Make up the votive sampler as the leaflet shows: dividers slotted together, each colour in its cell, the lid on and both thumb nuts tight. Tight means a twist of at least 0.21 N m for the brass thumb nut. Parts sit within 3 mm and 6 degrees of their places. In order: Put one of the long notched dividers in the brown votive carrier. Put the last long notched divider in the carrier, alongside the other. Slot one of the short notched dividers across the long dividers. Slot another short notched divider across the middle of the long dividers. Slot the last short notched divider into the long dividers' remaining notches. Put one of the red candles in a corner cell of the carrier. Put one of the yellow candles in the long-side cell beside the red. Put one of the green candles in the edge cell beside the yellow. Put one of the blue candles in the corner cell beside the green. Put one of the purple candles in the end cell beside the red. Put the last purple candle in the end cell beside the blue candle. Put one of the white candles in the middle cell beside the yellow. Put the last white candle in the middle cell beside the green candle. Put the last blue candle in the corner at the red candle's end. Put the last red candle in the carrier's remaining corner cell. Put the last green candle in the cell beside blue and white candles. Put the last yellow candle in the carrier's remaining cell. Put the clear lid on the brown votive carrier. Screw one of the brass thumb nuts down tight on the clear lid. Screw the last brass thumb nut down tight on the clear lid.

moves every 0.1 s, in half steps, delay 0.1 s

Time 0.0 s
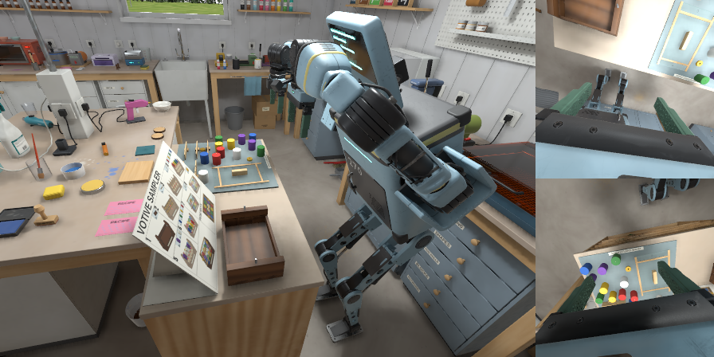C535 R514598523500600500524500403110e569560574 L527584437500600500475500597110e553546367

hold
B500499504
B500496514
B499493527
B499489539
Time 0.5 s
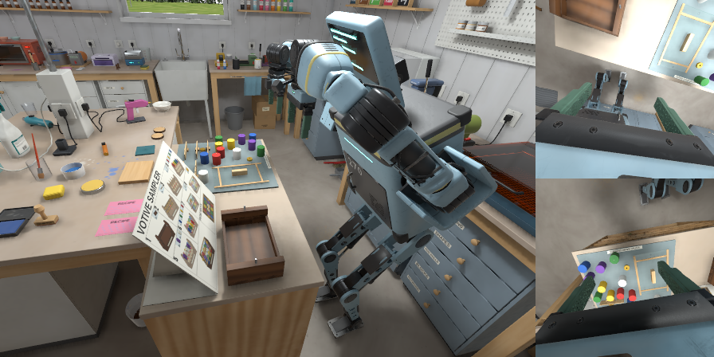C535 R512598521500600500527500404110e566560574 L527584435500600500472500596110e554546367

B499486550
B500483560
B500481568
B499480571
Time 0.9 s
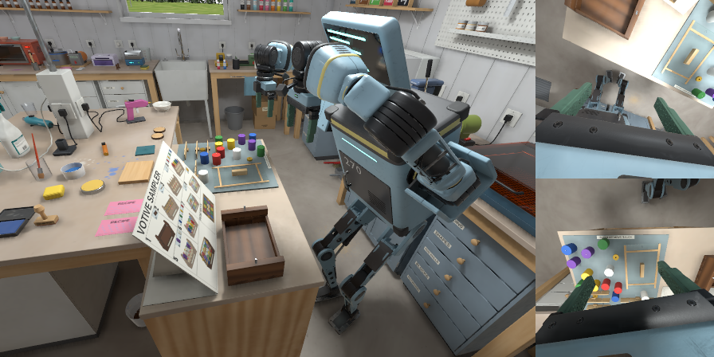C535 R499598509500600501543500410110e546560571 L528583427499600500456499590110e565546364

B499480572
B499480573
B500481570
B500482563
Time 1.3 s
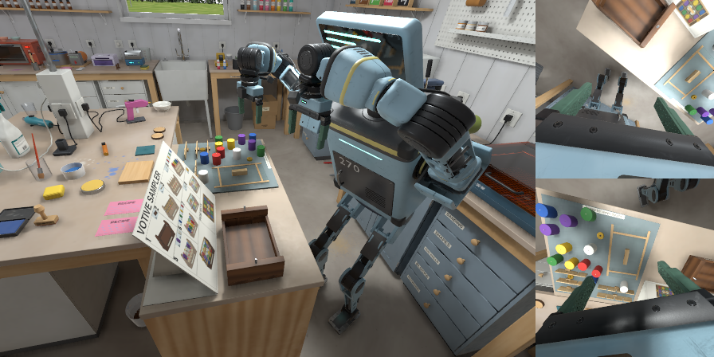C535 R487598492500600501560500420110e518560560 L532583417499600500439499580110e582546363

B499484556
B499488546
B500491534
B500494522
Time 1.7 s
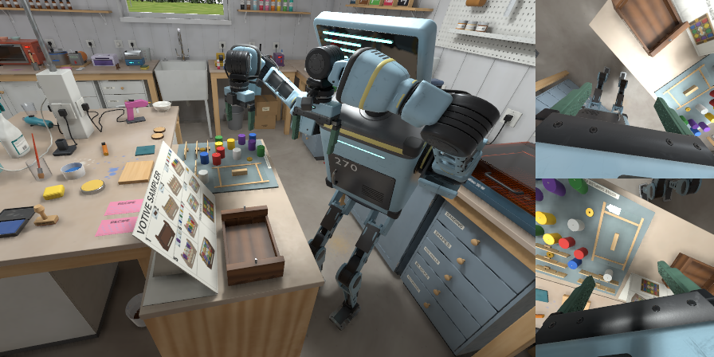C535 R478598474500600501574500432110e497560547 L536584409500600500426500567110e595546364

hold
hold
hold
hold
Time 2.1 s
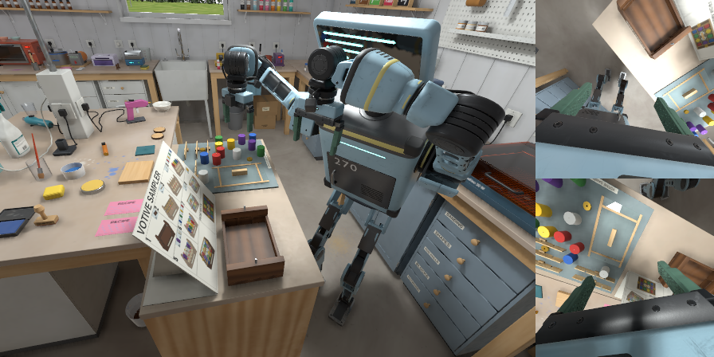C535 R477598471500600500575500434110e493560544 L537584407500600500424500565110e598546365

hold
hold
L510500492
L523498481
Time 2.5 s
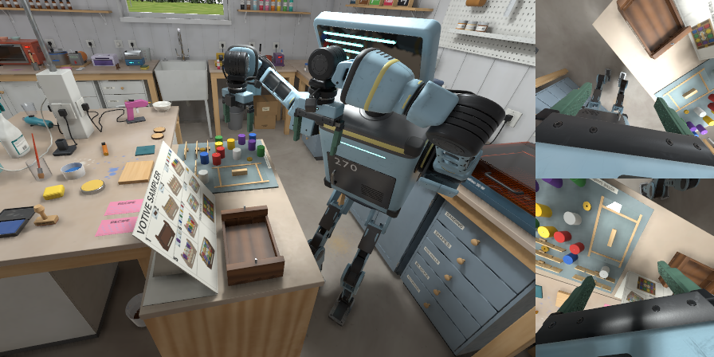C535 R477598471500600500575500434110e493560544 L537584407500600500424500565110e598546365

L539498465
L551498454
L558498448
L562498446e565504456
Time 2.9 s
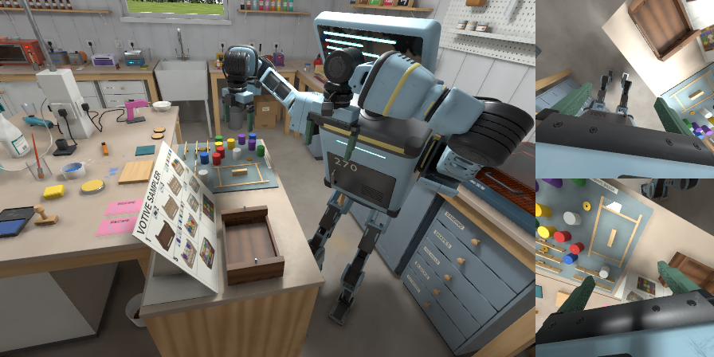C535 R477598471500600500575500434110e493560544 L545583401499600500424499565110e605547358

L562498446e569504460
L564496446
L562496444
L562496444
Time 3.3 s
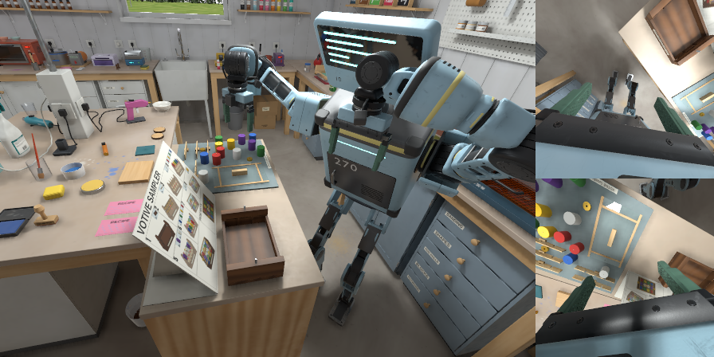C535 R477598471500600500575500434110e493560544 L560583387499600500424499565110e621549348

L562498446e569516472
L564498446e571516476
L562496446e569522478
L562496444e569524482
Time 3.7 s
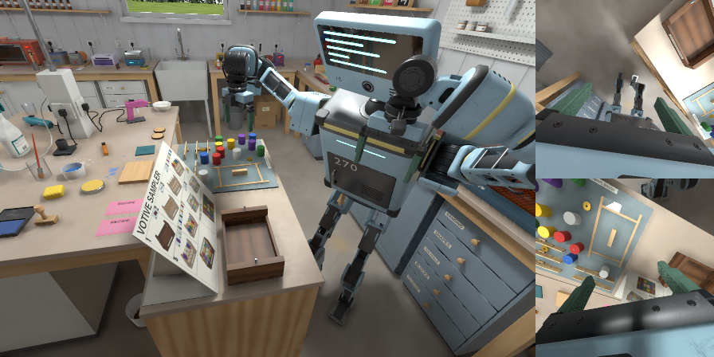C535 R477598471500600500575500434110e493560544 L575582375499600500424499565110e636553341

L562498446e568524486
L562496446e568526488
L562498444e566530490
L562498446e564526496
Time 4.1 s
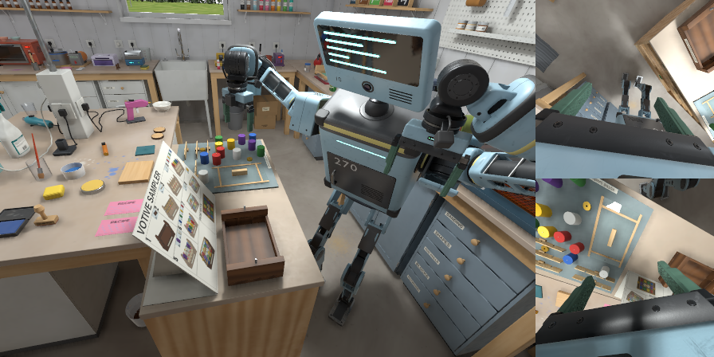C535 R477598471500600500575500434110e493560544 L588582363499600500424499565110e651559338

L562498446e570516506
L560496446e575504516
L560496448e573496524
L557496452e565498524
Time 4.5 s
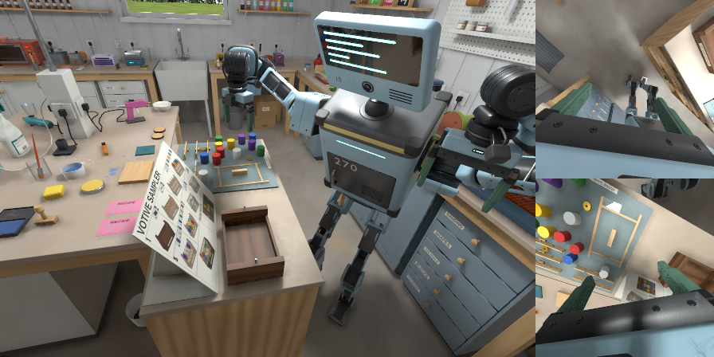C535 R477598471500600500575500434110e493560544 L602581351499600500424499565110e667563339

L541498463e547500519
L525498475e528498513
L512500490e514498508
L504500498
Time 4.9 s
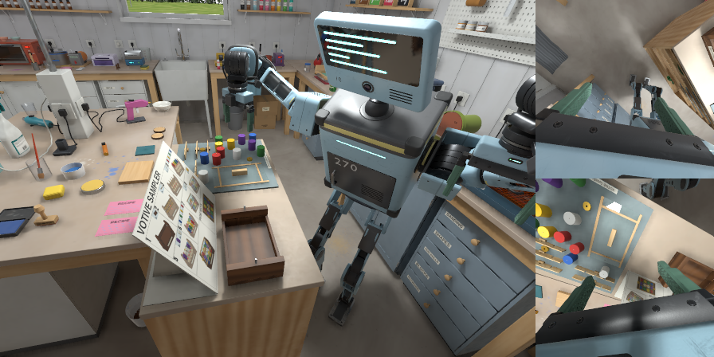C535 R477598471500600500575500434110e493560544 L611581344500600500424499565110e678562343

hold
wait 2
R498500500
R492498500500496500500
R484496499500492498500
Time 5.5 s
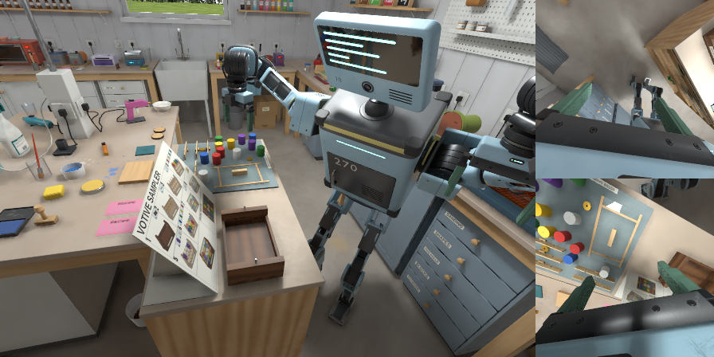C535 R477598471500600500575500434110e493560544 L611581343500600500424500565110e678562343

R476494497500488498500
R468492497498484498500e500490492
R460492497498480498500e500488490
R454490499498476498500e496488486
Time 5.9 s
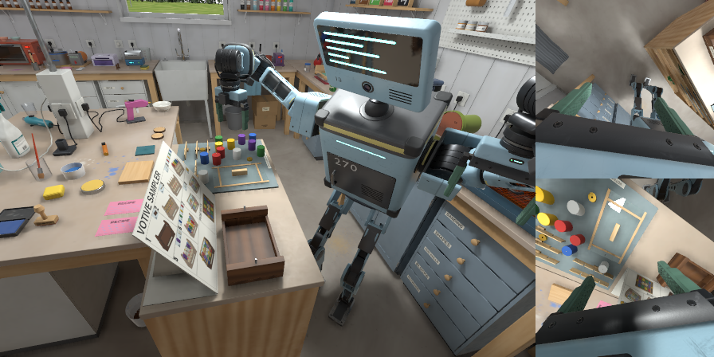C535 R471597470502600500582498443110e493559542 L611581343500600500424500565110e678562343

R448490500498474498500e494488484
R442490502498472500500e493488482
R438492504498470500500e493490480
R438492506498468500500e493490478
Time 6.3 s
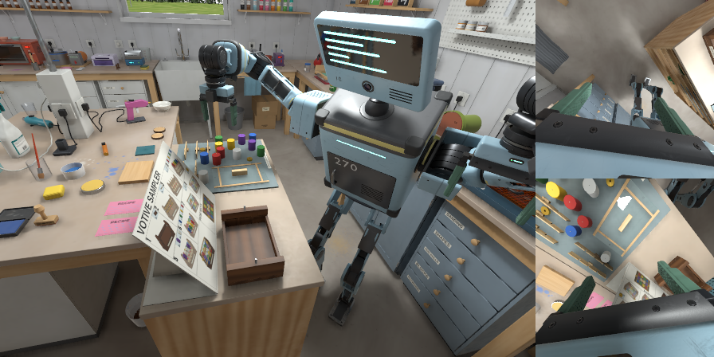C535 R459594471503600499592496461110e491557539 L611581344500600500424500565110e678562343

R436492510498468502500e493490480
R436490512498468504500e491490478
R438492512500468504500e491490476
R442496514500468504500e491492476
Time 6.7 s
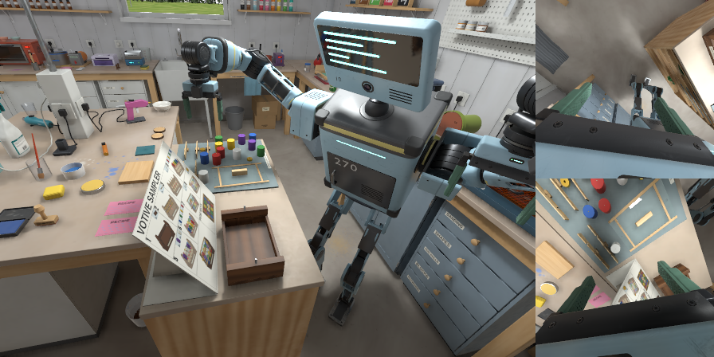C535 R446593473503600498598496482110e490554534 L611581344500600500424500565110e678562343

R448496514500470504500e491494478
R452496514500474504500e491494480
R458496513500476504500e493494482
R464496513500480502500
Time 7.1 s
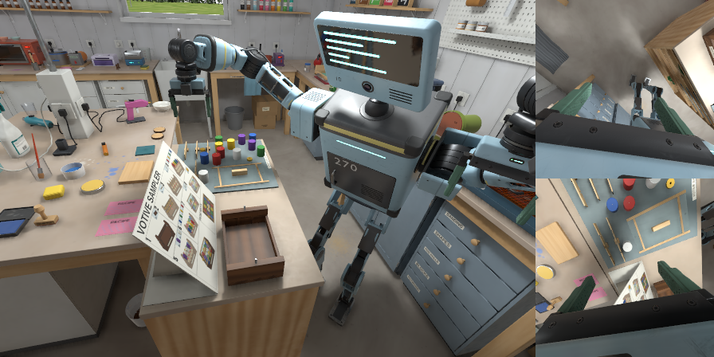C535 R433591476502600499600499507110e488553529 L611581344500600500424500565110e678562343

R472496511502484502500
R478498509502488504500
R486500504500492502500
R494500502500496500500
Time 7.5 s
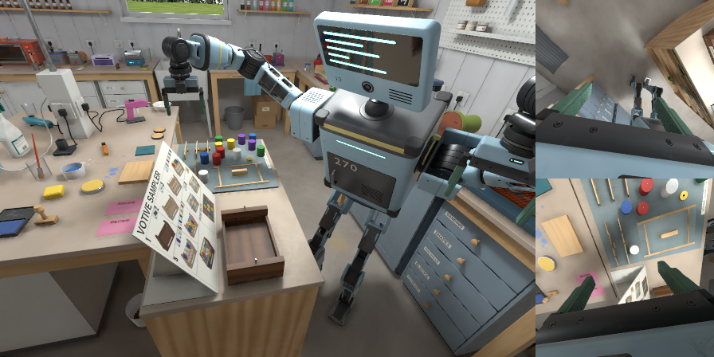C535 R428591478500600500598500518110e486552526 L611581343500600500424500565110e678562343

hold
hold
R500512500500500500460
R500526500500500500460
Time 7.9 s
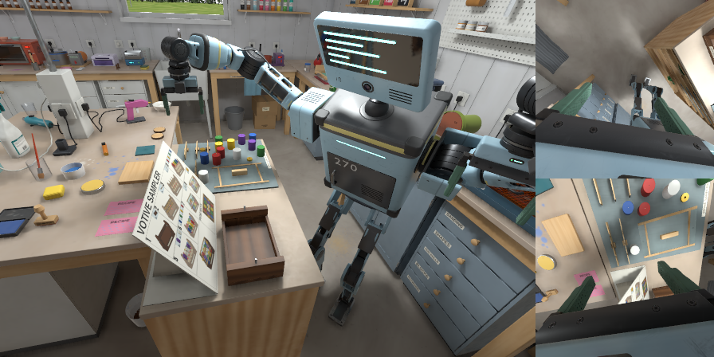C535 R427591478500600500598500520110e486553525 L611581343500600500424500565110e678562343

R500548500500500500460
R498566500500500502460
R500582500500500500460
R500592502500500500460e491538522
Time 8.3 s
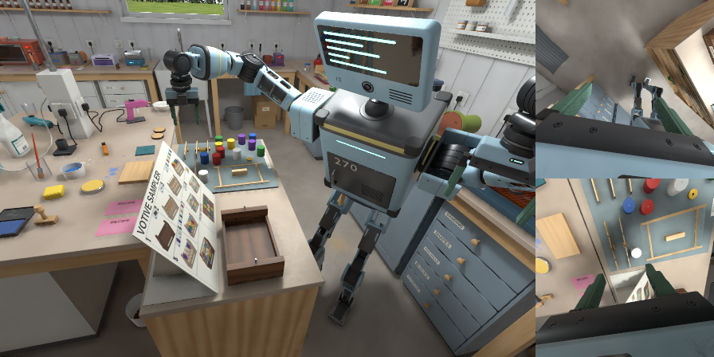C535 R427603478500600500598500520070e485557529 L611581344500600500424500565110e678562343

R500596500500500500460e491536518
R500596500498500500460e490536514
R498596500500500500468e490540512
R500592500500500500500e488538506
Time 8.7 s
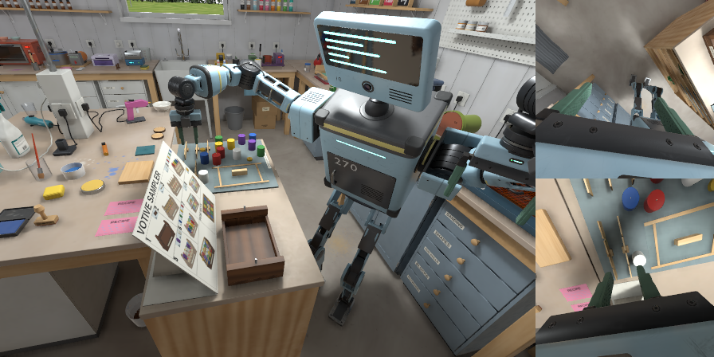C535 R427625479500600500598500520034e482565532 L611581343500600500424500565110e678562343

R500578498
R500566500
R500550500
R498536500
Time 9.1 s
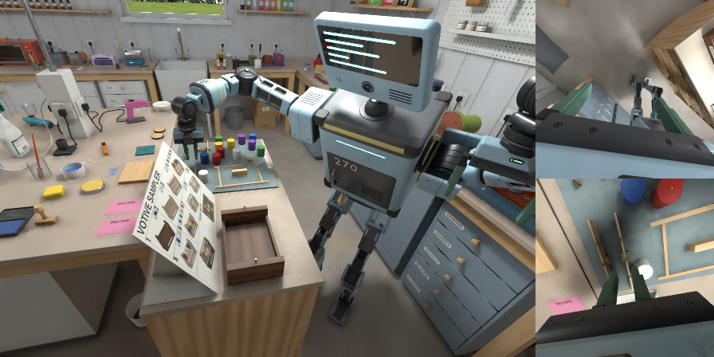C535 R427641478500600500598500520024e480572533 L611581344500600500424500565110e678562343

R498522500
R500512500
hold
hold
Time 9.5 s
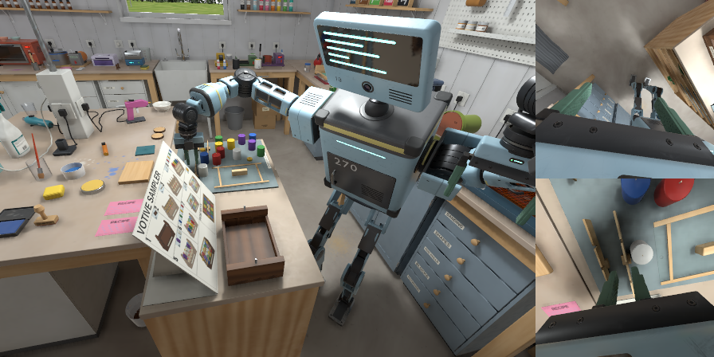C535 R427646478500600500598500520024e479574533 L611581344500600500424500565110e678562343

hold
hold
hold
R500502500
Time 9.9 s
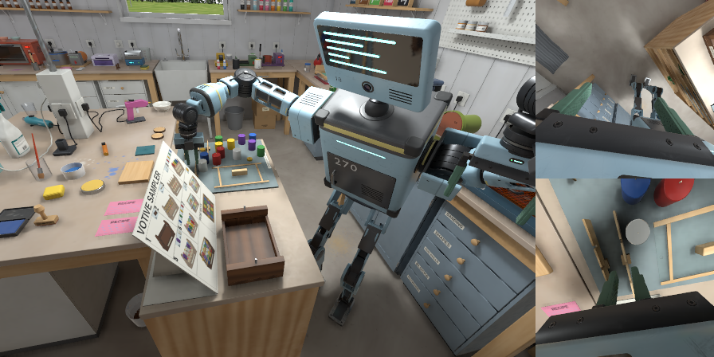C535 R427646478500600500598500520024e479574533 L611581344500600500424500565110e678562343

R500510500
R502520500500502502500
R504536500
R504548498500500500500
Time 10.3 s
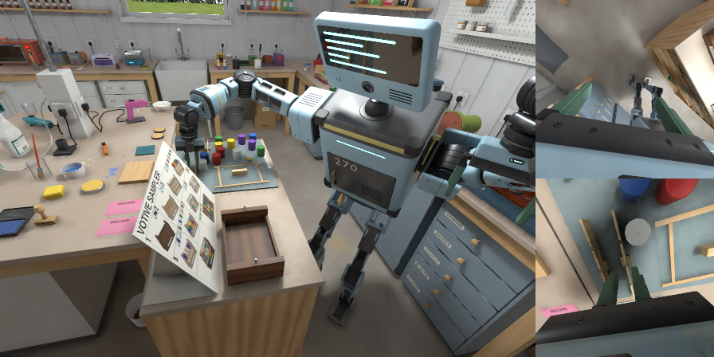C535 R428649478499600500598501519024e479575533 L611581343500600500424500565110e678562343

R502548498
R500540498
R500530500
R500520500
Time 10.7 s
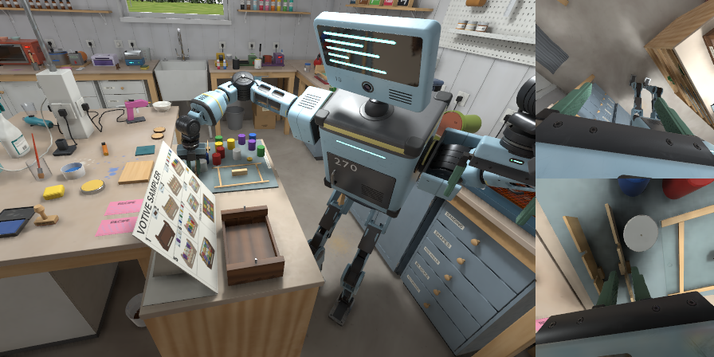C535 R428659478500600500598500520024e478577532 L611581343500600500424500565110e678562343

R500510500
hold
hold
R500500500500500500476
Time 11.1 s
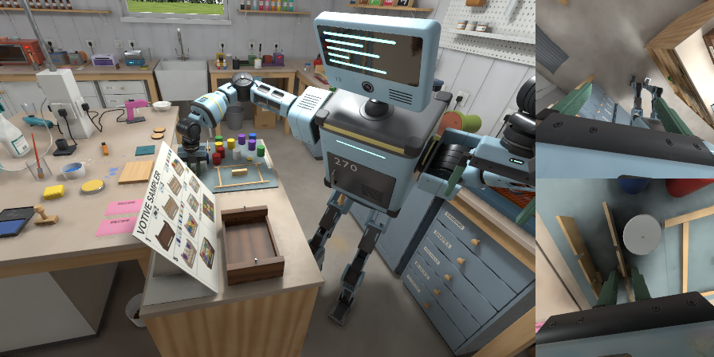C535 R428661478500600500598500520024e477578531 L611581344500600500424500565110e678562343

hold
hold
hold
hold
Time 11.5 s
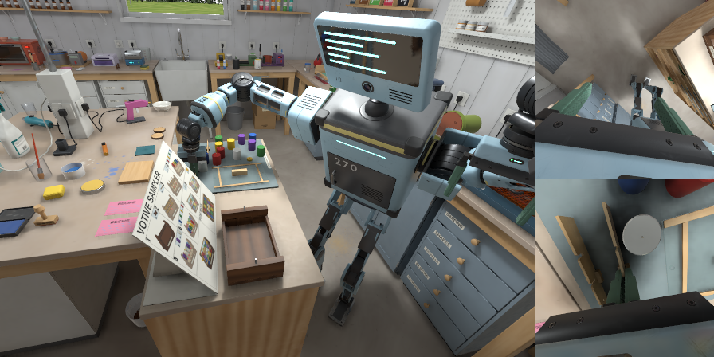C535 R428661478500600500598500520004e477578531 L611581344500600500424500565110e678562343

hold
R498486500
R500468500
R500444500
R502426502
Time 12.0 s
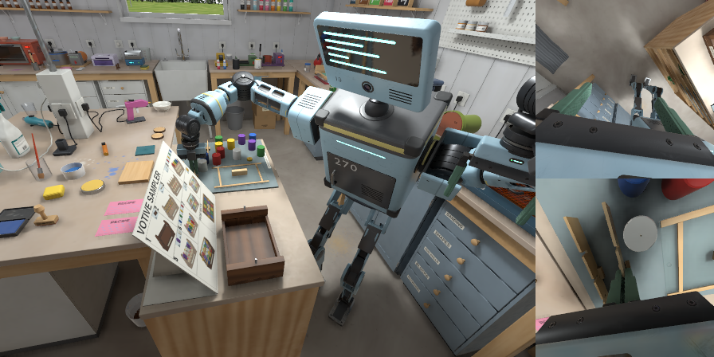C535 R428656478500600500598500520003e478577532 L611581344500600500424500565110e678562343

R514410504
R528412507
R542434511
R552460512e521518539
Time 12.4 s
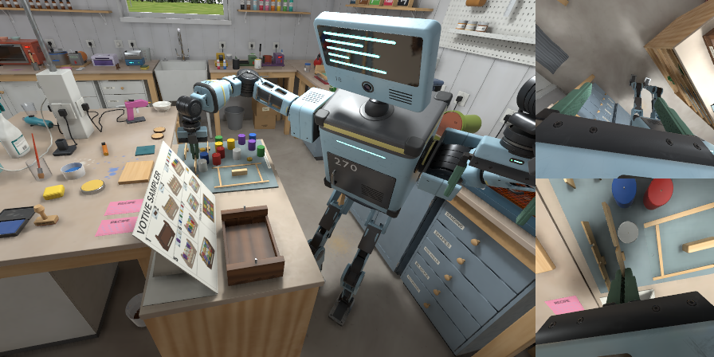C535 R432637479499600500598501519003e482575537 L611581343500600500424500565110e678562343

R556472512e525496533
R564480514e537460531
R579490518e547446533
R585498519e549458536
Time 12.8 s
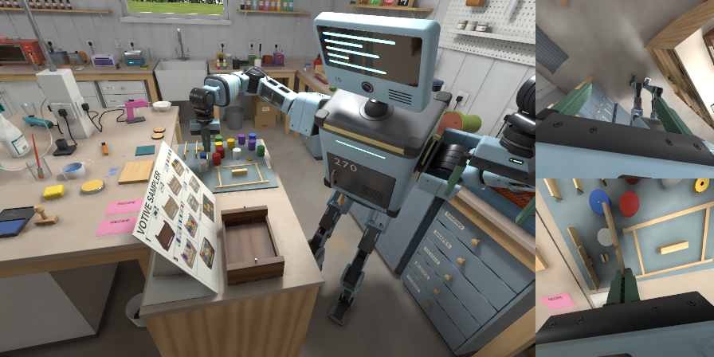C535 R446632482499600500598501519003e488573545 L611581343500600500424500565110e678562343

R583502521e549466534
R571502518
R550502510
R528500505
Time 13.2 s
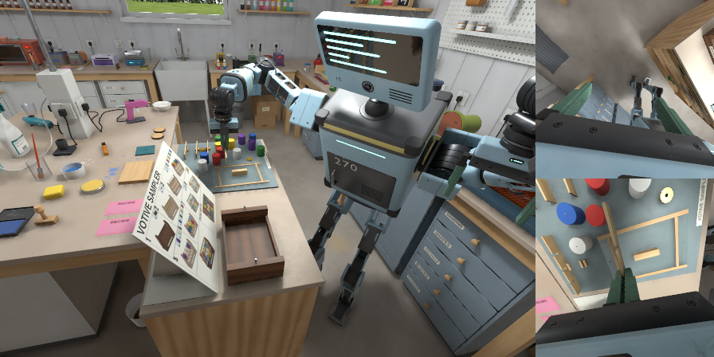C535 R463632486499600499598501519003e499565552 L611581344500600500424500565110e678562343

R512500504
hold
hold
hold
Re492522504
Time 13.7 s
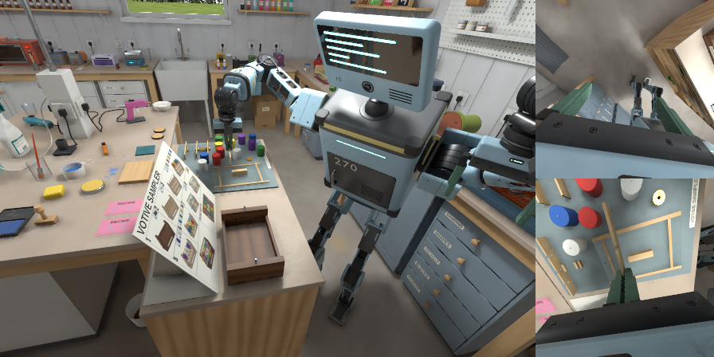C535 R465632487500600499598500519003e501563554 L611581344500600500424500565110e678562343

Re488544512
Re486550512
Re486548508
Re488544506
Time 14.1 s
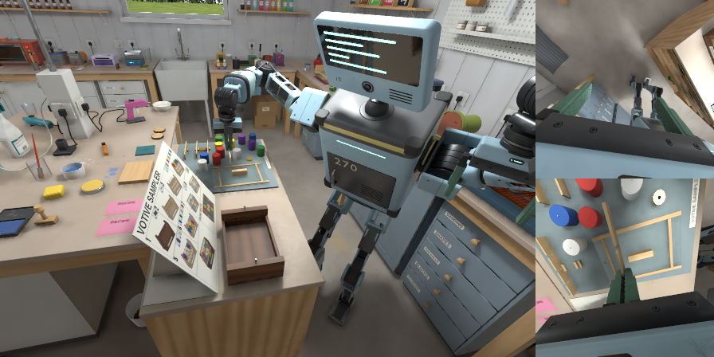C535 R465632487500600499598500519003e499570556 L611581344500600500424500565110e678562343

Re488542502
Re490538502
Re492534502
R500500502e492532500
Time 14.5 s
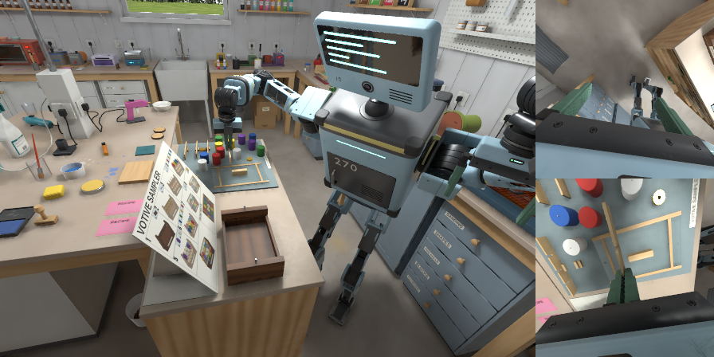C535 R465632486500600499598500519003e497579557 L611581343500600500424500565110e678562343

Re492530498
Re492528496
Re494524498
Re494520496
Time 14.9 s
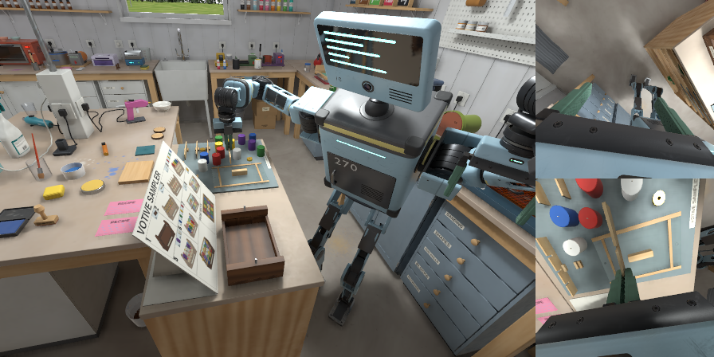C535 R465632487500600500598500519003e496586557 L611581344500600500424500565110e678562343

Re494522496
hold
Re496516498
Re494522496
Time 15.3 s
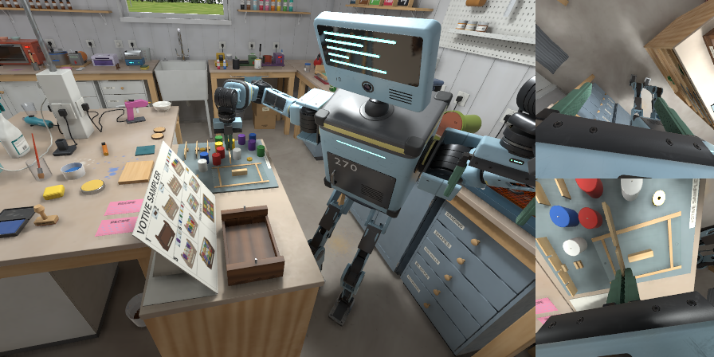C535 R465632487500600499598500519003e495590557 L611581344500600500424500565110e678562343

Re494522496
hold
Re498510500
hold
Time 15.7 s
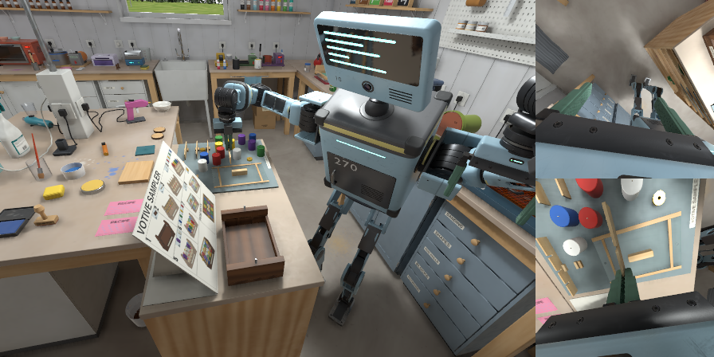C535 R465632486500600499598500520003e494594556 L611581344500600500424500565110e678562343

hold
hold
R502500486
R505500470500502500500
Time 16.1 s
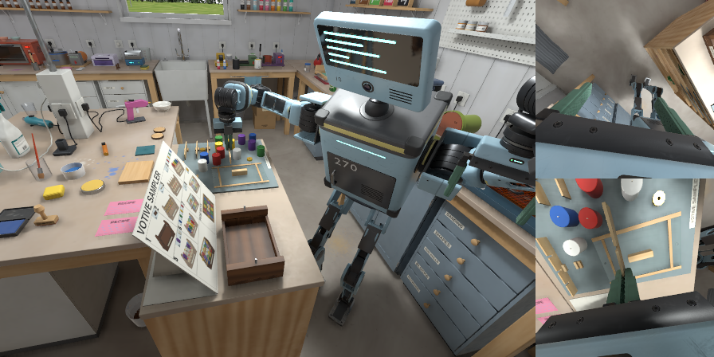C535 R465632486500600499598500520003e494595556 L611581344500600500424500565110e678562343

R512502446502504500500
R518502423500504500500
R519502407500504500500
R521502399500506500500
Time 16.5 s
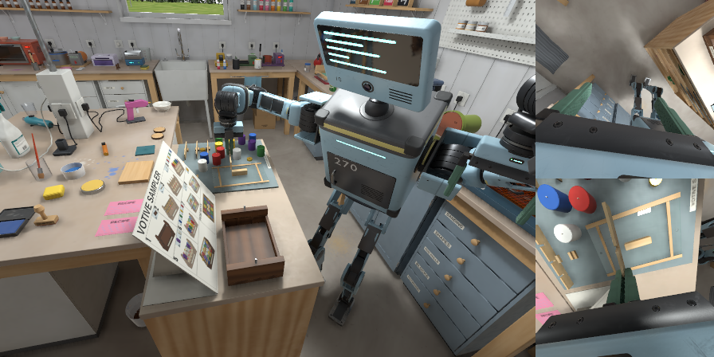C535 R468632475500600500598500517003e486594548 L611581344500600500424500565110e678562343

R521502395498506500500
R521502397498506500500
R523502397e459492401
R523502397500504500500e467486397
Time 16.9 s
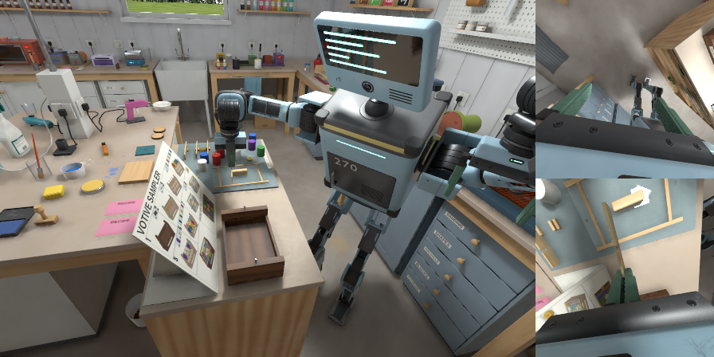C535 R472632452500600500599500513003e474594528 L611581344500600500424500565110e678562343

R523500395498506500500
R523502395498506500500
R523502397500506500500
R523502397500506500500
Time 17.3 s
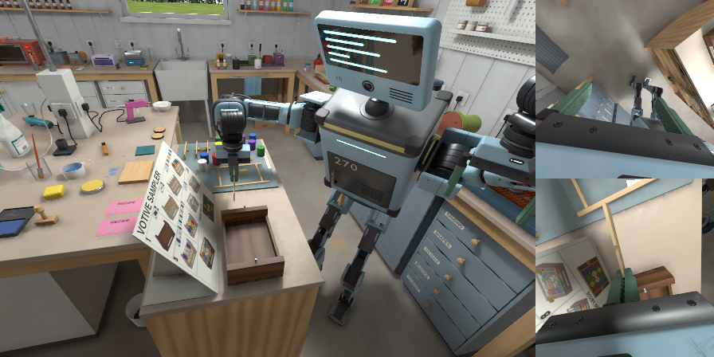C535 R477633429499600500600501509003e467592504 L611581344500600500424500565110e678562343

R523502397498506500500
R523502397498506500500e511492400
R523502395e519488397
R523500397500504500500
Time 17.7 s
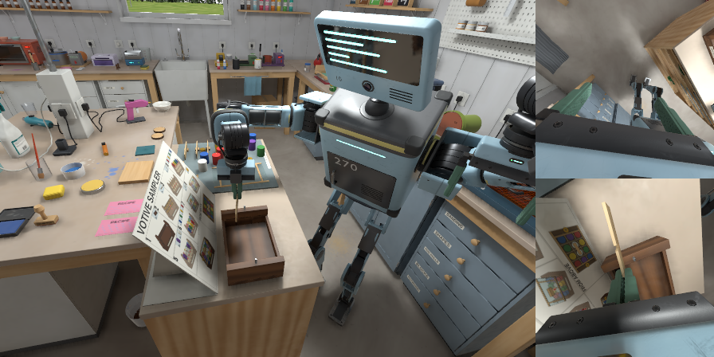C535 R482633406500600500600500504003e468591481 L611581344500600500424500565110e678562343

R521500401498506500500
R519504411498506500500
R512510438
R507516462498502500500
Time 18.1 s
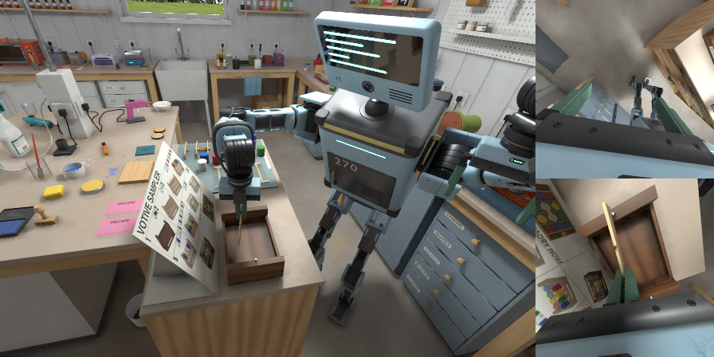C535 R486634387500600501600500501003e475591460 L611581343500600500424500565110e678562343

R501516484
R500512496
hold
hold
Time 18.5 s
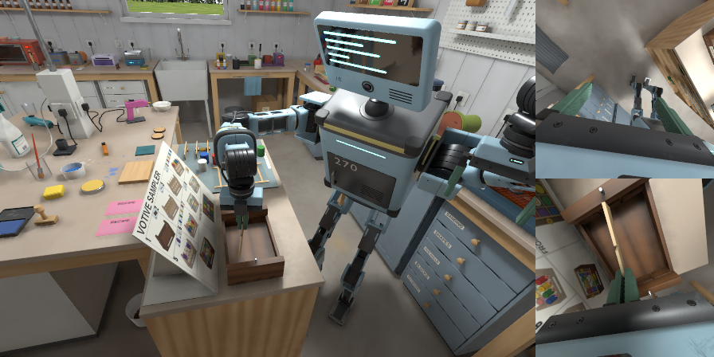C535 R488637380500600500600500499003e477592455 L611581344500600500424500565110e678562343

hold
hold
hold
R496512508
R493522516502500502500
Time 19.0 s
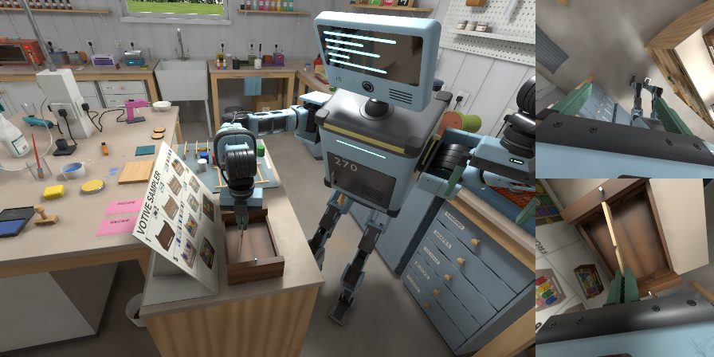C535 R487637380500600500600500499003e477592455 L611581344500600500424500565110e678562343

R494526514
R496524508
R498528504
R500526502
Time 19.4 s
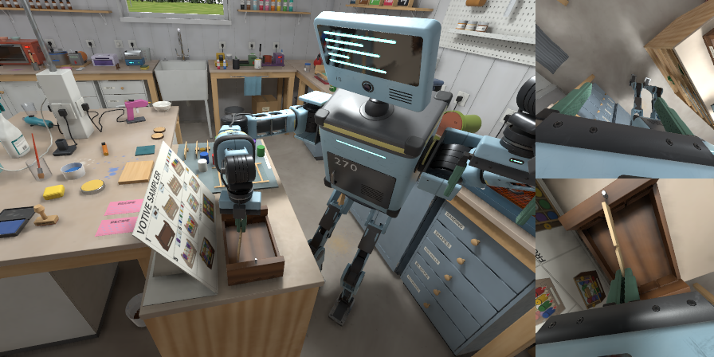C535 R486642382499600501600501499003e475595458 L611581344500600500424500565110e678562343

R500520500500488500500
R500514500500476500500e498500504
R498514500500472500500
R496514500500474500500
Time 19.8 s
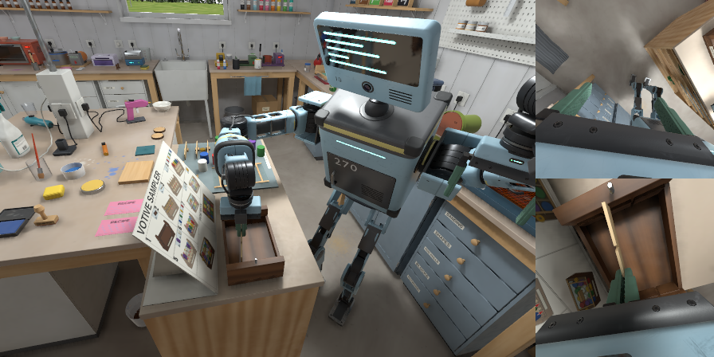C535 R486648383499600501599501511003e475597458 L611581343500600500424500565110e678562343

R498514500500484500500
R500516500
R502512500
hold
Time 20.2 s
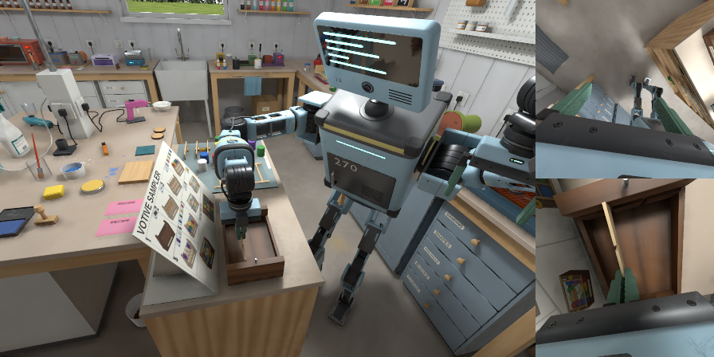C535 R486651382499600501598501521004e475598458 L611581344500600500424500565110e678562343

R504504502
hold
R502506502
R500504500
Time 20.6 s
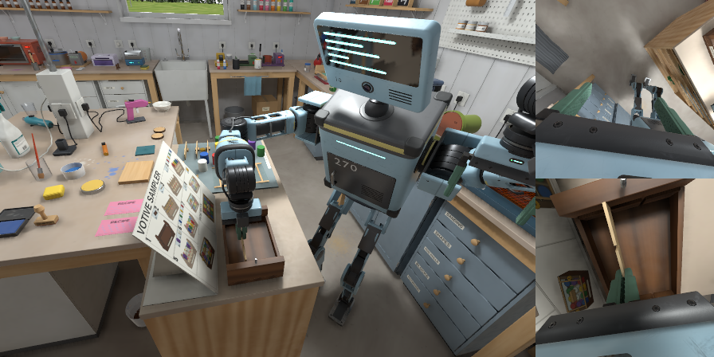C535 R486651383499600500598501521004e475598459 L611581344500600500424500565110e678562343

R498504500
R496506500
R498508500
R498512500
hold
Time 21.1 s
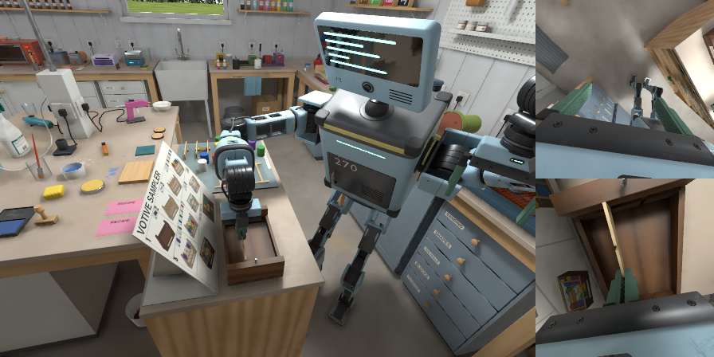C535 R486651383499600500598501521004e475599459 L611581344500600500424500565110e678562343

hold
hold
R500496502
R500486502
R500478500502502500500
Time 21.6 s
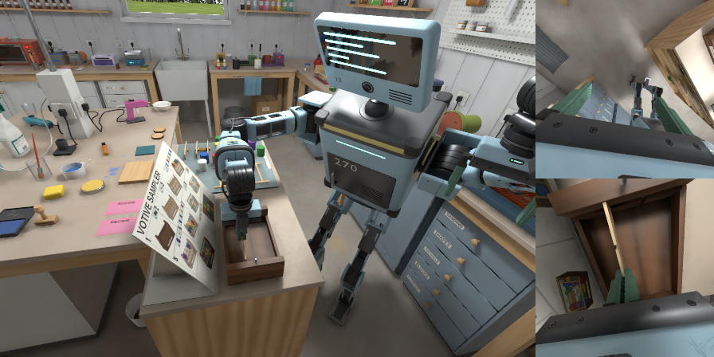C535 R486652383499600500598501521004e475599459 L611581343500600500424500565110e678562343

R500480500502506500500
R500488500502510500500
R500494500500512500500
R500496500500510500500
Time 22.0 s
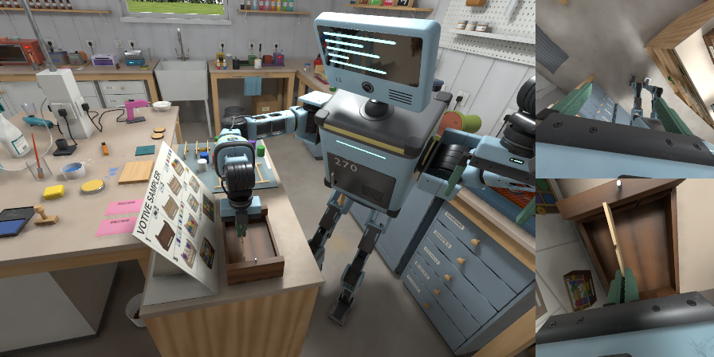C535 R486648383499600501599501516003e475597458 L611581344500600500424500565110e678562343

R500494500502510500500
R500494500502512500500
R500494500502512502500
R500494500502512502500
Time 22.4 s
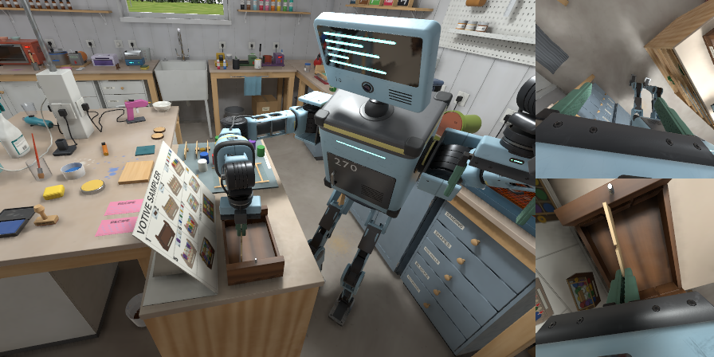C535 R486647383499600502600501508003e475597457 L611581344500600500424500565110e678562343

R500494500500510500500
R500486500500508500500
R500476500502506500500e502482500
R500468500e502478500
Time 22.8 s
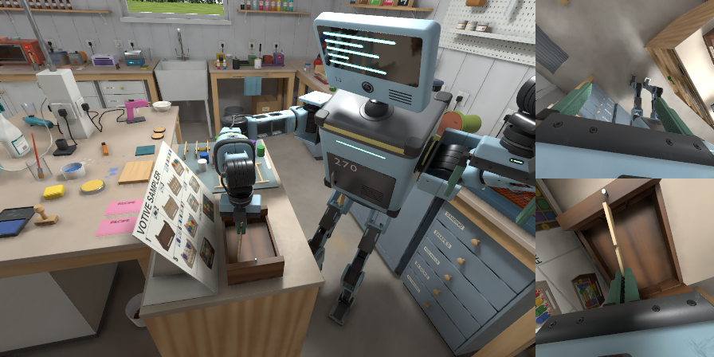C535 R486644383499600503600501500003e476596457 L611581344500600500424500565110e678562343

R502466500e502482498
R502476500e502488498
R500486500
R500494500
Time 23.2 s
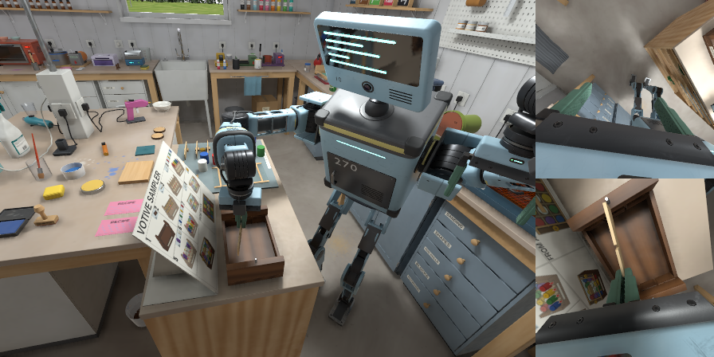C535 R486638383499600504600501499003e476592456 L611581344500600500424500565110e678562343

hold
hold
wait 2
R500510500
R500522500504500500500
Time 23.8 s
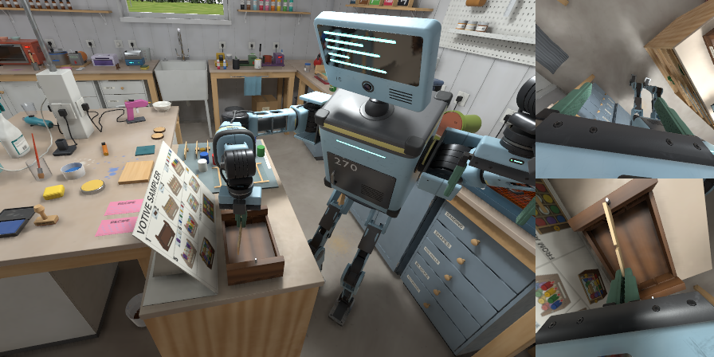C535 R486638383499600504600501499003e476591456 L611581344500600500424500565110e678562343

R498526500
R498526500
R498526500
R500526502
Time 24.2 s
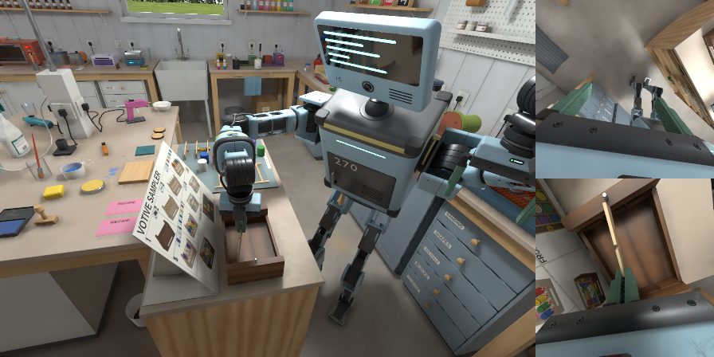C535 R486643383499600506600501499003e477594456 L611581343500600500424500565110e678562343

R500520500500488500500
R500514500500476500500
R498512500500472500500
R496514500500472500500
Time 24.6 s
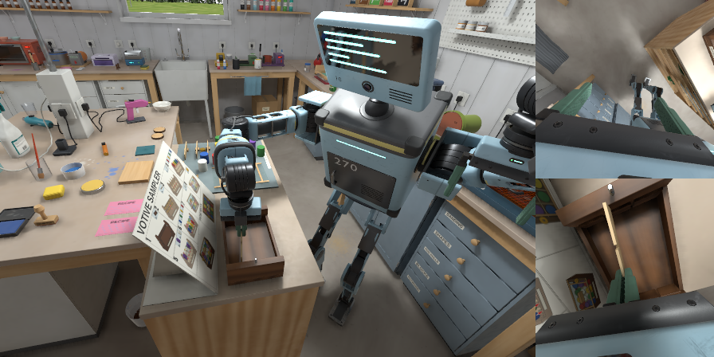C535 R486648383498600506599501511003e476596456 L611581343500600500424500565110e678562343

R498516500500484500500
R500516500
R502510500
R502506502500500500500
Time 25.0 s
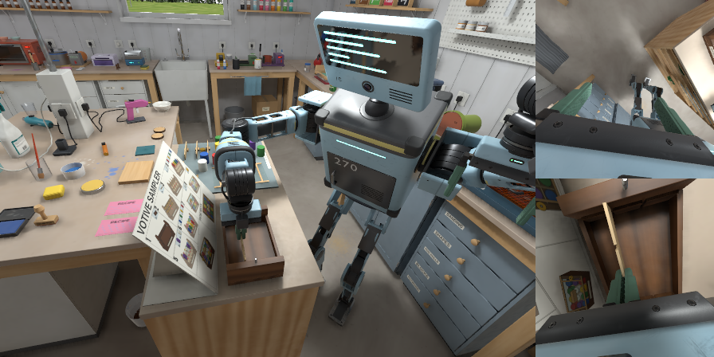C535 R486651383498600505598501521004e476598456 L611581343500600500424500565110e678562343

R504504502
R504506502
hold
R498504500
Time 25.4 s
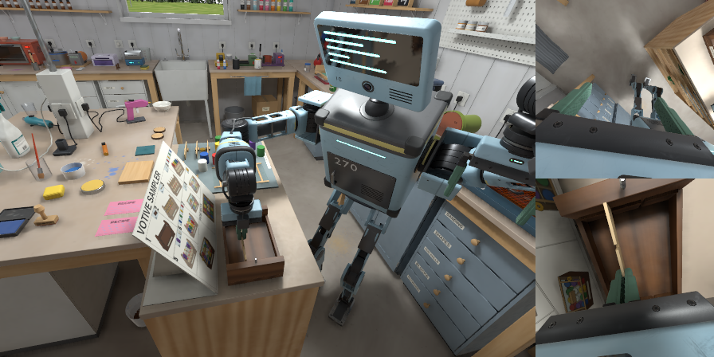C535 R486651383498600505598501521004e476599456 L611581344500600500424500565110e678562343

hold
R496506500
R498508500
R500512500
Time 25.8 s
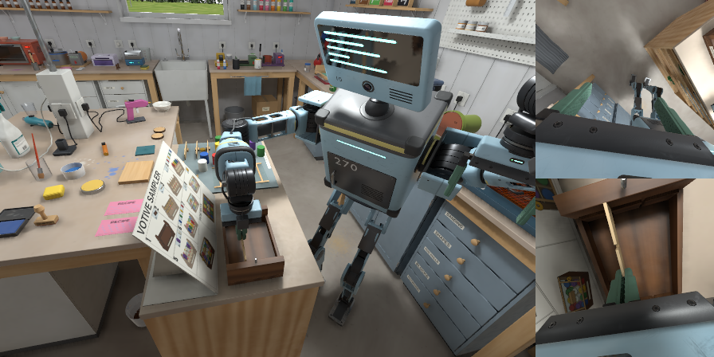C535 R486651383498600505598501521004e476599456 L611581344500600500424500565110e678562343

hold
hold
hold
R500496502e500490498
R500486502
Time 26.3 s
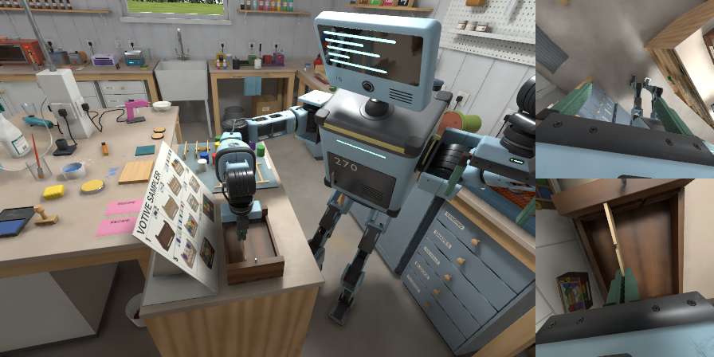C535 R486652383498600505598501521004e476599456 L611581344500600500424500565110e678562343

R500478502502502500500
R500480500502506500500
R500490500502510500500
R500492500502510500500
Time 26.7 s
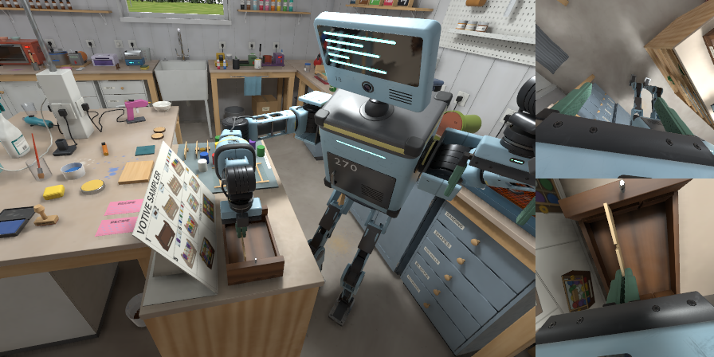C535 R486649383498600506598501519003e476597456 L611581344500600500424500565110e678562343

R498494500502510500500
R500494500502512500500
R500494500500512500500
R500494500500512500500
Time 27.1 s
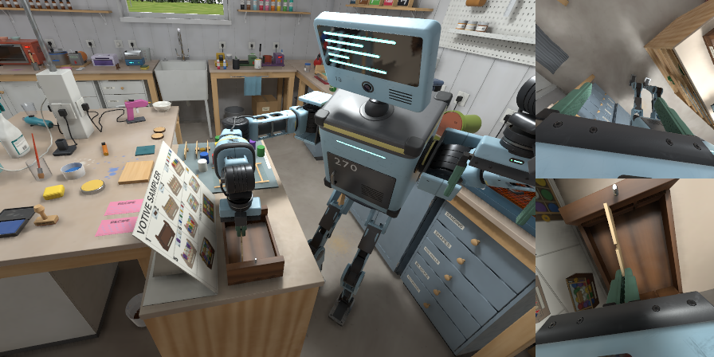C535 R486647383499600508599501510003e477596455 L611581344500600500424500565110e678562343

R500494500502512500500
R502494500502510500500
R502486500502508500500
R500476500500506500500
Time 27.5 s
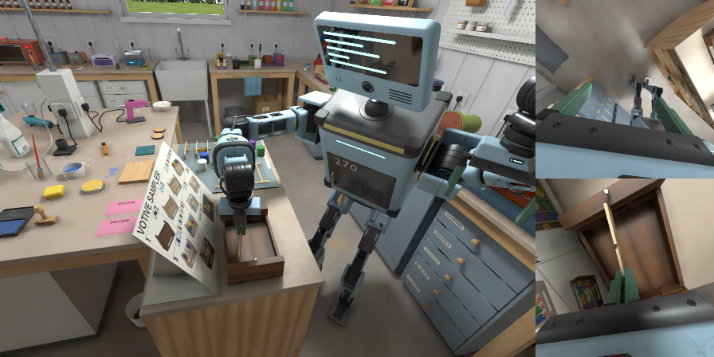C535 R486646383499600509600501502003e477596454 L611581344500600500424500565110e678562343

R500468500
R500468500
R500474500
R500486500502500500500
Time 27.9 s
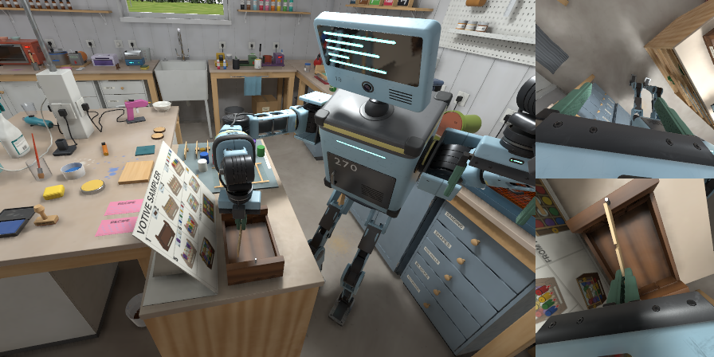C535 R486640383499600508600501499003e477593454 L611581344500600500424500565110e678562343

R500494500
hold
hold
hold
hold
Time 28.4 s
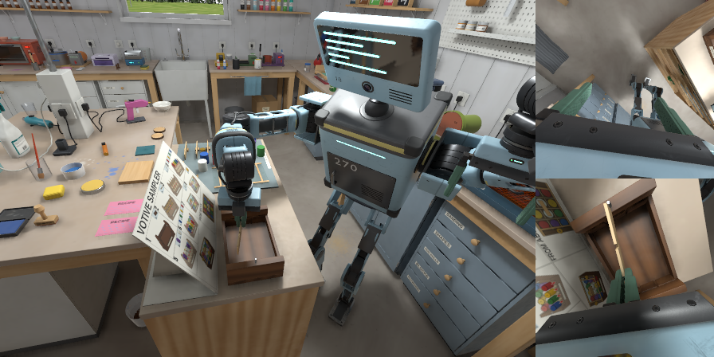C535 R486637383499600509600501499003e478592454 L611581344500600500424500565110e678562343

R500512500
R500522500502500500500
R500526500504500500500e502504498
R500526500
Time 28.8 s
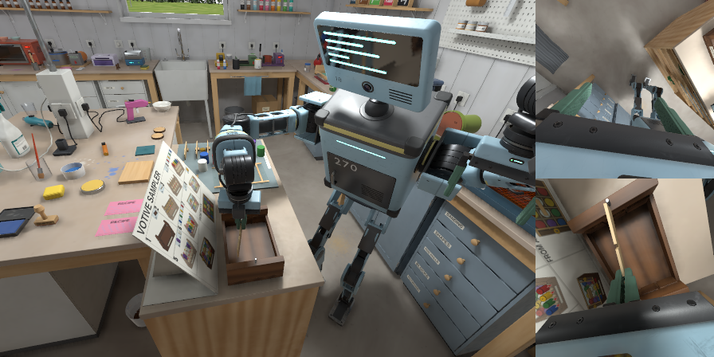C535 R486641383499599510600501499003e478593454 L611581344500600500424500565110e678562343

R500524500
R500524500
R500520500500488500500
R498516500500476500500
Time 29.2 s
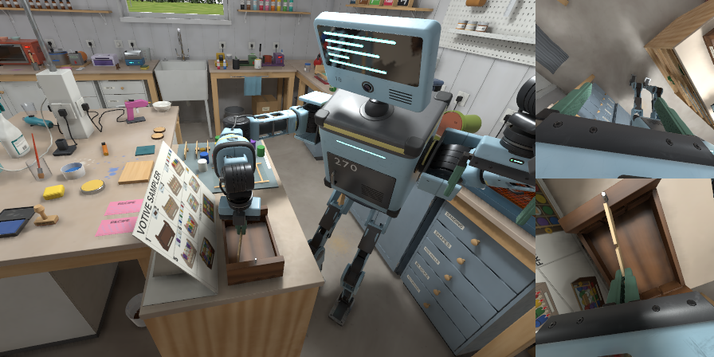C535 R486645383499599511600501499003e478595453 L611581344500600500424500565110e678562343

R498514498500472502500
R498514500500472502500
R498516500500484500500
R498516500
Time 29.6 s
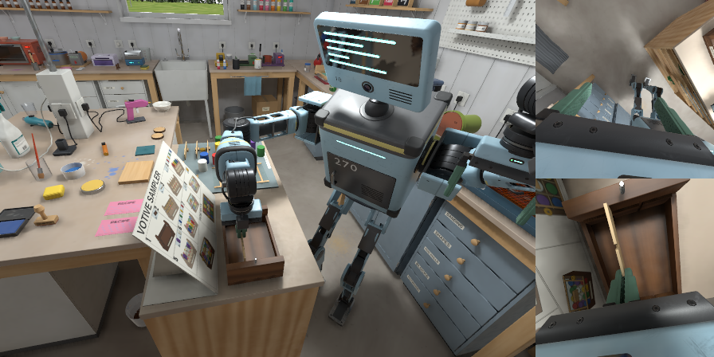C535 R486649383496599511598501520003e478596453 L611581343500600500424500565110e678562343

R500510500500500500500
R504504500
R504504502
R504504502
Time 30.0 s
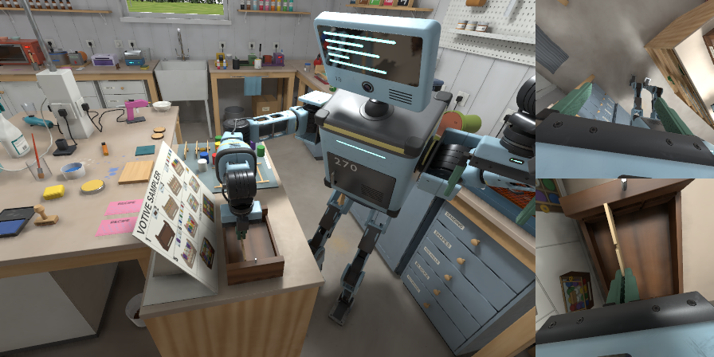C535 R486651383496599510598501521004e478598453 L611581344500600500424500565110e678562343

R502504500
R500504500
R498504500
R496504500
R498508500
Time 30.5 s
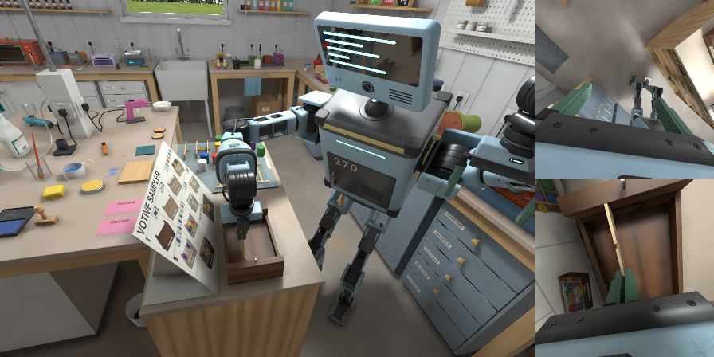C535 R486651383497599510598501521004e478598453 L611581344500600500424500565110e678562343

R500510500
R500508500
hold
hold
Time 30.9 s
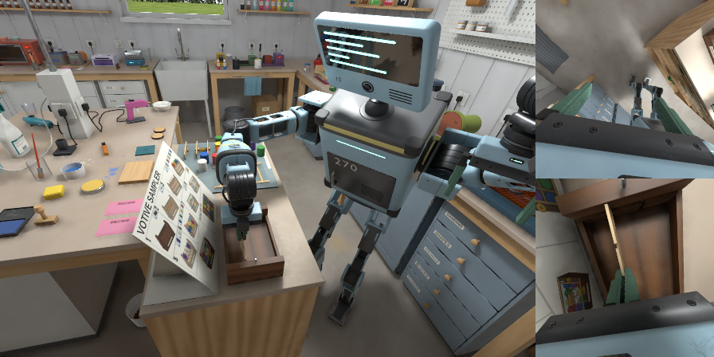C535 R486652383497599510598501521004e478598453 L611581344500600500424500565110e678562343

R500496500
R500484500
R500478500502502500500
R500480500502506500500
R500488500502510500500
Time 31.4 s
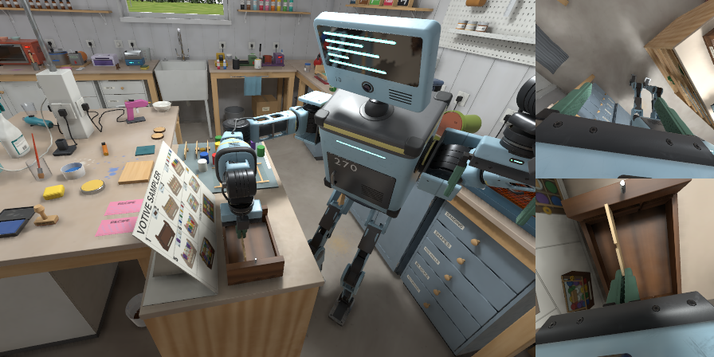C535 R486649383497599511598501520004e478597453 L611581343500600500424500565110e678562343

R500492500502512500500
R500494500502512500500
R500494500502510500500
R500494500502510500500
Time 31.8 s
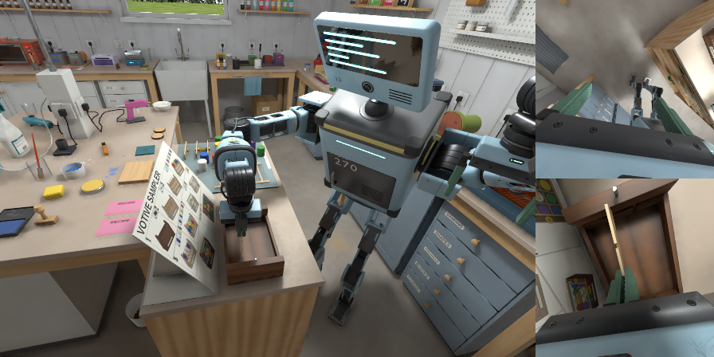C535 R486647383498599513599501511003e478596452 L611581343500600500424500565110e678562343

R500496500502512500500e504490492
R502496500504512502500
R500494500502510502500
R500488500502508500500
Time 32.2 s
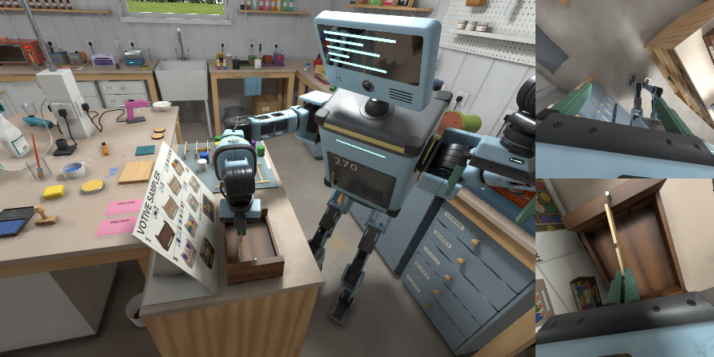C535 R486646383498599516600501502003e479595451 L611581344500600500424500565110e678562343

R500476500502506500500
R500468500
R500466500
R500474500
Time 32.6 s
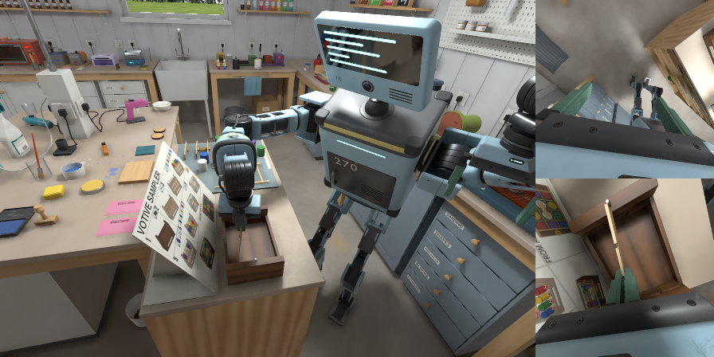C535 R486640383499599516600501499003e480593450 L611581344500600500424500565110e678562343

R500484500
hold
hold
hold
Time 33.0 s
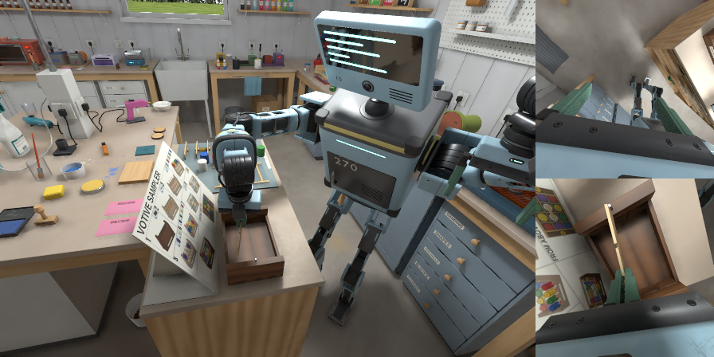C535 R486637383499599517600501499003e480591450 L611581344500600500424500565110e678562343

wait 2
R500510500
R500522500498500498500
R500526500
R500524500
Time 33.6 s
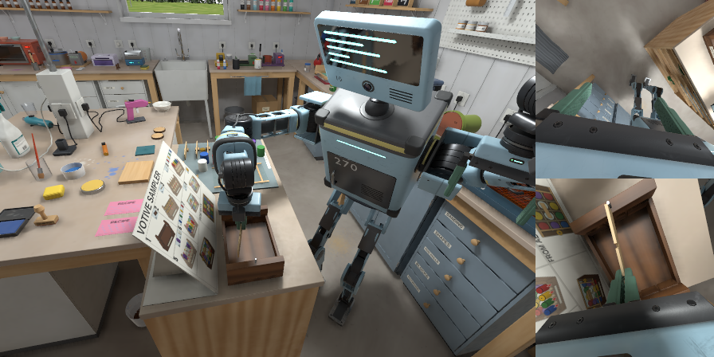C535 R486641383500599516600501499003e480592450 L611581343500600500424500565110e678562343

R500524500
R500524500
R500522500500488500500
R498516500500476500500
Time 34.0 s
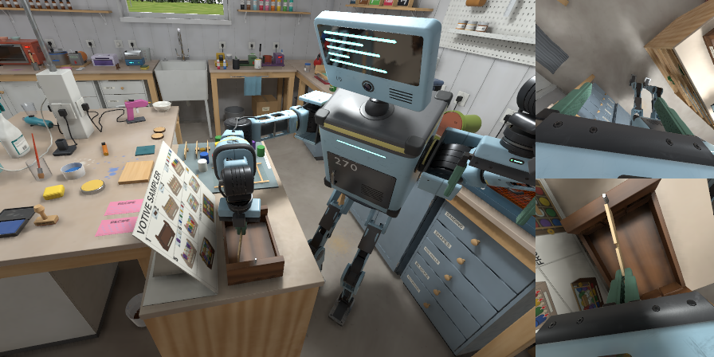C535 R486646383499599516600501500003e479595451 L611581344500600500424500565110e678562343

R498512500500472500500e498498504
R500512500500472500500
R500510500500482500500
R500508500
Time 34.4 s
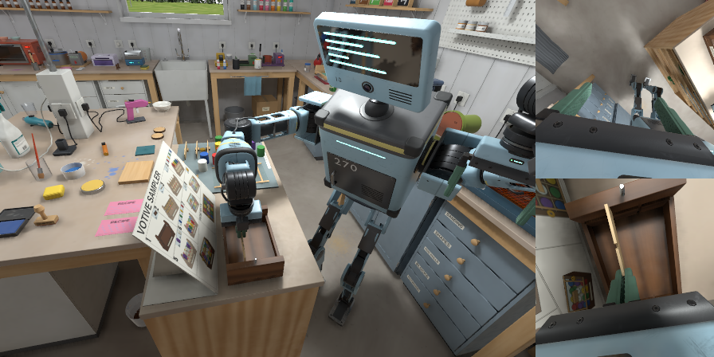C535 R486649383496599515598500520003e479596451 L611581344500600500424500565110e678562343

hold
hold
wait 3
R500504502498500500500
R500506502
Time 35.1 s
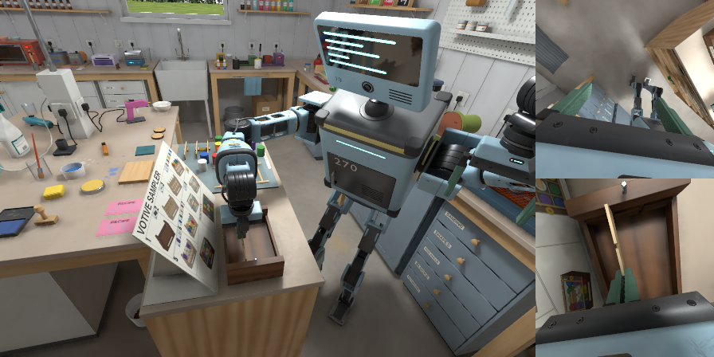C535 R486650383496599515598500521003e479596451 L611581344500600500424500565110e678562343

R502506500
R500506500
R500504500
R500502500
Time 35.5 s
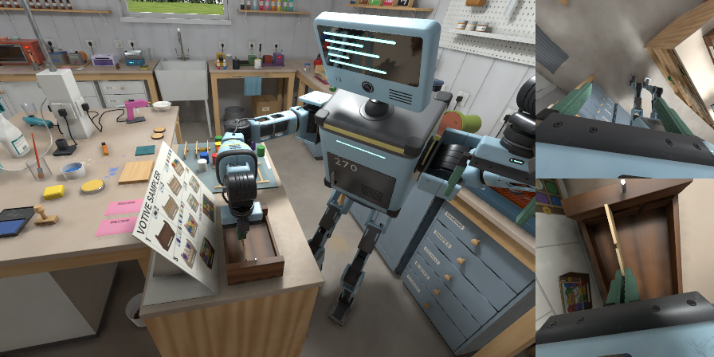C535 R486651383496599515598500521003e479597451 L611581344500600500424500565110e678562343

R500502500
R500502500
R500504500
R500506500
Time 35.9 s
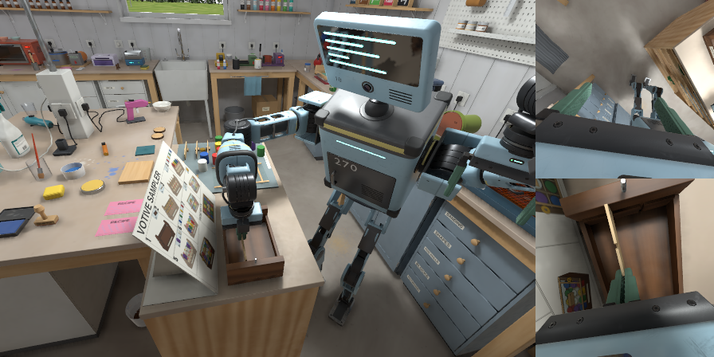C535 R486651383496599515598500521003e479597451 L611581344500600500424500565110e678562343

R500508500
R500506500
R500504500
hold
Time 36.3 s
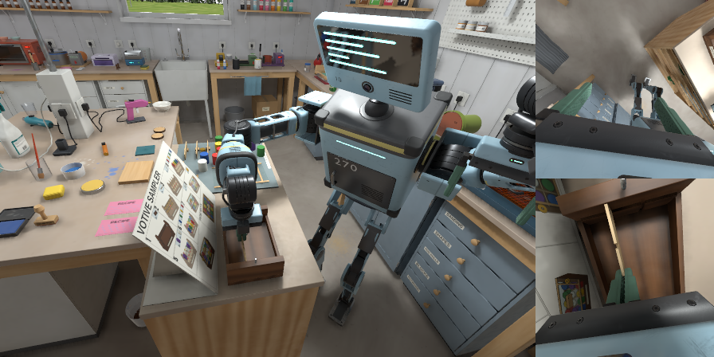C535 R486653383496599515598500521003e479598451 L611581344500600500424500565110e678562343

hold
hold
R500510500
R500520500500500498500
R500524500
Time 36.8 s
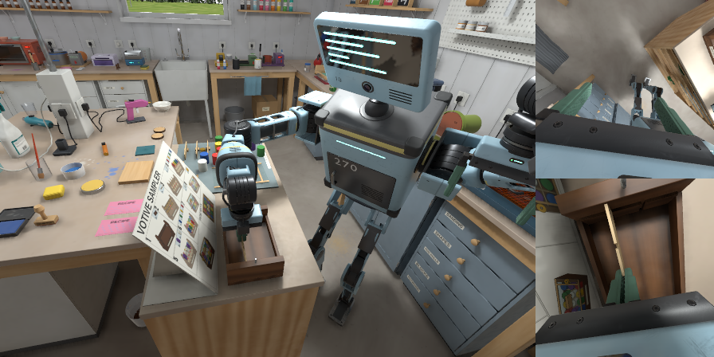C535 R486654383496599515598501521003e479599451 L611581344500600500424500565110e678562343

R498524500
R498520500
R498514500
R498508500
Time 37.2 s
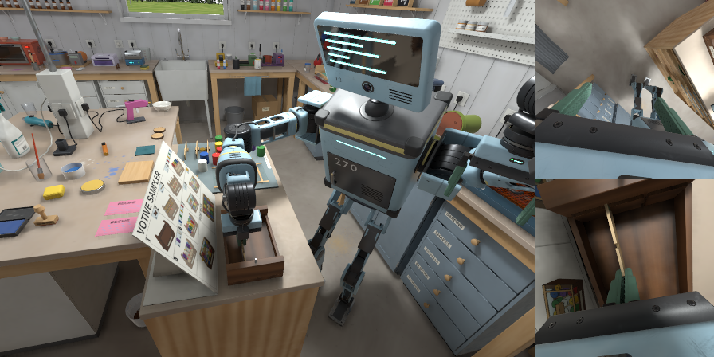C535 R486659383497599515598500521004e479601451 L611581344500600500424500565110e678562343

hold
hold
R498508500500502500513
hold
R498508500500500500500
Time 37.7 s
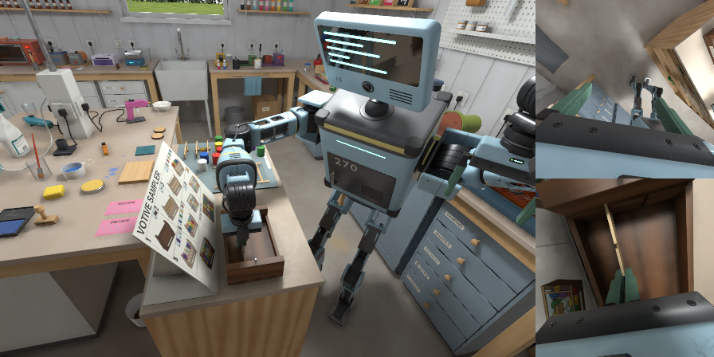C535 R486659383497599515598500521012e479601451 L611581344500600500424500565110e678562343

hold
hold
hold
hold
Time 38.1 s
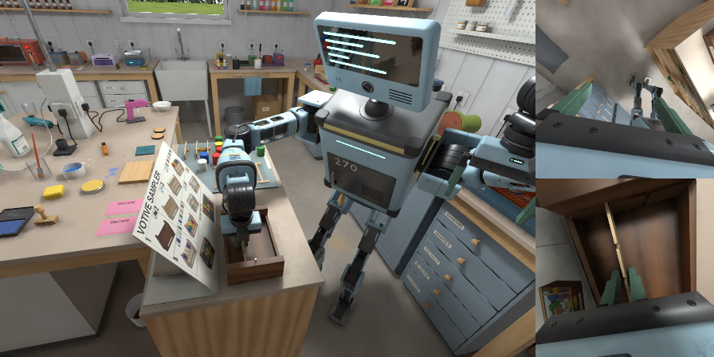C535 R486660383497599515598500521016e479602452 L611581344500600500424500565110e678562343

R500486498
R502468496
R504446492
R502428494500500500508e504458492
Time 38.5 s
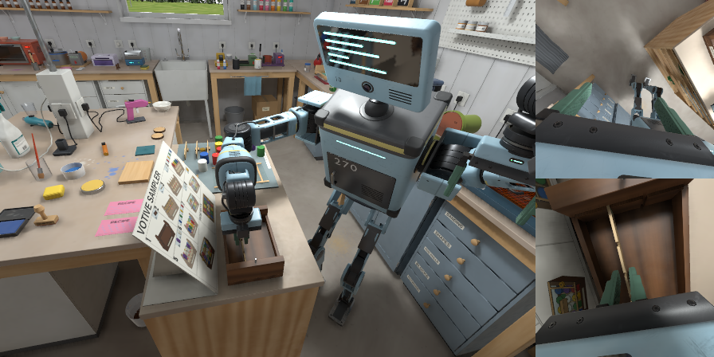C535 R486655382497599515598500521016e479600451 L611581344500600500424500565110e678562343

R494420514
R485428540
R474456569
R469486589
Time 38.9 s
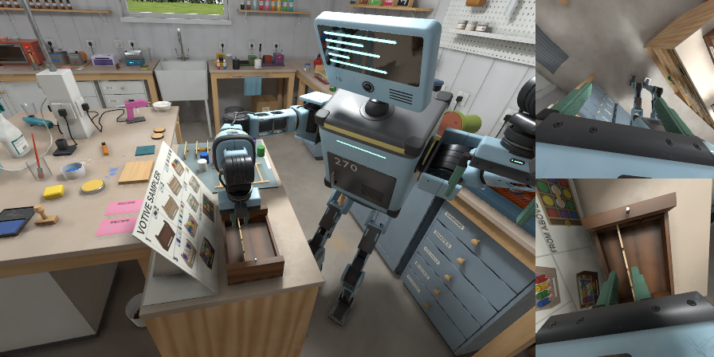C535 R485640386497599514598500521024e477592454 L611581343500600500424500565110e678562343

R467498599e463498595
R467500601
R467500599
R467502599
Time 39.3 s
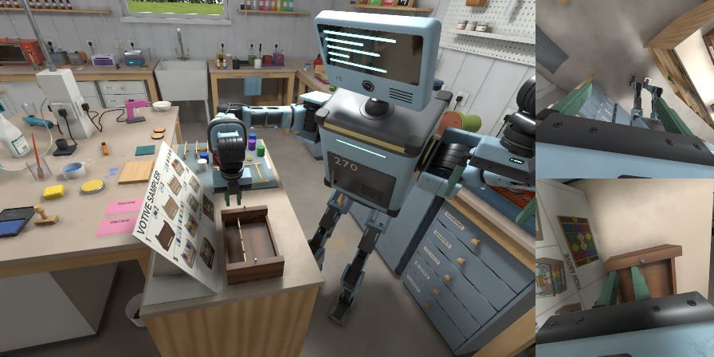C535 R477638410497599514598500521024e469591475 L611581344500600500424500565110e678562343

R467502599
R467502599
R467500599502502502500
R467500599e509498600
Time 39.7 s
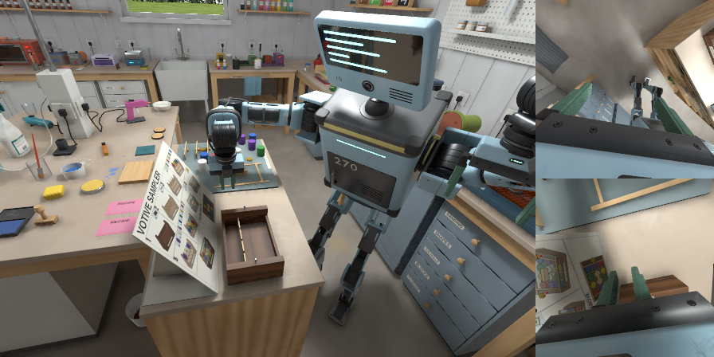C535 R471638429498599514598499521024e467593497 L611581344500600500424500565110e678562343

R465500597500500500500e517494598
R459498595
R447498590
R439504582
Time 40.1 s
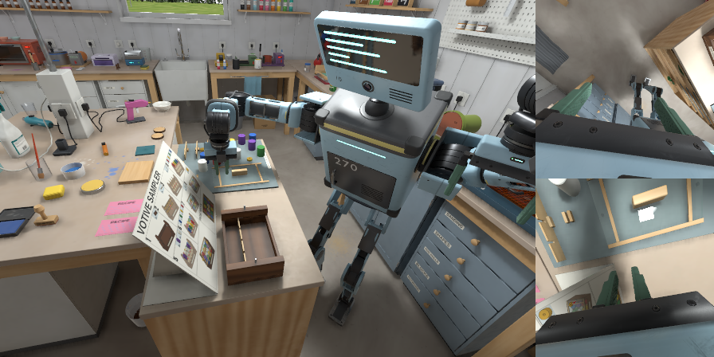C535 R463638450497599514598500520024e470593519 L611580344500600500424500565110e678562343

R426498568496500500500
R416498559492502498500
R409500545490502498500
R405502533490500500500
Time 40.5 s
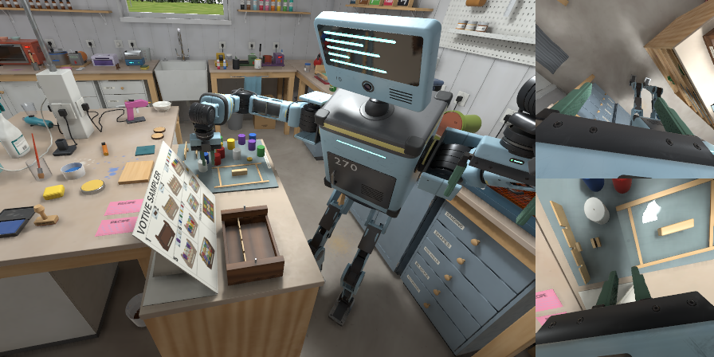C535 R447638466499599511598499520024e475594532 L611581344500600500424500565110e678562343

R401500527490500500500
R403502523490500500500
R415514519492500500500
R430524514494500500500
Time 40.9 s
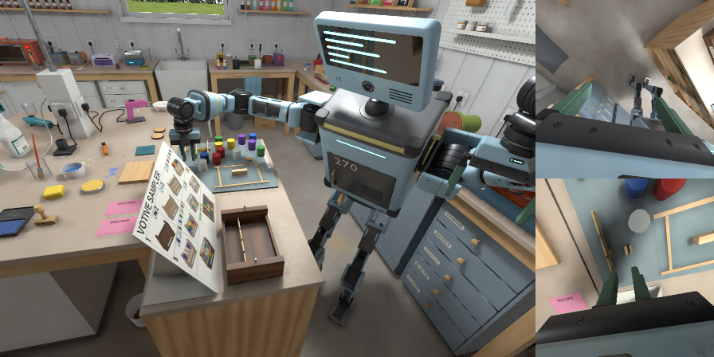C535 R423639474500600502598500520024e475595530 L611581343500600500424500565110e678562343

R456532505496500500500
R480534501e498500494
R492526498
R498514498
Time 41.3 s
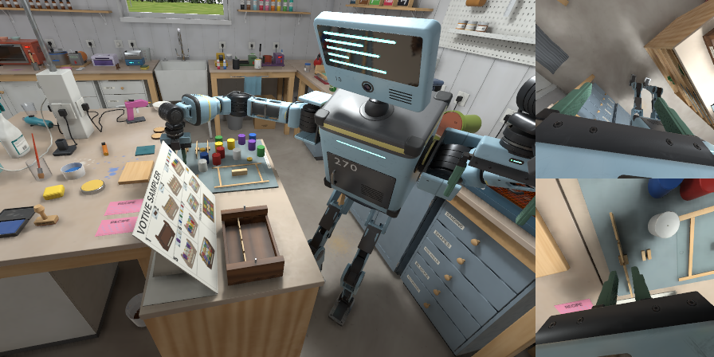C535 R415646476500600500598500520024e473596526 L611581343500600500424500565110e678562343

hold
hold
hold
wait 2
R500516500
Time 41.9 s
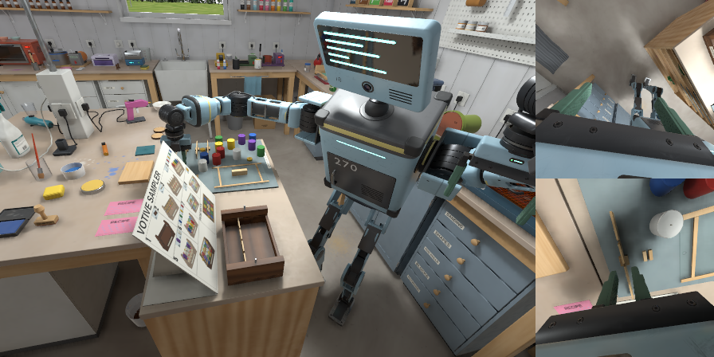C535 R415647476500600500598500520024e473596526 L611581344500600500424500565110e678562343

R498532498
R498548498
R498556498498500500500
R500546498
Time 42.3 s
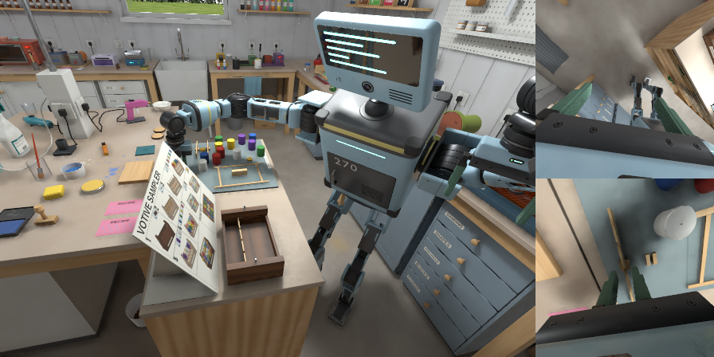C535 R415655476500600500598500520024e473597526 L611581343500600500424500565110e678562343

R500530500
R500514500
hold
hold
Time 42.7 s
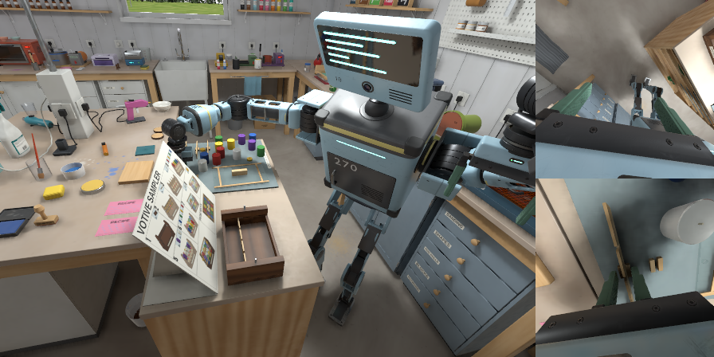C535 R415661475500600499598500520024e473599526 L611581344500600500424500565110e678562343

R500500500500500500476
hold
hold
hold
hold
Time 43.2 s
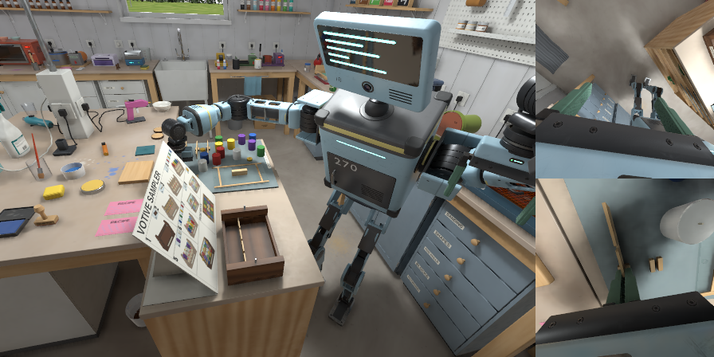C535 R415661475500600499598500520004e473599526 L611581344500600500424500565110e678562343

hold
R500484500
R500466500
R500440500
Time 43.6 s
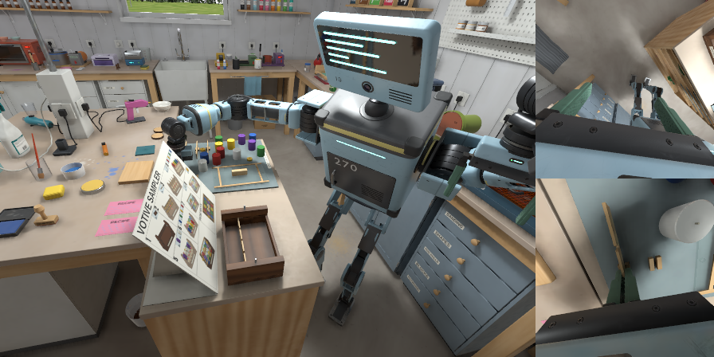C535 R415658475500600499598500520004e473599526 L611581344500600500424500565110e678562343

R504418502
R522406509
R543412517
R569438524502502500500
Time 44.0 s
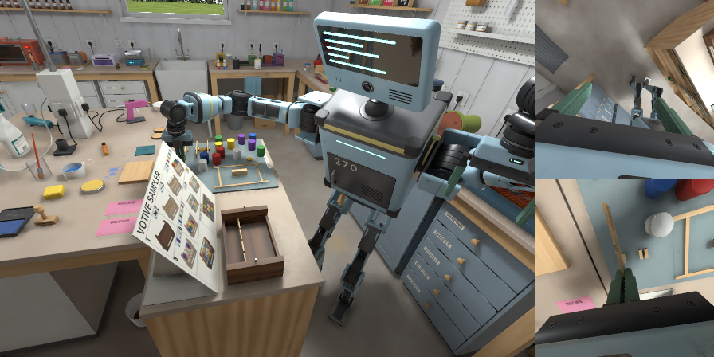C535 R418640477500600499598501520003e474596528 L611581343500600500424500565110e678562343

R591466529502506500500
R605486519500506498500
R606498499500506498500
R595502465
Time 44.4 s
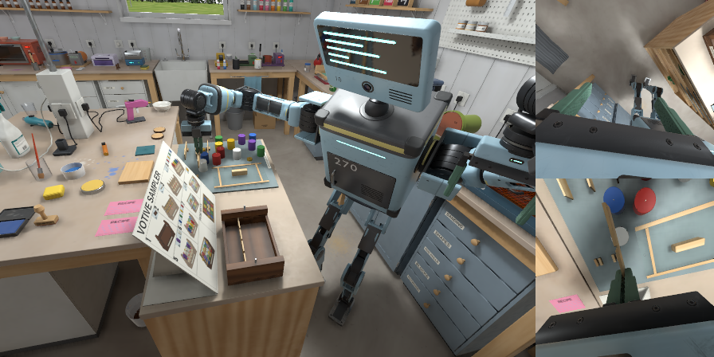C535 R438633481499600500599501516003e481594541 L611581344500600500424500565110e678562343

R582502433500504496500
R567502412500506496500
R557502402500506498500e462492439
R553502400500504500500e462490431
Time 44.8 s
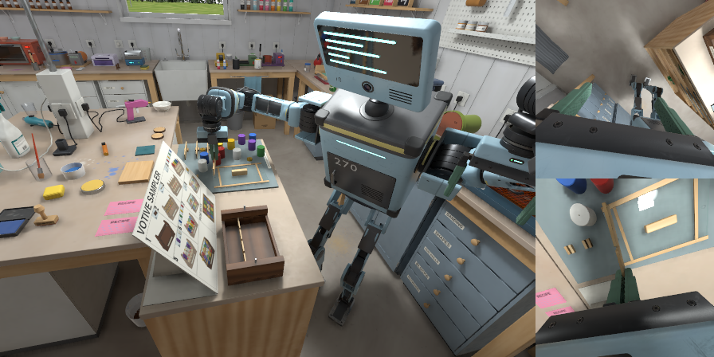C535 R455634466500600500599500512003e480595539 L611581344500600500424500565110e678562343

R553500400500504500500e462490421
R553502402500504498500e465492413
R553498402498504498500
R551498404498504500500
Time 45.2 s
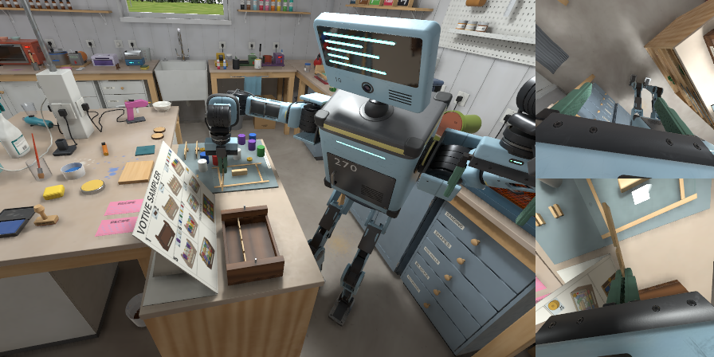C535 R466634444500600500600500508003e471592522 L611581343500600500424500565110e678563343

R551500402500504500500
R551500402500504498500
R551500402500504498500
R551500404500504500500e503486398
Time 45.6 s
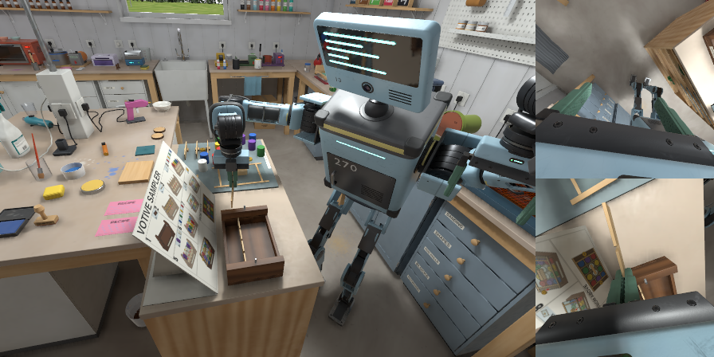C535 R478633422500600501600500505003e467591500 L611581343500600500424500565110e678562343

R551500404498504500500
R553500402498506500500
R553502404
R549498406500504500500
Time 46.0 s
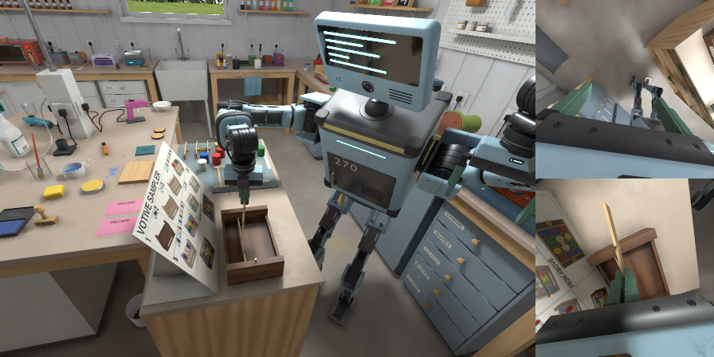C535 R488634403500600501600500502003e469589477 L611581344500600500424500565110e678562343

R545500417500504500500
R534508437e526496441
R521516461498502500500
R509514482
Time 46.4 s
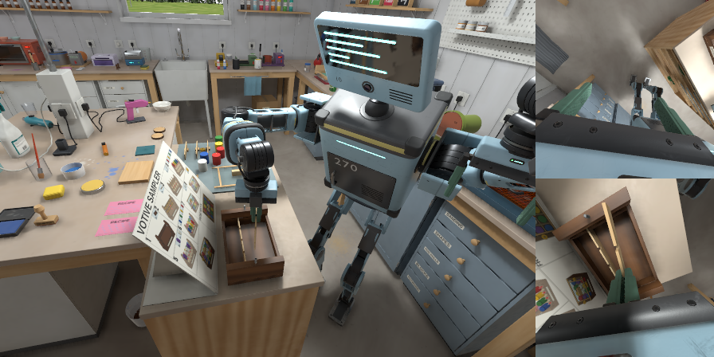C535 R498635384500600501600500499003e476589458 L611581343500600500424500565110e678562343

R502512496
hold
hold
R500500500
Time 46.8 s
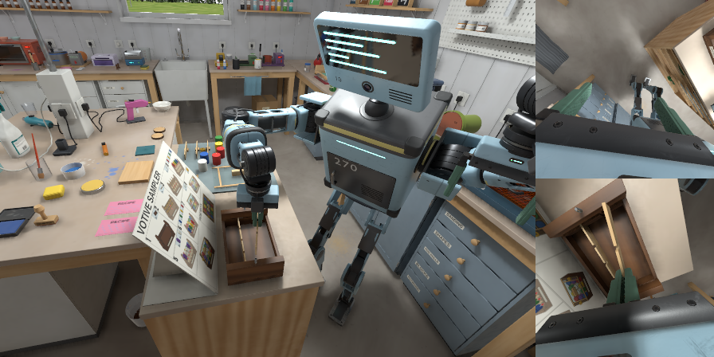C535 R498637383500600500600500499003e476590456 L611581344500600500424500565110e678562343

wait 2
R498512506498500500500
R498522512
R498526512498500500500
R498526506
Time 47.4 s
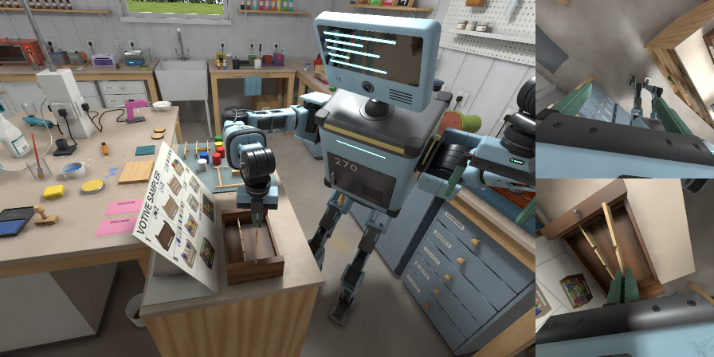C535 R498639384500600500600500498003e475591458 L611581343500600500424500565110e678562343

R500528502498498500500
R500526500
R500520500500488500500
R500514500500476502500
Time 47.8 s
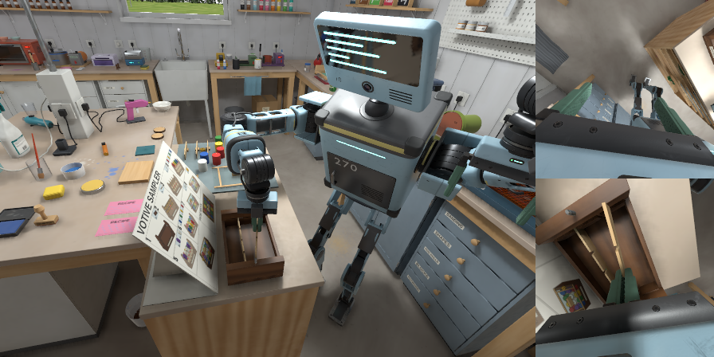C535 R498645385500600498600500499003e475595459 L611581343500600500424500565110e678562343

R500514500500470502500
R500514500500472500500
R500510500500484500500
R500508500
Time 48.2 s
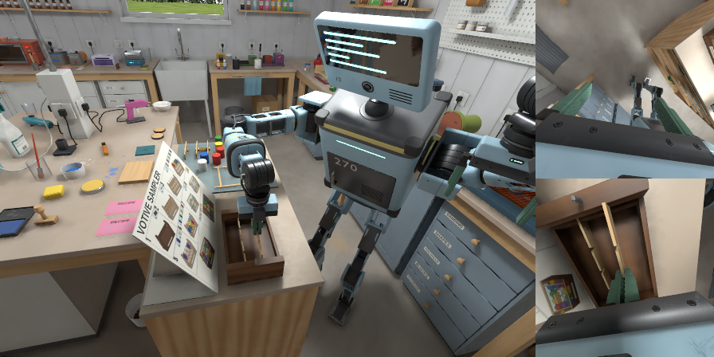C535 R498648385500600499598501519003e475596459 L611581344500600500424500565110e678562343

hold
hold
hold
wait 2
R500502500500500498500e500494500
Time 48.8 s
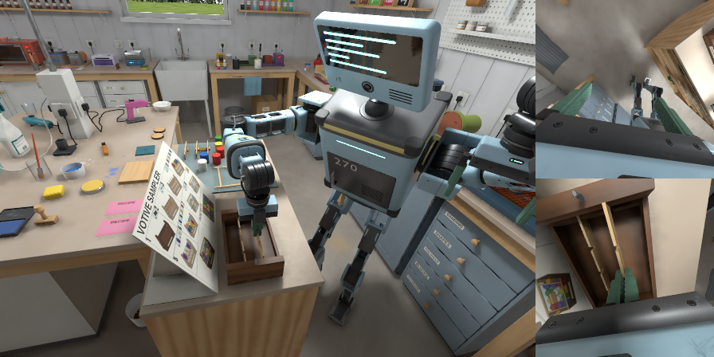C535 R498650385500600499598501522003e475597459 L611581344500600500424500565110e678562343

R500504502
R500504502500500498500
R500506500
hold
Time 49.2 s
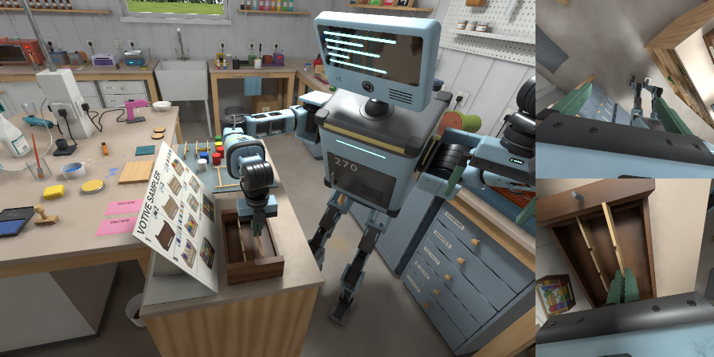C535 R498650385501600499598500522003e474597460 L611581344500600500424500565110e678562343

R502502500
R500502500
R498502500
R498504500
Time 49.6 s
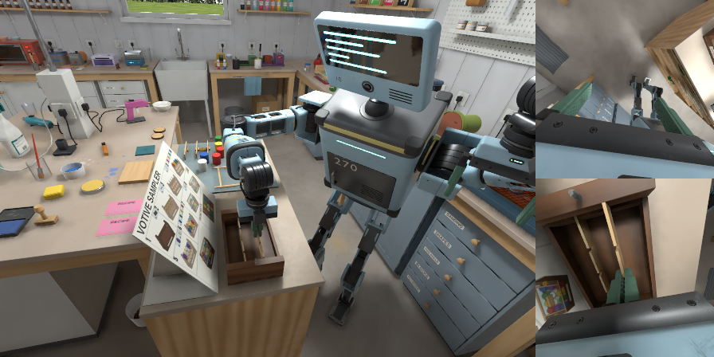C535 R498651385501600499598499522003e474597460 L611581344500600500424500565110e678562343

R500506500
R500508500
R500506500
R500504500
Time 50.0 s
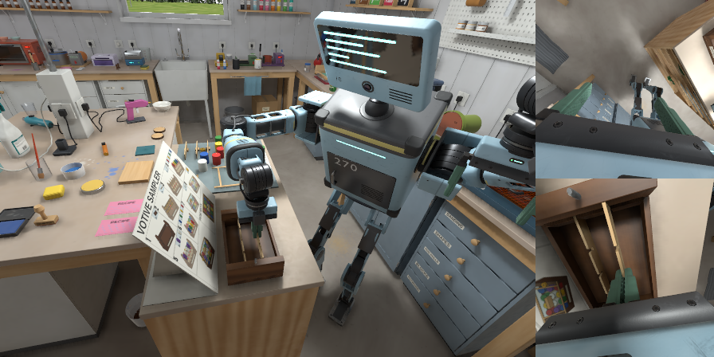C535 R498652385501600499598499521003e474598460 L611581344500600500424500565110e678562343

hold
hold
hold
R500510500
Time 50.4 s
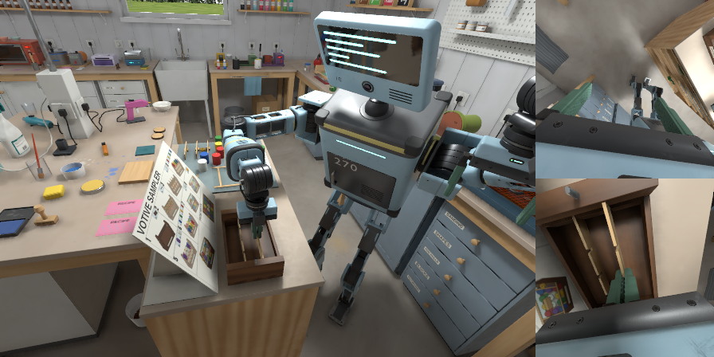C535 R498653385501600499598499522003e474598460 L611581344500600500424500565110e678562343

R500520500500498502500
R500524500
R500524500
R500520500
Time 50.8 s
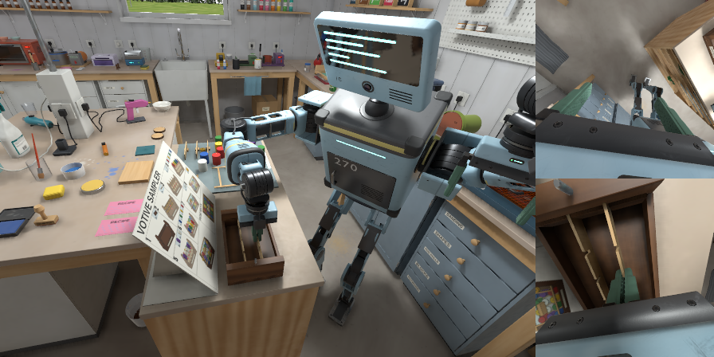C535 R498656385500600499598500522004e475600459 L611581344500600500424500565110e678562343

R500514500
R500508500
hold
hold
R500506500500500500513
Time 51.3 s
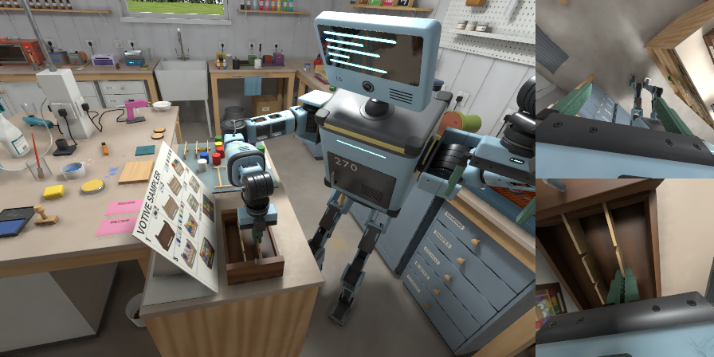C535 R498659385500600499598500522004e475601459 L611581344500600500424500565110e678562343

hold
hold
hold
hold
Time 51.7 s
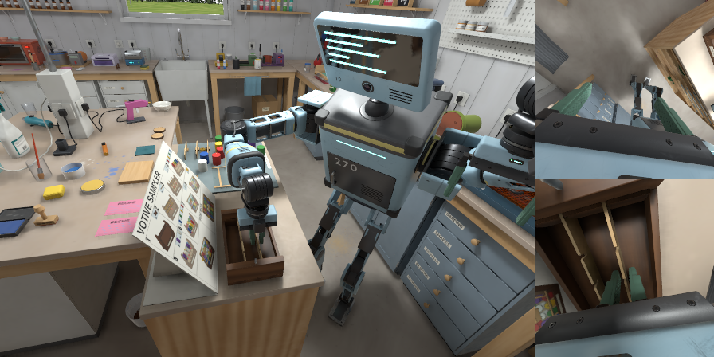C535 R498659385500600499598500522017e475601459 L611581343500600500424500565110e678562343

hold
R500486500
R500468500
R500444500
R498426506500500500508e498460502
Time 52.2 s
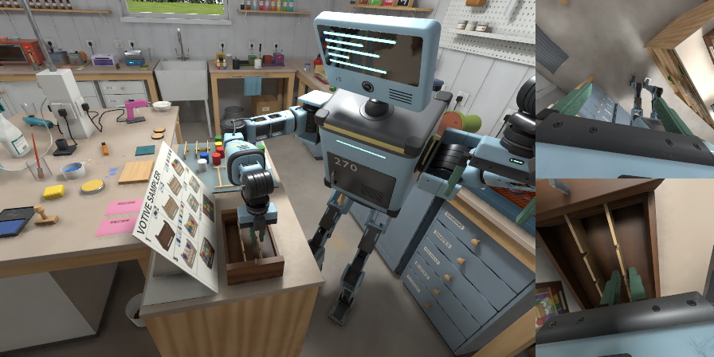C535 R498657385500600499598500522017e475600460 L611581343500600500424500565110e678562343

R489420526e489456526
R478430551e481466547
R466460573e474486573
R459486589e473496591
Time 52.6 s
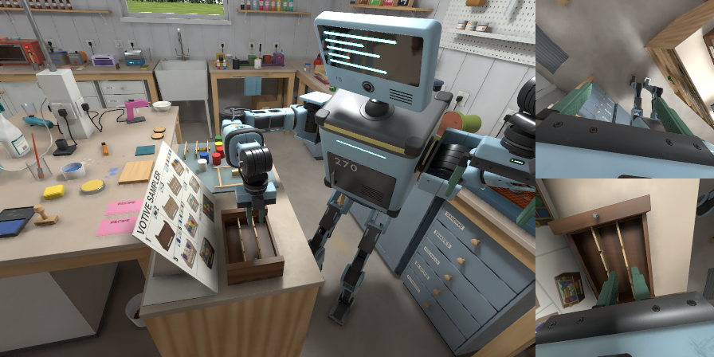C535 R496640391500600498598501522025e472592465 L611581343500600500424500565110e678562343

R455500597e477502599
R457502597e483506603
R457502597502500500500e491504600
R455500597
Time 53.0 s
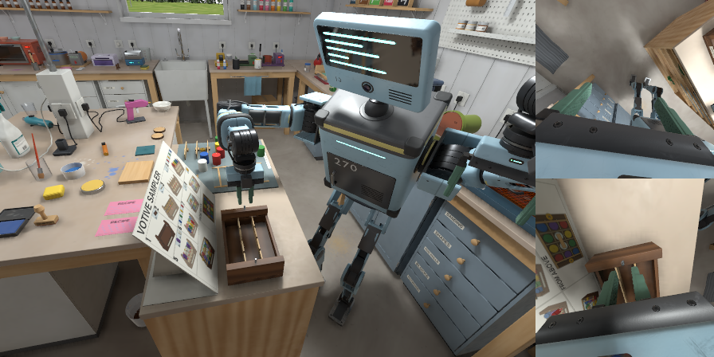C535 R487638412500600498598500522025e467592487 L611581344500600500424500565110e678562343

R455500595
R457502595
R457500597
R457500597502502502500
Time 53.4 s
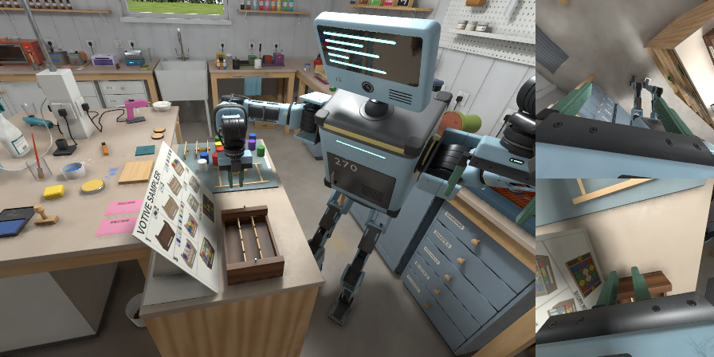C535 R477638433500600499598500522025e468593510 L611581344500600500424500565110e678562343

R457500595
R457500595
R457500597
R457500597
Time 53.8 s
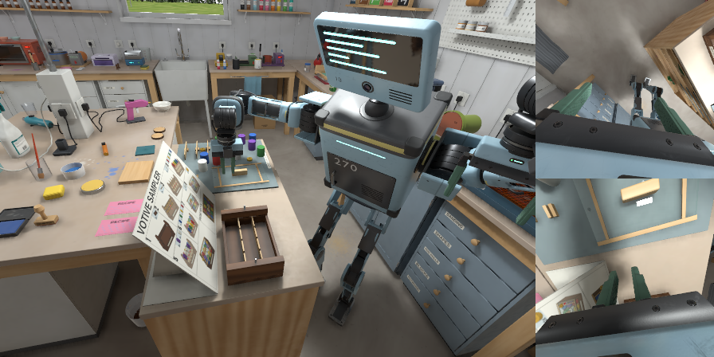C535 R469638452500600499598500521025e475595531 L611581344500600500424500565110e678562343

R457500597
R457500595
R457500595502502500500
R457500597e544506551
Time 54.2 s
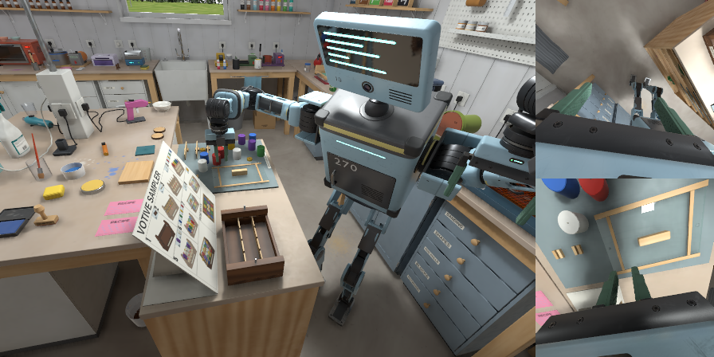C535 R458638476500600499598500521025e486595548 L611581344500600500424500565110e678562343

R457500597e543512547
R457500595
R457500595
R457502597
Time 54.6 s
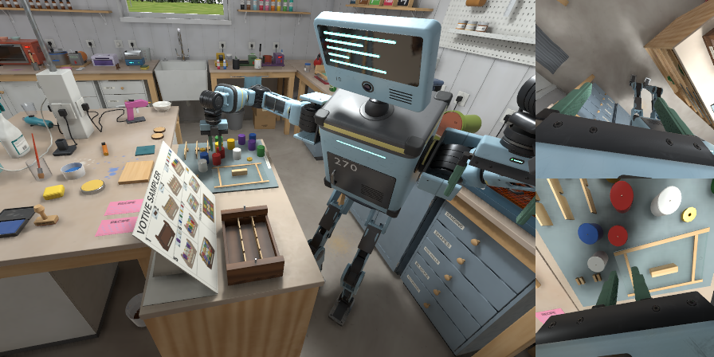C535 R448638498501600499598500521025e495596558 L611581344500600500424500565110e678562343

R457500595
R457500597
R457500595500502502500e512504510
R457502593
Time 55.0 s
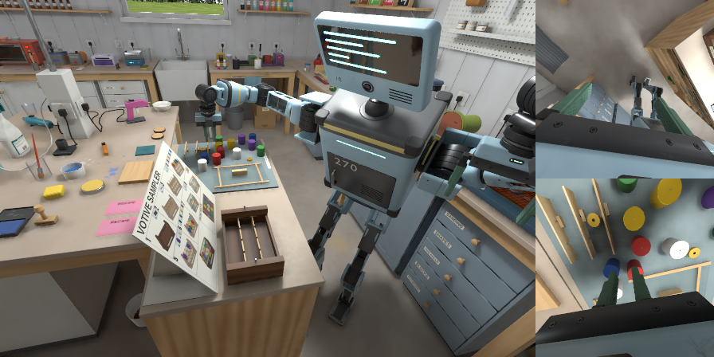C535 R439638520501600499598499521025e501596563 L611581344500600500424500565110e678562343

R463512583
R470524569
R479532543
R491534518
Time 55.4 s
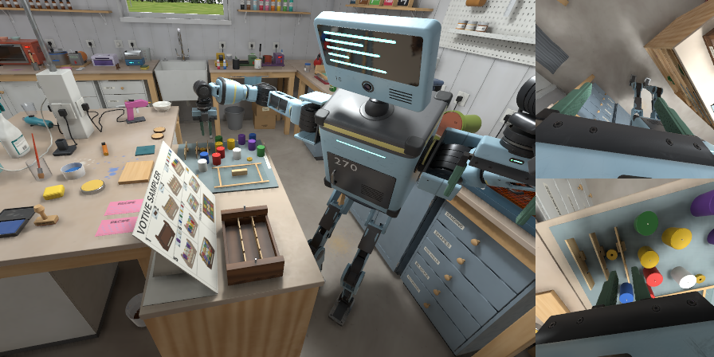C535 R431641538500600499598500520025e503596564 L611581344500600500424500565110e678562343

R496526504
R498514500
R500506500
hold
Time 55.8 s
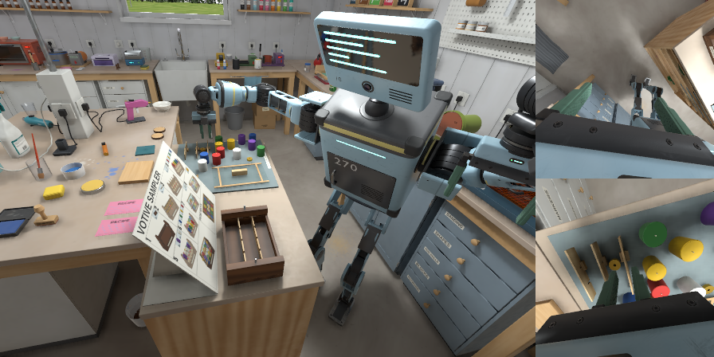C535 R430647541500600500598500520025e503596564 L611581343500600500424500565110e678562343

hold
hold
hold
R502508496
R502520492
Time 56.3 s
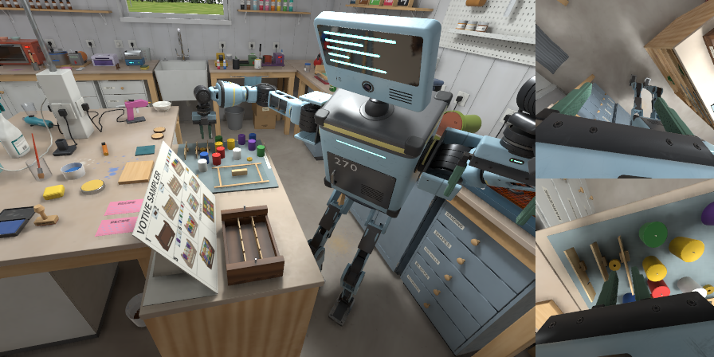C535 R430647541500600500598500520025e503596564 L611581344500600500424500565110e678562343

R504534490
R504544488e500508500
R502544492e500512500
R500536498500500500500
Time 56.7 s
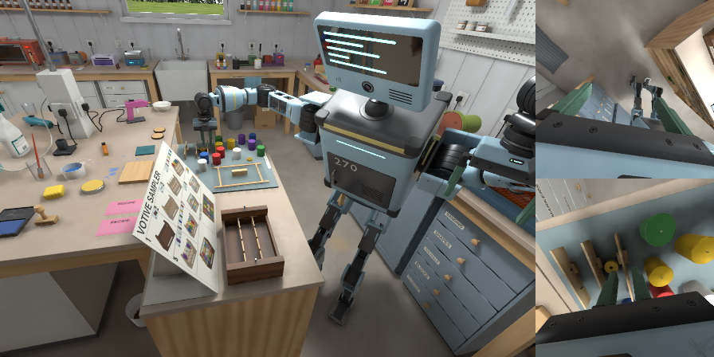C535 R430655539500600500598500520025e503597564 L611581343500600500424500565110e678562343

R500528500
R500520500
R500510500
hold
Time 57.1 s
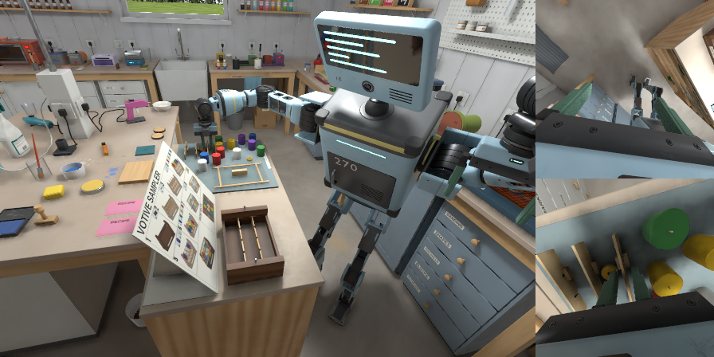C535 R430661538500600500598500520025e503598563 L611581344500600500424500565110e678562343

hold
R500500500500500500476
hold
hold
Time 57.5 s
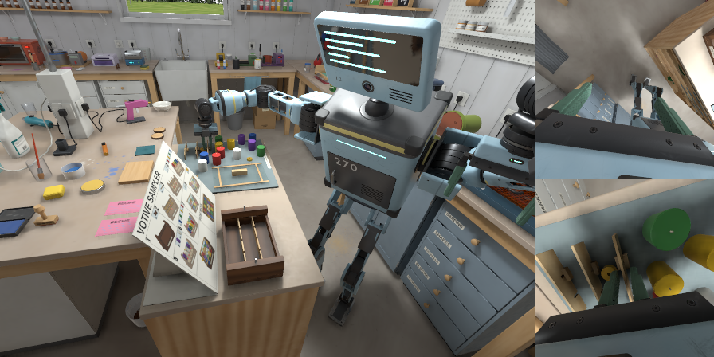C535 R430661538500600500598500520013e503598563 L611581344500600500424500565110e678562343

hold
hold
hold
R500486500
R500468500
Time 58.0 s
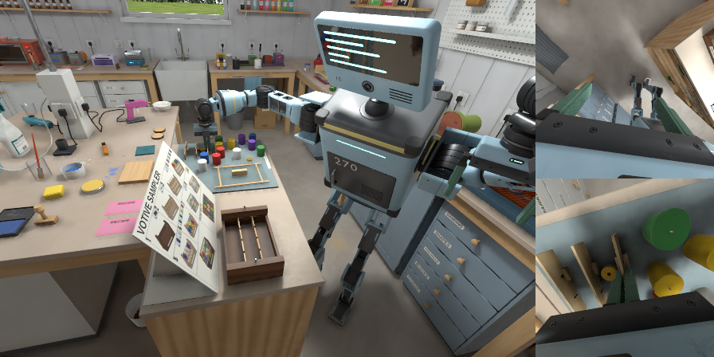C535 R430661538500600500598500520003e503598563 L611581344500600500424500565110e678562343

R502444500
R504422498
R507410484
R513412466500496500500e492500494
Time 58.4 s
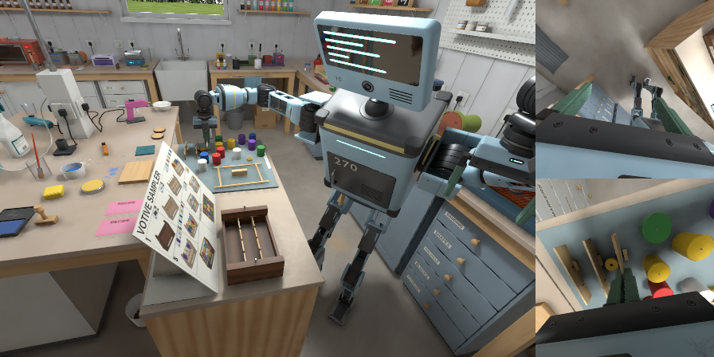C535 R431649538500600500598500520003e503596564 L611581344500600500424500565110e678562343

R522434439500484500500
R531460417502472498500
R537482405502470498500
R537496401500472500500
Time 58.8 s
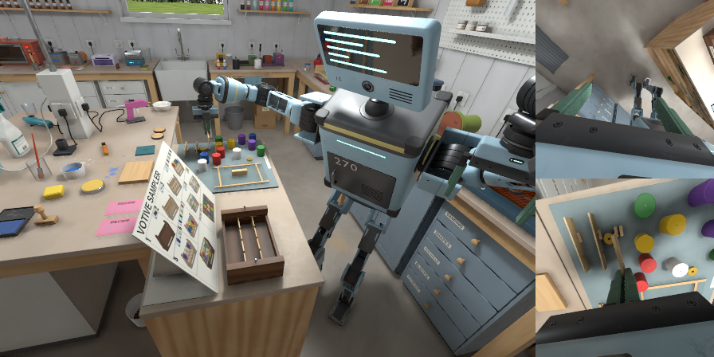C535 R435634526500600500595500531003e501596562 L611581344500600500424500565110e678562343

R537500399498472500500
R537500399498472498500
R537500401500472498500e463504469
R537500401500472500500
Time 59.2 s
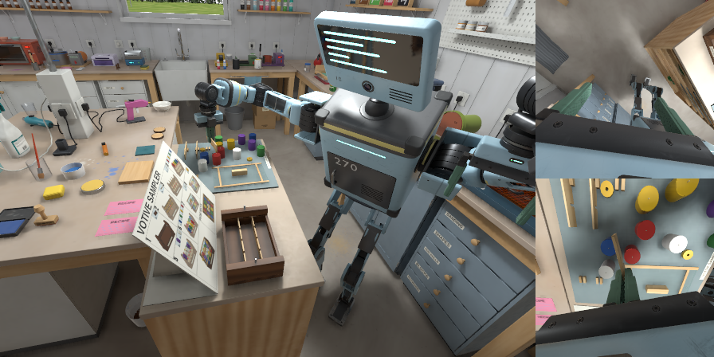C535 R443633506500600500587500548003e496595558 L611581344500600500424500565110e678562343

R539500399500474500500
R539500399500474500500
R537500401498472500500
R537500401498472498500
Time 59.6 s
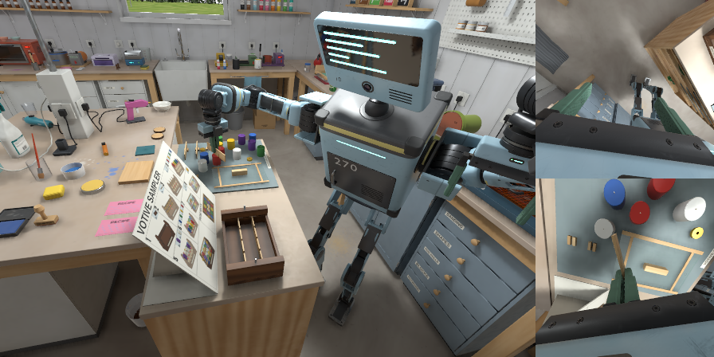C535 R452633481500600501574500568003e486595548 L611581344500600500424500565110e678562343

R537500401500474498500
R537500401500474500500
R539500401500472500500e460490421
R539500401500472500500
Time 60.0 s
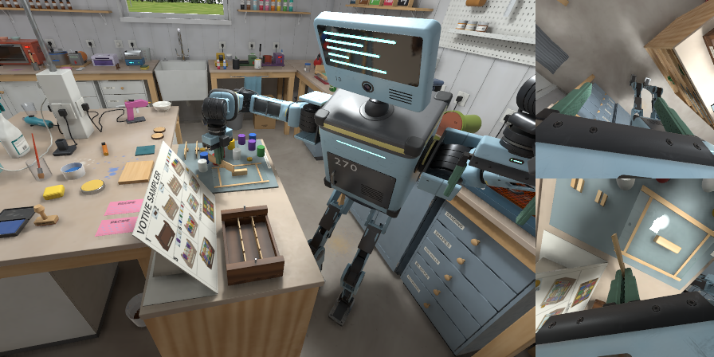C535 R460633459500600501558500581003e476594532 L611581344500600500424500565110e678562343

R537498401498474500500
R537502401498474500500
R539502399500472500500
R539500401500472500500
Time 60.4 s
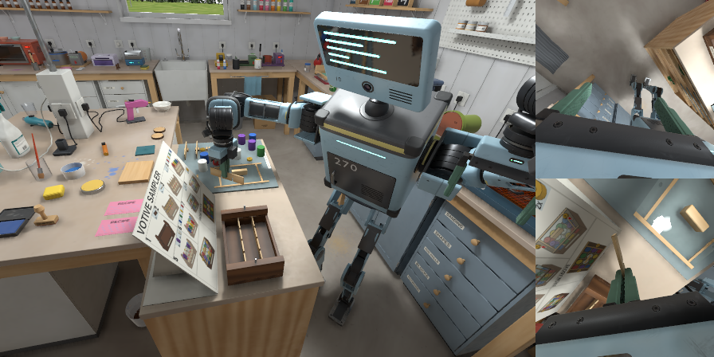C535 R468633440500600500542500591003e469593512 L611581344500600500424500565110e678562343

R539498399498472500500e495490398
R537498401498474500500e501488402
R537500401500474500500
R539502403500472500500
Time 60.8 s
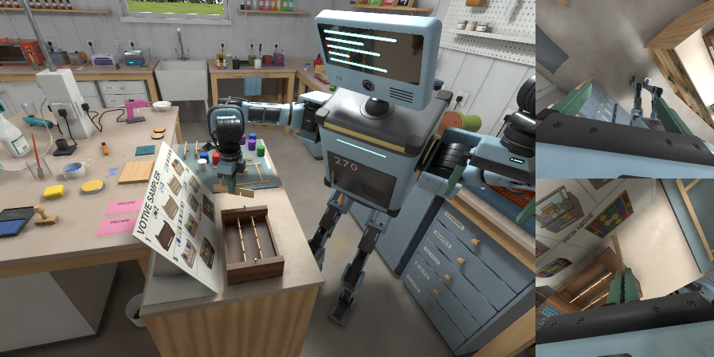C535 R477633415500600501519499598003e467591490 L611581344500600500424500565110e678562343

R539498399498472500500
R539500401498474500500
R539500401498472500500e535494405
R537502403498474500500e541490409
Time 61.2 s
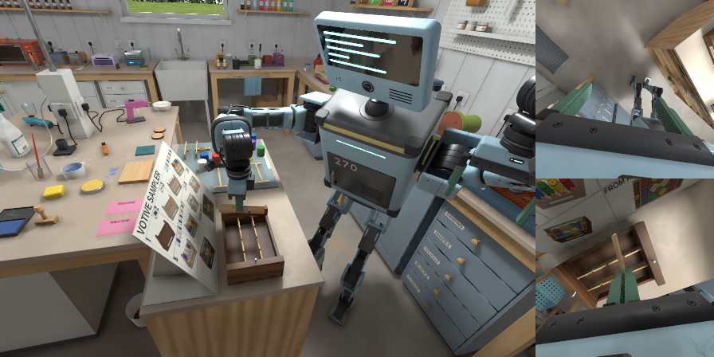C535 R485633392500600501499499600003e472591467 L611581344500600500424500565110e678562343

R531514417498476500500
R524528435500480500500
R513538462500490500500
R505538484
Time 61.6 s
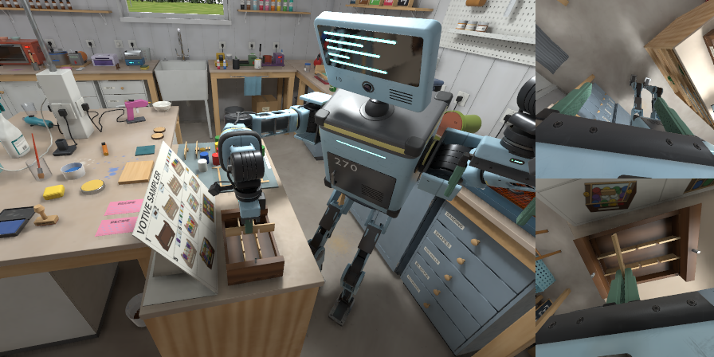C535 R492637374500600501480499598003e481591449 L611581343500600500424500565110e678562343

R500528496
R500516500
hold
R500502500
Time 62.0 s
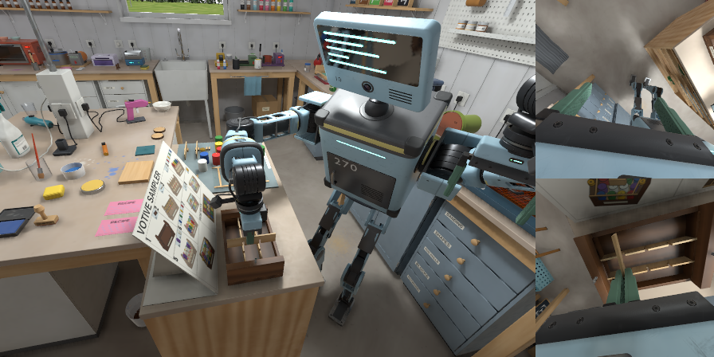C535 R493642372500600501479499598003e482594447 L611581344500600500424500565110e678562343

hold
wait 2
R500506500500500498500
R500514500500500494500
R500520502502500492500
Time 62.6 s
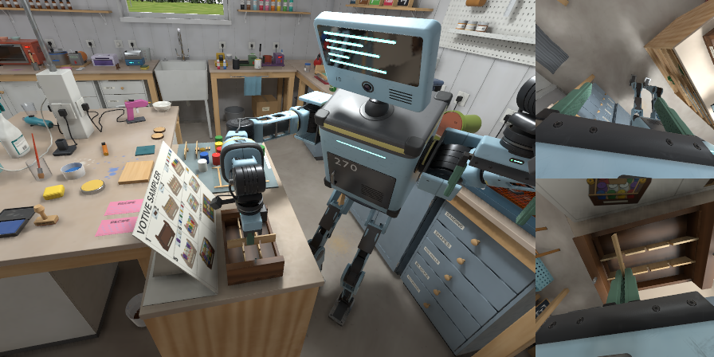C535 R493643372500600501479499598003e482595447 L611581344500600500424500565110e678562343

R500524502502500490500
R500522500
R500520500
R500518500500500500500
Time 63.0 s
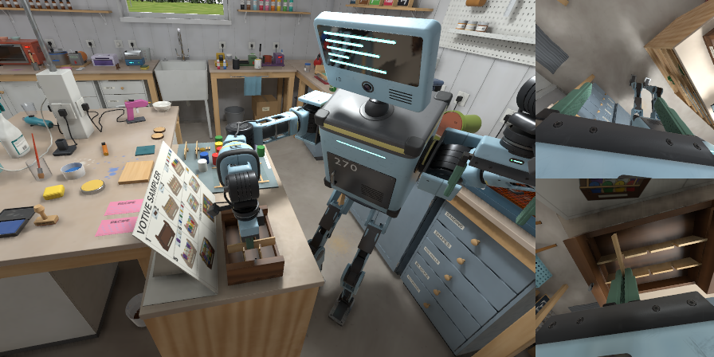C535 R493648372507600502479500598003e481598448 L611581344500600500424500565110e678562343

R500516500
R496510498
R494506498
R496508500498500508500
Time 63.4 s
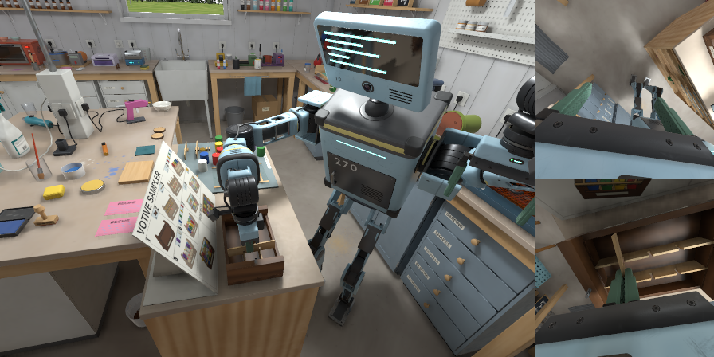C535 R493652372507600502479500598003e481600448 L611581344500600500424500565110e678562343

R496512500497500516500
R496508500498500512500e498490502
hold
hold
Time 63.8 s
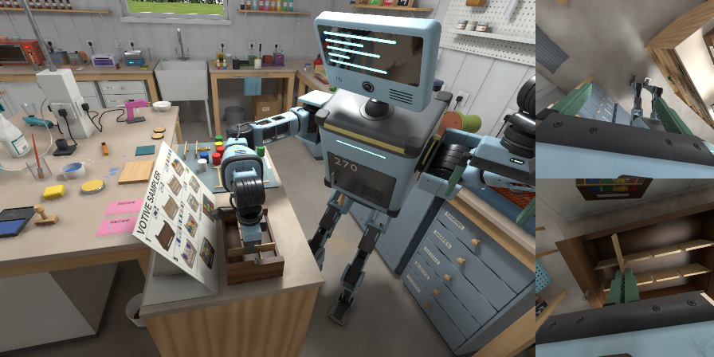C535 R493653372500600500479500598003e481599448 L611581344500600500424500565110e678562343

R496510500
R496518500
R498524500
R498522500
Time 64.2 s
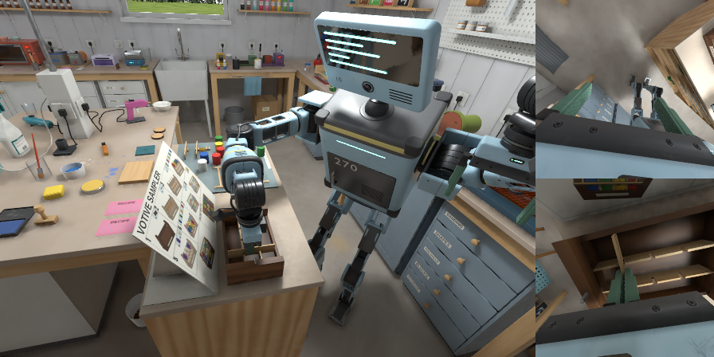C535 R493655372500600500479500598003e481600448 L611581344500600500424500565110e678562343

R498518500
R498512500
hold
R498504500
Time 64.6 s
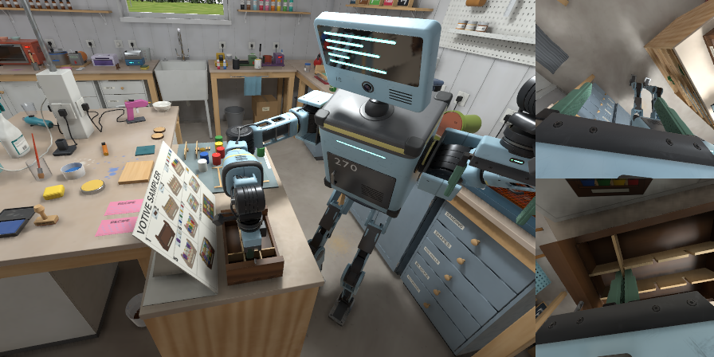C535 R493659372499600500479500598003e481602448 L611581344500600500424500565110e678562343

hold
hold
R498504500500500502513
hold
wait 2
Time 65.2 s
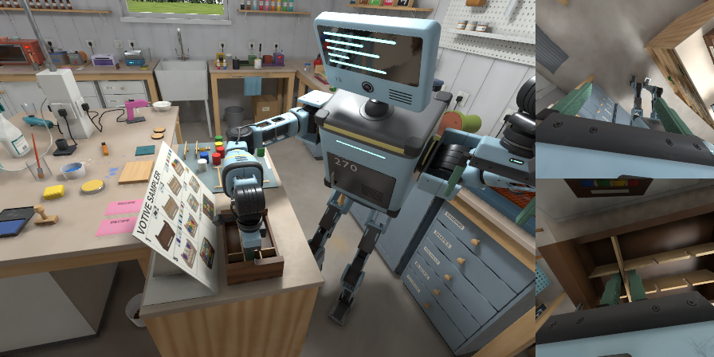C535 R493659372499600500479499598016e481602448 L611581343500600500424500565110e678562343

hold
hold
hold
R500486500
R502468500
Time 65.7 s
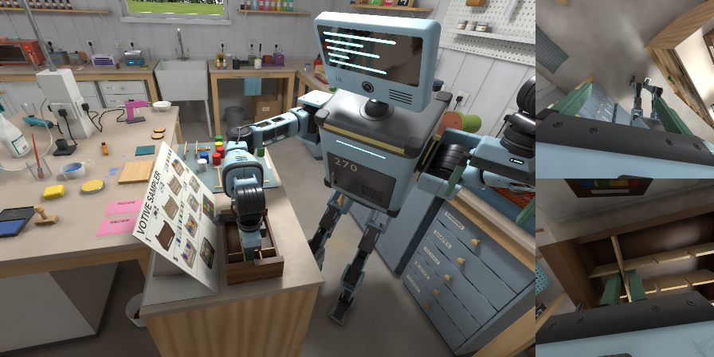C535 R493659372499600500479499598016e481602448 L611581344500600500424500565110e678562343

R502442500
R500424504500502498508
R489420524500508500500e487458520
R478430551500514500500e473462545
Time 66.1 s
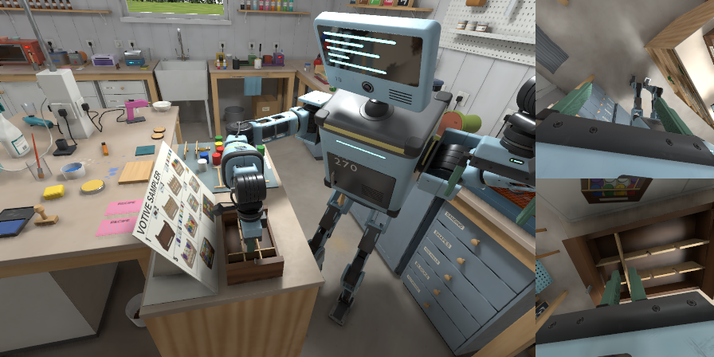C535 R493647372499600500479500598020e481597448 L611581343500600500424500565110e678562343

R464458575500520500500e462480569
R457488591500524500500e457496589
R453500596502526500500
R455500595502526498500
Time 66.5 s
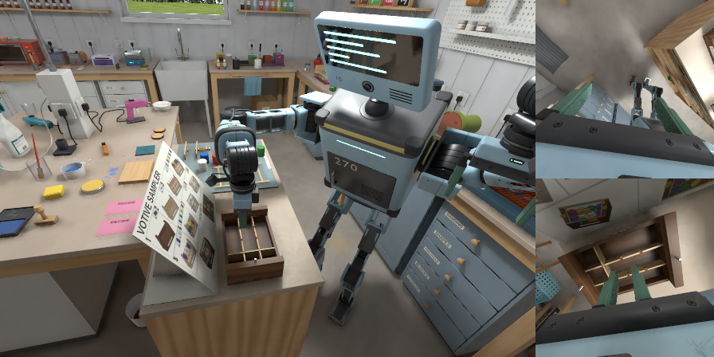C535 R486638388498600500494500600024e473592463 L611581344500600500424500565110e678562343

R455500597500526498500
R455502597500526500500
R455500597502528500500e489500600
R453500598502528500500e495498600
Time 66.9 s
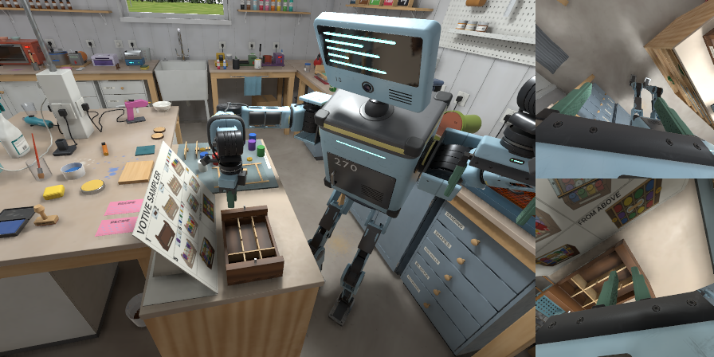C535 R476638409499600500514501599024e467594485 L611581344500600500424500565110e678562343

R453500596500526500500e503502598
R455502597500526500500e509502596
R455498597500526500500
R455502597502526500500
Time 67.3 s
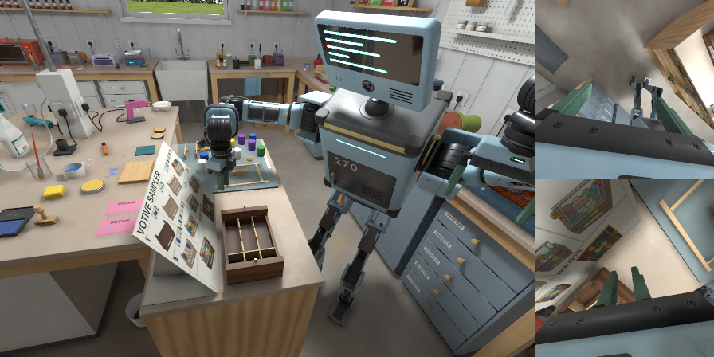C535 R466637431499600499534501594024e468593507 L611580344499600500424500565110e678562343

R455498595502526500500
R455500597502526500500
R455500597500526500500
R455500595500526500500
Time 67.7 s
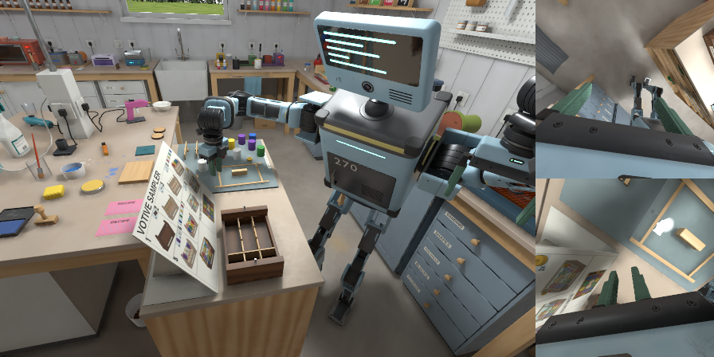C535 R456638452499600500553500585024e473594527 L611581343500600500424500565110e678562343

R455500595500526500500
R455500595500528500500
R455500597500528500500
R455500597500526500500
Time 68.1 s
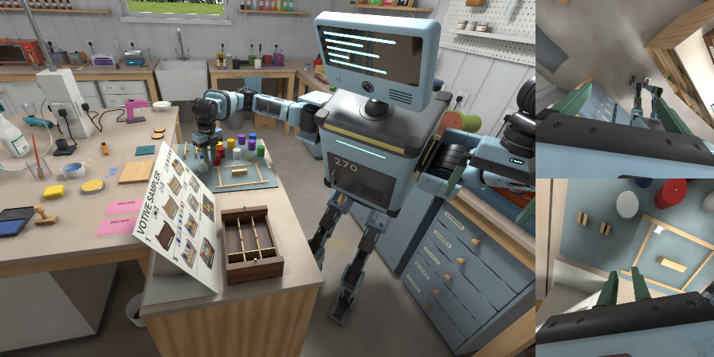C535 R446638474499600500569501572024e481595542 L611581344500600500424500565110e678562343

R455500595500526500500
R455500595502526500500
R455502597502526500500e523506529
R457502595500526500500
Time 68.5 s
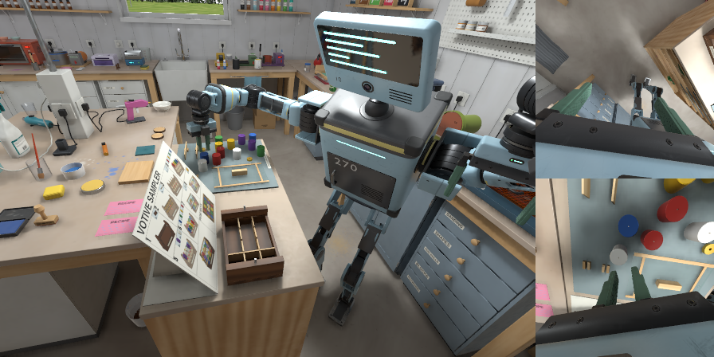C535 R437638493500600500581500559024e489594551 L611581344500600500424500565110e678562343

R455500595500526500500
R455500595500526500500
R455500597500528500500
R457502593500526500500
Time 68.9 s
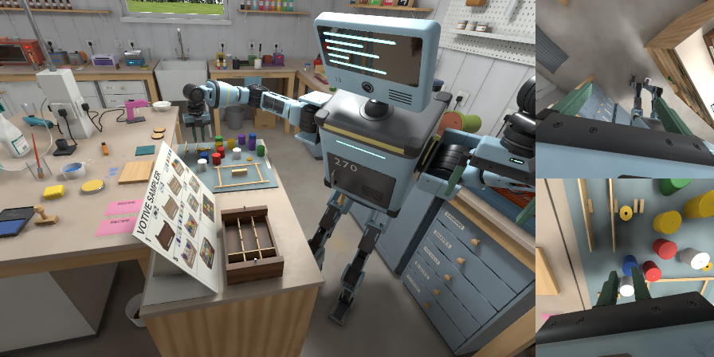C535 R426638517500600500592500539024e492595555 L611581344500600500424500565110e678562343

R461514581500524502500
R468526565502520502500
R479534541502512500500
R491538516
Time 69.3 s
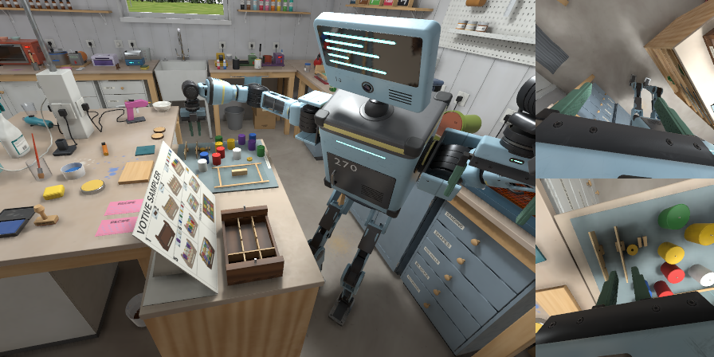C535 R419640534500600499597500523024e492595555 L611581344500600500424500565110e678562343

R496528504
R500516502
R500506500
hold
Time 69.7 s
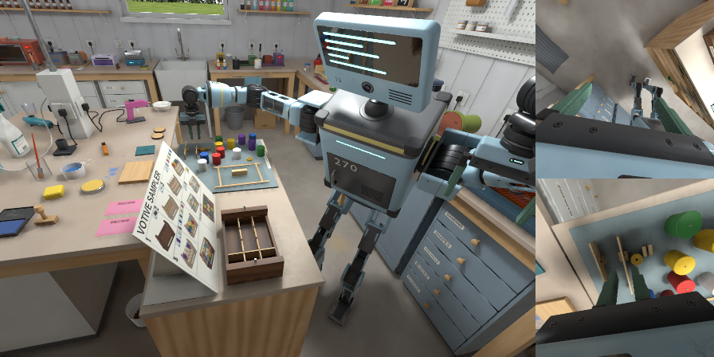C535 R417647538500600500598500520024e492595554 L611581343500600500424500565110e678562343

hold
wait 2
R500508496
R502520494
R502534492e500508502
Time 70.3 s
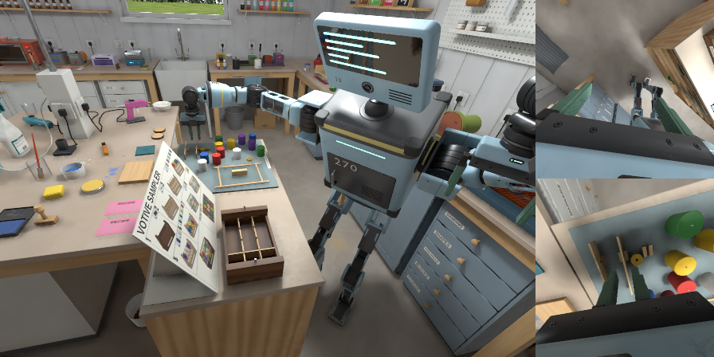C535 R417648538500600500598500520024e492595554 L611581344500600500424500565110e678562343

R500544492e500508500
R498542492e498506498
R500536496
R500528500
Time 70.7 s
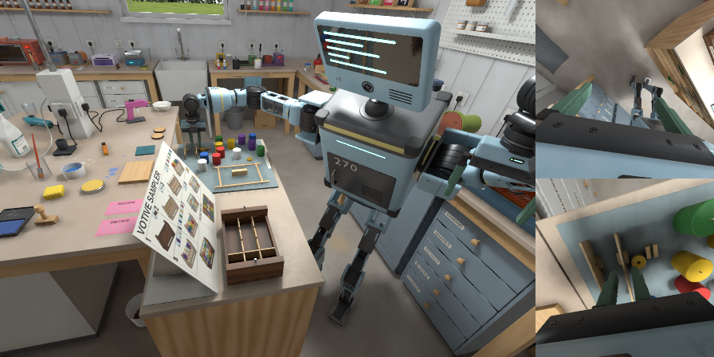C535 R417656536500600500598500520024e491596554 L611581344500600500424500565110e678562343

R500520502
R500510500
hold
hold
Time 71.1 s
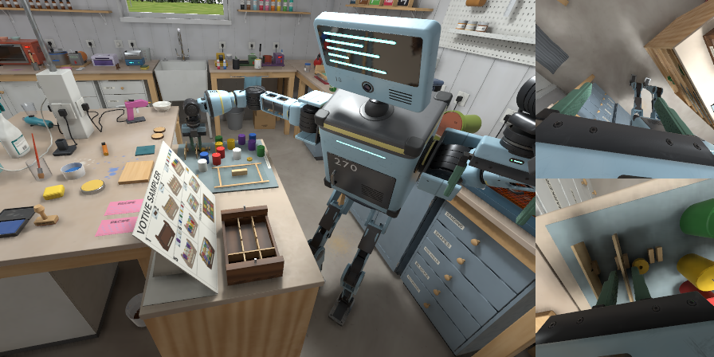C535 R417661536500600500598500520024e491596554 L611581344500600500424500565110e678562343

R500500500500500500476
hold
hold
hold
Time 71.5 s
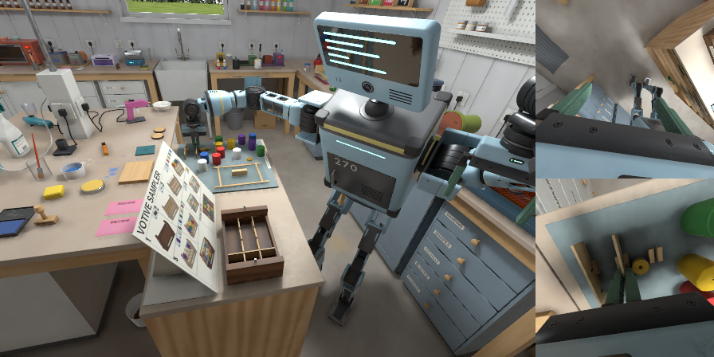C535 R417661536500600500598500520004e491596554 L611581344500600500424500565110e678562343

hold
hold
R500484500
R500466500
R500442500
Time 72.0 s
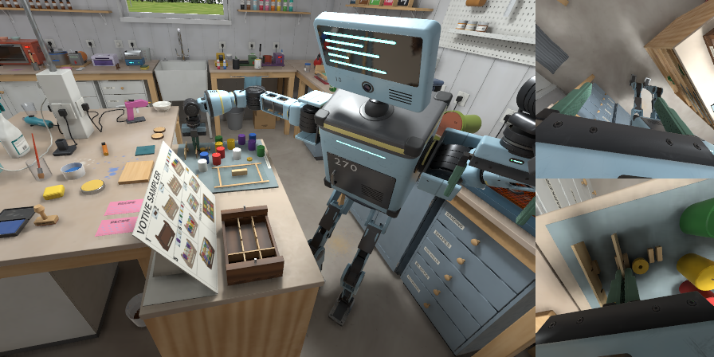C535 R417661536500600500598500520003e491596554 L611581344500600500424500565110e678562343

R504422498
R511408484500498500500
R521410467500494500500
R534434443500482500500
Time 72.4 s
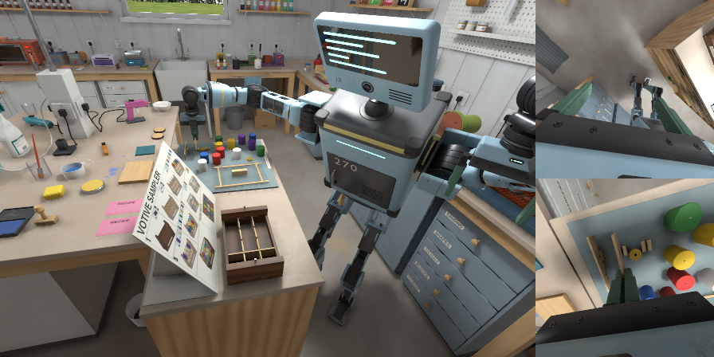C535 R418643534500600500598500520003e492595555 L611581344500600500424500565110e678562343

R546462423500472500500
R551484412500470498500
R555496406500470498500e496504498
R555500406500470498500e492506492
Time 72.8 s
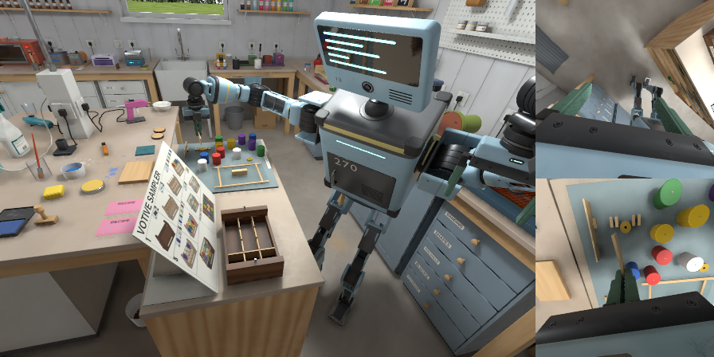C535 R425633521499600500594501535003e493594555 L611581344500600500424500565110e678562343

R555500404500470500500e486502486
R555502404500470500500e481500481
R553502404498470498500
R553502402498470498500
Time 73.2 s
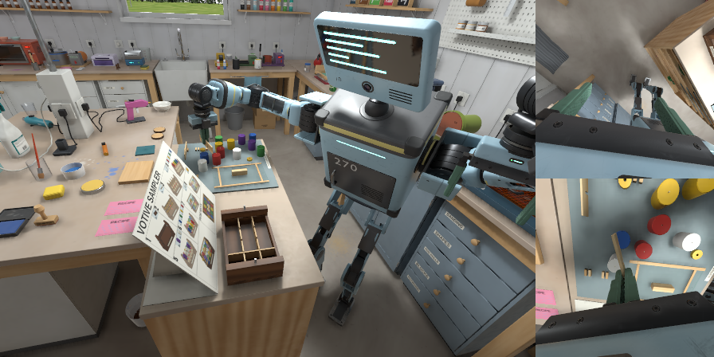C535 R439633498499600501582501557003e490595553 L611581344500600500424500565110e678562343

R553500402500470500500
R553500402500470500500
R551502404500472498500
R549502402500472498500
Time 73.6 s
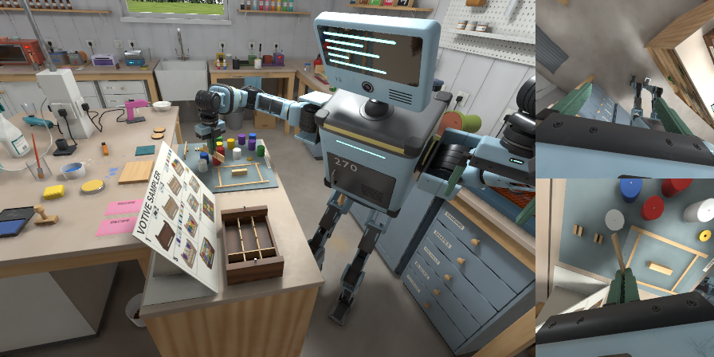C535 R451633476499600500567500574003e483594544 L611581344500600500424500565110e678562343

R547500404500472500500e460494433
R547500402498470500500e462488425
R547498400498470500500
R545500403500472500500
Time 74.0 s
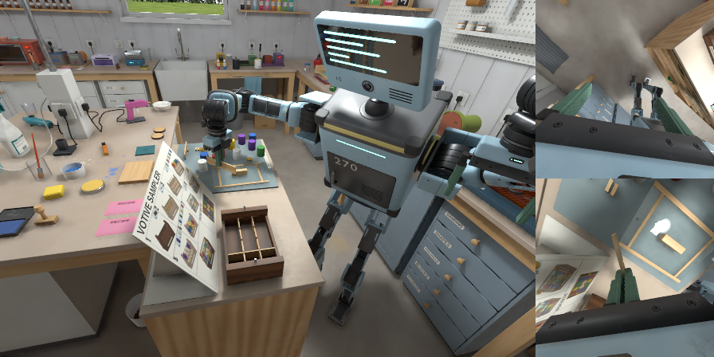C535 R461633455500600500548500587003e474593529 L611581344500600500424500565110e678562343

R545500401500472500500
R543500401500470500500
R543500399498470500500
R541500399498472500500e493490398
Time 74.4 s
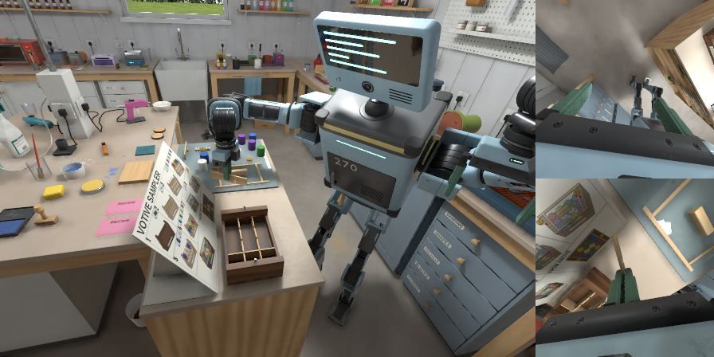C535 R471633433499600501528499596003e468593508 L611581344500600500424500565110e678562343

R541500401500472500500
R541500401500470500500
R541502401500470500500
R541498399498472500500
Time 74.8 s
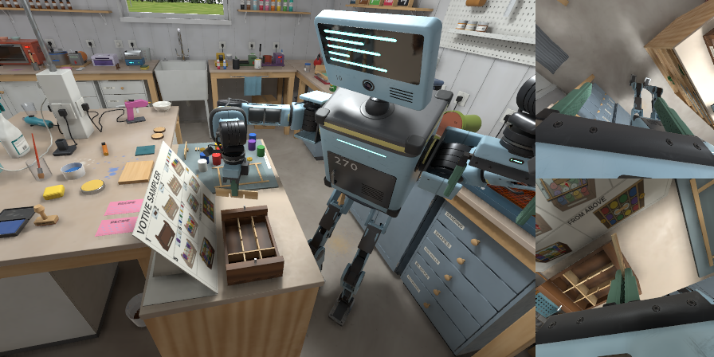C535 R480633411500600501506499600003e468591485 L611581344500600500424500565110e679562343

R539502403498472500500
R533514417500474500500e527496417
R528526433500478502500
R517536457498488502500
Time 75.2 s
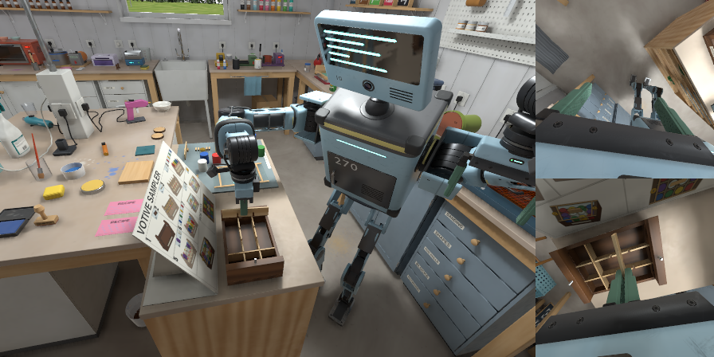C535 R489634390500600501484499599003e473591464 L611581343500600500424500565110e678562343

R505536482
R500530496
R500516498
R500506500
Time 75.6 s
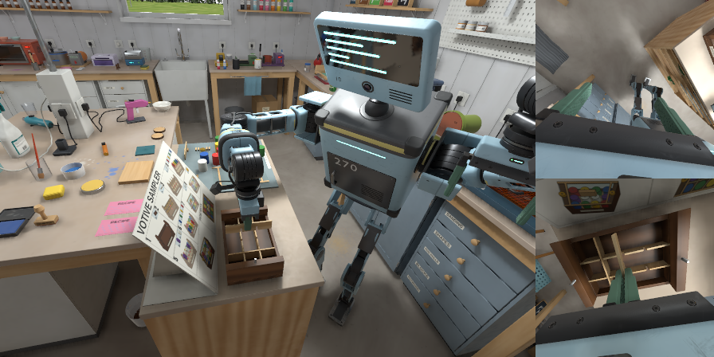C535 R491642384499600500479499598003e475594458 L611581344500600500424500565110e678562343

hold
hold
R500500500
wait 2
R502506500500500496500
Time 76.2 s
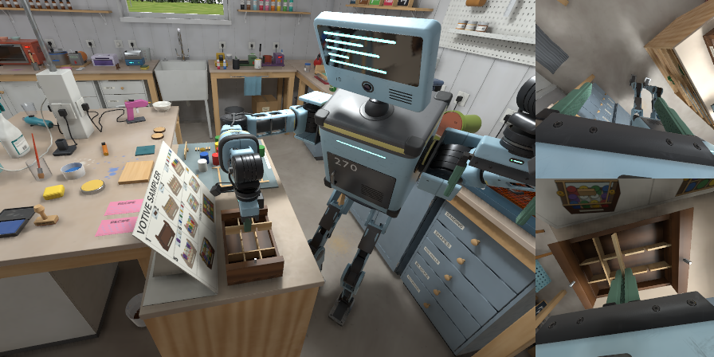C535 R491643384499600500479499598003e475595458 L611581344500600500424500565110e678562343

R502514500502500492500
R500522502502500490500
R500524502502500490500
R500524500502502494500
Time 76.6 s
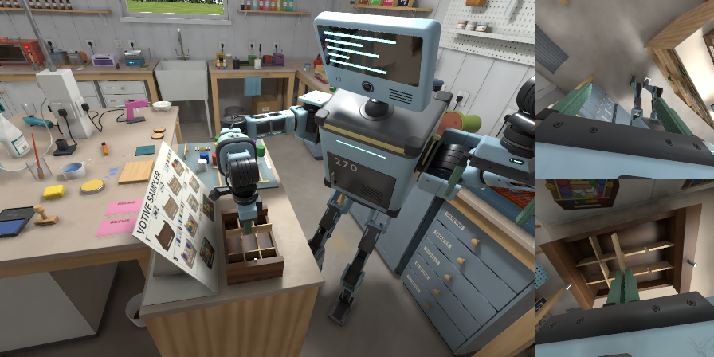C535 R491646384505600501479500598003e475597459 L611581343500600500424500565110e678562343

R500522500
R500520500500500500500
R500516500
R496510500
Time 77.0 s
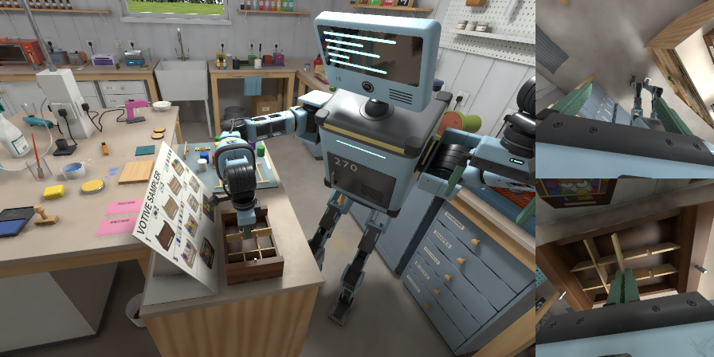C535 R491651384507600502479499598003e475600459 L611581343500600500424500565110e678562343

R494504498
R496506498498500508500
R498510498497500516500
R498508500496500512500
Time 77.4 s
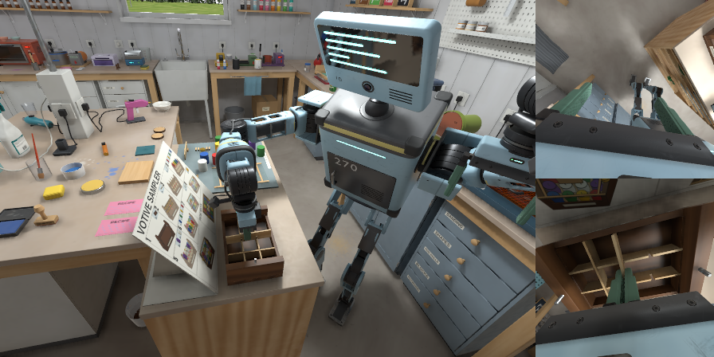C535 R491652384503600501479499598003e475601459 L611581344500600500424500565110e678562343

hold
hold
hold
R496510500
R498518500
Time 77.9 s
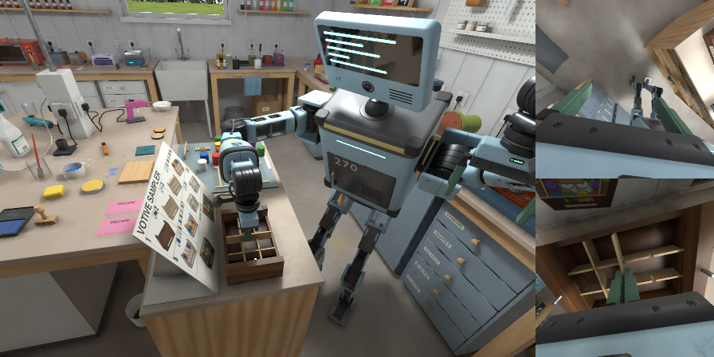C535 R491653384499600500479500598003e475601459 L611581344500600500424500565110e678562343

R498522500
R498522500e500502498
R498518500
R498512500
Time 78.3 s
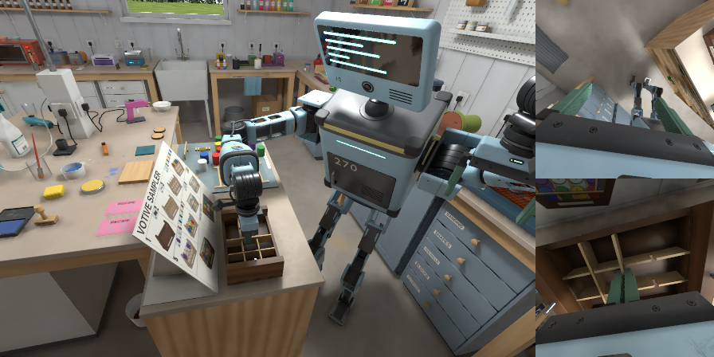C535 R491657384499600500479500598003e475602459 L611581344500600500424500565110e678562343

hold
hold
hold
R500504500500500502513
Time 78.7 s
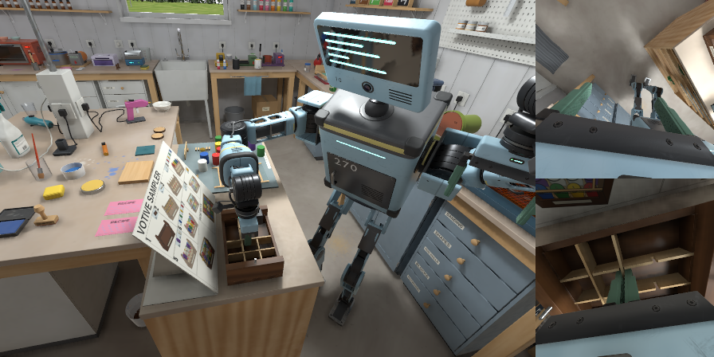C535 R491659384500600500479500598003e475602459 L611581344500600500424500565110e678562343

hold
R500502500
hold
hold
hold
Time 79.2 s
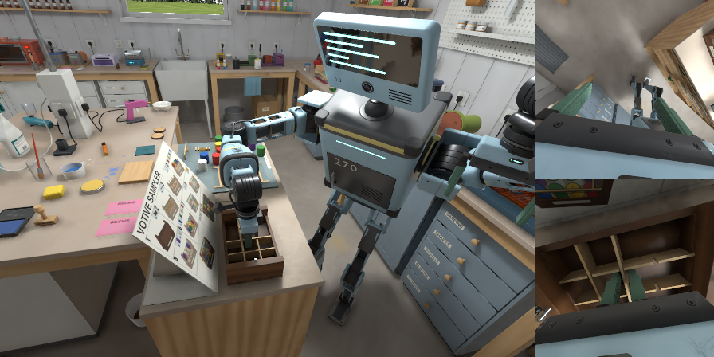C535 R491659384499600500479500598016e475602459 L611581344500600500424500565110e678562343

R500486500
R500466500
R500440500
R500422504502502500508
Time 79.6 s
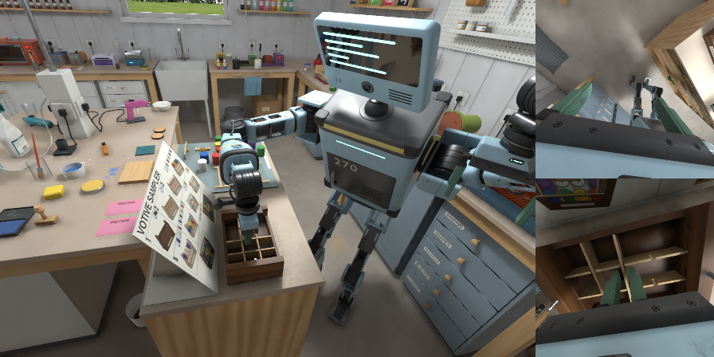C535 R491654384499600500479500598016e475601459 L611581343500600500424500565110e678562343

R489420526502508500500
R474434555500514500500
R460462579500522500500e472480577
R455490591500526500500e473490591
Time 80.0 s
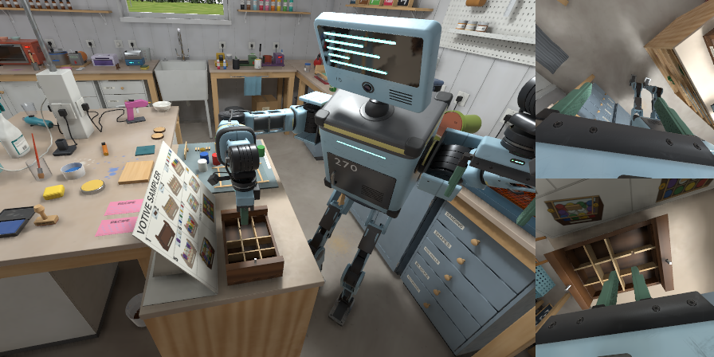C535 R488639390499600500485500599024e472594465 L611581343500600500424500565110e678562343

R451500598500528500500
R451502598502528498500
R451500598502528498500
R451500598500528500500
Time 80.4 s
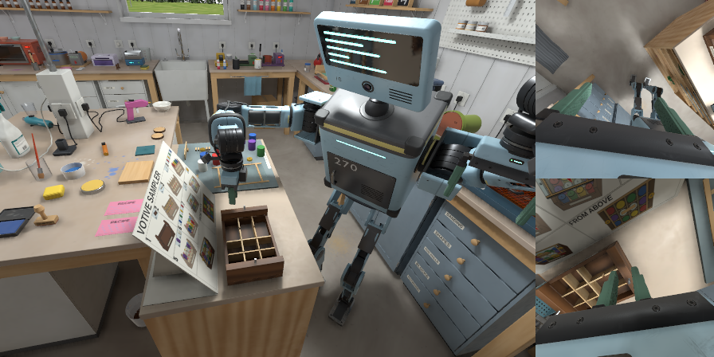C535 R476638414499600500509500600024e467594486 L611581343500600500424500565110e678562343

R451500598500528500500
R451500598502528500500e511494598
R451500596502528500500e517494592
R449500596502528500500
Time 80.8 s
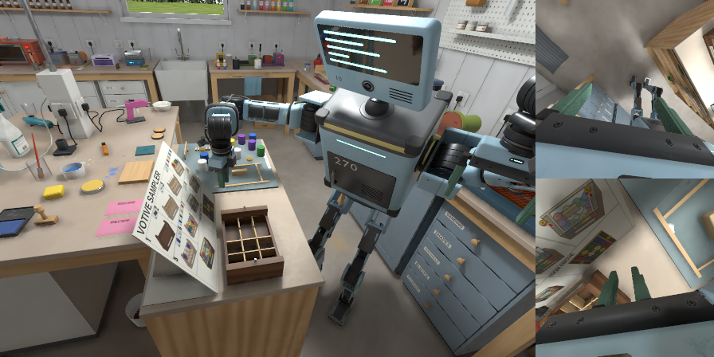C535 R465638435499600500530500595024e468594509 L611581344500600500424500565110e678562343

R449502596502528500500
R447500596500528500500
R445500594500528500500
R445500594500528500500
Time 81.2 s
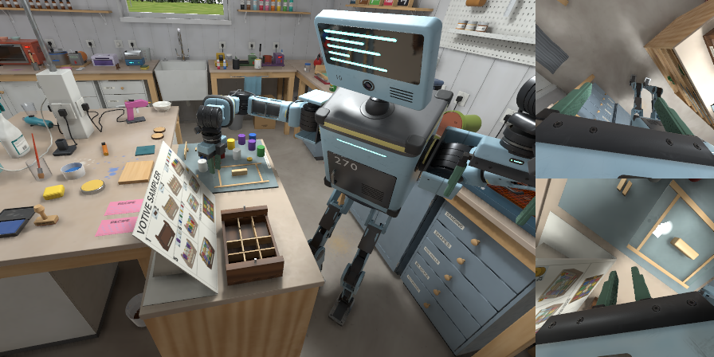C535 R454638457500600501550500586024e474594528 L611581344500600500424500565110e679562343

R445500592500528500500
R443500594500528502500
R443500594502528502500
R443500592500528500500e523504533
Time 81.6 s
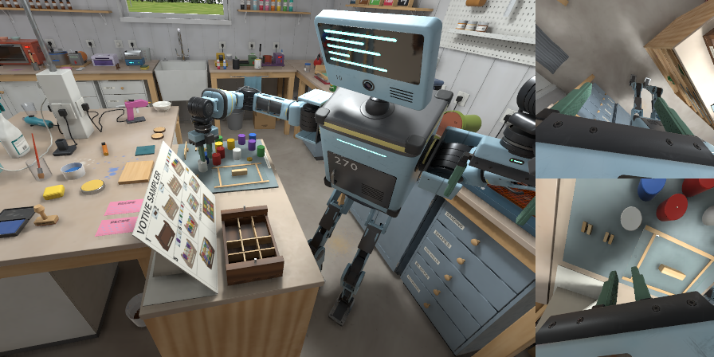C535 R442638477499600500568500574024e481594541 L611581344500600500424500565110e679562343

R441500592500528500500e521506527
R441500590500528500500e515502522
R439498590500528500500e510498516
R439500588500528500500e504500508
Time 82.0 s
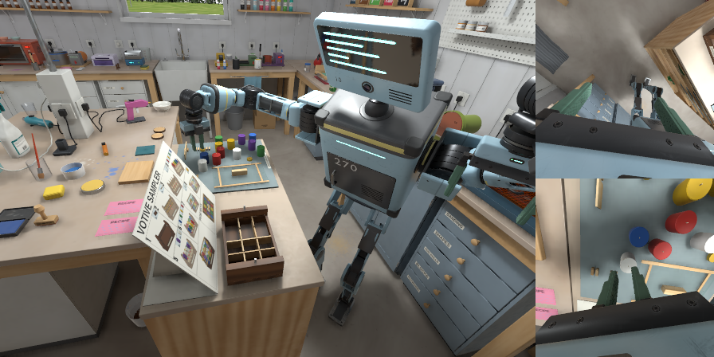C535 R429638498500600500582500557024e486595547 L611581344500600500424500565110e678562343

R439500588500528500500e500502500
R439502588500528502500
R439502588500528502500
R441504584500528500500
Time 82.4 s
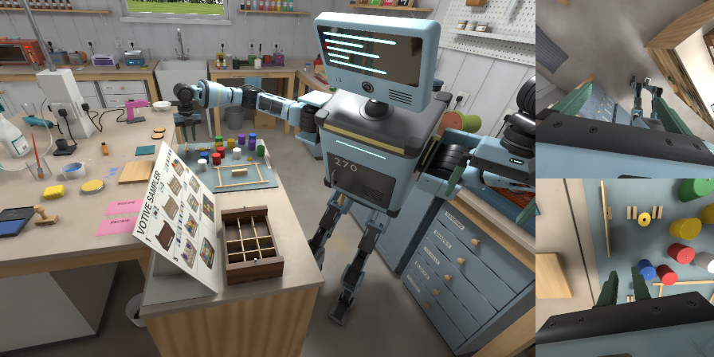C535 R415638518500600500593500538024e486595548 L611581344500600500424500565110e678562343

R444512576500526500500
R454524561502522500500
R471534539502512502500
R487538516502504502500
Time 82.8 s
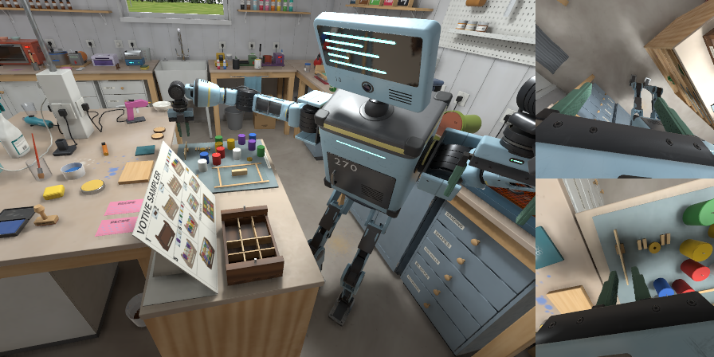C535 R404641534501600499598499520024e480595541 L611581344500600500424500565110e678562343

R494528506
R496516498
R498508498
hold
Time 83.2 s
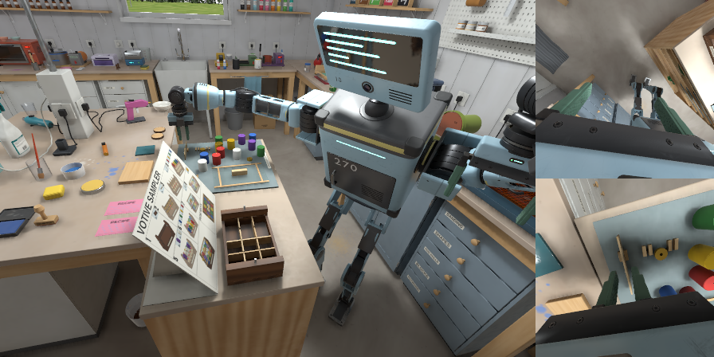C535 R403647535500600500598500520024e480596539 L611581344500600500424500565110e678562343

hold
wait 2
R502514496
R502530492
R502546492
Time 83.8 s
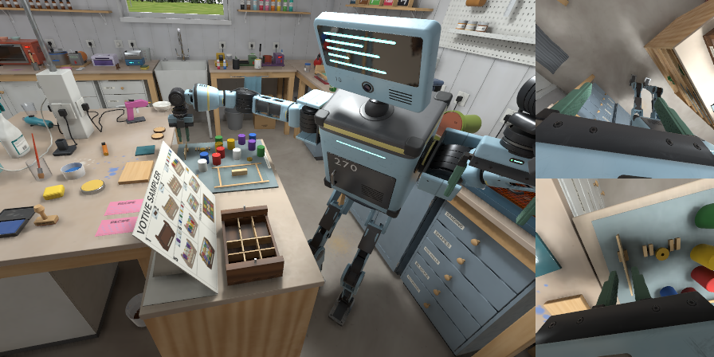C535 R403648535500600500598500520024e480596540 L611581343500600500424500565110e678562343

R500554494
R500546496
R500530498
R500516500
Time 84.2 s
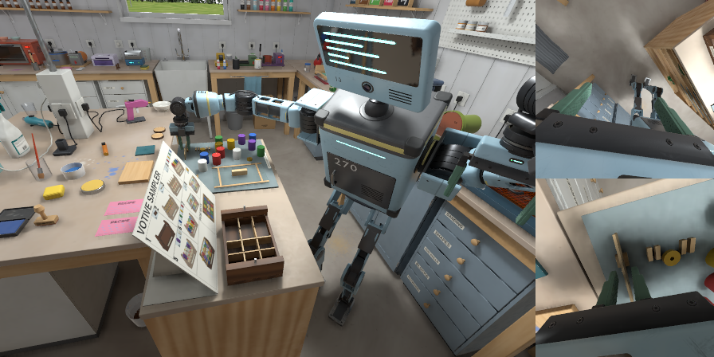C535 R403659533500600500598500520024e480598540 L611581344500600500424500565110e678562343

hold
hold
R500498500500500500476
hold
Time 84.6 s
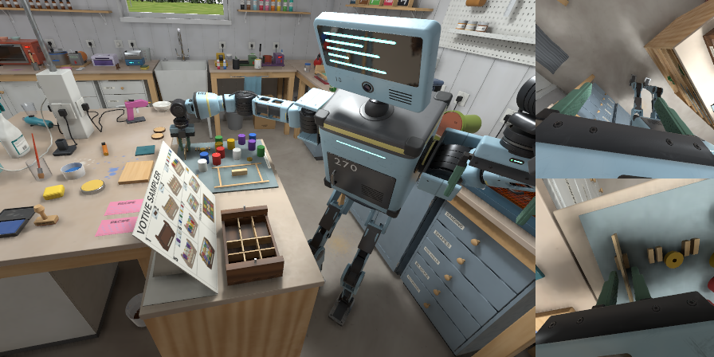C535 R403660533500600500598500520023e480598539 L611581344500600500424500565110e678562343

R500500500
hold
hold
hold
R500488500
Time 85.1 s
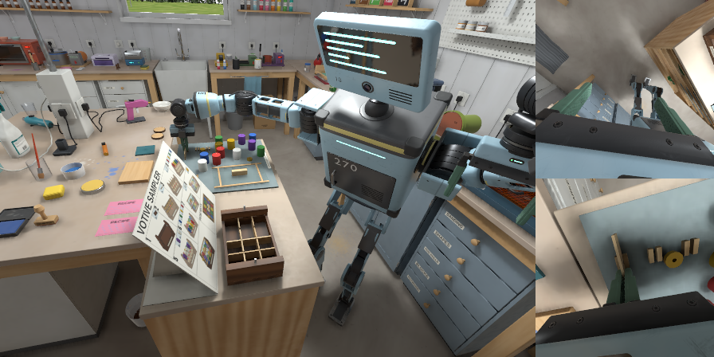C535 R403660533500600500598500520003e480598539 L611581344500600500424500565110e678562343

R500470500
R500444500
R502424498
R512412488
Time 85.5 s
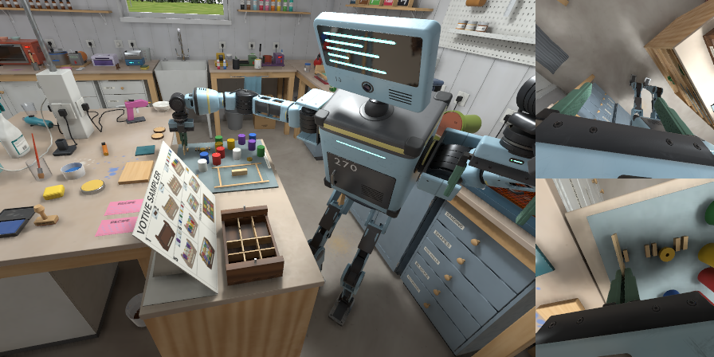C535 R403651533500600500598500520003e480597540 L611581344500600500424500565110e678562343

R521412473500496500500
R535432453500484500500
R548456432500472500500
R556480420500468500500
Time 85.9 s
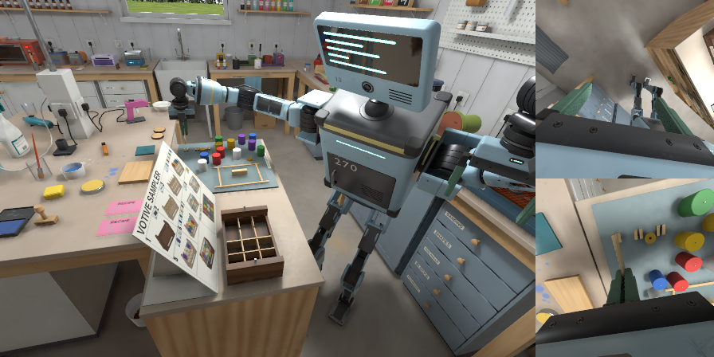C535 R408636527499600500597501525003e482595543 L611581344500600500424500565110e678562343

R559496416500468498500
R561502414500470498500
R561502412498470498500
R561502412498470498500
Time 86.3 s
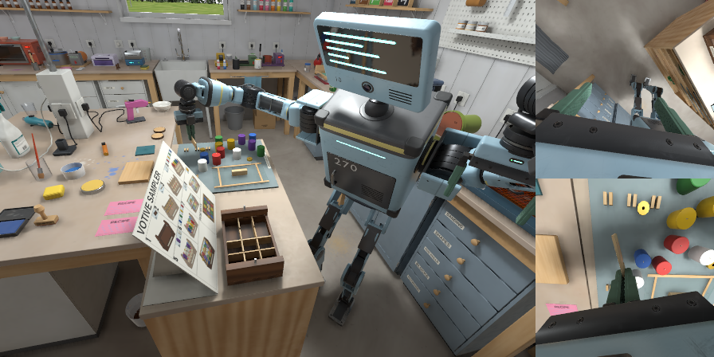C535 R422633507499600501587501549003e486594547 L611581344500600500424500565110e678562343

R561502410500470498500
R561502412500470498500
R561504412500470498500
R561502412500470498500
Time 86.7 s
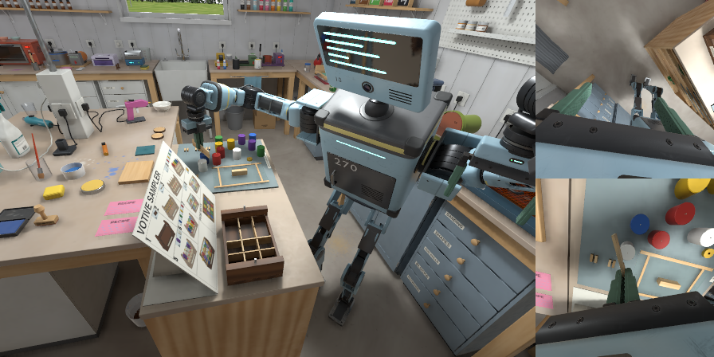C535 R435633487499600500573500568003e484594546 L611581343500600500424500565110e678562343

R561500412500470498500
R559500414498470500500e473502463
R559502412498470500500e471498459
R559500414500472500500
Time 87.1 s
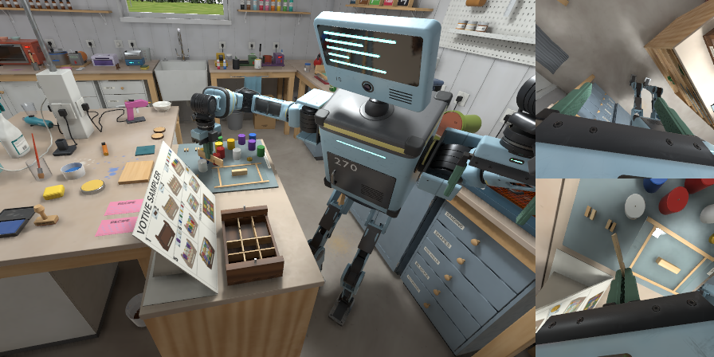C535 R447633470500600500558500582003e479595538 L611581344500600500424500565110e678562343

R559500414500472498500
R559500412500470498500
R557502412500470500500
R553500410500472500500
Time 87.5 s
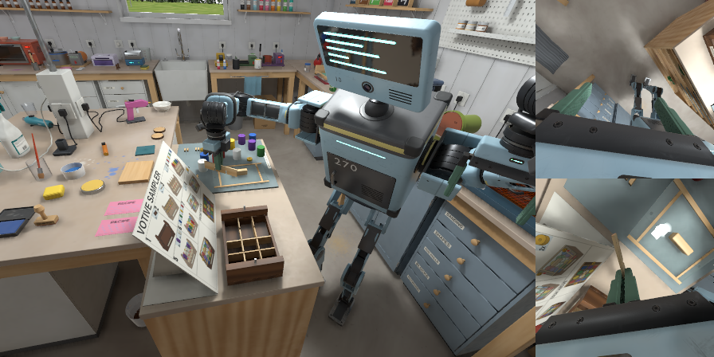C535 R462633448500600500535500594003e472596525 L611581344500600500424500565110e678562343

R551500410498472500500e479498415
R551500406498470500500e483494410
R549500406500470500500
R547500406500470500500
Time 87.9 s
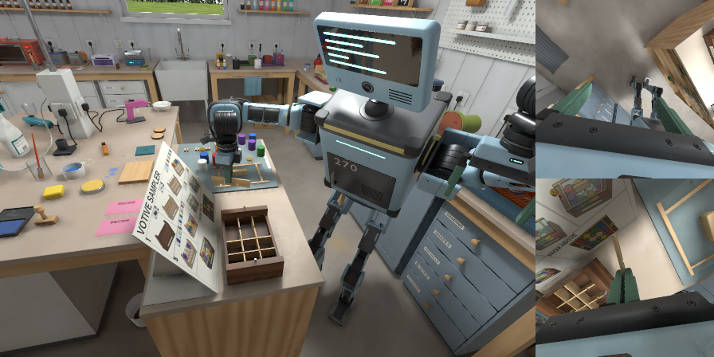C535 R473633428500600500514500599003e467596506 L611581344500600500424500565110e678562343

R543500405500472500500
R543500405500472500500
R543502409500472500500
R538514421498474500500e516498425
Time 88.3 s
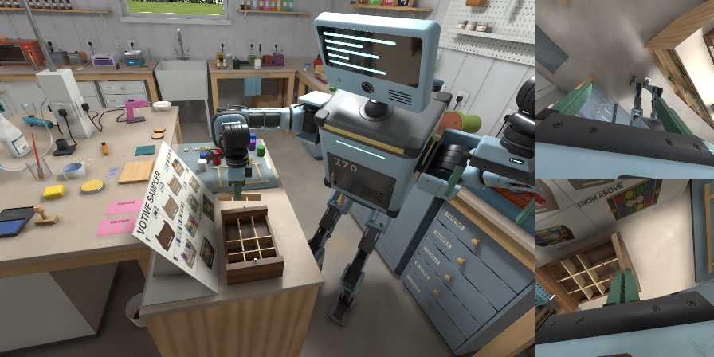C535 R483633407500600501491499600003e468596483 L611581344500600500424500565110e678562343

R526528441498480500500
R515536466498488500500
R506538486
R502526496
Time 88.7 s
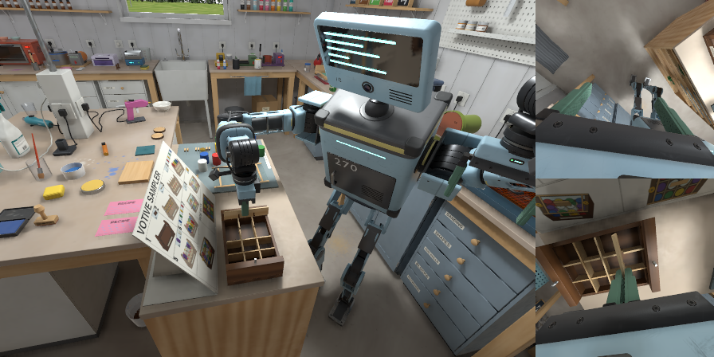C535 R488640396500600501479499598003e471597469 L611581343500600500424500565110e678562343

R500514500
R500506500
hold
R500500500
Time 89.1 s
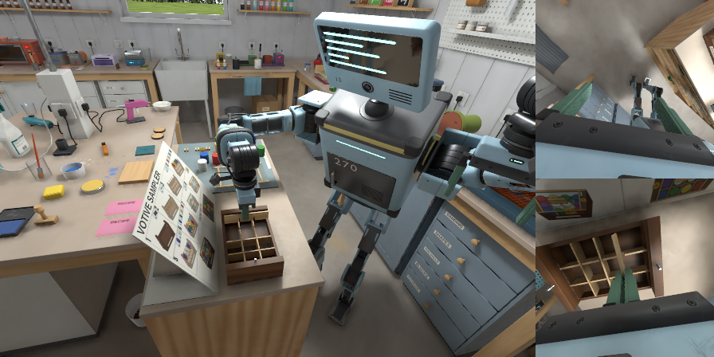C535 R488642395499600500479500598003e471599469 L611581344500600500424500565110e678562343

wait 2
R500506500502500498500
R500514500502500494500
R502520500502502488500
R502522500504502486500
R500524502
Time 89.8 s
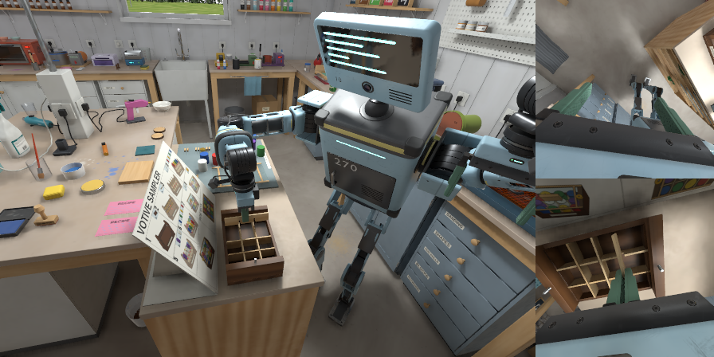C535 R489645395504600501479500598003e471601469 L611581343500600500424500565110e678562343

R500522500
R500520500
R500518500500500498500
R496512500
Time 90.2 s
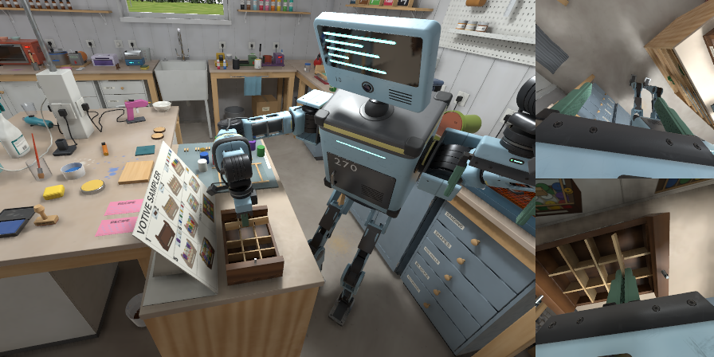C535 R489650396508600503480499598003e471604469 L611581344500600500424500565110e678562343

R492504498500500502500
R496504498498500510500
R498508500497500516500
R498506500496500512500
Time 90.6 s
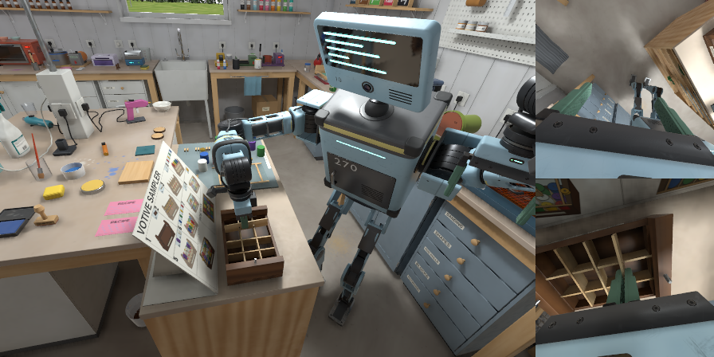C535 R488652396506600502480499598003e471605470 L611581344500600500424500565110e678562343

R498502500498500504500
hold
hold
R498510500
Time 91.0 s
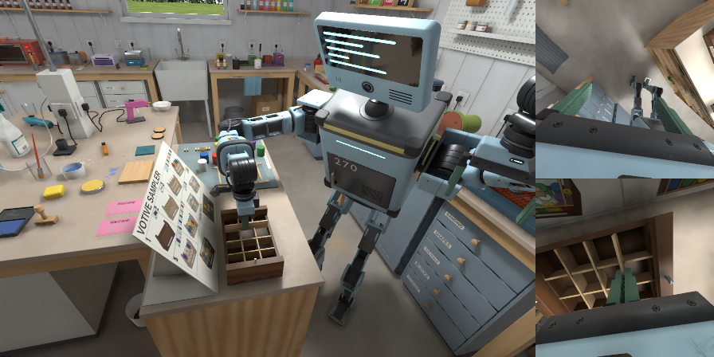C535 R488653396501600501479499598003e471605470 L611581344500600500424500565110e678562343

R498518500
R500522500
R500522500
R500518500
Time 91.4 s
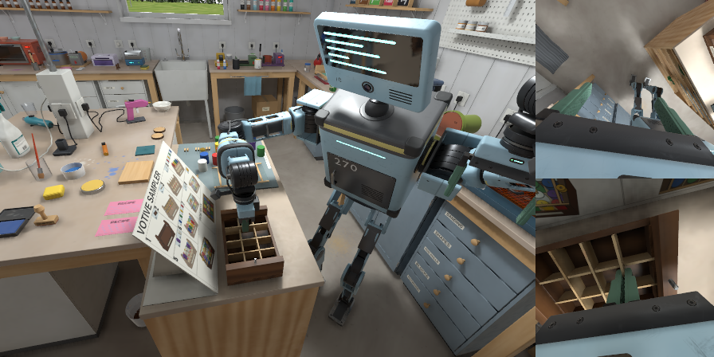C535 R488656396501600501479499598003e471606470 L611581344500600500424500565110e678562343

R500512500
hold
hold
R500504500500500500513
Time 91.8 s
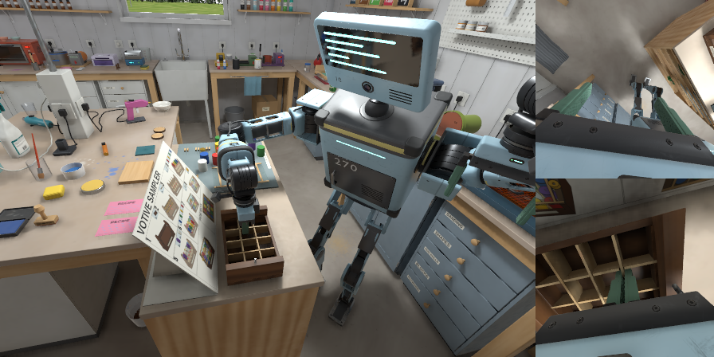C535 R488658396501600501479499598003e471608470 L611581344500600500424500565110e678562343

hold
R500502500
hold
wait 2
R500486500
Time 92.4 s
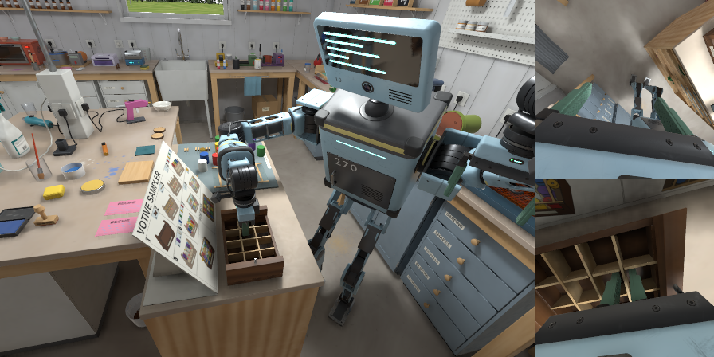C535 R488659396501600501479499598016e471608470 L611581344500600500424500565110e678562343

R500468500
R500444500e498468496
R498428504500500500540e496458500
R491424526500504500540
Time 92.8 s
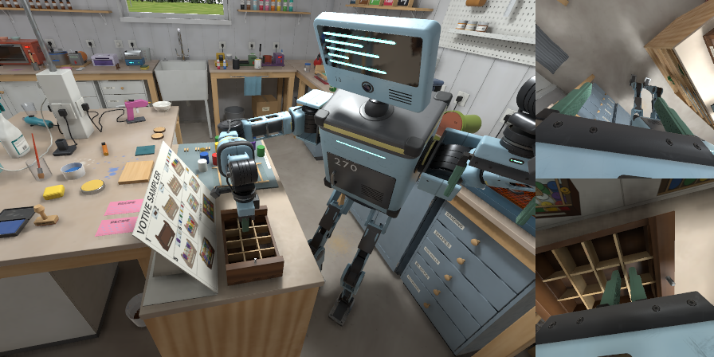C535 R488652396501600501479500598016e471604470 L611581344500600500424500565110e678562343

R484434553500508500533
R476460577500512500500
R471486593502516500500
R469500599502518500500
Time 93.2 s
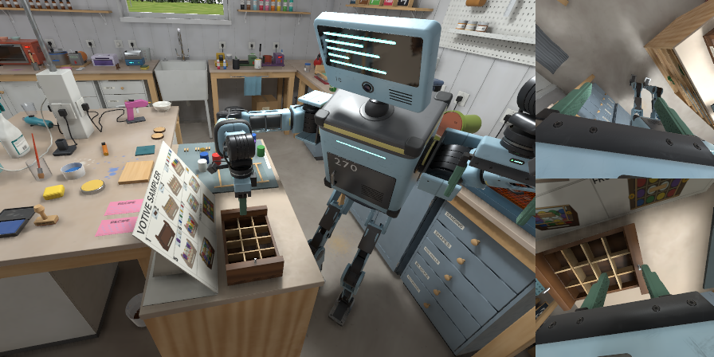C535 R485638406500600500485500599058e468598480 L611581343500600500424500565110e678562343

R469502601500518500500
R471500599500516500500
R471500599502516500500e511488602
R469500599502518500500
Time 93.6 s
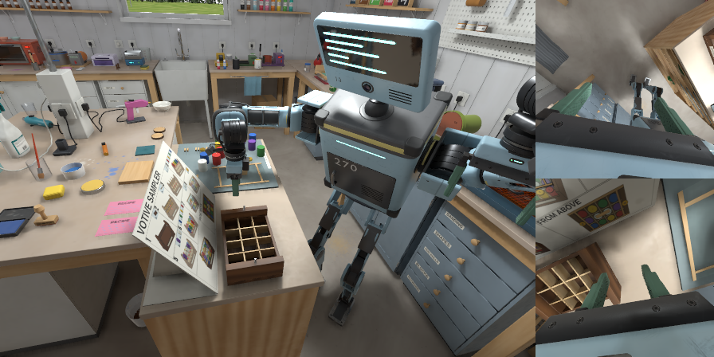C535 R478638428500600500499500600058e467599503 L611581344500600500424500565110e678562343

R469500601500518500500
R469500601500516500500
R469500601502516500500
R469500599502516500500
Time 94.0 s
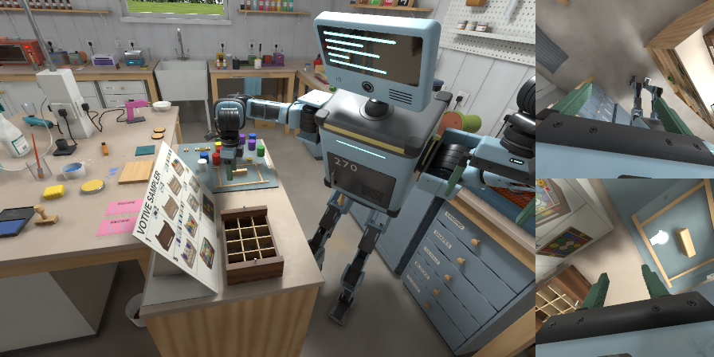C535 R472638451500600500512500599058e473597527 L611581344500600500424500565110e678562343

R469500599500518500500
R471500601500518500500
R469500601500516500500
R469500599502516500500e560494568
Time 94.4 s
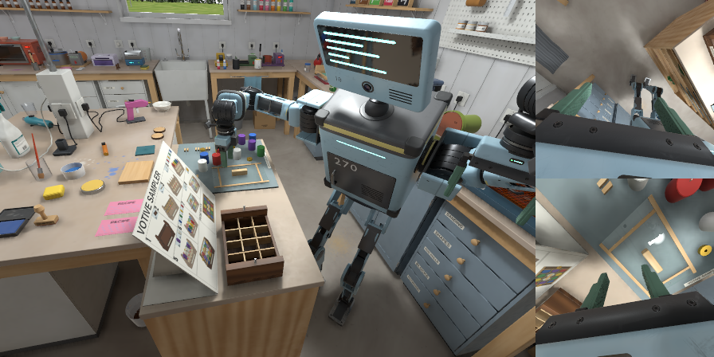C535 R465638473500600500525500597058e485594547 L611581343500600500424500565110e678562343

R469500599502518500500e560494558
R469498599500518502500e562496554
R469498601500516502500
R471500601500516500500
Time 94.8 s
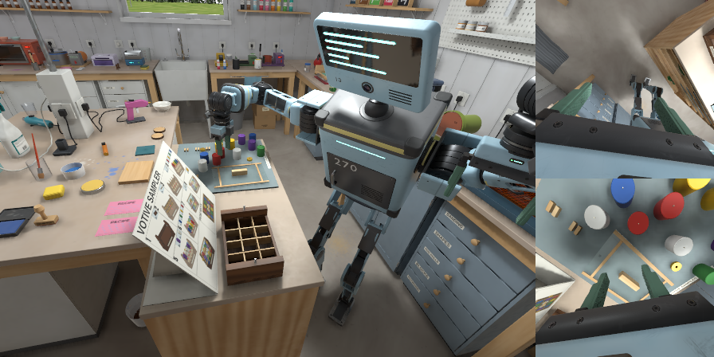C535 R459638493501600500536500593058e499593560 L611581343500600500424500565110e678562343

R471502601502518500500
R471506593502518500500e541500525
R475512581500516500500
R484520553
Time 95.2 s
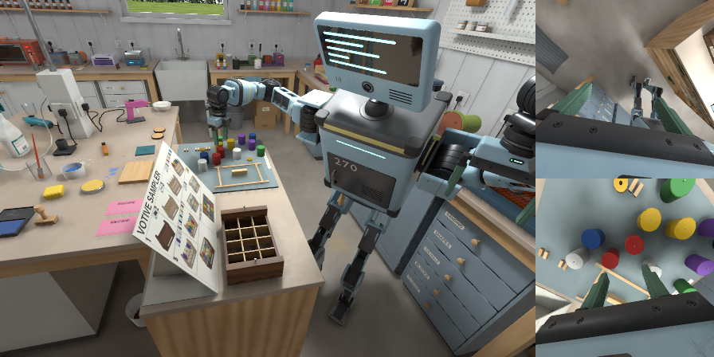C535 R452639517500600500549500587058e510591567 L611581344500600500424500565110e678562343

R493528526
R496524508
R498516502
hold
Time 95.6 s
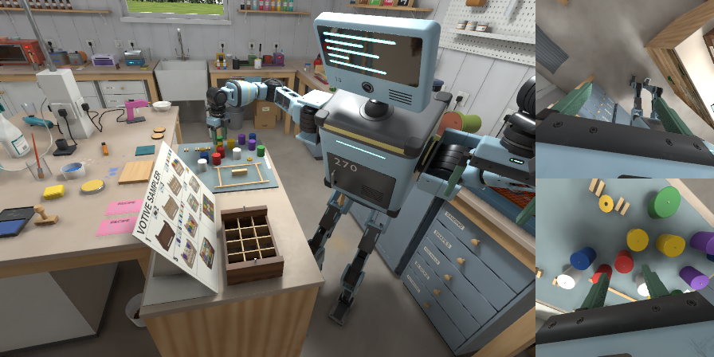C535 R450644525500600500553500585058e513591569 L611581344500600500424500565110e678562343

hold
R502500500500502500500
hold
R500500500
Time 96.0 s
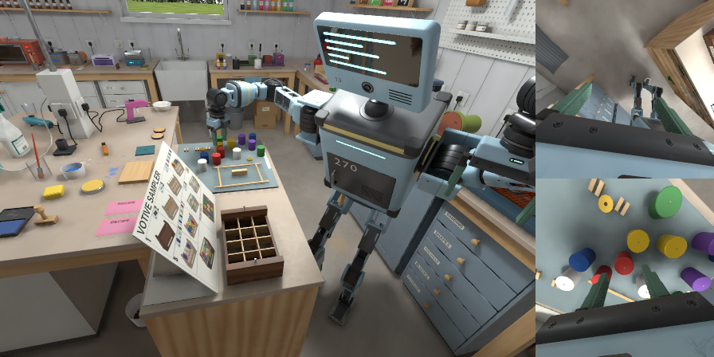C535 R449644525500600500553500585058e513591569 L611581344500600500424500565110e678562343

hold
hold
R500512498
R500526498
R500538498
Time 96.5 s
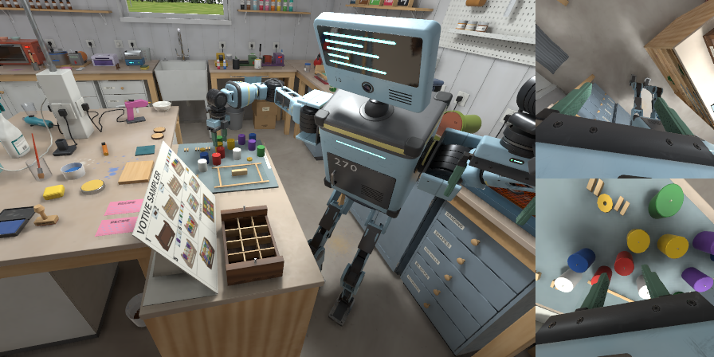C535 R449645525500600500553500585058e513591569 L611581344500600500424500565110e678562343

R500542498
R500538500e496508498
R500526500
R498512500500500502500
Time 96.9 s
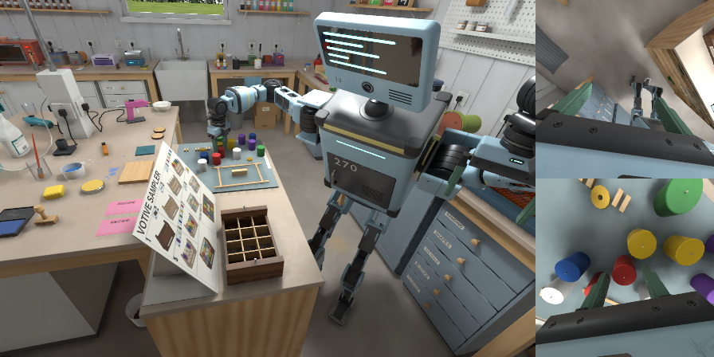C535 R450655525501600500553500585058e512592569 L611581344500600500424500565110e678562343

R500504500
hold
R500500500500500500460
R500500500500500500460
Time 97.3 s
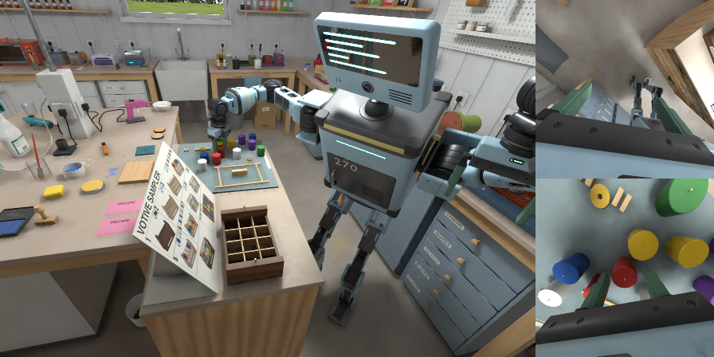C535 R450656525500600500553500585058e512592569 L611581343500600500424500565110e678562343

R500500500500500500460
R500500500500500500490
R500500500500500500490
R500500500500500500490
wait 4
R500486500
R500466500
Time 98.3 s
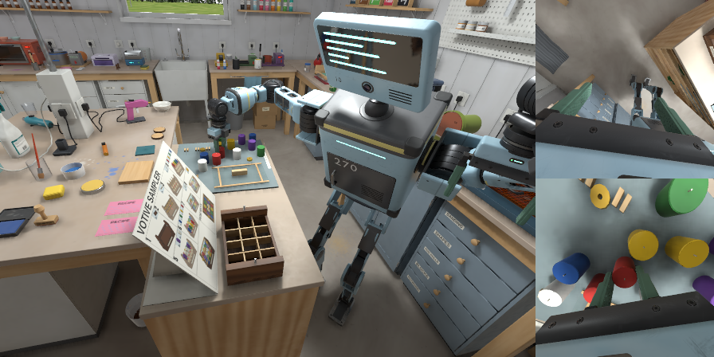C535 R449656525500600500553500585039e512592569 L611581344500600500424500565110e678562343

R502440498
R504420492e496502498
R507412472
R512418448500504498500
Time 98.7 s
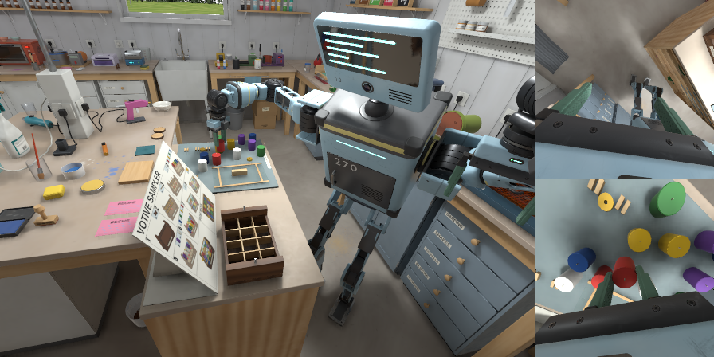C535 R450643524499600500553500585039e512592569 L611581344500600500424500565110e678562343

R518444421500508498500
R523470403500508500500
R523488395500508500500
R523496393500510498500
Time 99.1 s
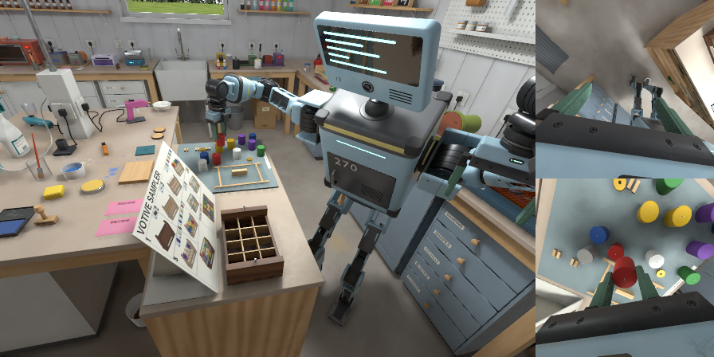C535 R453630508499600500557500582039e504591564 L611581344500600500424500565110e678562343

R523500393500510498500
R523502393500510500500
R525502393498510500500
R525500395498508500500
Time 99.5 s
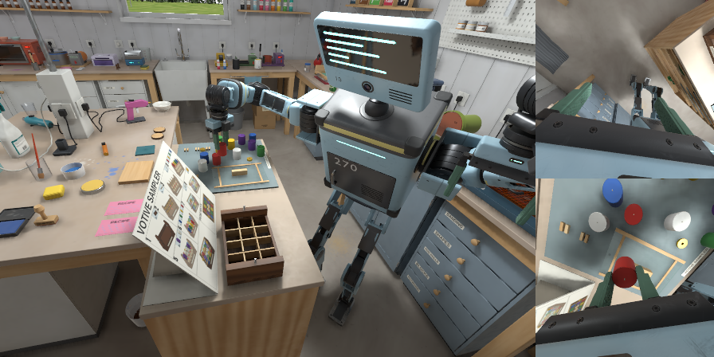C535 R458630484500600501563499578039e490592552 L611581344500600500424500565110e678562343

R525500393500508500500
R523500393500510500500
R523500393498510500500e451506403
R523500395500508500500e459502403
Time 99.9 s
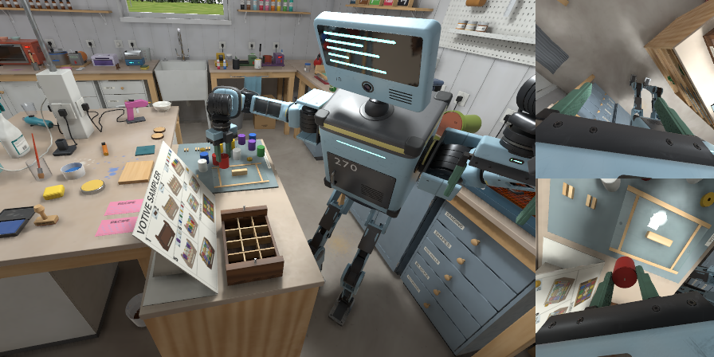C535 R464630460500600501568500573039e476596533 L611581344500600500424500565110e678562343

R523498395500508500500e465504397
R525500395498510500500e473506399
R525500393498510500500e481502397
R523500393500508500500e489490396
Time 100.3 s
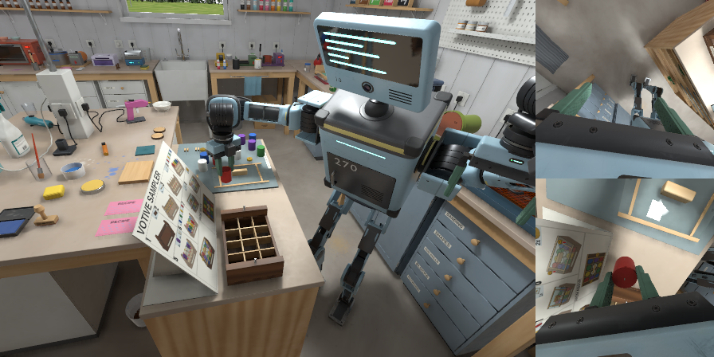C535 R469630437499600501573500568039e468597511 L611581343500600500424500565110e678563343

R525500393500508500500e497478396
R525500395498510500500
R525500395498510500500
R523500395500508500500
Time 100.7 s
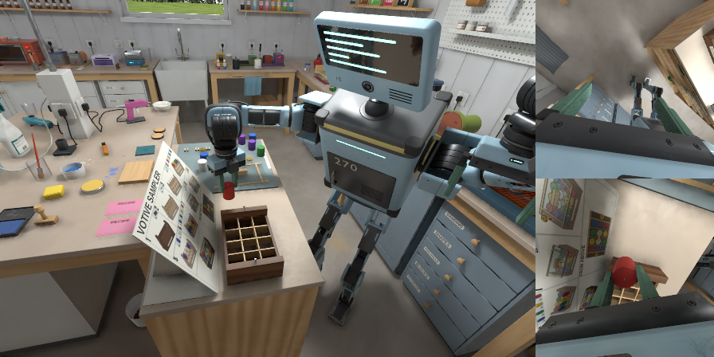C535 R474630413499600501578500562039e467594487 L611581343500600500424500565110e678562343

R523500393500508500500
R525500393498510500500
R525500393498510500500e541486399
R525502395500508500500e549484404
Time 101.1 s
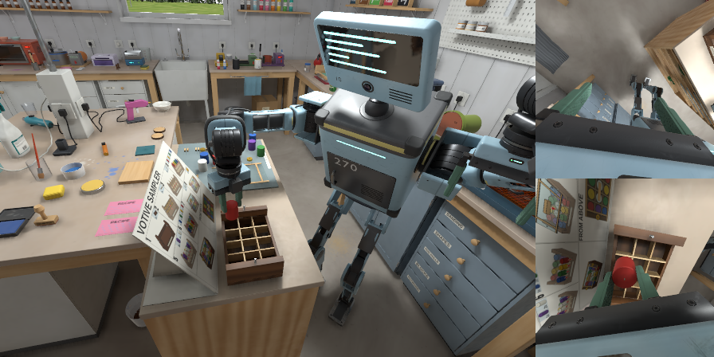C535 R478630393500600501582500558039e473593464 L611581343500600500424500565110e678562343

R523506399500508500500
R519512411498508502500
R512522440498506502500
R503532470
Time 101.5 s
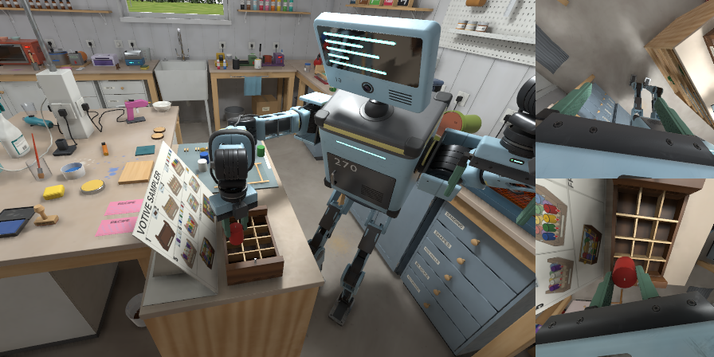C535 R484631370500600502586499552039e485591443 L611581343500600500424500565110e678562343

R498528492
R498516498
R500506500
hold
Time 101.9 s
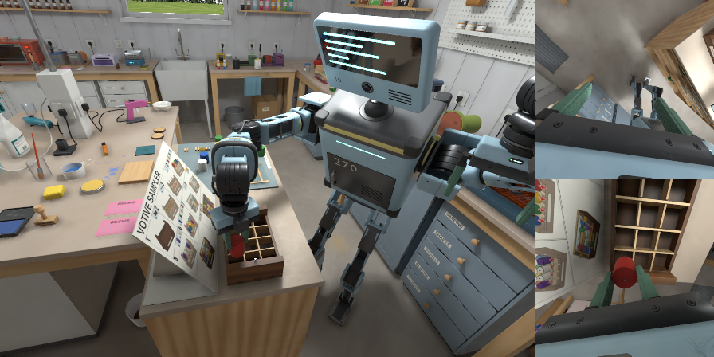C535 R484637364499600501587501550039e488593440 L611581344500600500424500565110e678562343

hold
hold
hold
R496514500
R494528500
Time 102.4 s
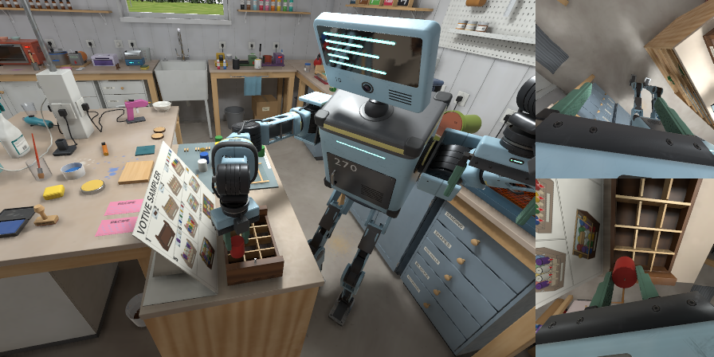C535 R485637364499600501587501550039e487593440 L611581344500600500424500565110e678562343

R496542500500498500500
R498550500
R498550500
R500542500
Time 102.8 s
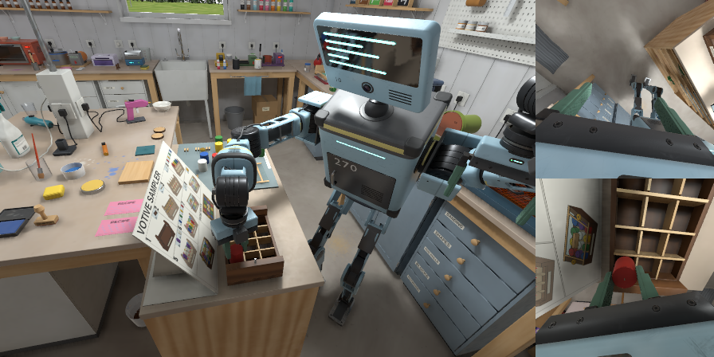C535 R484647364499600501586500551039e487598440 L611581343500600500424500565110e678563343

R500530500
R500520500e500504500
R500510500
hold
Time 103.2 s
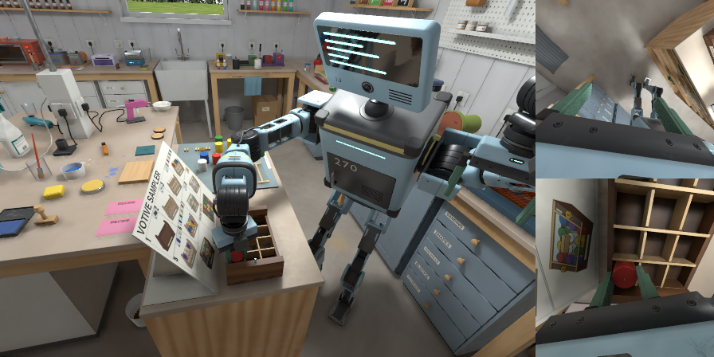C535 R484653364499600501586500551039e487602440 L611581344500600500424500565110e678562343

R500502500
hold
R500502500500500498510
R500502500500500500506
hold
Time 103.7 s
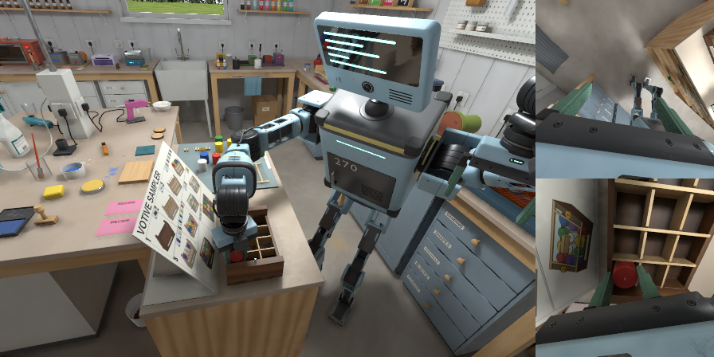C535 R484653364499600501586500551048e487601440 L611581344500600500424500565110e678562343

hold
hold
hold
R500486500
R500468500
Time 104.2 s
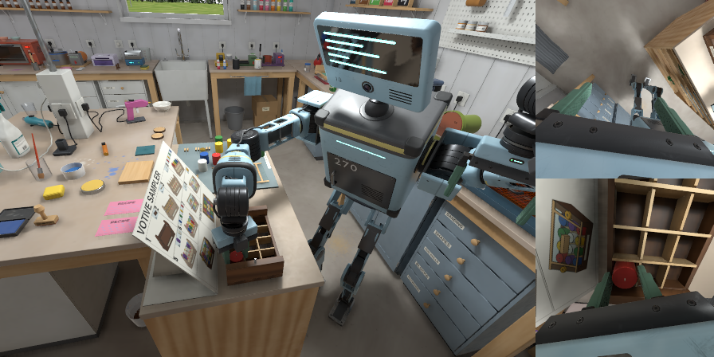C535 R484653364499600501586501551045e487602440 L611581344500600500424500565110e678562343

R500444504
R497430516500500500513
R488442550
R481466583e444488580
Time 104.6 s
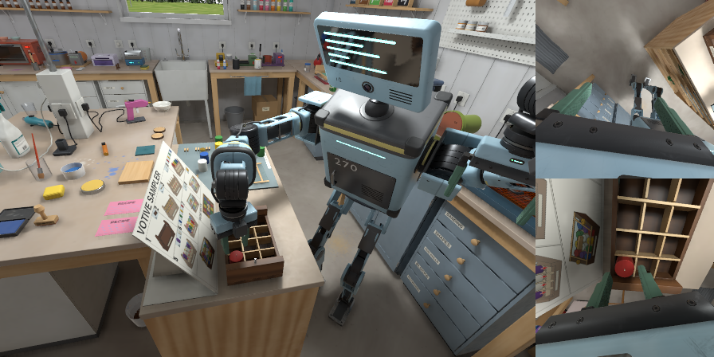C535 R483640366499600500586501551053e486596442 L611581343500600500424500565110e678562343

R475486601e441498596
R475496603e449506600
R475500605e457508599
R475500605e465506599
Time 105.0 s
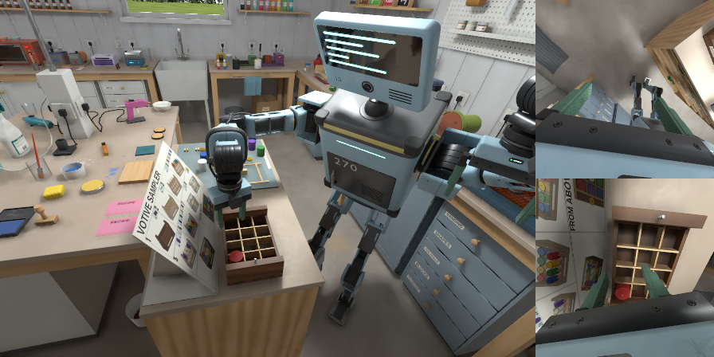C535 R478637388499600500586501551058e474596461 L611581344500600500424500565110e678562343

R477502605e473506601
R477504607e479506605
R475502605500500500500e487502604
R475502605
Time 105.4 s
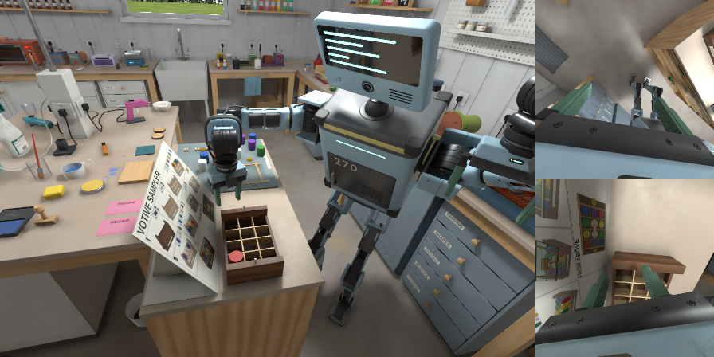C535 R474637409499600500586501551058e467597484 L611581344500600500424500565110e678562343

R475498605
R475502605
R475500605
R477500605
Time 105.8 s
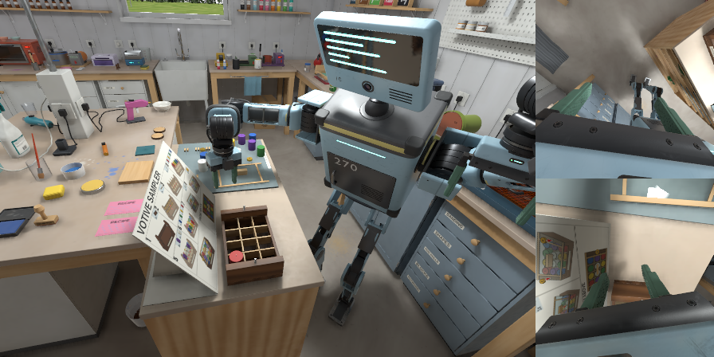C535 R468638432499600500586501551058e468597507 L611581344500600500424500565110e678562343

R477502603
R475500603
R475500605
R475500605
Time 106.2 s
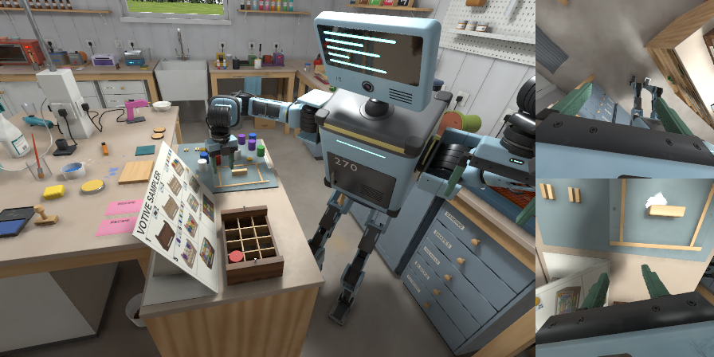C535 R463638458499600500586501551058e475596530 L611581343500600500424500565110e678562343

R477500603
R477500603
R475500605e558496570
R475500603
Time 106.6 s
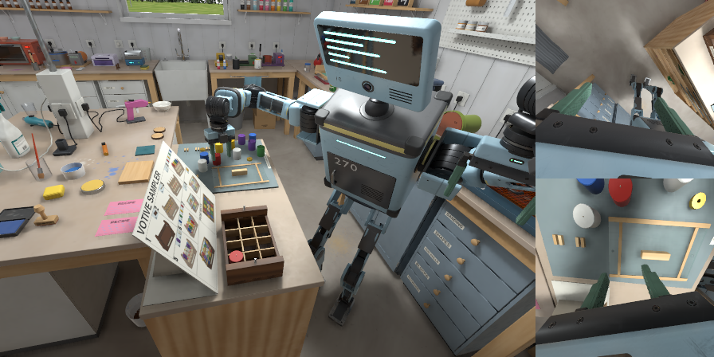C535 R457638481500600500586500551058e487594549 L611581344500600500424500565110e678562343

R475500603
R477498603
R477498603
R477500603e551498534
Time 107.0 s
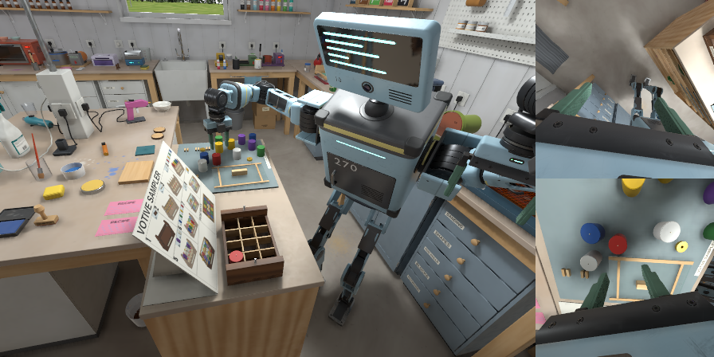C535 R452638504500600500586500551058e500592561 L611581344500600500424500565110e678562343

R475500603e545504529
R477500601e539502523
R479506597e531498517
R481512585
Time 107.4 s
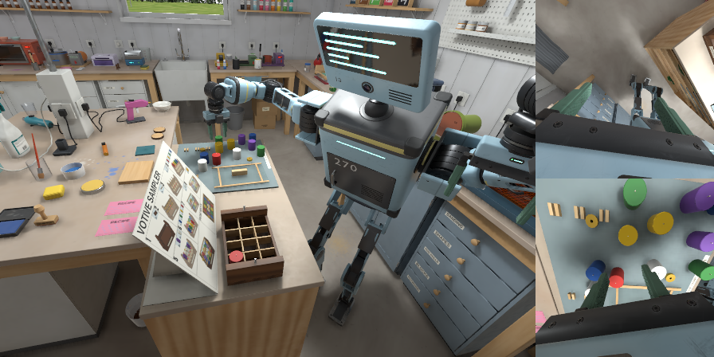C535 R447638527500600500586500551058e510592568 L611581344500600500424500565110e678562343

R486522556
R493532528
R496526510
R498514502
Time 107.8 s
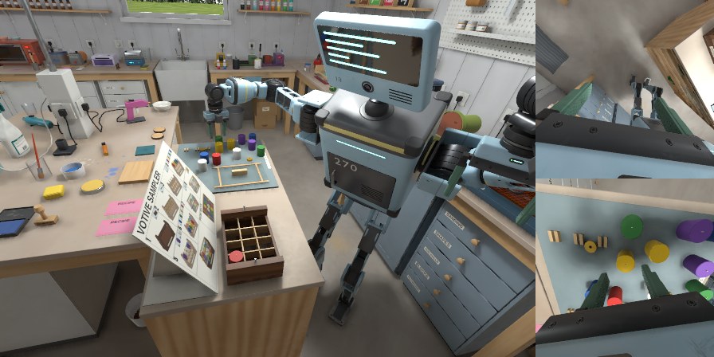C535 R445643538500600500586500551058e514592570 L611581344500600500424500565110e678562343

hold
R500502498
hold
hold
hold
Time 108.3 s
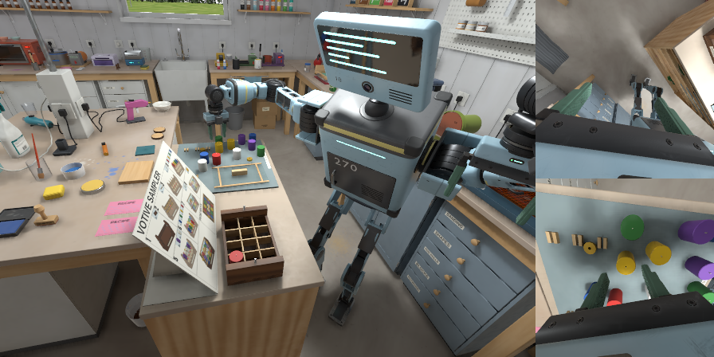C535 R445644538500600500586500551058e514592570 L611581344500600500424500565110e678562343

R502512500
R504526500
R504538500
R502544500
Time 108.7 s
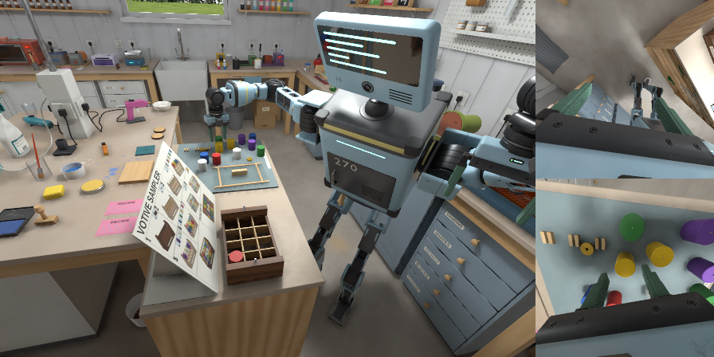C535 R445648538500600500586500551058e515592570 L611581344500600500424500565110e678562343

R500538500e500508500
R500526500e500508500
R500514500e500504500
Re500500500
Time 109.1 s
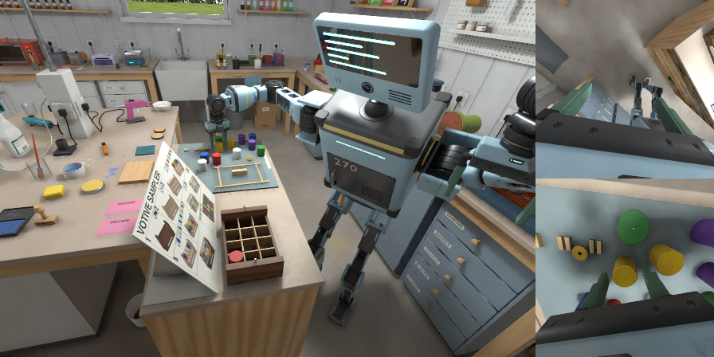C535 R445656538500600500586500551058e515593570 L611581344500600500424500565110e678563343

hold
R500500500500500500460
R500500500500500500460
R500500500500500500460
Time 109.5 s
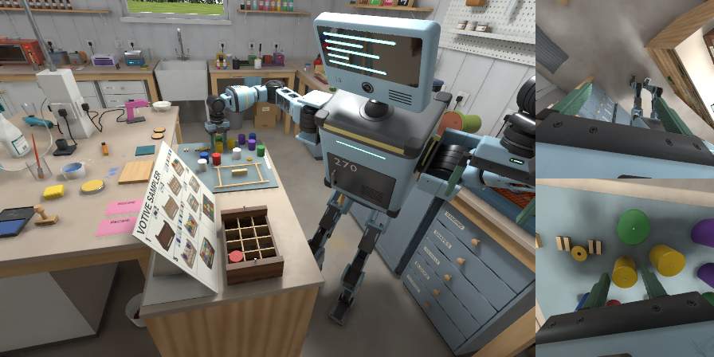C535 R445656538500600500586500551046e515593570 L611581344500600500424500565110e678563343

R500500500500500500460
hold
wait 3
R500484500
R500466498
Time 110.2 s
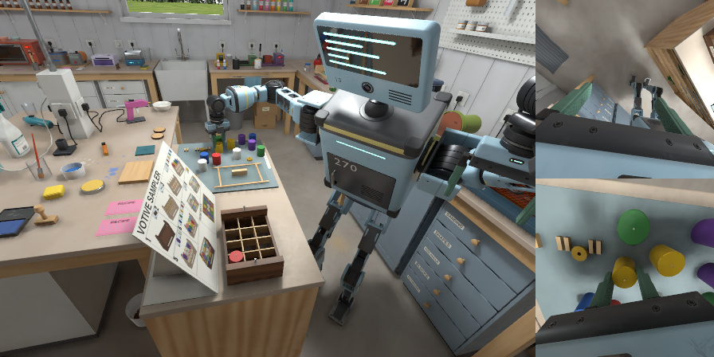C535 R445656538500600500586500551039e515593570 L611581344500600500424500565110e678563343

R502440496
R504420492e500494500
R507412472e492496496
R512416448e478498489
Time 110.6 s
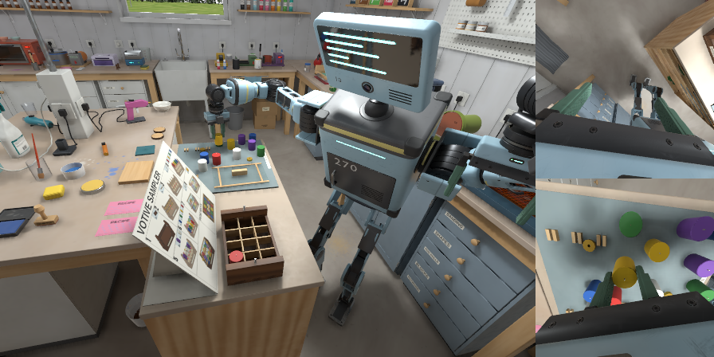C535 R446641536500600500586500551039e515592570 L611581344500600500424500565110e678562343

R518442421e467500483
R521468403e461500479
R523488395e457502475
R525498395e453502469
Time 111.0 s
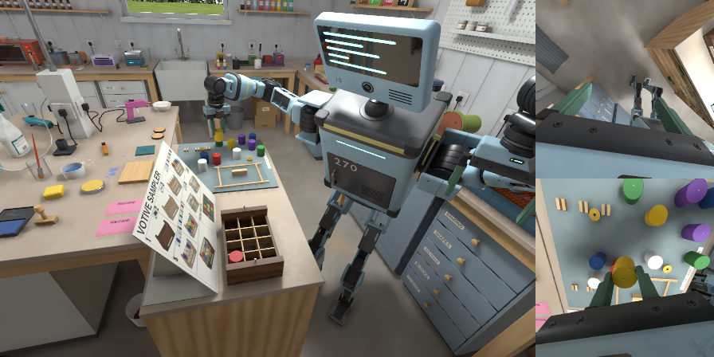C535 R449630520500600500586500551039e508592567 L611581344500600500424500565110e678562343

R525500393e447506464
R525500393
R525500391
R525502393
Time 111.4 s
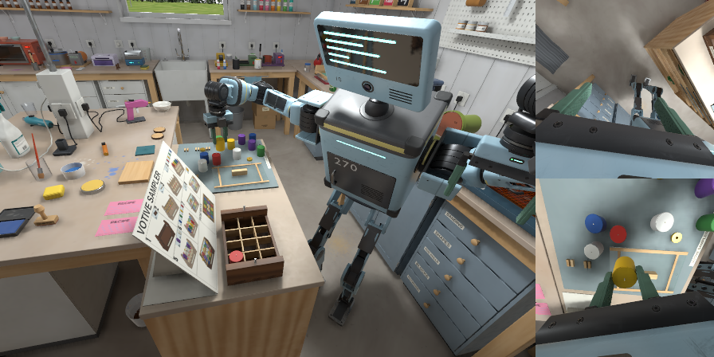C535 R455630494500600501586500551039e497592559 L611581344500600500424500565110e678562343

R523500393
R525500391
R525500393
R525500393
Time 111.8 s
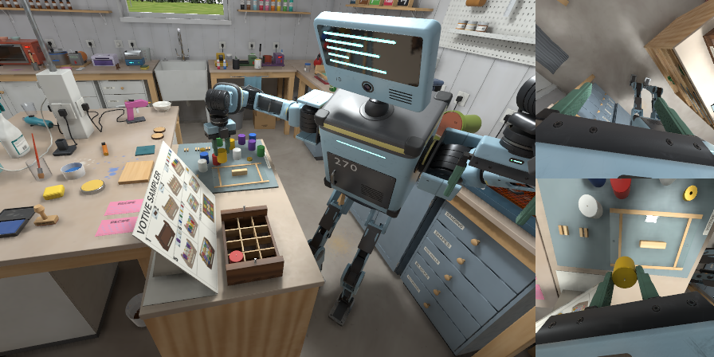C535 R460630470500600501586500551039e483594544 L611581344500600500424500565110e678562343

R523500393
R523500393
R525500393e465502399
R525498393e473496399
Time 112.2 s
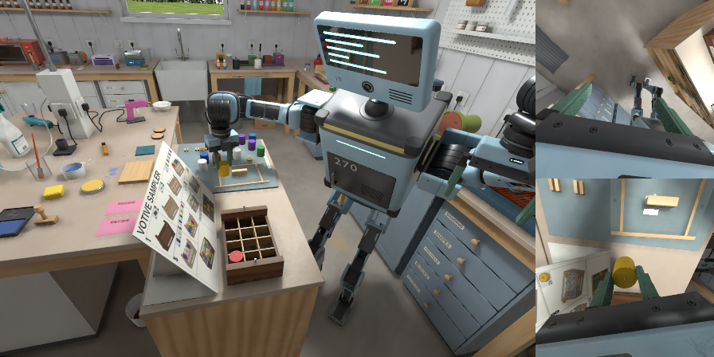C535 R466630446500600501586500551039e471597522 L611581344500600500424500565110e678562343

R525498393
R525500393
R525500393e495486400
R525500395e503476402
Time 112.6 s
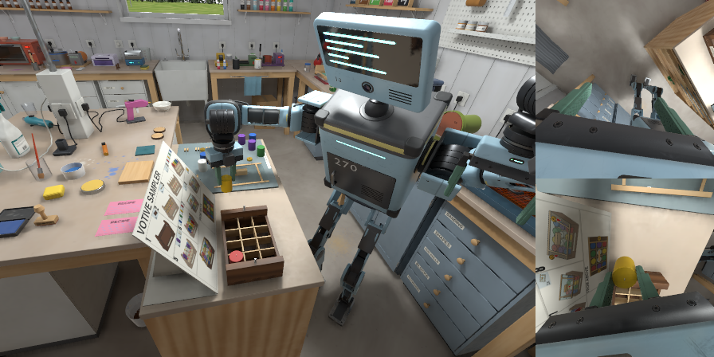C535 R470630425499600501586500551039e467597499 L611581344500600500424500565110e678562343

R525498393e511484400
R525498393e519490395
R525502395e525494397
R525502395e533494397
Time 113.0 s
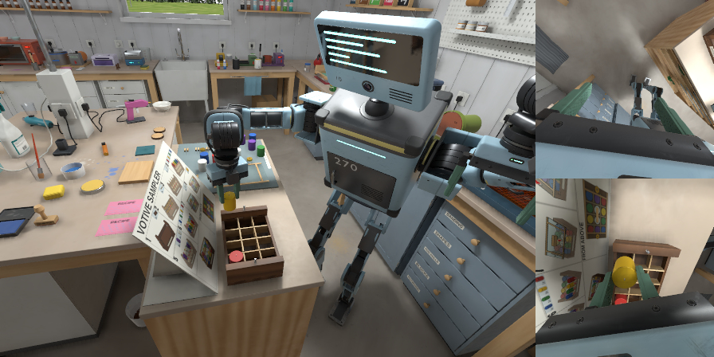C535 R476629399499600501586500551039e469593476 L611581344500600500424500565110e678562343

R523504397e539494401
R521508409498500500500e539494417
R514524440
R505530470
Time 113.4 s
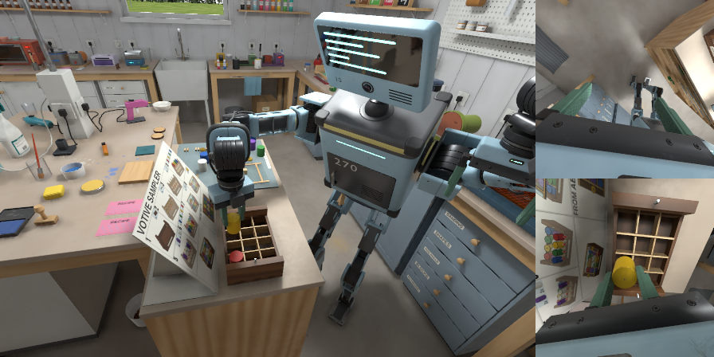C535 R481631378499600501586500551039e477592454 L611581343500600500424500565110e678562343

R500528490
R498516498
R498506500
hold
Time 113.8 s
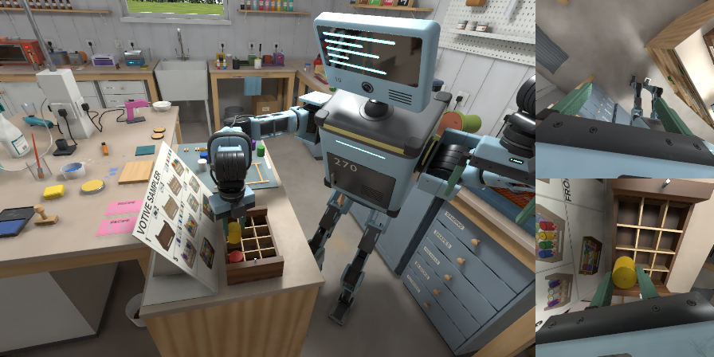C535 R482636375499600500586501551039e479594451 L611581344500600500424500565110e678562343

hold
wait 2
R500510500
R500522500
R500536502
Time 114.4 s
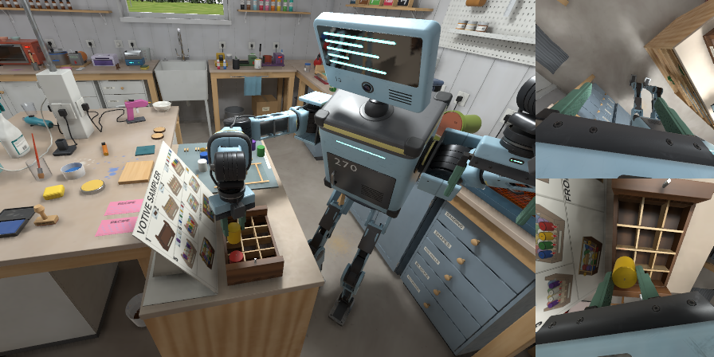C535 R482637375499600500586501551039e479595451 L611581344500600500424500565110e678562343

R498542502
R498544500
R500540500
R500536500
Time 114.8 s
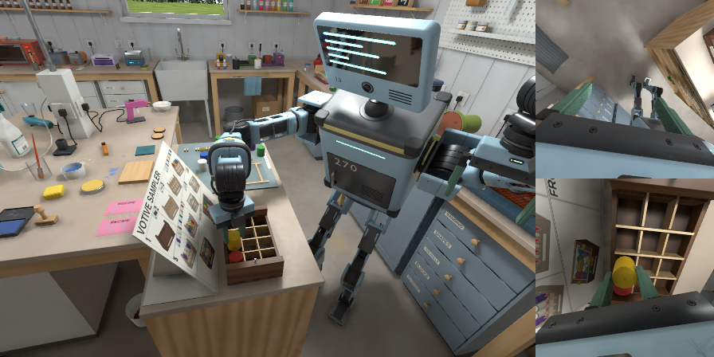C535 R481646376499600500586501551039e478599452 L611581344500600500424500565110e678562343

R500530500
R500522500500502500500
R500516500
hold
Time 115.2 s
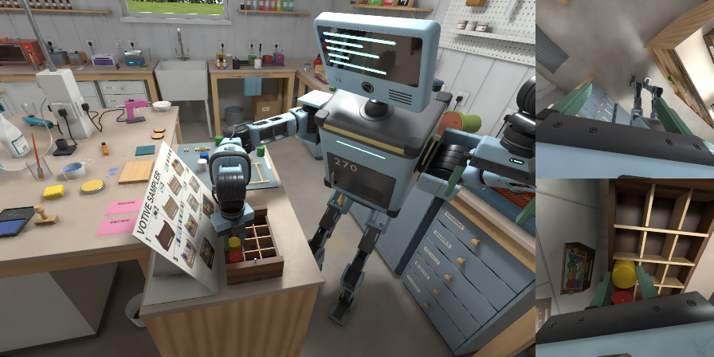C535 R481652376499600500586501550039e479603452 L611581344500600500424500565110e678562343

hold
R500502500500500500510
R500502500502500500506
hold
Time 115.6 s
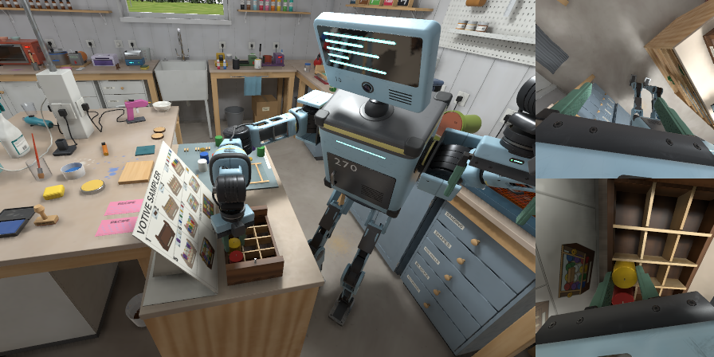C535 R481653376499600500586501550041e479603452 L611581344500600500424500565110e678562343

hold
hold
hold
R500488498e500488500
R500476498e500484500
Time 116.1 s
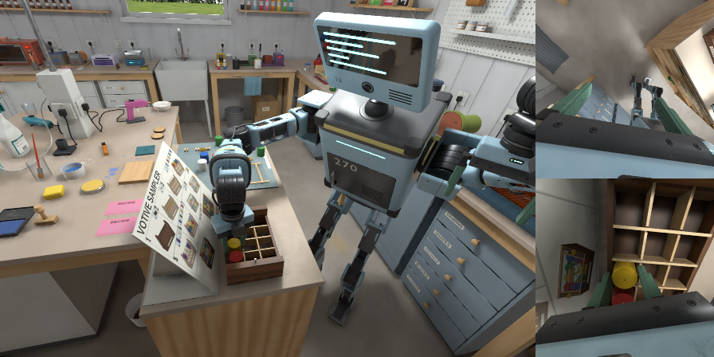C535 R481654376499600501587500550045e479603452 L611581344500600500424500565110e678562343

R502458500e500476498
R502444502
R500434500
R500440500500498498513
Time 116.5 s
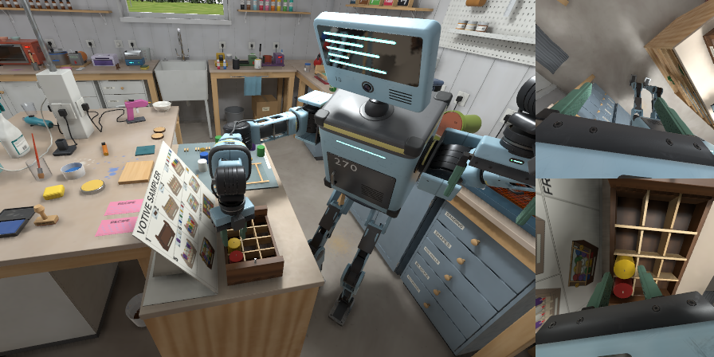C535 R481645376499600501587501550045e479598452 L611581343500600500424500565110e678562343

R500456500498498498500
R500478500498500498500
R498492500
hold
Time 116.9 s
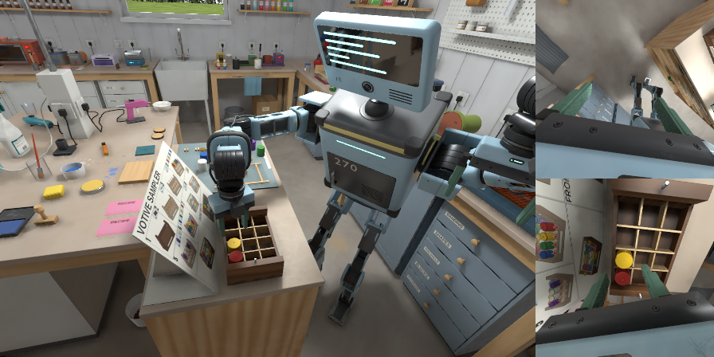C535 R481635376500600500586500551058e479594451 L611581344500600500424500565110e678562343

R500500500
hold
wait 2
B500502496
B502508486
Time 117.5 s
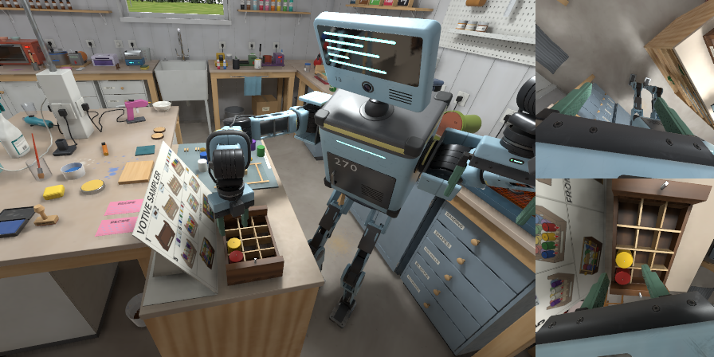C535 R481635376500600500586500551058e479594451 L611581344500600500424500565110e678562343

B504516472
B506524460
B507528453
B508529450
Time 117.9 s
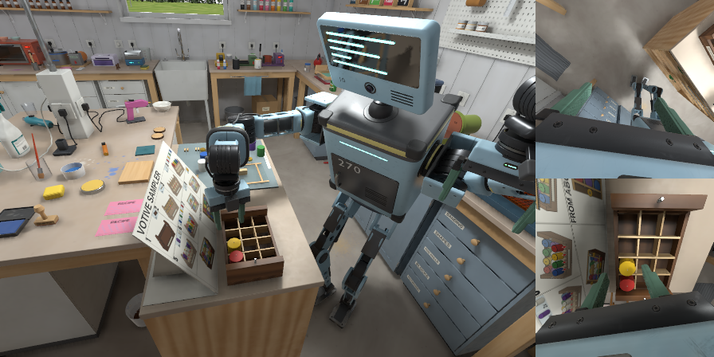C535 R478635382500600500591500542058e482594456 L604581337500600500431500572110e672562333

B507527453
B506523460
B504516471
B502507487
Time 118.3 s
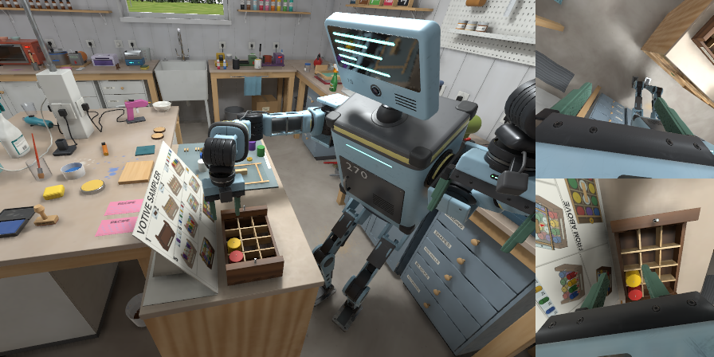C535 R474635390500600500596500529058e489594464 L593581329500600500441500581110e659562315

hold
hold
hold
hold
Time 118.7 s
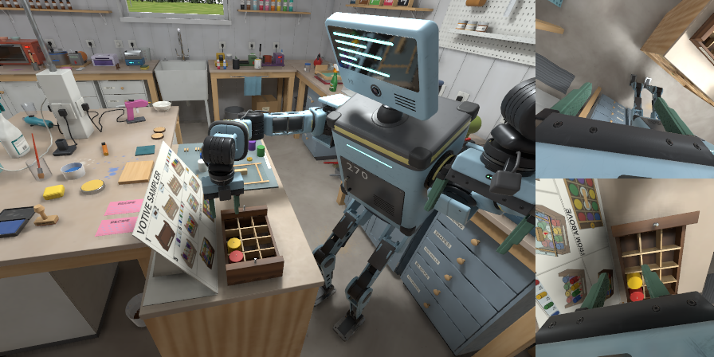C535 R474635391500600500596500528058e490594465 L591581329500600500442500581110e657562312

hold
hold
hold
R502500514
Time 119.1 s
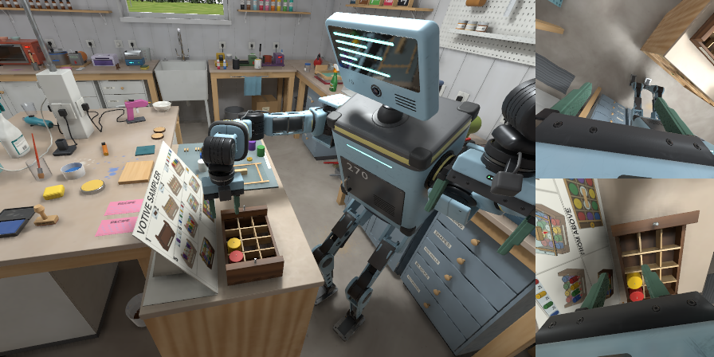C535 R474635391500600500596500528058e490594465 L592581329500600500442500581110e657562312

R505500532
R510502556500498500500
R514502578
R517500594500498500500
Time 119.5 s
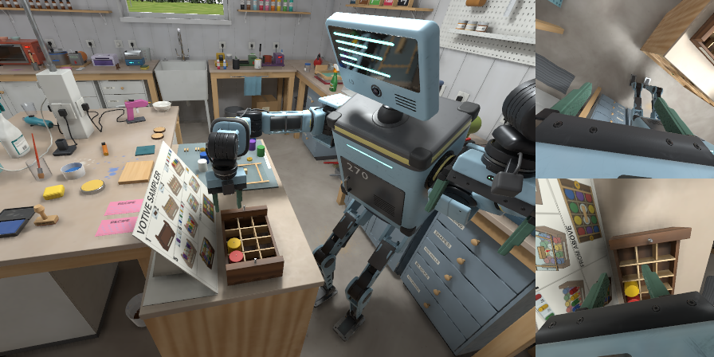C535 R475635400500600500596500529058e488595472 L592581328500600500442500581110e657562312

R517500604
R519502607500498500500e499502608
R519502607502496500500
R519502607
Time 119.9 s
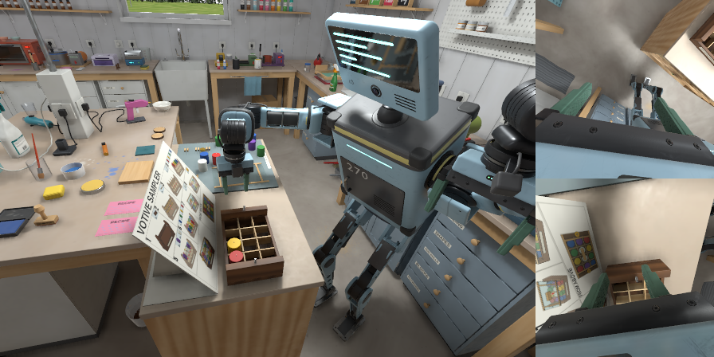C535 R479635420499600499595501530058e486597495 L591581329500600500442500581110e657562312

R519502607500498498500
R519502605500496498500
R519502607502496500500
R519502605
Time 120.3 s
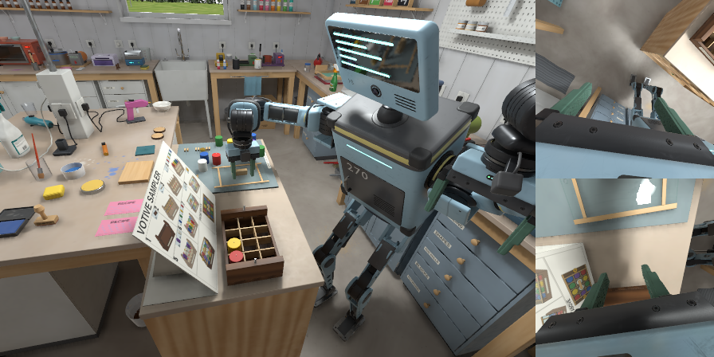C535 R484636446500600499594501533058e491598518 L591581329500600500442500581110e657562312

R519504607502498500500
R517502606
R517502606500496498500
R519502605
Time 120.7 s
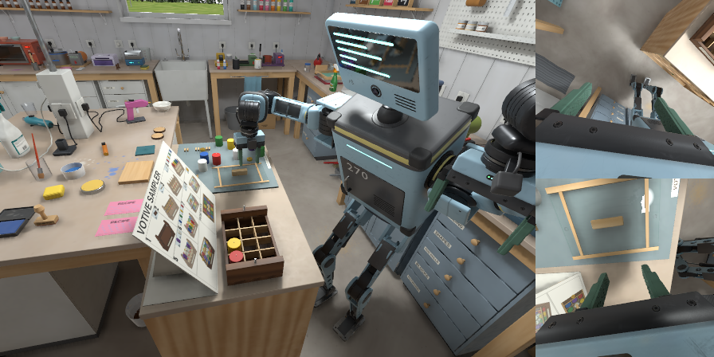C535 R488636469500600500594501534058e503597541 L592581329500600500442500581110e657562312

R519502605502498500500
R519502603502498500500
R519502605502496500500e604490569
R519502605
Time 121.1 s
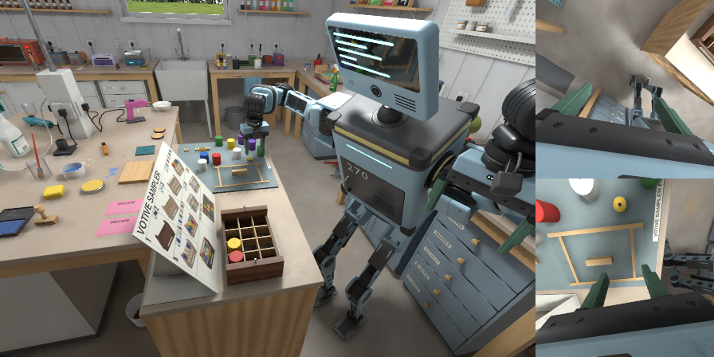C535 R493637493500600500593500537058e524593560 L592581329500600500442500581110e657562312

R519502605500498500500
R519502605
R519502603502498500500e601500527
R519508597502496500500e591502517
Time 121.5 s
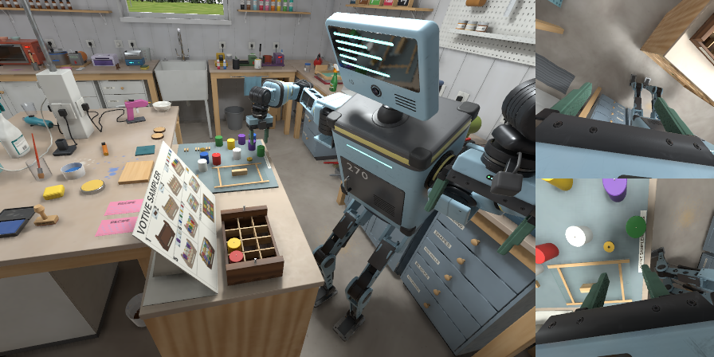C535 R497638516500600500592500538058e548591570 L592581329500600500442500581110e657562312

R515514586e574500510
R510524558e548502504
R505532528
R500526510
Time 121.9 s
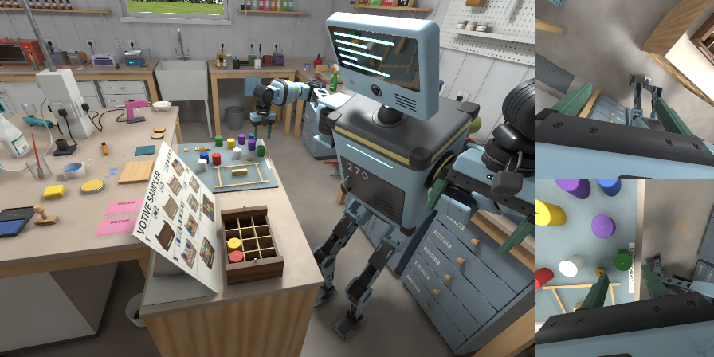C535 R500642532500600500592500540058e565592573 L592581329500600500442500581110e657562312

R500514504
R500506500
hold
hold
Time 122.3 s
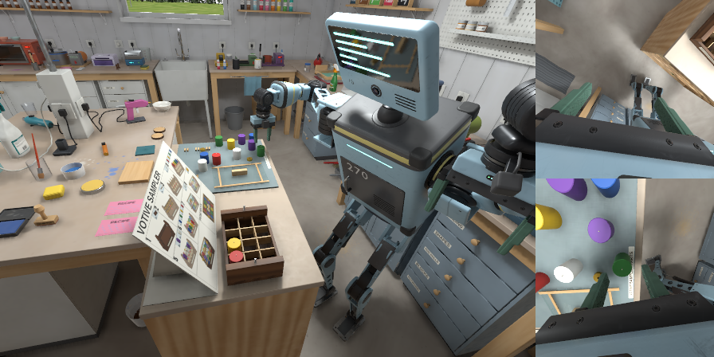C535 R500645533500600500592500540058e566592573 L592581329500600500442500581110e657562312

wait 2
R498512496
R496524494
R494536494
R496542494e492508500
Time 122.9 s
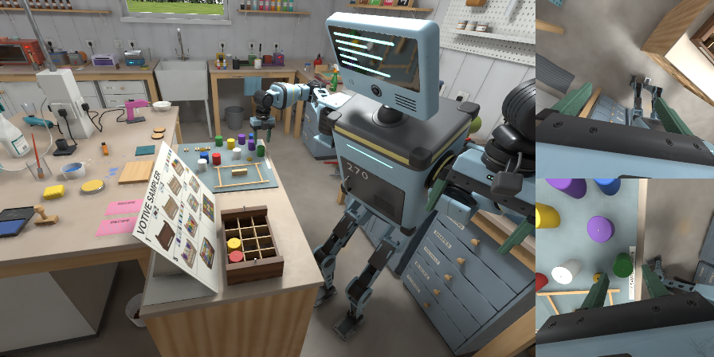C535 R500647532500600500592500540058e565592573 L592581329500600500442500581110e657562312

R498536498
R500526500
R500514500
hold
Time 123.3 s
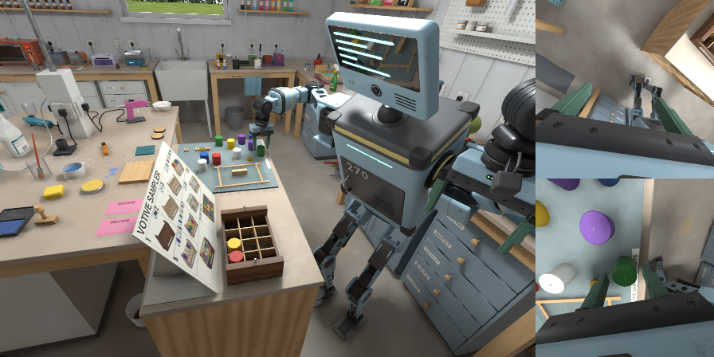C535 R499655531500600500592500540058e564593573 L591581329500600500442500581110e657562312

hold
R500500500500500500460
R500500500500500500460
R500500500500500500460
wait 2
R500500500500500500460
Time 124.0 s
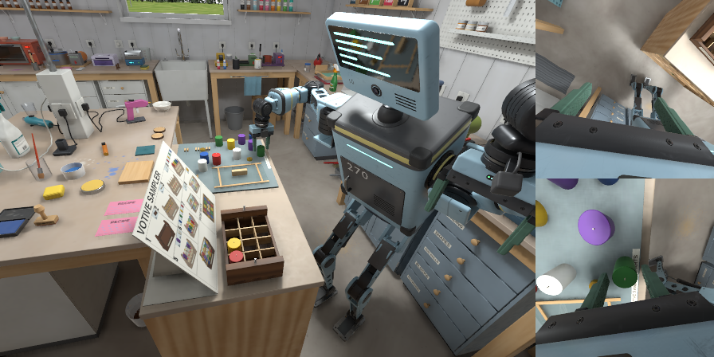C535 R499656531500600500592500540052e564593573 L592581329500600500442500581110e657562312

R500500500500500500461
hold
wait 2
R500486500
R500468500
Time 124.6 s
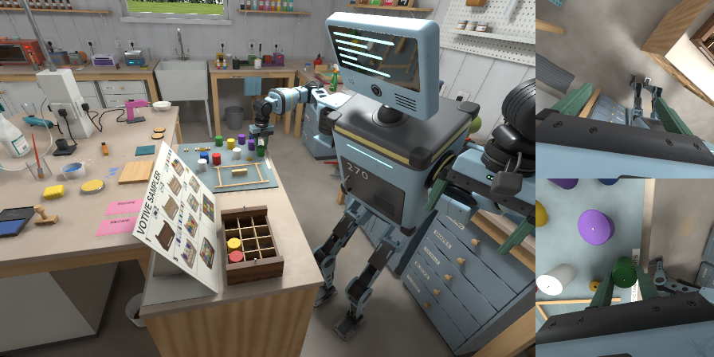C535 R499656531500600500592500540038e564593573 L592581329500600500442500581110e657562312

R502444498
R502426492e496500500
R497416474e476502499
R492418452e452498496
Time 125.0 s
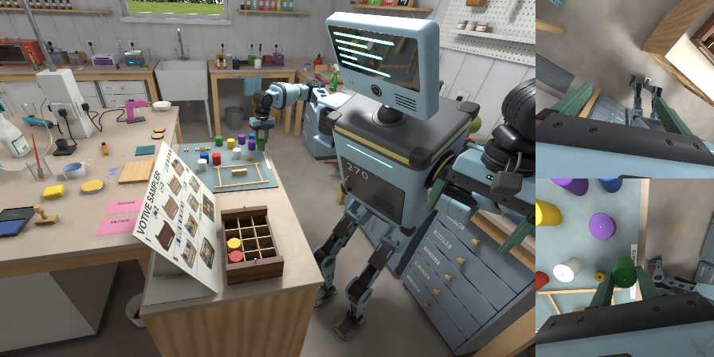C535 R499644531500600500592500540038e564592573 L592581329500600500442500581110e657562312

R490440426500498498500e428496490
R487464406500496500500e409500483
R487484398500496500500
R485496396
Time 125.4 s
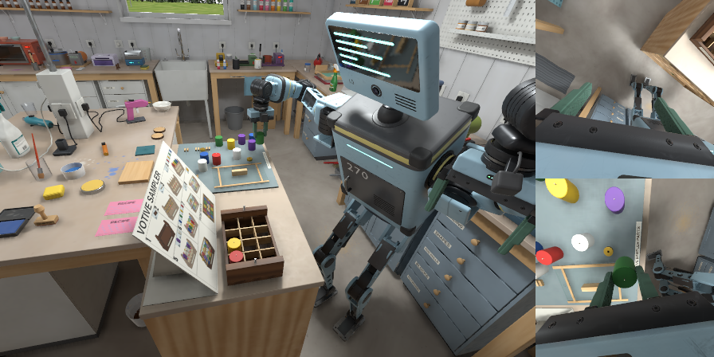C535 R497630516500600501591500541038e549592571 L592581329500600500442500581110e657562312

R487500396498498500500
R487500396498496500500
R485500394
R485500394
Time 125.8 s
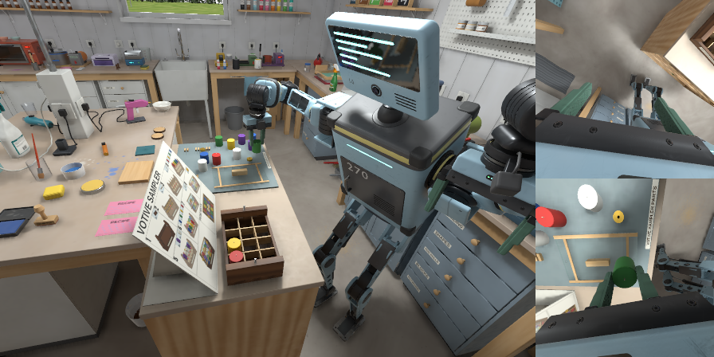C535 R494630493500600500590500543038e525592561 L591581329500600500442500581110e657562312

R487500396500498500500
R487498396500496500500
R487500394
R485500396498498500500e437504404
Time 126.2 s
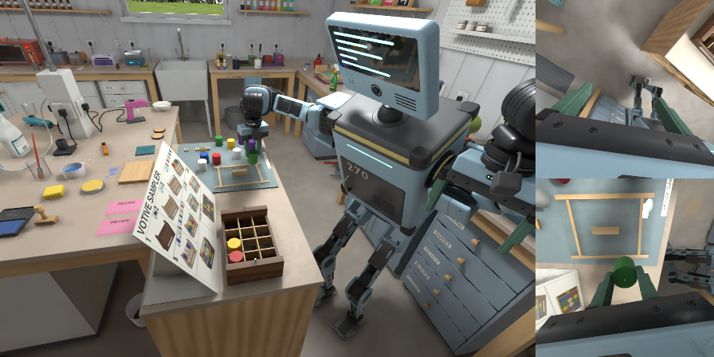C535 R491630469500600501590500545038e504596542 L591581329500600500442500581110e657562312

R487500396498498500500
R487498396498498502500
R487500394500496500500e463490401
R487500396500496500500e471482403
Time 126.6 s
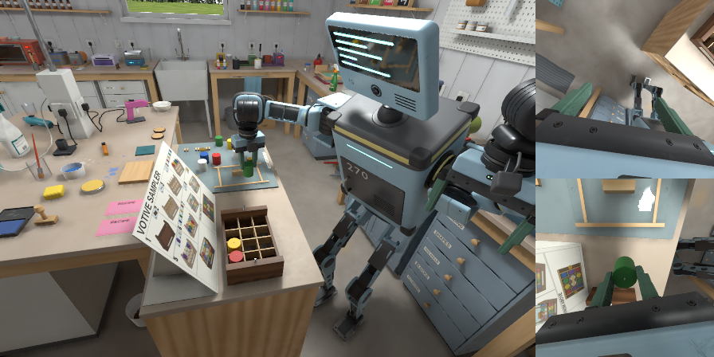C535 R488630446500600500589500546038e491597520 L592581329500600500442500581110e657562312

R487498396e479480407
R487500396498498500500e487472406
R485498396e493474406
R485500398500498502500
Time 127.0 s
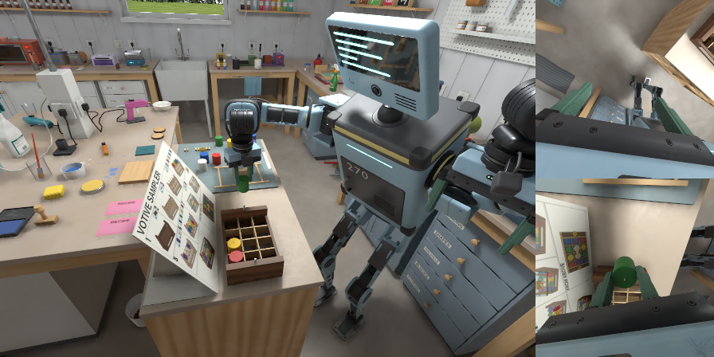C535 R485630426500600501588500548038e486592497 L591581329500600500442500581110e657562312

R487500396500496502500
R487498398
R487506404498498500500
R487512416498498500500
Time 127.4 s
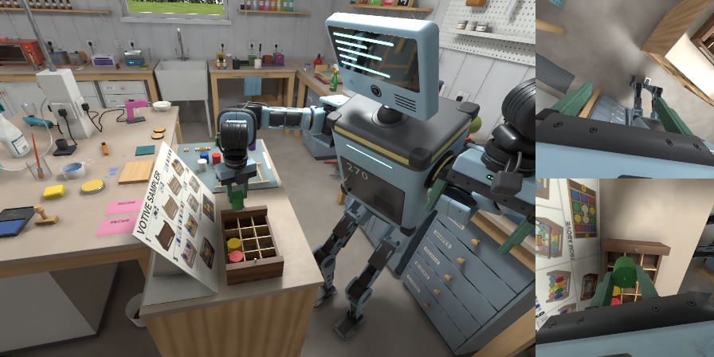C535 R482629403499600501587500549038e487590475 L591581329500600500442500581110e657562312

R490524446
R493532472
R496526492
R498514500
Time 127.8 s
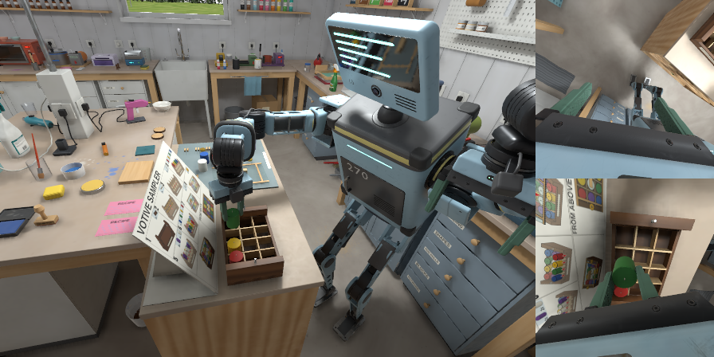C535 R480634387499600501587500550038e491592462 L592581328500600500442500581110e657562312

R498506502
R500502500
R500500500
hold
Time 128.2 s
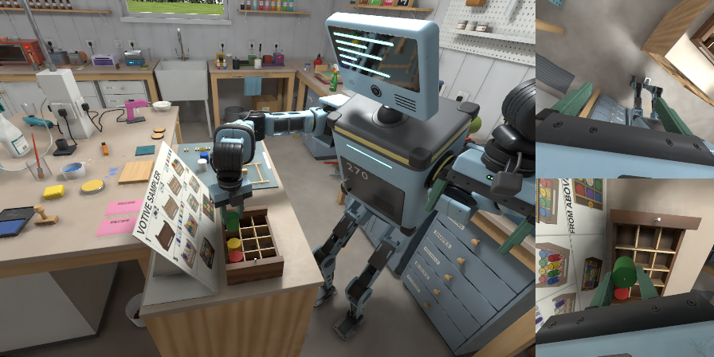C535 R479636387499600500587501550038e491593462 L592581329500600500442500581110e657562312

hold
R498510502
R498522502e498504502
R498536502e498510502
R498540500500500498500
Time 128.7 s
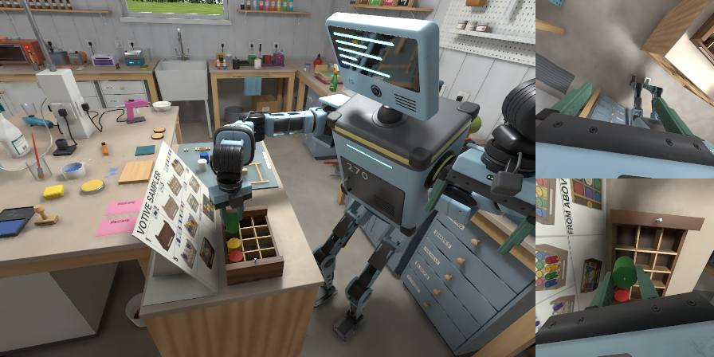C535 R479638387499600500587501550038e490594462 L592581329500600500442500581110e657562312

R500544500
R500542500
R500536500
R500530502
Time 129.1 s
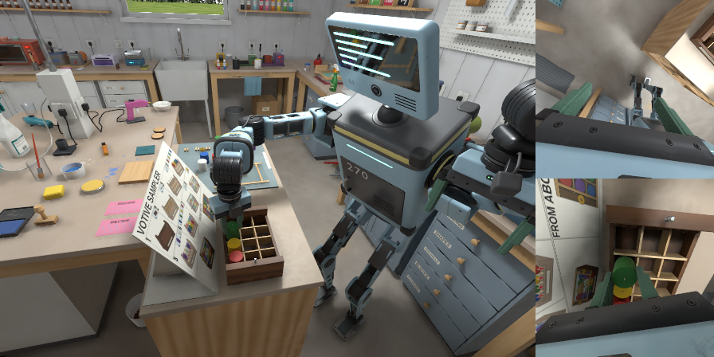C535 R479647387500600501586500550038e490598463 L591581329500600500442500581110e657562312

R500522500
R500516500
hold
R500502500
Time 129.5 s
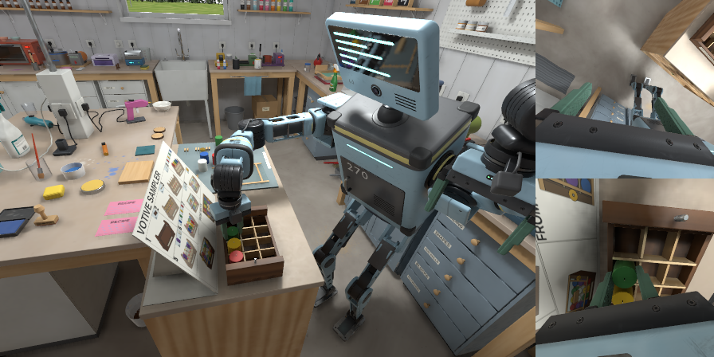C535 R479653387500600500586500550038e490601463 L591581329500600500442500581110e657562312

hold
hold
R500502500500500500510
R500502500500500500506
hold
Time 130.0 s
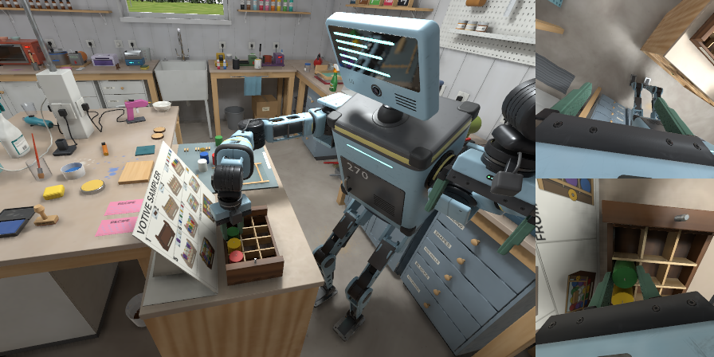C535 R479653387500600501586500550048e490601463 L592581329500600500442500581110e657562312

R500500500
hold
hold
R500486500
R500468500
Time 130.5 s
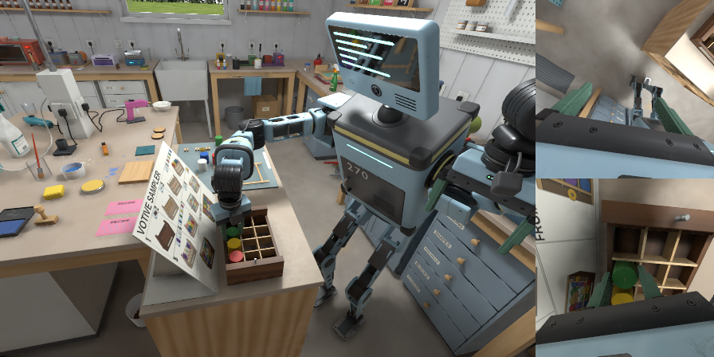C535 R479654387500600500586500550044e490601463 L592581329500600500442500581110e657562312

R498442504
R497428516500500500514e494460512
R488444548500498500500e485468544
R477466583e480484577
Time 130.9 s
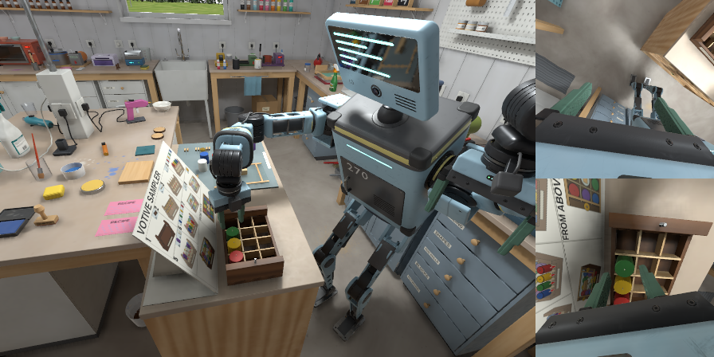C535 R478641390500600500586500551057e490596464 L592581328500600500442500581110e657562312

R471486601e481496591
R469496603500498500500
R471502603
R471498601502498500500
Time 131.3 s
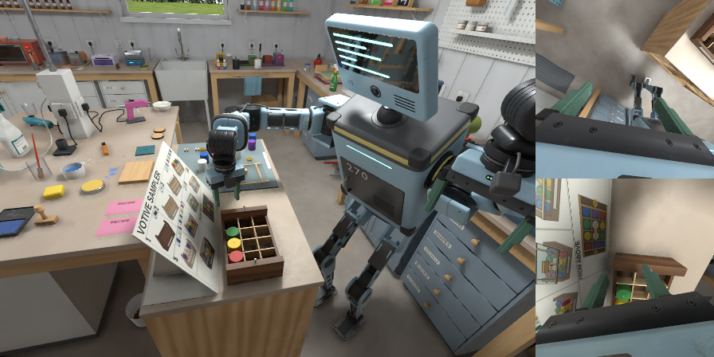C535 R472638412499600500586500552058e486594484 L591581329500600500442500581110e657563312

R469502601502498500500
R467502603e513498594
R467500601500498500500
R465498601
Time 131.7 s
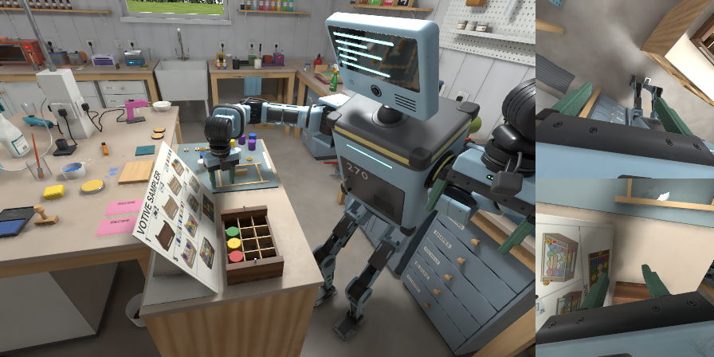C535 R466638432499600501585500552058e487595505 L591581329500600500442500581110e657562312

R463502601
R461500599500498500500
R459500599
R457500599
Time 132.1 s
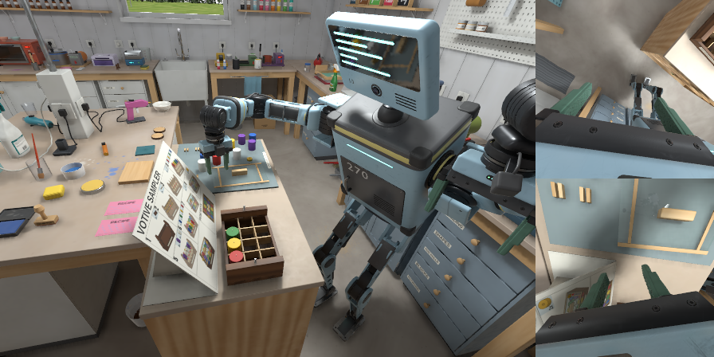C535 R457638457500600500584500554058e492596522 L591581329500600500442500581110e657562312

R457500597500498500500
R455500597e525494545
R455500595e523492537
R453500596
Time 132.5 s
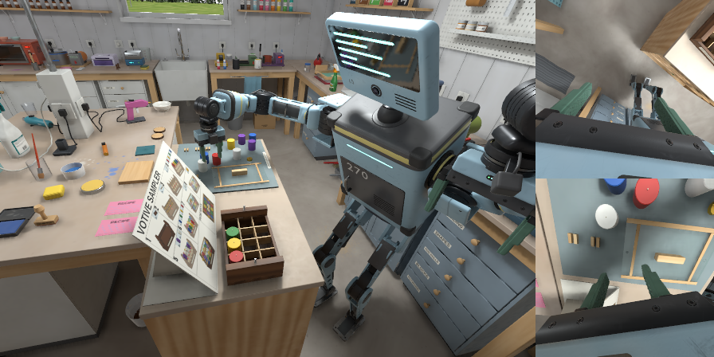C535 R447638479500600500584500555058e498595534 L592581329500600500442500581110e657562312

R453500596500498500500
R453502596
R455504589
R460510579500498502500
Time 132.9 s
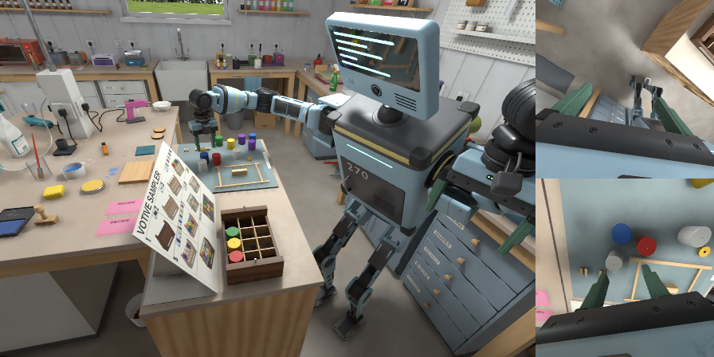C535 R437638500501600500583500556058e502595539 L592581329500600500442500581110e657562312

R474522553
R485530528
R494526510502500500500
R498516502
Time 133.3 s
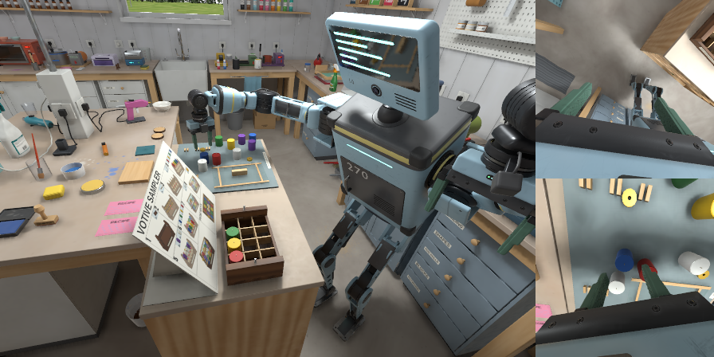C535 R432643510500600500583500556058e503596540 L592581329500600500442500581110e657562312

hold
hold
hold
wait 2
R500512500
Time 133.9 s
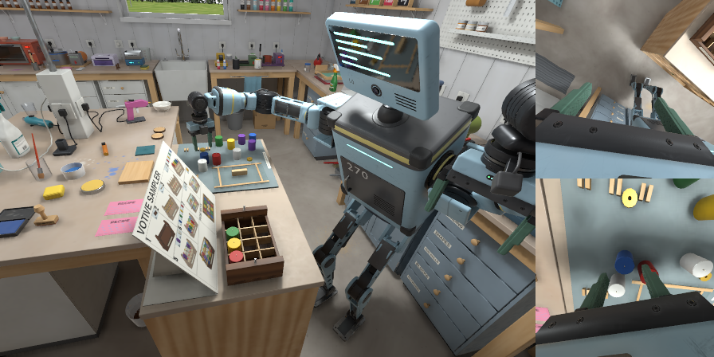C535 R432644510500600500583500556058e503597540 L592581329500600500442500581110e657562312

R500526500
R498538500
R498542500
R500536500
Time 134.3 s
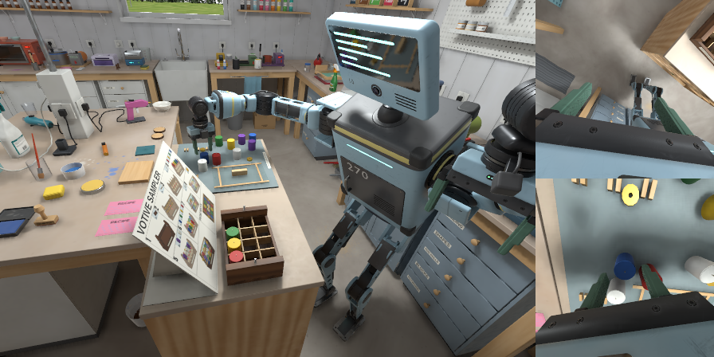C535 R432651510500600500583500556058e503598540 L592581329500600500442500581110e657562312

R500526500
R500514500
hold
hold
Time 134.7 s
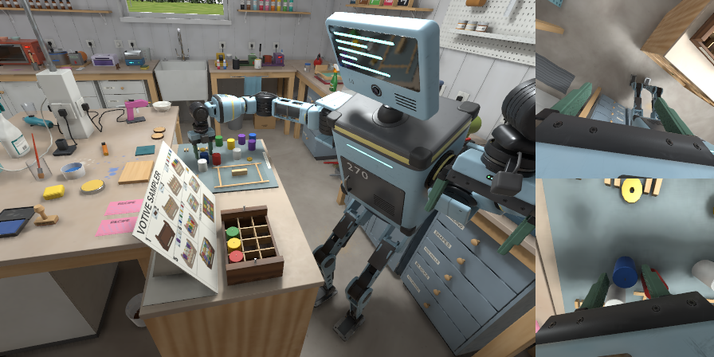C535 R432656510500600500583500556058e503599540 L592581329500600500442500581110e657562312

R500500500500500500460
R500500500500500500460
R500500500500500500460
R500500500500500500461
hold
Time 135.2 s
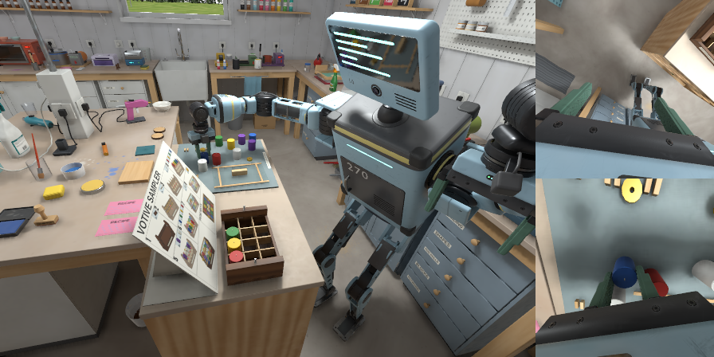C535 R432656510500600500583500556039e503599540 L592581329500600500442500581110e657562312

hold
R500486500
R500470500
R502446498
R504426494e500478500
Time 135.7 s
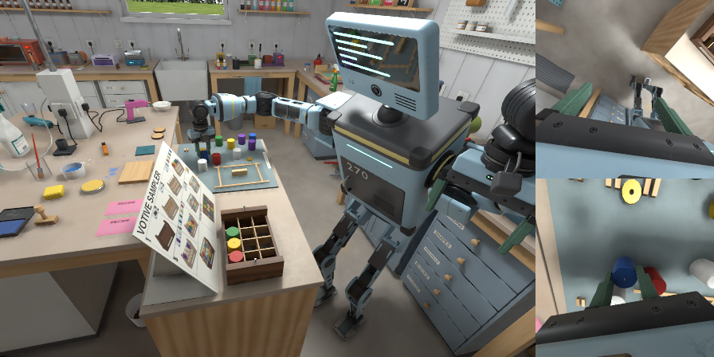C535 R432653510500600500583500556039e503599540 L591581329500600500442500581110e657562312

R509414480
R517416459
R526438433
R533464417500502500500
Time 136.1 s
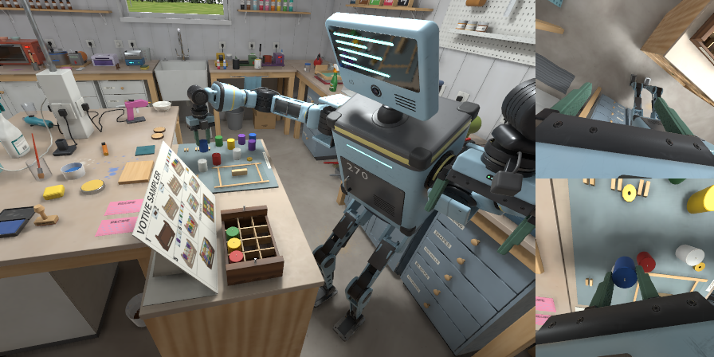C535 R433637507500600500583500556039e502594539 L592581329500600500442500581110e657562312

R537484407500502500500
R539496405500502498500
R539500403500502498500e479494467
R539500403e481490467
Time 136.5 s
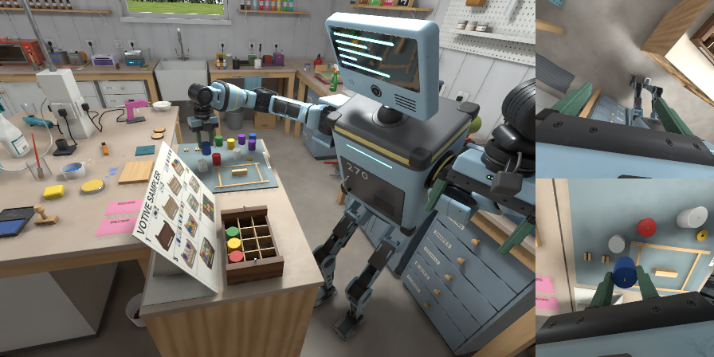C535 R441630488499600500583500555039e499594534 L592581329500600500442500581110e657562312

R539498403500502500500
R539500403
R539500403
R539500405500502500500
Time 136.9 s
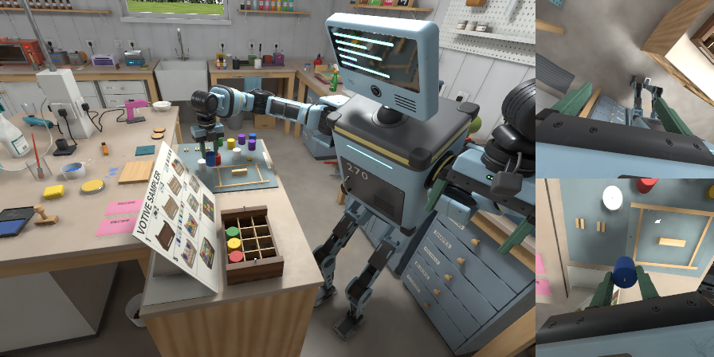C535 R450630464500600501584500554039e494593525 L592581329500600500442500581110e657562312

R539500405
R539500403498502498500
R539500403e482494429
R539500405500502500500e486490426
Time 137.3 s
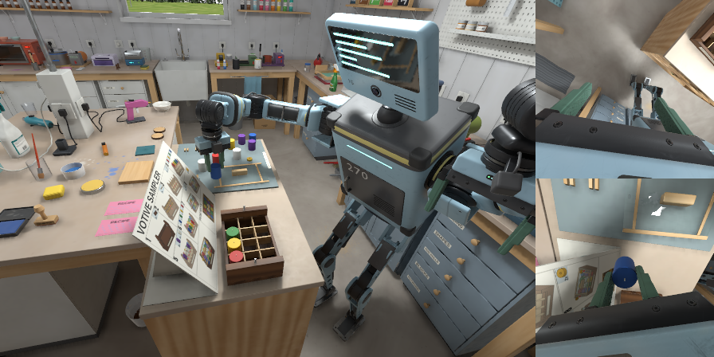C535 R459630443500600501585500553039e489593511 L592581329500600500442500581110e657562312

R539498405e490494426
R539500405500502500500e494494422
R539500405
R537500405
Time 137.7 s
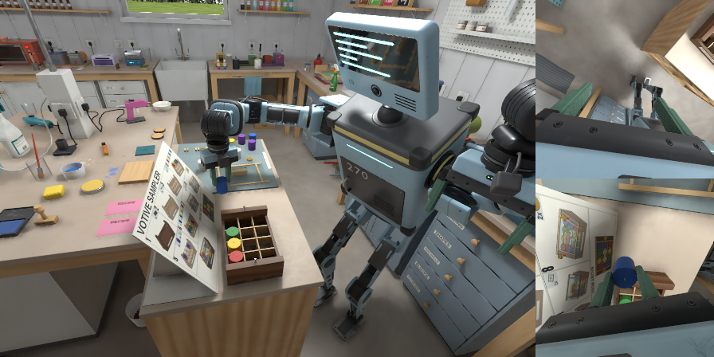C535 R466630424500600501586500552039e486591494 L591581329500600500442500581110e657562312

R535508413500502500500
R532512423
R520522449
R509530478
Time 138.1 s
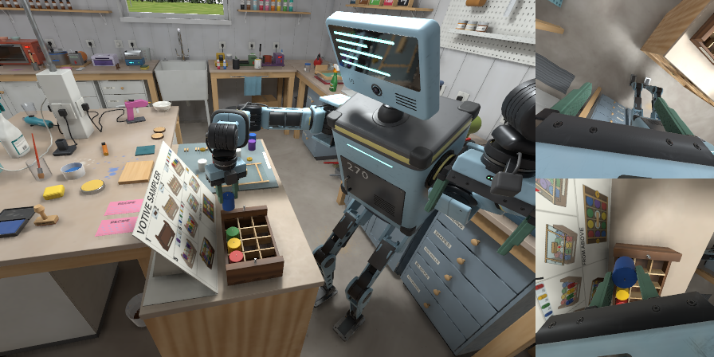C535 R474631404500600501586500551039e487591476 L591581328500600500442500581110e657562312

R502524494
R500512498
R500506500
hold
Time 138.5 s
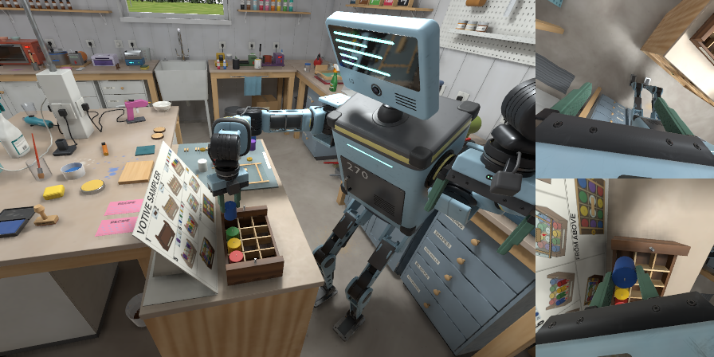C535 R476636399500600501586500550039e488594474 L591581329500600500442500581110e657562312

hold
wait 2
R502508500
R502520500
R500534502e498510504
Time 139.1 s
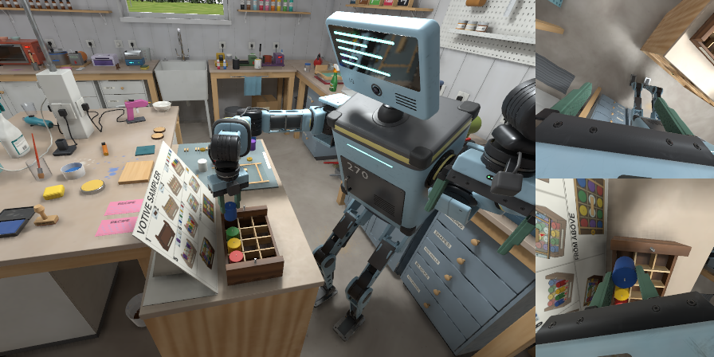C535 R476637399499600501586500551039e488594474 L592581329500600500442500581110e657562312

R500542502e498512504
R500542502
R498540500
R498536500
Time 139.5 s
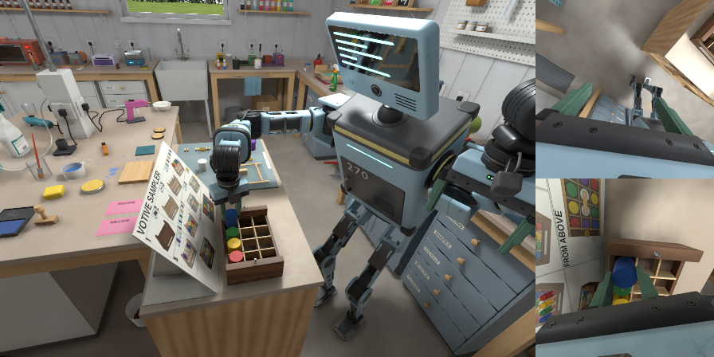C535 R477646399500600501586500551039e487598475 L592581329500600500442500581110e657562312

R500528500
R500522500
R500516500
hold
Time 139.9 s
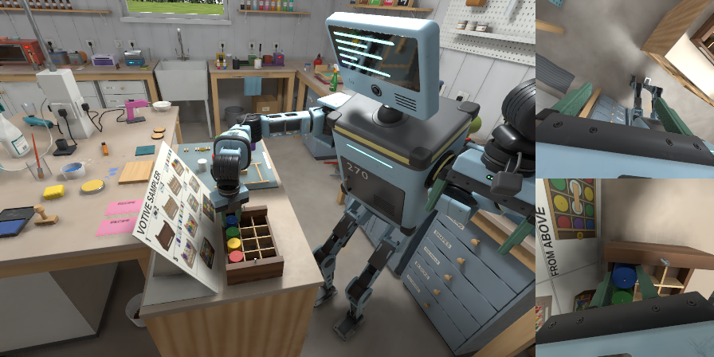C535 R476652399500600501586500551039e487601475 L591581329500600500442500581110e657562312

hold
R500502500502500500510
R500502500502500500506
hold
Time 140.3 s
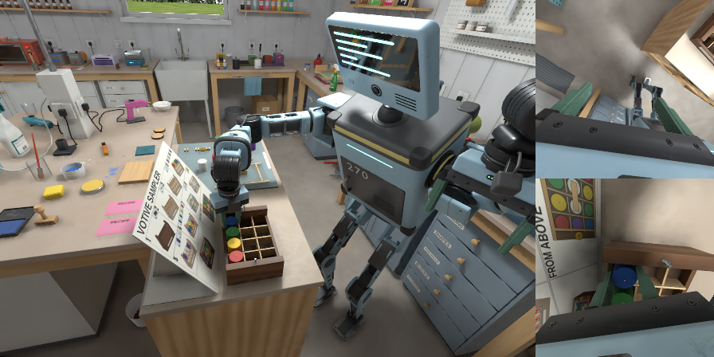C535 R476653399499600501586500551039e487601475 L592581329500600500442500581110e657562312

hold
hold
hold
R500500500
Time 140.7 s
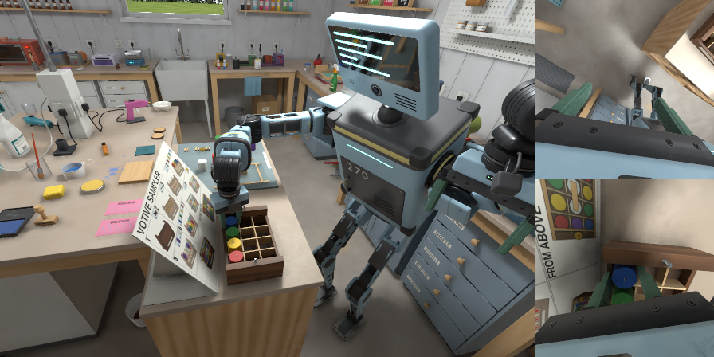C535 R476653399499600502586500551045e487602475 L592581329500600500442500581110e657562312

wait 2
R500486500
R500466502
R500440508
R503426522500502500513
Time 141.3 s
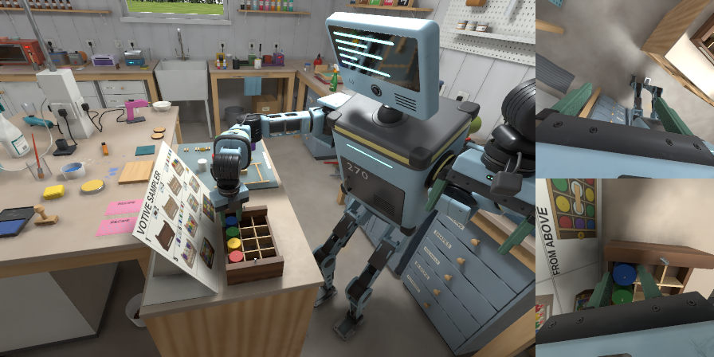C535 R476650399499600502586500551045e487600475 L591581329500600500442500581110e657562312

R506444556500504500500e492472554
R507472590500508500500e491484588
R505490608500510500500e497498608
R507496610500510498500e506502612
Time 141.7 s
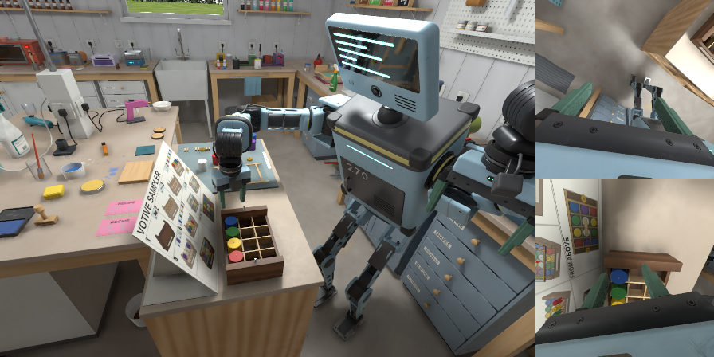C535 R477639411499600501588500547058e486595486 L592581328500600500442500581110e657563312

R507502610500510498500
R507504610500510500500
R507502610500510500500
R510502612502510498500
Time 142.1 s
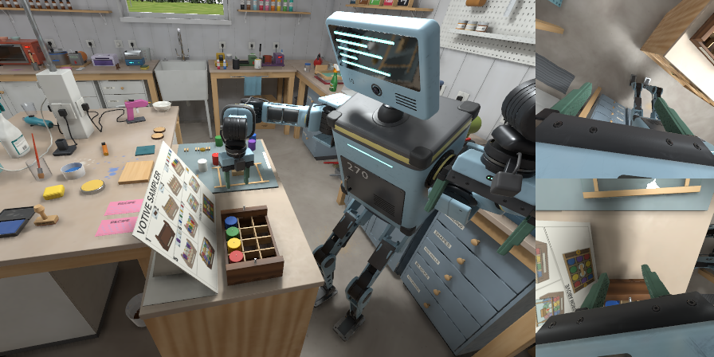C535 R479638435499600500591501541058e489595511 L591581328500600500442500581110e657562312

R507500610502510500500
R507500610500510500500
R508500612500510498500
R507500610502510500500
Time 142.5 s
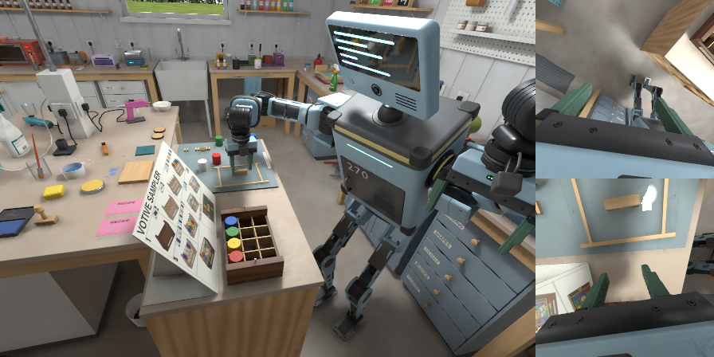C535 R481638460499600500594501533058e498596534 L591581328500600500442500581110e657562312

R507502610502510500500
R507500610500510500500
R509500608500510500500
R509500610502510500500e586498563
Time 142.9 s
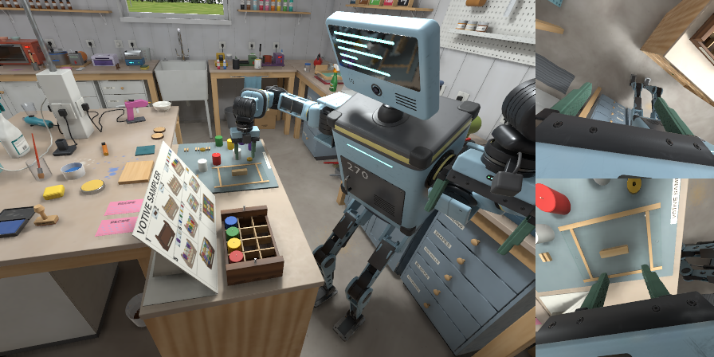C535 R483638484499600500597501526058e515594553 L591581329500600500442500581110e657562312

R507500610500510500500e588504553
R507500610500510500500e590504547
R508500612500510500500e585502537
R507500610502510498500
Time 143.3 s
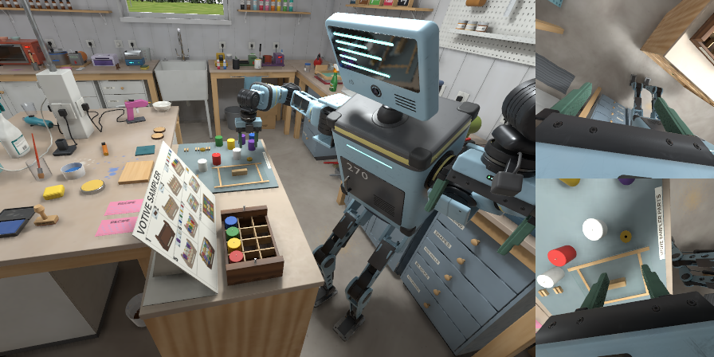C535 R485638509499600500598501518058e535594566 L592581329500600500442500581110e657562312

R507500610502510500500
R509500608500510500500
R509502606500510500500
R507508596500510500500e550506508
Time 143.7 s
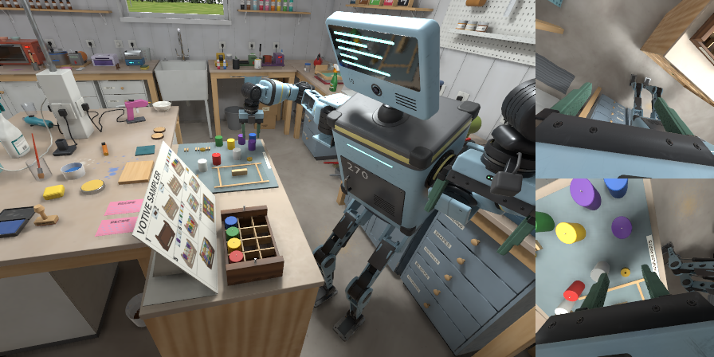C535 R487638533500600500599500511058e553594572 L591581328500600500442500581110e657562312

R504520564
R501530532502502500500
R500526514
R498516502
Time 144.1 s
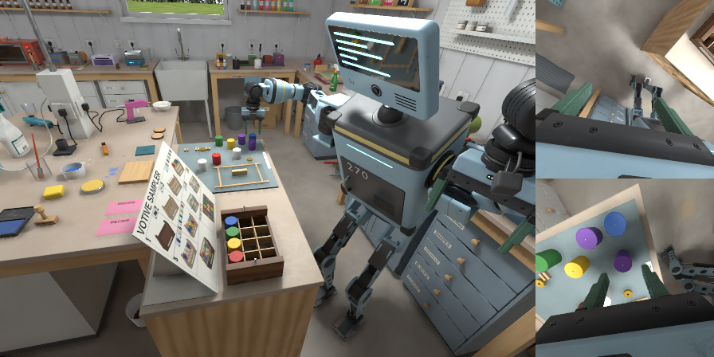C535 R488642547500600499600500506058e560595573 L592581329500600500442500581110e657562312

hold
hold
R500500500
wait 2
R498512500
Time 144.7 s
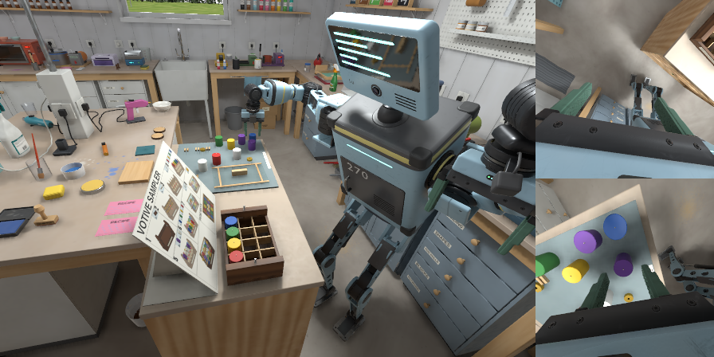C535 R488645548500600500600500506058e561595573 L592581329500600500442500581110e657562312

R496524500
R496536500
R496542500
R498538500e498510500
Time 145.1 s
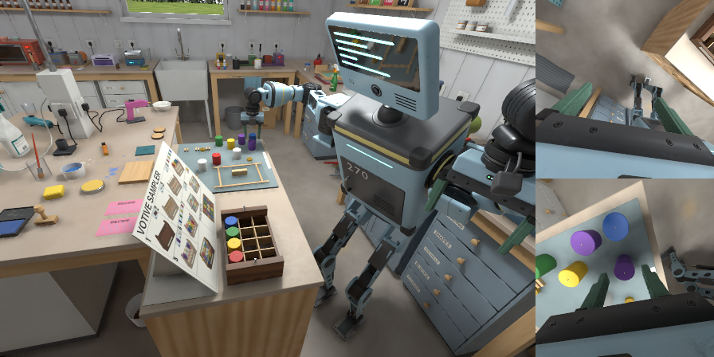C535 R487650548500600500600500506058e560595573 L592581329500600500442500581110e657562312

R500526500
R500512500
hold
hold
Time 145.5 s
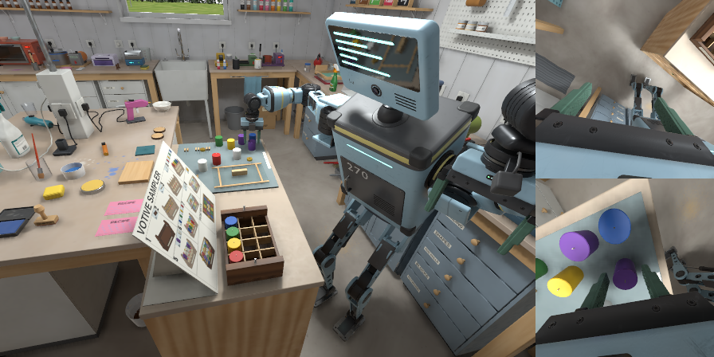C535 R487655548500600500600500506058e560596573 L591581329500600500442500581110e657562312

R500500500500502500460
R500500500500502500460
R500500500500500500460
R500500500500500500461
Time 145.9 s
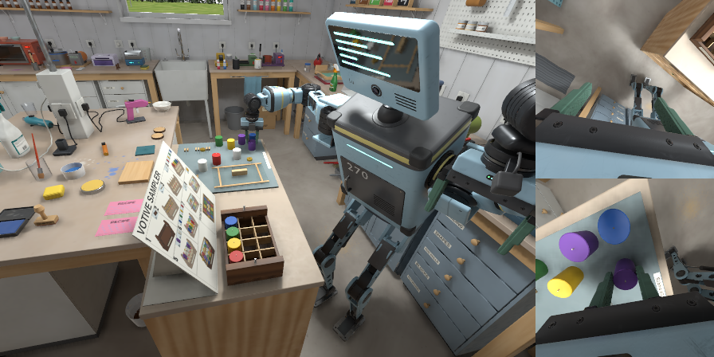C535 R487656548500600500600500505039e560596573 L592581329500600500442500581110e657562312

hold
hold
R500486500
R500468500
R500444498
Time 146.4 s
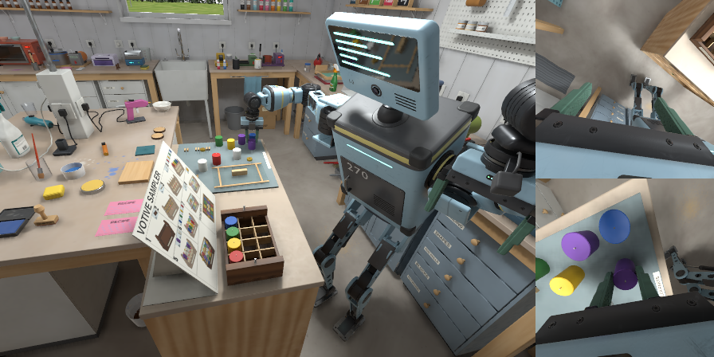C535 R487653548500600500600500505038e560596573 L591581329500600500442500581110e657562312

R502424492e498494500
R503416474
R502418450500502500500e478476497
R504442424500506500500e466474493
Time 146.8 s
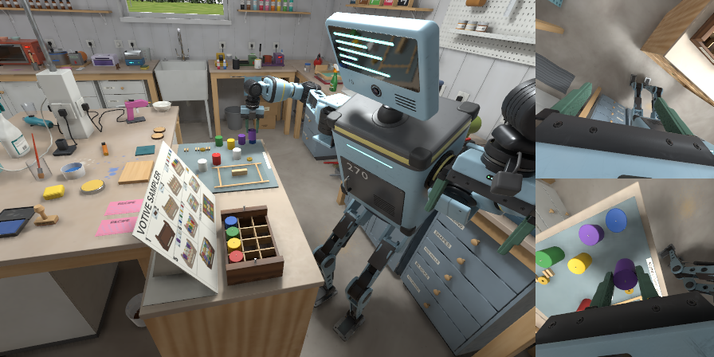C535 R487637544500600500600500505038e559594573 L592581329500600500442500581110e657562312

R505468406500508498500e454488491
R505486398500508498500e444496488
R505496396498508500500e439500484
R507502394498508500500e433508480
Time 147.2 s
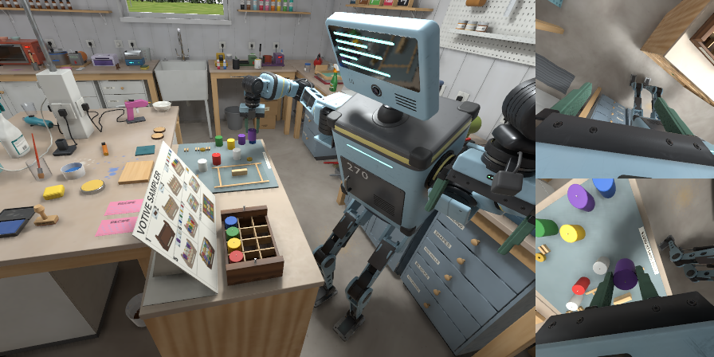C535 R488630526500600501600500500038e549590571 L592581329500600500442500581110e657562312

R505500394498508500500
R505500394500506500500
R507500394500506500500
R507500396498508500500
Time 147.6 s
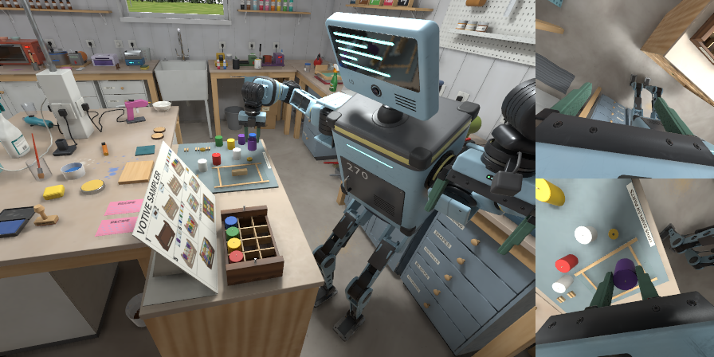C535 R489630500500600501600500494038e532592564 L592581329500600500442500581110e657562312

R505500396498508500500
R505500394500508498500
R505500394500508498500e413510421
R507500394498508500500
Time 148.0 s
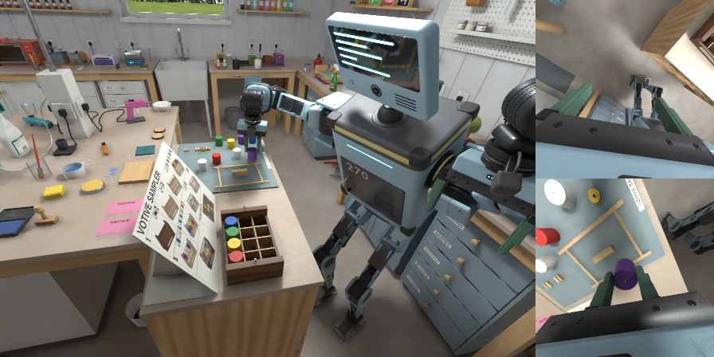C535 R491630477500600501599500487038e512595551 L592581329500600500442500581110e657562312

R507498394498508502500
R507500394500508500500
R505500394500508500500
R505500396500508500500e455498397
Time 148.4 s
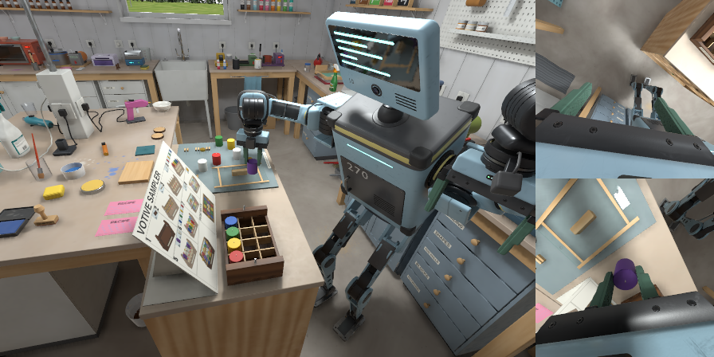C535 R492630456500600501598500482038e496596530 L592581329500600500442500581110e657562312

R507500396498508500500e465490401
R509498394498508500500e473482401
R507498394500508500500e481472401
R505500396500508500500e489474402
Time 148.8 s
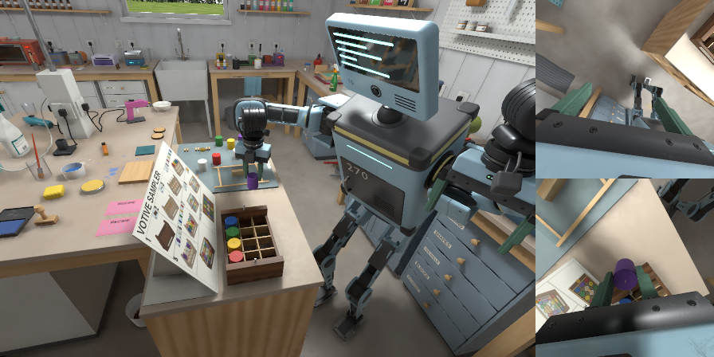C535 R493630430500600501597500475038e487595506 L592581329500600500442500581110e657562312

R507500396498508500500e495488402
R507500396498506500500e501494402
R505500396498506500500e509492400
R505498396500508500500
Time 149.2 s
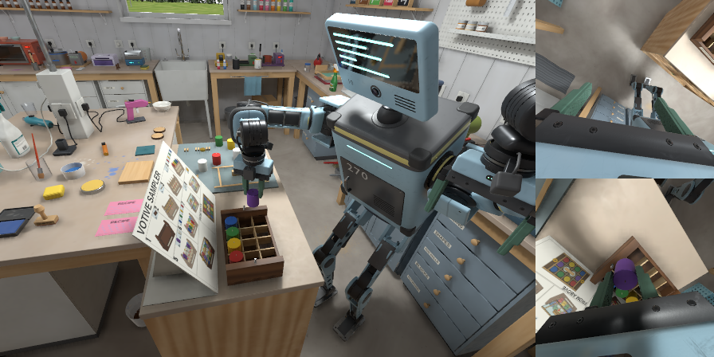C535 R494630409500600501595500470038e486591484 L591581329500600500442500581110e657563312

R507500396500508500500
R507504396498508500500
R505500396498508500500
R505506404500506500500
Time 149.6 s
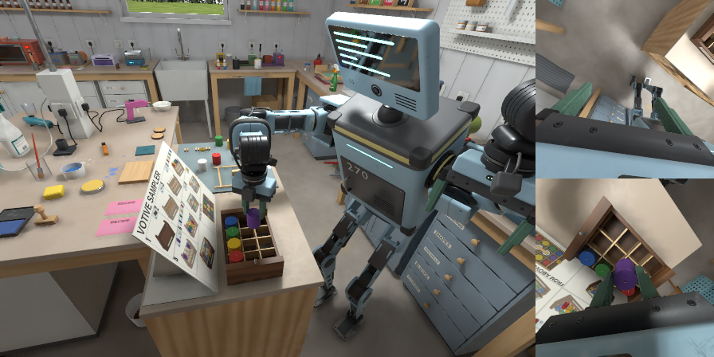C535 R496630383500600502593500463038e491589461 L591581328500600500442500581110e657562312

R505514416500506500500
R502526446
R499532474498502502500
R498526494
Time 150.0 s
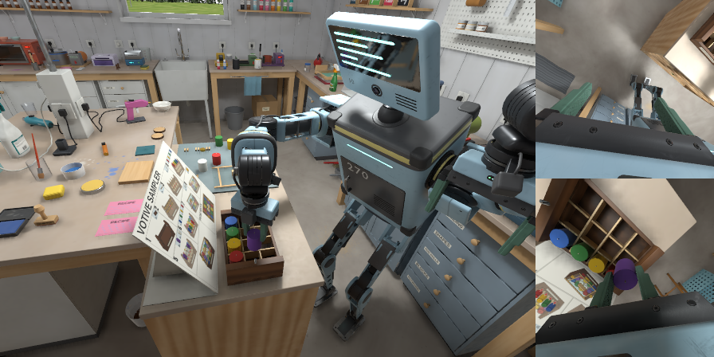C535 R497634368500600502592501460038e500590443 L592581328500600500442500581110e657562312

R498514500
R498508500
hold
R500500500
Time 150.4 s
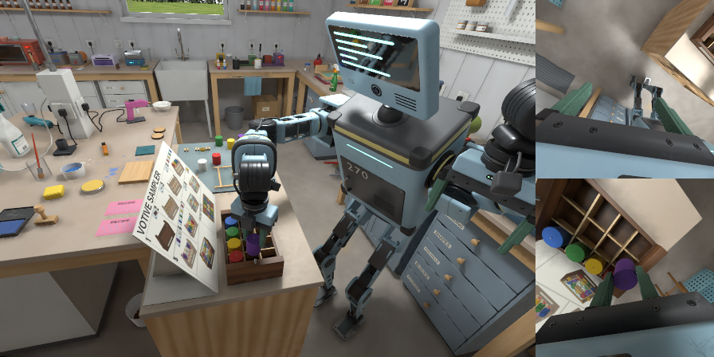C535 R496637367499600501591501460038e500592443 L591581329500600500442500581110e657562312

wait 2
R500512500e498500504
R498528500498500500500e494508508
R496542500
R498548502
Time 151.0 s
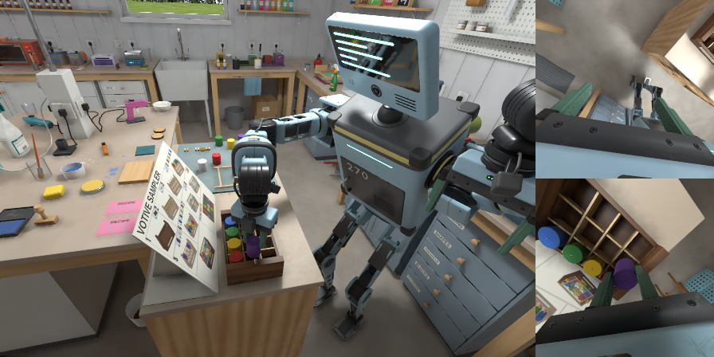C535 R496640367499600501592501460038e500593443 L592581328500600500442500581110e657562312

R500548500
R500542500
R500532500
R500520500
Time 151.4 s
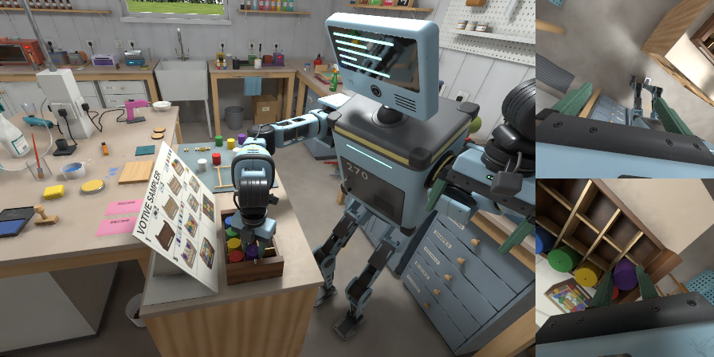C535 R496649367499600501591501460038e499598444 L591581329500600500442500581110e657562312

R500508500
hold
R500500500
hold
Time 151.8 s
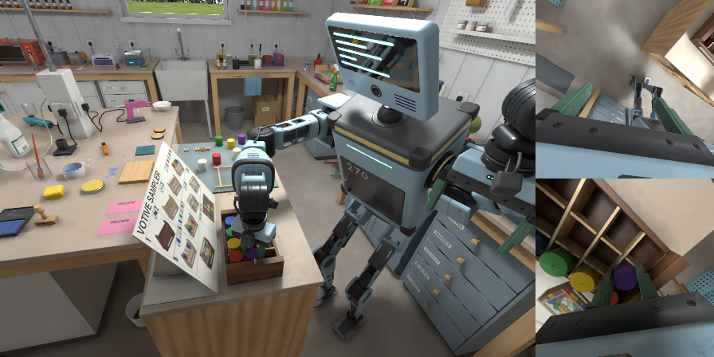C535 R496653367499600501592501460038e499600444 L592581329500600500442500581110e657562312

R500500500500500500510
R500500500500500500506
hold
hold
hold
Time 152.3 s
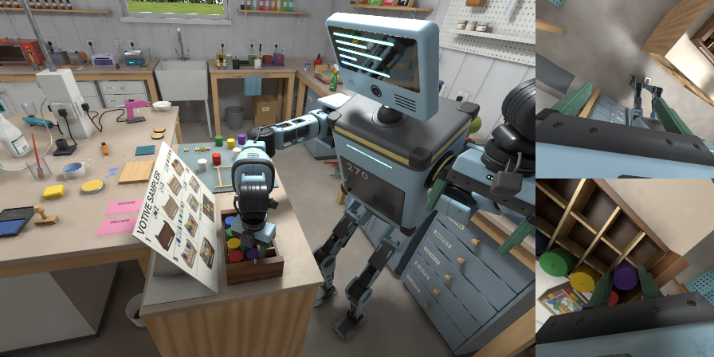C535 R496653367499600501592501460044e499600444 L592581329500600500442500581110e657562312

hold
R500486500
R500468502
R500442506
R499428518500498500514e491458516
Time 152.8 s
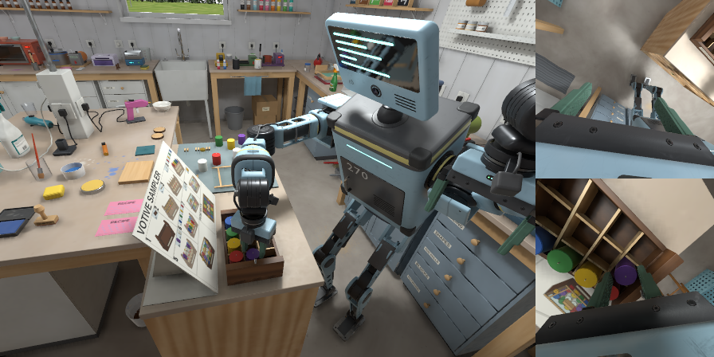C535 R496648368499600501592501460044e499598444 L591581328500600500442500581110e657562312

R494442554500494500500
R487468588500492500500
R483488607500490500500
R485498611500490500500
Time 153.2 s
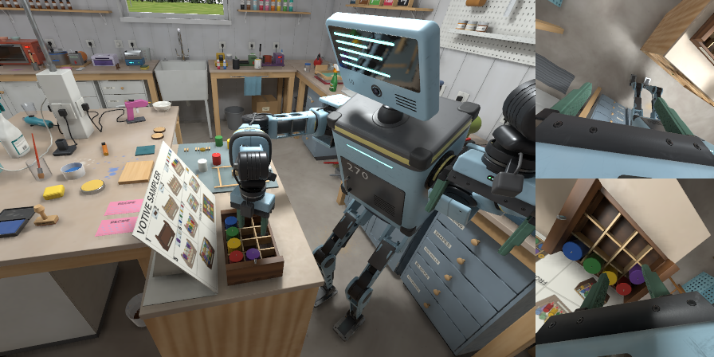C535 R494637382499600500593501464058e493593455 L592581328500600500442500581110e657562312

R487502610502490500500e469502611
R485502611502490500500e479498605
R485500611502490500500
R485500611500490498500
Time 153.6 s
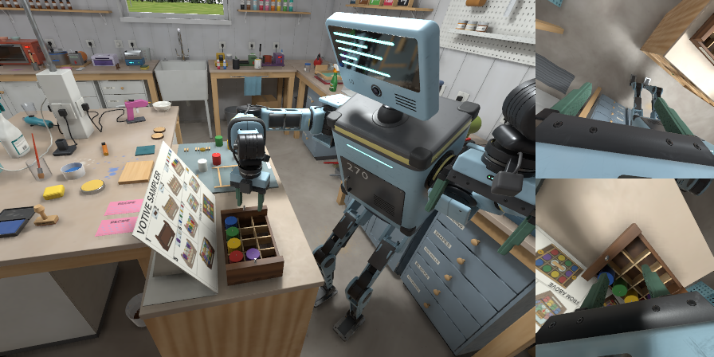C535 R492637403498600500596501470058e487593479 L592581328500600500442500581110e657562312

R486504613502490498500
R485502611502490500500
R485500609500490500500
R485500609500490500500e527494607
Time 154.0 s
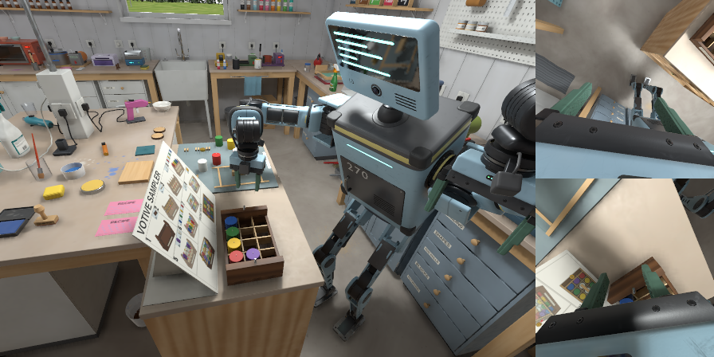C535 R489637427499600500598501478058e487595503 L591581329500600500442500581110e657562312

R485502611502490500500
R487500608502490500500
R487502608502490500500
R485500609502490500500
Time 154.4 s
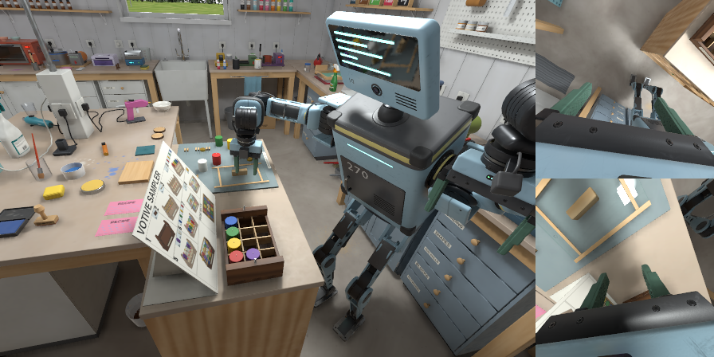C535 R486637454499600500599501487058e495595527 L591581329500600500442500581110e657562312

R485500609502490500500
R485500609500490500500
R487500608500490500500
R487500608502490498500
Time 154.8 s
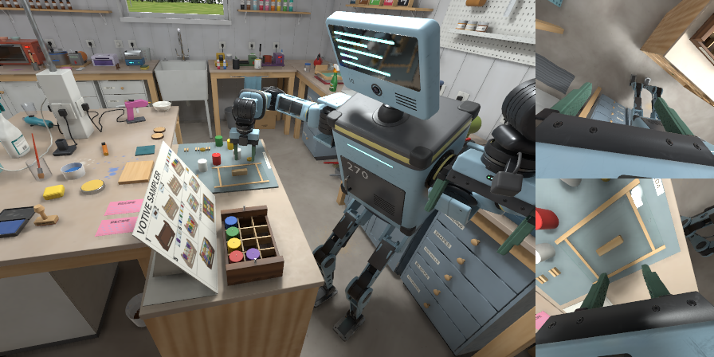C535 R482638478499600500600501495058e509595547 L592581329500600500442500581110e657562312

R485500611502490500500e574500562
R485500611500490500500e574504552
R487500608500490500500
R485498609502490500500
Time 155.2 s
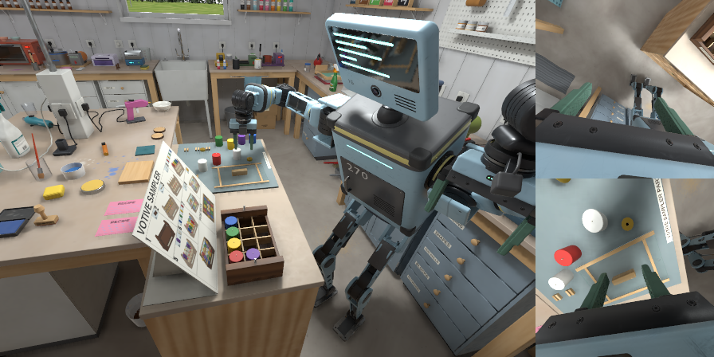C535 R480638500500600500600500502058e525595561 L592581328500600500442500581110e657563312

R487500608502490500500
R487500606500490500500e555504524
R485500609500490500500
R485500609502490500500
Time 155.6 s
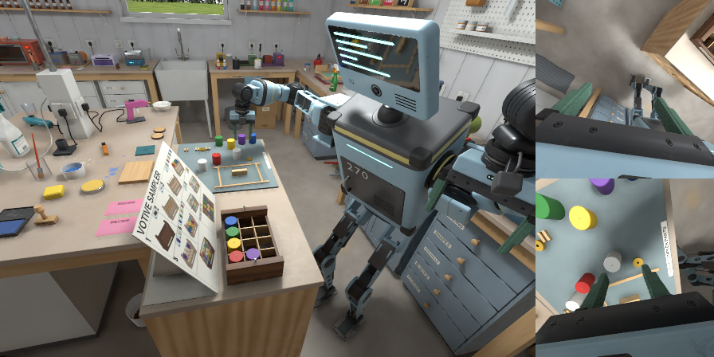C535 R477638524500600499600500509058e539595568 L592581329500600500442500581110e657562312

R487500608502490500500
R487500606500490502500
R487506602500490502500e520504505
R489512592502492500500e506506502
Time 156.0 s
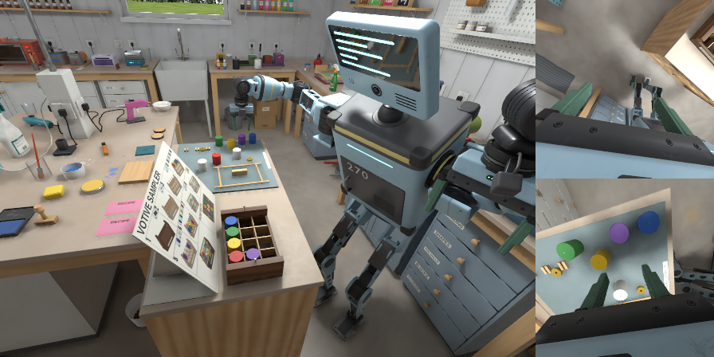C535 R474638548500600499599500517058e547594570 L591581328500600500442500581110e657562312

R492522560502494500500
R495530530
R496528512
R498516502
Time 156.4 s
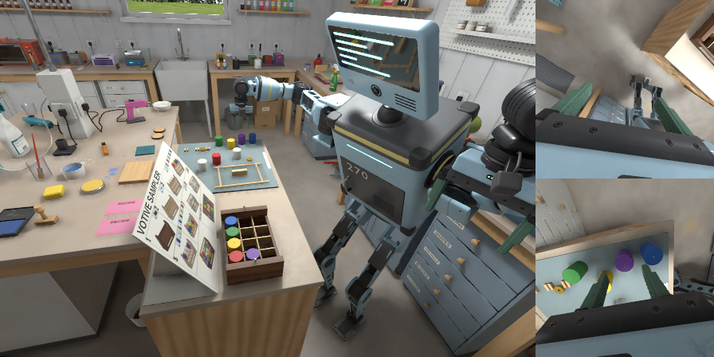C535 R472643563500600500598500521058e549595571 L591581329500600500442500581110e657562312

hold
R500502498
hold
R500500500
hold
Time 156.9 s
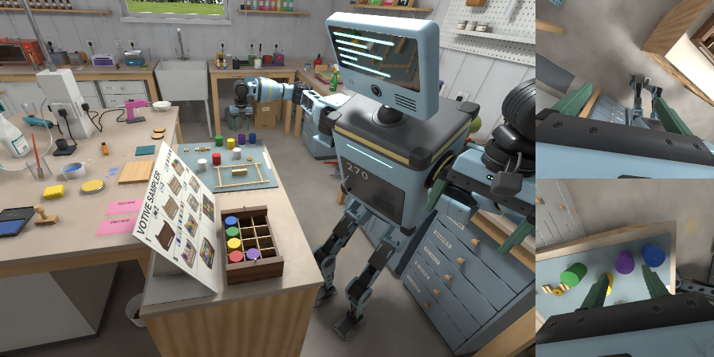C535 R472645563500600500598500521058e549595571 L592581329500600500442500581110e657562312

hold
R500502500500504500500
R500504500500510500500
R500506498500516500500
R500510498500524500500
R500512498500530500500
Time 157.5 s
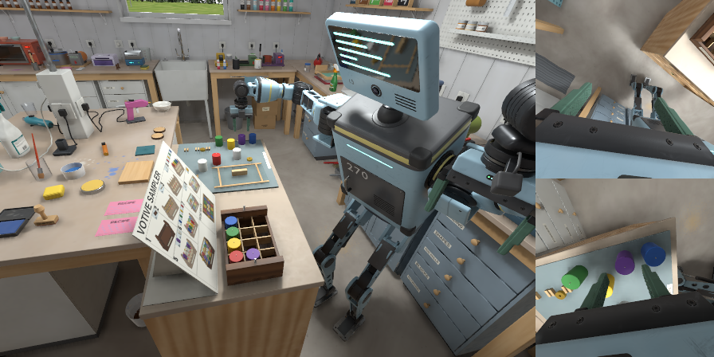C535 R472645563500600500599500516058e549595571 L592581329500600500442500581110e657562312

R500514498500532500500
R500514498500532500500e500506500
R500514498500530500500e500506500
R500522498500522500500e498506500
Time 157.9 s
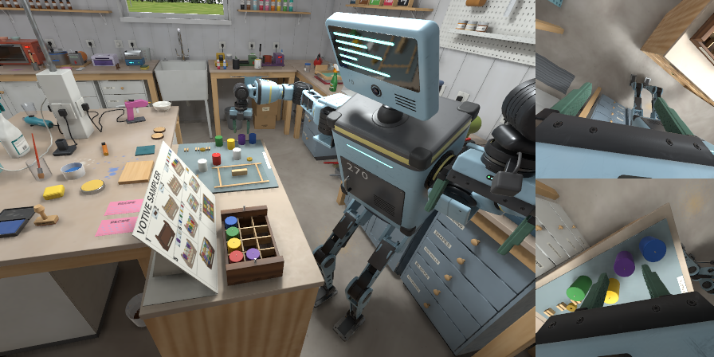C535 R472648562500600500600500491058e549595571 L592581329500600500442500581110e657562312

R500530498500512500500
R498530498
R500524500
R500512500
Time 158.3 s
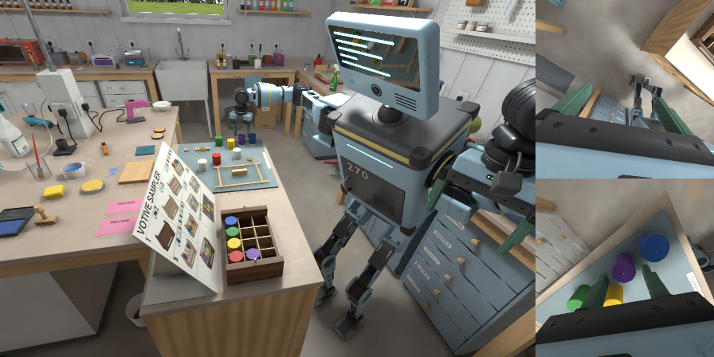C535 R472654562500600500598500480058e549596571 L591581329500600500442500581110e657562312

hold
hold
R500500500500500500460
R500500500500500500460
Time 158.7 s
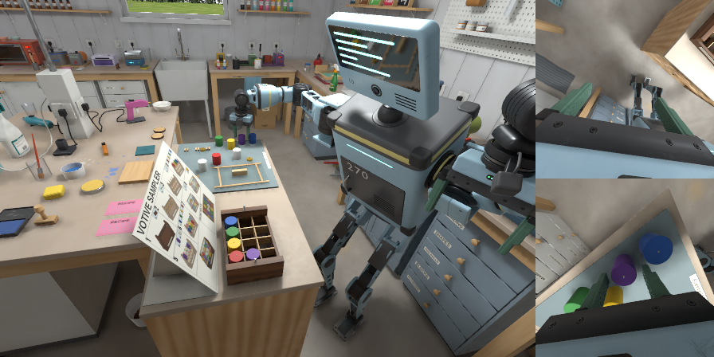C535 R472656562500600500598500480058e549596571 L592581329500600500442500581110e657562312

R500500500500500500460
R500500500500500500460
hold
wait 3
R500486500
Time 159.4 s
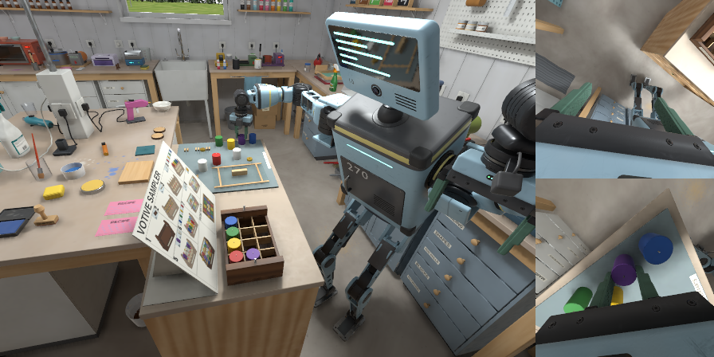C535 R472656562500600500598500480038e549596571 L592581329500600500442500581110e657562312

R500468500
R502442498
R502422492
R503414474500498500500e494498498
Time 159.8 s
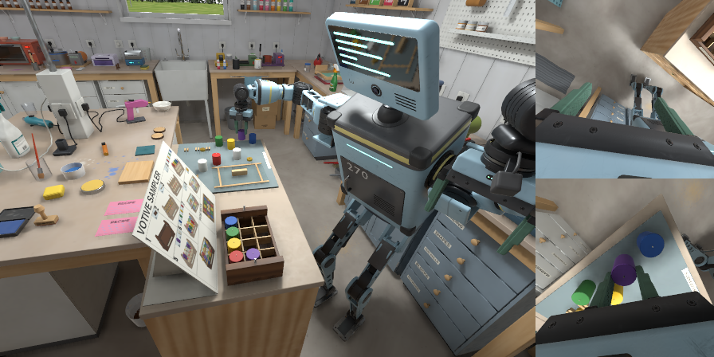C535 R472646561500600500598500480038e549595571 L591581329500600500442500581110e657562312

R506418450500492500500e488490496
R508440424500484498500e484480495
R509466406500480498500e478488493
R511484396500478500500e472500491
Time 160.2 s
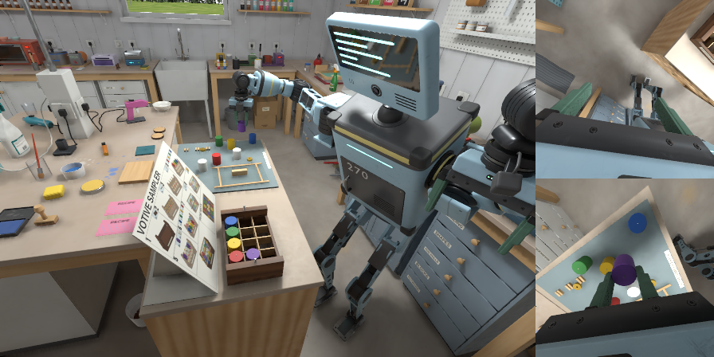C535 R474631548500600500599500488038e546592570 L592581329500600500442500581110e657562312

R511496394498480500500
R511500394498480500500
R511500396500480500500
R511500392500480500500
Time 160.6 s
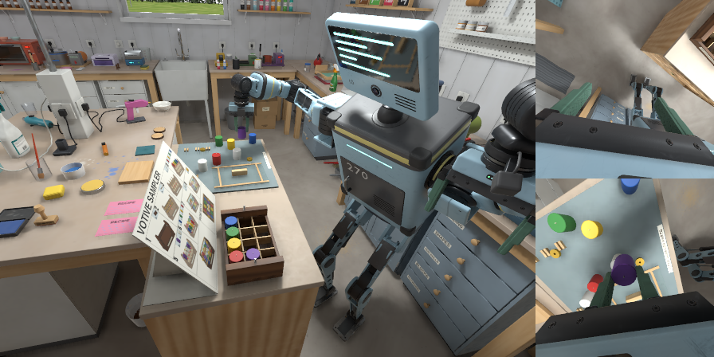C535 R476630525499600500600501504038e539592568 L592581329500600500442500581110e657562312

R511500392498480498500
R513502392498480498500
R511500394500480500500
R511500394500480500500
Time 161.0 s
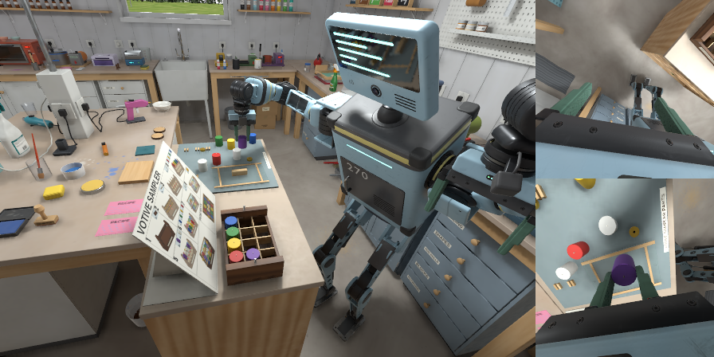C535 R479630501500600500598500519038e526593561 L591581329500600500442500581110e657562312

R511500394500480500500
R511500394500480500500e426508436
R513500392498480500500e430502428
R511498394498480500500e436500422
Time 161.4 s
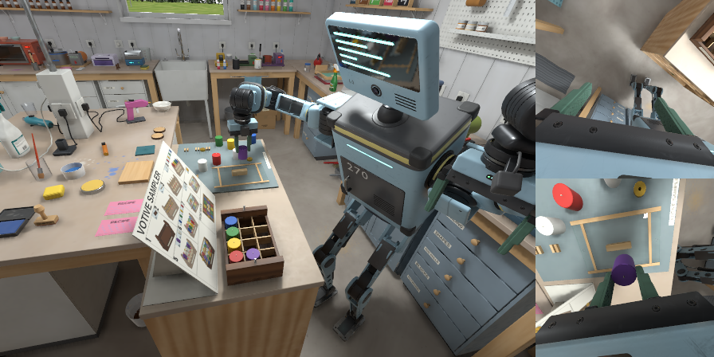C535 R481629477500600501594500534038e509595548 L591581329500600500442500581110e657562312

R511500396500480500500e439502418
R511500394500480500500
R511500394500480500500
R513498392498480500500
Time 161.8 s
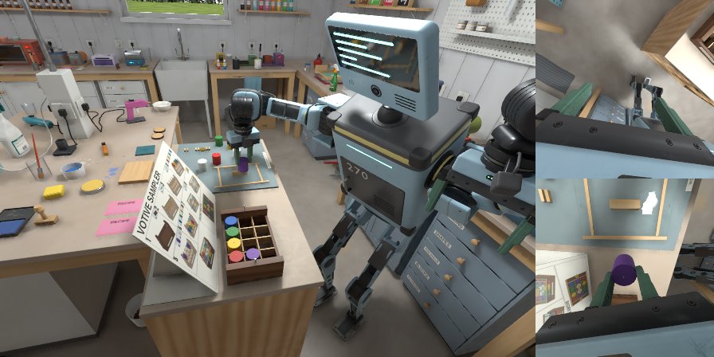C535 R483629453500600501588500548038e496595529 L591581329500600500442500581110e657562312

R513500394498480500500
R513500394500480500500e473488399
R513500394500480500500e481482401
R513498394498480500500e489482400
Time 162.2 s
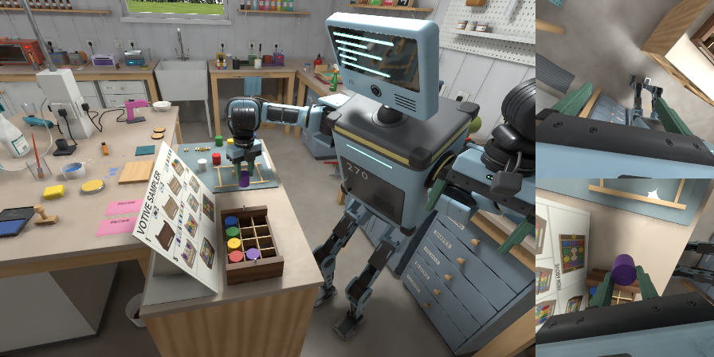C535 R486629430500600501579499561038e487594506 L591581329500600500442500581110e657562312

R513500394498480500500e495478404
R511504400500482502500e501480410
R509510412500482502500e507490416
R506518442498488500500
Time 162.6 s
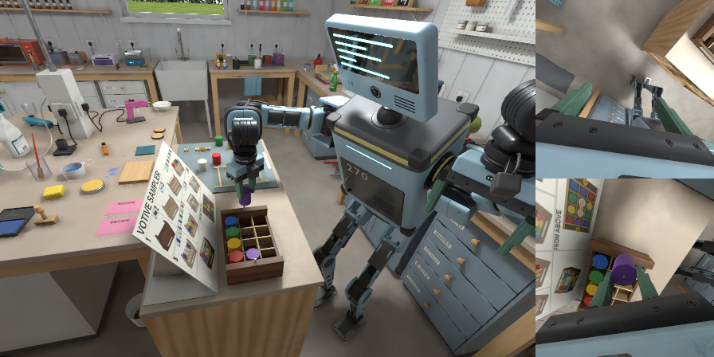C535 R488630409500600501571499571038e486590484 L592581328500600500442500581110e657563312

R501532472498496500500
R500532492
R498514498
R500506500
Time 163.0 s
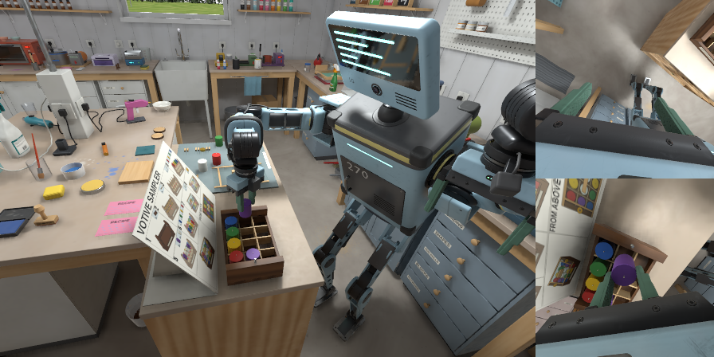C535 R489635401499600501567500575038e487592476 L591581329500600500442500581110e657562312

hold
hold
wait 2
R500508500
R502522500
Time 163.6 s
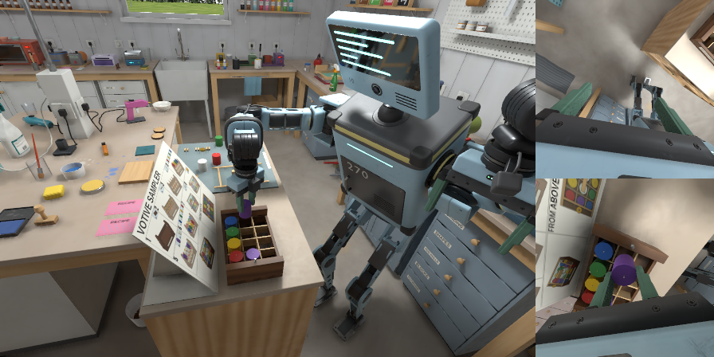C535 R489636401499600500567500575038e487592477 L592581329500600500442500581110e657562312

R502534502
R500542502502500498500
R500544500
R500542500500500500500
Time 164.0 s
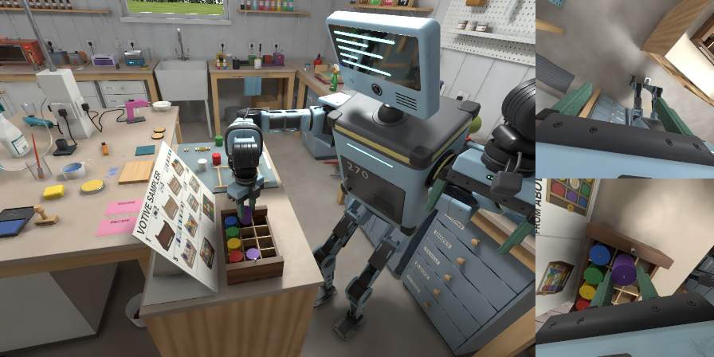C535 R489644401500600501567499575038e487596477 L591581329500600500442500581110e657562312

R500536500
R500530500
R500522500
R500514500
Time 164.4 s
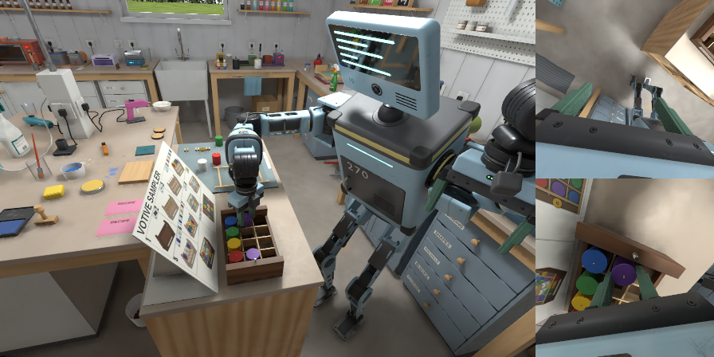C535 R489652401500600501566499575038e487600477 L592581329500600500442500581110e657562312

R500508500e498496502
hold
hold
hold
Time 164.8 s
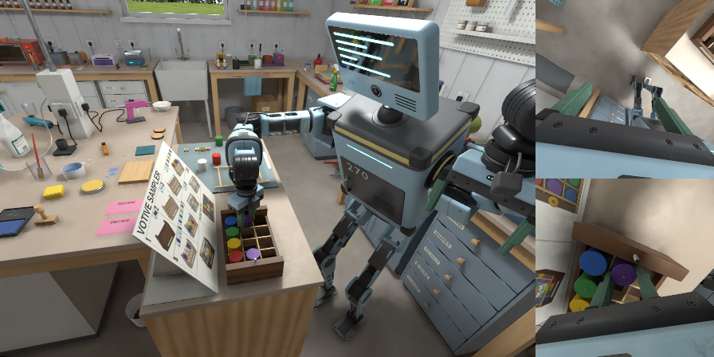C535 R489653401500600501567500575038e487601477 L592581329500600500442500581110e657562312

hold
hold
R500502500500500500510
R500502500500500500506
hold
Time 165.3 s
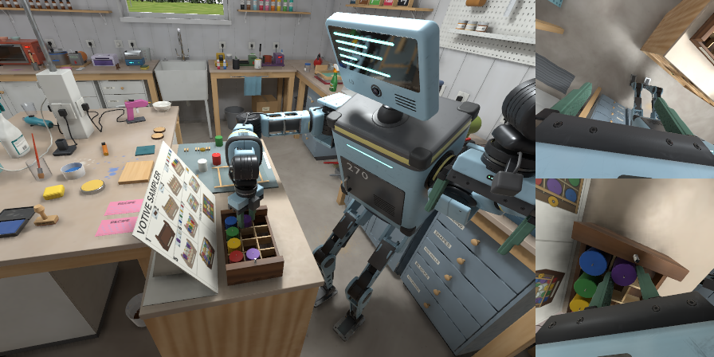C535 R489653401500600501566500575047e487601477 L592581329500600500442500581110e657562312

R500498500
hold
hold
hold
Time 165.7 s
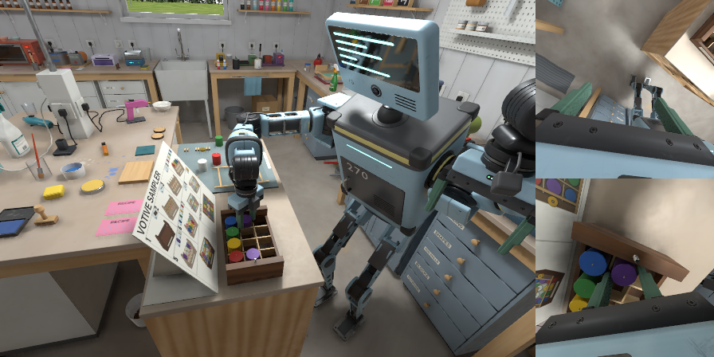C535 R489653401500600501566500575044e487601477 L592581329500600500442500581110e657562312

R500486500
R498468502
R496444506
R492430514500500500514
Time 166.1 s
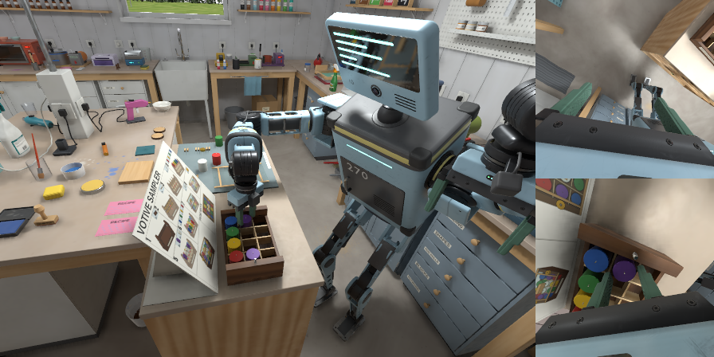C535 R489650401500600501567500575044e487599478 L591581329500600500442500581110e657562312

R473444543500498500500
R456470573
R445488590500498500500e497492584
R443496594e503494590
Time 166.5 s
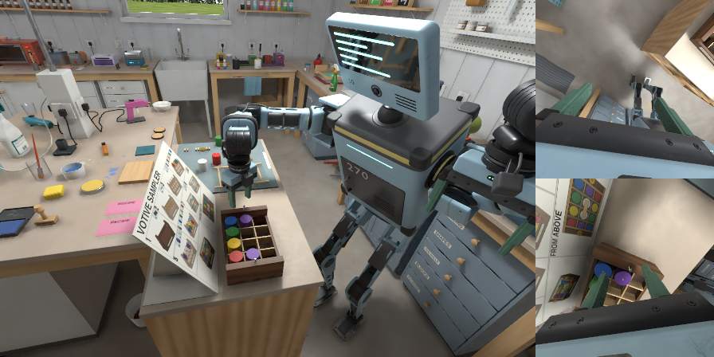C535 R482638413500600501566500575058e486595486 L592581328500600500442500581110e657562312

R445500592500498500500e507500584
R445500590500498500500e511502580
R445504592502498500500e514504578
R445498592500498500500
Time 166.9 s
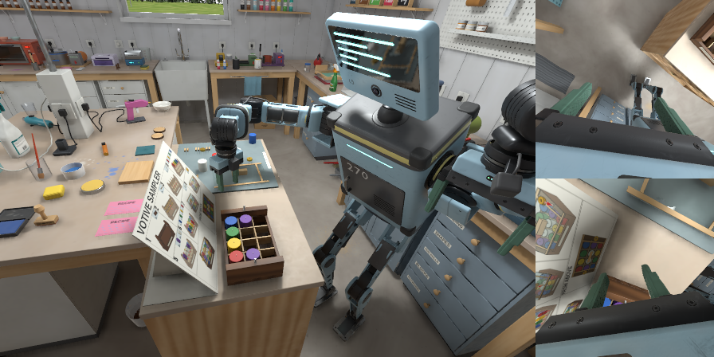C535 R470638433500600500565500576058e487594505 L592581328500600500442500581110e657562312

R445500592500498500500
R445500592500498500500
R445500592500498500500
R445500590500498500500
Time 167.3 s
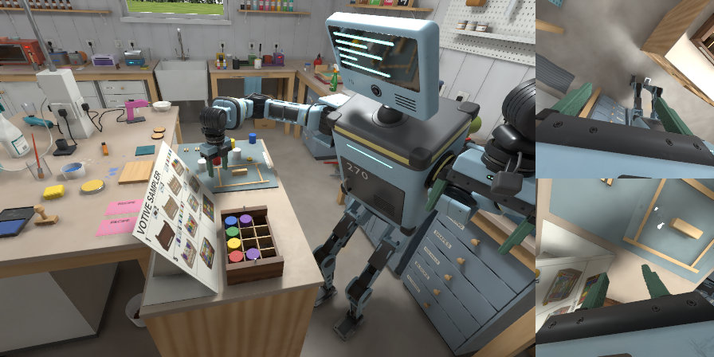C535 R458638454500600500563500577058e491595520 L592581329500600500442500581110e657562312

R443500592e519496541
R445502592500498502500e517494535
R445500590500496502500e517496531
R447502590
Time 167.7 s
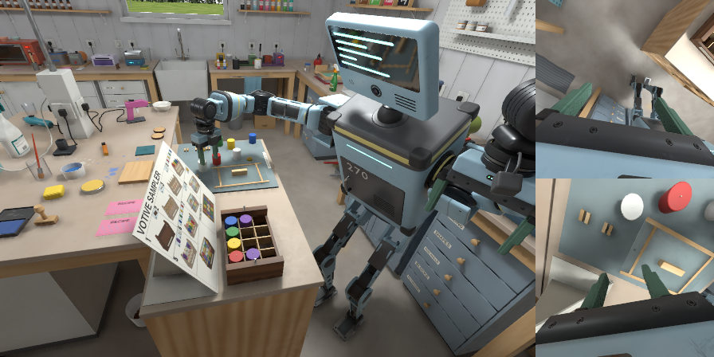C535 R445638474500600500562500579058e496595530 L592581329500600500442500581110e657562312

R449504586
R452510578500498500500
R468520551
R485530524
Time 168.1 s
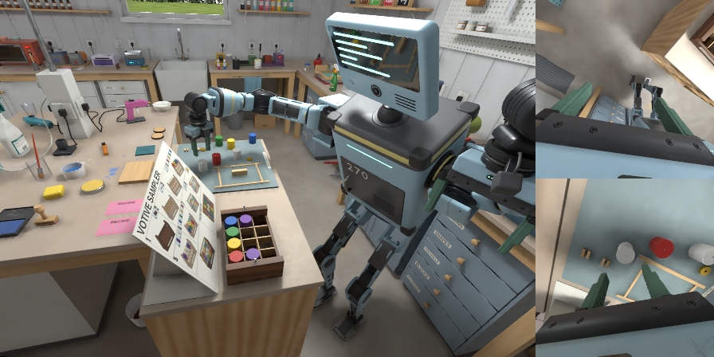C535 R434640492501600500560500580058e498595533 L592581329500600500442500581110e657562312

R494524508
R498516502
hold
hold
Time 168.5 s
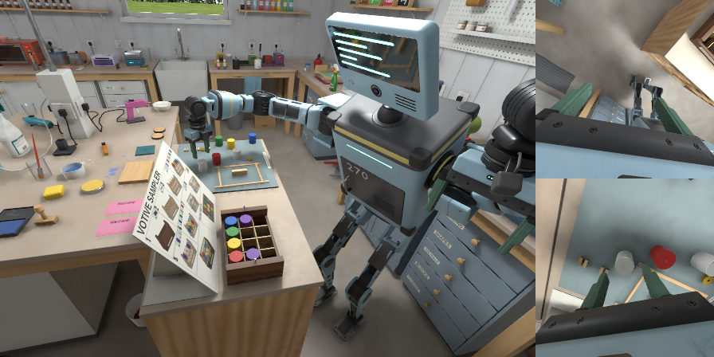C535 R433644494500600500560500580058e498596534 L592581329500600500442500581110e657562312

hold
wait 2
R500512500
R500526498
R502538498
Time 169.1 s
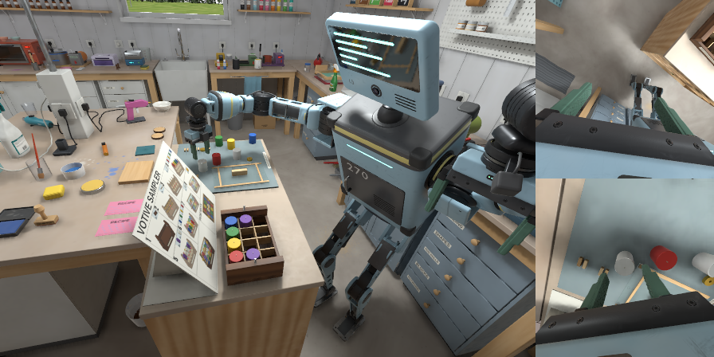C535 R433646494500600500560500580058e499597534 L592581329500600500442500581110e657562312

R500542500
R500536502
R500526500
hold
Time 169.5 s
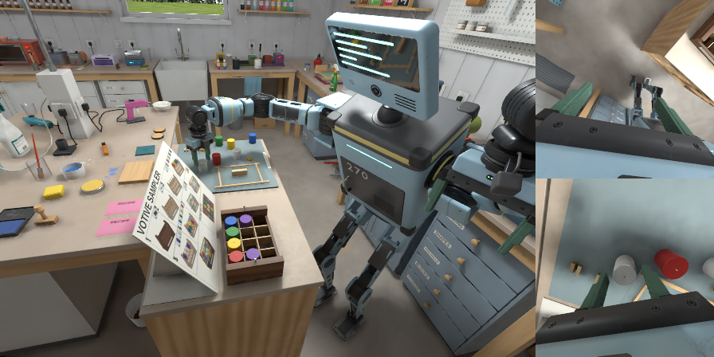C535 R433654494500600500560500580058e499599534 L591581329500600500442500581110e657562312

R500504500
hold
R500500500500500500460
R500500500500500500460
R500500500500500500460
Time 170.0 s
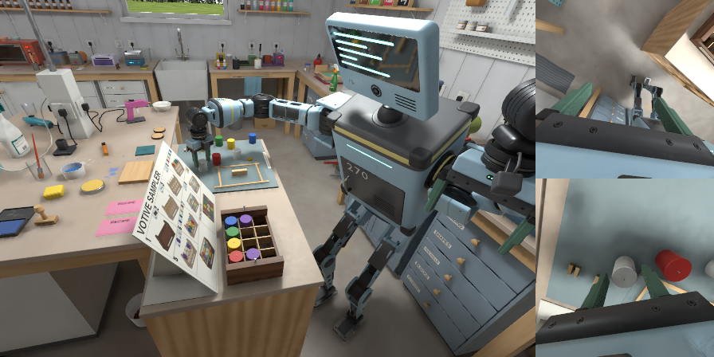C535 R433655494500600500560500580050e499600534 L592581329500600500442500581110e657562312

R500500500500500500460
R500500500500500500490
R500500500500500500490
R500500500500500500490
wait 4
R500484500
R500466500
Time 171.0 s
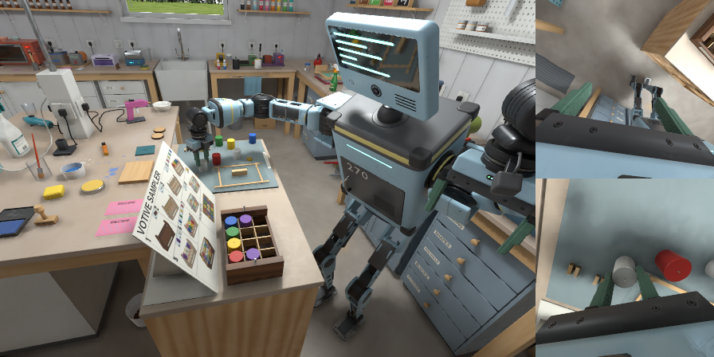C535 R433655494500600500560500580038e499600534 L591581329500600500442500581110e657562312

R502440498
R506420492e500474498
R515412472e494470490
R526418447
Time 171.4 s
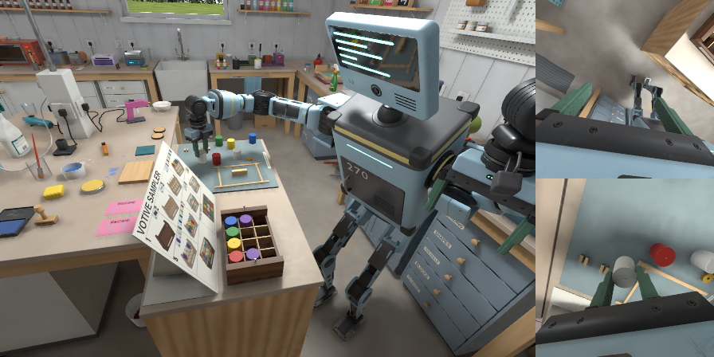C535 R434640492500600500560500580038e499596534 L591581329500600500442500581110e657562312

R540446427502498500500
R547470410
R549490404500498498500
R549498404500498498500
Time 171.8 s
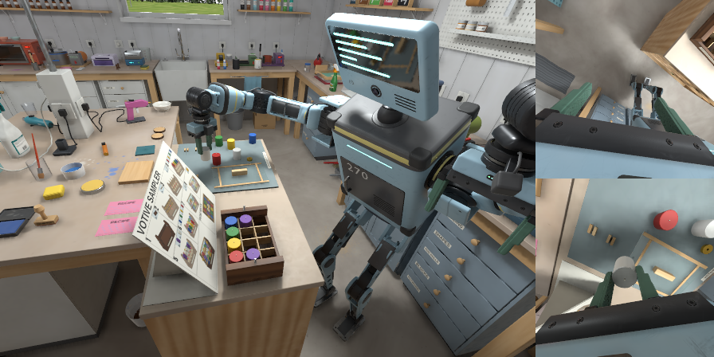C535 R443630475499600500560500580038e496593530 L592581329500600500442500581110e657562312

R551500404500498500500e481494459
R553500400500498500500e481492453
R551500400e480494447
R551502402500498498500
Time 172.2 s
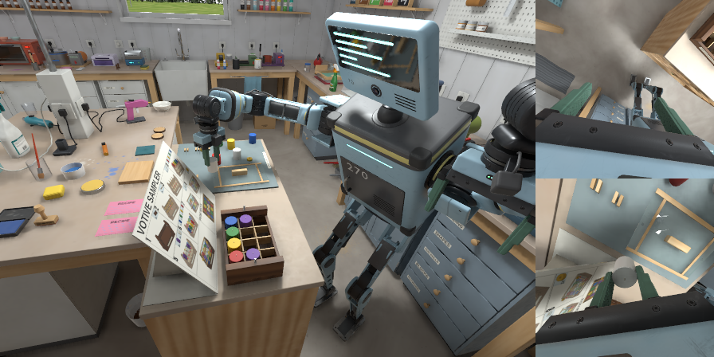C535 R454630453499600501559500581038e492592520 L592581329500600500442500581110e657562312

R551500402
R551498404498498500500
R551500402498496500500
R551500402e489492418
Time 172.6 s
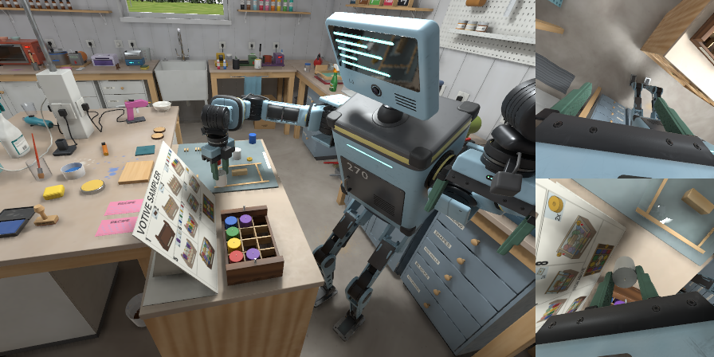C535 R466630432500600501557500582038e487592506 L591581329500600500442500581110e657562312

R551500402500498500500e493490414
R549498404e499492416
R551500404500498500500e505492412
R553500402
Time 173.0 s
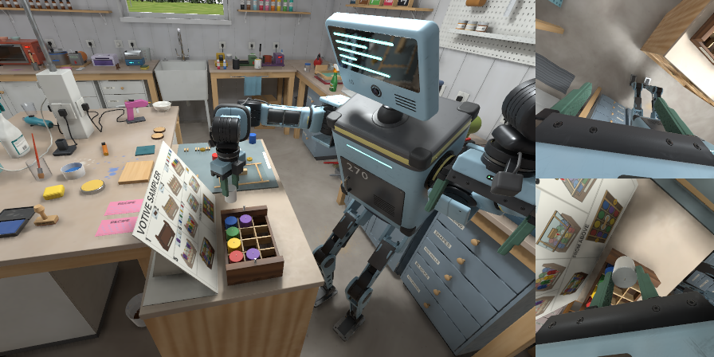C535 R477630410500600501556500583038e486590487 L592581329500600500442500581110e657562312

R551502402500498500500
R551500402
R549502408500498500500
R544510421
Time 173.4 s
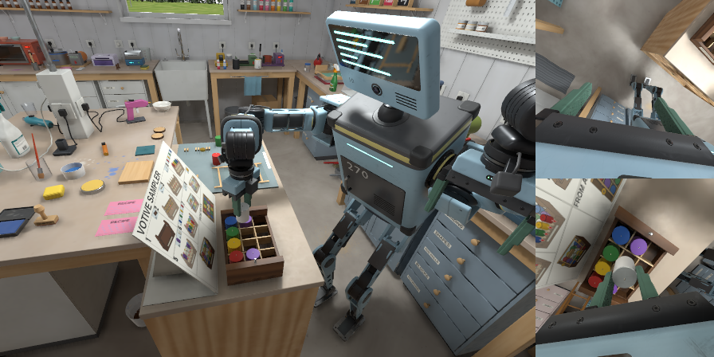C535 R488630388500600501555499584038e490589466 L591581328500600500442500581110e657562312

R530522445e520504447
R513532472e509508476
R504526490
R500516498
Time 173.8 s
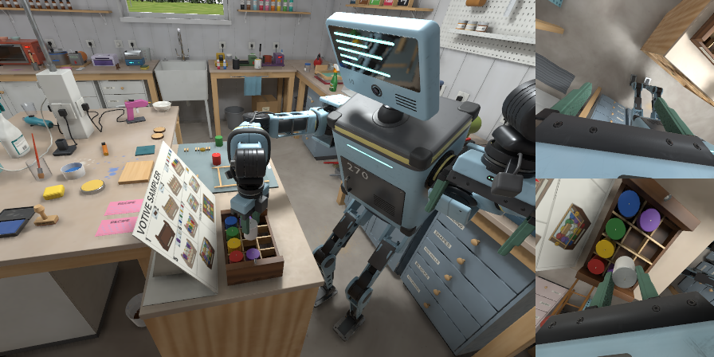C535 R493635378499600502555499584038e494591454 L592581328500600500442500581110e657562312

hold
hold
hold
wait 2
R500514500
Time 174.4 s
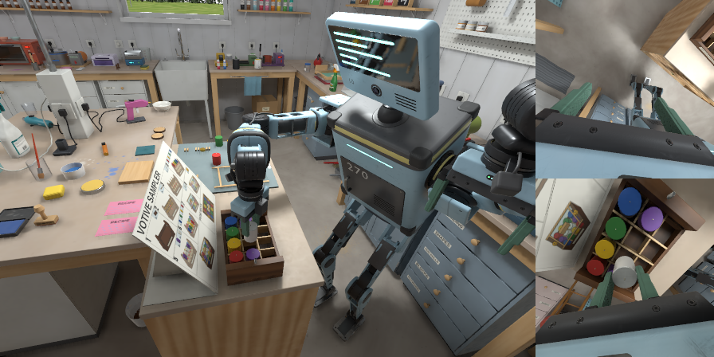C535 R494637378499600501554499584038e494592454 L592581329500600500442500581110e657562312

R498530500
R498544502
R498548502
R498548500
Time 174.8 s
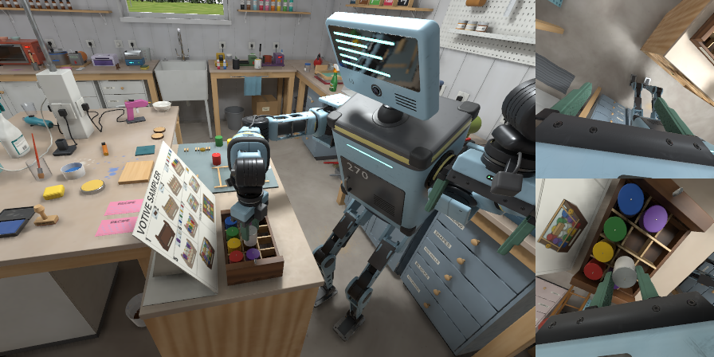C535 R493643378500600501554499584038e494595454 L592581329500600500442500581110e657562312

R500542498
R500532500
R500520500
R500510502
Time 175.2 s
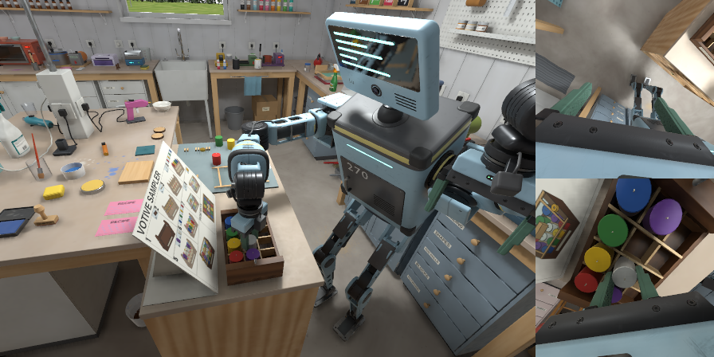C535 R493651378500600501554499584038e494600454 L591581329500600500442500581110e657562312

hold
hold
R500502500500500500510
R500502500500500500506
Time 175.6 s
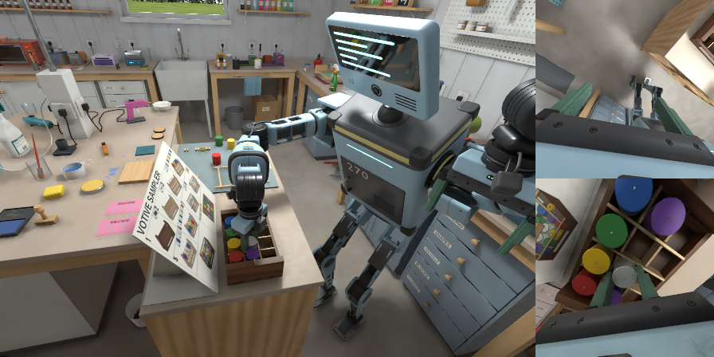C535 R493653378499600501554500584038e494601455 L592581329500600500442500581110e657562312

hold
hold
hold
hold
R500484500
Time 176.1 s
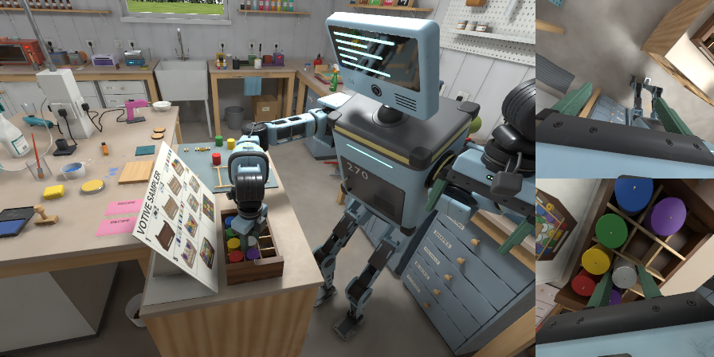C535 R493653378499600501554500584044e494601455 L592581329500600500442500581110e657562312

R500466500e498476502
R500442506e496464504
R497428520500498500514e493462516
R492440552
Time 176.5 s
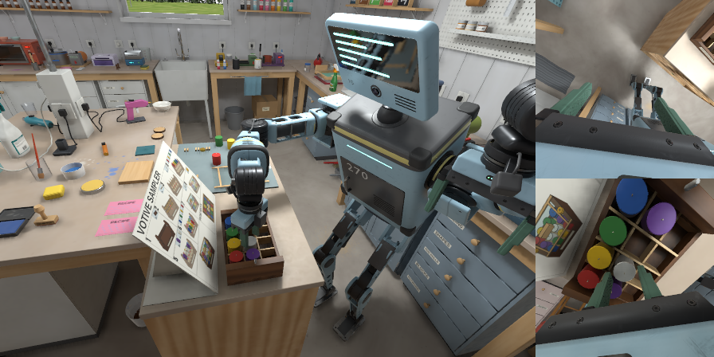C535 R493646379499600501554500584044e493596455 L592581328500600500442500581110e657563312

R487470586500500500500
R483490605
R481498611
R481500611e483502609
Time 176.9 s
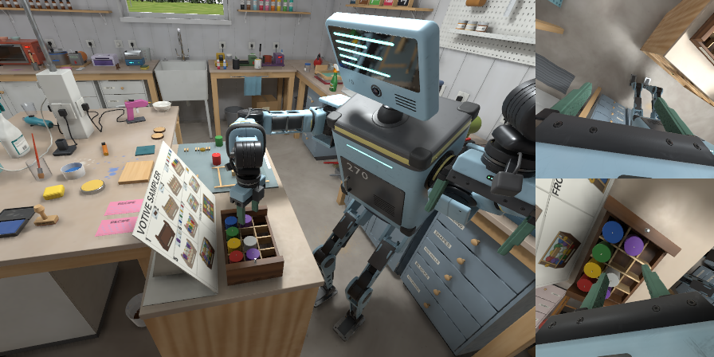C535 R491638395499600500554500584058e488593471 L591581329500600500442500581110e657562312

R483500609e491500610
R483500607e501502606
R481500609e509500608
R483502609
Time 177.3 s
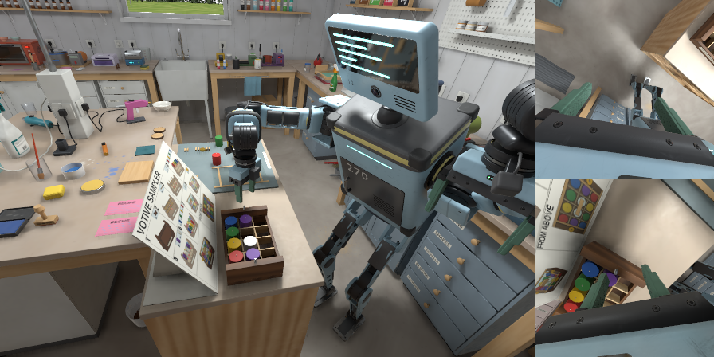C535 R488638416499600500554500584058e486594495 L592581328500600500442500581110e657562312

R483506611502500500500
R483500607
R483500609
R483500609
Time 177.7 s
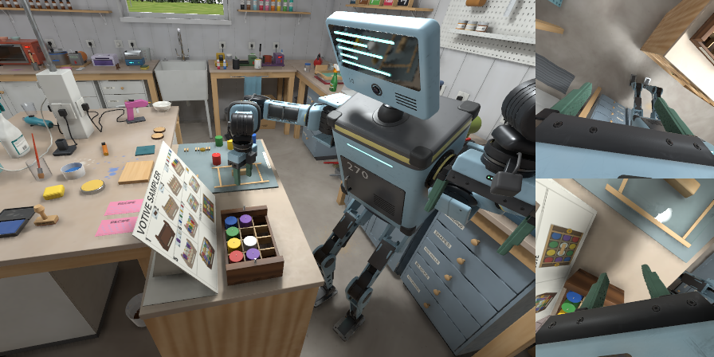C535 R483638443499600500554500584058e491595519 L591581329500600500442500581110e657562312

R483500607
R483500607500500500500
R483500607
R483500607
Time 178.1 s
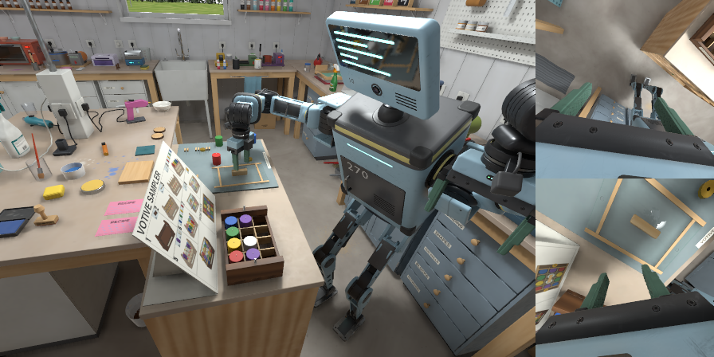C535 R480638468500600500554500584058e503595540 L591581329500600500442500581110e657562312

R483500609
R483500609
R483500609e564500552
R483498609e561504544
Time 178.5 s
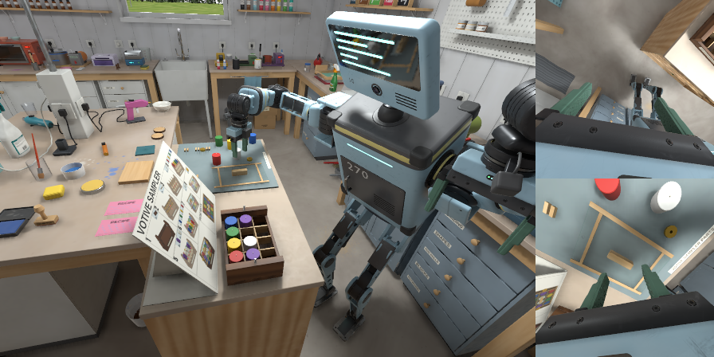C535 R476638491500600500554500584058e518594555 L592581329500600500442500581110e657562312

R483500607e557506536
R483504601
R485512591
R490524560
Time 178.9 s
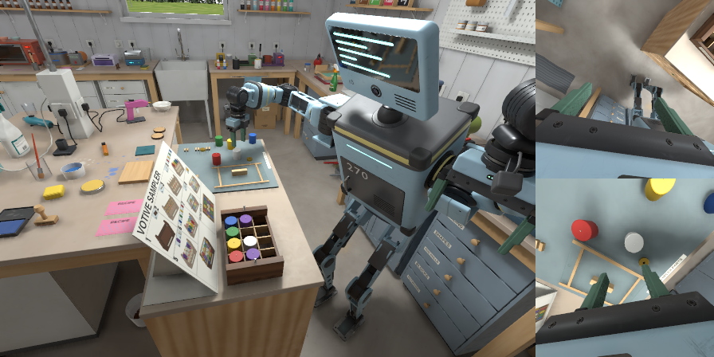C535 R473638515500600500554500584058e531595564 L592581329500600500442500581110e657562312

R495532530
R498526510
R500516502
R500508498
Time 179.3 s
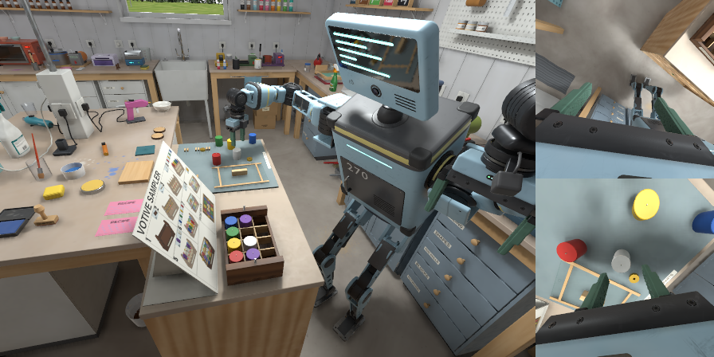C535 R471643524500600500554500584058e535594566 L592581329500600500442500581110e657562312

hold
hold
hold
hold
R496510498
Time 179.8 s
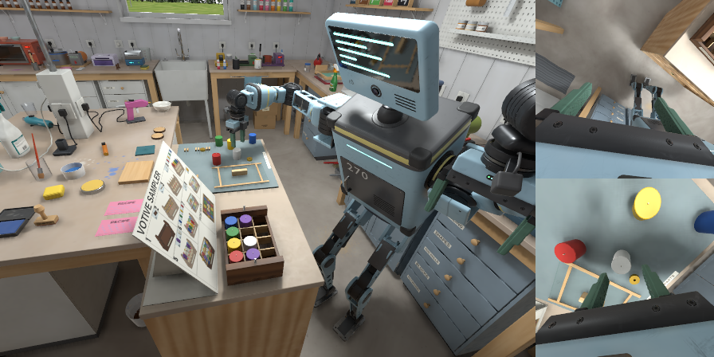C535 R471645523500600500554500584058e535594566 L592581329500600500442500581110e657562312

R492524496
R492536496
R494542496
R498536498
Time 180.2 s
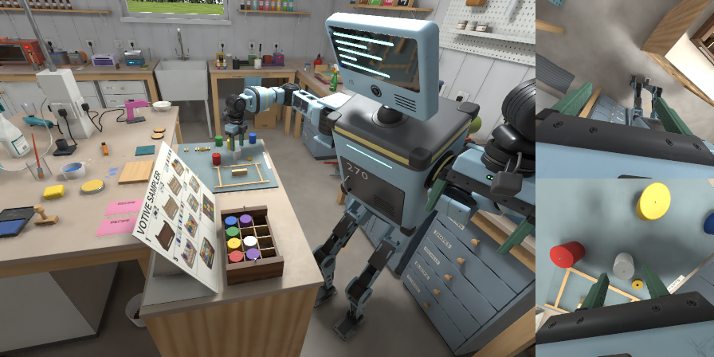C535 R470651523500600500554500584058e534594566 L591581329500600500442500581110e657562312

R500526500
R500512500
R500504500
hold
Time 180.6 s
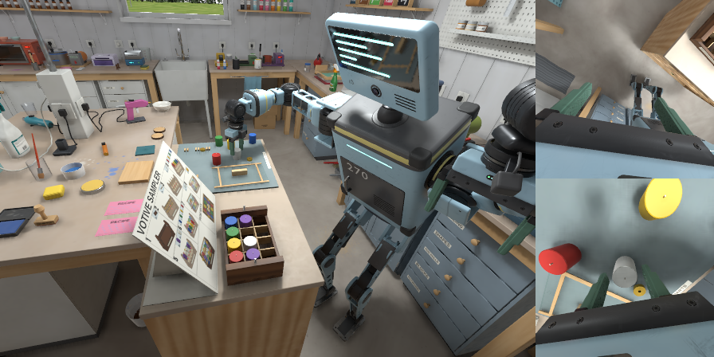C535 R470656523500600500554500584058e534594565 L592581329500600500442500581110e657562312

R500500500500500500460
R500500500500500500460
R500500500500500500460
R500500500500500500460
R500500500500500500490
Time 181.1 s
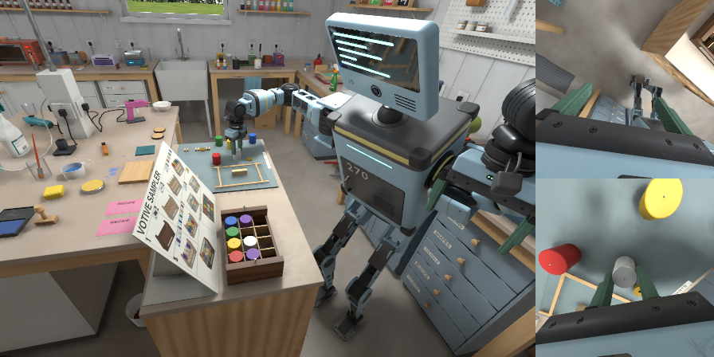C535 R470656523500600500554500584039e534594565 L592581329500600500442500581110e657562312

R500500500500500500490
R500500500500500500490
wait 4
R500486500
R500468500
R502444498e500504500
R502424494e496504498
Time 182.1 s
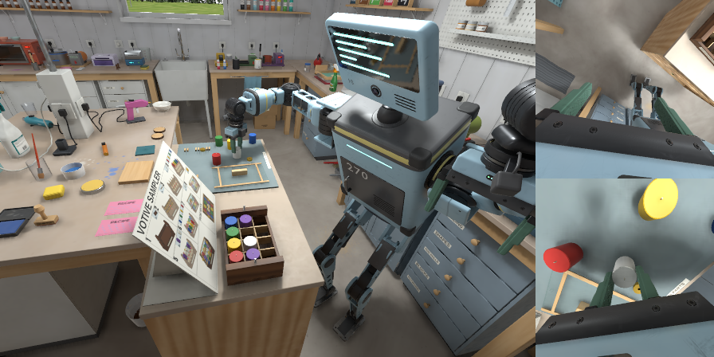C535 R470652523500600500554500584039e534594565 L591581329500600500442500581110e657562312

R505414476e484504493
R509418454
R512440428
R513464408
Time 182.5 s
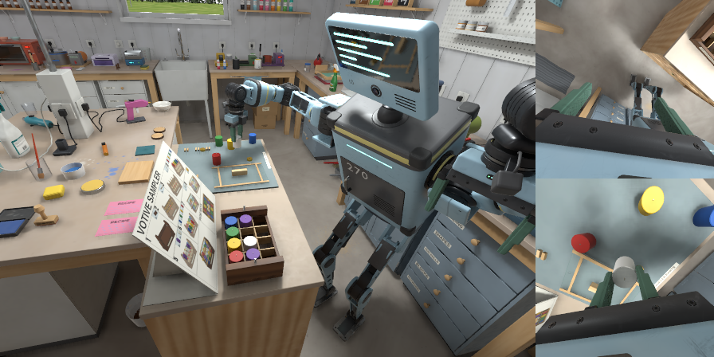C535 R471634517500600500554500584039e530595564 L592581329500600500442500581110e657562312

R515484399
R517496397
R517500395
R517500395
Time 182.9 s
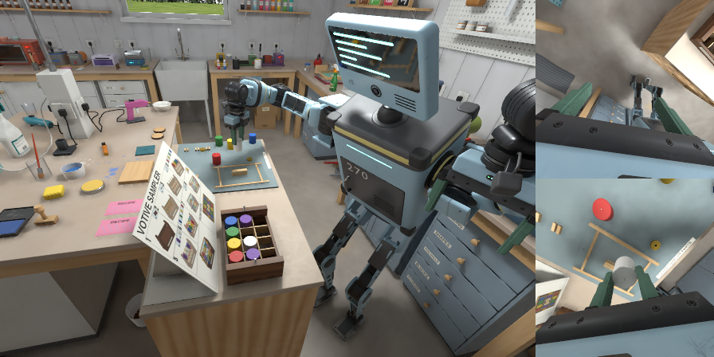C535 R474630496500600501554500584039e518594556 L591581329500600500442500581110e657562312

R517500395
R517500397e440492434
R517500395
R517498395
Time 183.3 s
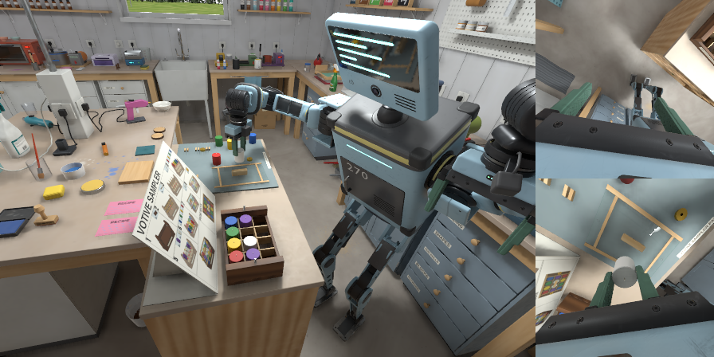C535 R478630473500600501554500584039e504594542 L591581329500600500442500581110e657562312

R517500397
R517500395
R517500395
R517500395
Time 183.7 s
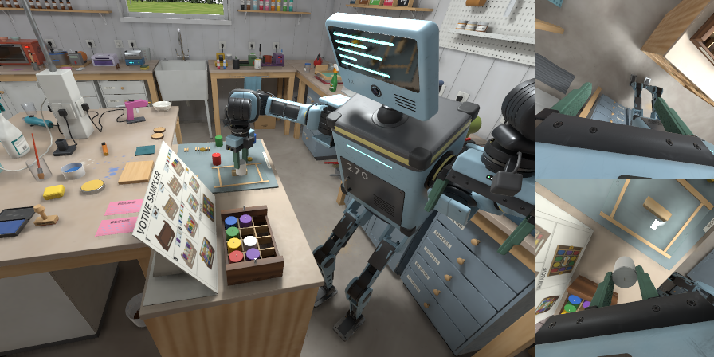C535 R481629449500600501554500584039e493593523 L591581329500600500442500581110e657562312

R517500397e475490405
R519500395e481490403
R519498395e489490400
R517500397500500500500
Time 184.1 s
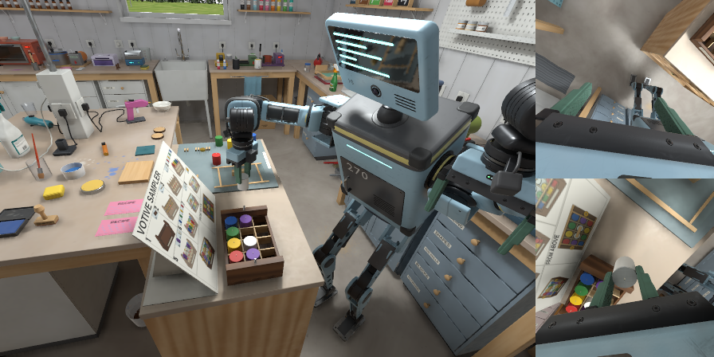C535 R484629429499600501554500584039e487592501 L591581329500600500442500581110e657563312

R517498395
R517506399
R517506401
R515512413
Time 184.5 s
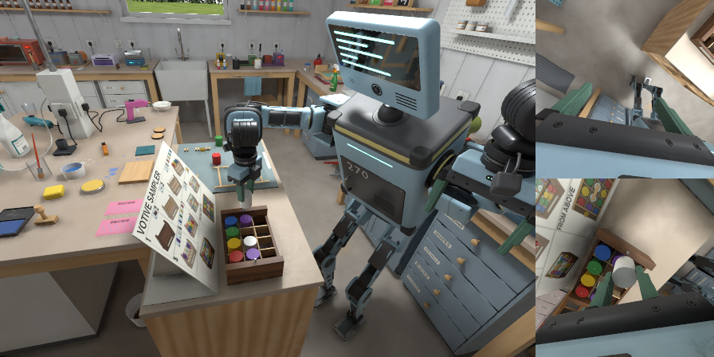C535 R489630403499600501554499584039e487591478 L591581329500600500442500581110e657562312

R508522446
R503530476e503508484
R500526494
R500514500
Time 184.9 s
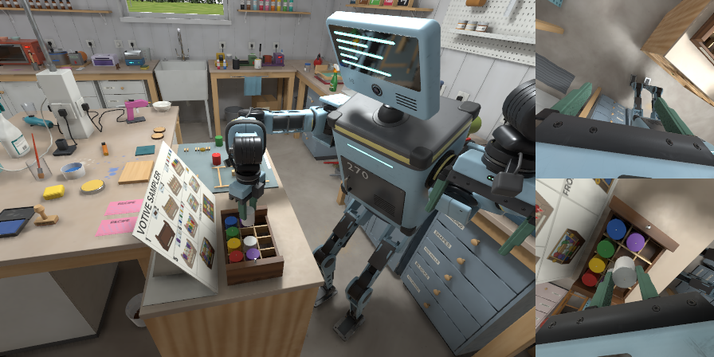C535 R491633390499600501554500584039e490592466 L592581328500600500442500581110e657562312

hold
R500502500
hold
hold
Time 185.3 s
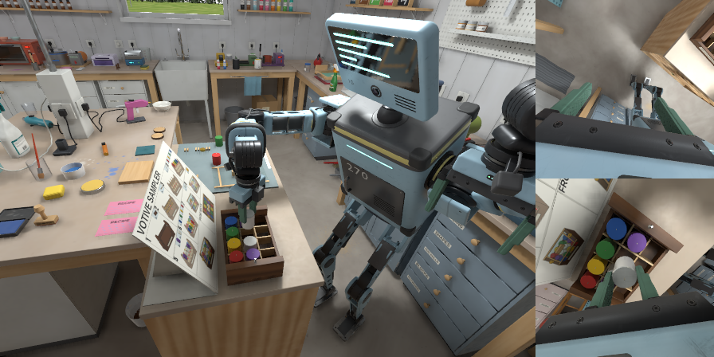C535 R491636390499600501554500584039e489593466 L592581329500600500442500581110e657562312

hold
R500510500
R498522500
R498534500
R498540500
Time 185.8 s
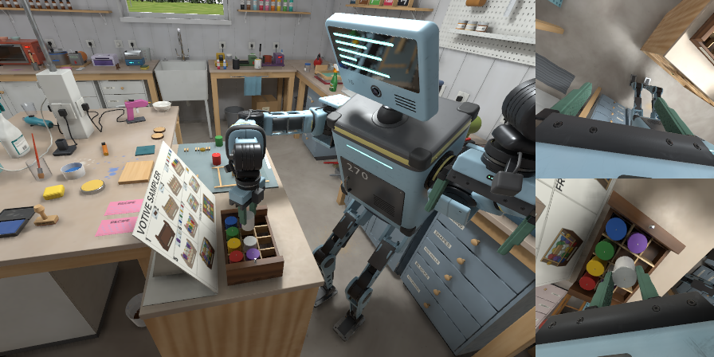C535 R491639390499600501554500584039e489594466 L592581329500600500442500581110e657563312

R500542500
R500540500
R500536500
R498532500
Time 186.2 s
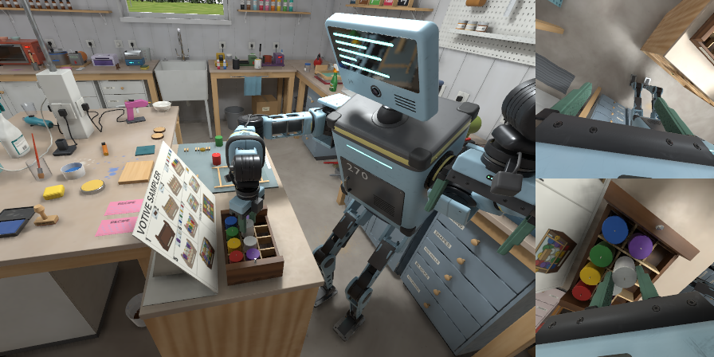C535 R491647390499600501554500584039e489599466 L592581329500600500442500581110e657563312

R500522500
R500514502
R500508500
hold
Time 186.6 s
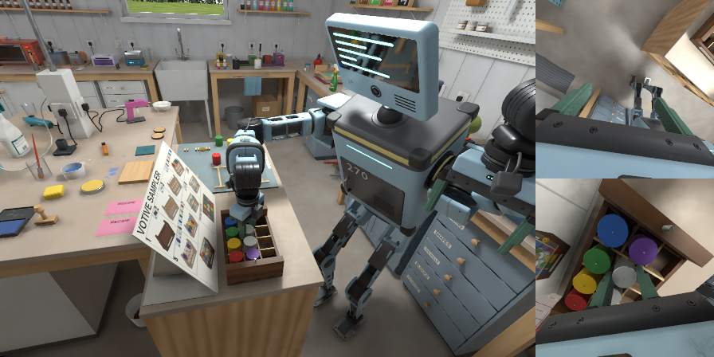C535 R491653390499600501554500584039e489602467 L591581329500600500442500581110e657563312

hold
R500500500500500498510
R500500500500500498506
hold
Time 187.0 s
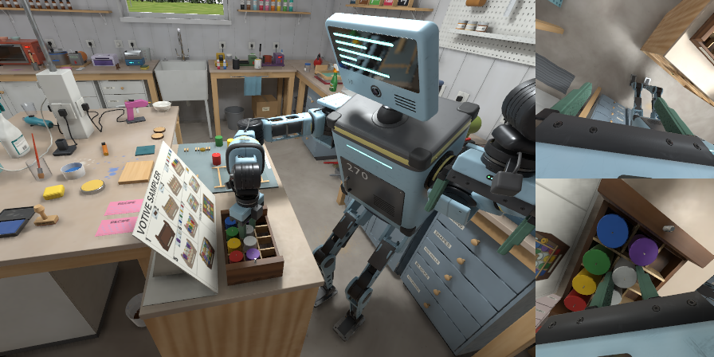C535 R491653390500600501554500584045e489602467 L592581329500600500442500581110e657563312

R500500500
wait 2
R500486500
R500470500e500478500
R500446506e498466504
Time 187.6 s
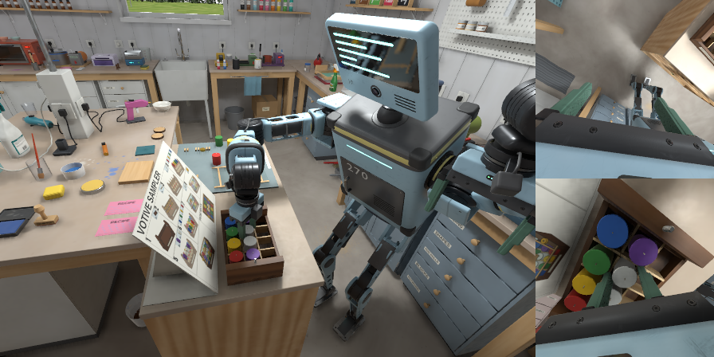C535 R491653390500600501554499584045e489602467 L592581329500600500442500581110e657563312

R501430518500502500514e496464512
R500444550500506500500e489474542
R497466584500510500500
R497486602500512500500
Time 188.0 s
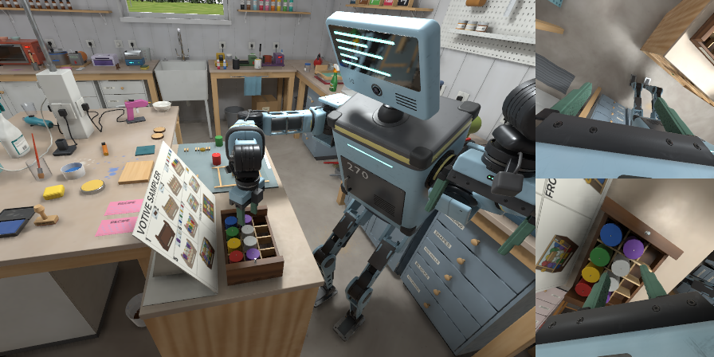C535 R491640395499600501556500583059e488594471 L592581328500600500442500581110e657562312

R497496606500512500500
R497500604500512500500
R497500606502512500500
R497502606502512500500e513496604
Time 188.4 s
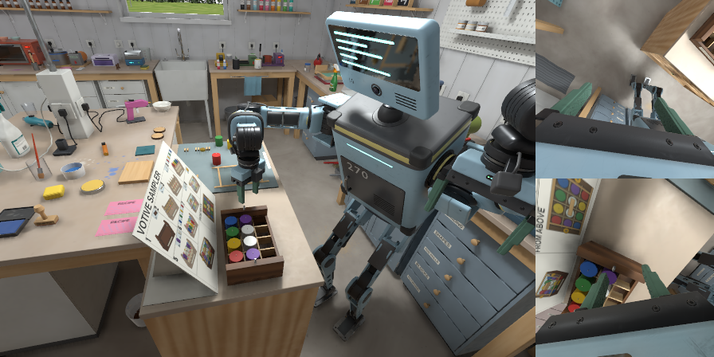C535 R490638415499600500562501578059e486595494 L591581329500600500442500581110e657562312

R497502604500512498500
R497500604500512498500
R497502608502512500500
R495502606502512500500
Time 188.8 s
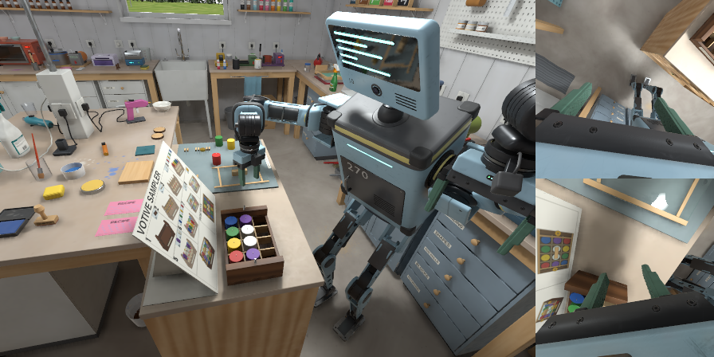C535 R490638441500600500570501571059e491595518 L592581329500600500442500581110e657562312

R497500606502512500500
R497500606500512500500
R497500606500512500500
R497500606502512500500
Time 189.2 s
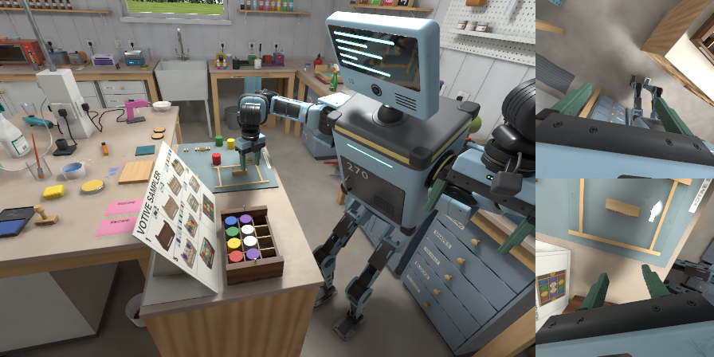C535 R489638462499600500576501565059e503595540 L591581329500600500442500581110e657562312

R497500606502512500500
R497500604500512498500
R497500606500512498500e586502563
R497500604502512500500
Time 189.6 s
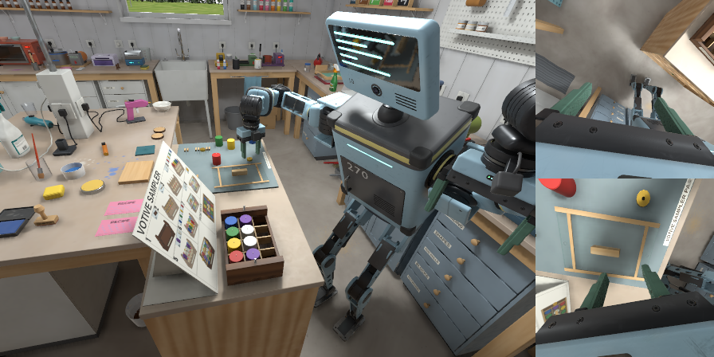C535 R489638489500600500582500557059e521594558 L592581329500600500442500581110e657562312

R497500606502512500500
R497500606500512500500
R497500604500512500500
R497500604502512500500e569502522
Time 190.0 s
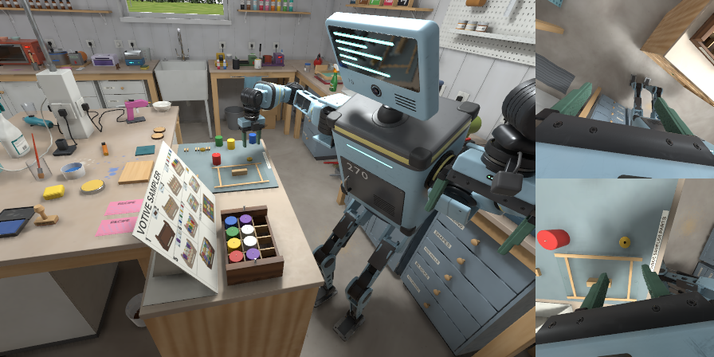C535 R488638512500600500587500549059e540594568 L592581329500600500442500581110e657562312

R497500606502512500500e565506518
R497498606500512500500e556504512
R497498606500512500500e546504509
R497500604502512500500
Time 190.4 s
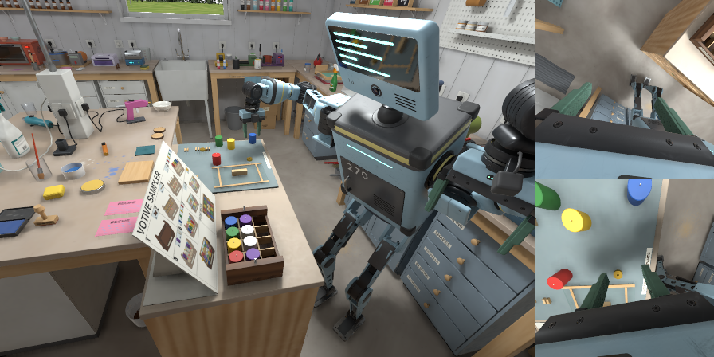C535 R488638536500600499591500541059e554594572 L592581329500600500442500581110e657562312

R497502604502514500500
R497506598500512500500
R497510586500510502500
R498522558502508502500e512506502
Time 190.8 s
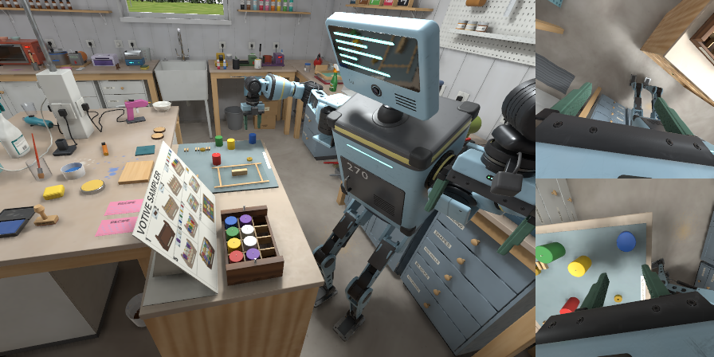C535 R487639558501600499595500532059e562594573 L592581329500600500442500581110e657562312

R499530528e502510500
R498524508
R500514500500500500500
hold
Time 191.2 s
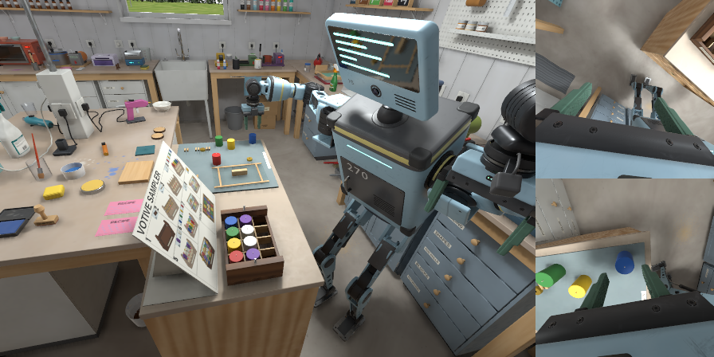C535 R487644567500600500596500529059e563595573 L591581329500600500442500581110e657563312

R500502500
hold
hold
hold
R498512502
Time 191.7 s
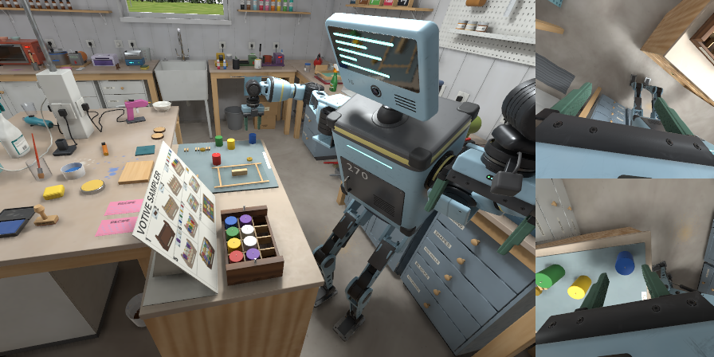C535 R487645567500600500596500529059e563595573 L591581329500600500442500581110e657562312

R498526502
R498538502
R500544504
R500538502
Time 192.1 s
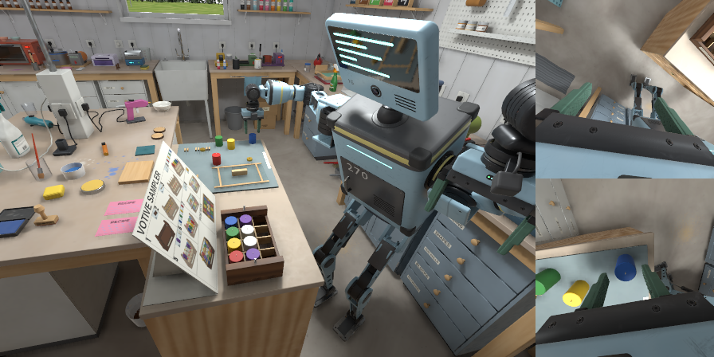C535 R487651567500600500596500529059e563596573 L591581329500600500442500581110e657562312

R500526500
R500512500
hold
R500500500
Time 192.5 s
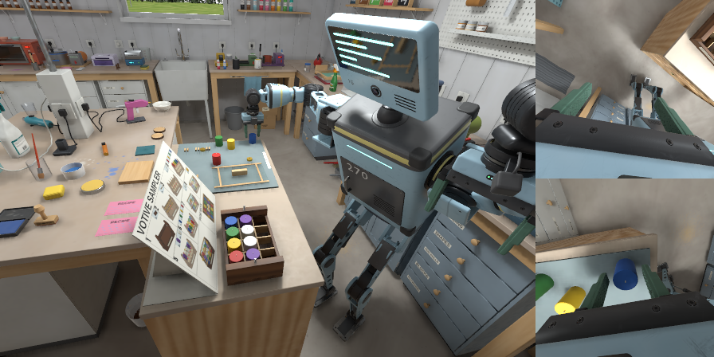C535 R487656567500600500596500529059e563596573 L592581329500600500442500581110e657562312

R500500500500500500460
R500500500500500500460
R500500500500500500460
R500500500500500500460
hold
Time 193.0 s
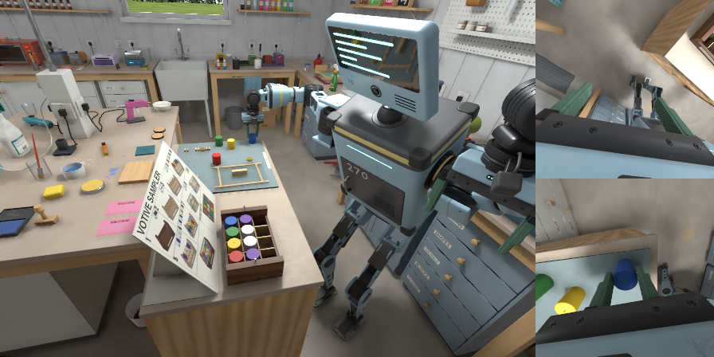C535 R487656567500600500596500529039e563596573 L592581329500600500442500581110e657562312

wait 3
R500486500e500504500
R500468500e500502500
R500442498e498492500
R502422492e498486500
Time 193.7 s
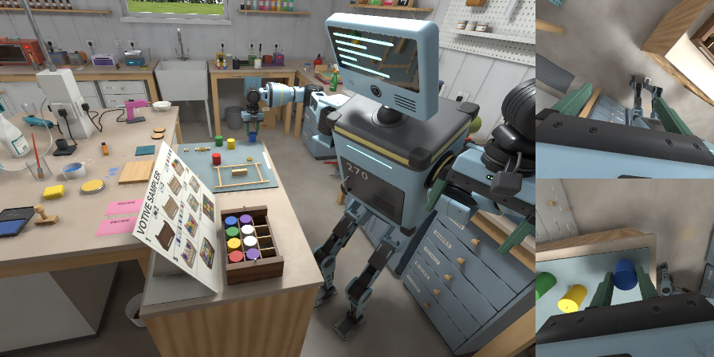C535 R487652567500600500596500529038e564597573 L591581329500600500442500581110e657562312

R505414470
R506416448500504498500e492464498
R508440424500508498500e492452496
R509468404500510500500e488456494
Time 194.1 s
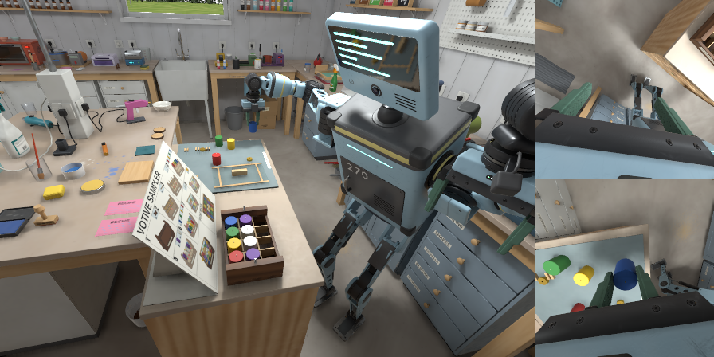C535 R487634561500600500596500527038e562592573 L592581329500600500442500581110e657562312

R511486396500512500500e482480497
R513496394498512500500e474496497
R511502394498512500500e462502495
R513502392498512500500e452504492
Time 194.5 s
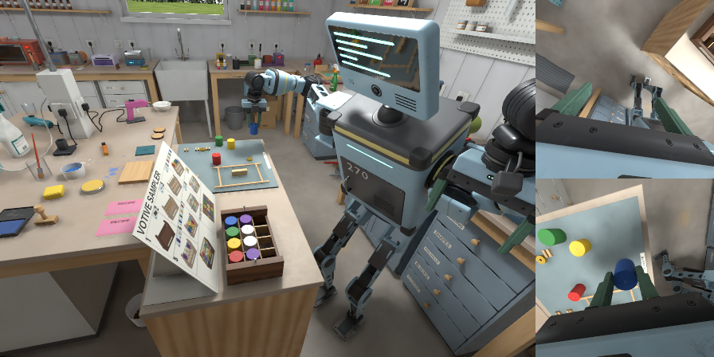C535 R490630539500600501598500519038e558586572 L592581329500600500442500581110e657562312

R513500390498510500500e442504488
R511502394500510498500e431506484
R511500392500512500500e419510477
R511500394498512500500e413516467
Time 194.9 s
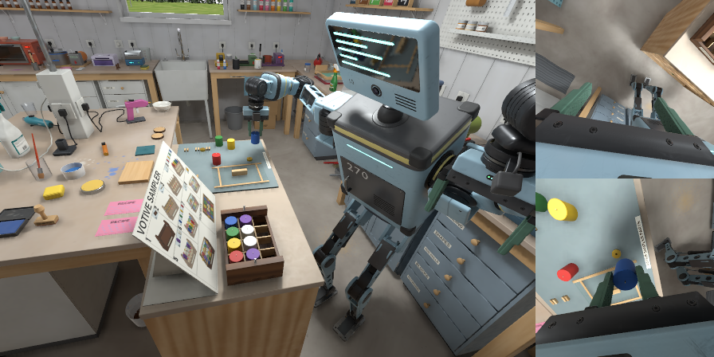C535 R492630518500600500599500512038e545587569 L592581329500600500442500581110e657562312

R513500392498510500500
R513502392498510498500
R511500392500512500500
R511500394500512500500
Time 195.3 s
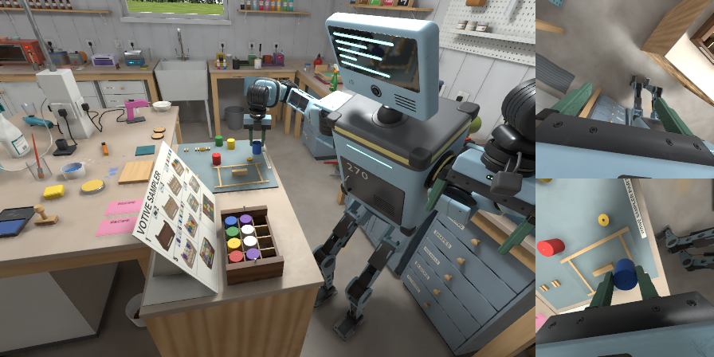C535 R495630491500600500600500502038e525591560 L592581329500600500442500581110e657562312

R513500392498512500500e403526409
R513500394498512500500e415522405
R513500394500510500500e421518392
R513500392500510498500e430512388
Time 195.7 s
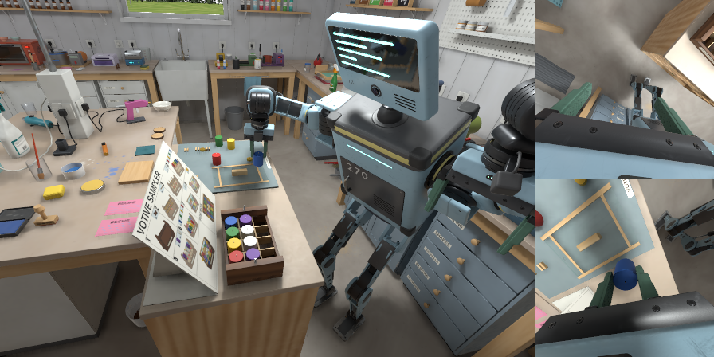C535 R498630467499600501600501493038e503597541 L591581329500600500442500581110e657562312

R513498392498512500500e447490394
R513498392498512500500e459476395
R513500394498510500500e467472399
R513502394498510500500e475480397
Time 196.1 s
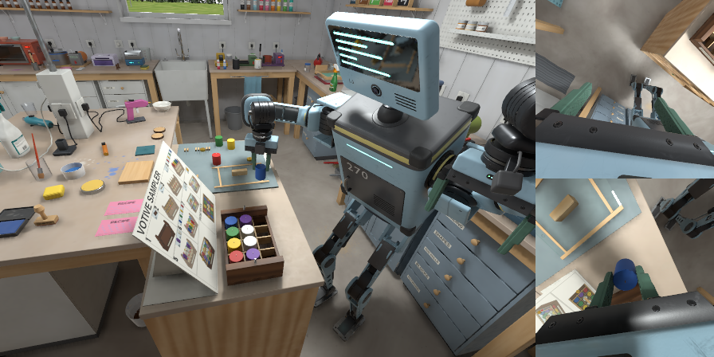C535 R500629443500600501599500485038e490596516 L591581329500600500442500581110e657562312

R511498392500512500500e483482390
R513498392500512500500e491470398
R513500394498510500500e499474402
R513498394498510500500e507484398
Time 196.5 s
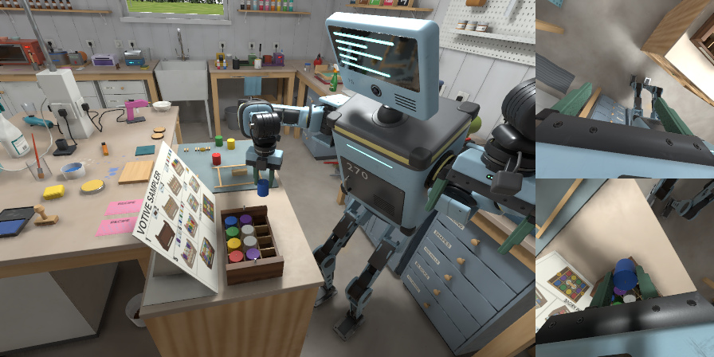C535 R503630419500600502597501476038e486591492 L591581329500600500442500581110e657562312

R511498394498510500500e513492400
R511502394498510500500e519494403
R513500392498512500500
R513500396500512500500
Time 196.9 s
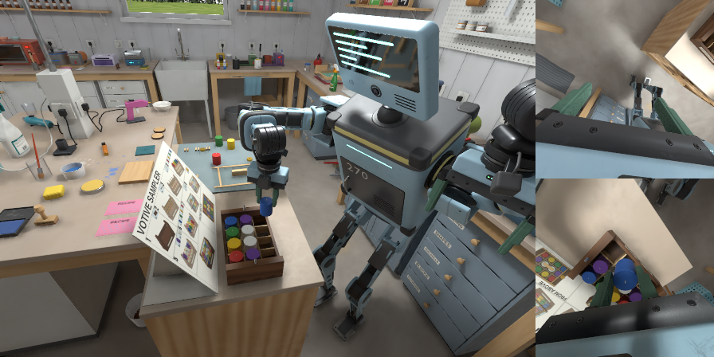C535 R505630396500600501595501469038e489588469 L591581329500600500442500581110e657563312

R511506400500510500500
R509514412498510500500
R504524442
R501532472
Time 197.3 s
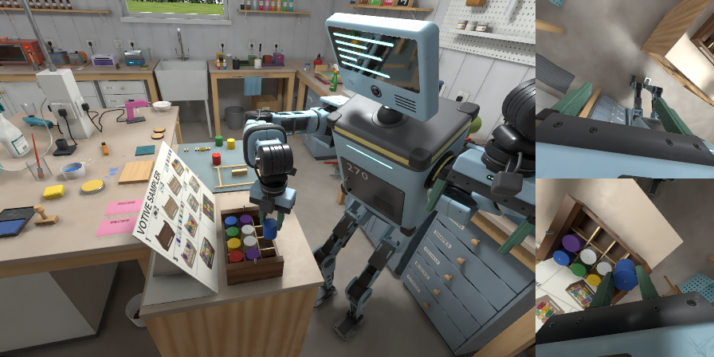C535 R508631374500600502592501460038e497588448 L592581328500600500442500581110e657563312

R498528490
R498516498
hold
hold
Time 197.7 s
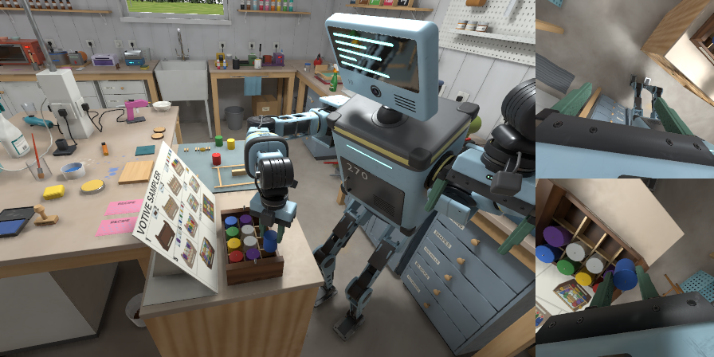C535 R508636370499600501592501460038e499591445 L591581329500600500442500581110e657563312

R498500502
hold
R500500500
hold
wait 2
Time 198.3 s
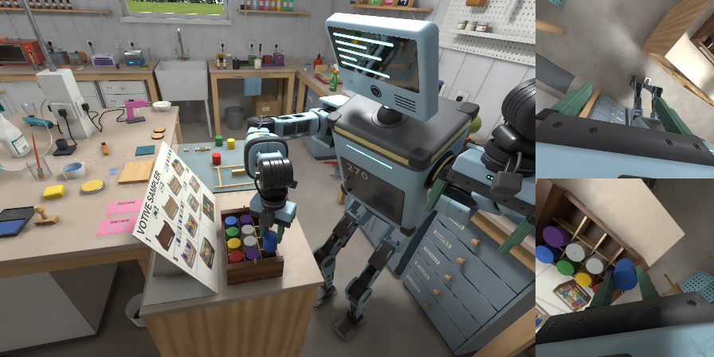C535 R508637370499600501592501460038e499591445 L592581329500600500442500581110e657563312

R500514500
R500530500e498508504
R498544500
R498550500
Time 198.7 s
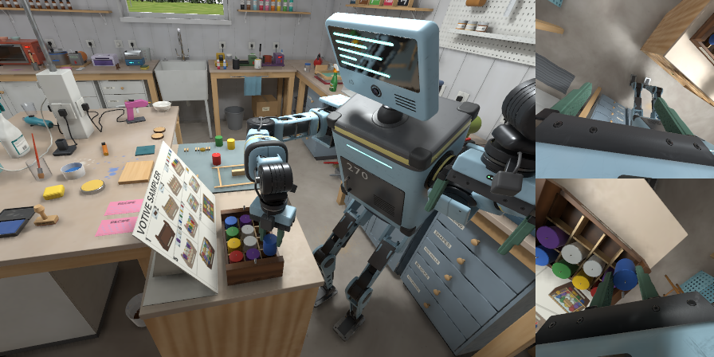C535 R508641370499600501592501460038e499592446 L592581329500600500442500581110e657562312

R500550500
R500542500500502502500
R500532500
R500522500500500500500
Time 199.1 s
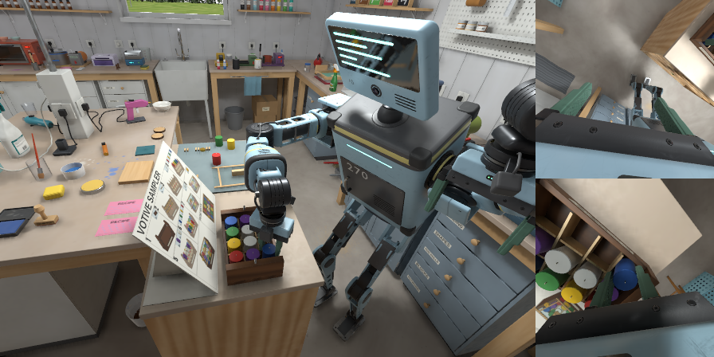C535 R508651370499600501591502459038e498598446 L591581329500600500442500581110e657562312

hold
hold
hold
R500500500500500500510
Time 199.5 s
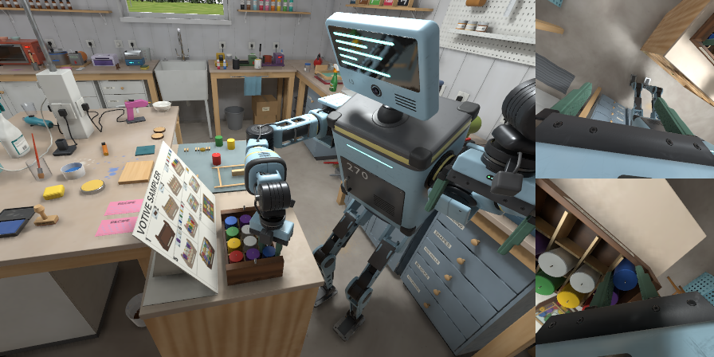C535 R508653370499600501591501460038e498599446 L592581329500600500442500581110e657562312

R500500500500500500506
hold
hold
hold
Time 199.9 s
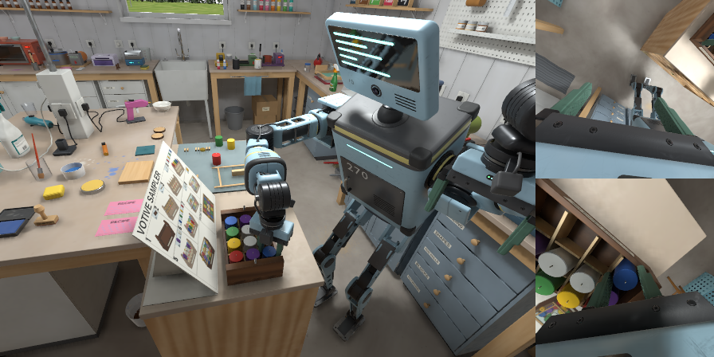C535 R508653370499600501591501460044e498599446 L592581329500600500442500581110e657562312

hold
R500486500
R500470500
R498444504
R496430514500498500514e494460510
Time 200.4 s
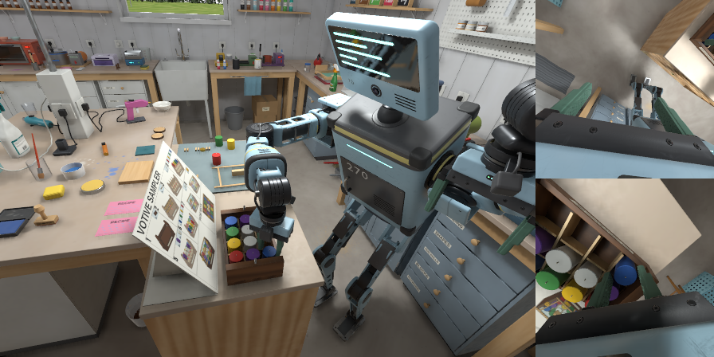C535 R508650370499600501591501460044e498598446 L591581329500600500442500581110e657562312

R481442543500494500500e479464539
R466464573500490500500
R459484591500488500500
R457496597500488500500
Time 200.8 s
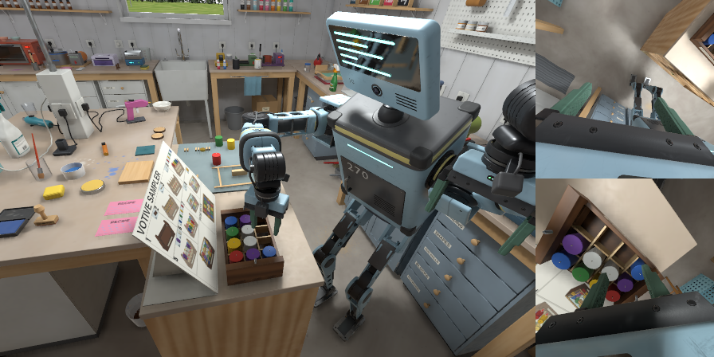C535 R503637382498600500593501465058e494591455 L592581328500600500442500581110e657562312

R457502595500488498500
R457502595502488498500e477502599
R455500597502488500500e485494597
R455500597500488500500
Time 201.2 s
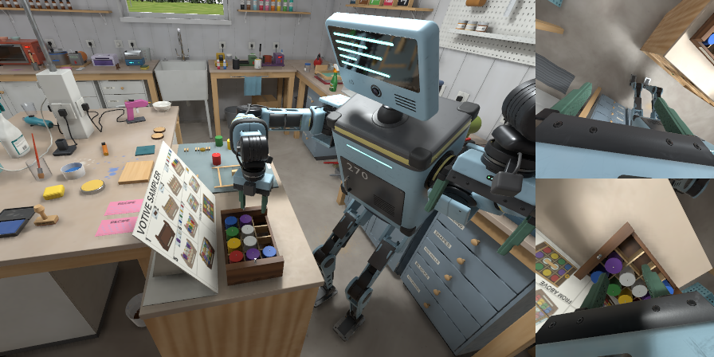C535 R493638403499600500596501473058e487592476 L592581328500600500442500581110e657562312

R455498597500486500500
R457504597502486500500
R457500593502488500500
R457500593500488500500
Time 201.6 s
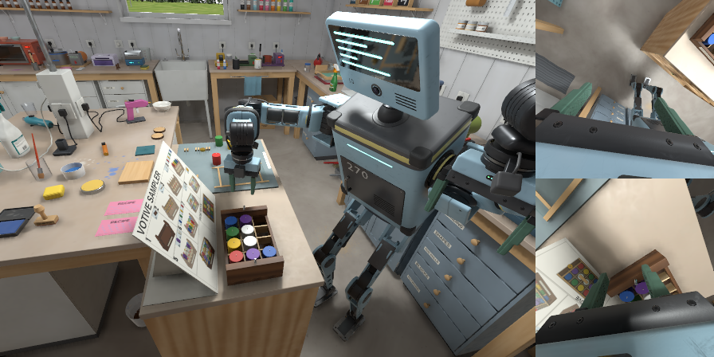C535 R485638422499600500598501482058e486593498 L591581329500600500442500581110e657562312

R457500597500488500500e521498589
R457500597502488500500
R457500597502488500500
R457500595500488500500
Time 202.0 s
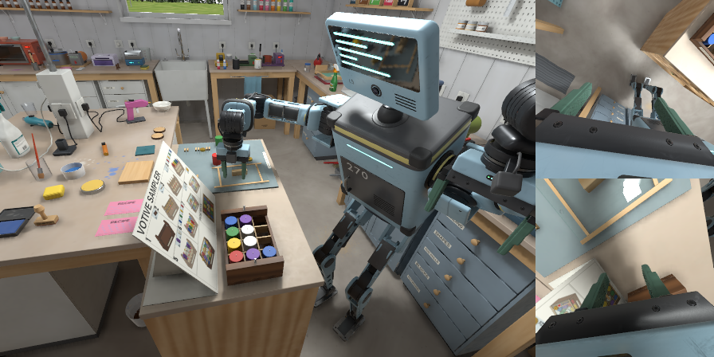C535 R475638444500600500600500492058e491594518 L592581329500600500442500581110e657562312

R457500595500488500500
R457500595500488500500
R457500595500488502500
R457500597502488502500
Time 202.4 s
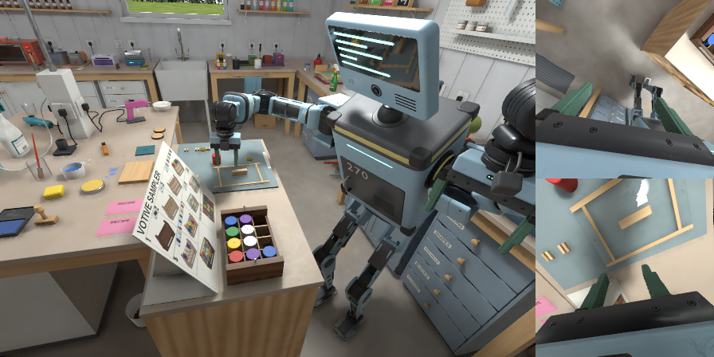C535 R466638465500600500600500501058e498595534 L592581329500600500442500581110e657562312

R457500597502488500500
R457500595500488500500
R457500595500488500500
R457500595500488500500
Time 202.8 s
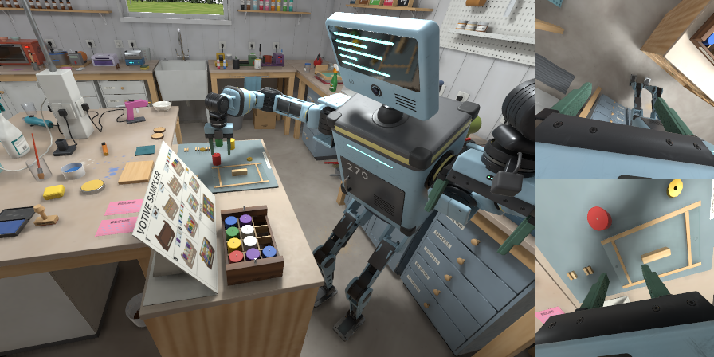C535 R456638486500600500599500511058e506595544 L592581329500600500442500581110e657562312

R461506589500488500500
R466514575500488502500
R476524551502492502500
R489530524
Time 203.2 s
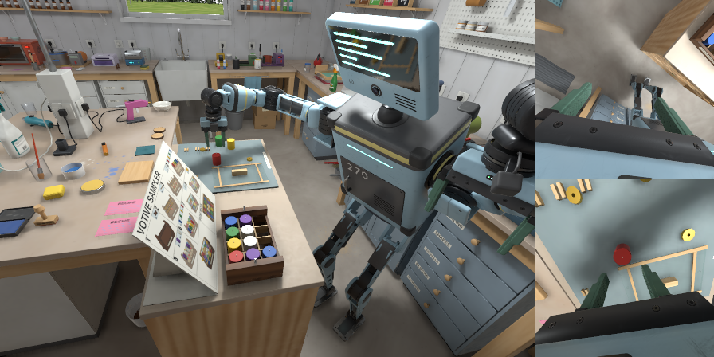C535 R447640507500600499598500521058e511595549 L592581329500600500442500581110e657562312

R496526508
R500514500
R500506498
hold
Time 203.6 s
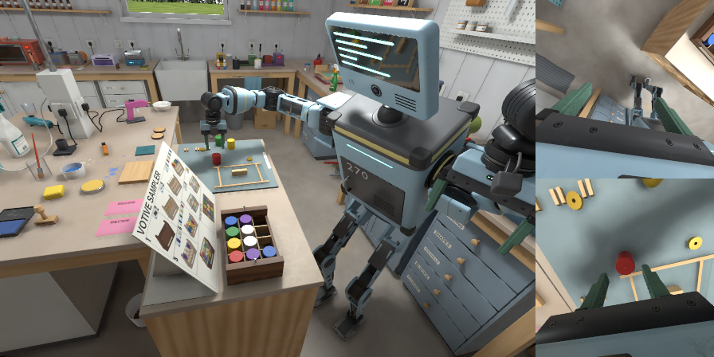C535 R446644509500600500598500521058e511596550 L592581329500600500442500581110e657562312

hold
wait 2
R502512496
R504526494
R504538494
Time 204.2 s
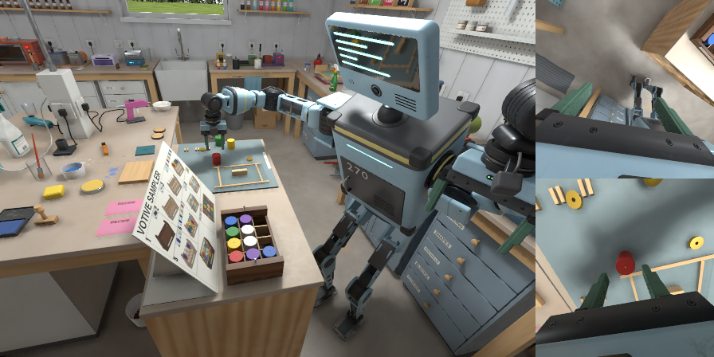C535 R446645509500600500598500521058e511596550 L592581329500600500442500581110e657562312

R502544496
R500538498
R500526498
R500512500
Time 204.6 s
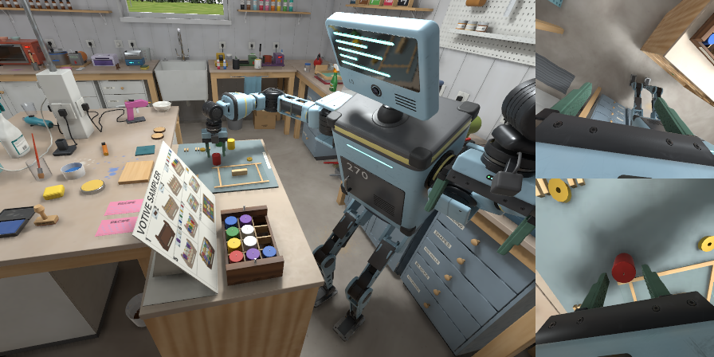C535 R447654508500600500598500521058e511597550 L591581329500600500442500581110e657562312

hold
hold
R500500500500500500460
R500500500500500500460
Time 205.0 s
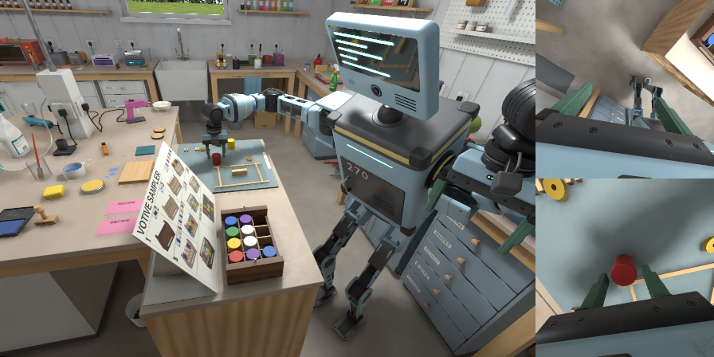C535 R447656508500600500598500521058e511597550 L592581329500600500442500581110e657562312

R500500500500500500460
R500500500500500500461
hold
hold
R500486500
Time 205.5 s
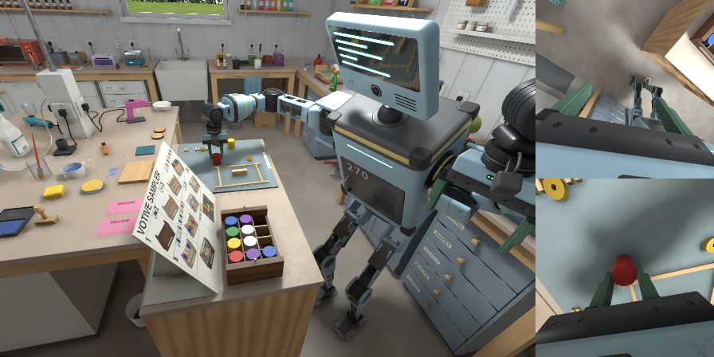C535 R447656508500600500598500521039e511597550 L592581329500600500442500581110e657562312

R500466500
R502440498
R506418492
R515410474500498500500
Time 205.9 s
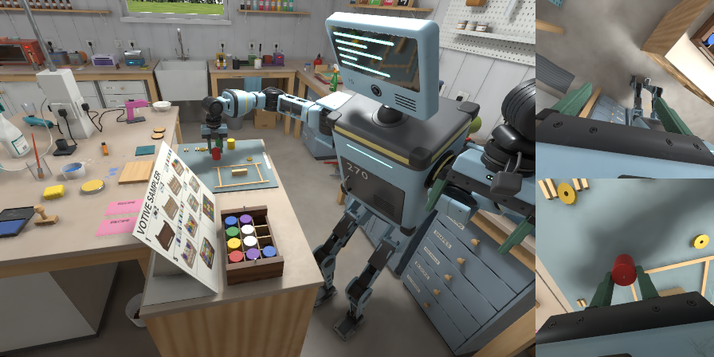C535 R447646508500600500598500521039e511597550 L591581329500600500442500581110e657562312

R524418451500494498500
R536442429500488498500
R545468411500482500500
R549486406500482500500
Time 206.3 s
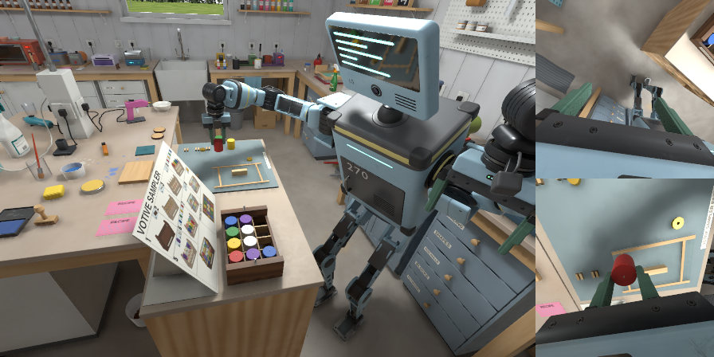C535 R452631497500600500597500526039e508595547 L592581329500600500442500581110e657562312

R551496404500482500500e473496469
R551500402500482500500
R549500402500484500500
R551500402500484498500
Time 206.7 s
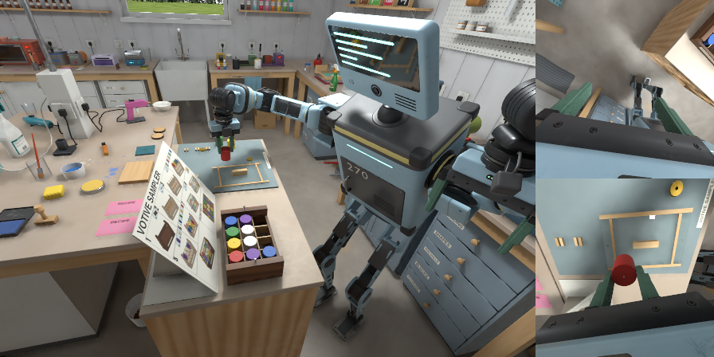C535 R465629473499600501591501541039e502595539 L592581329500600500442500581110e657562312

R551500402500482498500
R549500402500482500500
R551500402498484500500e466498425
R551500402498484500500e470494421
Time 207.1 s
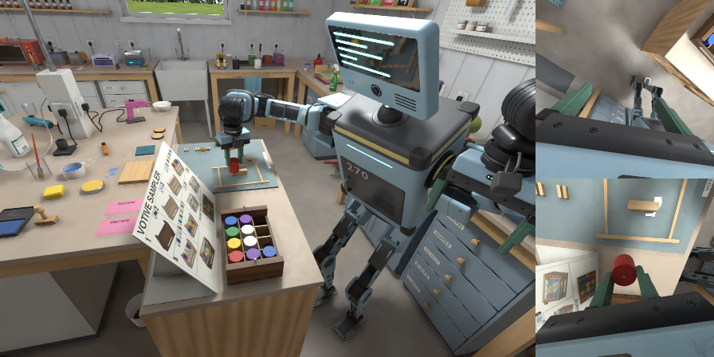C535 R474629454499600501586500551039e494596525 L591581329500600500442500581110e657562312

R551500402500482500500e471496413
R551500402500484500500e477486411
R551500402500484500500e483478412
R551496400498482500500e489478406
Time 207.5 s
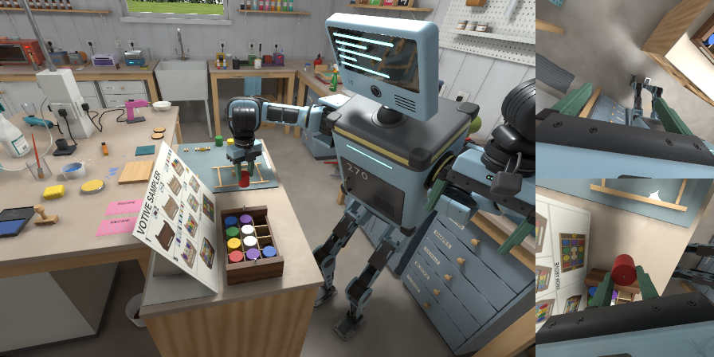C535 R487629430499600501578500563039e488594507 L591581329500600500442500581110e657563312

R549500404500482500500e495488402
R547504408500484500500e499498408
R543510417500486500500e505500414
R530522443498490500500
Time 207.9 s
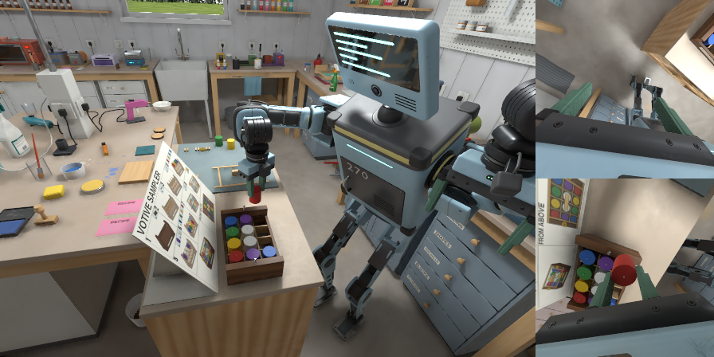C535 R496630411499600501570500571039e486591485 L591581328500600500442500581110e657562312

R515528470
R504530492
R500516498500500500500
R500508502
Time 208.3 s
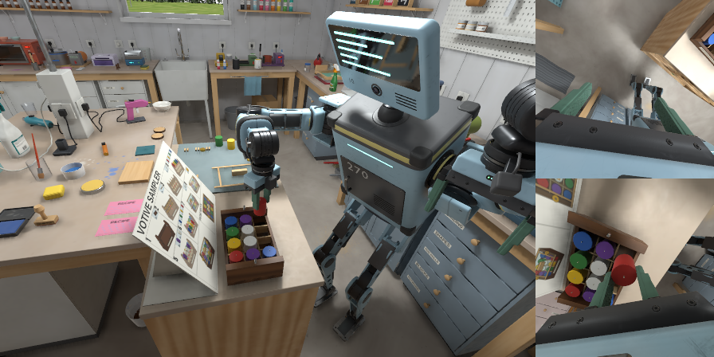C535 R501635403499600500567501574039e487593477 L591581329500600500442500581110e657562312

hold
hold
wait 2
R500510500
R500522500500500498500
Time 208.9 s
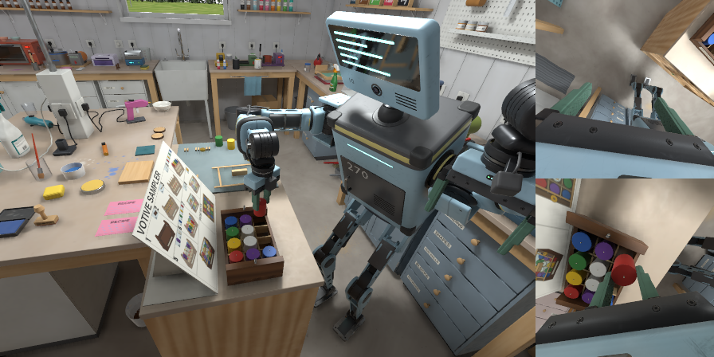C535 R501636403499600501567500574039e487594477 L591581329500600500442500581110e657562312

R500534502
R500540502
R500544502
R500540500
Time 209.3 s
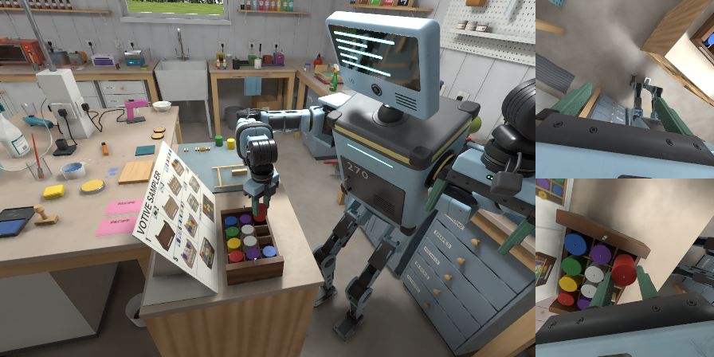C535 R501643403500600501567500574039e487598478 L591581329500600500442500581110e657562312

R500536500
R500530500
R500522500
R500514500
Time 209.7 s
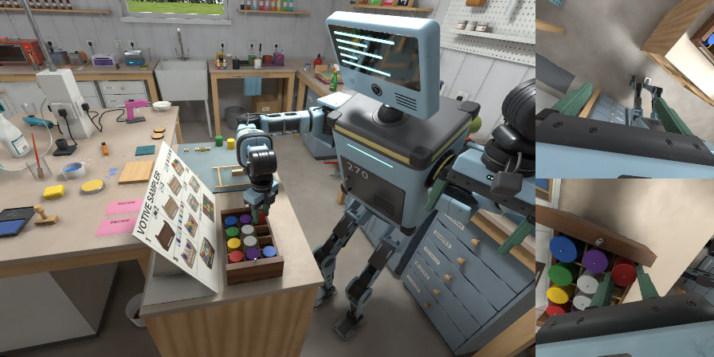C535 R501651404500600501567500575039e487602479 L592581329500600500442500581110e657562312

R500508500
hold
hold
R500500500500500500510
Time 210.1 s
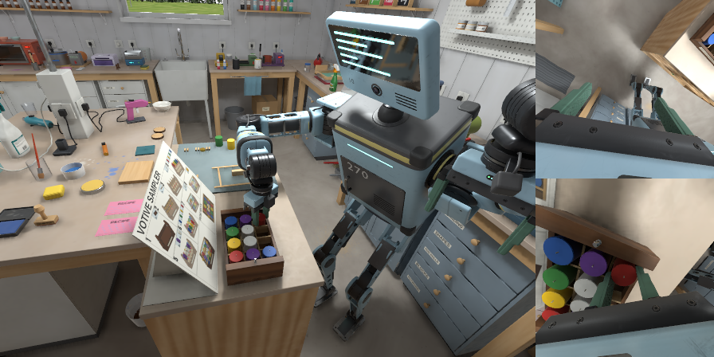C535 R501653404500600500567500575039e487603479 L592581329500600500442500581110e657562312

R500500500500500500506
hold
hold
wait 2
R500486500e498486498
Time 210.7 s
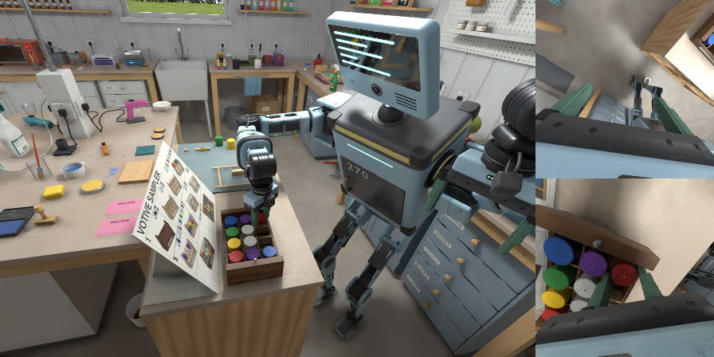C535 R501653404500600500567500575045e487603479 L592581329500600500442500581110e657562312

R500470500
R498446504
R494430514500500500513
R483442545
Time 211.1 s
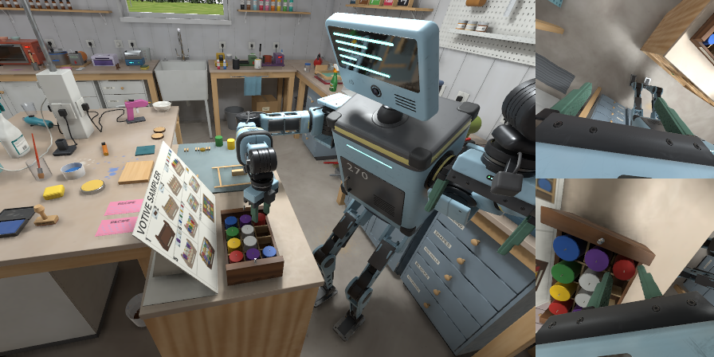C535 R501647404500600500567500574045e487599479 L592581328500600500442500581110e657562312

R472468577500498500500
R465486593e499492594
R463496597e505496602
R463500597502498500500e511502600
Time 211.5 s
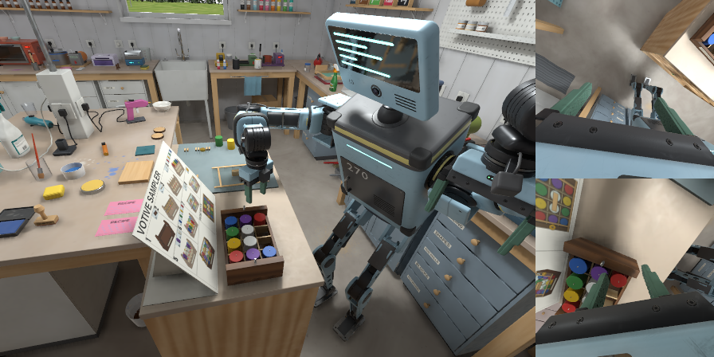C535 R495638418500600500566500575058e486596494 L591581329500600500442500581110e657562312

R465500597e519500597 Le502494502
R463500597500498500500
R463500597
R465504597
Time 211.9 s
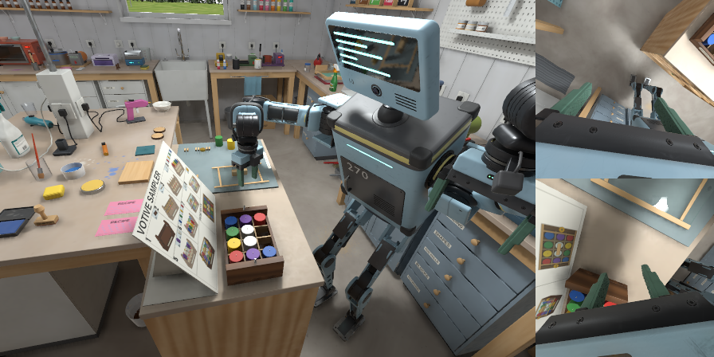C535 R487638440500600500565500576058e490596516 L591580329500600500442500581110e657562312

R463500597502498500500
R463500597
R463500597
R463498597500498502500
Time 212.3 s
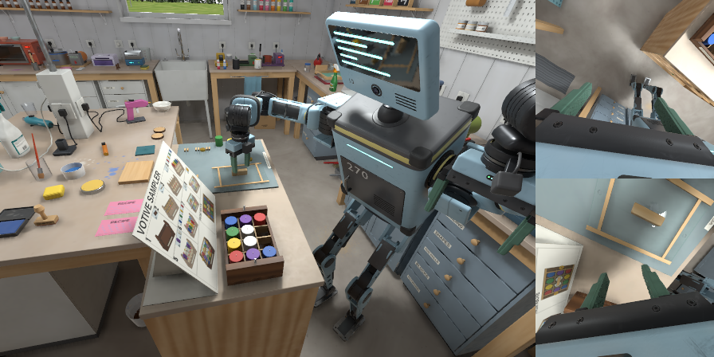C535 R480638459500600500564500577058e499596535 L591581329500600500442500581110e657562312

R463500599
R465500597
R463500597
R463500597500498500500
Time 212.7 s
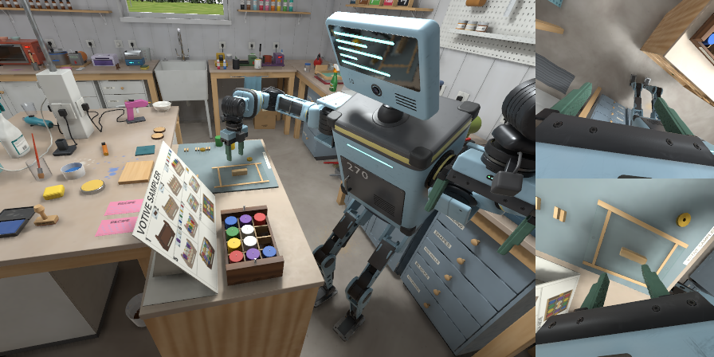C535 R471638484500600500564500577058e510595549 L592581329500600500442500581110e657562312

R463500599
R465500597
R463500597e531500525
R463500597500498500500e525502519
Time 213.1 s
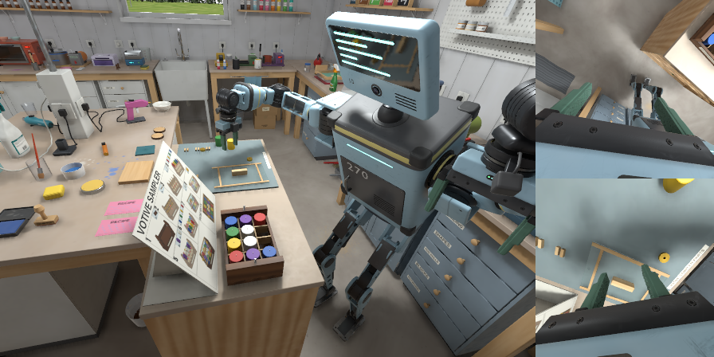C535 R463638505500600500563500578058e520594557 L592581329500600500442500581110e657562312

R463500597e518504515
R465500597
R465500597502498500500
R463500597
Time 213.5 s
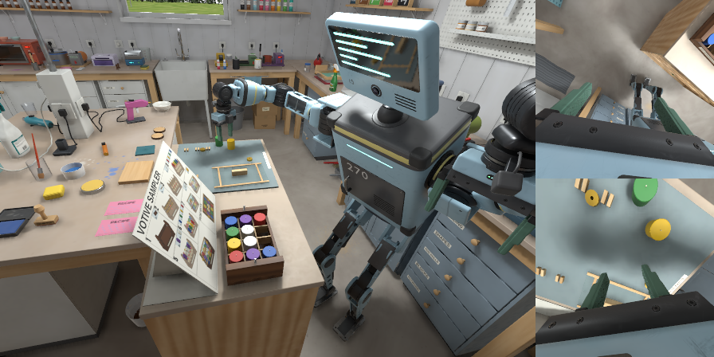C535 R455638527500600499562500578058e524594560 L592581329500600500442500581110e657562312

R463502595
R465508589500498502500
R470514577
R480524551
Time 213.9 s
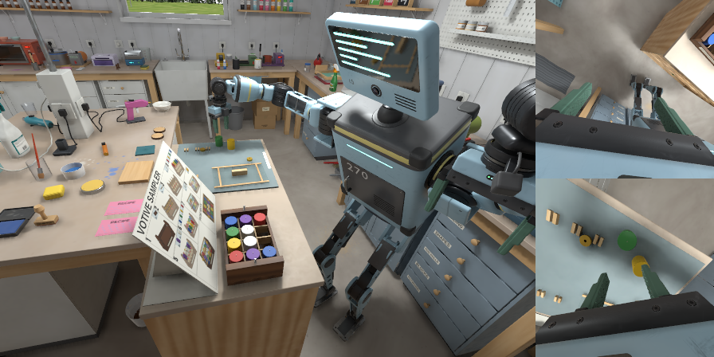C535 R447639548501600499561500579058e523594559 L592581329500600500442500581110e657562312

R489530522
R494524506
R498514502
R500506500
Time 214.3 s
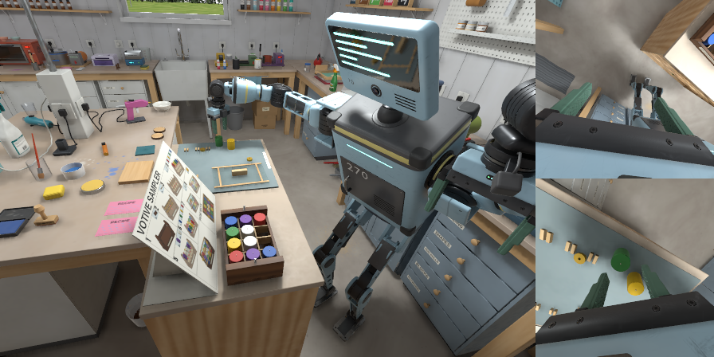C535 R445644556501600500560500580058e521594558 L591581329500600500442500581110e657562312

hold
hold
hold
hold
R494512498
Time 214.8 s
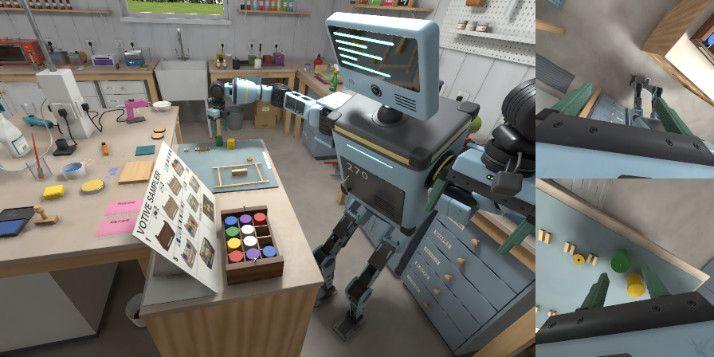C535 R445645556500600500561500580058e521594558 L592581329500600500442500581110e657562312

R490524498
R490536498
R492542498
R496538498
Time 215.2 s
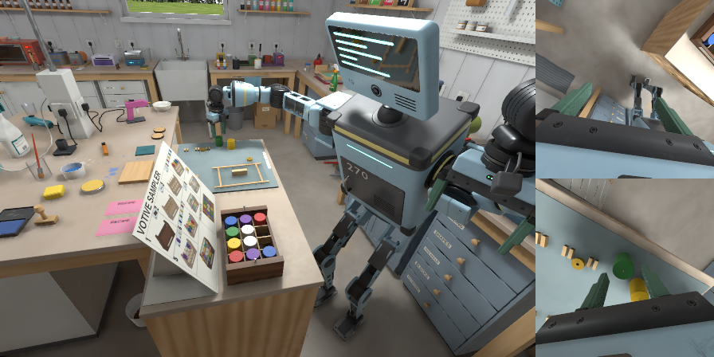C535 R443651556500600500561500580058e520595557 L591581329500600500442500581110e657562312

R498526500
R500512500
hold
hold
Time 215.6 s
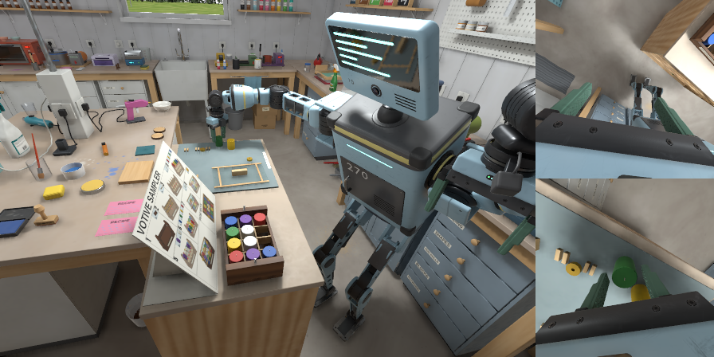C535 R443656555500600500561500580058e519596557 L591581329500600500442500581110e657562312

R500500500500500500460
R500500500500500500460
R500500500500500500460
R500500500500500500461
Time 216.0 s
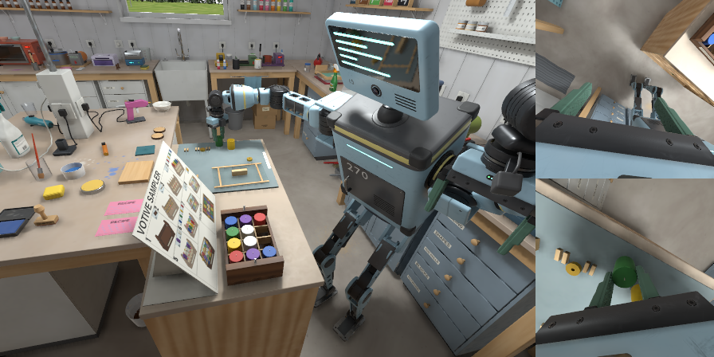C535 R443656555500600500561500580039e519596557 L592581329500600500442500581110e657562312

hold
hold
R500486500
R500468500
R502442498
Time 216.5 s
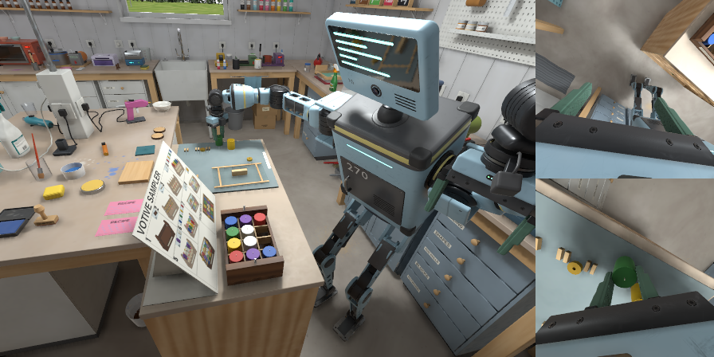C535 R443653555500600500561500580038e519595557 L591581329500600500442500581110e657562312

R504422492
R511412474
R518418451
R526442429
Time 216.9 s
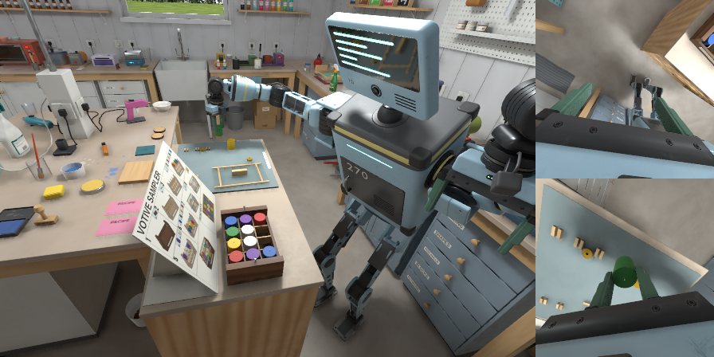C535 R444636551500600500561500580038e520594557 L591581329500600500442500581110e657562312

R531468411500498498500
R535486403
R537496399
R537500399498498500500
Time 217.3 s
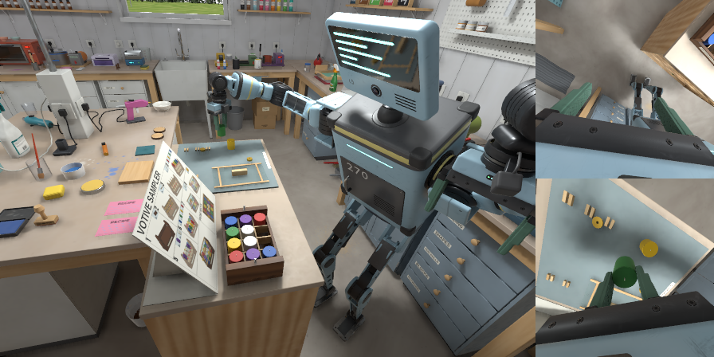C535 R451630531500600501560499580038e521593558 L591581329500600500442500581110e657562312

R537502397
R537502399
R537502397500498498500
R537502397
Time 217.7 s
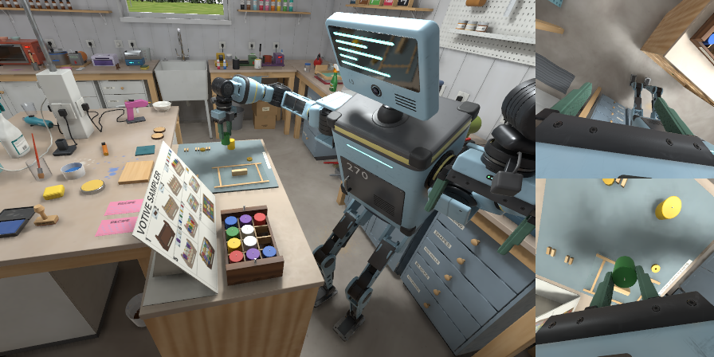C535 R459630509499600500559500581038e519594556 L592581329500600500442500581110e657562312

R537502399
R537500399e461498463 Le498500500
R535500399500498500500
R537498395
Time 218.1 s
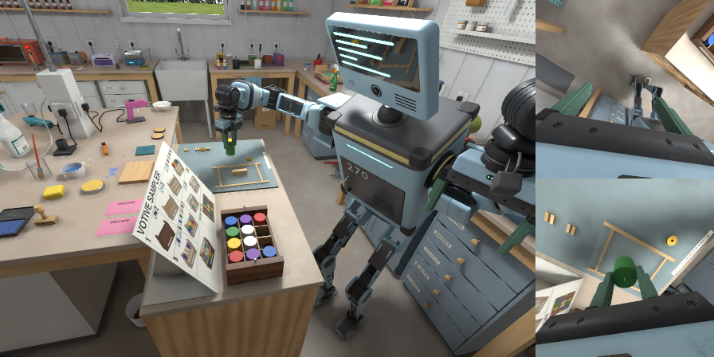C535 R467630487500600501559500581038e511595549 L591581329500600500442500581110e657562312

R539500397500498498500
R537500399
R537500399498498500500e456496433
R537500399e458492425
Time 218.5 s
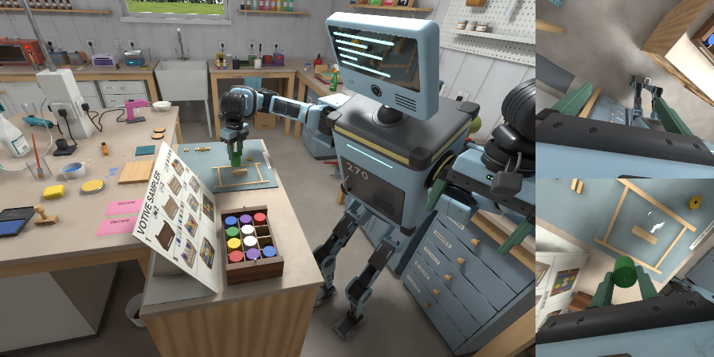C535 R475630464500600501558499582038e500594536 L591581329500600500442500581110e657562312

R535498399
R537500399500498498500
R535500401
R537500399
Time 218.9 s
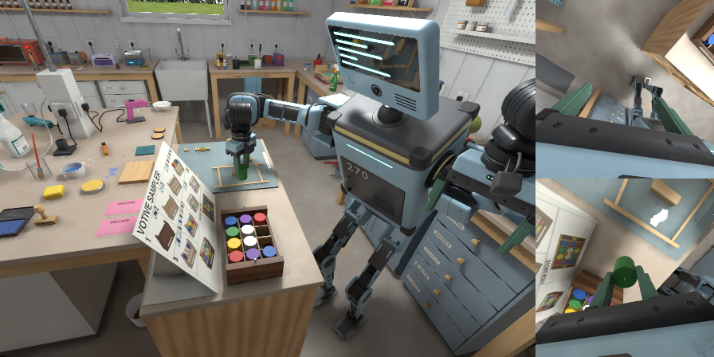C535 R482630444500600501557499582038e491594518 L592581329500600500442500581110e657562312

R537500399500498500500e481490403
R537500399
R537498399
R537500399498498500500
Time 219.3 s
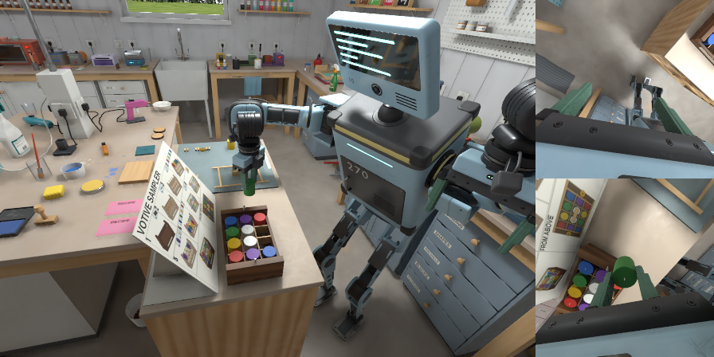C535 R490630422500600501556499583038e486592496 L591581329500600500442500581110e657562312

R537498401
R537498401e515488399
R537500401500498500500e521488401
R535506407e525496411
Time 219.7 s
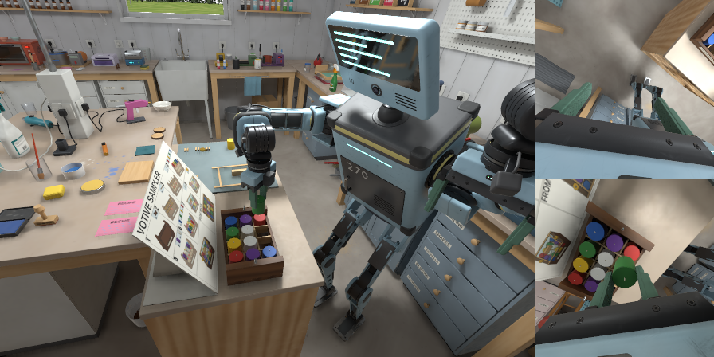C535 R500630396500600501555499584038e488591473 L591581329500600500442500581110e657562312

R531512417e528500421
R518522445
R509532474
R502526490
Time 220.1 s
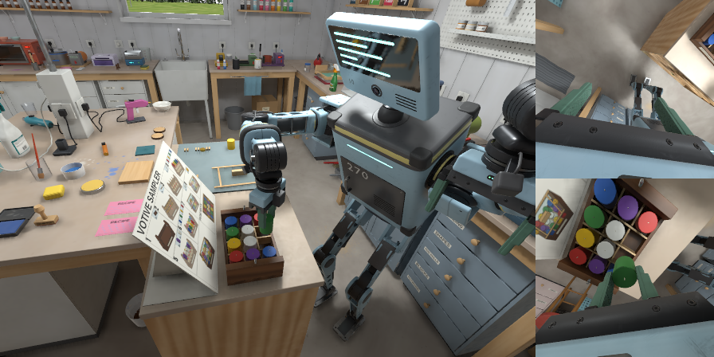C535 R505633381500600501554499584038e493591456 L592581328500600500442500581110e657562312

R500516498
hold
hold
hold
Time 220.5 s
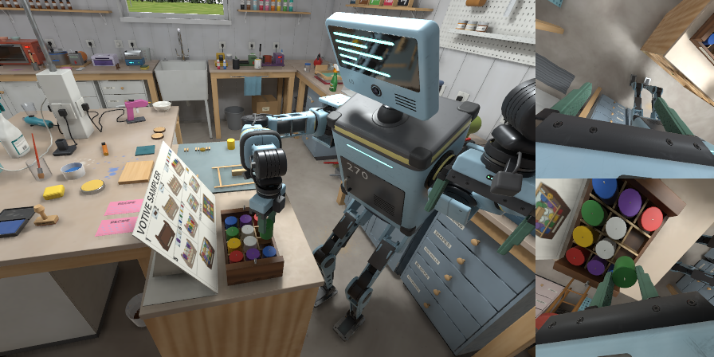C535 R505636380500600501554500584038e493593455 L592581329500600500442500581110e657562312

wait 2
R500514500
R498530500
R498544500
R498550500
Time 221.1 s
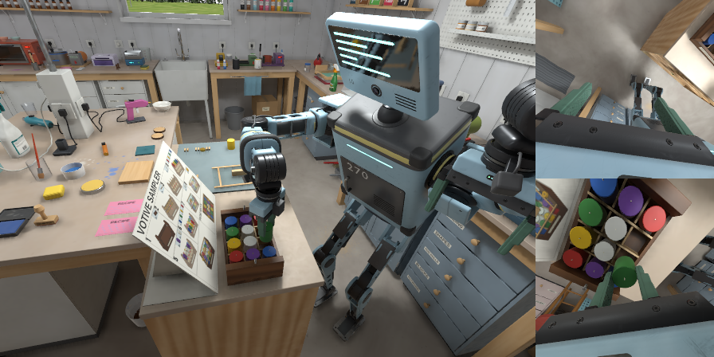C535 R505641380500600501554500584038e493595455 L592581329500600500442500581110e657562312

R500550500
R500544500
R500532500
R500522500
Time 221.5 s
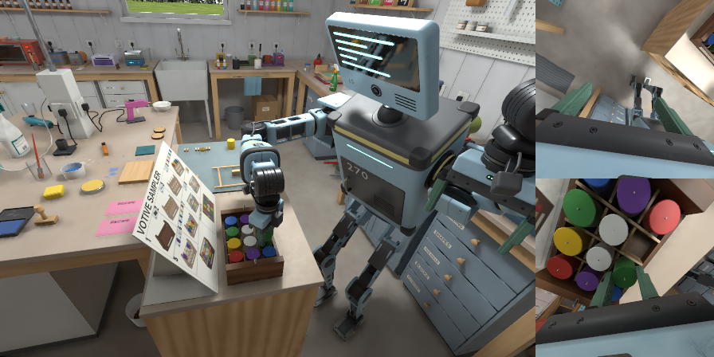C535 R505651381500600501554499584038e493601456 L592581329500600500442500581110e657562312

R500510500
hold
hold
R500500500500500500510
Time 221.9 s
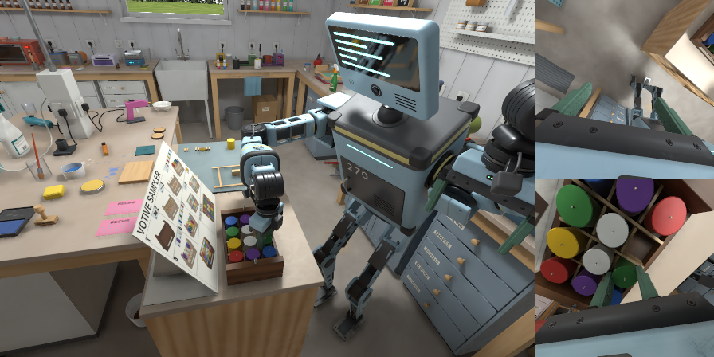C535 R505653381500600501554500584038e493603456 L592581329500600500442500581110e657562312

R500500500500500500506
hold
hold
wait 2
R500484500e498482502
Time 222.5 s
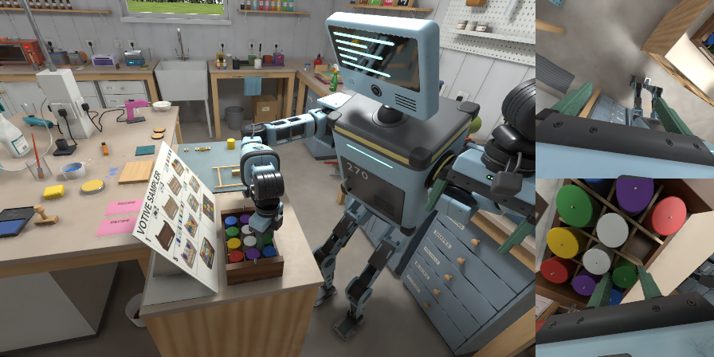C535 R505653381500600501554500584044e493603456 L592581329500600500442500581110e657562312

R500466502e498474500
R498442508
R495428520500500500514
R486442552
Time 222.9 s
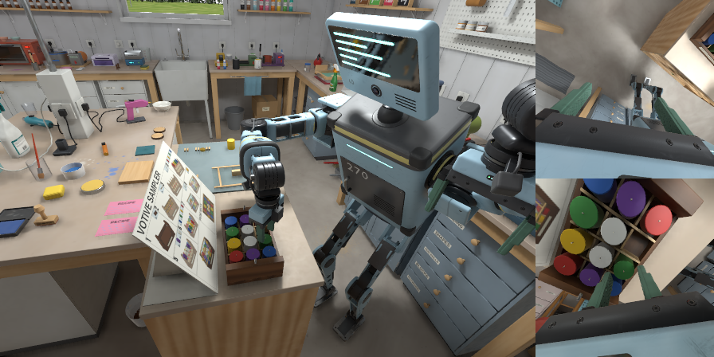C535 R505644382499600501554500584047e493598457 L592581328500600500442500581110e657562312

R477470585
R469488603500500500500
R469498607e477498609
R471502607
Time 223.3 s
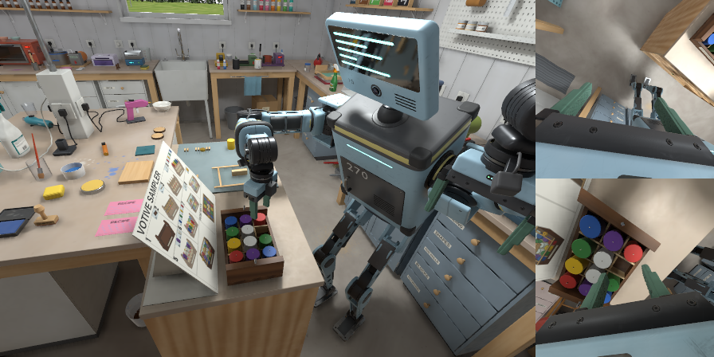C535 R499637401499600500554500584058e488595472 L591581329500600500442500581110e657562312

R471500607
R469500605
R469502607
R471500607e517500610
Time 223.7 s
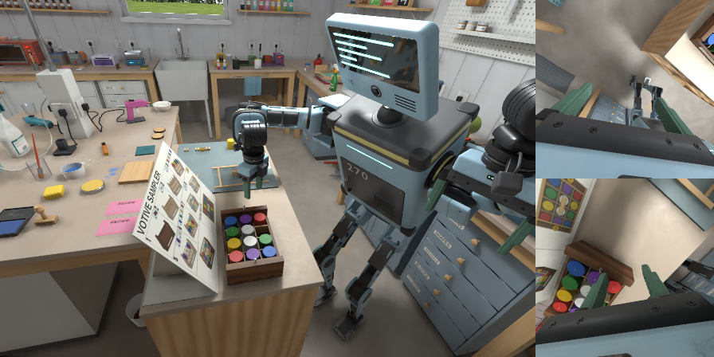C535 R493638424500600500554500584058e486596497 L592581329500600500442500581110e657562312

R471500607e527494609
R469500607
R469502605
R471504607
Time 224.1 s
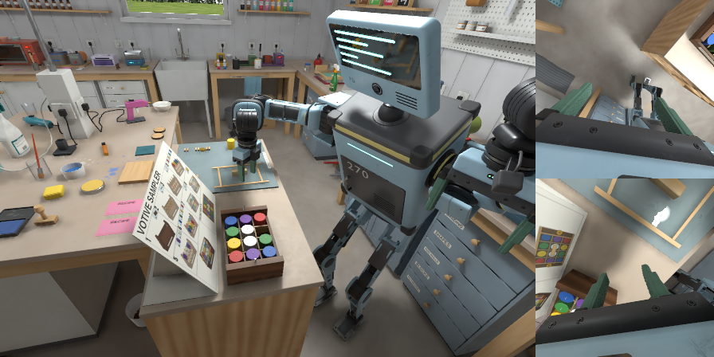C535 R487638448500600500554500584058e492595521 L592581329500600500442500581110e657561312

R471498607500500502500
R469498607
R471500605
R471502605
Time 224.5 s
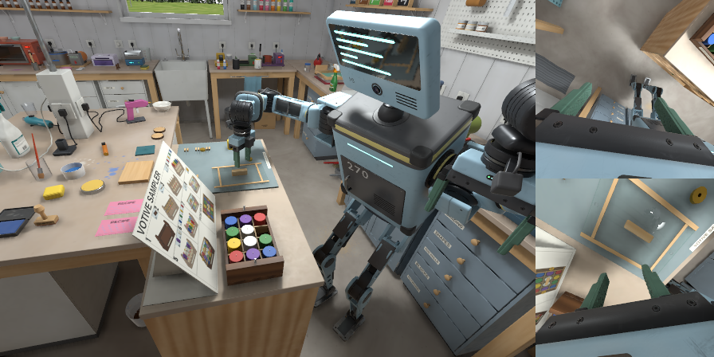C535 R480638472500600500554500584058e504595541 L592581329500600500442500581110e657562312

R469500603
R469500607
R471500607e557498546
R471500607e551502538
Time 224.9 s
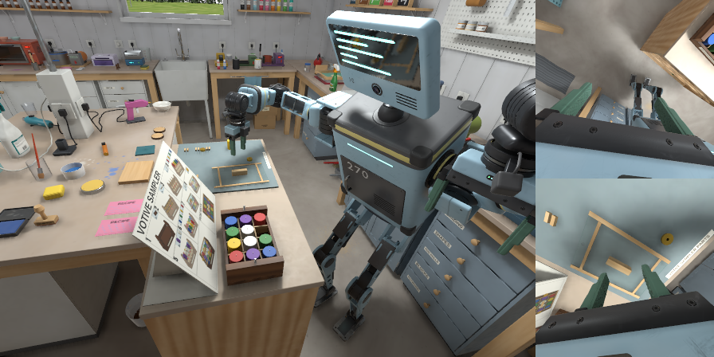C535 R474638495500600500554500584058e518594555 L591581329500600500442500581110e657562312

R471500607e547502531
R471498605e541498525
R471500605e535496519
R471500603e528496515
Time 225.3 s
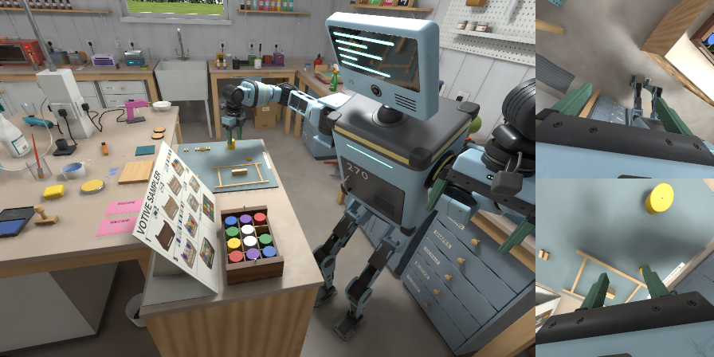C535 R467638519500600500554500584058e529594563 L592581329500600500442500581110e657562312

R471502603500500500500e522498511
R471504599e516500507
R475510591e508500504
R484524561e502504502
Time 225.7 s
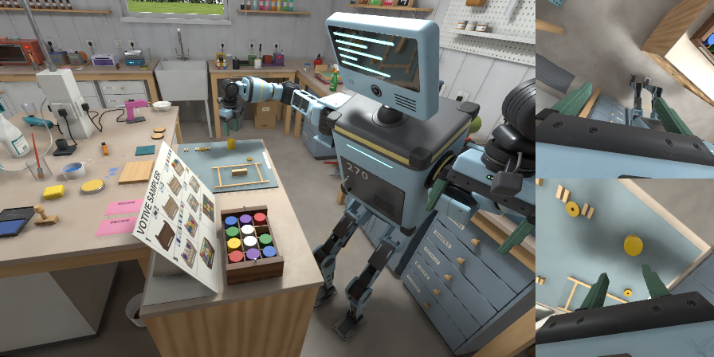C535 R461639541500600499554501584058e533593565 L592581329500600500442500581110e657562312

R491532532
R494528510
R498516502
R500506498
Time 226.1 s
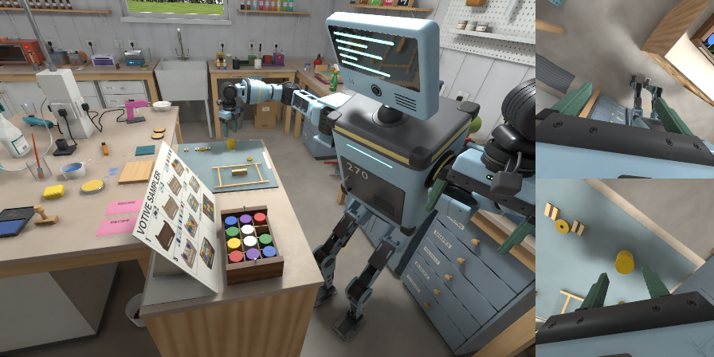C535 R459644548500600500554500584058e534594566 L591581329500600500442500581110e657562312

hold
hold
R500500500
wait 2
R500512500
R500526500
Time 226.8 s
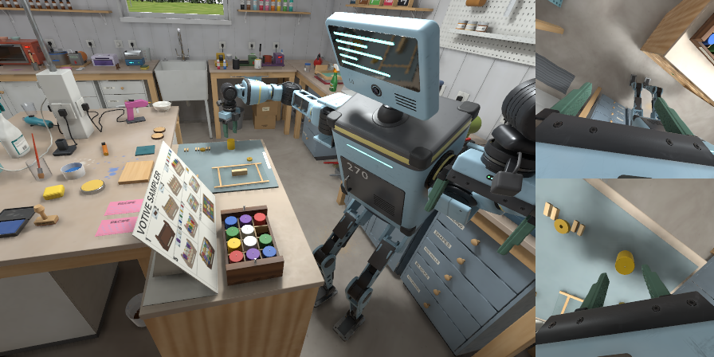C535 R459645548500600500554500584058e534594566 L592581329500600500442500581110e657562312

R502538500
R502544500
R500536500
R498526500
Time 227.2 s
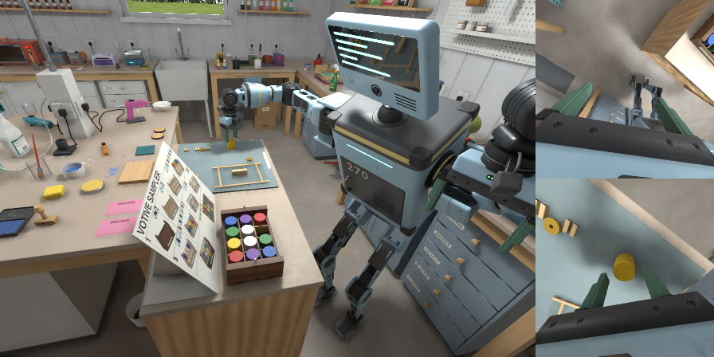C535 R460652548500600500554500584058e534594566 L592581329500600500442500581110e657562312

R500514500
hold
hold
R500500500500500500460
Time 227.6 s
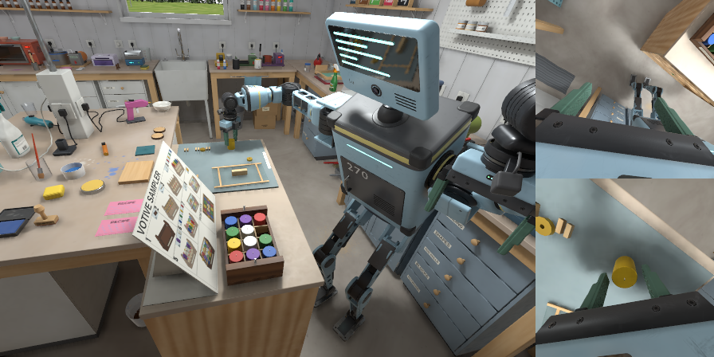C535 R460656548500600500554500584058e534594566 L591581329500600500442500581110e657562312

R498500500500500500460
R498500500500500500460
R500500500500500500460
hold
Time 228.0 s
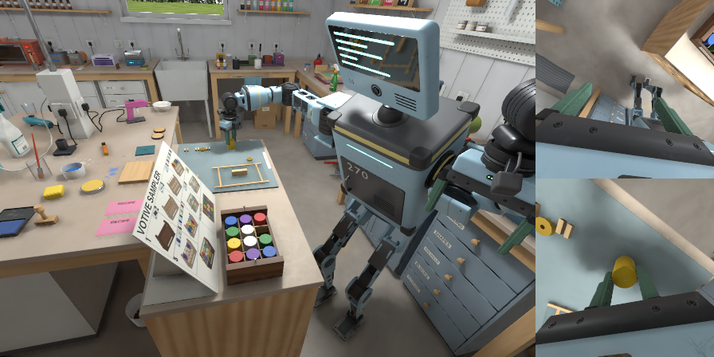C535 R460656548500600500554500584039e534594566 L591581329500600500442500581110e657562312

hold
R500486500
R500466500
R502442500
R504422494
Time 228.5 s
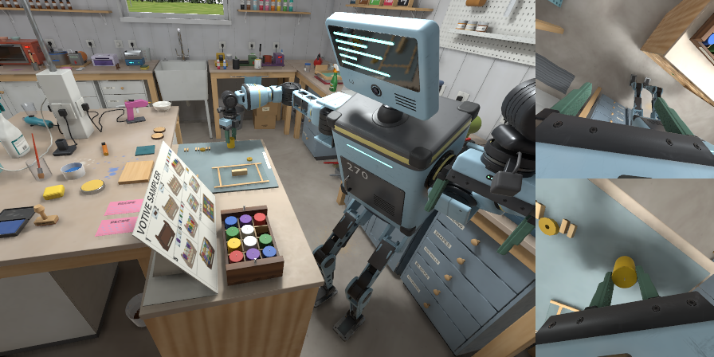C535 R460652548500600500554500584039e534594566 L591581329500600500442500581110e657562312

R509412474
R514416452e488504494
R520440427
R525466409
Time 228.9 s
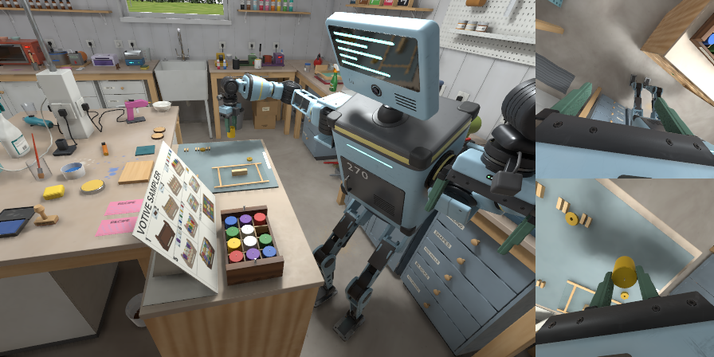C535 R461634542500600500554500584039e534593565 L592581329500600500442500581110e657562312

R527484397
R529496395
R529500395
R529502397500500500500
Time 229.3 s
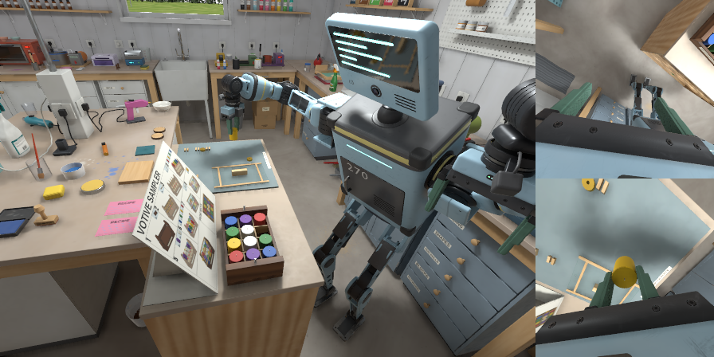C535 R467629521500600500554500584039e529593563 L592581329500600500442500581110e657562312

R529502395
R529500395
R529500397
R529500397
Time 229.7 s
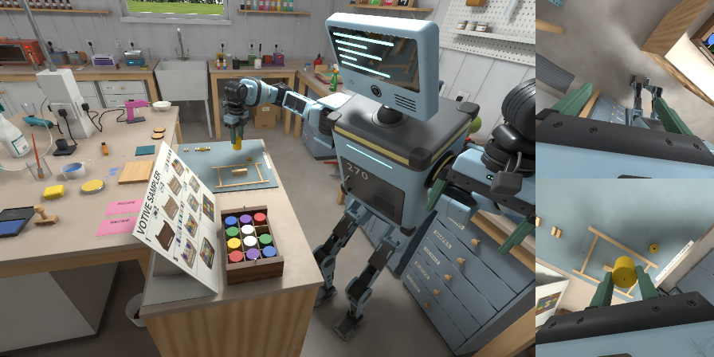C535 R473630498499600501554500584039e519594557 L592581329500600500442500581110e657562312

R529500395e438502444
R529500395e438494436
R529500395e442496432
R529500397
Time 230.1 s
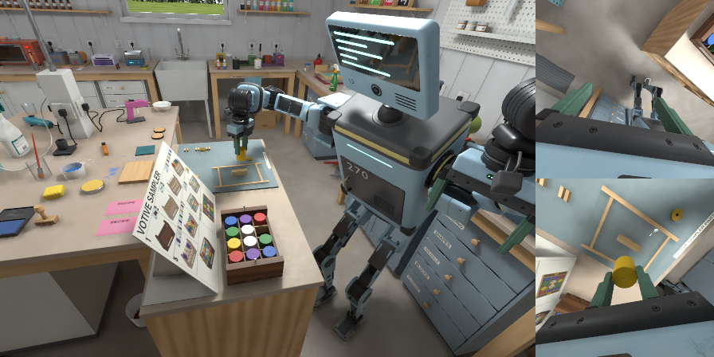C535 R480630475500600501554500584039e506594544 L591581329500600500442500581110e657562312

R529498397
R529498397
R529500397
R529500397
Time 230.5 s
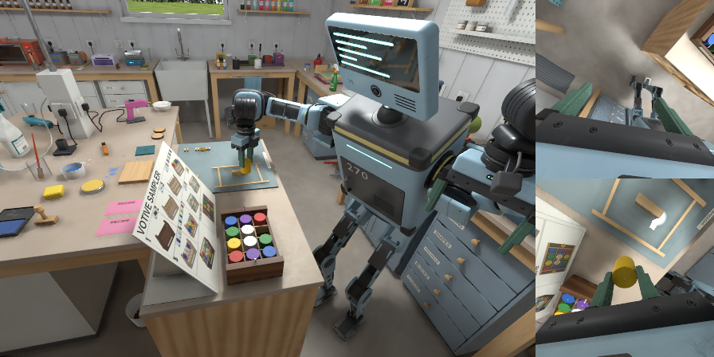C535 R486629452499600501554500584039e494594525 L591581329500600500442500581110e657562312

R529500397
R529500397e479488395
R529498395e487474398
R531498395e493472402
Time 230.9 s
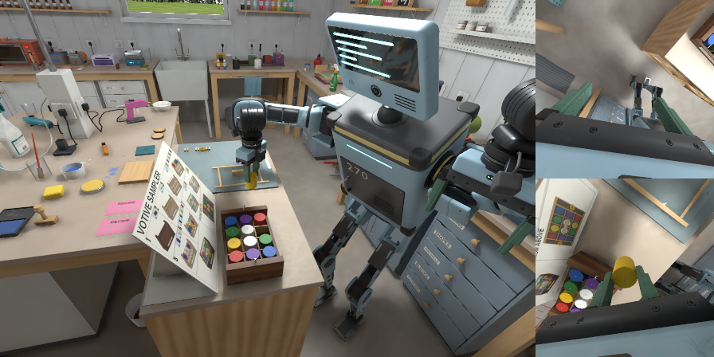C535 R492630429499600501554500584039e487594503 L591581329500600500442500581110e657562312

R529500399500500498500e501480398
R529500397e507490398
R527504403e513494404
R523514415
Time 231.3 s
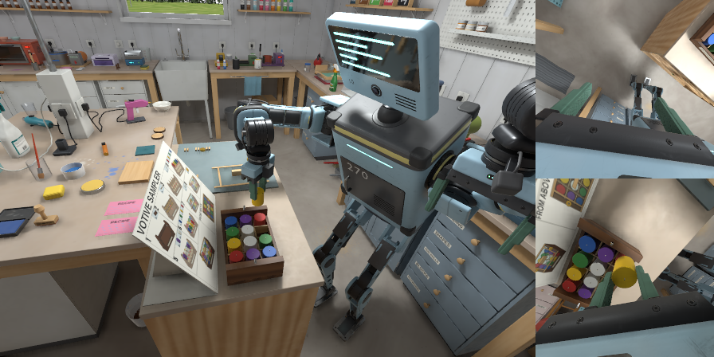C535 R499629406500600501554499584039e487589480 L591581329500600500442500581110e657562312

R514520444
R509532474
R502526492
R500516498
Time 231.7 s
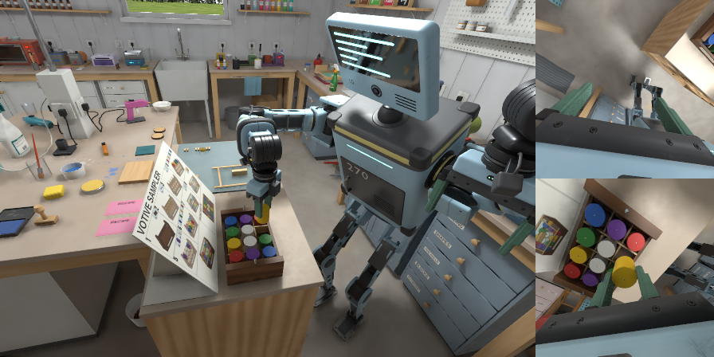C535 R502633393500600501554499584039e489591467 L592581328500600500442500581110e657562312

R500506500
hold
hold
hold
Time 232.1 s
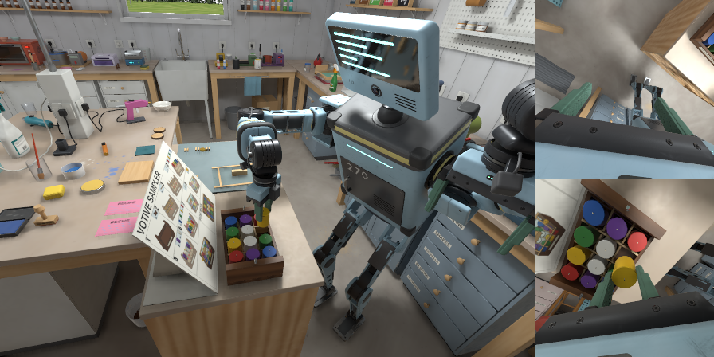C535 R503636392500600501554500584039e489592467 L592581329500600500442500581110e657562312

hold
R500510500
R500522502
R500534502
R500542500
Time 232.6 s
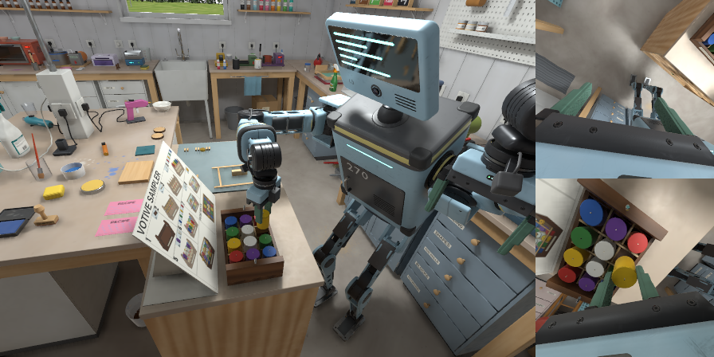C535 R503640392500600501554500584039e489593467 L592581329500600500442500581110e657562312

R500544500
R500542500
R500534500
R500530500e500508502
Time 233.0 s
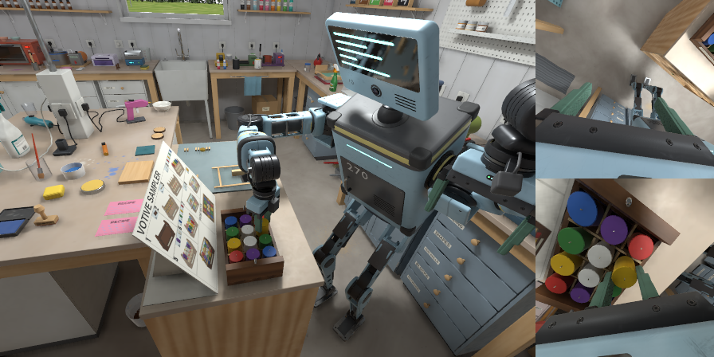C535 R503649392500600501554499584039e489598468 L591581329500600500442500581110e657562312

R500522500
R500516500
hold
hold
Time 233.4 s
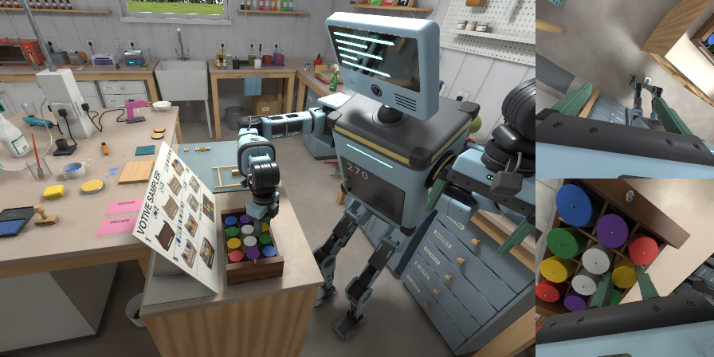C535 R503654393500600501554499584039e489600468 L591581329500600500442500581110e657562312

hold
R500500500500500500510
R500500500500500500506
hold
hold
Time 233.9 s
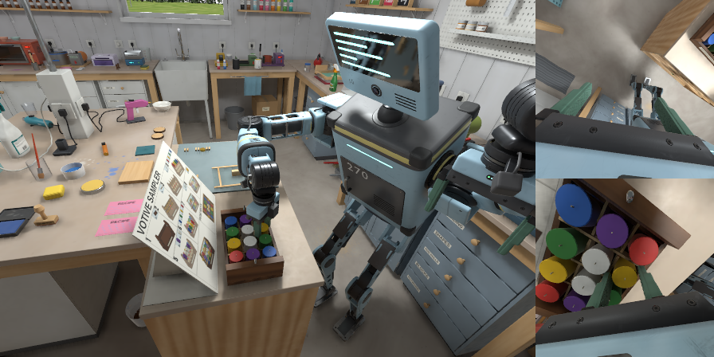C535 R503653392500600501554500584045e489600468 L592581329500600500442500581110e657562312

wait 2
R500486500
R500466500
R498440506
R495426518500498500491
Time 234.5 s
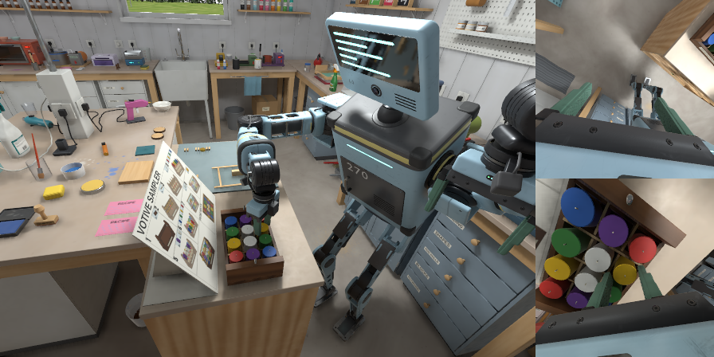C535 R502651392500600501554500584045e489599468 L591581329500600500442500581110e657562312

R482442553500488500500
R469470585500476500500e485484585
R461490599500472500500e487494600
R461496603500474500500e493504606
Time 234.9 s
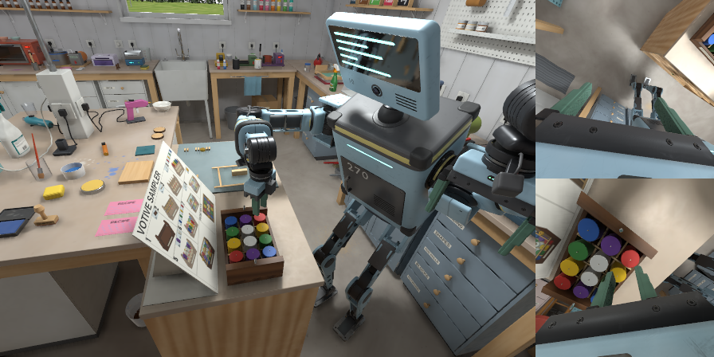C535 R499638403500600500546500589036e487593479 L592581328500600500442500581110e657562312

R463500603500474500500e501504606
R461500605502474500500
R461500605502474500500
R463502603500474500500
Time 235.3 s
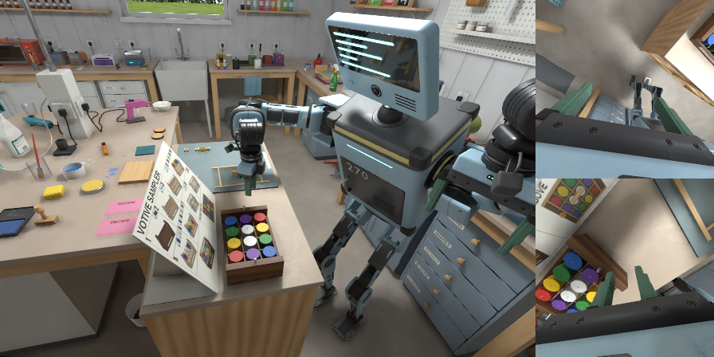C535 R490638426499600500527500596036e487594502 L592581328500600500442500581110e657562312

R461500603500474500500
R461500605502474500500
R463500603502474500500e541496589
R463500601500474500500e547496587
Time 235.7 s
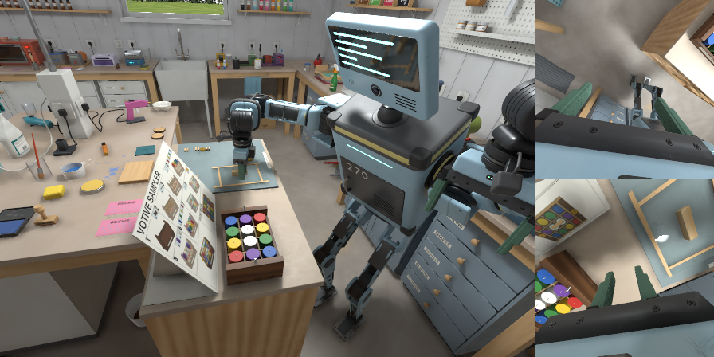C535 R482638450500600500507500600036e493596525 L591581329500600500442500581110e657562312

R461500603500474500500e551498580
R463502601500474500500
R465512591500474502500
R472526575502478502500
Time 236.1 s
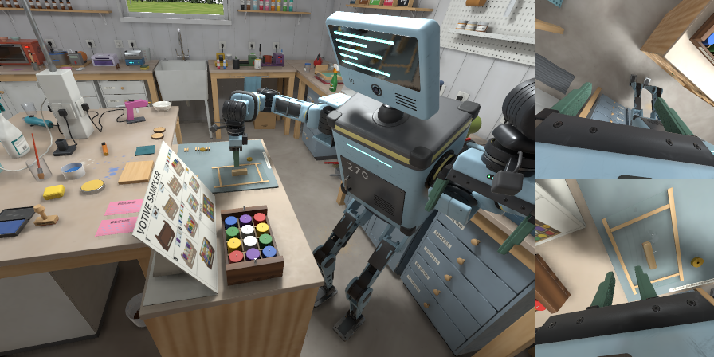C535 R474638472500600499487501599036e504595542 L592581329500600500442500581110e657562312

R483534547502488500500
R493538520
R496530506
R498518502
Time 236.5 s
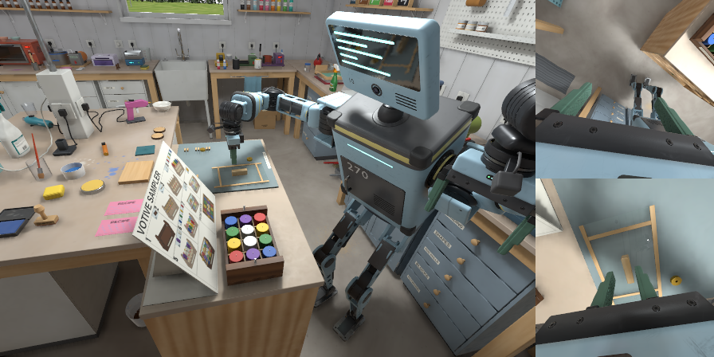C535 R470645483500600500477500597036e510596549 L592581329500600500442500581110e657562312

hold
hold
hold
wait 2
R512502502
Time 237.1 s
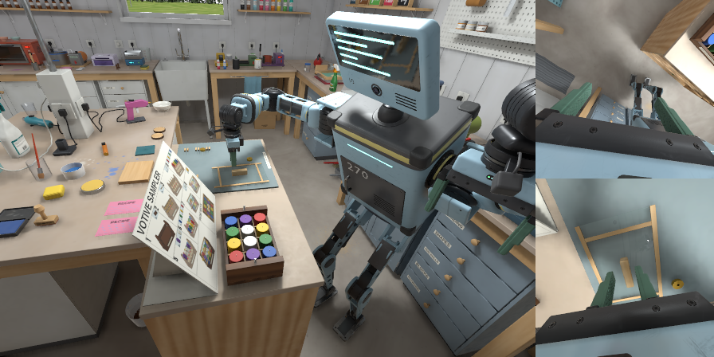C535 R470647484500600500477500597036e510596549 L592581329500600500442500581110e657562312

R524508505500498500500
R530524507
R528540507
R516548505
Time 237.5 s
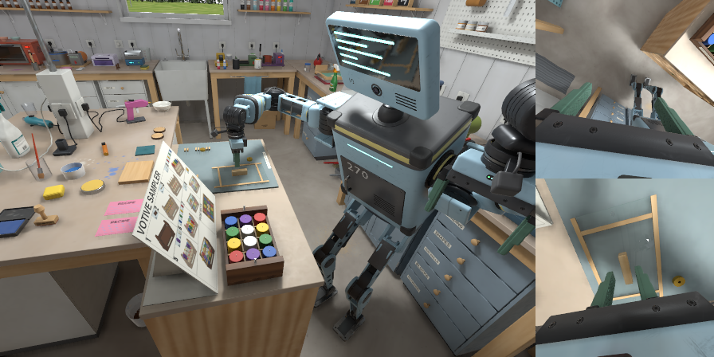C535 R473648484500600500476500597036e513596551 L592581329500600500442500581110e657562312

R504548502
R500540500
R500524498
R500512498
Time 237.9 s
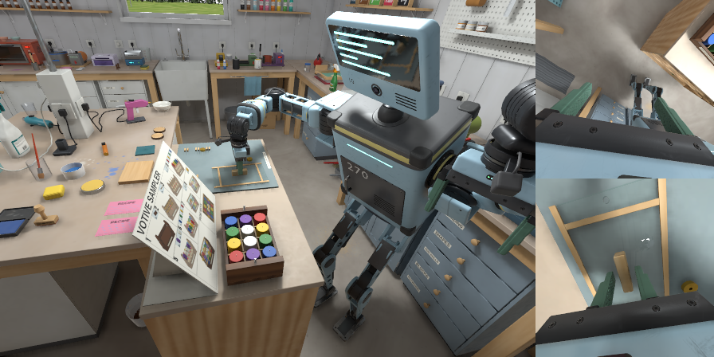C535 R476660485500600500476500597036e514597552 L591581329500600500442500581110e657562312

hold
hold
R500500500500500500464
hold
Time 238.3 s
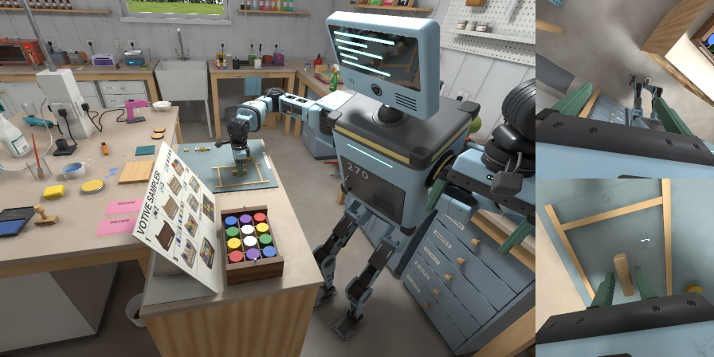C535 R476661485500600500476500597036e513597552 L592581329500600500442500581110e657562312

hold
hold
hold
hold
R500484500
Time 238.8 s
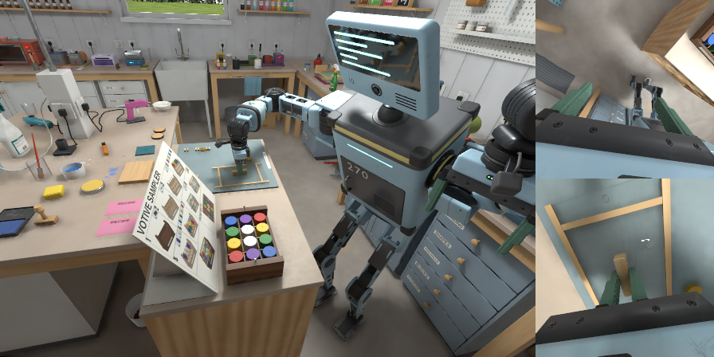C535 R476661485500600500476500597018e513597552 L592581329500600500442500581110e657562312

R500466500
R500438500
R502414500
R504398496
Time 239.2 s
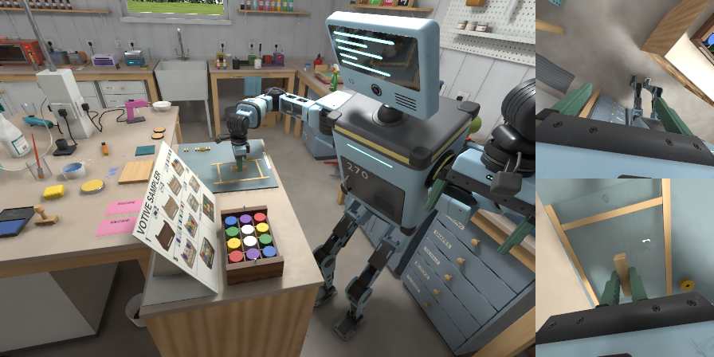C535 R476654485500600500476500597018e514596552 L591581329500600500442500581110e657562312

R508400490500502500500
R523432471500514498500
R536464451500528498500
R536488433502536500500e461496461
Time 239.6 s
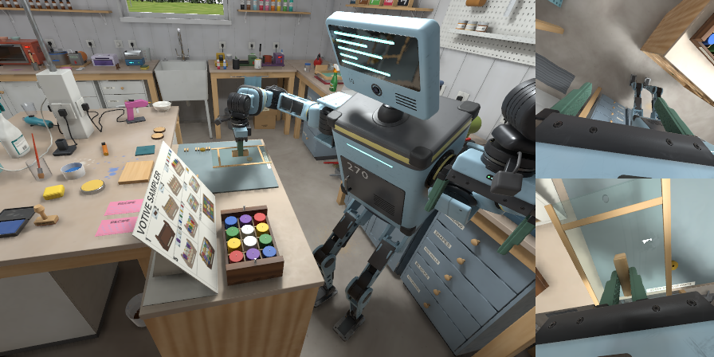C535 R479634482501600500481500598018e511595550 L591581329500600500442500581110e657562312

R528496421502538500500e452494449
R517498415500536500500
R511498416500536500500
R509498414498538500500
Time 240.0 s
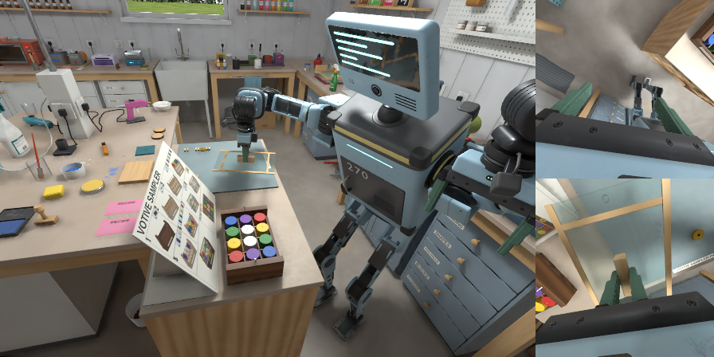C535 R484633468500600501505499600018e502594539 L591581329500600500442500581110e657562312

R509500414498538500500
R509498414500536500500e464490423
R509498414500536500500
R507498414500536500500
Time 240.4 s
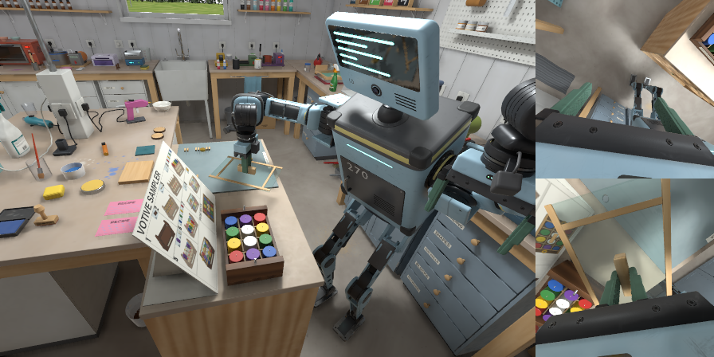C535 R487633447500600501537499593018e492593521 L591581329500600500442500581110e657562312

R509500416500536500500
R509498414498536500500
R509498416498536500500
R509498414500536500500
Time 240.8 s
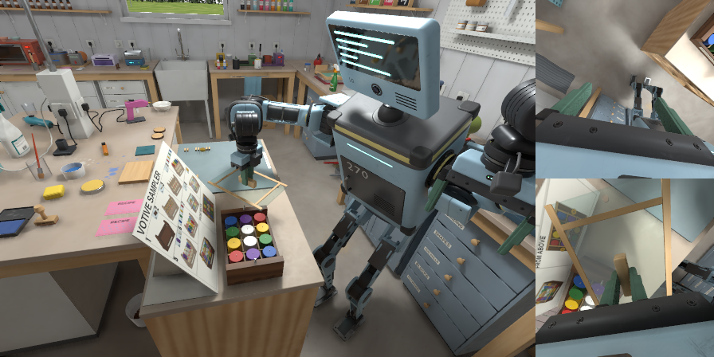C535 R488633428500600501561499579018e487592503 L591581329500600500442500581110e657562312

R509498414500536500500e497486414
R509498414500536500500
R509498418500536500500
R509498414498536500500
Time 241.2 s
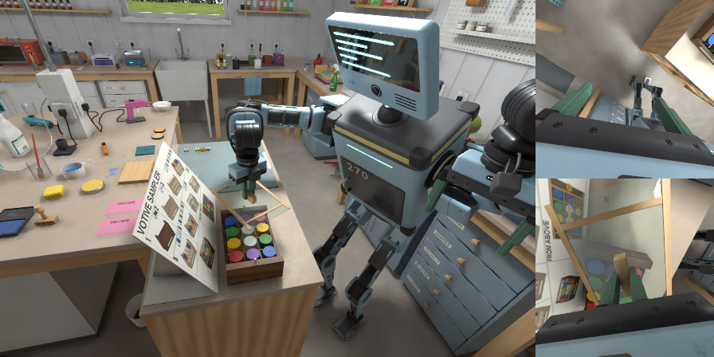C535 R490633409500600501581499559018e486591484 L591581328500600500442500581110e657562312

R507498416498536502500
R509498418500536502500
R508500426500532500500
R506504446500522500500
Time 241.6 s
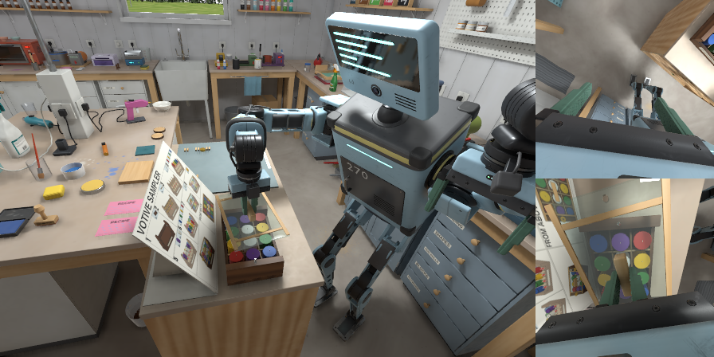C535 R492633390500600501594500534018e490590465 L591581329500600500442500581110e657562312

R503510468500514500500
R502512486
R500510496498502500500
hold
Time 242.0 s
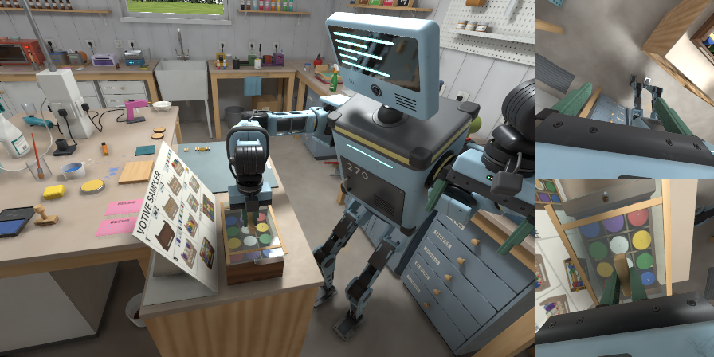C535 R493635381500600501598500521018e493591457 L591581328500600500442500581110e657562312

R500500500
hold
hold
hold
R496506510
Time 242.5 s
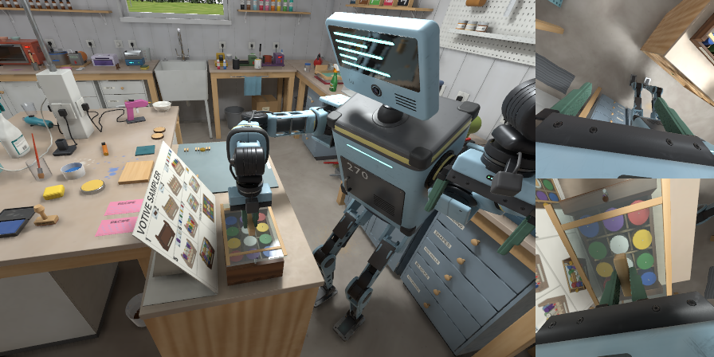C535 R493636381500600501598500521018e493591457 L591581328500600500442500581110e657562312

R495514518500500502500e493500516
R495518516
R498516510
R500514506
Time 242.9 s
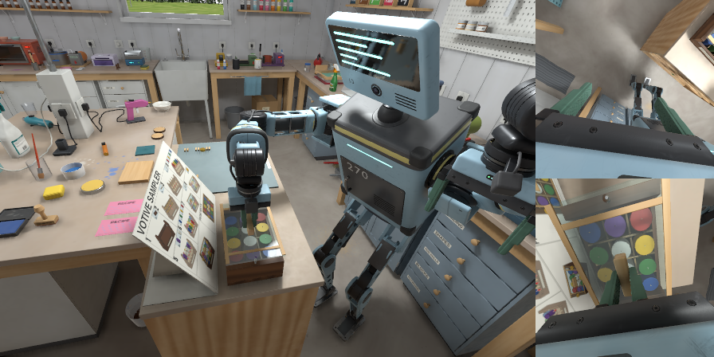C535 R492638383499600501598501521018e492592460 L591581329500600500442500581110e657562312

R500512500
R500514498
R500516500
R500514500
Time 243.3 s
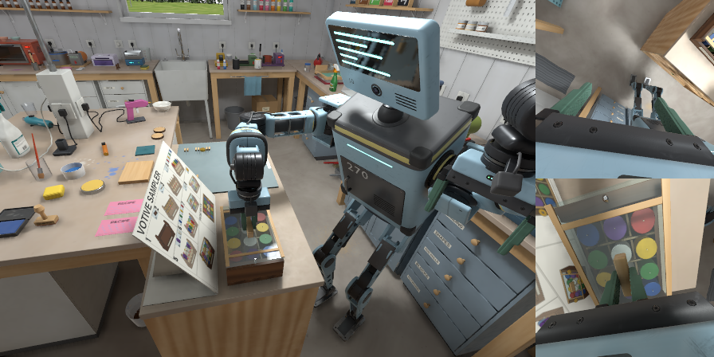C535 R492642384499600501598501521018e491594461 L591581329500600500442500581110e657562312

R500510500
R500504500
hold
R500502500500500500500
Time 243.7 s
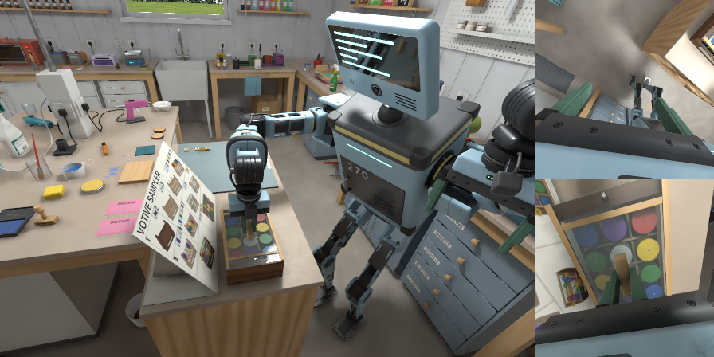C535 R492644384499600501598501521018e491595460 L592581329500600500442500581110e657562312

hold
hold
R500502500500500500514
hold
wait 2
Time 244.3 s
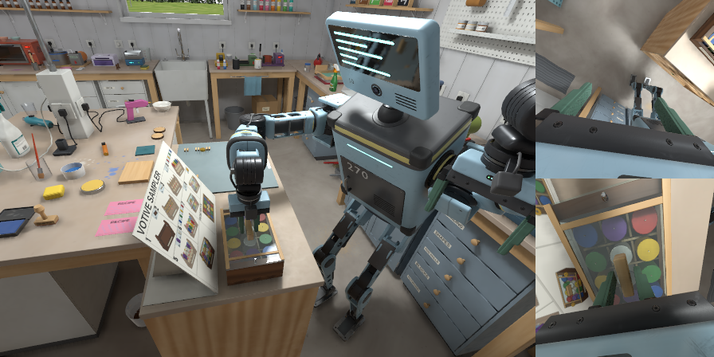C535 R492645384499600501598501521032e491595460 L592581329500600500442500581110e657562312

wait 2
R500486500
R500472504500500500508
R501462520500494500500
R499462542500488500500
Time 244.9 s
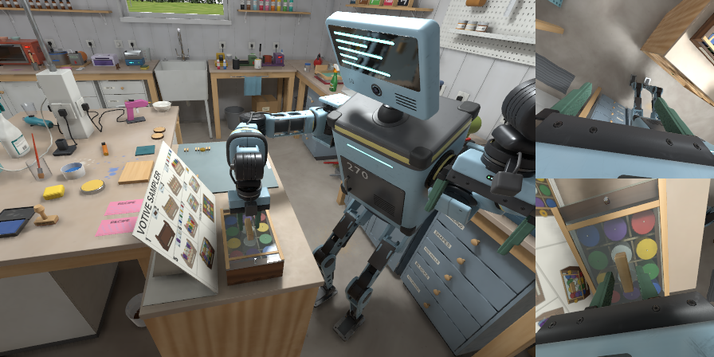C535 R492641385499600501598501522040e491594461 L592581328500600500442500581110e657562312

R494474572500480500500e480486569
R493492594500474500500e479492591
R493500604500472500500
R493500604500470500500
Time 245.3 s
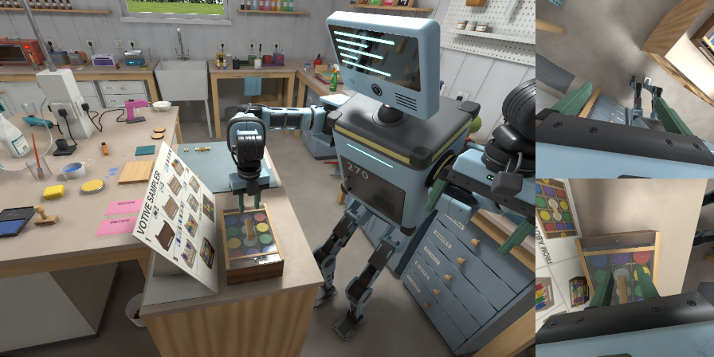C535 R491636402498600500593501538040e487591475 L591581329500600500442500581110e657562312

R495502604502470500500
R495500604502470500500
R493500606502470500500
R493502606502470498500
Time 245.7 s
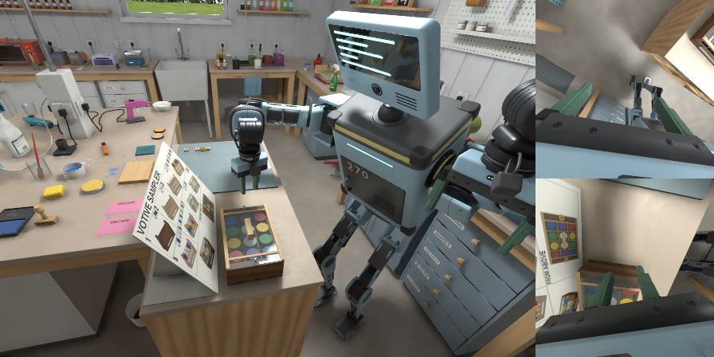C535 R490636422498600500583501556040e486593498 L592581328500600500442500581110e657562312

R493502604500470498500
R493500604500472500500e535496603
R495500604502472500500
R495500604502470500500
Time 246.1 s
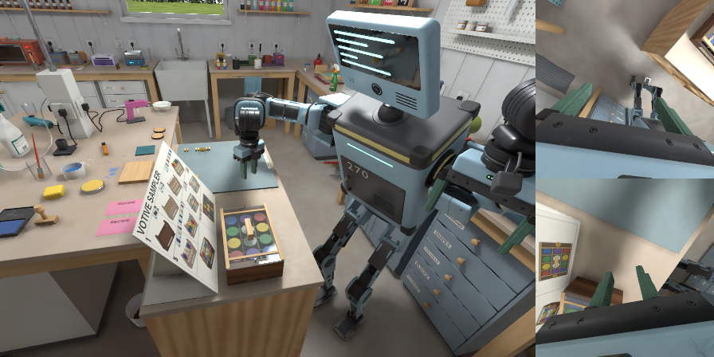C535 R489636449499600500566501575040e492594522 L591581329500600500442500581110e657562312

R493502604502470500500
R493500602500472500500
R493498604500472500500
R495500604502470500500
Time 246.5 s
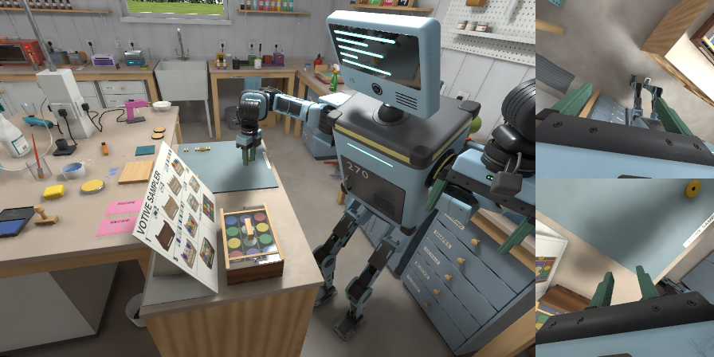C535 R488636472499600500548501588040e505594543 L591581329500600500442500581110e657562312

R495500604502470500500e576504568
R493500604502470500500e578506562
R493500604500470500500e582506555
R495502602500470500500e579504546
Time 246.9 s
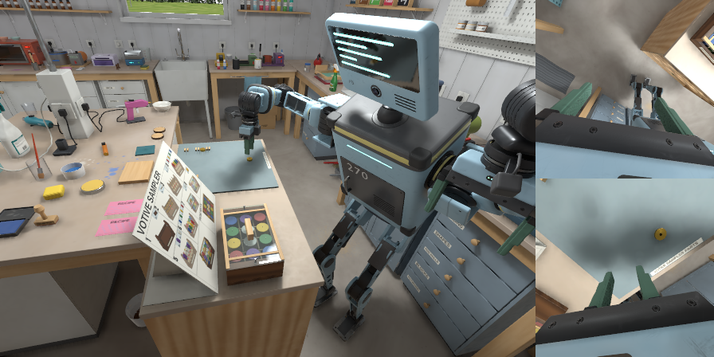C535 R486636495499600500526500596040e523595559 L592581329500600500442500581110e657562312

R497514594502470500500e571504536
R496526578502472500500
R496540556500482500500
R497548536
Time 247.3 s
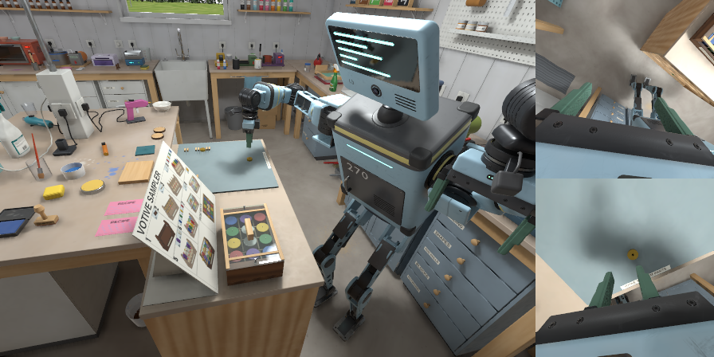C535 R486639513500600500507500600040e539595568 L592581329500600500442500581110e657562312

R497546518502498500500
R498540508
R498528502
R500514500
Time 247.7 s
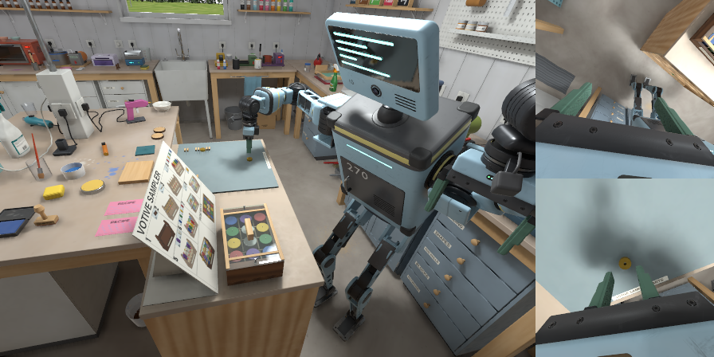C535 R485650518500600500504500600040e543595569 L591581329500600500442500581110e657562312

R500506500
hold
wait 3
R500502500500498500500
R500506500500492500500
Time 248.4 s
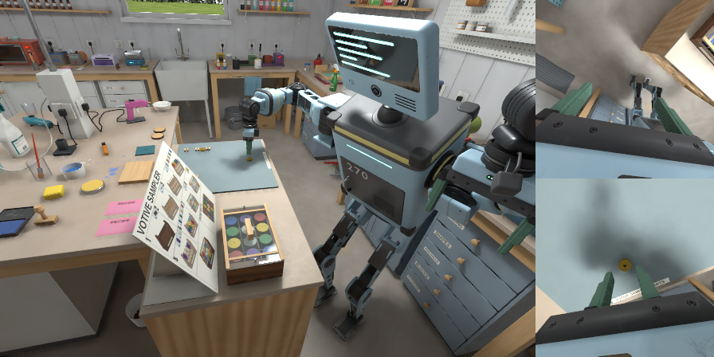C535 R485652518500600500504500600040e543594569 L592581329500600500442500581110e657562312

R502512500500486500500e500508500
R502516500500480500500
R500518500500476500500
R502522500500476500500
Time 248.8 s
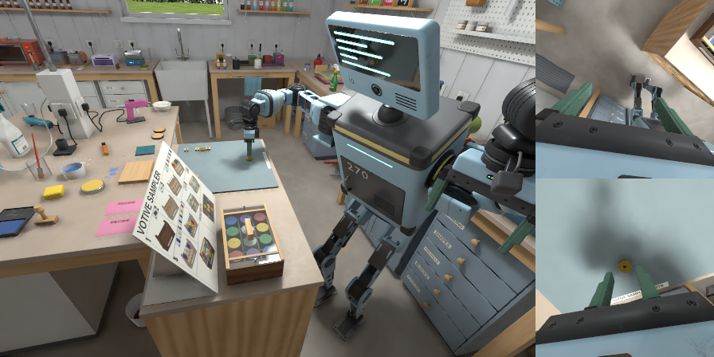C535 R486653518500600500496500600040e543595569 L592581329500600500442500581110e657562312

R500528500500484500500
R500532500500492500500
R500528500
R500522500
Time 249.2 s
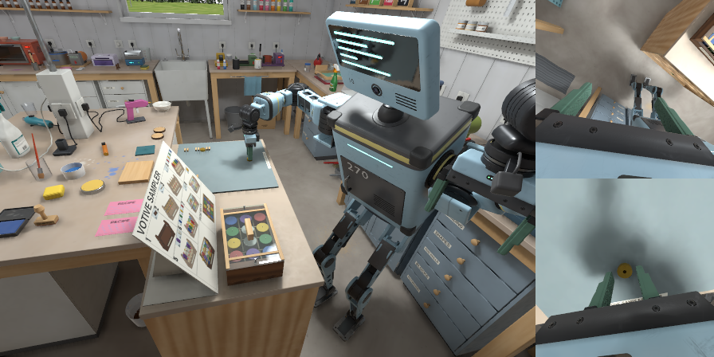C535 R486660518500600500481500598040e542595569 L592581329500600500442500581110e657562312

R500512500
hold
hold
R500500500500500500460
hold
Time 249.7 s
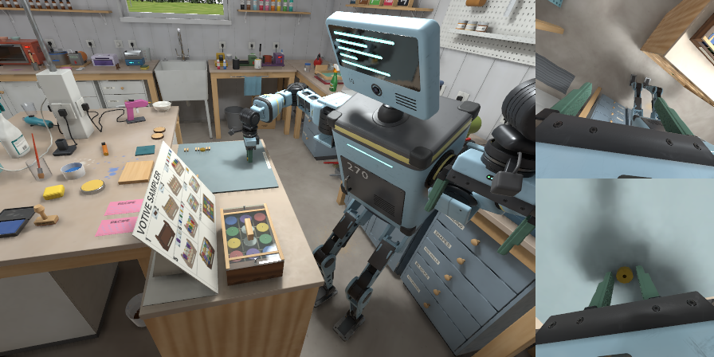C535 R486663518500600500481500598040e542595569 L592581329500600500442500581110e657562312

hold
hold
hold
hold
R500486500
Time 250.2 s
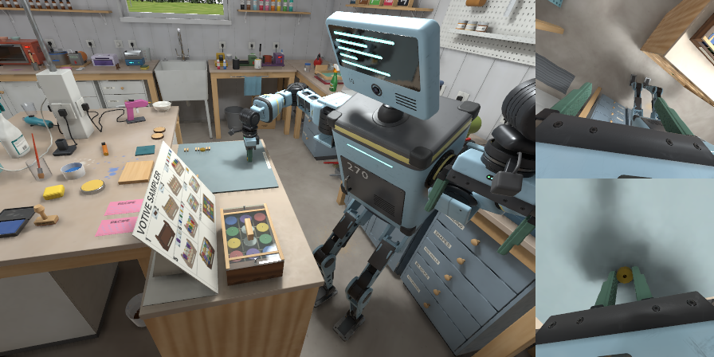C535 R486663518500600500481500598027e542595569 L592581329500600500442500581110e657562312

R500468500
R502444498e506506502
R502424492e500508500
R503412476e484504495
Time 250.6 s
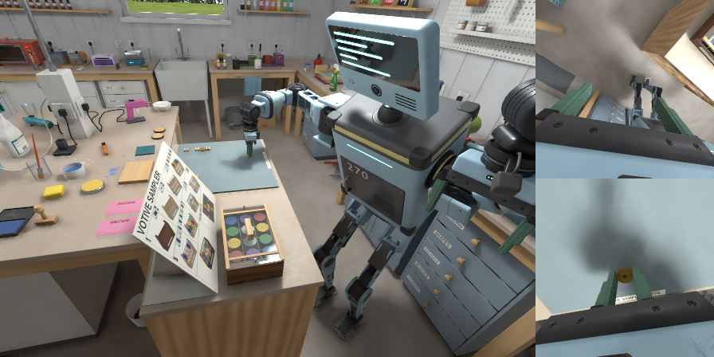C535 R486656518500600500481500598027e543595569 L591581329500600500442500581110e657562312

R505412458500498500500
R506428434500490500500
R507452414500482498500
R509472400500480498500
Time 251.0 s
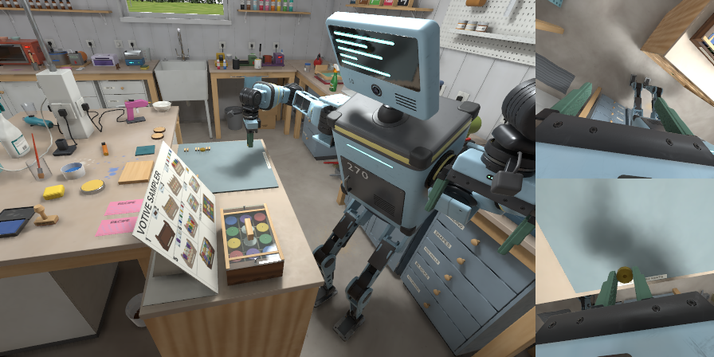C535 R487636506499600500476500597027e536595567 L592581329500600500442500581110e657562312

R509490396500482500500
R511498394500482500500
R511500396500482500500
R509500396498482500500
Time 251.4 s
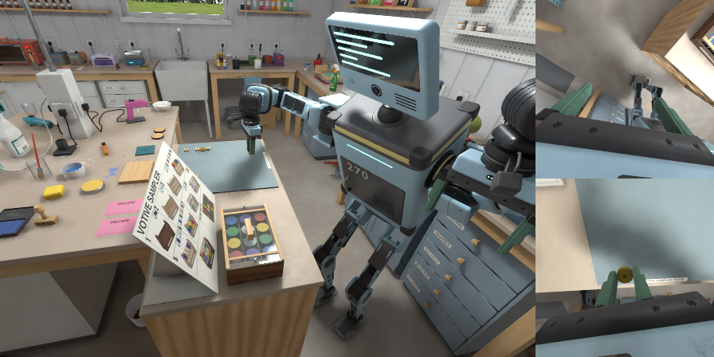C535 R489634483500600501462499592027e518594555 L591581329500600500442500581110e657562312

R509500396498484500500
R509500394500484500500e429494414
R509500396500482500500e437492406
R509498394498482500500e445494404
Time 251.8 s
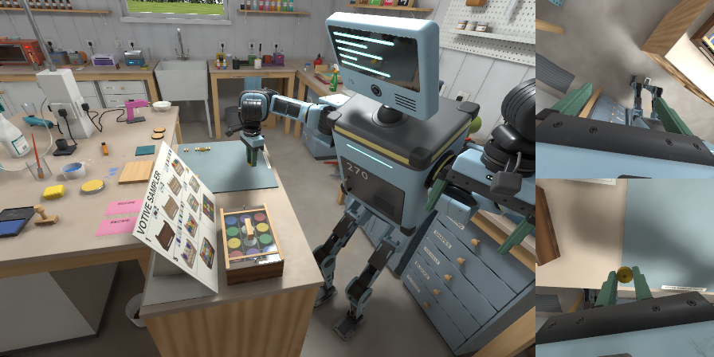C535 R491634460500600501450499587027e501594537 L591581329500600500442500581110e657562312

R511500396498484500500e453498399
R511500398500484500500e461496399
R511500396500482500500e469494395
R509498396498482500500e479492397
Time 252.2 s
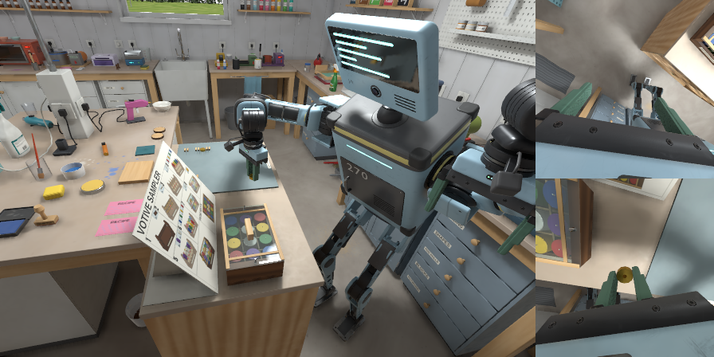C535 R493634436500600501439499579027e490593515 L592581329500600500442500581110e657562312

R511500396498484500500
R511500396500484500500
R509500396500482500500
R509500396498482500500
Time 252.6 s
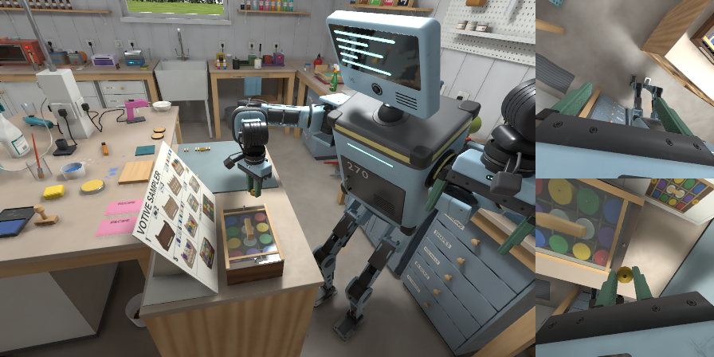C535 R495634413500600501429499571027e486592491 L591581329500600500442500581110e657562312

R511500396498482500500
R511500396500482500500e521490399
R509498396500484502500e529488399
R509498396498484502500e535494405
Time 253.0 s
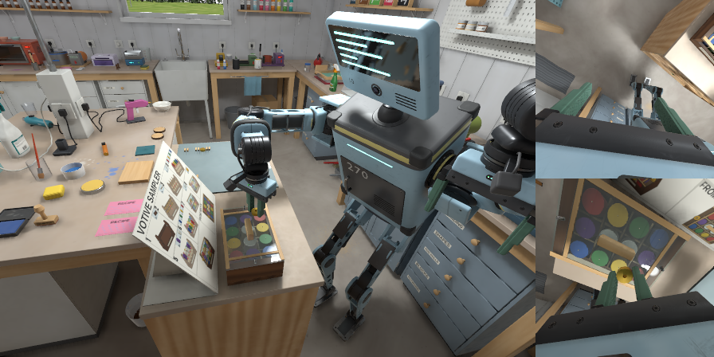C535 R497634390500600502420499560027e489591468 L591581329500600500442500581110e657562312

R509498396498482500500e545492403
R507502402498484500500e551492404
R507500412498486500500
R506510436498490500500
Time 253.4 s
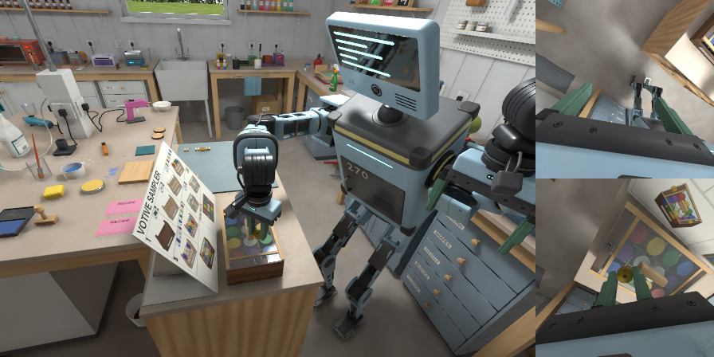C535 R499634367500600501413499550027e499589445 L591581329500600500442500581110e657562312

R501518462498494502500
R497518484
R498512496
hold
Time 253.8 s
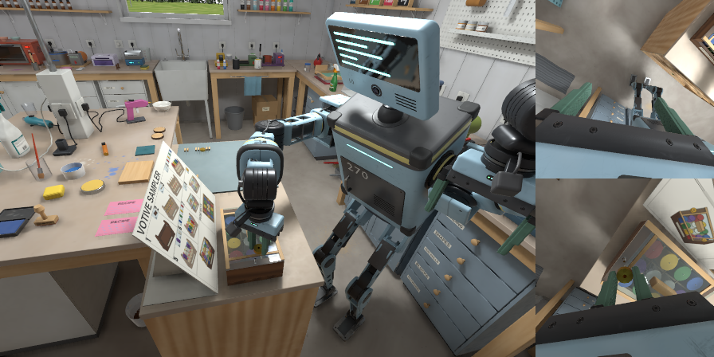C535 R499637360499600501411499546027e506590436 L591581329500600500442500581110e657562312

hold
hold
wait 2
R496504494
R492510488
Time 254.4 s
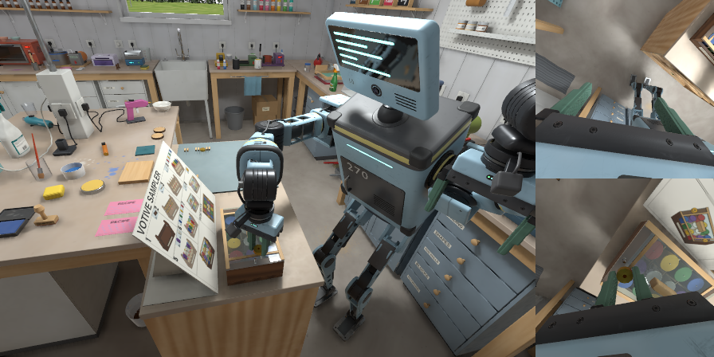C535 R499638360499600500411499546027e506591436 L591581329500600500442500581110e657562312

R492514486
R492514490500498500500
R496514494
R498514498500500500500
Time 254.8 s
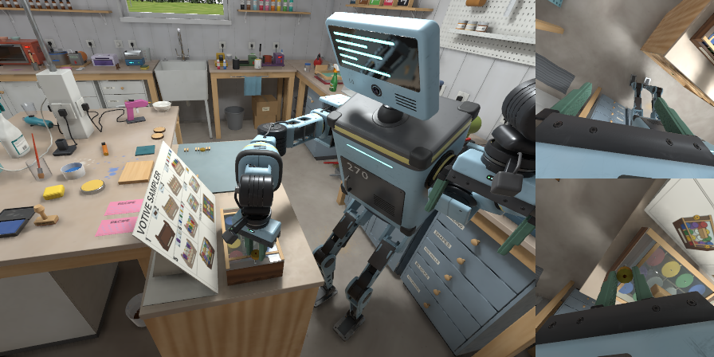C535 R498640357499600501411499546027e508592433 L592581328500600500442500581110e657562312

R500512500
R500508500
hold
hold
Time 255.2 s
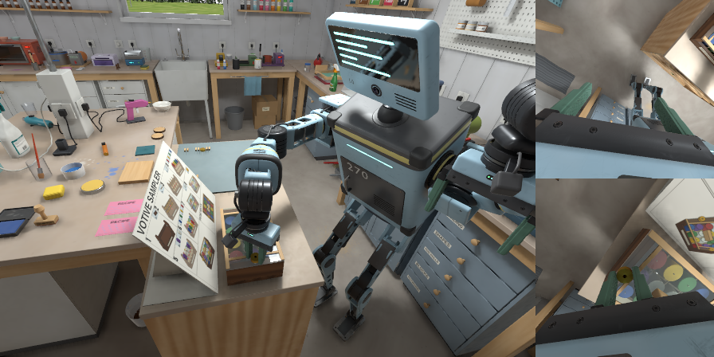C535 R497643357499600501411499546027e508593433 L591581329500600500442500581110e657562312

R500500500
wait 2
R500502500
R500504500
R500506500
R500504500500508500500
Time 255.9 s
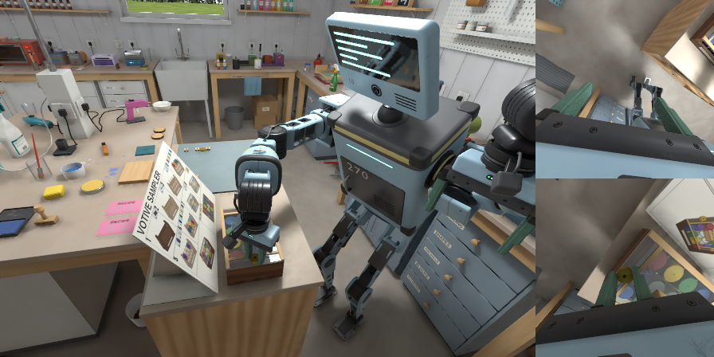C535 R497643357499600501411499546027e508594433 L592581329500600500442500581110e657562312

R500502500500544500500
R500502500500584500500e498498500
R500502500500602500500
R500502500502602500500
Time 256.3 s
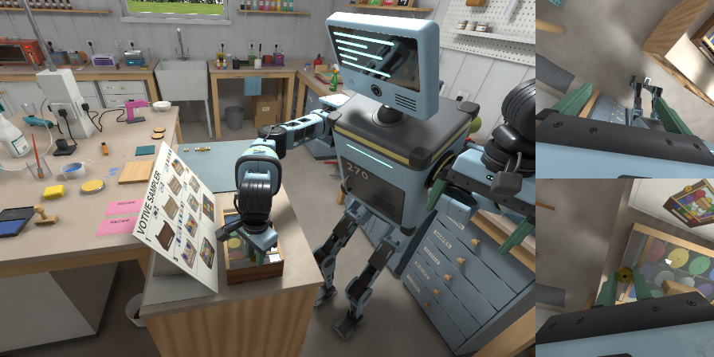C535 R497644357499600501431499573027e508594433 L592581329500600500442500581110e657562312

R500502500502602500500
R500502500500604500500e498498502
R500502500500604500500
R500502498502606500500
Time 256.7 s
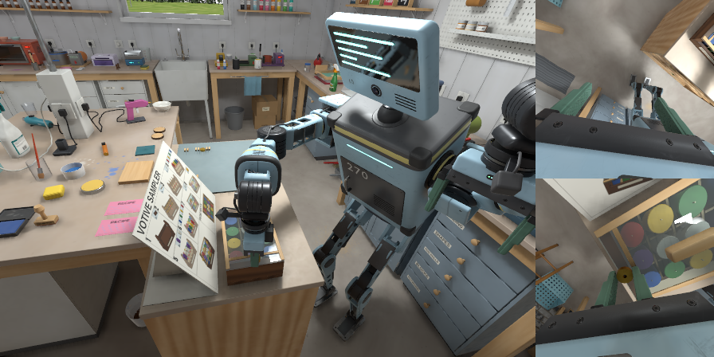C535 R497644357499600500513500599027e508594433 L592581329500600500442500581110e657562312

R500502498502604500500
R500502498502602500500e502498500
R500502498500604500500
R500502498500606500500
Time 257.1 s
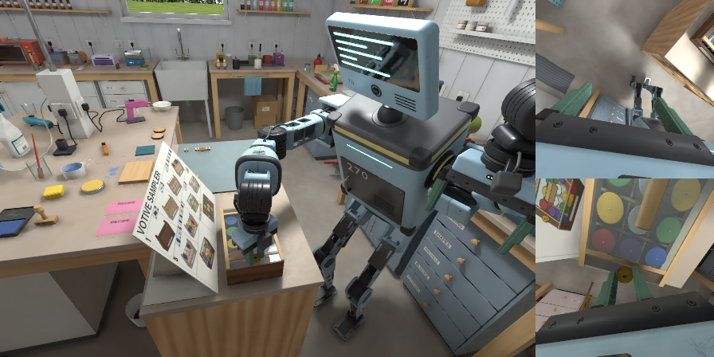C535 R497644357499600501580500560027e508594433 L592581329500600500442500581110e657562312

R500502498502604500500
R500502498502602500500e504498498
R500502498500604500500
R498502498500606500500
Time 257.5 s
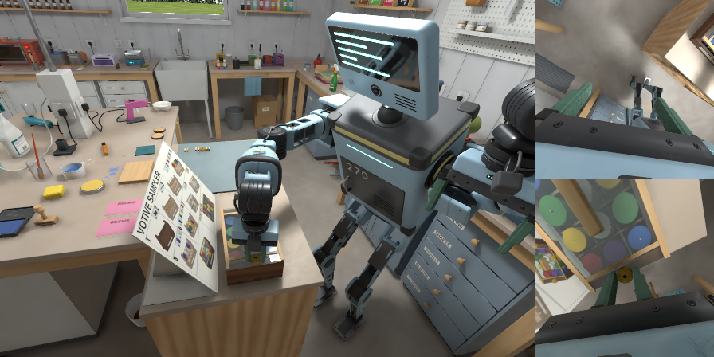C535 R497644357499600501599501485027e508594433 L592581329500600500442500581110e657562312

R498502498500606500500
R498502498500604502500e500500498
R498502498500604502500
R498502498500602502500
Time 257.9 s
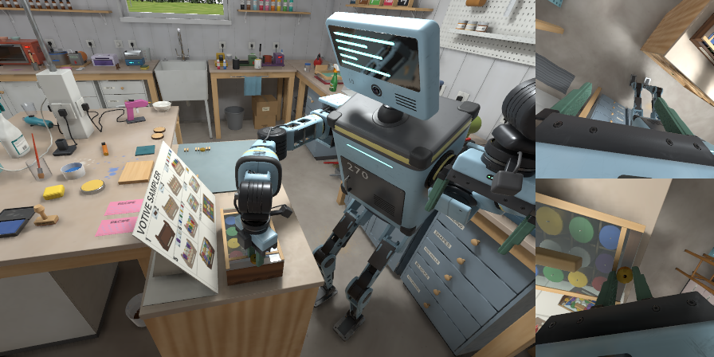C535 R498644357499600501557501418027e508595433 L592581329500600500442500581110e657562312

R498502498500602500500e500498498
R498502498500604500500
R498504498502604502500
R498504500502604500500
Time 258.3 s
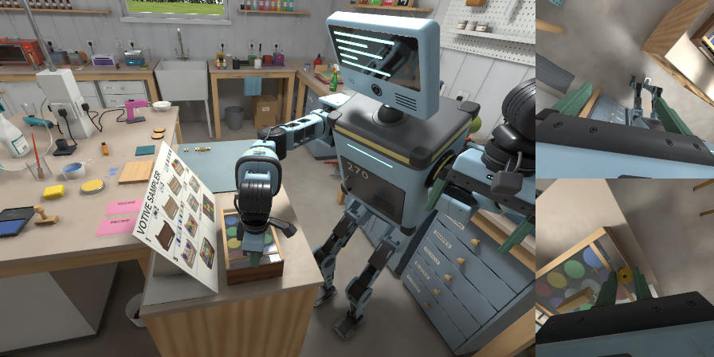C535 R498644357499600500492500400027e508595433 L592581329500600500442500581110e657562312

R498502500500606500500e498502498
R498502500500604500500
R498504500502604500500
R498504500502598500500e502500496
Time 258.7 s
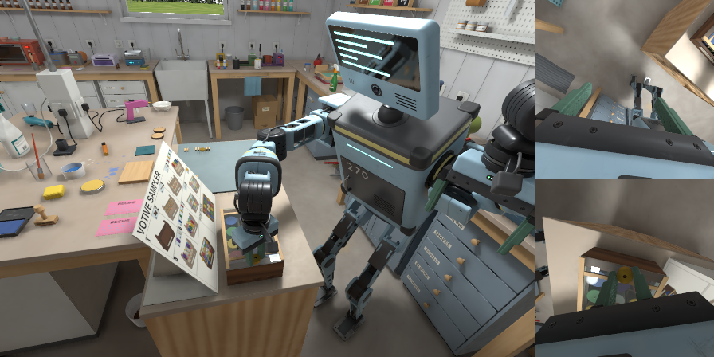C535 R498644357499600500417500444027e508596433 L592581329500600500442500581110e657562312

R498502500500560500500
R498502500500520500500
hold
hold
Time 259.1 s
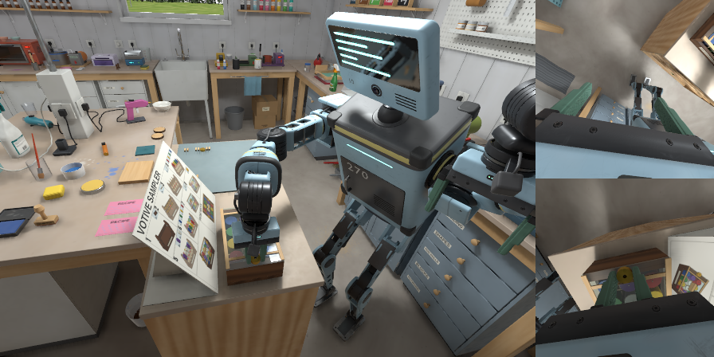C535 R497644357499600501402500478027e508596433 L592581329500600500442500581110e657562312

R498504500500500500510
R498504500500500500507
hold
hold
R502498500500476500500
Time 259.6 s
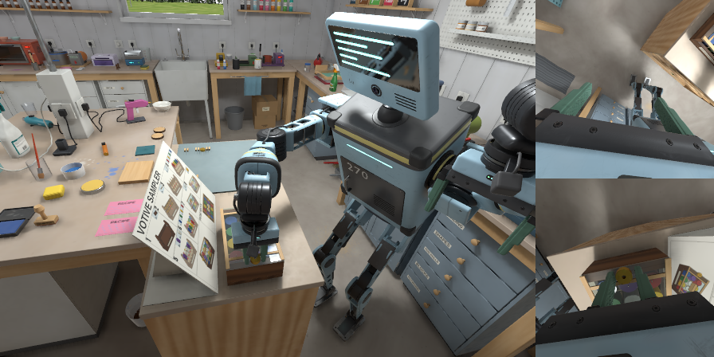C535 R497645357499600501402500478034e508596433 L591581329500600500442500581110e657562312

R502498500500432500500
R500500500500402500500
R500500500500394500500e500494500
R500500500500392500500
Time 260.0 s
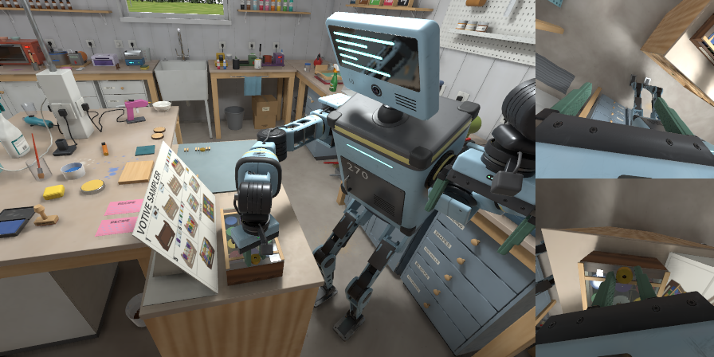C535 R497644357499600501421500439034e508596433 L592581329500600500442500581110e657562312

R500498500498392500500
R500498500498392500500
R498500500500392500500e502494498
R500500500500394500500
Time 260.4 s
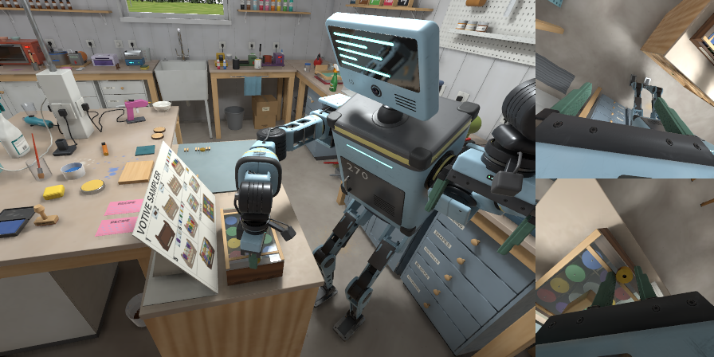C535 R497644357499600500492500400034e508596433 L592581329500600500442500581110e657562312

R500500498500392500500
R500502500500394500500
R500500500500392500500e500494500
R500500500500392498500
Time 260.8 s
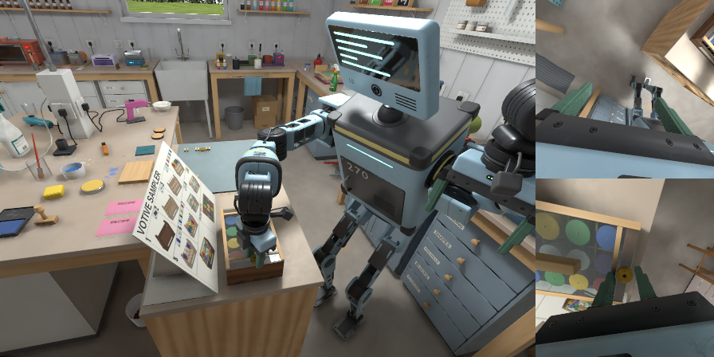C535 R497644357499600501567501426034e508595433 L592581329500600500442500581110e657562312

R500500500500392498500
R502500500500394500500
R500500500498392500500e496496504
R500500500498392500500
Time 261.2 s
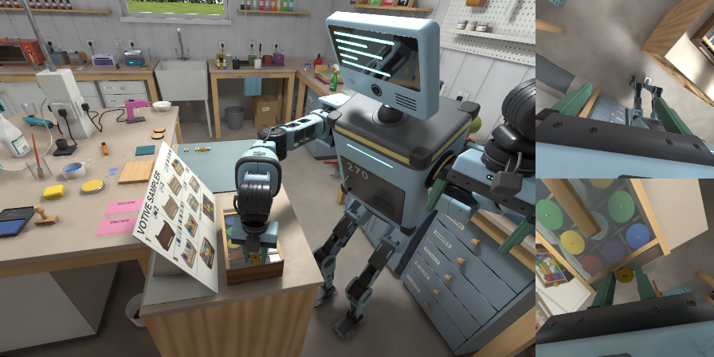C535 R497644357499600501600501499034e509595433 L591581329500600500442500581110e657562312

R498500502500392500500
R500500500500392500500
R500500500500392500500e502496500
R500500500500394500500
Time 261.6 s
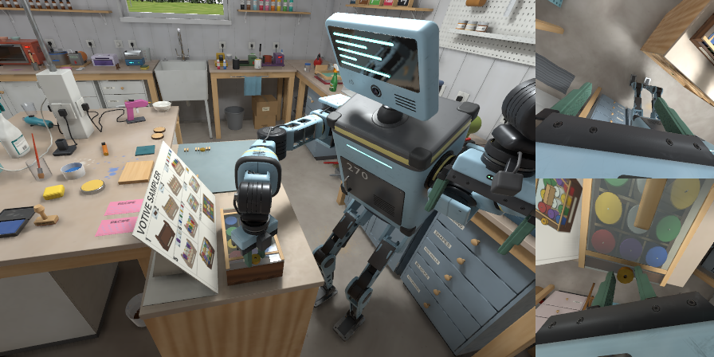C535 R497644357499600501568500573034e508595433 L592581329500600500442500581110e657562312

R500500500498394500500
R500502500500392500500
R500500500500392500500e500494500
R502500500500392500500
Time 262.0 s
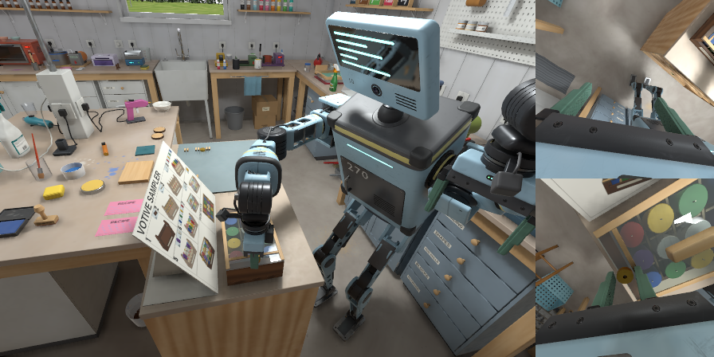C535 R497644357499600501493499600034e508595433 L591581329500600500442500581110e657562312

R500498500498392500500
R500498500498394498500
R498502500500394500500e500496502
R498502500500416500500
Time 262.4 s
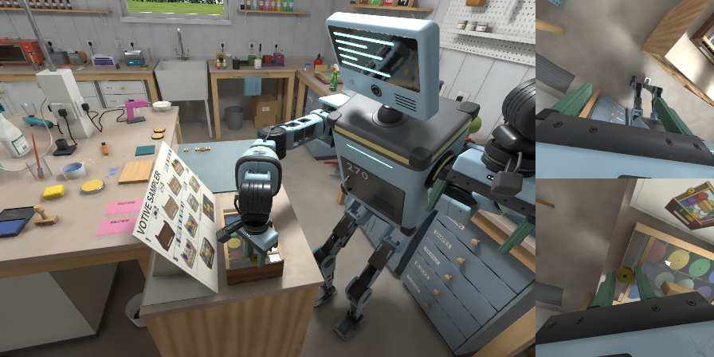C535 R497644357499600501423499563034e508594433 L592581329500600500442500581110e657562312

R500498500500460500500
hold
R500500500
R500500498500500500466
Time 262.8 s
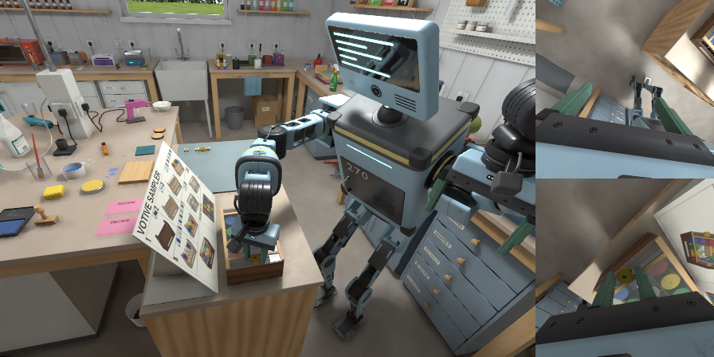C535 R497644357499600501404499529034e508594433 L592581329500600500442500581110e657562312

hold
R500500500
hold
R500500500500526500500
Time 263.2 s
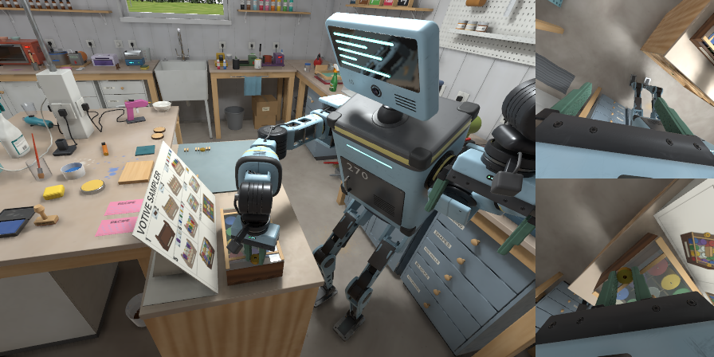C535 R497644357499600501404499529026e508594433 L592581328500600500442500581110e657562312

R500500500500570500500
R500500500500598500500
R500500500500604500500e500498500
R500500500500606500500
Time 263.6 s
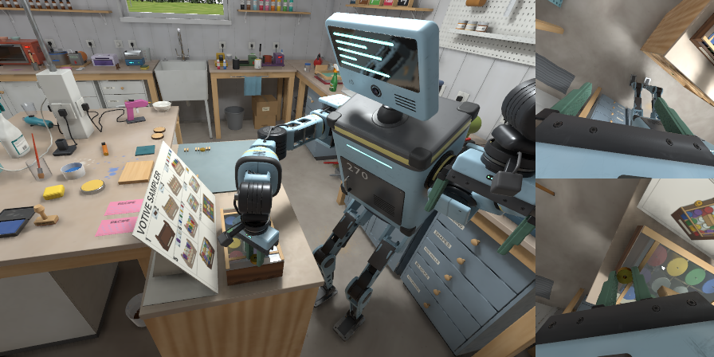C535 R497644357499600501420499560025e508595433 L591581329500600500442500581110e657562312

R500500500502608500500
R500500500502608500500
R502500500500608500500e496496502
R502500500502608500500
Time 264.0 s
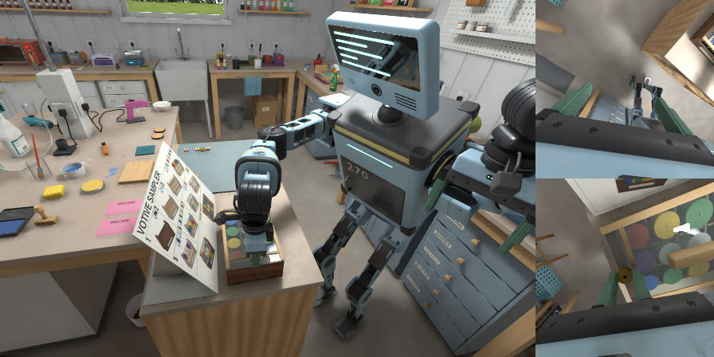C535 R497644357499600501499499600025e508595433 L591581329500600500442500581110e657562312

R502500498502606500500
R500500498502608500500
R500500498502608500500e504498498
R500500498500608500500
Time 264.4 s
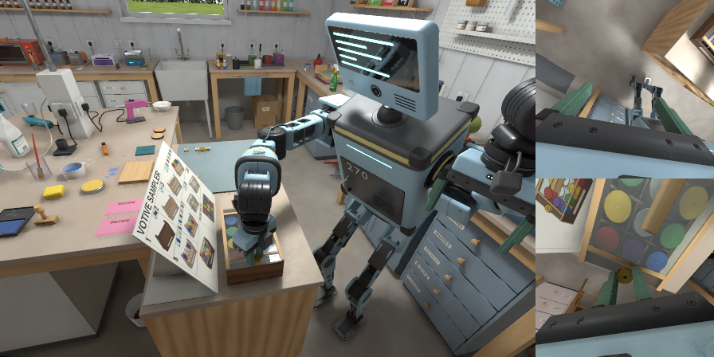C535 R497644358499600501573500568025e508595433 L592581329500600500442500581110e657562312

R500500498500608500500
R500500498502608500500
R500500496500608500500e502498496
R498500496500608502500
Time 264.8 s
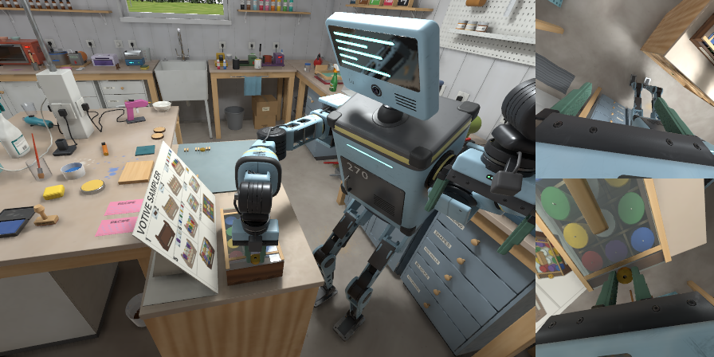C535 R497644358499600501600501493025e508595433 L592581329500600500442500581110e657562312

R498502496500608502500
R498502498500608502500e498498502
R498502498500608502500
R498502498500606502500
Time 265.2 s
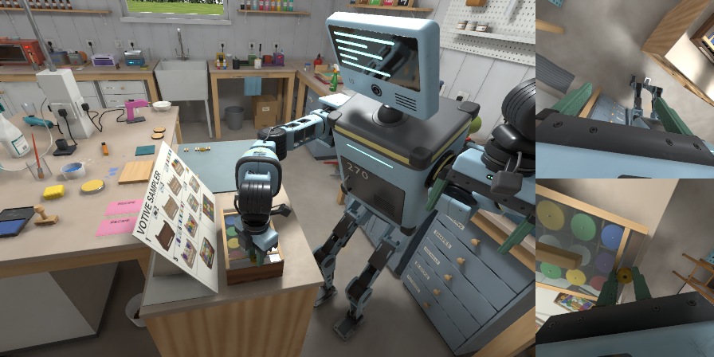C535 R498644358499600501570501428025e508595433 L592581329500600500442500581110e657562312

R496502498500606502500
R496502498502606500500
R496502498502608500500e504496498
R496502500502608502500
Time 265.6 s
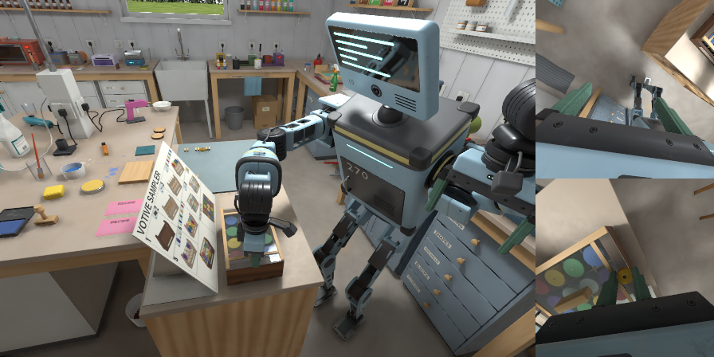C535 R498644357500600501486501401025e508596433 L592581329500600500442500581110e657562312

R496502500502608502500
R498502500502606502500
R498502500502606502500e502502500
R498502500500584500500
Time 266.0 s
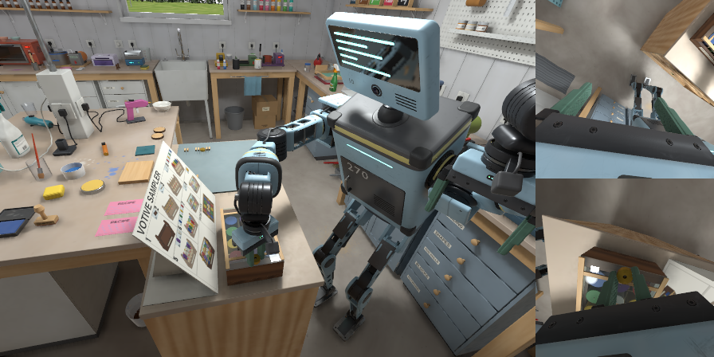C535 R498644357499600501418500443025e508596433 L592581329500600500442500581110e657562312

R498502500500540500500
hold
hold
R498502502500500500510
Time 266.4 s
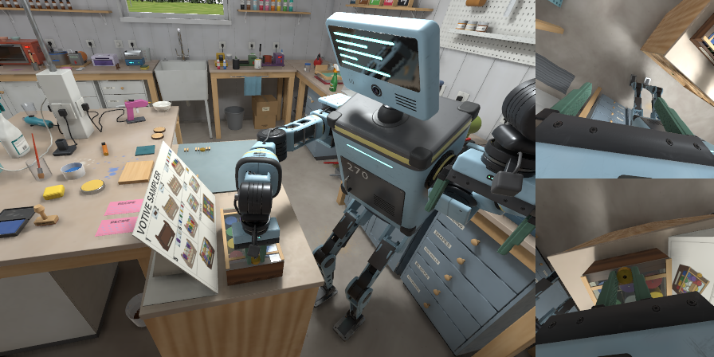C535 R497644357499600501402499478025e508596433 L592581329500600500442500581110e657562312

R498502502500500500509
hold
hold
R502498498500492500500
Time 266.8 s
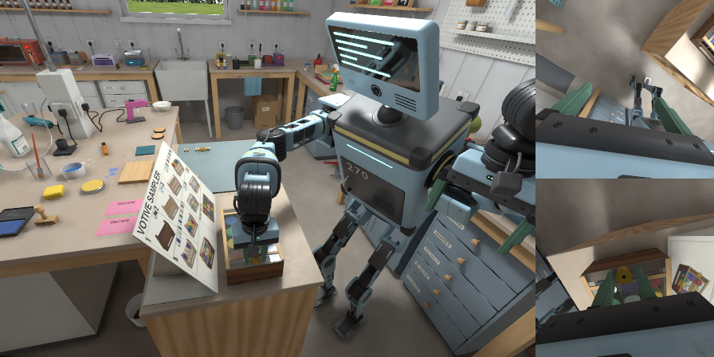C535 R497645357499600501402499478034e508596433 L591581329500600500442500581110e657562312

R500498498500454500500
R500498500500412500500
R500500500500396500500e500492500
R500500500500394500500
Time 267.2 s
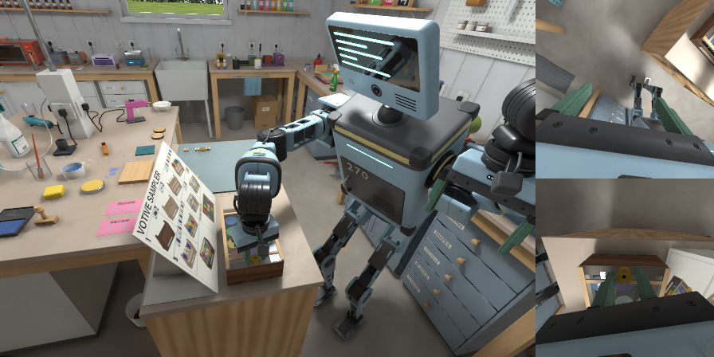C535 R497644357499600501416500446034e508596433 L592581329500600500442500581110e657562312

R500498500500394500500
R500500500500394500500
R500500500498392498500e498496502
R500500500498392498500
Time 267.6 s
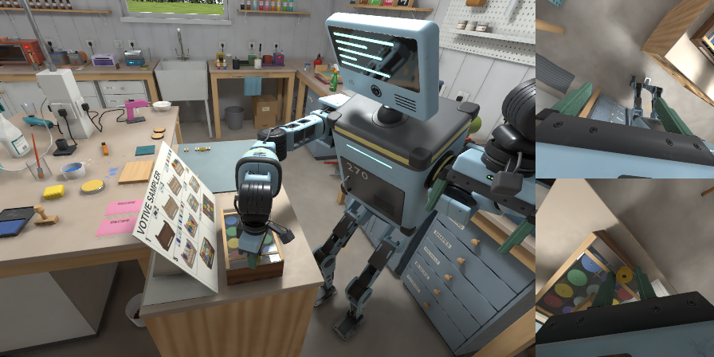C535 R497644357499600501472501404034e508596433 L592581329500600500442500581110e657562312

R500500500500394500500
R502502500500394500500
R500498500500394500500e500494500
R498500500500392500500
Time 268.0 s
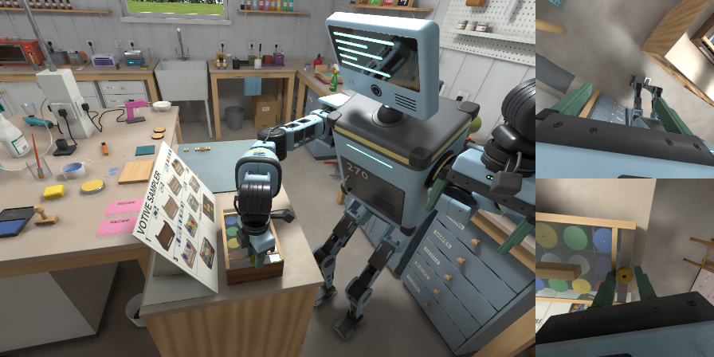C535 R497644357499600501559501419034e508596433 L592581329500600500442500581110e657562312

R500500500500392500500
R502500500500392500500
R500500500500392500500e500494502
R500500500500392498500
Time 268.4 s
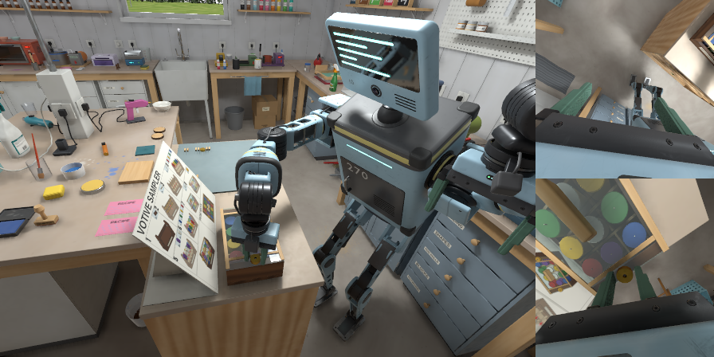C535 R497644357499600501599501489034e508595433 L592581329500600500442500581110e657562312

R500500500500392498500
R500502500498392500500
R500500500498394500500e498496500
R500498500500394500500
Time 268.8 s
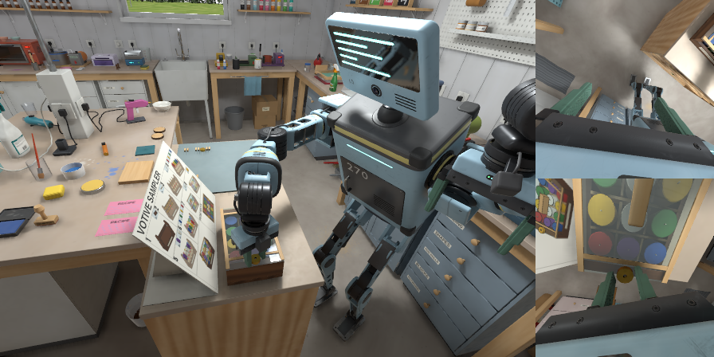C535 R497644357499600501582500557034e508595433 L592581329500600500442500581110e657562312

R500498500500392500500
R500502500500392500500
R500500500498394500500e496496502
R500500500498394498500
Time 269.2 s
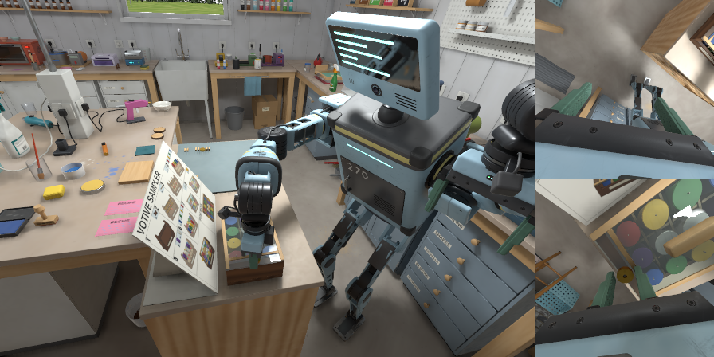C535 R497644357499600501503499600034e509595433 L592581329500600500442500581110e657562312

R498500500500392500500
R500500500500394500500
R500500500500392500500e500496502
R500500500498400500500
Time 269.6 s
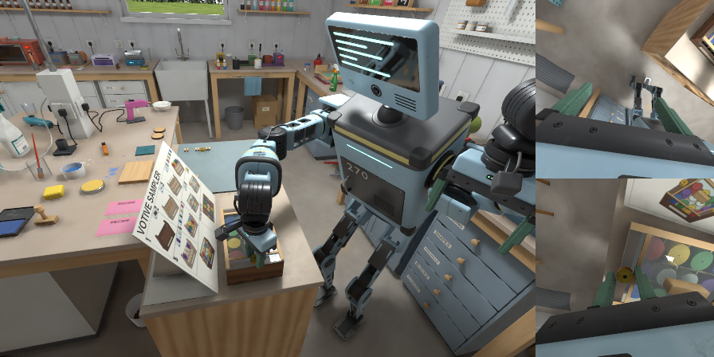C535 R497644357499600501437499578034e508595433 L592581329500600500442500581110e657562312

R500500500498438500500
R500500500500480500500
hold
R500500500500500500466
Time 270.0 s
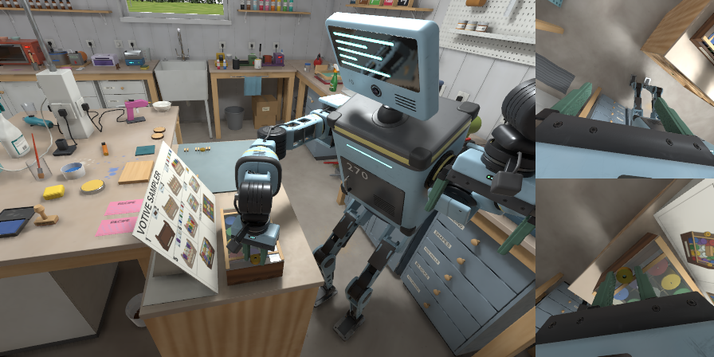C535 R497644357499600501405499530034e508594433 L591581329500600500442500581110e657562312

hold
hold
hold
R500500500500508500500
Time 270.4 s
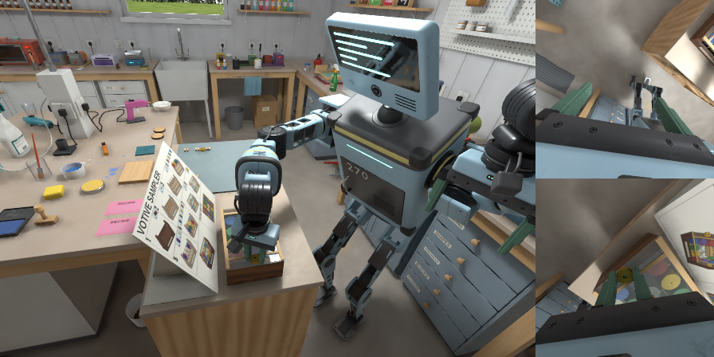C535 R497644357499600501404499529027e508594433 L592581329500600500442500581110e657562312

R500500500500546500500
R500500500500586500500
R500500500502604500500e504496496
R500500500502608500500
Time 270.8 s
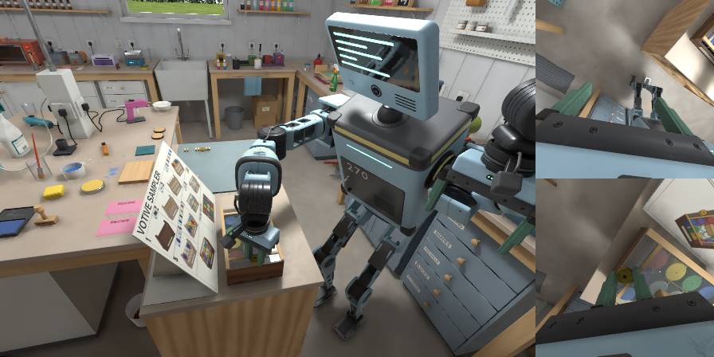C535 R497644357499600501414499552027e508595433 L591581329500600500442500581110e657562312

R500500500500606500500
R500500500500608500500
R500500500500608500500e498496498
R500500500502606500500
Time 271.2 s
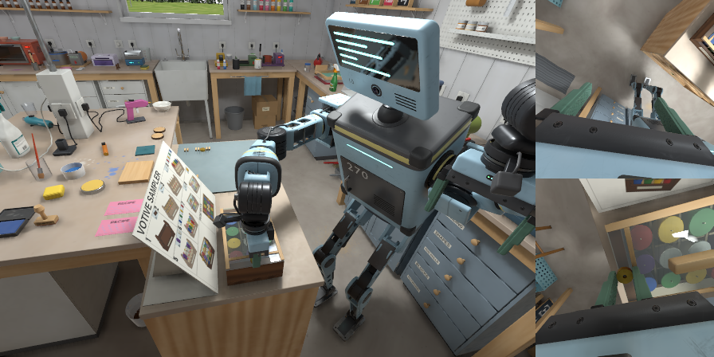C535 R497644357499600501490499599027e508595433 L591581329500600500442500581110e657562312

R500500498502608500500
R500500498502608500500
R500500498502608502500e504496496
R500500498502608500500
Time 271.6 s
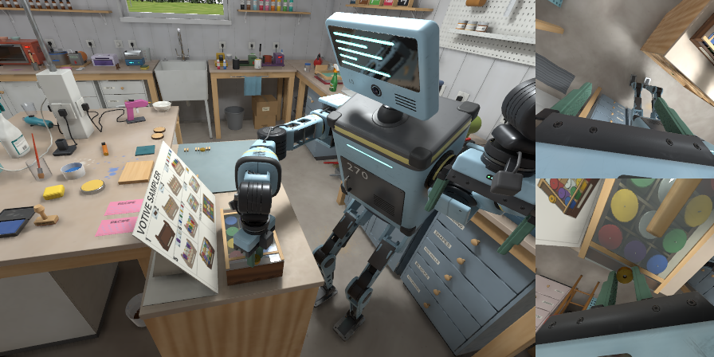C535 R497644357499600501557500582027e508595433 L592581329500600500442500581110e657562312

R500500498500606500500
R500500498500608500500
R500500498500608500500e500498500
R500500498500608500500
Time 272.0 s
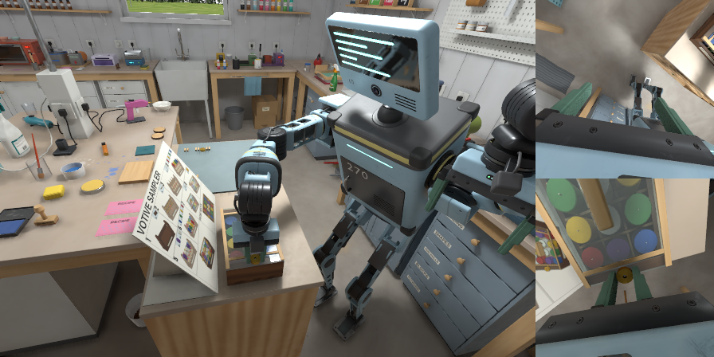C535 R497644357499600501600501503027e508595433 L592581329500600500442500581110e657562312

R498500498500606500500
R498500498500608502500
R498500498500610502500e500498500
R500500498500608500500
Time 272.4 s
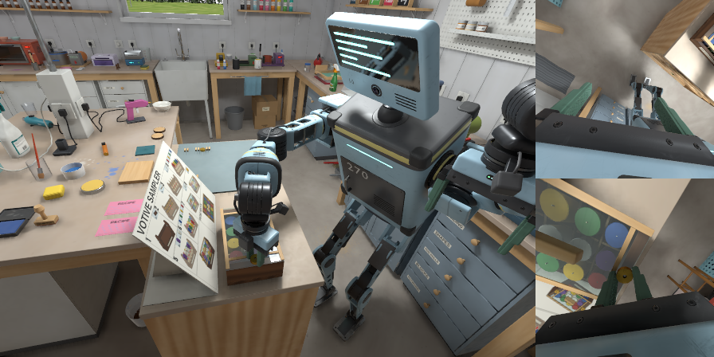C535 R497644357499600501570501429027e508596433 L592581329500600500442500581110e657562312

R500500500500606500500
R500500500500606500500e498500502
R500500500500608500500
R500500500500608500500
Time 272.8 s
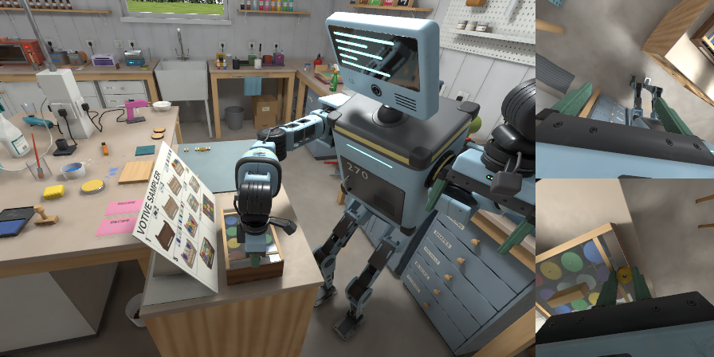C535 R497645357499600501496501400025e508595433 L591581329500600500442500581110e657562312

R500500498502606500500e504500500
R500500498502608500500
R500500498500608500500
R500500498500602500500e500500500
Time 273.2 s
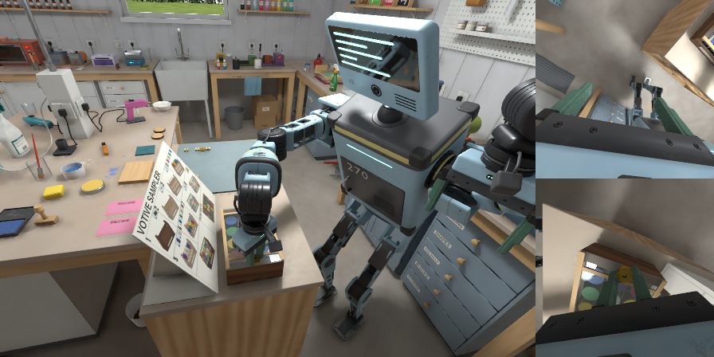C535 R497645357499600501424500435025e508596433 L592581329500600500442500581110e657562312

R500500498500562500500
R500500498500520500500
hold
hold
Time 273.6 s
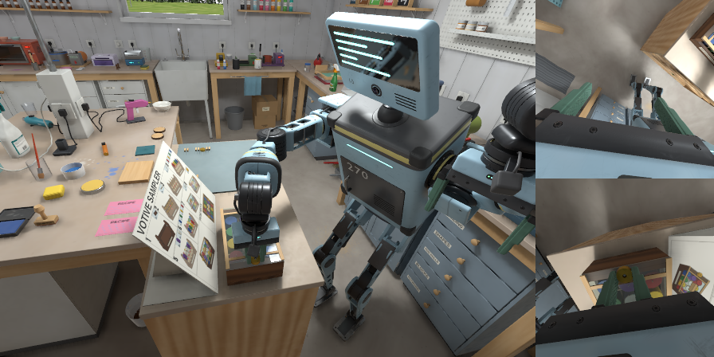C535 R497645357499600501402499478025e508596433 L592581329500600500442500581110e657562312

R500500498500500500510
R500500498500500500509
hold
hold
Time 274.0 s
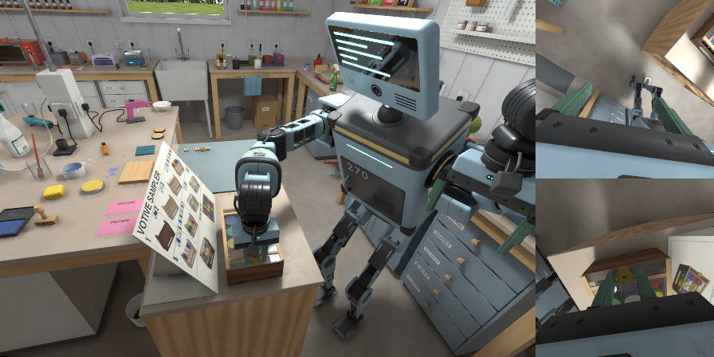C535 R497645357499600501402499478034e508596433 L592581328500600500442500581110e657562312

R500500500500474500500
R500500500500430500500
R500500500500402500500
R500500500500394500500e500494500
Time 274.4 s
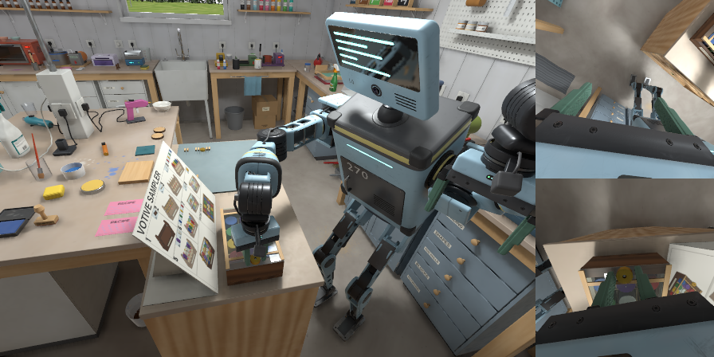C535 R497645357499600501411500455034e508596433 L592581329500600500442500581110e657562312

R500498500500394500500
R498498500498392498500
R500500500498392498500
R500500500500392500500e500494502
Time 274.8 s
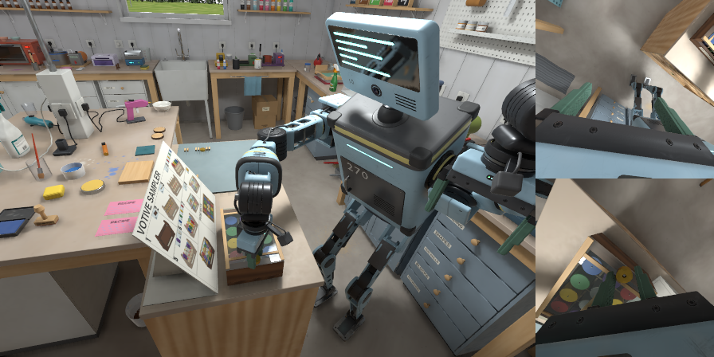C535 R497644357499600501462501408034e508596433 L592581329500600500442500581110e657562312

R500498500500394500500
R500498500500394500500
R500500500500392500500
R500502500500392500500e500496502
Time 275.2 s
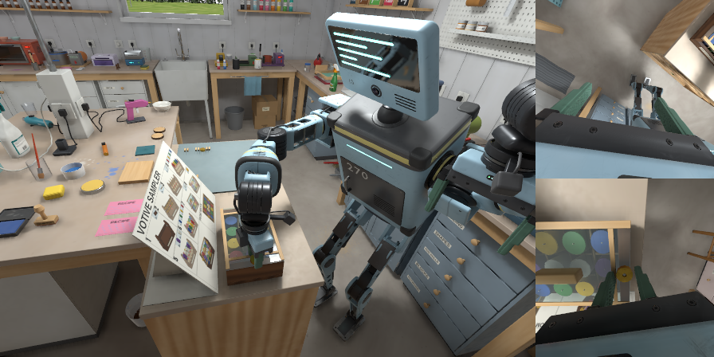C535 R497644357499600501542501409034e508595433 L592581329500600500442500581110e657562312

R500502500500394500500
R500500500500392498500
R500500500500392498500
R500500500498394500500e498496502
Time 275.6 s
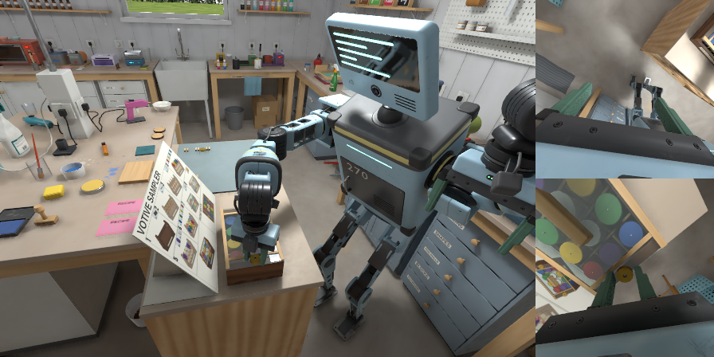C535 R497644357499600501598501479034e508595433 L592581329500600500442500581110e657562312

R500500500498394500500
R500498500500394500500
R500502500500392500500
R500500500498394500500e496494502
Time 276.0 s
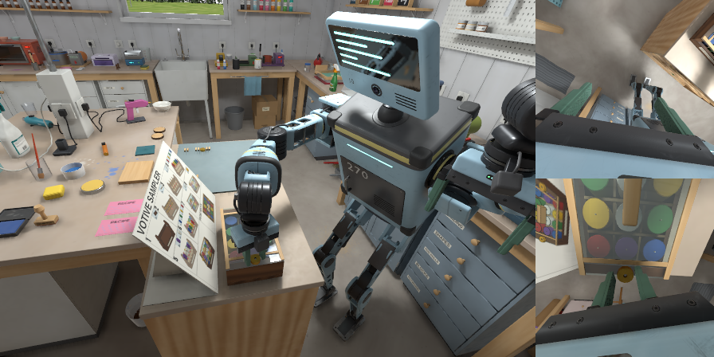C535 R497644357499600501582500557034e509595433 L591581329500600500442500581110e657562312

R500500500500394500500
R500498500500392500500
R500500500500392500500
R500500500498392500500
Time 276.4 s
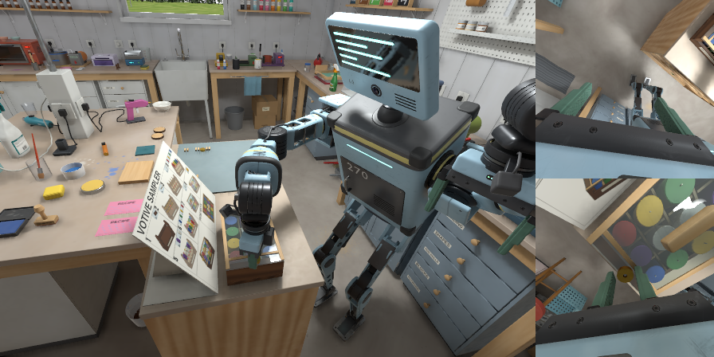C535 R497644357499600501524499597034e509594433 L591581329500600500442500581110e657562312

R500500500498394498500e498496502
R500500500500394500500
R500500500500394500500
R500502500500392500500
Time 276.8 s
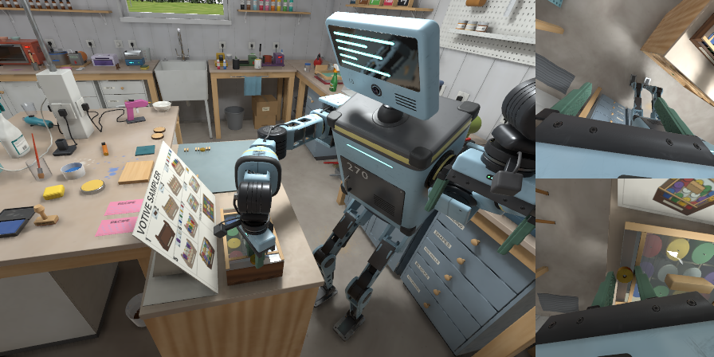C535 R497644357499600501437499578034e508594433 L591581329500600500442500581110e657562312

R498500500498416500500
R500500500500460500500e500494500
hold
hold
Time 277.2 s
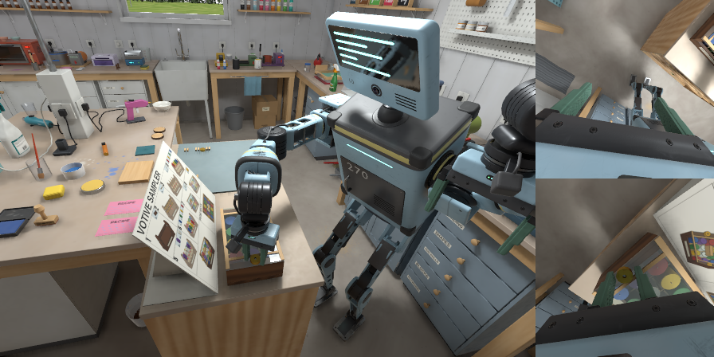C535 R497644357499600501404499529034e508594433 L591581329500600500442500581110e657562312

R500498500498502500466
hold
R500500500
hold
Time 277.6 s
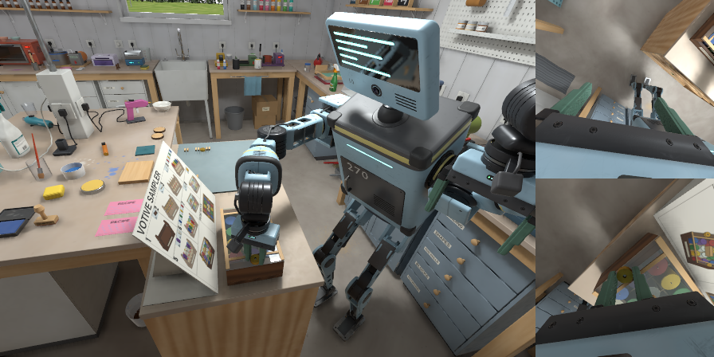C535 R497644357499600500405499530027e508594433 L592581329500600500442500581110e657562312

R500500500502524500500
R500500500502568500500
R500500500500598500500
R500500500500606500500e498498502
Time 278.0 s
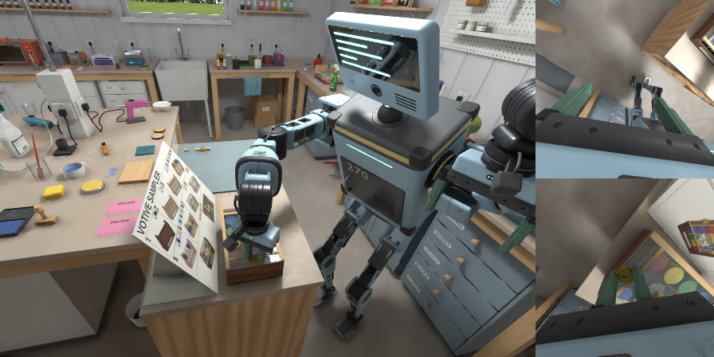C535 R497644357499600501410499543027e509594433 L591581329500600500442500581110e657562312

R500500500500606500500
R500500500500608500500
R500500500502608500500
R500500500502608500500e502496498
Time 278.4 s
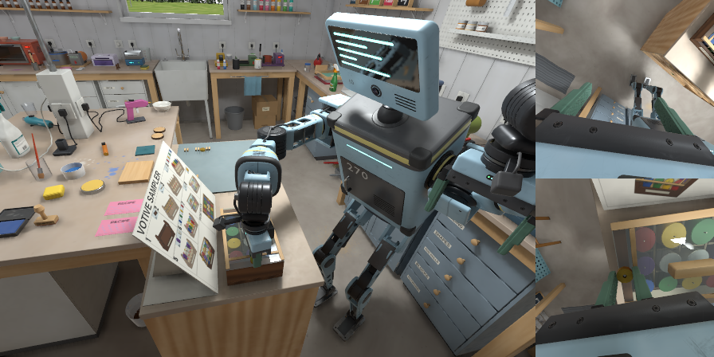C535 R497644357499600501469499595027e508595433 L592581329500600500442500581110e657562312

R500500500502608500500
R500500498502608502500
R500500498502608502500
R500500498500606500500e500498500
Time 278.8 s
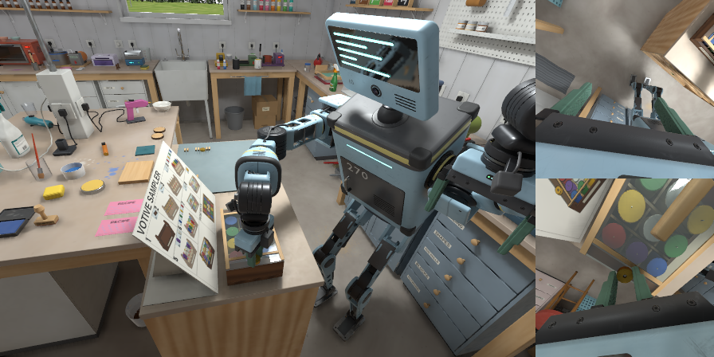C535 R497644357499600501558500582027e508595433 L592581329500600500442500581110e657562312

R500500498500608500500
R500500498500608500500
R500500498500606500500
R500500498500608500500e500498500
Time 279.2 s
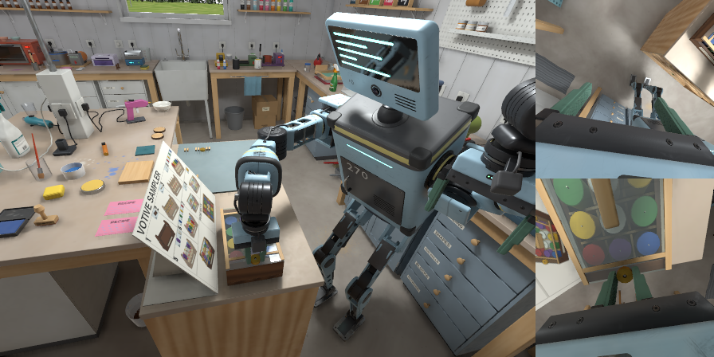C535 R497644357499600501599501513027e508595433 L592581329500600500442500581110e657562312

R500500498500606500500
R498500498500608500500
R500502500500608500500
R500502500500608502500e498498502
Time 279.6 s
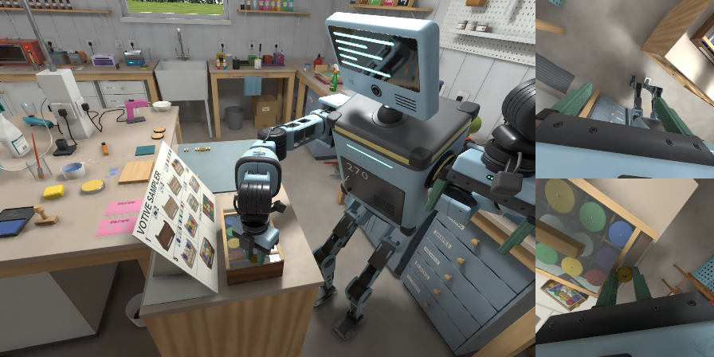C535 R497644357500600501584501445025e508595433 L592581329500600500442500581110e657562312

R500502500502608502500
R500502500502608500500
R500502500500608500500
R500502500500608500500e498498500
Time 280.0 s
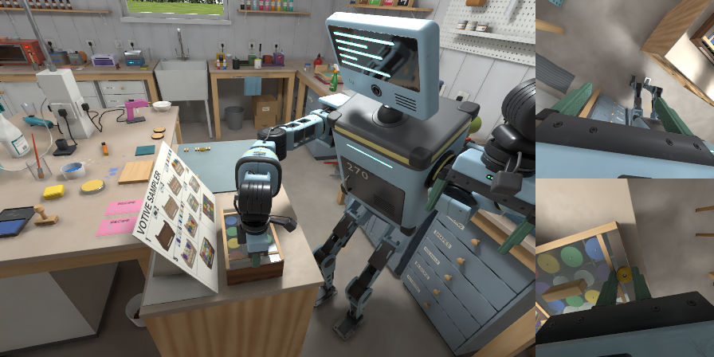C535 R497644357499600501507501400025e508595433 L592581329500600500442500581110e657562312

R500502500502606500500
R500502498502606500500
R500502498502608500500
R500502498500608500500e500500500
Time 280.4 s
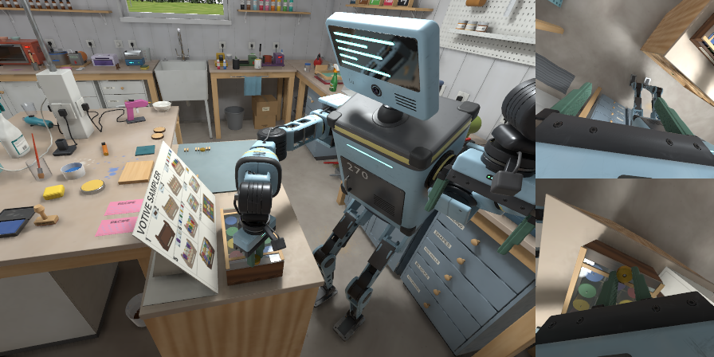C535 R497644357499600501431500427025e508596433 L592581329500600500442500581110e657562312

R500502498500582500500
R500502498500540500500
hold
hold
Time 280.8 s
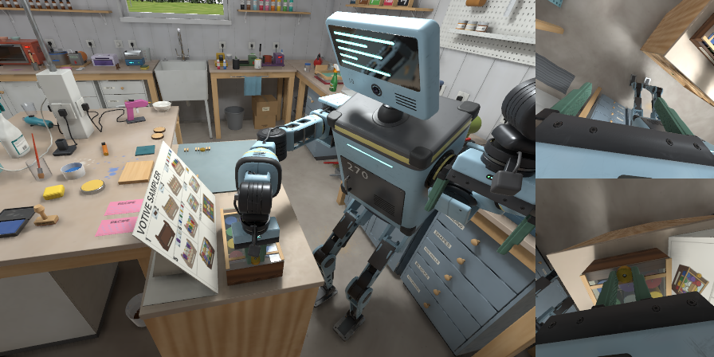C535 R497644357499600501403500478025e508596433 L592581329500600500442500581110e657562312

R500502498500500500510
R500502498500498500509
R500502498500498500500
hold
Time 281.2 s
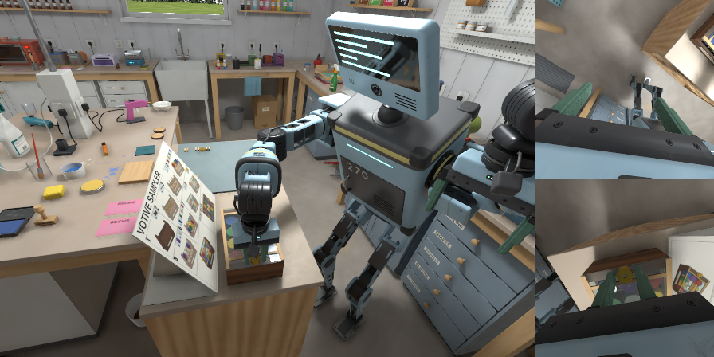C535 R497645357499600501402500478034e508596433 L592581329500600500442500581110e657562312

R500498500500494500500
R500498500500458500500
R500498500500420500500
R500500500500404500500
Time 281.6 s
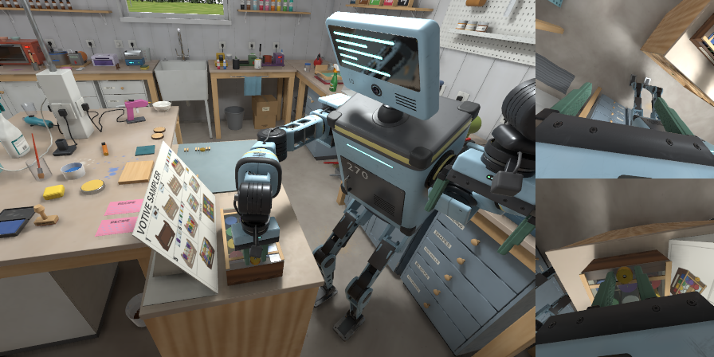C535 R497644357499600501406500465034e509596433 L592581329500600500442500581110e657562312

R500500500500402500500e500494500
R500500502500402500500
R498498500498404500500
R498500500498402498500
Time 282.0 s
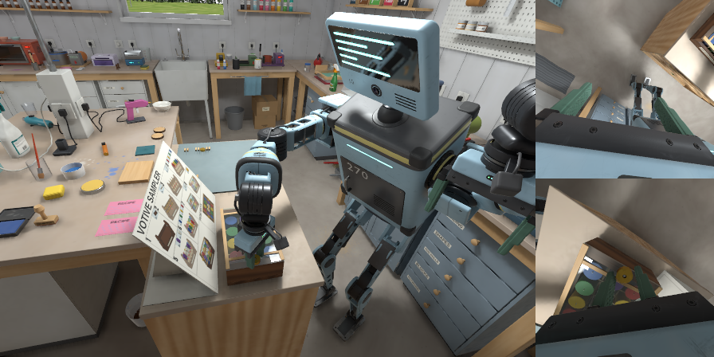C535 R497644357499600501454501411034e508595433 L592581329500600500442500581110e657562312

R500500500500404498500e500494502
R500500500500402500500
R500498500500402500500
R500500500500402500500
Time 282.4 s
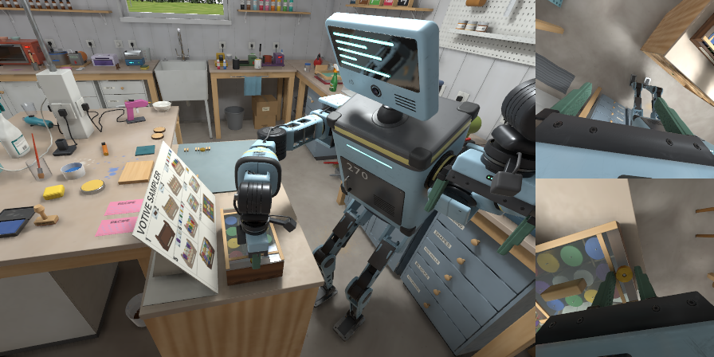C535 R497644357499600501527501404034e508595433 L591581329500600500442500581110e657562312

R500502500500404500500
R500502500500404500500e500494502
R500500500500408500500
R500498500500442500500
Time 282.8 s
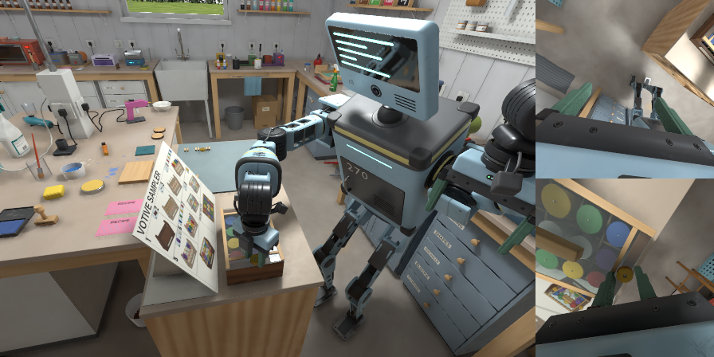C535 R497645357499600501585501447034e508595433 L591581329500600500442500581110e657562312

hold
hold
R500500500500500500466
hold
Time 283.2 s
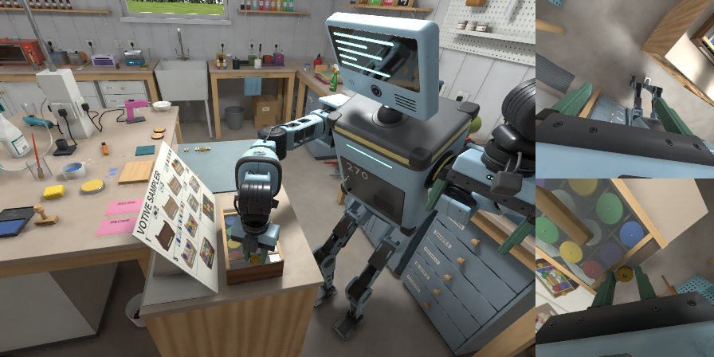C535 R497644357499600501596501471034e508595433 L592581329500600500442500581110e657562312

hold
hold
R500500500500508500500
R500500500500542500500
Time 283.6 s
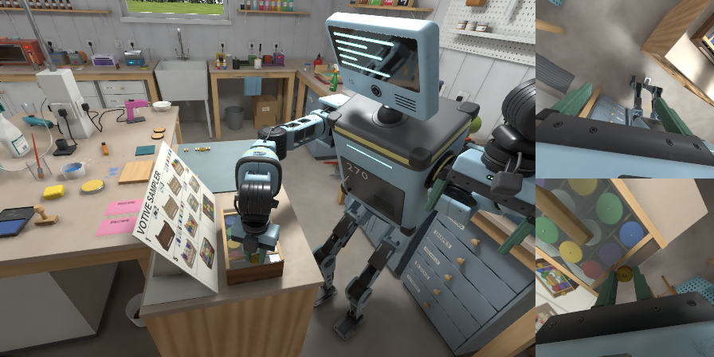C535 R497644357499600501596501471027e508595433 L592581329500600500442500581110e657562312

R500500500500578500500
R500500500500592500500
R500500500500588500500e500496500
R500500500500556500500
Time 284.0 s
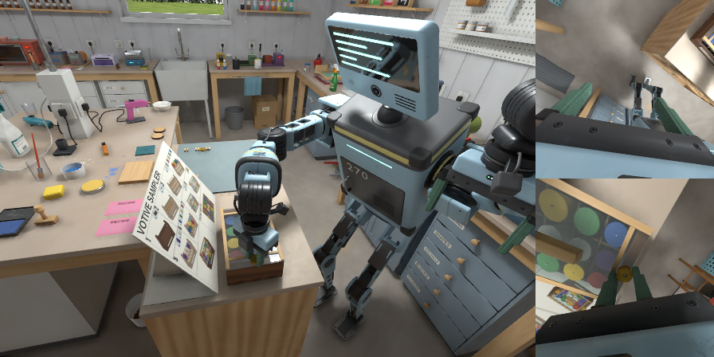C535 R497644357499600501571501429027e508596433 L591581329500600500442500581110e657562312

hold
hold
hold
R500500500500538500500
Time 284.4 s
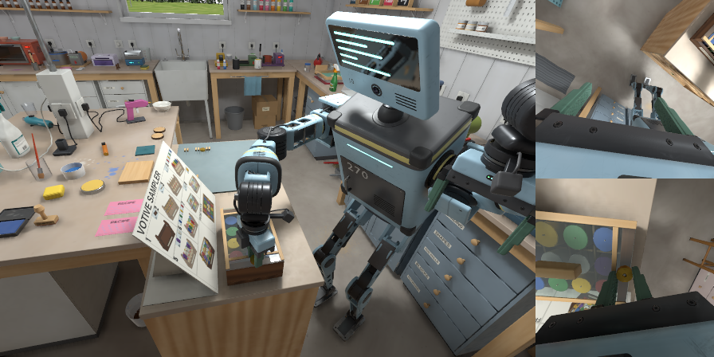C535 R497644357499600501551501414027e508595433 L591581329500600500442500581110e657562312

R500500500500572500500
R500500500500550500500
R500500500500516500500
hold
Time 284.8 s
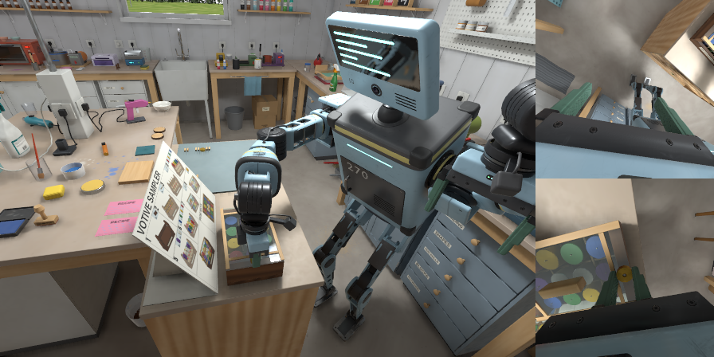C535 R497644357499600501520501402025e508595433 L591581329500600500442500581110e657562312

hold
R500500500502540500500
R500500500502572500500
R500500500500552500500e498496500
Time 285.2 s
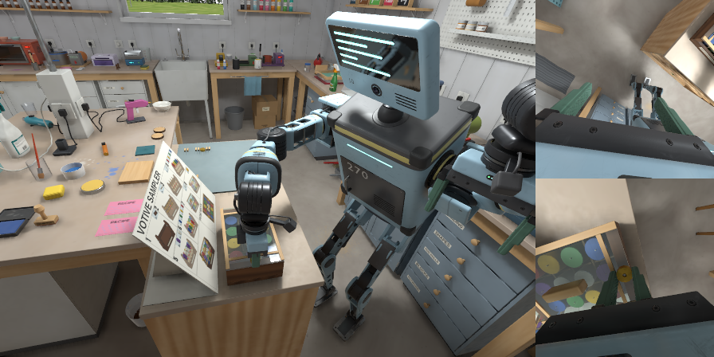C535 R497644357499600501507501400025e508596433 L592581329500600500442500581110e657562312

hold
R500500500500506500500
hold
hold
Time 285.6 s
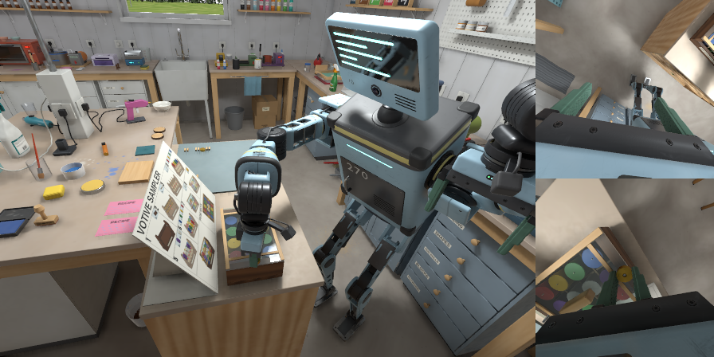C535 R497644357499600501485501401025e508595433 L592581329500600500442500581110e657562312

R500500498500502500515
hold
hold
hold
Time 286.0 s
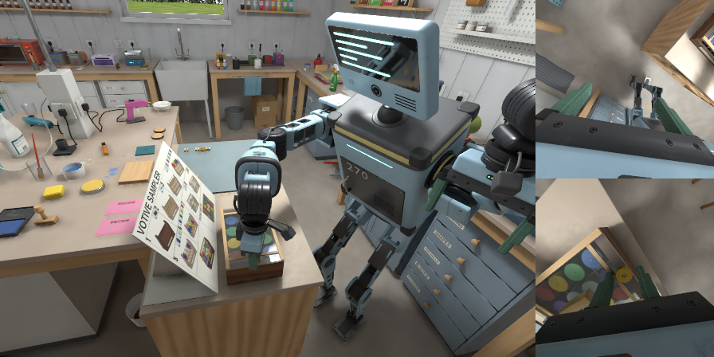C535 R497644357499600501484501401040e508595433 L592581329500600500442500581110e657562312

hold
hold
R502486500
R500472504
R493462520500498500500
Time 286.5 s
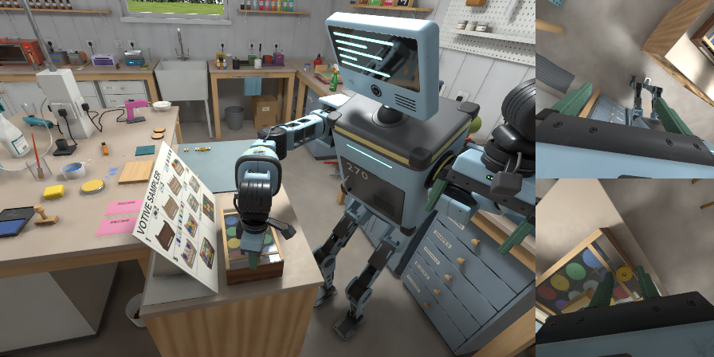C535 R497642357499600501484501401040e508595433 L591581329500600500442500581110e657562312

R481462543500496500500
R470474569500494500500
R461492589500492500500e439500590
R457500597500492500500
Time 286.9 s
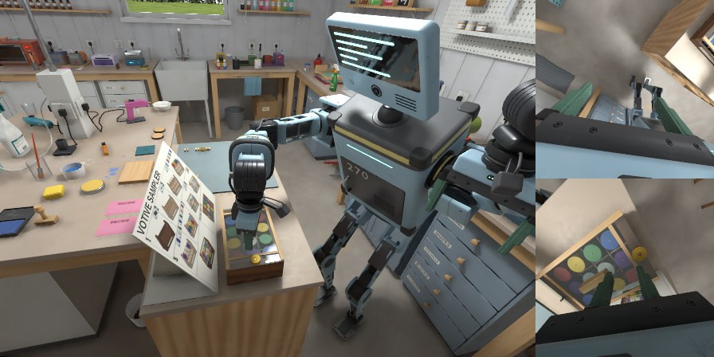C535 R493636369499600501488501401040e501592442 L592581328500600500442500581110e657562312

R459500597500492500500
R461502599500492500500
R459500599500492498500
R457500599502492498500e477500595
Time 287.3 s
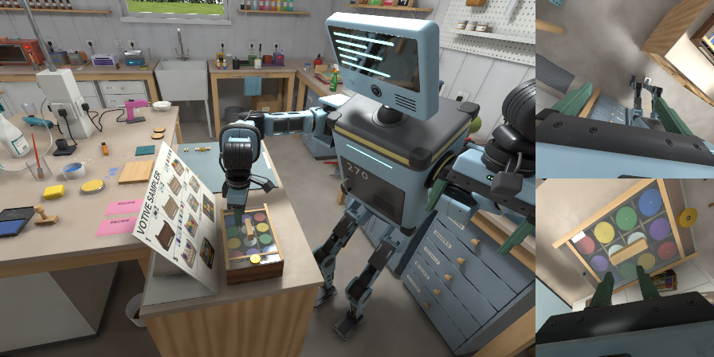C535 R484636391499600500494500400040e490594464 L592581328500600500442500581110e657562312

R459502597502492500500e483498593
R459500597500492500500e489502592
R459500599502492500500e495504590
R459498597502492500500e501500588
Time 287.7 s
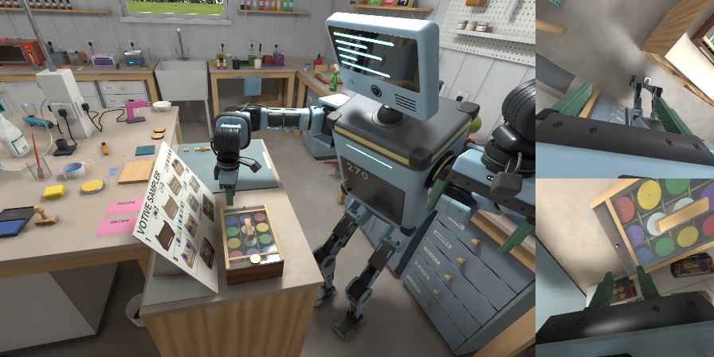C535 R476636410499600500499500400040e486595485 L592581328500600500442500581110e657562312

R459504599502492500500e505506586
R459500597500492500500e511502584
R459500597500492500500
R459498597500492500500
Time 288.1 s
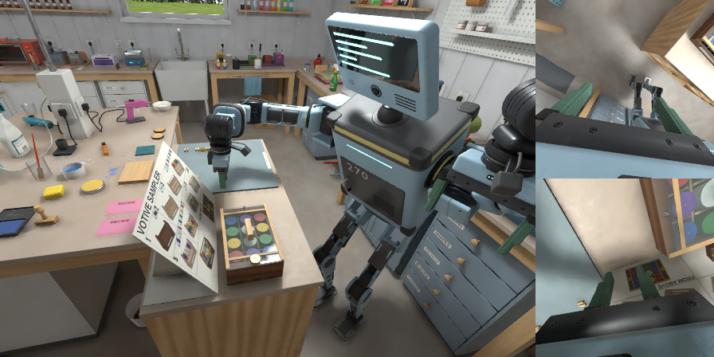C535 R466636434499600500506500400040e487595505 L592581329500600500442500581110e657562312

R461500597500492500500
R459500597500492500500
R459502597502492500500
R459500597502492500500
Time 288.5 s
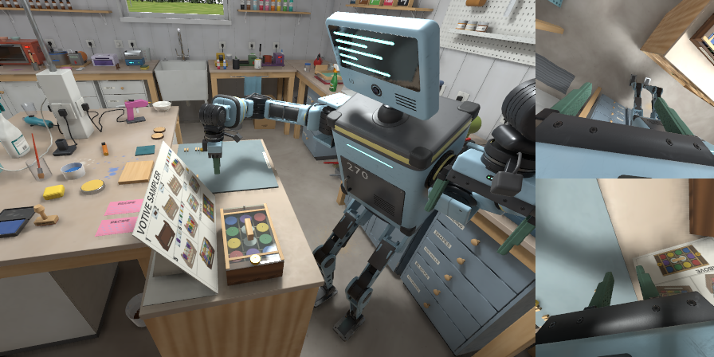C535 R458636453500600500512500401040e492596521 L592581329500600500442500581110e657562312

R461500595500492500500e526492551
R459500599500492500500
R459498597500492500500
R461500597500492500500
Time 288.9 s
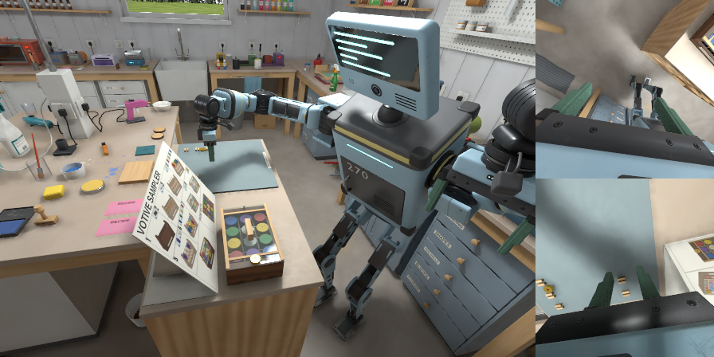C535 R448636478500600500519500402040e498595533 L592581329500600500442500581110e657562312

R461500597500492502500
R459500597500492502500
R459502595500492500500
R461502597502492500500
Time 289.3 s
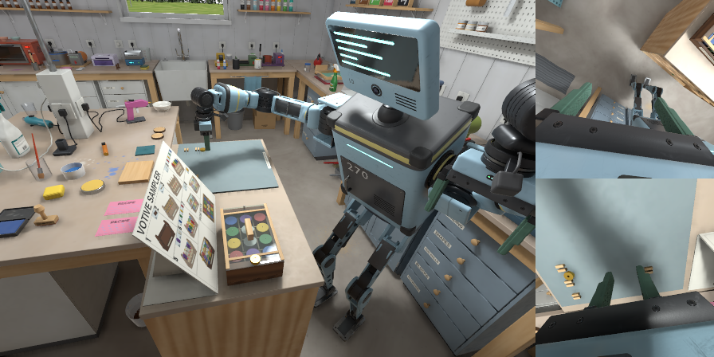C535 R439636500500600499525500403040e503595540 L592581329500600500442500581110e657562312

R461500595502490500500
R459500597500490500500
R461504595500492502500
R465516587500492502500
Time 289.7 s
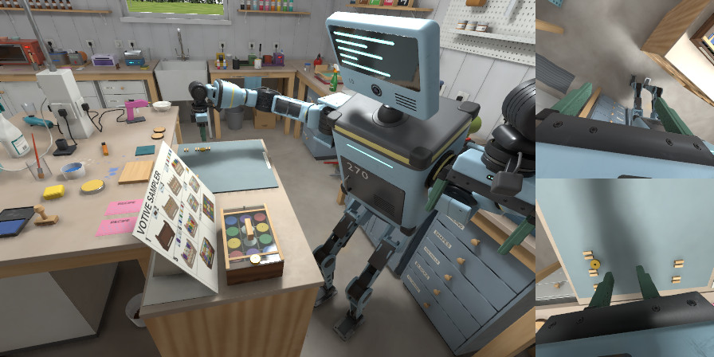C535 R430636522501600499532499405040e503595541 L592581329500600500442500581110e657562312

R468530575502492500500e487496482
R476544553
R483550533500498502500
R491550516
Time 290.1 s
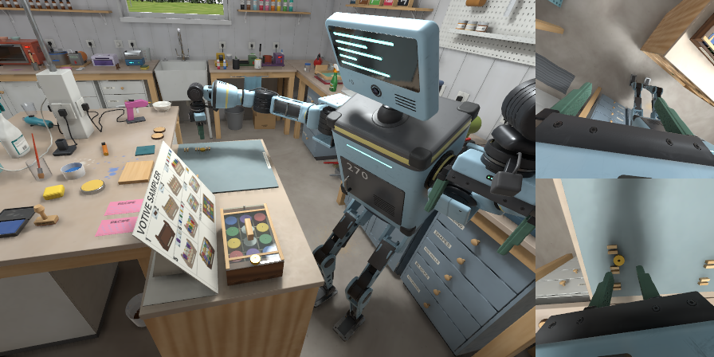C535 R424644536501600500536499407040e501595538 L591581329500600500442500581110e657562312

R496540508
R498528502
R500516500
hold
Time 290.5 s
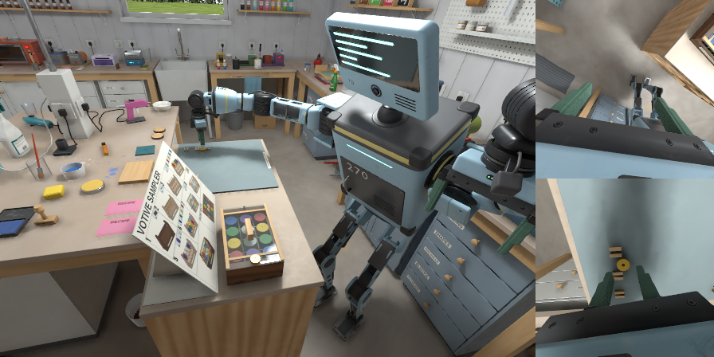C535 R424652538500600500537499407040e500598537 L592581329500600500442500581110e657562312

hold
R500500500
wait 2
R498512502500498500500
R498526504502494500500
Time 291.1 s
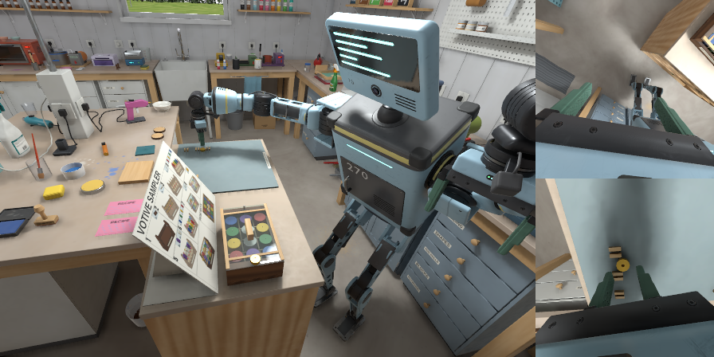C535 R423652538500600500537500407040e501598537 L592581329500600500442500581110e657562312

R498536504502494500500
R498540502500494500500
R500536500
R500526500
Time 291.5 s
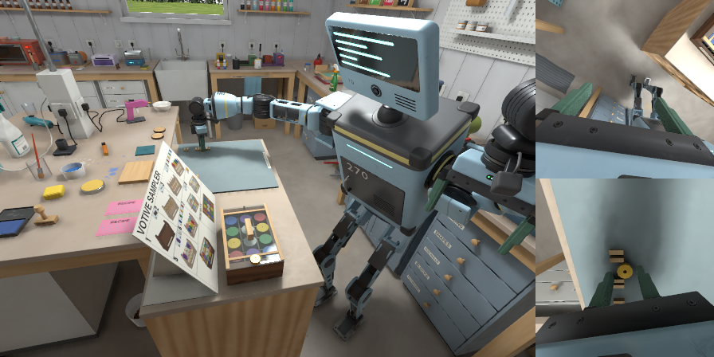C535 R423660539500600500541500409040e500601536 L591581329500600500442500581110e657562312

R500512500
hold
hold
R500500500500500500460
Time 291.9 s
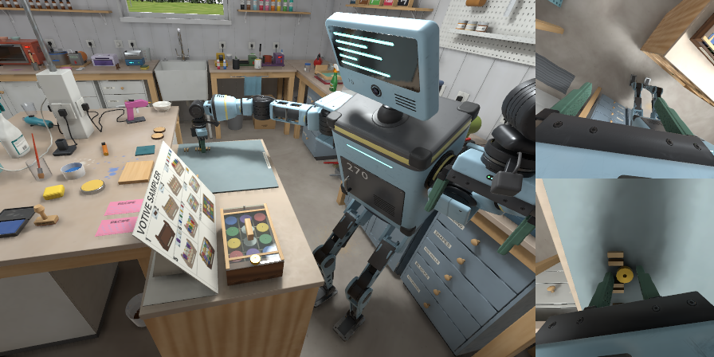C535 R423663539500600500541500409040e500602536 L592581329500600500442500581110e657562312

hold
hold
hold
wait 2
R500486500
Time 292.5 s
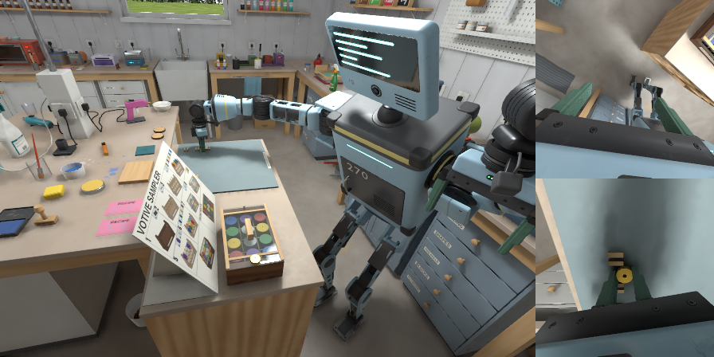C535 R423663539500600500541500409025e500602536 L592581329500600500442500581110e657562312

R500468500
R500442498
R504420492
R511410480
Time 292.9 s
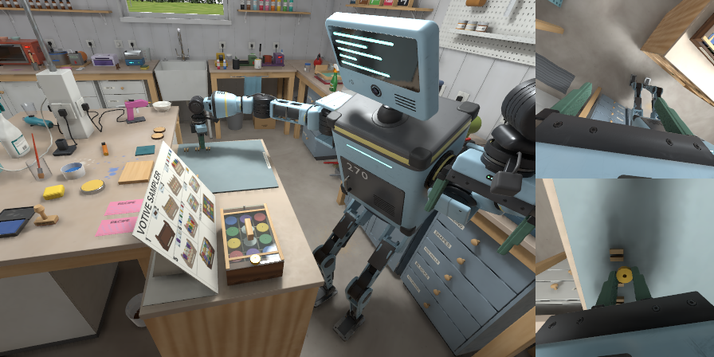C535 R423656538500600500541500409025e500600536 L591581329500600500442500581110e657562312

R519412465500496500500
R526432449500482500500
R532454437500470500500
R538472425500466500500e513490520
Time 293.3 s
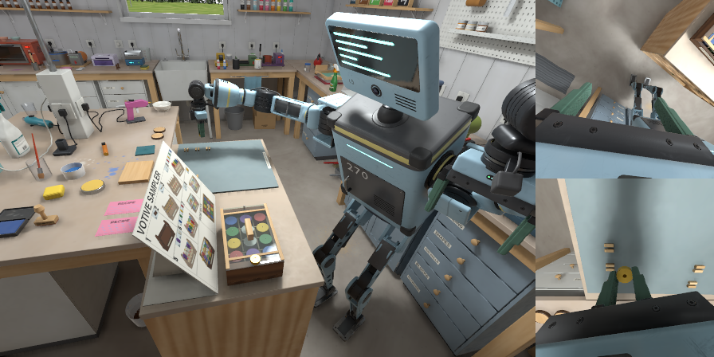C535 R426639533500600500544500410025e503595540 L592581329500600500442500581110e657562312

R541486417500464500500
R545494409500464498500
R547498404500464498500
R547500402500464498500
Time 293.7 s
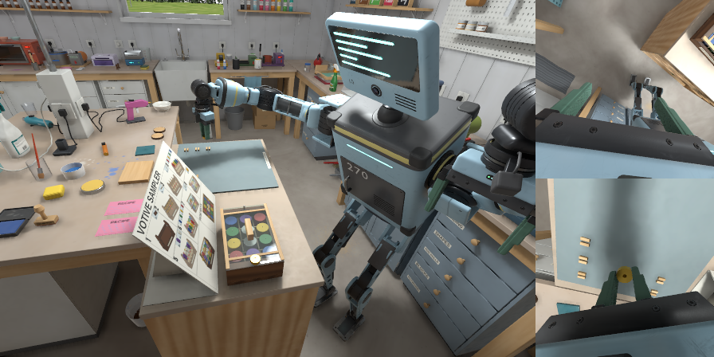C535 R436633513499600501568501427025e505594543 L592581329500600500442500581110e657562312

R547502402498464500500
R547502400498464500500
R547502402500466498500
R547502402500466498500e477496469
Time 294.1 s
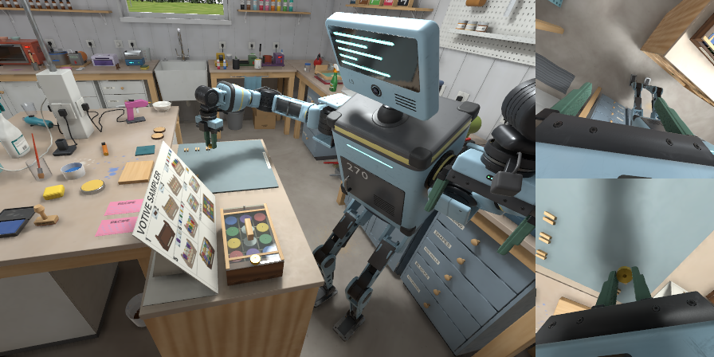C535 R446633491499600500585501448025e503595541 L592581329500600500442500581110e657562312

R547500402500464500500e475494463
R547498402500464500500e475496461
R547500404500466500500
R547500404500466500500
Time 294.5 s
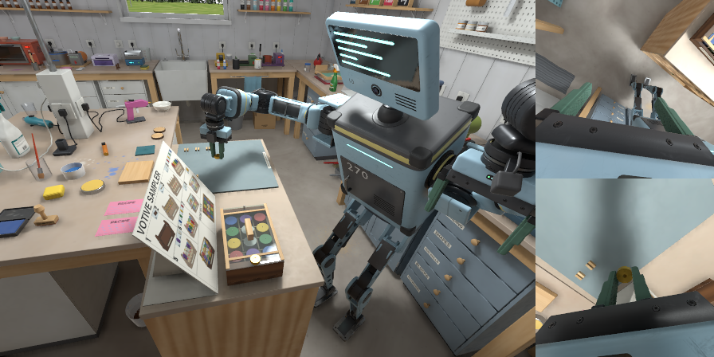C535 R457634470499600501596501473025e498594533 L592581329500600500442500581110e657562312

R547500404500464498500
R549502402500464498500
R547500404500466500500e474498429
R547498404500466500500e478492429
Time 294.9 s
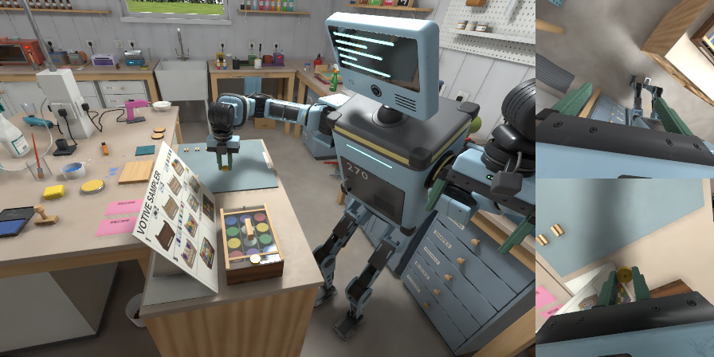C535 R467634449500600501600500499025e491595519 L591581329500600500442500581110e657562312

R547500402498464500500
R547500404500464500500
R547500406500466500500
R545500409500468500500
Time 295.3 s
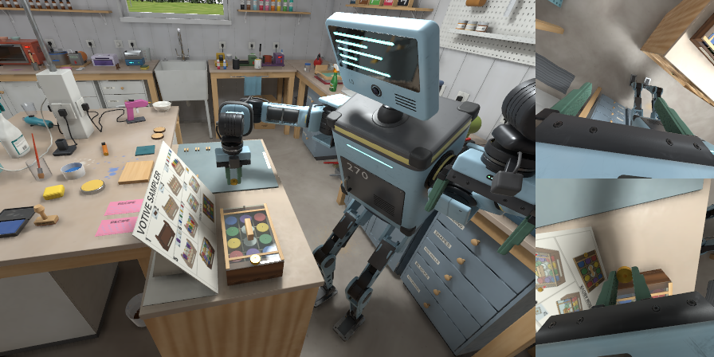C535 R478634427499600501596500526025e487594502 L592581329500600500442500581110e657562312

R541502417500470500500e500494422
R528508441498478500500
R517512465498488500500
R508516486
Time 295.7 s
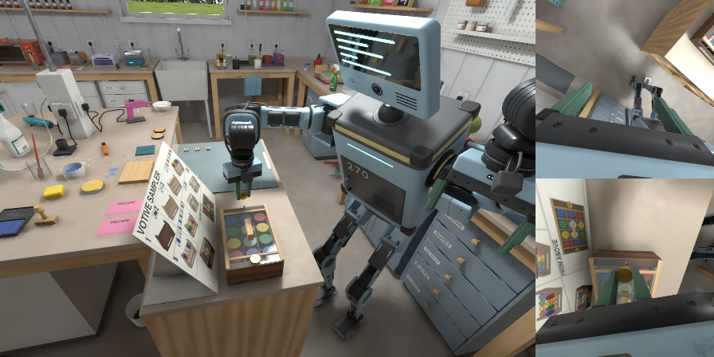C535 R486634410499600501588501547025e486593485 L592581328500600500442500581110e657561312

R502510496500498500500
R500506500
hold
hold
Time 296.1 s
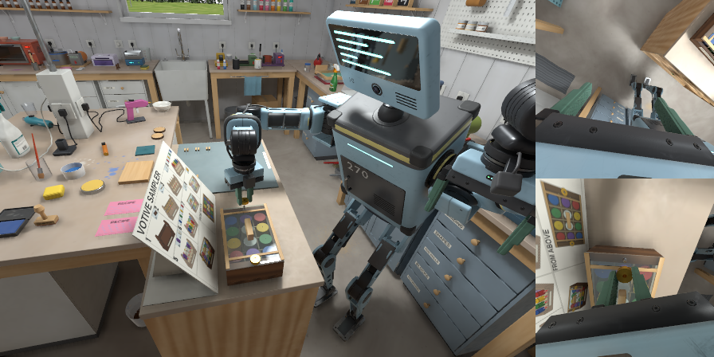C535 R487637408499600501587500549025e486595483 L591581329500600500442500581110e657562312

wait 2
R498508506
R496514512
R496518514
R498518510
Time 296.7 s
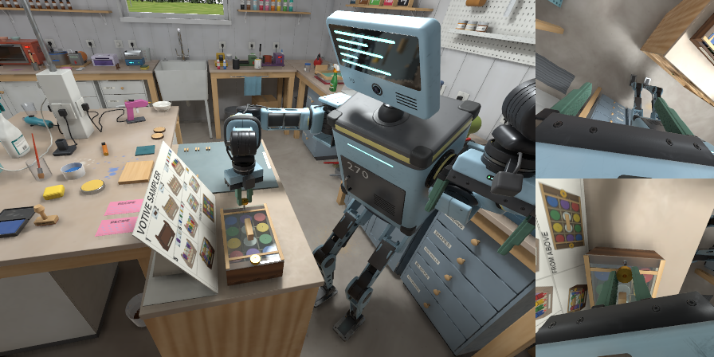C535 R487638409499600501587500549025e486595485 L592581328500600500442500581110e657562312

R498518506
R500514502
R500512500
R500508500
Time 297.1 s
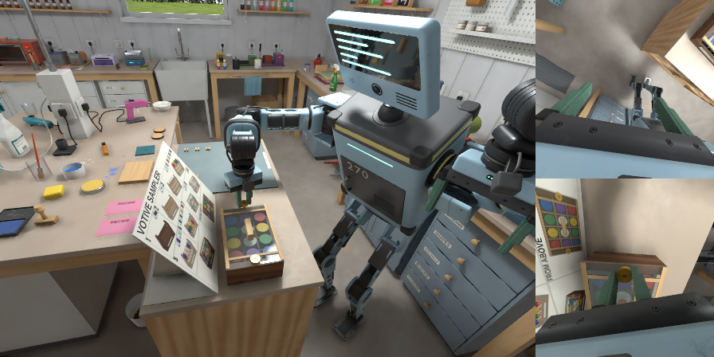C535 R486642411499600501587500549025e486597486 L591581329500600500442500581110e657562312

R500504500
hold
hold
R500504500
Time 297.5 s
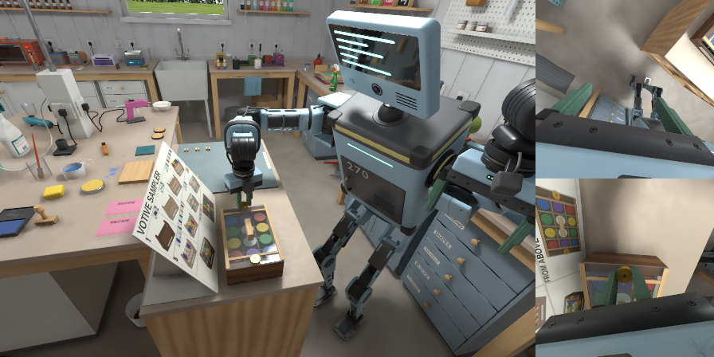C535 R486643411499600501587500549025e486598486 L592581329500600500442500581110e657562312

R500506500500508500500
R500504500500546500500
R498500500500586500500e498498504
R498500500500604500500
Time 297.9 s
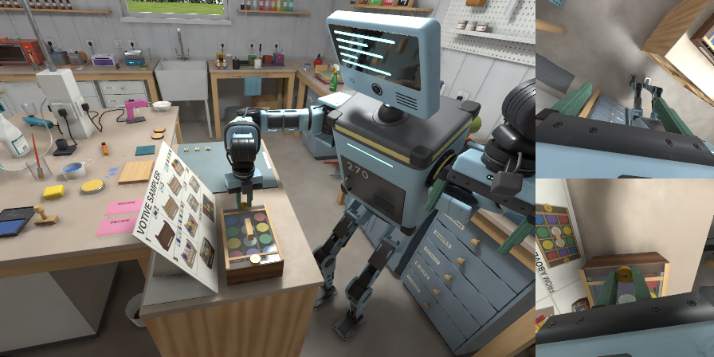C535 R487644411499600501597500526025e486599486 L592581329500600500442500581110e657562312

R500500500500606500500
R500500500498608502500e500498502
R500500500500608502500
R500500500500608500500
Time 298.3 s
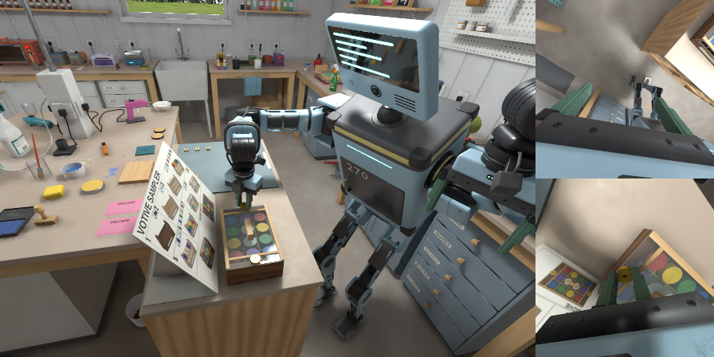C535 R486644411499600501590501457025e486599487 L591581329500600500442500581110e657562312

R500502500500606500500
R500502500500606500500e500498500
R500502500500608500500
R500502500500606502500
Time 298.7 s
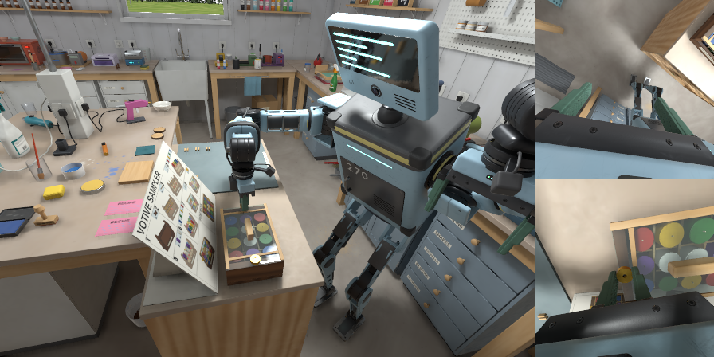C535 R486644411499600501520501402025e486599486 L592581329500600500442500581110e657562312

R500502500500608502500
R500502500498608500500e500498500
R500502498498606500500
R500502498500608500500
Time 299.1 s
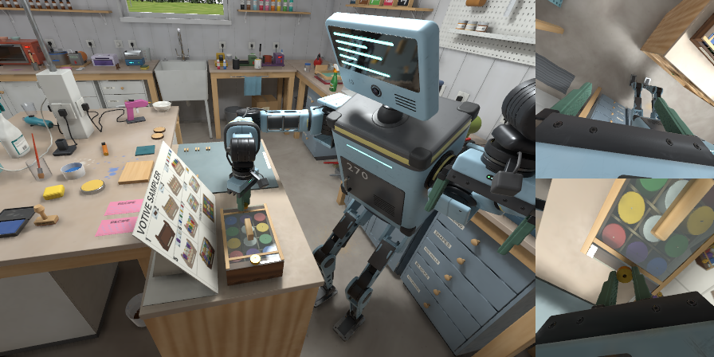C535 R486644411499600501451501413025e486599487 L592581329500600500442500581110e657562312

R500502498500600500500
R500502498498560502500
R500502498500520502500
R500502498500504500500
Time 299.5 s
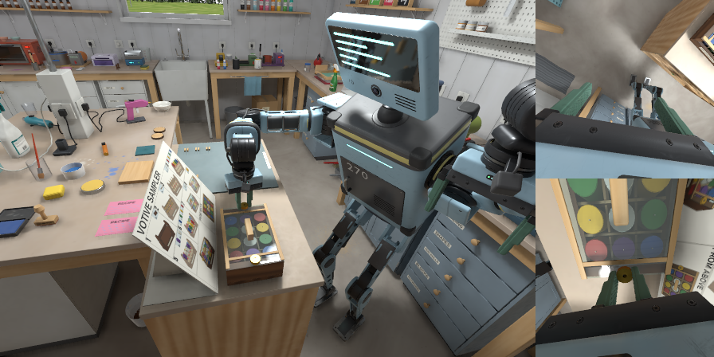C535 R486644411499600501407500463025e486600486 L592581329500600500442500581110e657562312

hold
hold
R500502498498498500510
R500502498498498500509
hold
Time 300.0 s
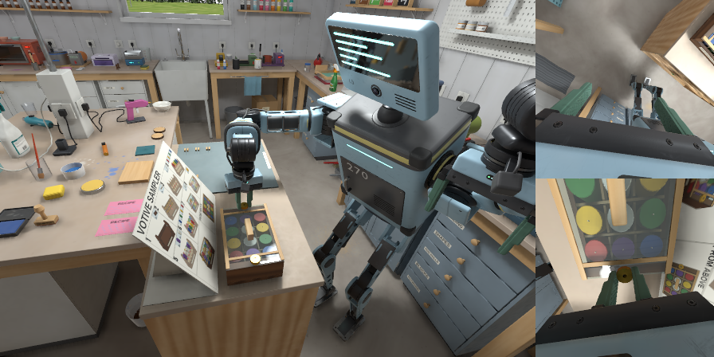C535 R486644411499600501406500465025e486600486 L592581329500600500442500581110e657562312

hold
hold
hold
R500500500500492500500
R500498500500454500500e500492500
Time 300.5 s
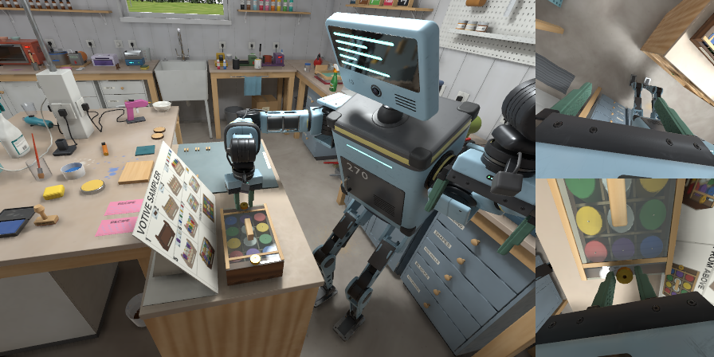C535 R486645411499600501407499464034e486600486 L592581329500600500442500581110e657562312

R500498500500414500500
R500500500500396500500
R500502500500392500500e500496500
R498500500500392500500
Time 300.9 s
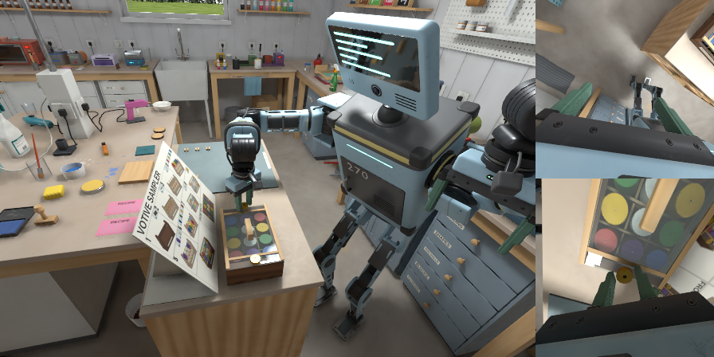C535 R487645411499600501439500421034e486600487 L592581329500600500442500581110e657562312

R500498500502392500500
R500500500502394500500
R500500500500392500500e500496498
R500500500500394500500
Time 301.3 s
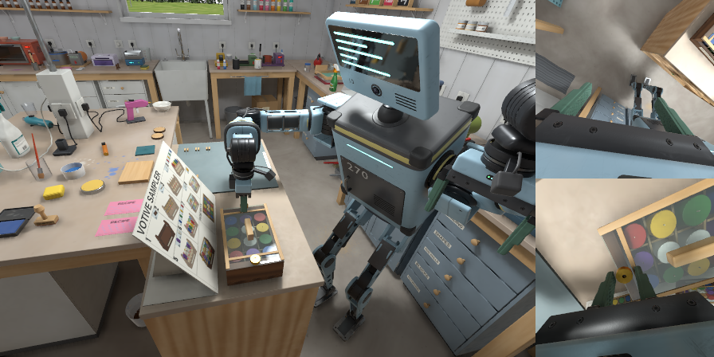C535 R486644410499600501517501401034e486599486 L592581329500600500442500581110e657562312

R500500500500394500500
R500502500500392500500e500498498
R500500500500392500500
R500498500500392500500
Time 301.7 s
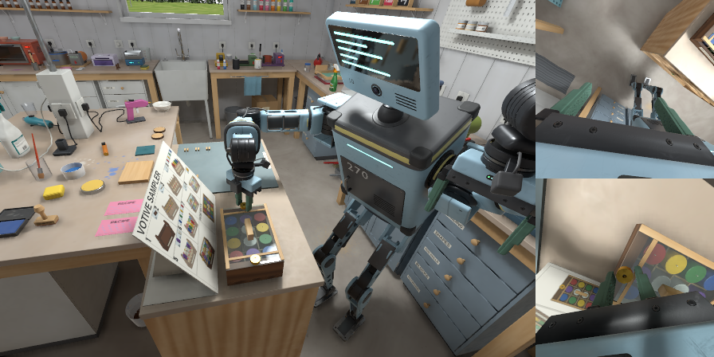C535 R486645411499600501583501445034e486599487 L592581329500600500442500581110e657562312

R500500500502394500500e500496498
R500500500502392500500
R500500500500392500500
R500502500500392500500
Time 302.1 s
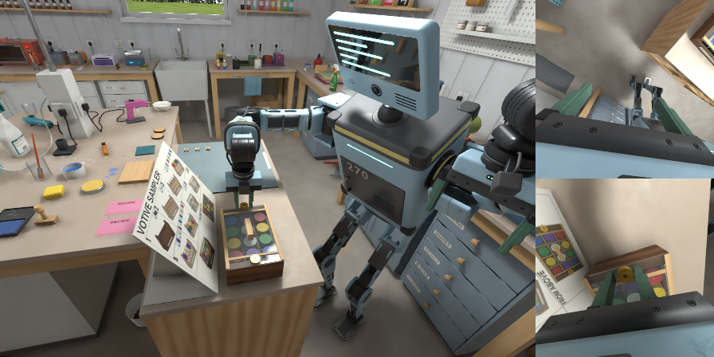C535 R486644411499600501597501524034e486598486 L592581329500600500442500581110e657562312

R500500500500392500500e500494498
R500500500500392500500
R500500500500392500500
R500502500500392500500
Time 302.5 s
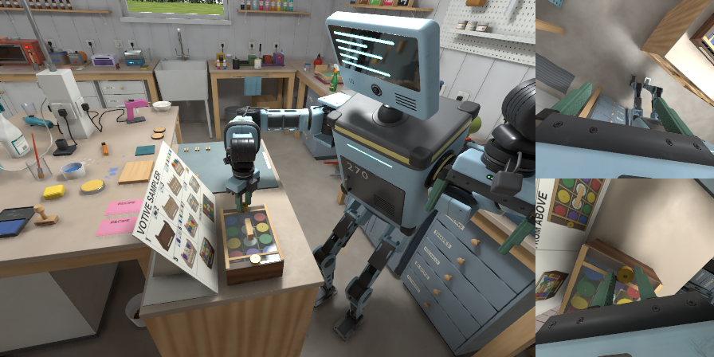C535 R486644411499600501558500582034e486598487 L591581329500600500442500581110e657562312

R500500500500394500500e500494498
R500500500500394500500
R500498500500392500500
R500500500500392500500
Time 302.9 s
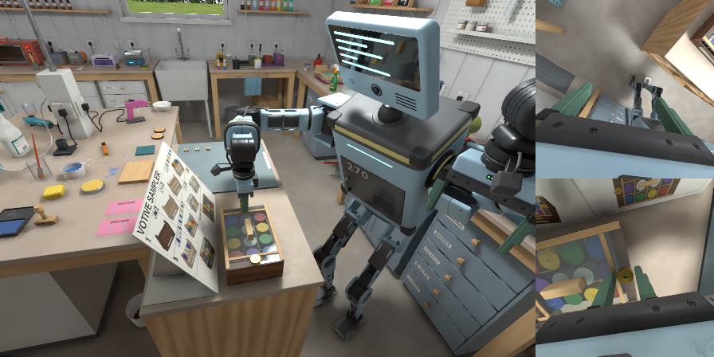C535 R486645411499600501469499595034e486598487 L592581329500600500442500581110e657562312

R500500500500392500500e500496498
R500500500500394500500
R500500500500402500500
R500500500500438500500
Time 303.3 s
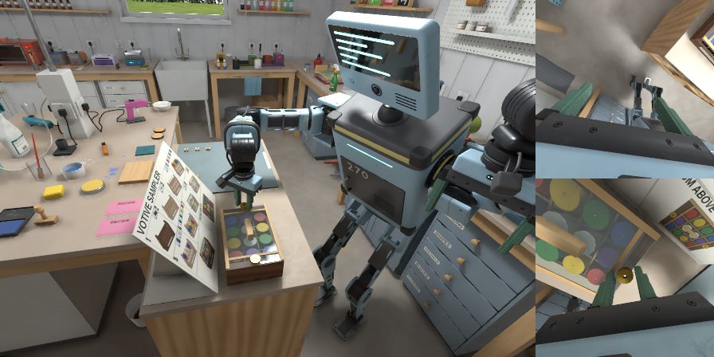C535 R486644411499600501409499542034e486598487 L592581329500600500442500581110e657562312

R500500500500478500500
hold
R500500500500500500466
hold
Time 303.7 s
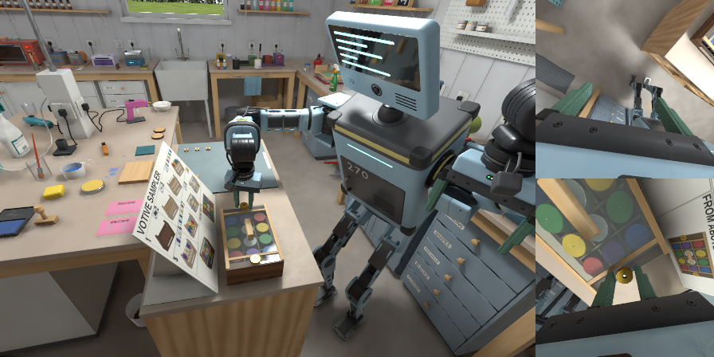C535 R486644411499600501401499515034e486598487 L592581329500600500442500581110e657562312

hold
hold
R500500500500508500500
R500500500500546500500e500494498
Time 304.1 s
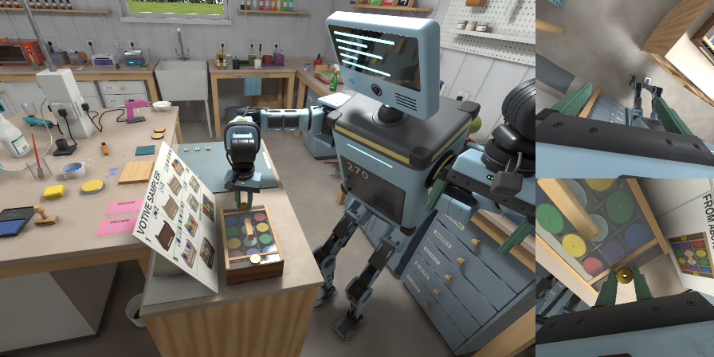C535 R486644411499600501401499515027e486598487 L592581329500600500442500581110e657562312

R500500500500586500500
R500500500500604500500
R500500500500606500500
R500500500500608500500e500496498
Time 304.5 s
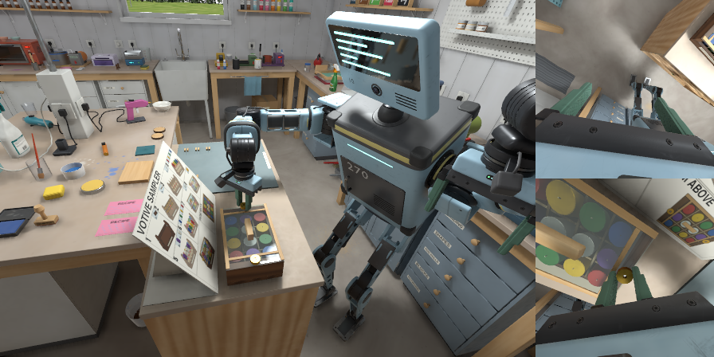C535 R486644411499600501417499556027e486598487 L591581329500600500442500581110e657562312

R500500500500608500500
R500500500500608500500
R500500500500606500500
R500500500500606502500e500498498
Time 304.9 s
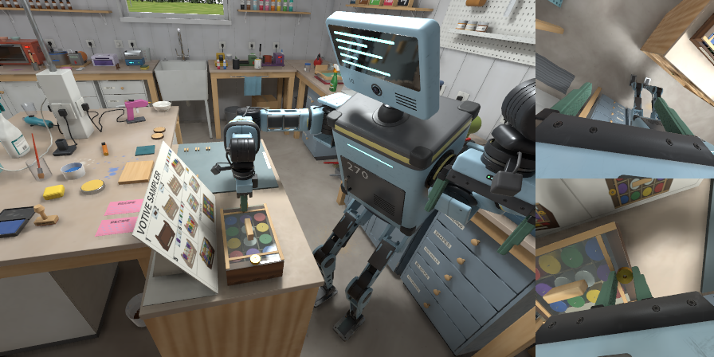C535 R486645411500600501496499600027e486598487 L592581329500600500442500581110e657562312

R500500498500608502500
R500502498500608500500
R500502498498608500500e500498498
R500502498498608500500
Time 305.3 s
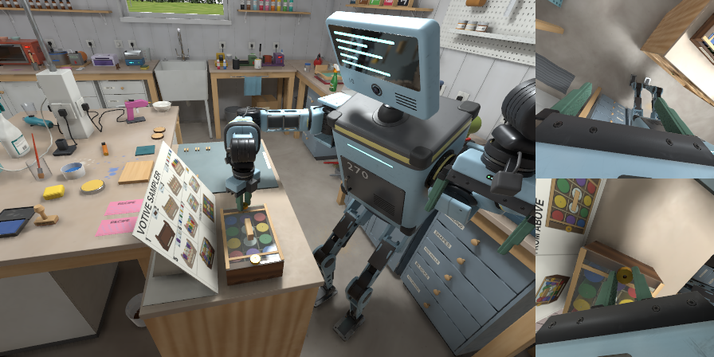C535 R486645411499600501562500578027e486599486 L592581329500600500442500581110e657562312

R500502498498606500500
R500502498498606500500
R500502498500606500500e500498498
R500502498500606500500
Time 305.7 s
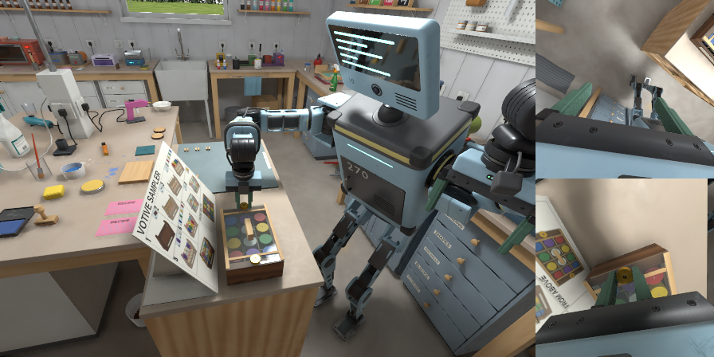C535 R486645411499600501600501497027e486599487 L592581329500600500442500581110e657562312

R500502498500608500500
R498502498498608500500
R498502498498608502500e500498500
R498502498500608502500
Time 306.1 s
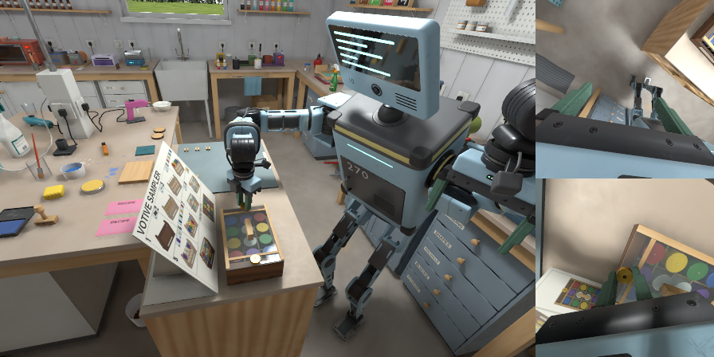C535 R487645411500600501566501425027e486600487 L592581329500600500442500581110e657562312

R498502498500606500500
R498502498500608500500e500500498
R498502498500608500500
R498502500500608502500
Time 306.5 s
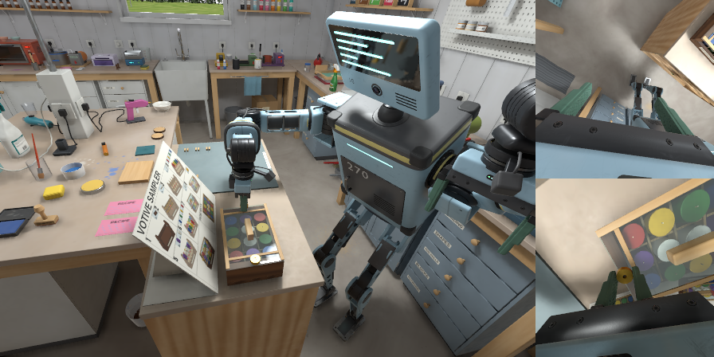C535 R487645411500600501490501400027e486599486 L592581329500600500442500581110e657562312

R498502500500606502500
R498502500498606500500e500498502
R498502500498600500500
R498502500500562500500
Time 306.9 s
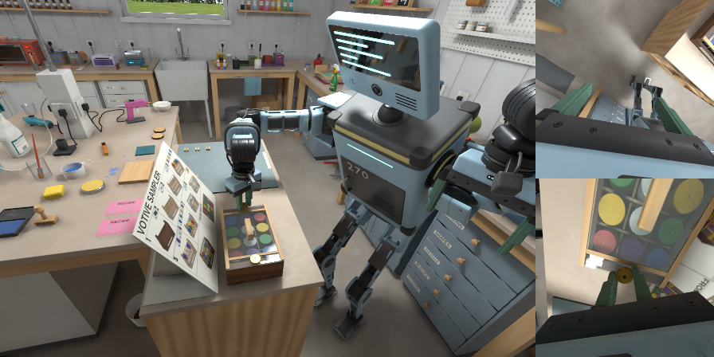C535 R487645411500600501421500439027e486600486 L592581329500600500442500581110e657562312

R498502500500522502500
R498502500500504502500
hold
R498502500500500500510
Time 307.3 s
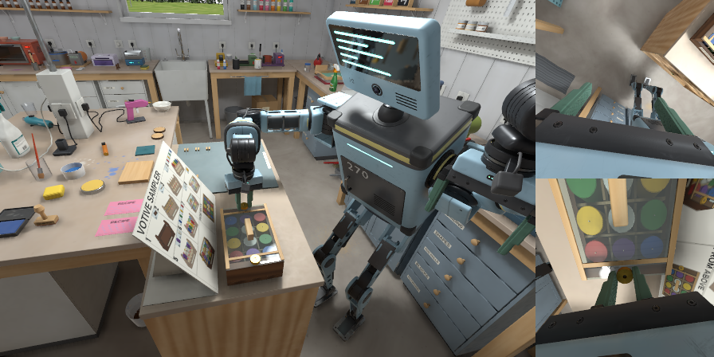C535 R487645411499600501407500464027e486600487 L592581329500600500442500581110e657562312

R498502500500500500507
R500500500
hold
R502498500500492500500
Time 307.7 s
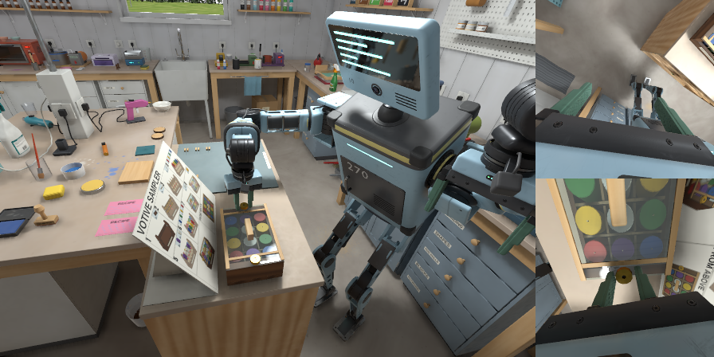C535 R486645411499600501407500464034e486600487 L591581329500600500442500581110e657562312

R500500500500454500500
R500500500500412500500
R500500500500396500500e498494502
R500498500500392500500
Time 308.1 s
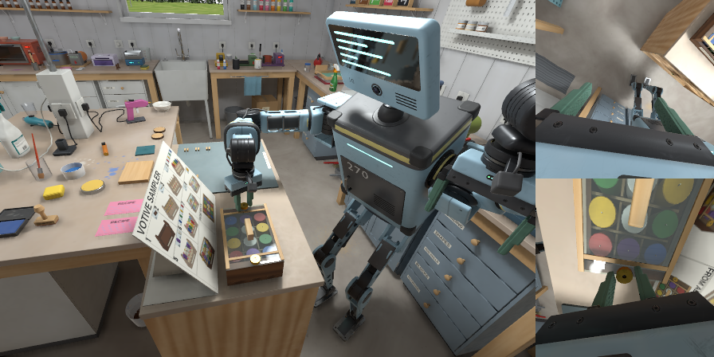C535 R486645411499600501425500434034e486600487 L592581329500600500442500581110e657562312

R500498500500394500500
R500498498500392500500
R500502500502392500500e500494502
R500500500500394500500
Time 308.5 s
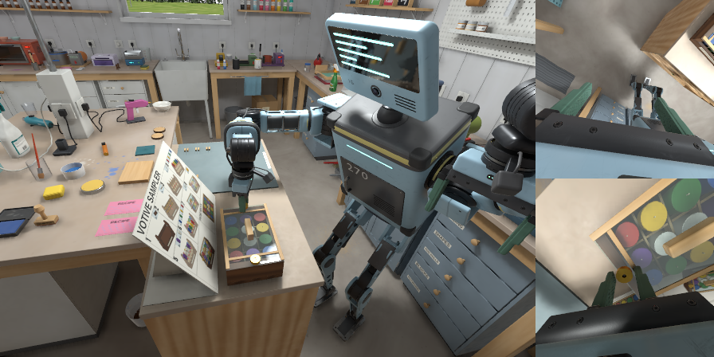C535 R486645411499600501497501400034e486600486 L592581329500600500442500581110e657562312

R500498500500392500500
R500500500500392500500
R500500500500394500500e500496500
R500502500500392500500
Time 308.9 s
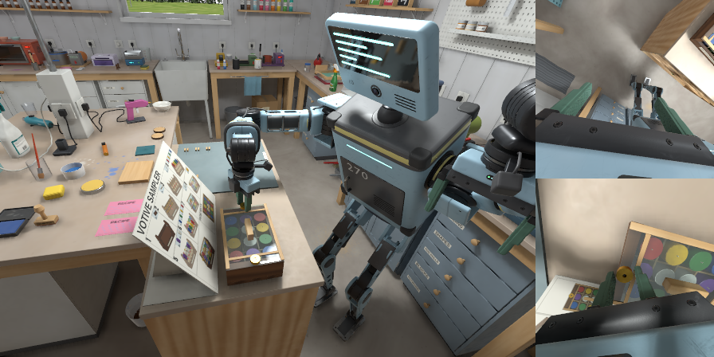C535 R486644411499600501571501430034e486599487 L592581329500600500442500581110e657562312

R500500500500392500500
R500500500502392500500e500496500
R500500500500394500500
R500500500500394500500
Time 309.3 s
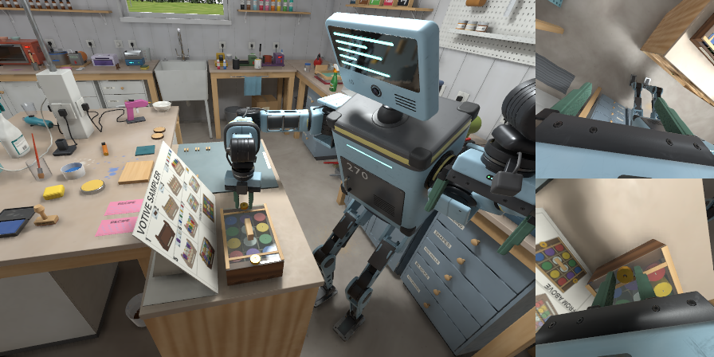C535 R486645411500600501600500505034e486599487 L591581329500600500442500581110e657562312

R500500500500392500500
R500500500500392500500e500494500
R500500500500392500500
R500500500500392500500
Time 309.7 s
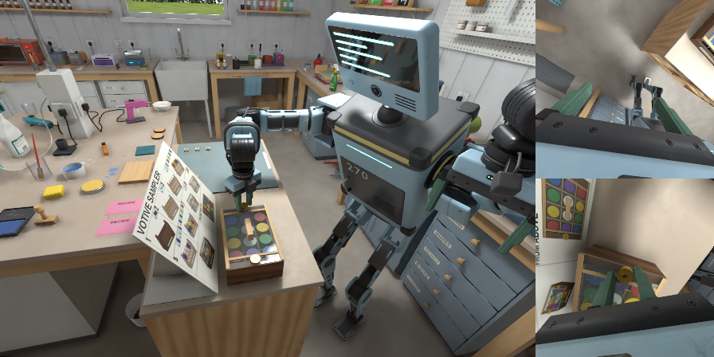C535 R486645411500600501565499576034e486598487 L591581329500600500442500581110e657562312

R500500500500392500500
R500500500500392500500e500494500
R500500500500394500500
R500500500500394500500
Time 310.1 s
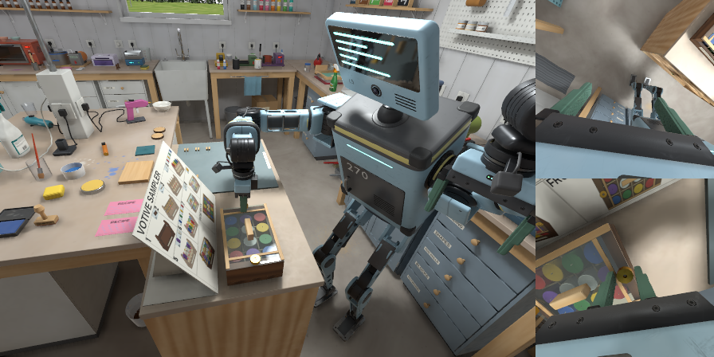C535 R486645411500600501487499599034e486598487 L591581329500600500442500581110e657562312

R500500500500392500500
R500500500500394500500e500496502
R500500500500394500500
R500500500500400500500
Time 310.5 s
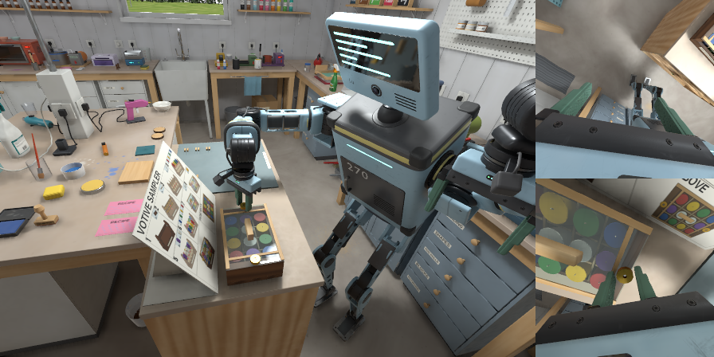C535 R486645411499600501426499567034e486598487 L591581329500600500442500581110e657562312

R500500500500438500500
R500500500500478500500
hold
R500500500500500500466
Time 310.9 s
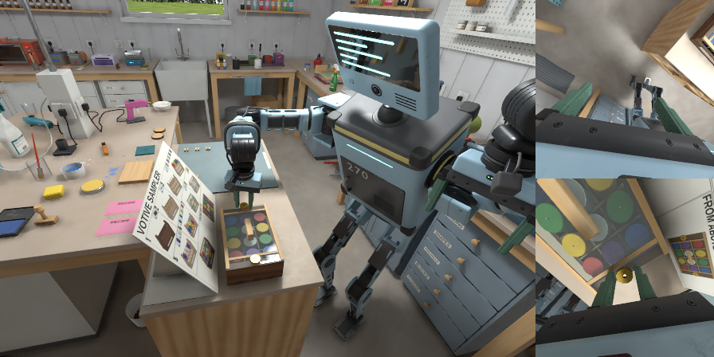C535 R486644411499600501401499514034e486598487 L591581329500600500442500581110e657562312

hold
hold
hold
R500500500500508500500
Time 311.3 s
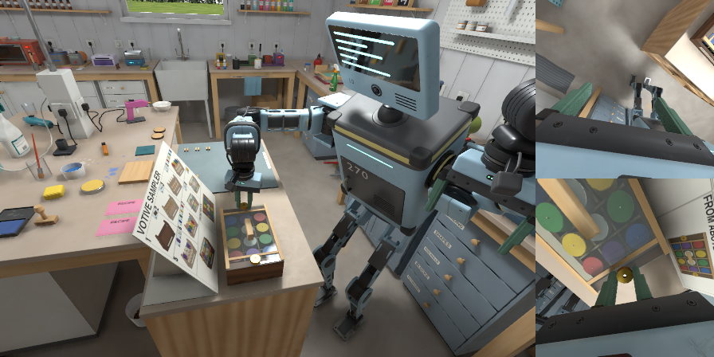C535 R486645411499600501401499514027e486598487 L592581329500600500442500581110e657562312

R500500500500546500500e500494500
R500500500500586500500
R500500500500604500500
R500500500498608500500
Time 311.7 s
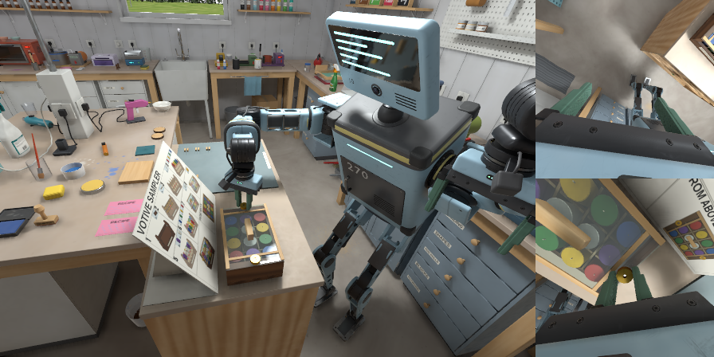C535 R486645411499600501407499538027e486598487 L591581329500600500442500581110e657562312

R500500500498608500500e500498500
R500500500500606500500
R500500500500606500500
R500500500500608500500e500500498
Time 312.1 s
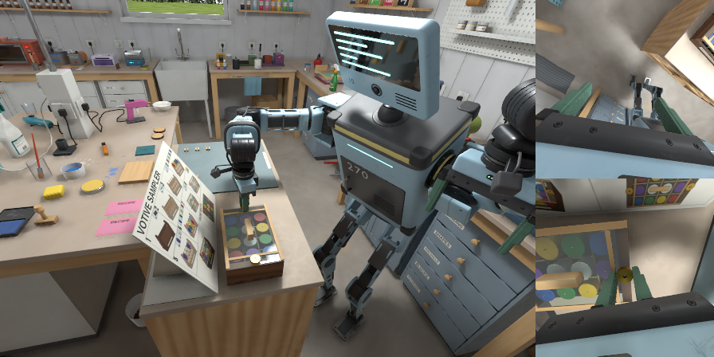C535 R486645411499600501474499597027e486598487 L592581329500600500442500581110e657562312

R500500498500608500500
R500500498500608500500
R500500498500608500500e500498498
R500500498500606500500
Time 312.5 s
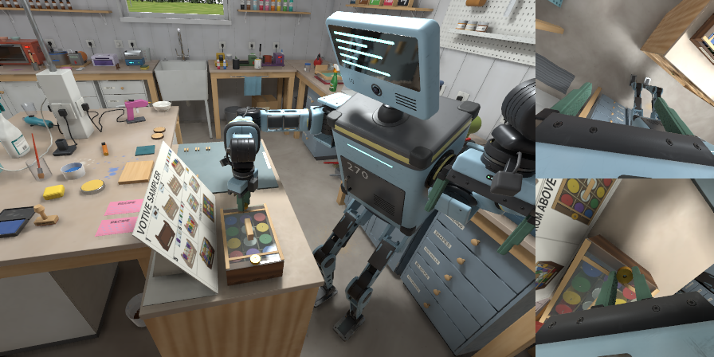C535 R486645411499600501554499584027e486599487 L592581329500600500442500581110e657562312

R500500498500606500500
R500502498500608500500
R500502498500608502500e500498498
R500502498500606502500
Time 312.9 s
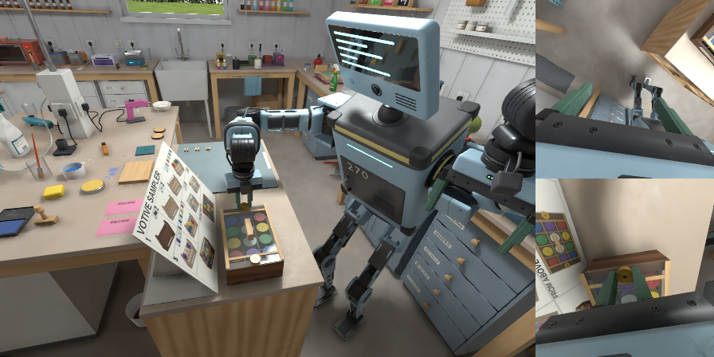C535 R486645411500600501598500518027e486599486 L592581329500600500442500581110e657562312

R500502498498608500500
R500502498498606500500e500500500
R500502498500608500500
R500502498500608500500
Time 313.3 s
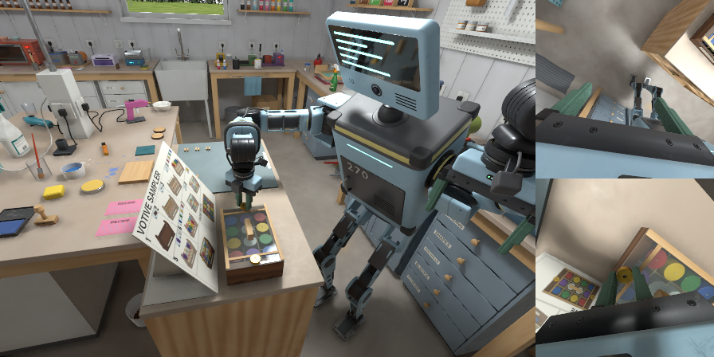C535 R487645411499600501580501440027e486599487 L592581329500600500442500581110e657562312

R498502498500608502500
R498502498500608502500e500498498
R498502498500608500500
R498502500498608500500
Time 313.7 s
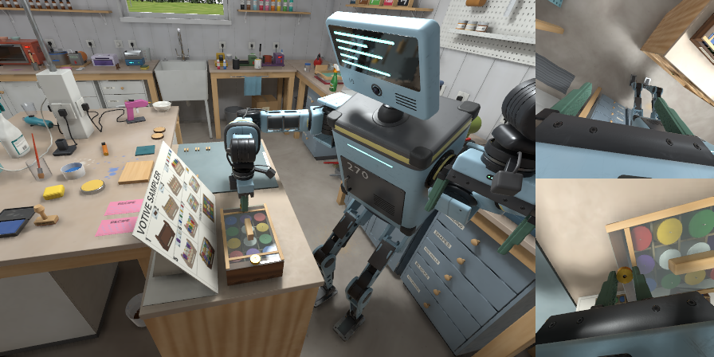C535 R487645411499600501511501401027e486599486 L592581329500600500442500581110e657562312

R498502500500608502500e500500500
R498502500500608502500
R498502500500608500500
R500502500498598500500e500500498
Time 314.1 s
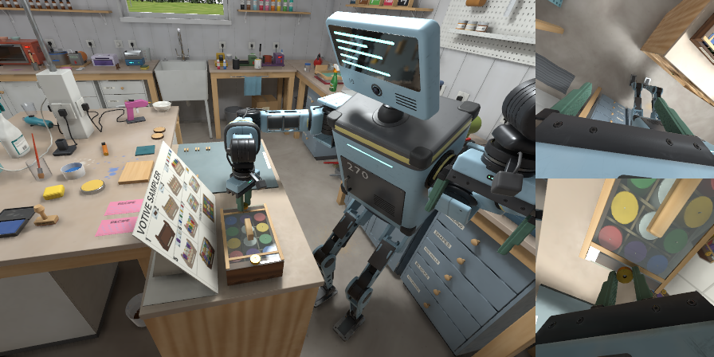C535 R487645411499600501442501418027e486600486 L592581329500600500442500581110e657562312

R500502500500560500500
R500502500500522500500
hold
hold
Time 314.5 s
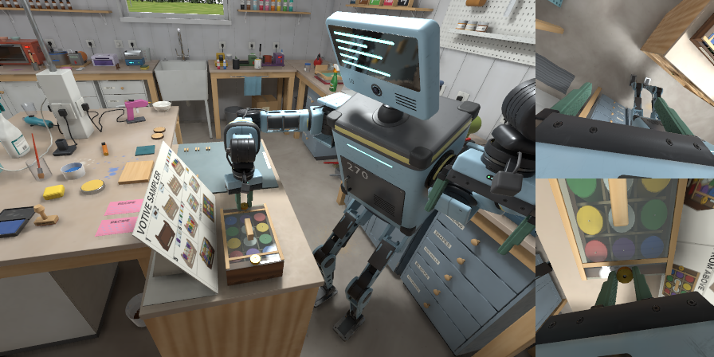C535 R486645411500600501407500463027e486600486 L592581329500600500442500581110e657562312

R500502500500500500510
R500502500500500500507
hold
hold
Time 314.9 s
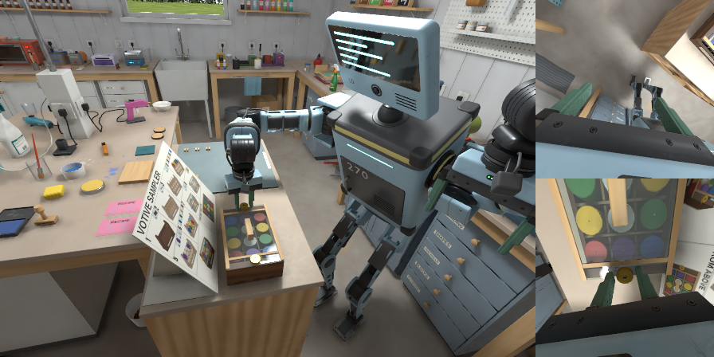C535 R486645411500600501407500464035e486600487 L591581329500600500442500581110e657562312

R500498500500492500500
R500498500500454500500
R500498500500414500500
R500500500500394500500
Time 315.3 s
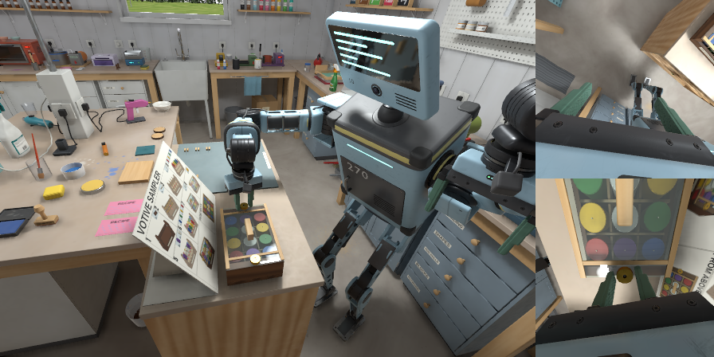C535 R486645411500600501413500451034e486600486 L592581329500600500442500581110e657562312

R500500500500392500500e500494498
R500498500500392500500
R500498500500394500500
R500500500500392500500e500496498
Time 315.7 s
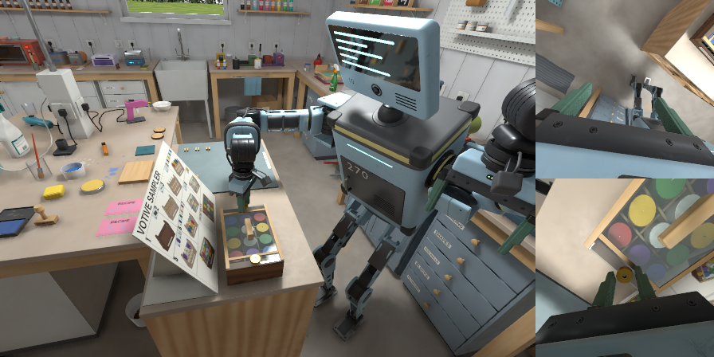C535 R486645411499600501476501403034e486599487 L592581329500600500442500581110e657562312

R500500500500392500500
R500500500500394500500
R500500500500394500500
R500500500500394500500e500494498
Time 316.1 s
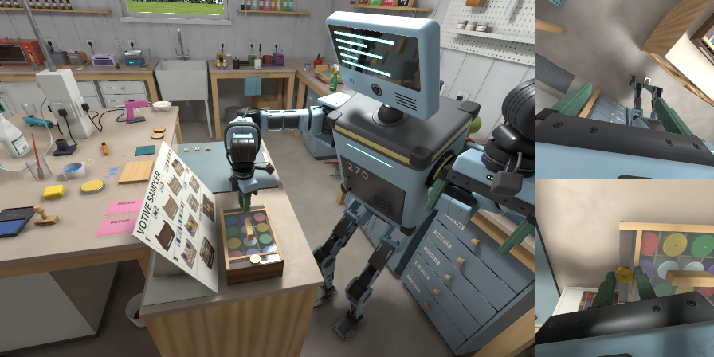C535 R487645411499600501555501417034e486599487 L592581329500600500442500581110e657562312

R500500500502392500500
R498500500500392500500
R500500500500394500500
R500500500500392500500e498494502
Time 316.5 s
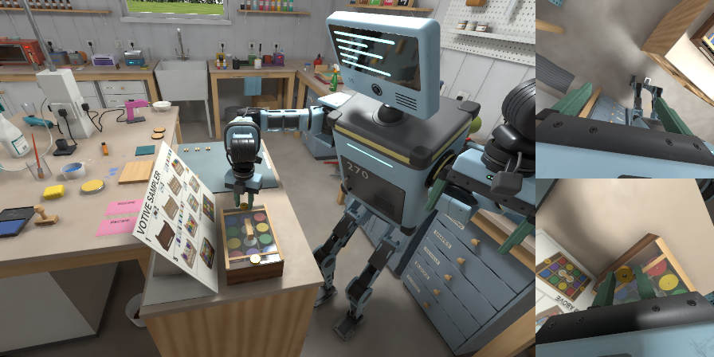C535 R486645411499600501599501483034e486599487 L592581329500600500442500581110e657562312

R500500500500392500500
R500500500500392500500
R500498498500394500500
R500500500500394500500e500494500
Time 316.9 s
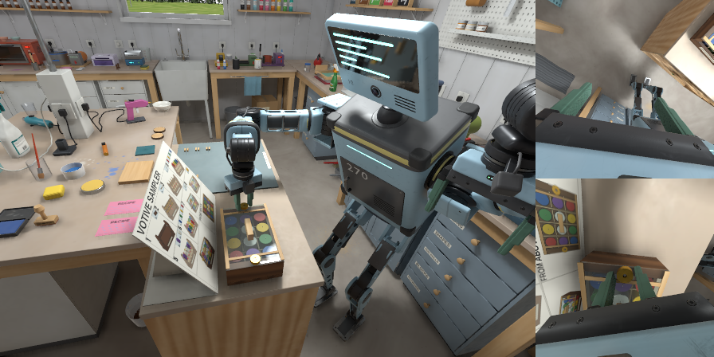C535 R486644411499600501579500561034e486599487 L592581329500600500442500581110e657562312

R500500500500394500500
R500500500500392502500
R500500500500392500500
R500500500500392500500e500494502
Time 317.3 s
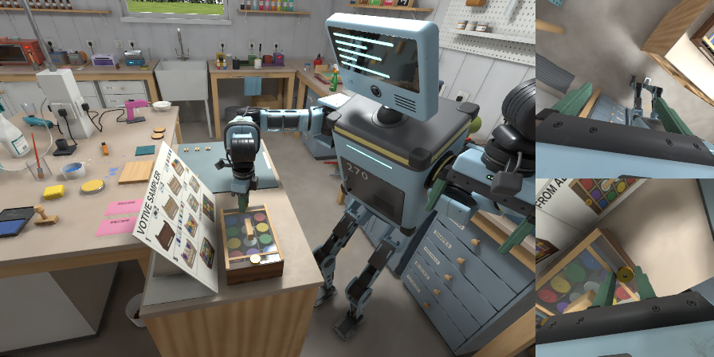C535 R486645411499600501509499600034e486598487 L592581329500600500442500581110e657562312

R500500500500392500500
R500500500500392500500
R500502500500394500500
R500500500500394500500e500496500
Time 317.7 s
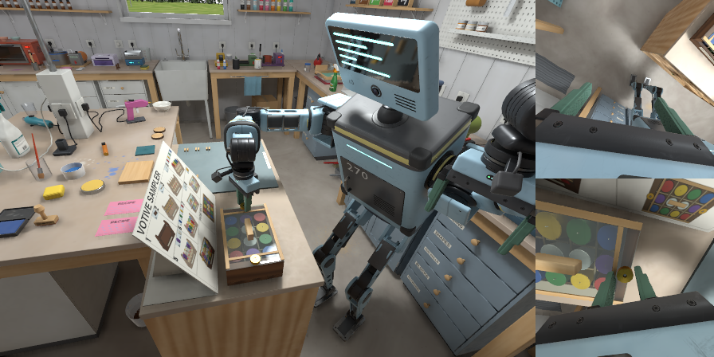C535 R486645411499600501433499574034e486598487 L592581329500600500442500581110e657562312

R500500500500400500500
R500500500500438500500
R500500500
hold
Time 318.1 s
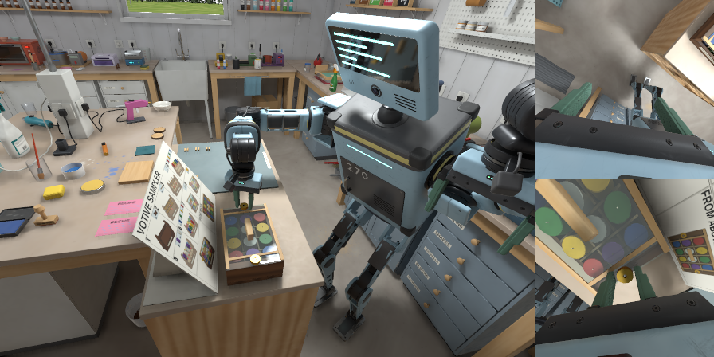C535 R487645411499600501401499516034e486598487 L592581329500600500442500581110e657562312

R500500500500500500466
hold
R500500500
hold
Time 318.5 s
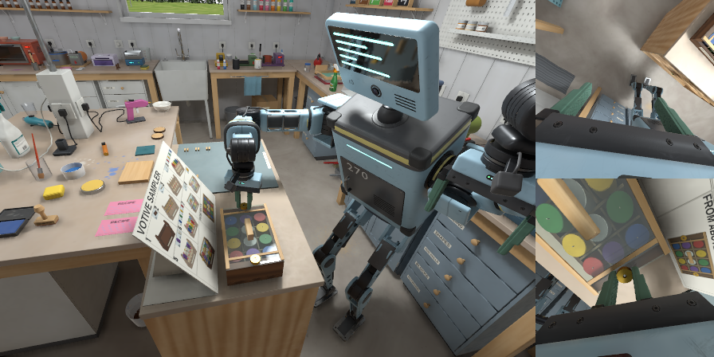C535 R486645411499600501401499515026e486598487 L592581329500600500442500581110e657562312

R500500500500508500500
R500500500500546500500
R500500500500586500500e500498500
R500500500500604500500
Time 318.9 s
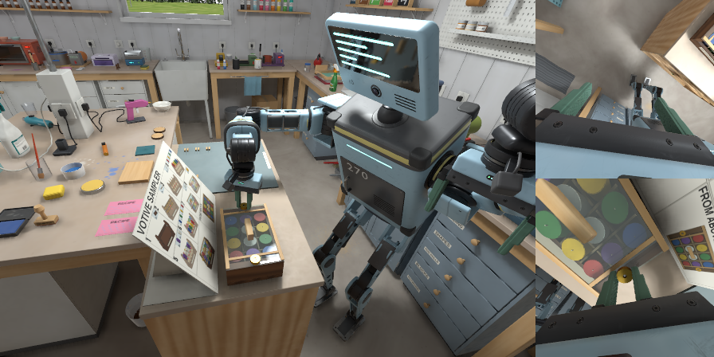C535 R486645411499600501405499530025e486598487 L592581329500600500442500581110e657562312

R500500500500608500500
R500500500500608500500e500498500
R500500500500608500500
R500500500500608500500
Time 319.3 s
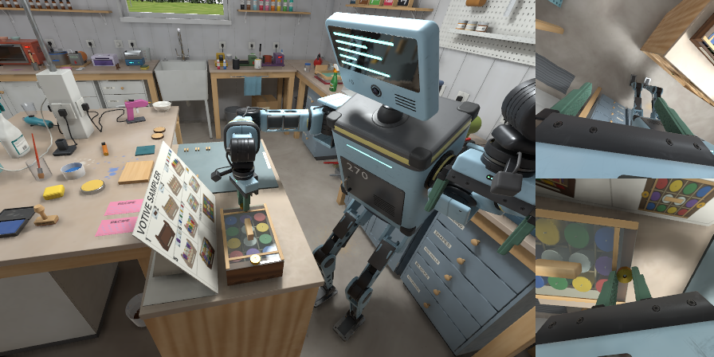C535 R486645411499600501455499589025e486598487 L591581329500600500442500581110e657562312

R500500500500608500500
R500500500500608502500e500498500
R500500498500608502500
R500500498500606500500
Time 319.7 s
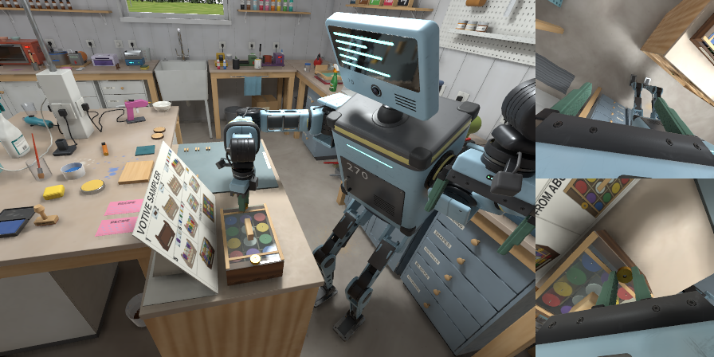C535 R486645411500600501526499597025e486598487 L591581329500600500442500581110e657562312

R500500498498608500500e500498500
R500500498498608500500
R500500498498606500500
R500500498500608500500
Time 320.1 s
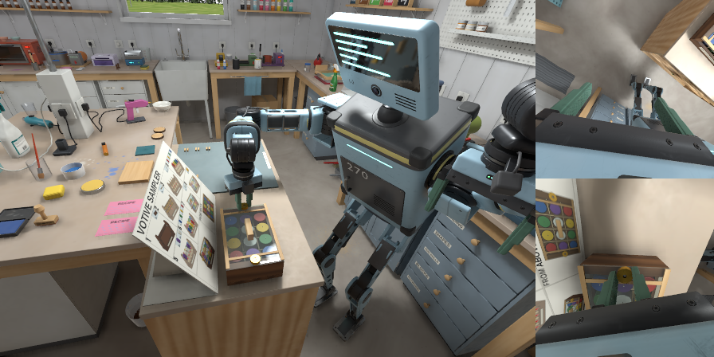C535 R486645411499600501593500538025e486598487 L592581329500600500442500581110e657562312

R500500498500608500500e500498500
R500500498498608502500
R500500498498608502500
R498500498500608500500
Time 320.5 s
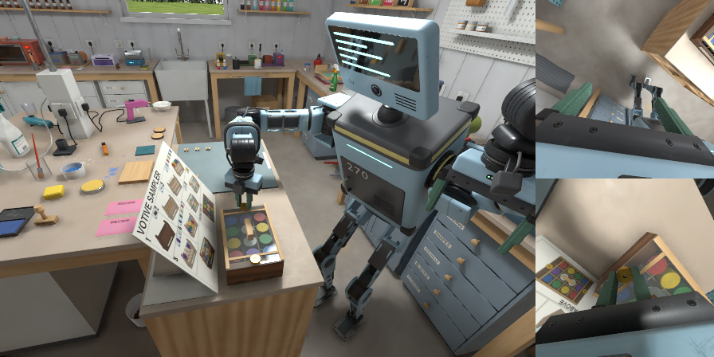C535 R487645411499600501591501458025e486599487 L592581329500600500442500581110e657562312

R498500498500608500500e500498500
R498500498500606500500
R498500498500606502500
R498500498500606502500
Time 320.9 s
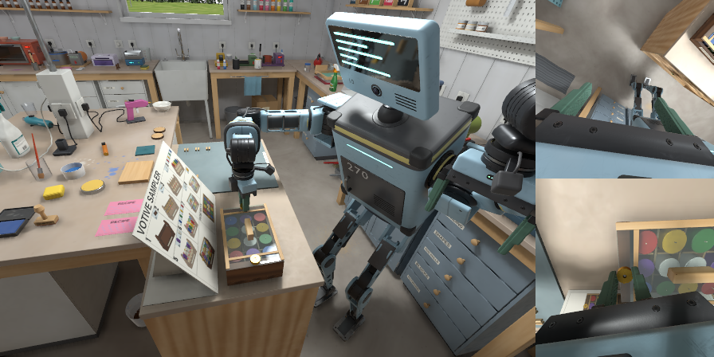C535 R487645411500600501530501405025e486599486 L592581329500600500442500581110e657562312

R498500498500606502500e500498502
R498502500498608502500
R498502500500608502500
R498502500500608500500e500500500
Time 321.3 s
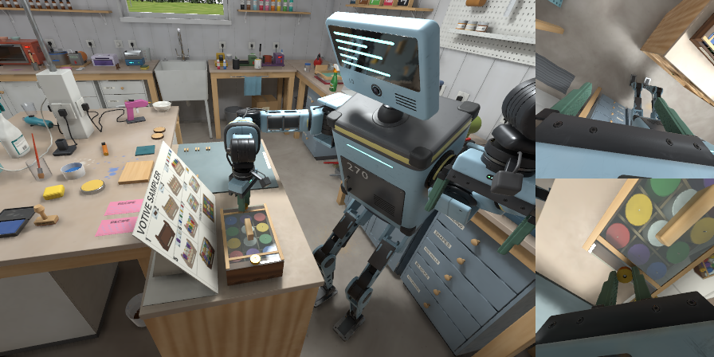C535 R487645411499600501451501413025e486600486 L592581329500600500442500581110e657562312

R498502500500600500500
R498502500500562500500
hold
hold
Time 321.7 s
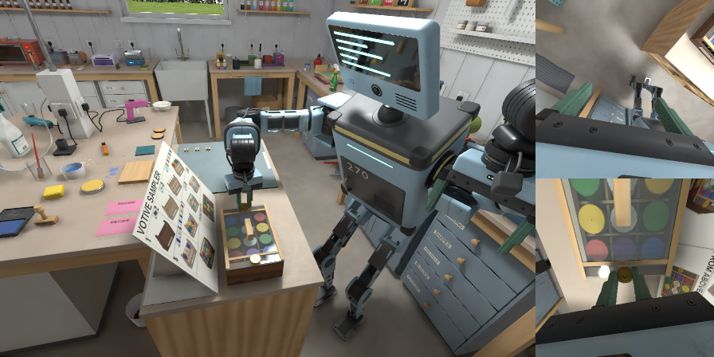C535 R487645411500600501407500462025e486600486 L592581329500600500442500581110e657562312

hold
R498500500500500500510
R498500500500500500509
R500500500
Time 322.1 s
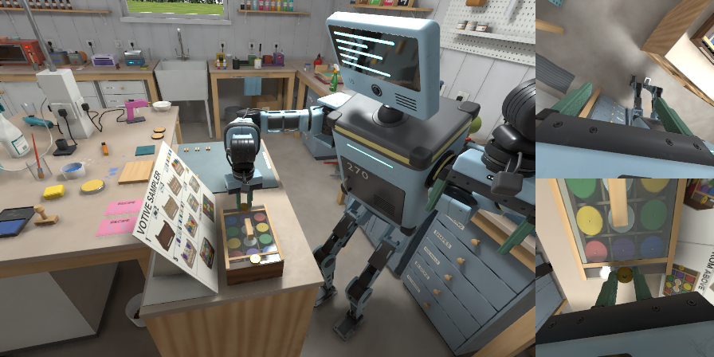C535 R486645411500600501407500464034e486600486 L592581329500600500442500581110e657562312

hold
R502500500500476500500
R500500500500434500500
R500500500500406500500e500494500
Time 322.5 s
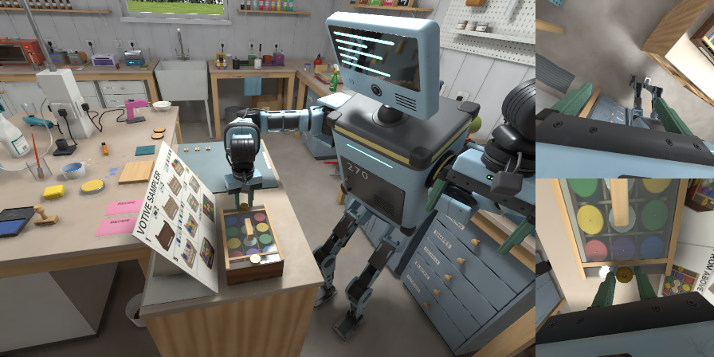C535 R486645411500600501410500457034e486600486 L592581329500600500442500581110e657562312

R500500500500400500500
R500498500500398500500
R500498500500398500500
R500498500500396500500e500494498
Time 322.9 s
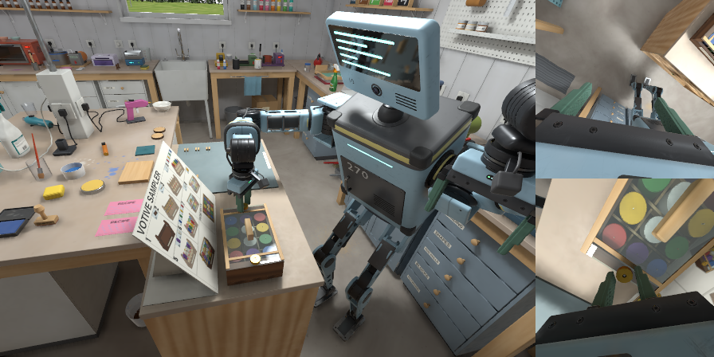C535 R486645411499600501462501407034e486600486 L592581329500600500442500581110e657562312

R500500500500398500500
R500500500500398500500
R500500500500398500500
R500500500500396500500e500494498
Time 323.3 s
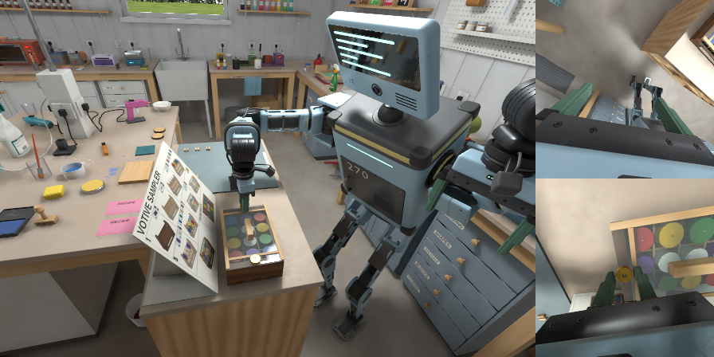C535 R486645411499600501539501408034e486599487 L592581329500600500442500581110e657562312

R500500500502398500500
R500500500500398500500
R500500500500398500500
R500500500500396500500e498496502
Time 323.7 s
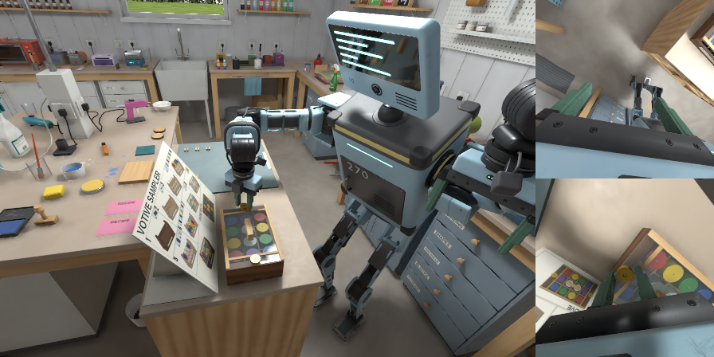C535 R486644411499600501589501454034e486599487 L592581329500600500442500581110e657562312

R500500500500398500500
R500500500500400500500
R500498500500398500500e500494502
R500500500502398500500
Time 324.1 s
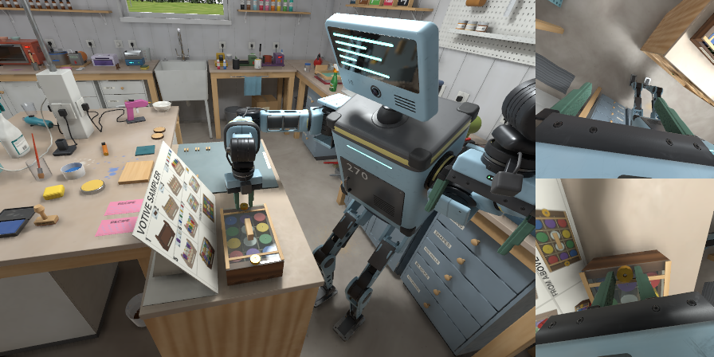C535 R486644411499600501595500530034e486599487 L592581328500600500442500581110e657562312

R500500500500396500500
R500502500500398500500
R500500500500398500500e500496502
R500500500500398500500
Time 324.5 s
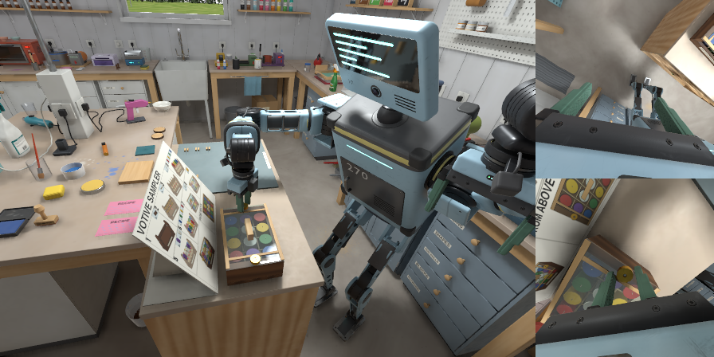C535 R486645411500600501538499593034e486599487 L592581329500600500442500581110e657562312

R500500500500398500500
R500500500500422500500
R500500500500462500500
R500500500
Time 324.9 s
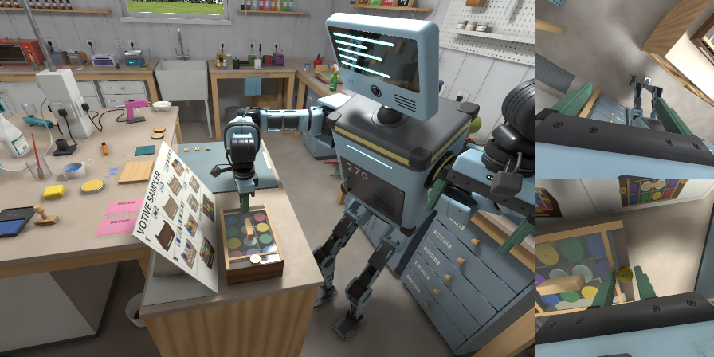C535 R486644411499600501468499595034e486599487 L592581329500600500442500581110e657562312

hold
R500500500500502500466
hold
hold
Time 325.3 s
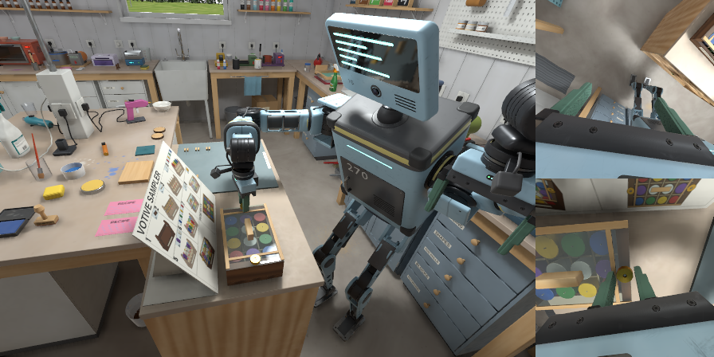C535 R486645411499600501464499593026e486599486 L592581329500600500442500581110e657562312

hold
R500500500500522500500
R500500500500562500500e500494502
R500500500500590500500
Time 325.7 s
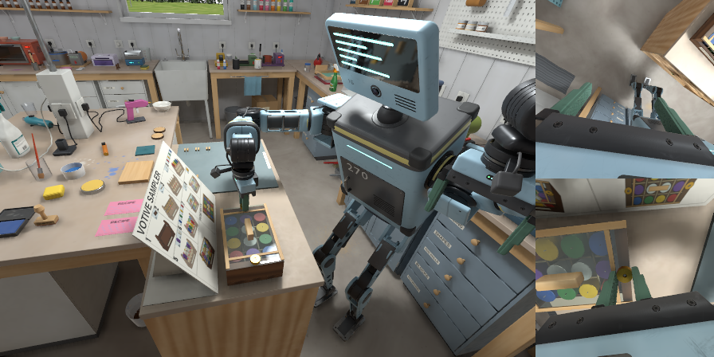C535 R486645411500600501470499595025e486599486 L592581329500600500442500581110e657562312

R500500500500598502500
R500500498500596502500
R500500498500600500500e500498500
R500500498498600500500
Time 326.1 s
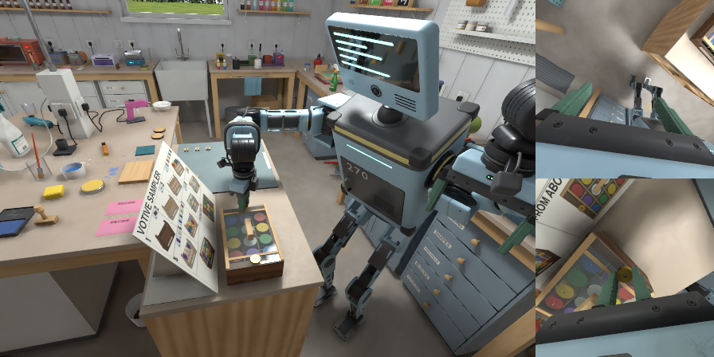C535 R486645411499600501540499592025e486599486 L591581329500600500442500581110e657562312

R500500498498598500500
R500500498498600500500
R500500498500600500500e500498500
R500500498500598502500
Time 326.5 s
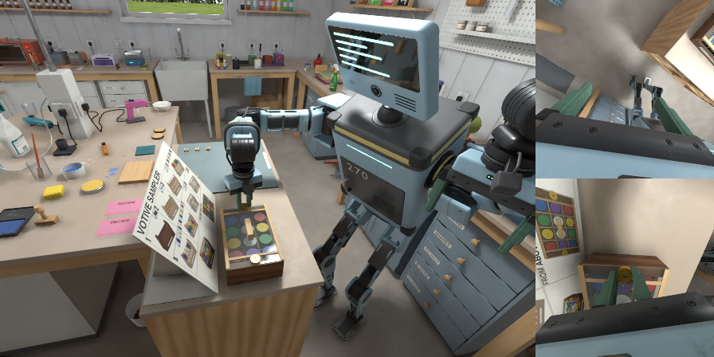C535 R486645411500600501588500548025e486599487 L592581329500600500442500581110e657562312

R500500498500598502500
R500500498498598500500
R500500498498598500500e500498502
R500500498498598502500
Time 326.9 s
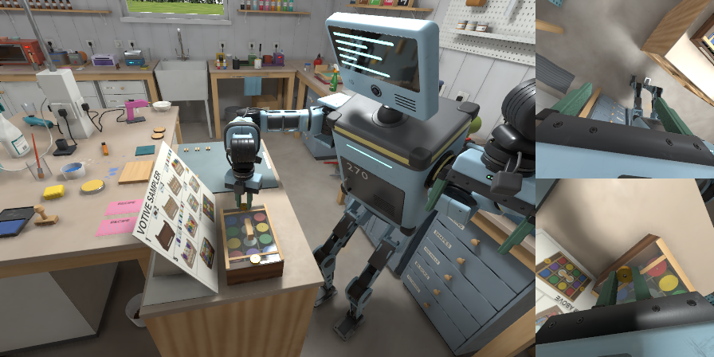C535 R486645411500600501594501465025e486599486 L592581329500600500442500581110e657562312

R500500498500600502500
R500500498500576500500
R500500498500536500500
hold
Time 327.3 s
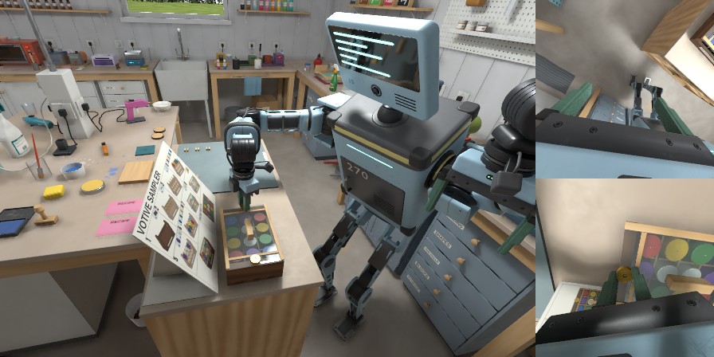C535 R486645411499600501551502414025e486599486 L592581329500600500442500581110e657562312

hold
R500500498498502500515
hold
hold
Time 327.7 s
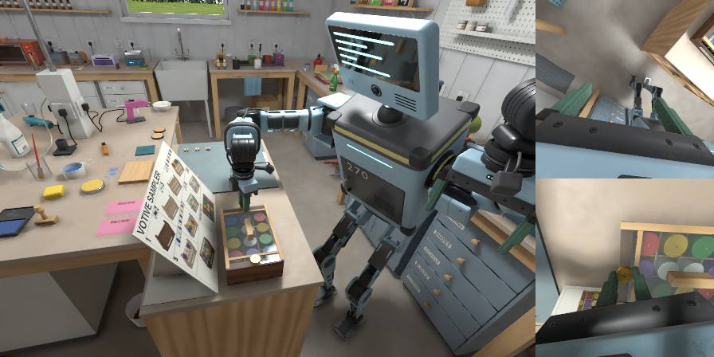C535 R486645411499600501548502412025e486600486 L592581329500600500442500581110e657562312

hold
hold
hold
R500488502
R500472502
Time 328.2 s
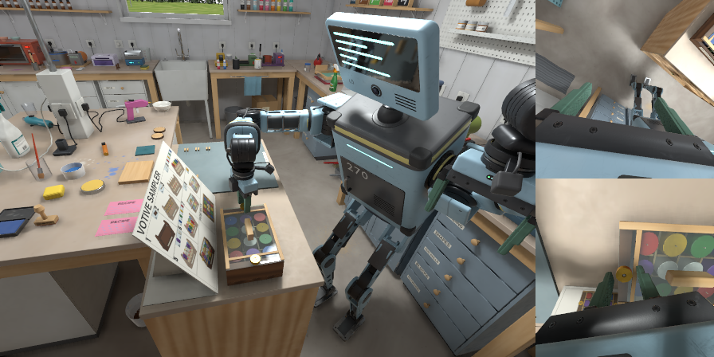C535 R487644410499600501547501412040e486600487 L592581329500600500442500581110e657562312

R502450500e500470494
R508432496500500500540e502460486
R522418487e503446480
R535418477e507432470
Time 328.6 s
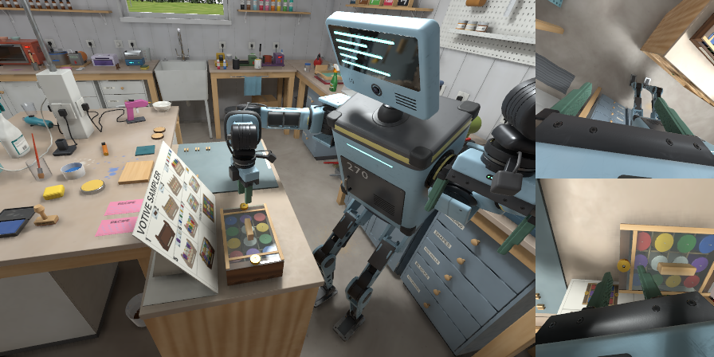C535 R488632410499600500547501412052e486594486 L591581329500600500442500581110e657562312

R547430473e511428468
R551442470e513440464
R543462475
R529476483
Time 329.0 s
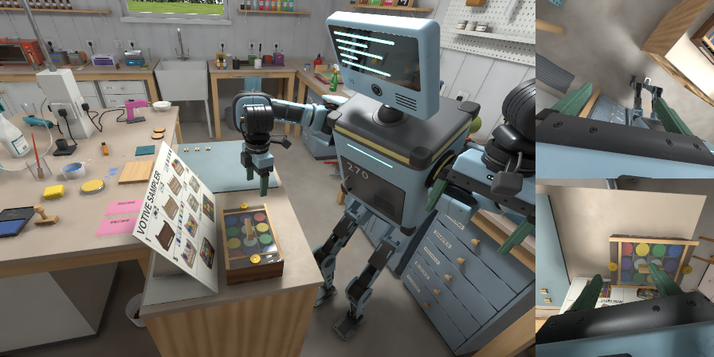C535 R497618405499600501547501412080e488580479 L592581329500600500442500581110e657562312

R516486490
R508492494
hold
hold
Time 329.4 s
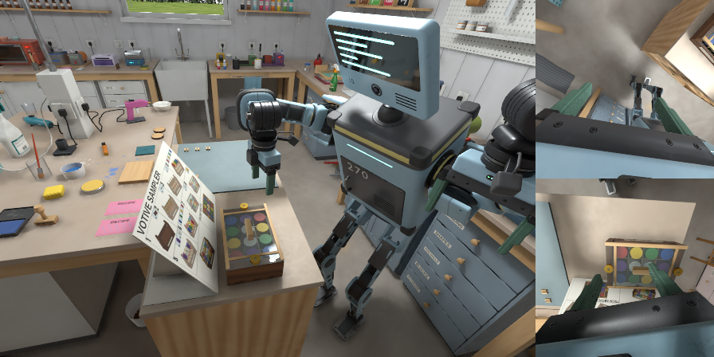C535 R501615402499600501547501412080e489577475 L591581329500600500442500581110e657562312

R500500500
hold
hold
hold
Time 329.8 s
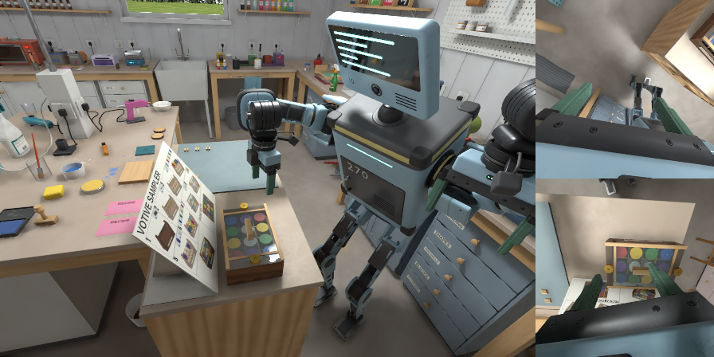C535 R501615402499600500547501412080e489577475 L591581329500600500442500581110e657562312

hold
hold
hold
hold
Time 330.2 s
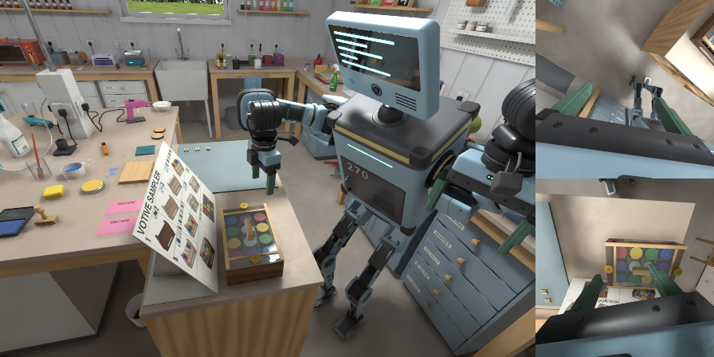C535 R501615402499600500547501412080e489577475 L592581329500600500442500581110e657562312

done
